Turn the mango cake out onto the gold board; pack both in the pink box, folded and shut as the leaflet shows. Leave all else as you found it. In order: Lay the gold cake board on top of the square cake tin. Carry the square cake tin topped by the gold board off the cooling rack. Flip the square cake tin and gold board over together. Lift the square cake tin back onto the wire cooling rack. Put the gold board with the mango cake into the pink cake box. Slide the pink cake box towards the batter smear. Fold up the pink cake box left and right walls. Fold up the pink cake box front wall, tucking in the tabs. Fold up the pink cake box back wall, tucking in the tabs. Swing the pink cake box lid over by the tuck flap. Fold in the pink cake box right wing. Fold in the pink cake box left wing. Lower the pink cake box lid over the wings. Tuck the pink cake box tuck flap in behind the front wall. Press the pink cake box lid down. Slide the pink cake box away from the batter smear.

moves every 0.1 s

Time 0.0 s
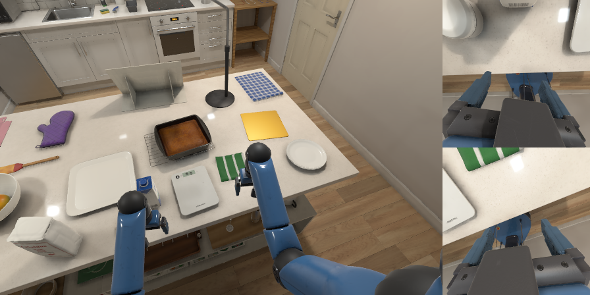C549 R533686352500600500600500510094e549651277 L440699318500600500600500510094e448656240

hold
B501498500
B503493502
B505486503
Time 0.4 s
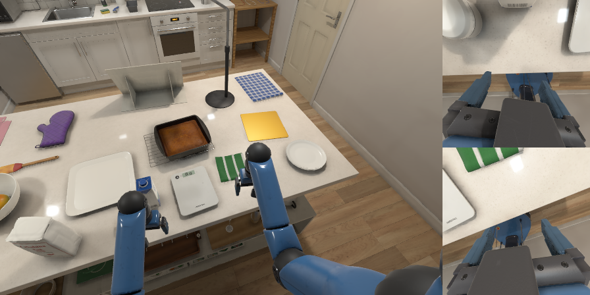C549 R534685352500600500600500510094e550651277 L441700318500600500600500510094e449656240

B507479505
B510472506
B513466507
B515461509
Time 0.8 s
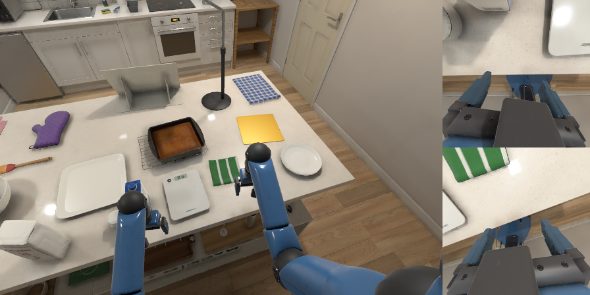C549 R533685352500600500600500510094e548651276 L440699318500600500600500510094e447656239

B517455510
B518450511
B520446512
B522443513
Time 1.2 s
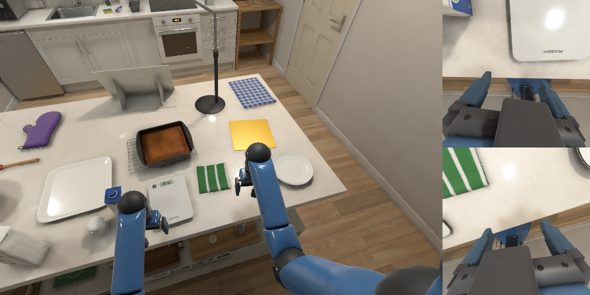C549 R534685352500600500600500510094e547651276 L441699318500600500600500510094e446656239

B523440514
B524437514
B524436514
B525435515
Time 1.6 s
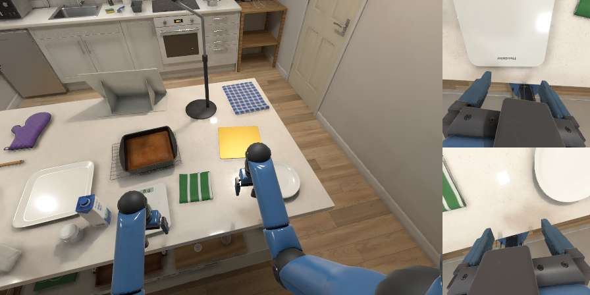C549 R533686352500600500600500510094e546651275 L440699318500600500600500510094e445656238

B525435515
B524435515
B523437514
B523438514
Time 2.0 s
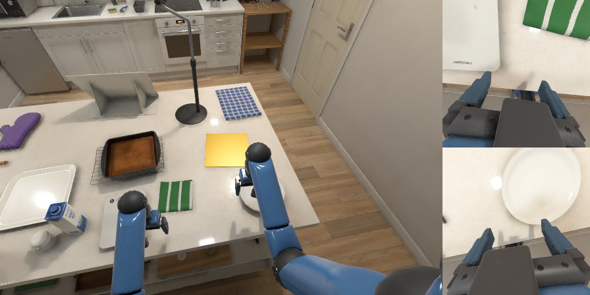C549 R533686352500600500600500510094e546651275 L440699318500600500600500510094e445656238

B523441513
B521445512
B519449511
B517453511
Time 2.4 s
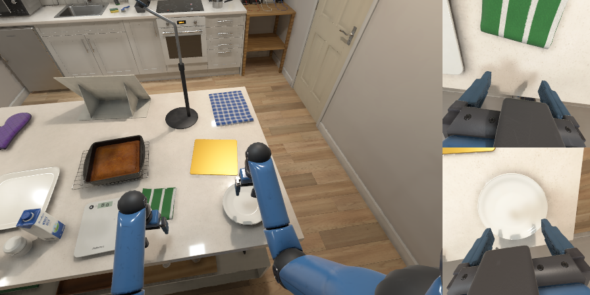C549 R533686351500600500600500510094e546650275 L440699318500600500600500510094e445656238

B515459510
B513465508
B511471506
B509477505
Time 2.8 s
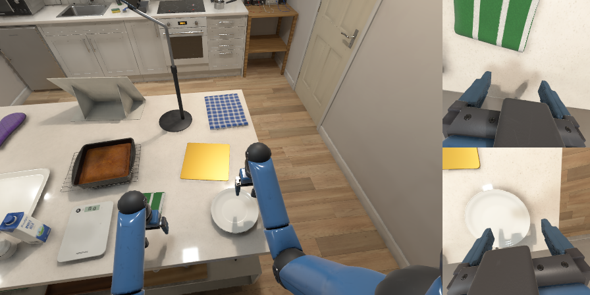C549 R533686351500600500600500510094e547651276 L440699318500600500600500510094e446656239

B506483504
B503490502
hold
hold
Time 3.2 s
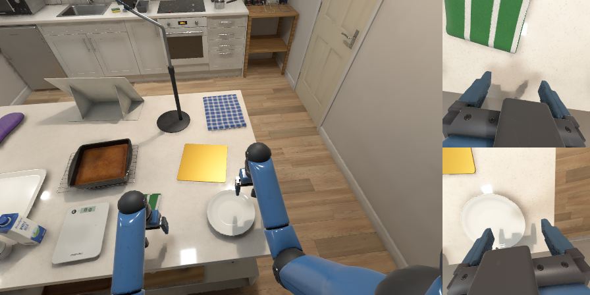C549 R533686351500600500600500510094e549651277 L440699318500600500600500510094e448656239

hold
hold
hold
hold
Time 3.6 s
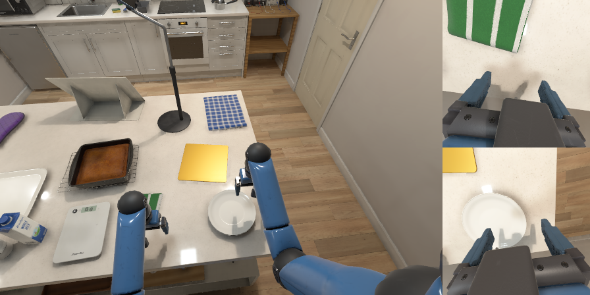C549 R533686352500600500600500510094e550651277 L441699318500600500600500510094e449656240

hold
hold
hold
R495497509505501501466 L502493519507502500466
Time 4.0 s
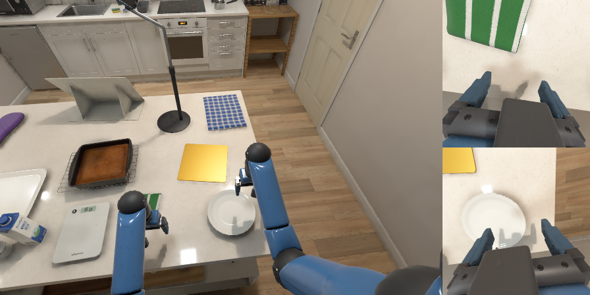C549 R533685352500600501600500510094e549651277 L441699319500600501600500509094e448656240

R491495520510503501500 L506486539514503499500
R490494525512503502500 L508483547517503499500
R490494526512503502500 L509482548517503499500
R490493526512503502500 L509482549517503498500
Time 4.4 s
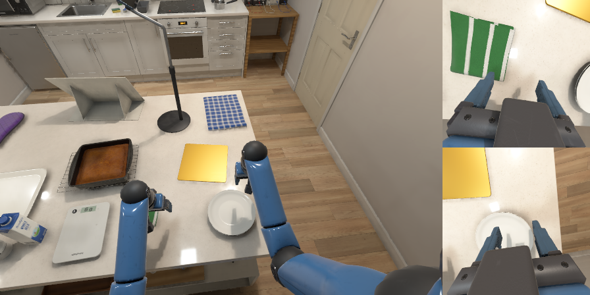C549 R528683363498598519600501505060e548650278 L444692340502597526600496504075e448655246

R489492525512504503500 L509482549516503498500
R488492526512504503500 L508482549515503498500
R487493528511503503500 L508483549514503498500
R487493530511503503500 L509486550513502498500
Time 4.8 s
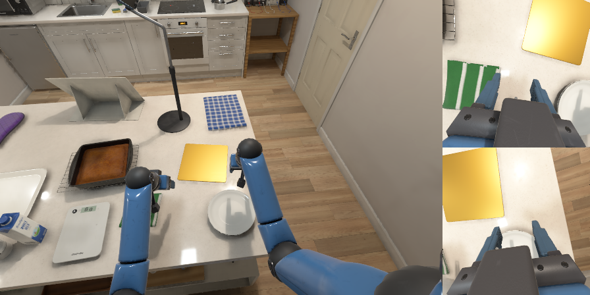C549 R523680376495593535600505500060e547649281 L448684362507588546600493499060e448654257

R487494530511504504500 L509488550512502497500
R486494532512504504500 L510489549510502497500
R485494533512504504500 L509489549509501498500
R485493533511503504500 L509490549509501497500
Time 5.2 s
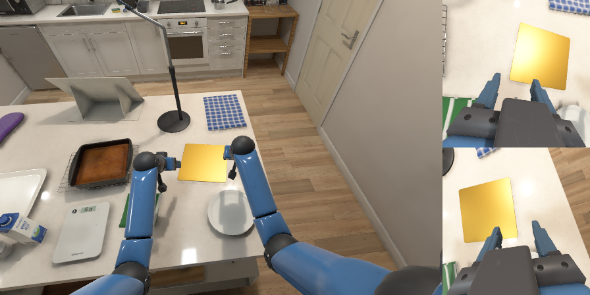C549 R517677390493585551599512495060e544647285 L453680384512580558599489495060e448650270

R486493532510503504500 L509490549508501497500
R485494532506503503500 L508491548503501498500
R485496532502501502500 L509492546498502499500
R486497530499500500500 L509493544493502499500
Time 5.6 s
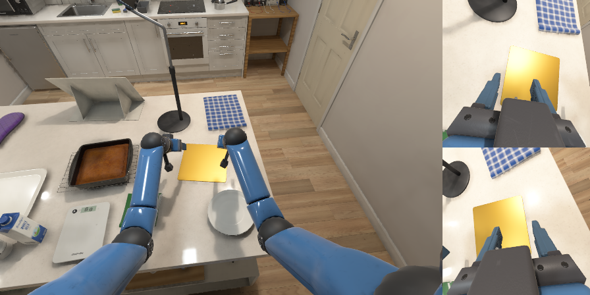C549 R511675405491581557599515493060e541641294 L457676405515579559599486492060e448640288

R487498527496500499500 L508494541490501500500
R492497518496500499500 L505495526493501500500
R498498506 L501497508
hold
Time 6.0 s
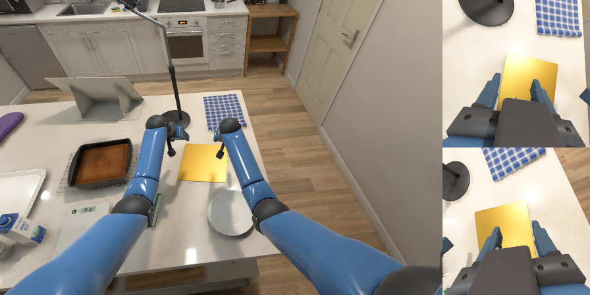C549 R508675410492584554599514492060e537634303 L459675414516584552599486493060e449627302

hold
hold
hold
R500502501 L500503501
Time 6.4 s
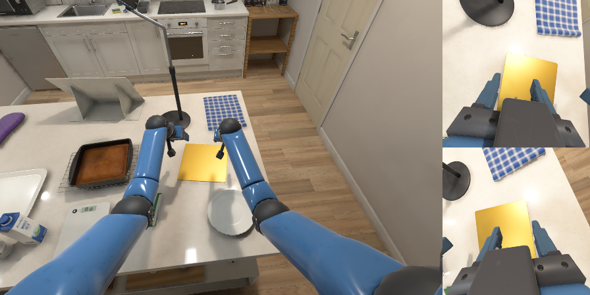C549 R508674411492584554599514493060e537634304 L459674414516584553599486492060e449627304

R500507501e500506500 L500507501e501505501
R500514500e500514501 L500514500e501513501
R500520499e500519501 L500520500e500518501
R500524499e500520500 L500524500e500519501
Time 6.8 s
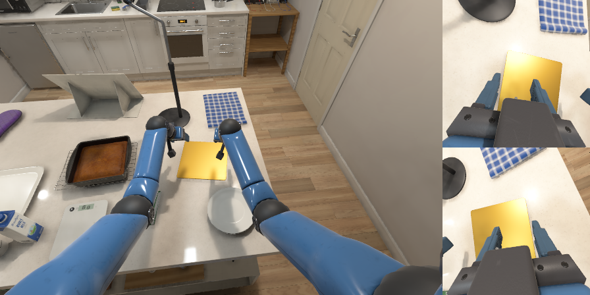C549 R508676411492584554599514493060e537633304 L459676414516584552599486492060e449626303

R500522500e500519500 L500522499e500519500
R500518500e500519500 L500519499e500519500
R500516500e500519501 L500517500e500519500
R500518499e500519500 L500518500e500519501
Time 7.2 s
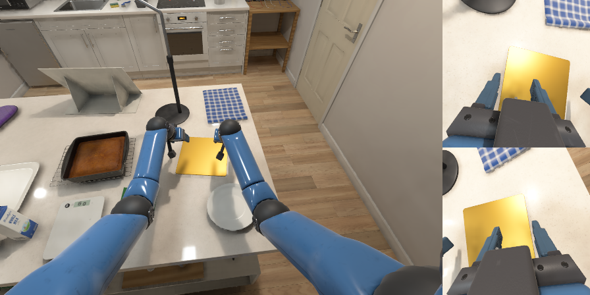C549 R508676411492584554599514493060e537633303 L459676414516584552599486492060e449626303

R500518499e500519500 L500517500e500519501
R500518500e500519501 L500517500e500519501
R500516500e500519501 L500516500e500520500
R500511500e500517501 L500511499e500518500
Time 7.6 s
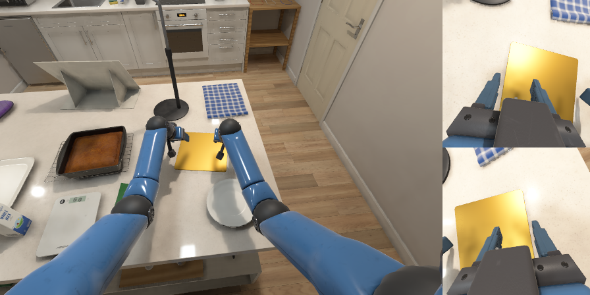C549 R508675411492584554599514493060e537633303 L459675414516584552599486493060e449626303

L500504499
hold
hold
hold
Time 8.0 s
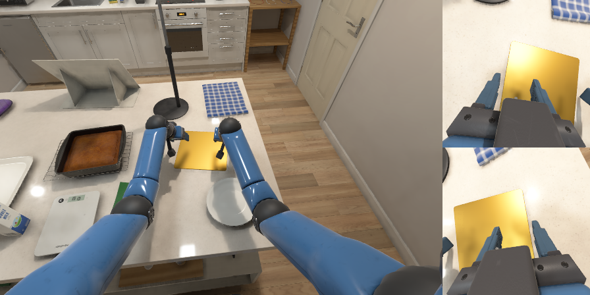C549 R508674411492584554599514493060e537634304 L459675414516584552599486493060e449627303

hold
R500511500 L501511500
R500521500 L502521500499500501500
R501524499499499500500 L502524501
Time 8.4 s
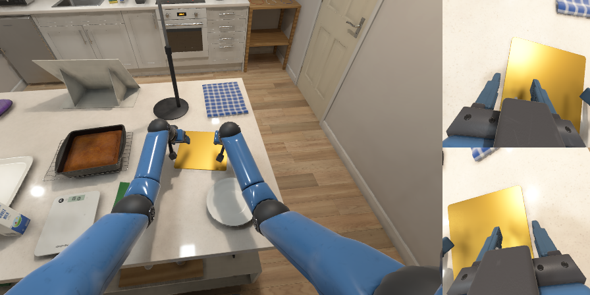C549 R508680411492584554599514493060e537634303 L459681414515584552599486493060e449626304

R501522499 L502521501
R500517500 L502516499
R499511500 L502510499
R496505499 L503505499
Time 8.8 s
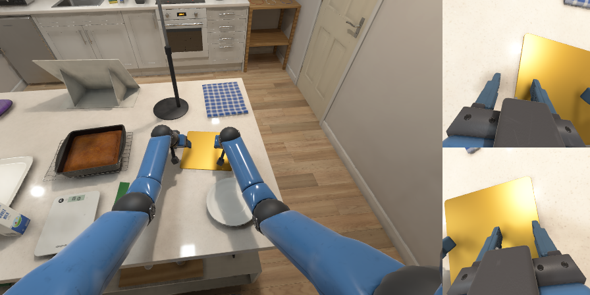C549 R508686412492584554599514493060e537634304 L460687414515584552599486493060e450625305

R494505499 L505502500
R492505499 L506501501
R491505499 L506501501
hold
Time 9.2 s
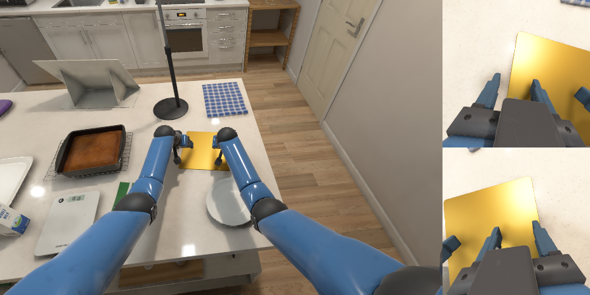C549 R506686412493584554599512493061e536633305 L462687414515584552599487493060e450625305

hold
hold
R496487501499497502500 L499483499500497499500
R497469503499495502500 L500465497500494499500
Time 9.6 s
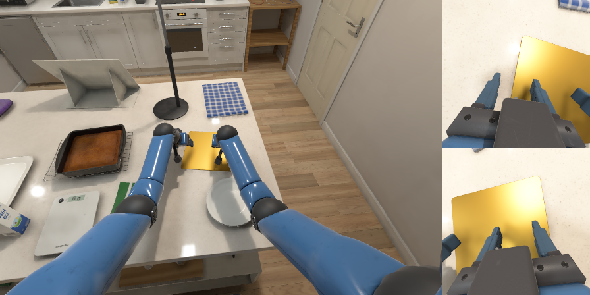C549 R505682411491584553599513496060e536633304 L462682413514584552599486496060e451626303

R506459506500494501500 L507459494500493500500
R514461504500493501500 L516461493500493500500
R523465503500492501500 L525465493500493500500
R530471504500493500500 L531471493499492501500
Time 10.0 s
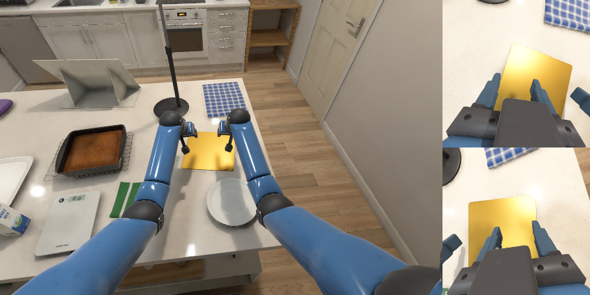C549 R513666414485584552599514507060e540632307 L470666411508584553599486507060e455629301

R534477504500493500500 L535477494499493501500
R535481504500493500500 L536481495500494500500
R536482504500494500500 L537482494500494500500
R534482503500495500500 L535483494500494500500
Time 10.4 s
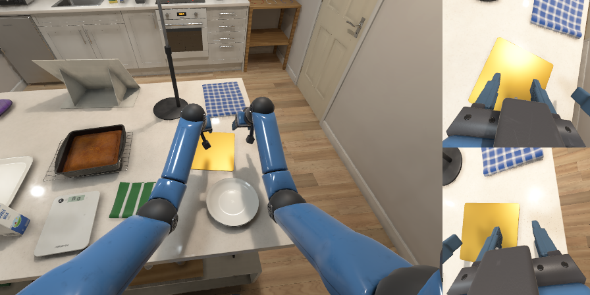C549 R528657415480584550598514517060e548631309 L487657408502584554598487517060e464627301

R521489501500497500500 L521489496
hold
hold
R498500500 L498500500
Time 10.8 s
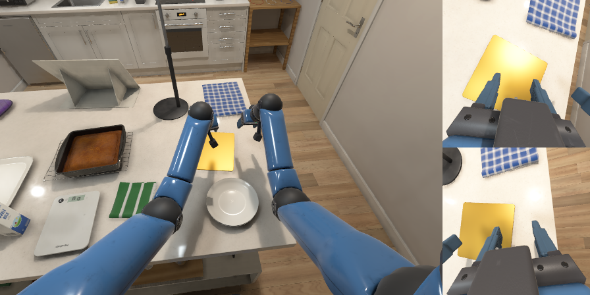C549 R532655415479584550597514518060e551630310 L490655407501584554597487518060e467626301

hold
hold
hold
R502500499 L501500499
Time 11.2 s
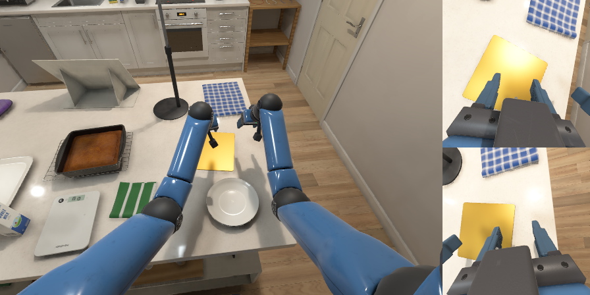C549 R532655415479584550597514518060e550630310 L490655407502584554597487518060e467626301

hold
hold
hold
R491508498501504501500 L489508503503504499500
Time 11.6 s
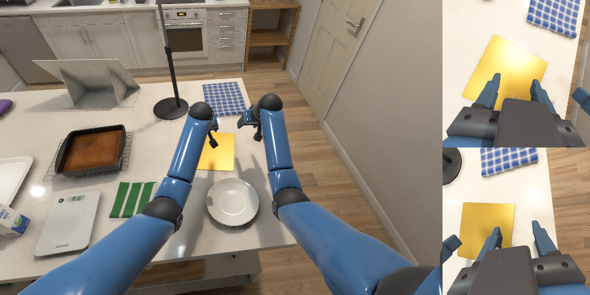C549 R532656415479584550598514517060e551631310 L490656407502584554598486517060e467626301

R483518495503508501500 L478517507505509499500
R478521494504510501500 L472520508505510500500
R478520494504510501500 L472519508506510500500
R479520494503509502500 L473520508506509500500
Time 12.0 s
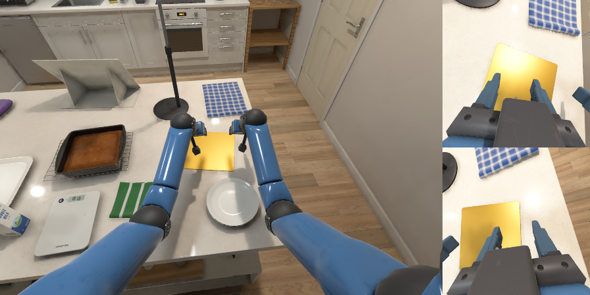C549 R523665412485581557599515504060e546636304 L478665411511579560599485501060e460631298

R481522495503508502500 L474521508505508500500
R485524495502507501500 L477523507503507500500
R488527495500506500500 L481527505500506501500
R492529496496503499500 L488530502494503501500
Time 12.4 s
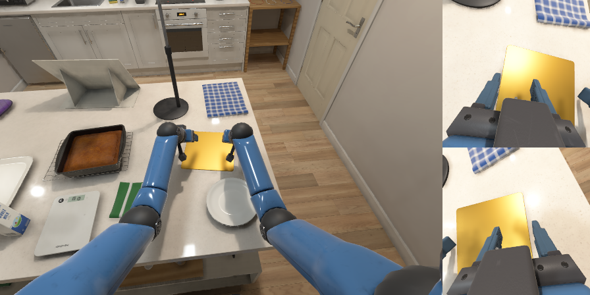C549 R516677410491580559599516494060e542638299 L468676414517578560599486491060e453632299

R496528497492501498500 L494530499489500501500
R500517498 L497518499492499501500
L499505499
R501500499
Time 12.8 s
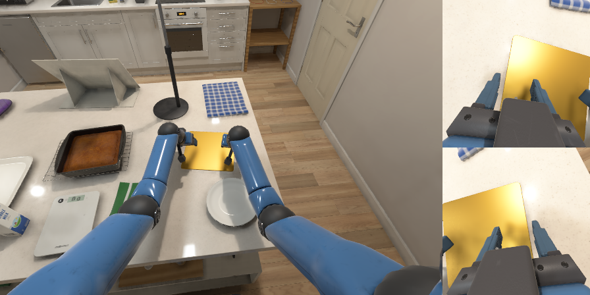C549 R516683410492584554599514492060e541637301 L467683413516584552599486493060e453627303

R500498499 L500499498
hold
hold
hold
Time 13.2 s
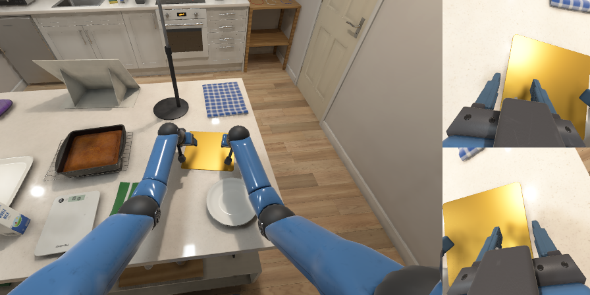C549 R516683410492584554599514493060e541637301 L467683414515584552599486493060e453627303

R499500501 L500500501
hold
hold
hold
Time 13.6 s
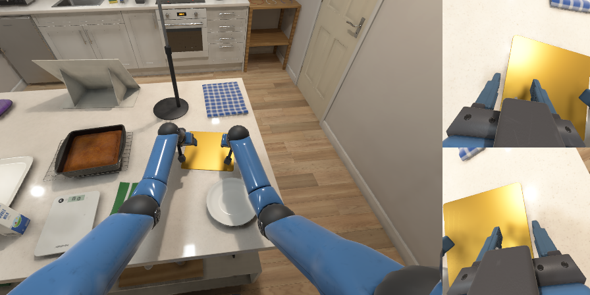C549 R515683410492584554599514493060e541636301 L467683414515584552599486493060e453626304

R501504499 L500504499
R501508499499500500500 L501508499499501500500
R501509499 L501509499
R500508500 L501507500
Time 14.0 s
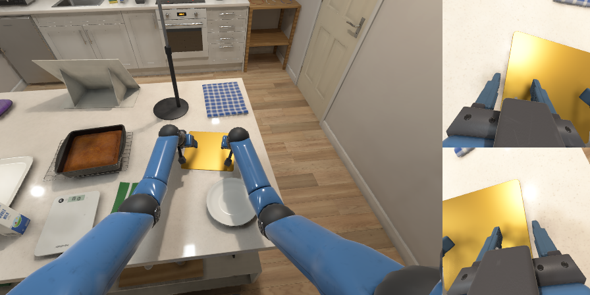C549 R515686410492584553599514492060e541636301 L467686413516584551599486492060e453626304

R498505500 L503504500
R495501500 L506501499
R493500500 L507500499
R494500500 L507500500
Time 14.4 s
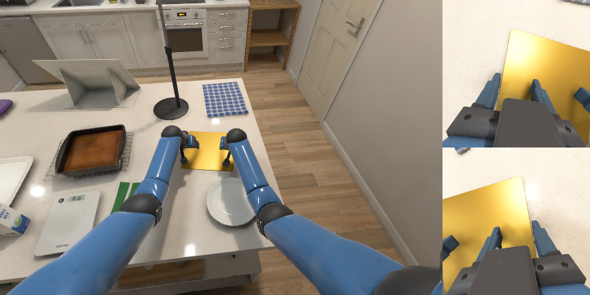C549 R514687410492584553599514492060e540636302 L469687413516584552599486492060e454626304

R496500501 L505500500
hold
hold
R497484502500497501500 L503484498500498499500
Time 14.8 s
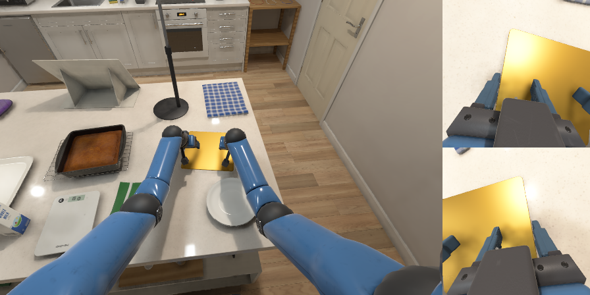C549 R513687410493585553599513493061e540636302 L470686413515584552599487493061e454626304

R498468504500494501500 L503469496500495499500
R501462505501493501500 L507463494500493499500
R506463505501492501500 L511463493500493499500
R511465505500492501500 L517465494500493499500
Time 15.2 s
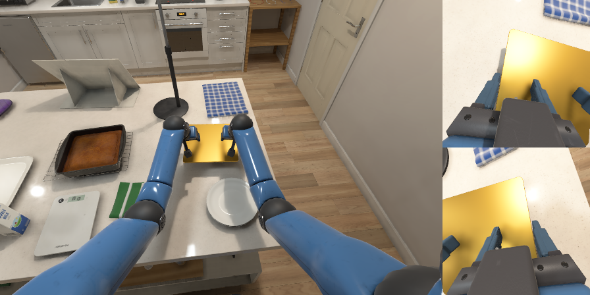C549 R516671412487584552599513503061e542634304 L472671411509584553599487503061e456629301

R515468505500492501500 L522468495500493499500
R520471505500493501500 L527472495501493499500
R523474505500493501500 L530475495500494499500
R525476504500492501500 L532477495500494499500
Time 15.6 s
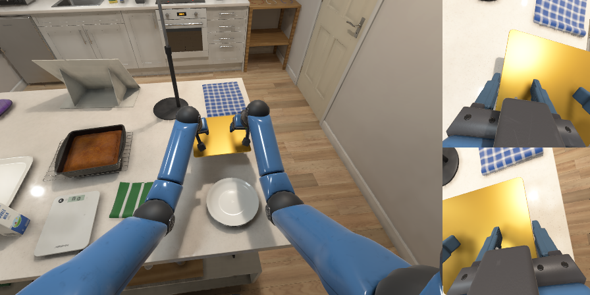C549 R526660414482584551598513514061e546632308 L483659408504584554598487514061e462628301

R524479503500493501500 L531479495501494499500
R515486501500496501500 L520486496
L509494499500499499500
L502498500
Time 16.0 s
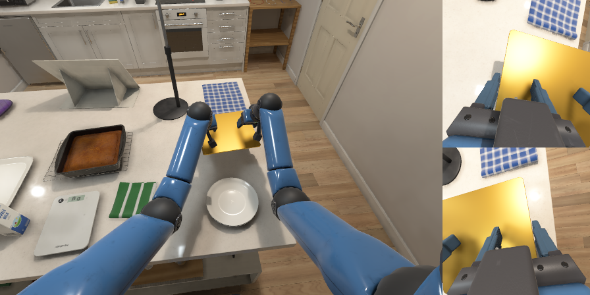C549 R532655415479584550597513518061e550630310 L489655407501584554597487519061e466626301

R496499500
hold
hold
hold
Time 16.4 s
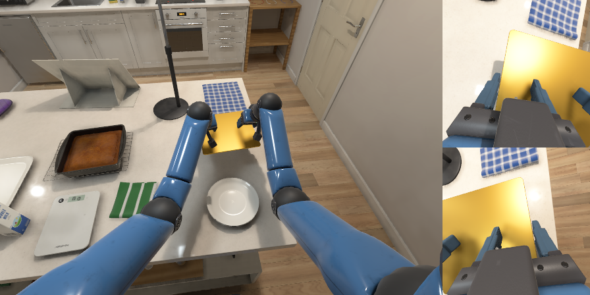C549 R532655415479584550597513518061e551630310 L489655407501584554597487519061e467626301

hold
B500504500
B500512500
B500519500
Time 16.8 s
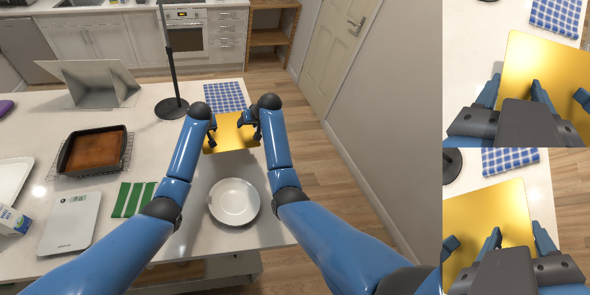C549 R531655415479584550597514518061e550630310 L488655407501584554597487519061e466626301

B501526501
B501532501
B500539500
B500544500
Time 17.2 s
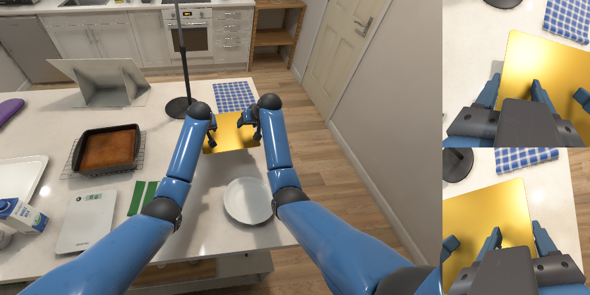C549 R532655415479584550597513518061e553630310 L489655407501584554597487519061e469626301

B501549501
B501553501
B501558501
B501562501
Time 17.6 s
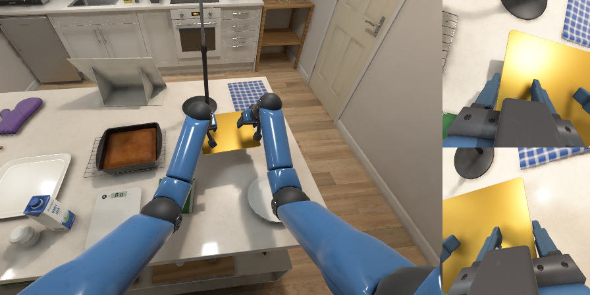C549 R532655415479584550597513518061e553630311 L488655407501584554597487519061e470626301

B501565501
B501567501
B501568501
B501568501
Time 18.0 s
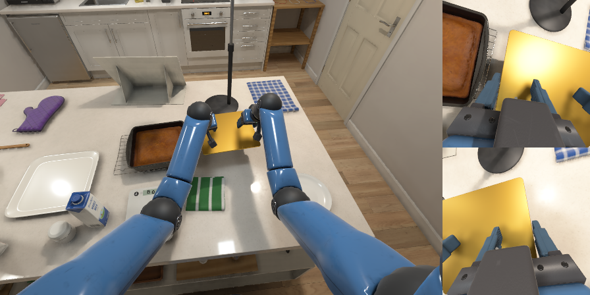C549 R532655415479584550597513518061e554630311 L489655407501584554597487519061e471626302

B501568501
B501567501
B501566501
B501563501
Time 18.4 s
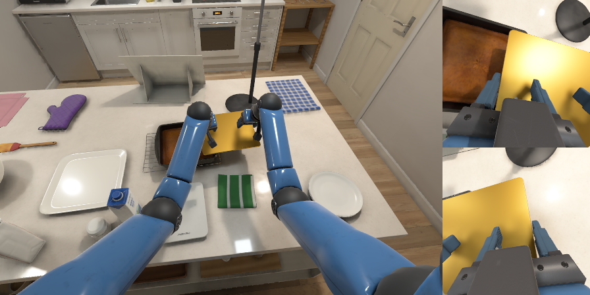C549 R532655415479584550597513518061e554630311 L489655407501584554597487519061e471626302

B501561501
B500557501
B500552501
B501547501
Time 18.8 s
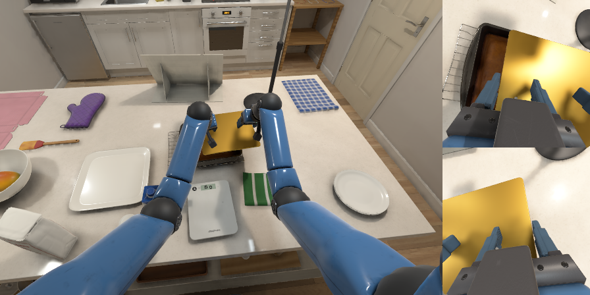C549 R532655415480584550597513518061e554630311 L489655407502584554597486519061e470626302

B501542500
B500536500
B500530501
B501523501
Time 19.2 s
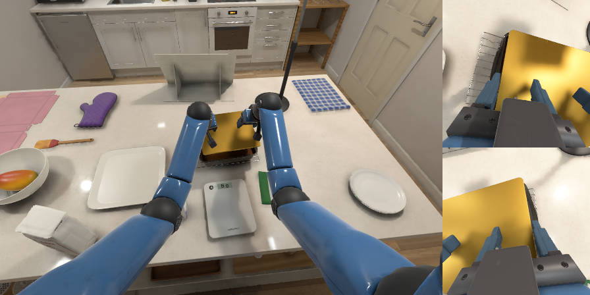C549 R532655415480584550597513518061e553630310 L489655407501584554597486519061e469626301

B501516500
B500509500
hold
hold
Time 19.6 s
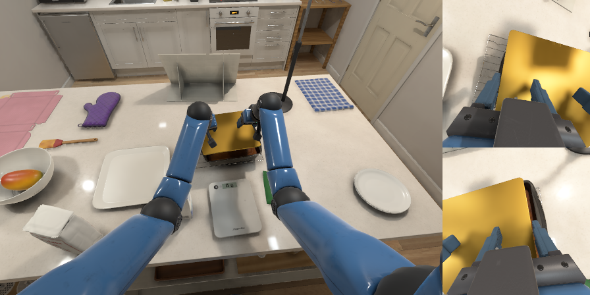C549 R532655415479584550597513518061e551630310 L489655407501584554597486519061e467626301

hold
hold
hold
hold
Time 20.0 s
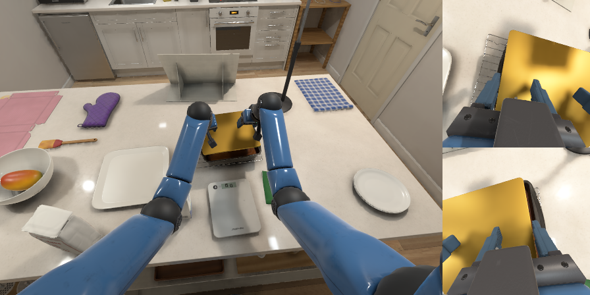C549 R532655415479584550597513518061e550630310 L489655407501584554597487519061e467626301

hold
hold
hold
R501509506 L506508507
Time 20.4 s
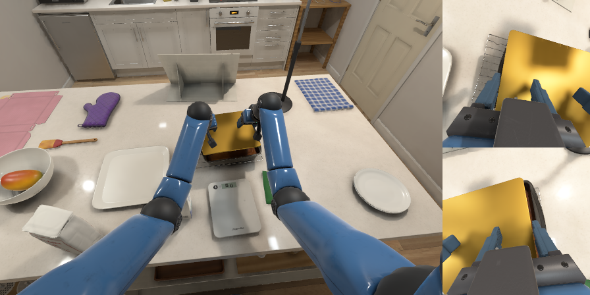C549 R532656416479584550597513518061e550630311 L489656408501584554597487519061e467626301

R504519513 L508518514
R503524512 L508524513500501499500
R501525507 L506525509
R499518503 L504518504
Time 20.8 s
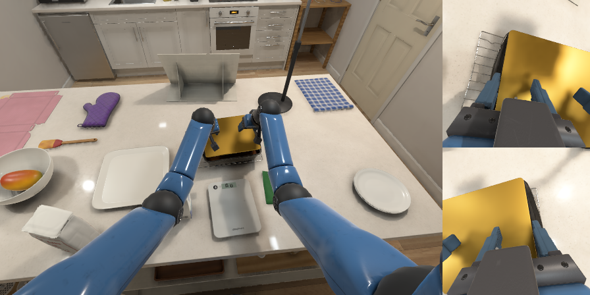C549 R534667420479584549597513518061e551628312 L491667412502585553597487518061e468622304

R498510500 L503508500
R498506498 L503505499
R498506497500500501500 L502505499
R501503499 L500502499
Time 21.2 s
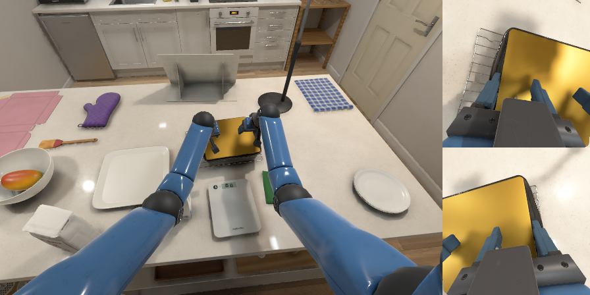C549 R534670420479584550597513518061e552629312 L491670413502584554597487518060e468623305

R503499500 L497499499
R506497500 L495497499
R507496499 L494496498501501500500
R508489495 L495489493
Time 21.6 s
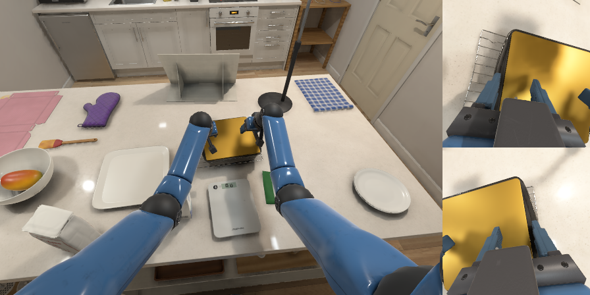C549 R537668420478584550597514518060e553629312 L489668412503584554598486517060e467624303

R509481491 L495482489500500500500
R509478490 L495479487
R508480491 L496480488
R505488494 L498487493
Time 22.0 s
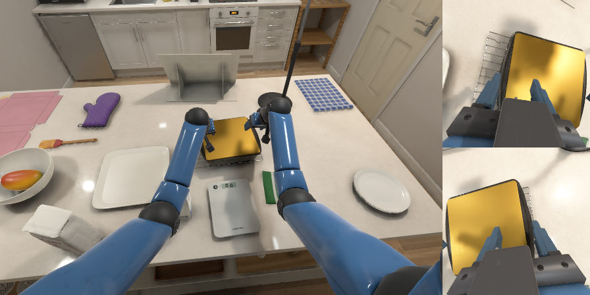C549 R540659416479584550597514518060e554631310 L487659407503584554598486517060e465628300

hold
hold
hold
R505498503502501507466 L496499501502503494466
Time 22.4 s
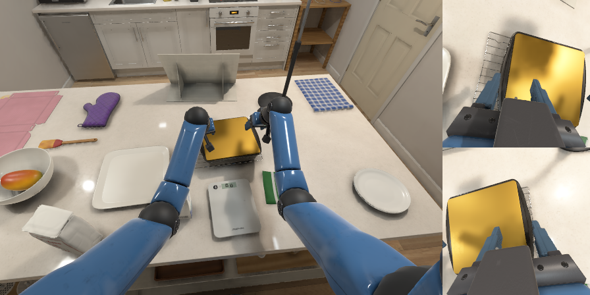C549 R541659416477584550597516518060e555631310 L487659407504584554597485516060e465628299

R511495505505501515500 L492497501504506487500
R514495506505501517500 L490496502504506485500
R514494507505501517500 L490495502504506485500
R514494507505502517500 L490495502505506484500
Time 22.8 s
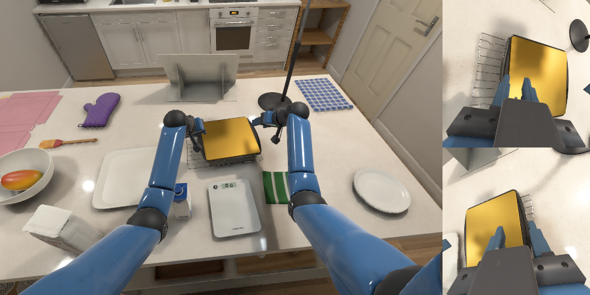C549 R547657419458571557590538518040e562632309 L483658408528577558592462506026e458632297

R514495506505502517500 L489495503505505484500
R514494506505503517500 L489495502505505484500
R514494506504504517500 L489494502505504484500
R513494506503504516500 L489495501505503484500
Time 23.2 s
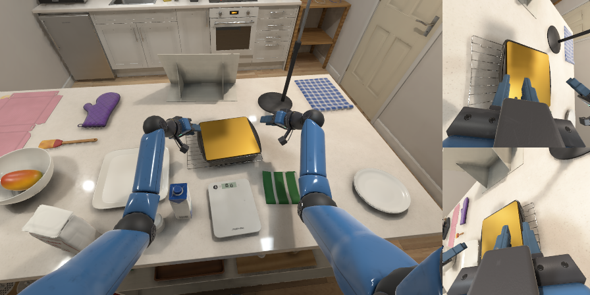C549 R553655422445554563579559517026e568632307 L478655409549563561580441496026e450635295

R513495506503504516500 L490496501505503484500
R511496505503505517500 L491498502505502484500
R509498504503505517500 L493499502504501484500
R507500503502505516500 L494500501503500483500
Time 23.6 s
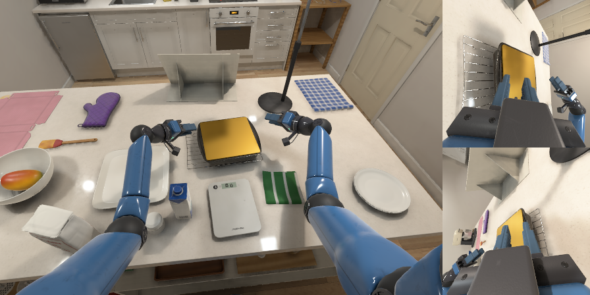C549 R557654424438537569562577515026e572632307 L474655410564544563563423490026e444636293

R505501503502505516500 L495501501503500483500
R502503502501505517500 L496503501502499484500
R499505501500505517500 L498505501501498484500
R497508500500506516500 L499507501501497483500
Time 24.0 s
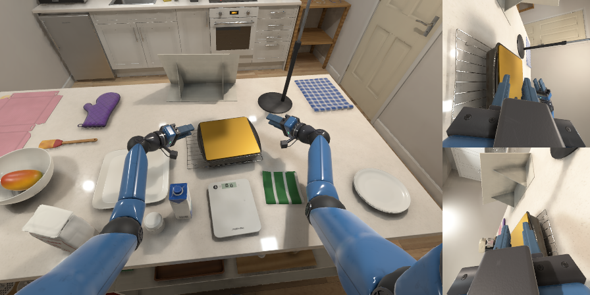C549 R558655425437519575541590512026e573633306 L473656410572525565542410489026e441636293

R495510500499506516500 L500509501500496483500
R493511499499506517500 L502510501499495484500
R493511499499506516500 L502510501499495484500
R493512499497506516500 L502512501499494484500
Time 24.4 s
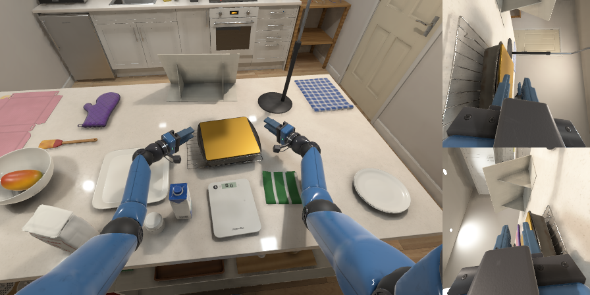C549 R555660425441506580518598507026e571635304 L473661411571508570518402493026e441636293

R493514499496506515500 L501514501498493486500
R493522498494504510500 L501521500494495491500
R493528498492501505500 L501526500491498496500
R494523499492499502500 L502522500492500498500
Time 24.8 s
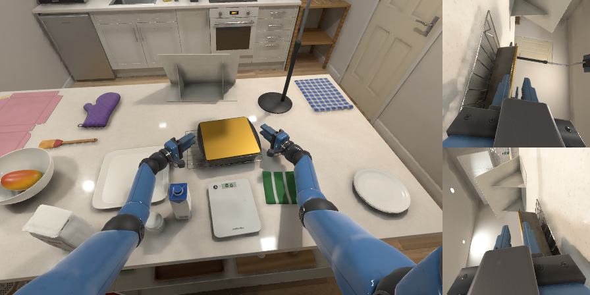C549 R552671425444506583505600496026e569634305 L474671411567507574506400503026e442635295

R496516499494499501500 L502514500495500499500
R498507499 L501507500
L500501500499500500500
hold
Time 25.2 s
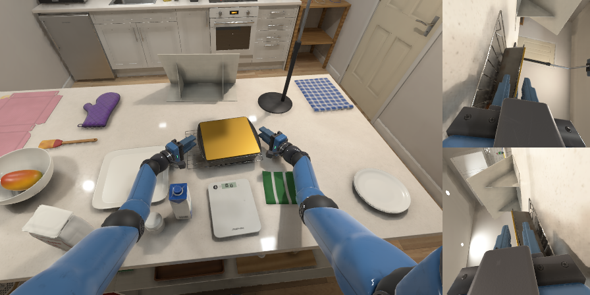C549 R551673424443509582504600493026e569633306 L474674411567509574506400507026e442633297

hold
R500500500
hold
R498500500 L502500500
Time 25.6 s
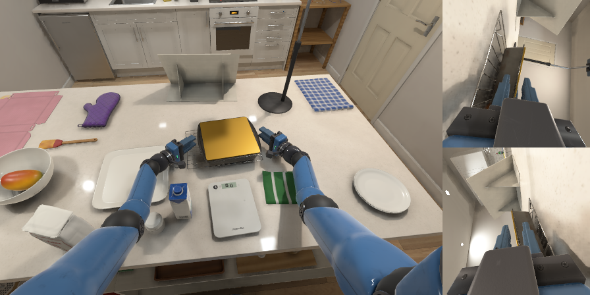C549 R551674424443509582504600493026e569633306 L474674411567509574506400507026e442633297

R494500498 L506500500
R492500497 L509500501
R491500497 L510500501
R491500498500500499500 L510499501
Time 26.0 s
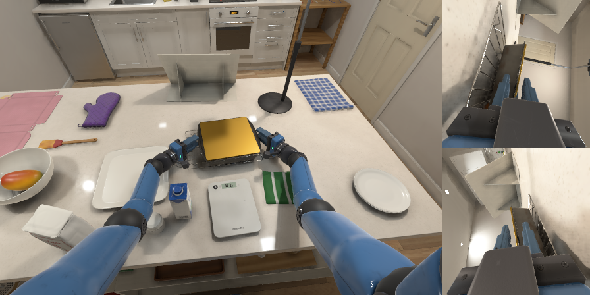C549 R548674423443509582505600492026e567635305 L478674412567509574506400507026e444633297

R491500498 L510500501
R493499498 L507500501
L503500500
hold
hold
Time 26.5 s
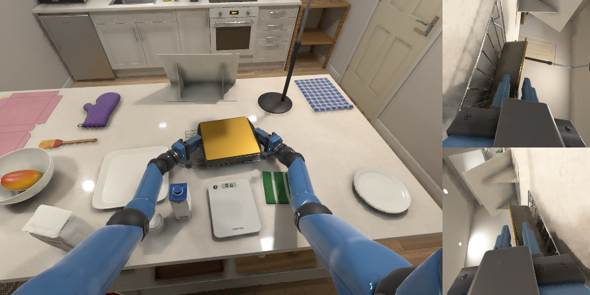C549 R545674423443509582505600492026e566636303 L481674412567509574506400507026e445632298

hold
R500500500
hold
hold
L499499499
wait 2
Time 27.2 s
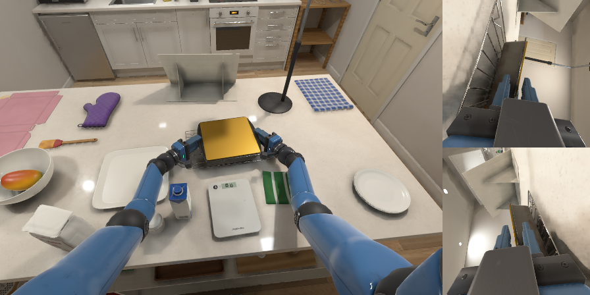C549 R545674423443509582505600492026e566636303 L480674412567509574506400507026e445633297

hold
R500500500500500500474 L500500500500500500474
hold
hold
R500499499
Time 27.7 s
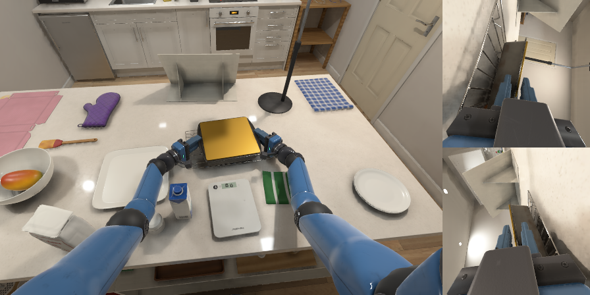C549 R545674423443509582505600492015e566636303 L480674412567509574506400507015e445633297

hold
hold
R500499500500500500500
L500501500499500501500
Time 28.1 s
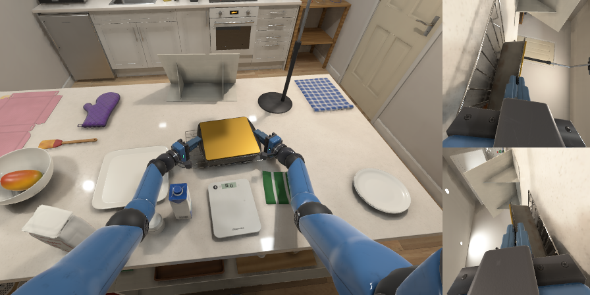C549 R545674423443508582505600494008e566636302 L480673412567507574505400505004e445633297

hold
hold
hold
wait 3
R500494500 L500496500
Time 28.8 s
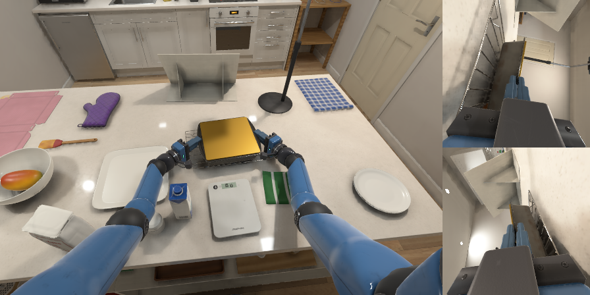C549 R545674423443508582505600493008e566636303 L480673412567507574505400505004e445632297

R500485500 L500488500
R499470497500501499500 L499472498499501501500
R498455494 L498456496501502501500
R497446491500501501500 L497449494
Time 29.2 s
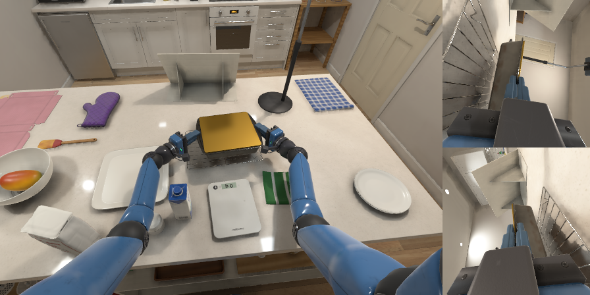C549 R545660421444510583506600492007e564641295 L480661411568509573505400508004e445638290

R497445490500501501500 L497449493502502501500
R499448489501502500500 L498450493
R501451486 L500452491502502502500
R505454480500501501500 L504455485
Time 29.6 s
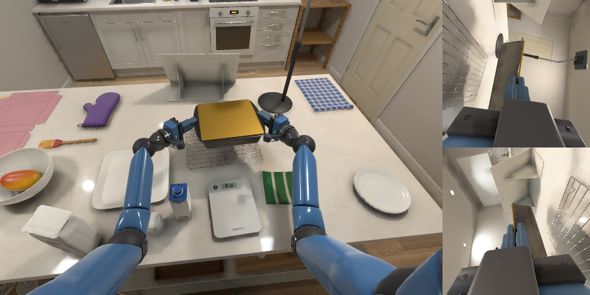C549 R545639416447509584506600492007e563645289 L479640408570509571505400507004e445640286

R509458474500501501500 L507459479502501501500
R514467466 L512467470502501501500
R518476460501501500500 L517475464502501501500
R522486457 L520485460502502501500
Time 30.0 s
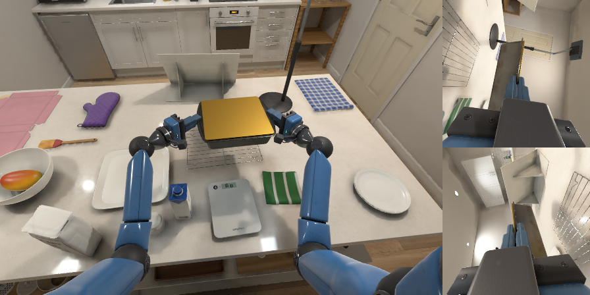C549 R551628401448509585505600492007e564649280 L486628395571509570505400507004e447645278

R523493456500501500500 L522493459
R524497457500502501500 L522498458501502501500
R523498457 L522498458
R523498457500501500500 L522498458502503501500
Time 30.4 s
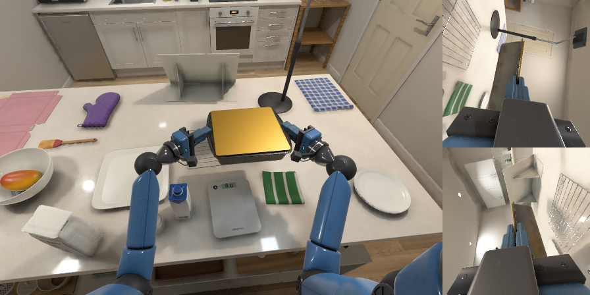C549 R561627382450509586505600492007e563654265 L495627377572509569505400507003e450652264

R521497459500501500500 L521498461
R513497475 L513499475
R504498492 L504499490
hold
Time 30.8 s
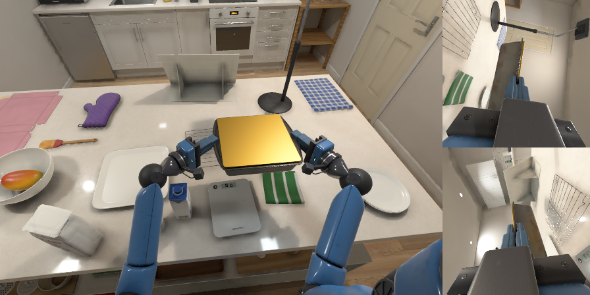C549 R565627374450509586505600492007e561655259 L500627369572508569505400507003e450654256

hold
B499500500
L500498497501502502500 B492500500
B478500500
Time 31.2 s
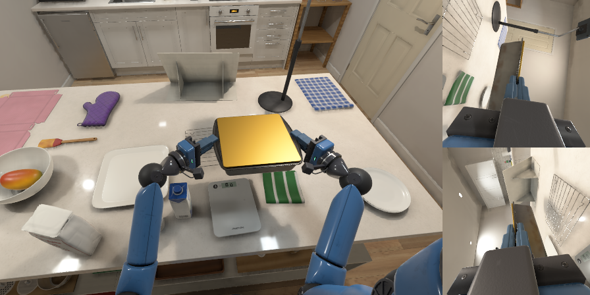C550 R565628373450509586505600492007e562655257 L500628368573509568506400507004e450654254

B463500500
B452500500
B446500500
B445500499
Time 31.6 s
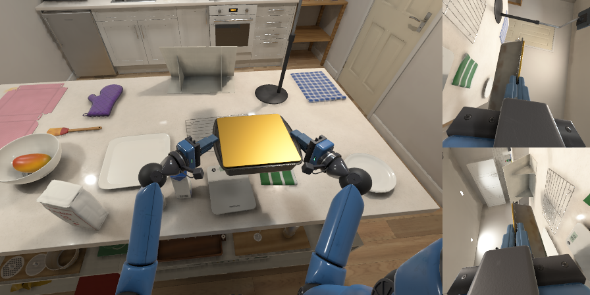C549 R565627374450509586505600493007e561655262 L500627369573509568506400507004e450654259

B451500499
B462500500
B475500500
hold
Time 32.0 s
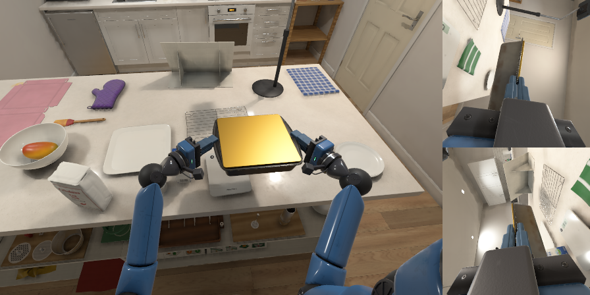C549 R565627374450508586504600493007e561655260 L500627369573508568506400506004e450654257

hold
hold
hold
hold
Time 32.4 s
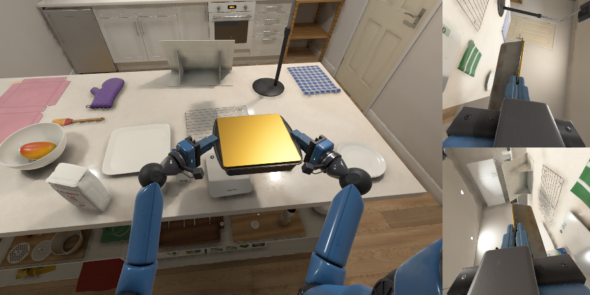C550 R565628373450509586505600492007e562655257 L500628368573509568506400507004e450654254

hold
hold
hold
hold
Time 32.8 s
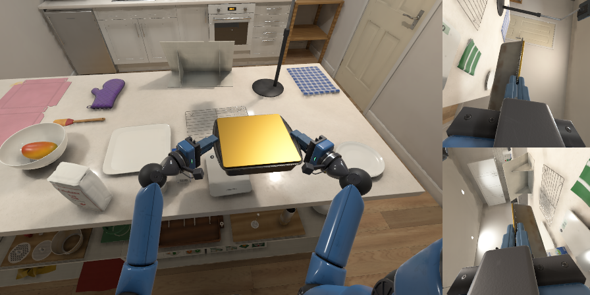C549 R565627374450509586505600492007e562655259 L500627369573509568506400507004e450654256

hold
R514507494500500500500 L513508494500500500500
R528516487 L527516487
R533519485 L533520485
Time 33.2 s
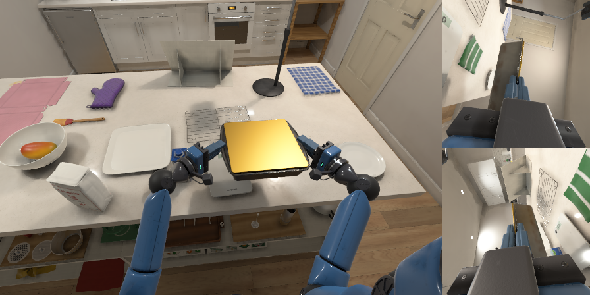C549 R573632371450509586505600493007e562655257 L508632366572508569504400508003e452654252

R533519486 L533519486
R532520487 L532521487
R531521489 L531521487
R531520489 L530522487
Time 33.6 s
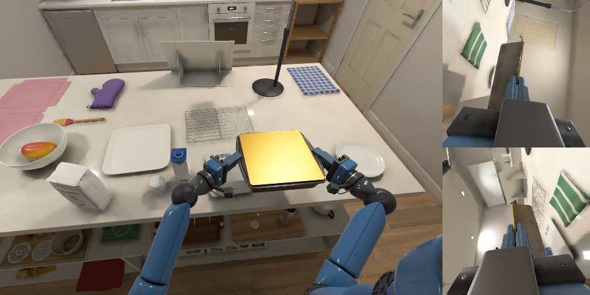C549 R587642365450508586504600493007e564655257 L522642361572508569504400507003e452655247

R531520488 L531521487
R532519487 L532520486
R532520487 L532521486
R531522488 L530523487
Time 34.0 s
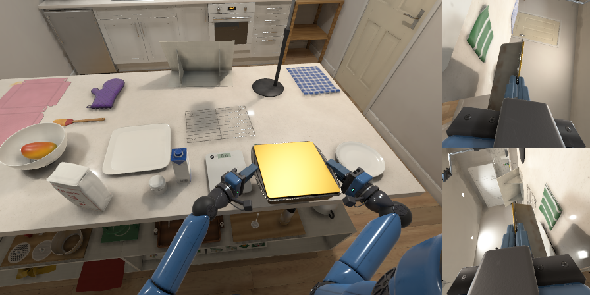C549 R601652360450508586504600493007e569654258 L536652356572508569504400507003e454655246

R528524490 L528525488
R524528491 L523528490
R519530493 L519531491
R511529495 L511530493501503502500
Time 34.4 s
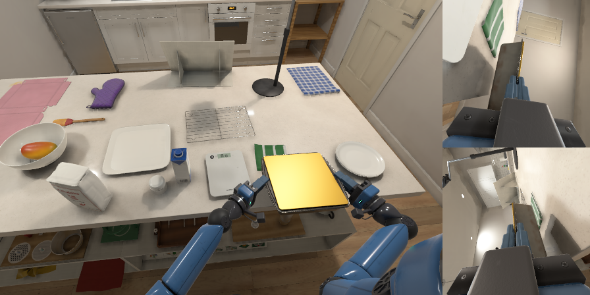C549 R611665357450508586504600493007e575653260 L546666352572508569504400507003e456655247

R504528497499501500500 L504529496
R501524499 L500525498
R500514500 L499516498501501501500
R500506500 L499508498
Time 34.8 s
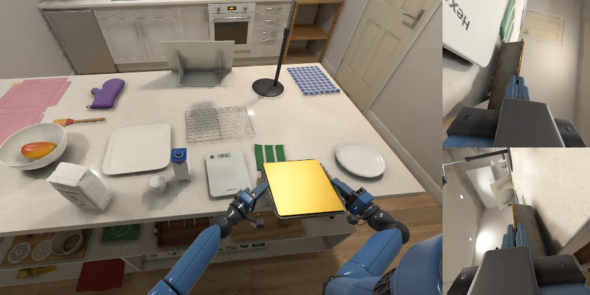C549 R612675356450508586504600493007e577652261 L547675352572508569504400507003e457655248

R500503499 L499506498
R500503499 L499506498
R500503499 L499505498
R500503499 L499507499
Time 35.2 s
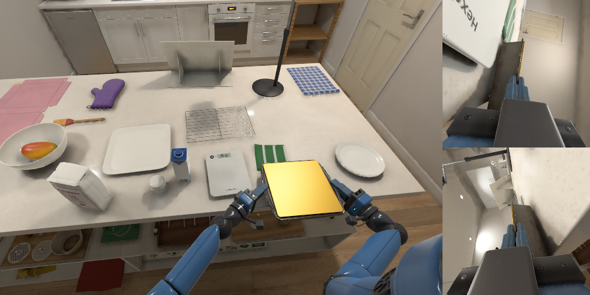C549 R612677357451508587504600493007e577652262 L547676352573507568504400506003e458655249

R499502500
hold
hold
R500500500499500500515 L499504499499500501519
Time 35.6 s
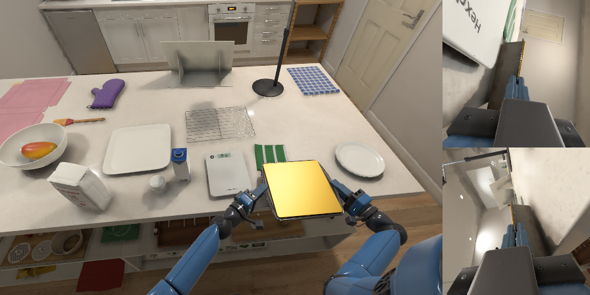C549 R612677357451508587504600493007e577652262 L547676352573507568504400505003e458654249

R501501500 L498504499
R506501500 L493504499
R512501501 L487504499
R514500501499500499500 L485503498
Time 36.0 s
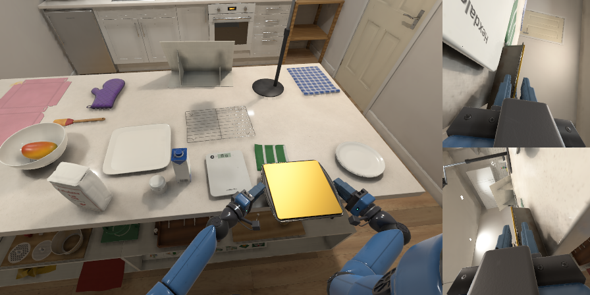C549 R616677357451508587504600493022e580651263 L543677352573508568505400506022e456655248

R513498501 L486499498
R512487501 L487488499
R510478500 L489479499
R506483500 L493484499
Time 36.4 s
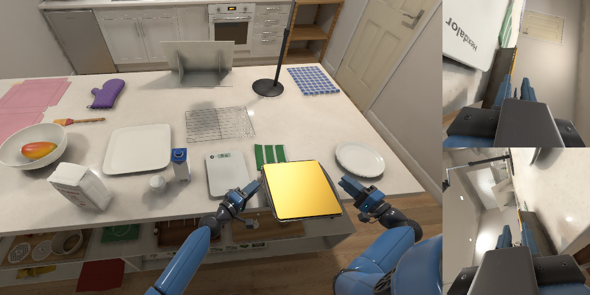C549 R621671357451509587505600492022e583650265 L538671351573508568505400506022e453655244

hold
L500498500
hold
hold
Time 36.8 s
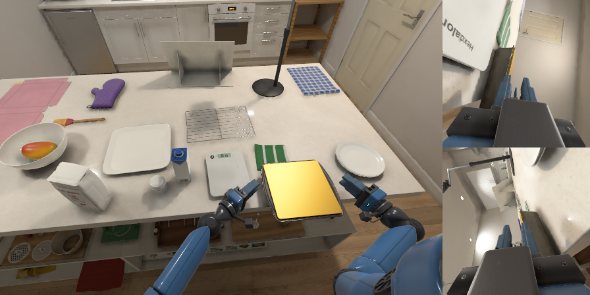C549 R621671357451509587505600492022e584650265 L537671351573508568505400506022e453655244

hold
hold
R500499499 L501499499
R500499499 L501499499
hold
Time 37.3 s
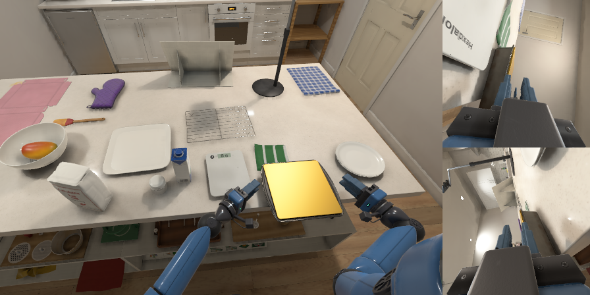C549 R621671357451509587505600492022e584650265 L538671351573508568505400506022e453655244

L500499499
hold
hold
R500497500 L500497500
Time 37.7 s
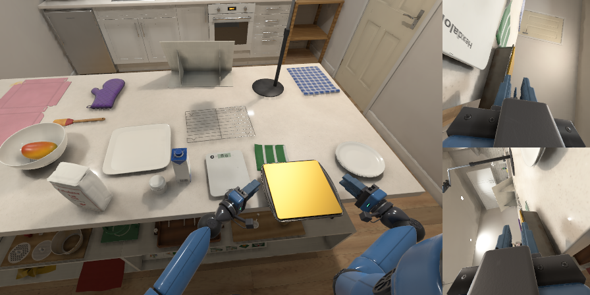C549 R621671357451509587505600492022e584650265 L538670351573508568505400506022e453655244

R500491500e499491500 L500491500e500491500
R500483500e499482500 L500483500e500482500
R500478499e499479500 L500477500e500479500
R499477499e499481499 L500477500e500480500
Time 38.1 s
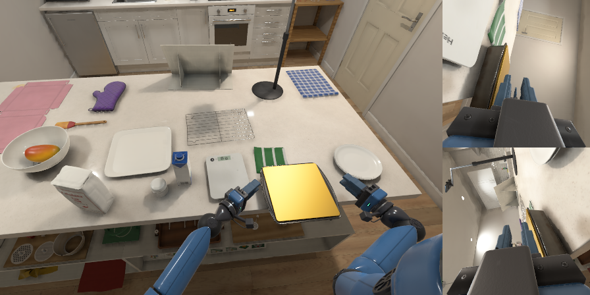C549 R621670357451509587505600492022e583650264 L538670351573508568505400506022e453655243

R499480500e499481500 L500480499e500480500
R500487500e501483500 L500487500e500483500
hold
hold
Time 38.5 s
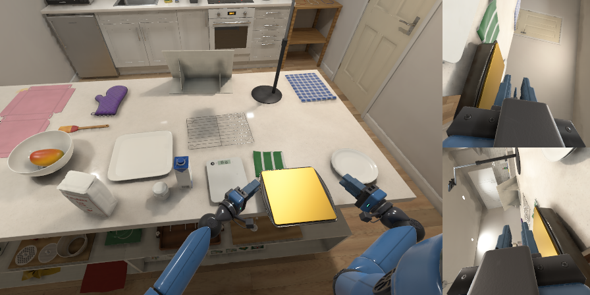C549 R621671357451509587505600492022e584650265 L538670351573508568505400506022e453655244

hold
hold
hold
B500499500
B499495500
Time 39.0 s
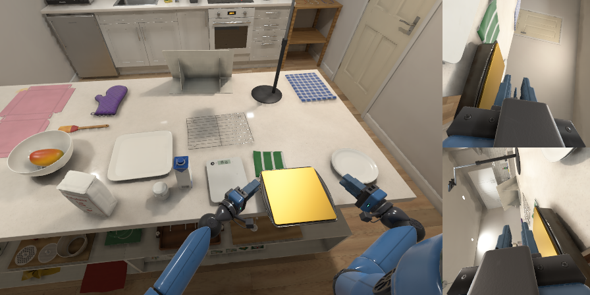C549 R621670357451509587505600492022e584650265 L538670351573508568505400506022e453655244

B499488500
B500480499
L503500500 B500473499
B499467499
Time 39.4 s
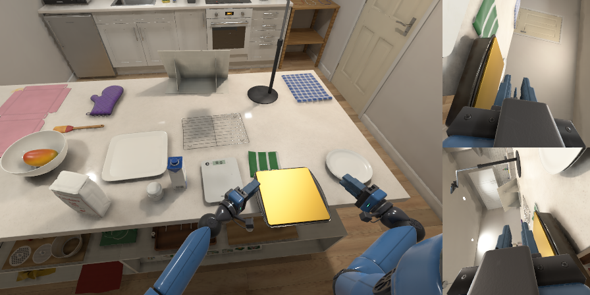C549 R622670357451509587505600492022e585650265 L538670351573508568505400506022e454655244

B499462499
B500457498
B499454498
B499452499
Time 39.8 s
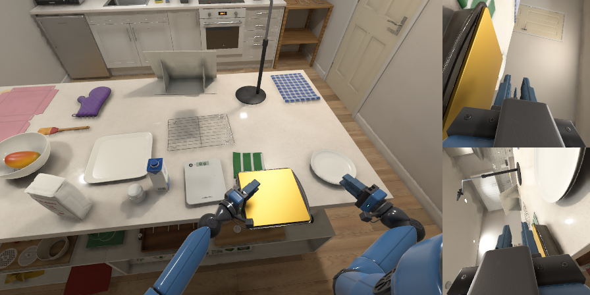C549 R621670357451509587505600492022e584650265 L538670351573508568505400506022e453655244

B499450499
B499449498
B499449498
R500500500 B499451498
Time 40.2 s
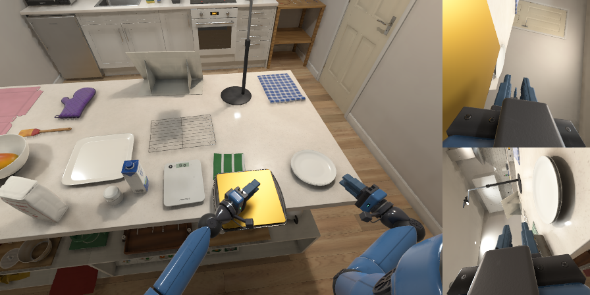C549 R621671357451509587505600492022e583650265 L538670351573508568505400506022e453655244

B499453499
B499457499
B500462499
B500467499
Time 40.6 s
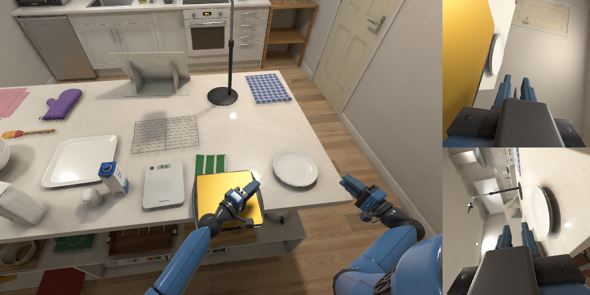C549 R621671357451509587505600492022e583650265 L537670351573508568505400506022e452655244

B500473499
B499479499
B499486499
B500494500
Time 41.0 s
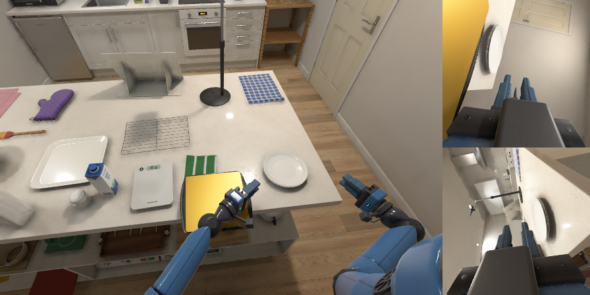C549 R621671357451509587504600492022e583650264 L537670351573508568505400506022e452655243

hold
hold
hold
hold
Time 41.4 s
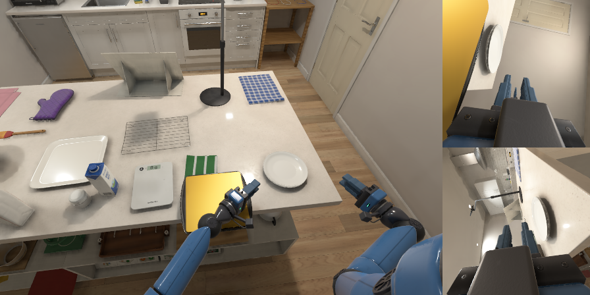C549 R621670357451509587505600492022e584650265 L538670351573508568505400506022e454655244

hold
hold
hold
hold
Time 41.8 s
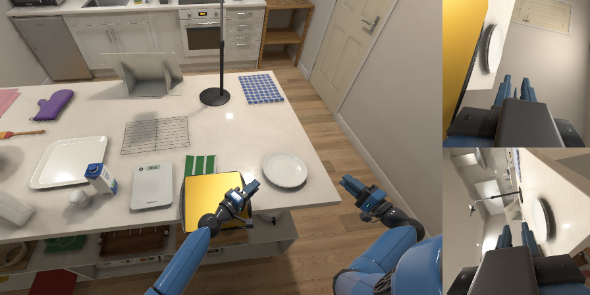C549 R621671357451509587505600492022e583650265 L538670351573508568505400506022e452655244

R491501502496503498540 L482497500500495503508
R484502504493506496540 L465494501500490505500
R481502503492507495540 L458492501500488505500
R481502503492507495540 L459491501501487504500
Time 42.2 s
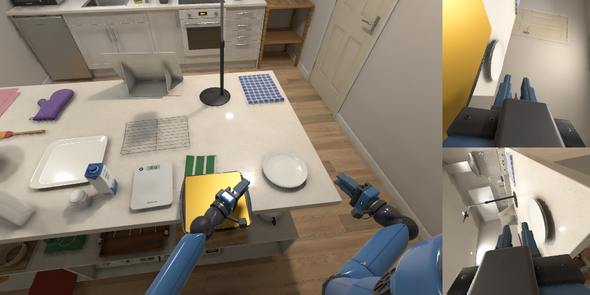C549 R616672358458519589509598483022e575653261 L526668351563512576510401507022e449656237

R480503504493507496540 L462491501503487503500
R480503505493508497540 L465491502505488501500
R479503505493509498540 L469492502507490499500
R477502505494509498540 L473492502510491497500
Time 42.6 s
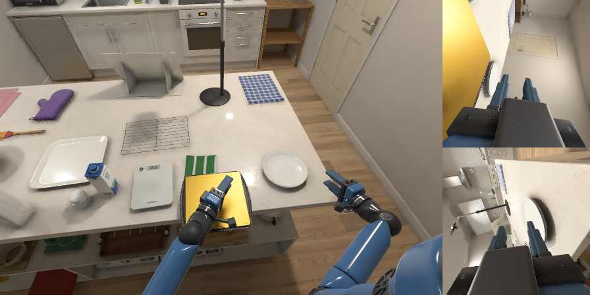C549 R607673361470531590511595471049e564655255 L510664352549507587511401502030e445655230

R474502505495509498540 L473492501512492497500
R472502505495510498532 L472492500512493497500
R471501505496509499500 L471492499512493497500
R471501506498508499500 L470494499512494498500
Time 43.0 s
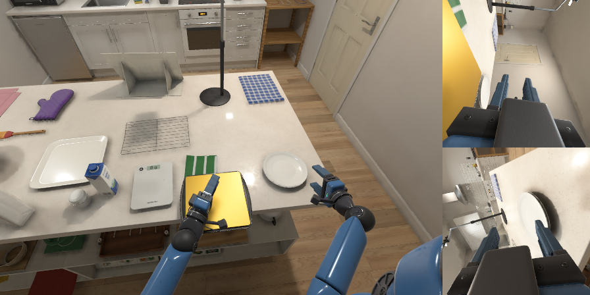C549 R595674363484539591508592462079e556656247 L498661352539489592507401485030e444655226

R473501505500507499500 L469495498510496499500
R474501505500506499500 L469497496508499500500
R474500505501505499500 L468500494507501502500
R473499505503504499500 L467502493505502503500
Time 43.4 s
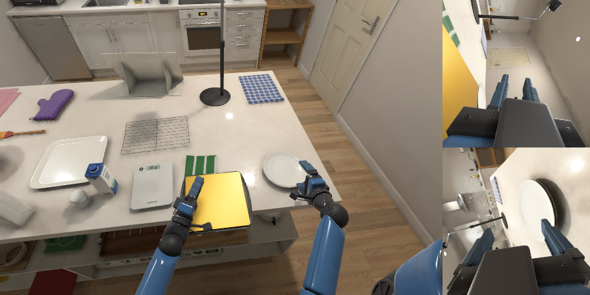C549 R582674366494539592506592461094e552655240 L484659350537477590508404472030e445654222

R473501503503504499500 L467505492501504504500
R472502500504504500500 L467507491497505505500
R472503494505503500500 L467508491496505505500
R474505487506503500500 L466509491498505504500
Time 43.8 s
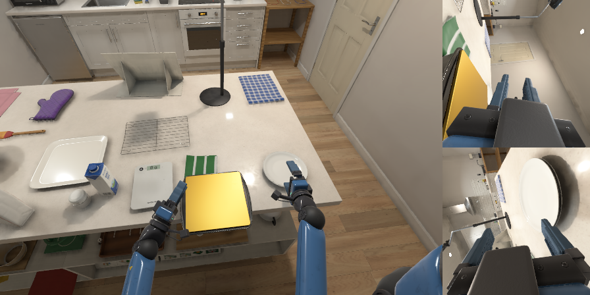C549 R570675366500534594505594466094e553655233 L469662346545481588513405473030e451654218

R477506482506503500500 L467511489500506503500
R480507478506501500500 L470514486499509503500
R482507476507500500500 L476518483497511502500
R482508476507499501500 L483520482495511501500
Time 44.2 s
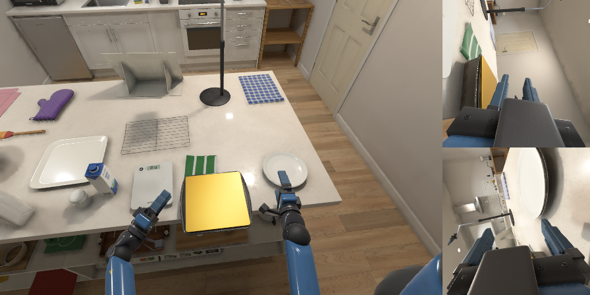C549 R561678356503524597504597476094e554652221 L456669340556485581513404474030e455655223

R481508477507497501500 L489520483494511500500
R484508478507497501500 L494518485494511500500
R486508480506497501500 L497516486494510499500
R486511479506496501500 L499516487493510499500
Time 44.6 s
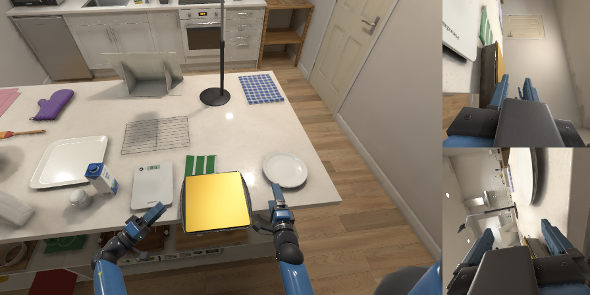C549 R554681347498514599503599486094e557649212 L452678333569493572509402481030e455655228

R486514478507496501500 L499517486493511498500
R487518478506496502500 L498516486493511498500
R489520479505496502500 L498515486492511498500
R491522479505497502500 L498514487491511497500
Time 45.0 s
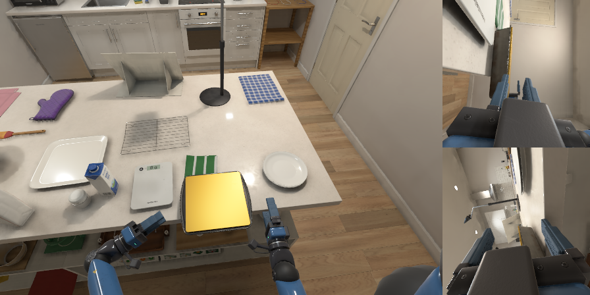C549 R548689337492505600502600495094e560647209 L451685326580498560504400492030e451656233

R492522480505497502500 L499514487492511497500
R496514488 L499509492495507498500
R499505496
hold
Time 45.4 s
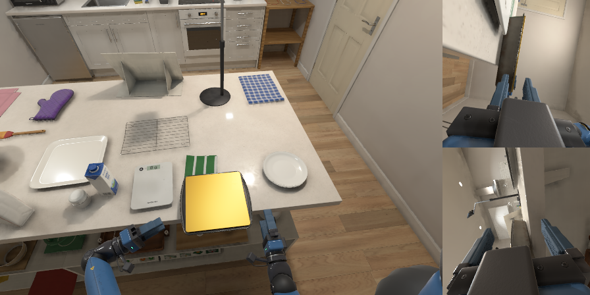C549 R546695331490500599500600500094e561647209 L451689322585500552500400500030e448656237

R500500500
hold
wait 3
R500500501 L500501501
hold
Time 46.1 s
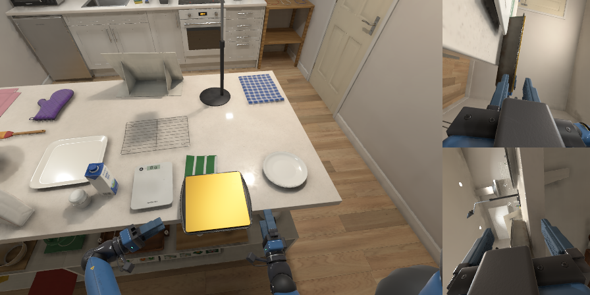C549 R546695331490500599500600500094e561647210 L451689323585500552500400500030e448656237

hold
hold
R490499503501499500500
R478499506
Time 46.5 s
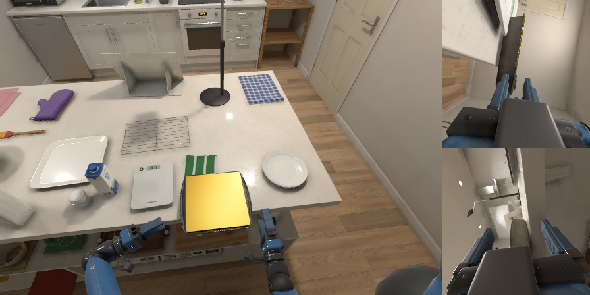C549 R543695332489499599500600501094e563648211 L451689323585500552500400500030e448656238

R472500506
R470501504
R466501500
R463500498
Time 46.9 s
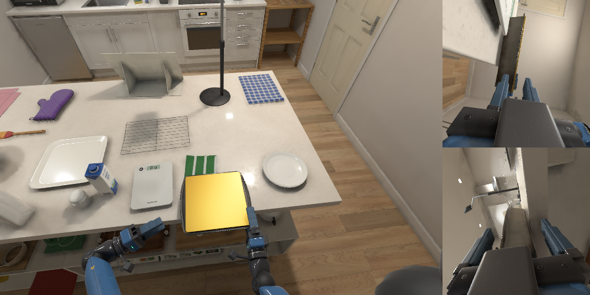C549 R529695333489499599500600501094e574650221 L451689323585500552500400500030e448656237

R462500497
R462500497
R464500497
R467500498
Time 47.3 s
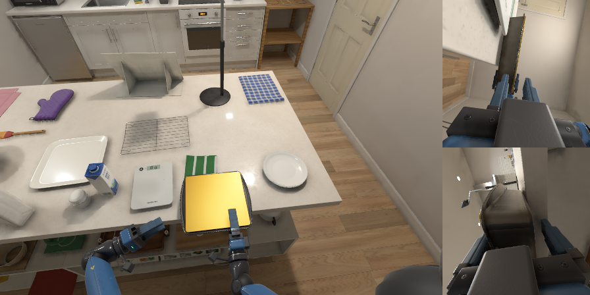C549 R513696332489499599500600501094e574653233 L451689323585500552500400500030e448656237

R471500500
R476500501
R479499501
R482499502
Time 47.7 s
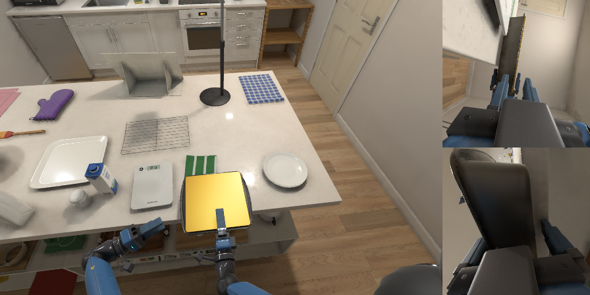C549 R502696333489499599500600501094e569655240 L451689323585500552500400500030e448656237

R489500502
hold
hold
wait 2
R500499500500500500460
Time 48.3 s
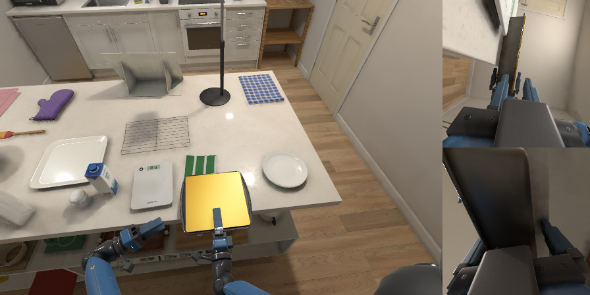C549 R500696333489500599500600501094e567655242 L451689323585500552500400500030e448656237

R500499500500500500460
R500500500500500500460
hold
hold
R500499499500500500460
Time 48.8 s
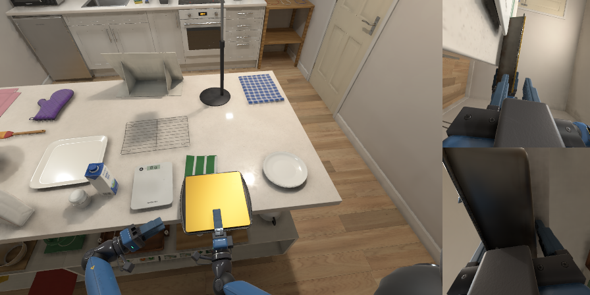C549 R500696333489500599500600501067e567655241 L451689323585500552500400500030e448656237

R500499499500500500460
R500501500500500500460
R500501500500500500460
R500501500500500500460
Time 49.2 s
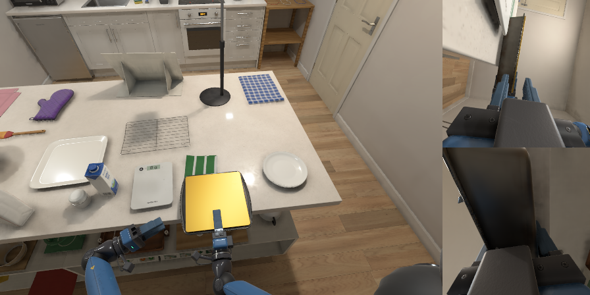C549 R500695333489500599500600500061e567655242 L451689323585500552500400500030e448656238

hold
hold
hold
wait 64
R500494500503500500500
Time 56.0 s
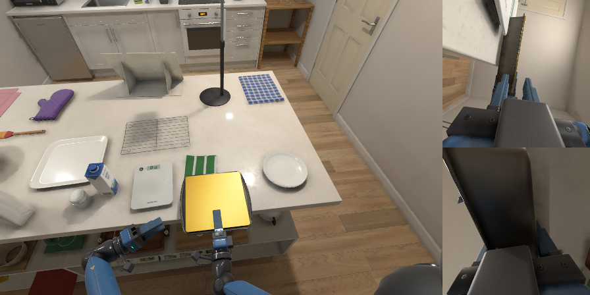C549 R500695333489500599500600500061e567655242 L451689323585500552500400500030e448656237

R501486500506500501500
R502470500513500501500
R503460500519500502500
R502471499515500502500
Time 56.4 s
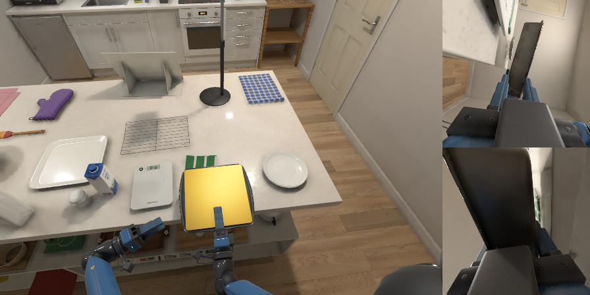C549 R501685333488484598499599516062e568655240 L451689323585500552500400500030e448656237

R501488499
R500495499
hold
R500496499504500501500
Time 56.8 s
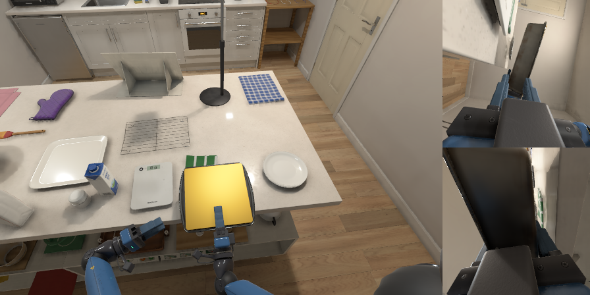C549 R501684333488484598499599516062e568655240 L451689323585500552500400500030e448656237

R500496499
hold
hold
hold
hold
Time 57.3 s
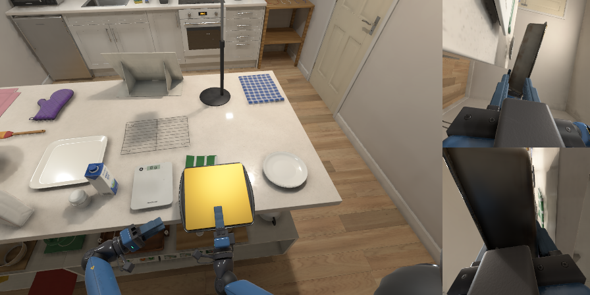C549 R501684333488484598498599516062e568655240 L451689323585500552500400500030e448656237

hold
hold
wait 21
R502474500512500501500
R504452500520500502500
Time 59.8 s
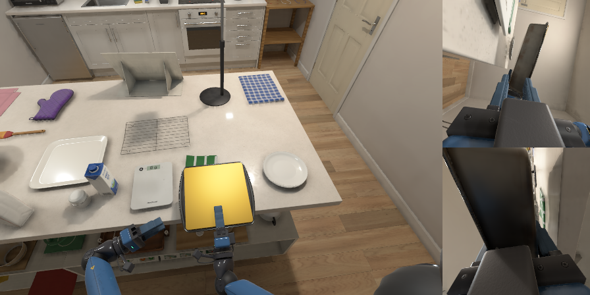C549 R502681333488479597498598520062e569655239 L451689323585500552500400500030e448656237

R505444500523501504500
R505447500521501503500
R505446501521500502500
R505448501521500502500
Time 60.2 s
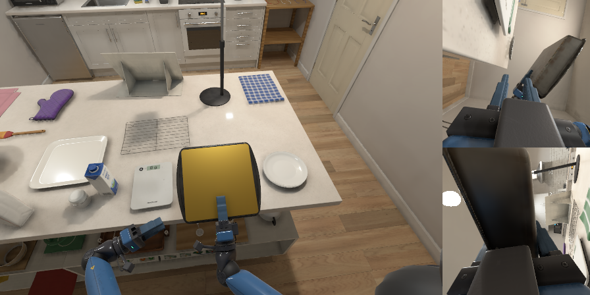C549 R504658334489451587495587549062e568655238 L451689323585500552500400500030e448656237

R504450501521501503500
R504452501521501503500
R505455501521500503500
R505459502521500503500
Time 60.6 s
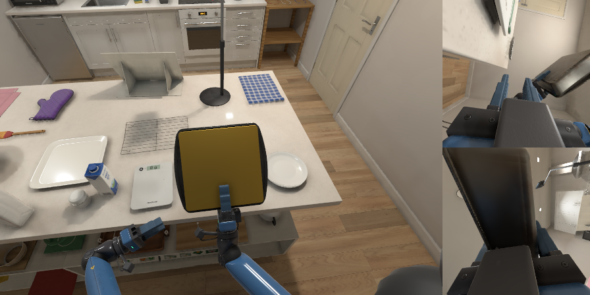C549 R506638335491428568492569572062e563655239 L451689323585500552500400500030e448656237

R505464502521501503500
R504468502520501503500
R504473504519500503500
R504477504519500503500
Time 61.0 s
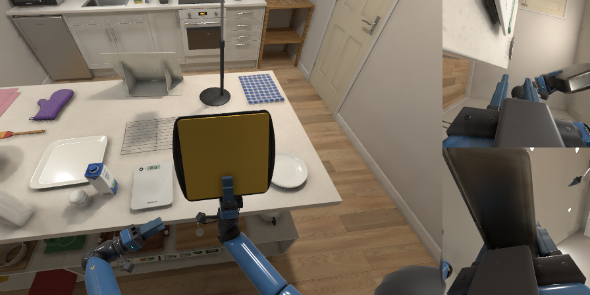C549 R508625336495410544490544589061e556656248 L451689323585500552500400500030e448656237

R504483504519501502500
R504488504518502502500
R503492503511507500500
R501494501504516497500
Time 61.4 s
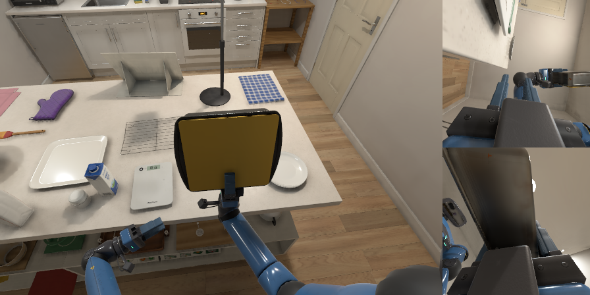C549 R510621338497402521495521598061e549655259 L451689323585500552500400500030e448656237

R500496499501529494500
R500495498501539492500
R500495498502544491500
R500496499502547490500
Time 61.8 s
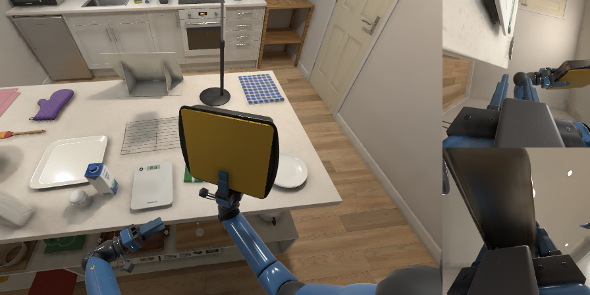C549 R510621338497402521550517585061e549655259 L451689323585500552500400500030e448656237

R500496500502549490500
R500496499502549490500
R500496499502548490500
R500496499502548490500
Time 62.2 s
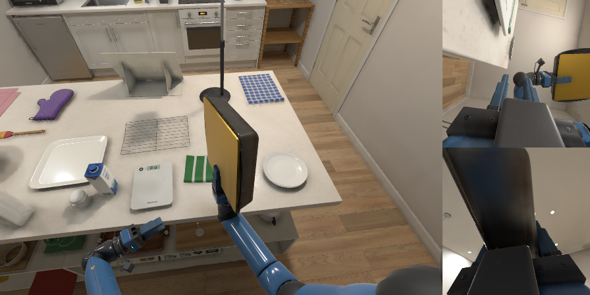C549 R510622338498402522597503525061e549655259 L451689323585500552500400500030e448656237

R500495499502548489500
R500495498502548489500
R500496499502549490500
R500496499502549490500
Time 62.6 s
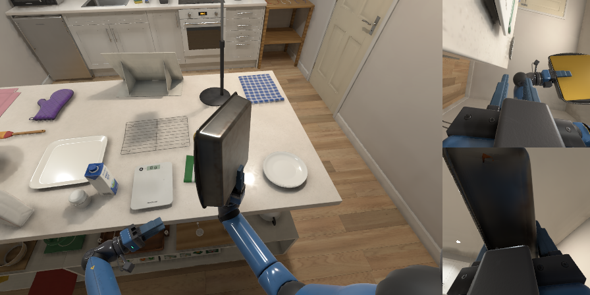C549 R510622338498402522586487451061e549655259 L451689323585500552500400500030e448656237

R500495499502547490500
R500495499502546490500
R500495499502543491500
R500496498501537492500
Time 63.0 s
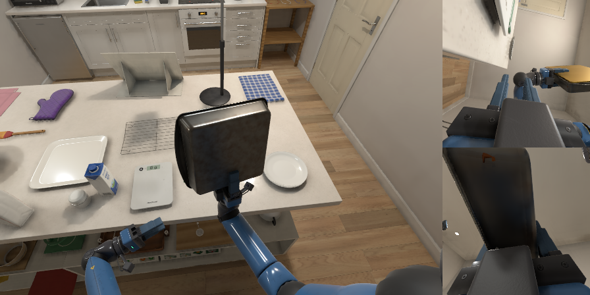C549 R510621338498403522530478407061e549655259 L451689323585500552500400500030e448656237

R498499496494522493500
R496502494486507496500
R495507492483500498500
R496512491484499498500
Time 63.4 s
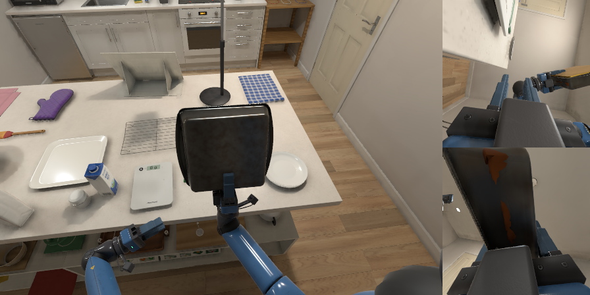C549 R508624337497409542509458410061e555656249 L451689323585500552500400500030e448656237

R496517492484499497500
R495522494484499498500
R495527495484500498500
R495531495485500498500
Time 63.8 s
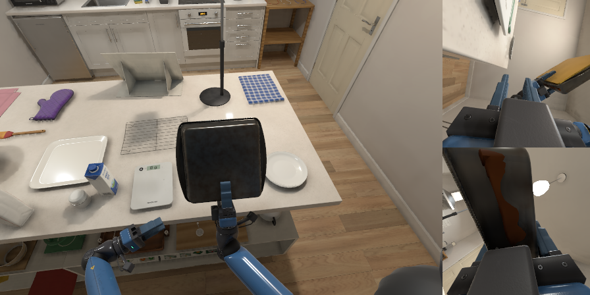C549 R506636334494426567508433426061e563655240 L451689323585500552500400500030e448656237

R495534495485499498500
R495537496485499498500
R495540496485500498500
R495542496485500497500
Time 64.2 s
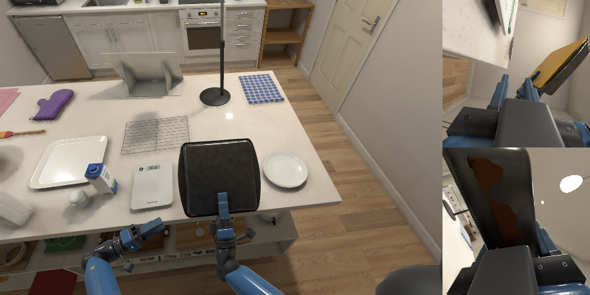C549 R504655333492448585506415448061e568655238 L451689323585500552500400500030e448656237

R495544497485499497500
R495545498485499498500
R495545497485500498500
R495540497486500498500
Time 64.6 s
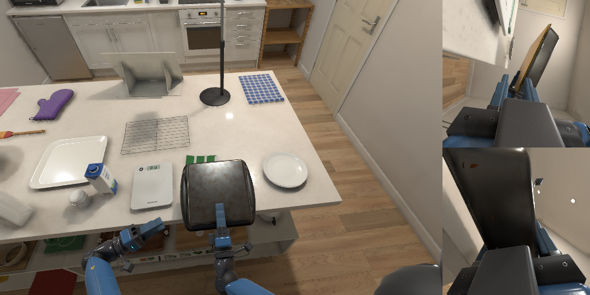C549 R502677332490475596502403475061e569655239 L451689323585500552500400500030e448656237

R497523498493499499500
hold
R500495499503500500460
R500495499503500501460
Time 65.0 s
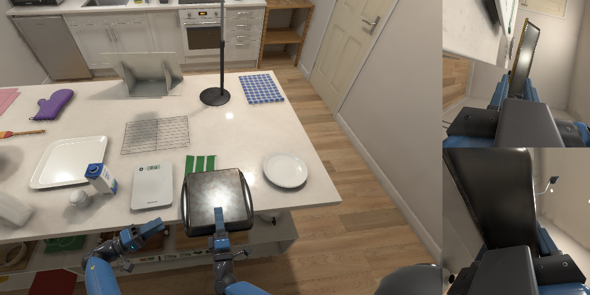C549 R502684332489484598501401485063e569655240 L451689323585500552500400500030e448656237

R500496499504500501460
hold
hold
hold
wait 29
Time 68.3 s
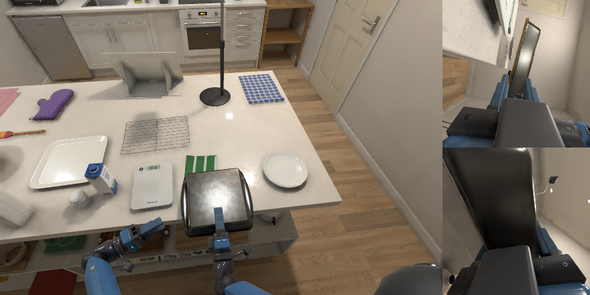C549 R501684332489484598502401484063e569655240 L451689323585500552500400500030e448656237

R498513500495500499500
R496528500488500498500
R496524499491500499500
R498510499497500500500
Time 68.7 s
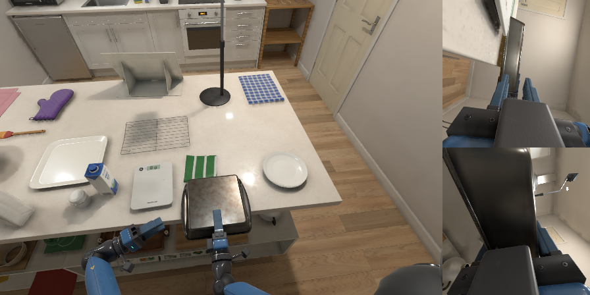C549 R500693332490498599500400498062e568655241 L451689323585500552500400500030e448656237

R500506500
R501505500498500500500
hold
hold
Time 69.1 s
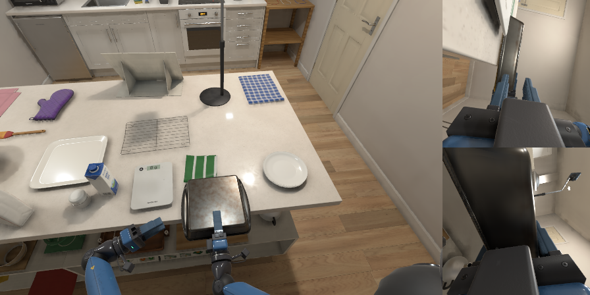C549 R500695332489499599500400499061e567655242 L451689323585500552500400500030e448656237

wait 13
R501500500499500500533
hold
hold
hold
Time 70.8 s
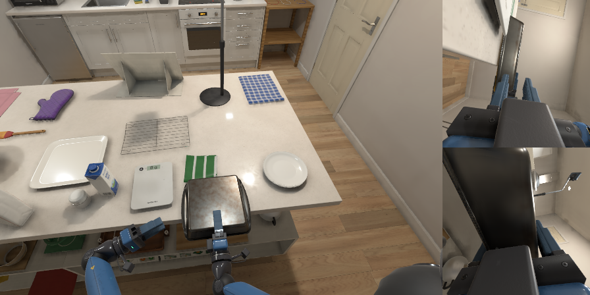C549 R500695332490500599500400500075e567655242 L451689323585500552500400500030e448656237

R500500499
hold
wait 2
R501500499
R505500498
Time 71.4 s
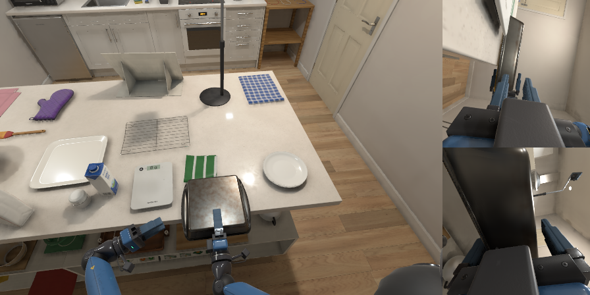C549 R500695332489500599500400500094e568655241 L451689323585500552500400500030e448656237

R512499496
R527499497
R540500498
R549500501
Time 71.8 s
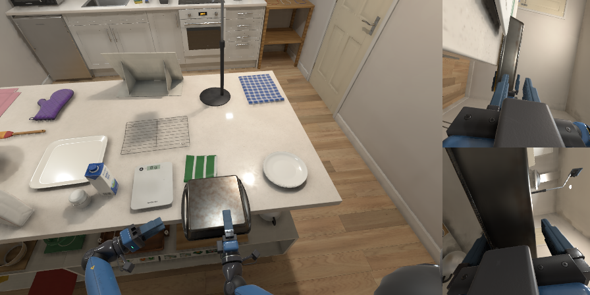C549 R512695331489501599500400501094e575653235 L451689323585500552500400500030e448656237

R552499503
R547499504
R541499504501500500500
R537498504
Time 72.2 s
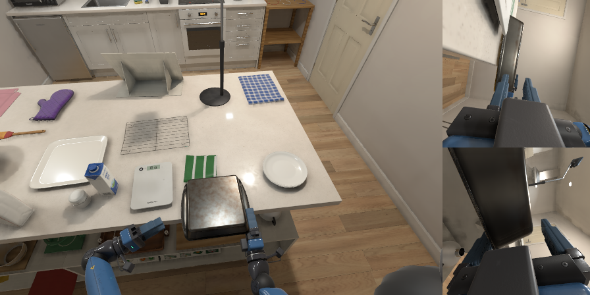C549 R532695332489500599500400500094e574649219 L451689323585500552500400500030e448656237

R531496503
R526492503
R524488503
R519477504
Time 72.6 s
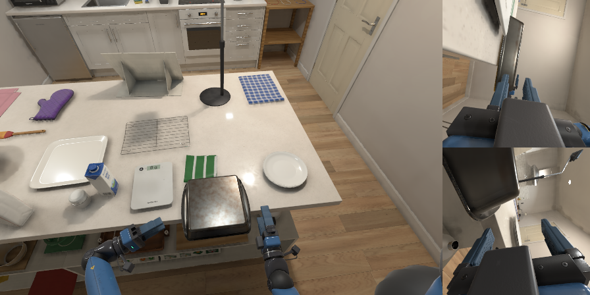C549 R545692334489500599500400500094e563647210 L451689323585500552500400500030e448656237

R512469504
R506477503
R502492501500500500500
hold
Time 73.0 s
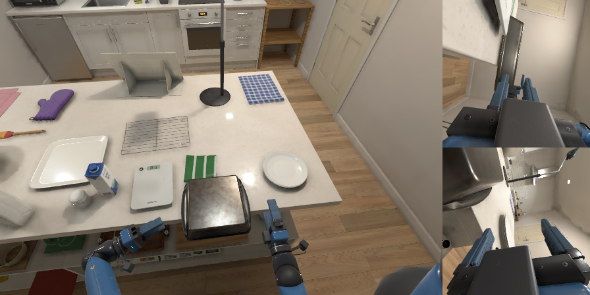C549 R548683335489500599500400500094e558646206 L451689323585500552500400500030e448656237

hold
R500499500497500521460 L501499500500500500484
R500499500495500543460
R500500500494500550460 L500500500
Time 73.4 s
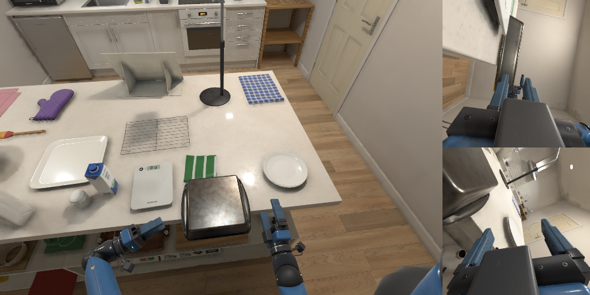C549 R548683335489500599532405504094e558646206 L451689323585500552500400500030e448656237

R500500500494500551500
R499500500494500550460
R499500500494500550460
R500500500494500550460
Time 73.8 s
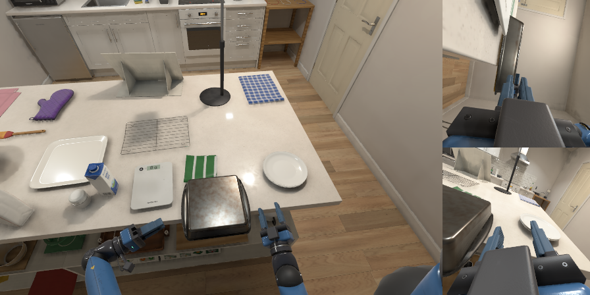C549 R548683335489501599589456510054e558646206 L451689323585500552500400500014e448656237

R500499500494500551460
R500499500494500551500
R500500500494500550500
R500500500494500550500
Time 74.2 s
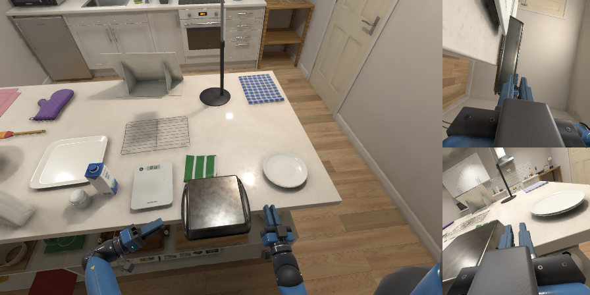C549 R548683335489501599594532510014e558646206 L451689323585500552500400500014e448656237

R500500500494500551500
R500500500494500551500
R500500500495500550500
R500499500495500550500
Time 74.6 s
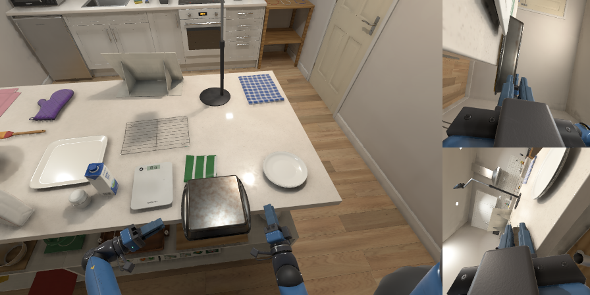C549 R548683335489500599544590505014e558646206 L451689323585500552500400500014e448656237

R500497502496499547500
R500486513503498528500 L501500500
R500475524512497508500 L502501500
R499471527516496499500 L502502500
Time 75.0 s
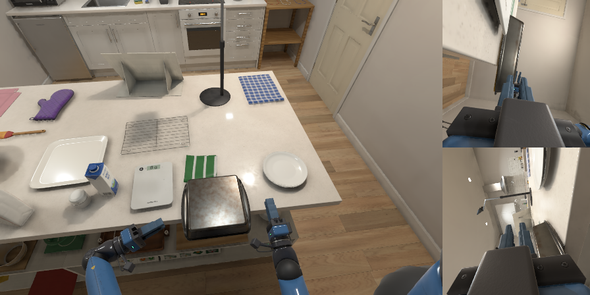C549 R548677341487489599501599511014e556648211 L452689323585500552500400500014e448656237

R498472525516494497500 L502502500
R496474522516493496500 L503502500
R495477519515491495500 L503501499
R493481515512489494500 L502501499
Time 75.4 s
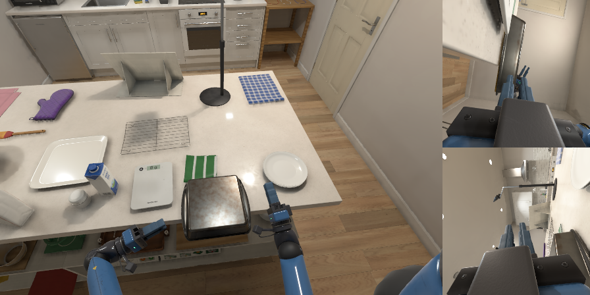C549 R547665350475467591505594535014e554653224 L453690323586500552500400500014e449656237

R492486512510488494500 L502501500
R492493509508486494500 L502502500
R492498506506485493500 L502502500
R492504503503485493500 L502501500
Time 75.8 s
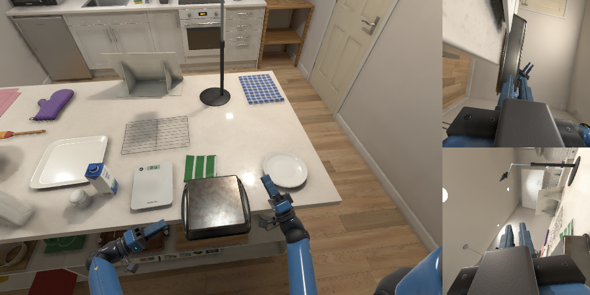C549 R543662355454460579505588548014e553655236 L454691323585500552500400500014e449656237

R492509500500484493500 L503501500
R494514496497484494500 L503501499
R496518493495484494500 L502501499
R497520490493485494500 L502501500
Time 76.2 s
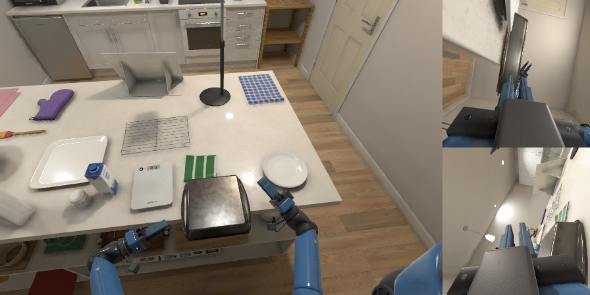C549 R540668353432468566502589545014e555656245 L455692322585500552500400500014e449656236

R498521489492486495500 L503502500
R499523487490486495500
R501524484489486496500 L502501500
R502523482489487497500 L503502500
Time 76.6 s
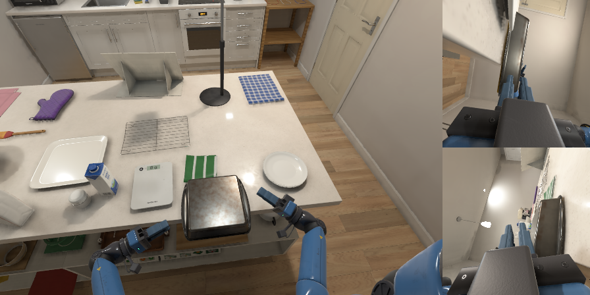C549 R540678347418482553500595532014e557656250 L456692323586500552500400500014e449656236

R502523481488488497500 L503502499
R503523480487489497500 L502501499
R503521478487489497500 L502501500
R503521476487489498500 L502502500
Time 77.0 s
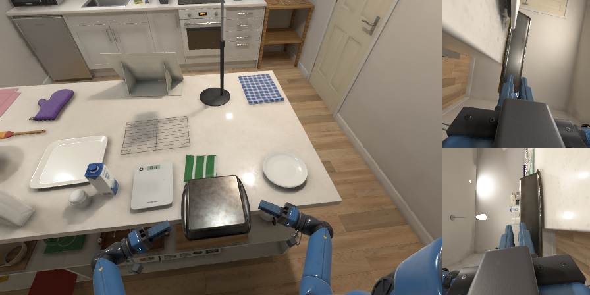C549 R541688338409494540499599513014e559656253 L457693322585500552500400500014e449656236

R503519476487490499500 L502501499
R501511485492494499500
L501500500
hold
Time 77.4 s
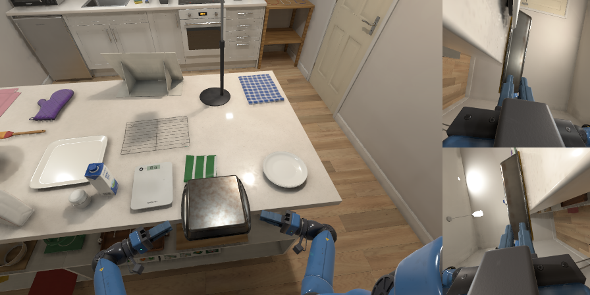C549 R542694331405500532500600500014e560656253 L457694322585500552500400500014e450656236

R500500500500500500500
R499501500 L501501500
R496505501 L505505500
R493510501 L509510501499500500500
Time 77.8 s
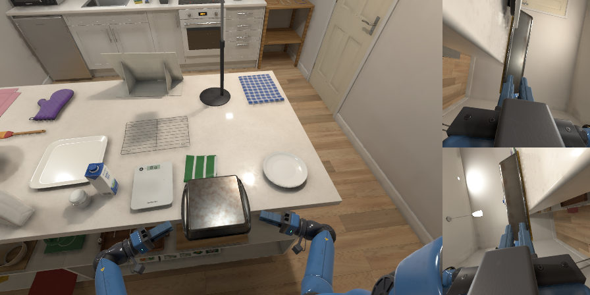C549 R541695331405500532500600500014e560655254 L459695322586500552500400500014e450656236

R491512500 L511512501
R491511500 L511512501
R491509500499500499500 L510509501
R492506499 L508506501
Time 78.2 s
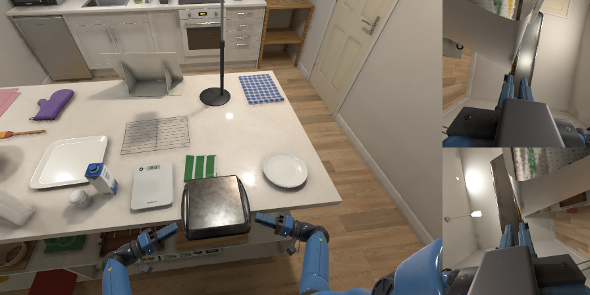C549 R537700332405500532500600500014e560655255 L463700323585500552500400501014e449656236

R493503498 L507504501
R494501499 L506501501
R494500499 L506499500
R494500499 L506500500
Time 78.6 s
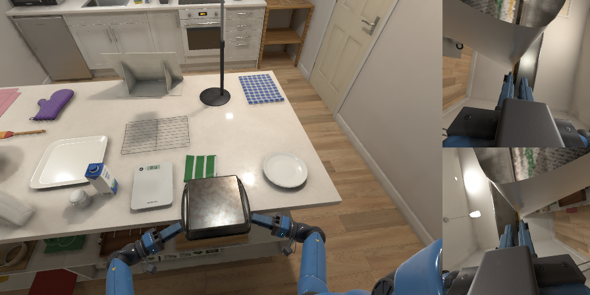C549 R534701331405500532500600500014e559656254 L466700323586500552500400501014e449656235

R494500499 L507500501
R494500499 L506500500
L503500500
R499499500 L501500500
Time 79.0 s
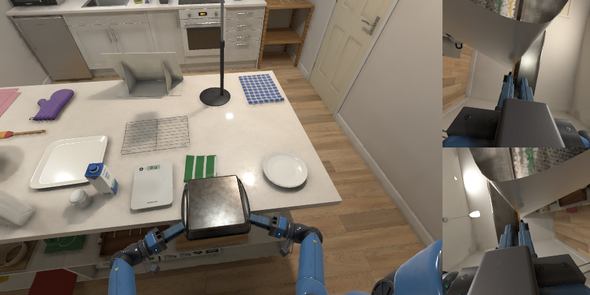C549 R532701331405501532500600500014e559656253 L469701323585500552500400501014e450656235

hold
R500500500
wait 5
R500500500500500500486 L500500500500500500486
hold
hold
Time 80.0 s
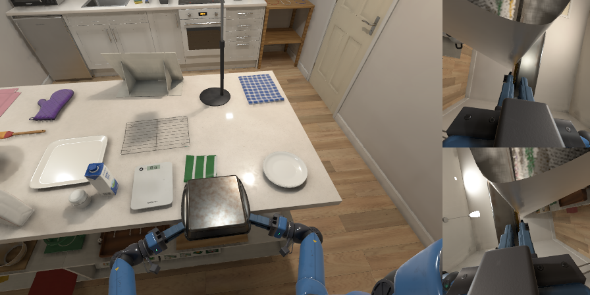C549 R532701331405501532500600500009e559656253 L469701324585500552500400501014e450656235

hold
hold
hold
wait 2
R500496500 L500496500
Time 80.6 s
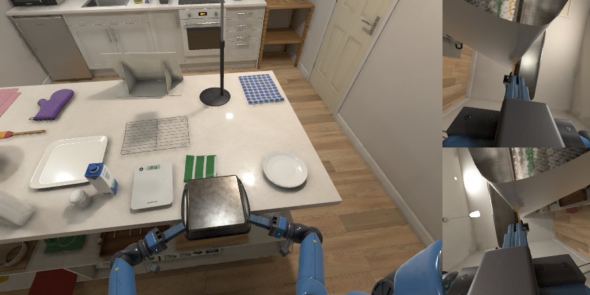C549 R532701331405501532500600500003e559656253 L469701324585500552500400500003e450656235

R500493500 L500493500
R500491499 L500491500
R500490499 L500490499
R500484499 L500484499
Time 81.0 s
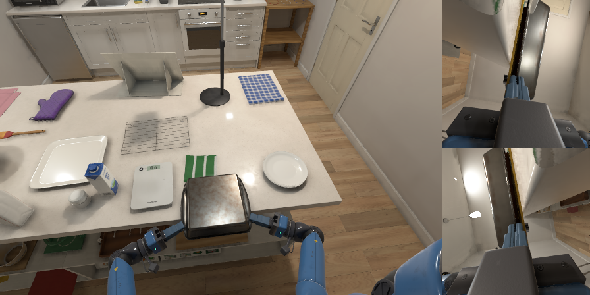C549 R532697331405501532501600499003e558656250 L469697323586501552500400501003e451656232

R500478500 L500478500
R500475500 L500474500
R500476499 L500476499
R500485499 L500485499
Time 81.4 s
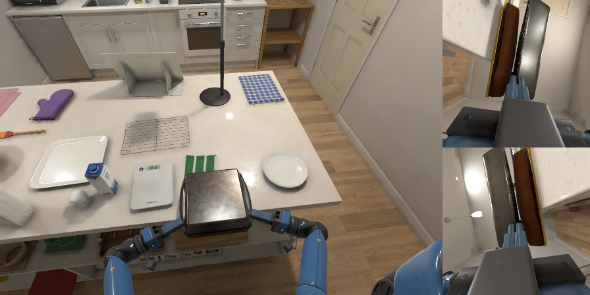C549 R532687331405501532501600499003e555656246 L469687323585501552500400501003e453655228

hold
hold
hold
R499487501509497501500 L500488501508502501500
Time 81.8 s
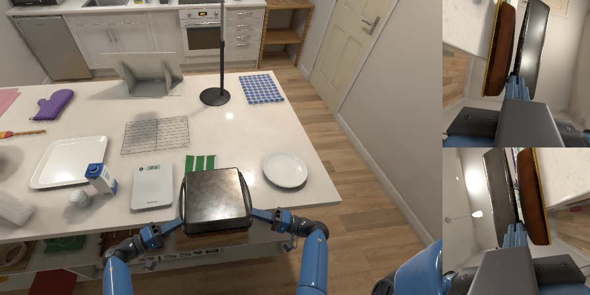C549 R532686331405501532500600499003e555656245 L469686323585501552500400501003e453655228

R498475503517495502500 L499476502515505502500
R497471504519494502500 L499473503516507503500
R496472507519493501500 L499474505516507503500
R495472510519493501500 L498475508516506503500
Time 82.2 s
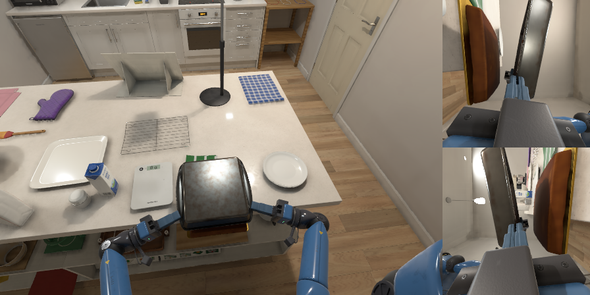C549 R531675333403492524498597524003e557656249 L468675325589492545503403476003e451656232

R494473511519494501500 L497475510515506504500
R493473513519494501500 L497476512514506505500
R492474515519494500500 L496476513514506505500
R491475516520494500500 L496477514515506505500
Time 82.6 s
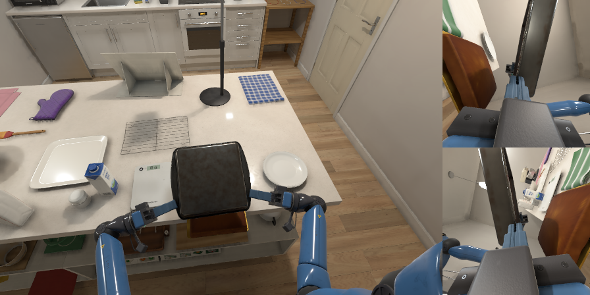C549 R528663339402486514494587548003e560655258 L466664330592487536506412452003e447656240

R490476517520495500500 L496478515514506505500
R490477518520495499500 L495479517513505506500
R489479519521496498500 L495480518513505506500
R489480520521496498500 L495481518514505506500
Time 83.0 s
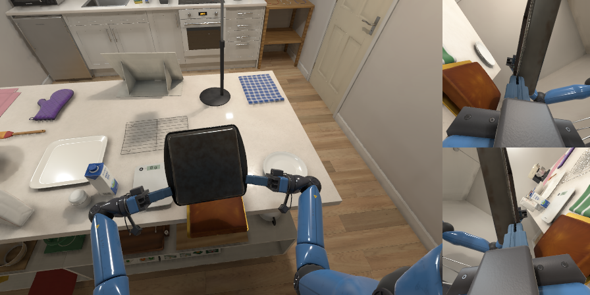C549 R525653348401484503491571570003e562653269 L463655338596487526509428432003e442654251

R489481520520496499500 L496481518513504506500
R489483520521497498500 L496483518513504506500
R489485519521497498500 L496484518513504506500
R489486519521497497500 L496486518513504507500
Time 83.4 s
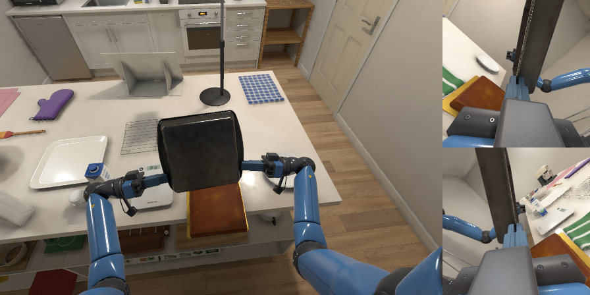C549 R521646357401486494488549586004e563648282 L460648346598491519512448415003e436651262

R489488519521498497500 L496487518512503507500
R489491517520498495500 L496489517512503507500
R490493516519498493500 L496490516513503507500
R492494517520498492500 L497492516512502508500
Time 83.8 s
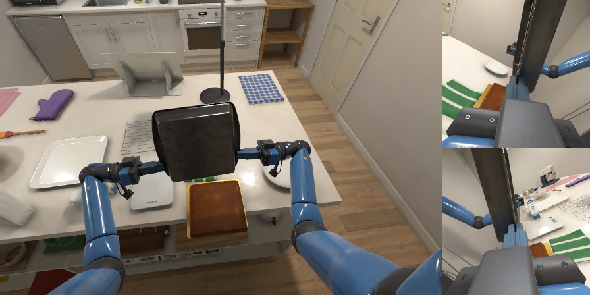C549 R518642365401495487486526595003e563643293 L457643354599497515513471405003e432647273

R494495518520499492500 L497493517512502508500
R496497520520500492500 L498495518512502508500
R499499522519501491500 L498497519512501508500
R501499523519501491500 L499499520512500509500
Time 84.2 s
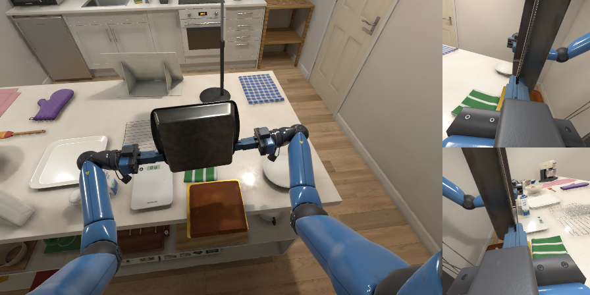C549 R516640373402510484485502599003e563636303 L455640362599505514514496401003e429642281

R503499522520502492500 L500499520512500509500
R505499521520503492500 L501500520512500509500
R507499521519504492500 L502500519512499509500
R508499520519504493500 L503500519512498508500
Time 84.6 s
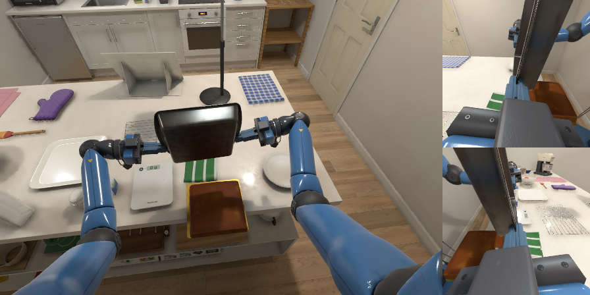C549 R517640382404525490485477596003e564631309 L456640372597514517514521403003e429638287

R509500520519504493500 L503501518512498508500
R510501521519505493500 L504501519512498509500
R510502522519506493500 L504502520512497509500
R511503523519507493500 L504504520512496508500
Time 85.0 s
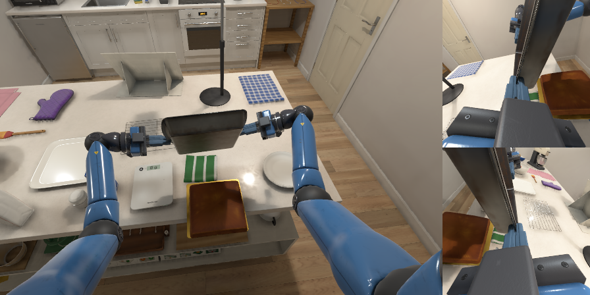C549 R521641391407535503486454588002e565629311 L459640381595520524513545412003e430635291

R511505523518507494500 L505505521512496508500
R511505523518508494500 L505506522512496508500
R511505523518508495500 L505507522512495507500
R510507523518508495500 L505509522512495507500
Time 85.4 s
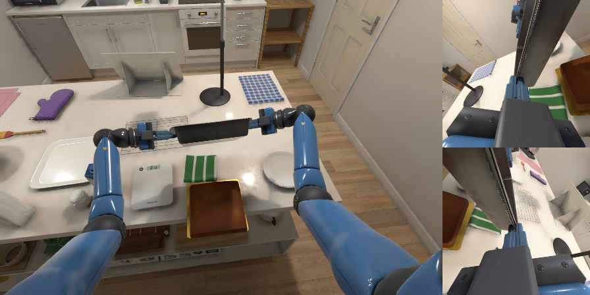C549 R525644402411540521488434574003e565629311 L462643390591523535512565425003e432634293

R510507523518508495500 L505509522513495507500
R510507522518507495500 L505509522513496508500
R510508522517507495500 L505508521513496508500
R509508521517508495500 L505508521513496508500
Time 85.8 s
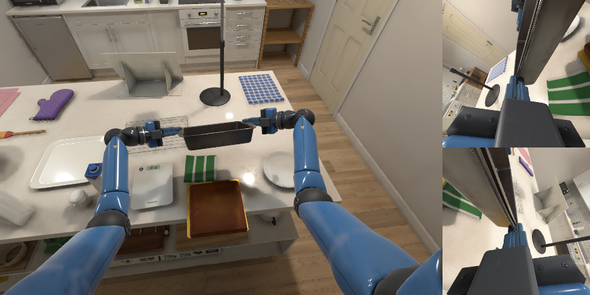C549 R529647412417538540489418556003e566630310 L465647400586524545507582443003e434632296

R508508520517508495500 L504509521513495508500
R508507519516508495500 L504508520514494507500
R507506518516508496500 L504508519514494507500
R507506517517509496500 L504508518514494508500
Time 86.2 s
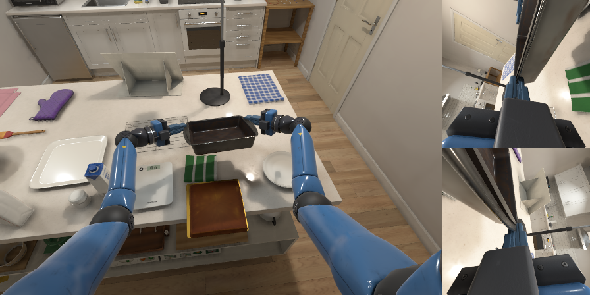C549 R532651421424530558490407535003e565632308 L468650409581520556502593463003e436630298

R506506515516509496500 L504507517514494508500
R505505514516509497500 L504505516514494507500
R505503514516509498500 L504504514515494506500
R504502513516510498500 L504503512515494506500
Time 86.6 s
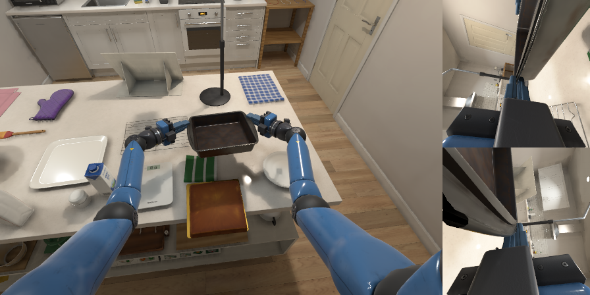C549 R535653428433515572491401512004e564633306 L470653417574513566496599486003e439629300

R503501511515511499500 L504502510514494506500
R500501506509507499500 L503501506508496504500
R498500502
L502500499500500501500
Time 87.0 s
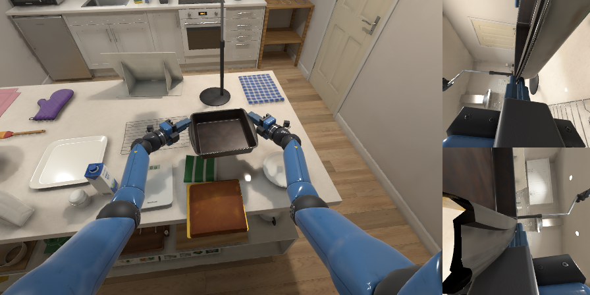C549 R537654431439504579490400498004e563633306 L471653420570507572491600499003e440629301

R497498500500502500500 L502500499
hold
hold
hold
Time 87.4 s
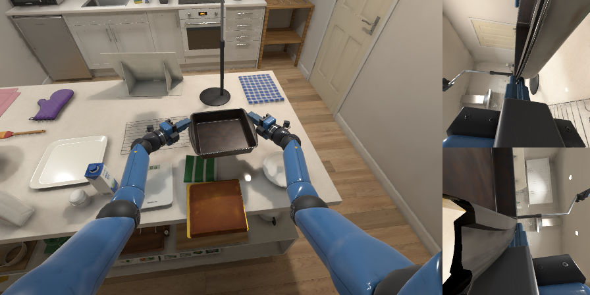C549 R537654431439504579491400498004e563634306 L471653420570507572491600499003e440628301

B502504500
B506512500
B511520500
B516528501
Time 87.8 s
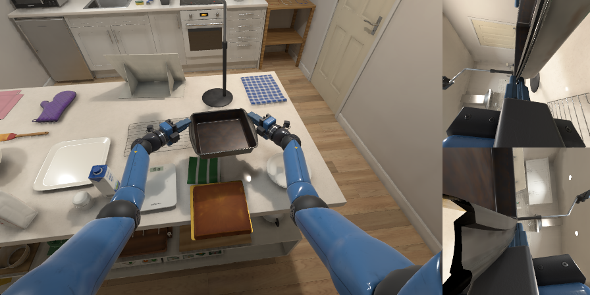C549 R536653431439504580491400498004e563634306 L470653420570507572491600499003e440628301

B519535502
B522541501
B525545501
B527549501
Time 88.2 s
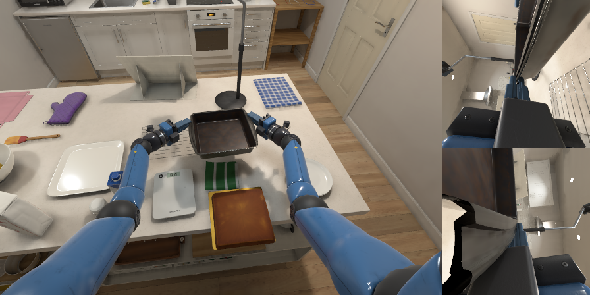C549 R537654431439504579491400498004e566634305 L471653420570507572491600499003e443628300

B528552501
R497499500 B529553501
B529553502
B528551502
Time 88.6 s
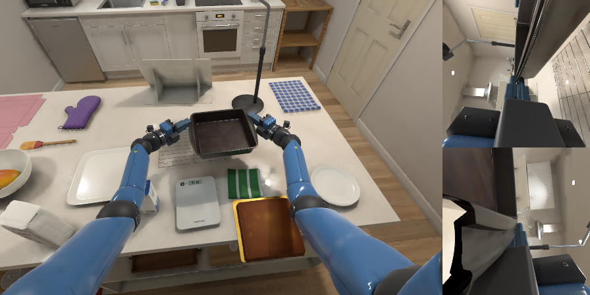C549 R537654430440504580491400498004e566634305 L471653420570507571491600499003e443628300

B526548501
B524544501
B522539501
B518533501
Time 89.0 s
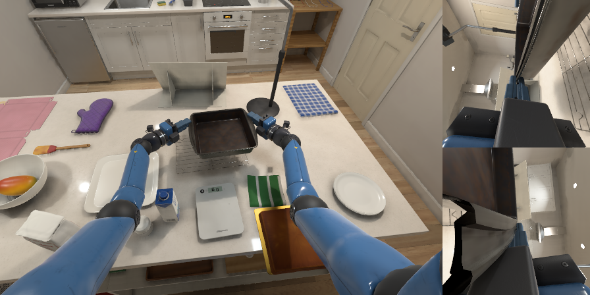C549 R537654430440504580490400498004e566634305 L471653420570507571491600499003e443628300

B514526500
B510518500
B505510501
hold
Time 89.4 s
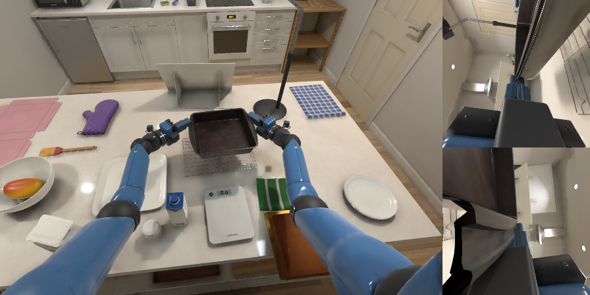C549 R537654430440504580490400498004e564634305 L471654419570507571491600499003e441628300

hold
hold
hold
hold
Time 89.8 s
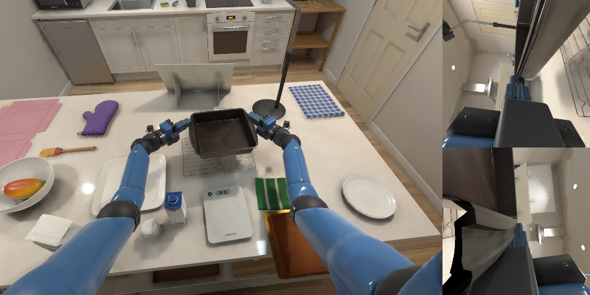C549 R536654431440504580491400498004e562634307 L470653420570507571491600499003e439628301

hold
hold
hold
hold
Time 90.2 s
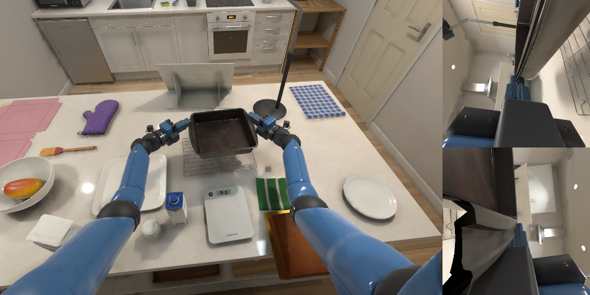C549 R537654430440504580491400498004e563634306 L471653420570507571491600499003e440628301

hold
R497502500e498505498 L502504499e502506498
R497509501e498512498 L501511499e502513498
R496517501e498519498 L501519500e502520498
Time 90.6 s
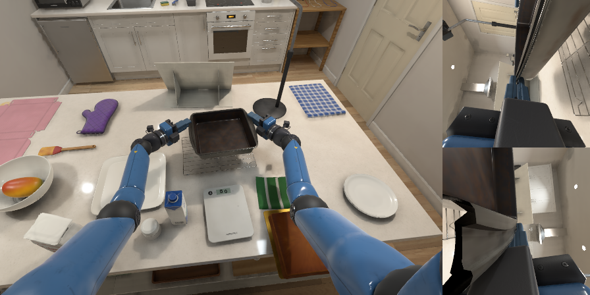C549 R537654431439504579491400498004e563633306 L471653420569507572491600499003e440628301

R497522501e498522499 L502524500e501522499
R498526501e498522500 L502528500e501521501
R498524500e498522499 L502526499e501521500
R498521500e498522498 L502522499e501522499
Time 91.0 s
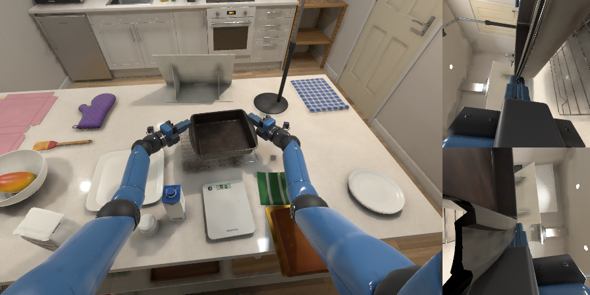C549 R537655430439504580491400498004e563632307 L471655420569507572491600499003e440627301

R497519500e498522498 L502520499e501522498
R497519500e498522498 L502521499e501522499
R497519500e497523498 L502521499e501522498
R497517500e497523497 L502519499e501523498
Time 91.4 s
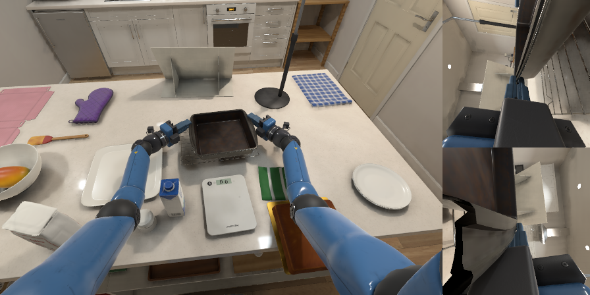C549 R537655430439504580491400498004e563632307 L471655420569507572491600499003e440627301

R497512500e497523496 L502514499e502524496
Le502515497
R497499500
L502499499
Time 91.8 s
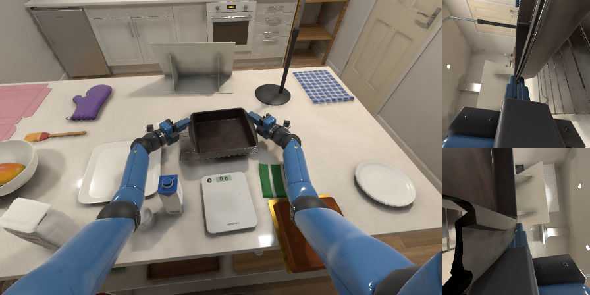C549 R537653430440504580491400498004e563634306 L471653420570507572491600499003e440629301

hold
hold
R498503503 L502505501
R499506504 L503508503
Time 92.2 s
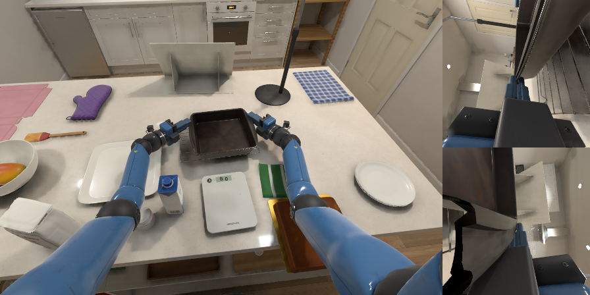C549 R537654431439504580491400498004e563633307 L471654420569507572491600499003e440628302

R499506505 L504508504
R499507504 L503508503
R498507503 L502509501
R497507501 L502508500
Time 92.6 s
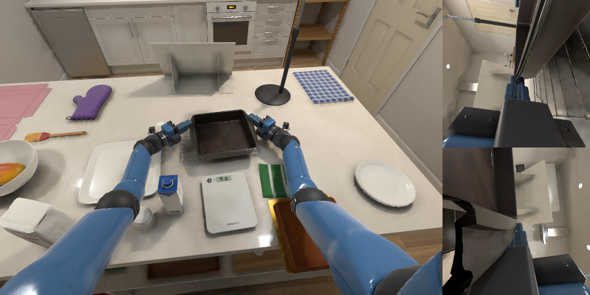C549 R537658432440504580491400498004e564630310 L471658421569507572491600499003e440623305

R497504500 L502505499
L502502499
R497499501
hold
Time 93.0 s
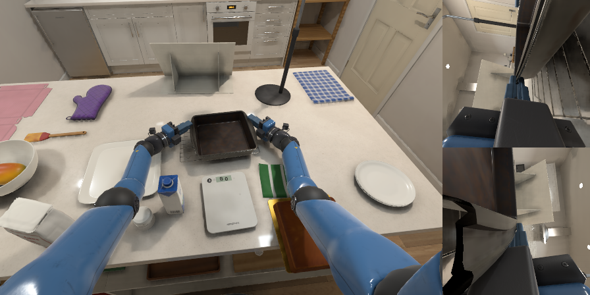C549 R537659432440504580491400498004e564629311 L471658422569507572491600499003e440622307

hold
R498500501500501499513 L501502499499500501513
R499500501 L499502499
R500499501
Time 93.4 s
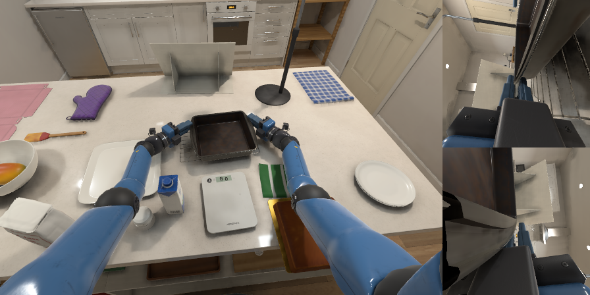C549 R537659433440504580490401498016e564629311 L471659422569507572491600499016e440622307

L498500499
R502500499 L497500499
R505500499 L495500498
R508499500 L493500497
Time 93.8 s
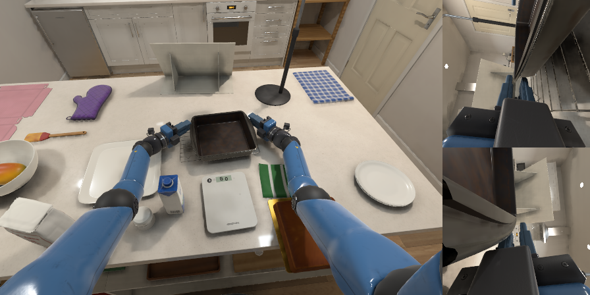C549 R539659433440504580490401498017e564629311 L469659421569508572490600498016e439623306

R510498500 L491498496
R511493500 L490493496
R509488498 L491488495
R505482497 L495482495
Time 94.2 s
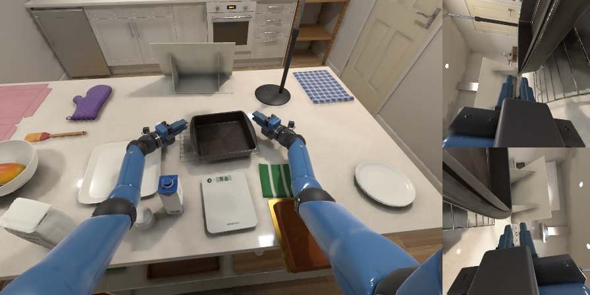C549 R543655432440505580490401498017e566630310 L465655419569508572490600498016e438627302

R502479497 L499479496
R501486497 L501485498
R500495499
hold
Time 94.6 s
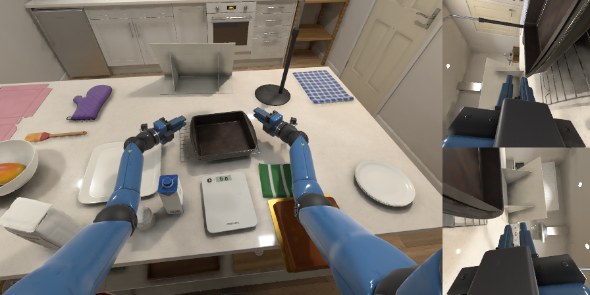C549 R543650432440505580490401498017e566633308 L466650419569508572490600498016e438630299

L500500500
hold
R500499499
hold
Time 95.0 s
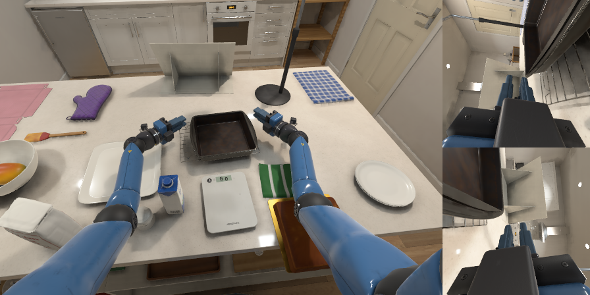C549 R543650432440504580490401498017e566632307 L466650419569508572490600498016e438630299

hold
hold
hold
R500498500 L499498499
R500492500e500493499 L499492499e500493499
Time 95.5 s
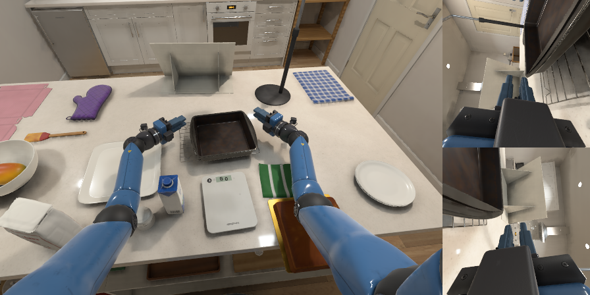C549 R543650432440505580490401498017e566633307 L465650418569508572490600498016e438631299

R500484499e500485499 L500484499e500484500
R500478499e500481499 L501478499e501480499
R500476499e500481498 L501476499e501482498
R500477500e500482499 L500477500e500482499
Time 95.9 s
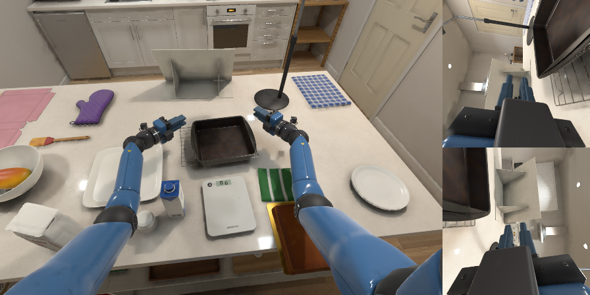C549 R543648432440504580490401498017e566634307 L465648418569508572490600498016e438632299

R500480500e500482499 L500480500e500482500
R500482500e500482499 L500482500e500481500
R500482500e500481499 L500482500e500481500
R500481499e500481499 L500481499e500481500
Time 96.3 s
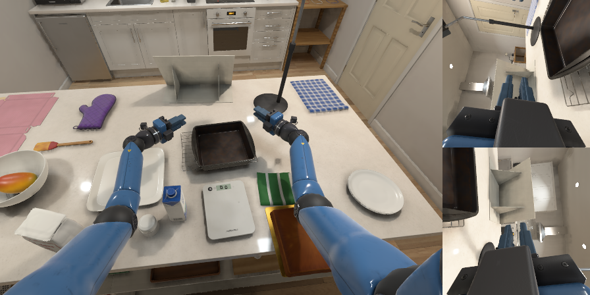C549 R543648432440504580490401498017e566634307 L466649418569508572490600498016e438632298

R500480499e500481499 L500480499e500481499
R500482499e500481500 L500481499e500481500
R500484500e500480500 L500484500e500480501
R500489500e500481501 L500489500e500481501
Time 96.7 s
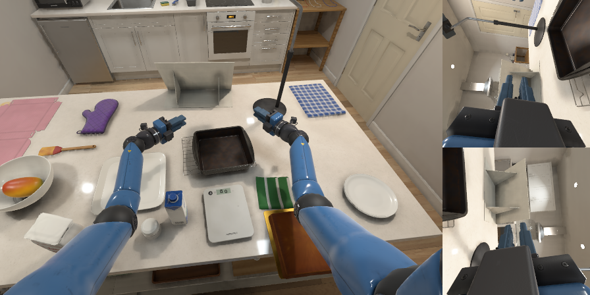C549 R543649432440504580490401498017e566634307 L465649418569508572490600498016e438632299

hold
R500499500
hold
hold
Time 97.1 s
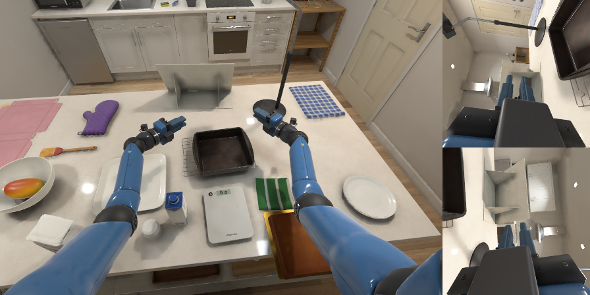C549 R543650432440504580490401498017e566632307 L465650418569508572490600498016e438630299

hold
hold
B498496500
B495490500
B492483500
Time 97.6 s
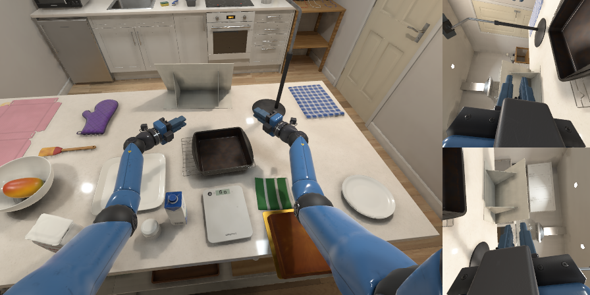C549 R544650432440505580490401498017e567632307 L466651418569508572491600498016e439630298

B489478500
B486472499
B484467499
B482463500
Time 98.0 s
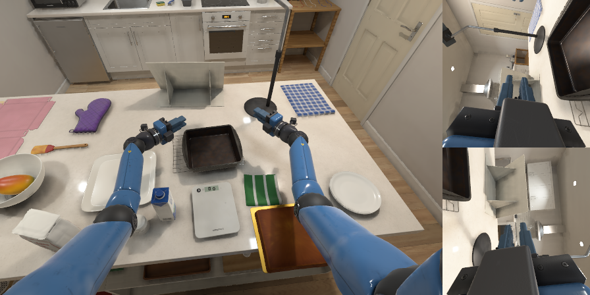C549 R544650432440504580490401498017e566632307 L466650418569508572490600498016e438630299

B480460500
B479457499
B478454499
B476452499
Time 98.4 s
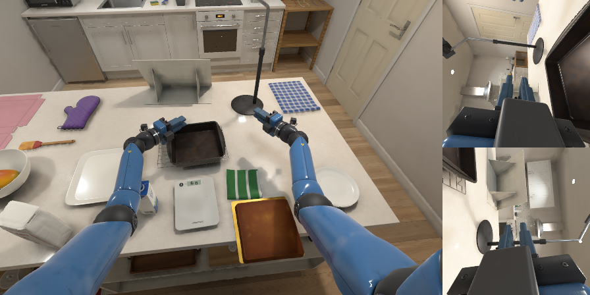C549 R544650432440505580490401498017e566632307 L466650418569508572491600498016e439630299

B476452499
B476452499
B477453500
B478455500
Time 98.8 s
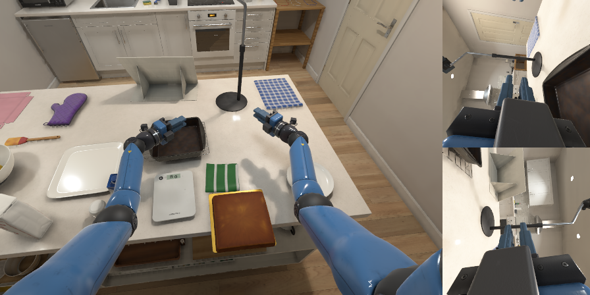C549 R543650432440504580490401498017e565633308 L465650418569508572490600498016e437630299

B479458499
B480461499
B483464500
B485469500
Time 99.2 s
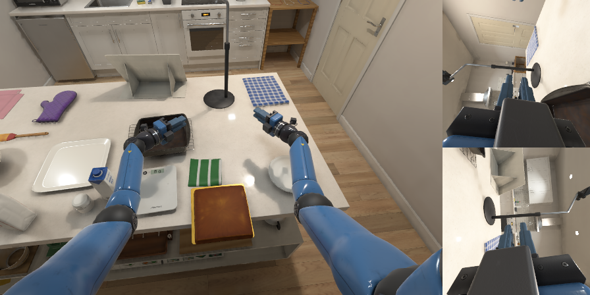C549 R543650432440504580490401498017e565633308 L465650418569508572490600498016e438631299

B487474499
B490480499
B493486500
B496492500
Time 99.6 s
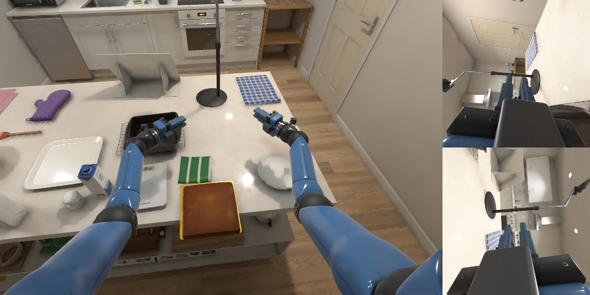C549 R543650432440504580490401498017e565633308 L465650418569508572490599498016e437631299

hold
hold
R497503486501506499506 L496503490502494501506
R497504471503511499500 L495504478503489502500
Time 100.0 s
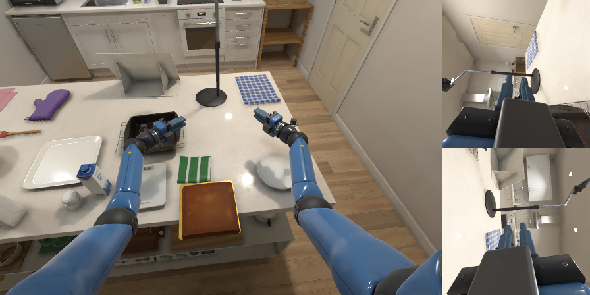C549 R543651429443505582489401498017e565636302 L465651416566508574490599499016e439634294

R498503460503514500500 L496502469504486502500
R498502454502516502500 L495500465504484501500
R496505452502516504500 L494504462502482499500
R496505453502516505500 L493505462501482497500
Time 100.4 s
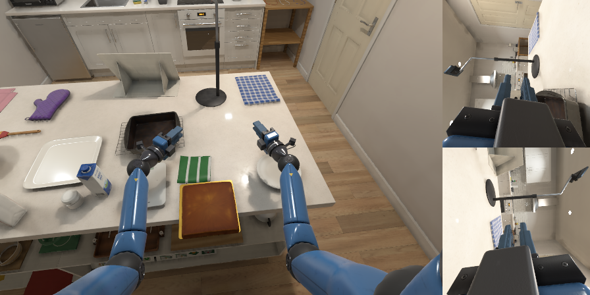C549 R541653411463501593491400497017e558651278 L462653403547506588488599500022e444649272

R496506454502515506500 L492506462502483496500
R495506453503513506500 L492506461502483495500
R495505452503512506500 L492505457503483494500
R495504451503511507500 L492504453504484494500
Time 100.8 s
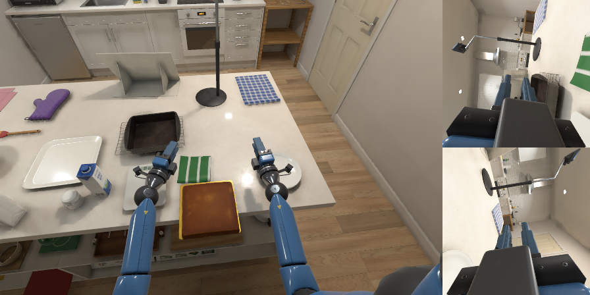C549 R540656390484496599498400495023e556656252 L459655384522501597495600500022e448655247

R495503451503509507500 L492505451505485494500
R494503451503508506500 L493506450505485494500
R493504452504507505500 L493507451505486494500
R493505453506505505500 L493506451506488495500
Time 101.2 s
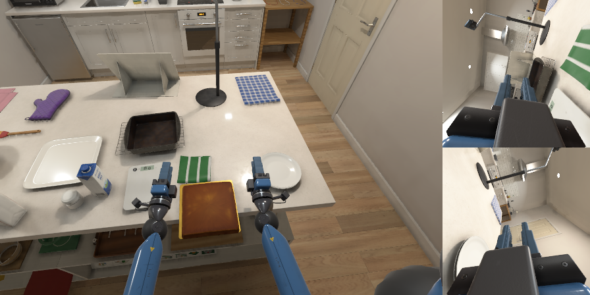C549 R537658368497490599507401490023e560655234 L454658362500493600504600507022e448655225

R493504453508503505500 L494505451507490496500
R492504452508500504500 L494505450509492497500
R491508453507498503500 L495508451510494498500
R490514455505495501500 L497513452508497499500
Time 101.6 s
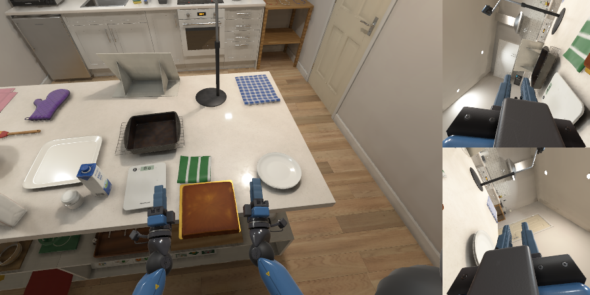C549 R534661347500480598513403480023e570651221 L451661340486481597507598520022e442651208

R491525464500494499500 L500523461503500500500
R492539476494495496500 L503539474495502502500
R492548487491495493500 L505550486490502503500
R494552493491496493500 L506554493489502503500
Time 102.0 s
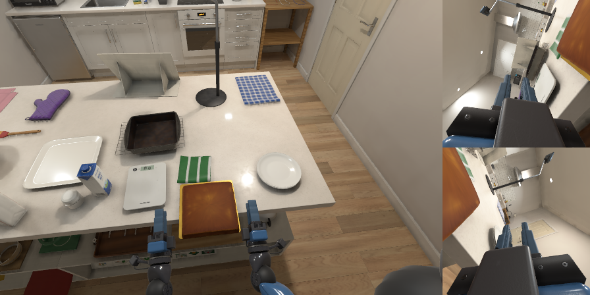C549 R531676335491486599509401487023e576649219 L452676327488485598505599516022e437648202

R494549497491498494500 L506551498489502503500
R494542501492499495500 L505544502491502503500
R496532503494499496500 L504534504493501503500
R498522502496499497500 L502523503495501502500
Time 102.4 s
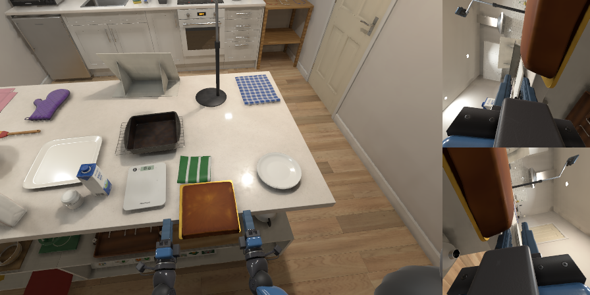C549 R528695334488498599501400498023e574651223 L455695327491497600501600503022e438650207

R499512501 L501513501
R499505500499500499500 L500505500498500500500
hold
hold
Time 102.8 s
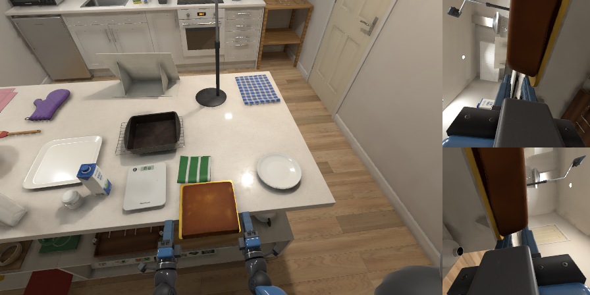C549 R528699334488500599500400500023e573651224 L455699327492500600500600500022e439651208

hold
hold
hold
L501500501
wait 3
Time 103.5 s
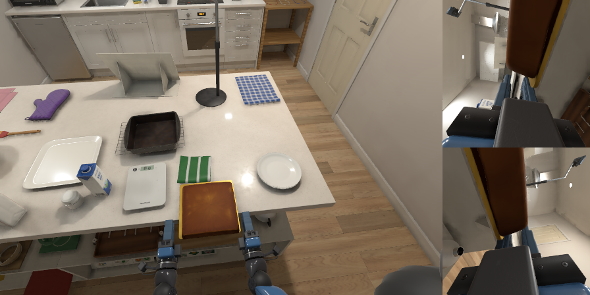C549 R528699334488500599500400500023e573651224 L455699327492500600500600500022e439651208

R497506502 L506506501
R493512503500500501500 L511512503501500500500
R492509502 L511509503
R493503501 L510503503
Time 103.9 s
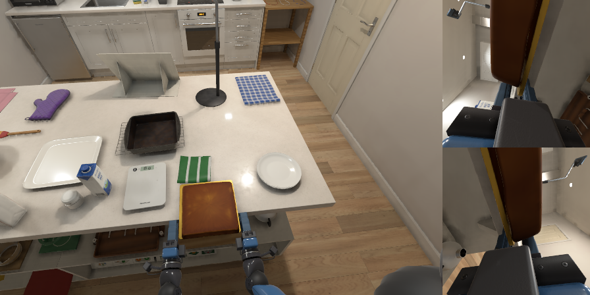C549 R526702335488500599501400500023e571652228 L459702328491499600500600501022e438652213

R494501499 L510500502
R494500498 L511499501
R493499499 L510499500
R493499500 L509500501
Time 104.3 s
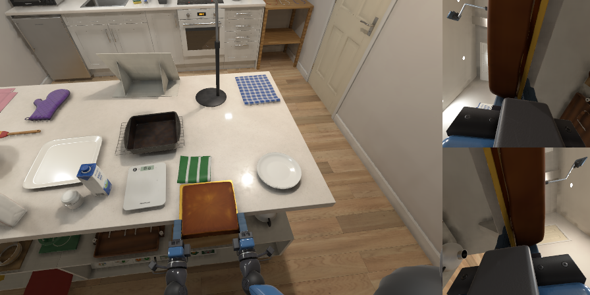C549 R523702335488500599501400500022e572653230 L463702329491499600500600501022e437653216

L506500501
hold
R499500500
hold
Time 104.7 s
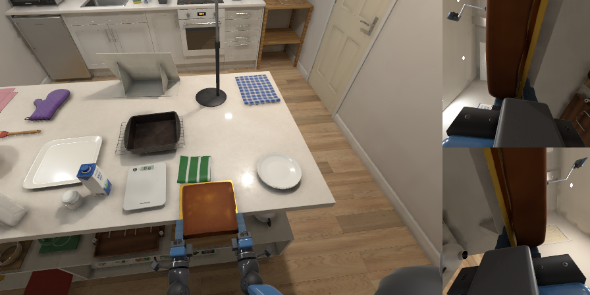C549 R522702335488500599500400500022e572653231 L465702329491499600500600501022e436653217

hold
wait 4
R500499500500500500478 L500500500500500500478
hold
R500500500
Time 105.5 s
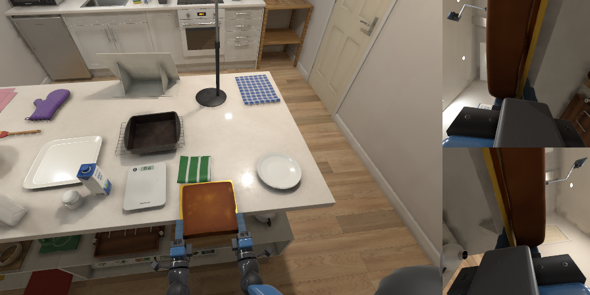C549 R522702335488500599501400500019e572653231 L465702329491499600500600501022e436653217

hold
hold
hold
hold
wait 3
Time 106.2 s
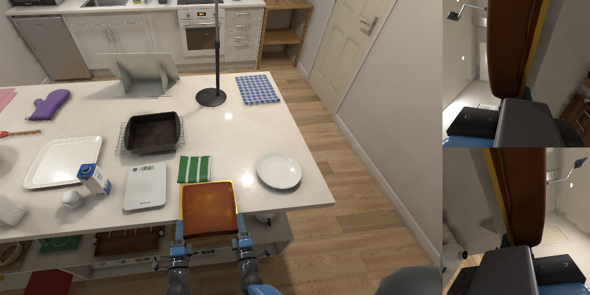C549 R522702335488500599501400500009e572653231 L465702329491500600500600500009e436653217

R499494500501500500500 L501494501501500501500
R499487500503500500500 L501488501503500501500
R499479500504500500500 L501479501504500500500
R499474499504500500500 L501474499504500500500
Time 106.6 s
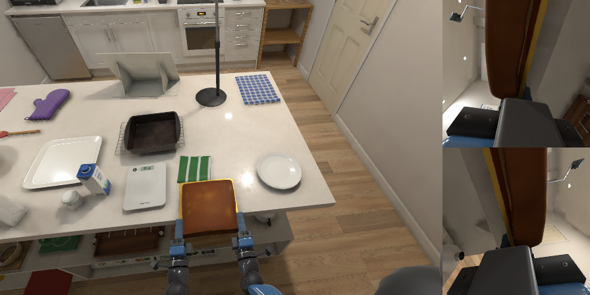C549 R522698335488498599500400498009e573652228 L465698329492498600500600502009e435652215

R499468499 L501468499
R499464499 L501463500503500500500
R500462500502500501500 L501461501
R499462503 L500461503
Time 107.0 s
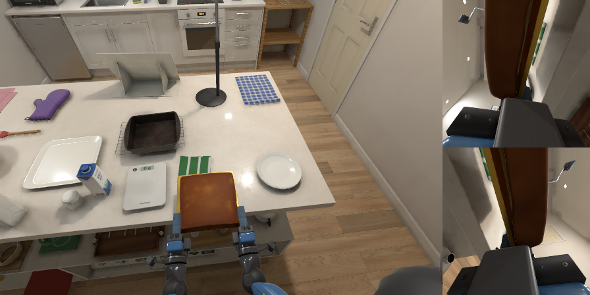C549 R522683335488497599501400497009e577650224 L465684329492497600500600503009e432650209

R499462505 L500462505
R500463507502500500500 L501463507
R500464509 L501463510
R499464512 L500464512
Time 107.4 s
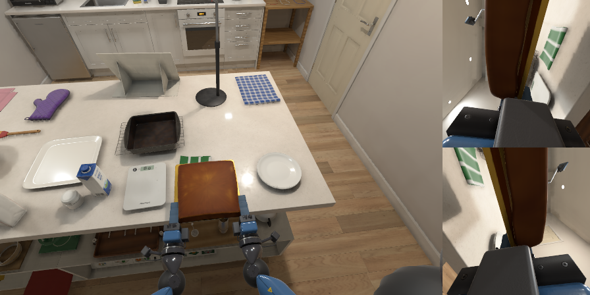C549 R522668338488496599500400496009e578649221 L465668332492496600500600504009e432649206

R499465514 L500465514
R500466516 L501466517
R500467518 L501467518
R500470517 L500470517
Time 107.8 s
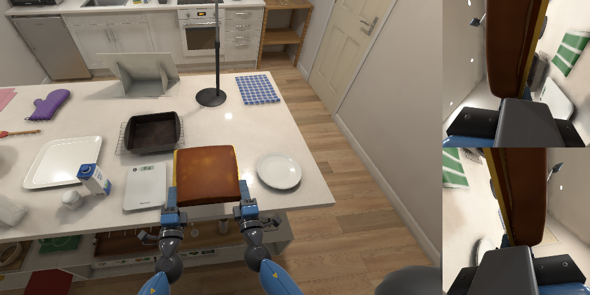C549 R522654345488496599501400496009e574650221 L465654340492496600500600504009e436650209

R499480510 L500480511
hold
R500497499
hold
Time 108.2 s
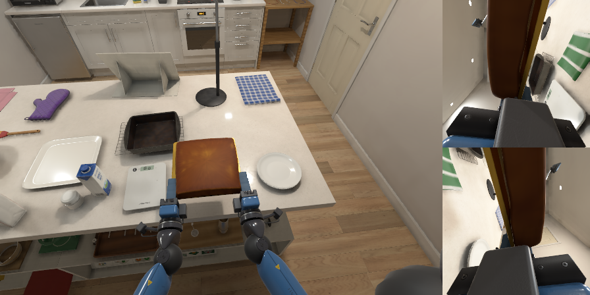C549 R522649348488496599501400496009e572651222 L465649342492496600500600504009e437651210

B500499500
B500497500
B500493500
B500488500
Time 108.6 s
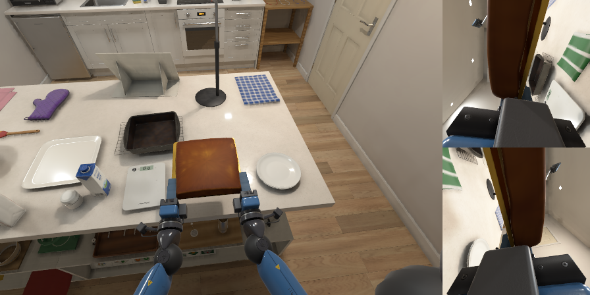C549 R522649348488496599500400496009e573651222 L465649342492496600500600504009e438651210

B501483500
B501478500
B501473500
B501469501
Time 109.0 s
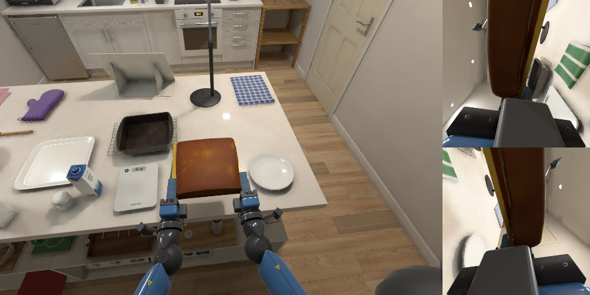C549 R522649348488496599500400496009e572651222 L465649342492496600500600504009e438651210

B502465501
B502461500
B502458500
B502454501
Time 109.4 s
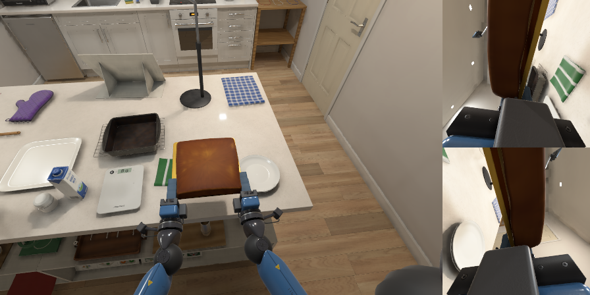C549 R522649348488496599500400496009e572651222 L465649342492496600500600504009e438651210

B502451501
B502448500
B503446500
B503443501
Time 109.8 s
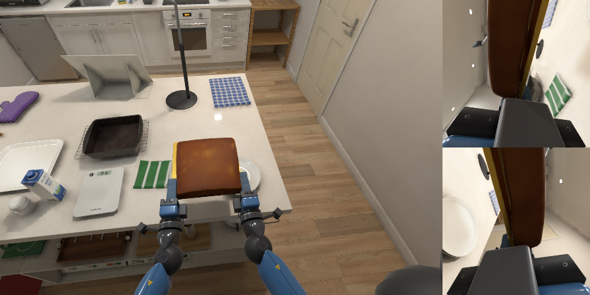C549 R522649348488496599501400496009e572651222 L465649342492496600500600504009e438651211

L501498500 B503442501
B502440500
B502440500
B503439501
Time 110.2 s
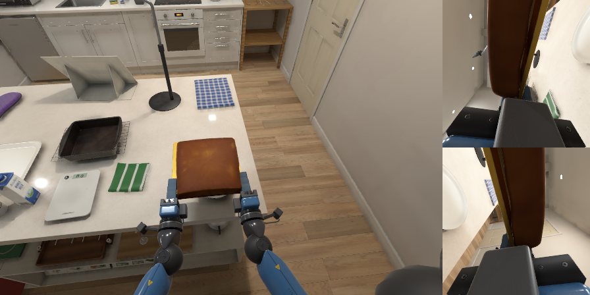C549 R522649348488496599501400496009e572651222 L465649342492496600500600504009e437651210

B503439501
B503439501
B503440501
B503441500
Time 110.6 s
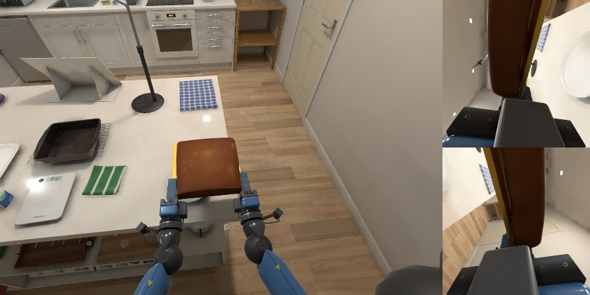C549 R522649348488496599501400496009e572651222 L465649342492496600500600504009e437651210

B502443500
B502445501
B502447501
B502449500
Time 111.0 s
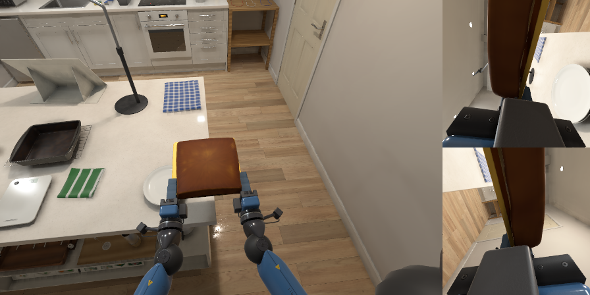C549 R522649348488496599501400496009e571651222 L465649342492496600500600504009e437651211

B502452500
B502456501
B502460501
B502463500
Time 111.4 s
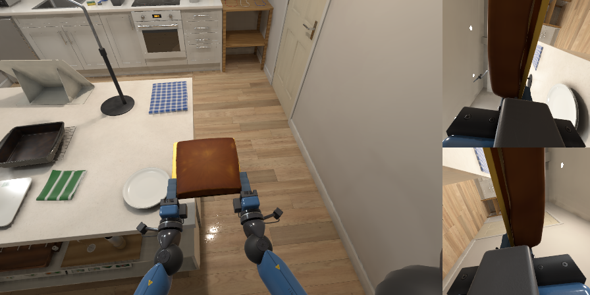C549 R522649348488496599501400496009e571651222 L465649342492496600500600504009e436651210

B502467500
B501472500
B501477500
B501481500
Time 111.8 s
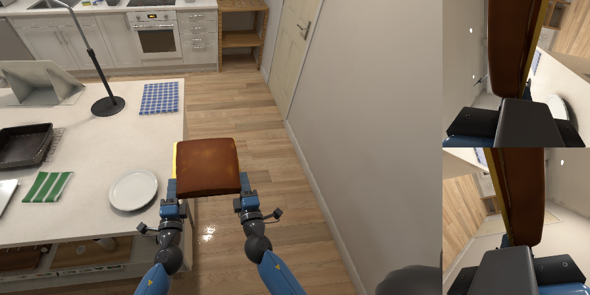C549 R522649348488496599501400496009e571651222 L465649342492496600500600504009e437651210

B501486500
B500491500
B500495500
B501498500
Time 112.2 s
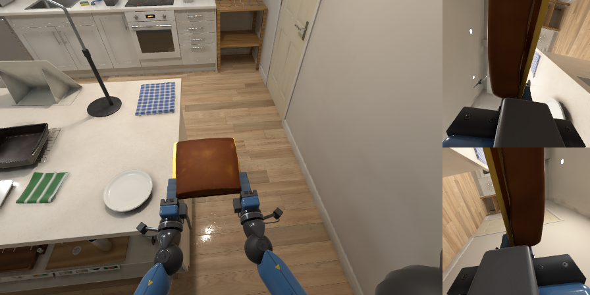C549 R522649348488496599501400496009e571651222 L465649342492496600500600504009e437651210

B503497500
B504495500
B504494500
B504495500
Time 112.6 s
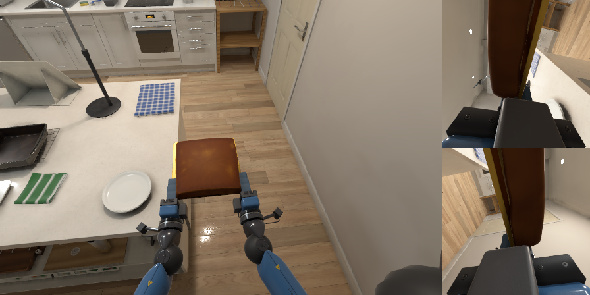C549 R522649348488496599500400496009e572651222 L465649342492496600500600504009e438651210

hold
hold
B500500500
hold
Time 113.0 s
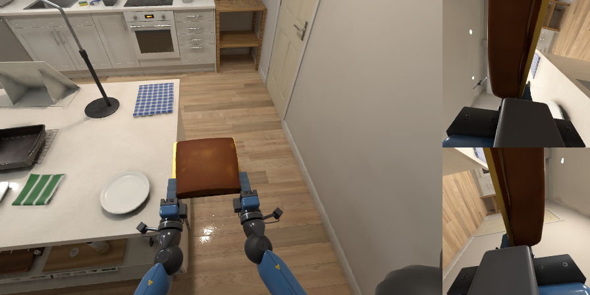C549 R522649348488496599501400496009e572651222 L465649342492496600500600504009e437651210

B501499500
hold
B501498500
B501498500
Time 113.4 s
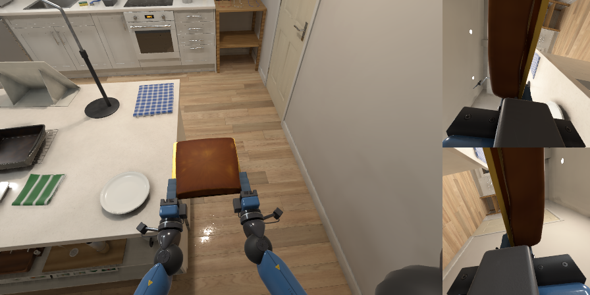C549 R522649348488496599501400496009e572651222 L465649342492496600500600504009e437651210

B502498500
B502498500
B502497500
B502497500
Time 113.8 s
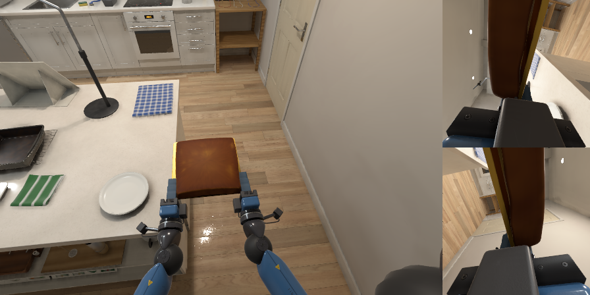C549 R522649348488496599500400496009e572651222 L465649342492496600500600504009e438651211

B502497500
B502497500
B503497500
B503497500
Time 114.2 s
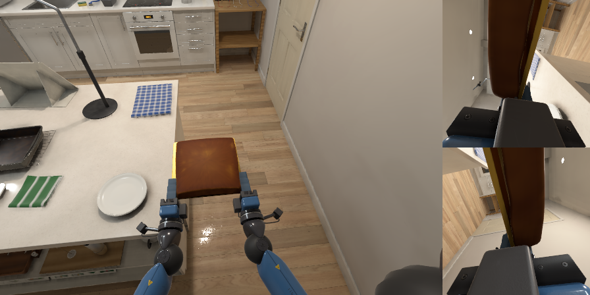C549 R522649348488496599501400496009e571651222 L465649342492496600500600504009e437651211

B503497500
B503496500
B503496500
B503496500
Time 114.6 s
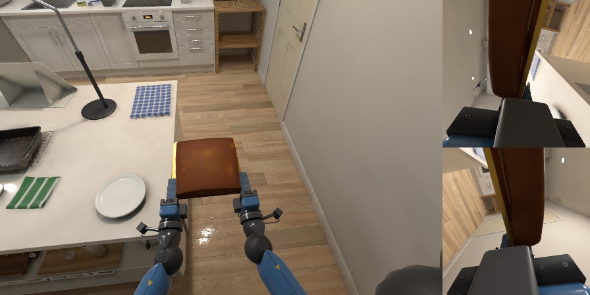C549 R522649348488496599501400496009e572651222 L465649342492496600500600504009e437651210

B503496500
B503496500
B503496500
B503496500
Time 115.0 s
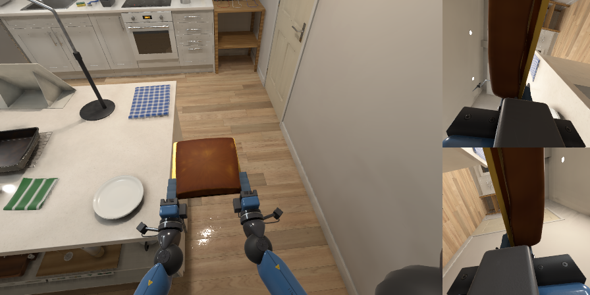C549 R522649348488496599501400496009e572651222 L465649342492496600500600504009e437651211

B503496500
B504496500
B504495500
B503496500
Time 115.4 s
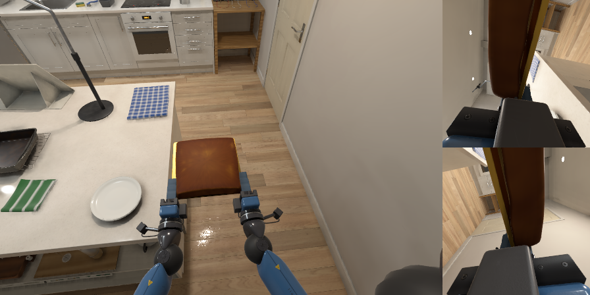C549 R522649348488496599501400496009e572651222 L465649342492496600500600504009e437651211

B503496500
B503496500
B503496500
B503497500
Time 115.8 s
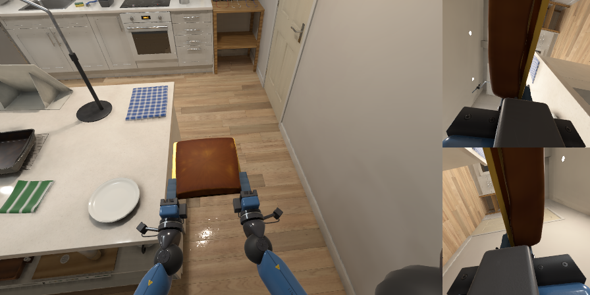C549 R522649348488496599501400496009e572651222 L465649342492496600500600504009e437651210

B503496500
B502496500
B502497500
B503497500
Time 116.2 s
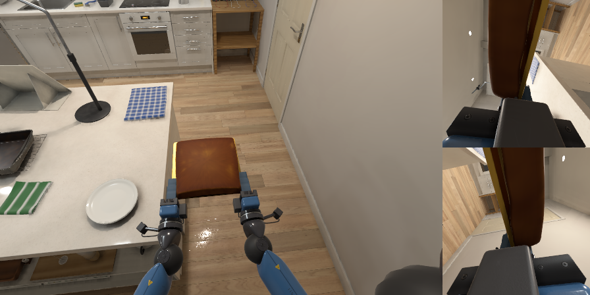C549 R522649348488496599501400496009e572651222 L465649342492496600500600504009e437651210

B503497500
B502497500
B502498500
B502498500
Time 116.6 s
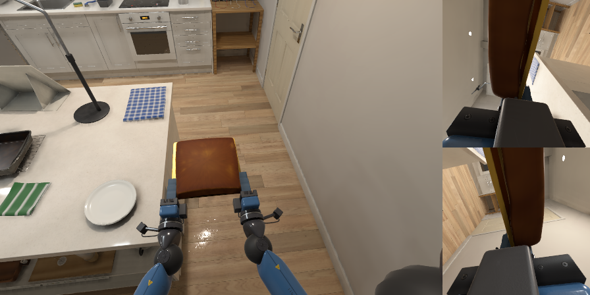C549 R522649348488496599501400496009e572651222 L465649342492496600500600504009e437651210

B501498500
B501498500
hold
B501499500
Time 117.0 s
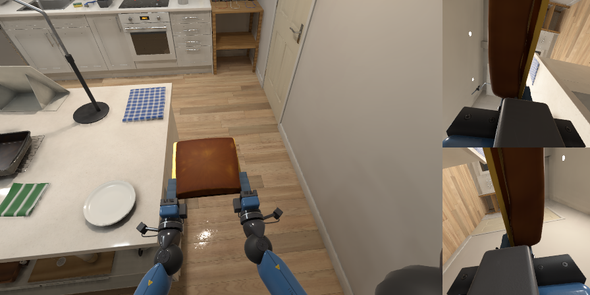C549 R522649348488496599501400496009e572651222 L465649342492496600500600504009e437651211

hold
hold
hold
B501499500
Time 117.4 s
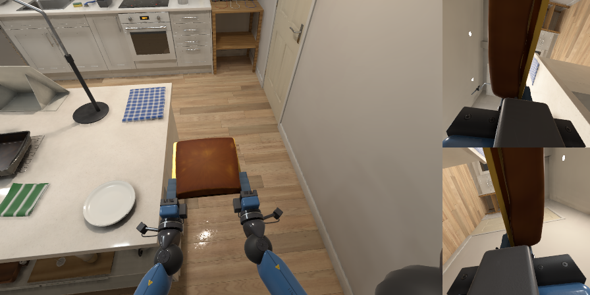C549 R522649348488496599501400496009e572651222 L465649342492496600500600504009e437651210

B502497500
B504495500
B505494500
B505494500
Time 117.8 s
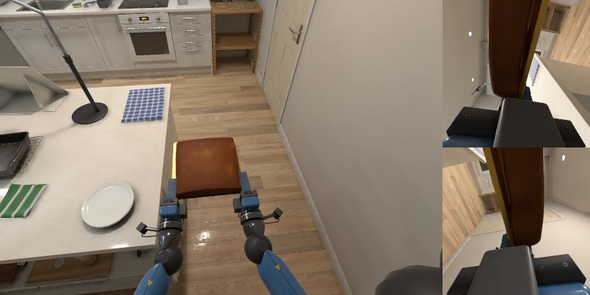C549 R522649348488496599501400496009e572651223 L465649342492496600500600504009e437651211

B504495500
hold
hold
B500500500
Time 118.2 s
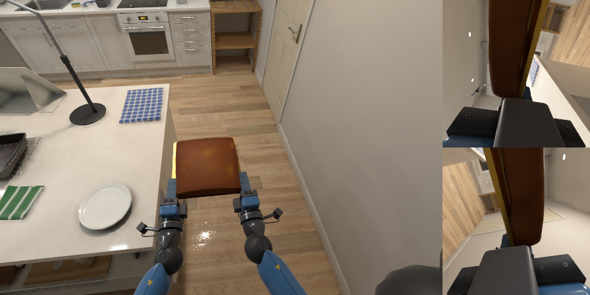C549 R522649348488496599501400496009e571651222 L465649342492496600500600504009e437651210

hold
B500499500
B501498500
hold
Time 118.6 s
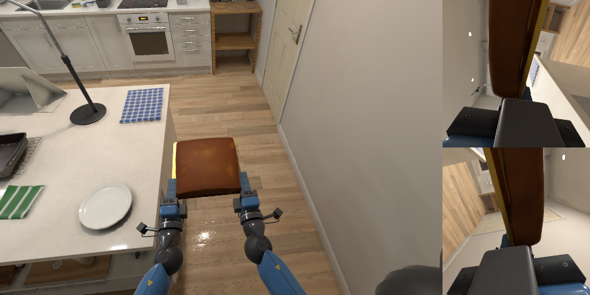C549 R522649348488496599500400496009e572651222 L465649342492496600500600504009e438651211

B502498500
hold
B502498500
B502498500
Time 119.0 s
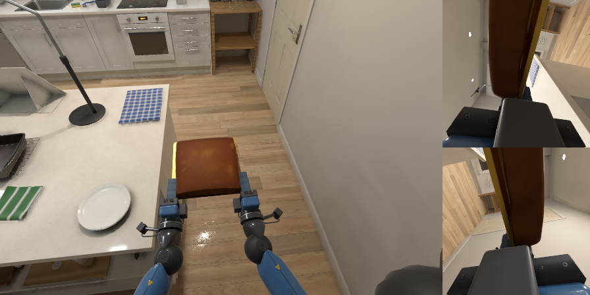C549 R522649348488496599501400496009e572651222 L465649342492496600500600504009e437651210

B502497500
B502497500
B502497500
B503497500
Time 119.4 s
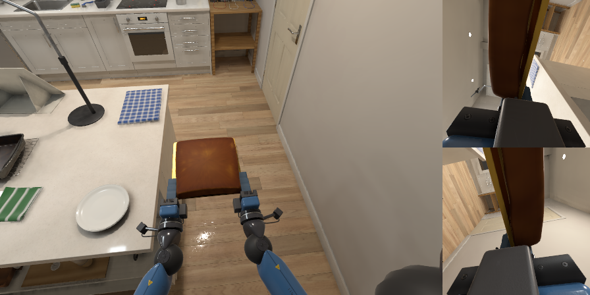C549 R522649348488496599501400496009e572651222 L465649342492496600500600504009e437651210

B503496500
B503496500
B503496500
B503496500
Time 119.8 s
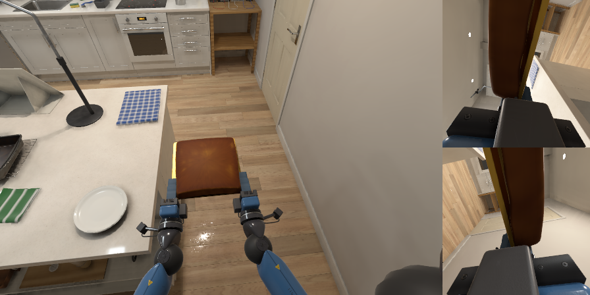C549 R522649348488496599501400496009e572651222 L465649342492496600500600504009e437651210

B503496500
B503496500
B503496500
B503496500
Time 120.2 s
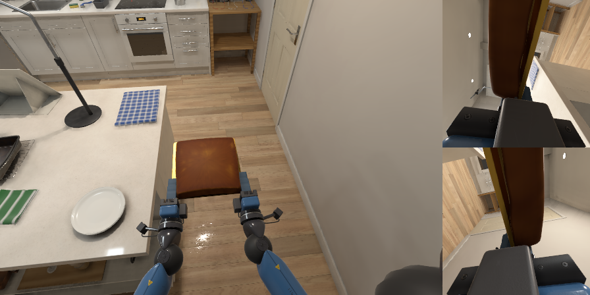C549 R522649348488496599501400496009e572651222 L465649342492496600500600504009e437651210

B503496500
B503496500
B503496500
B504496500
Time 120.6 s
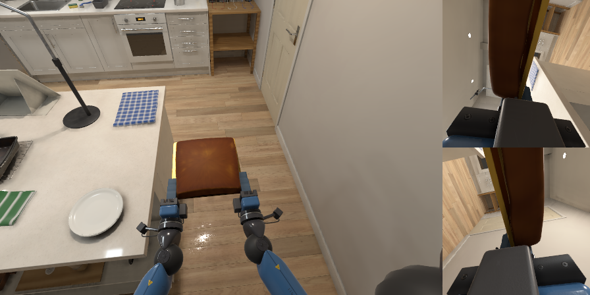C549 R522649348488496599501400496009e572651222 L465649342492496600500600504009e437651210

B504496500
B503496500
B503496500
B503496500
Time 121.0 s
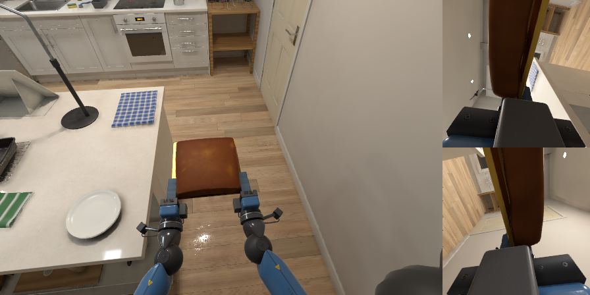C549 R522649348488496599501400496009e572651222 L465649342492496600500600504009e437651210

B503496500
B502496500
B503497500
B503497500
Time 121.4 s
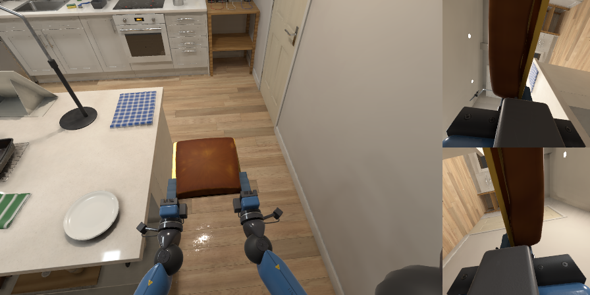C549 R522649348488496599501400496009e572651222 L465649342492496600500600504009e437651211

B502497500
B502497500
B502497500
B502498500
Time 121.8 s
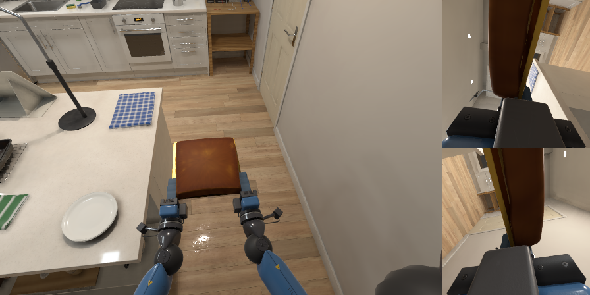C549 R522649348488496599501400496009e572651222 L465649342492496600500600504009e437651210

B502498500
B502498499
hold
B501499500
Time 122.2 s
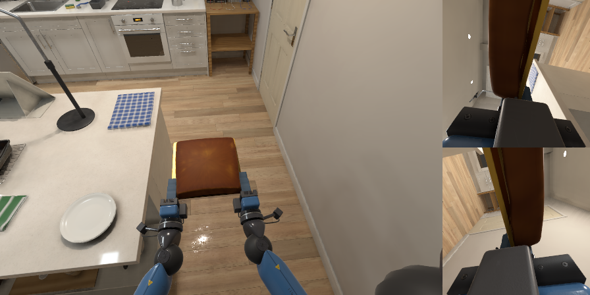C549 R522649348488496599501400496009e572651222 L465649342492496600500600504009e437651210

B501498501
hold
hold
hold
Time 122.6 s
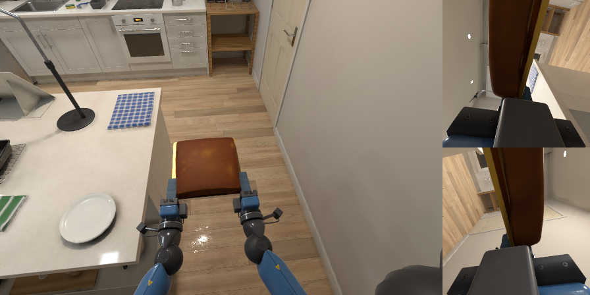C549 R522649348488496599501400496009e571651222 L465649342492496600500600504009e437651210

B501499500
B502497500
B504496500
B505494499
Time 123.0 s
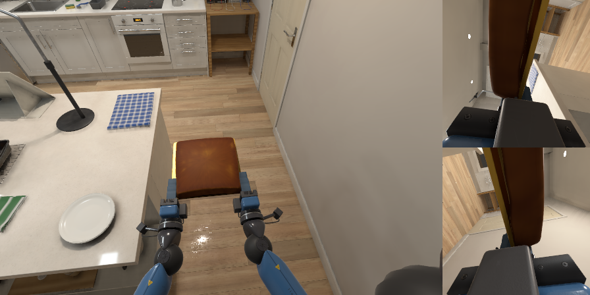C549 R522649348488496599500400496009e572651223 L465649342492496600500600504009e438651211

B505494499
B504495500
hold
R498497498
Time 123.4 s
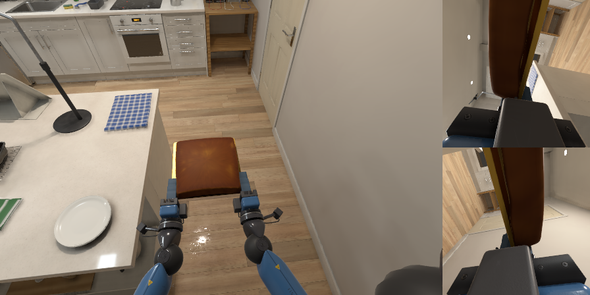C549 R522649348488496599501400496009e571651221 L465649342492496600500600504009e437651210

hold
B500499500
hold
B501499500
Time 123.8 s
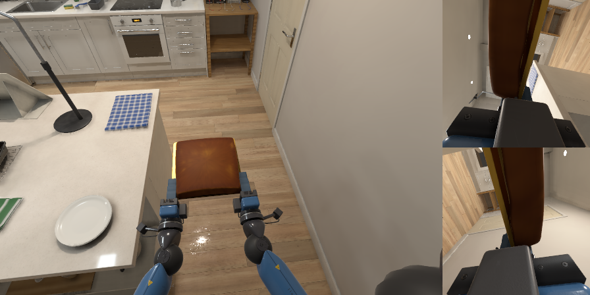C549 R522649348488496599500400496009e572651223 L465649342492496600500600504009e438651211

B502498500
hold
B501498500
B502498500
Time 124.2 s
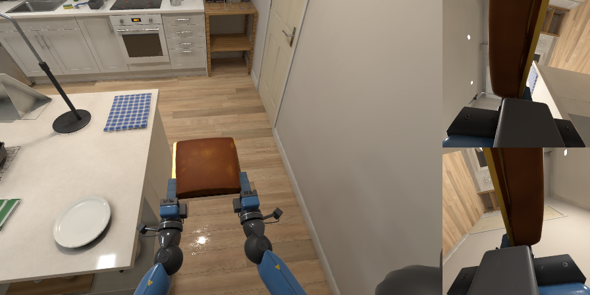C549 R522649348488496599501400496009e572651222 L465649342492496600500600504009e437651210

B502498500
B502498500
B502497500
B503496500
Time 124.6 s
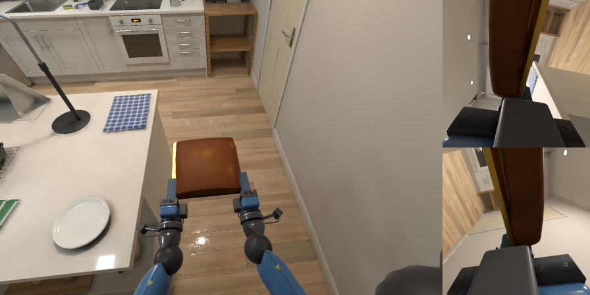C549 R522649348488496599501400496009e572651222 L465649342492496600500600504009e437651210

B503496500
B503497500
B502497500
B503496500
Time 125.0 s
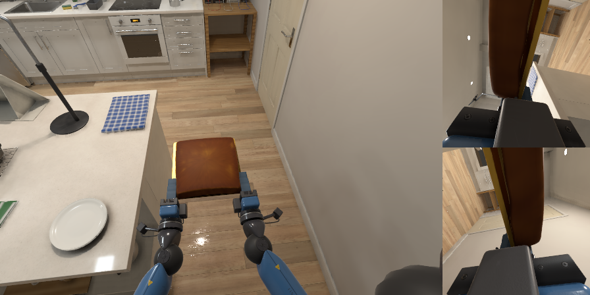C549 R522649348488496599501400496009e572651222 L465649342492496600500600504009e437651210

B503496500
B503496500
B503496500
B503496500
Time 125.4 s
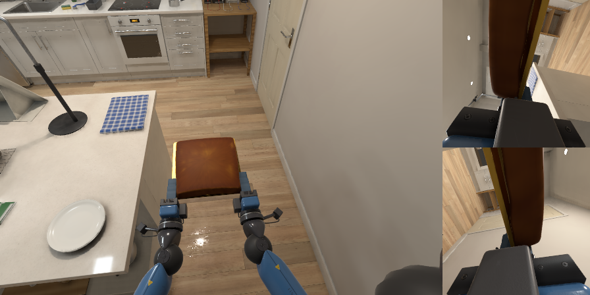C549 R522649348488496599501400496009e572651222 L465649342492496600500600504009e437651210

B503496500
B503496500
B504496500
B504496500
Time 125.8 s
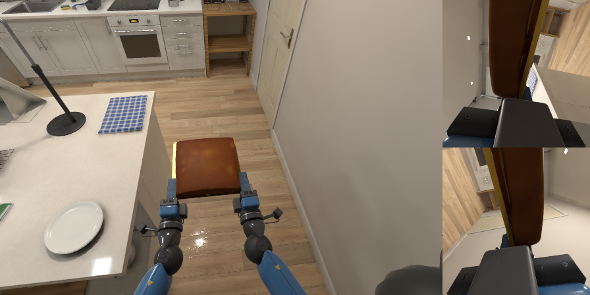C549 R522649348488496599501400496009e572651222 L465649342492496600500600504009e437651211

B503496500
B503496500
B503495500
B503496500
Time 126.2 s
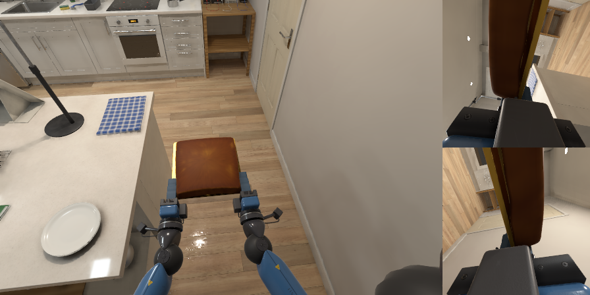C549 R522649348488496599501400496009e572651222 L465649342492496600500600504009e437651210

B503496500
B503496500
B503496500
B503497500
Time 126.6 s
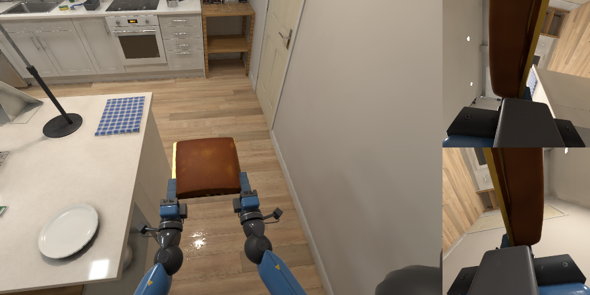C549 R522649348488496599501400496009e572651222 L465649342492496600500600504009e437651210

B503497500
B502497500
B502497500
B502497500
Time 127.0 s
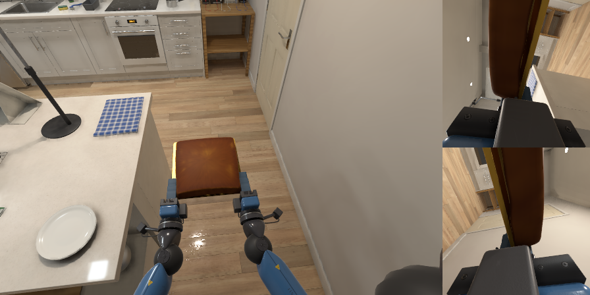C549 R522649348488496599501400496009e572651222 L465649342492496600500600504009e437651210

hold
B501498500
B502498500
hold
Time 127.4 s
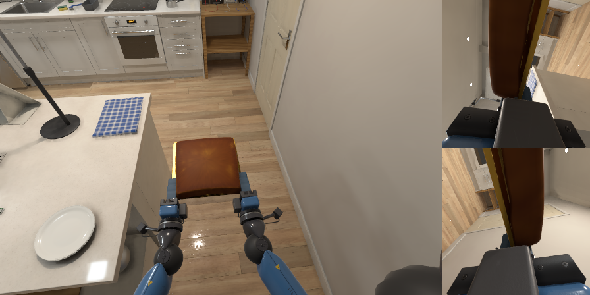C549 R522649348488496599501400496009e572651222 L465649342492496600500600504009e437651211

B501499500
hold
B501499500
hold
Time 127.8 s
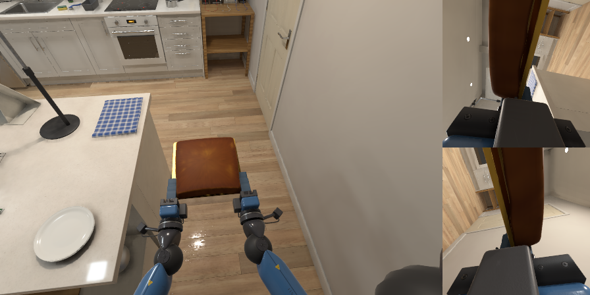C549 R522649348488496599501400496009e572651222 L465649342492496600500600504009e437651210

hold
B501499500
B502497500
B504495500
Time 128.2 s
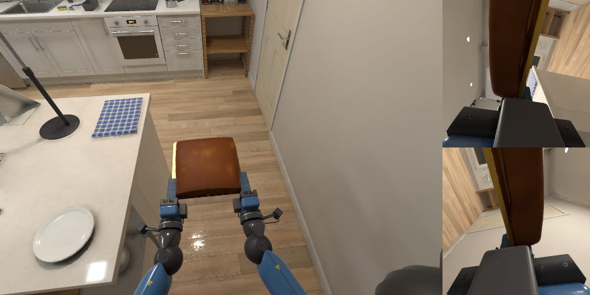C549 R522649348488496599500400496009e572651223 L465649342492496600500600504009e438651211

B505494500
B504494500
B503496500
hold
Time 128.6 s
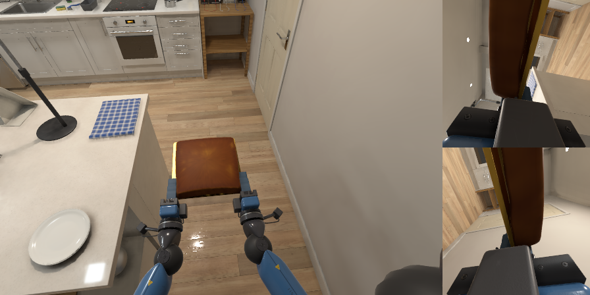C549 R522649348488496599501400496009e571651222 L465649342492496600500600504009e437651210

hold
B500500500
B500499500
hold
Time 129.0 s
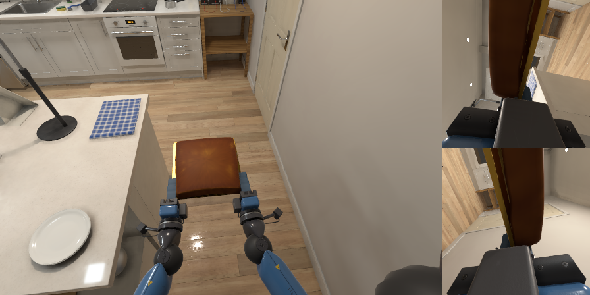C549 R522649348488496599500400496009e573651223 L465649342492496600500600504009e438651211

B501498500
B502498500
B502498500
B502498500
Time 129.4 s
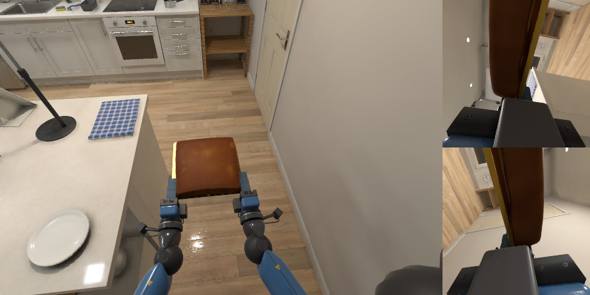C549 R522649348488496599501400496009e571651222 L465649342492496600500600504009e437651210

B502498500
B502498500
B502497500
B502497500
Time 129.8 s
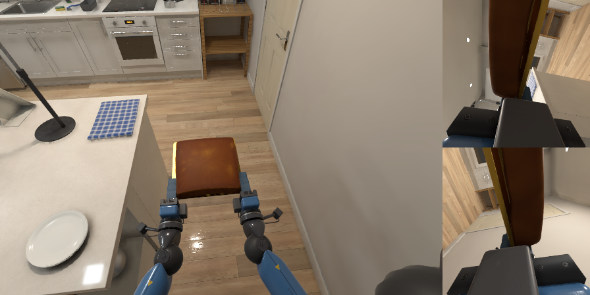C549 R522649348488496599500400496009e572651222 L465649342492496600500600504009e438651211

B502497500
B503497500
B503496500
B503496500
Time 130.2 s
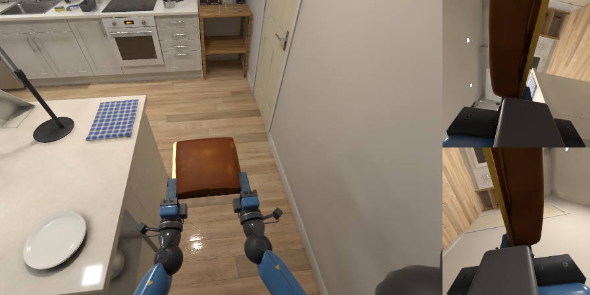C549 R522649348488496599501400496009e572651222 L465649342492496600500600504009e437651211

B503496500
B503496500
B503496500
B503496500
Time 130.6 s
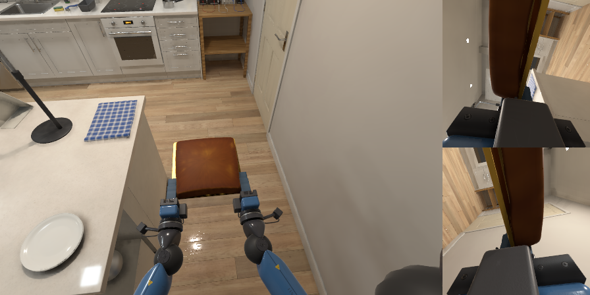C549 R522649348488496599501400496009e572651222 L465649342492496600500600504009e437651210

B503496500
B503496500
B503496500
B503496500
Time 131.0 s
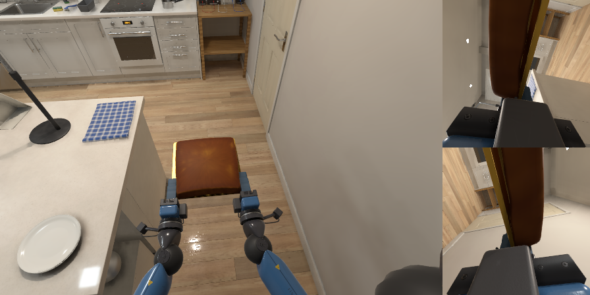C549 R522649348488496599501400496009e572651222 L465649342492496600500600504009e437651210

B504496500
B504496499
B503496499
B503496500
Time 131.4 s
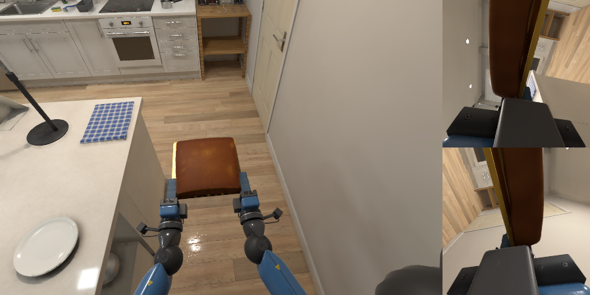C549 R522649348488496599501400496009e572651222 L465649342492496600500600504009e437651210

B503496501
B503496500
B503496500
B503496500
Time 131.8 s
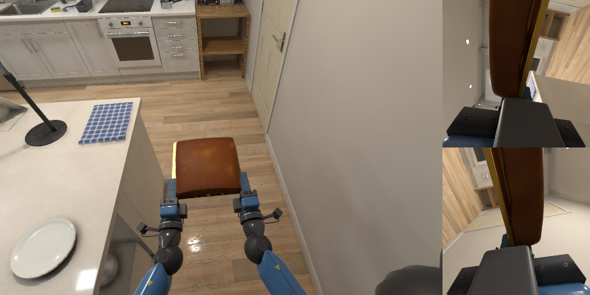C549 R522649348488496599501400496009e572651222 L465649342492496600500600504009e437651211

B502497500
B502497500
B502497500
B502497500
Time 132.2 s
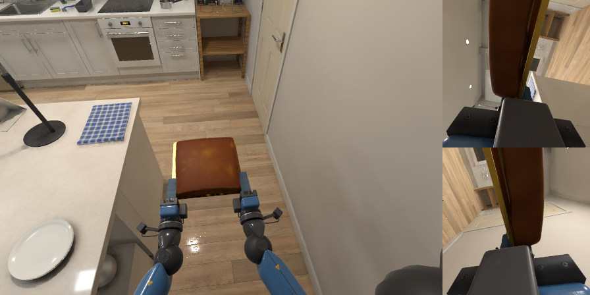C549 R522649348488496599501400496009e572651222 L465649342492496600500600504009e437651210

B502498500
B502498500
B502498500
B502498500
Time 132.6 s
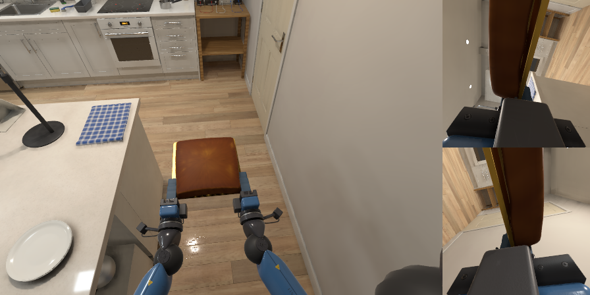C549 R522649348488496599501400496009e572651222 L465649342492496600500600504009e437651210

hold
B501499500
B501499500
hold
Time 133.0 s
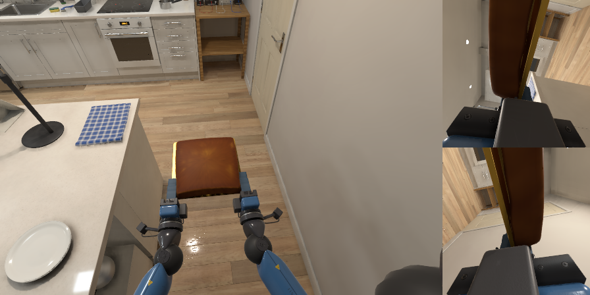C549 R522649348488496599501400496009e572651222 L465649342492496600500600504009e437651211

B500499500
hold
B501498500
B503497500
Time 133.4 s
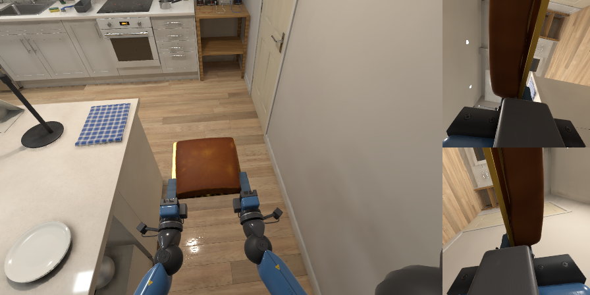C549 R522649348488496599501400496009e572651222 L465649342492496600500600504009e437651211

B504495500
B505494500
B505494500
B504496500
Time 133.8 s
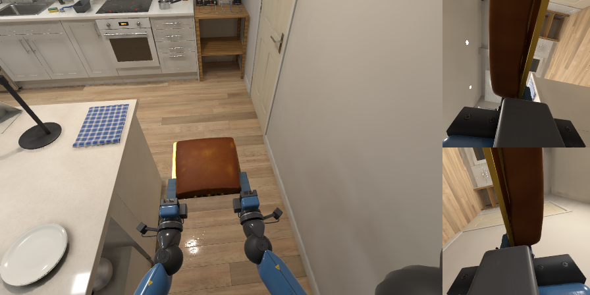C549 R522649348488496599501400496009e572651222 L465649342492496600500600504009e437651210

B501498500
hold
L498497497502500500500
B501499500
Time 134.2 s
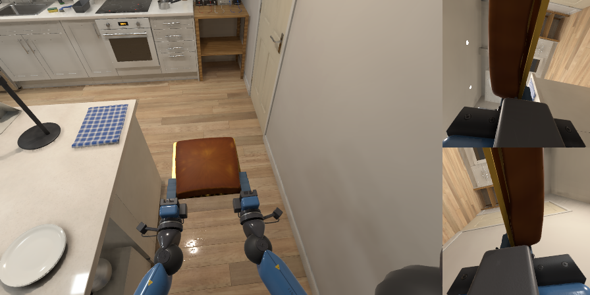C549 R522649348488496599501400496009e572651222 L465649342492495600500600505009e437651211

hold
hold
B501499500
B502498500
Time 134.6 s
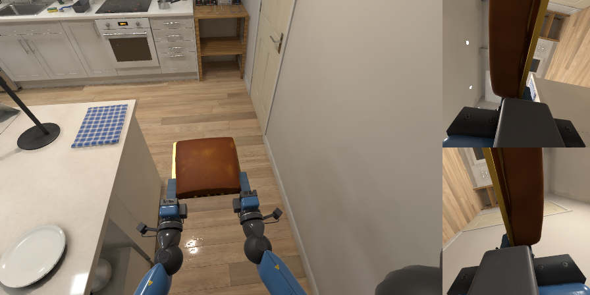C549 R522649348488496599501400496009e572651222 L465649342492495600500600505009e437651210

B502497500
B502497500
L501498500
B502498500
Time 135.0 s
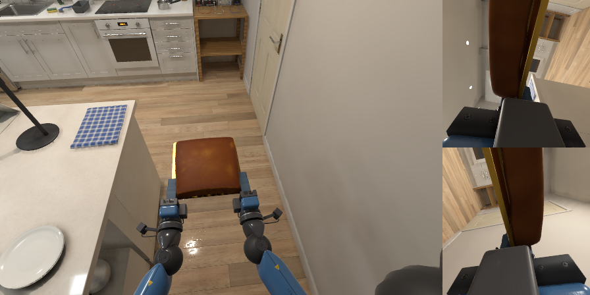C549 R522649348488496599501400496009e572651222 L465649342492495600500600505009e437651210

B502497500
B503496500
B503497500
B503497500
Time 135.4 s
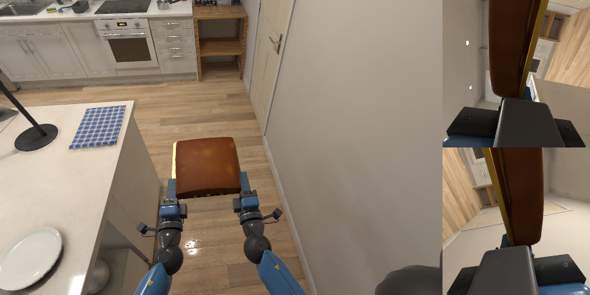C549 R522649348488496599501400496009e572651223 L465649342492495600500600505009e437651211

B502496500
B503496500
B503496500
B503496500
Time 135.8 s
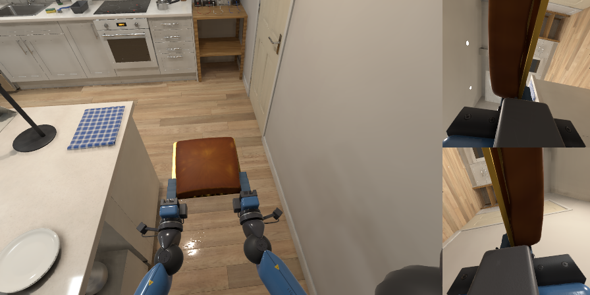C549 R522649348489496599501400496009e572651223 L465649342492495600500600505009e437651211

B503496500
B504496500
B503496500
B503496500
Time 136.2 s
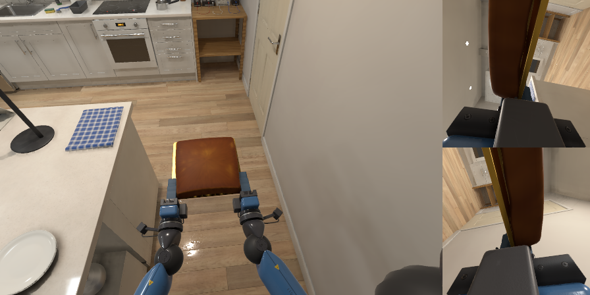C549 R522649348489496599501400496009e572651222 L465649342492495600500600505009e437651210

B503496500
B504496500
B503496500
B503496500
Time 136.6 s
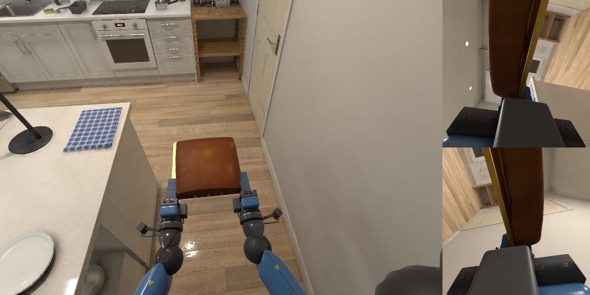C549 R522649348489496599501400496009e572651223 L465649342492495600500600505009e437651211

B503496500
B503496499
B503496500
B503496500
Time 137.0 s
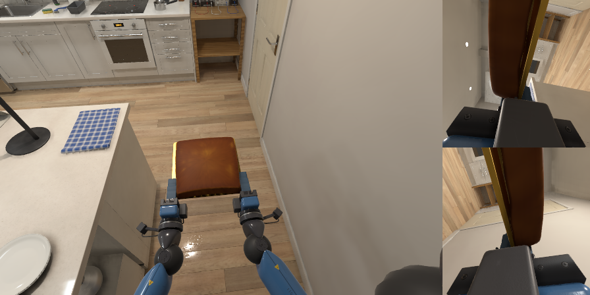C549 R522649348489496599501400496009e572651223 L465649342492495600500600505009e437651211

B503496500
B503497500
B503497500
B502497500
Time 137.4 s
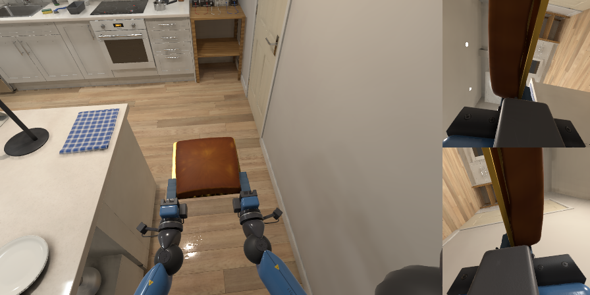C549 R522649348489496599501400496009e572651222 L465649342492495600500600505009e437651211

B502497500
B502497500
B502497500
hold
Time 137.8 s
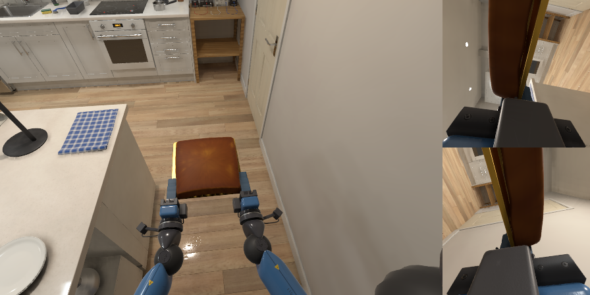C549 R522649348489496599501400496009e572651223 L465649342492495600500600505009e437651211

B501499500
B502498500
hold
hold
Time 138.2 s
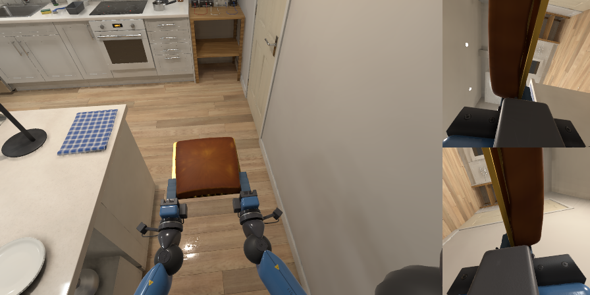C549 R522649348489496599501400496009e572651223 L465649342492495600500600505009e437651211

B500499500
hold
hold
B503497500
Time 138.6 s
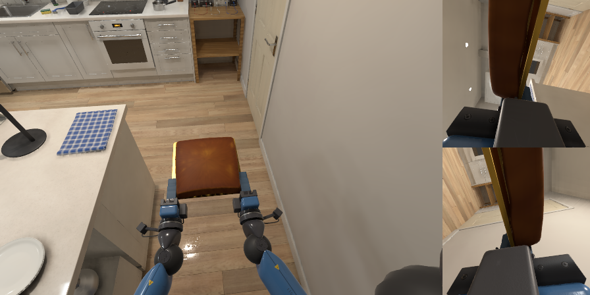C549 R522649348489496599501400496009e572651223 L465649342492495600500600505009e437651211

B506493500
B507492500
hold
hold
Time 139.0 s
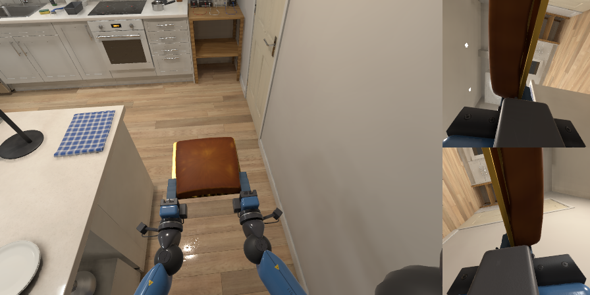C549 R522649348489496599501400496009e571651222 L465650342492496600500600504009e437651210

hold
hold
hold
hold
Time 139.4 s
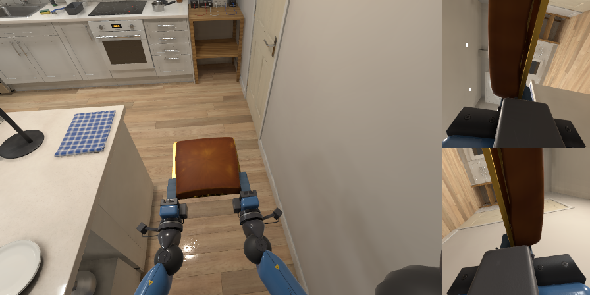C549 R522649348489495599500400495009e573651223 L465649343492495600500600505009e438651211

hold
hold
hold
hold
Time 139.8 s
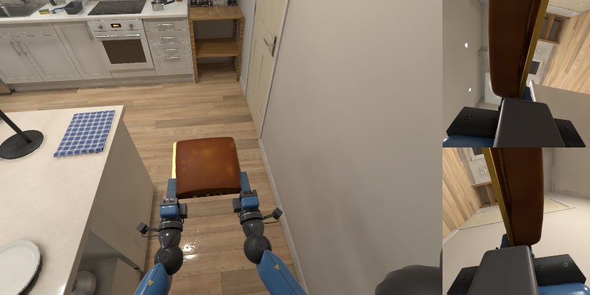C549 R522649348489496599501400496009e571651222 L465649342492495600500600505009e437651210

R499499498500500500500 L499499498500500500500
hold
hold
hold
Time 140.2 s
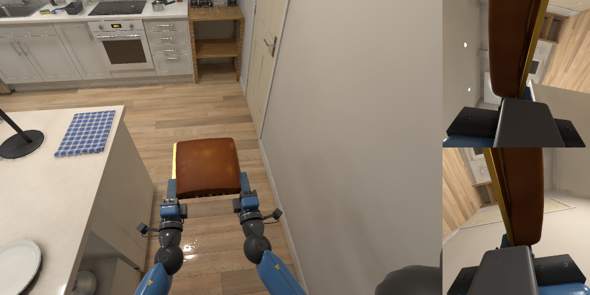C549 R522650348489497599500400497009e572651223 L465650342491496600500600504009e437651211

R501496500498500500500 L500497500499500500500
R500495499496500499500 L500495499496500499500
R500495499495500499500 L499494499495500499500
R500495499494500500500 L499495499495500499500
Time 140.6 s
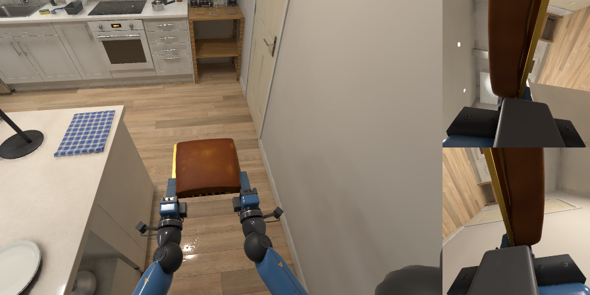C549 R522649348489503599499400503009e572651223 L465649342492503600501600497009e437651211

R500495500494500500500 L499495499494500499500
R500496500495500500500 L500495500495500500500
R501496500498500500500 L501496500498500500500
hold
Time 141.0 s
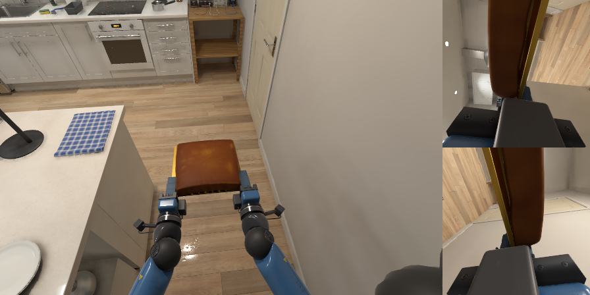C549 R522648348489512599499401512009e571651223 L465648342491512599501599488009e438652212

hold
hold
B501500500
B503500500
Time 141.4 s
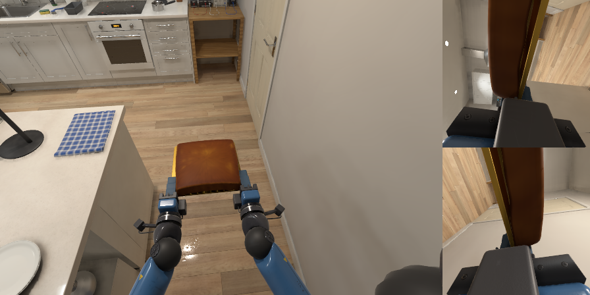C549 R522648348489512599499401512009e571651224 L465648343491512599501599488009e438652212

B503500500
hold
hold
B501500500
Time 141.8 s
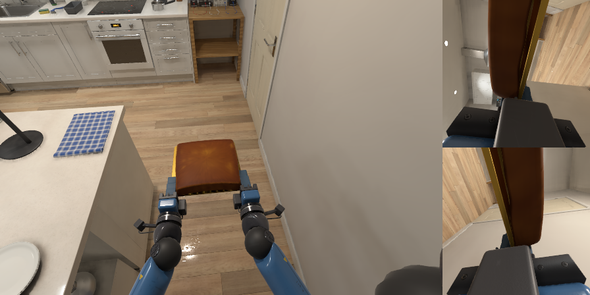C549 R522648348489512599499401512009e571651223 L465648342491512599501599488009e438652211

hold
L500498499 B501500500
B502500500
B503500500
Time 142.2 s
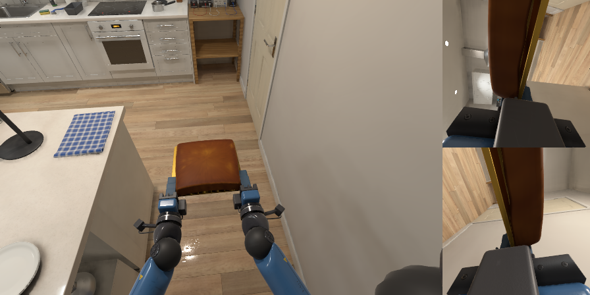C549 R522648348489512599499401512009e571651224 L465648343491512599501599488009e438652212

B503499500
B502499500
B503500500
R500498498 B503500500
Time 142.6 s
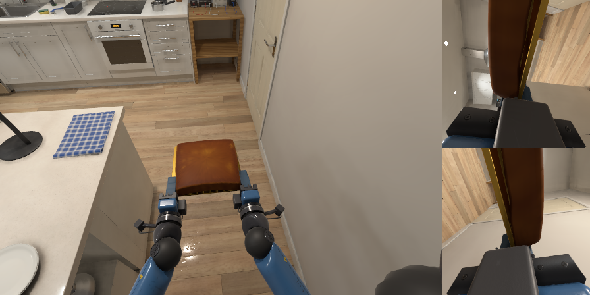C549 R522648348489512599499401512009e571651223 L465648342491512599501599488009e438652212

B504500500
B504500500
B504500500
B504500500
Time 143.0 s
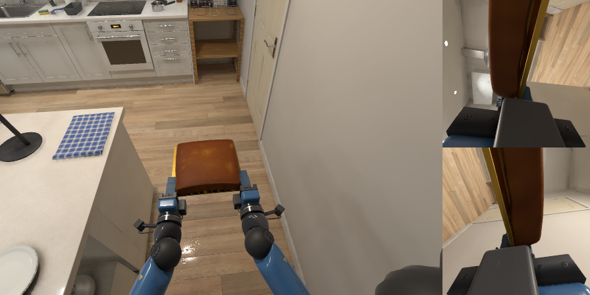C549 R522648348489512599499401512009e571651223 L465648342491512599501599488009e438652212

B505500500
B505499500
B504499500
B505500500
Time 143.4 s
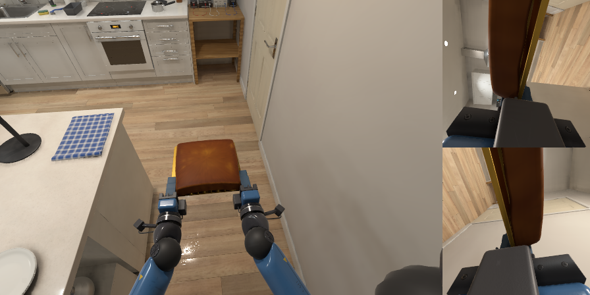C549 R522648348489512599499401512009e571651223 L465648342491512599501599488009e438652212

B505500499
B505500499
B505500500
B506500500
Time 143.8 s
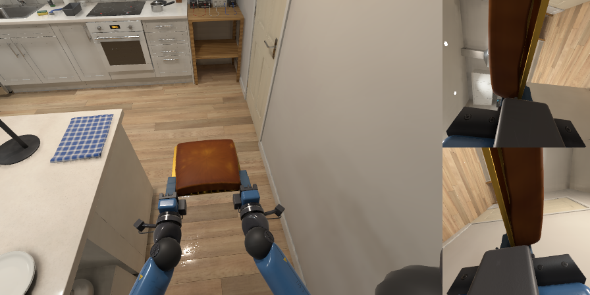C549 R522648348489512599499401512009e571651223 L465648342491512599501599488009e438652212

B505499500
B505499500
B505500500
B506500500
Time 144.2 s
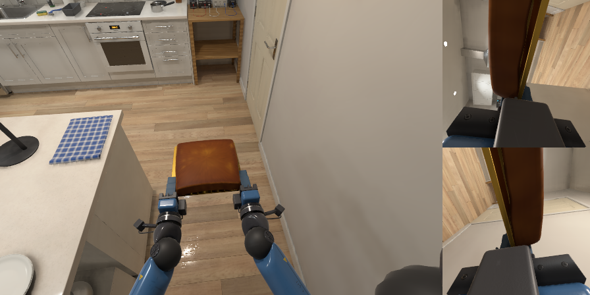C549 R522648348489512599499401512009e571651223 L465648342491512599501599488009e438652212

B505500500
B505500500
B505500500
B505499500
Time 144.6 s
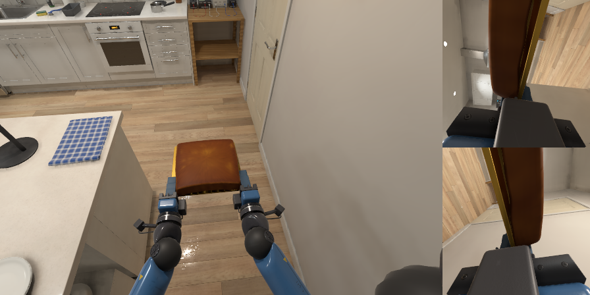C549 R522648348489512599499401512009e571651223 L465648342491512599501599488009e438652212

B504500500
B504500500
B504500500
B504499500
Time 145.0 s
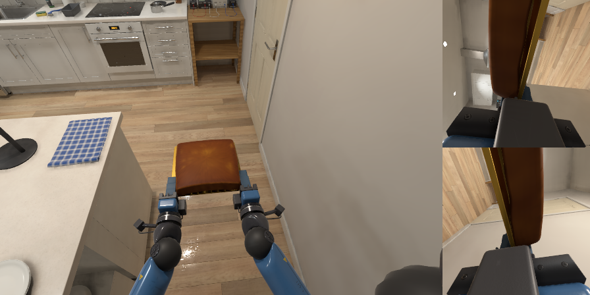C549 R522648348489512599499401512009e571651224 L465648342491512599501599488009e438652212

B504500500
B504500500
B503500500
B503500500
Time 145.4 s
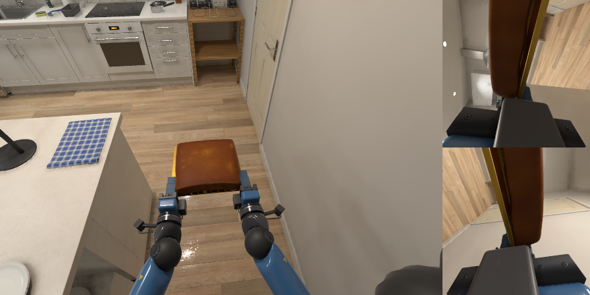C549 R522648348489512599499401512009e571651223 L465648342491512599501599488009e438652211

B503500500
hold
B501500500
B502500500
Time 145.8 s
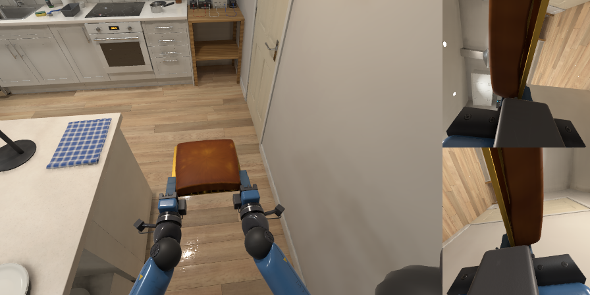C549 R522648348489512599499401512009e571651223 L465648342491512599501599488009e438652212

hold
hold
hold
B501500500
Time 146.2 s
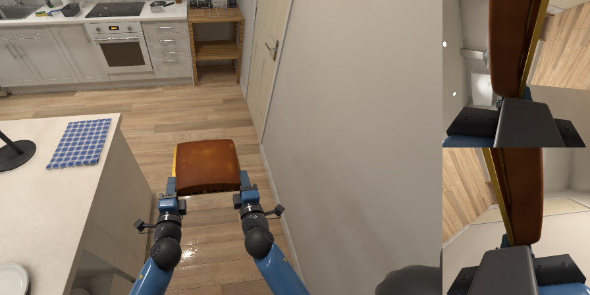C549 R522648348489512599499401512009e571651223 L465648342491512599501599488009e438652211

B503500500
B503500500
hold
B501499500
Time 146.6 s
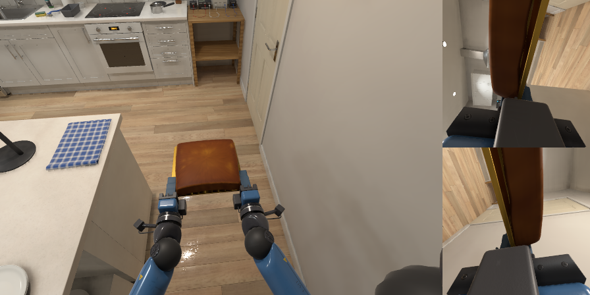C549 R522648348489512599499401512009e571651223 L465648342491512599501599488009e438652211

hold
B501500500
hold
B502500500
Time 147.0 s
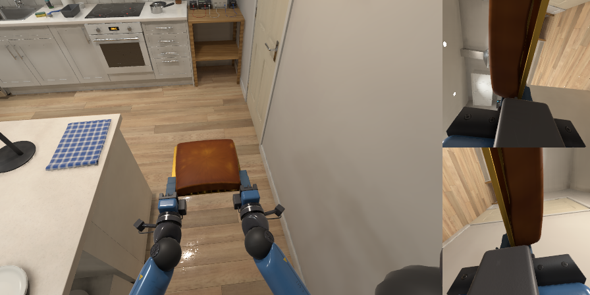C549 R522648348489512599499401512009e571651224 L465648343491512599501599488009e437652212

hold
B503500500
B503500500
B503500500
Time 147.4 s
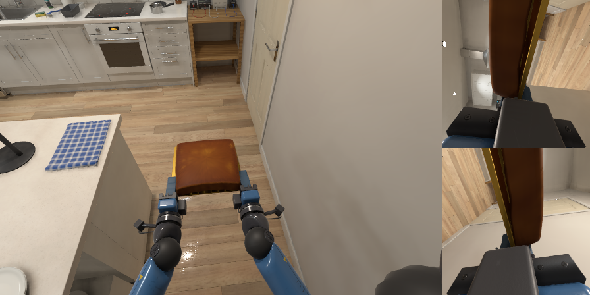C549 R522648348489512599499401512009e571651223 L465648342491512599501599488009e438652212

B503500500
B504500500
B504500500
B504500500
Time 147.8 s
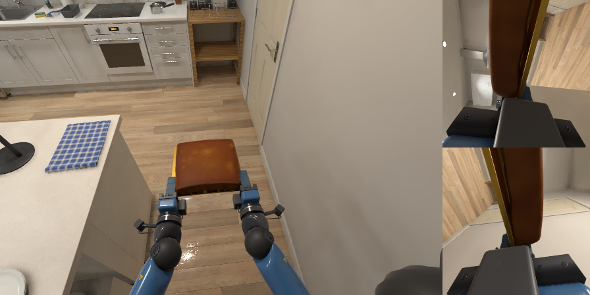C549 R522648348489512599499401512009e571651224 L465648343491512599501599488009e438652212

B504499499
B504499499
B504500500
B505500500
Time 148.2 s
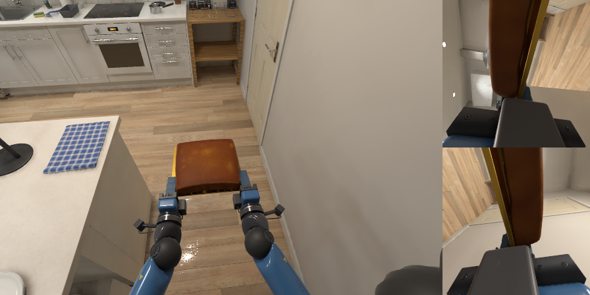C549 R522648348489512599499401512009e571651223 L465648342491512599501599488009e438652212

B505500500
B505500500
B505500500
B506499500
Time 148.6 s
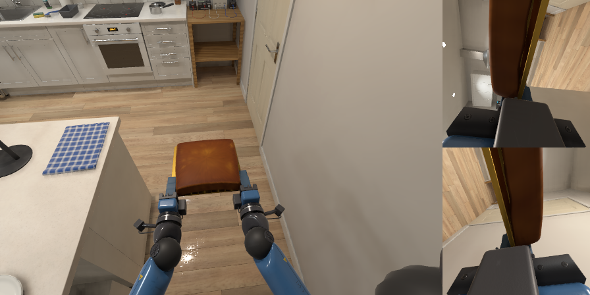C549 R522648348489512599499401512009e571651223 L465648342491512599501599488009e438652212

B505499500
B505500500
B505500500
B506500500
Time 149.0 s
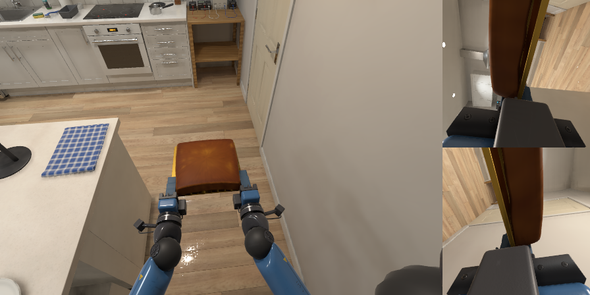C549 R522648348489512599499401512009e571651224 L465648342491512599501599488009e438652212

B505500500
B505500500
B505499500
B505499500
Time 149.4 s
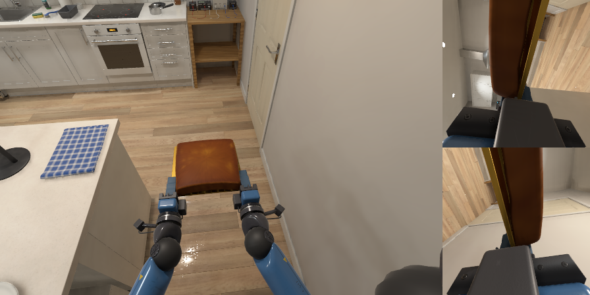C549 R522648348489512599499401512009e571651223 L465648342491512599501599488009e438652212

B505500500
B505500500
B504500500
B504500500
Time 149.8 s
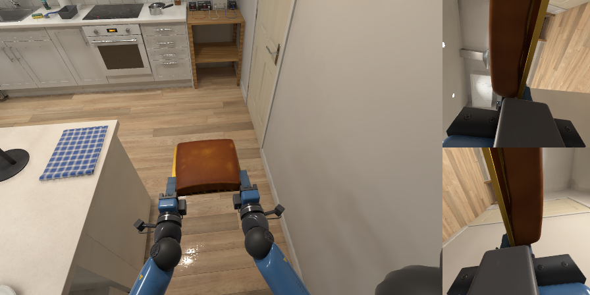C549 R522648348489512599499401512009e571651223 L465648342491512599501599488009e438652212

B504500500
B504500500
B504500500
B503499500
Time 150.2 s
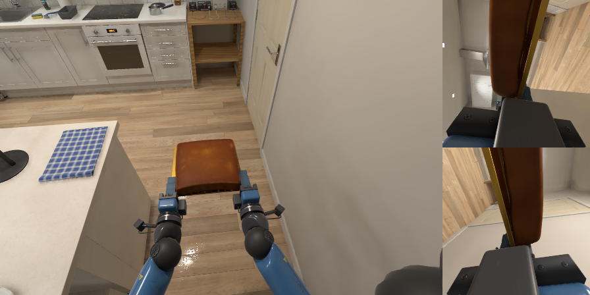C549 R522648348489512599499401512009e571651224 L465648342491512599501599488009e438652212

B503499500
hold
B502500500
B502500500
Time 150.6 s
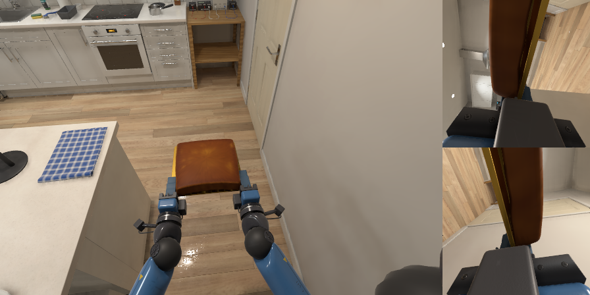C549 R522648348489512599499401512009e571651223 L465648342491512599501599488009e438652212

hold
B501500500
hold
B501500500
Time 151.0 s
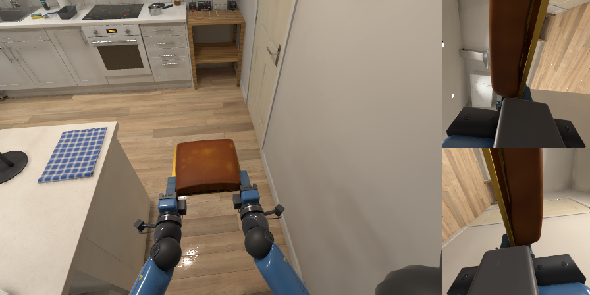C549 R522648348489512599499401512009e571651223 L465648342491512599501599488009e438652212

hold
B502500500
B503500500
hold
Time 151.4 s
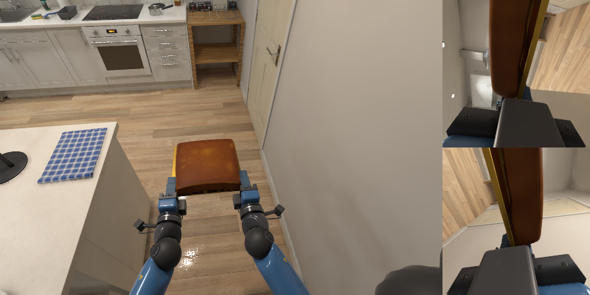C549 R522648348489512599499401512009e571651224 L465648343491512599501599488009e438652212

B501500500
hold
B501500500
B501500500
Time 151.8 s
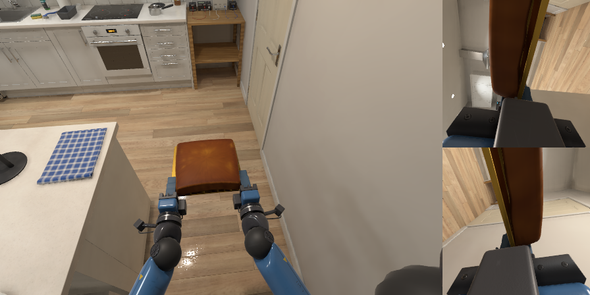C549 R522648348489512599499401512009e571651223 L465648342491512599501599488009e438652212

B502500500
hold
B502500499
B503500499
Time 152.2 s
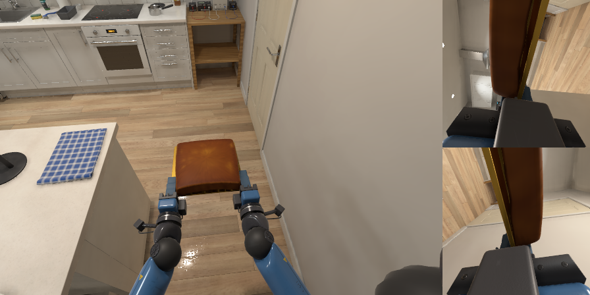C549 R522648348489512599499401512009e571651223 L465648342491512599501599488009e438652212

B504500500
B503499500
B503499500
B504500500
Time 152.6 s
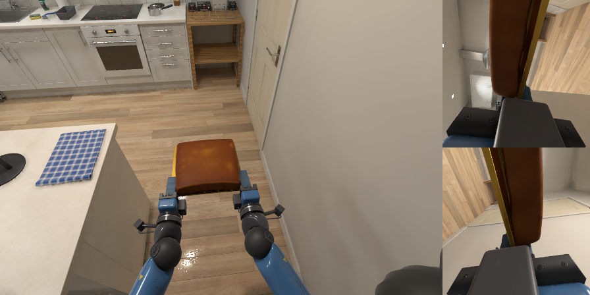C549 R522648348489512599499401512009e571651223 L465648342491512599501599488009e438652212

B504500500
B504500500
B504500500
B505500500
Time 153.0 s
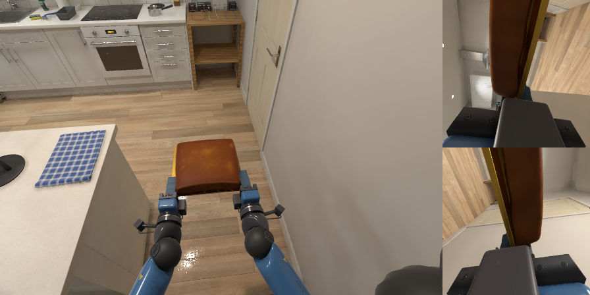C549 R522648348489512599499401512009e571651223 L465648342491512599501599488009e438652212

B505500500
B505500500
B505499500
B505499500
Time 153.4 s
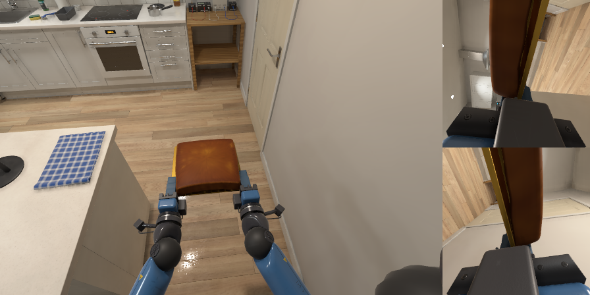C549 R522648348489512599499401512009e571651223 L465648342491512599501599488009e438652212

B505500500
B505500500
B505500500
B506500500
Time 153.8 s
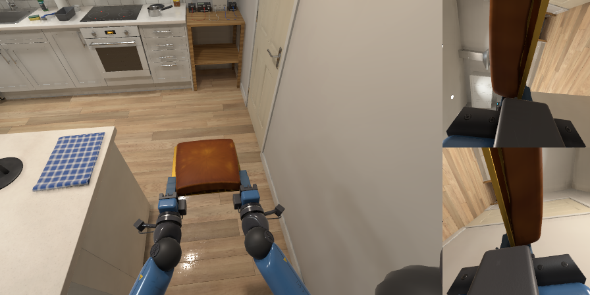C549 R522648348489512599499401512009e571651224 L465648342491512599501599488009e438652212

B506500500
B505499500
B505499500
B505500500
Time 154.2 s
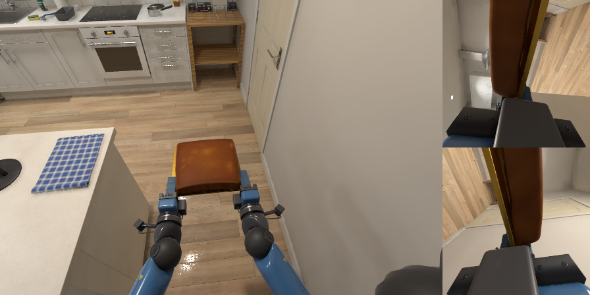C549 R522648348489512599499401512009e571651223 L465648342491512599501599488009e438652212

B505500500
B505500500
B505500500
B504500500
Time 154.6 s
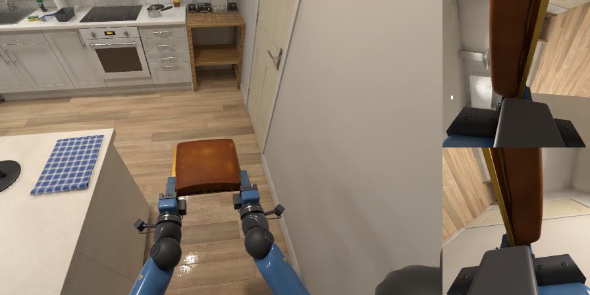C549 R522648348489512599499401512009e571651224 L465648342491512599501599488009e438652212

B504499500
B504499500
B504500500
B503500499
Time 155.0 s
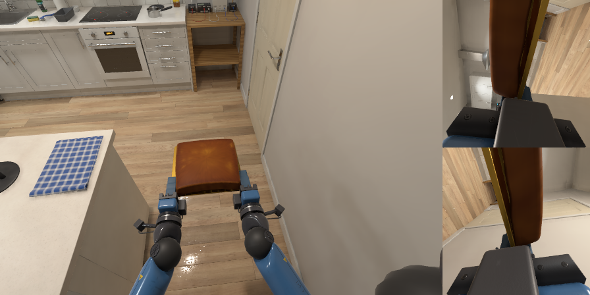C549 R522648348489512599499401512009e571651224 L465648342491512599501599488009e437652212

B503500499
B503500500
B503500501
B503500500
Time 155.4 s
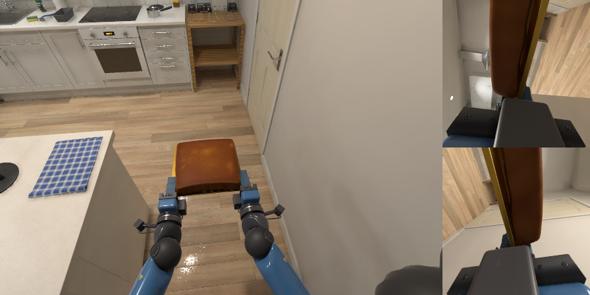C549 R522648348489512599499401512009e571651224 L465648342491512599501599488009e438652212

hold
B501500500
B501500500
hold
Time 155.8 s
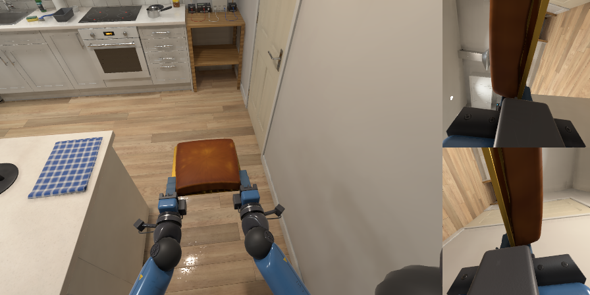C549 R522648348489512599499401512009e571651223 L465648342491512599501599488009e438652212

B501500500
hold
B502500500
B504499500
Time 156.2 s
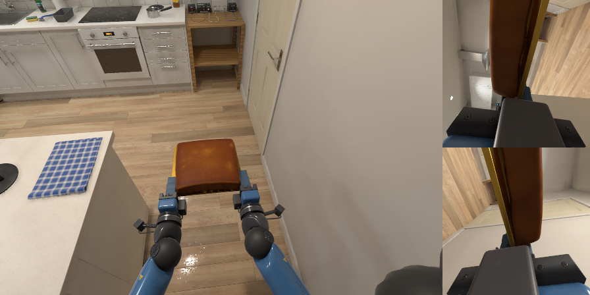C549 R522648348489512599499401512009e571651224 L465648342491512599501599488009e438652212

B505499500
hold
hold
hold
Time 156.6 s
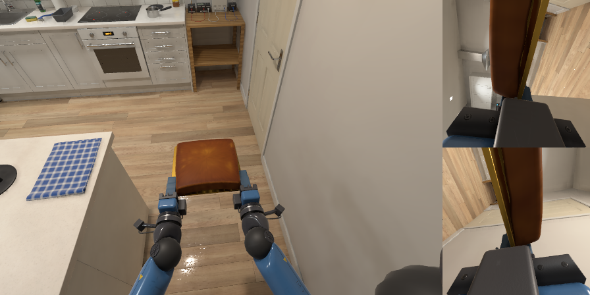C549 R522648348489512599499401512009e571651223 L465648342491512599501599488009e438652211

B501500500
hold
B501500500
B502500500
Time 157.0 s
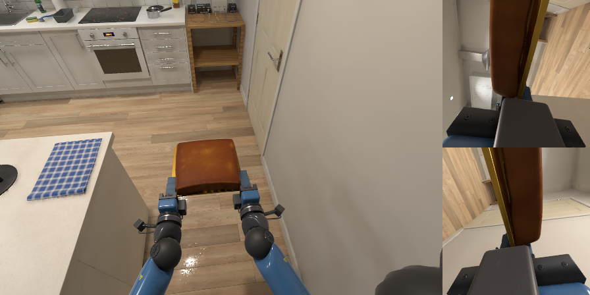C549 R522648348489512599499401512009e571651224 L465648343491512599501599488009e438652212

B503500500
B503500500
B503500500
B503500500
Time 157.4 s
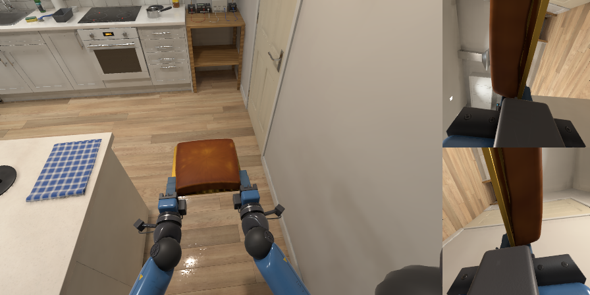C549 R522648348489512599499401512009e571651223 L465648342491512599501599488009e438652212

B503500500
B504500500
B504500500
B504499500
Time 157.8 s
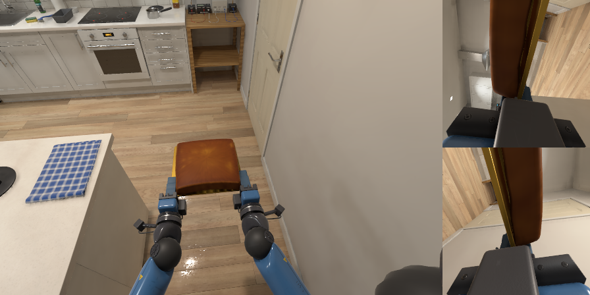C549 R522648348489512599499401512009e571651224 L465648342491512599501599488009e438652212

B505499500
B505500500
B505500500
B505500500
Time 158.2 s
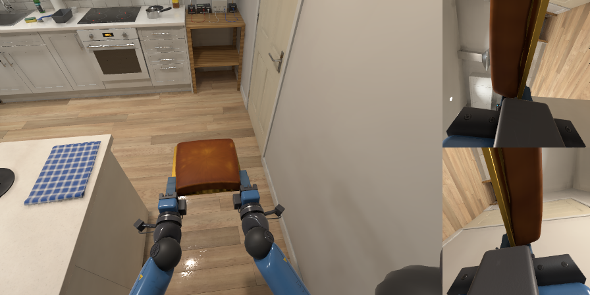C549 R522648348489512599499401512009e571651223 L465648342491512599501599488009e438652212

B505500500
B505500500
B505499500
B505499500
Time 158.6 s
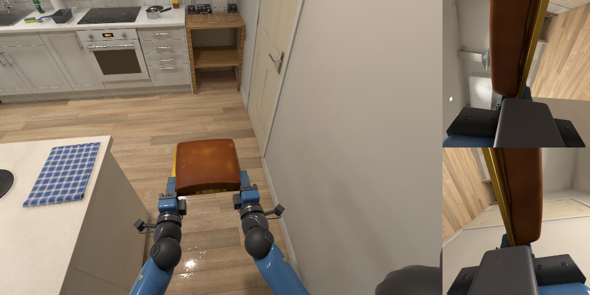C549 R522648348489512599499401512009e571651224 L465648342491512599501599488009e438652212

B505500500
B505500500
B505500500
B506500500
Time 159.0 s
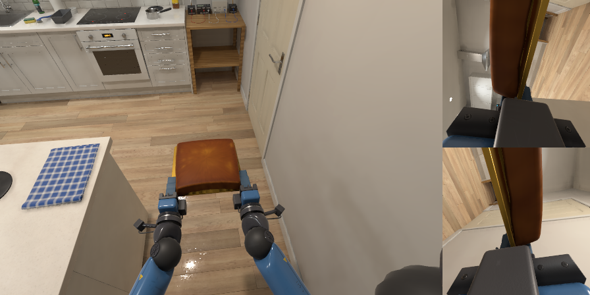C549 R522648348489512599499401512009e571651224 L465648342491512599501599488009e438652212

B506500499
B505499499
B505499500
B505500500
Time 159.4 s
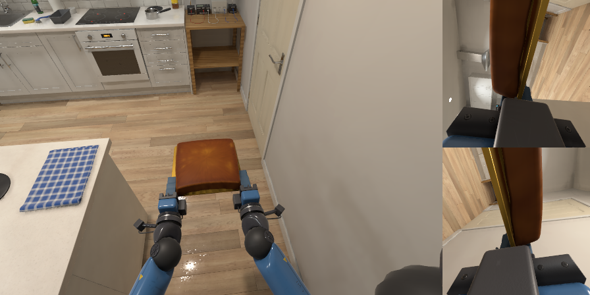C549 R522648348489512599499401512009e571651223 L465648342491512599501599488009e438652212

B504500500
B504500500
B504500500
B504500500
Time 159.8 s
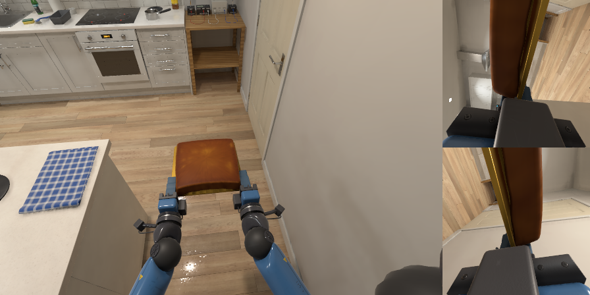C549 R522648348489512599499401512009e571651224 L465648342491512599501599488009e438652212

B504500500
B504500500
B503500500
B503499500
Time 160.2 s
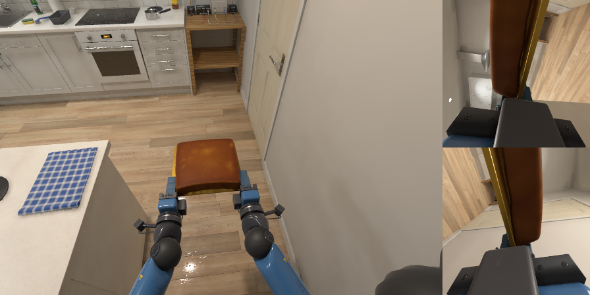C549 R522648348489512599499401512009e571651223 L465648342491512599501599488009e438652211

B503499500
hold
B502500500
hold
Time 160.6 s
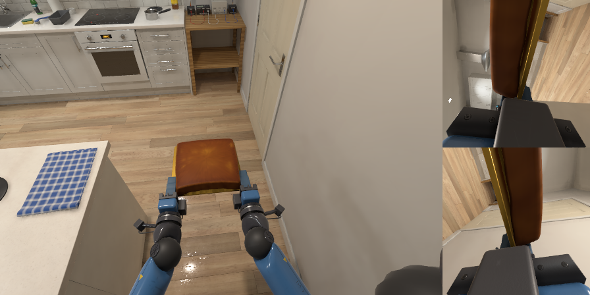C549 R522648348489512599499401512009e571651223 L465648342491512599501599488009e438652212

hold
B501500500
hold
hold
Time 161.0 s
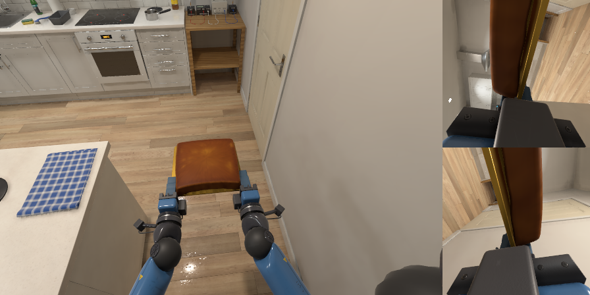C549 R522648348489512599499401512009e571651224 L465648342491512599501599488009e438652212

B502500500
B505500500
B505500500
hold
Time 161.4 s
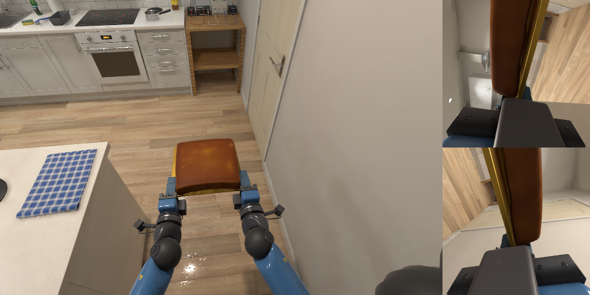C549 R522648348489512599499401512009e571651224 L465648343491512599501599488009e438652212

hold
hold
B501500500
hold
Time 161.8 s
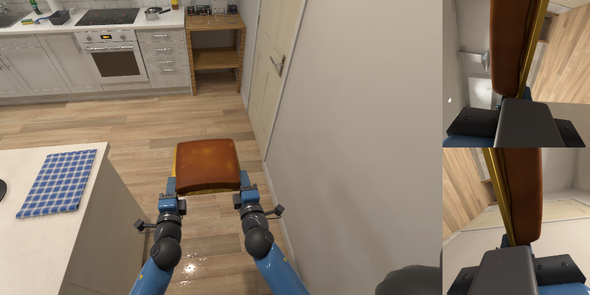C549 R522648348489512599499401512009e571651224 L465648343491512599501599488009e438652212

B502500500
B502500500
B503500500
B503500500
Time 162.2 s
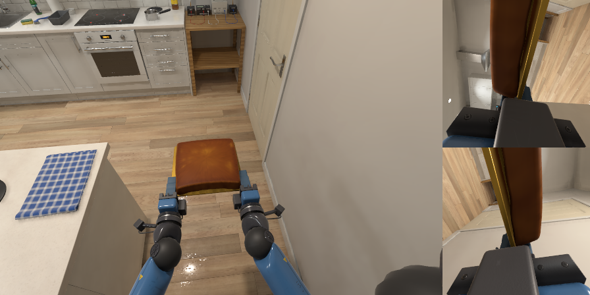C549 R522648348489512599499401512009e571651223 L465648342491512599501599488009e438652211

B503500500
B503500500
B503499500
B504499500
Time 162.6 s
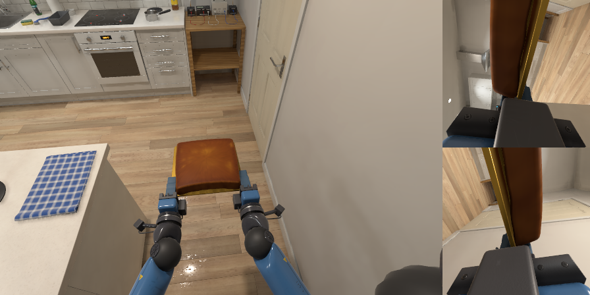C549 R522648348489512599499401512009e571651224 L465648343491512599501599488009e438652212

B504500500
B504500500
B504500500
B505500500
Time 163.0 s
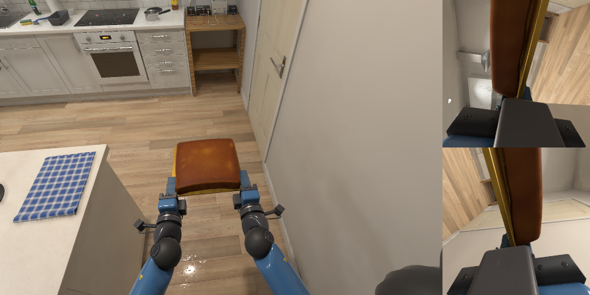C549 R522648348489512599499401512009e571651223 L465648342491512599501599488009e438652212

B505500499
B505499500
B505500500
B505500500
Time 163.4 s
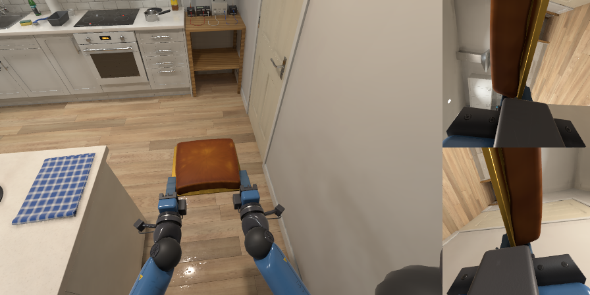C549 R522648348489512599499401512009e571651223 L465648342491512599501599488009e438652212

B505500500
B505499500
B505500500
B506500500
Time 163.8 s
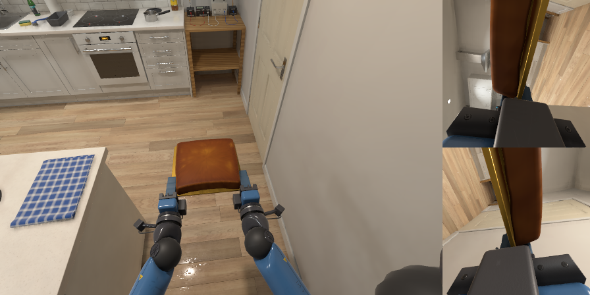C549 R522648348489512599499401512009e571651224 L465648342491512599501599488009e438652212

B506500500
B505499500
B505499500
B505500500
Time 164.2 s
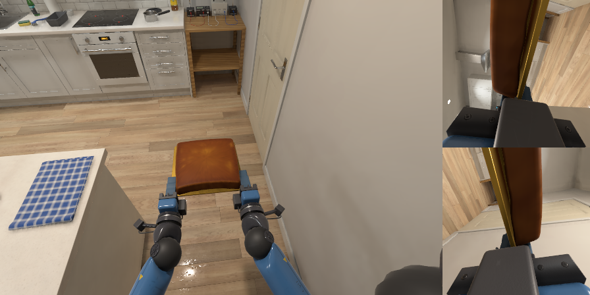C549 R522648348489512599499401512009e571651223 L465648342491512599501599488009e438652212

B505500500
B505500500
B505500500
B504500499
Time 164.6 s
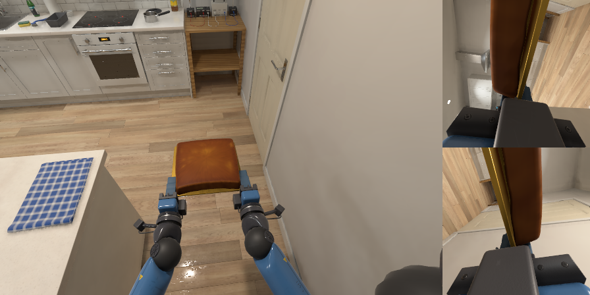C549 R522648348489512599499401512009e571651224 L465648342491512599501599488009e438652212

B504499499
B504500500
B504500500
B503500500
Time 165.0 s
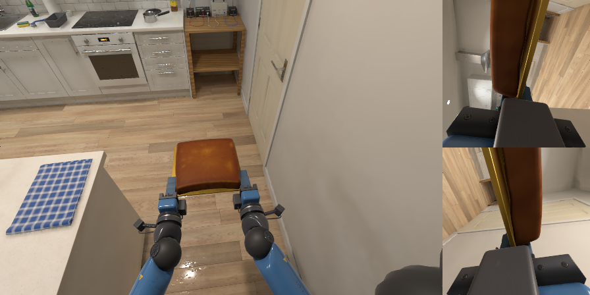C549 R522648348489512599499401512009e571651224 L465648342491512599501599488009e438652212

B503500500
B503500500
B503499500
B502500500
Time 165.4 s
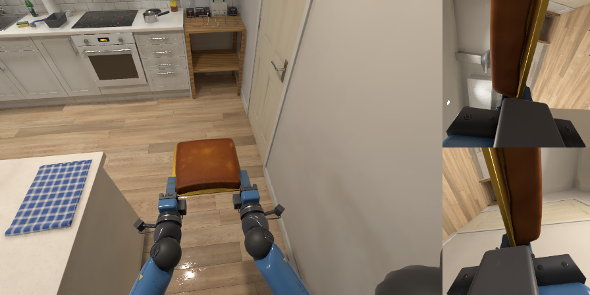C549 R522648348489512599499401512009e571651224 L465648342491512599501599488009e438652212

B502500500
hold
B502500500
hold
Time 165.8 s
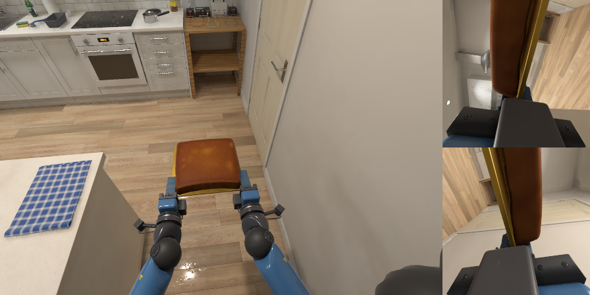C549 R522648348489512599499401512009e571651224 L465648342491512599501599488009e438652212

hold
hold
B502500500
B504499500
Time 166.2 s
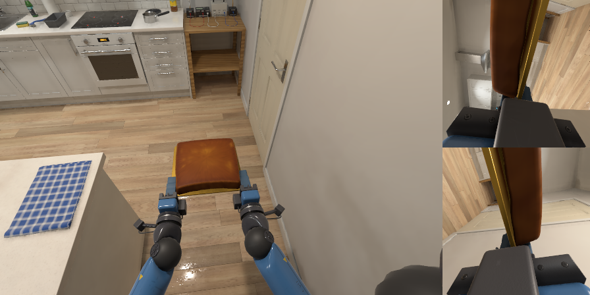C549 R522648348489512599499401512009e571651224 L465648343491512599501599488009e438652212

B505499500
hold
hold
B501500500
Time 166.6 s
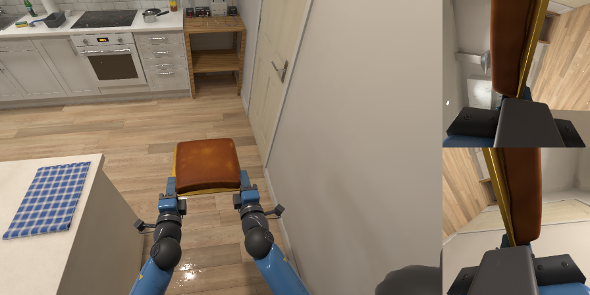C550 R522648348489512599499401512009e571651223 L465648342491512599501599488009e438652211

hold
B501500500
hold
B502500500
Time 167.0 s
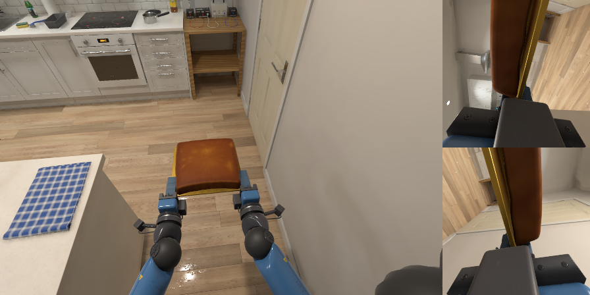C549 R522648348489512599499401512009e571651224 L465648343491512599501599488009e438652212

B503500500
B503500500
B503500500
B503500500
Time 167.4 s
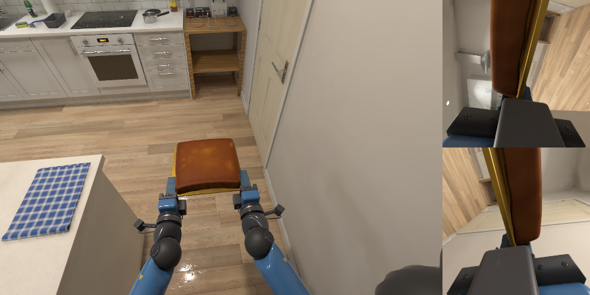C549 R522648348489512599499401512009e571651223 L465648342491512599501599488009e438652212

B503500500
B504500500
B504500500
B504499500
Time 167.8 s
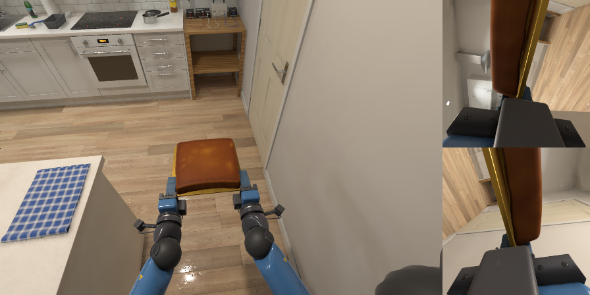C549 R522648348489512599499401512009e571651224 L465648342491512599501599488009e438652212

B504499500
B505500500
B505500500
B505500500
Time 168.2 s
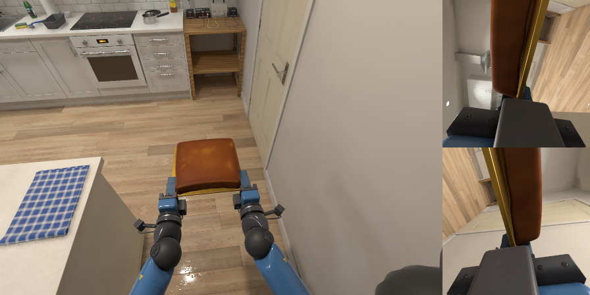C549 R522648348489512599499401512009e571651224 L465648342491512599501599488009e438652212

B505500500
B505500500
B505499500
B505499500
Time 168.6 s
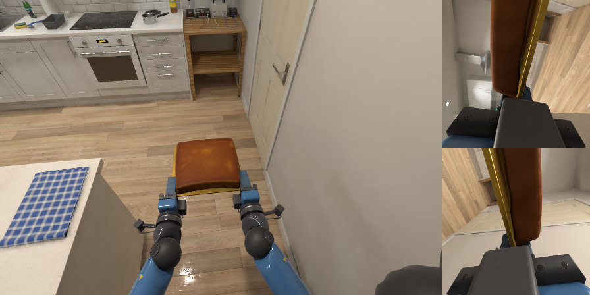C549 R522648348489512599499401512009e571651223 L465648342491512599501599488009e438652212

B506500500
B506500500
B505500500
B505500500
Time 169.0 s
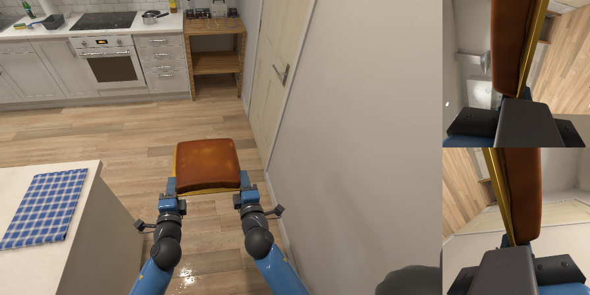C549 R522648348489512599499401512009e571651223 L465648342491512599501599488009e438652212

B505500499
B505499499
B505499500
B505500500
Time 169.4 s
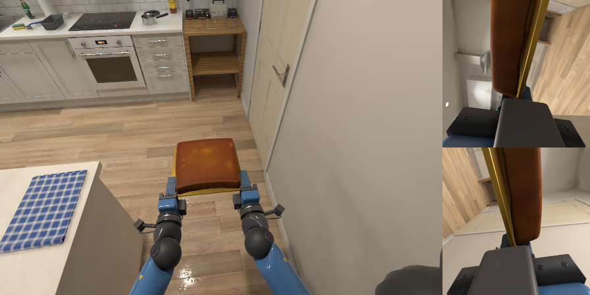C549 R522648348489512599499401512009e571651224 L465648342491512599501599488009e438652212

B505500500
B504500500
B504500500
B504500500
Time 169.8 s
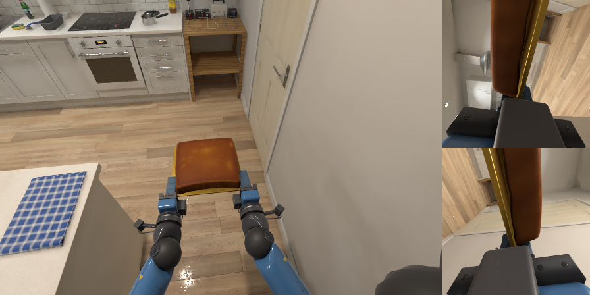C549 R522648348489512599499401512009e571651223 L465648342491512599501599488009e438652212

B504500500
B504500500
B503499500
B503499500
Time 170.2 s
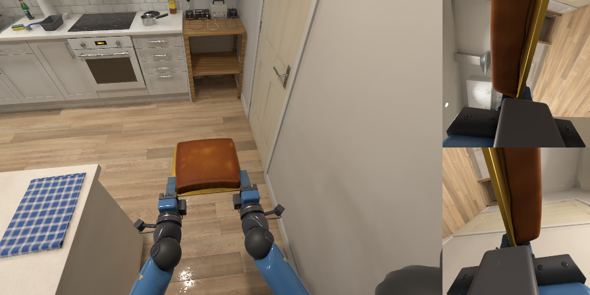C549 R522648348489512599499401512009e571651223 L465648342491512599501599488009e438652212

B503500500
hold
B502500500
hold
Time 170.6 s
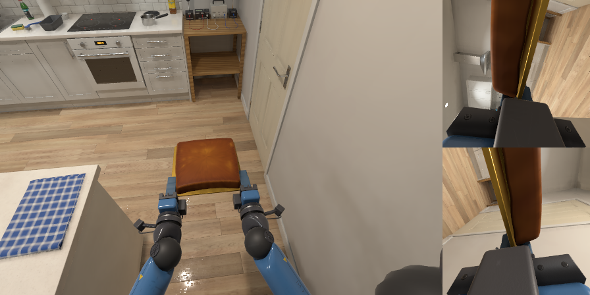C549 R522648348489512599499401512009e571651224 L465648342491512599501599488009e438652212

hold
B501500500
hold
hold
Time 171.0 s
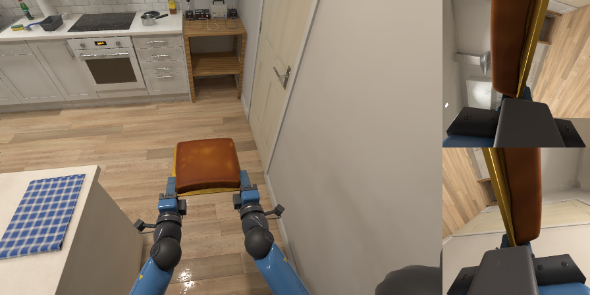C549 R522648348489512599499401512009e571651224 L465648342491512599501599488009e438652212

B502500500
B504500500
B506500500
B505499500
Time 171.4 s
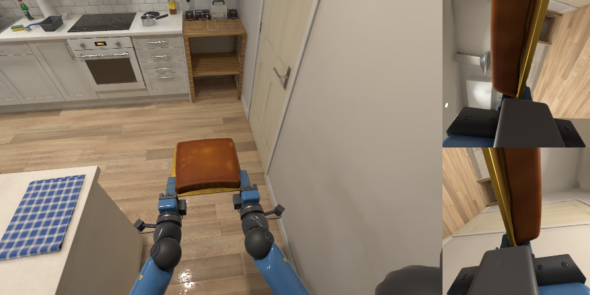C549 R522648348489512599499401512009e571651224 L465648343491512599501599488009e438652212

hold
hold
hold
B501500500
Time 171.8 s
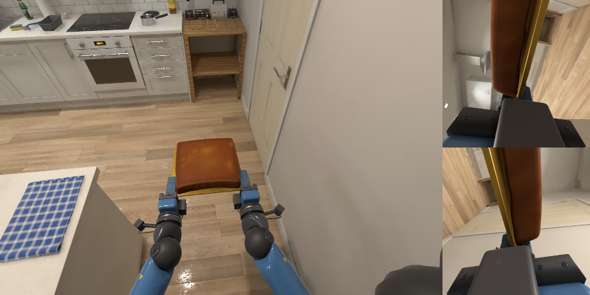C549 R522648348489512599499401512009e571651223 L465648342491512599501599488009e438652211

hold
B502500500
B502500500
B503500500
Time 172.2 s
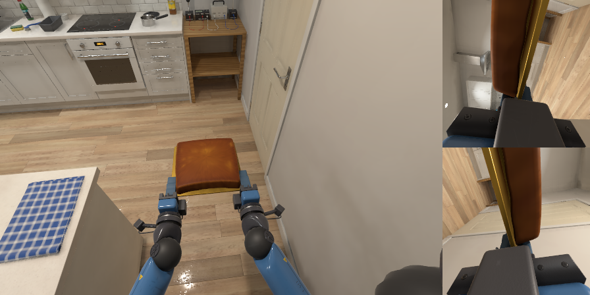C549 R522648348489512599499401512009e571651223 L465648342491512599501599488009e438652212

B503500500
B503500500
B503500500
B503500500
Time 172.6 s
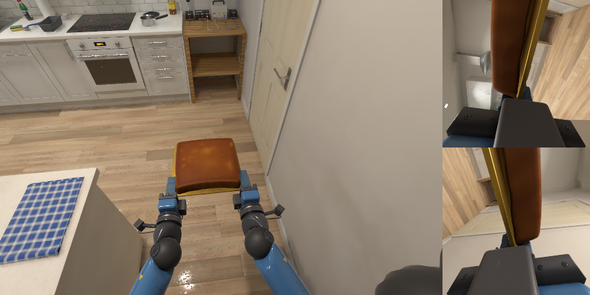C549 R522648348489512599499401512009e571651224 L465648343491512599501599488009e438652212

B504500500
B504500500
B504500500
B504499500
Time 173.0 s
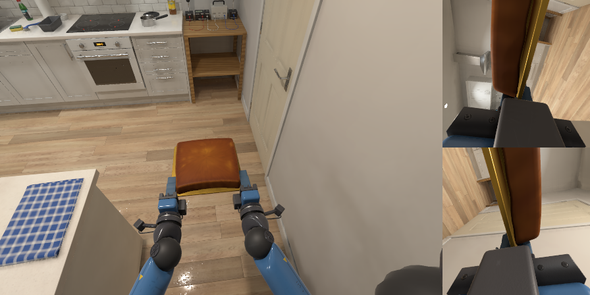C549 R522648348489512599499401512009e571651223 L465648342491512599501599488009e438652212

B505499500
B505500500
B505500500
B505500500
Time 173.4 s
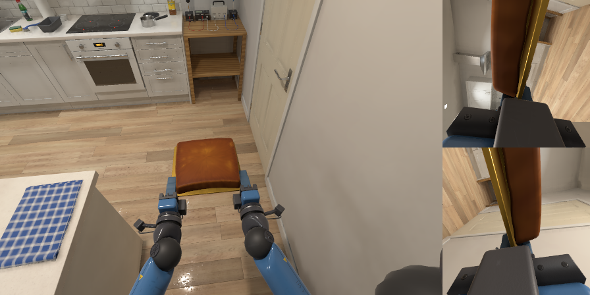C549 R522648348489512599499401512009e571651224 L465648342491512599501599488009e438652212

B505500500
B505500499
B506499499
B506499500
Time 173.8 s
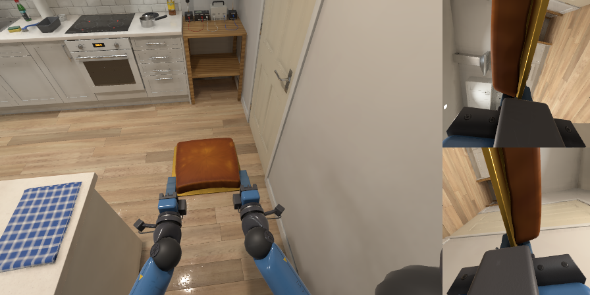C549 R522648348489512599499401512009e571651224 L465648343491512599501599488009e438652212

B505500500
B505500500
B505500500
B505500500
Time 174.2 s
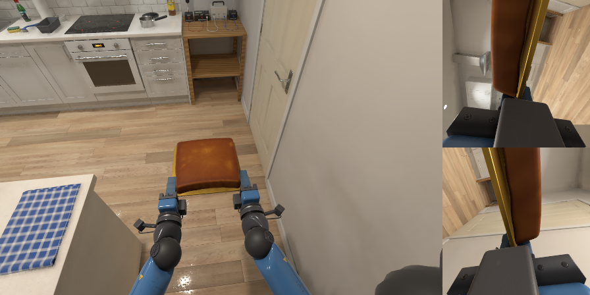C549 R522648348489512599499401512009e571651223 L465648342491512599501599488009e438652212

B505500500
B505499500
B505499500
B505500500
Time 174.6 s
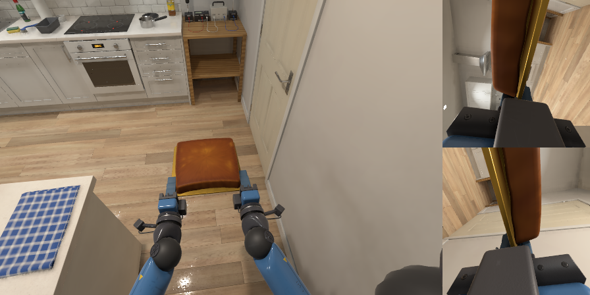C549 R522648348489512599499401512009e571651223 L465648342491512599501599488009e438652212

B505500500
B504500500
B504500500
B503500500
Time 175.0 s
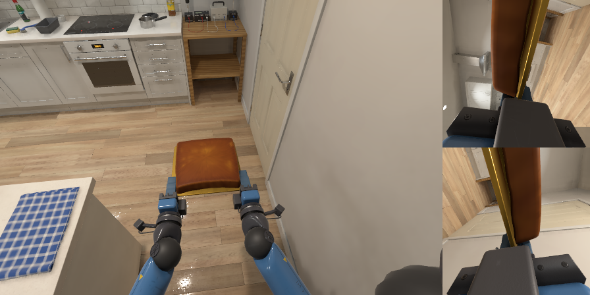C549 R522648348489512599499401512009e571651223 L465648342491512599501599488009e438652212

B503500500
B503500500
B503500500
B503499500
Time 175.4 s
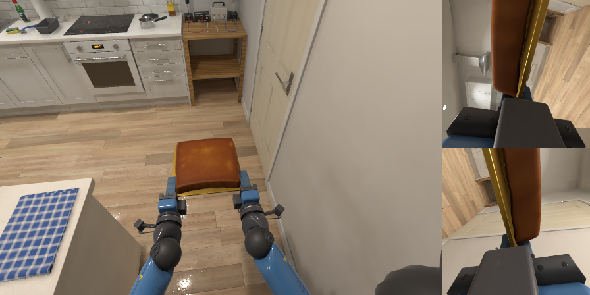C549 R522648348489512599499401512009e571651224 L465648342491512599501599488009e438652212

hold
B502500500
hold
B502500500
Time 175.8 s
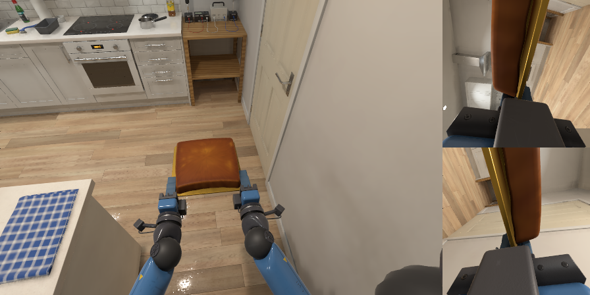C549 R522648348489512599499401512009e571651223 L465648342491512599501599488009e438652212

hold
hold
B501500500
B506500500
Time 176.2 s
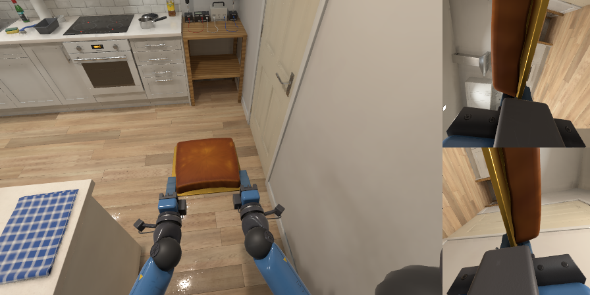C549 R522648348489512599499401512009e571651223 L465648342491512599501599488009e438652212

B513499500
B515499500
B510500500
hold
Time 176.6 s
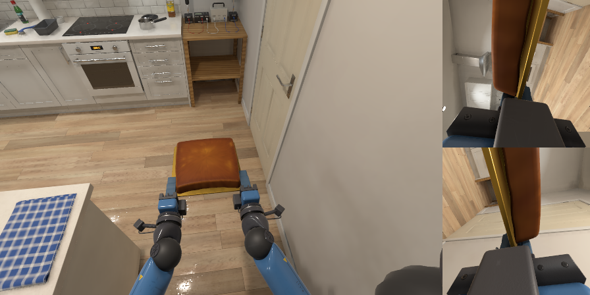C550 R522648348489512599499401512009e571651222 L465648342491512599501599488009e438652210

hold
hold
hold
hold
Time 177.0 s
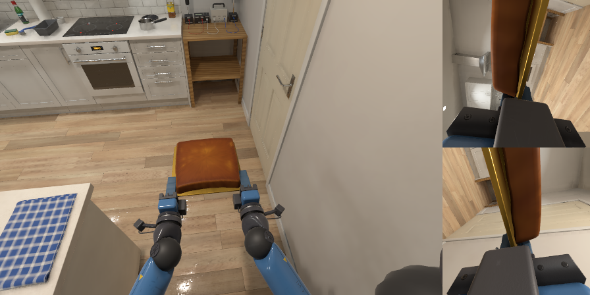C549 R522647349489512599499401512009e571651225 L465648343491512599501599489009e438652213

hold
hold
hold
hold
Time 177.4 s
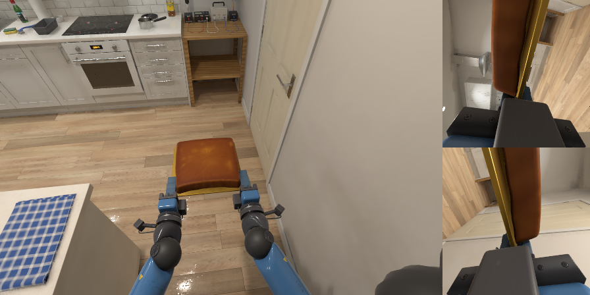C550 R522648348489512599499401512009e571651223 L465648342491512599501599488009e438652211

R501500497505500501500 L500500497505500500500
R501502498509500501500 L500502498509500501500
R500503499511500501500 L499503499511500502500
R500503500511500501500 L499503500511500501500
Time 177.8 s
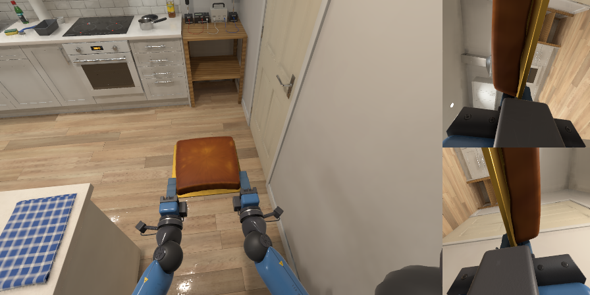C549 R522649348489502599500400502009e572651223 L465649343491501600500600499009e437651211

R500504500510500501500 L500504500510500501500
R501503500510500501500 L500503500510500501500
R500502500511500501500 L500502499511500501500
R500502499511500501500 L500501499511500501500
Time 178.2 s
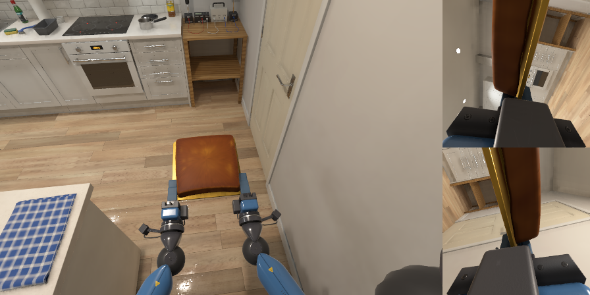C549 R522651348489487599501401487009e571651223 L465651343491487599499599513009e438652212

R500500499507500501500 L500500499507500501500
hold
hold
hold
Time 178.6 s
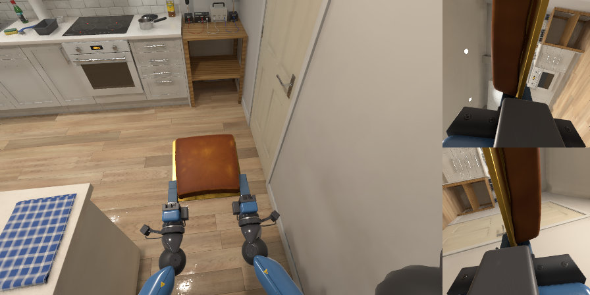C549 R522652348489482598502402482009e571652224 L465652343491482598498598518009e438652212

hold
B501500500
B502500500
B503500500
B504500500
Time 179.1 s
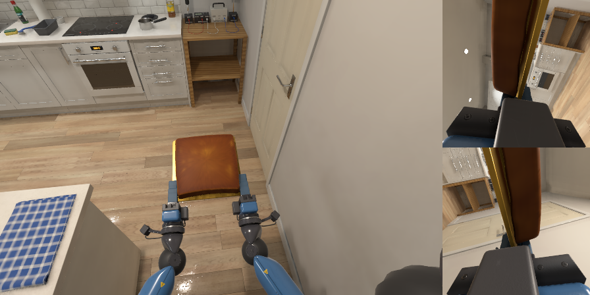C549 R522652348489482598502402482009e571652224 L465652343491482598498598518009e438652212

B505500500
B505500500
B506500500
B508500500
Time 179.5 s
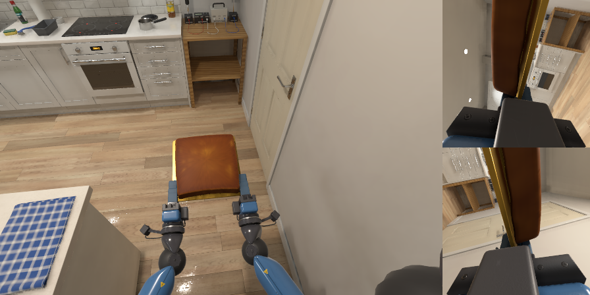C549 R522652349489482598502402482009e571652224 L465652343491482598498598518009e438652212

B509500500
B509500500
B509500500
B510500500
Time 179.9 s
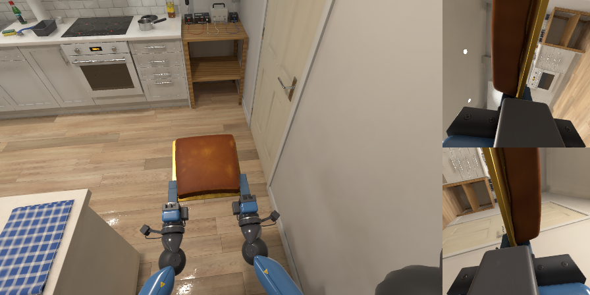C549 R522652348489482598502402482009e571652223 L465652343491482598498598518009e438652212

B510500500
B510500500
B510500499
B510500499
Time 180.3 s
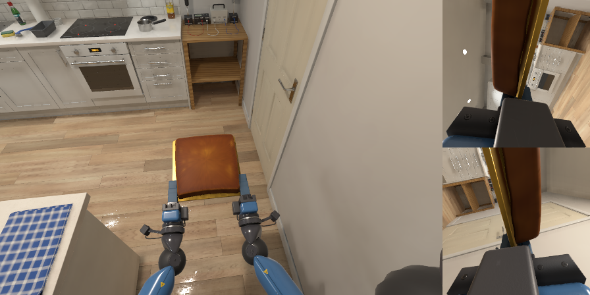C549 R522652348489482598502402482009e571652224 L465652343491482598498598518009e438652212

B510500500
B510500500
B510500500
B509500500
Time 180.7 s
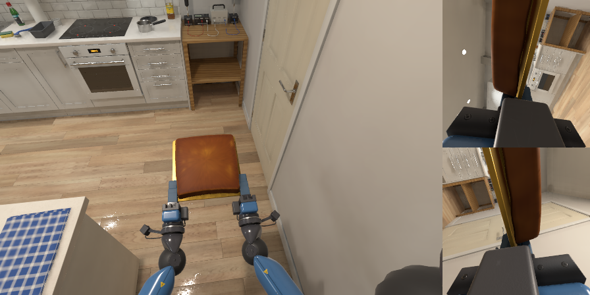C549 R522652348489482598502402482009e571652223 L465652343491482598498598518009e438652212

B508500500
B507500500
B507500500
B506500500
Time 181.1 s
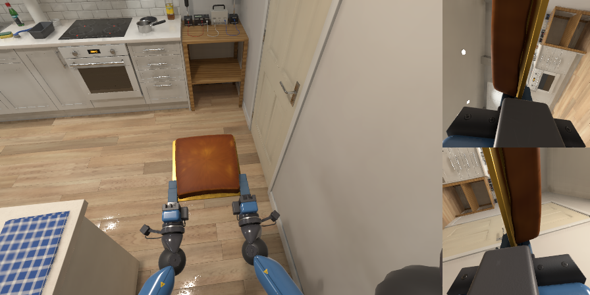C549 R522652348489482598502402482009e571652224 L465652343491482598498598518009e438652212

B505500500
B504500500
B503500500
B502500500
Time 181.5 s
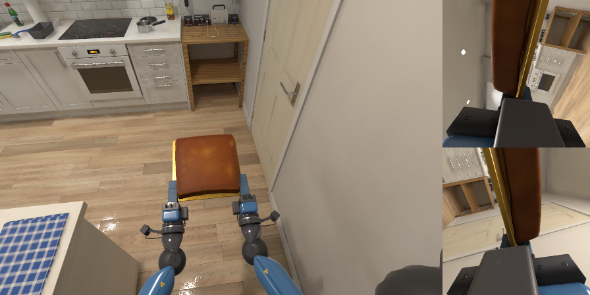C549 R522652348489482598502402482009e571652224 L465652343491482598498598518009e438652212

hold
B501500500
hold
B501500500
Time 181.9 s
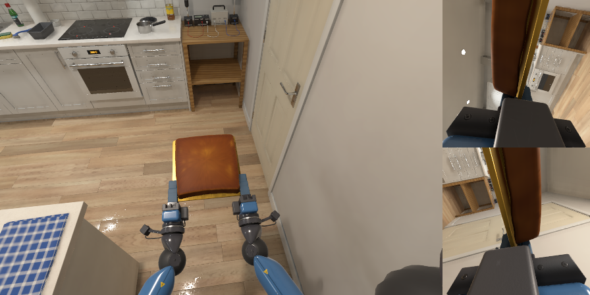C549 R522652348489482598502402482009e571652224 L465652343491482598498598518009e438652212

hold
hold
hold
hold
R500499499500500500500 L500499499500500500500
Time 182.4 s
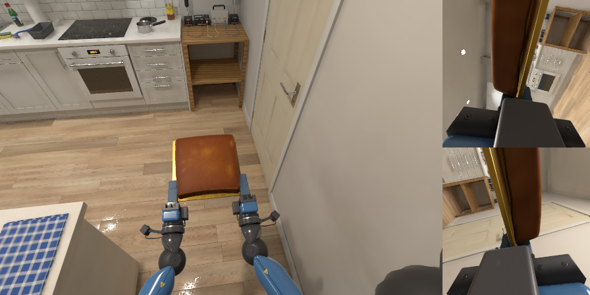C549 R522652348489482598502402482009e571652224 L465652343491482598498598518009e438652212

B500500501
B500500503
L500498499 B500500506
B500500507
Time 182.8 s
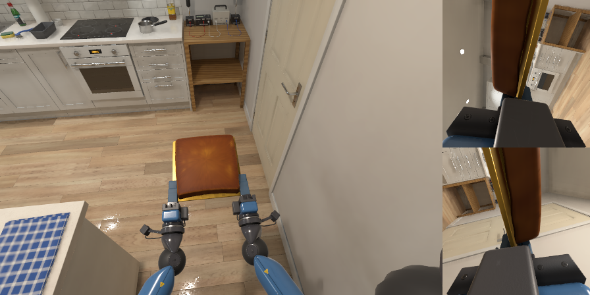C549 R522652348489483598502402483009e571652224 L465652343491483598498598517009e438652212

B500501509
B501501510
B501500512
B500500513
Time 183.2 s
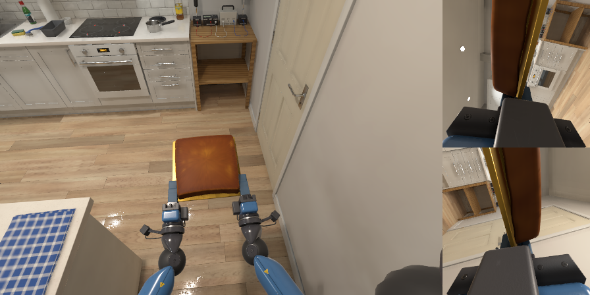C549 R522652349489483598502402483009e571652224 L465652343491483598498598517009e438652212

B500501514
B501501515
B501501516
B500501517
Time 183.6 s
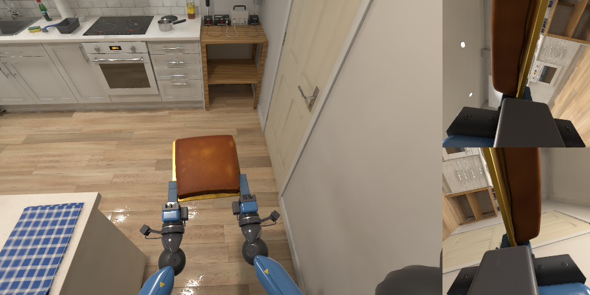C549 R522652349489483598502402483009e571652224 L465652343491483598498598517009e438652212

B500501517
B500500517
B501500517
B501501516
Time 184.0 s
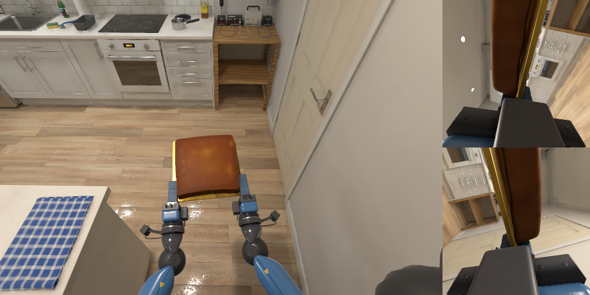C549 R522652349489483598502402483009e571652224 L465652343491483598498598517009e438652212

B500501515
B500500515
B500500515
B500501513
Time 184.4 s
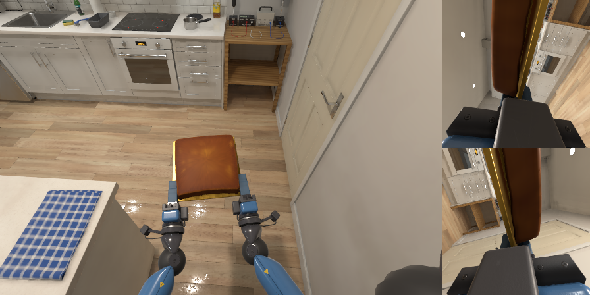C549 R522652348489483598502402483009e571652224 L465652343491483598498598517009e438652212

B500501511
B501500510
B501500509
B500500507
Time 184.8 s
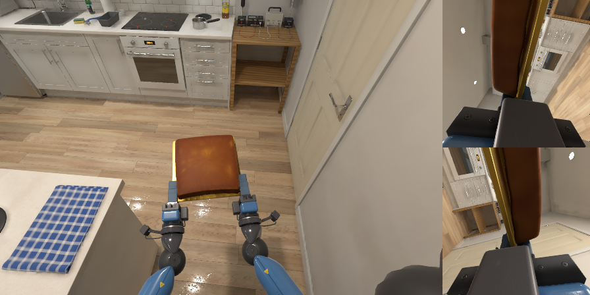C549 R522652349489483598502402483009e571652224 L465652343491483598498598517009e438652212

B500501504
B500500502
hold
B500500502
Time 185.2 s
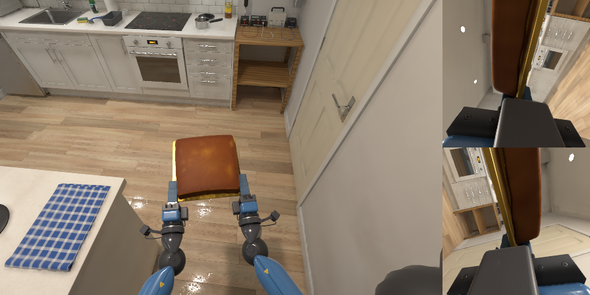C549 R522652349489483598502402483009e571652224 L465652343491483598498598517009e438652212

B500501505
B500500508
B500500510
B501501512
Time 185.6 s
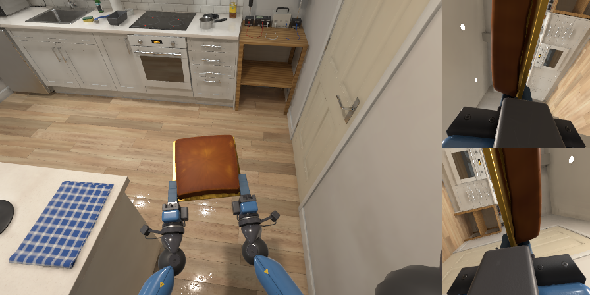C549 R522652348489483598502402483009e571652224 L465652343491483598498598517009e438652212

B501501514
B500500515
B500501516
B501501516
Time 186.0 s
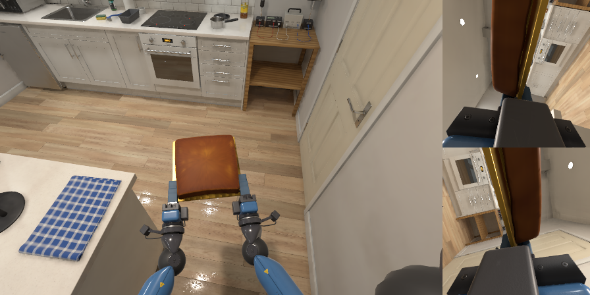C549 R522652348489483598502402483009e571652224 L465652343491483598498598517009e438652212

B501501515
B500500514
B500500513
B500500510
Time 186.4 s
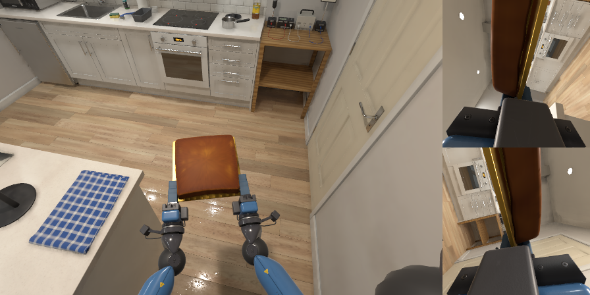C549 R522652348489483598502402483009e571652224 L465652343491483598498598517009e438652212

B500501507
B500501505
hold
hold
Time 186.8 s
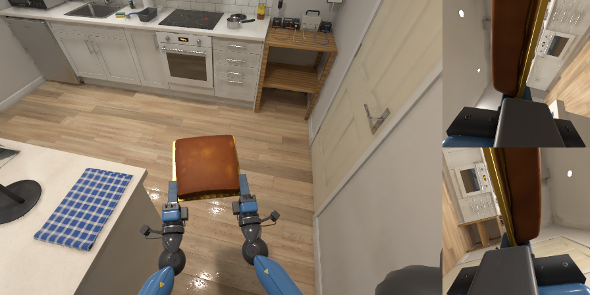C549 R522652349489483598502402483009e571652224 L465652343491483598498598517009e438652212

hold
hold
R501499499500500500507 L501499499500500500500
R500499499 L500499499
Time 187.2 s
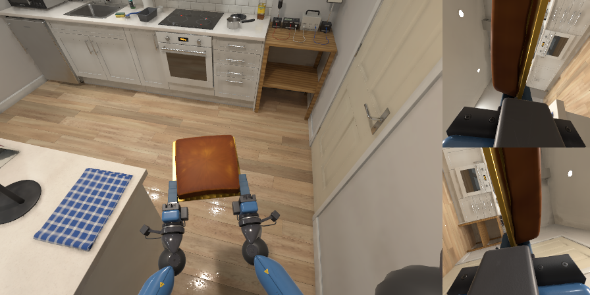C549 R522652348489483598501401483009e571652224 L465653343491483598498599517009e438652212

R497499499
R495498499
R495498499
R495498499
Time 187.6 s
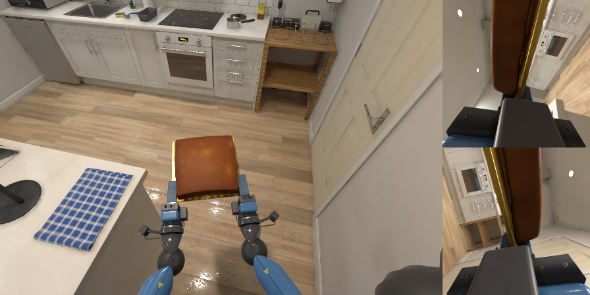C549 R521652348489484598501401484009e571652224 L464653342491484598498599516009e438652211

R495498498501500500507
hold
R496498499
hold
hold
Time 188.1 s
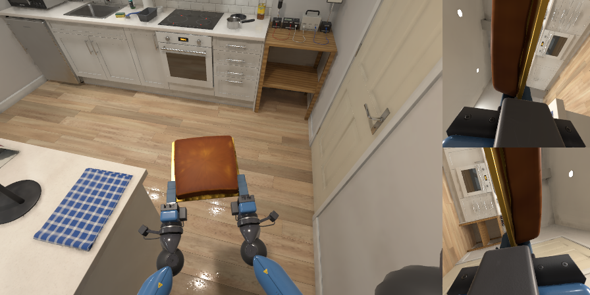C549 R521652348489484598501401484010e571652224 L464653342492484598498599516009e438652211

R495498499501500501508
R494498499
R494498499
R494498499
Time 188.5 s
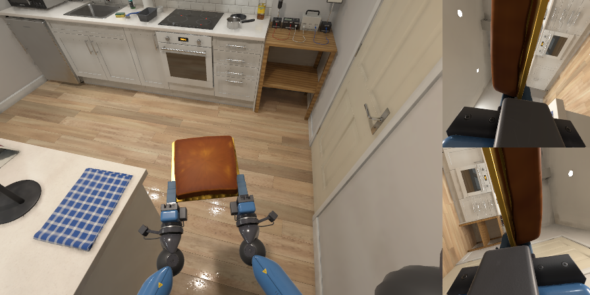C549 R520652348489483598502401483010e571652225 L464653342492484598498599516009e438652211

hold
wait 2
R497498499501500500490
R498498499
R500498499
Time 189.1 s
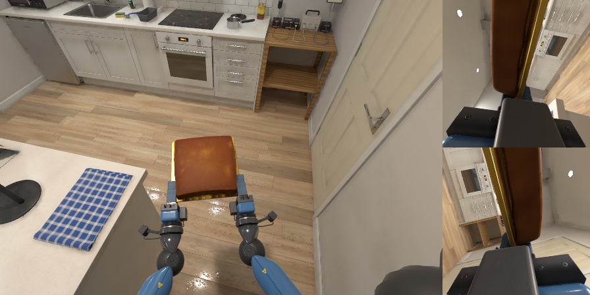C549 R520652348489483598502401483010e571652225 L464653342492484598498599516009e438652211

R501498499
R502498499
hold
R501498499
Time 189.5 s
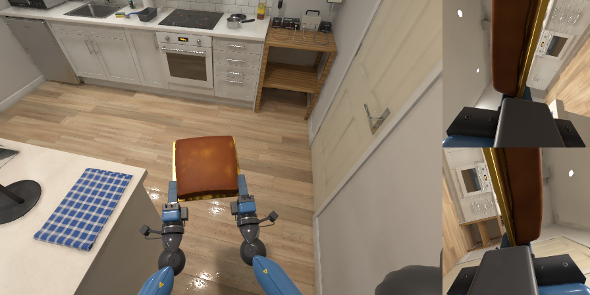C549 R521653348489484598502401484009e571652225 L465653343492484598498599516009e438652212

hold
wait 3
B501499500
B503499500
B504499500
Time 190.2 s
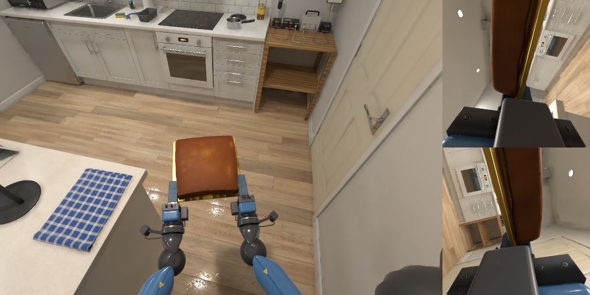C549 R521652348489483598502401484009e571652225 L465653343492483598498599516009e438652212

B505499500
B505498500
B506497500
B507497500
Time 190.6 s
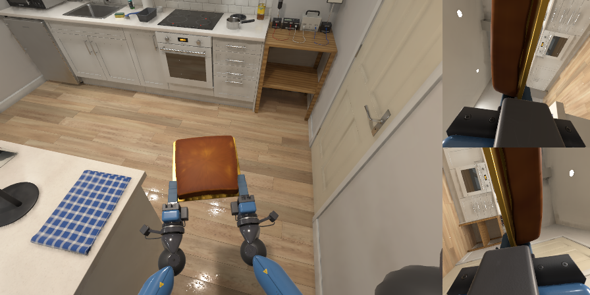C549 R521653348489484598501401484009e571652224 L465653343492484598498599516009e438652212

B508497500
B508497500
R500498500 B509497500
B509497500
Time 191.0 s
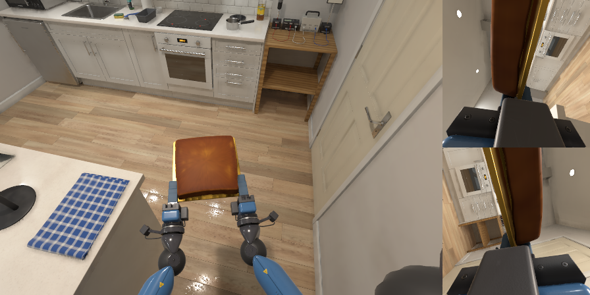C549 R521653348489484598502401484009e571652224 L465653343492484598498599516009e438652211

B510497500
B510496500
B510496500
B509497500
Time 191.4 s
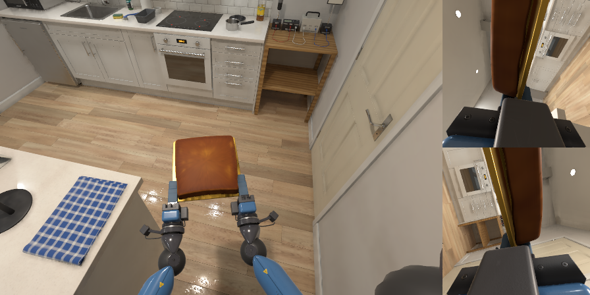C549 R521653348489484598502401484009e571652224 L465653343492484598498599516009e438652211

B509497500
B509496500
B509496500
B509497500
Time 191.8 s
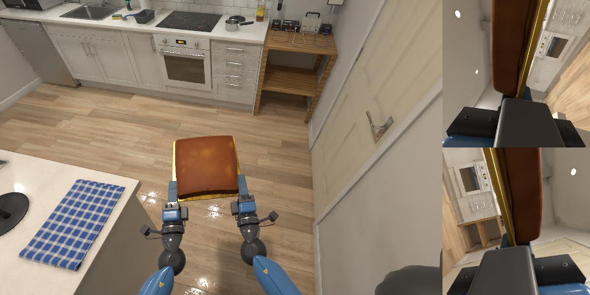C549 R521652348489484598502401484009e571652224 L465653343492484598498599516009e438652212

B508498500
B507498500
B506497500
B506497500
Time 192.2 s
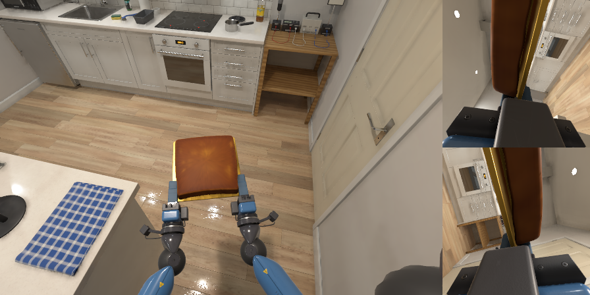C549 R521653348489484598501401484009e571652224 L465653343492484598498599516009e438652211

B505498500
B504499500
B503499500
hold
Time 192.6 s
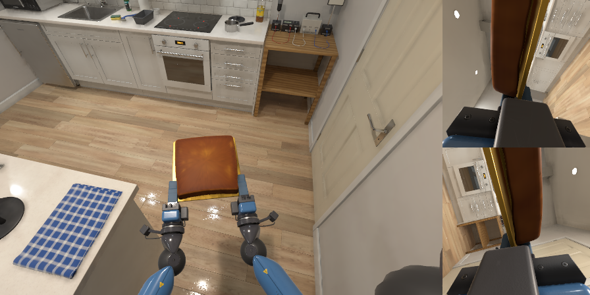C549 R521653348489484598502401484009e571652224 L465653342492484598498599516009e438652212

hold
B501500500
hold
B502499500
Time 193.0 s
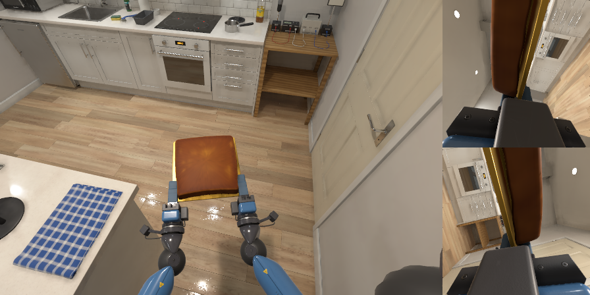C549 R521652348489484598502401484009e571652225 L465653343492484598498599516009e438652212

B504498500
B506498500
B506498500
B506498500
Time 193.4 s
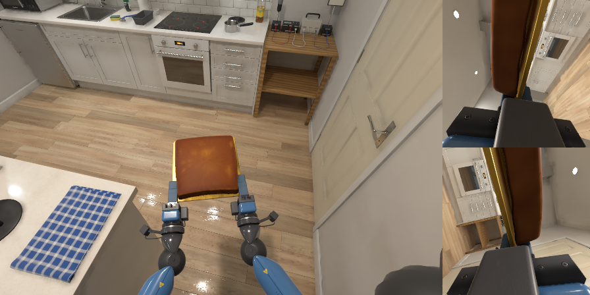C549 R521653348489484598502401484009e571652224 L465653342492484598498599516009e438652211

B507497500
B508497500
B509497500
B509497500
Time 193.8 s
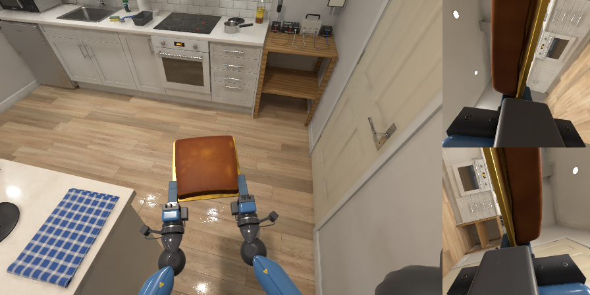C549 R521652348489484598502401484009e571652224 L465653343492483598498599516009e438652212

B510496500
B510496500
B510497500
B509497500
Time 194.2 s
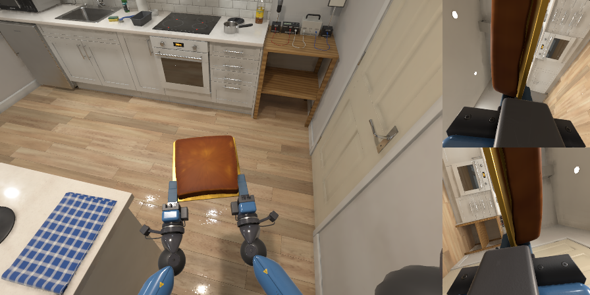C549 R521653348489484598502401484009e571652224 L465653343492484598498599516009e438652211

B509496500
B509496500
B508497500
B507498500
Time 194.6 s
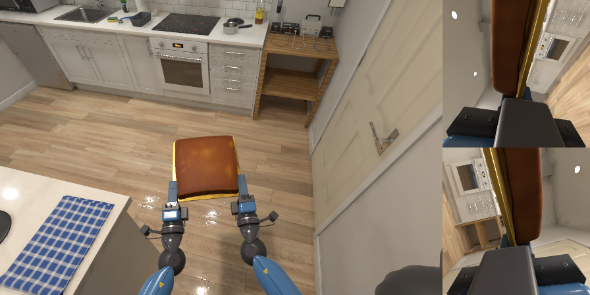C549 R521653348489484598502401484009e571652224 L465653342492484598498599516009e438652211

B507498500
B506498500
B505498500
B504498499
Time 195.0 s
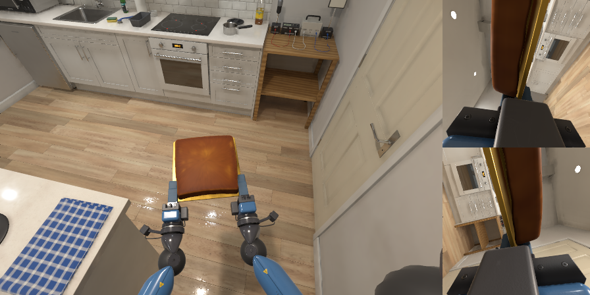C549 R521653348489484598501401484009e571652224 L465653343492484598498599516009e438652212

B503499499
hold
hold
hold
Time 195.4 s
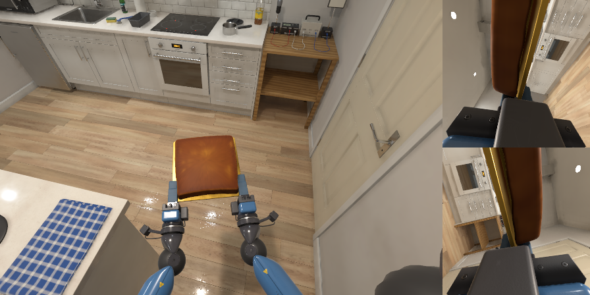C549 R521653348489484598502401484009e571652224 L465653343492484598498599516009e438652212

R500499498500500500500 L500499498500500500500
B500500501
B500500503
R500498500 L500498500 B500500505
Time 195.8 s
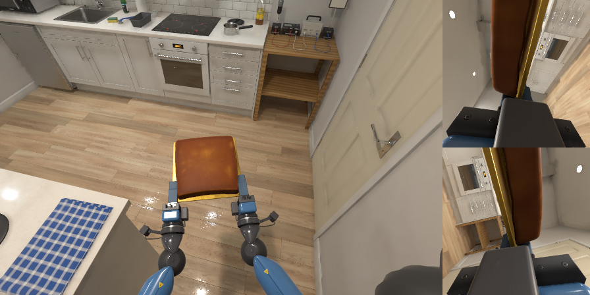C549 R521653348489485598502401485009e571652224 L465653342492485598498599515009e438652212

B501500507
B501500509
B500500510
B500500512
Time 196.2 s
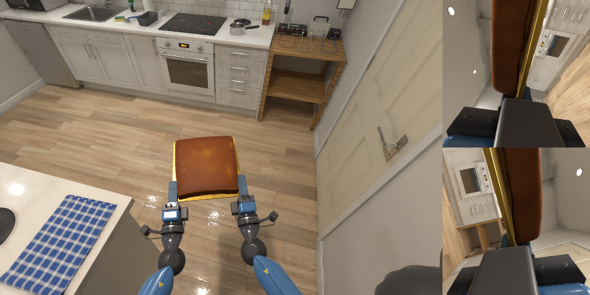C549 R521653348489485598501401485009e571652224 L465653342492485598498599515009e438652212

B501500513
B501500514
B500500515
B501500516
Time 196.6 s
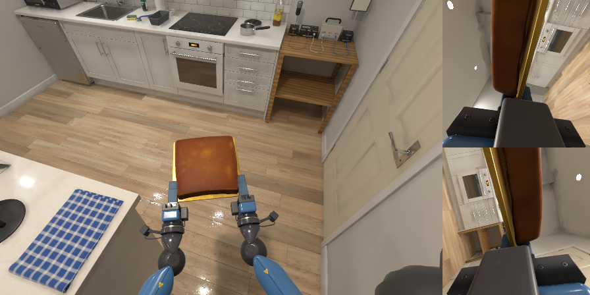C549 R521653348489485598501401485009e571652224 L465653342492485598498599515009e438652212

B501500516
B501501517
B500501517
B501500517
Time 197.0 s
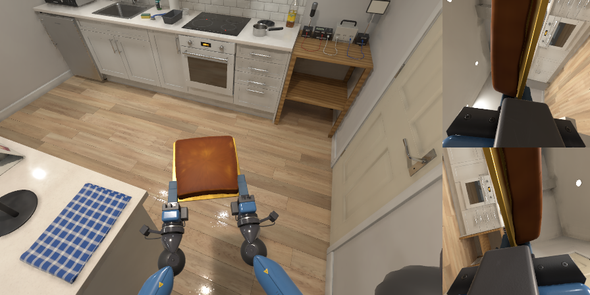C549 R521653348489485598501401485009e571652224 L465653342492485598498599515009e438652212

B501500516
B501500516
B500500515
B500500514
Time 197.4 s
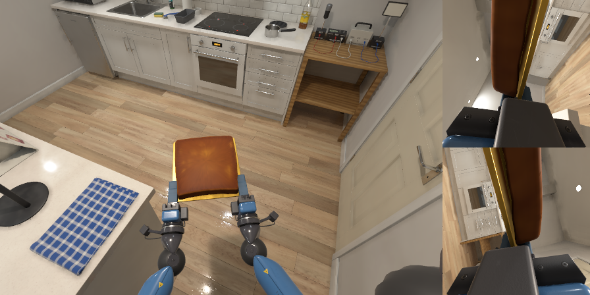C549 R521653348489485598501401485009e571652224 L465653342492485598498599515009e438652212

B501500513
B501500512
B500500510
B500500508
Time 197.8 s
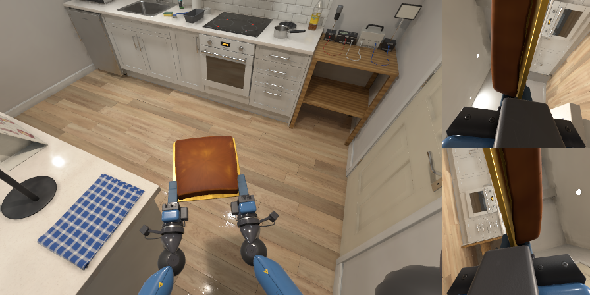C549 R521653348489485598501401485009e571652224 L465653342492485598498599515009e438652212

B501500507
B500500505
B500500503
B500500502
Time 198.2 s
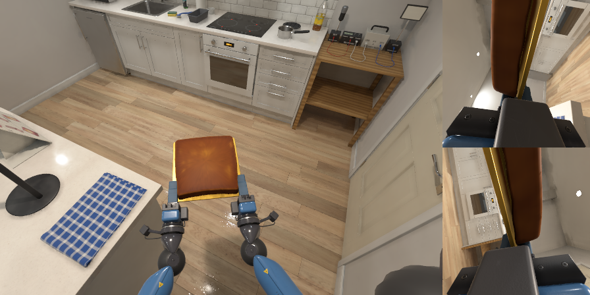C549 R521653348489485598501401485009e571652224 L465653343492485598498599515009e438652212

B500500505
B501500513
B501501523
B501501532
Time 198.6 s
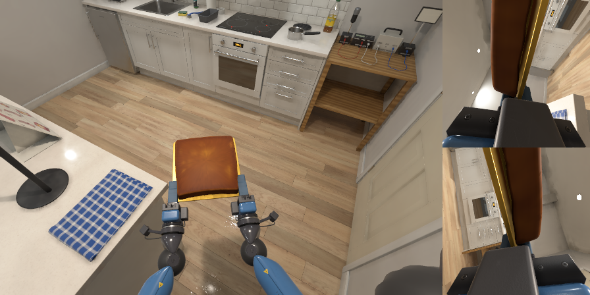C549 R521653348489485598502401485009e571652223 L465653343492485598498599515009e438652213

B502500541
B503500549
B502501556
B502501562
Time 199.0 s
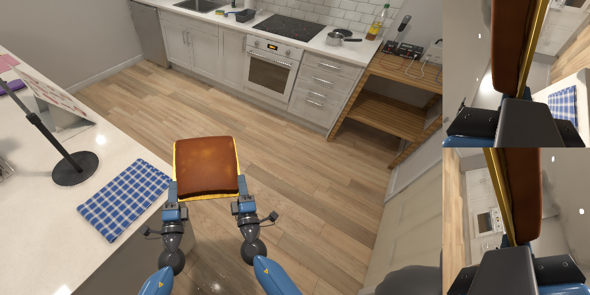C549 R521653348489485598502401485009e571652222 L465653342492485598498599515009e438652213

B503501568
B504501573
B503501576
B503501578
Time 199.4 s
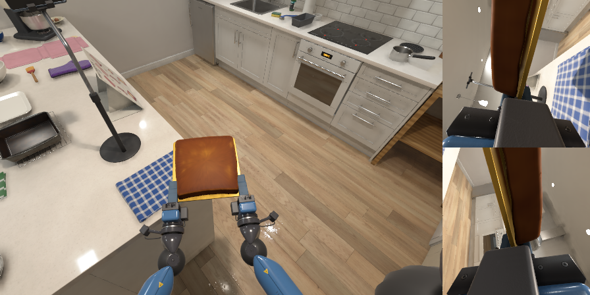C549 R521653348489485598501401485009e571652222 L465653342492485598498599515009e438652213

B503501578
B504500578
B503500577
B503501574
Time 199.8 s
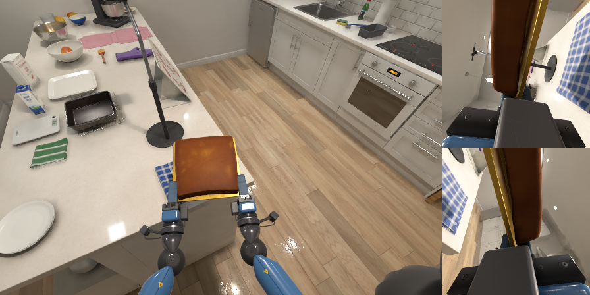C549 R521653348489485598501401485009e571652222 L465653342492485598498599515009e438652213

B503501570
B503501565
B503501559
B503501553
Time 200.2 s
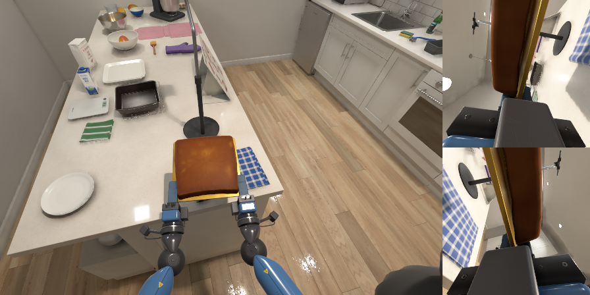C549 R521653348489485598501401485009e571652223 L465653343492485598498599515009e438652213

B502500545
B501500536
B501500528
B501500519
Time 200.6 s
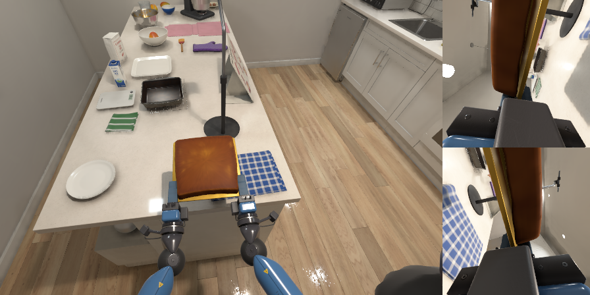C549 R521653348489485598501401485009e571652224 L465653343492485598498599515009e438652212

B500500509
hold
hold
R500499499500500500500 L500499499500500500500
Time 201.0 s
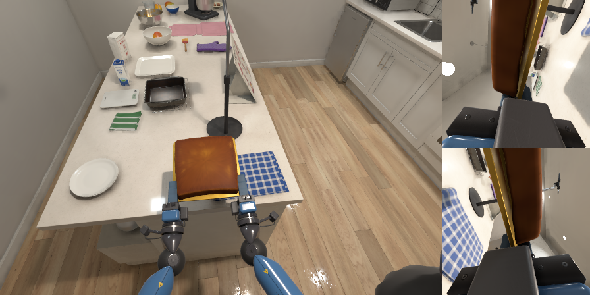C549 R521653348489485598501401485009e571652224 L465653343492485599498599515009e438652212

hold
B500498500
B500496500
R501498499 B500495500
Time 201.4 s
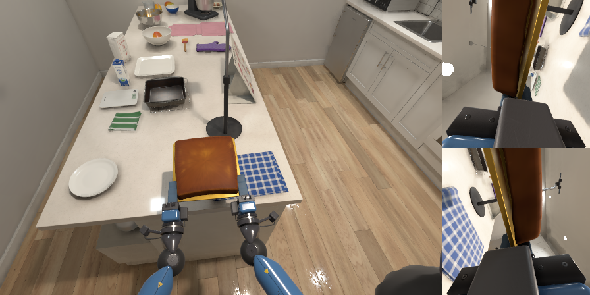C549 R521653348489486598501401486009e571652224 L465653343492486599498599514009e438652212

L502498499 B500494500
B500492500
B500491500
B500491500
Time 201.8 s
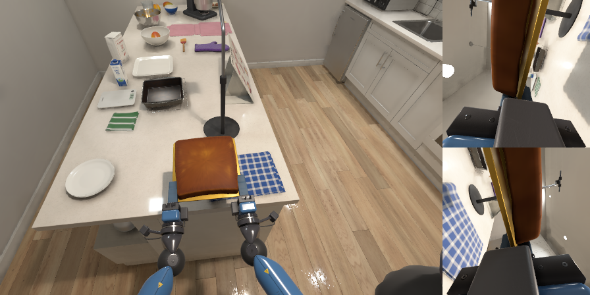C549 R521653348489486598501401486009e571652224 L465653342492486599498599514009e437652212

B500491500
B500490499
B500490499
B500491500
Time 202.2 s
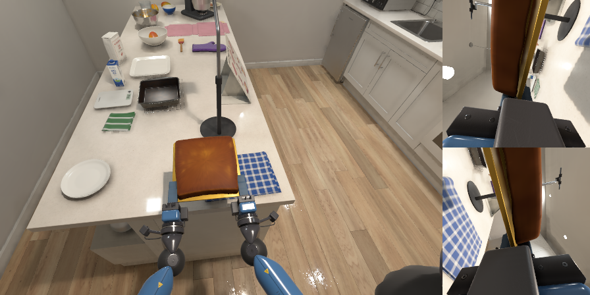C549 R521653348489486598501401486009e571652224 L465653342492486599498599514009e437652211

B500491500
B500492500
B500493500
B500494500
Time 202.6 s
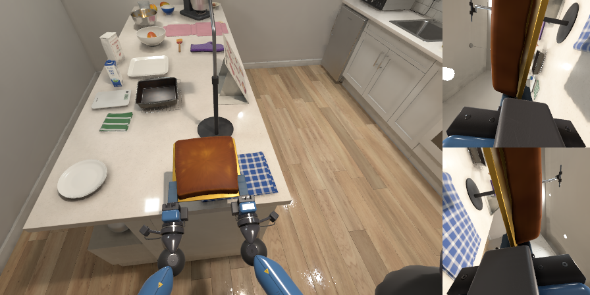C549 R521653348489486598501401486009e571652224 L465653342492486599498599514009e437652212

B500495500
hold
B500499500
hold
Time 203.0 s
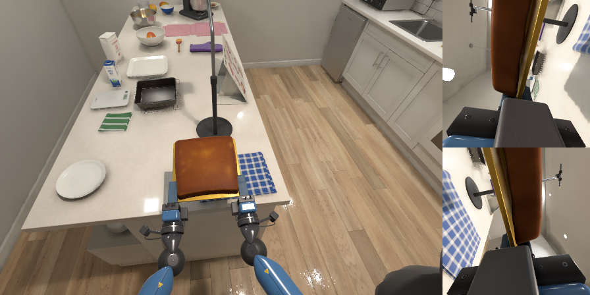C549 R521653348489486598501401486009e571652224 L465653342492486599498599514009e438652212

B500498500
B500497500
B500496500
B500495499
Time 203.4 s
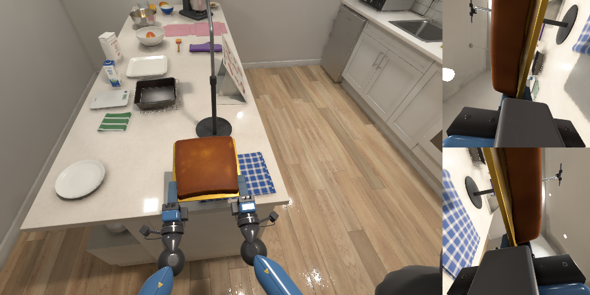C549 R521653348489486598501401486009e571652224 L465653342492486599498599514009e438652212

B500493499
B500493500
B499492500
B499491500
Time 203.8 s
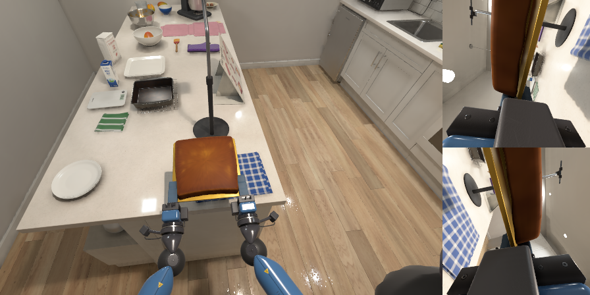C549 R521653348489486598501401486009e571652224 L465653342492486599498599514009e438652211

B500491500
B501491500
B500490500
B500489500
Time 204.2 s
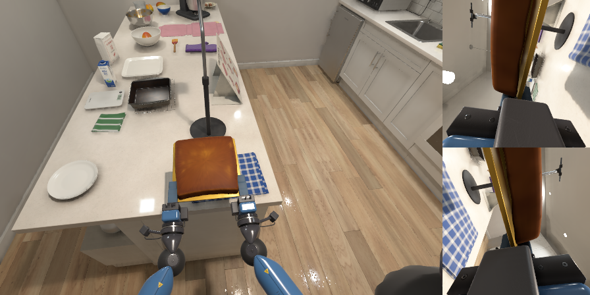C549 R521653348489486598501401486009e571652224 L465653342492486599498599514009e437652211

B500489499
B500490499
B500491500
B500491500
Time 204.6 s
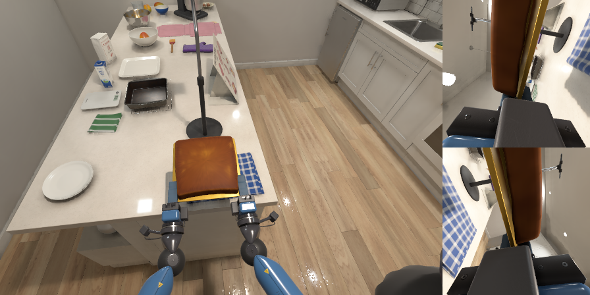C549 R521653348489486598501401486009e570652224 L464653343492486599498599514009e437652212

B500491500
B500492500
B500494500
B500495500
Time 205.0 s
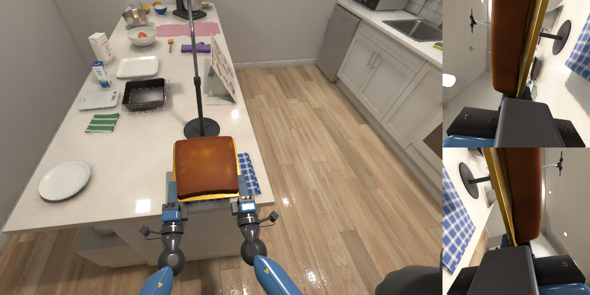C549 R521653348489486598501401486009e571652224 L464653342492486599498599514009e437652211

B500495500
B500496500
hold
hold
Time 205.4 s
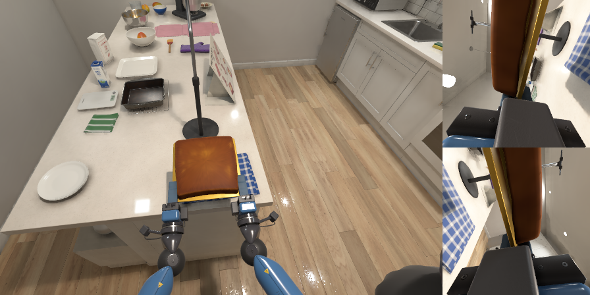C549 R521653348489486598501401486009e571652224 L464653342492486599498599514009e438652212

B500499500
B500498500
B500496499
B500495499
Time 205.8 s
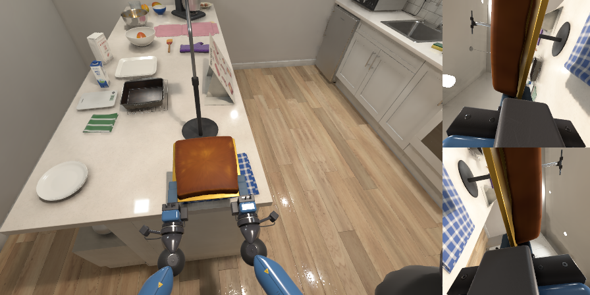C549 R521653348489486598501401486009e571652224 L465653342492486599498599514009e438652212

B500493500
B500492500
B500491500
B500491500
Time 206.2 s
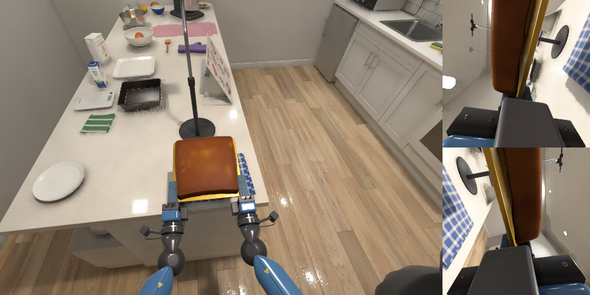C549 R521653348489486598501401486009e571652224 L465653342492486599498599514009e437652212

B499490500
B499490500
B500490500
B501491499
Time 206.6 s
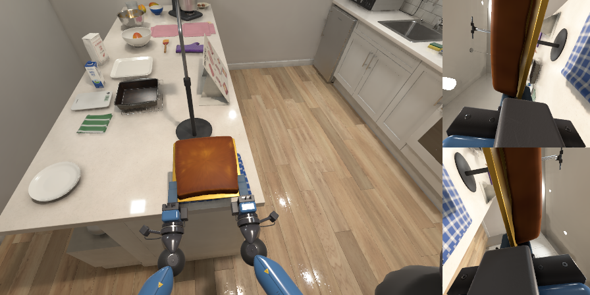C549 R521653348489486598501401486009e571652225 L465653343492486599498599514009e437652212

B500491499
B500492500
B500493500
B500495500
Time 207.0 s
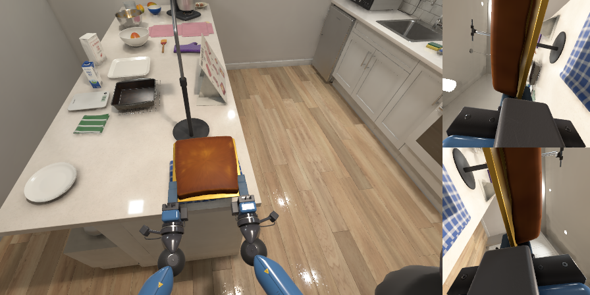C549 R521653348489486598501401486009e571652224 L465653342492486599498599514009e437652211

B500496500
hold
hold
B500499500
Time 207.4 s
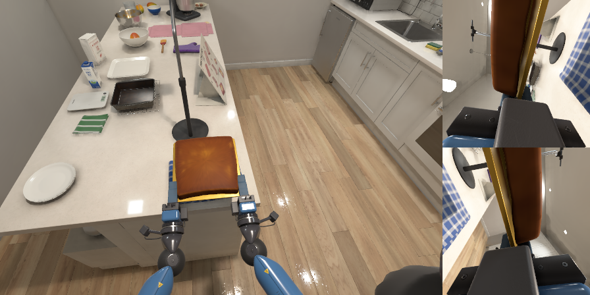C549 R521653348489486598501401486009e571652224 L465653342492486599498599514009e438652212

B500497500
B500496500
B500495500
B500493500
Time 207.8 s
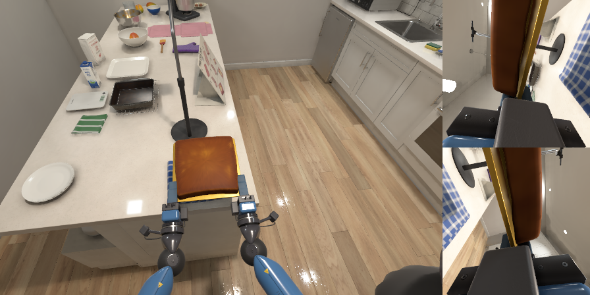C549 R521653348489486598501401486009e571652224 L465653342492486599498599514009e438652212

B500492500
B500491500
B500490499
B499490499
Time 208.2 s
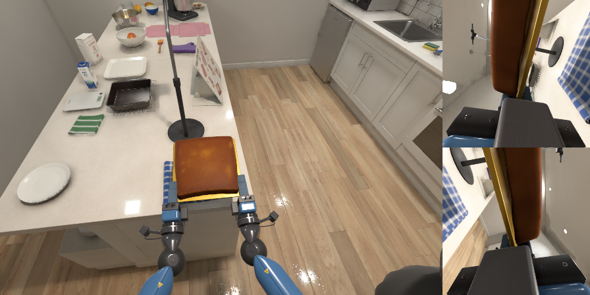C549 R521653348489486598501401486009e571652224 L465653342491486599498599514009e438652211

B499490500
B500490500
B501491500
B500492500
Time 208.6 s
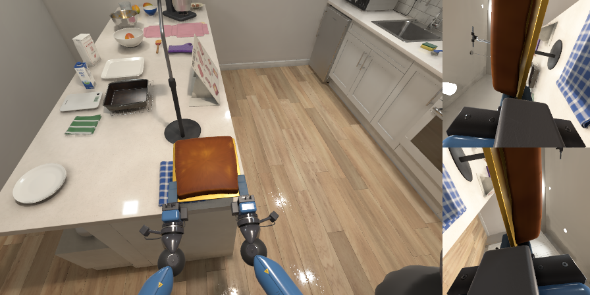C549 R521653348489486598501401486009e570652224 L464653343491486599498599514009e437652212

B500492500
B500493500
B500495500
B500496499
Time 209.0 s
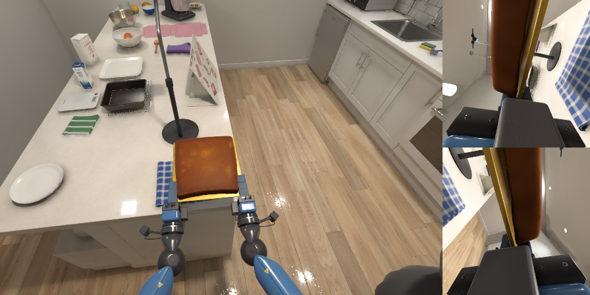C549 R521653348489486598501401486009e571652224 L464653342491486599498599514009e437652212

hold
hold
B500499500
B500497500
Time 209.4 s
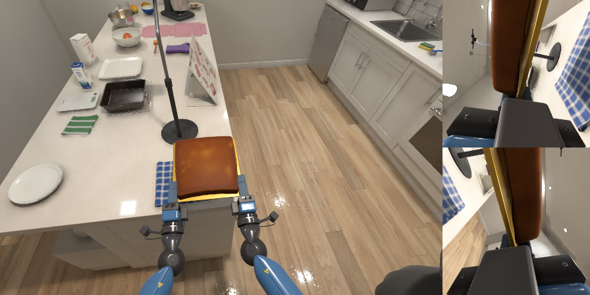C549 R521653348489486598501401486009e571652224 L465653342491486599498599514009e438652212

B500496500
B500495500
B500493500
B500491500
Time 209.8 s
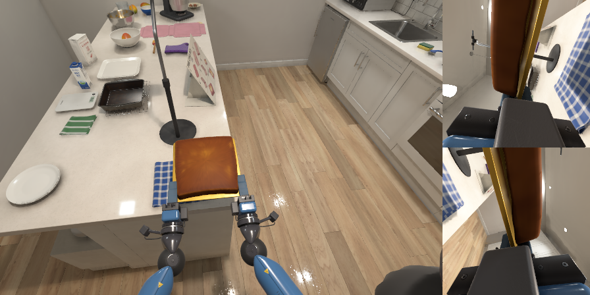C549 R521653348489486598501401486009e571652224 L465653342491486599498599514009e437652212

B500491500
B500491500
B500490500
B499490500
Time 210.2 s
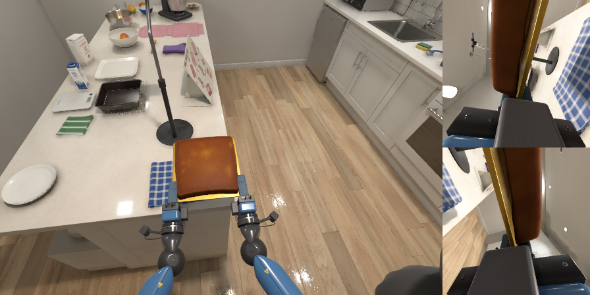C549 R521653348489486598501401486009e571652224 L465653342491486599498599514009e438652212

B499490500
B500491499
B501492499
B500493500
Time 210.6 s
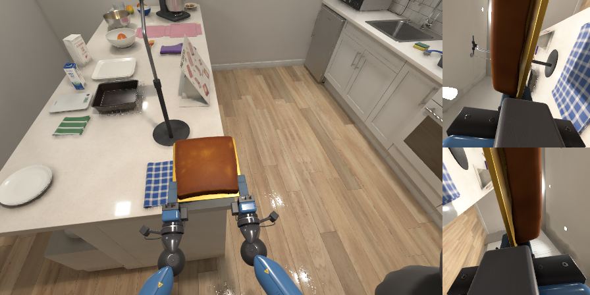C549 R521653348489486598501401486009e570652224 L464653343491486599498599514009e437652212

B500493500
B500495500
B500497500
B500498500
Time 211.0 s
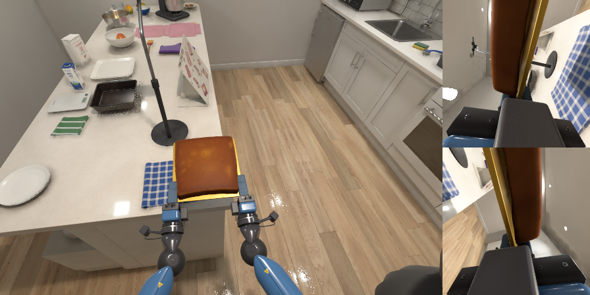C549 R521653348489486598501401486009e571652224 L464653342491486599498599514009e438652212

hold
B500499500
B500498500
B500497500
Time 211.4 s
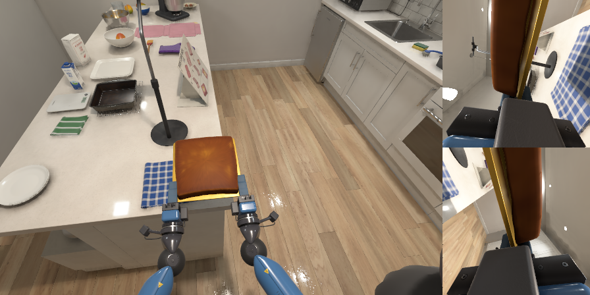C549 R521653348489486598501401486009e571652224 L465653342491486599498599514009e438652212

B500496500
B500495500
B500494500
B500493500
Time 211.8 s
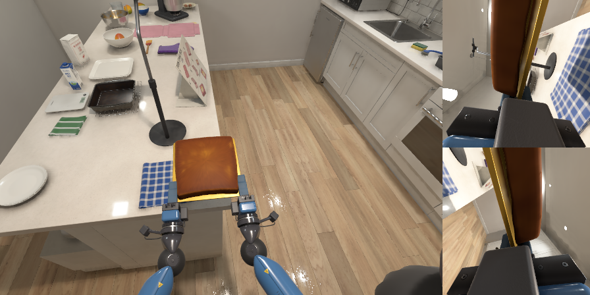C549 R521653348489486598501401486009e571652224 L465653342491486599498599514009e438652212

B500492500
B500492499
B500491499
B500490500
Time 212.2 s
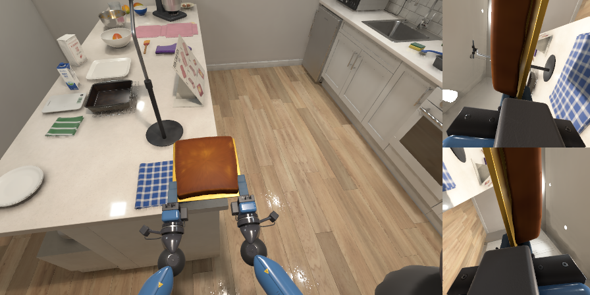C549 R521653348489486598501401486009e571652224 L465653342491486599498599514009e437652212

B500490500
B499490500
B499490500
B500490500
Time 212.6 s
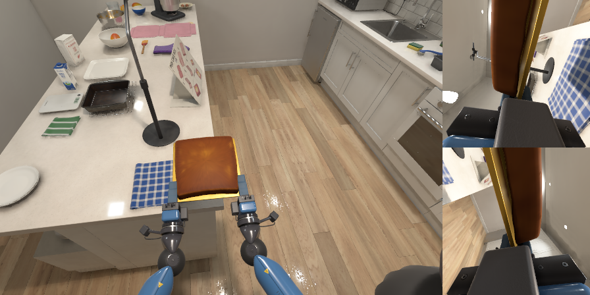C549 R521653348489486598501401486009e571652224 L465653342491486599498599514009e437652212

B501490499
B500489499
B500490500
B500491500
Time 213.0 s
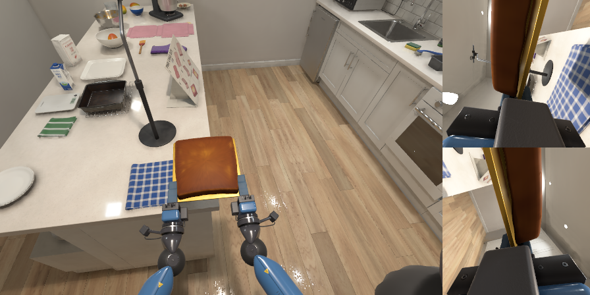C549 R521653348489486598501401486009e570652224 L464653342491486599498599514009e437652211

B500491500
B500491500
B500493500
B500494500
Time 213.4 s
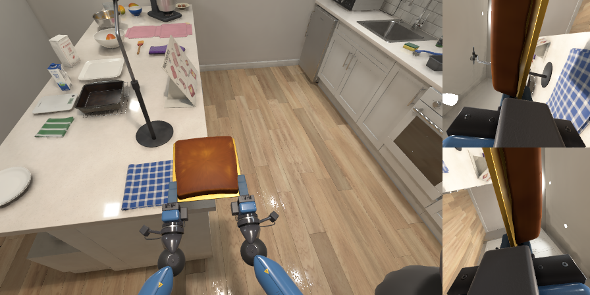C549 R521653348489486598501401486009e571652224 L464653342491486599498599514009e437652212

B500494500
B500494500
B500496499
B500497499
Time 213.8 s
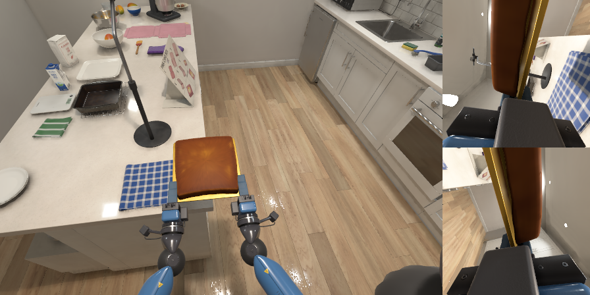C549 R521653348489486598501401486009e571652224 L464653342491486599498599514009e437652211

hold
hold
B500499500
B500498500
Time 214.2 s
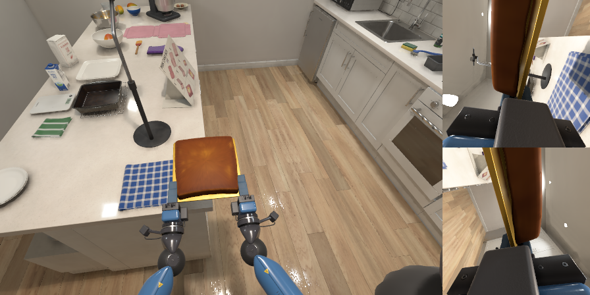C549 R521653348489486598501401486009e571652224 L465653342491486599498599514009e438652212

B500496500
B500495500
B500494500
B500493500
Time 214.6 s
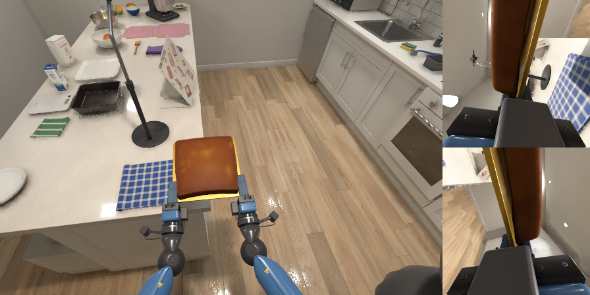C549 R521653348489486598501401486009e571652224 L465653342491486599498599514009e437652212

B500491500
B500490500
B500490500
B500490500
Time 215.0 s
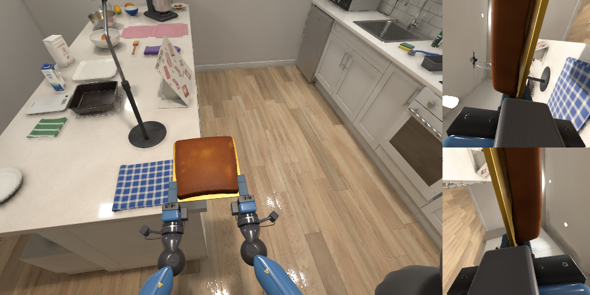C549 R521653348489486598501401486009e571652224 L465653342491486599498599514009e437652212

B500490499
B499491499
B499491500
B500492500
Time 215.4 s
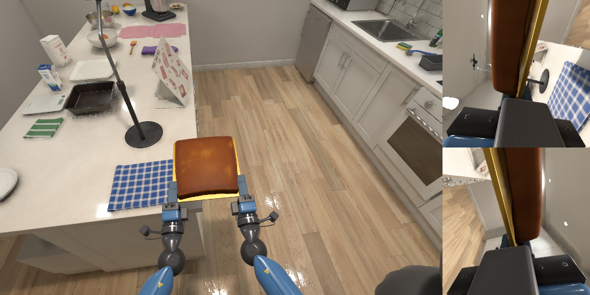C549 R521653348489486598501401486009e571652224 L465653342491486599498599514009e437652212

B501493500
B500494500
B500495500
B500497500
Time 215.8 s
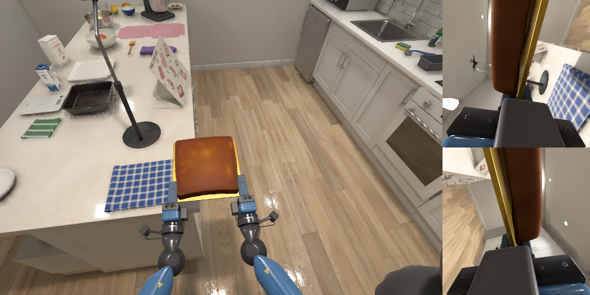C549 R521653348489486598501401486009e571652224 L464653342491486599498599514009e438652211

hold
B500499500
B500497500
B500495500
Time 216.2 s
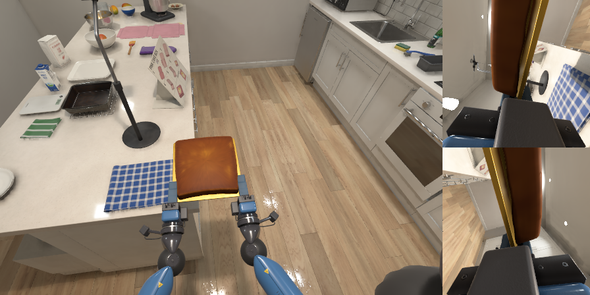C549 R521653348489486598501401486009e572652224 L465653342491486599498599514009e438652212

B500493500
B500492499
B500491499
B500491500
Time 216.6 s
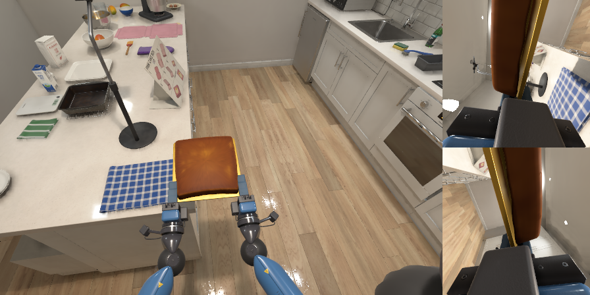C549 R521653348489486598501401486009e570652224 L464653342491486599498599514009e437652212

B500491500
B500493500
B500495500
B500497500
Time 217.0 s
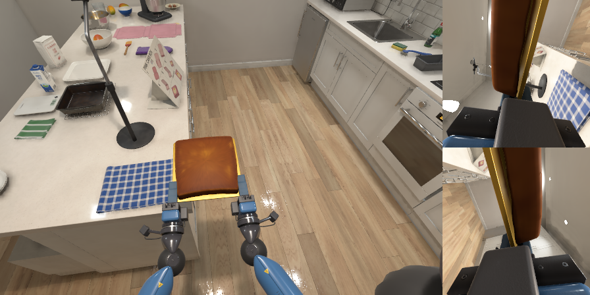C549 R521653348489486598501401486009e571652224 L464653342491486599498599514009e437652212

hold
hold
R499499499500500500500 L499499499500500500500
hold
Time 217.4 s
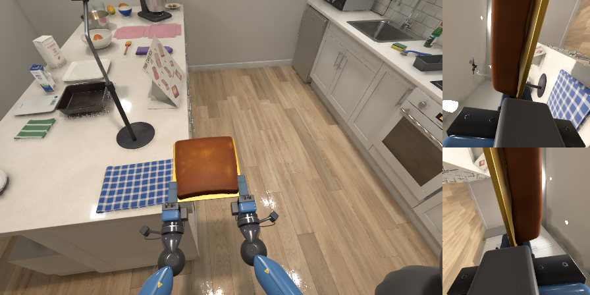C549 R521654348489487599501401487009e571652224 L465654342491487599498599513009e438652212

B501498500
L501498499 B502497500
B503496500
B503495500
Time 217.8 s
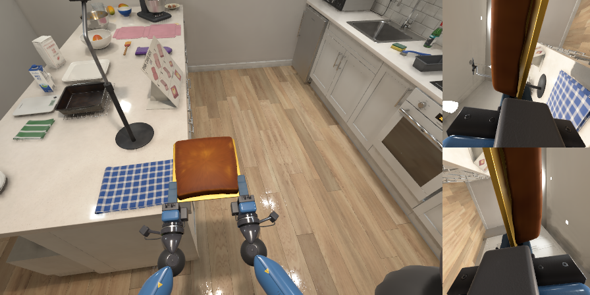C549 R521653348489487599501401487009e571652224 L465654342491487599498599513009e438652211

B504493500
B505493500
B505493501
B505492501
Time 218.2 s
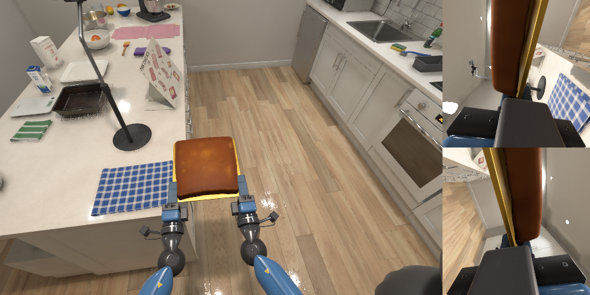C549 R521654348489487599501401487009e571652224 L464654342491487599498599513009e437652211

B505491500
B506492500
B506492500
B505492500
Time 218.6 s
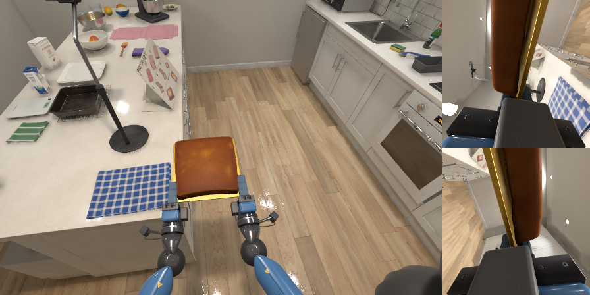C549 R521654348489487599501401487009e571652224 L464654342491487599498599513009e437652211

B504493501
B504494501
B504495500
B503496500
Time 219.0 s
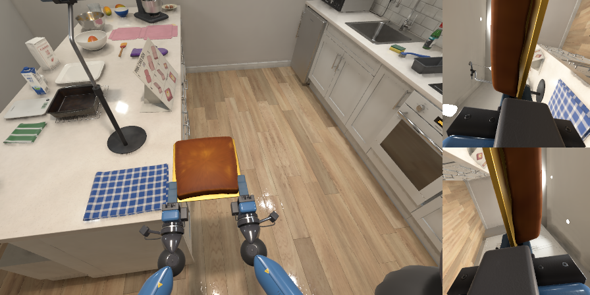C549 R521653348489487599501401487009e571652224 L464654342491487599498599513009e438652211

B502497500
B501498500
hold
B500499500
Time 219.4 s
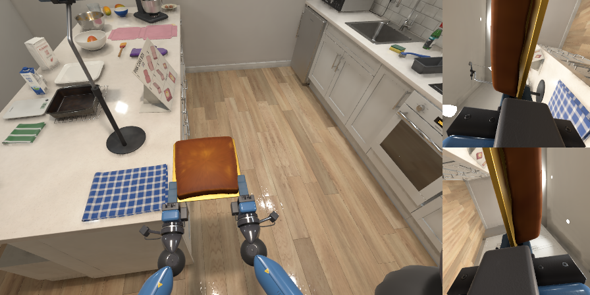C549 R521654348489487599501401487009e571652224 L464654342491487599498599513009e438652211

hold
R500498499 B501498500
B502497500
B503496500
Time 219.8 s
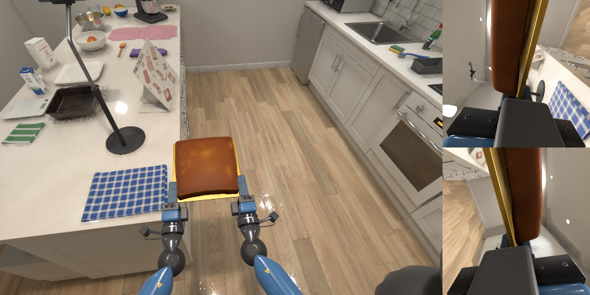C549 R521653348489487599501401487009e571652224 L465654342491487599498599513009e438652212

B503496500
B503495500
B503495500
B504494501
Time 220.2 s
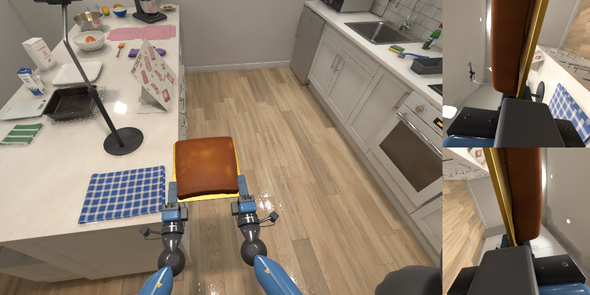C549 R521654348489487599501401487009e571652224 L464654342491487599498599513009e438652211

B505494501
B505493500
B505493500
B505492500
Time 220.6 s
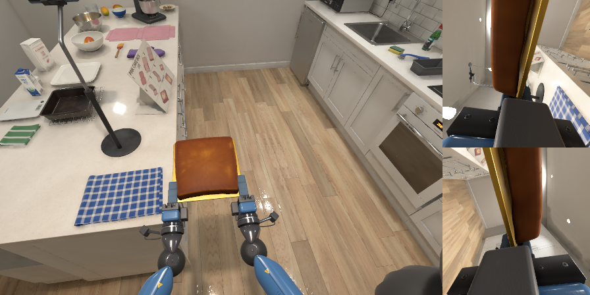C549 R521654348489487599501401487009e571652224 L464654342491487599498599513009e437652211

B505492500
B505491500
B505491501
B506491501
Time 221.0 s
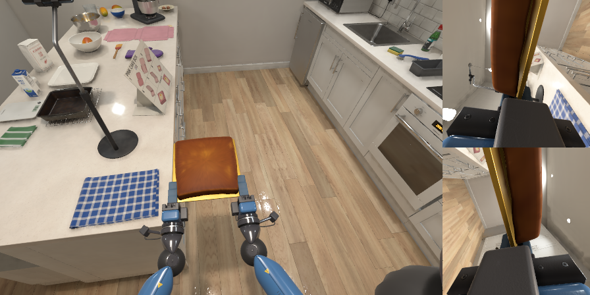C549 R521654348489487599501401487009e571652224 L464654342491487599498599513009e437652211

B506492500
B506492500
B506491500
B506491500
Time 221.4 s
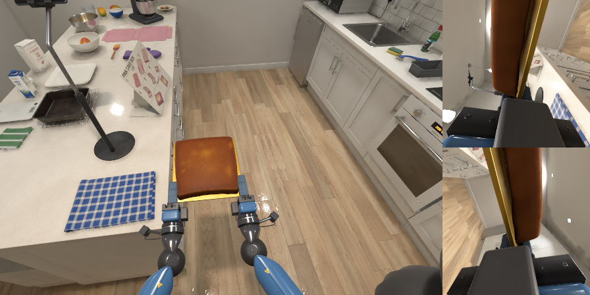C549 R521654348489487599501401487009e571652224 L465654342491487599498599513009e438652211

B505491500
B505492501
B505492501
B505493500
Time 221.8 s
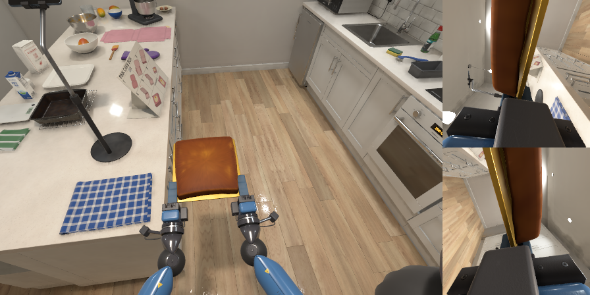C549 R521654348489487599501401487009e571652224 L464654342491487599498599513009e437652211

B505493500
B505493500
B504494500
B503494500
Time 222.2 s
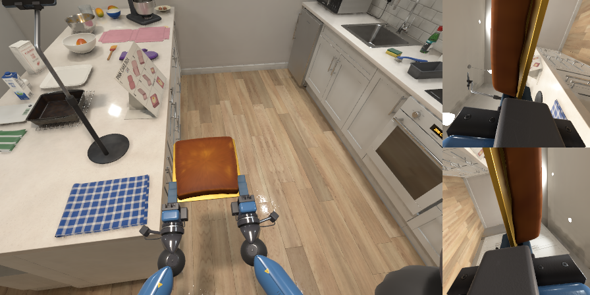C549 R521654348489487599501401487009e571652224 L464654342491487599498599513009e437652211

B503495500
B503496500
B503497500
B502497501
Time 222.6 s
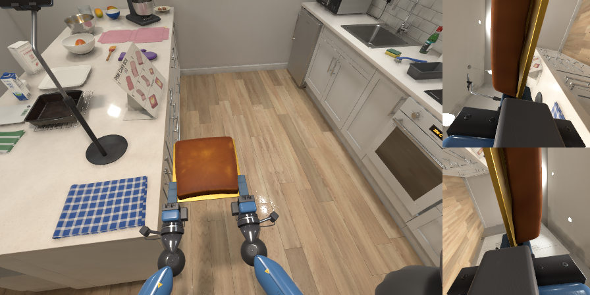C549 R521654348489487599501401487009e571652224 L464654342491487599498599513009e438652211

B501497501
B501498500
hold
hold
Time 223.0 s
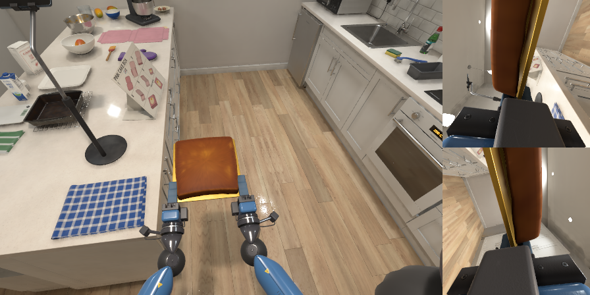C549 R521654348489487599501401487009e571652224 L464654342491487599498599513009e437652211

B500499500
B501498500
B502498500
B502498500
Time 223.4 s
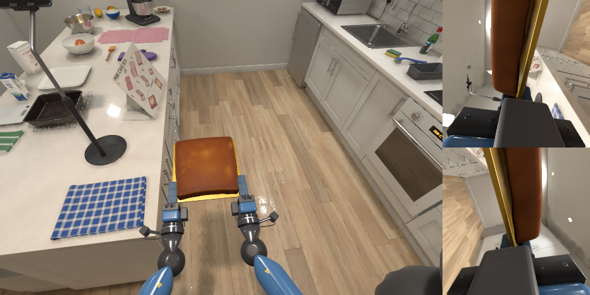C549 R521654348489487599501401487009e571652224 L464654342491487599498599513009e438652211

B502496500
B503495500
B503495500
B503495500
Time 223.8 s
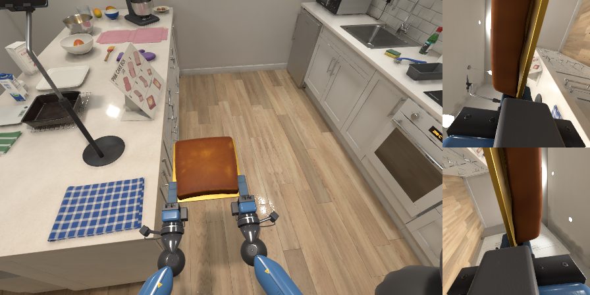C549 R521654348489487599501401487009e571652224 L464654342491487599498599513009e437652211

B504494501
B505494501
B505493500
B505492500
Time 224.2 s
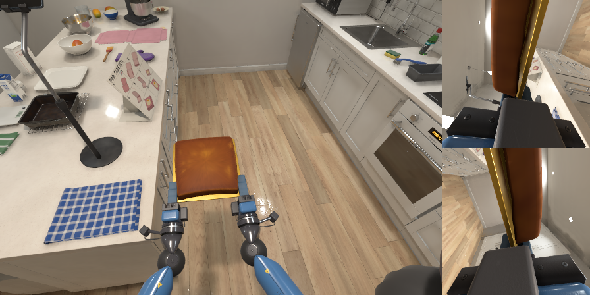C549 R521654348489487599501401487009e571652224 L465654342491487599498599513009e438652211

B505492500
B505492500
B505492500
B506491501
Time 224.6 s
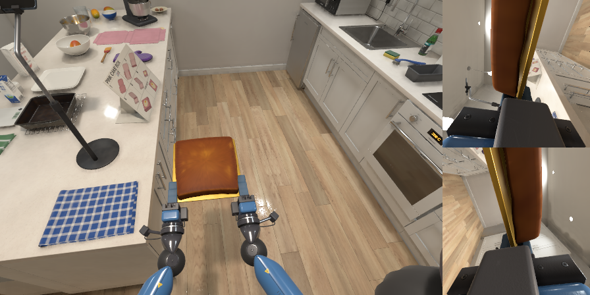C549 R521654348489487599501401487009e571652224 L464654342491487599498599513009e437652211

B506491501
B506491500
B506492500
B506491500
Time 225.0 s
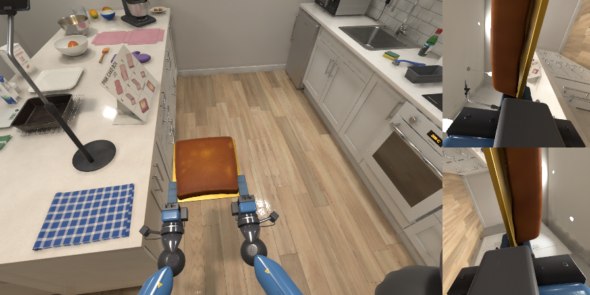C549 R521654348489487599501401487009e571652224 L464654342491487599498599513009e437652211

B505491500
B505492500
B505492501
B505492501
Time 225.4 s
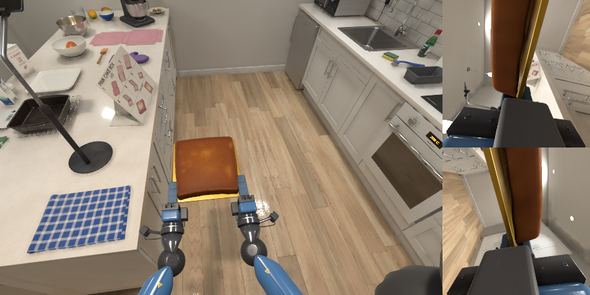C549 R521654348489487599501401487009e571652224 L464654342491487599498599513009e437652211

B505492500
B505493500
B505494500
B504494500
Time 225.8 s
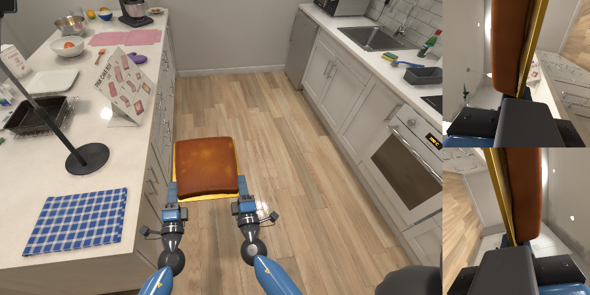C549 R521654348489487599501401487009e571652224 L464654342491487599498599513009e437652211

B504494500
B503495501
B503496500
B502496500
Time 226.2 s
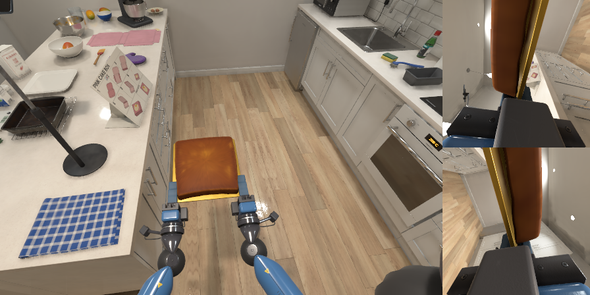C549 R521654348489487599501401487009e571652224 L464654342491487599498599513009e438652211

B502497500
B501498500
hold
B501499500
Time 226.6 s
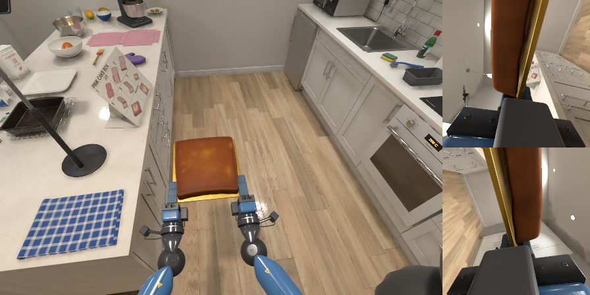C549 R521654348489487599501401487009e571652224 L464654342491487599498599513009e438652211

hold
hold
B501499500
B501497500
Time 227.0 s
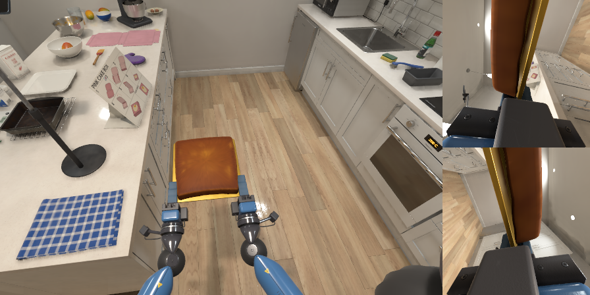C549 R521654348489487599501401487009e571652224 L465654342491487599498599513009e438652211

B502497500
B502497500
B503496501
B503495501
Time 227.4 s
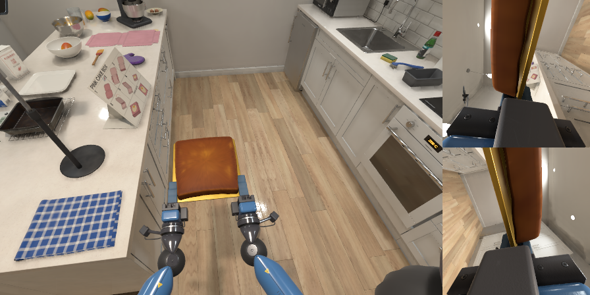C549 R521654348489487599501401487009e571652224 L464654342491487599498599513009e438652211

B504494500
B504494500
B504493500
B504493500
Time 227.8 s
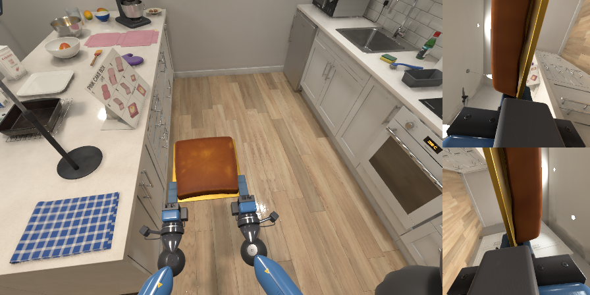C549 R521654348489487599501401487009e571652224 L464654342491487599498599513009e437652211

B505492500
B506492500
B506492501
B505492501
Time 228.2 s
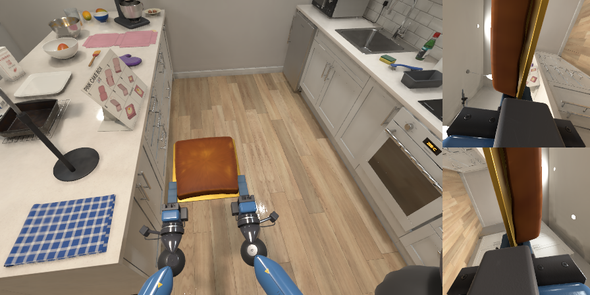C549 R521654348489487599501401487009e571652224 L464654342491487599498599513009e437652211

B505492500
B506491500
B506491500
B506491500
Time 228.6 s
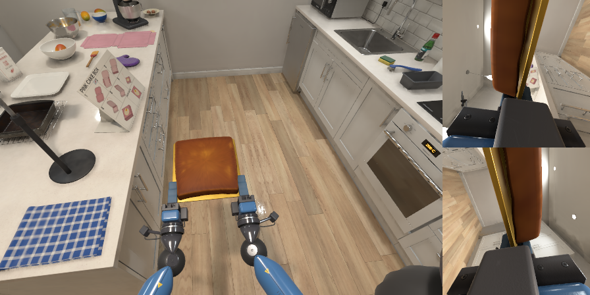C549 R521654348489487599501401487009e571652224 L464654342491487599498599513009e437652211

B506491500
B506491501
B505492501
B505492500
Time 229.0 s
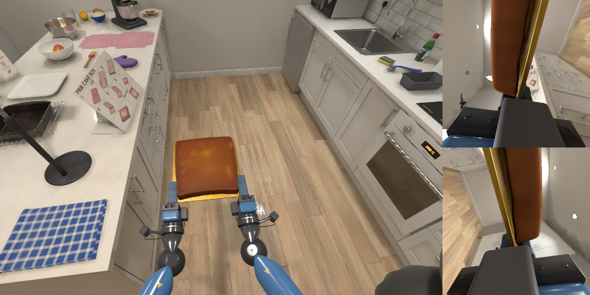C549 R521654348489487599501401487009e571652224 L464654342491487599498599513009e437652211

B505492500
B505493500
B505493500
B505493500
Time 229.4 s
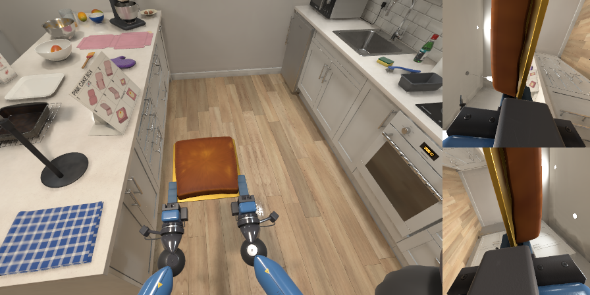C549 R521654348489487599501401487009e571652224 L464654342491487599498599513009e437652211

B504494501
B503494501
B503495500
B503496500
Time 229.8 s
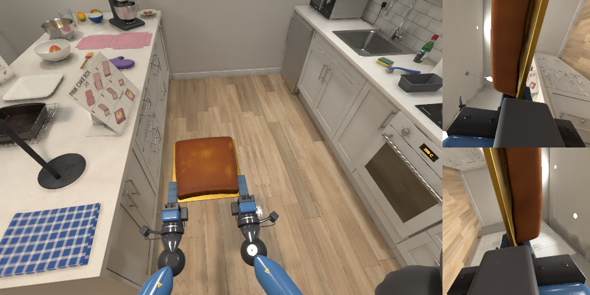C549 R521654348489487599501401487009e571652224 L464654342491487599498599513009e438652211

B503496500
B502496500
hold
B501499500
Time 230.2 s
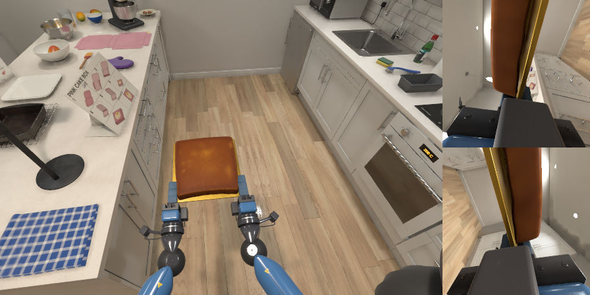C549 R521654348489487599501401487009e571652224 L464654342491487599498599513009e437652211

hold
hold
B501499500
B502497500
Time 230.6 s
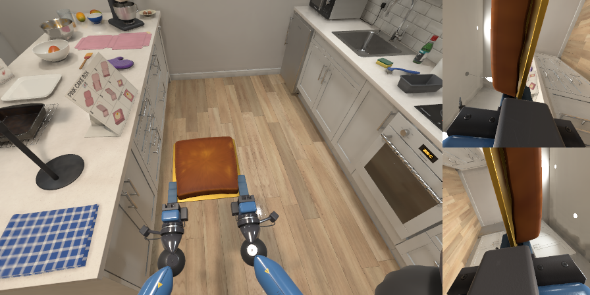C549 R521653348489487599501401487009e571652224 L465654343491487599498599513009e438652212

B502496500
B503495500
B504494500
B505493501
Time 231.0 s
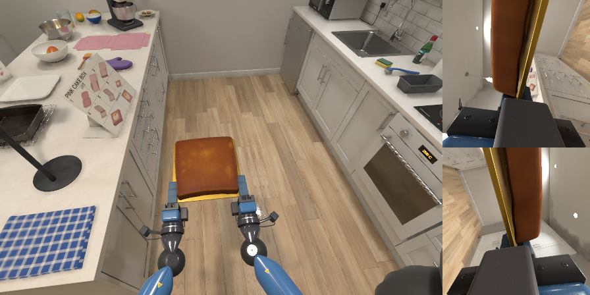C549 R521654348489487599501401487009e571652224 L464654342491487599498599513009e437652211

B505492501
B505492500
B505492500
B506492500
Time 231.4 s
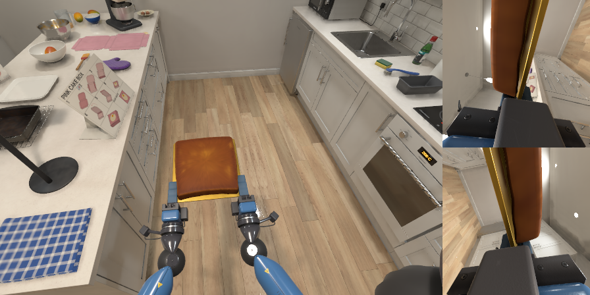C549 R521654348489487599501401487009e571652224 L464654342491487599498599513009e437652211

B505492500
B505493500
B504493501
B504494501
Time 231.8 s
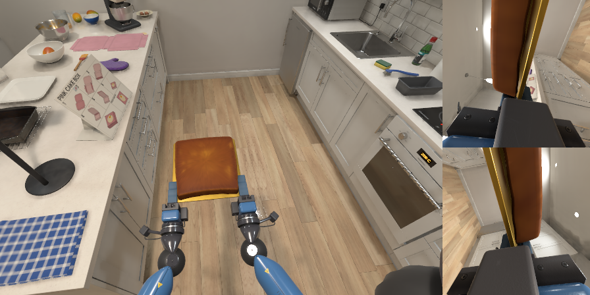C549 R521654348489487599501401487009e571652224 L464654342491487599498599513009e437652211

B503496500
B502497500
hold
hold
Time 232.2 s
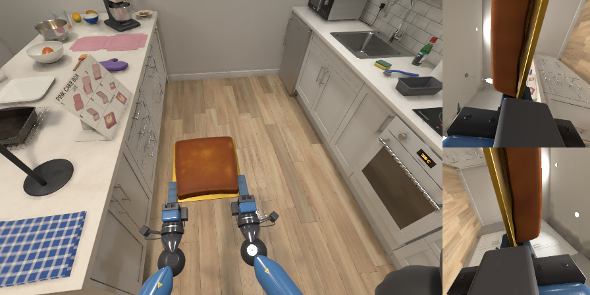C549 R521654348489487599501401487009e571652224 L464654342491487599498599513009e438652211

B501500500
B502500500
B503500500
B504500500
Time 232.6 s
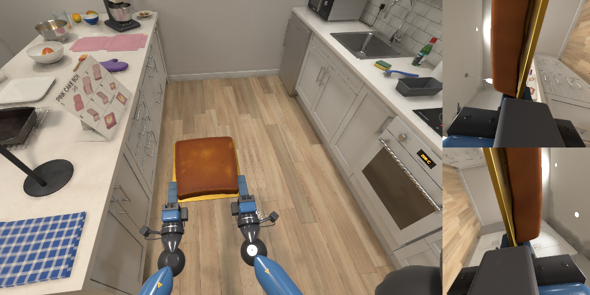C549 R521654348489487599501401487009e571652224 L464654342491487599498599513009e438652211

B506500500
B507500500
B507499500
B507499500
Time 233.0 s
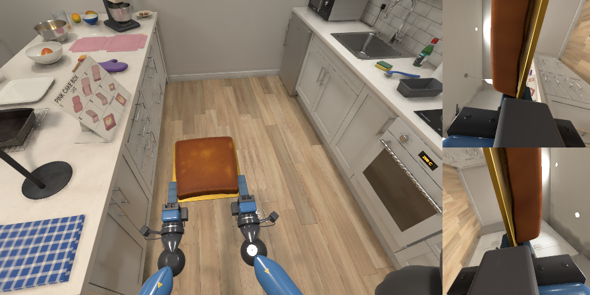C549 R521654348489487599501401487009e571652224 L465654342491487599498599513009e438652211

B508500500
B509500500
B510500500
B510500500
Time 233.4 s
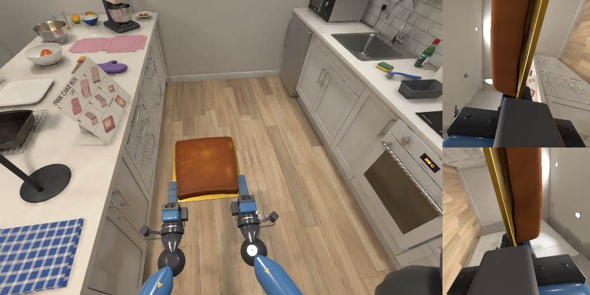C549 R521654348489487599501401487009e571652224 L464654342491487599498599513009e438652211

B510500500
B510500500
B511500500
B511499500
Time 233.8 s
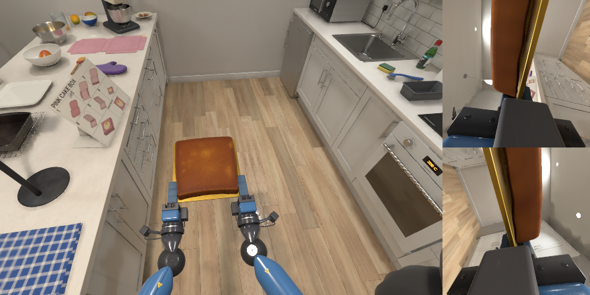C549 R521654348489487599501401487009e571652224 L464654342491487599498599513009e438652211

B510499500
B509500500
B509500500
B508500500
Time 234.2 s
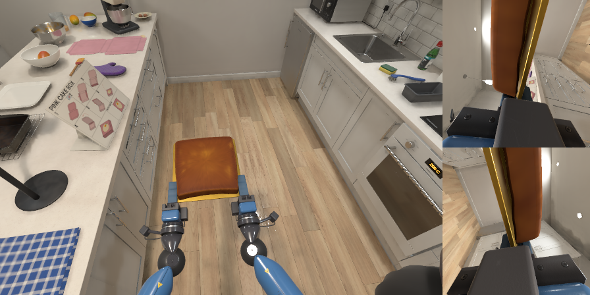C549 R521654348489487599501401487009e571652224 L464654342491487599498599513009e438652211

B508500500
B507500499
B506500500
B505500500
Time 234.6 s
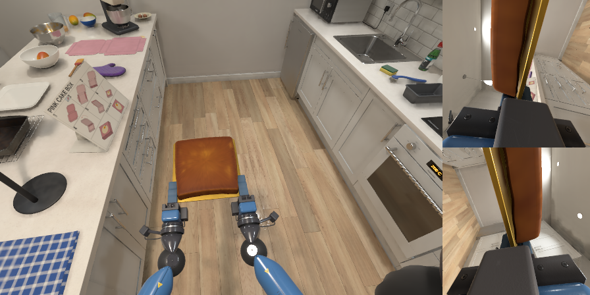C549 R521654348489487599501401487009e571652224 L464654342491487599498599513009e438652211

B504500500
B503500500
hold
hold
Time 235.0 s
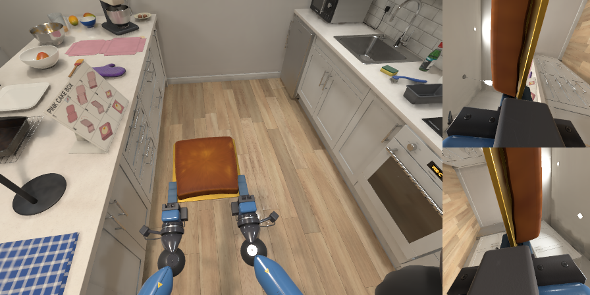C549 R521654348489487599501401487009e571652224 L464654342491487599498599513009e438652211

B501500500
B502499500
B503499500
B504500500
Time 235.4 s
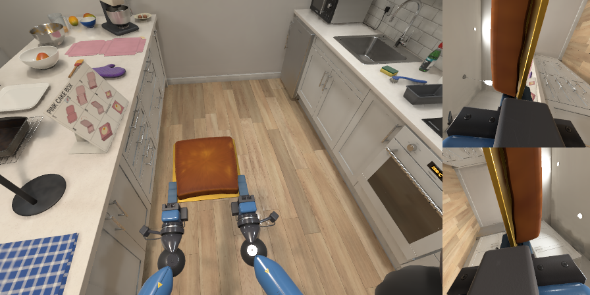C549 R521654348489487599501401487009e571652224 L464654342491487599498599513009e438652211

B505500500
B506500500
B506500500
B507500500
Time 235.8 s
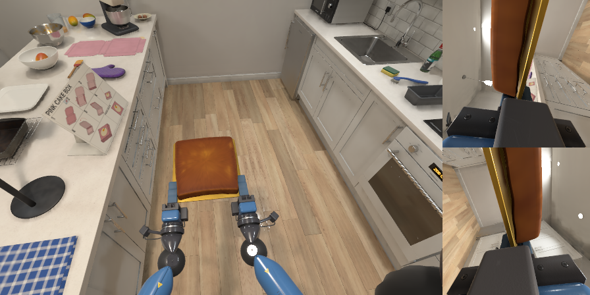C549 R521654348489487599501401487009e571652224 L464654342491487599498599513009e438652211

B508500500
B509500500
B510500500
B510500500
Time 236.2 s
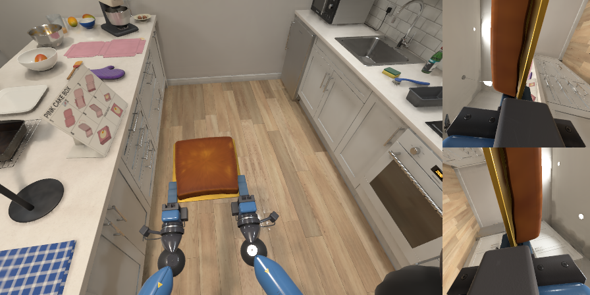C549 R521654348489487599501401487009e571652224 L464654342491487599498599513009e438652211

B510500500
B510499500
B510499500
B510500500
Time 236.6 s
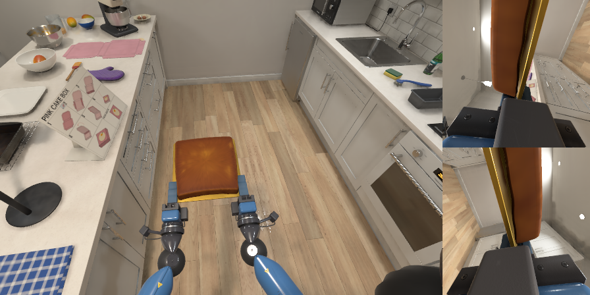C549 R521654348489487599501401487009e571652224 L464654342491487599498599513009e438652211

B510500500
B510500500
B510500500
B509500500
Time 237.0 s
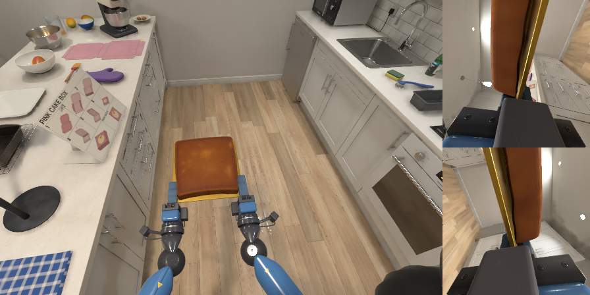C549 R521654348489487599501401487009e571652224 L464654342491487599498599513009e438652211

B508500500
B507500500
B506499500
B506499500
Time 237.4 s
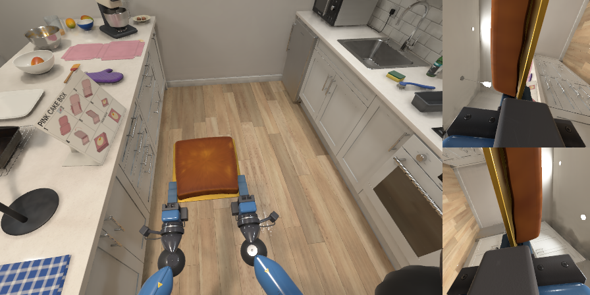C549 R521654348489487599501401487009e571652224 L464654342491487599498599513009e438652211

B505500500
B503500500
B502500500
hold
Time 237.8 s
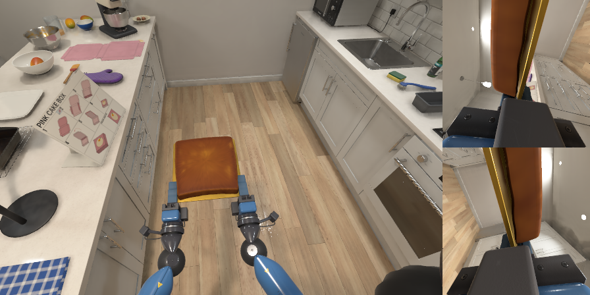C549 R521654348489487599501401487009e571652224 L464654342491487599498599513009e438652211

hold
B501500500
B502500500
B504500500
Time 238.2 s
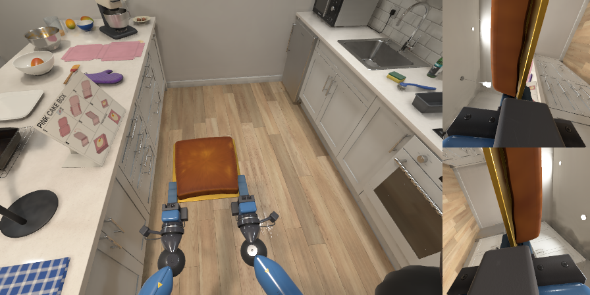C549 R521653348489487599501401487009e571652224 L464654342491487599498599513009e438652212

B505500500
B505500500
B506500500
B507500500
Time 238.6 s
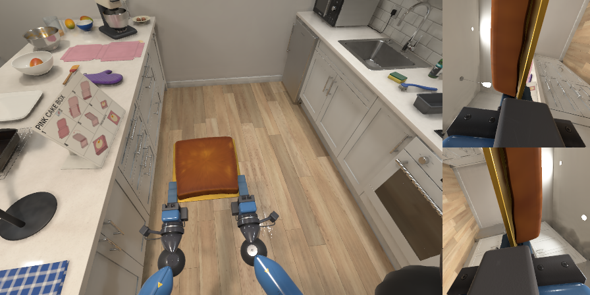C549 R521654348489487599501401487009e571652224 L464654342491487599498599513009e438652211

B508500500
B508499500
B509499500
B510500500
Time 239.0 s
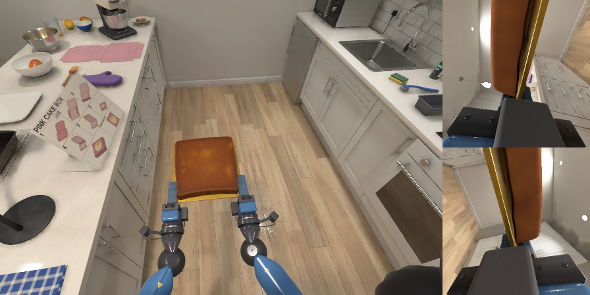C549 R521654348489487599501401487009e571652224 L464654342491487599498599513009e438652211

B511500500
B510500500
B510500500
B510500500
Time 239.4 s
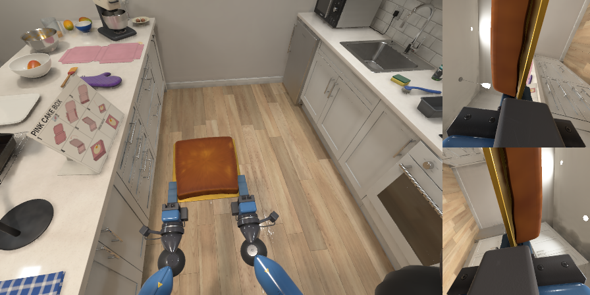C549 R521654348489487599501401487009e571652224 L464654342491487599498599513009e438652211

B510499500
B510500500
B510500500
B509500499
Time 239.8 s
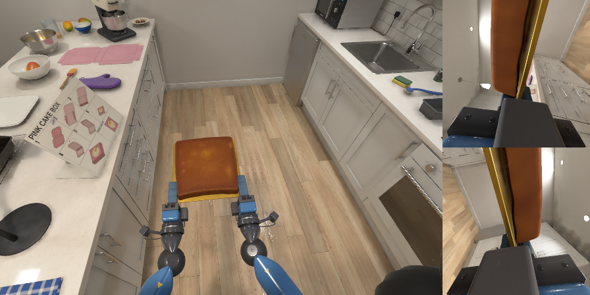C549 R521654348489487599501401487009e571652224 L464654342491487599498599513009e438652211

B508499500
B508500500
B507500500
B506500500
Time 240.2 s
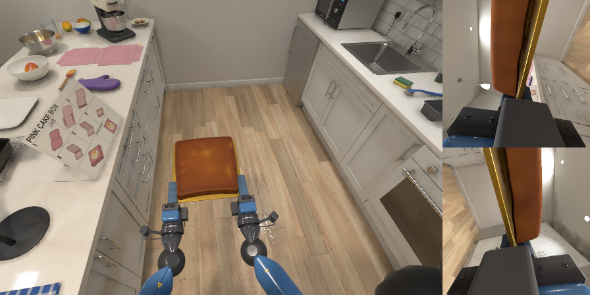C549 R521654348489487599501401487009e571652224 L464654342491487599498599513009e438652211

B505500500
B504500500
B503500500
hold
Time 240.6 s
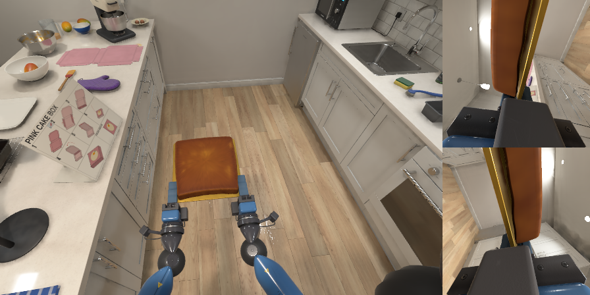C549 R521654348489487599501401487009e571652224 L464654342491487599498599513009e438652211

hold
B501500500
hold
B503500500
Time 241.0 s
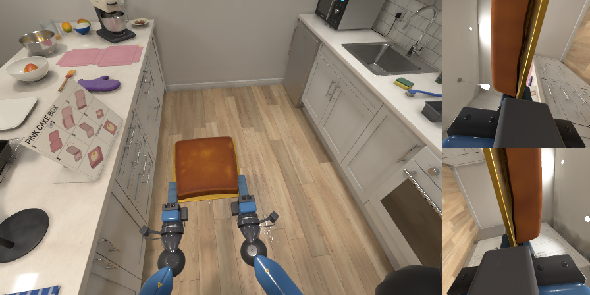C549 R521654348489487599501401487009e571652224 L464654342491487599498599513009e438652212

B504500500
B505500500
B506499500
B507499500
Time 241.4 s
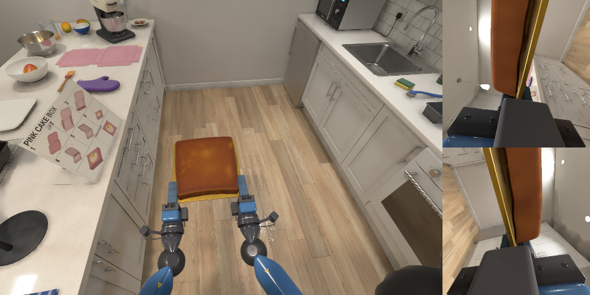C549 R521654348489487599501401487009e571652224 L465654342491487599498599513009e438652211

B507500500
B508500500
B509500500
B510500500
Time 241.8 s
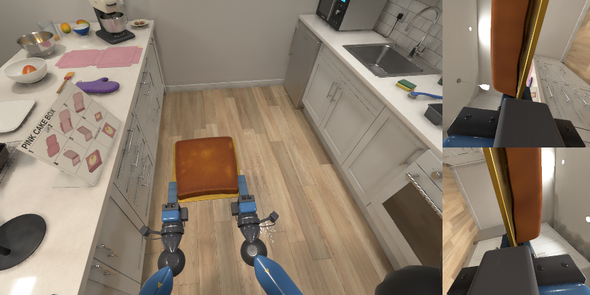C549 R521654348489487599501401487009e571652224 L464654342491487599498599513009e438652211

B510500500
B510500500
B510500500
B510499500
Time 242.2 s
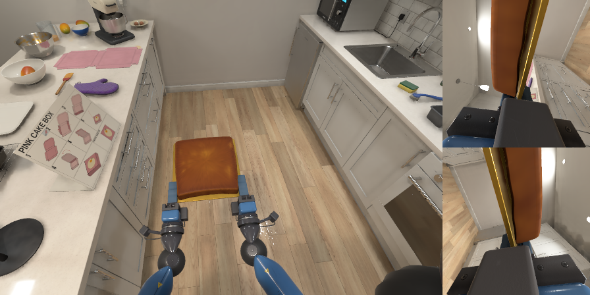C549 R521654348489487599501401487009e571652224 L464654342491487599498599513009e438652211

B510499500
B510500500
B510500500
B510500500
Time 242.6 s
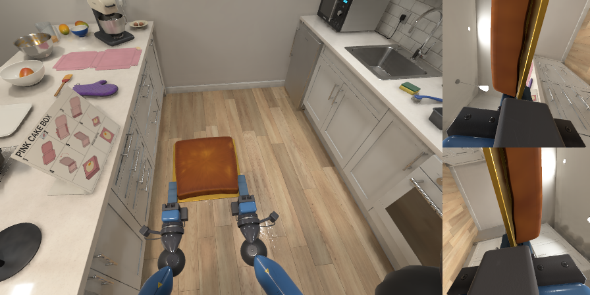C549 R521654348489487599501401487009e571652224 L464654342491487599498599513009e438652211

B509500500
B508500500
B507500500
B506500500
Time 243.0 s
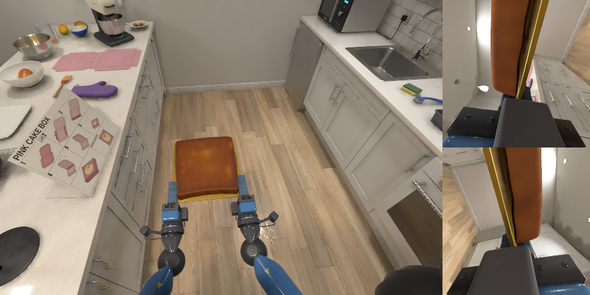C549 R521654348489487599501401487009e571652224 L464654342491487599498599513009e438652211

B505500500
B504500500
B503500500
B502499500
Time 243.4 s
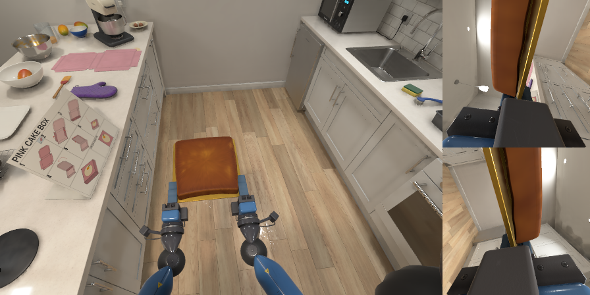C549 R521654348489487599501401487009e571652224 L464654342491487599498599513009e438652211

hold
B501500500
hold
B502500500
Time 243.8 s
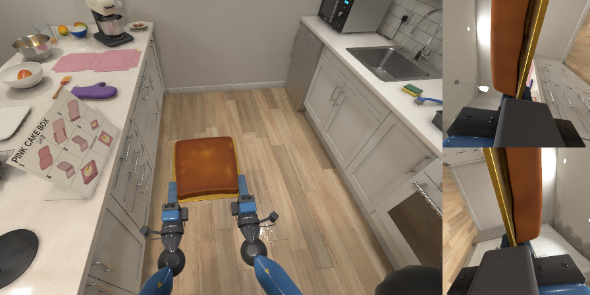C549 R521654348489487599501401487009e571652224 L464654342491487599498599513009e438652212

B504500500
B505500500
B506500500
B507500500
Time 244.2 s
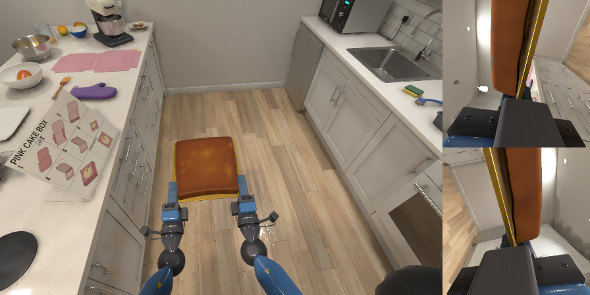C549 R521654348489487599501401487009e571652224 L464654342491487599498599513009e438652211

B507500500
B508500500
B509500500
B509500500
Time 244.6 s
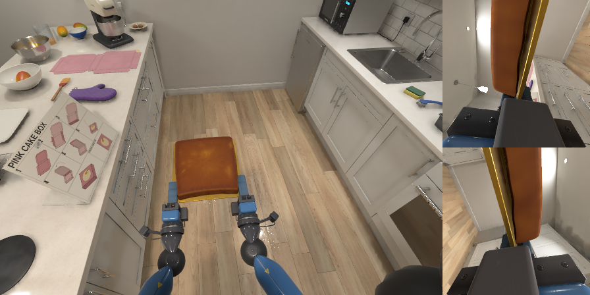C549 R521654348489487599501401487009e571652224 L464654342491487599498599513009e438652211

B509499500
B510499500
B511500500
B510500500
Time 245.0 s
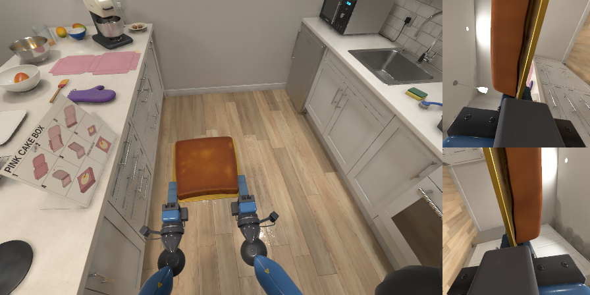C549 R521654348489487599501401487009e571652224 L464654342491487599498599513009e438652211

B510500500
B510500500
B510500500
B509499500
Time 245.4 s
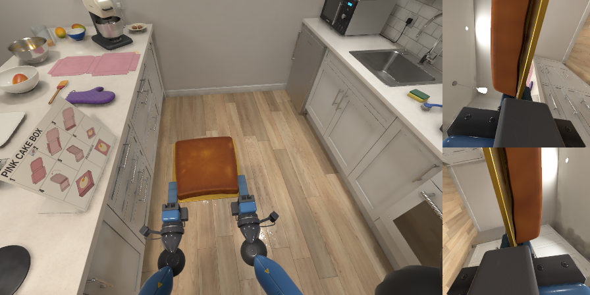C549 R521654348489487599501401487009e571652224 L464654342491487599498599513009e438652211

B509500500
B509500500
B508500500
B506499500
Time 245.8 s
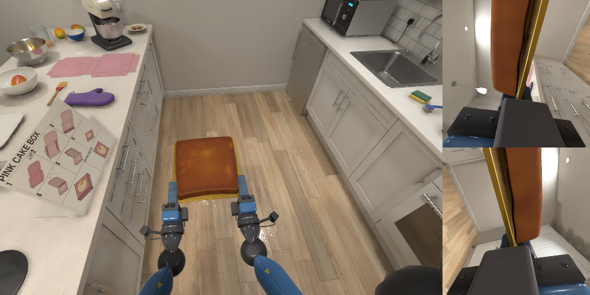C549 R521654348489487599501401487009e571652224 L464654342491487599498599513009e438652211

B505500500
B505500500
B504500500
B503500500
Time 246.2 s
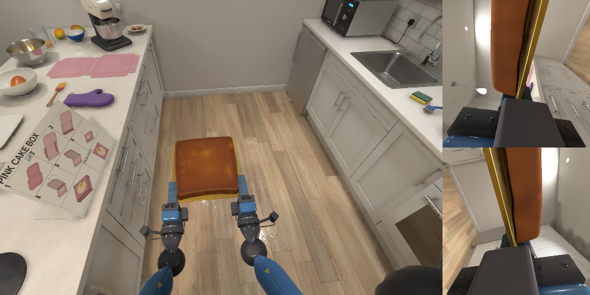C549 R521654348489487599501401487009e571652224 L464654342491487599498599513009e438652211

hold
hold
B501500500
B502500500
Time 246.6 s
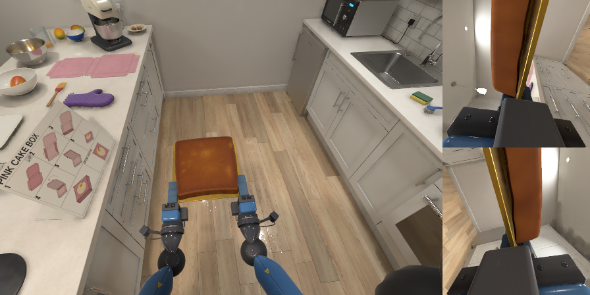C549 R521653348489487599501401487009e571652224 L464654342491487599498599513009e438652212

B503500500
B504500500
B505500500
B506499500
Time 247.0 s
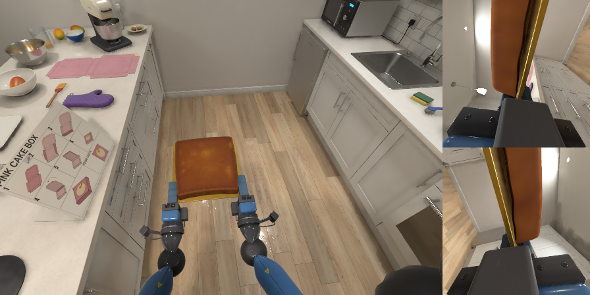C549 R521654348489487599501401487009e571652224 L464654342491487599498599513009e438652211

B507499500
B508500500
B508500500
B509500500
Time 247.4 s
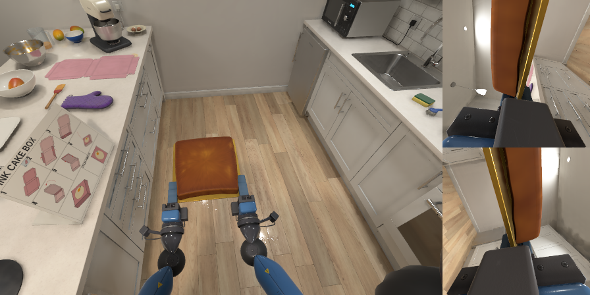C549 R521654348489487599501401487009e571652224 L464654342491487599498599513009e438652211

B510500500
B510500500
B510500500
B510500500
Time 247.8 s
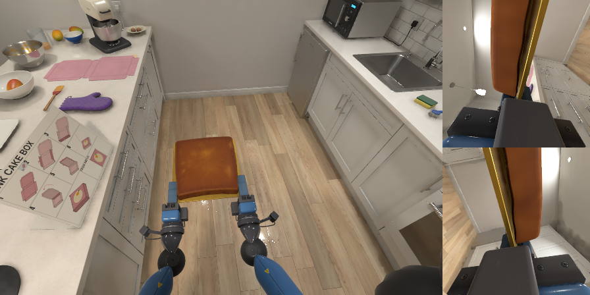C549 R521654348489487599501401487009e571652224 L464654342491487599498599513009e438652211

B510499500
B510499500
B510500500
B510500500
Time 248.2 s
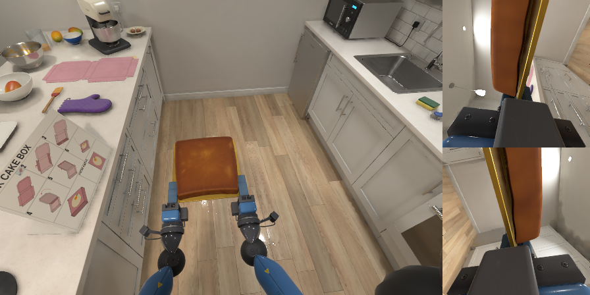C549 R521654348489487599501401487009e571652224 L464654342491487599498599513009e438652211

B509500500
B509500500
B508500500
B507500500
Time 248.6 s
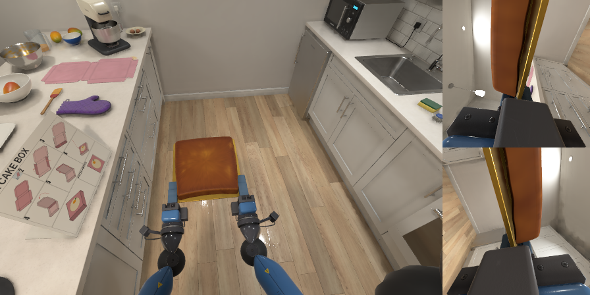C549 R521654348489487599501401487009e571652224 L464654342491487599498599513009e438652211

B506500500
B505500500
B504500500
B503500500
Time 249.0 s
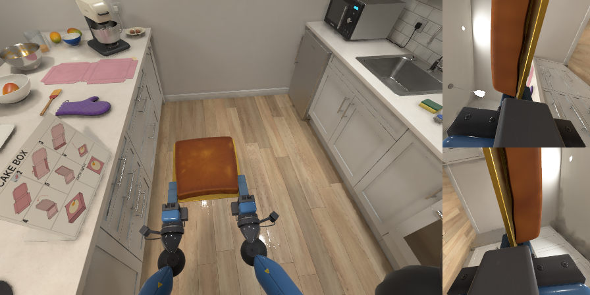C549 R521654348489487599501401487009e571652224 L464654342491487599498599513009e438652211

hold
hold
B501500499
B502500499
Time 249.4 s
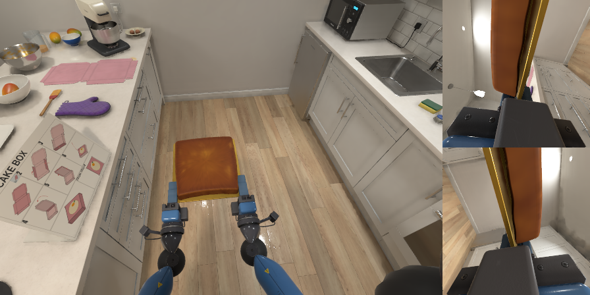C549 R521653348489487599501401487009e571652224 L464654343491487599498599513009e438652212

B503499500
B504499501
B505500500
B506500500
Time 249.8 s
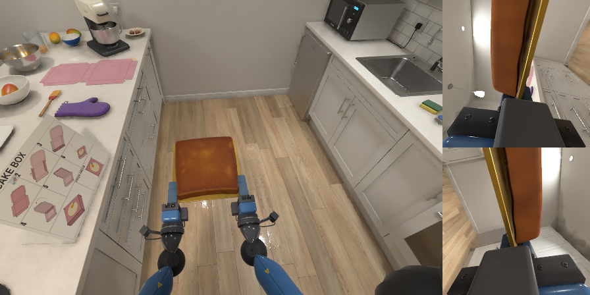C549 R521654348489487599501401487009e571652224 L464654342491487599498599513009e438652211

B506500500
B507500500
B508500500
B509500500
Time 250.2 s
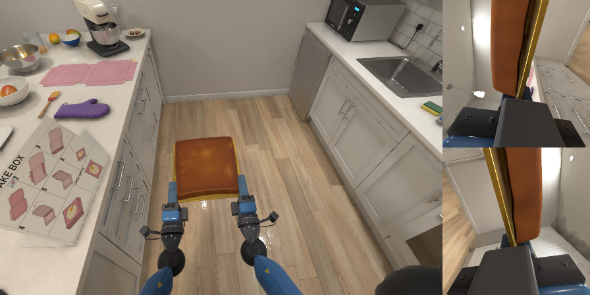C549 R521653348489487599501401487009e571652224 L464654342491487599498599513009e438652211

B509500500
B510500500
B510500500
B510499500
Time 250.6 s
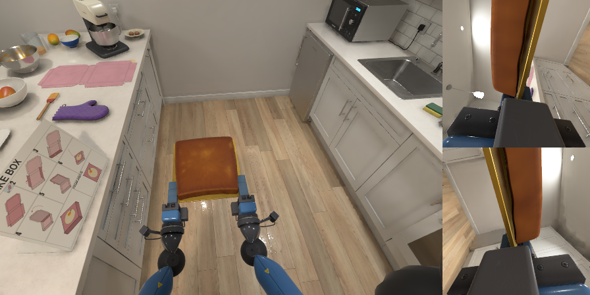C549 R521654348489487599501401487009e571652224 L464654342491487599498599513009e438652211

B510499500
B511500500
B510500500
B510500500
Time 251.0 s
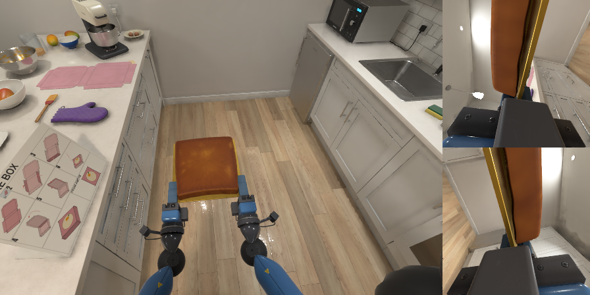C549 R521654348489487599501401487009e571652224 L464654342491487599498599513009e438652211

B509500500
B509500500
B508500500
B508500500
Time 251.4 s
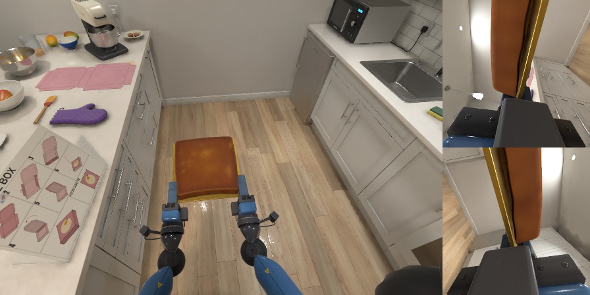C549 R521654348489487599501401487009e571652224 L464654342491487599498599513009e438652211

B507499500
B506499500
B504500500
B503500500
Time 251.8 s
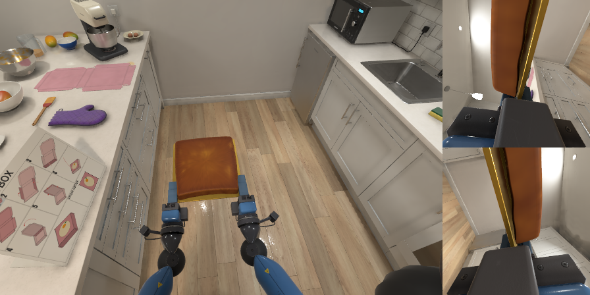C549 R521654348489487599501401487009e571652224 L464654342491487599498599513009e438652211

B502500500
B502500500
hold
hold
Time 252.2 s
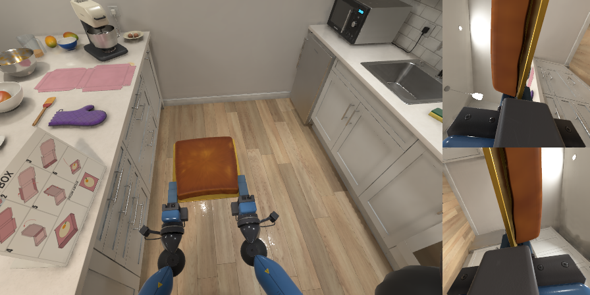C549 R521654348489487599501401487009e571652224 L464654342491487599498599513009e438652211

B502500500
B503500500
B504500500
B505500500
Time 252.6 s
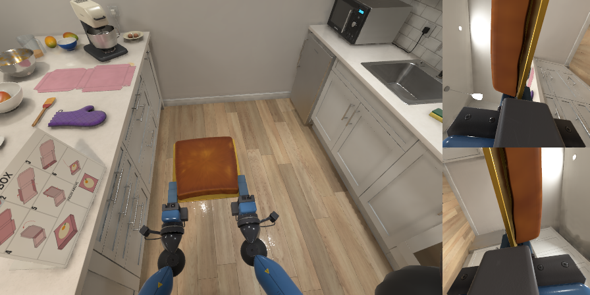C549 R521654348489487599501401487009e571652224 L464654342491487599498599513009e438652211

B507500500
B507500500
B508500500
B508500500
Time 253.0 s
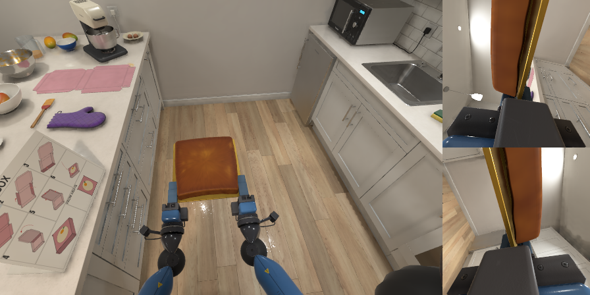C549 R521654348489487599501401487009e571652224 L464654342491487599498599513009e438652211

B509500500
B509500500
B510499500
B510499500
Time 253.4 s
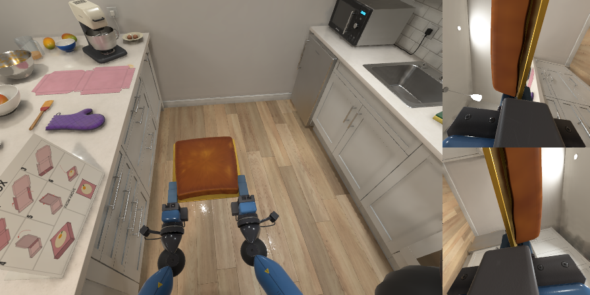C549 R521654348489487599501401487009e571652224 L465654342491487599498599513009e438652211

B511500500
B511500500
B510500500
B510500500
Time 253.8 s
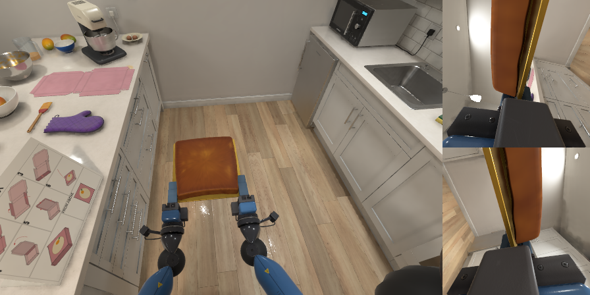C549 R521654348489487599501401487009e571652223 L464654342491487599498599513009e438652211

B510500500
B509499500
B508500500
B508500500
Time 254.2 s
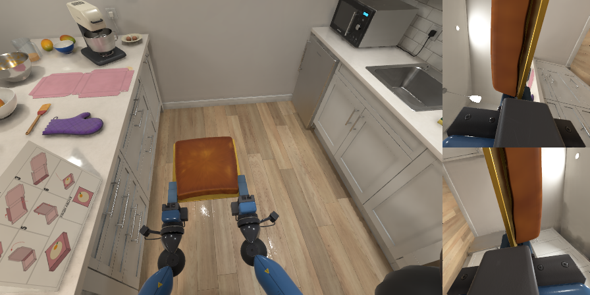C549 R521654348489487599501401487009e571652224 L464654342491487599498599513009e438652211

B507500500
B506500500
B505500500
B504500500
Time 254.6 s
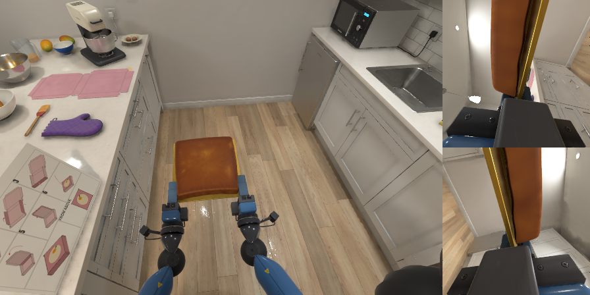C549 R521654348489487599501401487009e571652224 L465654342491487599498599513009e438652211

B503500500
hold
hold
hold
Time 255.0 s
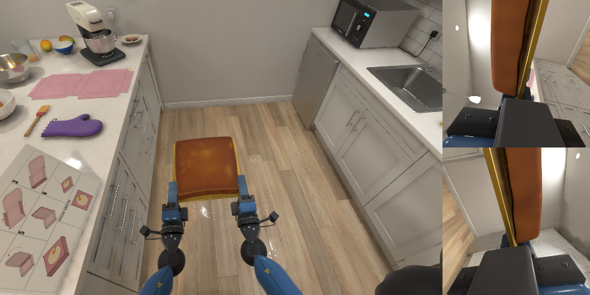C549 R521654348489487599501401487009e571652224 L464654342491487599498599513009e438652211

B501500500
hold
hold
B501500500
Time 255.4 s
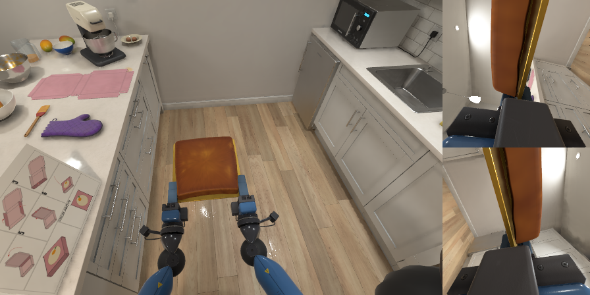C549 R521654348489487599501401487009e571652224 L464654342491487599498599513009e438652211

B502500500
B503500500
B503499500
B503499500
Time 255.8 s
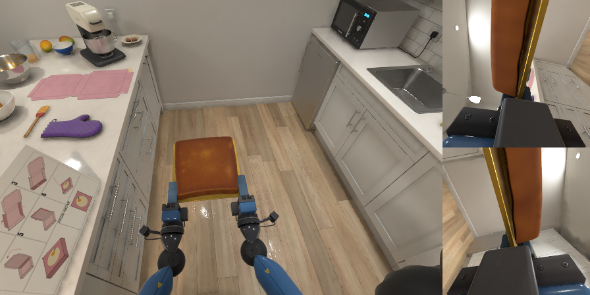C549 R521654348489487599501401487009e571652224 L465654342491487599498599513009e438652211

B503500500
B503500500
B504500500
B504500500
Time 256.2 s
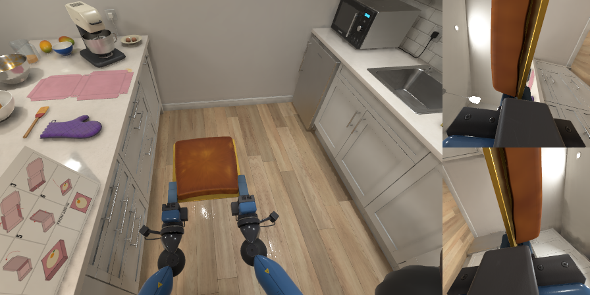C549 R521654348489487599501401487009e571652224 L464654342491487599498599513009e438652211

B504500500
B505500500
B505500500
B505500500
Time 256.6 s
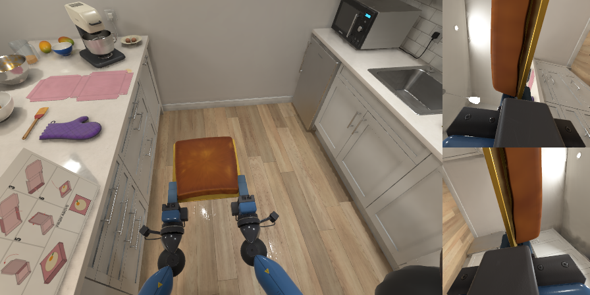C549 R521654348489487599501401487009e571652224 L464654342491487599498599513009e438652211

B506500500
B507500500
B506500500
B506500500
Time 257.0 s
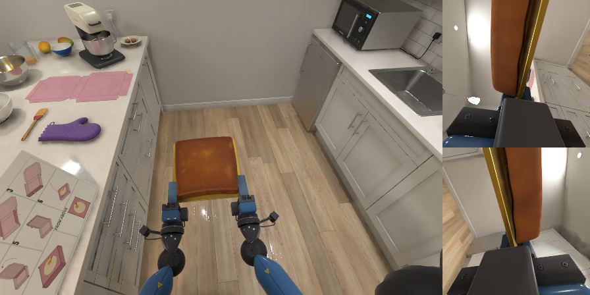C549 R521654348489487599501401487009e571652224 L464654342491487599498599513009e438652211

B507500500
B508500500
B508499500
B508499500
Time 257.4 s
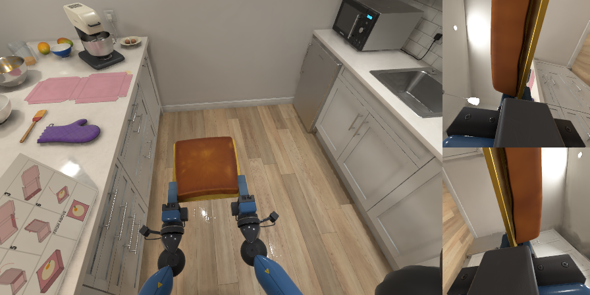C549 R521654348489487599501401487009e571652224 L465654342491487599498599513009e438652211

B508500500
B508500499
B508500500
B509500500
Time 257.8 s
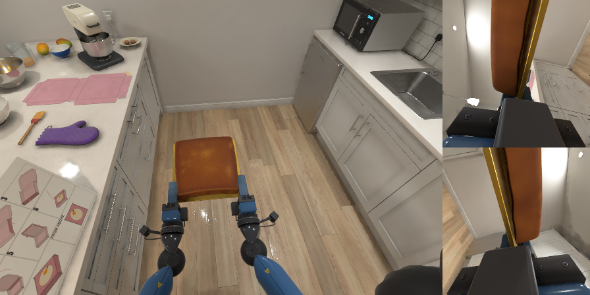C549 R521654348489487599501401487009e571652224 L464654342491487599498599513009e438652211

B510500500
B510500500
B510500500
B510499500
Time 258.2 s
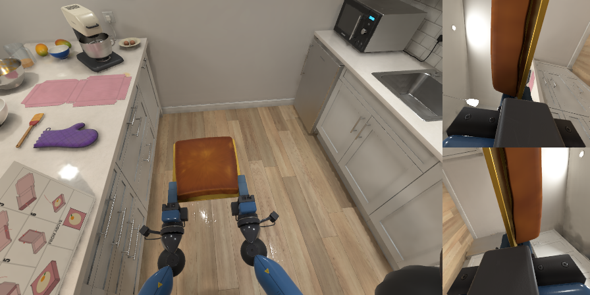C549 R521654348489487599501401487009e571652223 L464654342491487599498599513009e438652211

B510499500
B510500500
B511500500
B511500500
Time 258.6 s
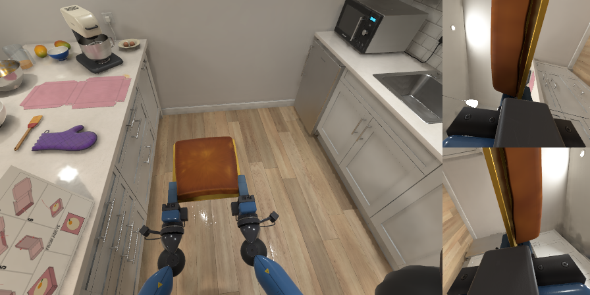C549 R521653348489487599501401487009e571652224 L464654342491487599498599513009e438652211

B512500500
B512500500
B512499500
B512499500
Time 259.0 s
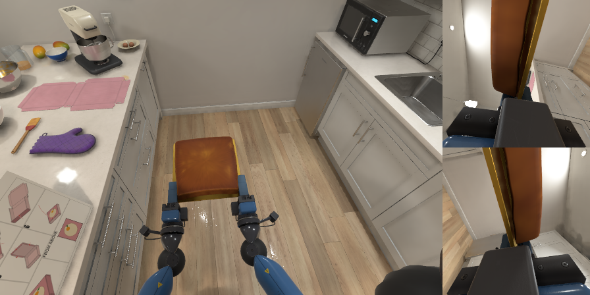C549 R521654348489487599501401487009e571652223 L465654342491487599498599513009e438652211

B513500500
B513500500
B513500500
B513500500
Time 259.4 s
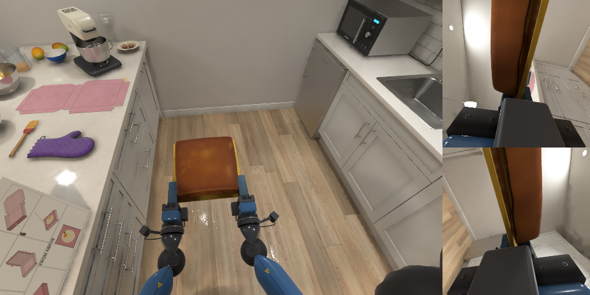C549 R521654348489487599501401487009e571652223 L464654342491487599498599513009e438652211

B513500500
B513499500
B514499500
B514500500
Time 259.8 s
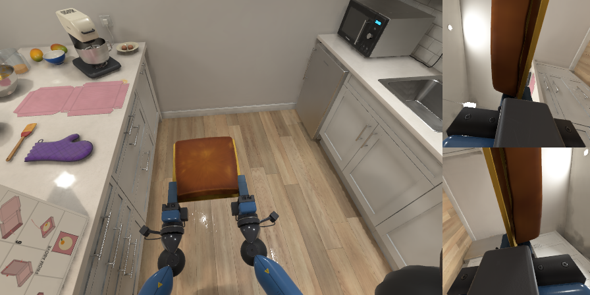C549 R521654348489487599501401487009e571652224 L464654342491487599498599513009e438652211

B514500500
B514500500
B515500500
B515500500
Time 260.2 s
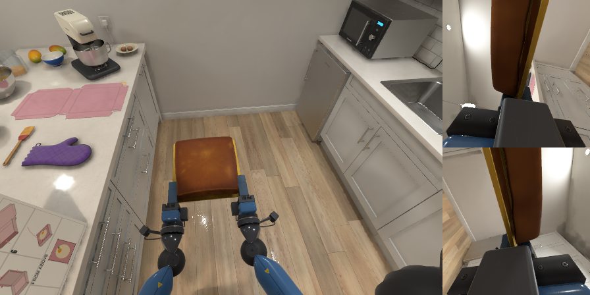C549 R521654348489487599501401487009e571652223 L464654342491487599498599513009e438652211

B515499500
B515499500
B515499500
B515500500
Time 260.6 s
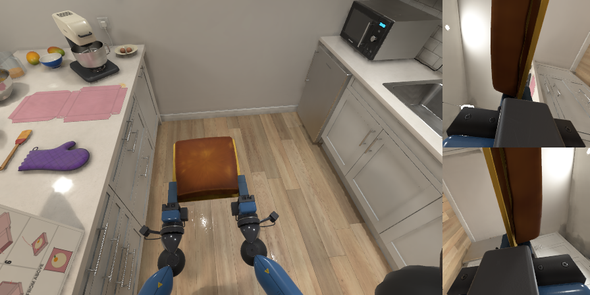C549 R521654348489487599501401487009e571652223 L464654342491487599498599513009e438652211

B516500500
B516500500
B516499500
B516500500
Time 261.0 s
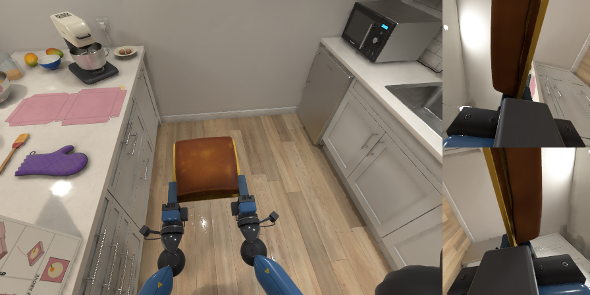C549 R521654348489487599501401487009e572652223 L465654342491487599498599513009e438652211

B516500500
B516499499
B517499500
B517500500
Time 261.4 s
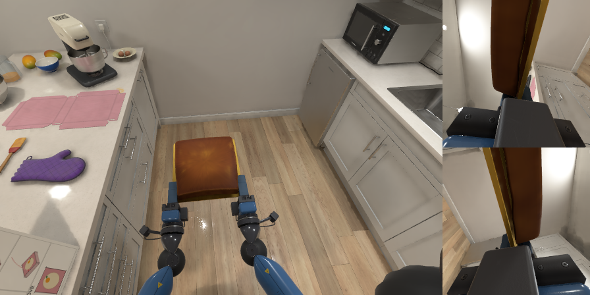C549 R521654348489487599501401487009e571652223 L464654342491487599498599513009e438652211

B516500500
B517500500
B517500500
B517499500
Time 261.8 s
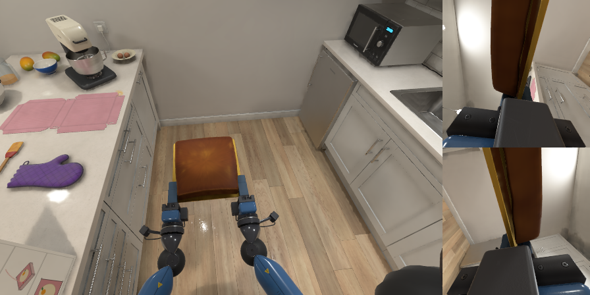C549 R521654348489487599501401487009e571652223 L464654342491487599498599513009e438652211

B517499500
B517500500
B517500500
B517499500
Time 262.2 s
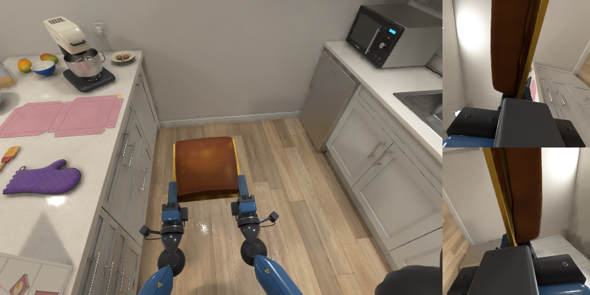C549 R521654348489487599501401487009e571652223 L464654342491487599498599513009e438652210

B518499500
B518500500
B517500500
B517499500
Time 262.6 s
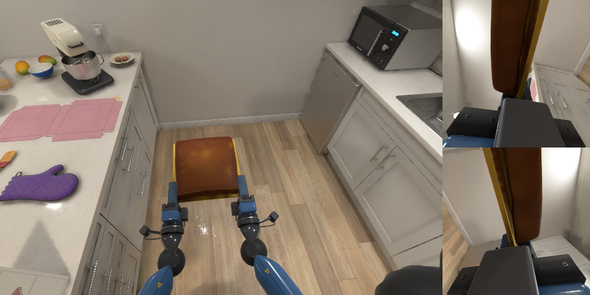C549 R521654348489487599501401487009e571652223 L464654342491487599498599513009e438652210

B518499500
B518500500
B517500500
B517500500
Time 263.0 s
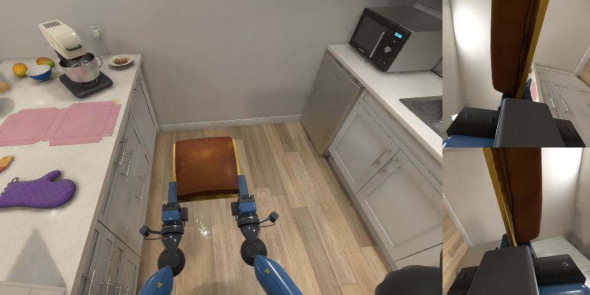C549 R521654348489487599501401487009e571652223 L464654342491487599498599513009e438652210

B518500500
B518499500
B517499500
B517500500
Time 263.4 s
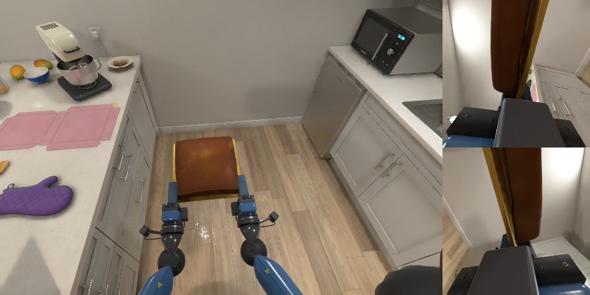C549 R521654348489487599501401487009e571652223 L464654342491487599498599513009e438652210

B518500500
B518499500
B518499500
B517500500
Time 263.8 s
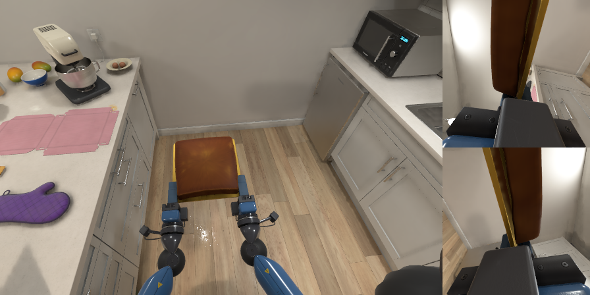C549 R521654348489487599501401487009e571652223 L464654342491487599498599513009e438652210

B517500500
B517500499
B518499500
B518499500
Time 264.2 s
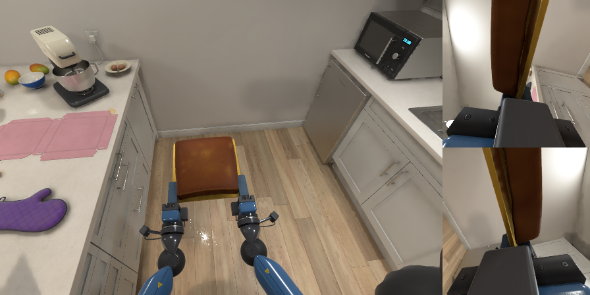C549 R521653348489487599501401487009e571652223 L464654342491487599498599513009e438652211

B517500500
B517500500
B517499500
B517499500
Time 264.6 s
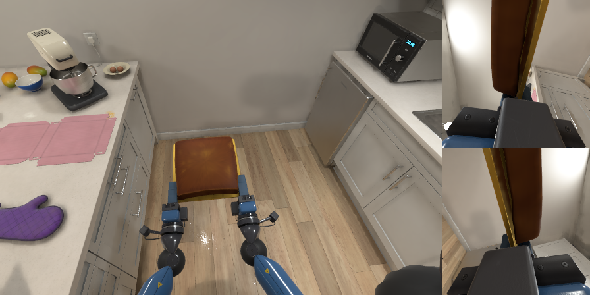C549 R521654348489487599501401487009e571652223 L464654342491487599498599513009e438652211

B517500500
B517500500
B517500500
B517500500
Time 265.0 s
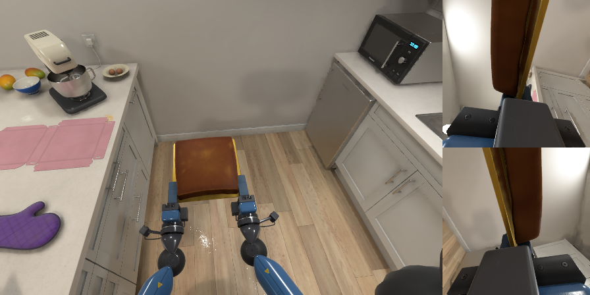C549 R521654348489487599501401487009e571652223 L464654342491487599498599513009e438652210

B516499500
B516499500
B516500500
B516500500
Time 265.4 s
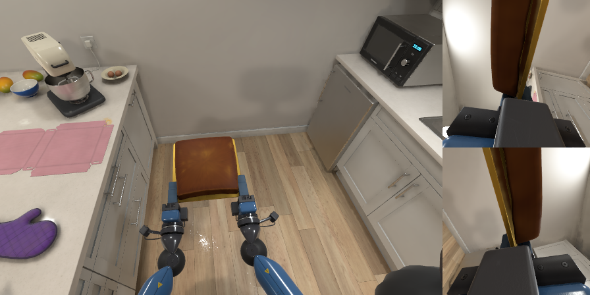C549 R521654348489487599501401487009e571652223 L464654342491487599498599513009e438652211

B516499500
B516500500
B516500500
B516500500
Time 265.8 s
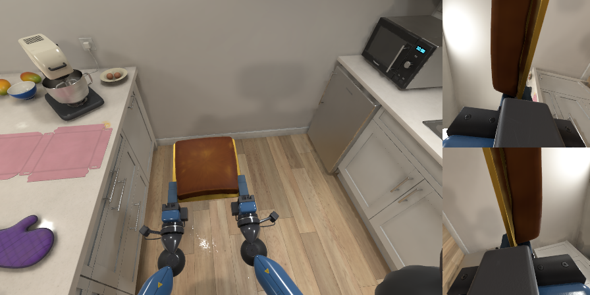C549 R521654348489487599501401487009e571652223 L464654342491487599498599513009e438652210

B515499500
B515499500
B515500500
B515500500
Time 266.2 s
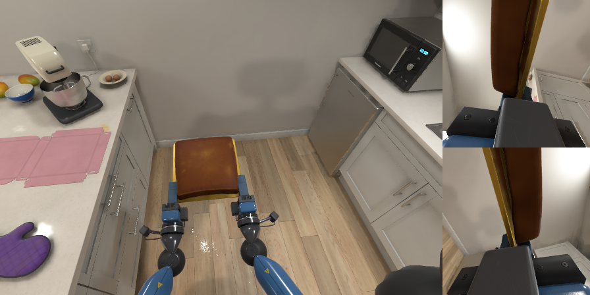C549 R521654348489487599501401487009e571652223 L464654342491487599498599513009e438652211

B515500500
B515499500
B514500500
B514500500
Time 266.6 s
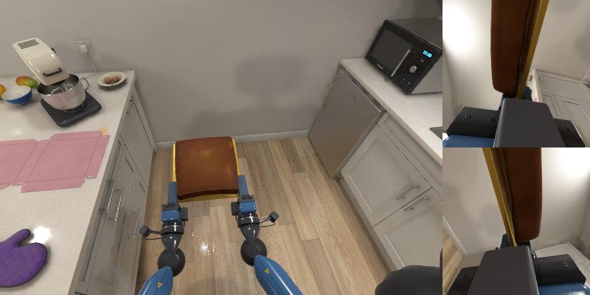C549 R521654348489487599501401487009e571652223 L464654342491487599498599513009e438652210

B514500499
B513499500
B513499500
B513500500
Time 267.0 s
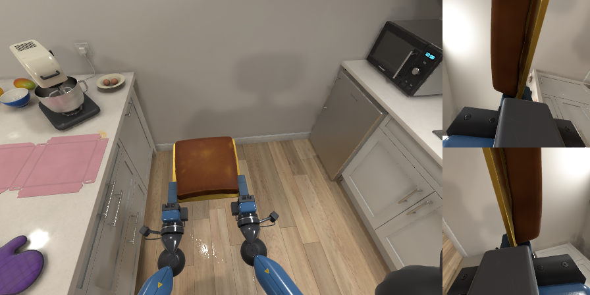C549 R521654348489487599501401487009e571652224 L464654342491487599498599513009e438652211

B513500500
B513500500
B513499500
B512500500
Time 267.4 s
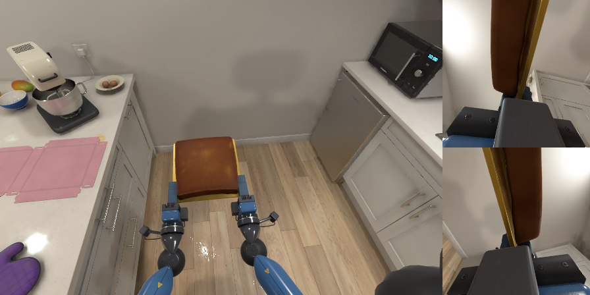C549 R521654348489487599501401487009e571652223 L465654342491487599498599513009e438652211

B512500500
B512500500
B512499500
B511500500
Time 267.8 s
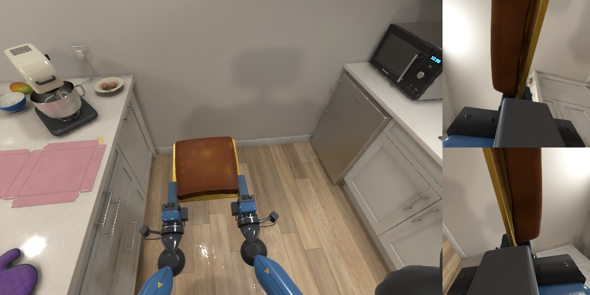C549 R521654348489487599501401487009e571652224 L464654342491487599498599513009e438652211

B511500500
B511500500
B511499500
B510500500
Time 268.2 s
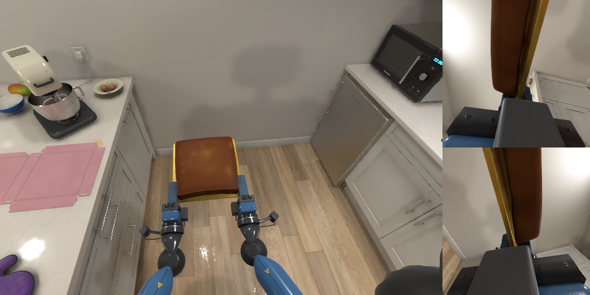C549 R521654348489487599501401487009e571652224 L464654342491487599498599513009e438652211

B510500500
B510500500
B509499500
B509500500
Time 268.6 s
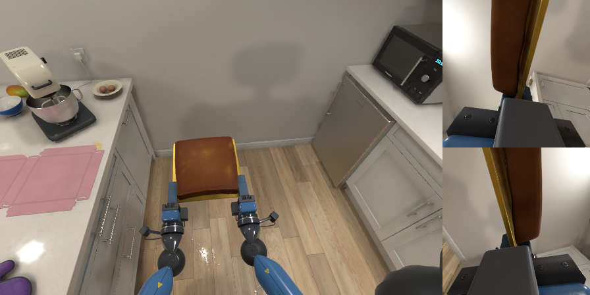C549 R521654348489487599501401487009e571652224 L464654342491487599498599513009e438652211

B509500500
B509500500
B508499500
B508500500
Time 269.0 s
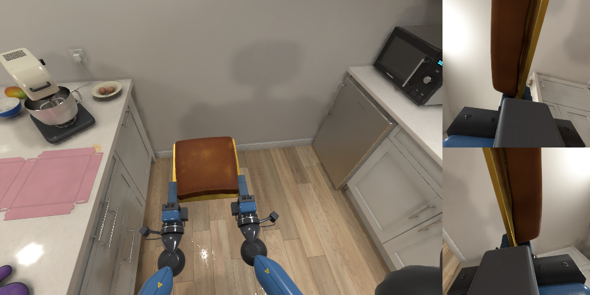C549 R521654348489487599501401487009e571652224 L464654342491487599498599513009e438652211

B508500500
B507500500
B507500500
B507500500
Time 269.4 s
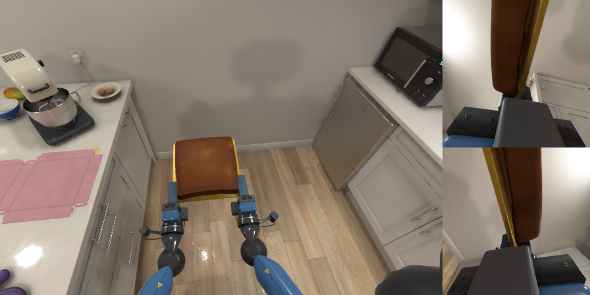C549 R521654348489487599501401487009e571652224 L464654342491487599498599513009e438652211

B507500500
B506500500
B506500500
B505499500
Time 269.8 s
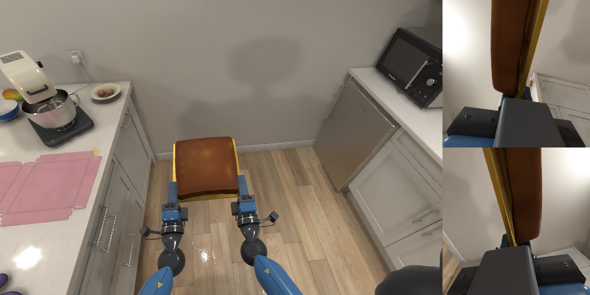C549 R521654348489487599501401487009e571652224 L464654342491487599498599513009e438652211

B505499500
B505500500
B505500500
B504500500
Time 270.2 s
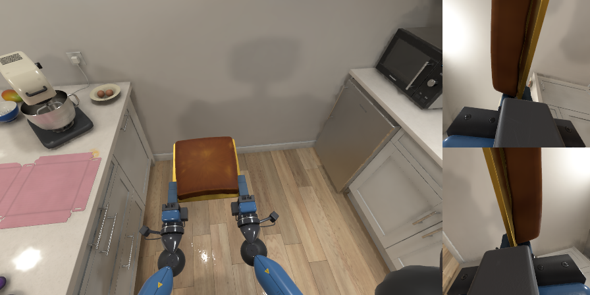C549 R521654348489487599501401487009e571652224 L464654342491487599498599513009e438652211

B504500500
B504500500
B503500500
B502500500
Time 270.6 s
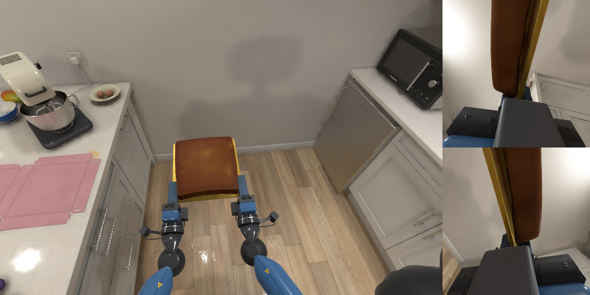C549 R521654348489487599501401487009e571652224 L464654342491487599498599513009e438652211

B502500500
B503500500
hold
B502500500
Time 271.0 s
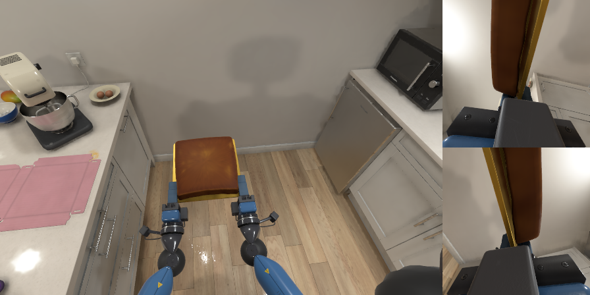C549 R521654348489487599501401487009e571652224 L464654342491487599498599513009e438652211

hold
hold
hold
hold
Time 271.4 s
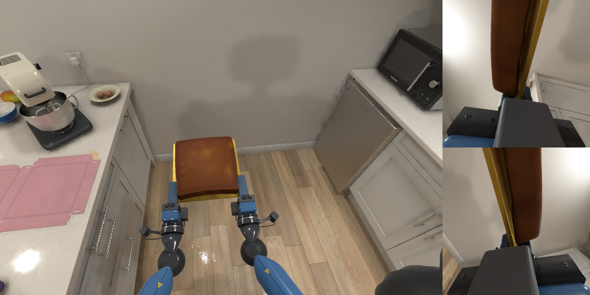C549 R521654348489487599501401487009e571652224 L464654342491487599498599513009e438652211

hold
hold
hold
R500499499500500500500 L500499499500500500500
R500499499 L500499499 B501500501
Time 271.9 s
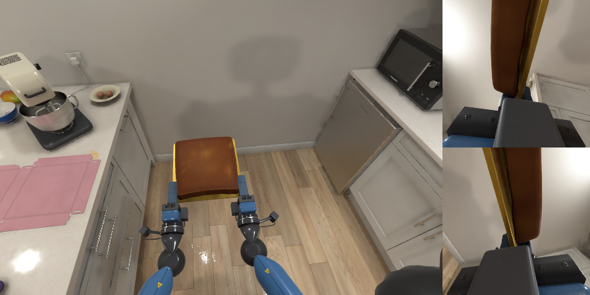C549 R521654348489488599501401488009e571652224 L464654342491487599498599512009e438652211

B501499502
B502498503
B503497504
B503497506
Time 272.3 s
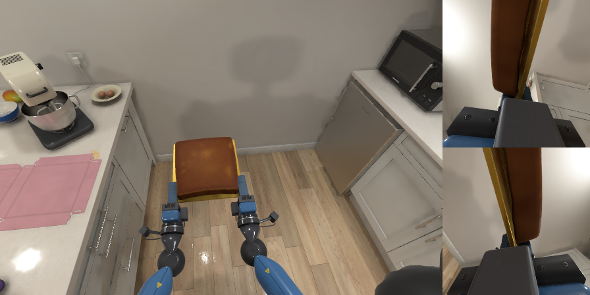C549 R521654348489488599501401488009e572652224 L464654342491488599498599512009e438652212

B504497507
B505496507
B505495508
B505495510
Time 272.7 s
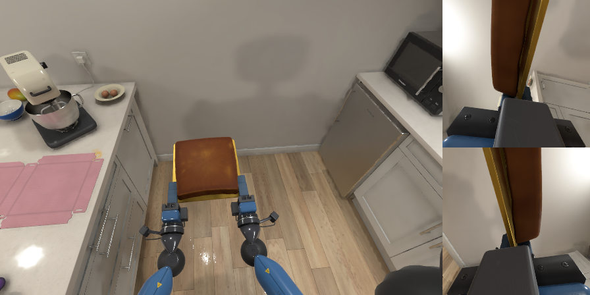C549 R521654348489488599501401488009e572651224 L464654342491488599498599512009e438652211

B506495510
B507495510
B507494512
B507494513
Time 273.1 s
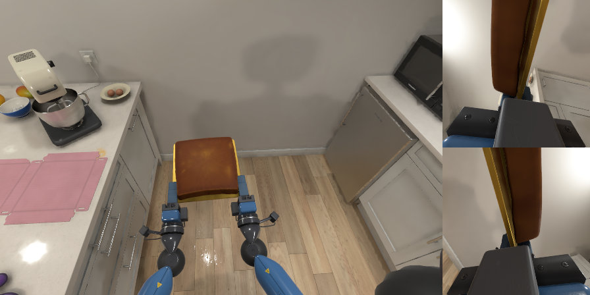C549 R521654348489488599501401488009e571652224 L464654342491488599498599512009e438652211

B508494512
B508493512
B508493513
B508493513
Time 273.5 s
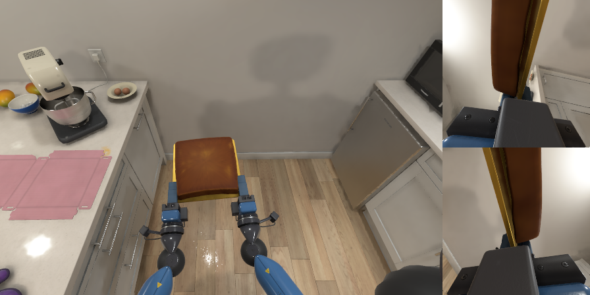C549 R521654348489488599501401488009e571651224 L464654342491488599498599512009e438652211

B508493513
B508493513
B508494513
B508494513
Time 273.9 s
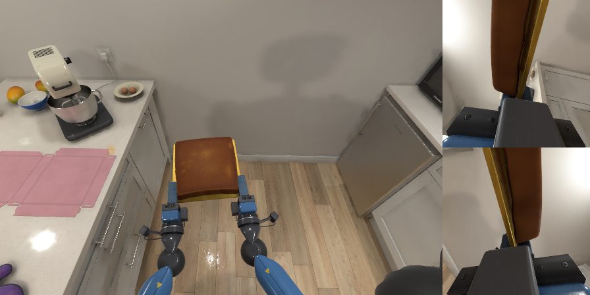C549 R521654348489488599501401488009e571652224 L464654342491488599498599512009e438652211

B507494512
B507494511
B507494511
B506495510
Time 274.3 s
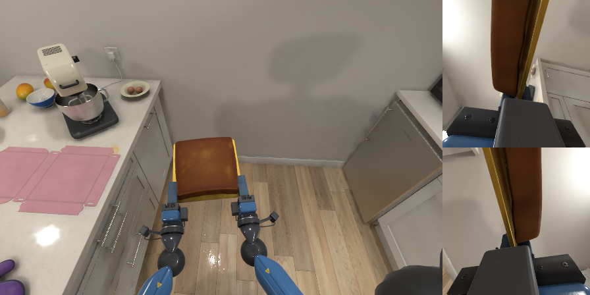C549 R521654348489488599501401488009e571652224 L464654342491488599498599512009e438652211

B505495509
B505495509
B505496508
R500498499 B504497506
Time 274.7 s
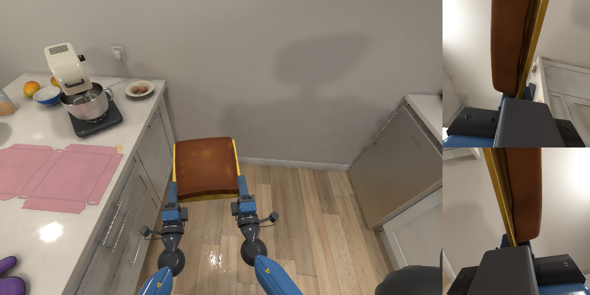C549 R521654348489488599501401488009e571652224 L464654342491488599498599512009e438652211

B503497505
B503498505
B502499504
B501499502
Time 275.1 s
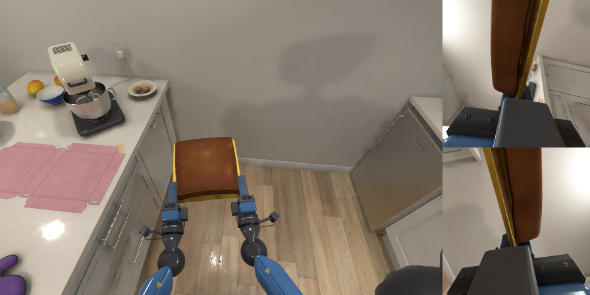C549 R521654348489488599501401488009e571651224 L464654342491488599498599512009e438652211

L500498499
B502499502
B503497505
B505496508
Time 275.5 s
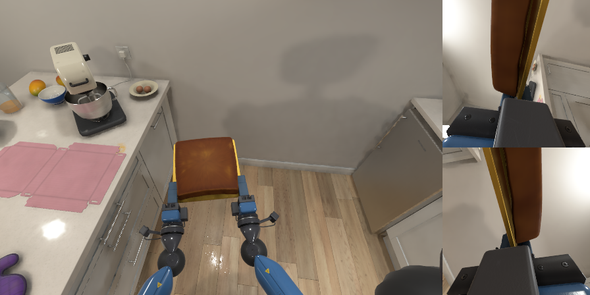C549 R521654348489488599501401488009e572652225 L464654343491488599498599512009e438652212

B506495509
B505495508
B503497506
hold
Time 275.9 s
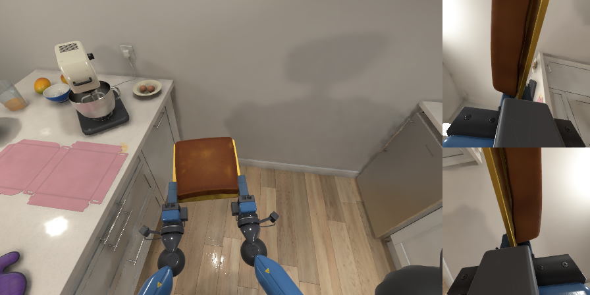C549 R521654348489488599501401488009e571651223 L464654342491488599498599512009e437652211

hold
B500500500
B501499501
B501499502
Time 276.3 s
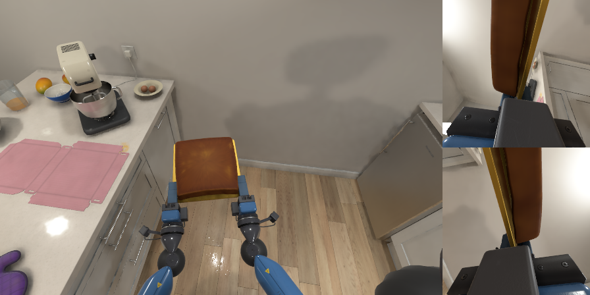C549 R521654348489488599501401488009e572652225 L465654343491488599498599512009e438652212

B501499502
B502498502
B502498503
B502499504
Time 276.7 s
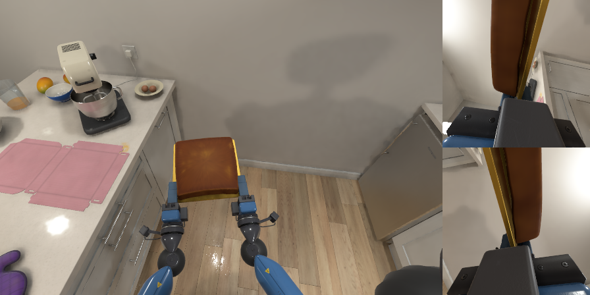C549 R521654348489488599501401488009e571651224 L464654342491488599498599512009e438652211

B502499504
B503498504
B503497504
B503497505
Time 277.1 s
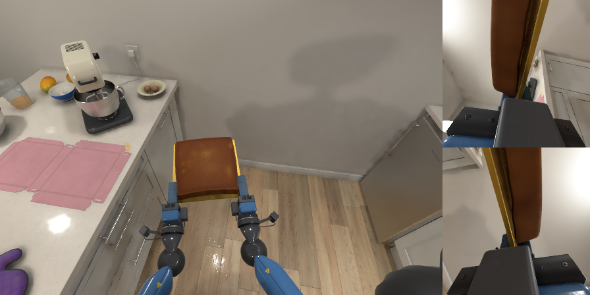C549 R521654348489488599501401488009e572652224 L464654342491488599498599512009e438652212

B503497505
B503497505
B503497505
B503497506
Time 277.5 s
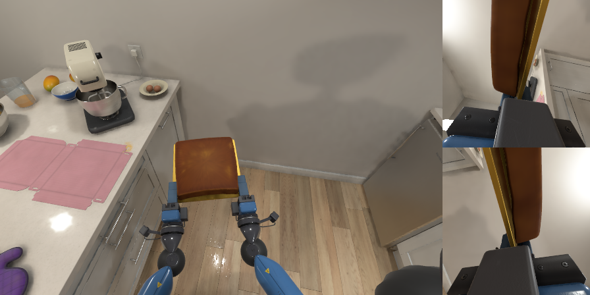C549 R521654348489488599501401488009e571651224 L464654342491488599498599512009e438652211

B504497506
B504497506
B504497506
B504497507
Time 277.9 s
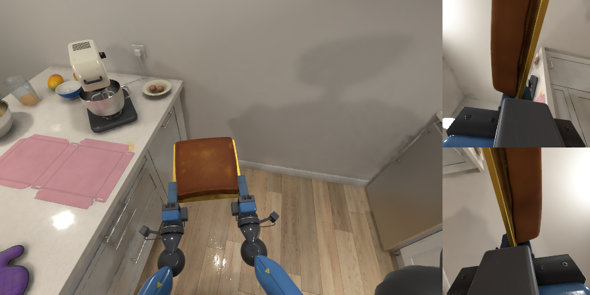C549 R521654348489488599501401488009e571651224 L464654342491488599498599512009e438652211

B504497507
B504496507
B504496507
B504497506
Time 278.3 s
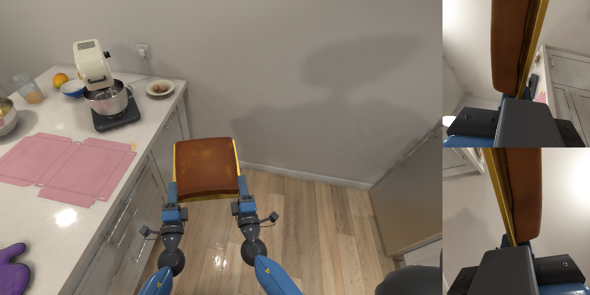C549 R521654348489488599501401488009e571652224 L464654342491488599498599512009e438652211

B504497506
B504496507
B504496507
B504497506
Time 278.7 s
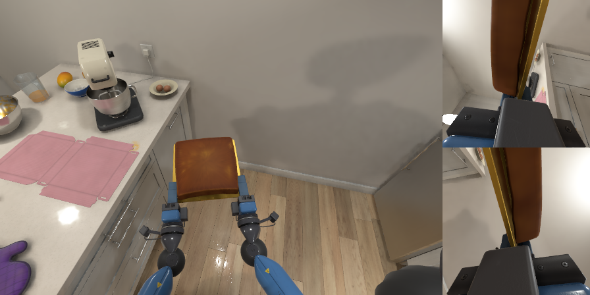C549 R521654348489488599501401488009e571651224 L464654342491488599498599512009e438652211

B504497506
B504497506
B503497506
B503497505
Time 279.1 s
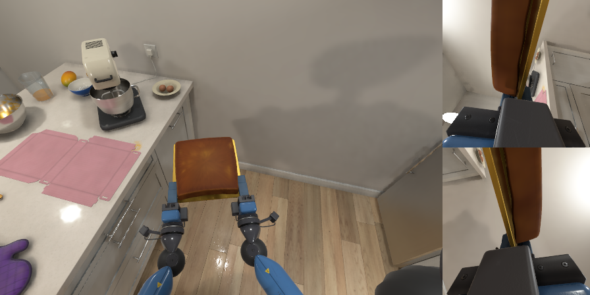C549 R521654348489488599501401488009e571651224 L464654342491488599498599512009e438652211

B503497505
B503498505
B503498505
B503498504
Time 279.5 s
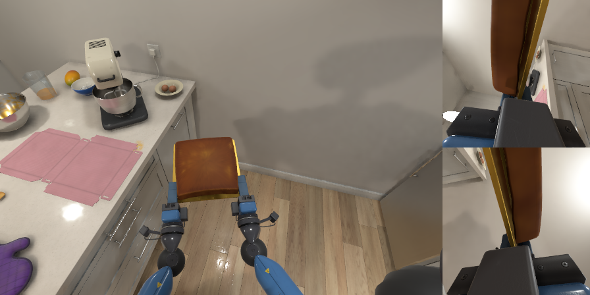C549 R521654348489488599501401488009e571652224 L464654342491488599498599512009e438652211

B502498504
B502498504
B502498503
B502498503
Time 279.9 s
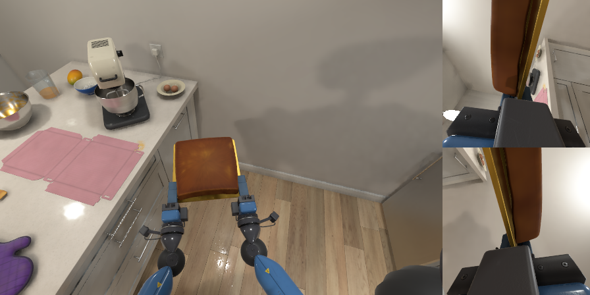C549 R521654348489488599501401488009e571652224 L464654342491488599498599512009e438652211

hold
B501499502
hold
B501499501
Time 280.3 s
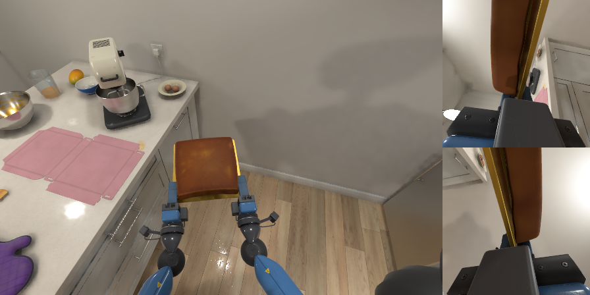C549 R521654348489488599501401488009e571651224 L464654342491488599498599512009e438652211

hold
B501500501
B502499503
B504497506
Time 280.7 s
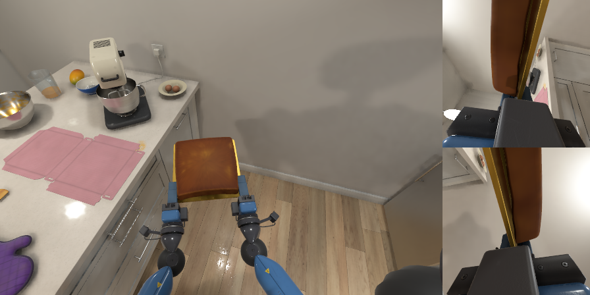C549 R521654348489488599501401488009e571652224 L464654342491488599498599512009e438652212

B505495509
B506495510
B505496508
B503497505
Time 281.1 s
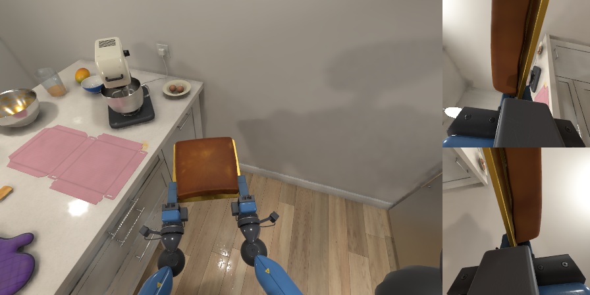C549 R521654348489488599501401488009e571651224 L464654342491488599498599512009e437652211

hold
hold
B500500501
B501500502
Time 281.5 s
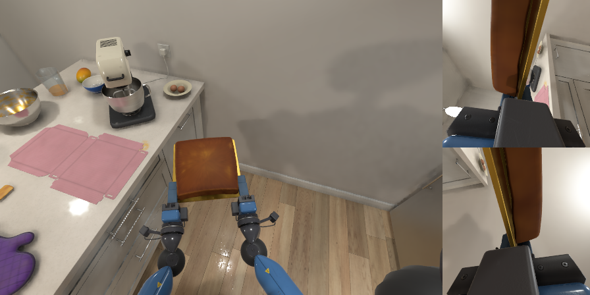C549 R521654348489488599501401488009e571652225 L464654343491488599498599512009e438652212

B501499502
B502499502
B502498502
B502498502
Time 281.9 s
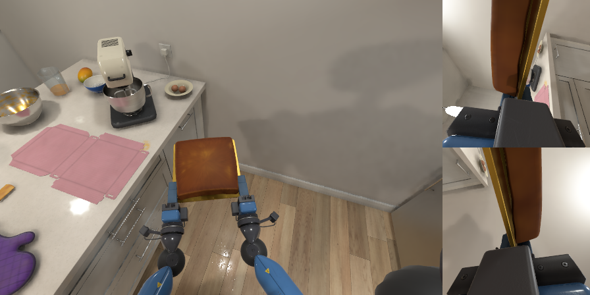C549 R521654348489488599501401488009e571651224 L464654342491488599498599512009e438652211

B502498503
B502499504
B502498504
B503498505
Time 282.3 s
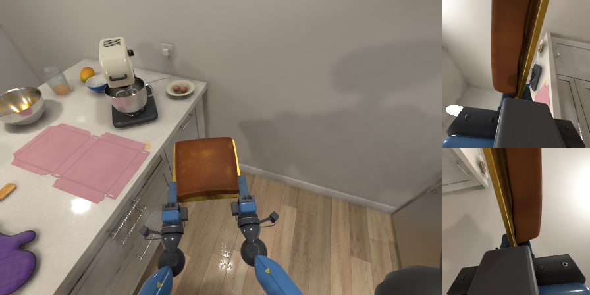C549 R521654348489488599501401488009e571652224 L464654342491488599498599512009e438652212

B503497505
B503497505
B503497505
B503497506
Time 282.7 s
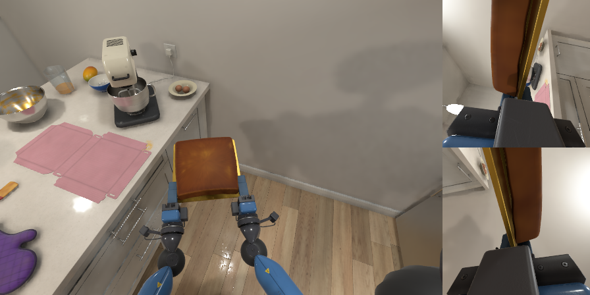C549 R521654348489488599501401488009e571651224 L464654342491488599498599512009e438652211

B504497506
B504497506
B504497506
B504497506
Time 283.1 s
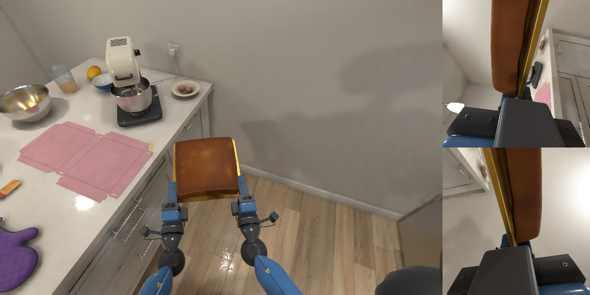C549 R521654348489488599501401488009e571651224 L464654342491488599498599512009e438652211

B504497506
B504496507
B504496507
B504497507
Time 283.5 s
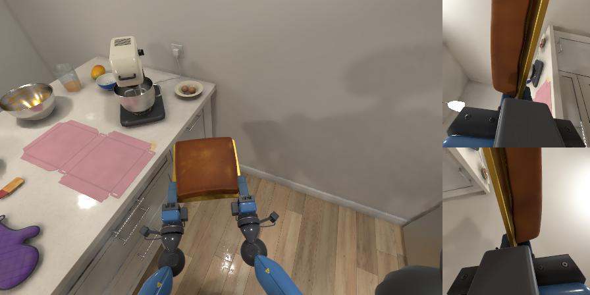C549 R521654348489488599501401488009e571652224 L464654342491488599498599512009e438652211

B504497507
B504496506
B504496506
B504497507
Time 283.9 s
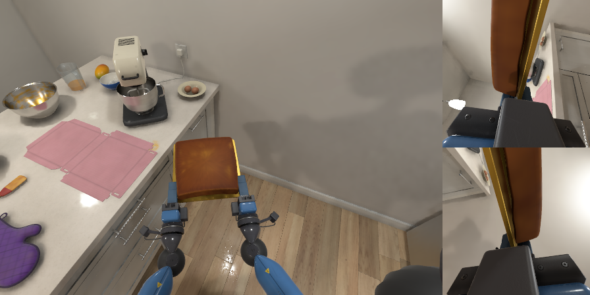C549 R521654348489488599501401488009e572651224 L464654342491488599498599512009e438652211

B504497507
B503497506
B503497505
B504497505
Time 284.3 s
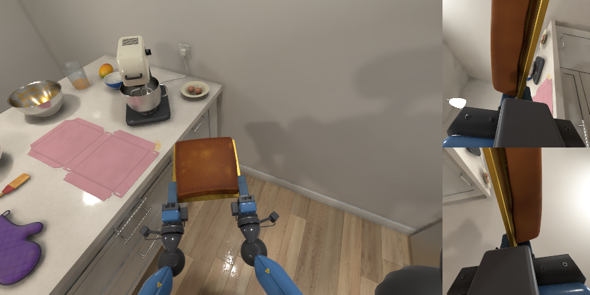C549 R521654348489488599501401488009e571651224 L464654342491488599498599512009e438652211

B504497506
B503497506
B503497505
B503498504
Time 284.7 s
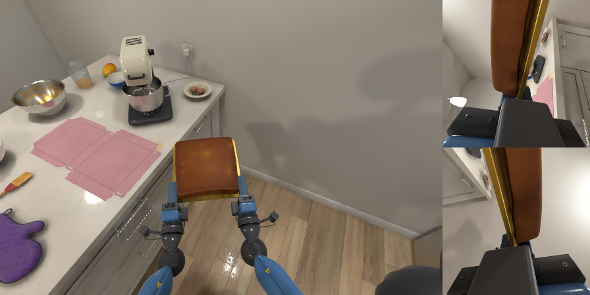C549 R521654348489488599501401488009e571651224 L464654342491488599498599512009e438652211

B502498504
B502498504
B502498504
B502498503
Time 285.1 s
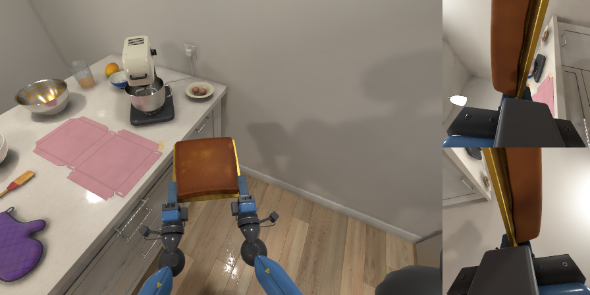C549 R521654348489488599501401488009e571652224 L464654342491488599498599512009e438652211

B502499503
B502499502
B501499502
hold
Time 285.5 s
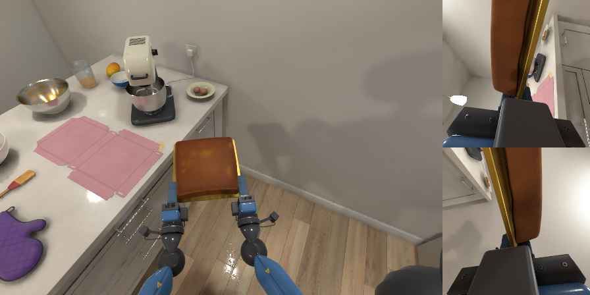C549 R521654348489488599501401488009e571651224 L464654342491488599498599512009e438652211

B501500501
hold
hold
B501498502
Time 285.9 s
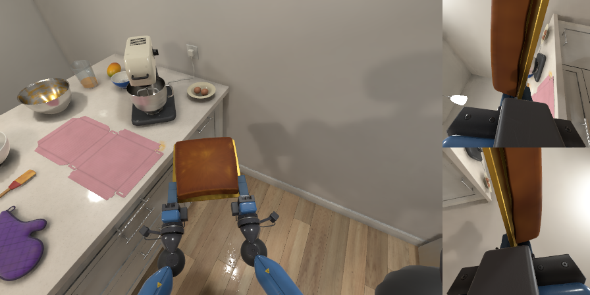C549 R521654348489488599501401488009e571652224 L464654342491488599498599512009e438652211

B503497506
B505496508
B506495510
B507494511
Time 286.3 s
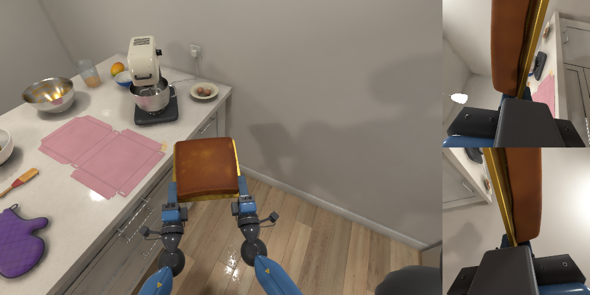C549 R521654348489488599501401488009e571652224 L464654342491488599498599512009e438652212

B507494511
B506494510
B505495509
B504497507
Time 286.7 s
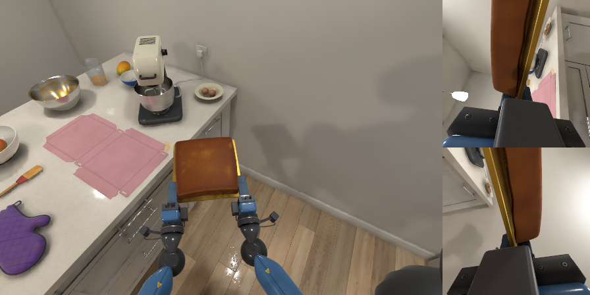C549 R521654348489488599501401488009e571651224 L464654342491488599498599512009e438652211

B503498504
hold
B500500501
hold
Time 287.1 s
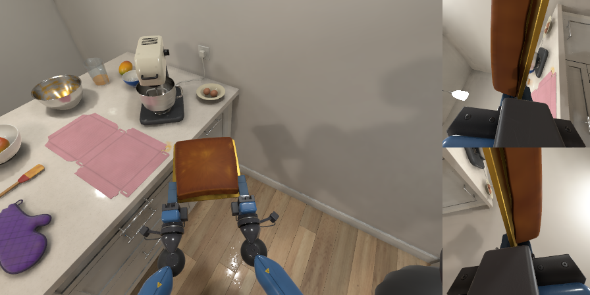C549 R521654348489488599501401488009e571651224 L464654342491488599498599512009e438652211

B501499501
B501499502
B501499502
B502499502
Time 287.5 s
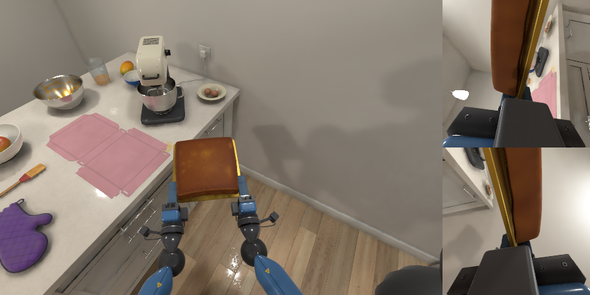C549 R521654348489488599501401488009e571652224 L464654342491488599498599512009e438652211

B502498503
B502498504
B502498504
B503498504
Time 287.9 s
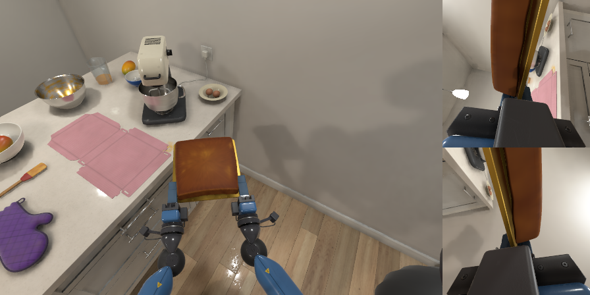C549 R521654348489488599501401488009e571651224 L464654342491488599498599512009e438652211

B503498504
B503498505
B503497505
B503497505
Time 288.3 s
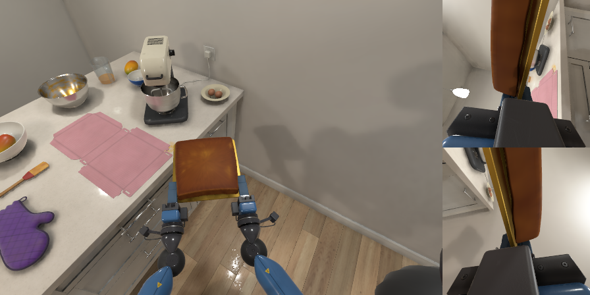C549 R521654348489488599501401488009e571651224 L464654342491488599498599512009e438652211

B503497506
B503497506
B504497506
B504497506
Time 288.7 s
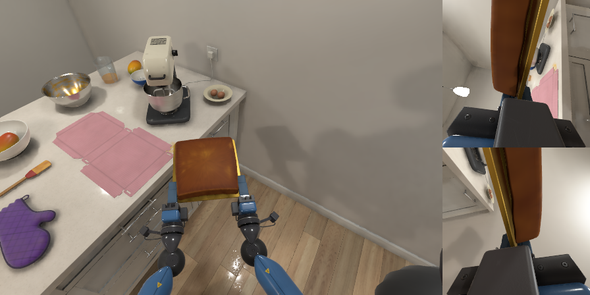C549 R521654348489488599501401488009e571652224 L464654342491488599498599512009e438652212

B504497506
B504496506
B504496507
B504497507
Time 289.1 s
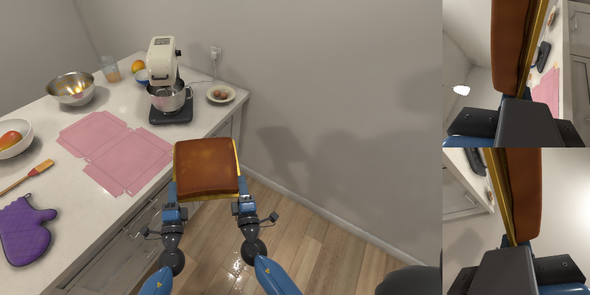C549 R521654348489488599501401488009e571651224 L464654342491488599498599512009e438652211

B504497507
B504496506
B504496506
B504497507
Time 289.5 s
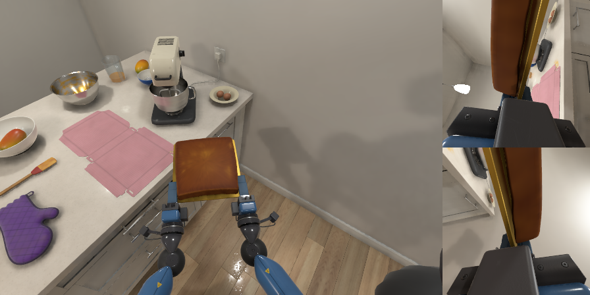C549 R521654348489488599501401488009e572651224 L464654342491488599498599512009e438652211

B504497507
B504497506
B504497506
B503497506
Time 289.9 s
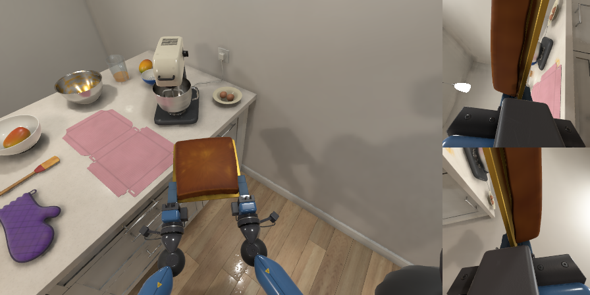C549 R521654348489488599501401488009e571651224 L464654342491488599498599512009e438652211

B503497506
B504497505
B504497505
B503497505
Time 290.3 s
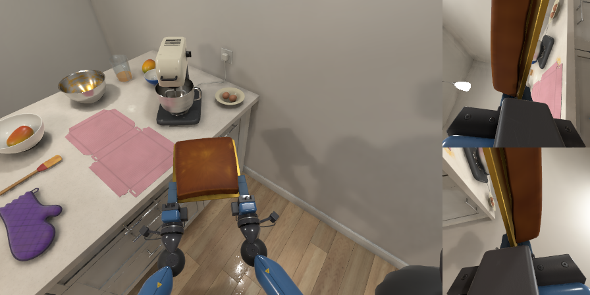C549 R521654348489488599501401488009e571652224 L464654342491488599498599512009e438652212

B502498505
B502498504
B502498504
B502498504
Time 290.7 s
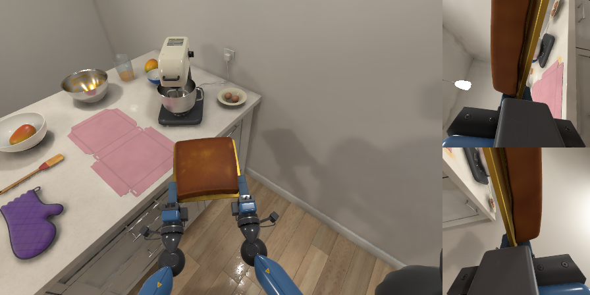C549 R521654348489488599501401488009e571652224 L464654342491488599498599512009e438652211

B502498503
B502498503
hold
B501499502
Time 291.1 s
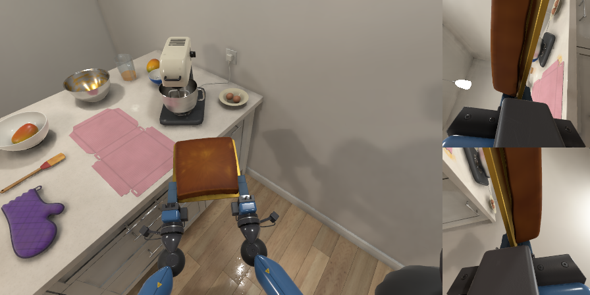C549 R521654348489488599501401488009e571651224 L464654342491488599498599512009e438652211

hold
B501500501
hold
hold
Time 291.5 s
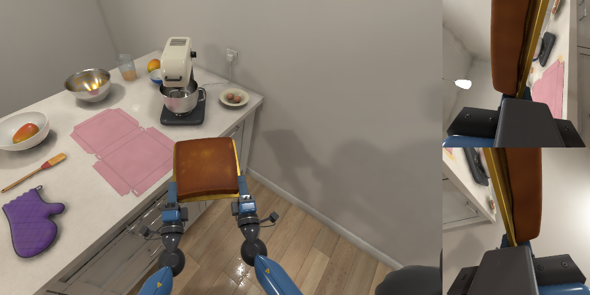C549 R521654348489488599501401488009e571652224 L464654342491488599498599512009e438652212

B501499501
B502498502
B502498503
B502498504
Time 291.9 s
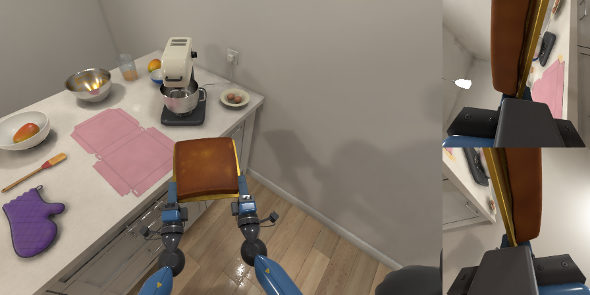C549 R521654348489488599501401488009e571652224 L464654342491488599498599512009e438652211

B503497506
B504497507
B505497507
B505496508
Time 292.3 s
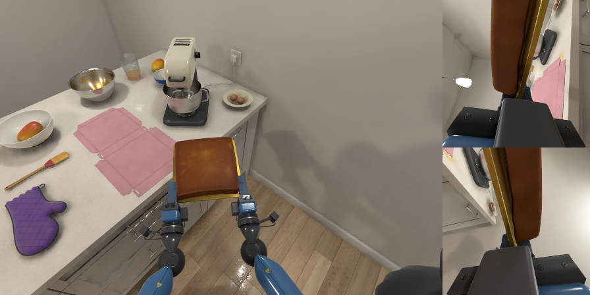C549 R521654348489488599501401488009e571652224 L464654342491488599498599512009e438652212

B505495509
B506494510
B507494511
B507494512
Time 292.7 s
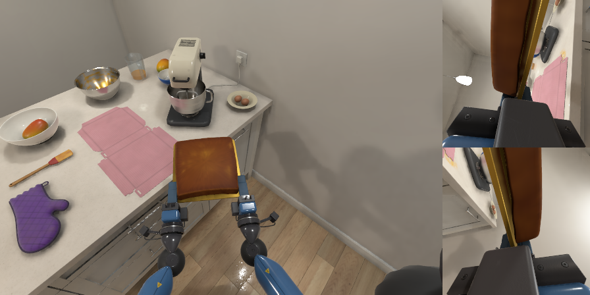C549 R521654348489488599501401488009e571652224 L464654342491488599498599512009e438652212

B507494512
B508494512
B508494512
B508493513
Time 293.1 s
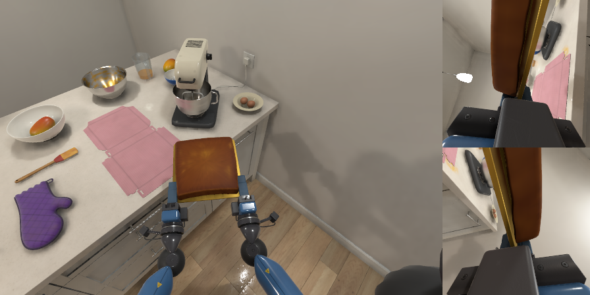C549 R521654348489488599501401488009e571652224 L464654342491488599498599512009e438652211

B508493513
B508493513
B508493513
B508493513
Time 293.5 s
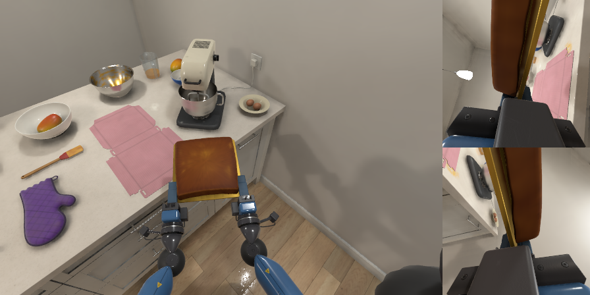C549 R521654348489488599501401488009e571652224 L464654342491488599498599512009e438652211

B508494513
B507494512
B507494512
B507494511
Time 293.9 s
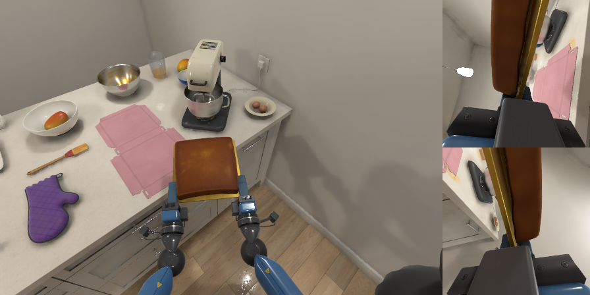C549 R521654348489488599501401488009e571651224 L464654342491488599498599512009e438652211

B506495510
B506495510
B506495509
B505496508
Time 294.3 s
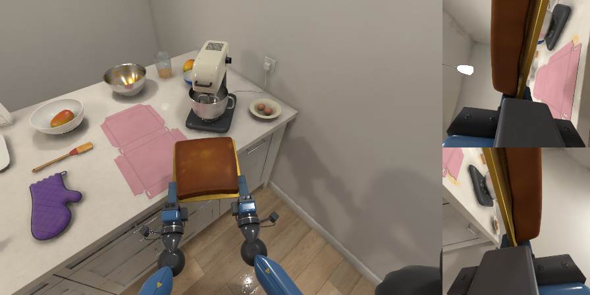C549 R521654348489488599501401488009e571652224 L464654342491488599498599512009e438652211

B504497507
B504497506
B503497505
B502498504
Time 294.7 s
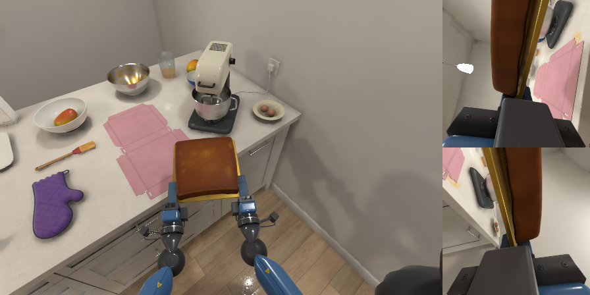C549 R521654348489488599501401488009e571651224 L464654342491488599498599512009e438652211

B502498503
hold
B500500501
B501499503
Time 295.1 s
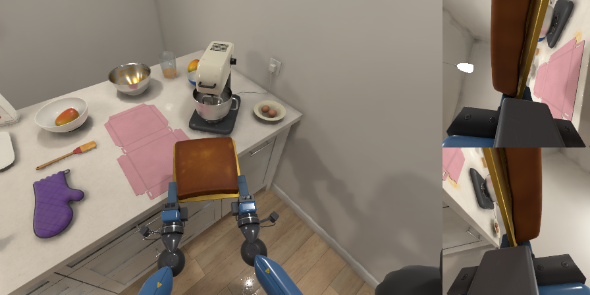C549 R521654348489488599501401488009e571651224 L464654342491488599498599512009e438652211

B504497506
B506495509
B506495509
B505496508
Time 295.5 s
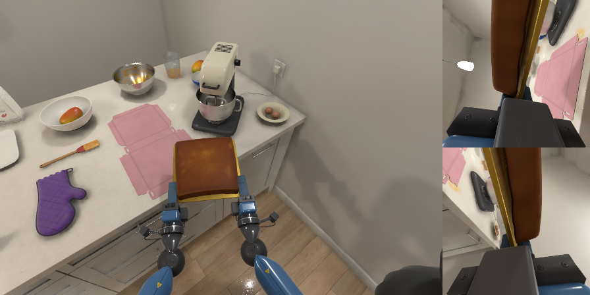C549 R521654348489488599501401488009e572652224 L464654342491488599498599512009e438652211

hold
B501499502
hold
hold
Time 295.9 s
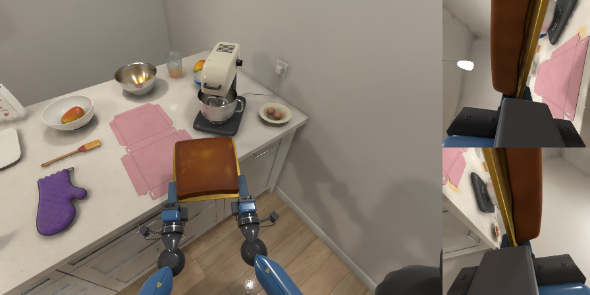C549 R521654348489488599501401488009e571652224 L464654342491488599498599512009e438652211

B500500501
B501499502
B502498502
B502498502
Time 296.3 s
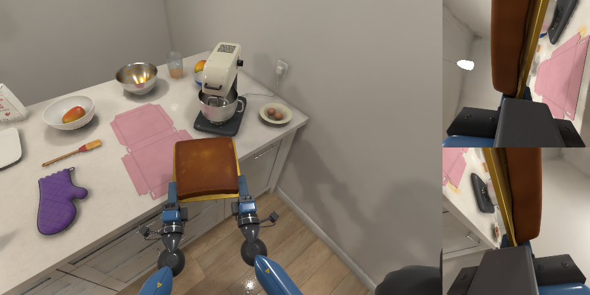C549 R521654348489488599501401488009e571651224 L464654342491488599498599512009e438652211

B502498503
B502498504
B502498504
B502498504
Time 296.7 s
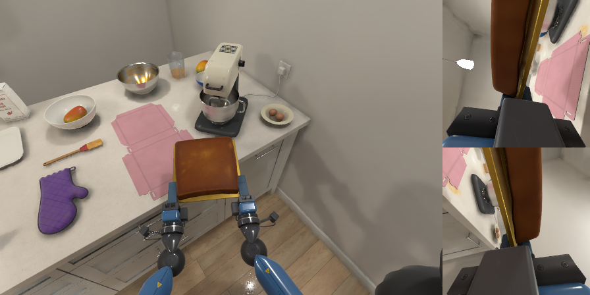C549 R521654348489488599501401488009e571652224 L464654342491488599498599512009e438652211

B503498504
B503498505
B503497505
B503497506
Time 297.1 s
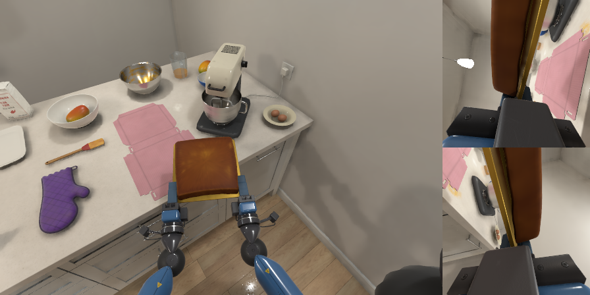C549 R521654348489488599501401488009e571651224 L464654342491488599498599512009e438652211

B504497506
B504497506
B504497506
B503497506
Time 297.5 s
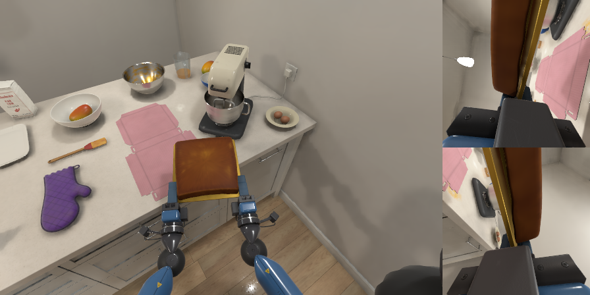C549 R521654348489488599501401488009e571652224 L464654342491488599498599512009e438652211

B504497506
B504497507
B504496507
B504496506
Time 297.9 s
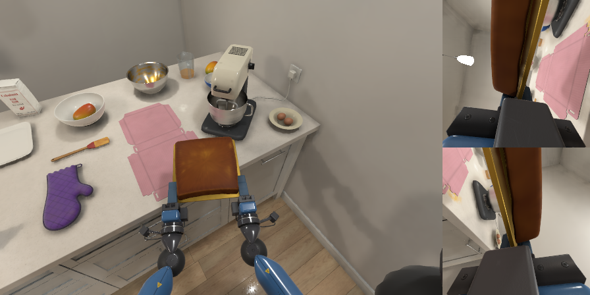C549 R521654348489488599501401488009e571651224 L464654342491488599498599512009e438652211

B504497506
B504497507
B504496507
B504496506
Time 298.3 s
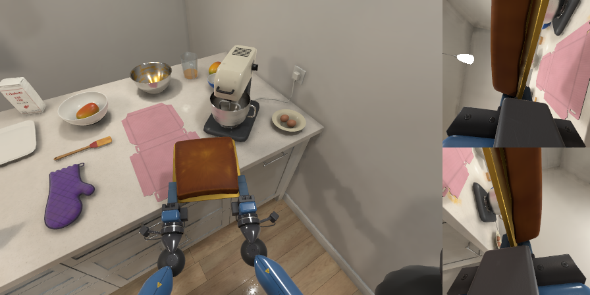C549 R521654348489488599501401488009e571651224 L464654342491488599498599512009e438652211

B504497506
B504497507
B504497506
B503497506
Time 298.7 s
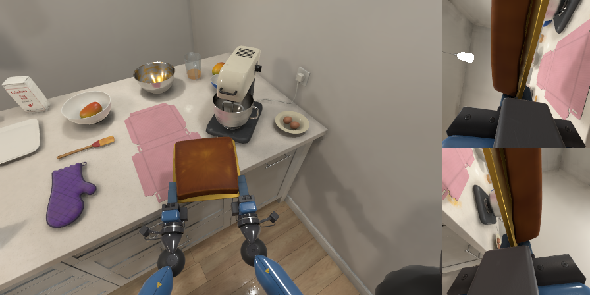C549 R521654348489488599501401488009e571651224 L464654342491488599498599512009e438652211

B503497506
B503497505
B504497505
B503497505
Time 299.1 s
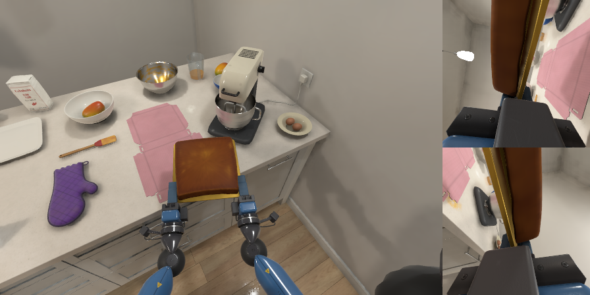C549 R521654348489488599501401488009e571652224 L464654342491488599498599512009e438652212

B503498505
B502498504
B502498504
B502498504
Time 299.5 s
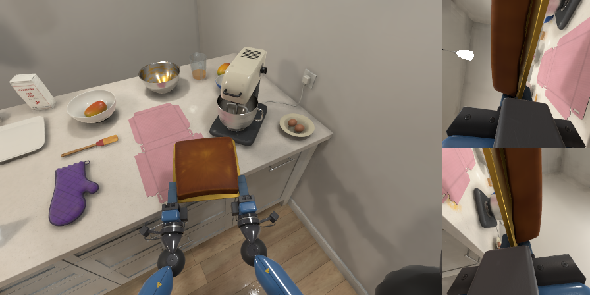C549 R521654348489488599501401488009e571651224 L464654342491488599498599512009e438652211

B502499503
B502499502
B502499502
B501499502
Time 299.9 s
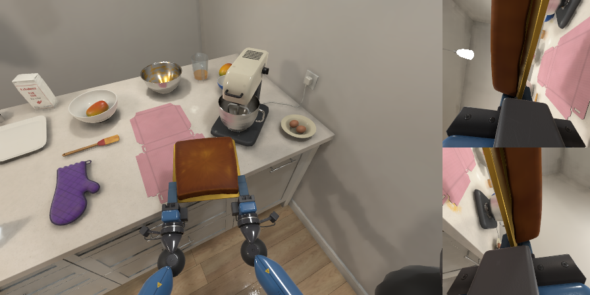C549 R521654348489488599501401488009e571652224 L464654342491488599498599512009e438652211

B501499501
B501499501
hold
B500500501
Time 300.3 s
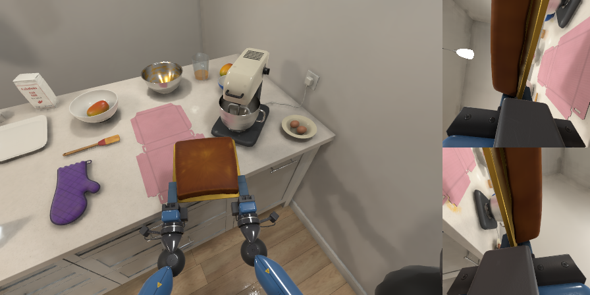C549 R521654348489488599501401488009e571652224 L464654342491488599498599512009e438652211

B502498504
B504496507
B506495509
B506495510
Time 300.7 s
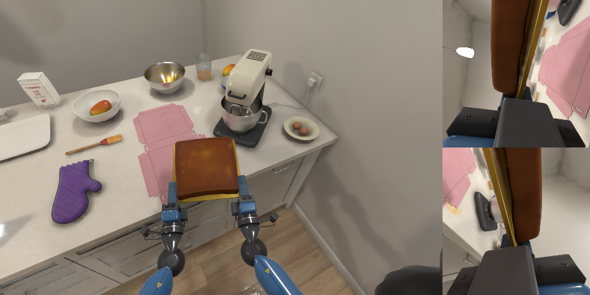C549 R521654348489488599501401488009e572652225 L464654343491488599498599512009e438652212

B505495509
B504497506
hold
hold
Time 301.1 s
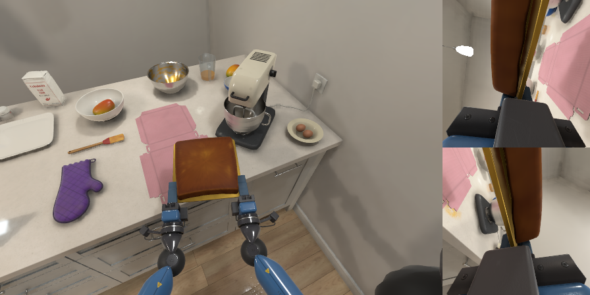C549 R521654348489488599501401488009e571651224 L464654342491488599498599512009e437652211

B500500501
hold
B501499501
B501498502
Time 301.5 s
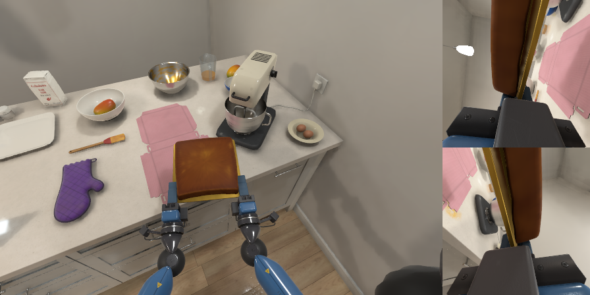C549 R521654348489488599501401488009e572652224 L464654342491488599498599512009e438652212

B502498503
B502499503
B502499503
B502498504
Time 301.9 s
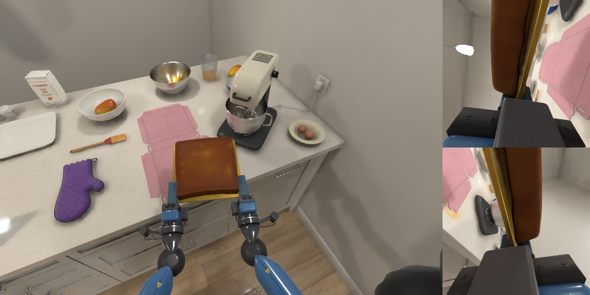C549 R521654348489488599501401488009e571651224 L464654342491488599498599512009e438652211

B502497504
B502498504
B503498504
B504497505
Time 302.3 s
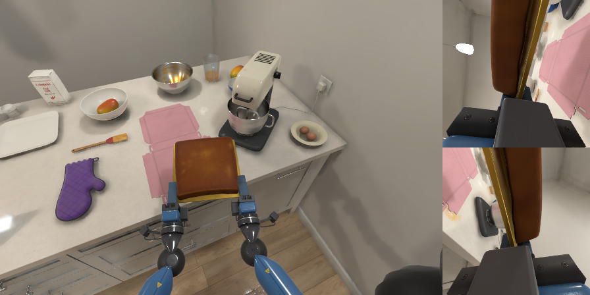C549 R521654348489488599501401488009e571652224 L464654342491488599498599512009e438652212

B503497506
B503497506
B504497505
B504497506
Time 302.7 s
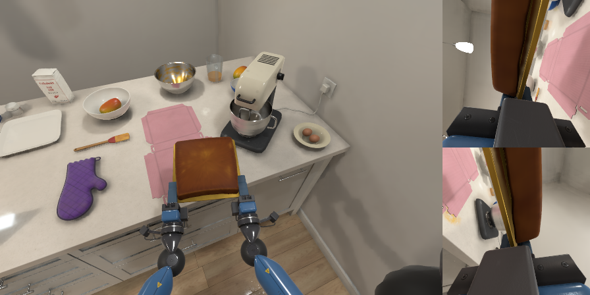C549 R521654348489488599501401488009e571652224 L464654342491488599498599512009e438652211

B503497506
B504497506
B504497507
B504496507
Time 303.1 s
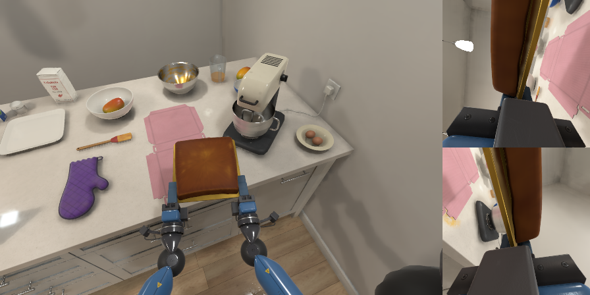C549 R521654348489488599501401488009e571652224 L464654342491488599498599512009e438652211

B504496506
B504497506
B504497507
B504496507
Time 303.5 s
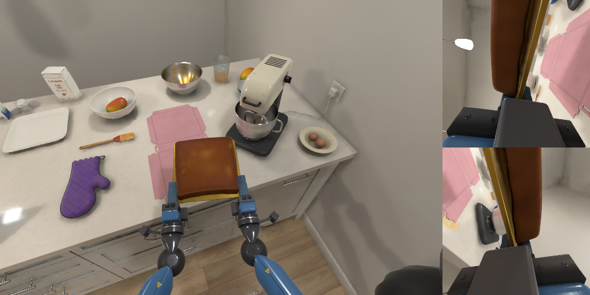C549 R521654348489488599501401488009e571651224 L464654342491488599498599512009e438652211

B504496507
B504497506
B504497506
B504497506
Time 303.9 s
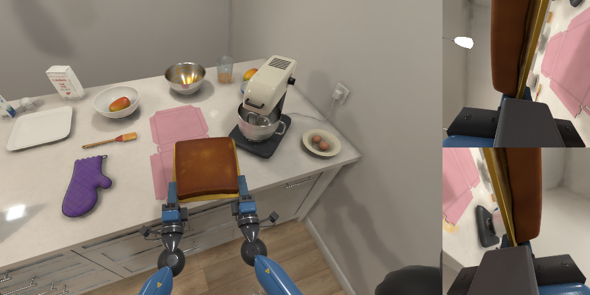C549 R521654348489488599501401488009e571651224 L464654342491488599498599512009e438652211

B504497506
B503497506
B503497506
B503497505
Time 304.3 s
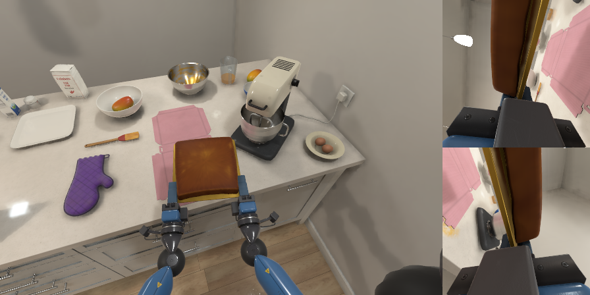C549 R521654348489488599501401488009e571651224 L464654342491488599498599512009e438652211

B503497505
B503497505
B503498504
B503498504
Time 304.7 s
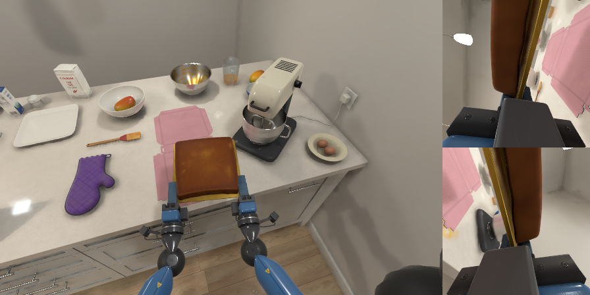C549 R521654348489488599501401488009e571652224 L464654342491488599498599512009e438652211

B502498504
B502498503
B502499503
B501499503
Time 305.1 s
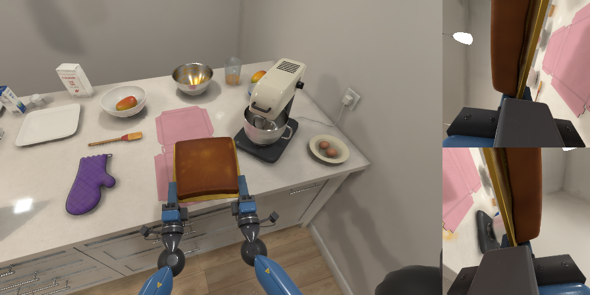C549 R521654348489488599501401488009e571652224 L464654342491488599498599512009e438652211

B501499502
hold
B501499501
hold
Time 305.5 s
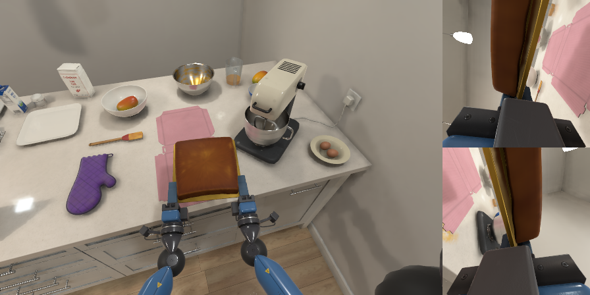C549 R521654348489488599501401488009e571651224 L464654342491488599498599512009e438652211

hold
B501499502
B503497506
B505496509
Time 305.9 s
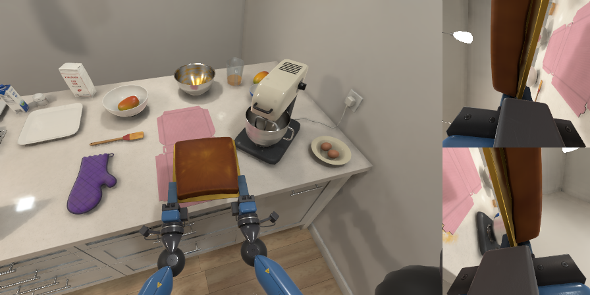C549 R521654348489488599501401488009e572652225 L464654343491488599498599512009e438652212

B506495510
B506496508
B504497505
hold
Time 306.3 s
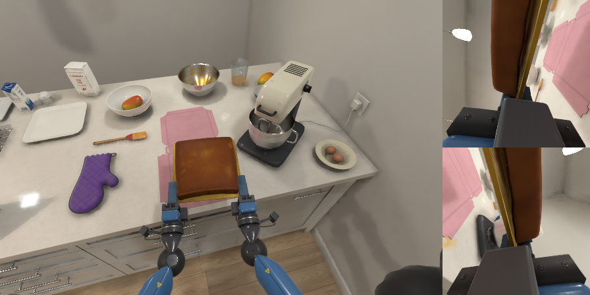C549 R521654348489488599501401488009e571651223 L464654342491488599498599512009e437652211

hold
B500500501
B501499502
B501499502
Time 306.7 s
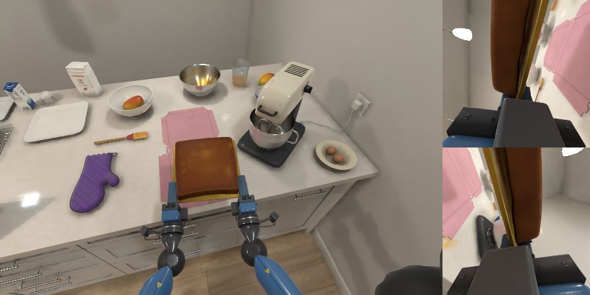C549 R521654349489488599501401488009e572652225 L464654343491487599498599512009e438652212

B501499502
B502499503
B502498503
B502498503
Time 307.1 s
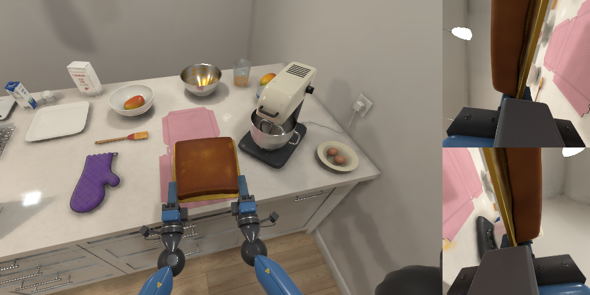C549 R521654348489488599501401488009e571651224 L464654342491488599498599512009e438652211

B503498504
B503498505
B503497505
B503497505
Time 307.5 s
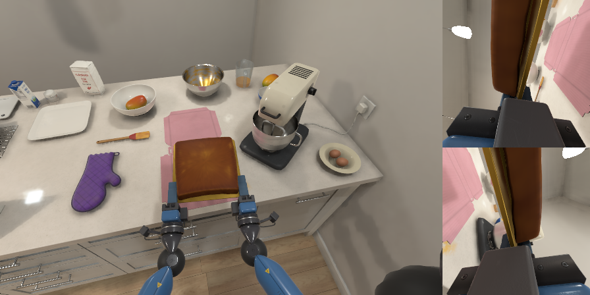C549 R521654348489488599501401488009e571651224 L464654342491488599498599512009e438652211

B503497505
B503497506
B504497506
B504497506
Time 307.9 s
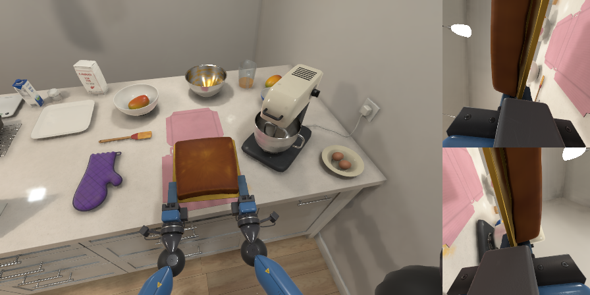C549 R521654348489488599501401488009e571652224 L464654342491488599498599512009e438652212

B504497506
B504497507
B504496507
B504496507
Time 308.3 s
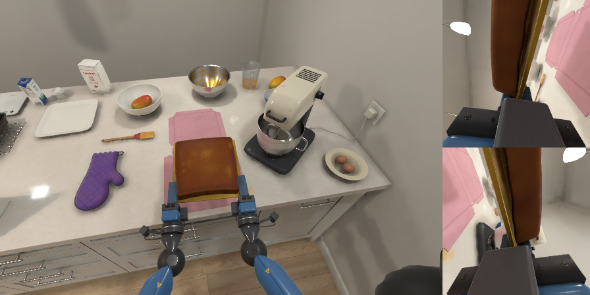C549 R521654348489488599501401488009e571651224 L464654342491488599498599512009e438652211

B504497506
B504497506
B504496507
B504496507
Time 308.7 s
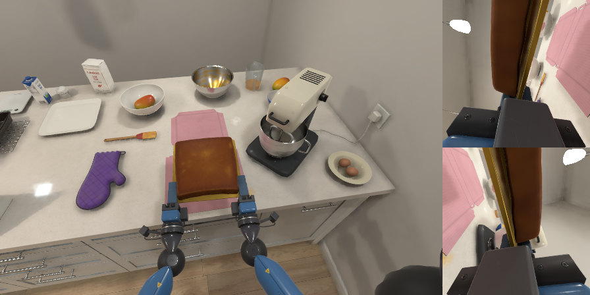C549 R521654348489488599501401488009e571652224 L464654342491488599498599512009e438652211

B504497506
B504497506
B503497506
B503497506
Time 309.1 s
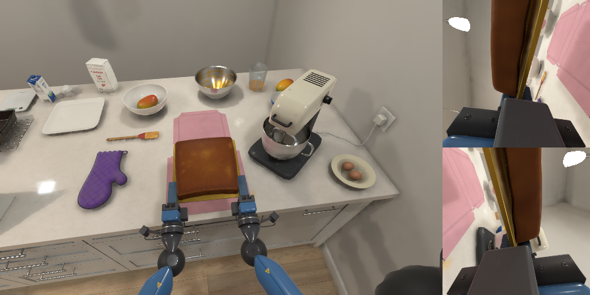C549 R521654348489488599501401488009e571651224 L464654342491488599498599512009e438652211

B503497505
B503497505
B503498505
B503498504
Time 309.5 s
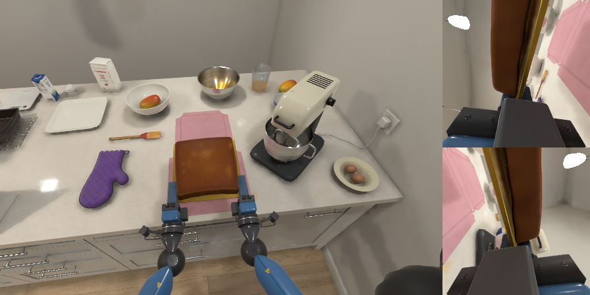C549 R521654348489488599501401488009e571652224 L464654342491488599498599512009e438652211

B503498504
B502498504
B502499503
B502499502
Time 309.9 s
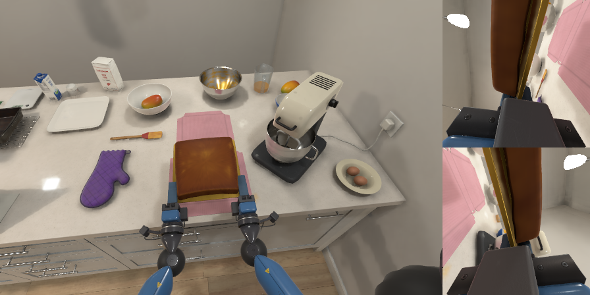C549 R521654348489488599501401488009e571651224 L464654342491488599498599512009e438652211

B501499502
B501499502
hold
hold
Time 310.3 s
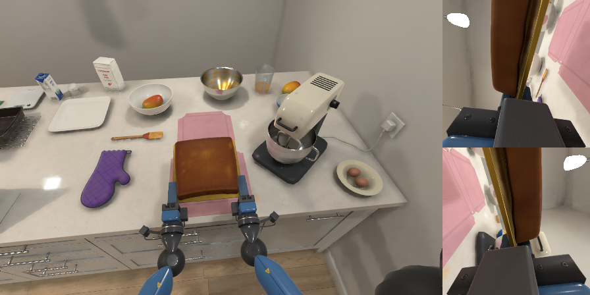C549 R521654348489488599501401488009e571652224 L464654342491488599498599512009e438652211

hold
hold
R502515489500500500500 L502515489500500500500
R504531479 L504531479
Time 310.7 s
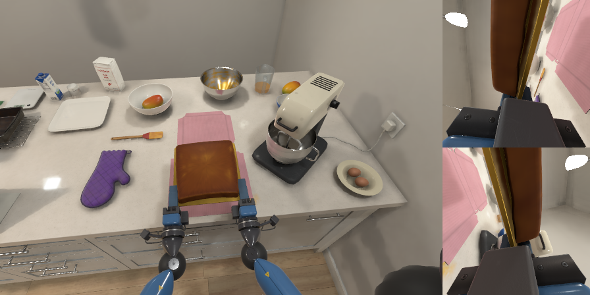C549 R522659345490489599501401489009e572651223 L465659339491489599498599511009e437651211

R505536474500500500500 L505536475500500500500
R505535474499500500500 L505535475499501500500
R504536475498500500500 L505536476498501500500
R504537478497500500500 L505537478497501500500
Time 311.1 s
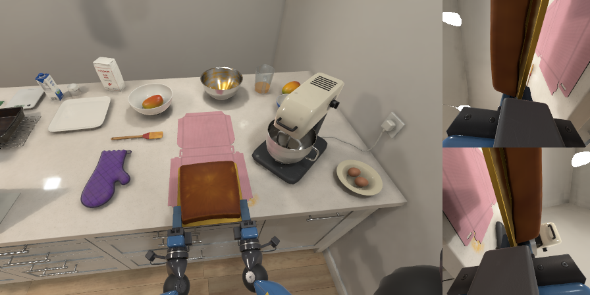C549 R524676335491492599500400492009e579649222 L467676329491492599498600508009e431650210

R503539481497499500500 L504539482497501500500
R502540485498499500500 L503540486498501499500
R501541491498499500500 L502541491498502499500
R500540495498499499500 L502539496498502500500
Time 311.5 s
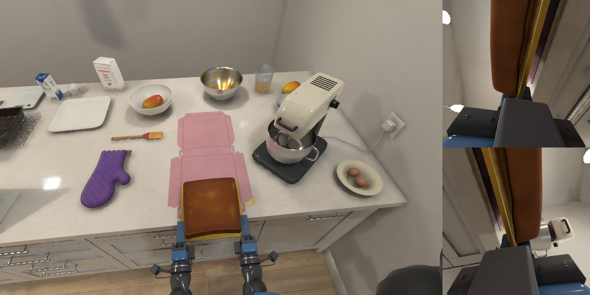C549 R525694329492497600500400497009e579650226 L468694324491496599499600503009e430651214

R500526498 L501526498
R500511499499499500500 L501511499499501500500
R499504499 L501504499499501500500
R499503498499499500500 L501503499
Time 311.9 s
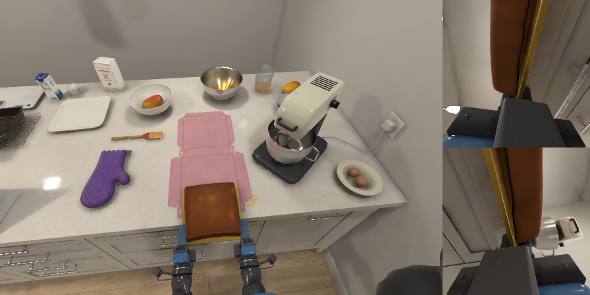C549 R525701329491499600500400499009e577651229 L468700323491499600499600501009e432652217

R499503499 L501503499500501500500
R500503499 L501502499500501500500
R500501499500499500500 L501501500
L501500500500502500500
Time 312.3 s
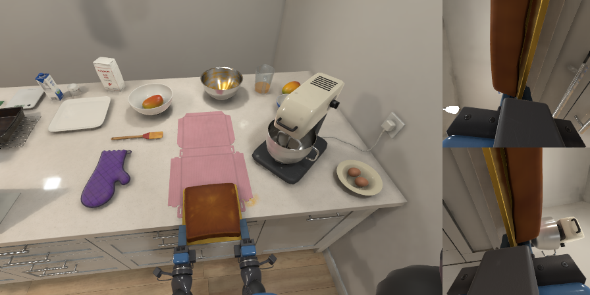C549 R525702329491500600499400500009e577652229 L468702324491500600499600500009e432652218

hold
hold
R499501500500499500513 L501501499500501500513
hold
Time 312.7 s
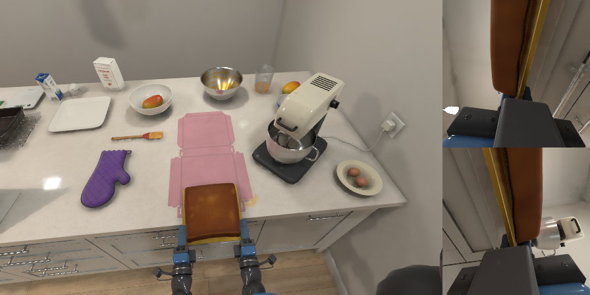C549 R525702329491500600500400499009e577652229 L468702324491499600499600500009e432652217

hold
R500500500
L500499500
R501499499 L498499500
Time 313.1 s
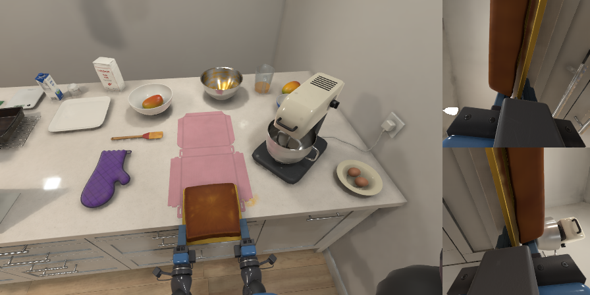C549 R525702329491500600500400500022e576652229 L468702324492500600499600500022e432652217

R503499500 L496499499
R506499500 L492500498
R509499500 L488500498
R513498501 L483498498
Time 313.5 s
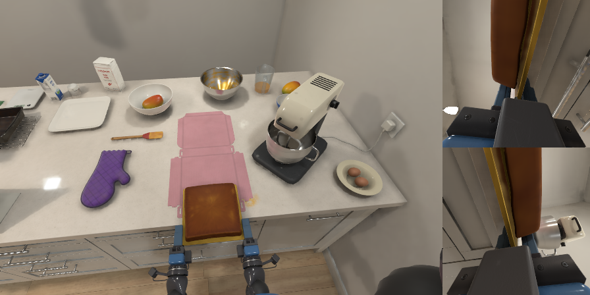C549 R528701329491500600500400500022e577651227 L464702323492500600499600500022e432652214

R518495502 L481494498
R521486502 L479485498
R522477502500501500500 L478477498500498500500
R519474504502507499500 L481475500501492501500
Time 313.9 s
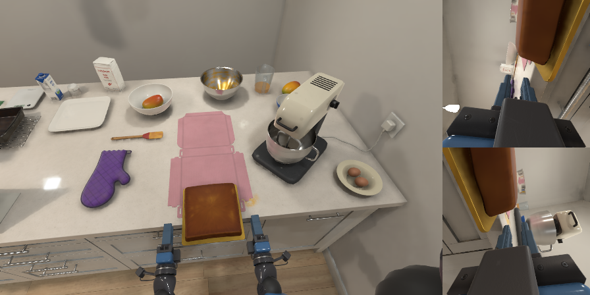C549 R537694330493500600499400500022e575648217 L454694323489500599499600500022e435649205

R515476506504514498500 L484477503502486503500
R513480508501517497500 L486481505500483502500
R513483508498518498500 L487483505497482500500
R511485507495518499500 L488485504494483499500
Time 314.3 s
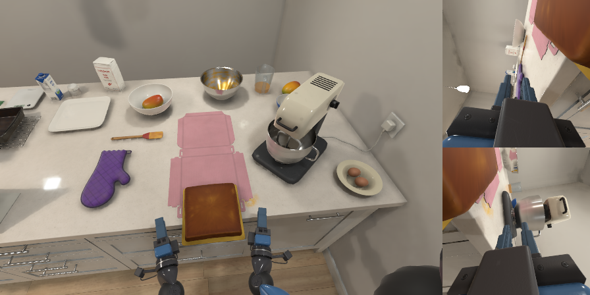C549 R543685333518499598496400500022e578649220 L448686324465501594497600497022e431649207

R509488504493516500500 L490488502492485498500
R505493501495510501500 L494493500495491498500
R502497500
L500500500500499500500
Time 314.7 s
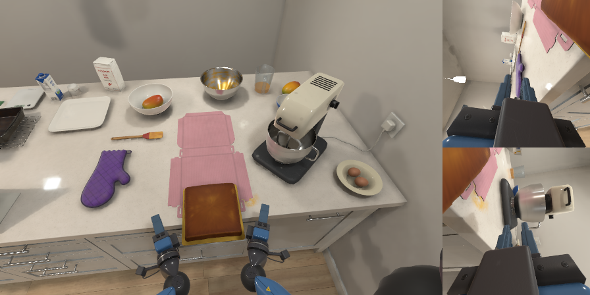C549 R545683334530506595497400507022e578650224 L446683325455508589500600491022e431650210

R500500500
hold
R500499501499501500540 L500499501499499500540
R503496503495506501540 L497496502496495498540
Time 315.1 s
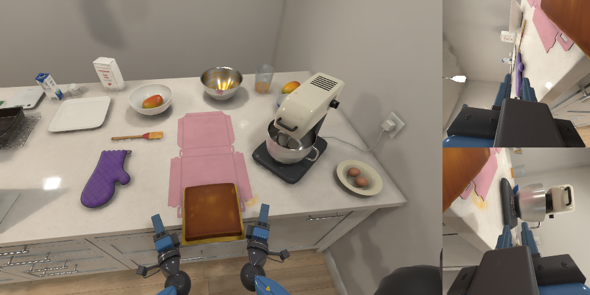C549 R545683334531507595497400509022e578650224 L446683325453510588500599489022e431650211

R506493504491511502540 L494493503492490496540
R505494505488512504540 L493493504489488494540
R503496506486511505540 L494495505487489493540
R502497507485510505540 L496497505487490492540
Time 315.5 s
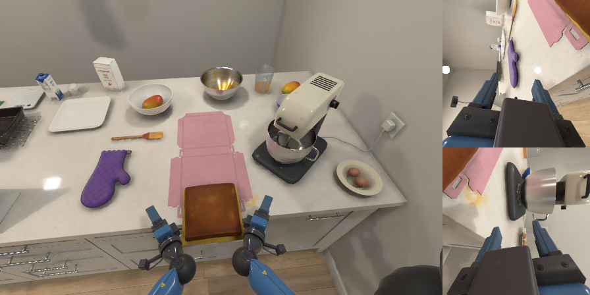C549 R547680337546527585506404527069e574652228 L443681327441529576513596473073e435652215

R502497506485509506532 L497498505487491491528
R501498506485507506500 L498498506486493491500
R499499507484506507500 L500498507486494491500
R498500507484504507500 L501499508486496490500
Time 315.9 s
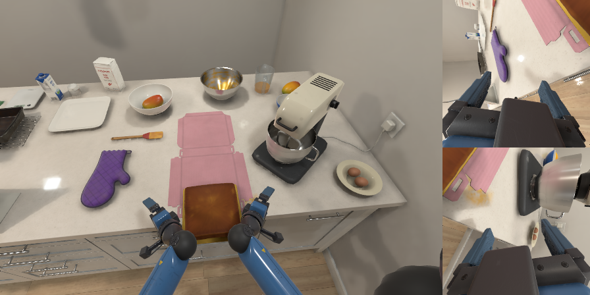C549 R547680340550551570520414548094e567654234 L443680330440552561529585456094e441654222

R497501507484502507500 L501501508485498490500
R496502507483500507500 L503502507485500490500
R495503506483498507500 L504503507486502490500
R494503505484497507500 L505503506486504490500
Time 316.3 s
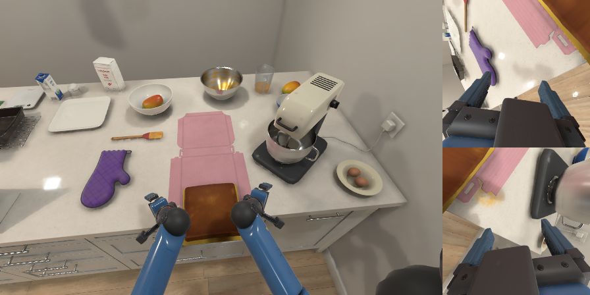C549 R545681342542572555527432568094e560656241 L444681333450573547540567438094e446656230

R493504504485495507500 L506504505486505490500
R493504503485493507500 L506504505487507491500
R493504502485493507500 L507504504487508491500
R493505502486492507500 L507504503487509491500
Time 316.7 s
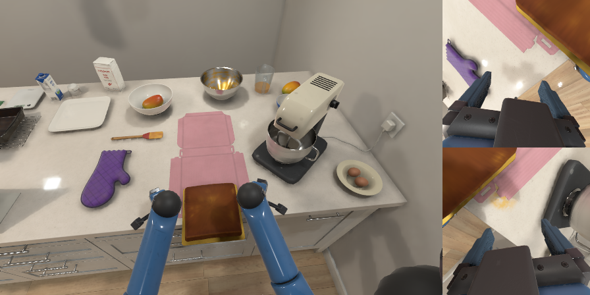C549 R542683344529587540525453584094e555656249 L447683335466587535540547421094e449656239

R493505501487490507500 L507505503488509491500
R493505500487490507500 L507505502489510491500
R492505499487489507500 L507504501489511491500
R492505499488489507500 L508505500490511491500
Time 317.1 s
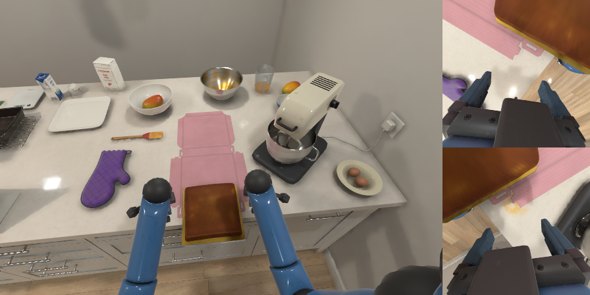C549 R539686344513596525514473595094e553655256 L450685336484596523531527409094e450655246

R493504499488489508500 L508505500490511491500
R493504498488488508500 L508505499490511490500
R492506497489488507500 L509506499490511491500
R486513495489489505500 L514512498489511493500
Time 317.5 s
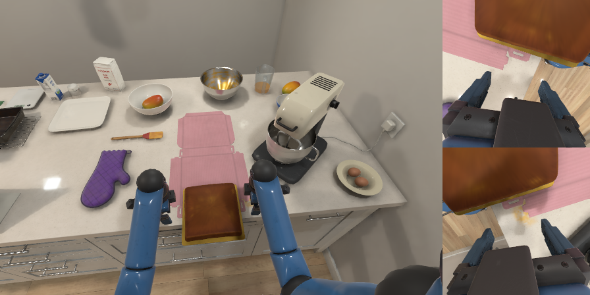C549 R535688343499600509499491600094e552654263 L454688335500600509517509402094e450654253

R482517493489489503500 L518517497489510495500
R488511495493493501500 L513512497494506498500
R496503498
hold
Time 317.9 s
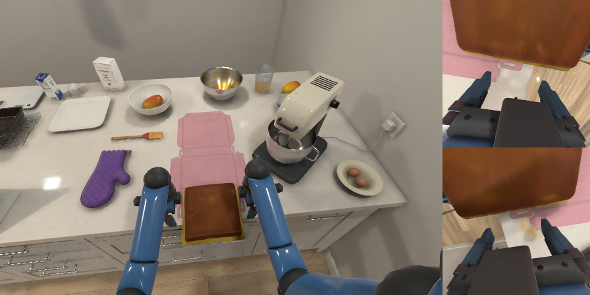C549 R531693341497600500490500600094e551654266 L459693334503600501510500400094e450654256

L500499499500500500500
hold
hold
L499500501
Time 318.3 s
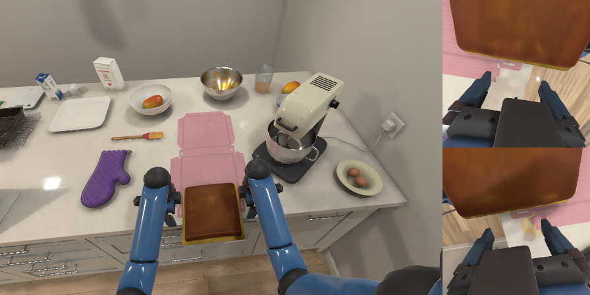C549 R531692341497600500490499600094e551654266 L459693334503600500509500400094e450654257

hold
R500500500
hold
hold
R498515498499501500500 L503515500500501499500
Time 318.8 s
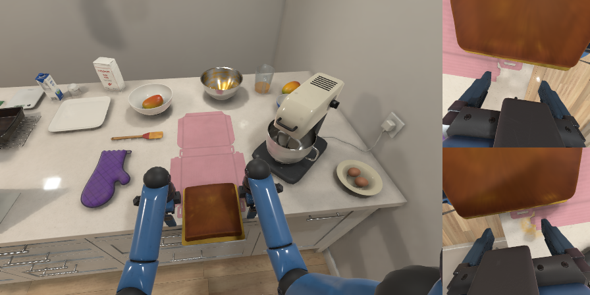C549 R531693341497600500491499600094e551654266 L458693335503600500510500400094e450654257

R496528497 L506529500
R497524498 L505524500
R497512499500500501500 L504512500
R495505499 L505504500
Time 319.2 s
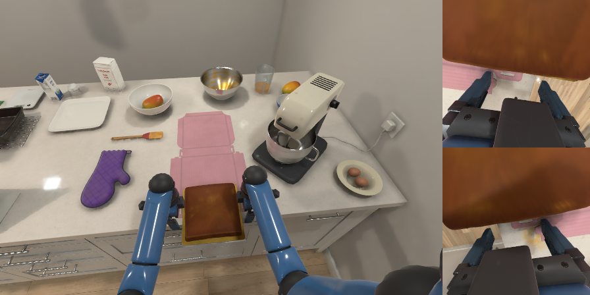C549 R529702340496600499491501600094e552654264 L460702335504600500509500400093e451654255

R494501499 L507501500
R493501499 L508501501
R493501500 L508501501
hold
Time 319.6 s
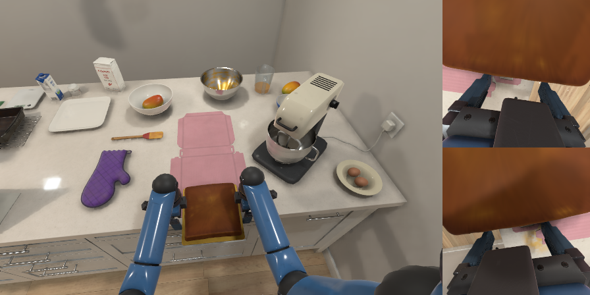C549 R528702341497600500492500600094e551654265 L462702335503600501509500400094e451654256

R494500500
hold
hold
R493490506 L505491507
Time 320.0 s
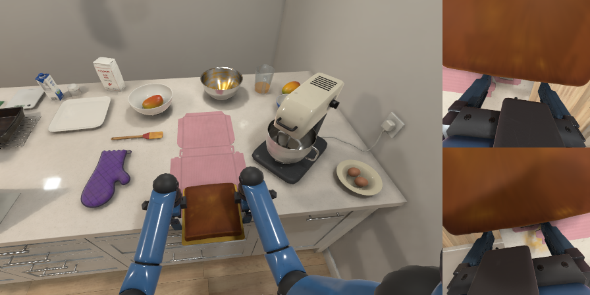C549 R527702340498600499491501600094e551654265 L462702335502600500509500400094e451654256

R492482514 L504482514
R492483523 L504482523
R492490527 L504490528
R491494529 L503495530
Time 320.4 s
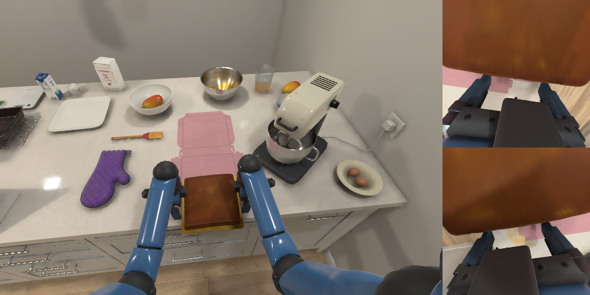C549 R527697350498600499491501600094e549652273 L461697344502600499509499400094e452651264

R491496529 L503496530
R491496529 L503496530
R491496530 L503496530
R490496530 L503496530
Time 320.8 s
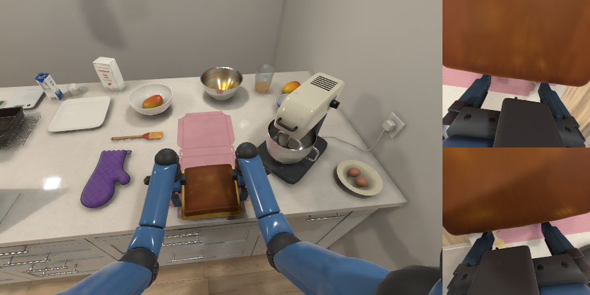C549 R525697363498600499491501600094e546647285 L460697357502600499509499400094e452646277

R490496530 L503496530
R491496530 L503496530
R491496530501500503500 L503496530
R491496530 L503496530501500498500
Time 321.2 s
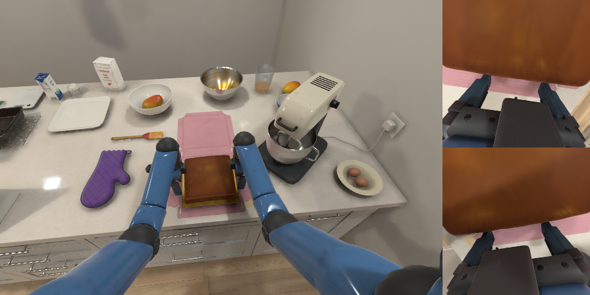C549 R524697376498600498491501600094e544639298 L459697370502600499509499400094e452639289

R491495527 L503496528
R492495517501500502500 L504496518
hold
hold
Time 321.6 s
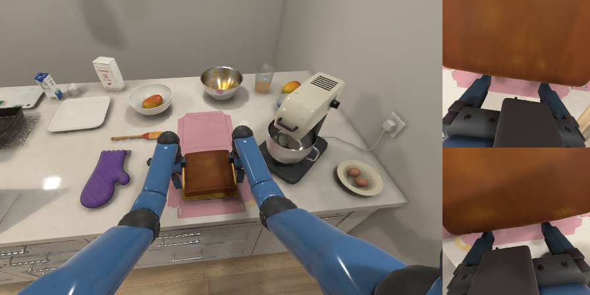C549 R523697382499600498491501600094e542633305 L458697376501600499509499400094e453633296

hold
hold
hold
hold
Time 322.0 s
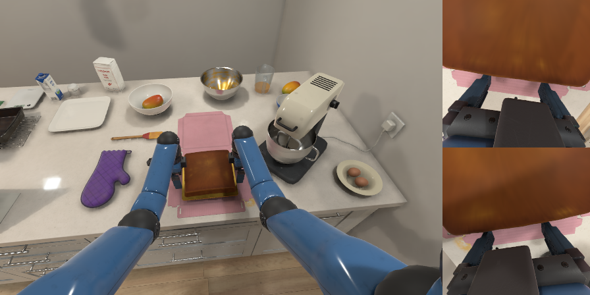C549 R523697382499600499491501600094e542634305 L458697376501600499509499400094e452633297

R494504502 L506504503
R494511502 L506511503
R494509501 L506509502
R494505500 L505504501
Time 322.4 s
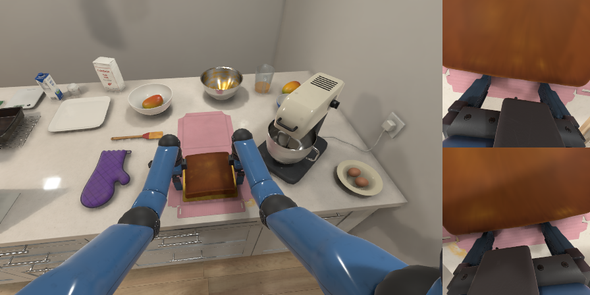C549 R523702383499600499491501600094e542633306 L458702377502600500509499400094e453632298

R497500500 L503500500
R500497500 L500498499
R503497500 L497498499
R507497501 L493497500
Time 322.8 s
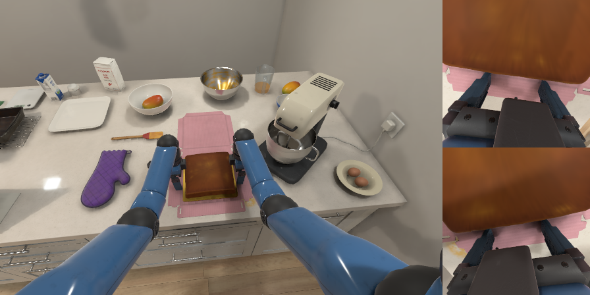C549 R524701384497600499491500600094e543633307 L457702377503600500509500400094e452632298

R509491502500500499500 L492492500500500499500
R510483502500500496500 L492486499
R510483503499500492500 L491485500499500500500
R508486504499500488500 L490487502497500501500
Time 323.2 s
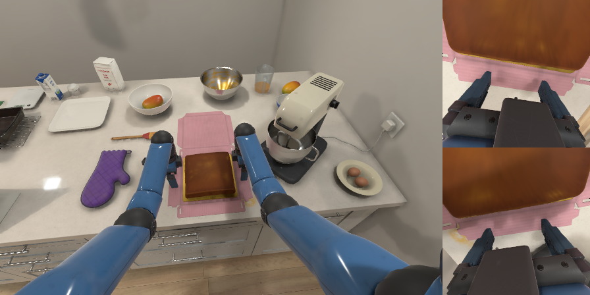C549 R529695385506600499491502600094e543632307 L453696377503600499509499400094e450633298

R507487505499500486500 L489487504497500502500
R507488506499499487500 L490488505497500502500
R505493504499499492500 L493493502
L498497501499500501500
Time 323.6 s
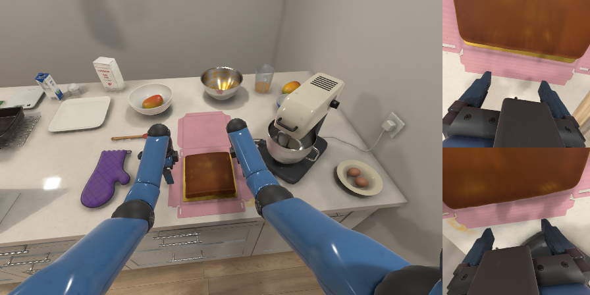C549 R531692386521598497490505599094e540628311 L450692378501600495509495401094e449629301

hold
hold
hold
hold
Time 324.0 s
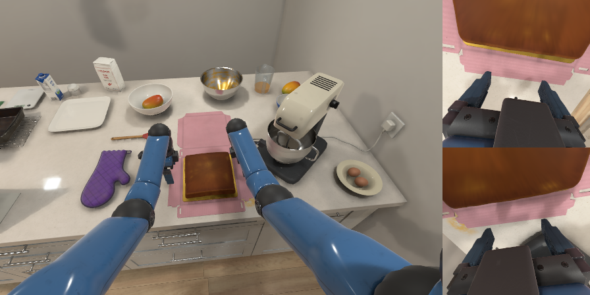C549 R531691387521598497490505599094e539627311 L450692379501600495509495401094e449628302

hold
R499500499
hold
hold
hold
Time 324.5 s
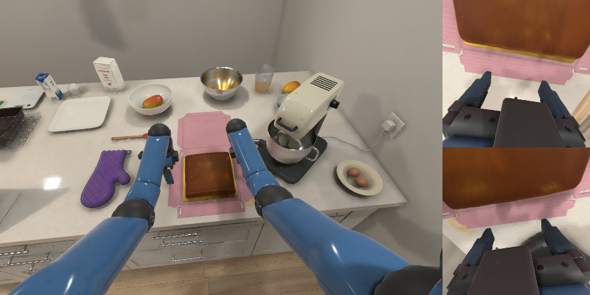C549 R531692386521598497490505599094e539628311 L450692379501600495509495401094e449628302

B502500500
B506500500
B512500499
R500501502 B518501499
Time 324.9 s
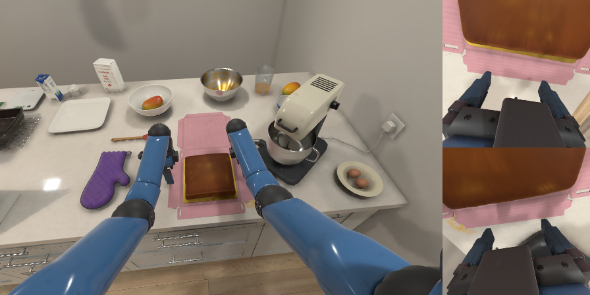C549 R531691387521598498490505599094e539628312 L450692379501600495509495401094e449628303

B522501499
B525501499
B526501499
B525501499
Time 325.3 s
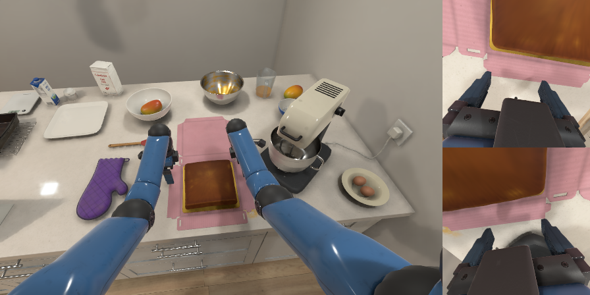C549 R531692386521598497490505599094e539628311 L450692379501600495509495401094e449628301

B521500499
B517500499
B511501499
B505501500
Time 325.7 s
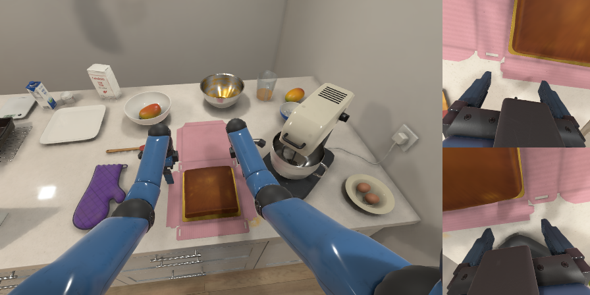C549 R531692386521598497490505599094e539628310 L450693378501600495509495401094e449628301

hold
hold
hold
hold
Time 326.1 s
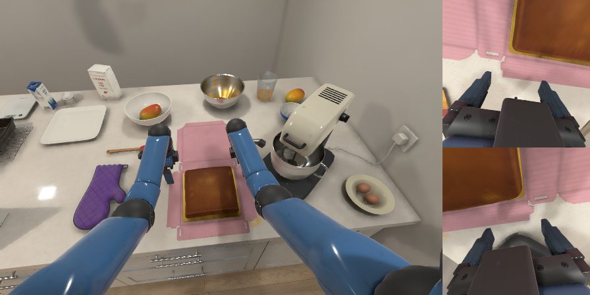C549 R531691387521598497490505599094e539628312 L450692379501600495509495401094e449628302

hold
hold
hold
hold
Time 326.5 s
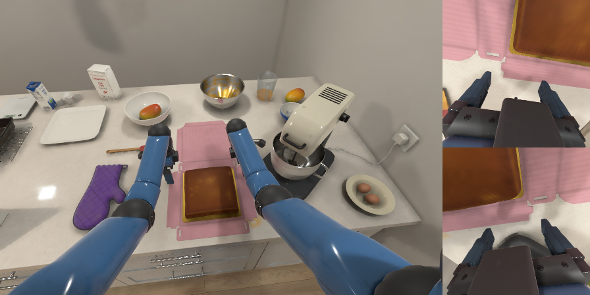C549 R531692386521598497490505599094e539628311 L450692379501600495509495401094e449628301

R499512498 L499512498
R498524498 L499524497
R499521500501500499500 L499521498
R500511501 L500512500501499500500
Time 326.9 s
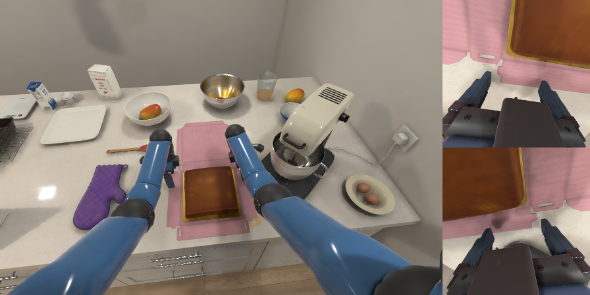C549 R530699386521598498490505599094e538627312 L450700378501600495509495401094e449628302

R500508499 L500507500
R500507498 L500506498
L500503498
hold
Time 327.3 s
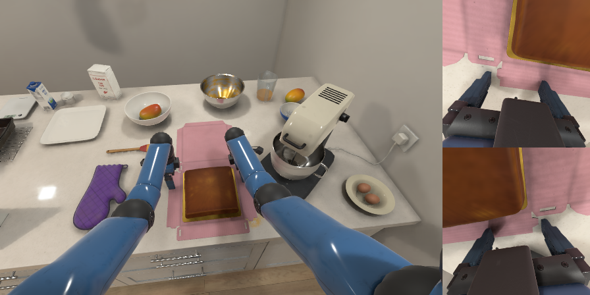C549 R530702386521598498490504599094e538627312 L450702378501600496510496401094e449628302

hold
hold
R501501496 L501501495
R501501491 L501501490
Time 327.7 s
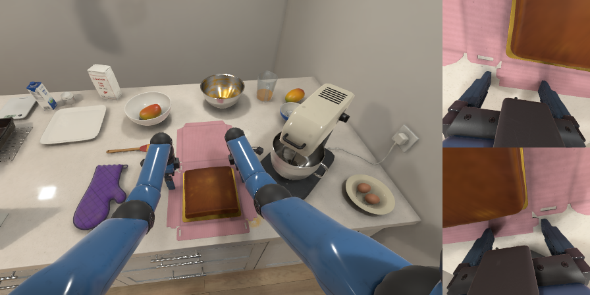C549 R530702385521598498490504599094e539628311 L450702377501600497510497401094e449630301

R500500484 L500501483
R498500477 L498501477
R497500474 L497501474
R497501474 L497501474498500500500
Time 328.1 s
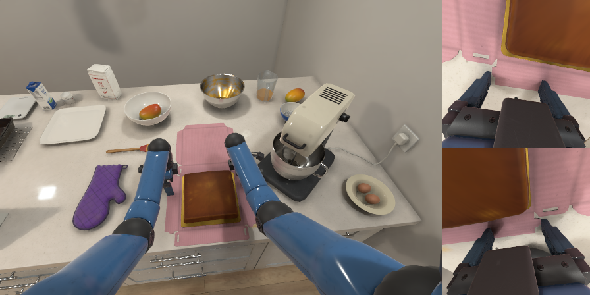C549 R530702377521598499490503599094e540636301 L449702369501600498510498401094e449638291

R497500476 L497501475
R497501476 L497501476
R497500477 L497501477
R497500477 L497501476
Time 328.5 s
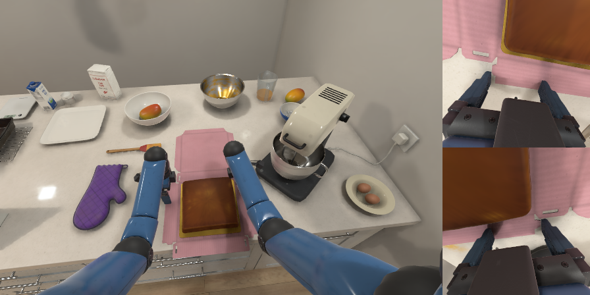C549 R528702368521598499490503599094e541642292 L448702360501600497510497401094e448644281

R497501477 L497501475
R498500476 L497501475
R497500475 L497501475
R497501476 L497501475
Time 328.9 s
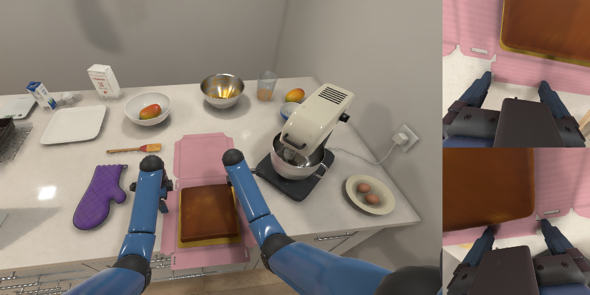C549 R527701358522598499491503600094e542647284 L446702350500600497510497401094e448649272

R496501477 L498501476
R497501477 L498501477
R497502477 L498501476
R497501478 L498501477
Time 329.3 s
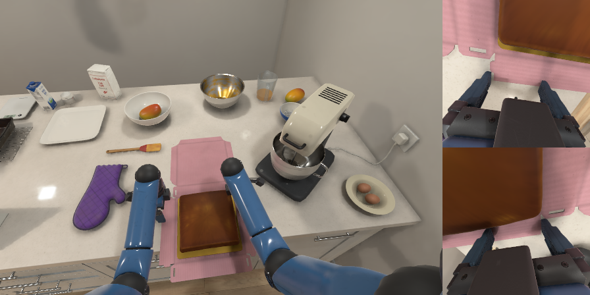C549 R526701349522598500491502600094e544650275 L445702340500600497510497401094e448652262

R497501484 L498501485
hold
L500501498
hold
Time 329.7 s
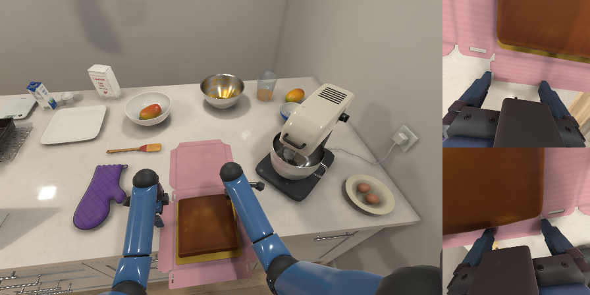C549 R526701345522598499491503600094e545651273 L445702337500600497510497401094e448653260

L500500499
R500497501 L499496500
R501490502499499501500 L498490501500500500500
R504478506504499501500 L495479505504500501500
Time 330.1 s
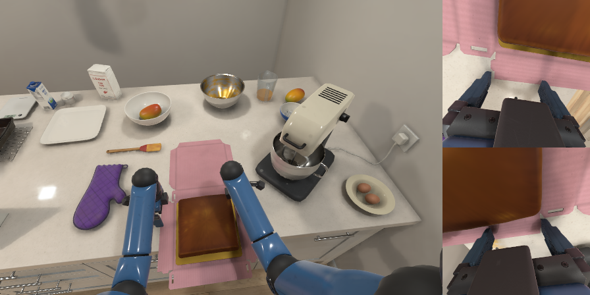C549 R526699345521598498490504599094e545651273 L444700337500600496510496401094e448653260

R507470509509500501500 L491470508509500501500
R510467509513500501500 L488467507513500501500
R511470508514500502500 L488470504514500502500
R508482504509500501500 L492481502509500502500
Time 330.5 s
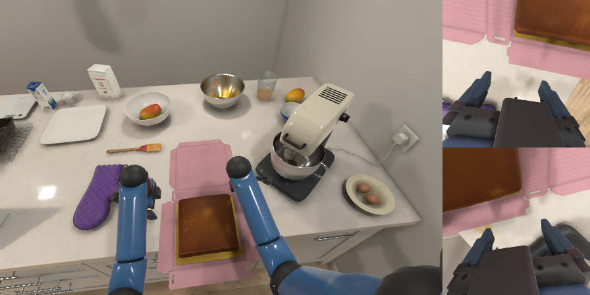C549 R530686349519597516490486599094e547653269 L440687340498599514510514401094e447654256

hold
R500500501 L500500501500500500500
L500501502
hold
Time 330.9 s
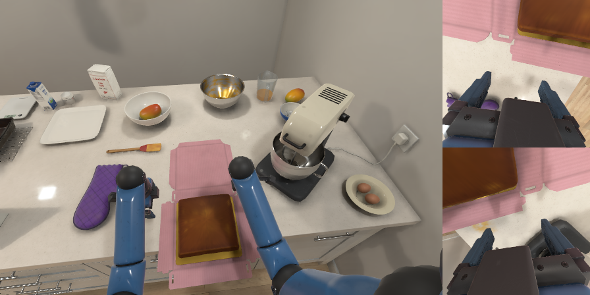C549 R531685350519596518490483598094e548653268 L439685340498599516510516402094e447654255

hold
B497500500
B487500500
B473501501
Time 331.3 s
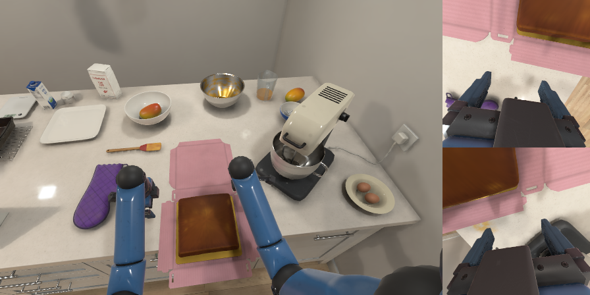C550 R531685349519597518490484598094e548653267 L439686340498599516510516402094e447654254

B459502502
B450502502
B444502502
B442502502
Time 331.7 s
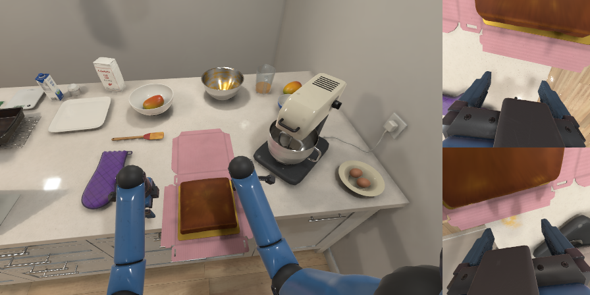C549 R531685350519596518490483598094e548653269 L439685341498599516510516402094e447654256

B443502502
B449502502
B458502502
B469501501
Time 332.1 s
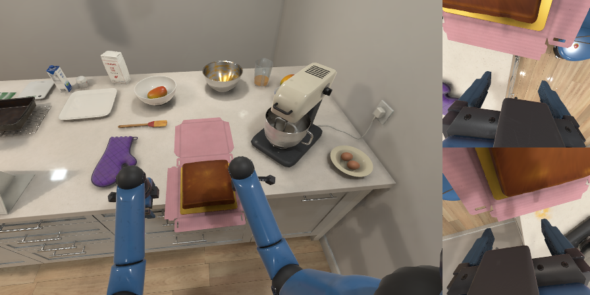C549 R530684350519596519490483598094e547653270 L439685341498599517510517402094e447654257

B482501501
hold
hold
hold
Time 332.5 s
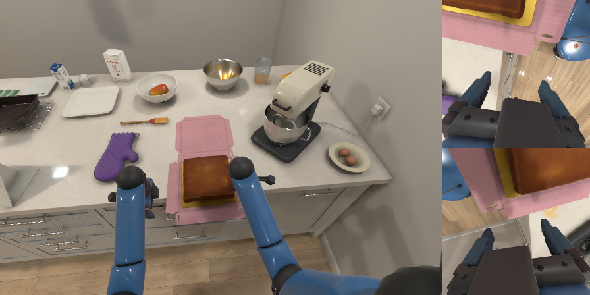C549 R530684350519596519490483598094e548653269 L439685341498599517510517402094e447654256

hold
hold
hold
hold
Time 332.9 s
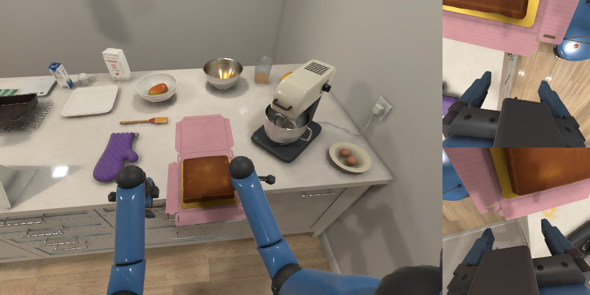C549 R530685350519596518490483598094e547653269 L439685341498599516510516402094e447654256

L500500500
hold
hold
R502501498501503507460 L501501497502496494460
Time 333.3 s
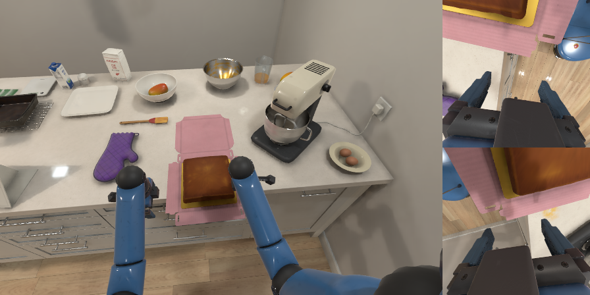C549 R530685349519596518490484598094e548653268 L439685340498599516510516402094e447654255

R505502495502507514460 L502501494504492488460
R506502493502509516460 L502501492505490487460
R506502494501509516500 L502502492504490487500
R505502496500509515460 L502503494503490486460
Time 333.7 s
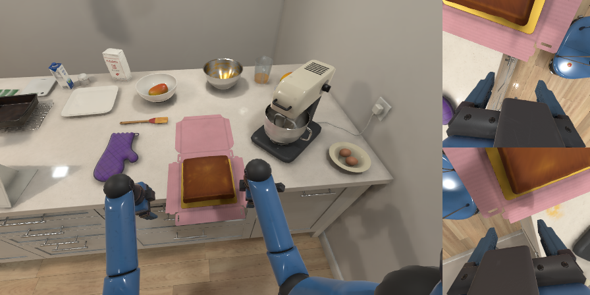C549 R533686348499598520506481598073e552654264 L440686338514596523527519405074e446655250

R505502496500509515460 L502502495503490486460
R505502496500509515466 L501502495502490487464
R505502496499510515500 L501502495502490487500
R505501495499510515500 L502502494501489487500
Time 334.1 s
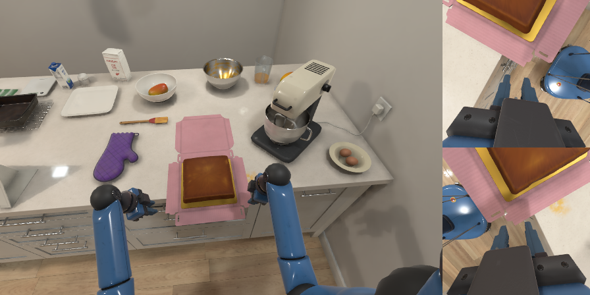C549 R535687346479596521525485596027e555655258 L440687335529591530545515412024e446655244

R505501495499510515500 L502501494501489486500
R505501496498510514500 L501501495501490486500
R505501497498511514500 L501502495500490487500
R505501497498511514500 L501502497500490487500
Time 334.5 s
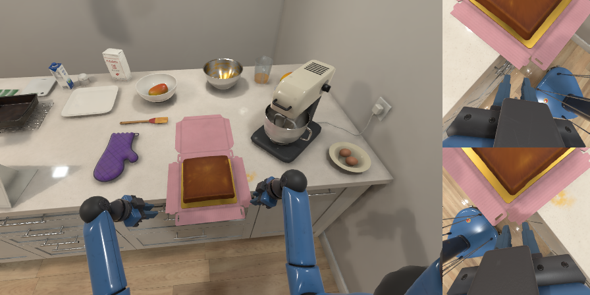C549 R537687344462589524543494590024e556656253 L441688333542583536561504421024e447656240

R505502496498510514500 L501502497500490486500
R505501496498510514500 L502501497500490486500
R505500496497511514500 L502501496499490486500
R505500497497511514500 L501502497499491486500
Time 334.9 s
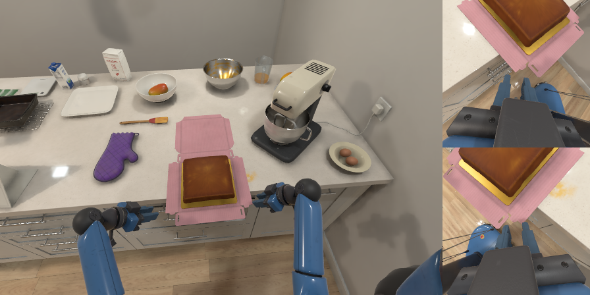C549 R539688342447580528557509582024e556656249 L442689332553573543572489431024e449656237

R505500498497511514500 L501502498499491486500
R505501498497511514500 L501502498499490486500
R504501498497510514500 L501502498499490486500
R504501498497510514500 L501502498498491486500
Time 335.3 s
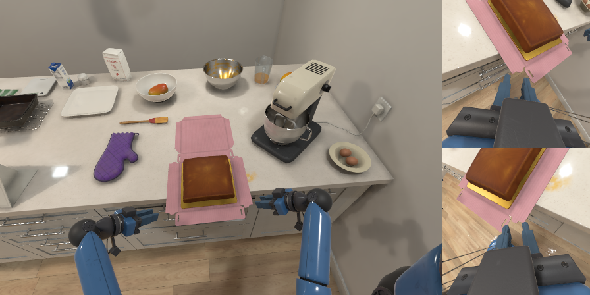C549 R541688341436569534566526571024e555656245 L442690331561561551577471443024e450656234

R503501497496510514500 L501502499498492486500
R503501498496510514500 L501502499498491486500
R503501499496509515500 L501502499498491486500
R502502499496509515500 L501502500498492486500
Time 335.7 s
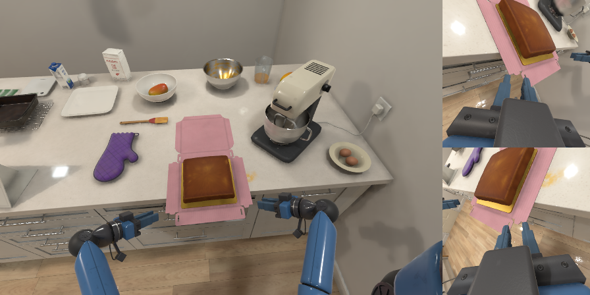C549 R543688341427555541567545559024e554656243 L442691330566549557575453454024e452656233

R502502500496509514500 L501502500498492485500
R502502499496509514500 L501503500497492485500
R502502499495509515500 L501503500497492485500
R501503500495509515500 L501502500497492485500
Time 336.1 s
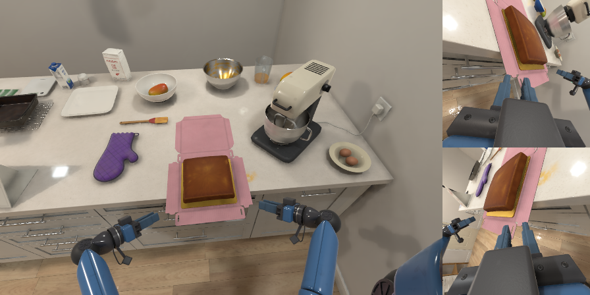C549 R544689340423541548562563546024e553656241 L443692330568536564567434466024e452656232

R501503501495508515500 L500502501497492485500
R501503500495508515500 L500503501498493485500
R501503500495508515500 L501503501497493485500
R500503501495508515500 L501503501497493485500
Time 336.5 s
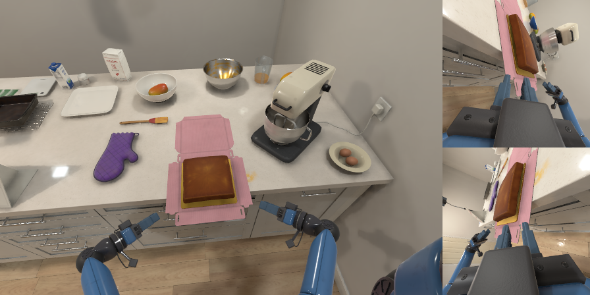C549 R544691341421527556550580533024e552655240 L443693331567523570553419476024e453656232

R500504501495507515500 L500504501497494485500
R500504500495507516500 L500504501497494485500
R500504501494507516500 L500503502496493485500
R499505501494506515500 L500504501496494485500
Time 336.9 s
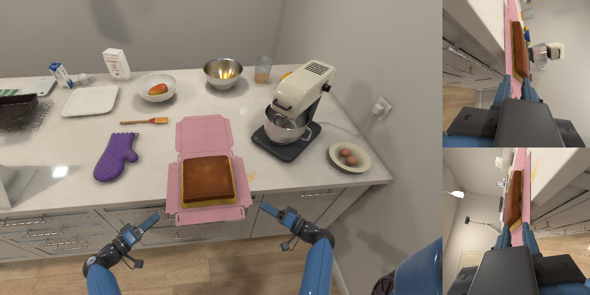C549 R544693341423513563532592521024e552655240 L443695332564511576534407485024e453656231

R500505502494506515500 L500504501497494485500
R500505501493506516500 L500503501497494484500
R499507501493506515500 L501505501496495484500
R497518501492504513500 L502514502494496486500
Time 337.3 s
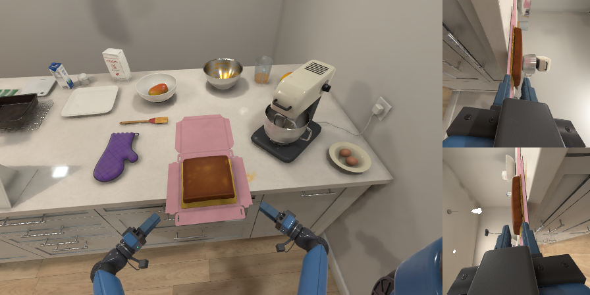C549 R544695342428501569511599509024e552655241 L443697332559501581511401493024e453656232

R496526501490501511500 L503520502493497488500
R497518502493500506500 L502514501495499493500
hold
hold
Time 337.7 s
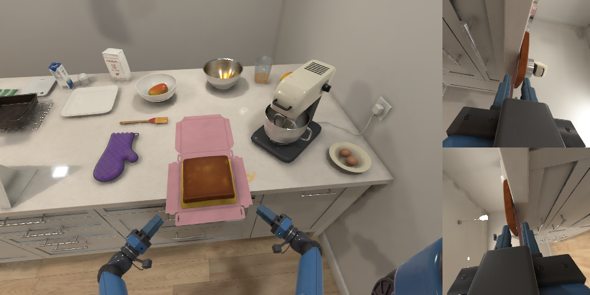C549 R542703342428500570500600500024e554656244 L444703332557500582500400500024e451656233

hold
hold
hold
R500500500
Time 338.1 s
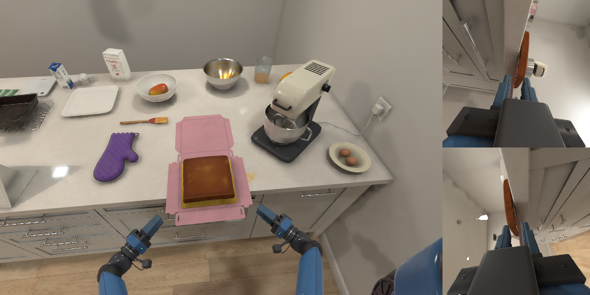C549 R543703342428500570500600500024e554656244 L444703333557500582500400500024e451656234

L500500500
hold
hold
R493500506 L504500507
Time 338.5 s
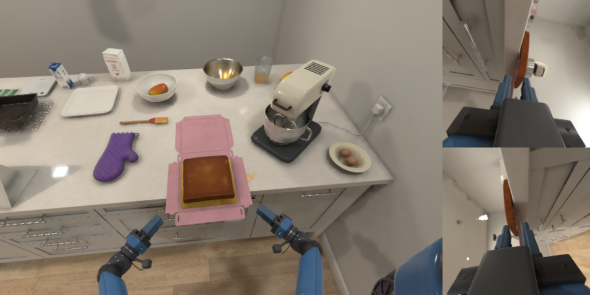C549 R542703342428500570500600500024e554656244 L444703332557500582500400500024e451656233

R486500513 L509500514
R484499515500500501500 L511499517500499499500
R485499515 L510499517
R485500515 L510500517
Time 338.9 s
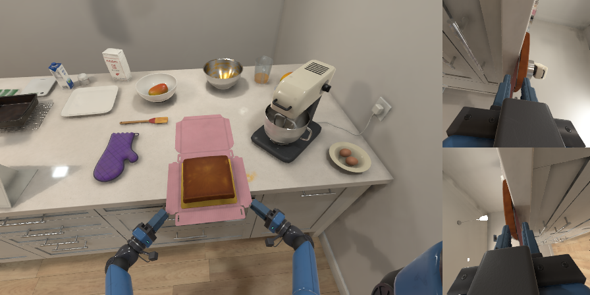C549 R536703348428500570500600500024e556656247 L448702339556500583499400500024e449656235

R485499513 L509500515
R491499507 L505499509
hold
R500500500
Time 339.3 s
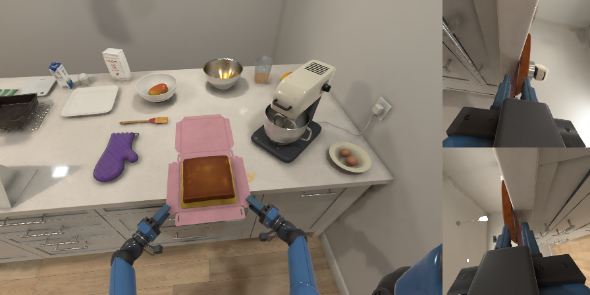C549 R532702352428500570500600500024e556656249 L451702344556500583499400500024e448656238

hold
R500500500500500500476 L501500500500500500476
hold
L500500500
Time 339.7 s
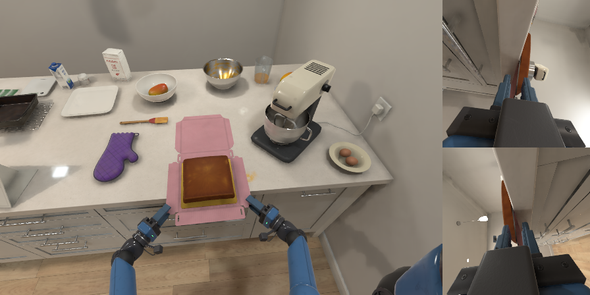C549 R532703352428500570500600500024e556656249 L451703344556500583499400500024e448656238

hold
hold
hold
hold
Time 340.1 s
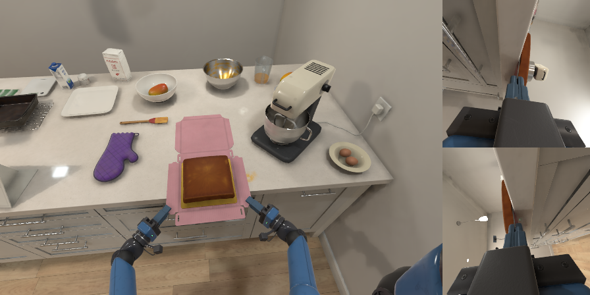C549 R532702352428500570500600500001e556656249 L451702344556500583500400500001e448656238

L500500499500500500500
hold
hold
R500497500501500492500 L500497500499500508500
R500495500502500484500 L500495500498500516500
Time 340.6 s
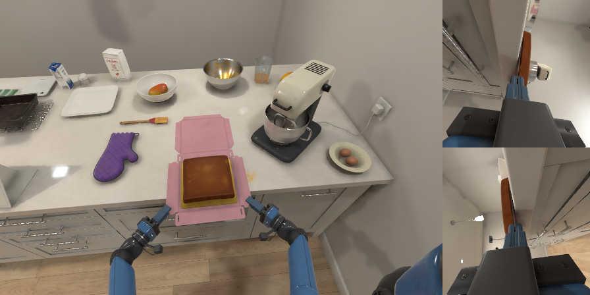C549 R532702352429506570508600501001e556656247 L451702344556505583508400501001e449656236

R499494500502500482500 L501494500498500518500
R499494500502500482500 L501494500498500518500
R498494500503500482500 L502494500498500518500
R498494500503500482500 L502494500498500518500
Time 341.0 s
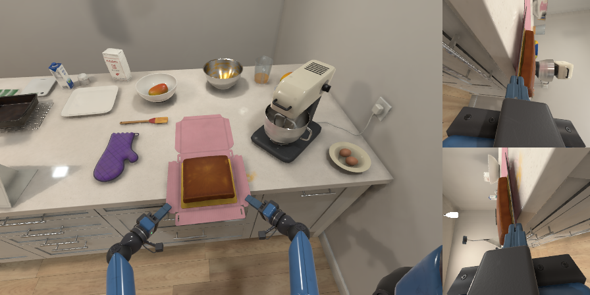C549 R531699352433524570536593503001e554656240 L452699344552523582536407504001e452655229

R498494499503500482500 L502495500499500518500
R497494499503500482500 L503495500499500518500
R497494499502500483500 L503495500498500518500
R496494499502500483500 L504496500498500519500
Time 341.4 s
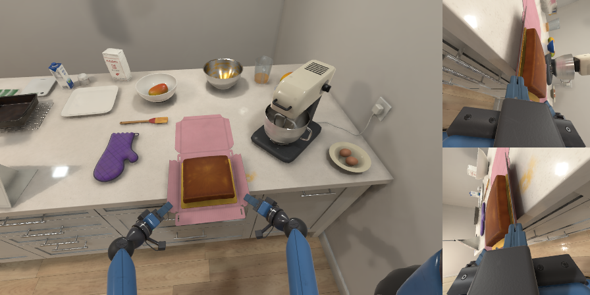C549 R530697352442540571561579506001e554655234 L453697344543539581560420506001e454655224

R495495499503500482500 L504497500498500519500
R495495499503500483500 L504497500498500518500
R495495500502500483500 L505498500498500518500
R494495500502500483500 L505498500498500518500
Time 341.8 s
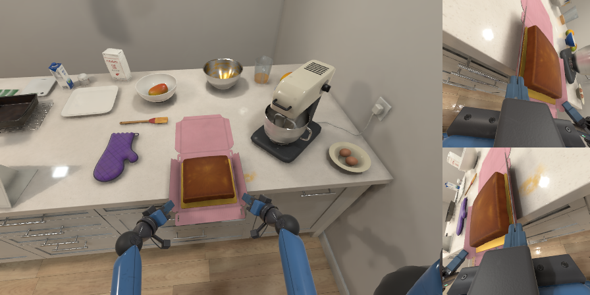C549 R528695352455553572581558508001e556654231 L455695344530552580580441508001e452654220

R494496500503499483500 L505499500498500518500
R494496500503499483500 L506500500498500518500
R493496499502500482500 L506500500498500519500
R493497499502500482500 L506501500498500519500
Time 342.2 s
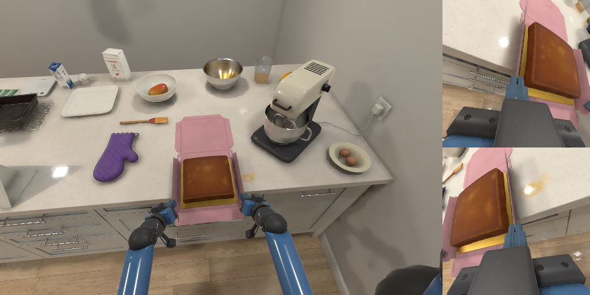C549 R526694351472561574594533509001e559654230 L457693344514561578594466510001e449654218

R493497499502499483500 L506501500498500518500
R493497500502499483500 L505502500498500518500
R492498500502499483500 L505503500498500518500
R493498499502499484500 L505503500498500517500
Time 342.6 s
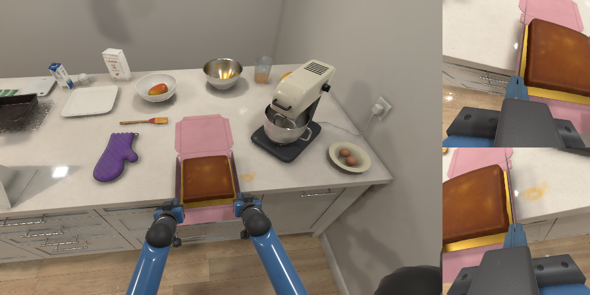C549 R523693351489564576599506510001e561655233 L459692345496564577599494510001e445654221

R495499499501500491500 L503503500499500510500
R497499500
hold
R498499500500499501500 L499503499500500500500
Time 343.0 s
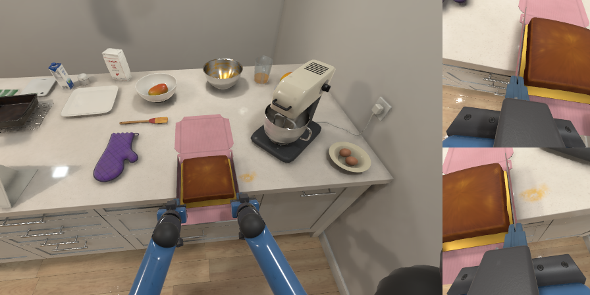C549 R523693351492564576600500510001e562655235 L460692345493564576599499510001e445655222

hold
hold
R500499500500500500540 L497504499500500500540
R503499501500500500540 L495503499500500500540
R507499501500500501540 L491503499500500501540
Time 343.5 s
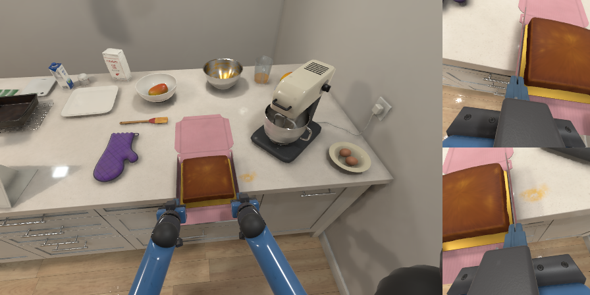C549 R523693351492564576599500510001e562655235 L460692345493564577600498510001e445655222

R511498501500500500540 L487503498500500501540
R511496498500500499540 L488500495500500501540
R511493495500500500540 L490493492500500501540
R516486490501500500540 L487485487500500501540
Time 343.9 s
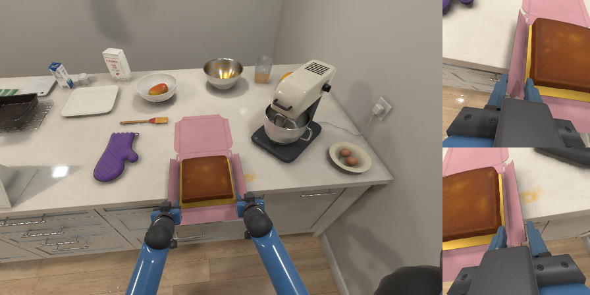C549 R528691350492564576599501510041e562654231 L455692343493564576600500510043e446654219

R519482487501499499540 L485481485500501501540
R516487489498494498540 L488487486498505502537
R510495493496489496530 L492495490496510503500
R507499495496487496500 L494499493495513503500
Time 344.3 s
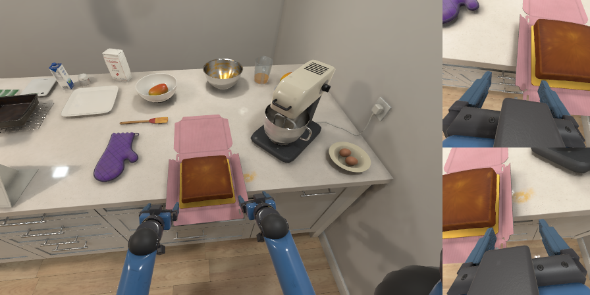C549 R535686346487566574598498519093e561653226 L450686337497566575600503501094e447653214

R506501495496486496500 L494500494495514502500
R507503494497486497500 L494502493497514502500
R507503494498486498500 L495503493498515502500
R507503493499485499500 L496504492499515501500
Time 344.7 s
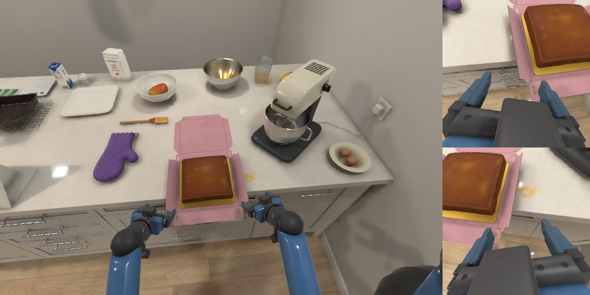C549 R538687343475570567591495540094e557653225 L447687334511570570598505479094e452653213

R506505494501485499500 L496505493500515500500
R505507495502486500500 L496507494502514500500
R505508495503486501500 L496508495503514500500
R504508495504486502500 L497508494504514499500
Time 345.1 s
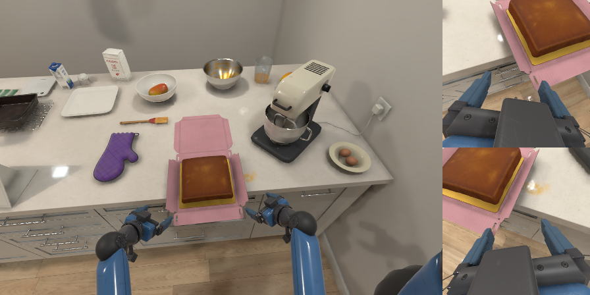C549 R540689341460568561580494560094e553653226 L445690331527568568590506458094e456653216

R503508496505486502500 L498507495506514499500
R502507496506487503500 L499508495507513499500
R502507496507488504500 L499508496508512498500
R501507497508489504500 L500507497509511497500
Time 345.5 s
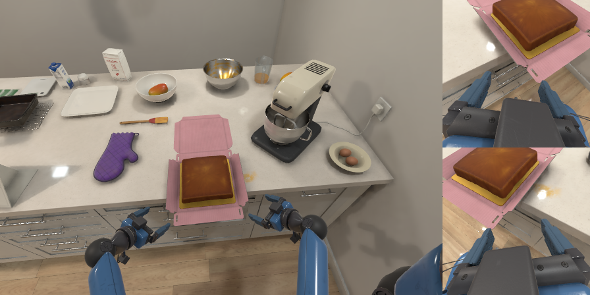C549 R541693339445560558567491574094e550654229 L445693329542560568580509441094e458654219

R500507497509490504500 L500506497509510497500
R500507498510491505500 L500506498510509497500
R500506498510491506500 L501507498511509497500
R499506498511492506500 L502506498512508497500
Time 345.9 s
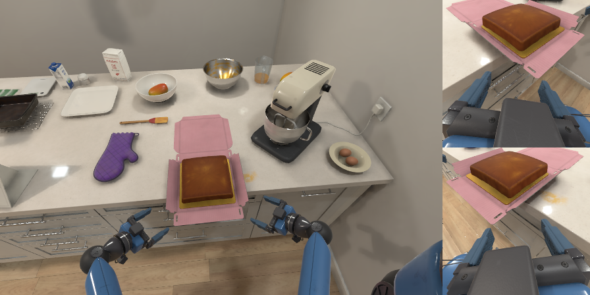C549 R541696338432547556556484581094e550654233 L445696328555547569571516432094e458654223

R498506498511493506500 L502506499513507497500
R499506498511494506500 L502506499513506496500
R499506499512495506500 L502506499513505496500
R498506499513496507500 L502506499513504496500
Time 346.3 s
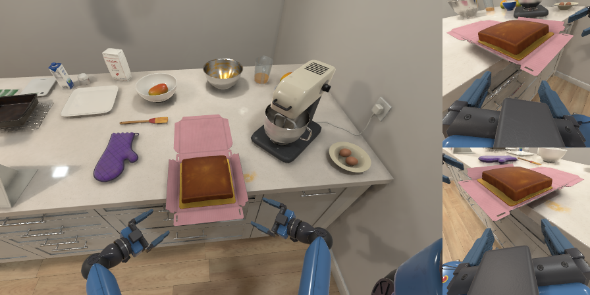C549 R540699337423529556550474582094e551655237 L446699327564529571566526430094e456655228

R498506499513497507500 L501506499514503496500
R499506498512498507500 L501506499514502496500
R499506499512499507500 L501506499513500496500
R500509499510501507500 L501509498511499495500
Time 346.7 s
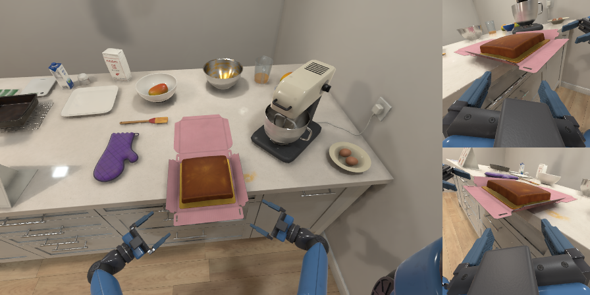C549 R540701337419509558551464578094e553656243 L446701327567509573566536434094e453656232

R500511498507502507500 L501511498509498495500
R500508498 L501507499
R500503499501500501500 L500502500501500499500
hold
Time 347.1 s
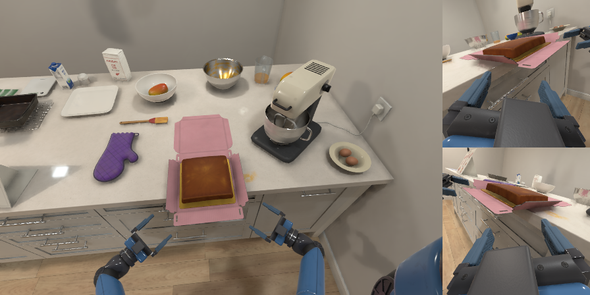C549 R540705336420500559555462574094e555656246 L447705326566500575569538439094e450656235

hold
R499499501 L501500500
R498500501 L502500501
R497500502 L502500502
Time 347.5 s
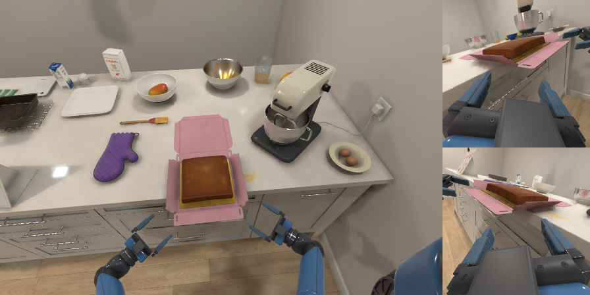C549 R539705336420500559555462574094e556656247 L447705327567500575569538439094e450656235

R495499503 L503500504
R492498505 L505499506
R489499506 L507498509
R485498509 L510498513
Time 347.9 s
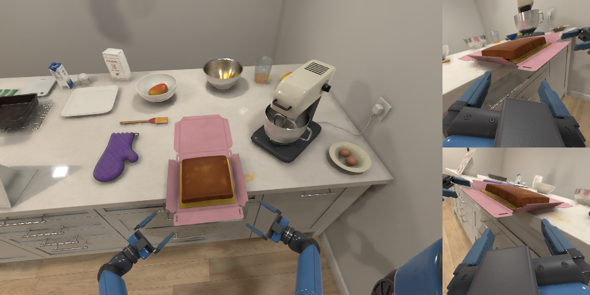C549 R536704338419500559555462574094e556656247 L449704329567500575569538439094e450656236

R482497512 L512498515
R480497513 L513498516
R481497513499501500500 L512497516499500500500
R488496508494501504500 L509496510495499495500
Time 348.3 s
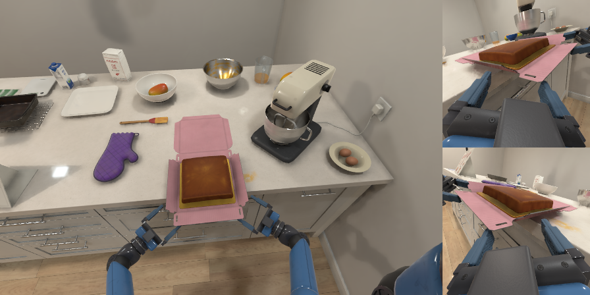C549 R527703344420500560555462574094e556656247 L455703336567500575569538438094e448656237

R495495502490501508500 L505495503492499490500
R498495500488500509500 L502494501490500489500
R498494501488498508500 L501494502491502490500
R499494504490497507500 L500495503492503490500
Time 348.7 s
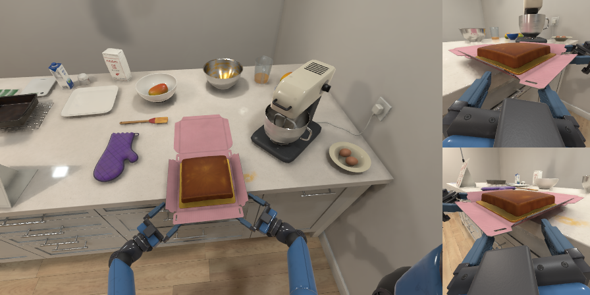C549 R526701345419501559558482579094e556656247 L456701338567500574573518434094e449656237

R499494505491497507500 L500495505492503491500
R498495505493497506500 L501496505494503494500
R495497504495497504500 L503497504496503496500
R491497502 L507498503
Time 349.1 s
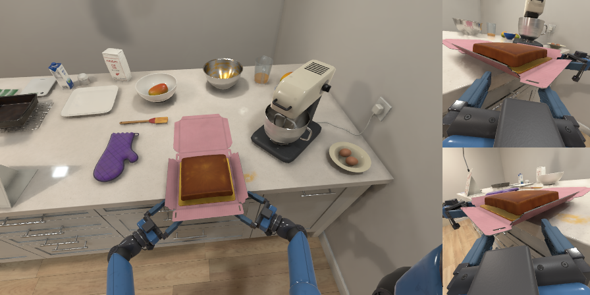C549 R525699347416500555555496583094e557656250 L457699340570501571571504430094e448656239

R488496500500501500500 L511497502500499500500
R487496498 L513497501
R487496498 L513497500
R487498498499500501500 L513498500500500499500
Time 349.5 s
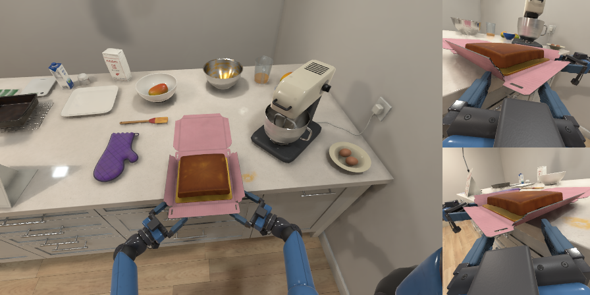C549 R519698347417500556556496583094e556656247 L462699341570501572572504430094e449656237

R488499498498501502500 L513498501499500498500
R489499499498501502500 L512499501498500498500
R490499499498502502500 L511499501498499499500
R491499500498505502500 L510500502499496499500
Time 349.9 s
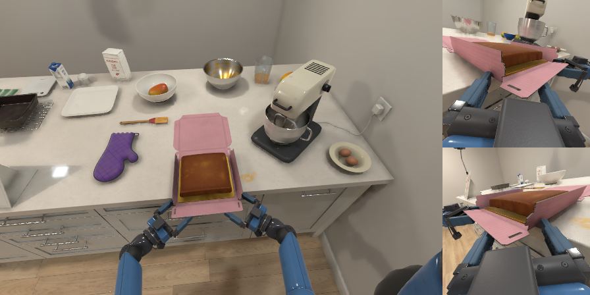C549 R515698346418500558558500582094e556656245 L467698341568501574574500432094e450656234

R491499500498508502500 L509500503499493498500
R491499501499510501500 L509500503499491499500
R492499502500511500500 L509500503500490500500
R492499502500511500500 L509500503500490500500
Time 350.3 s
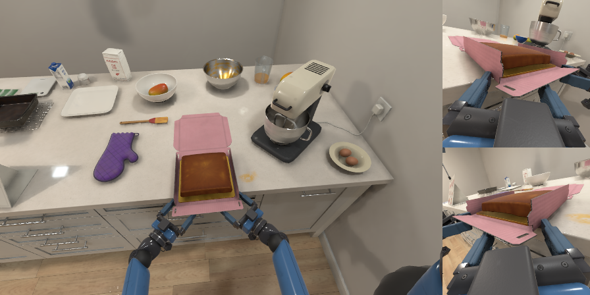C549 R513698348430500571571502570094e556655238 L468698343554500584584497446094e451655227

R492499502500510500500 L508500504500491501500
R493499502500508500500 L507500504500492501500
R493499502501508500500 L507500504501493501500
R493499502501507500500 L506499504501493501500
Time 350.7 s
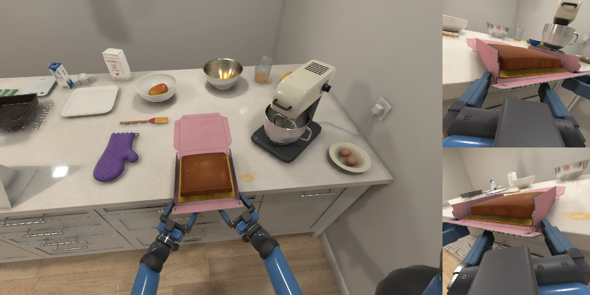C549 R512698349443500582582501557094e559655235 L469698345539500592592498461094e449655223

R494499502500506500500 L506500503500494501500
R495500501 L506500502
R495500500
L505500500
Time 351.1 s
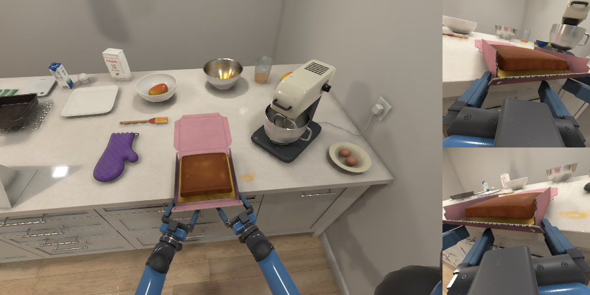C549 R511698350449500586586501551094e560655235 L470698345532500595595499468094e448655222

hold
R496499500500499501488 L505499500500502500488
R498498501 L503499501
R500499503 L500499502
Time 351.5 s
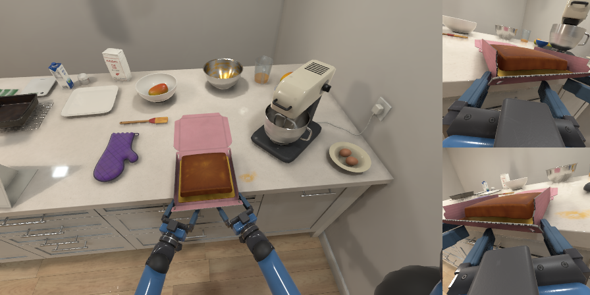C549 R512698350449500586586500551086e560655235 L469698346532500595595499468094e448655223

hold
L503500501
hold
hold
R496498501499499500507
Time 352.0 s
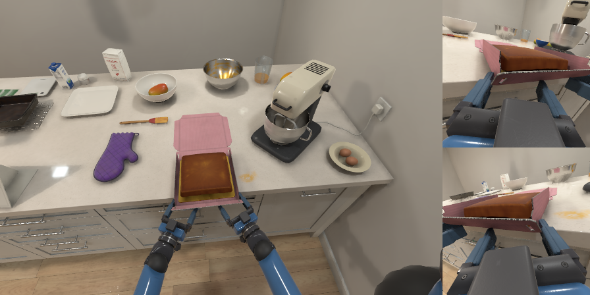C549 R512698350449500586586501551085e559655235 L468698346533500594594499467085e449655223

hold
R496498501500499501500
hold
hold
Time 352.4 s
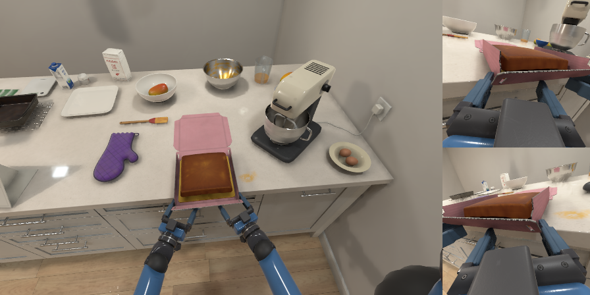C549 R512698350449501586586501551085e559655235 L468698346533500594594499467085e449655223

R498498502500499501490 L501499502500501499485
R500498503 L499499502
R501499503 L499500502
R500499503
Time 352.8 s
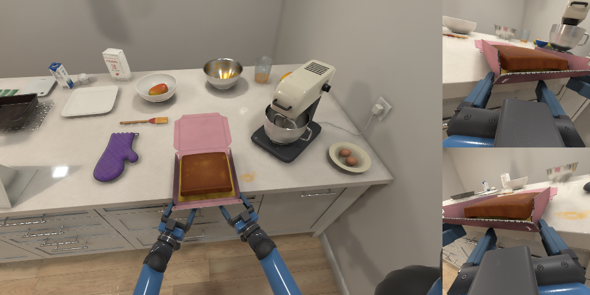C549 R513698351448500585585501552079e559655235 L467698346533500594594499467077e449655224

R498499502500500500491
R497499501
hold
hold
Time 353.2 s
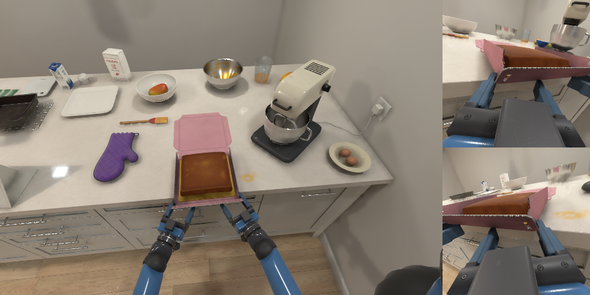C549 R513698351449500586586501551075e559655235 L467699346533500594594499467073e449655224

R496499497502498498519 L505499497501502502520
R496499493503496496500 L505499494502504505500
R501499494504493494500 L500500493503507507500
R508501497506490493500 L494501495504510508500
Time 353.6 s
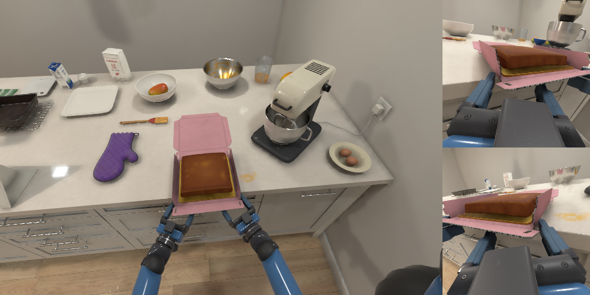C549 R514698349445500583583494555092e558655234 L467699344537500593593506463086e450655223

R515504499507488492500 L486503496505512509500
R517505501507486492500 L483506497505514510500
R514505501506488493500 L486505498504513508500
R511503501505490495500 L490504498503510506500
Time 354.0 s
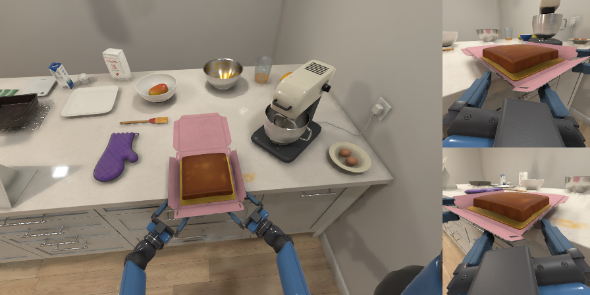C549 R520701349430500571570479568094e555656241 L461701342554500584582521447094e451656231

R509503499504491496500 L491503497503509505500
R508503499504491496500 L492502497504509505500
R507503500506490495500 L493502499505510506500
R506502501507489495500 L494503500506510507500
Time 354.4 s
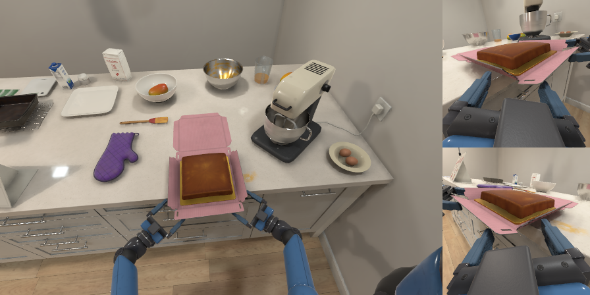C549 R524702349420500560557469576094e556656250 L458702342566500575572531437093e448656239

R505503502507489495500 L494503501506511507500
R505503501507490495500 L495503500505510506500
R504501500504494497500 L496501500503506503500
L499500499
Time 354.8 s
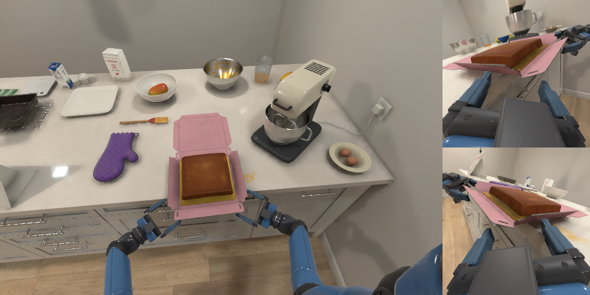C549 R526703349413500549545459579094e559655258 L455703341575500566560541431093e443655247

hold
hold
hold
hold
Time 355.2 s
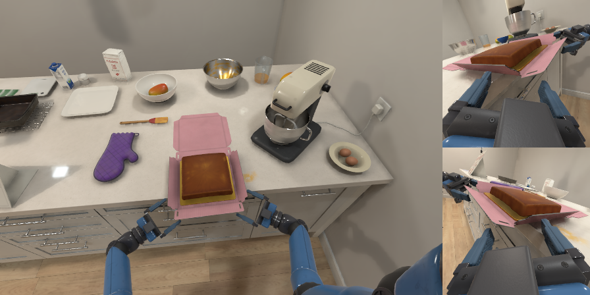C549 R526703349413500549544459580094e559655259 L455703342576500566560541431093e443655248

R497500500 L506499499500499500500
R493500499500499501500 L512498498500498500500
R490498497 L513497498
R489497497 L512497499
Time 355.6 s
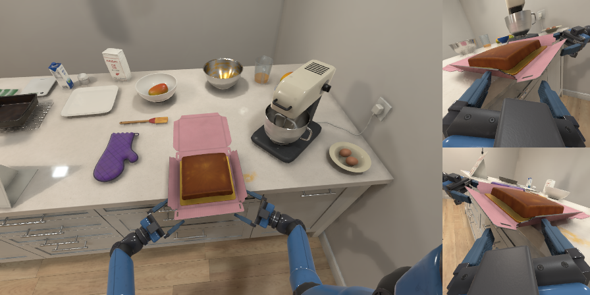C549 R523703348412500548544459580094e559655258 L459703341574500567561541432093e445655244

R488498498498501501500 L512497501499499499500
R488498499497502501500 L512498501498498498500
R489499498496502502500 L511500501497498497500
R491499498496502503500 L509499501496498496500
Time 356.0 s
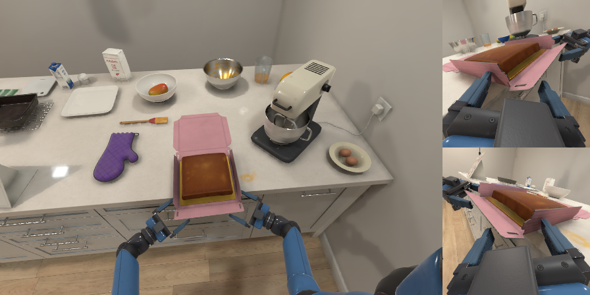C549 R518702348414500550547464580094e557656254 L465702341573500569564537433094e447656241

R492498498495503503500 L508498500496497495500
R494497498494503503500 L507497499495497495500
R495497498493504504500 L505497500494496494500
R496497499492505505500 L504497500494495493500
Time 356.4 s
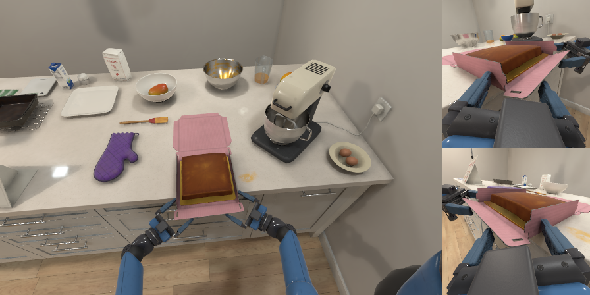C549 R516701347417500555553474580094e556656250 L467701341569500573570526434094e449656236

R496496499492506506500 L504496500494494493500
R496496500492507506500 L504496501494493493500
R496496500493507505500 L504496501494492493500
R495496500493508506500 L505496502494492493500
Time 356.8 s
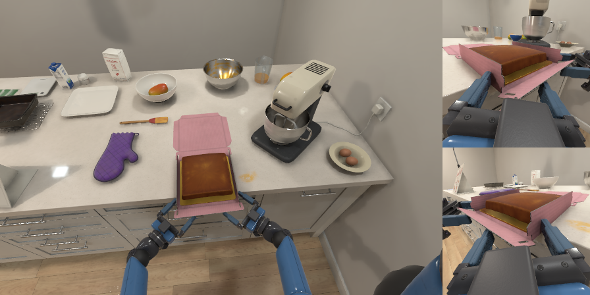C549 R514699347423500564564488576094e556656243 L469699342560500580580511441094e451656230

R494496501494510506500 L505496503496491493500
R493497502495511505500 L505496503497489493500
R493497503496510505500 L506497504498489494500
R493498503498509504500 L506498505498490496500
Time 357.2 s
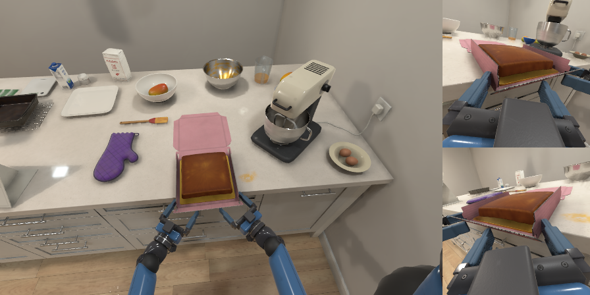C549 R513698348436500577577500564094e557655237 L470698343545500590590500455094e450655224

R493499504499509501500 L506499506499491499500
R493500503500507500500 L506500505501493500500
R494500501500503500500 L506500503501497500500
R494500500500500501500
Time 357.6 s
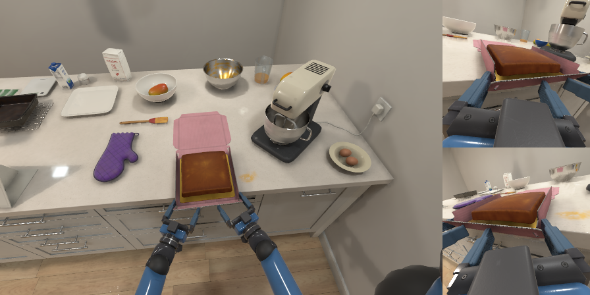C549 R512698349446500584584500554094e559655234 L470698344533500595595500467094e448655221

hold
hold
R498500500501494499488 L502500501501506501488
R500501500503490497500 L500501501502510503500
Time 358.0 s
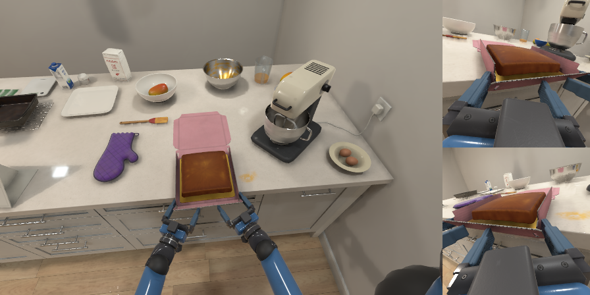C549 R512698349444500583583499556094e558655235 L470698344535500594594501465094e449655222

R501501502502493498500 L499501501501507503500
L500500501500503501500
hold
L501499501
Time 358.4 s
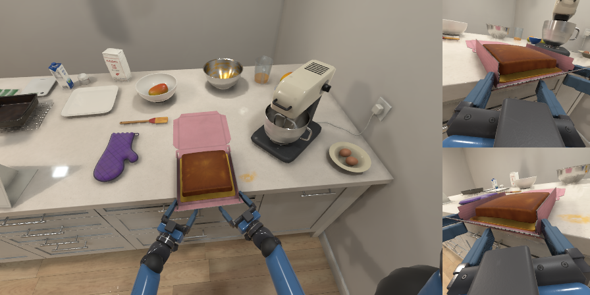C549 R513699350440500580580496560093e557655237 L469699344541501591591504459083e450655223

hold
hold
hold
R499498500500495501486 L500498501501505500486
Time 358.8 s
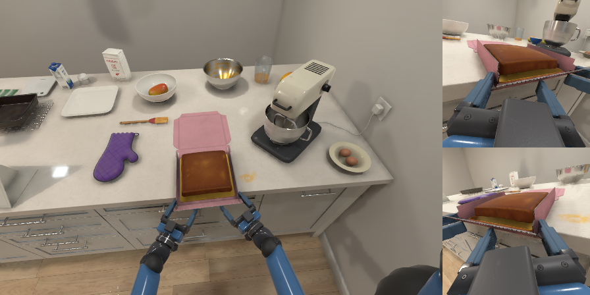C549 R514699350439500579579496561078e557655237 L468699344540500591591504460084e450655223

R502498501500492501500 L498498501501509500500
R500499501500493500500 L500499501
L501500501500503500500
hold
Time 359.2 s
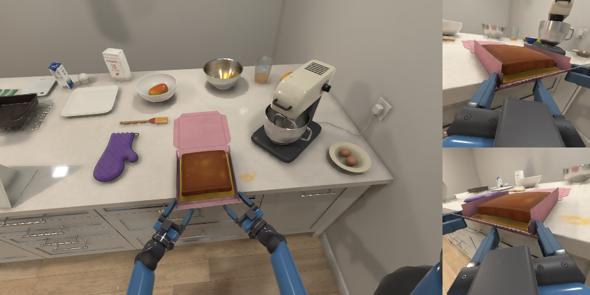C549 R515699350434500575575496566072e556655239 L467698344546500589589504454071e450655226

L504500500500502500500
hold
hold
R499499501500495501486 L501499501500505499486
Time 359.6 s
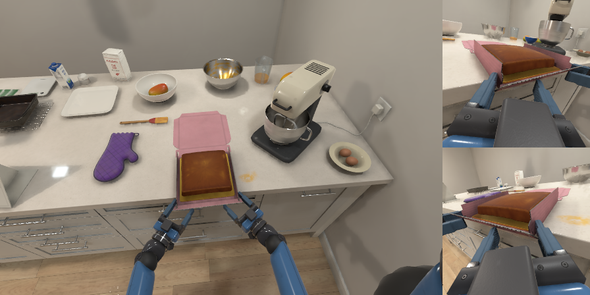C549 R515699350434500575575496566072e556655239 L467699344547500588588504453071e450655226

R502499502500492501500 L498499502500508499500
R502500503500494500500 L499500502500506500500
R500500502 L500500502500503500500
hold
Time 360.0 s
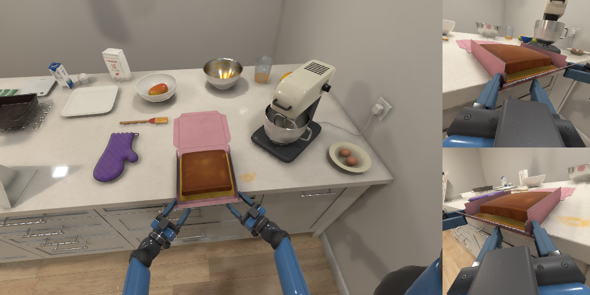C549 R516699351430500572571496570060e556656241 L466699345552500586586504448059e450655228

hold
hold
hold
R499499501500496501486 L501499502500504500487
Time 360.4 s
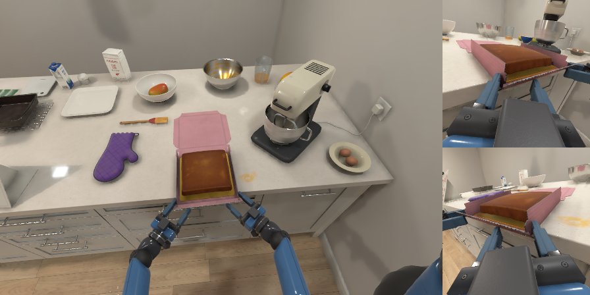C549 R517699351430500571571496570060e556656242 L466699345552500585585504448059e451655229

R501499502500494501500 L499499502500506500500
R500499503500495500500 L499499503
L499500502500502500500
hold
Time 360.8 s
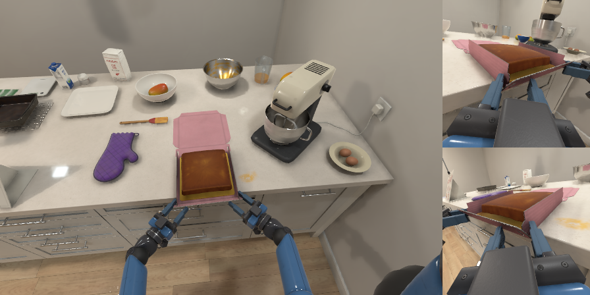C549 R518698352427500568568496573049e556656244 L464698345556500583583504444047e450656231

hold
hold
hold
R497500498500499501486 L503500500500502500487
hold
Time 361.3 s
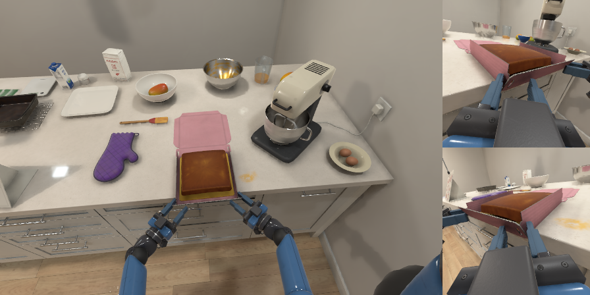C549 R518698352427500568568495573039e556656245 L464698345555501583583504445048e450656231

hold
hold
R495500498499498501495
hold
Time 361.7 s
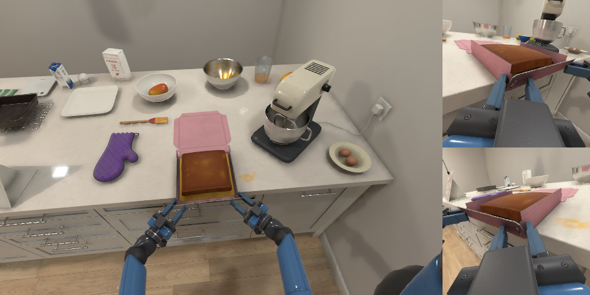C549 R518698352427500568568496573038e556656244 L463698346555501584583504445039e450656231

L508500499500502499500
hold
R494500499499498501507 L507500500
R495500501 L505500501500503499506
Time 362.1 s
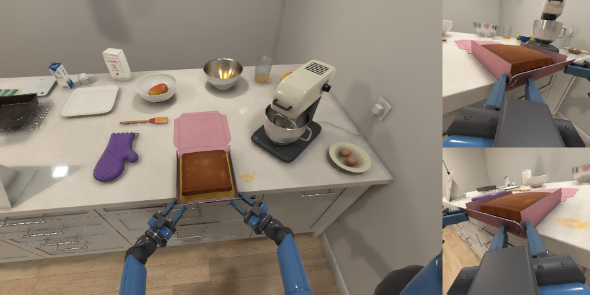C549 R519698352427500568568496573038e556656245 L463698346555501584583504445038e450656231

L505500502
R495500501500499501506 L505500502500502499505
hold
L505500501
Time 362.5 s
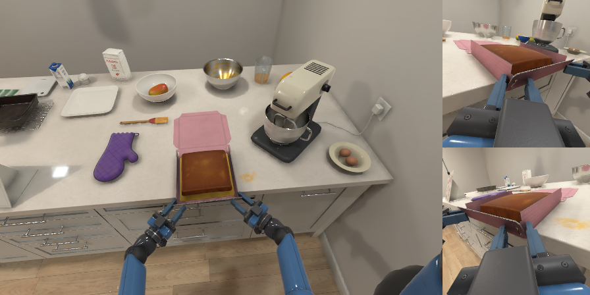C549 R519698353427500568568496573037e556656245 L463698346555500583583504445037e450656232

hold
L505500501500501500508
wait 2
R495500500500498500490 L506500501500502499490
hold
L505500501
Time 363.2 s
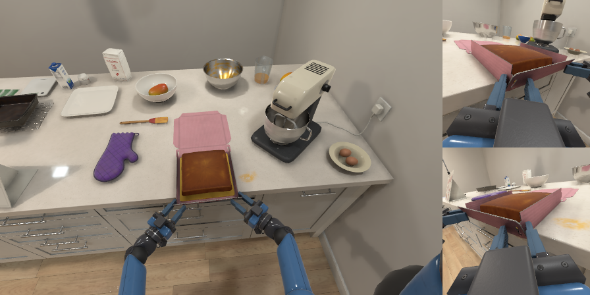C549 R519698353427500568568496573037e556656245 L463698346555500583583504445034e450656232

L505500500500502499490
R493501498499498501490 L507500500
R492501497499498501490
R492501497
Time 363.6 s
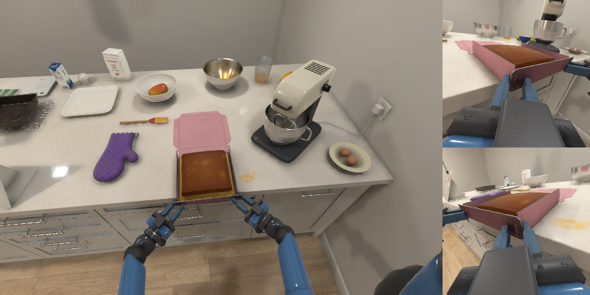C549 R519698353427500568568495573028e556656245 L462698346555500584584504445028e450656232

R493501499499498501495 L507500500
R495501500 L505500502500502499494
R495500501
L505500501500502500500
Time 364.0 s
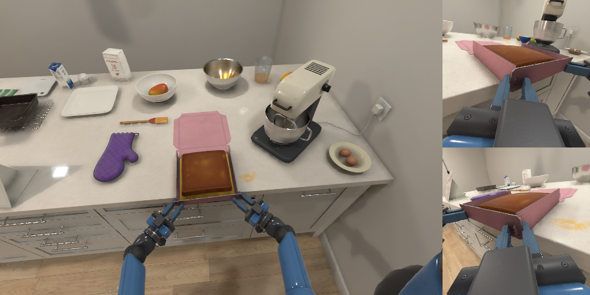C549 R520698354427500568568496573026e556656246 L462698347555500584584504445026e450656233

hold
hold
L505500500500502499508
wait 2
R495501499500499501490 L506500501500502500490
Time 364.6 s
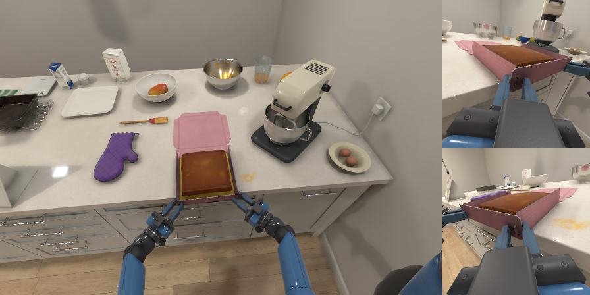C549 R520698354427500568568496573026e556656246 L462698347555500583583504445026e450656233

hold
hold
L505500501
hold
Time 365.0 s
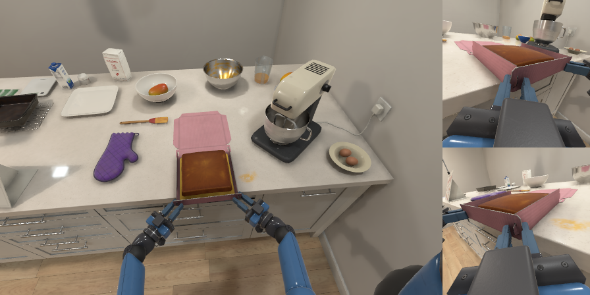C549 R520698354427500568568496573023e556656246 L462698347556500583583505444023e450656233

R494501499 L506500500500501499490
hold
R495501500499499501490 L505500501
R496501501
hold
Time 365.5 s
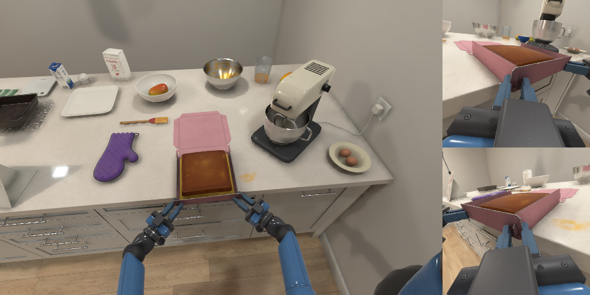C549 R520698354426500567567495574023e556656247 L462698347556500583583505444022e450656234

L504500501
hold
hold
R494501493499501501500 L504500494
R494501485 L502500488500501499500
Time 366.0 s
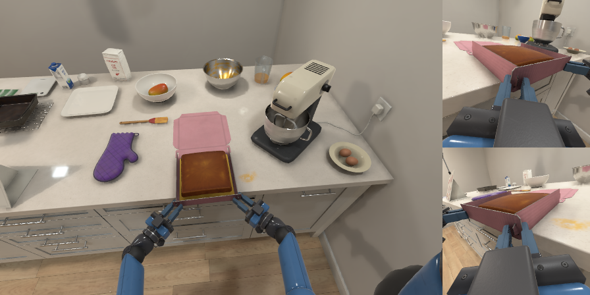C549 R519698352426500568567495574023e556656246 L461698345557500582582505443022e450656233

R493501480499501501500 L502500484500502499500
R493501478499502501500 L502500483
R493501478 L502500482499502499500
R493501481499501501500 L503500484
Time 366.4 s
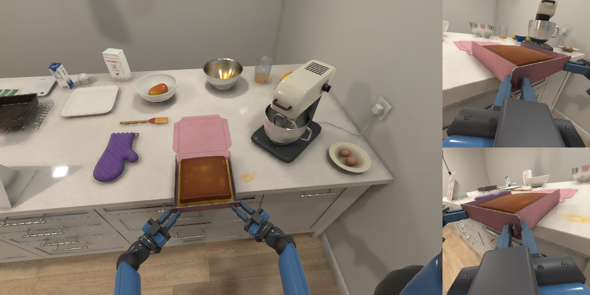C549 R518698344428500569569495572023e555655237 L460698338559500581581505442022e452655229

R495501488 L504500491
hold
hold
R496501499499500501522 L505500501500500499522
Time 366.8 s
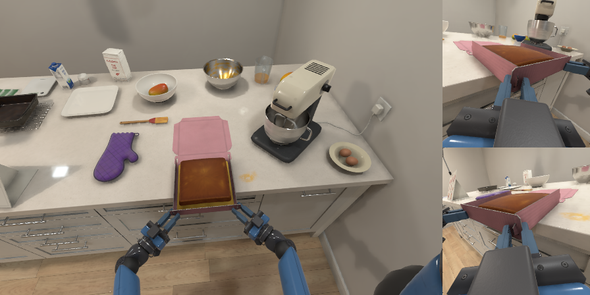C549 R518698342428500569569495572023e555655234 L460698337559500581581505441022e453655227

hold
hold
hold
hold
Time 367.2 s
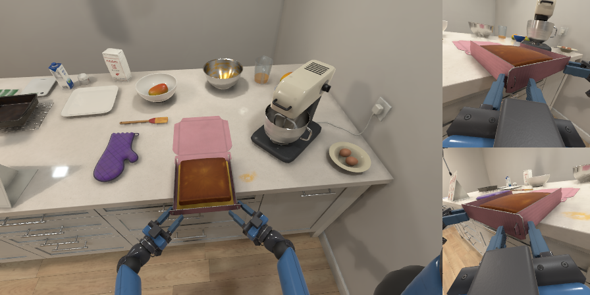C549 R517698342428500569569497572045e555655234 L461698337559500581581504441044e453655227

hold
hold
R502499499 L498500499
R503499499 L497500498
R502500499
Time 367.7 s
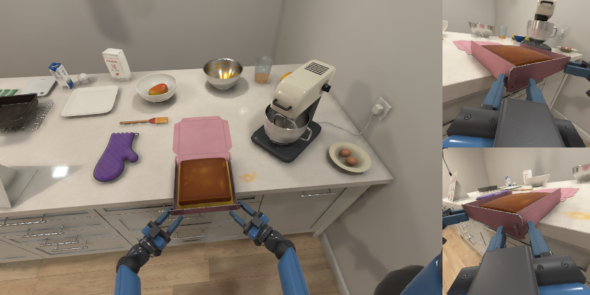C549 R518698341428500569569497572045e555655234 L460698336559500581581504441044e453655227

hold
hold
hold
R503495499 L497495498
R506489497 L495489496
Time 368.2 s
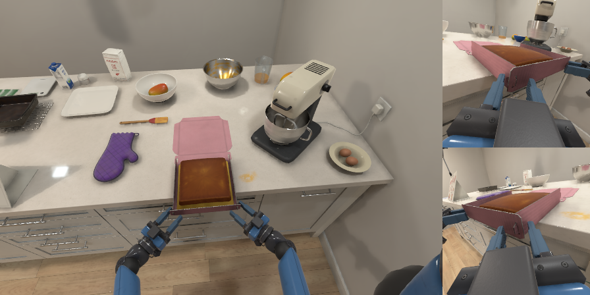C549 R519698341428500569569497572045e555655233 L460697336559500581581504441044e453655227

R507481497 L494481495
R507473498 L494473496
R507468499 L494468498
R506468501 L493468501
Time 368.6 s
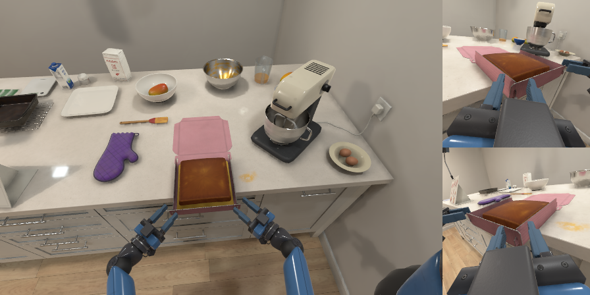C549 R522687340428500569569497572045e553654228 L457686335559500581581504441044e456654222

R504480502 L495480501
R501493501
L500499501
hold
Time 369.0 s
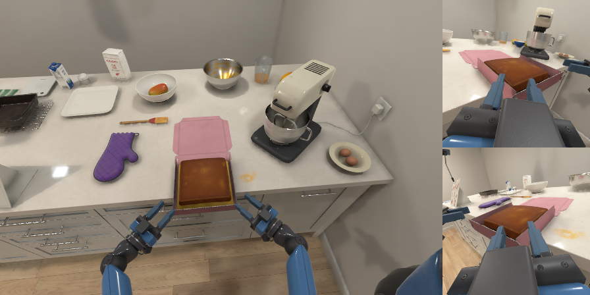C549 R523681341428500569569497572045e552653226 L456681335559500581581504441044e457654221

hold
hold
R492494499501495498468 L498499506494503495460
R485488498502490497500 L497498512489506490460
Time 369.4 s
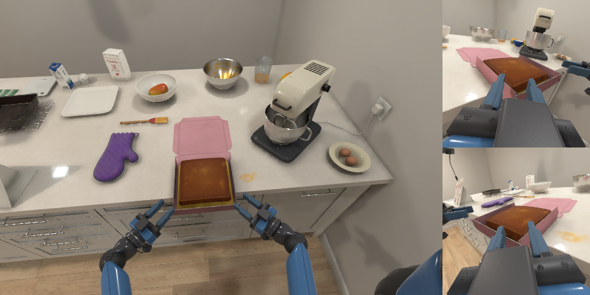C549 R520680341424500566565495575045e552653227 L455681337561501579579496439044e456654223

R483487497502488497500 L496498515487506489460
R483488496501488497500 L495499515487505489500
R484489495501488496500 L494498514487505490500
R486490494501488495500 L494497513486505491467
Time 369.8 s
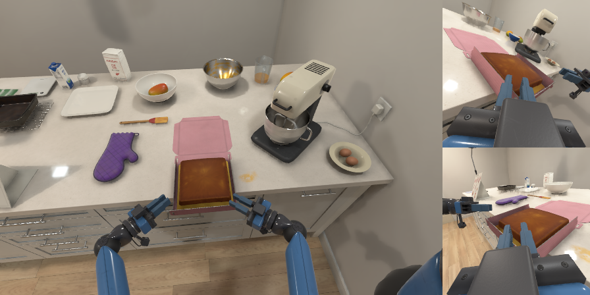C549 R513675338414504551550490586013e554654231 L453680343568506573571471436011e452656232

R487490493500488495500 L494497513485504491500
R487492492499488495500 L493497512485504491500
R489493493499488494500 L493497512485503491500
R490495493499489494500 L492497512484503492500
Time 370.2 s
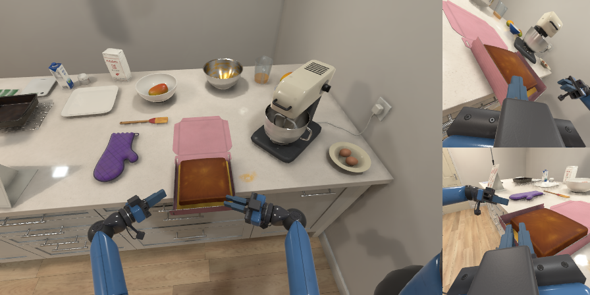C549 R508671335407512534533487594013e555655235 L450679349573513567562447442000e447656240

R491495493499490493500 L492497512484502493500
R492496492499490492500 L491497512484501493500
R494496492498490492500 L491496510484501493500
R495497492498490492500 L490496510483501494500
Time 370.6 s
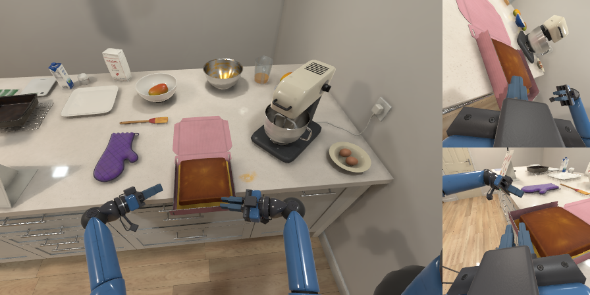C549 R504670332405524519517487598013e556656240 L446678354577521561554428457000e442655249

R497498492498491491500 L490496511483500494500
R498498493497492491500 L489495510483499495500
R499499494497493490500 L489495509483498495500
R501499494497493489500 L488495509483498495500
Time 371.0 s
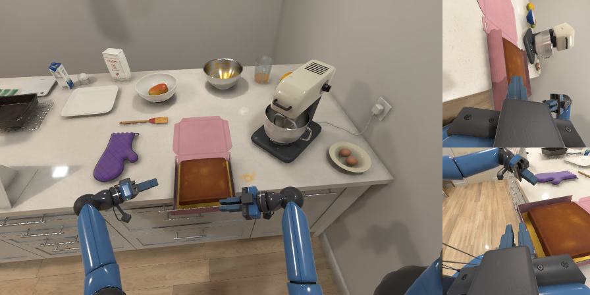C549 R504669329408539507503490599013e556656245 L441676358578530555548415479000e437653256

R502498494497494489500 L488495509483498495500
R503499495497495489500 L488495509483497496500
R505498496497495489500 L488494508483496496500
R506498496496496489500 L488493508484496496500
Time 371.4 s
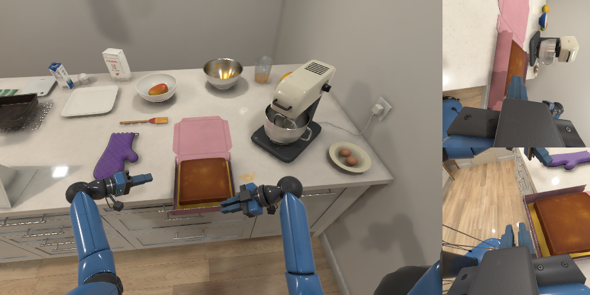C549 R505668326416554498494495600013e556656250 L436673362577539550542410505000e432650264

R507498496496497488500 L487493508484495497500
R507498497497498489500 L488494507484495497500
R505498499498499493500 L493496504490497498500
hold
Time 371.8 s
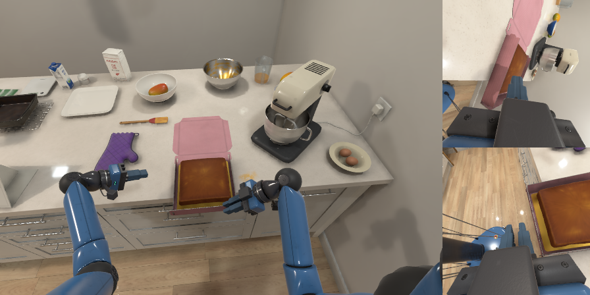C549 R508668326424564493491500600013e556656254 L432671365576545546538411524000e429647269

R500500499
L500499499
hold
hold
B501500500
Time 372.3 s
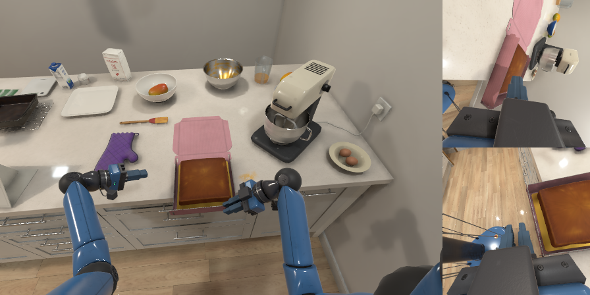C549 R508668325424564493491500600013e556656254 L432671365576545546539411523000e429647269

B506501500
B513501499
B519502499
B524502499
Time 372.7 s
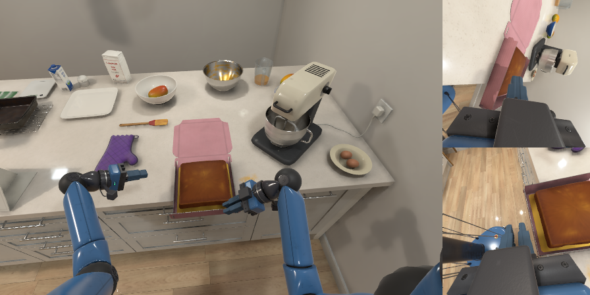C549 R508668326424564493491500600013e555656255 L431671365576545547539411523000e428648271

B529503499
B532503499
B533503498
B533503498
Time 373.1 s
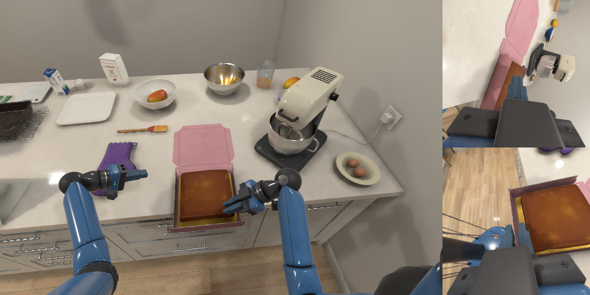C549 R508668325424564493491500600013e556656254 L432671364576545546539411523000e429647269

B532504499
B529503499
B525502498
B521502499
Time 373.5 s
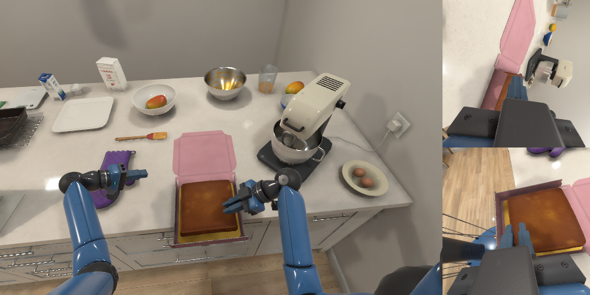C549 R508668325424564493491500600013e556656253 L432671364576545546539411523000e429647269

B515502500
B508501500
hold
hold
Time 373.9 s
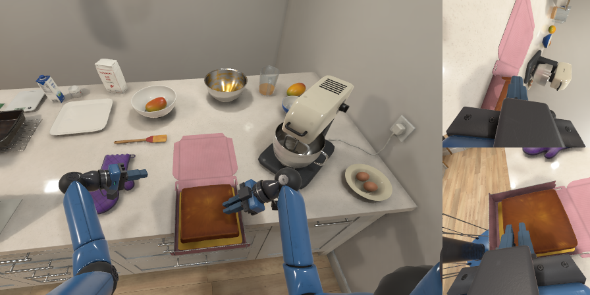C549 R508668325424564493491501600013e556655253 L432671364576545546539411523000e429647268

hold
hold
hold
hold
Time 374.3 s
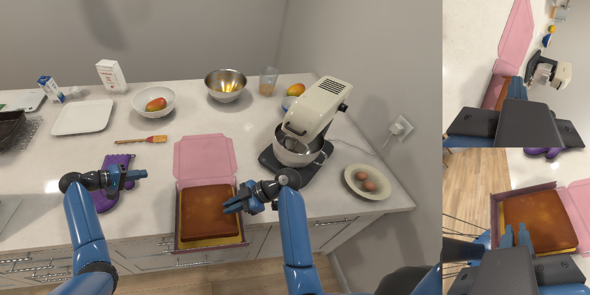C549 R508668326424564493491500600013e556656254 L432671365576545546539411523000e429647269

hold
hold
hold
R499509484 L505509508
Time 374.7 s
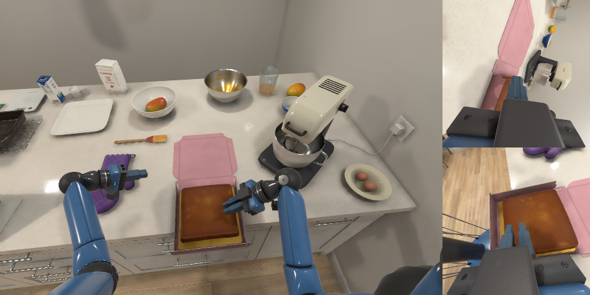C549 R508668325424564493491500600013e556656254 L432671365576545546539411523000e429647269

R498518470500499500500 L509519517
R497521466 L511522520500499500500
R497521466 L511522520
R497521465500499500500 L511521520
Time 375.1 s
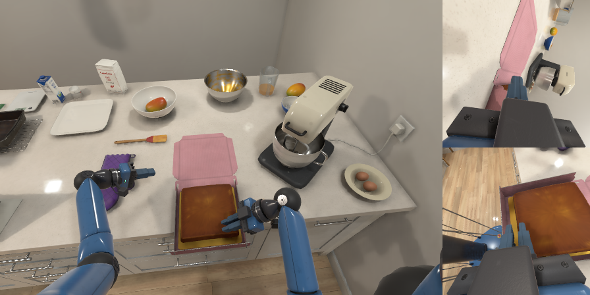C549 R506677311424564493490500600013e557655238 L436680373576545547538411523000e429645275

R498519468 L509520518
R499511481 L505512510499499501500
R500504493 L502504503
hold
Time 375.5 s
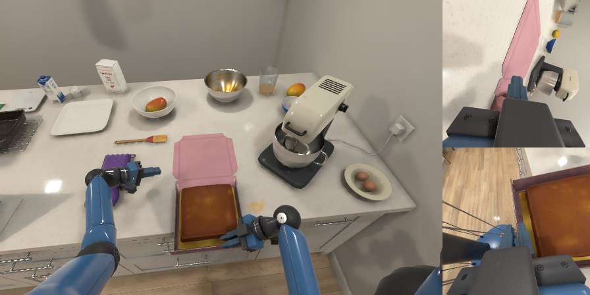C549 R506682302424564492490500599013e558654228 L439686378576546547539411524000e428642280

hold
R499510500
R499520500
R499519500
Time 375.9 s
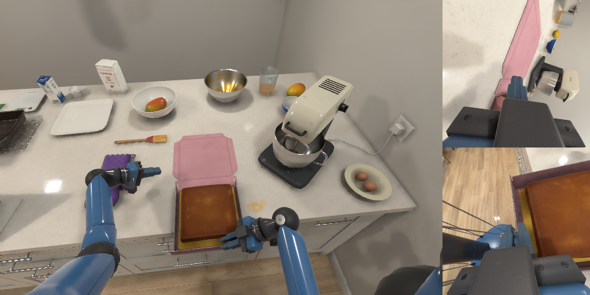C549 R505687302424564492490500599013e558654228 L439686378575546547539411524000e428642280

R500513500
R500510500501500500500
R500510500
R500506500
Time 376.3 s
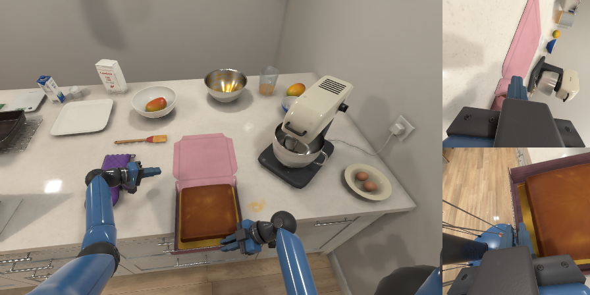C549 R505692302424564492489500599013e558654228 L439686378575546547539411524000e428642280

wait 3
R500500500
R500500500500500500488
hold
hold
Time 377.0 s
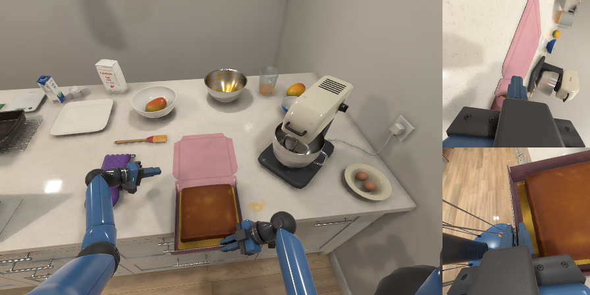C549 R505693302424564492489500599008e558654228 L439686378575546547539411524000e428642280

hold
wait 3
R500500501
hold
R500500502
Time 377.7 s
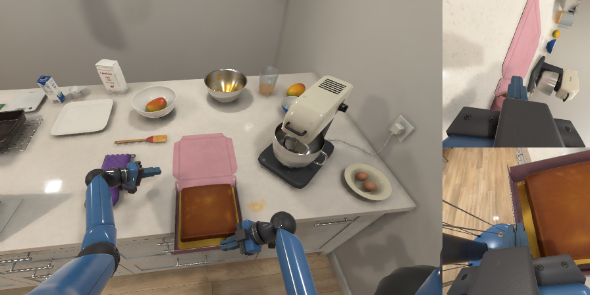C549 R505693303424564493490499599005e558654228 L439686378575546547539411524000e428642280

hold
R500500502
hold
hold
L505511504
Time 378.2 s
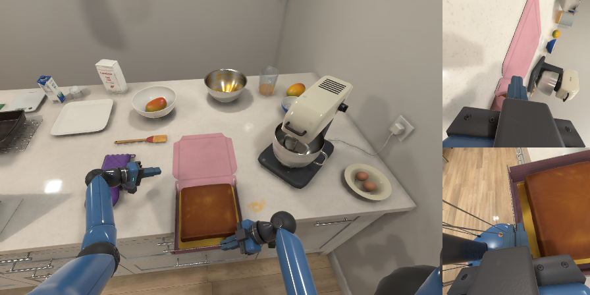C549 R505693303424564493490499599005e558654228 L439687378575546547539411524000e428642280

R500501501502500500500 L509522508
R500502501 L511525509501500500500
R500503500502499501500 L510524508
R500504499504499501500 L506515505
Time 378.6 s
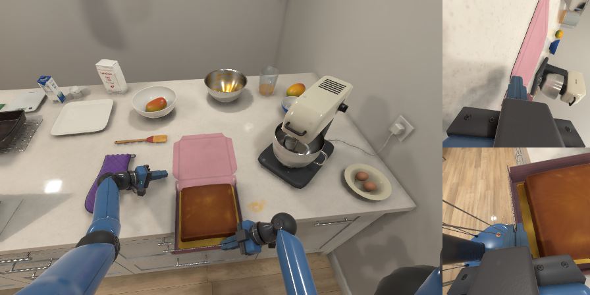C549 R506693303423564495489495599005e558653227 L444697382576545547538411523000e428639286

R500506498506500501500
R500508498506500501500
R500508498506500501500
R500508498506500500500
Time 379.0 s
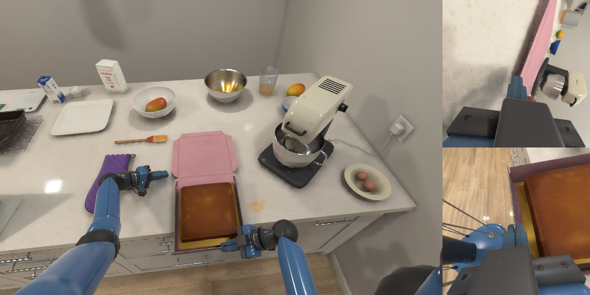C549 R505695303423563502490485598005e558652223 L444697382576545547539411523000e428638287

R500508498506500500500
R500508499506500501500
R500507499506500501500
hold
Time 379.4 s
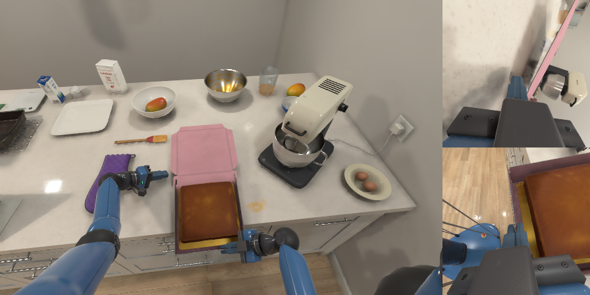C549 R506697302422562508490476597005e559651219 L444697382575545547539411523000e428638287

R500504500501499500500
R500503500
hold
hold
hold
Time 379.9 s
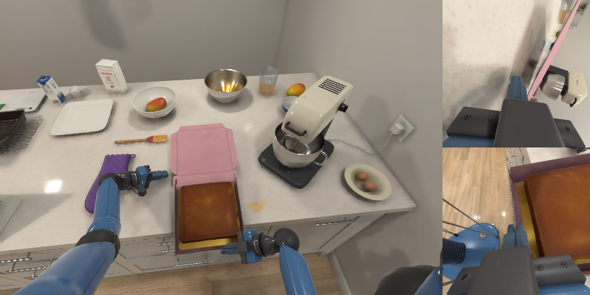C549 R506697302422562508490475596005e559651218 L444697382575545547539411524000e428638287

L500500502
hold
hold
hold
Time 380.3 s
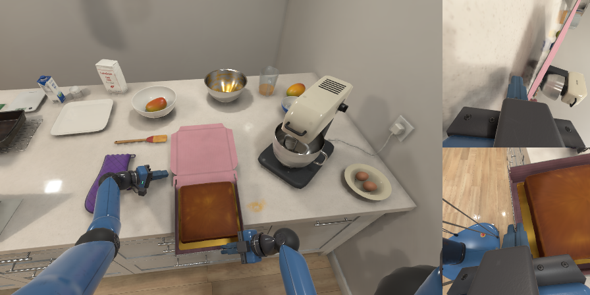C549 R506697302422562508490475596005e559651218 L444697382575545547539411524000e428638287

L504503502
L509505503
L513504503
L516503503
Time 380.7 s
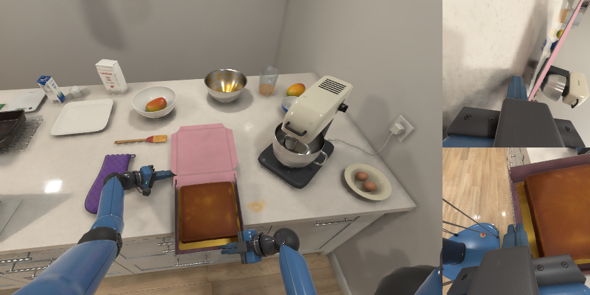C549 R506697302422562508490475596005e559651218 L448699383576545547539411524000e429638288

L517502504
R500502500499500500500 L517500503
R500501501496500499500 L512496500
R500499501494500499500 L508492498
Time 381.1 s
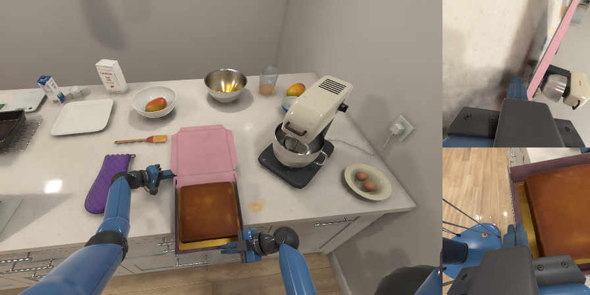C549 R506696302422563506490478597005e559651219 L454698383575545547539411524000e433640286

R499497502492500499500 L505491496
R499496503491500499500 L505491495
R499495503491500499500 L507491494
R500494503491500499500 L507491493
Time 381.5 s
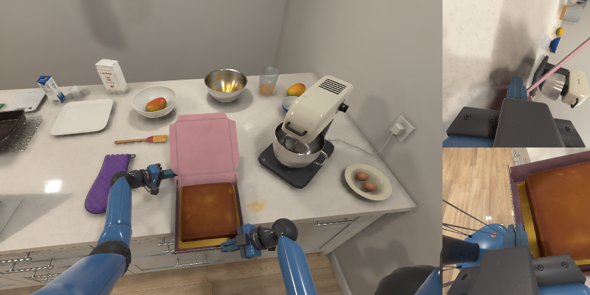C549 R506694302423564498490491599005e559653223 L457694381575546548539411524000e435643281

R500494503492499499500 L507493490
R500495503493499499500 L506494488
R500497501
R500499500498499500500 L502498497
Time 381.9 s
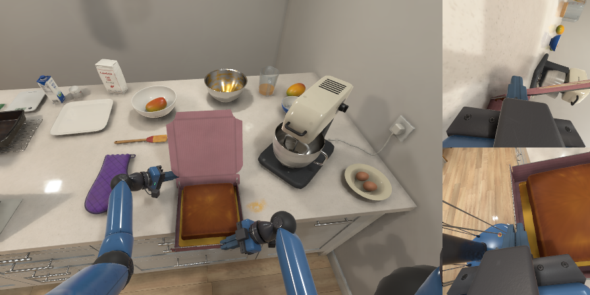C549 R505693303424564493490499599005e558654228 L458693378575546548539411524000e437646275

hold
hold
L502499494
L504499489
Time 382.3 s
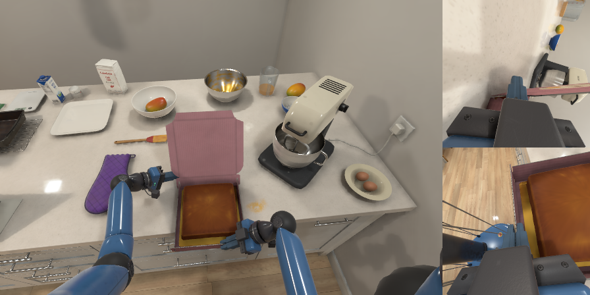C549 R506693303424564493490499599006e558654228 L459692376575545548539411524000e437647274

L505500487
L505500487
L506502487
L505504488
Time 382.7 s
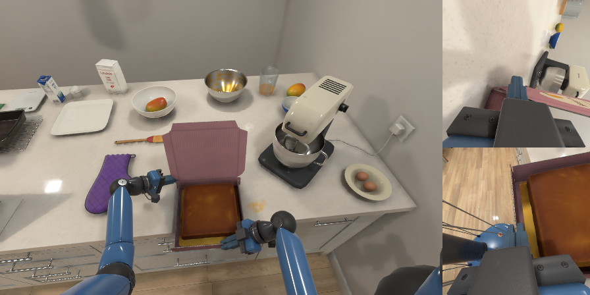C549 R506693303424564493490499599006e558654228 L460691372575545548539411523000e439649269

L505504490
L505505492
L505505493
hold
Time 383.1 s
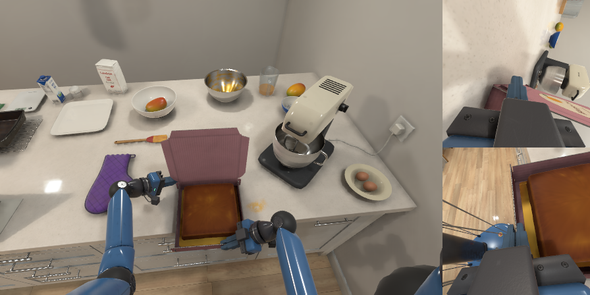C549 R506693303424564493490500599006e558654228 L460691370575545548538411523000e439650267

hold
hold
L505504493
L506504491
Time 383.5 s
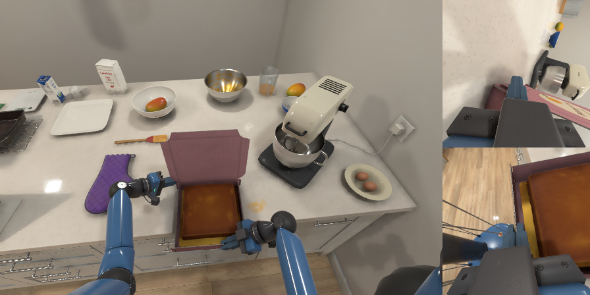C549 R506693303424565492490500599005e558654228 L460691370575545548538411523000e439650266

L506504491
L505504491
hold
hold
hold
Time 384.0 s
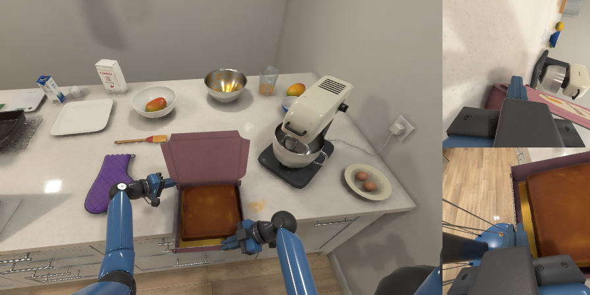C549 R506693303424565492489500599005e558654228 L460691369575545549539411523000e440651265

L505504492
L506504491
L506504490
L507504490
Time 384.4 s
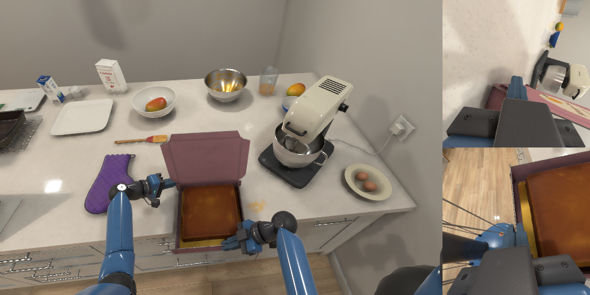C549 R506693302424565491489501599005e558654228 L460691368575545549539411523000e440651264

hold
L507504491
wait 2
L505502496
L503501500
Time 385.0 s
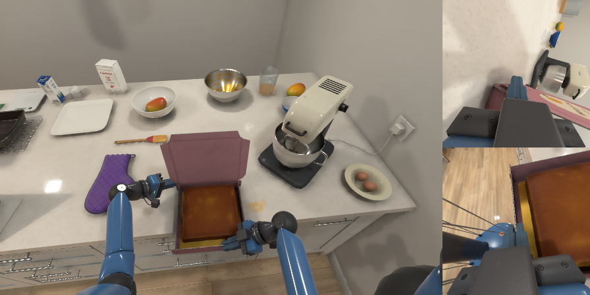C549 R506693302424565492489501599005e558654228 L460691368575545549539411523000e440651264

L502499503
L501497503
L501497500
L502498496
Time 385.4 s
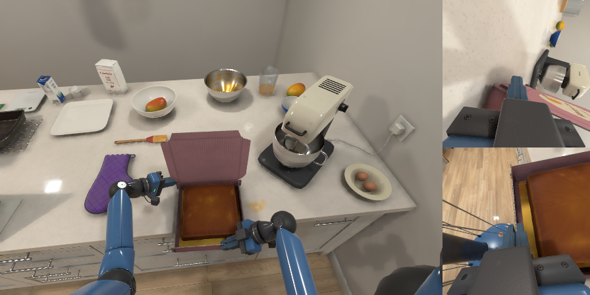C549 R506693303424564492490500599005e558654228 L460691369575545548539411523000e440650266

L503499493
L504500492
L504501492499501499500
L505501492
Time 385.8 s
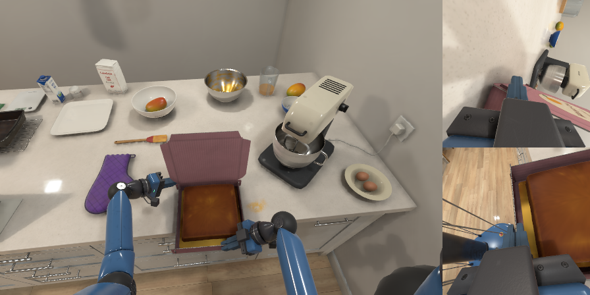C549 R506693302424564492489500599005e558654228 L460690368575545548539411523000e440651264

hold
R497498503
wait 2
L505503493
R497498504 L505504493
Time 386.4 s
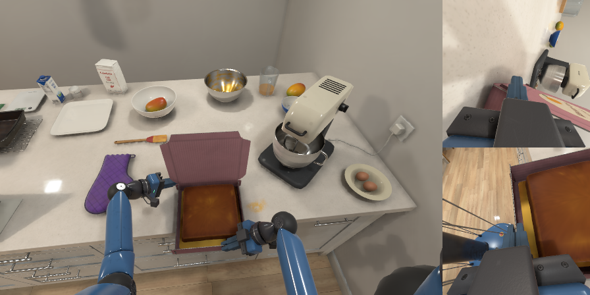C549 R506693302424564491490501599005e558654227 L460690368575545549539411523000e440651264

R496498505 L505504492
R496499506 L506503490
L506503490
R495499507 L507503490
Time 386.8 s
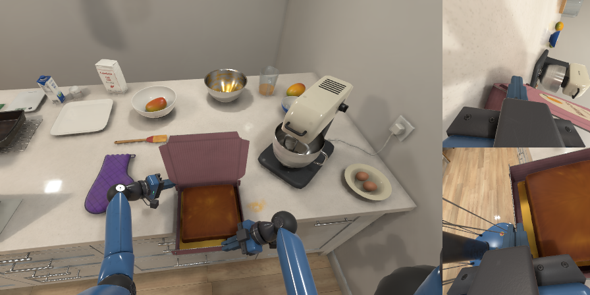C549 R506693302424565491489501599005e558654228 L459691367575545549539411523000e440651263

R495499508
L508504491
hold
hold
R495499507 L507503497
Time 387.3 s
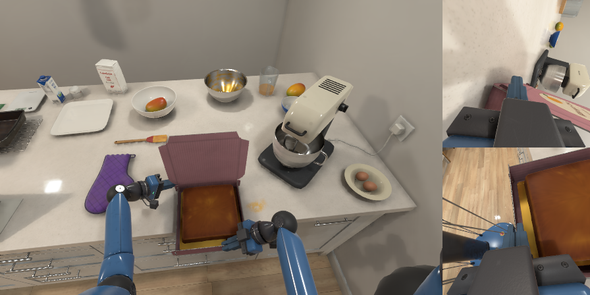C549 R507693302424565491489502599005e558654228 L459691367574545549539411523000e440652263

R495499506 L504502501
R495499505 L501501505
R496499503 L498500508
L495499510
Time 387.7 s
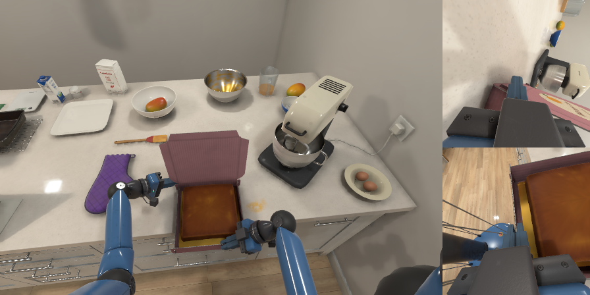C549 R505693303424565492489500599005e558654229 L459691369576545547538411523000e439650267

R499500499 L493499511
R500500499 L494499509499505503500
L496499508498511506500
L497499507497513507500
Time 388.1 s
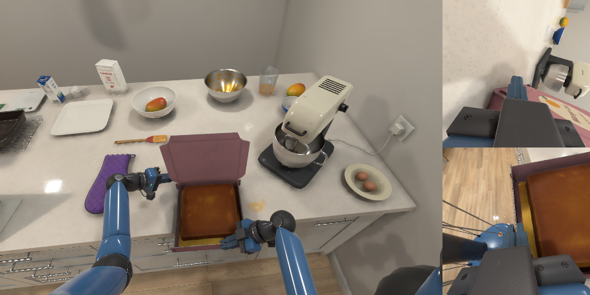C549 R505693303424565492489500599005e558654229 L457691374577549540544413521000e436646276

L497499507497512507500
L497499507498512507500
L497499506498513508500
L496499506498513508500
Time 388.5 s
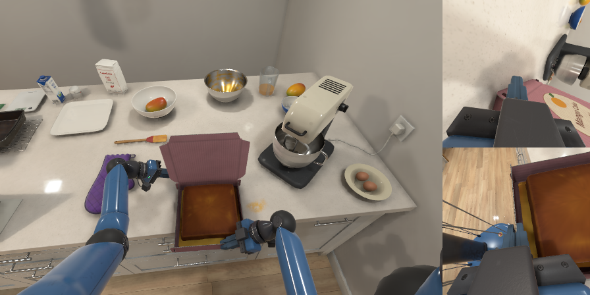C549 R505693303424564492489500599005e558654228 L455691377578558523557419514000e433638288

L496498506497513507500
L497498506497513507500
L497498506498512507500
L498498503499507504500
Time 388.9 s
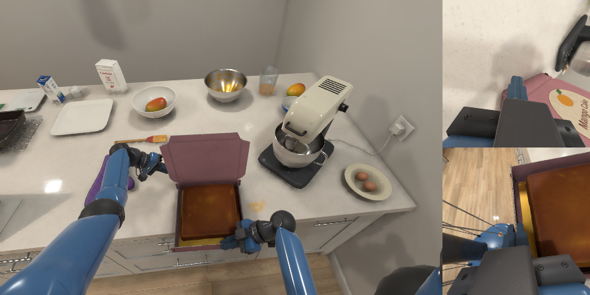C549 R505693303424564492489500599005e558654228 L454690379574567506567426505000e430624303

L499499501
hold
hold
hold
hold
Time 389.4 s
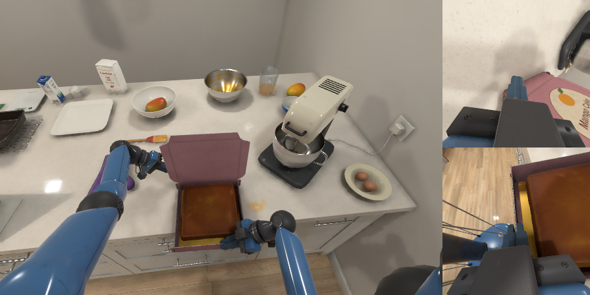C549 R505693303424564492489500599005e558654228 L454690380573568505568426504000e430623304

L500499499
hold
hold
hold
R500500499500500500510 L490491498500495497500
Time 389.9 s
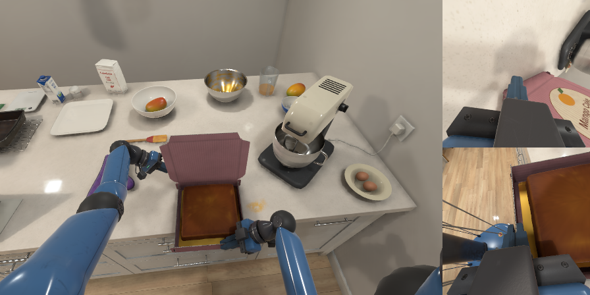C549 R505693303424564492489500599005e558654228 L454690379573568505568426504000e430623304

R500500499500500500508 L479482495501490494500
L475479493502489492500
R500499499 L476479493502489492500
R500494500 L479480489501488492500
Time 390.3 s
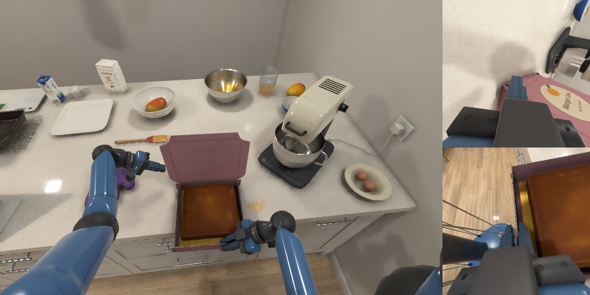C549 R505693303424564492489500599013e558654228 L444682377578560518559420512000e427632294

R500486502 L483481483502489493500
R500474502500502500500 L486481480502490494500
R500464502500504500500 L486482479502490494500
R504468507 L488485483502492495500
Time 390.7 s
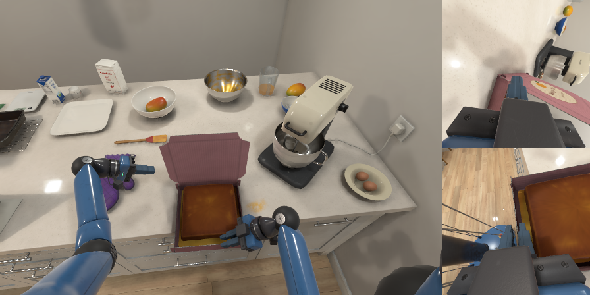C549 R505682304424565495493500600013e558654228 L436673369579552533548415519000e427642279

R508476514 L491489487502494496500
R509480519 L492491490501495496500
R509482518 L493492492500495497500
R506489511 L496495496
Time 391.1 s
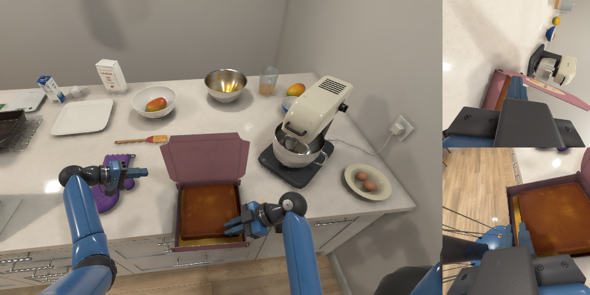C549 R509672311424565495493500600013e556655237 L432669364578547541542412522000e428646272

hold
L500499499501500499500
hold
L500500499500500500500
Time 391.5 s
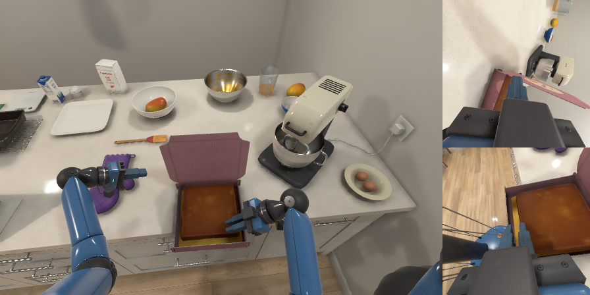C549 R510671312424564495493500600013e556655238 L432669364578546541541411521000e427646272

B499500500
B491501499
B477503497
B462505494
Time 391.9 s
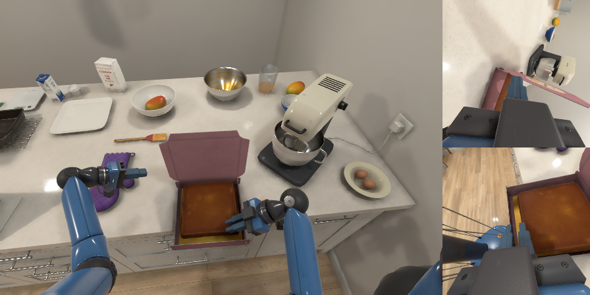C550 R510672310424564494493501600013e556655235 L432670363578547541541412522000e427646268

B452506493
B449507493
B453506494
B464505495
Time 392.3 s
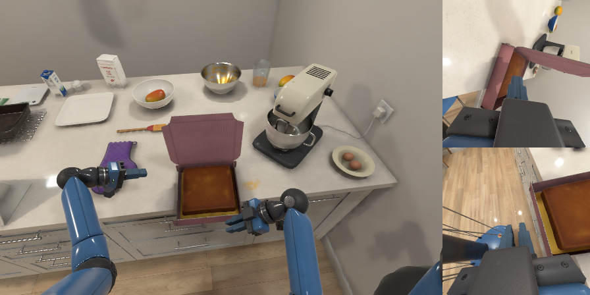C549 R510671313424564495493499600013e556656241 L432668365578546542541411521000e427646274

B480503497
hold
hold
hold
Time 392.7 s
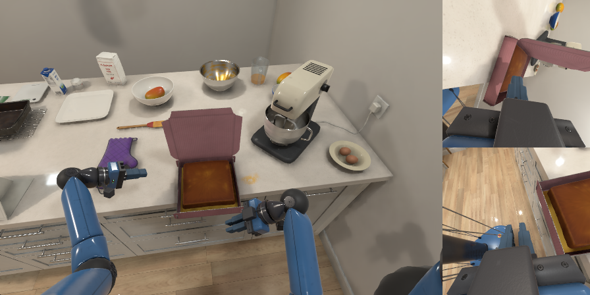C549 R510671311424565495493500600013e556655237 L432669364578547541541411522000e428646271

hold
hold
hold
R500499499
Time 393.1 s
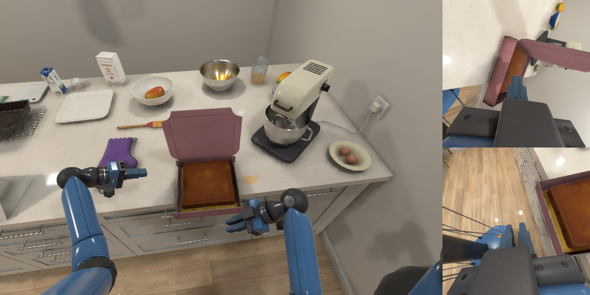C549 R510671312424564495493499600013e556655239 L432668364578546541541411521000e427646272

hold
hold
hold
R506492518504502500527 L501493506495499496534
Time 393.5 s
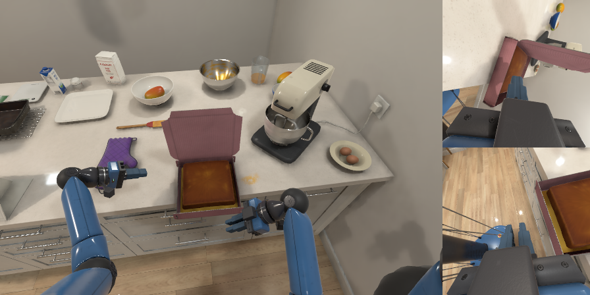C549 R510671311424564495493500600013e556655237 L432669364578547541541412522000e428646271

R511484536507504499500 L502486512489497492500
R514483544507504499500 L502485515487496491500
R515484545507504499500 L502486517487497491500
R516483545507504499500 L503485517486497492500
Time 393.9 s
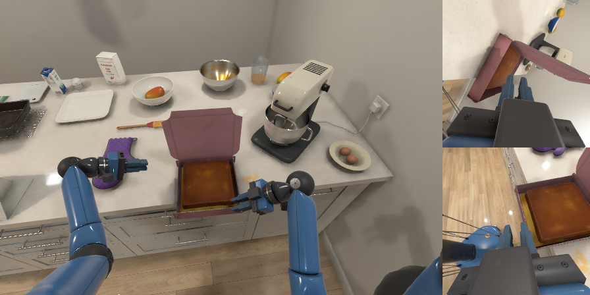C549 R516664330425565506499489599026e556656252 L433663371582543537528413539020e424641280

R516482543507504498500 L504483516486497492500
R517481541506504498500 L504482514487497492500
R518480539506503498500 L503482513487497492500
R518479539506503498500 L504481513486497492500
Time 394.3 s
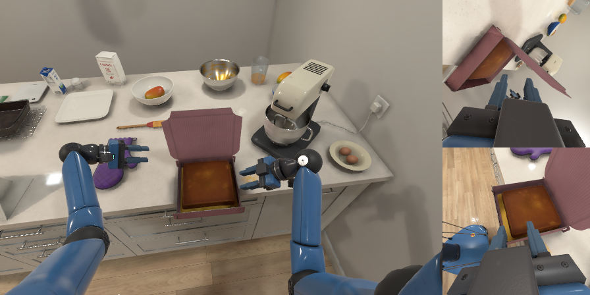C549 R523656349427566516503480598040e558653268 L435655377586540532516421559034e421635288

R519479539505503498500 L505481513486498493500
R520479539504503498500 L505481513486498493500
R520478539504503498500 L505480513486498493500
R519476537504503498500 L506479512486498493500
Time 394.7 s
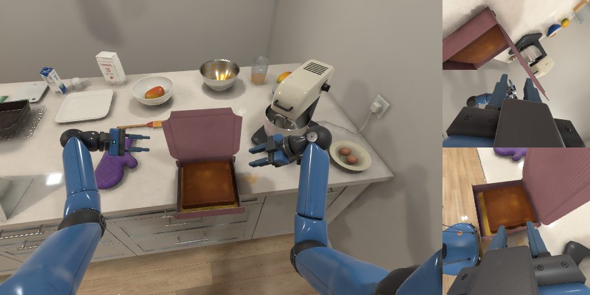C549 R532647366430567524507473596040e562648284 L437646383589537526505434575034e420627296

R519475536503502498500 L506479511486498494500
R519476536502502498500 L506478510485498494500
R517476536501502498500 L507478510485498494500
R515475537500501497500 L507478510486498494500
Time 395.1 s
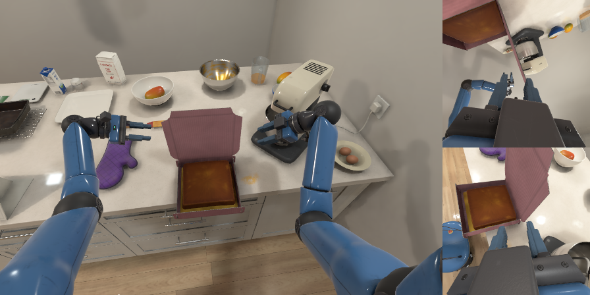C549 R540636383432568527508470595040e567638300 L440637388592534520497453588034e419619303

R512475538498499497500 L507477509486499494500
R505478538495498498500 L508476509485499495500
R497481536491496499500 L508476508485499495500
R486489527488494499500 L508476507485499495500
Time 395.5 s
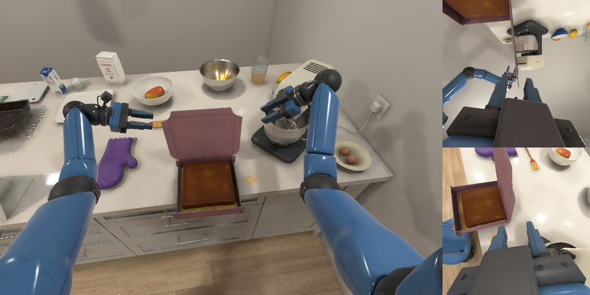C549 R543626399433572518504478598040e569620318 L443627392594530515493476597034e418610309

R476498517487493499500 L508476507485499495500
R468508504486492499500 L508475506485499495500
R467513496486493499500 L508476504486500496500
R480510495492496499500 L505485502491500498500
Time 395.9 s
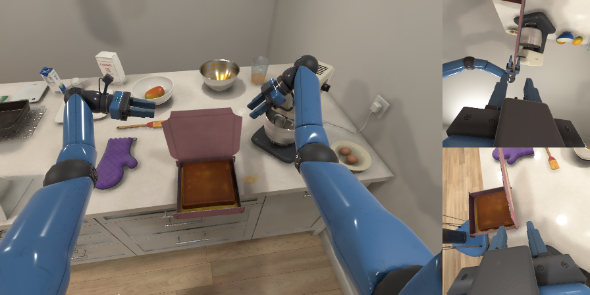C549 R531629403433574495492500600040e563605329 L447616395596526509491499600034e419601314

R494503498
R500500499500500500500
L501499499
hold
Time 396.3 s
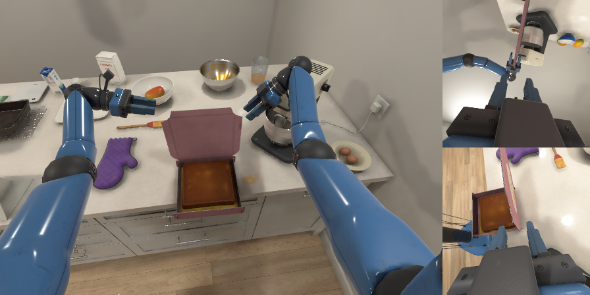C549 R529630403434574492491502600040e562604329 L448615395596526509491502600034e419600315

hold
hold
L499500499
L499500499
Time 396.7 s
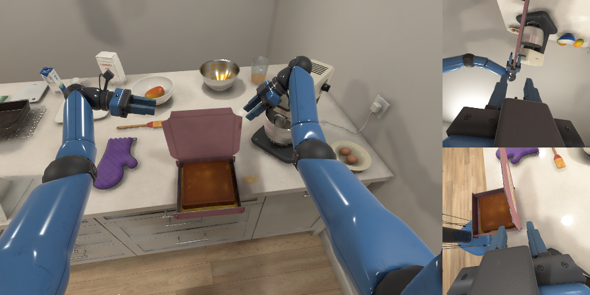C549 R529630402434574492491502600040e562604329 L448615395596526509491502600034e419600315

hold
hold
hold
R495504497 L513503498
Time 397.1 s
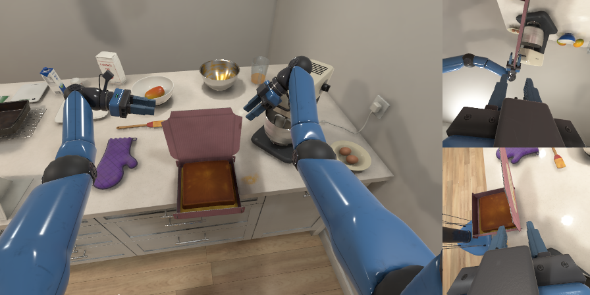C549 R529630402434574493491502600040e562604329 L448615395596526509491502600034e419600315

R490509494501500500500 L526506497501500500500
R488512494 L531507499
R489512496 L531507502
R489512497 L531508503
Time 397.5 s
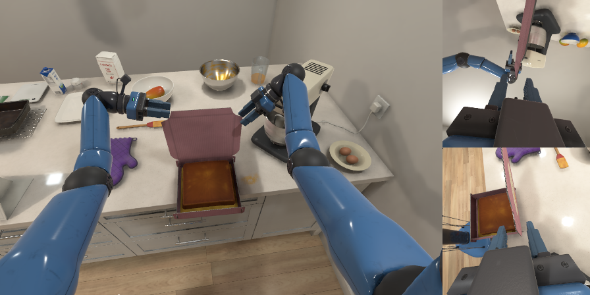C549 R524635400434574493491501600040e560609327 L462618395596526509491501600034e426609313

R490511498 L528507502
R493506499 L516504501
R497502499 L505501500
hold
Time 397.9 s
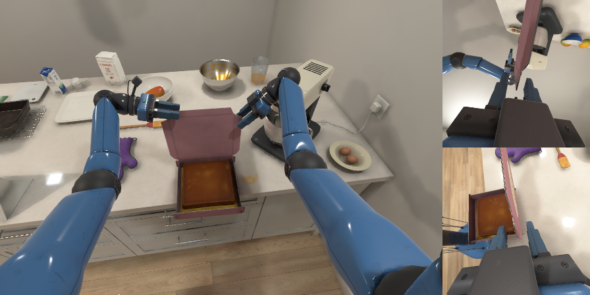C549 R521638400434574493491501600040e558610326 L468620395596526509491501600034e430611313

hold
hold
hold
R501500500
R501500499
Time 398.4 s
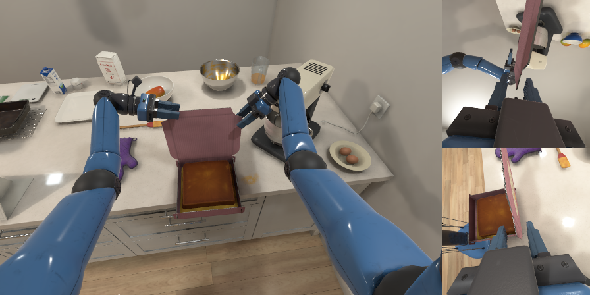C549 R521638400434574493491501600040e558611326 L468620395596526509491501600034e430611313

R501499499
hold
hold
hold
R500500500500500501460 L501499500500500500466
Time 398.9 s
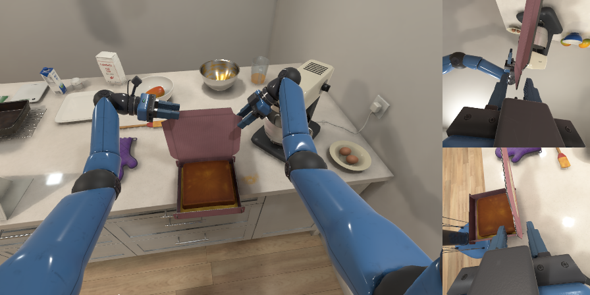C549 R522637400433574493491501600040e558611326 L468620395596526509491501600034e430611313

hold
hold
L500500499
hold
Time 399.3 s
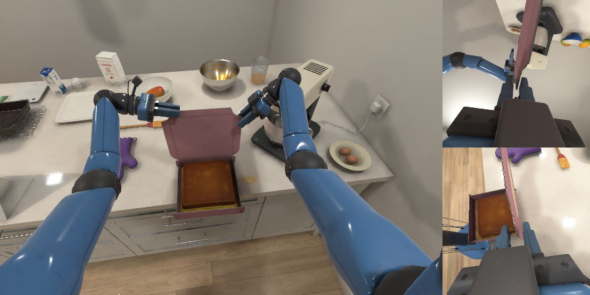C549 R522638400433574493491501600021e558611326 L468620395596526509491501600008e430611313

hold
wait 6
R499499499
hold
hold
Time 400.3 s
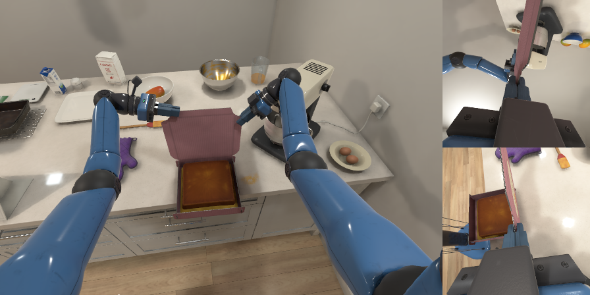C549 R522638400433574493491501600005e558611326 L468620395596526509491501600005e430611313

L500500498508500501500
L500500496516500501500
L500500495519500501500
L501501495519501502500
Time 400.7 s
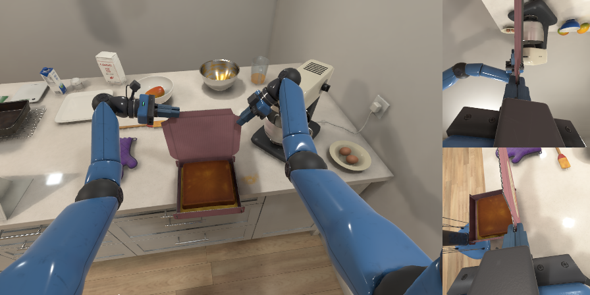C549 R522638400433574493491501600005e558611326 L468620394596525515491478597005e430617309

L501501495519500502500
L501502495518500502500
L501502495518500501500
L501503496519500501500
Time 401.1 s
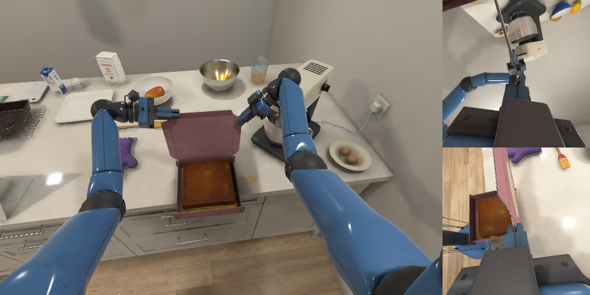C549 R521638400433574493491501600005e558611326 L468620392595523522492451587005e431623304

L501503496519500501500
L501504497518500501500
L501505497518500501500
L501505497519500501500
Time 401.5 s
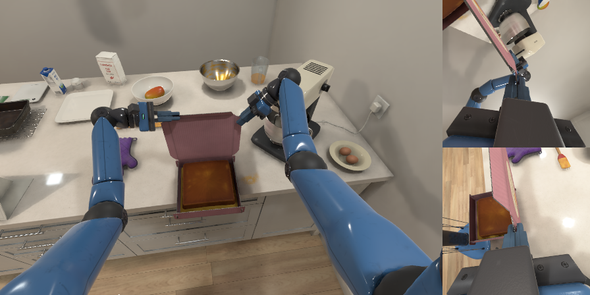C549 R521638400433574493491501600005e558611326 L468621391594518527494428569005e432628300

L501506497519500501500
L501506498518500501500
L501507498518501502500
L501507498518501502500
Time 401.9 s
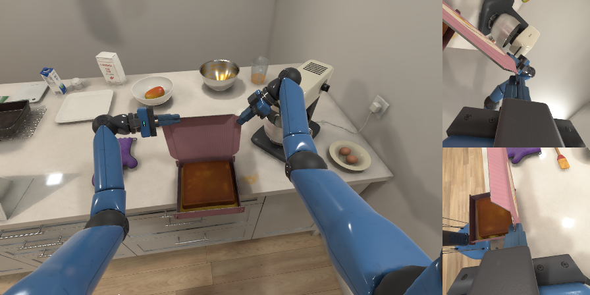C549 R522637400433574494491500600001e558611326 L468623390594512531496411546005e433632296

L500507499518500501500
L500507499516500501500
L500506500510500501500
hold
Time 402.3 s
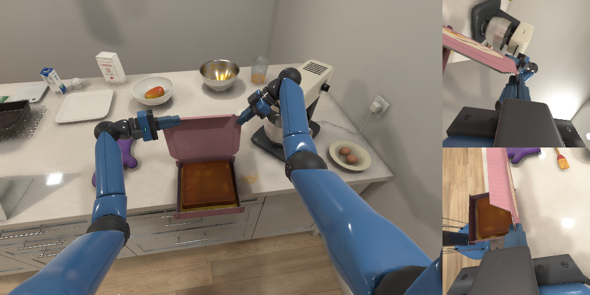C549 R522637400433574494491500600001e558611326 L468624389594507534498404527005e433634294

hold
L500503501
L500503501500500500500
L500504501507500501500
L500505500514500501500
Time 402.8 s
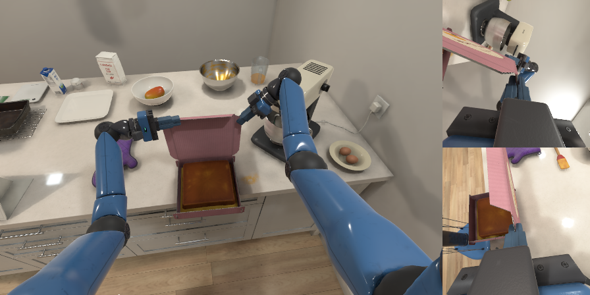C549 R522637400433574494491500600001e558611326 L468624389594506534498402522005e433635293

L500506500517500501500
L500506500518500502500
L500506501518500502500
L500506502518500502500
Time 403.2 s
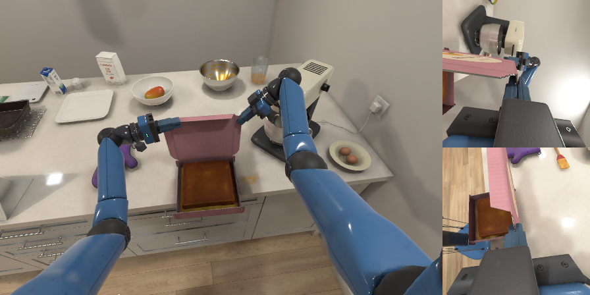C549 R522637400433574494491500600001e558611326 L468626389594499534501400494005e434636292

L500506502518500502500
L500506502518500502500
L500506502518500502500
L500506503518500502500
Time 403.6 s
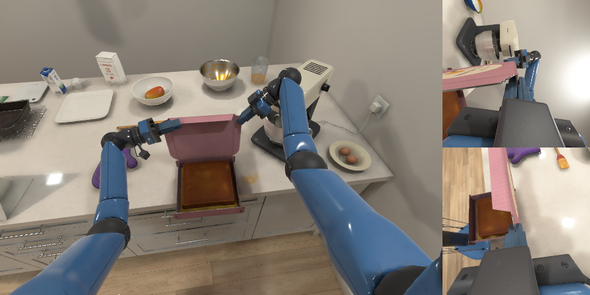C549 R522637400433574494491501600001e558611326 L468628389594492533503406466005e433635293

L500505503518500502500
L500505503518500502500
L500505504518500501500
L500504504517500501500
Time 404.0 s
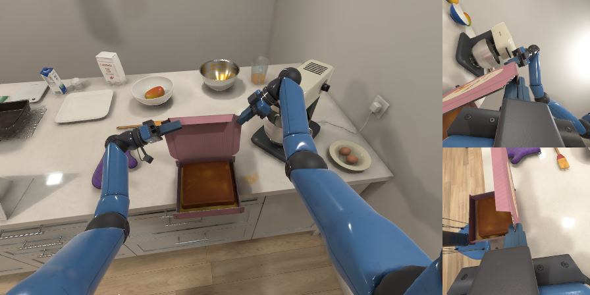C549 R522637400433574493491501600001e558611326 L468630390594484529505419441005e433633296

L500503503510500501500
L500501501503500501500
hold
hold
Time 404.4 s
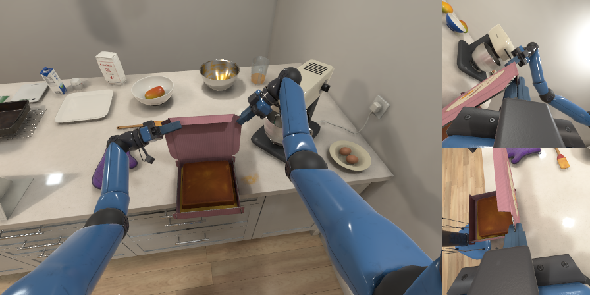C549 R522637400433574493491501600001e558611326 L468630390594483528506425434005e433631297

L500499500494500499540
L500498500488500499540
L500498499484500499540
L500497498482500498540
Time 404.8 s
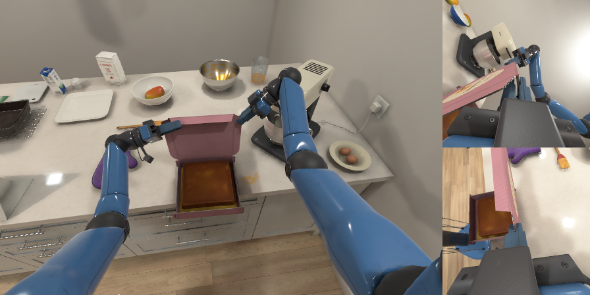C549 R522637400433574493491501600001e558611326 L468629390594486531506416446016e433633295

L501497498482500498539
L500498499482500498500
L497498499481500498500
L493496498482500498500
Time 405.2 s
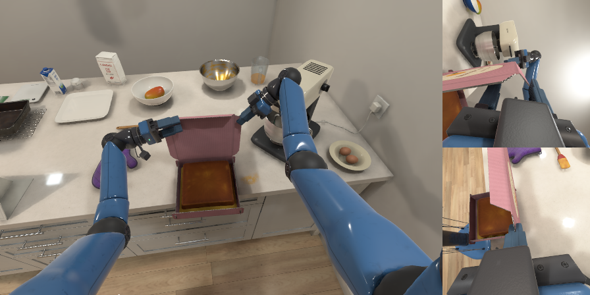C549 R522637400433574493491501600001e558611326 L468628389594493533503404471055e433635292

L483496493482500498500
L472496488482500498500
L464496486484500498500
L460496485486501498500
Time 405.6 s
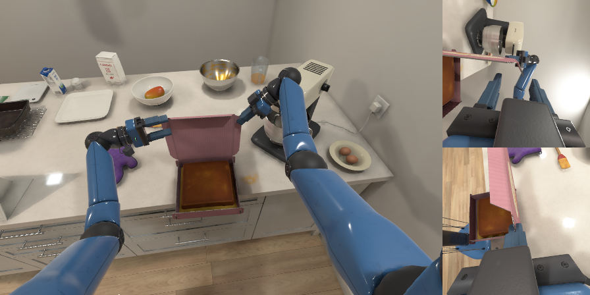C549 R522637400433574493491501600001e558611326 L457626385594500535500400498055e429636290

L462495486489501499500
L469496489491500499500
L482497494
L494499498499500500500
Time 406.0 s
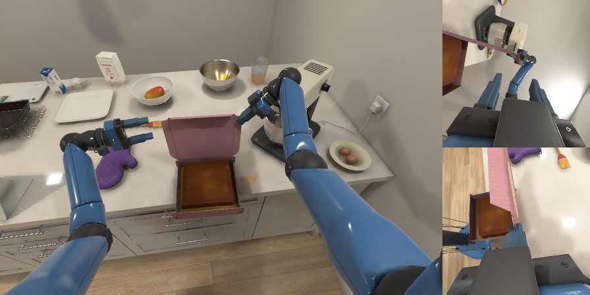C549 R522637400433574493491501600001e559611326 L444625380594503535499401511055e423635289

hold
hold
L502502503506502505484
L503504506511503511500
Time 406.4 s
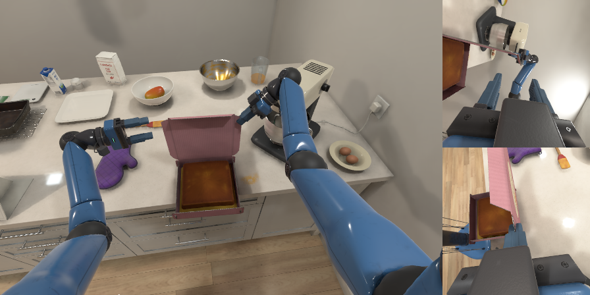C549 R522637400433574493491501600001e558611326 L444625381594506533505400505053e423634290

L503504507512503513500
L503504507513504512500
L503505506513505512500
L502505506512505512500
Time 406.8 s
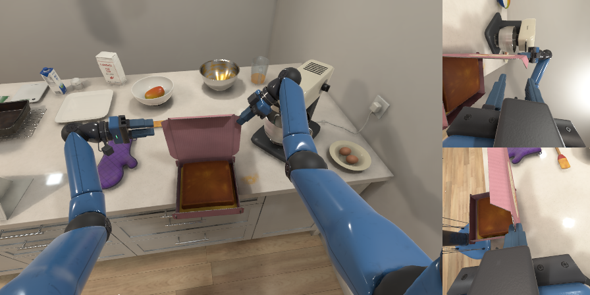C549 R522637400433574493491501600001e558611326 L446627384594518529523404484039e423631294

L502504506512505512500
L502503506513505512500
L502503505513506512500
L501503505512506512500
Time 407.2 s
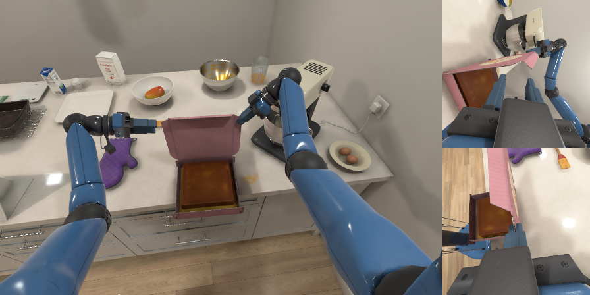C549 R522637400433574493491501600001e558611326 L447629386592529526537415463039e423627298

L500503505512507511500
L501503505512508511500
L501502505512508511500
L500502504512508511500
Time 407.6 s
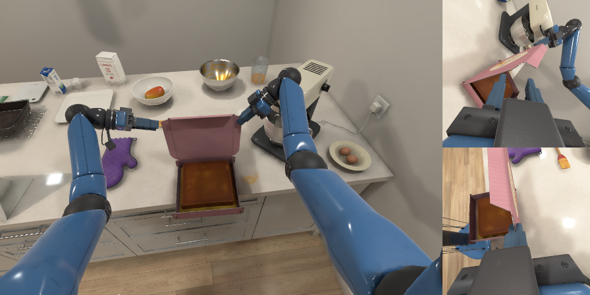C549 R522637400433574493491501600001e558611326 L447630388589540521545431443039e423623302

L499501504512508511500
L500501504511509510500
L500501504511509510500
L499501504511509510500
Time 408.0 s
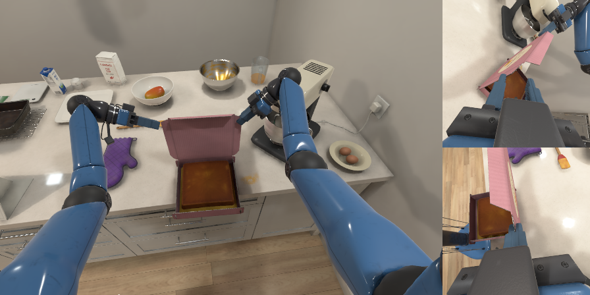C549 R522637400433574493491501600001e558611326 L447631390585550517545450426039e424619306

L498500504511510510500
L498500504511511510500
L499499503511511510500
L499499503510511509500
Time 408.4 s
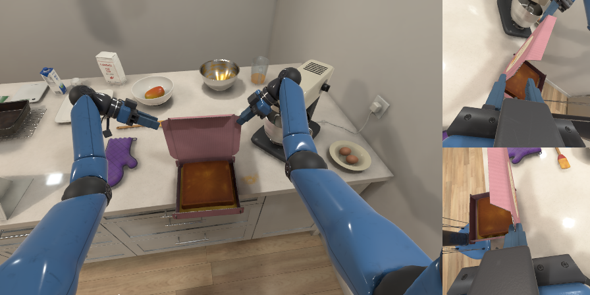C549 R522637400433574493491501600001e558611326 L447630391579560513537470412039e424614309

L498498503510512509500
L498498503510512509500
L498498503510512509500
L497498502509512509500
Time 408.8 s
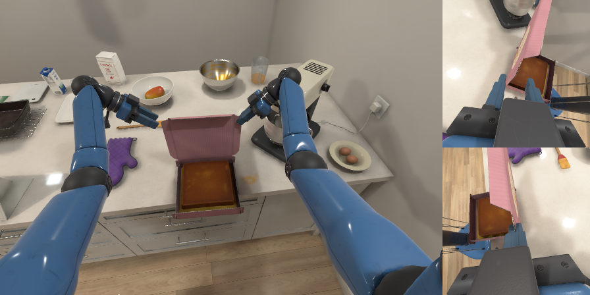C549 R522637400433574493491501600001e558611326 L446630393572569509523488403039e425609313

L497497502509513509500
L497496502508512508500
L498497501505507505500
hold
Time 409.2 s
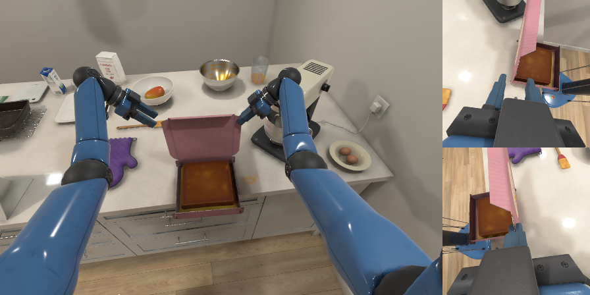C549 R521637400433574493491501600001e558611326 L445628393566575506509500400039e426605315

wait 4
L500501500
hold
hold
hold
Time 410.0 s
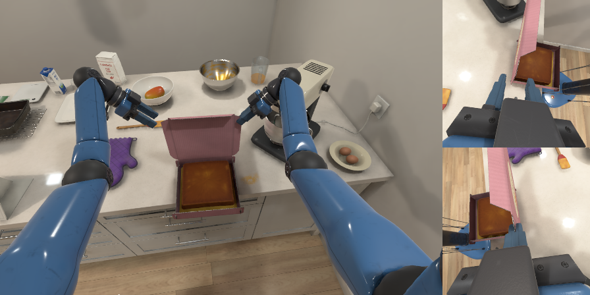C549 R522637400433574493491501600001e558611326 L445629393566575506510499400039e427605315

L506509501500501500500
L513517503
L517520503500501499500
L515518503
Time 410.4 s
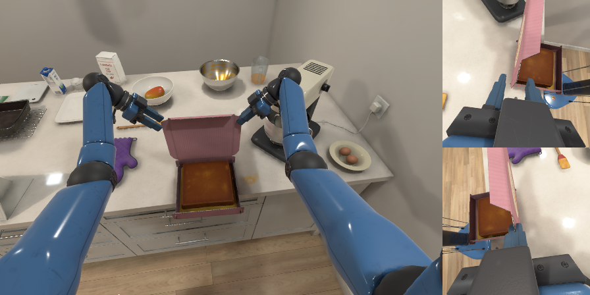C549 R522637400433574493491501600001e558611326 L450635394567574505508499400039e429607315

L508511502500500500500
hold
hold
L500500500
L500500500500500500460
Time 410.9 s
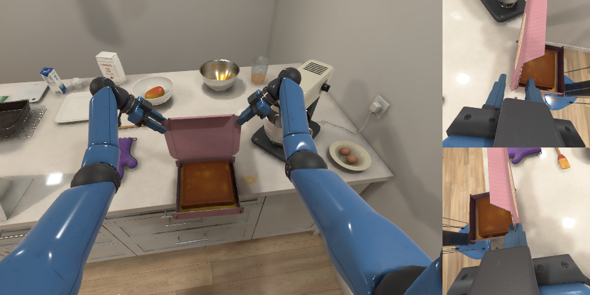C549 R522637400433574493491501600001e558611326 L452638395567574505508499400039e430608315

hold
hold
hold
hold
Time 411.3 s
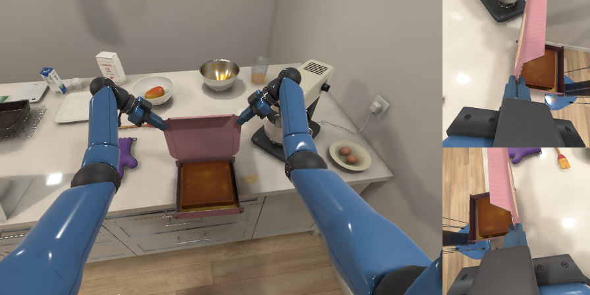C549 R521637400433574493491501600001e558611326 L452638395567574505508499400005e430608315

hold
hold
hold
R499500499500508499500 L500500499500492500500
R499500498500516499500 L500500498500485500500
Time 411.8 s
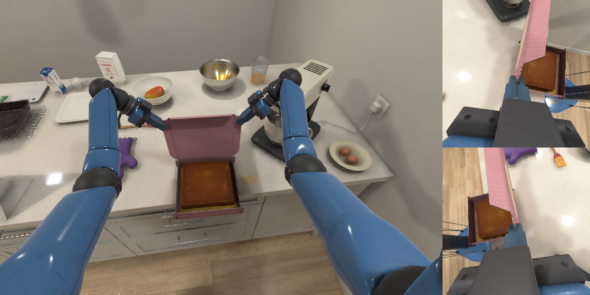C549 R521637399433574498499502600001e558613324 L452638394566574510516499401005e431610313

R499500497501519499500 L501500496500482500500
R499500496501519499500 L501500496500482500500
R499500497500518499500 L501500497500482500500
R499500498500518499500 L502500498499482500500
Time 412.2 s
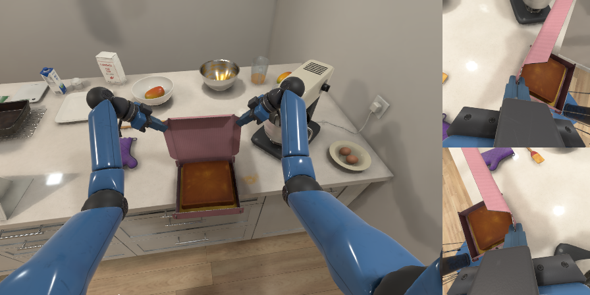C549 R521637398435574517527501596001e558624316 L452638393561574528543499410005e433623305

R498500498500519499500 L502500498500482500500
R498500497500519499500 L502500497500482500500
R498500497500518499500 L503500497500482500500
R498500498500518499500 L503500498500482500500
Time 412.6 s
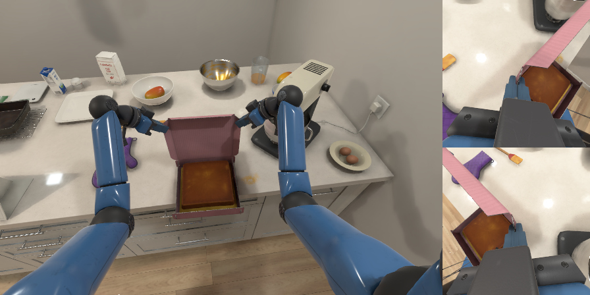C549 R521637397443574535553501585001e556632308 L453638392550574544566499425005e436631298

R498500498500518499500 L503500498500483500500
R498500498500518499500 L503500499500483500500
R497500499500518499500 L504500499500482501500
R497500499500518500500 L504500499500482501500
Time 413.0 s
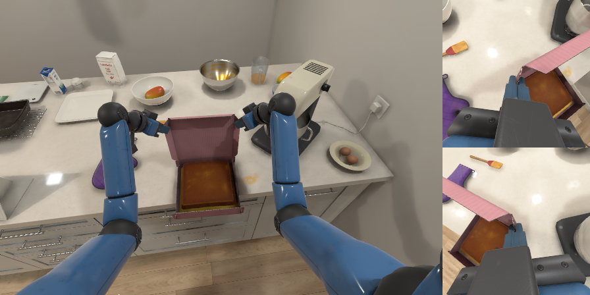C549 R520637396455574549574501567001e552637302 L454638391536575556584500446005e441636292

R497500498500518500500 L504500499500482500500
R497500499500518499500 L504500500500483500500
R497500499500518499500 L504500500500483500500
R497500499500518500500 L504500500500482500500
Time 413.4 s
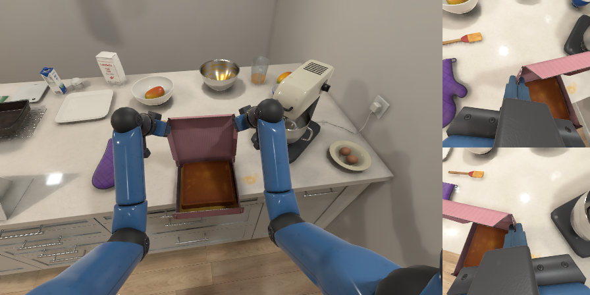C549 R519637396471575560590500544001e548640298 L455638391519575564596500472004e446640289

R497500499500518500500 L504500500500482500500
R497500499500518500500 L505500500500483500500
R497500499500517500500 L505500501500483500500
R497500498500517500500 L504501500500483500500
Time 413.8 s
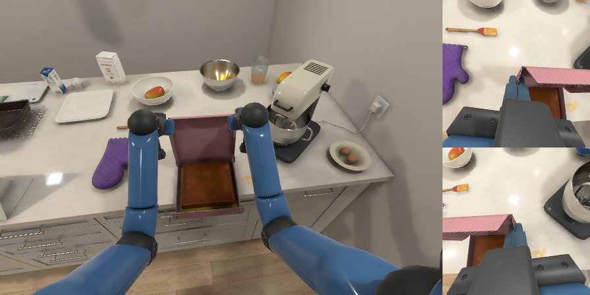C549 R518637395488575566598500517001e543641296 L456637390501575567600499499004e451641287

R497501494503517500500 L504501496502483501500
R498501490505515500500 L504502491505485501500
R498502488506512501500 L504502490506488500500
R499502489506509501500 L504502491506491500500
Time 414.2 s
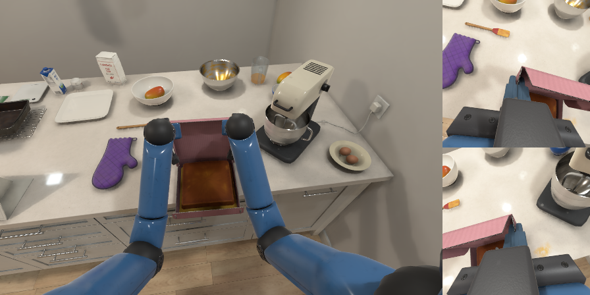C549 R518637392502569572600501496001e540644290 L457638387486569571598499520004e455644282

R499502490505508501500 L503502492505492500500
R499503489505507501500 L503503491506493500500
R500505483509504501500 L503505485510496501500
R501507477513501501500 L503508478513499501500
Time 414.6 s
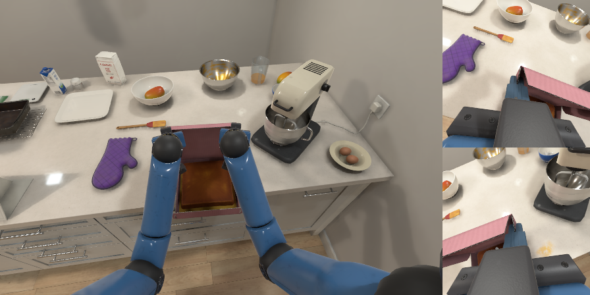C549 R518639385507559580599504488001e540648280 L458639380480559578596496528001e456648272

R502509474514500502500 L502512474513500501500
R502511474514500502500 L502513475513500501500
R502512476514500501500 L502514477513500501500
R502514477513500501500 L502515478513500501500
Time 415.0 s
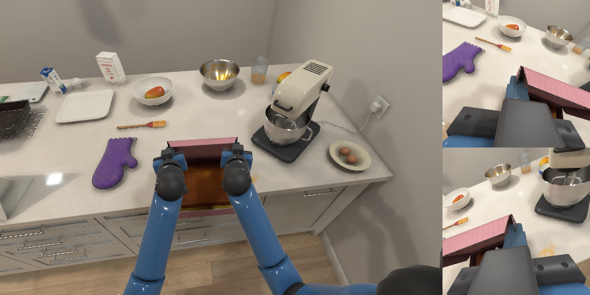C549 R519643374506538592599509490001e549655260 L459644369479538590596491527001e452655250

R502515478513500502500 L502517478513500501500
R502515479512500502500 L502517480512500501500
R501510487507500501500 L501512488506500500500
hold
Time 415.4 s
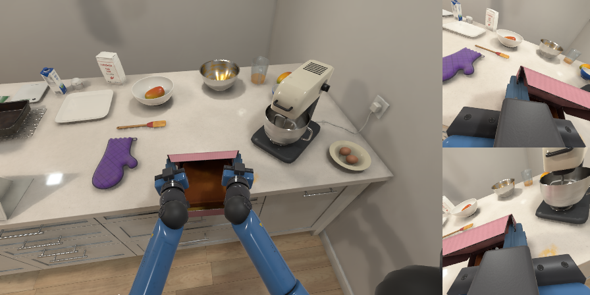C549 R519648367506523597599512491001e557656246 L460648363478523595596488525001e448656234

L500502500498500500500
hold
hold
R501509492505502502500 L501511491505498499500
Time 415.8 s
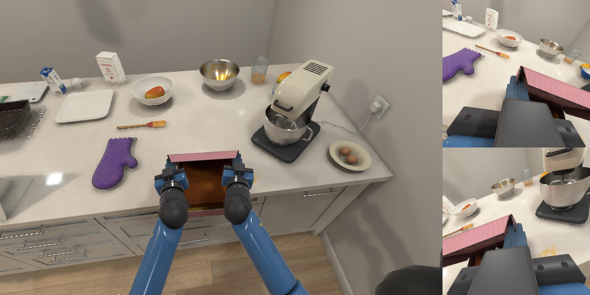C549 R519648366506522597599512491001e557656245 L460649362478522595596488525001e448656234

R501517483511503504500 L502519483512497498500
R502521480514502504500 L502522480514497499500
R502522482514502503500 L501523482514498500500
R501522484513501503500 L501523484513499500500
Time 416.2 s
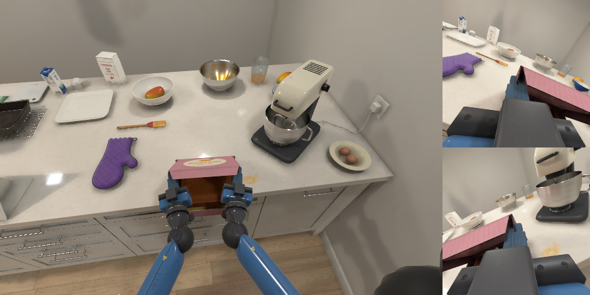C549 R520657358509499600598519491001e564655238 L461658354475499597595481525001e443655225

R501523485513500502500 L501524485513500501500
R502524487513499501500 L501525487513500502500
R501522489511499501500 L501523489511501502500
R500514494506499501500 L501515494506501501500
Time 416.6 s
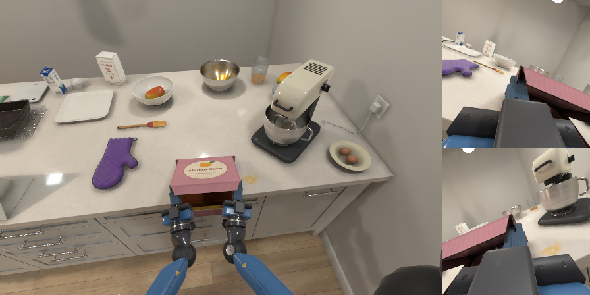C549 R520667352509478597598521496001e565655237 L461667348476478595596479519001e443655224

R500505498
hold
hold
L500502500498501501515
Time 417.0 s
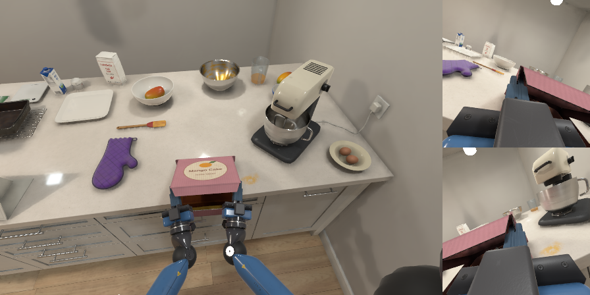C549 R520667352509477597598521496001e564655238 L461667348476477594596479519001e443655224

L500502500498502503500
L500503498497503504500
L501503494497502503500
L502502488499500500500
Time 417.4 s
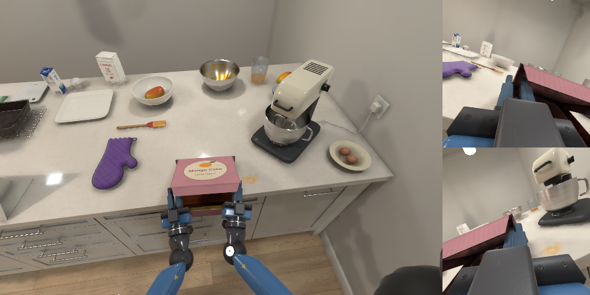C549 R520667352509478597598521496001e564655238 L461668346480478596597484517016e442654222

L504503482500499498500
L505503479
L504504477
L498505480
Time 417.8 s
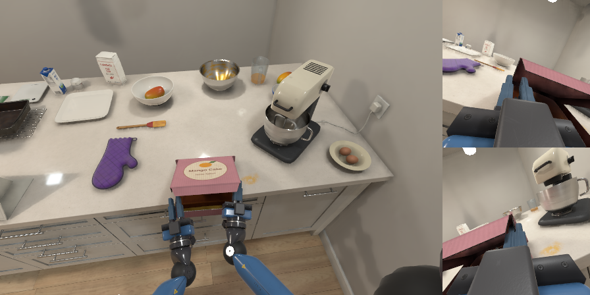C549 R520667352509478597598521496001e564655238 L463670336479479595597483518016e437653218

L491503483499499500500
L482495486496495500500
L476488489491492500500
L476487491487491500500
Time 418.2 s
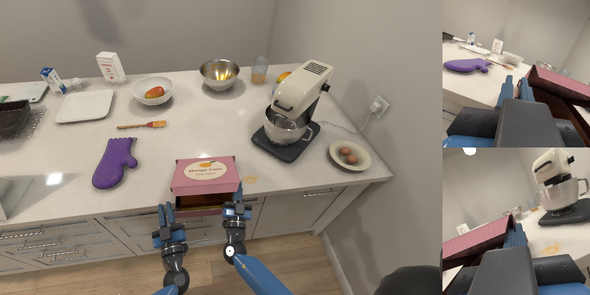C549 R520667352509478597598521496001e564655238 L454667330471488595595485527016e433650210

L479489493485492500500
L485488497483495500500
L493486502482498499500
L503484510483503498500
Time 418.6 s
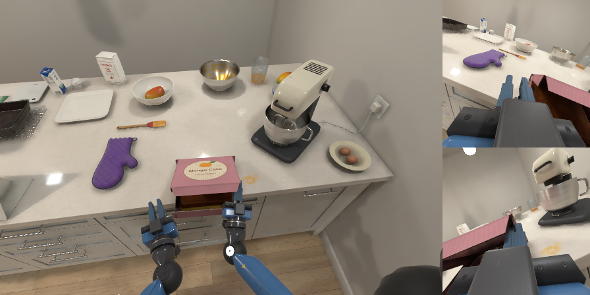C549 R520667352509478597598521496001e564655238 L449661330466513593593492535016e431648205

L512481516485508498500
L517480519487512499500
L519481519489515501500
L520486518492516502500
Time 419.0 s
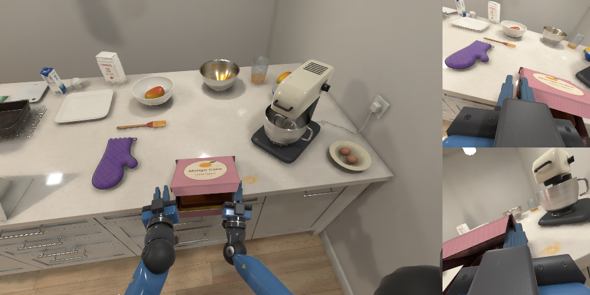C549 R520667352509478597598521496001e564655238 L457653338484530594598497518016e438651209

L523491517494516502500
L530499521497514502500
L534505523499511501500
L523510515
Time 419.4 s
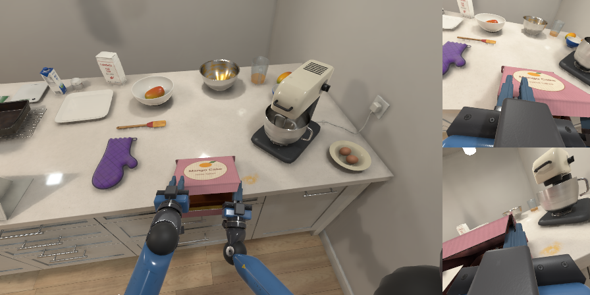C549 R520667352509478597598521496001e564655238 L469653347500534594600500500016e442654219

L508512504500502500500
L501511499
L499508498
L499505499
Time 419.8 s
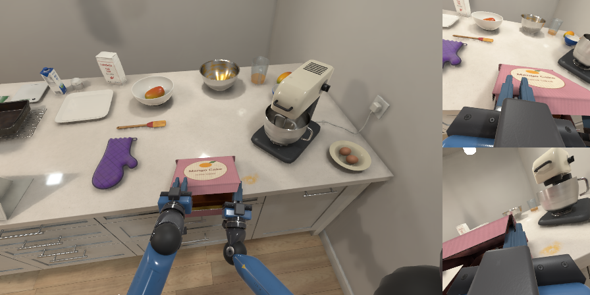C549 R520667352509478597598521496001e564655238 L470657347501533594600500499016e442654219

hold
hold
R500500501498498498515
R500500500499498497500
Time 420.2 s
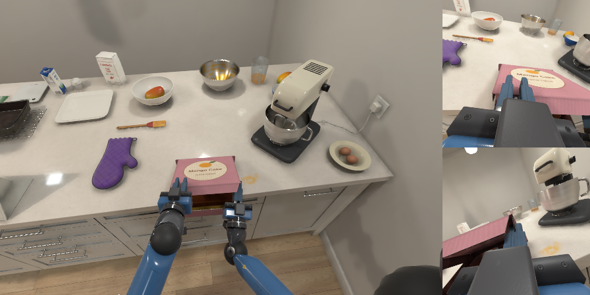C549 R520667352507477597598519497001e565655237 L470657347501533594600500499016e442654219

R500501498499497497500
R500501494499497497500
R500503488499500499500
R499504483499501502500
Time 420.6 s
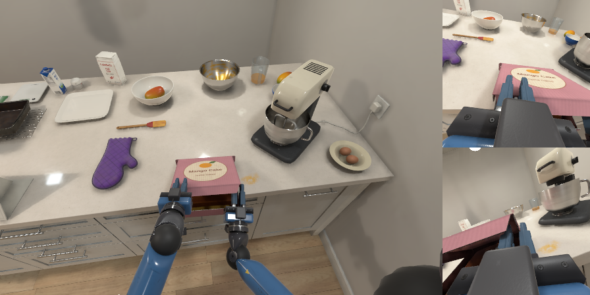C549 R520668348505478597599517499016e567654235 L470657347501534594600500499016e442654219

R499504478
R500505477500501501500
R505507480
R510509483500500500500 L501501499
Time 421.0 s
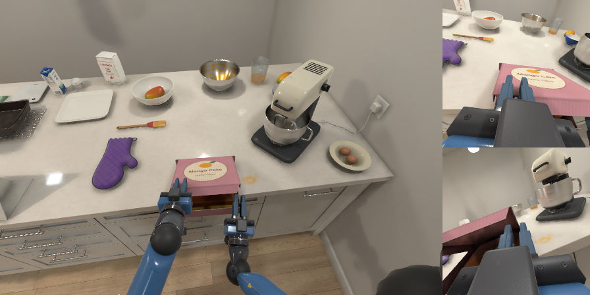C549 R521671339506479598598518498016e572653233 L470657347501534594600500499016e442654219

R510510480499499497500 L501509495
R504510476497498494500 L501517491
R494511476496497492500 L500520490
R488511480497498491500 L499520491
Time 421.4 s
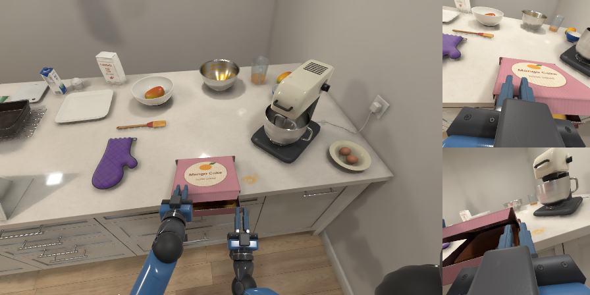C549 R521676329501483599600509501016e580651231 L470665344501534594600500499016e440653215

R491507489498499494500 L499512495
R496502497 L499504498
hold
L500500500
hold
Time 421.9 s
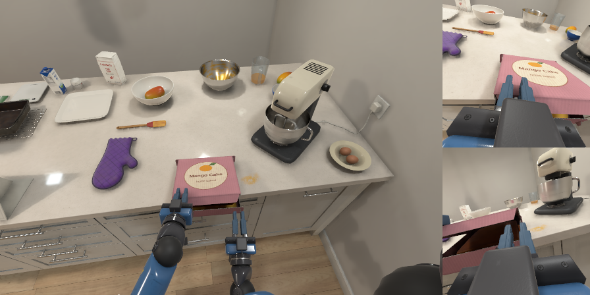C549 R520677327500484599600505501016e581651232 L470667343501534594600500499016e439652214

hold
R500500500
L500499500
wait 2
R487503499499500498500 L501508497
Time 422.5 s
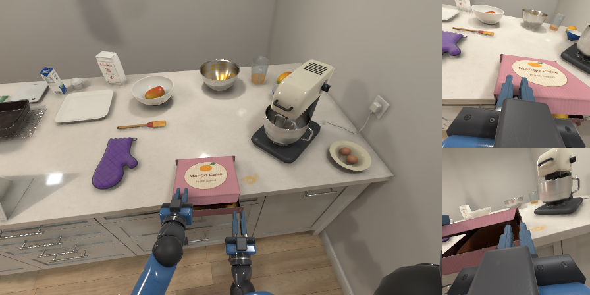C549 R519677327500484599600505501016e581651232 L470667343501534594600500499016e439652214

R475506498499500496500 L501517495
R470505499499499496500 L500521495
R471503500499498497500 L500520496
R482502500 L500512497
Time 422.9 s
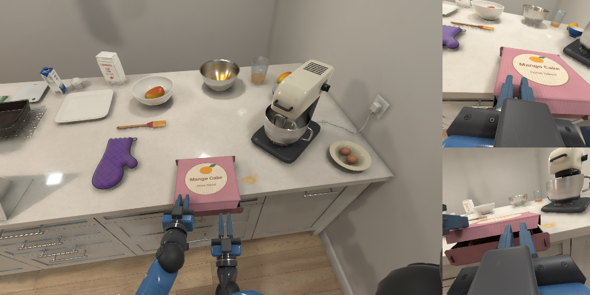C549 R507679326497486599600500503016e575653239 L470675341501534594600500499016e438652212

R495501500500499500500 L500504498
hold
hold
hold
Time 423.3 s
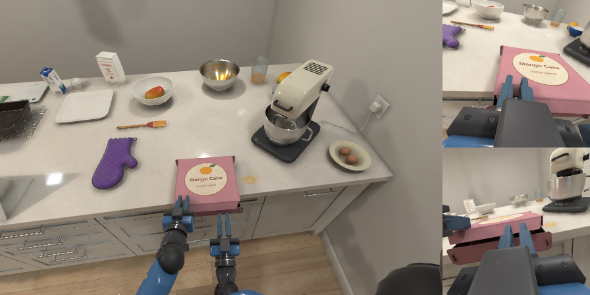C549 R506679327497486599600500503016e574654240 L470676340501534594600500499016e438652212

hold
hold
R499500501 L499501501
hold
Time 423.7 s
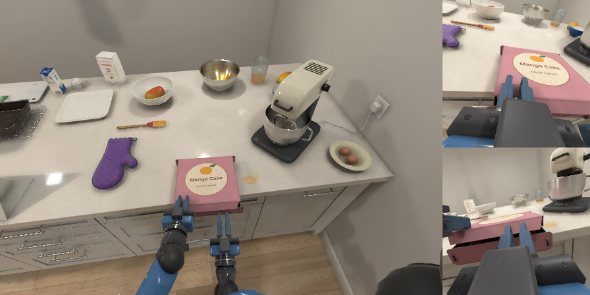C549 R506680327497486599600500503016e574654239 L470676341501534594600500499016e438652212

hold
hold
L502481505504500499540
L504464512507499497540
L509472525503498496540
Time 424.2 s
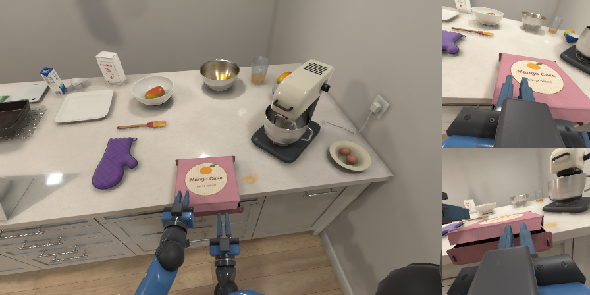C549 R506680327497486599600500503016e574654240 L471668343501529596600498499018e439652213

L513489537497497496540
L515498542493497497540
L516503543491498498540
L516504542490499498532
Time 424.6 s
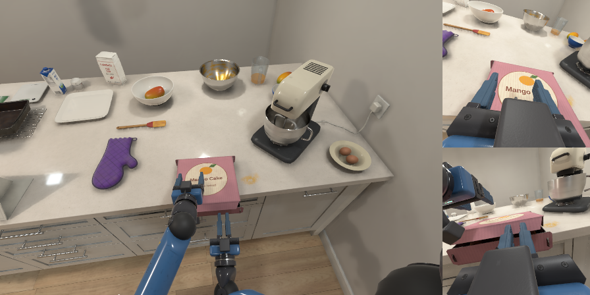C549 R506680327497486599600500503016e574654239 L477666361499537593600493504076e447656233

L516504541489499498500
L516504540488500498500
L515505540487501499500
L512509539485501500500
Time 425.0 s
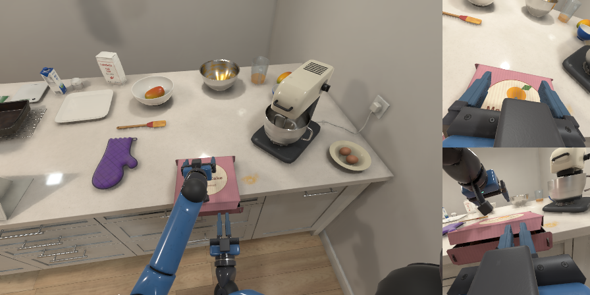C549 R506680327497486599600500503016e574654240 L485668379500553585600492506094e456653257

L508512537484501500500
L504514532483501500500
L500516527483501500500
L498517524483501501500
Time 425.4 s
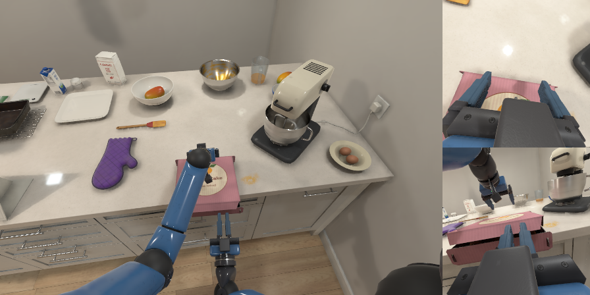C549 R506680327497486599600500503016e574654239 L487675394500573569600494506094e462645278

L497516522483500501500
L498516522484499502500
L497516521486499503500
L498515511491500502500
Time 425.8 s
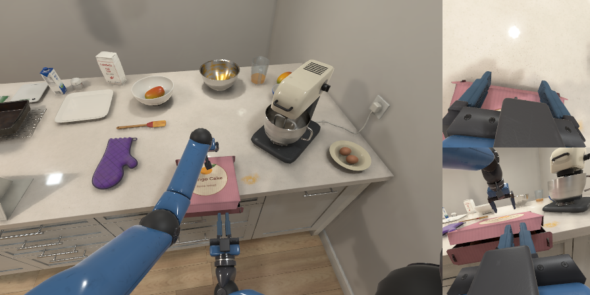C549 R506680327497486599600500503016e574654239 L486683404497587549600499508094e466630298

L499516501496500501500
L500517497
L500514497
L501511495
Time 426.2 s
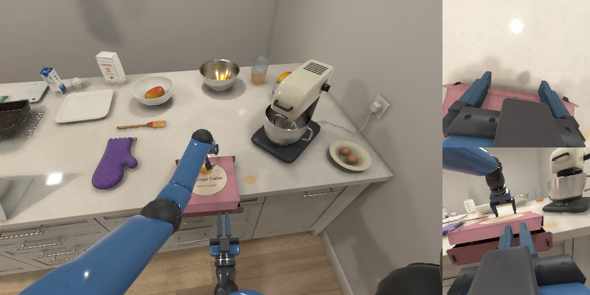C549 R506680327497486599600500503016e574654240 L486690405496589546600500508094e467627301

L501507494
L501503497
L500501499
hold
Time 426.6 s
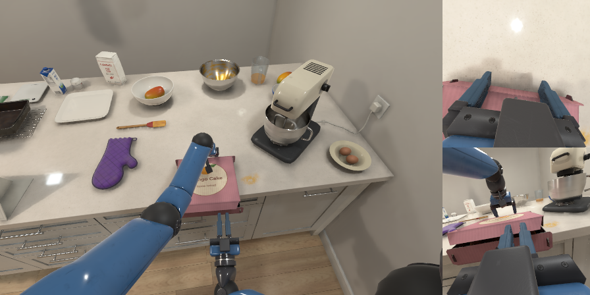C549 R506680327497486599600500503016e574654239 L486692403496588546600500508094e466628299

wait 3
L500499499
hold
hold
R495499504
R491499509499501500500
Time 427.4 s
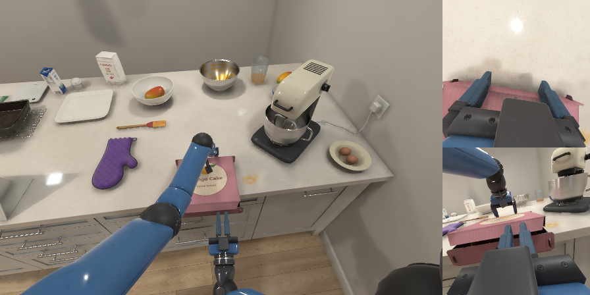C549 R505679328497486599600500503016e573654240 L486691403496588546600500508094e466629299

R493499513 L500500499
R497499514
R499500512
R499500510
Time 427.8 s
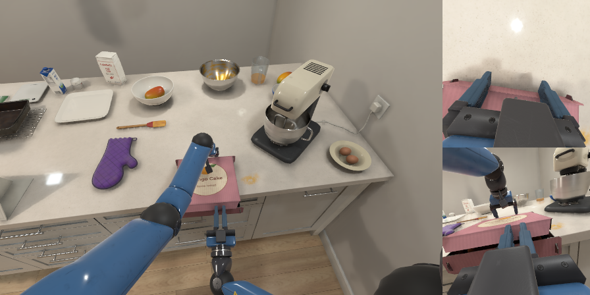C549 R503679334498487599600500502016e569655240 L486691403496588547600500508094e466629299

R499501508
R500501507
R500501506
R500501505
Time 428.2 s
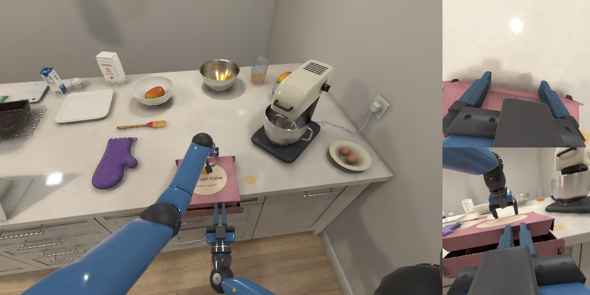C549 R503680336497486599600500503016e567655241 L486691403496588547600500508094e466629299

hold
R500500502
hold
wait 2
R500502501
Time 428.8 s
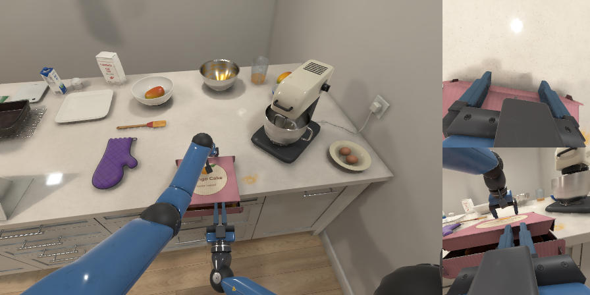C549 R503680337497486599600500503016e567655241 L486691403496588547600500508094e466629299

R500505501
R500507502
R500507502
R500506502
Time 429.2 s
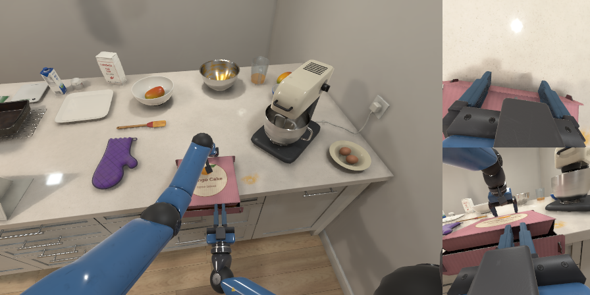C549 R503683337497486599600500503016e566655242 L486691403496588547600500508094e466629300

R500506503
R500506503
R500505503
hold
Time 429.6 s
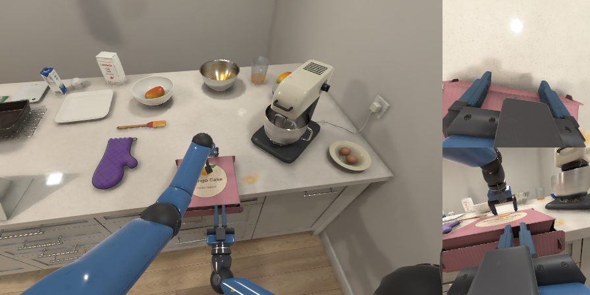C549 R503685337497486599600500503016e565655242 L486691403496588547600500508094e466629300

hold
hold
R500500497
R501498492 L500500501
R501492489 L500496503
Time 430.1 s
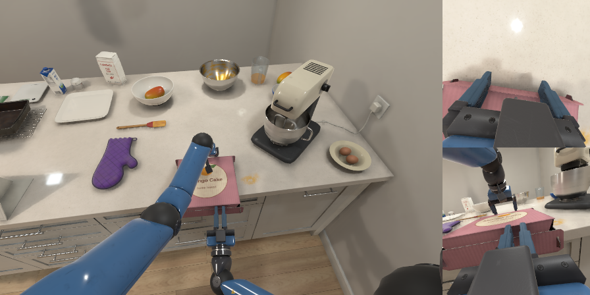C549 R503684335497486599600500503016e566655242 L486691403496588546600500508094e466628299

R501489488499500500500 L500492505
R501490494494498500500 L500487505
R501492500488496499500 L500485503
R500493503486495498500 L500485502
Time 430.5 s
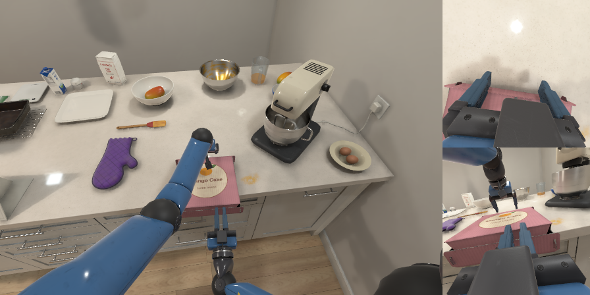C549 R504680332495496600600500505016e573654239 L486687405496589546600500508094e467627301

R500494503485495498500 L500486502
R499494503485495499500 L499485502
R499493504486495499500 L498485500501500500500
R498494512492496499500 L495483494507499498500
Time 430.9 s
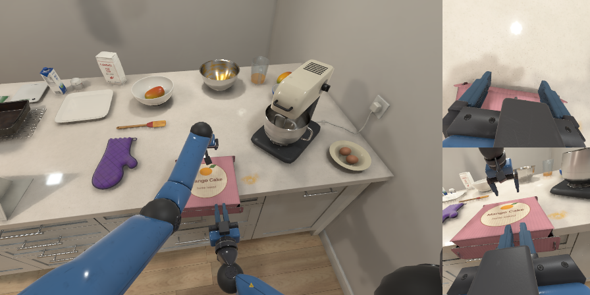C549 R503677334487519597599500513016e577652234 L485680405496588547600500508094e466627301

R498497520 L490480487513499497500
R498503520500500500500 L487480482516497498500
R498508515 L486481481517494499500
R499512508 L488485479516492500500
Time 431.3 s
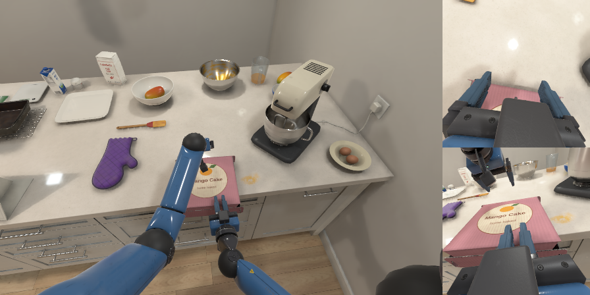C549 R503679342486521597599500515016e572654234 L480671399496576565599495512094e462641284

R500513503 L490488475516492501500
R501513500 L492493469516492502500
R501513499 L492496463516492503500
R500510499 L491498459517493503500
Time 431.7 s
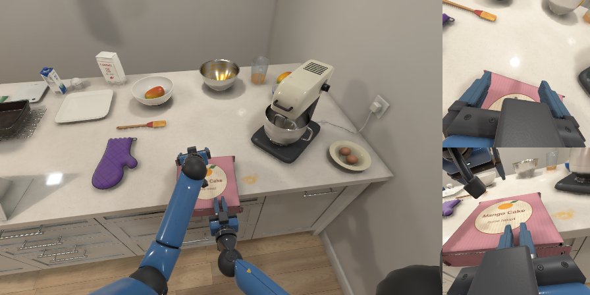C549 R502684343486520597599500515016e570654235 L476668385486558580597493522094e458651264

R500508500 L491498455517494502500
R500504500 L491498454516497502500
L492498454515499503500
R500496498 L493499453515501503500
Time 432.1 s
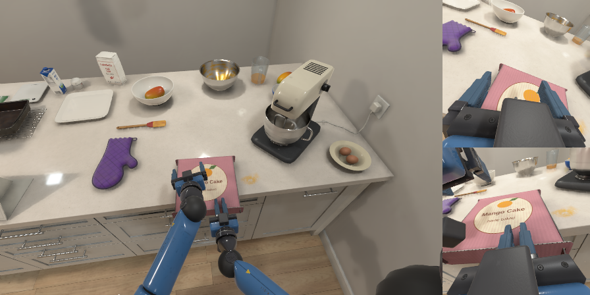C549 R503686343486521597599500515016e570654236 L472667365480537591596490526094e450656240

R501492495 L494499452514503503500
R501490487 L495500452512505504500
R501491478 L496502453510507504500
R502497476 L499513458507509504500
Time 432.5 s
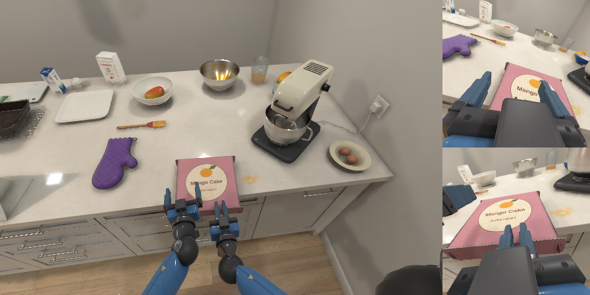C549 R503682337486521597599500515016e574653234 L469667344485519597598491517094e438653218

R502504480 L504525463504511505500
R501505489 L508536470499510506500
R501503497 L509541477495508506500
L505528487495505504500
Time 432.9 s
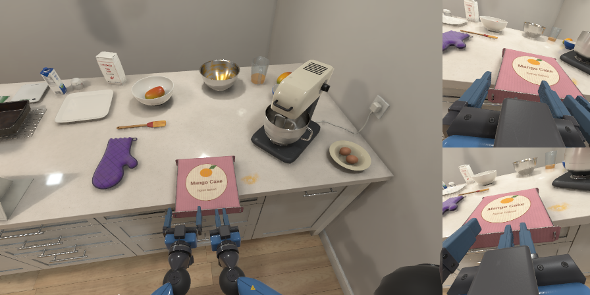C549 R504684331486521597599500515016e578652234 L472681330498519598600499502094e429649209

L502510496
hold
hold
hold
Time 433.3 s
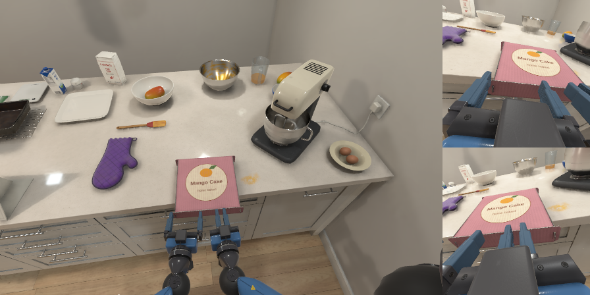C549 R504684331486521597599500515016e578652234 L473684329499521598600500501094e429649209

hold
R505511501 L503511501500500500460
R510523502 L506523502500500500460
R511527503 L508527503500500500460
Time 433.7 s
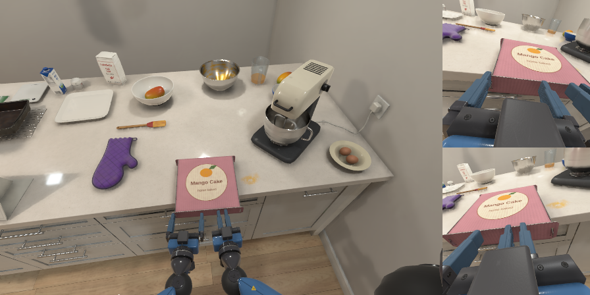C549 R506689332486521597599500515016e578652233 L474689329499521598600500501094e430650211

R511525503 L507525503
R506515506 L504515506
R501505511 L500505511499500500460
R499500519 L498500519500500500460
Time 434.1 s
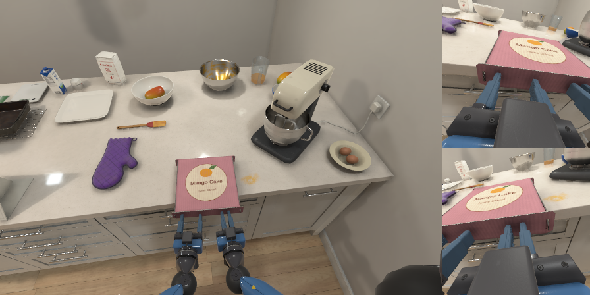C549 R508696335486521597599500515016e575653233 L476696332499521598600500501054e433652215

R498500525 L498500525500500500462
R497500528 L498500528
R498500528 L498500529
R498500528 L498500529
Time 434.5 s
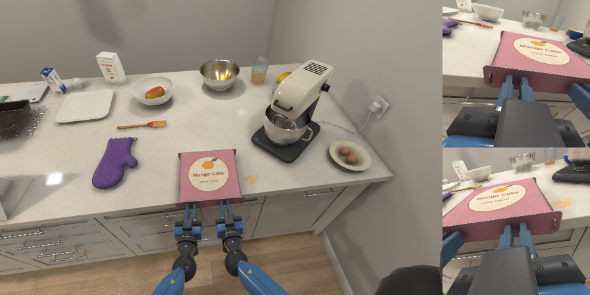C549 R508696347486521597599500515016e567654236 L475696344499521598600500501016e440654221

R498500528 L498500528
R498500528 L498500527
R497500527 L498499527
R497500528 L497500527
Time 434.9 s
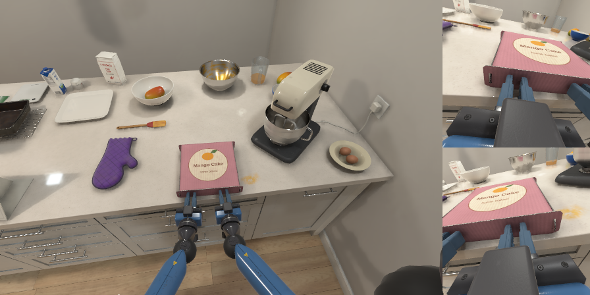C549 R507696359486521597599500515016e560656242 L474696356499521598600500501016e446655230

R498500528 L498500528
R498500528 L498500528
R498500526 L498500526
R499499516 L498500516
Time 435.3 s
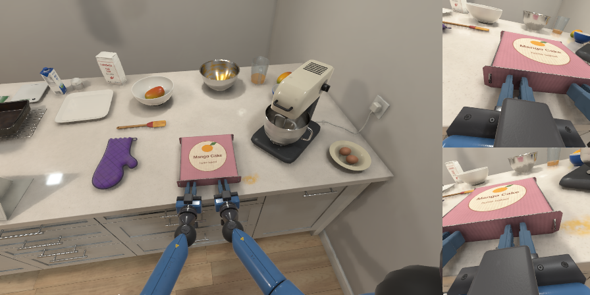C549 R506696371486521597599500515016e554656251 L473696368499521598600500501016e450656240

hold
hold
hold
R500500500
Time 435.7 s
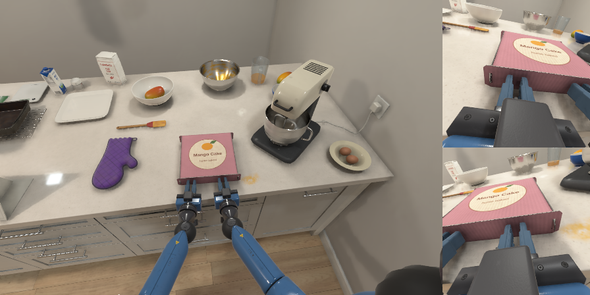C549 R506696372486521597599500515016e553656252 L473696369499521598600500501016e450656241

hold
R500500498500500500540 L501500498500500500540
R500498493500500500540 L501499494500500500540
R501497490500500500540 L501497490500500500540
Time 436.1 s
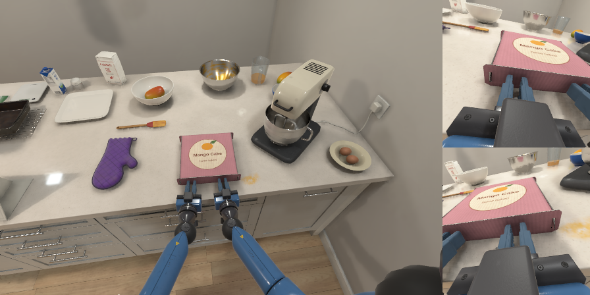C549 R506696371486521597599500515016e554656250 L473696368499521598600500501016e450656239

R501497489500500500540 L501497489500500500540
R505492484500500500540 L497491484500500500530
R513483477500500500533 L491483475
R519476472 L486476469
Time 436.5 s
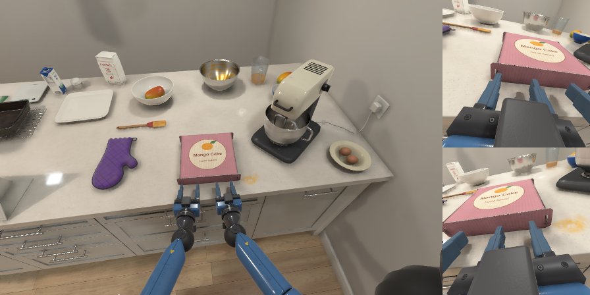C549 R509692363486521597599500515056e559656242 L471691360499521598600500501056e447656230

R521473470 L485473466
R521473469 L485473466
R521474470 L485473467
R520474471 L484474469
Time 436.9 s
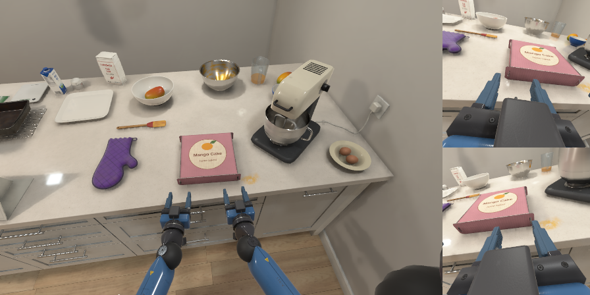C549 R518680350486522597599500515060e569653228 L464680346499522598600500501060e441652213

R520474472 L484474469
R516480478 L488480476
R508490490 L494490489
hold
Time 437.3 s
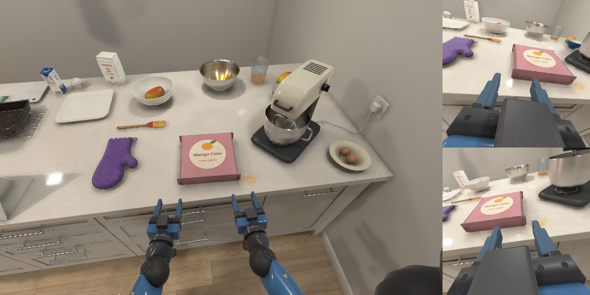C549 R524672341486521597599500515060e575648218 L459672336499521598600500501060e439648202

hold
L500501502
hold
R500500499
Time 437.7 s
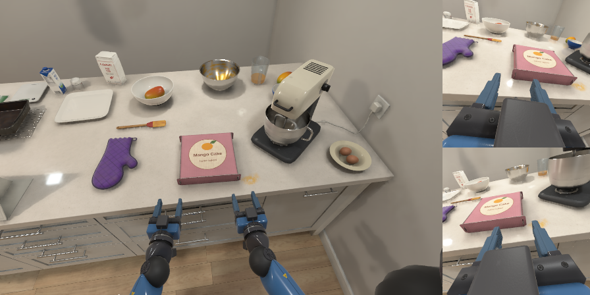C549 R524672341486521597599500515060e575648217 L459672335499521598600500501060e439648201

hold
hold
hold
hold
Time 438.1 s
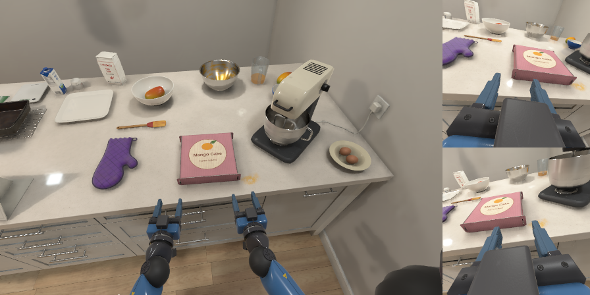C549 R524672341486521597599500515060e575649218 L459672335499521598600500501060e439648202

hold
hold
hold
hold
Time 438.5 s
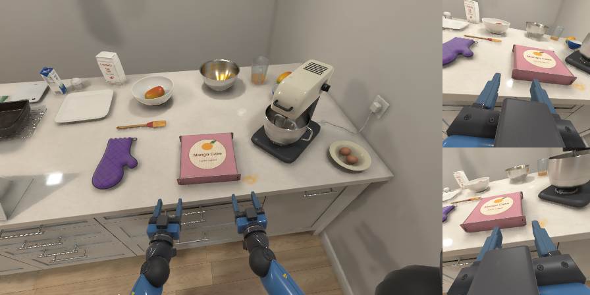C549 R524672341486521597599500515060e575649218 L459672335499521598600500501060e439648202

hold
hold
hold
hold
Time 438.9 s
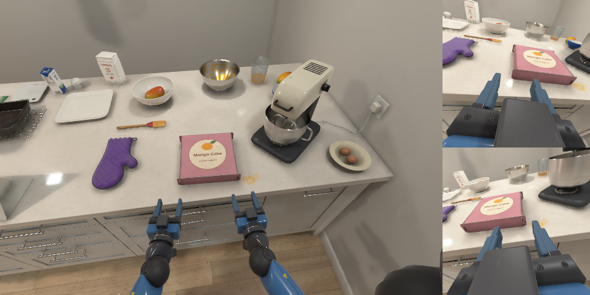C549 R524672341486521597599500515060e575649217 L459672335499521598600500501060e439648202

done
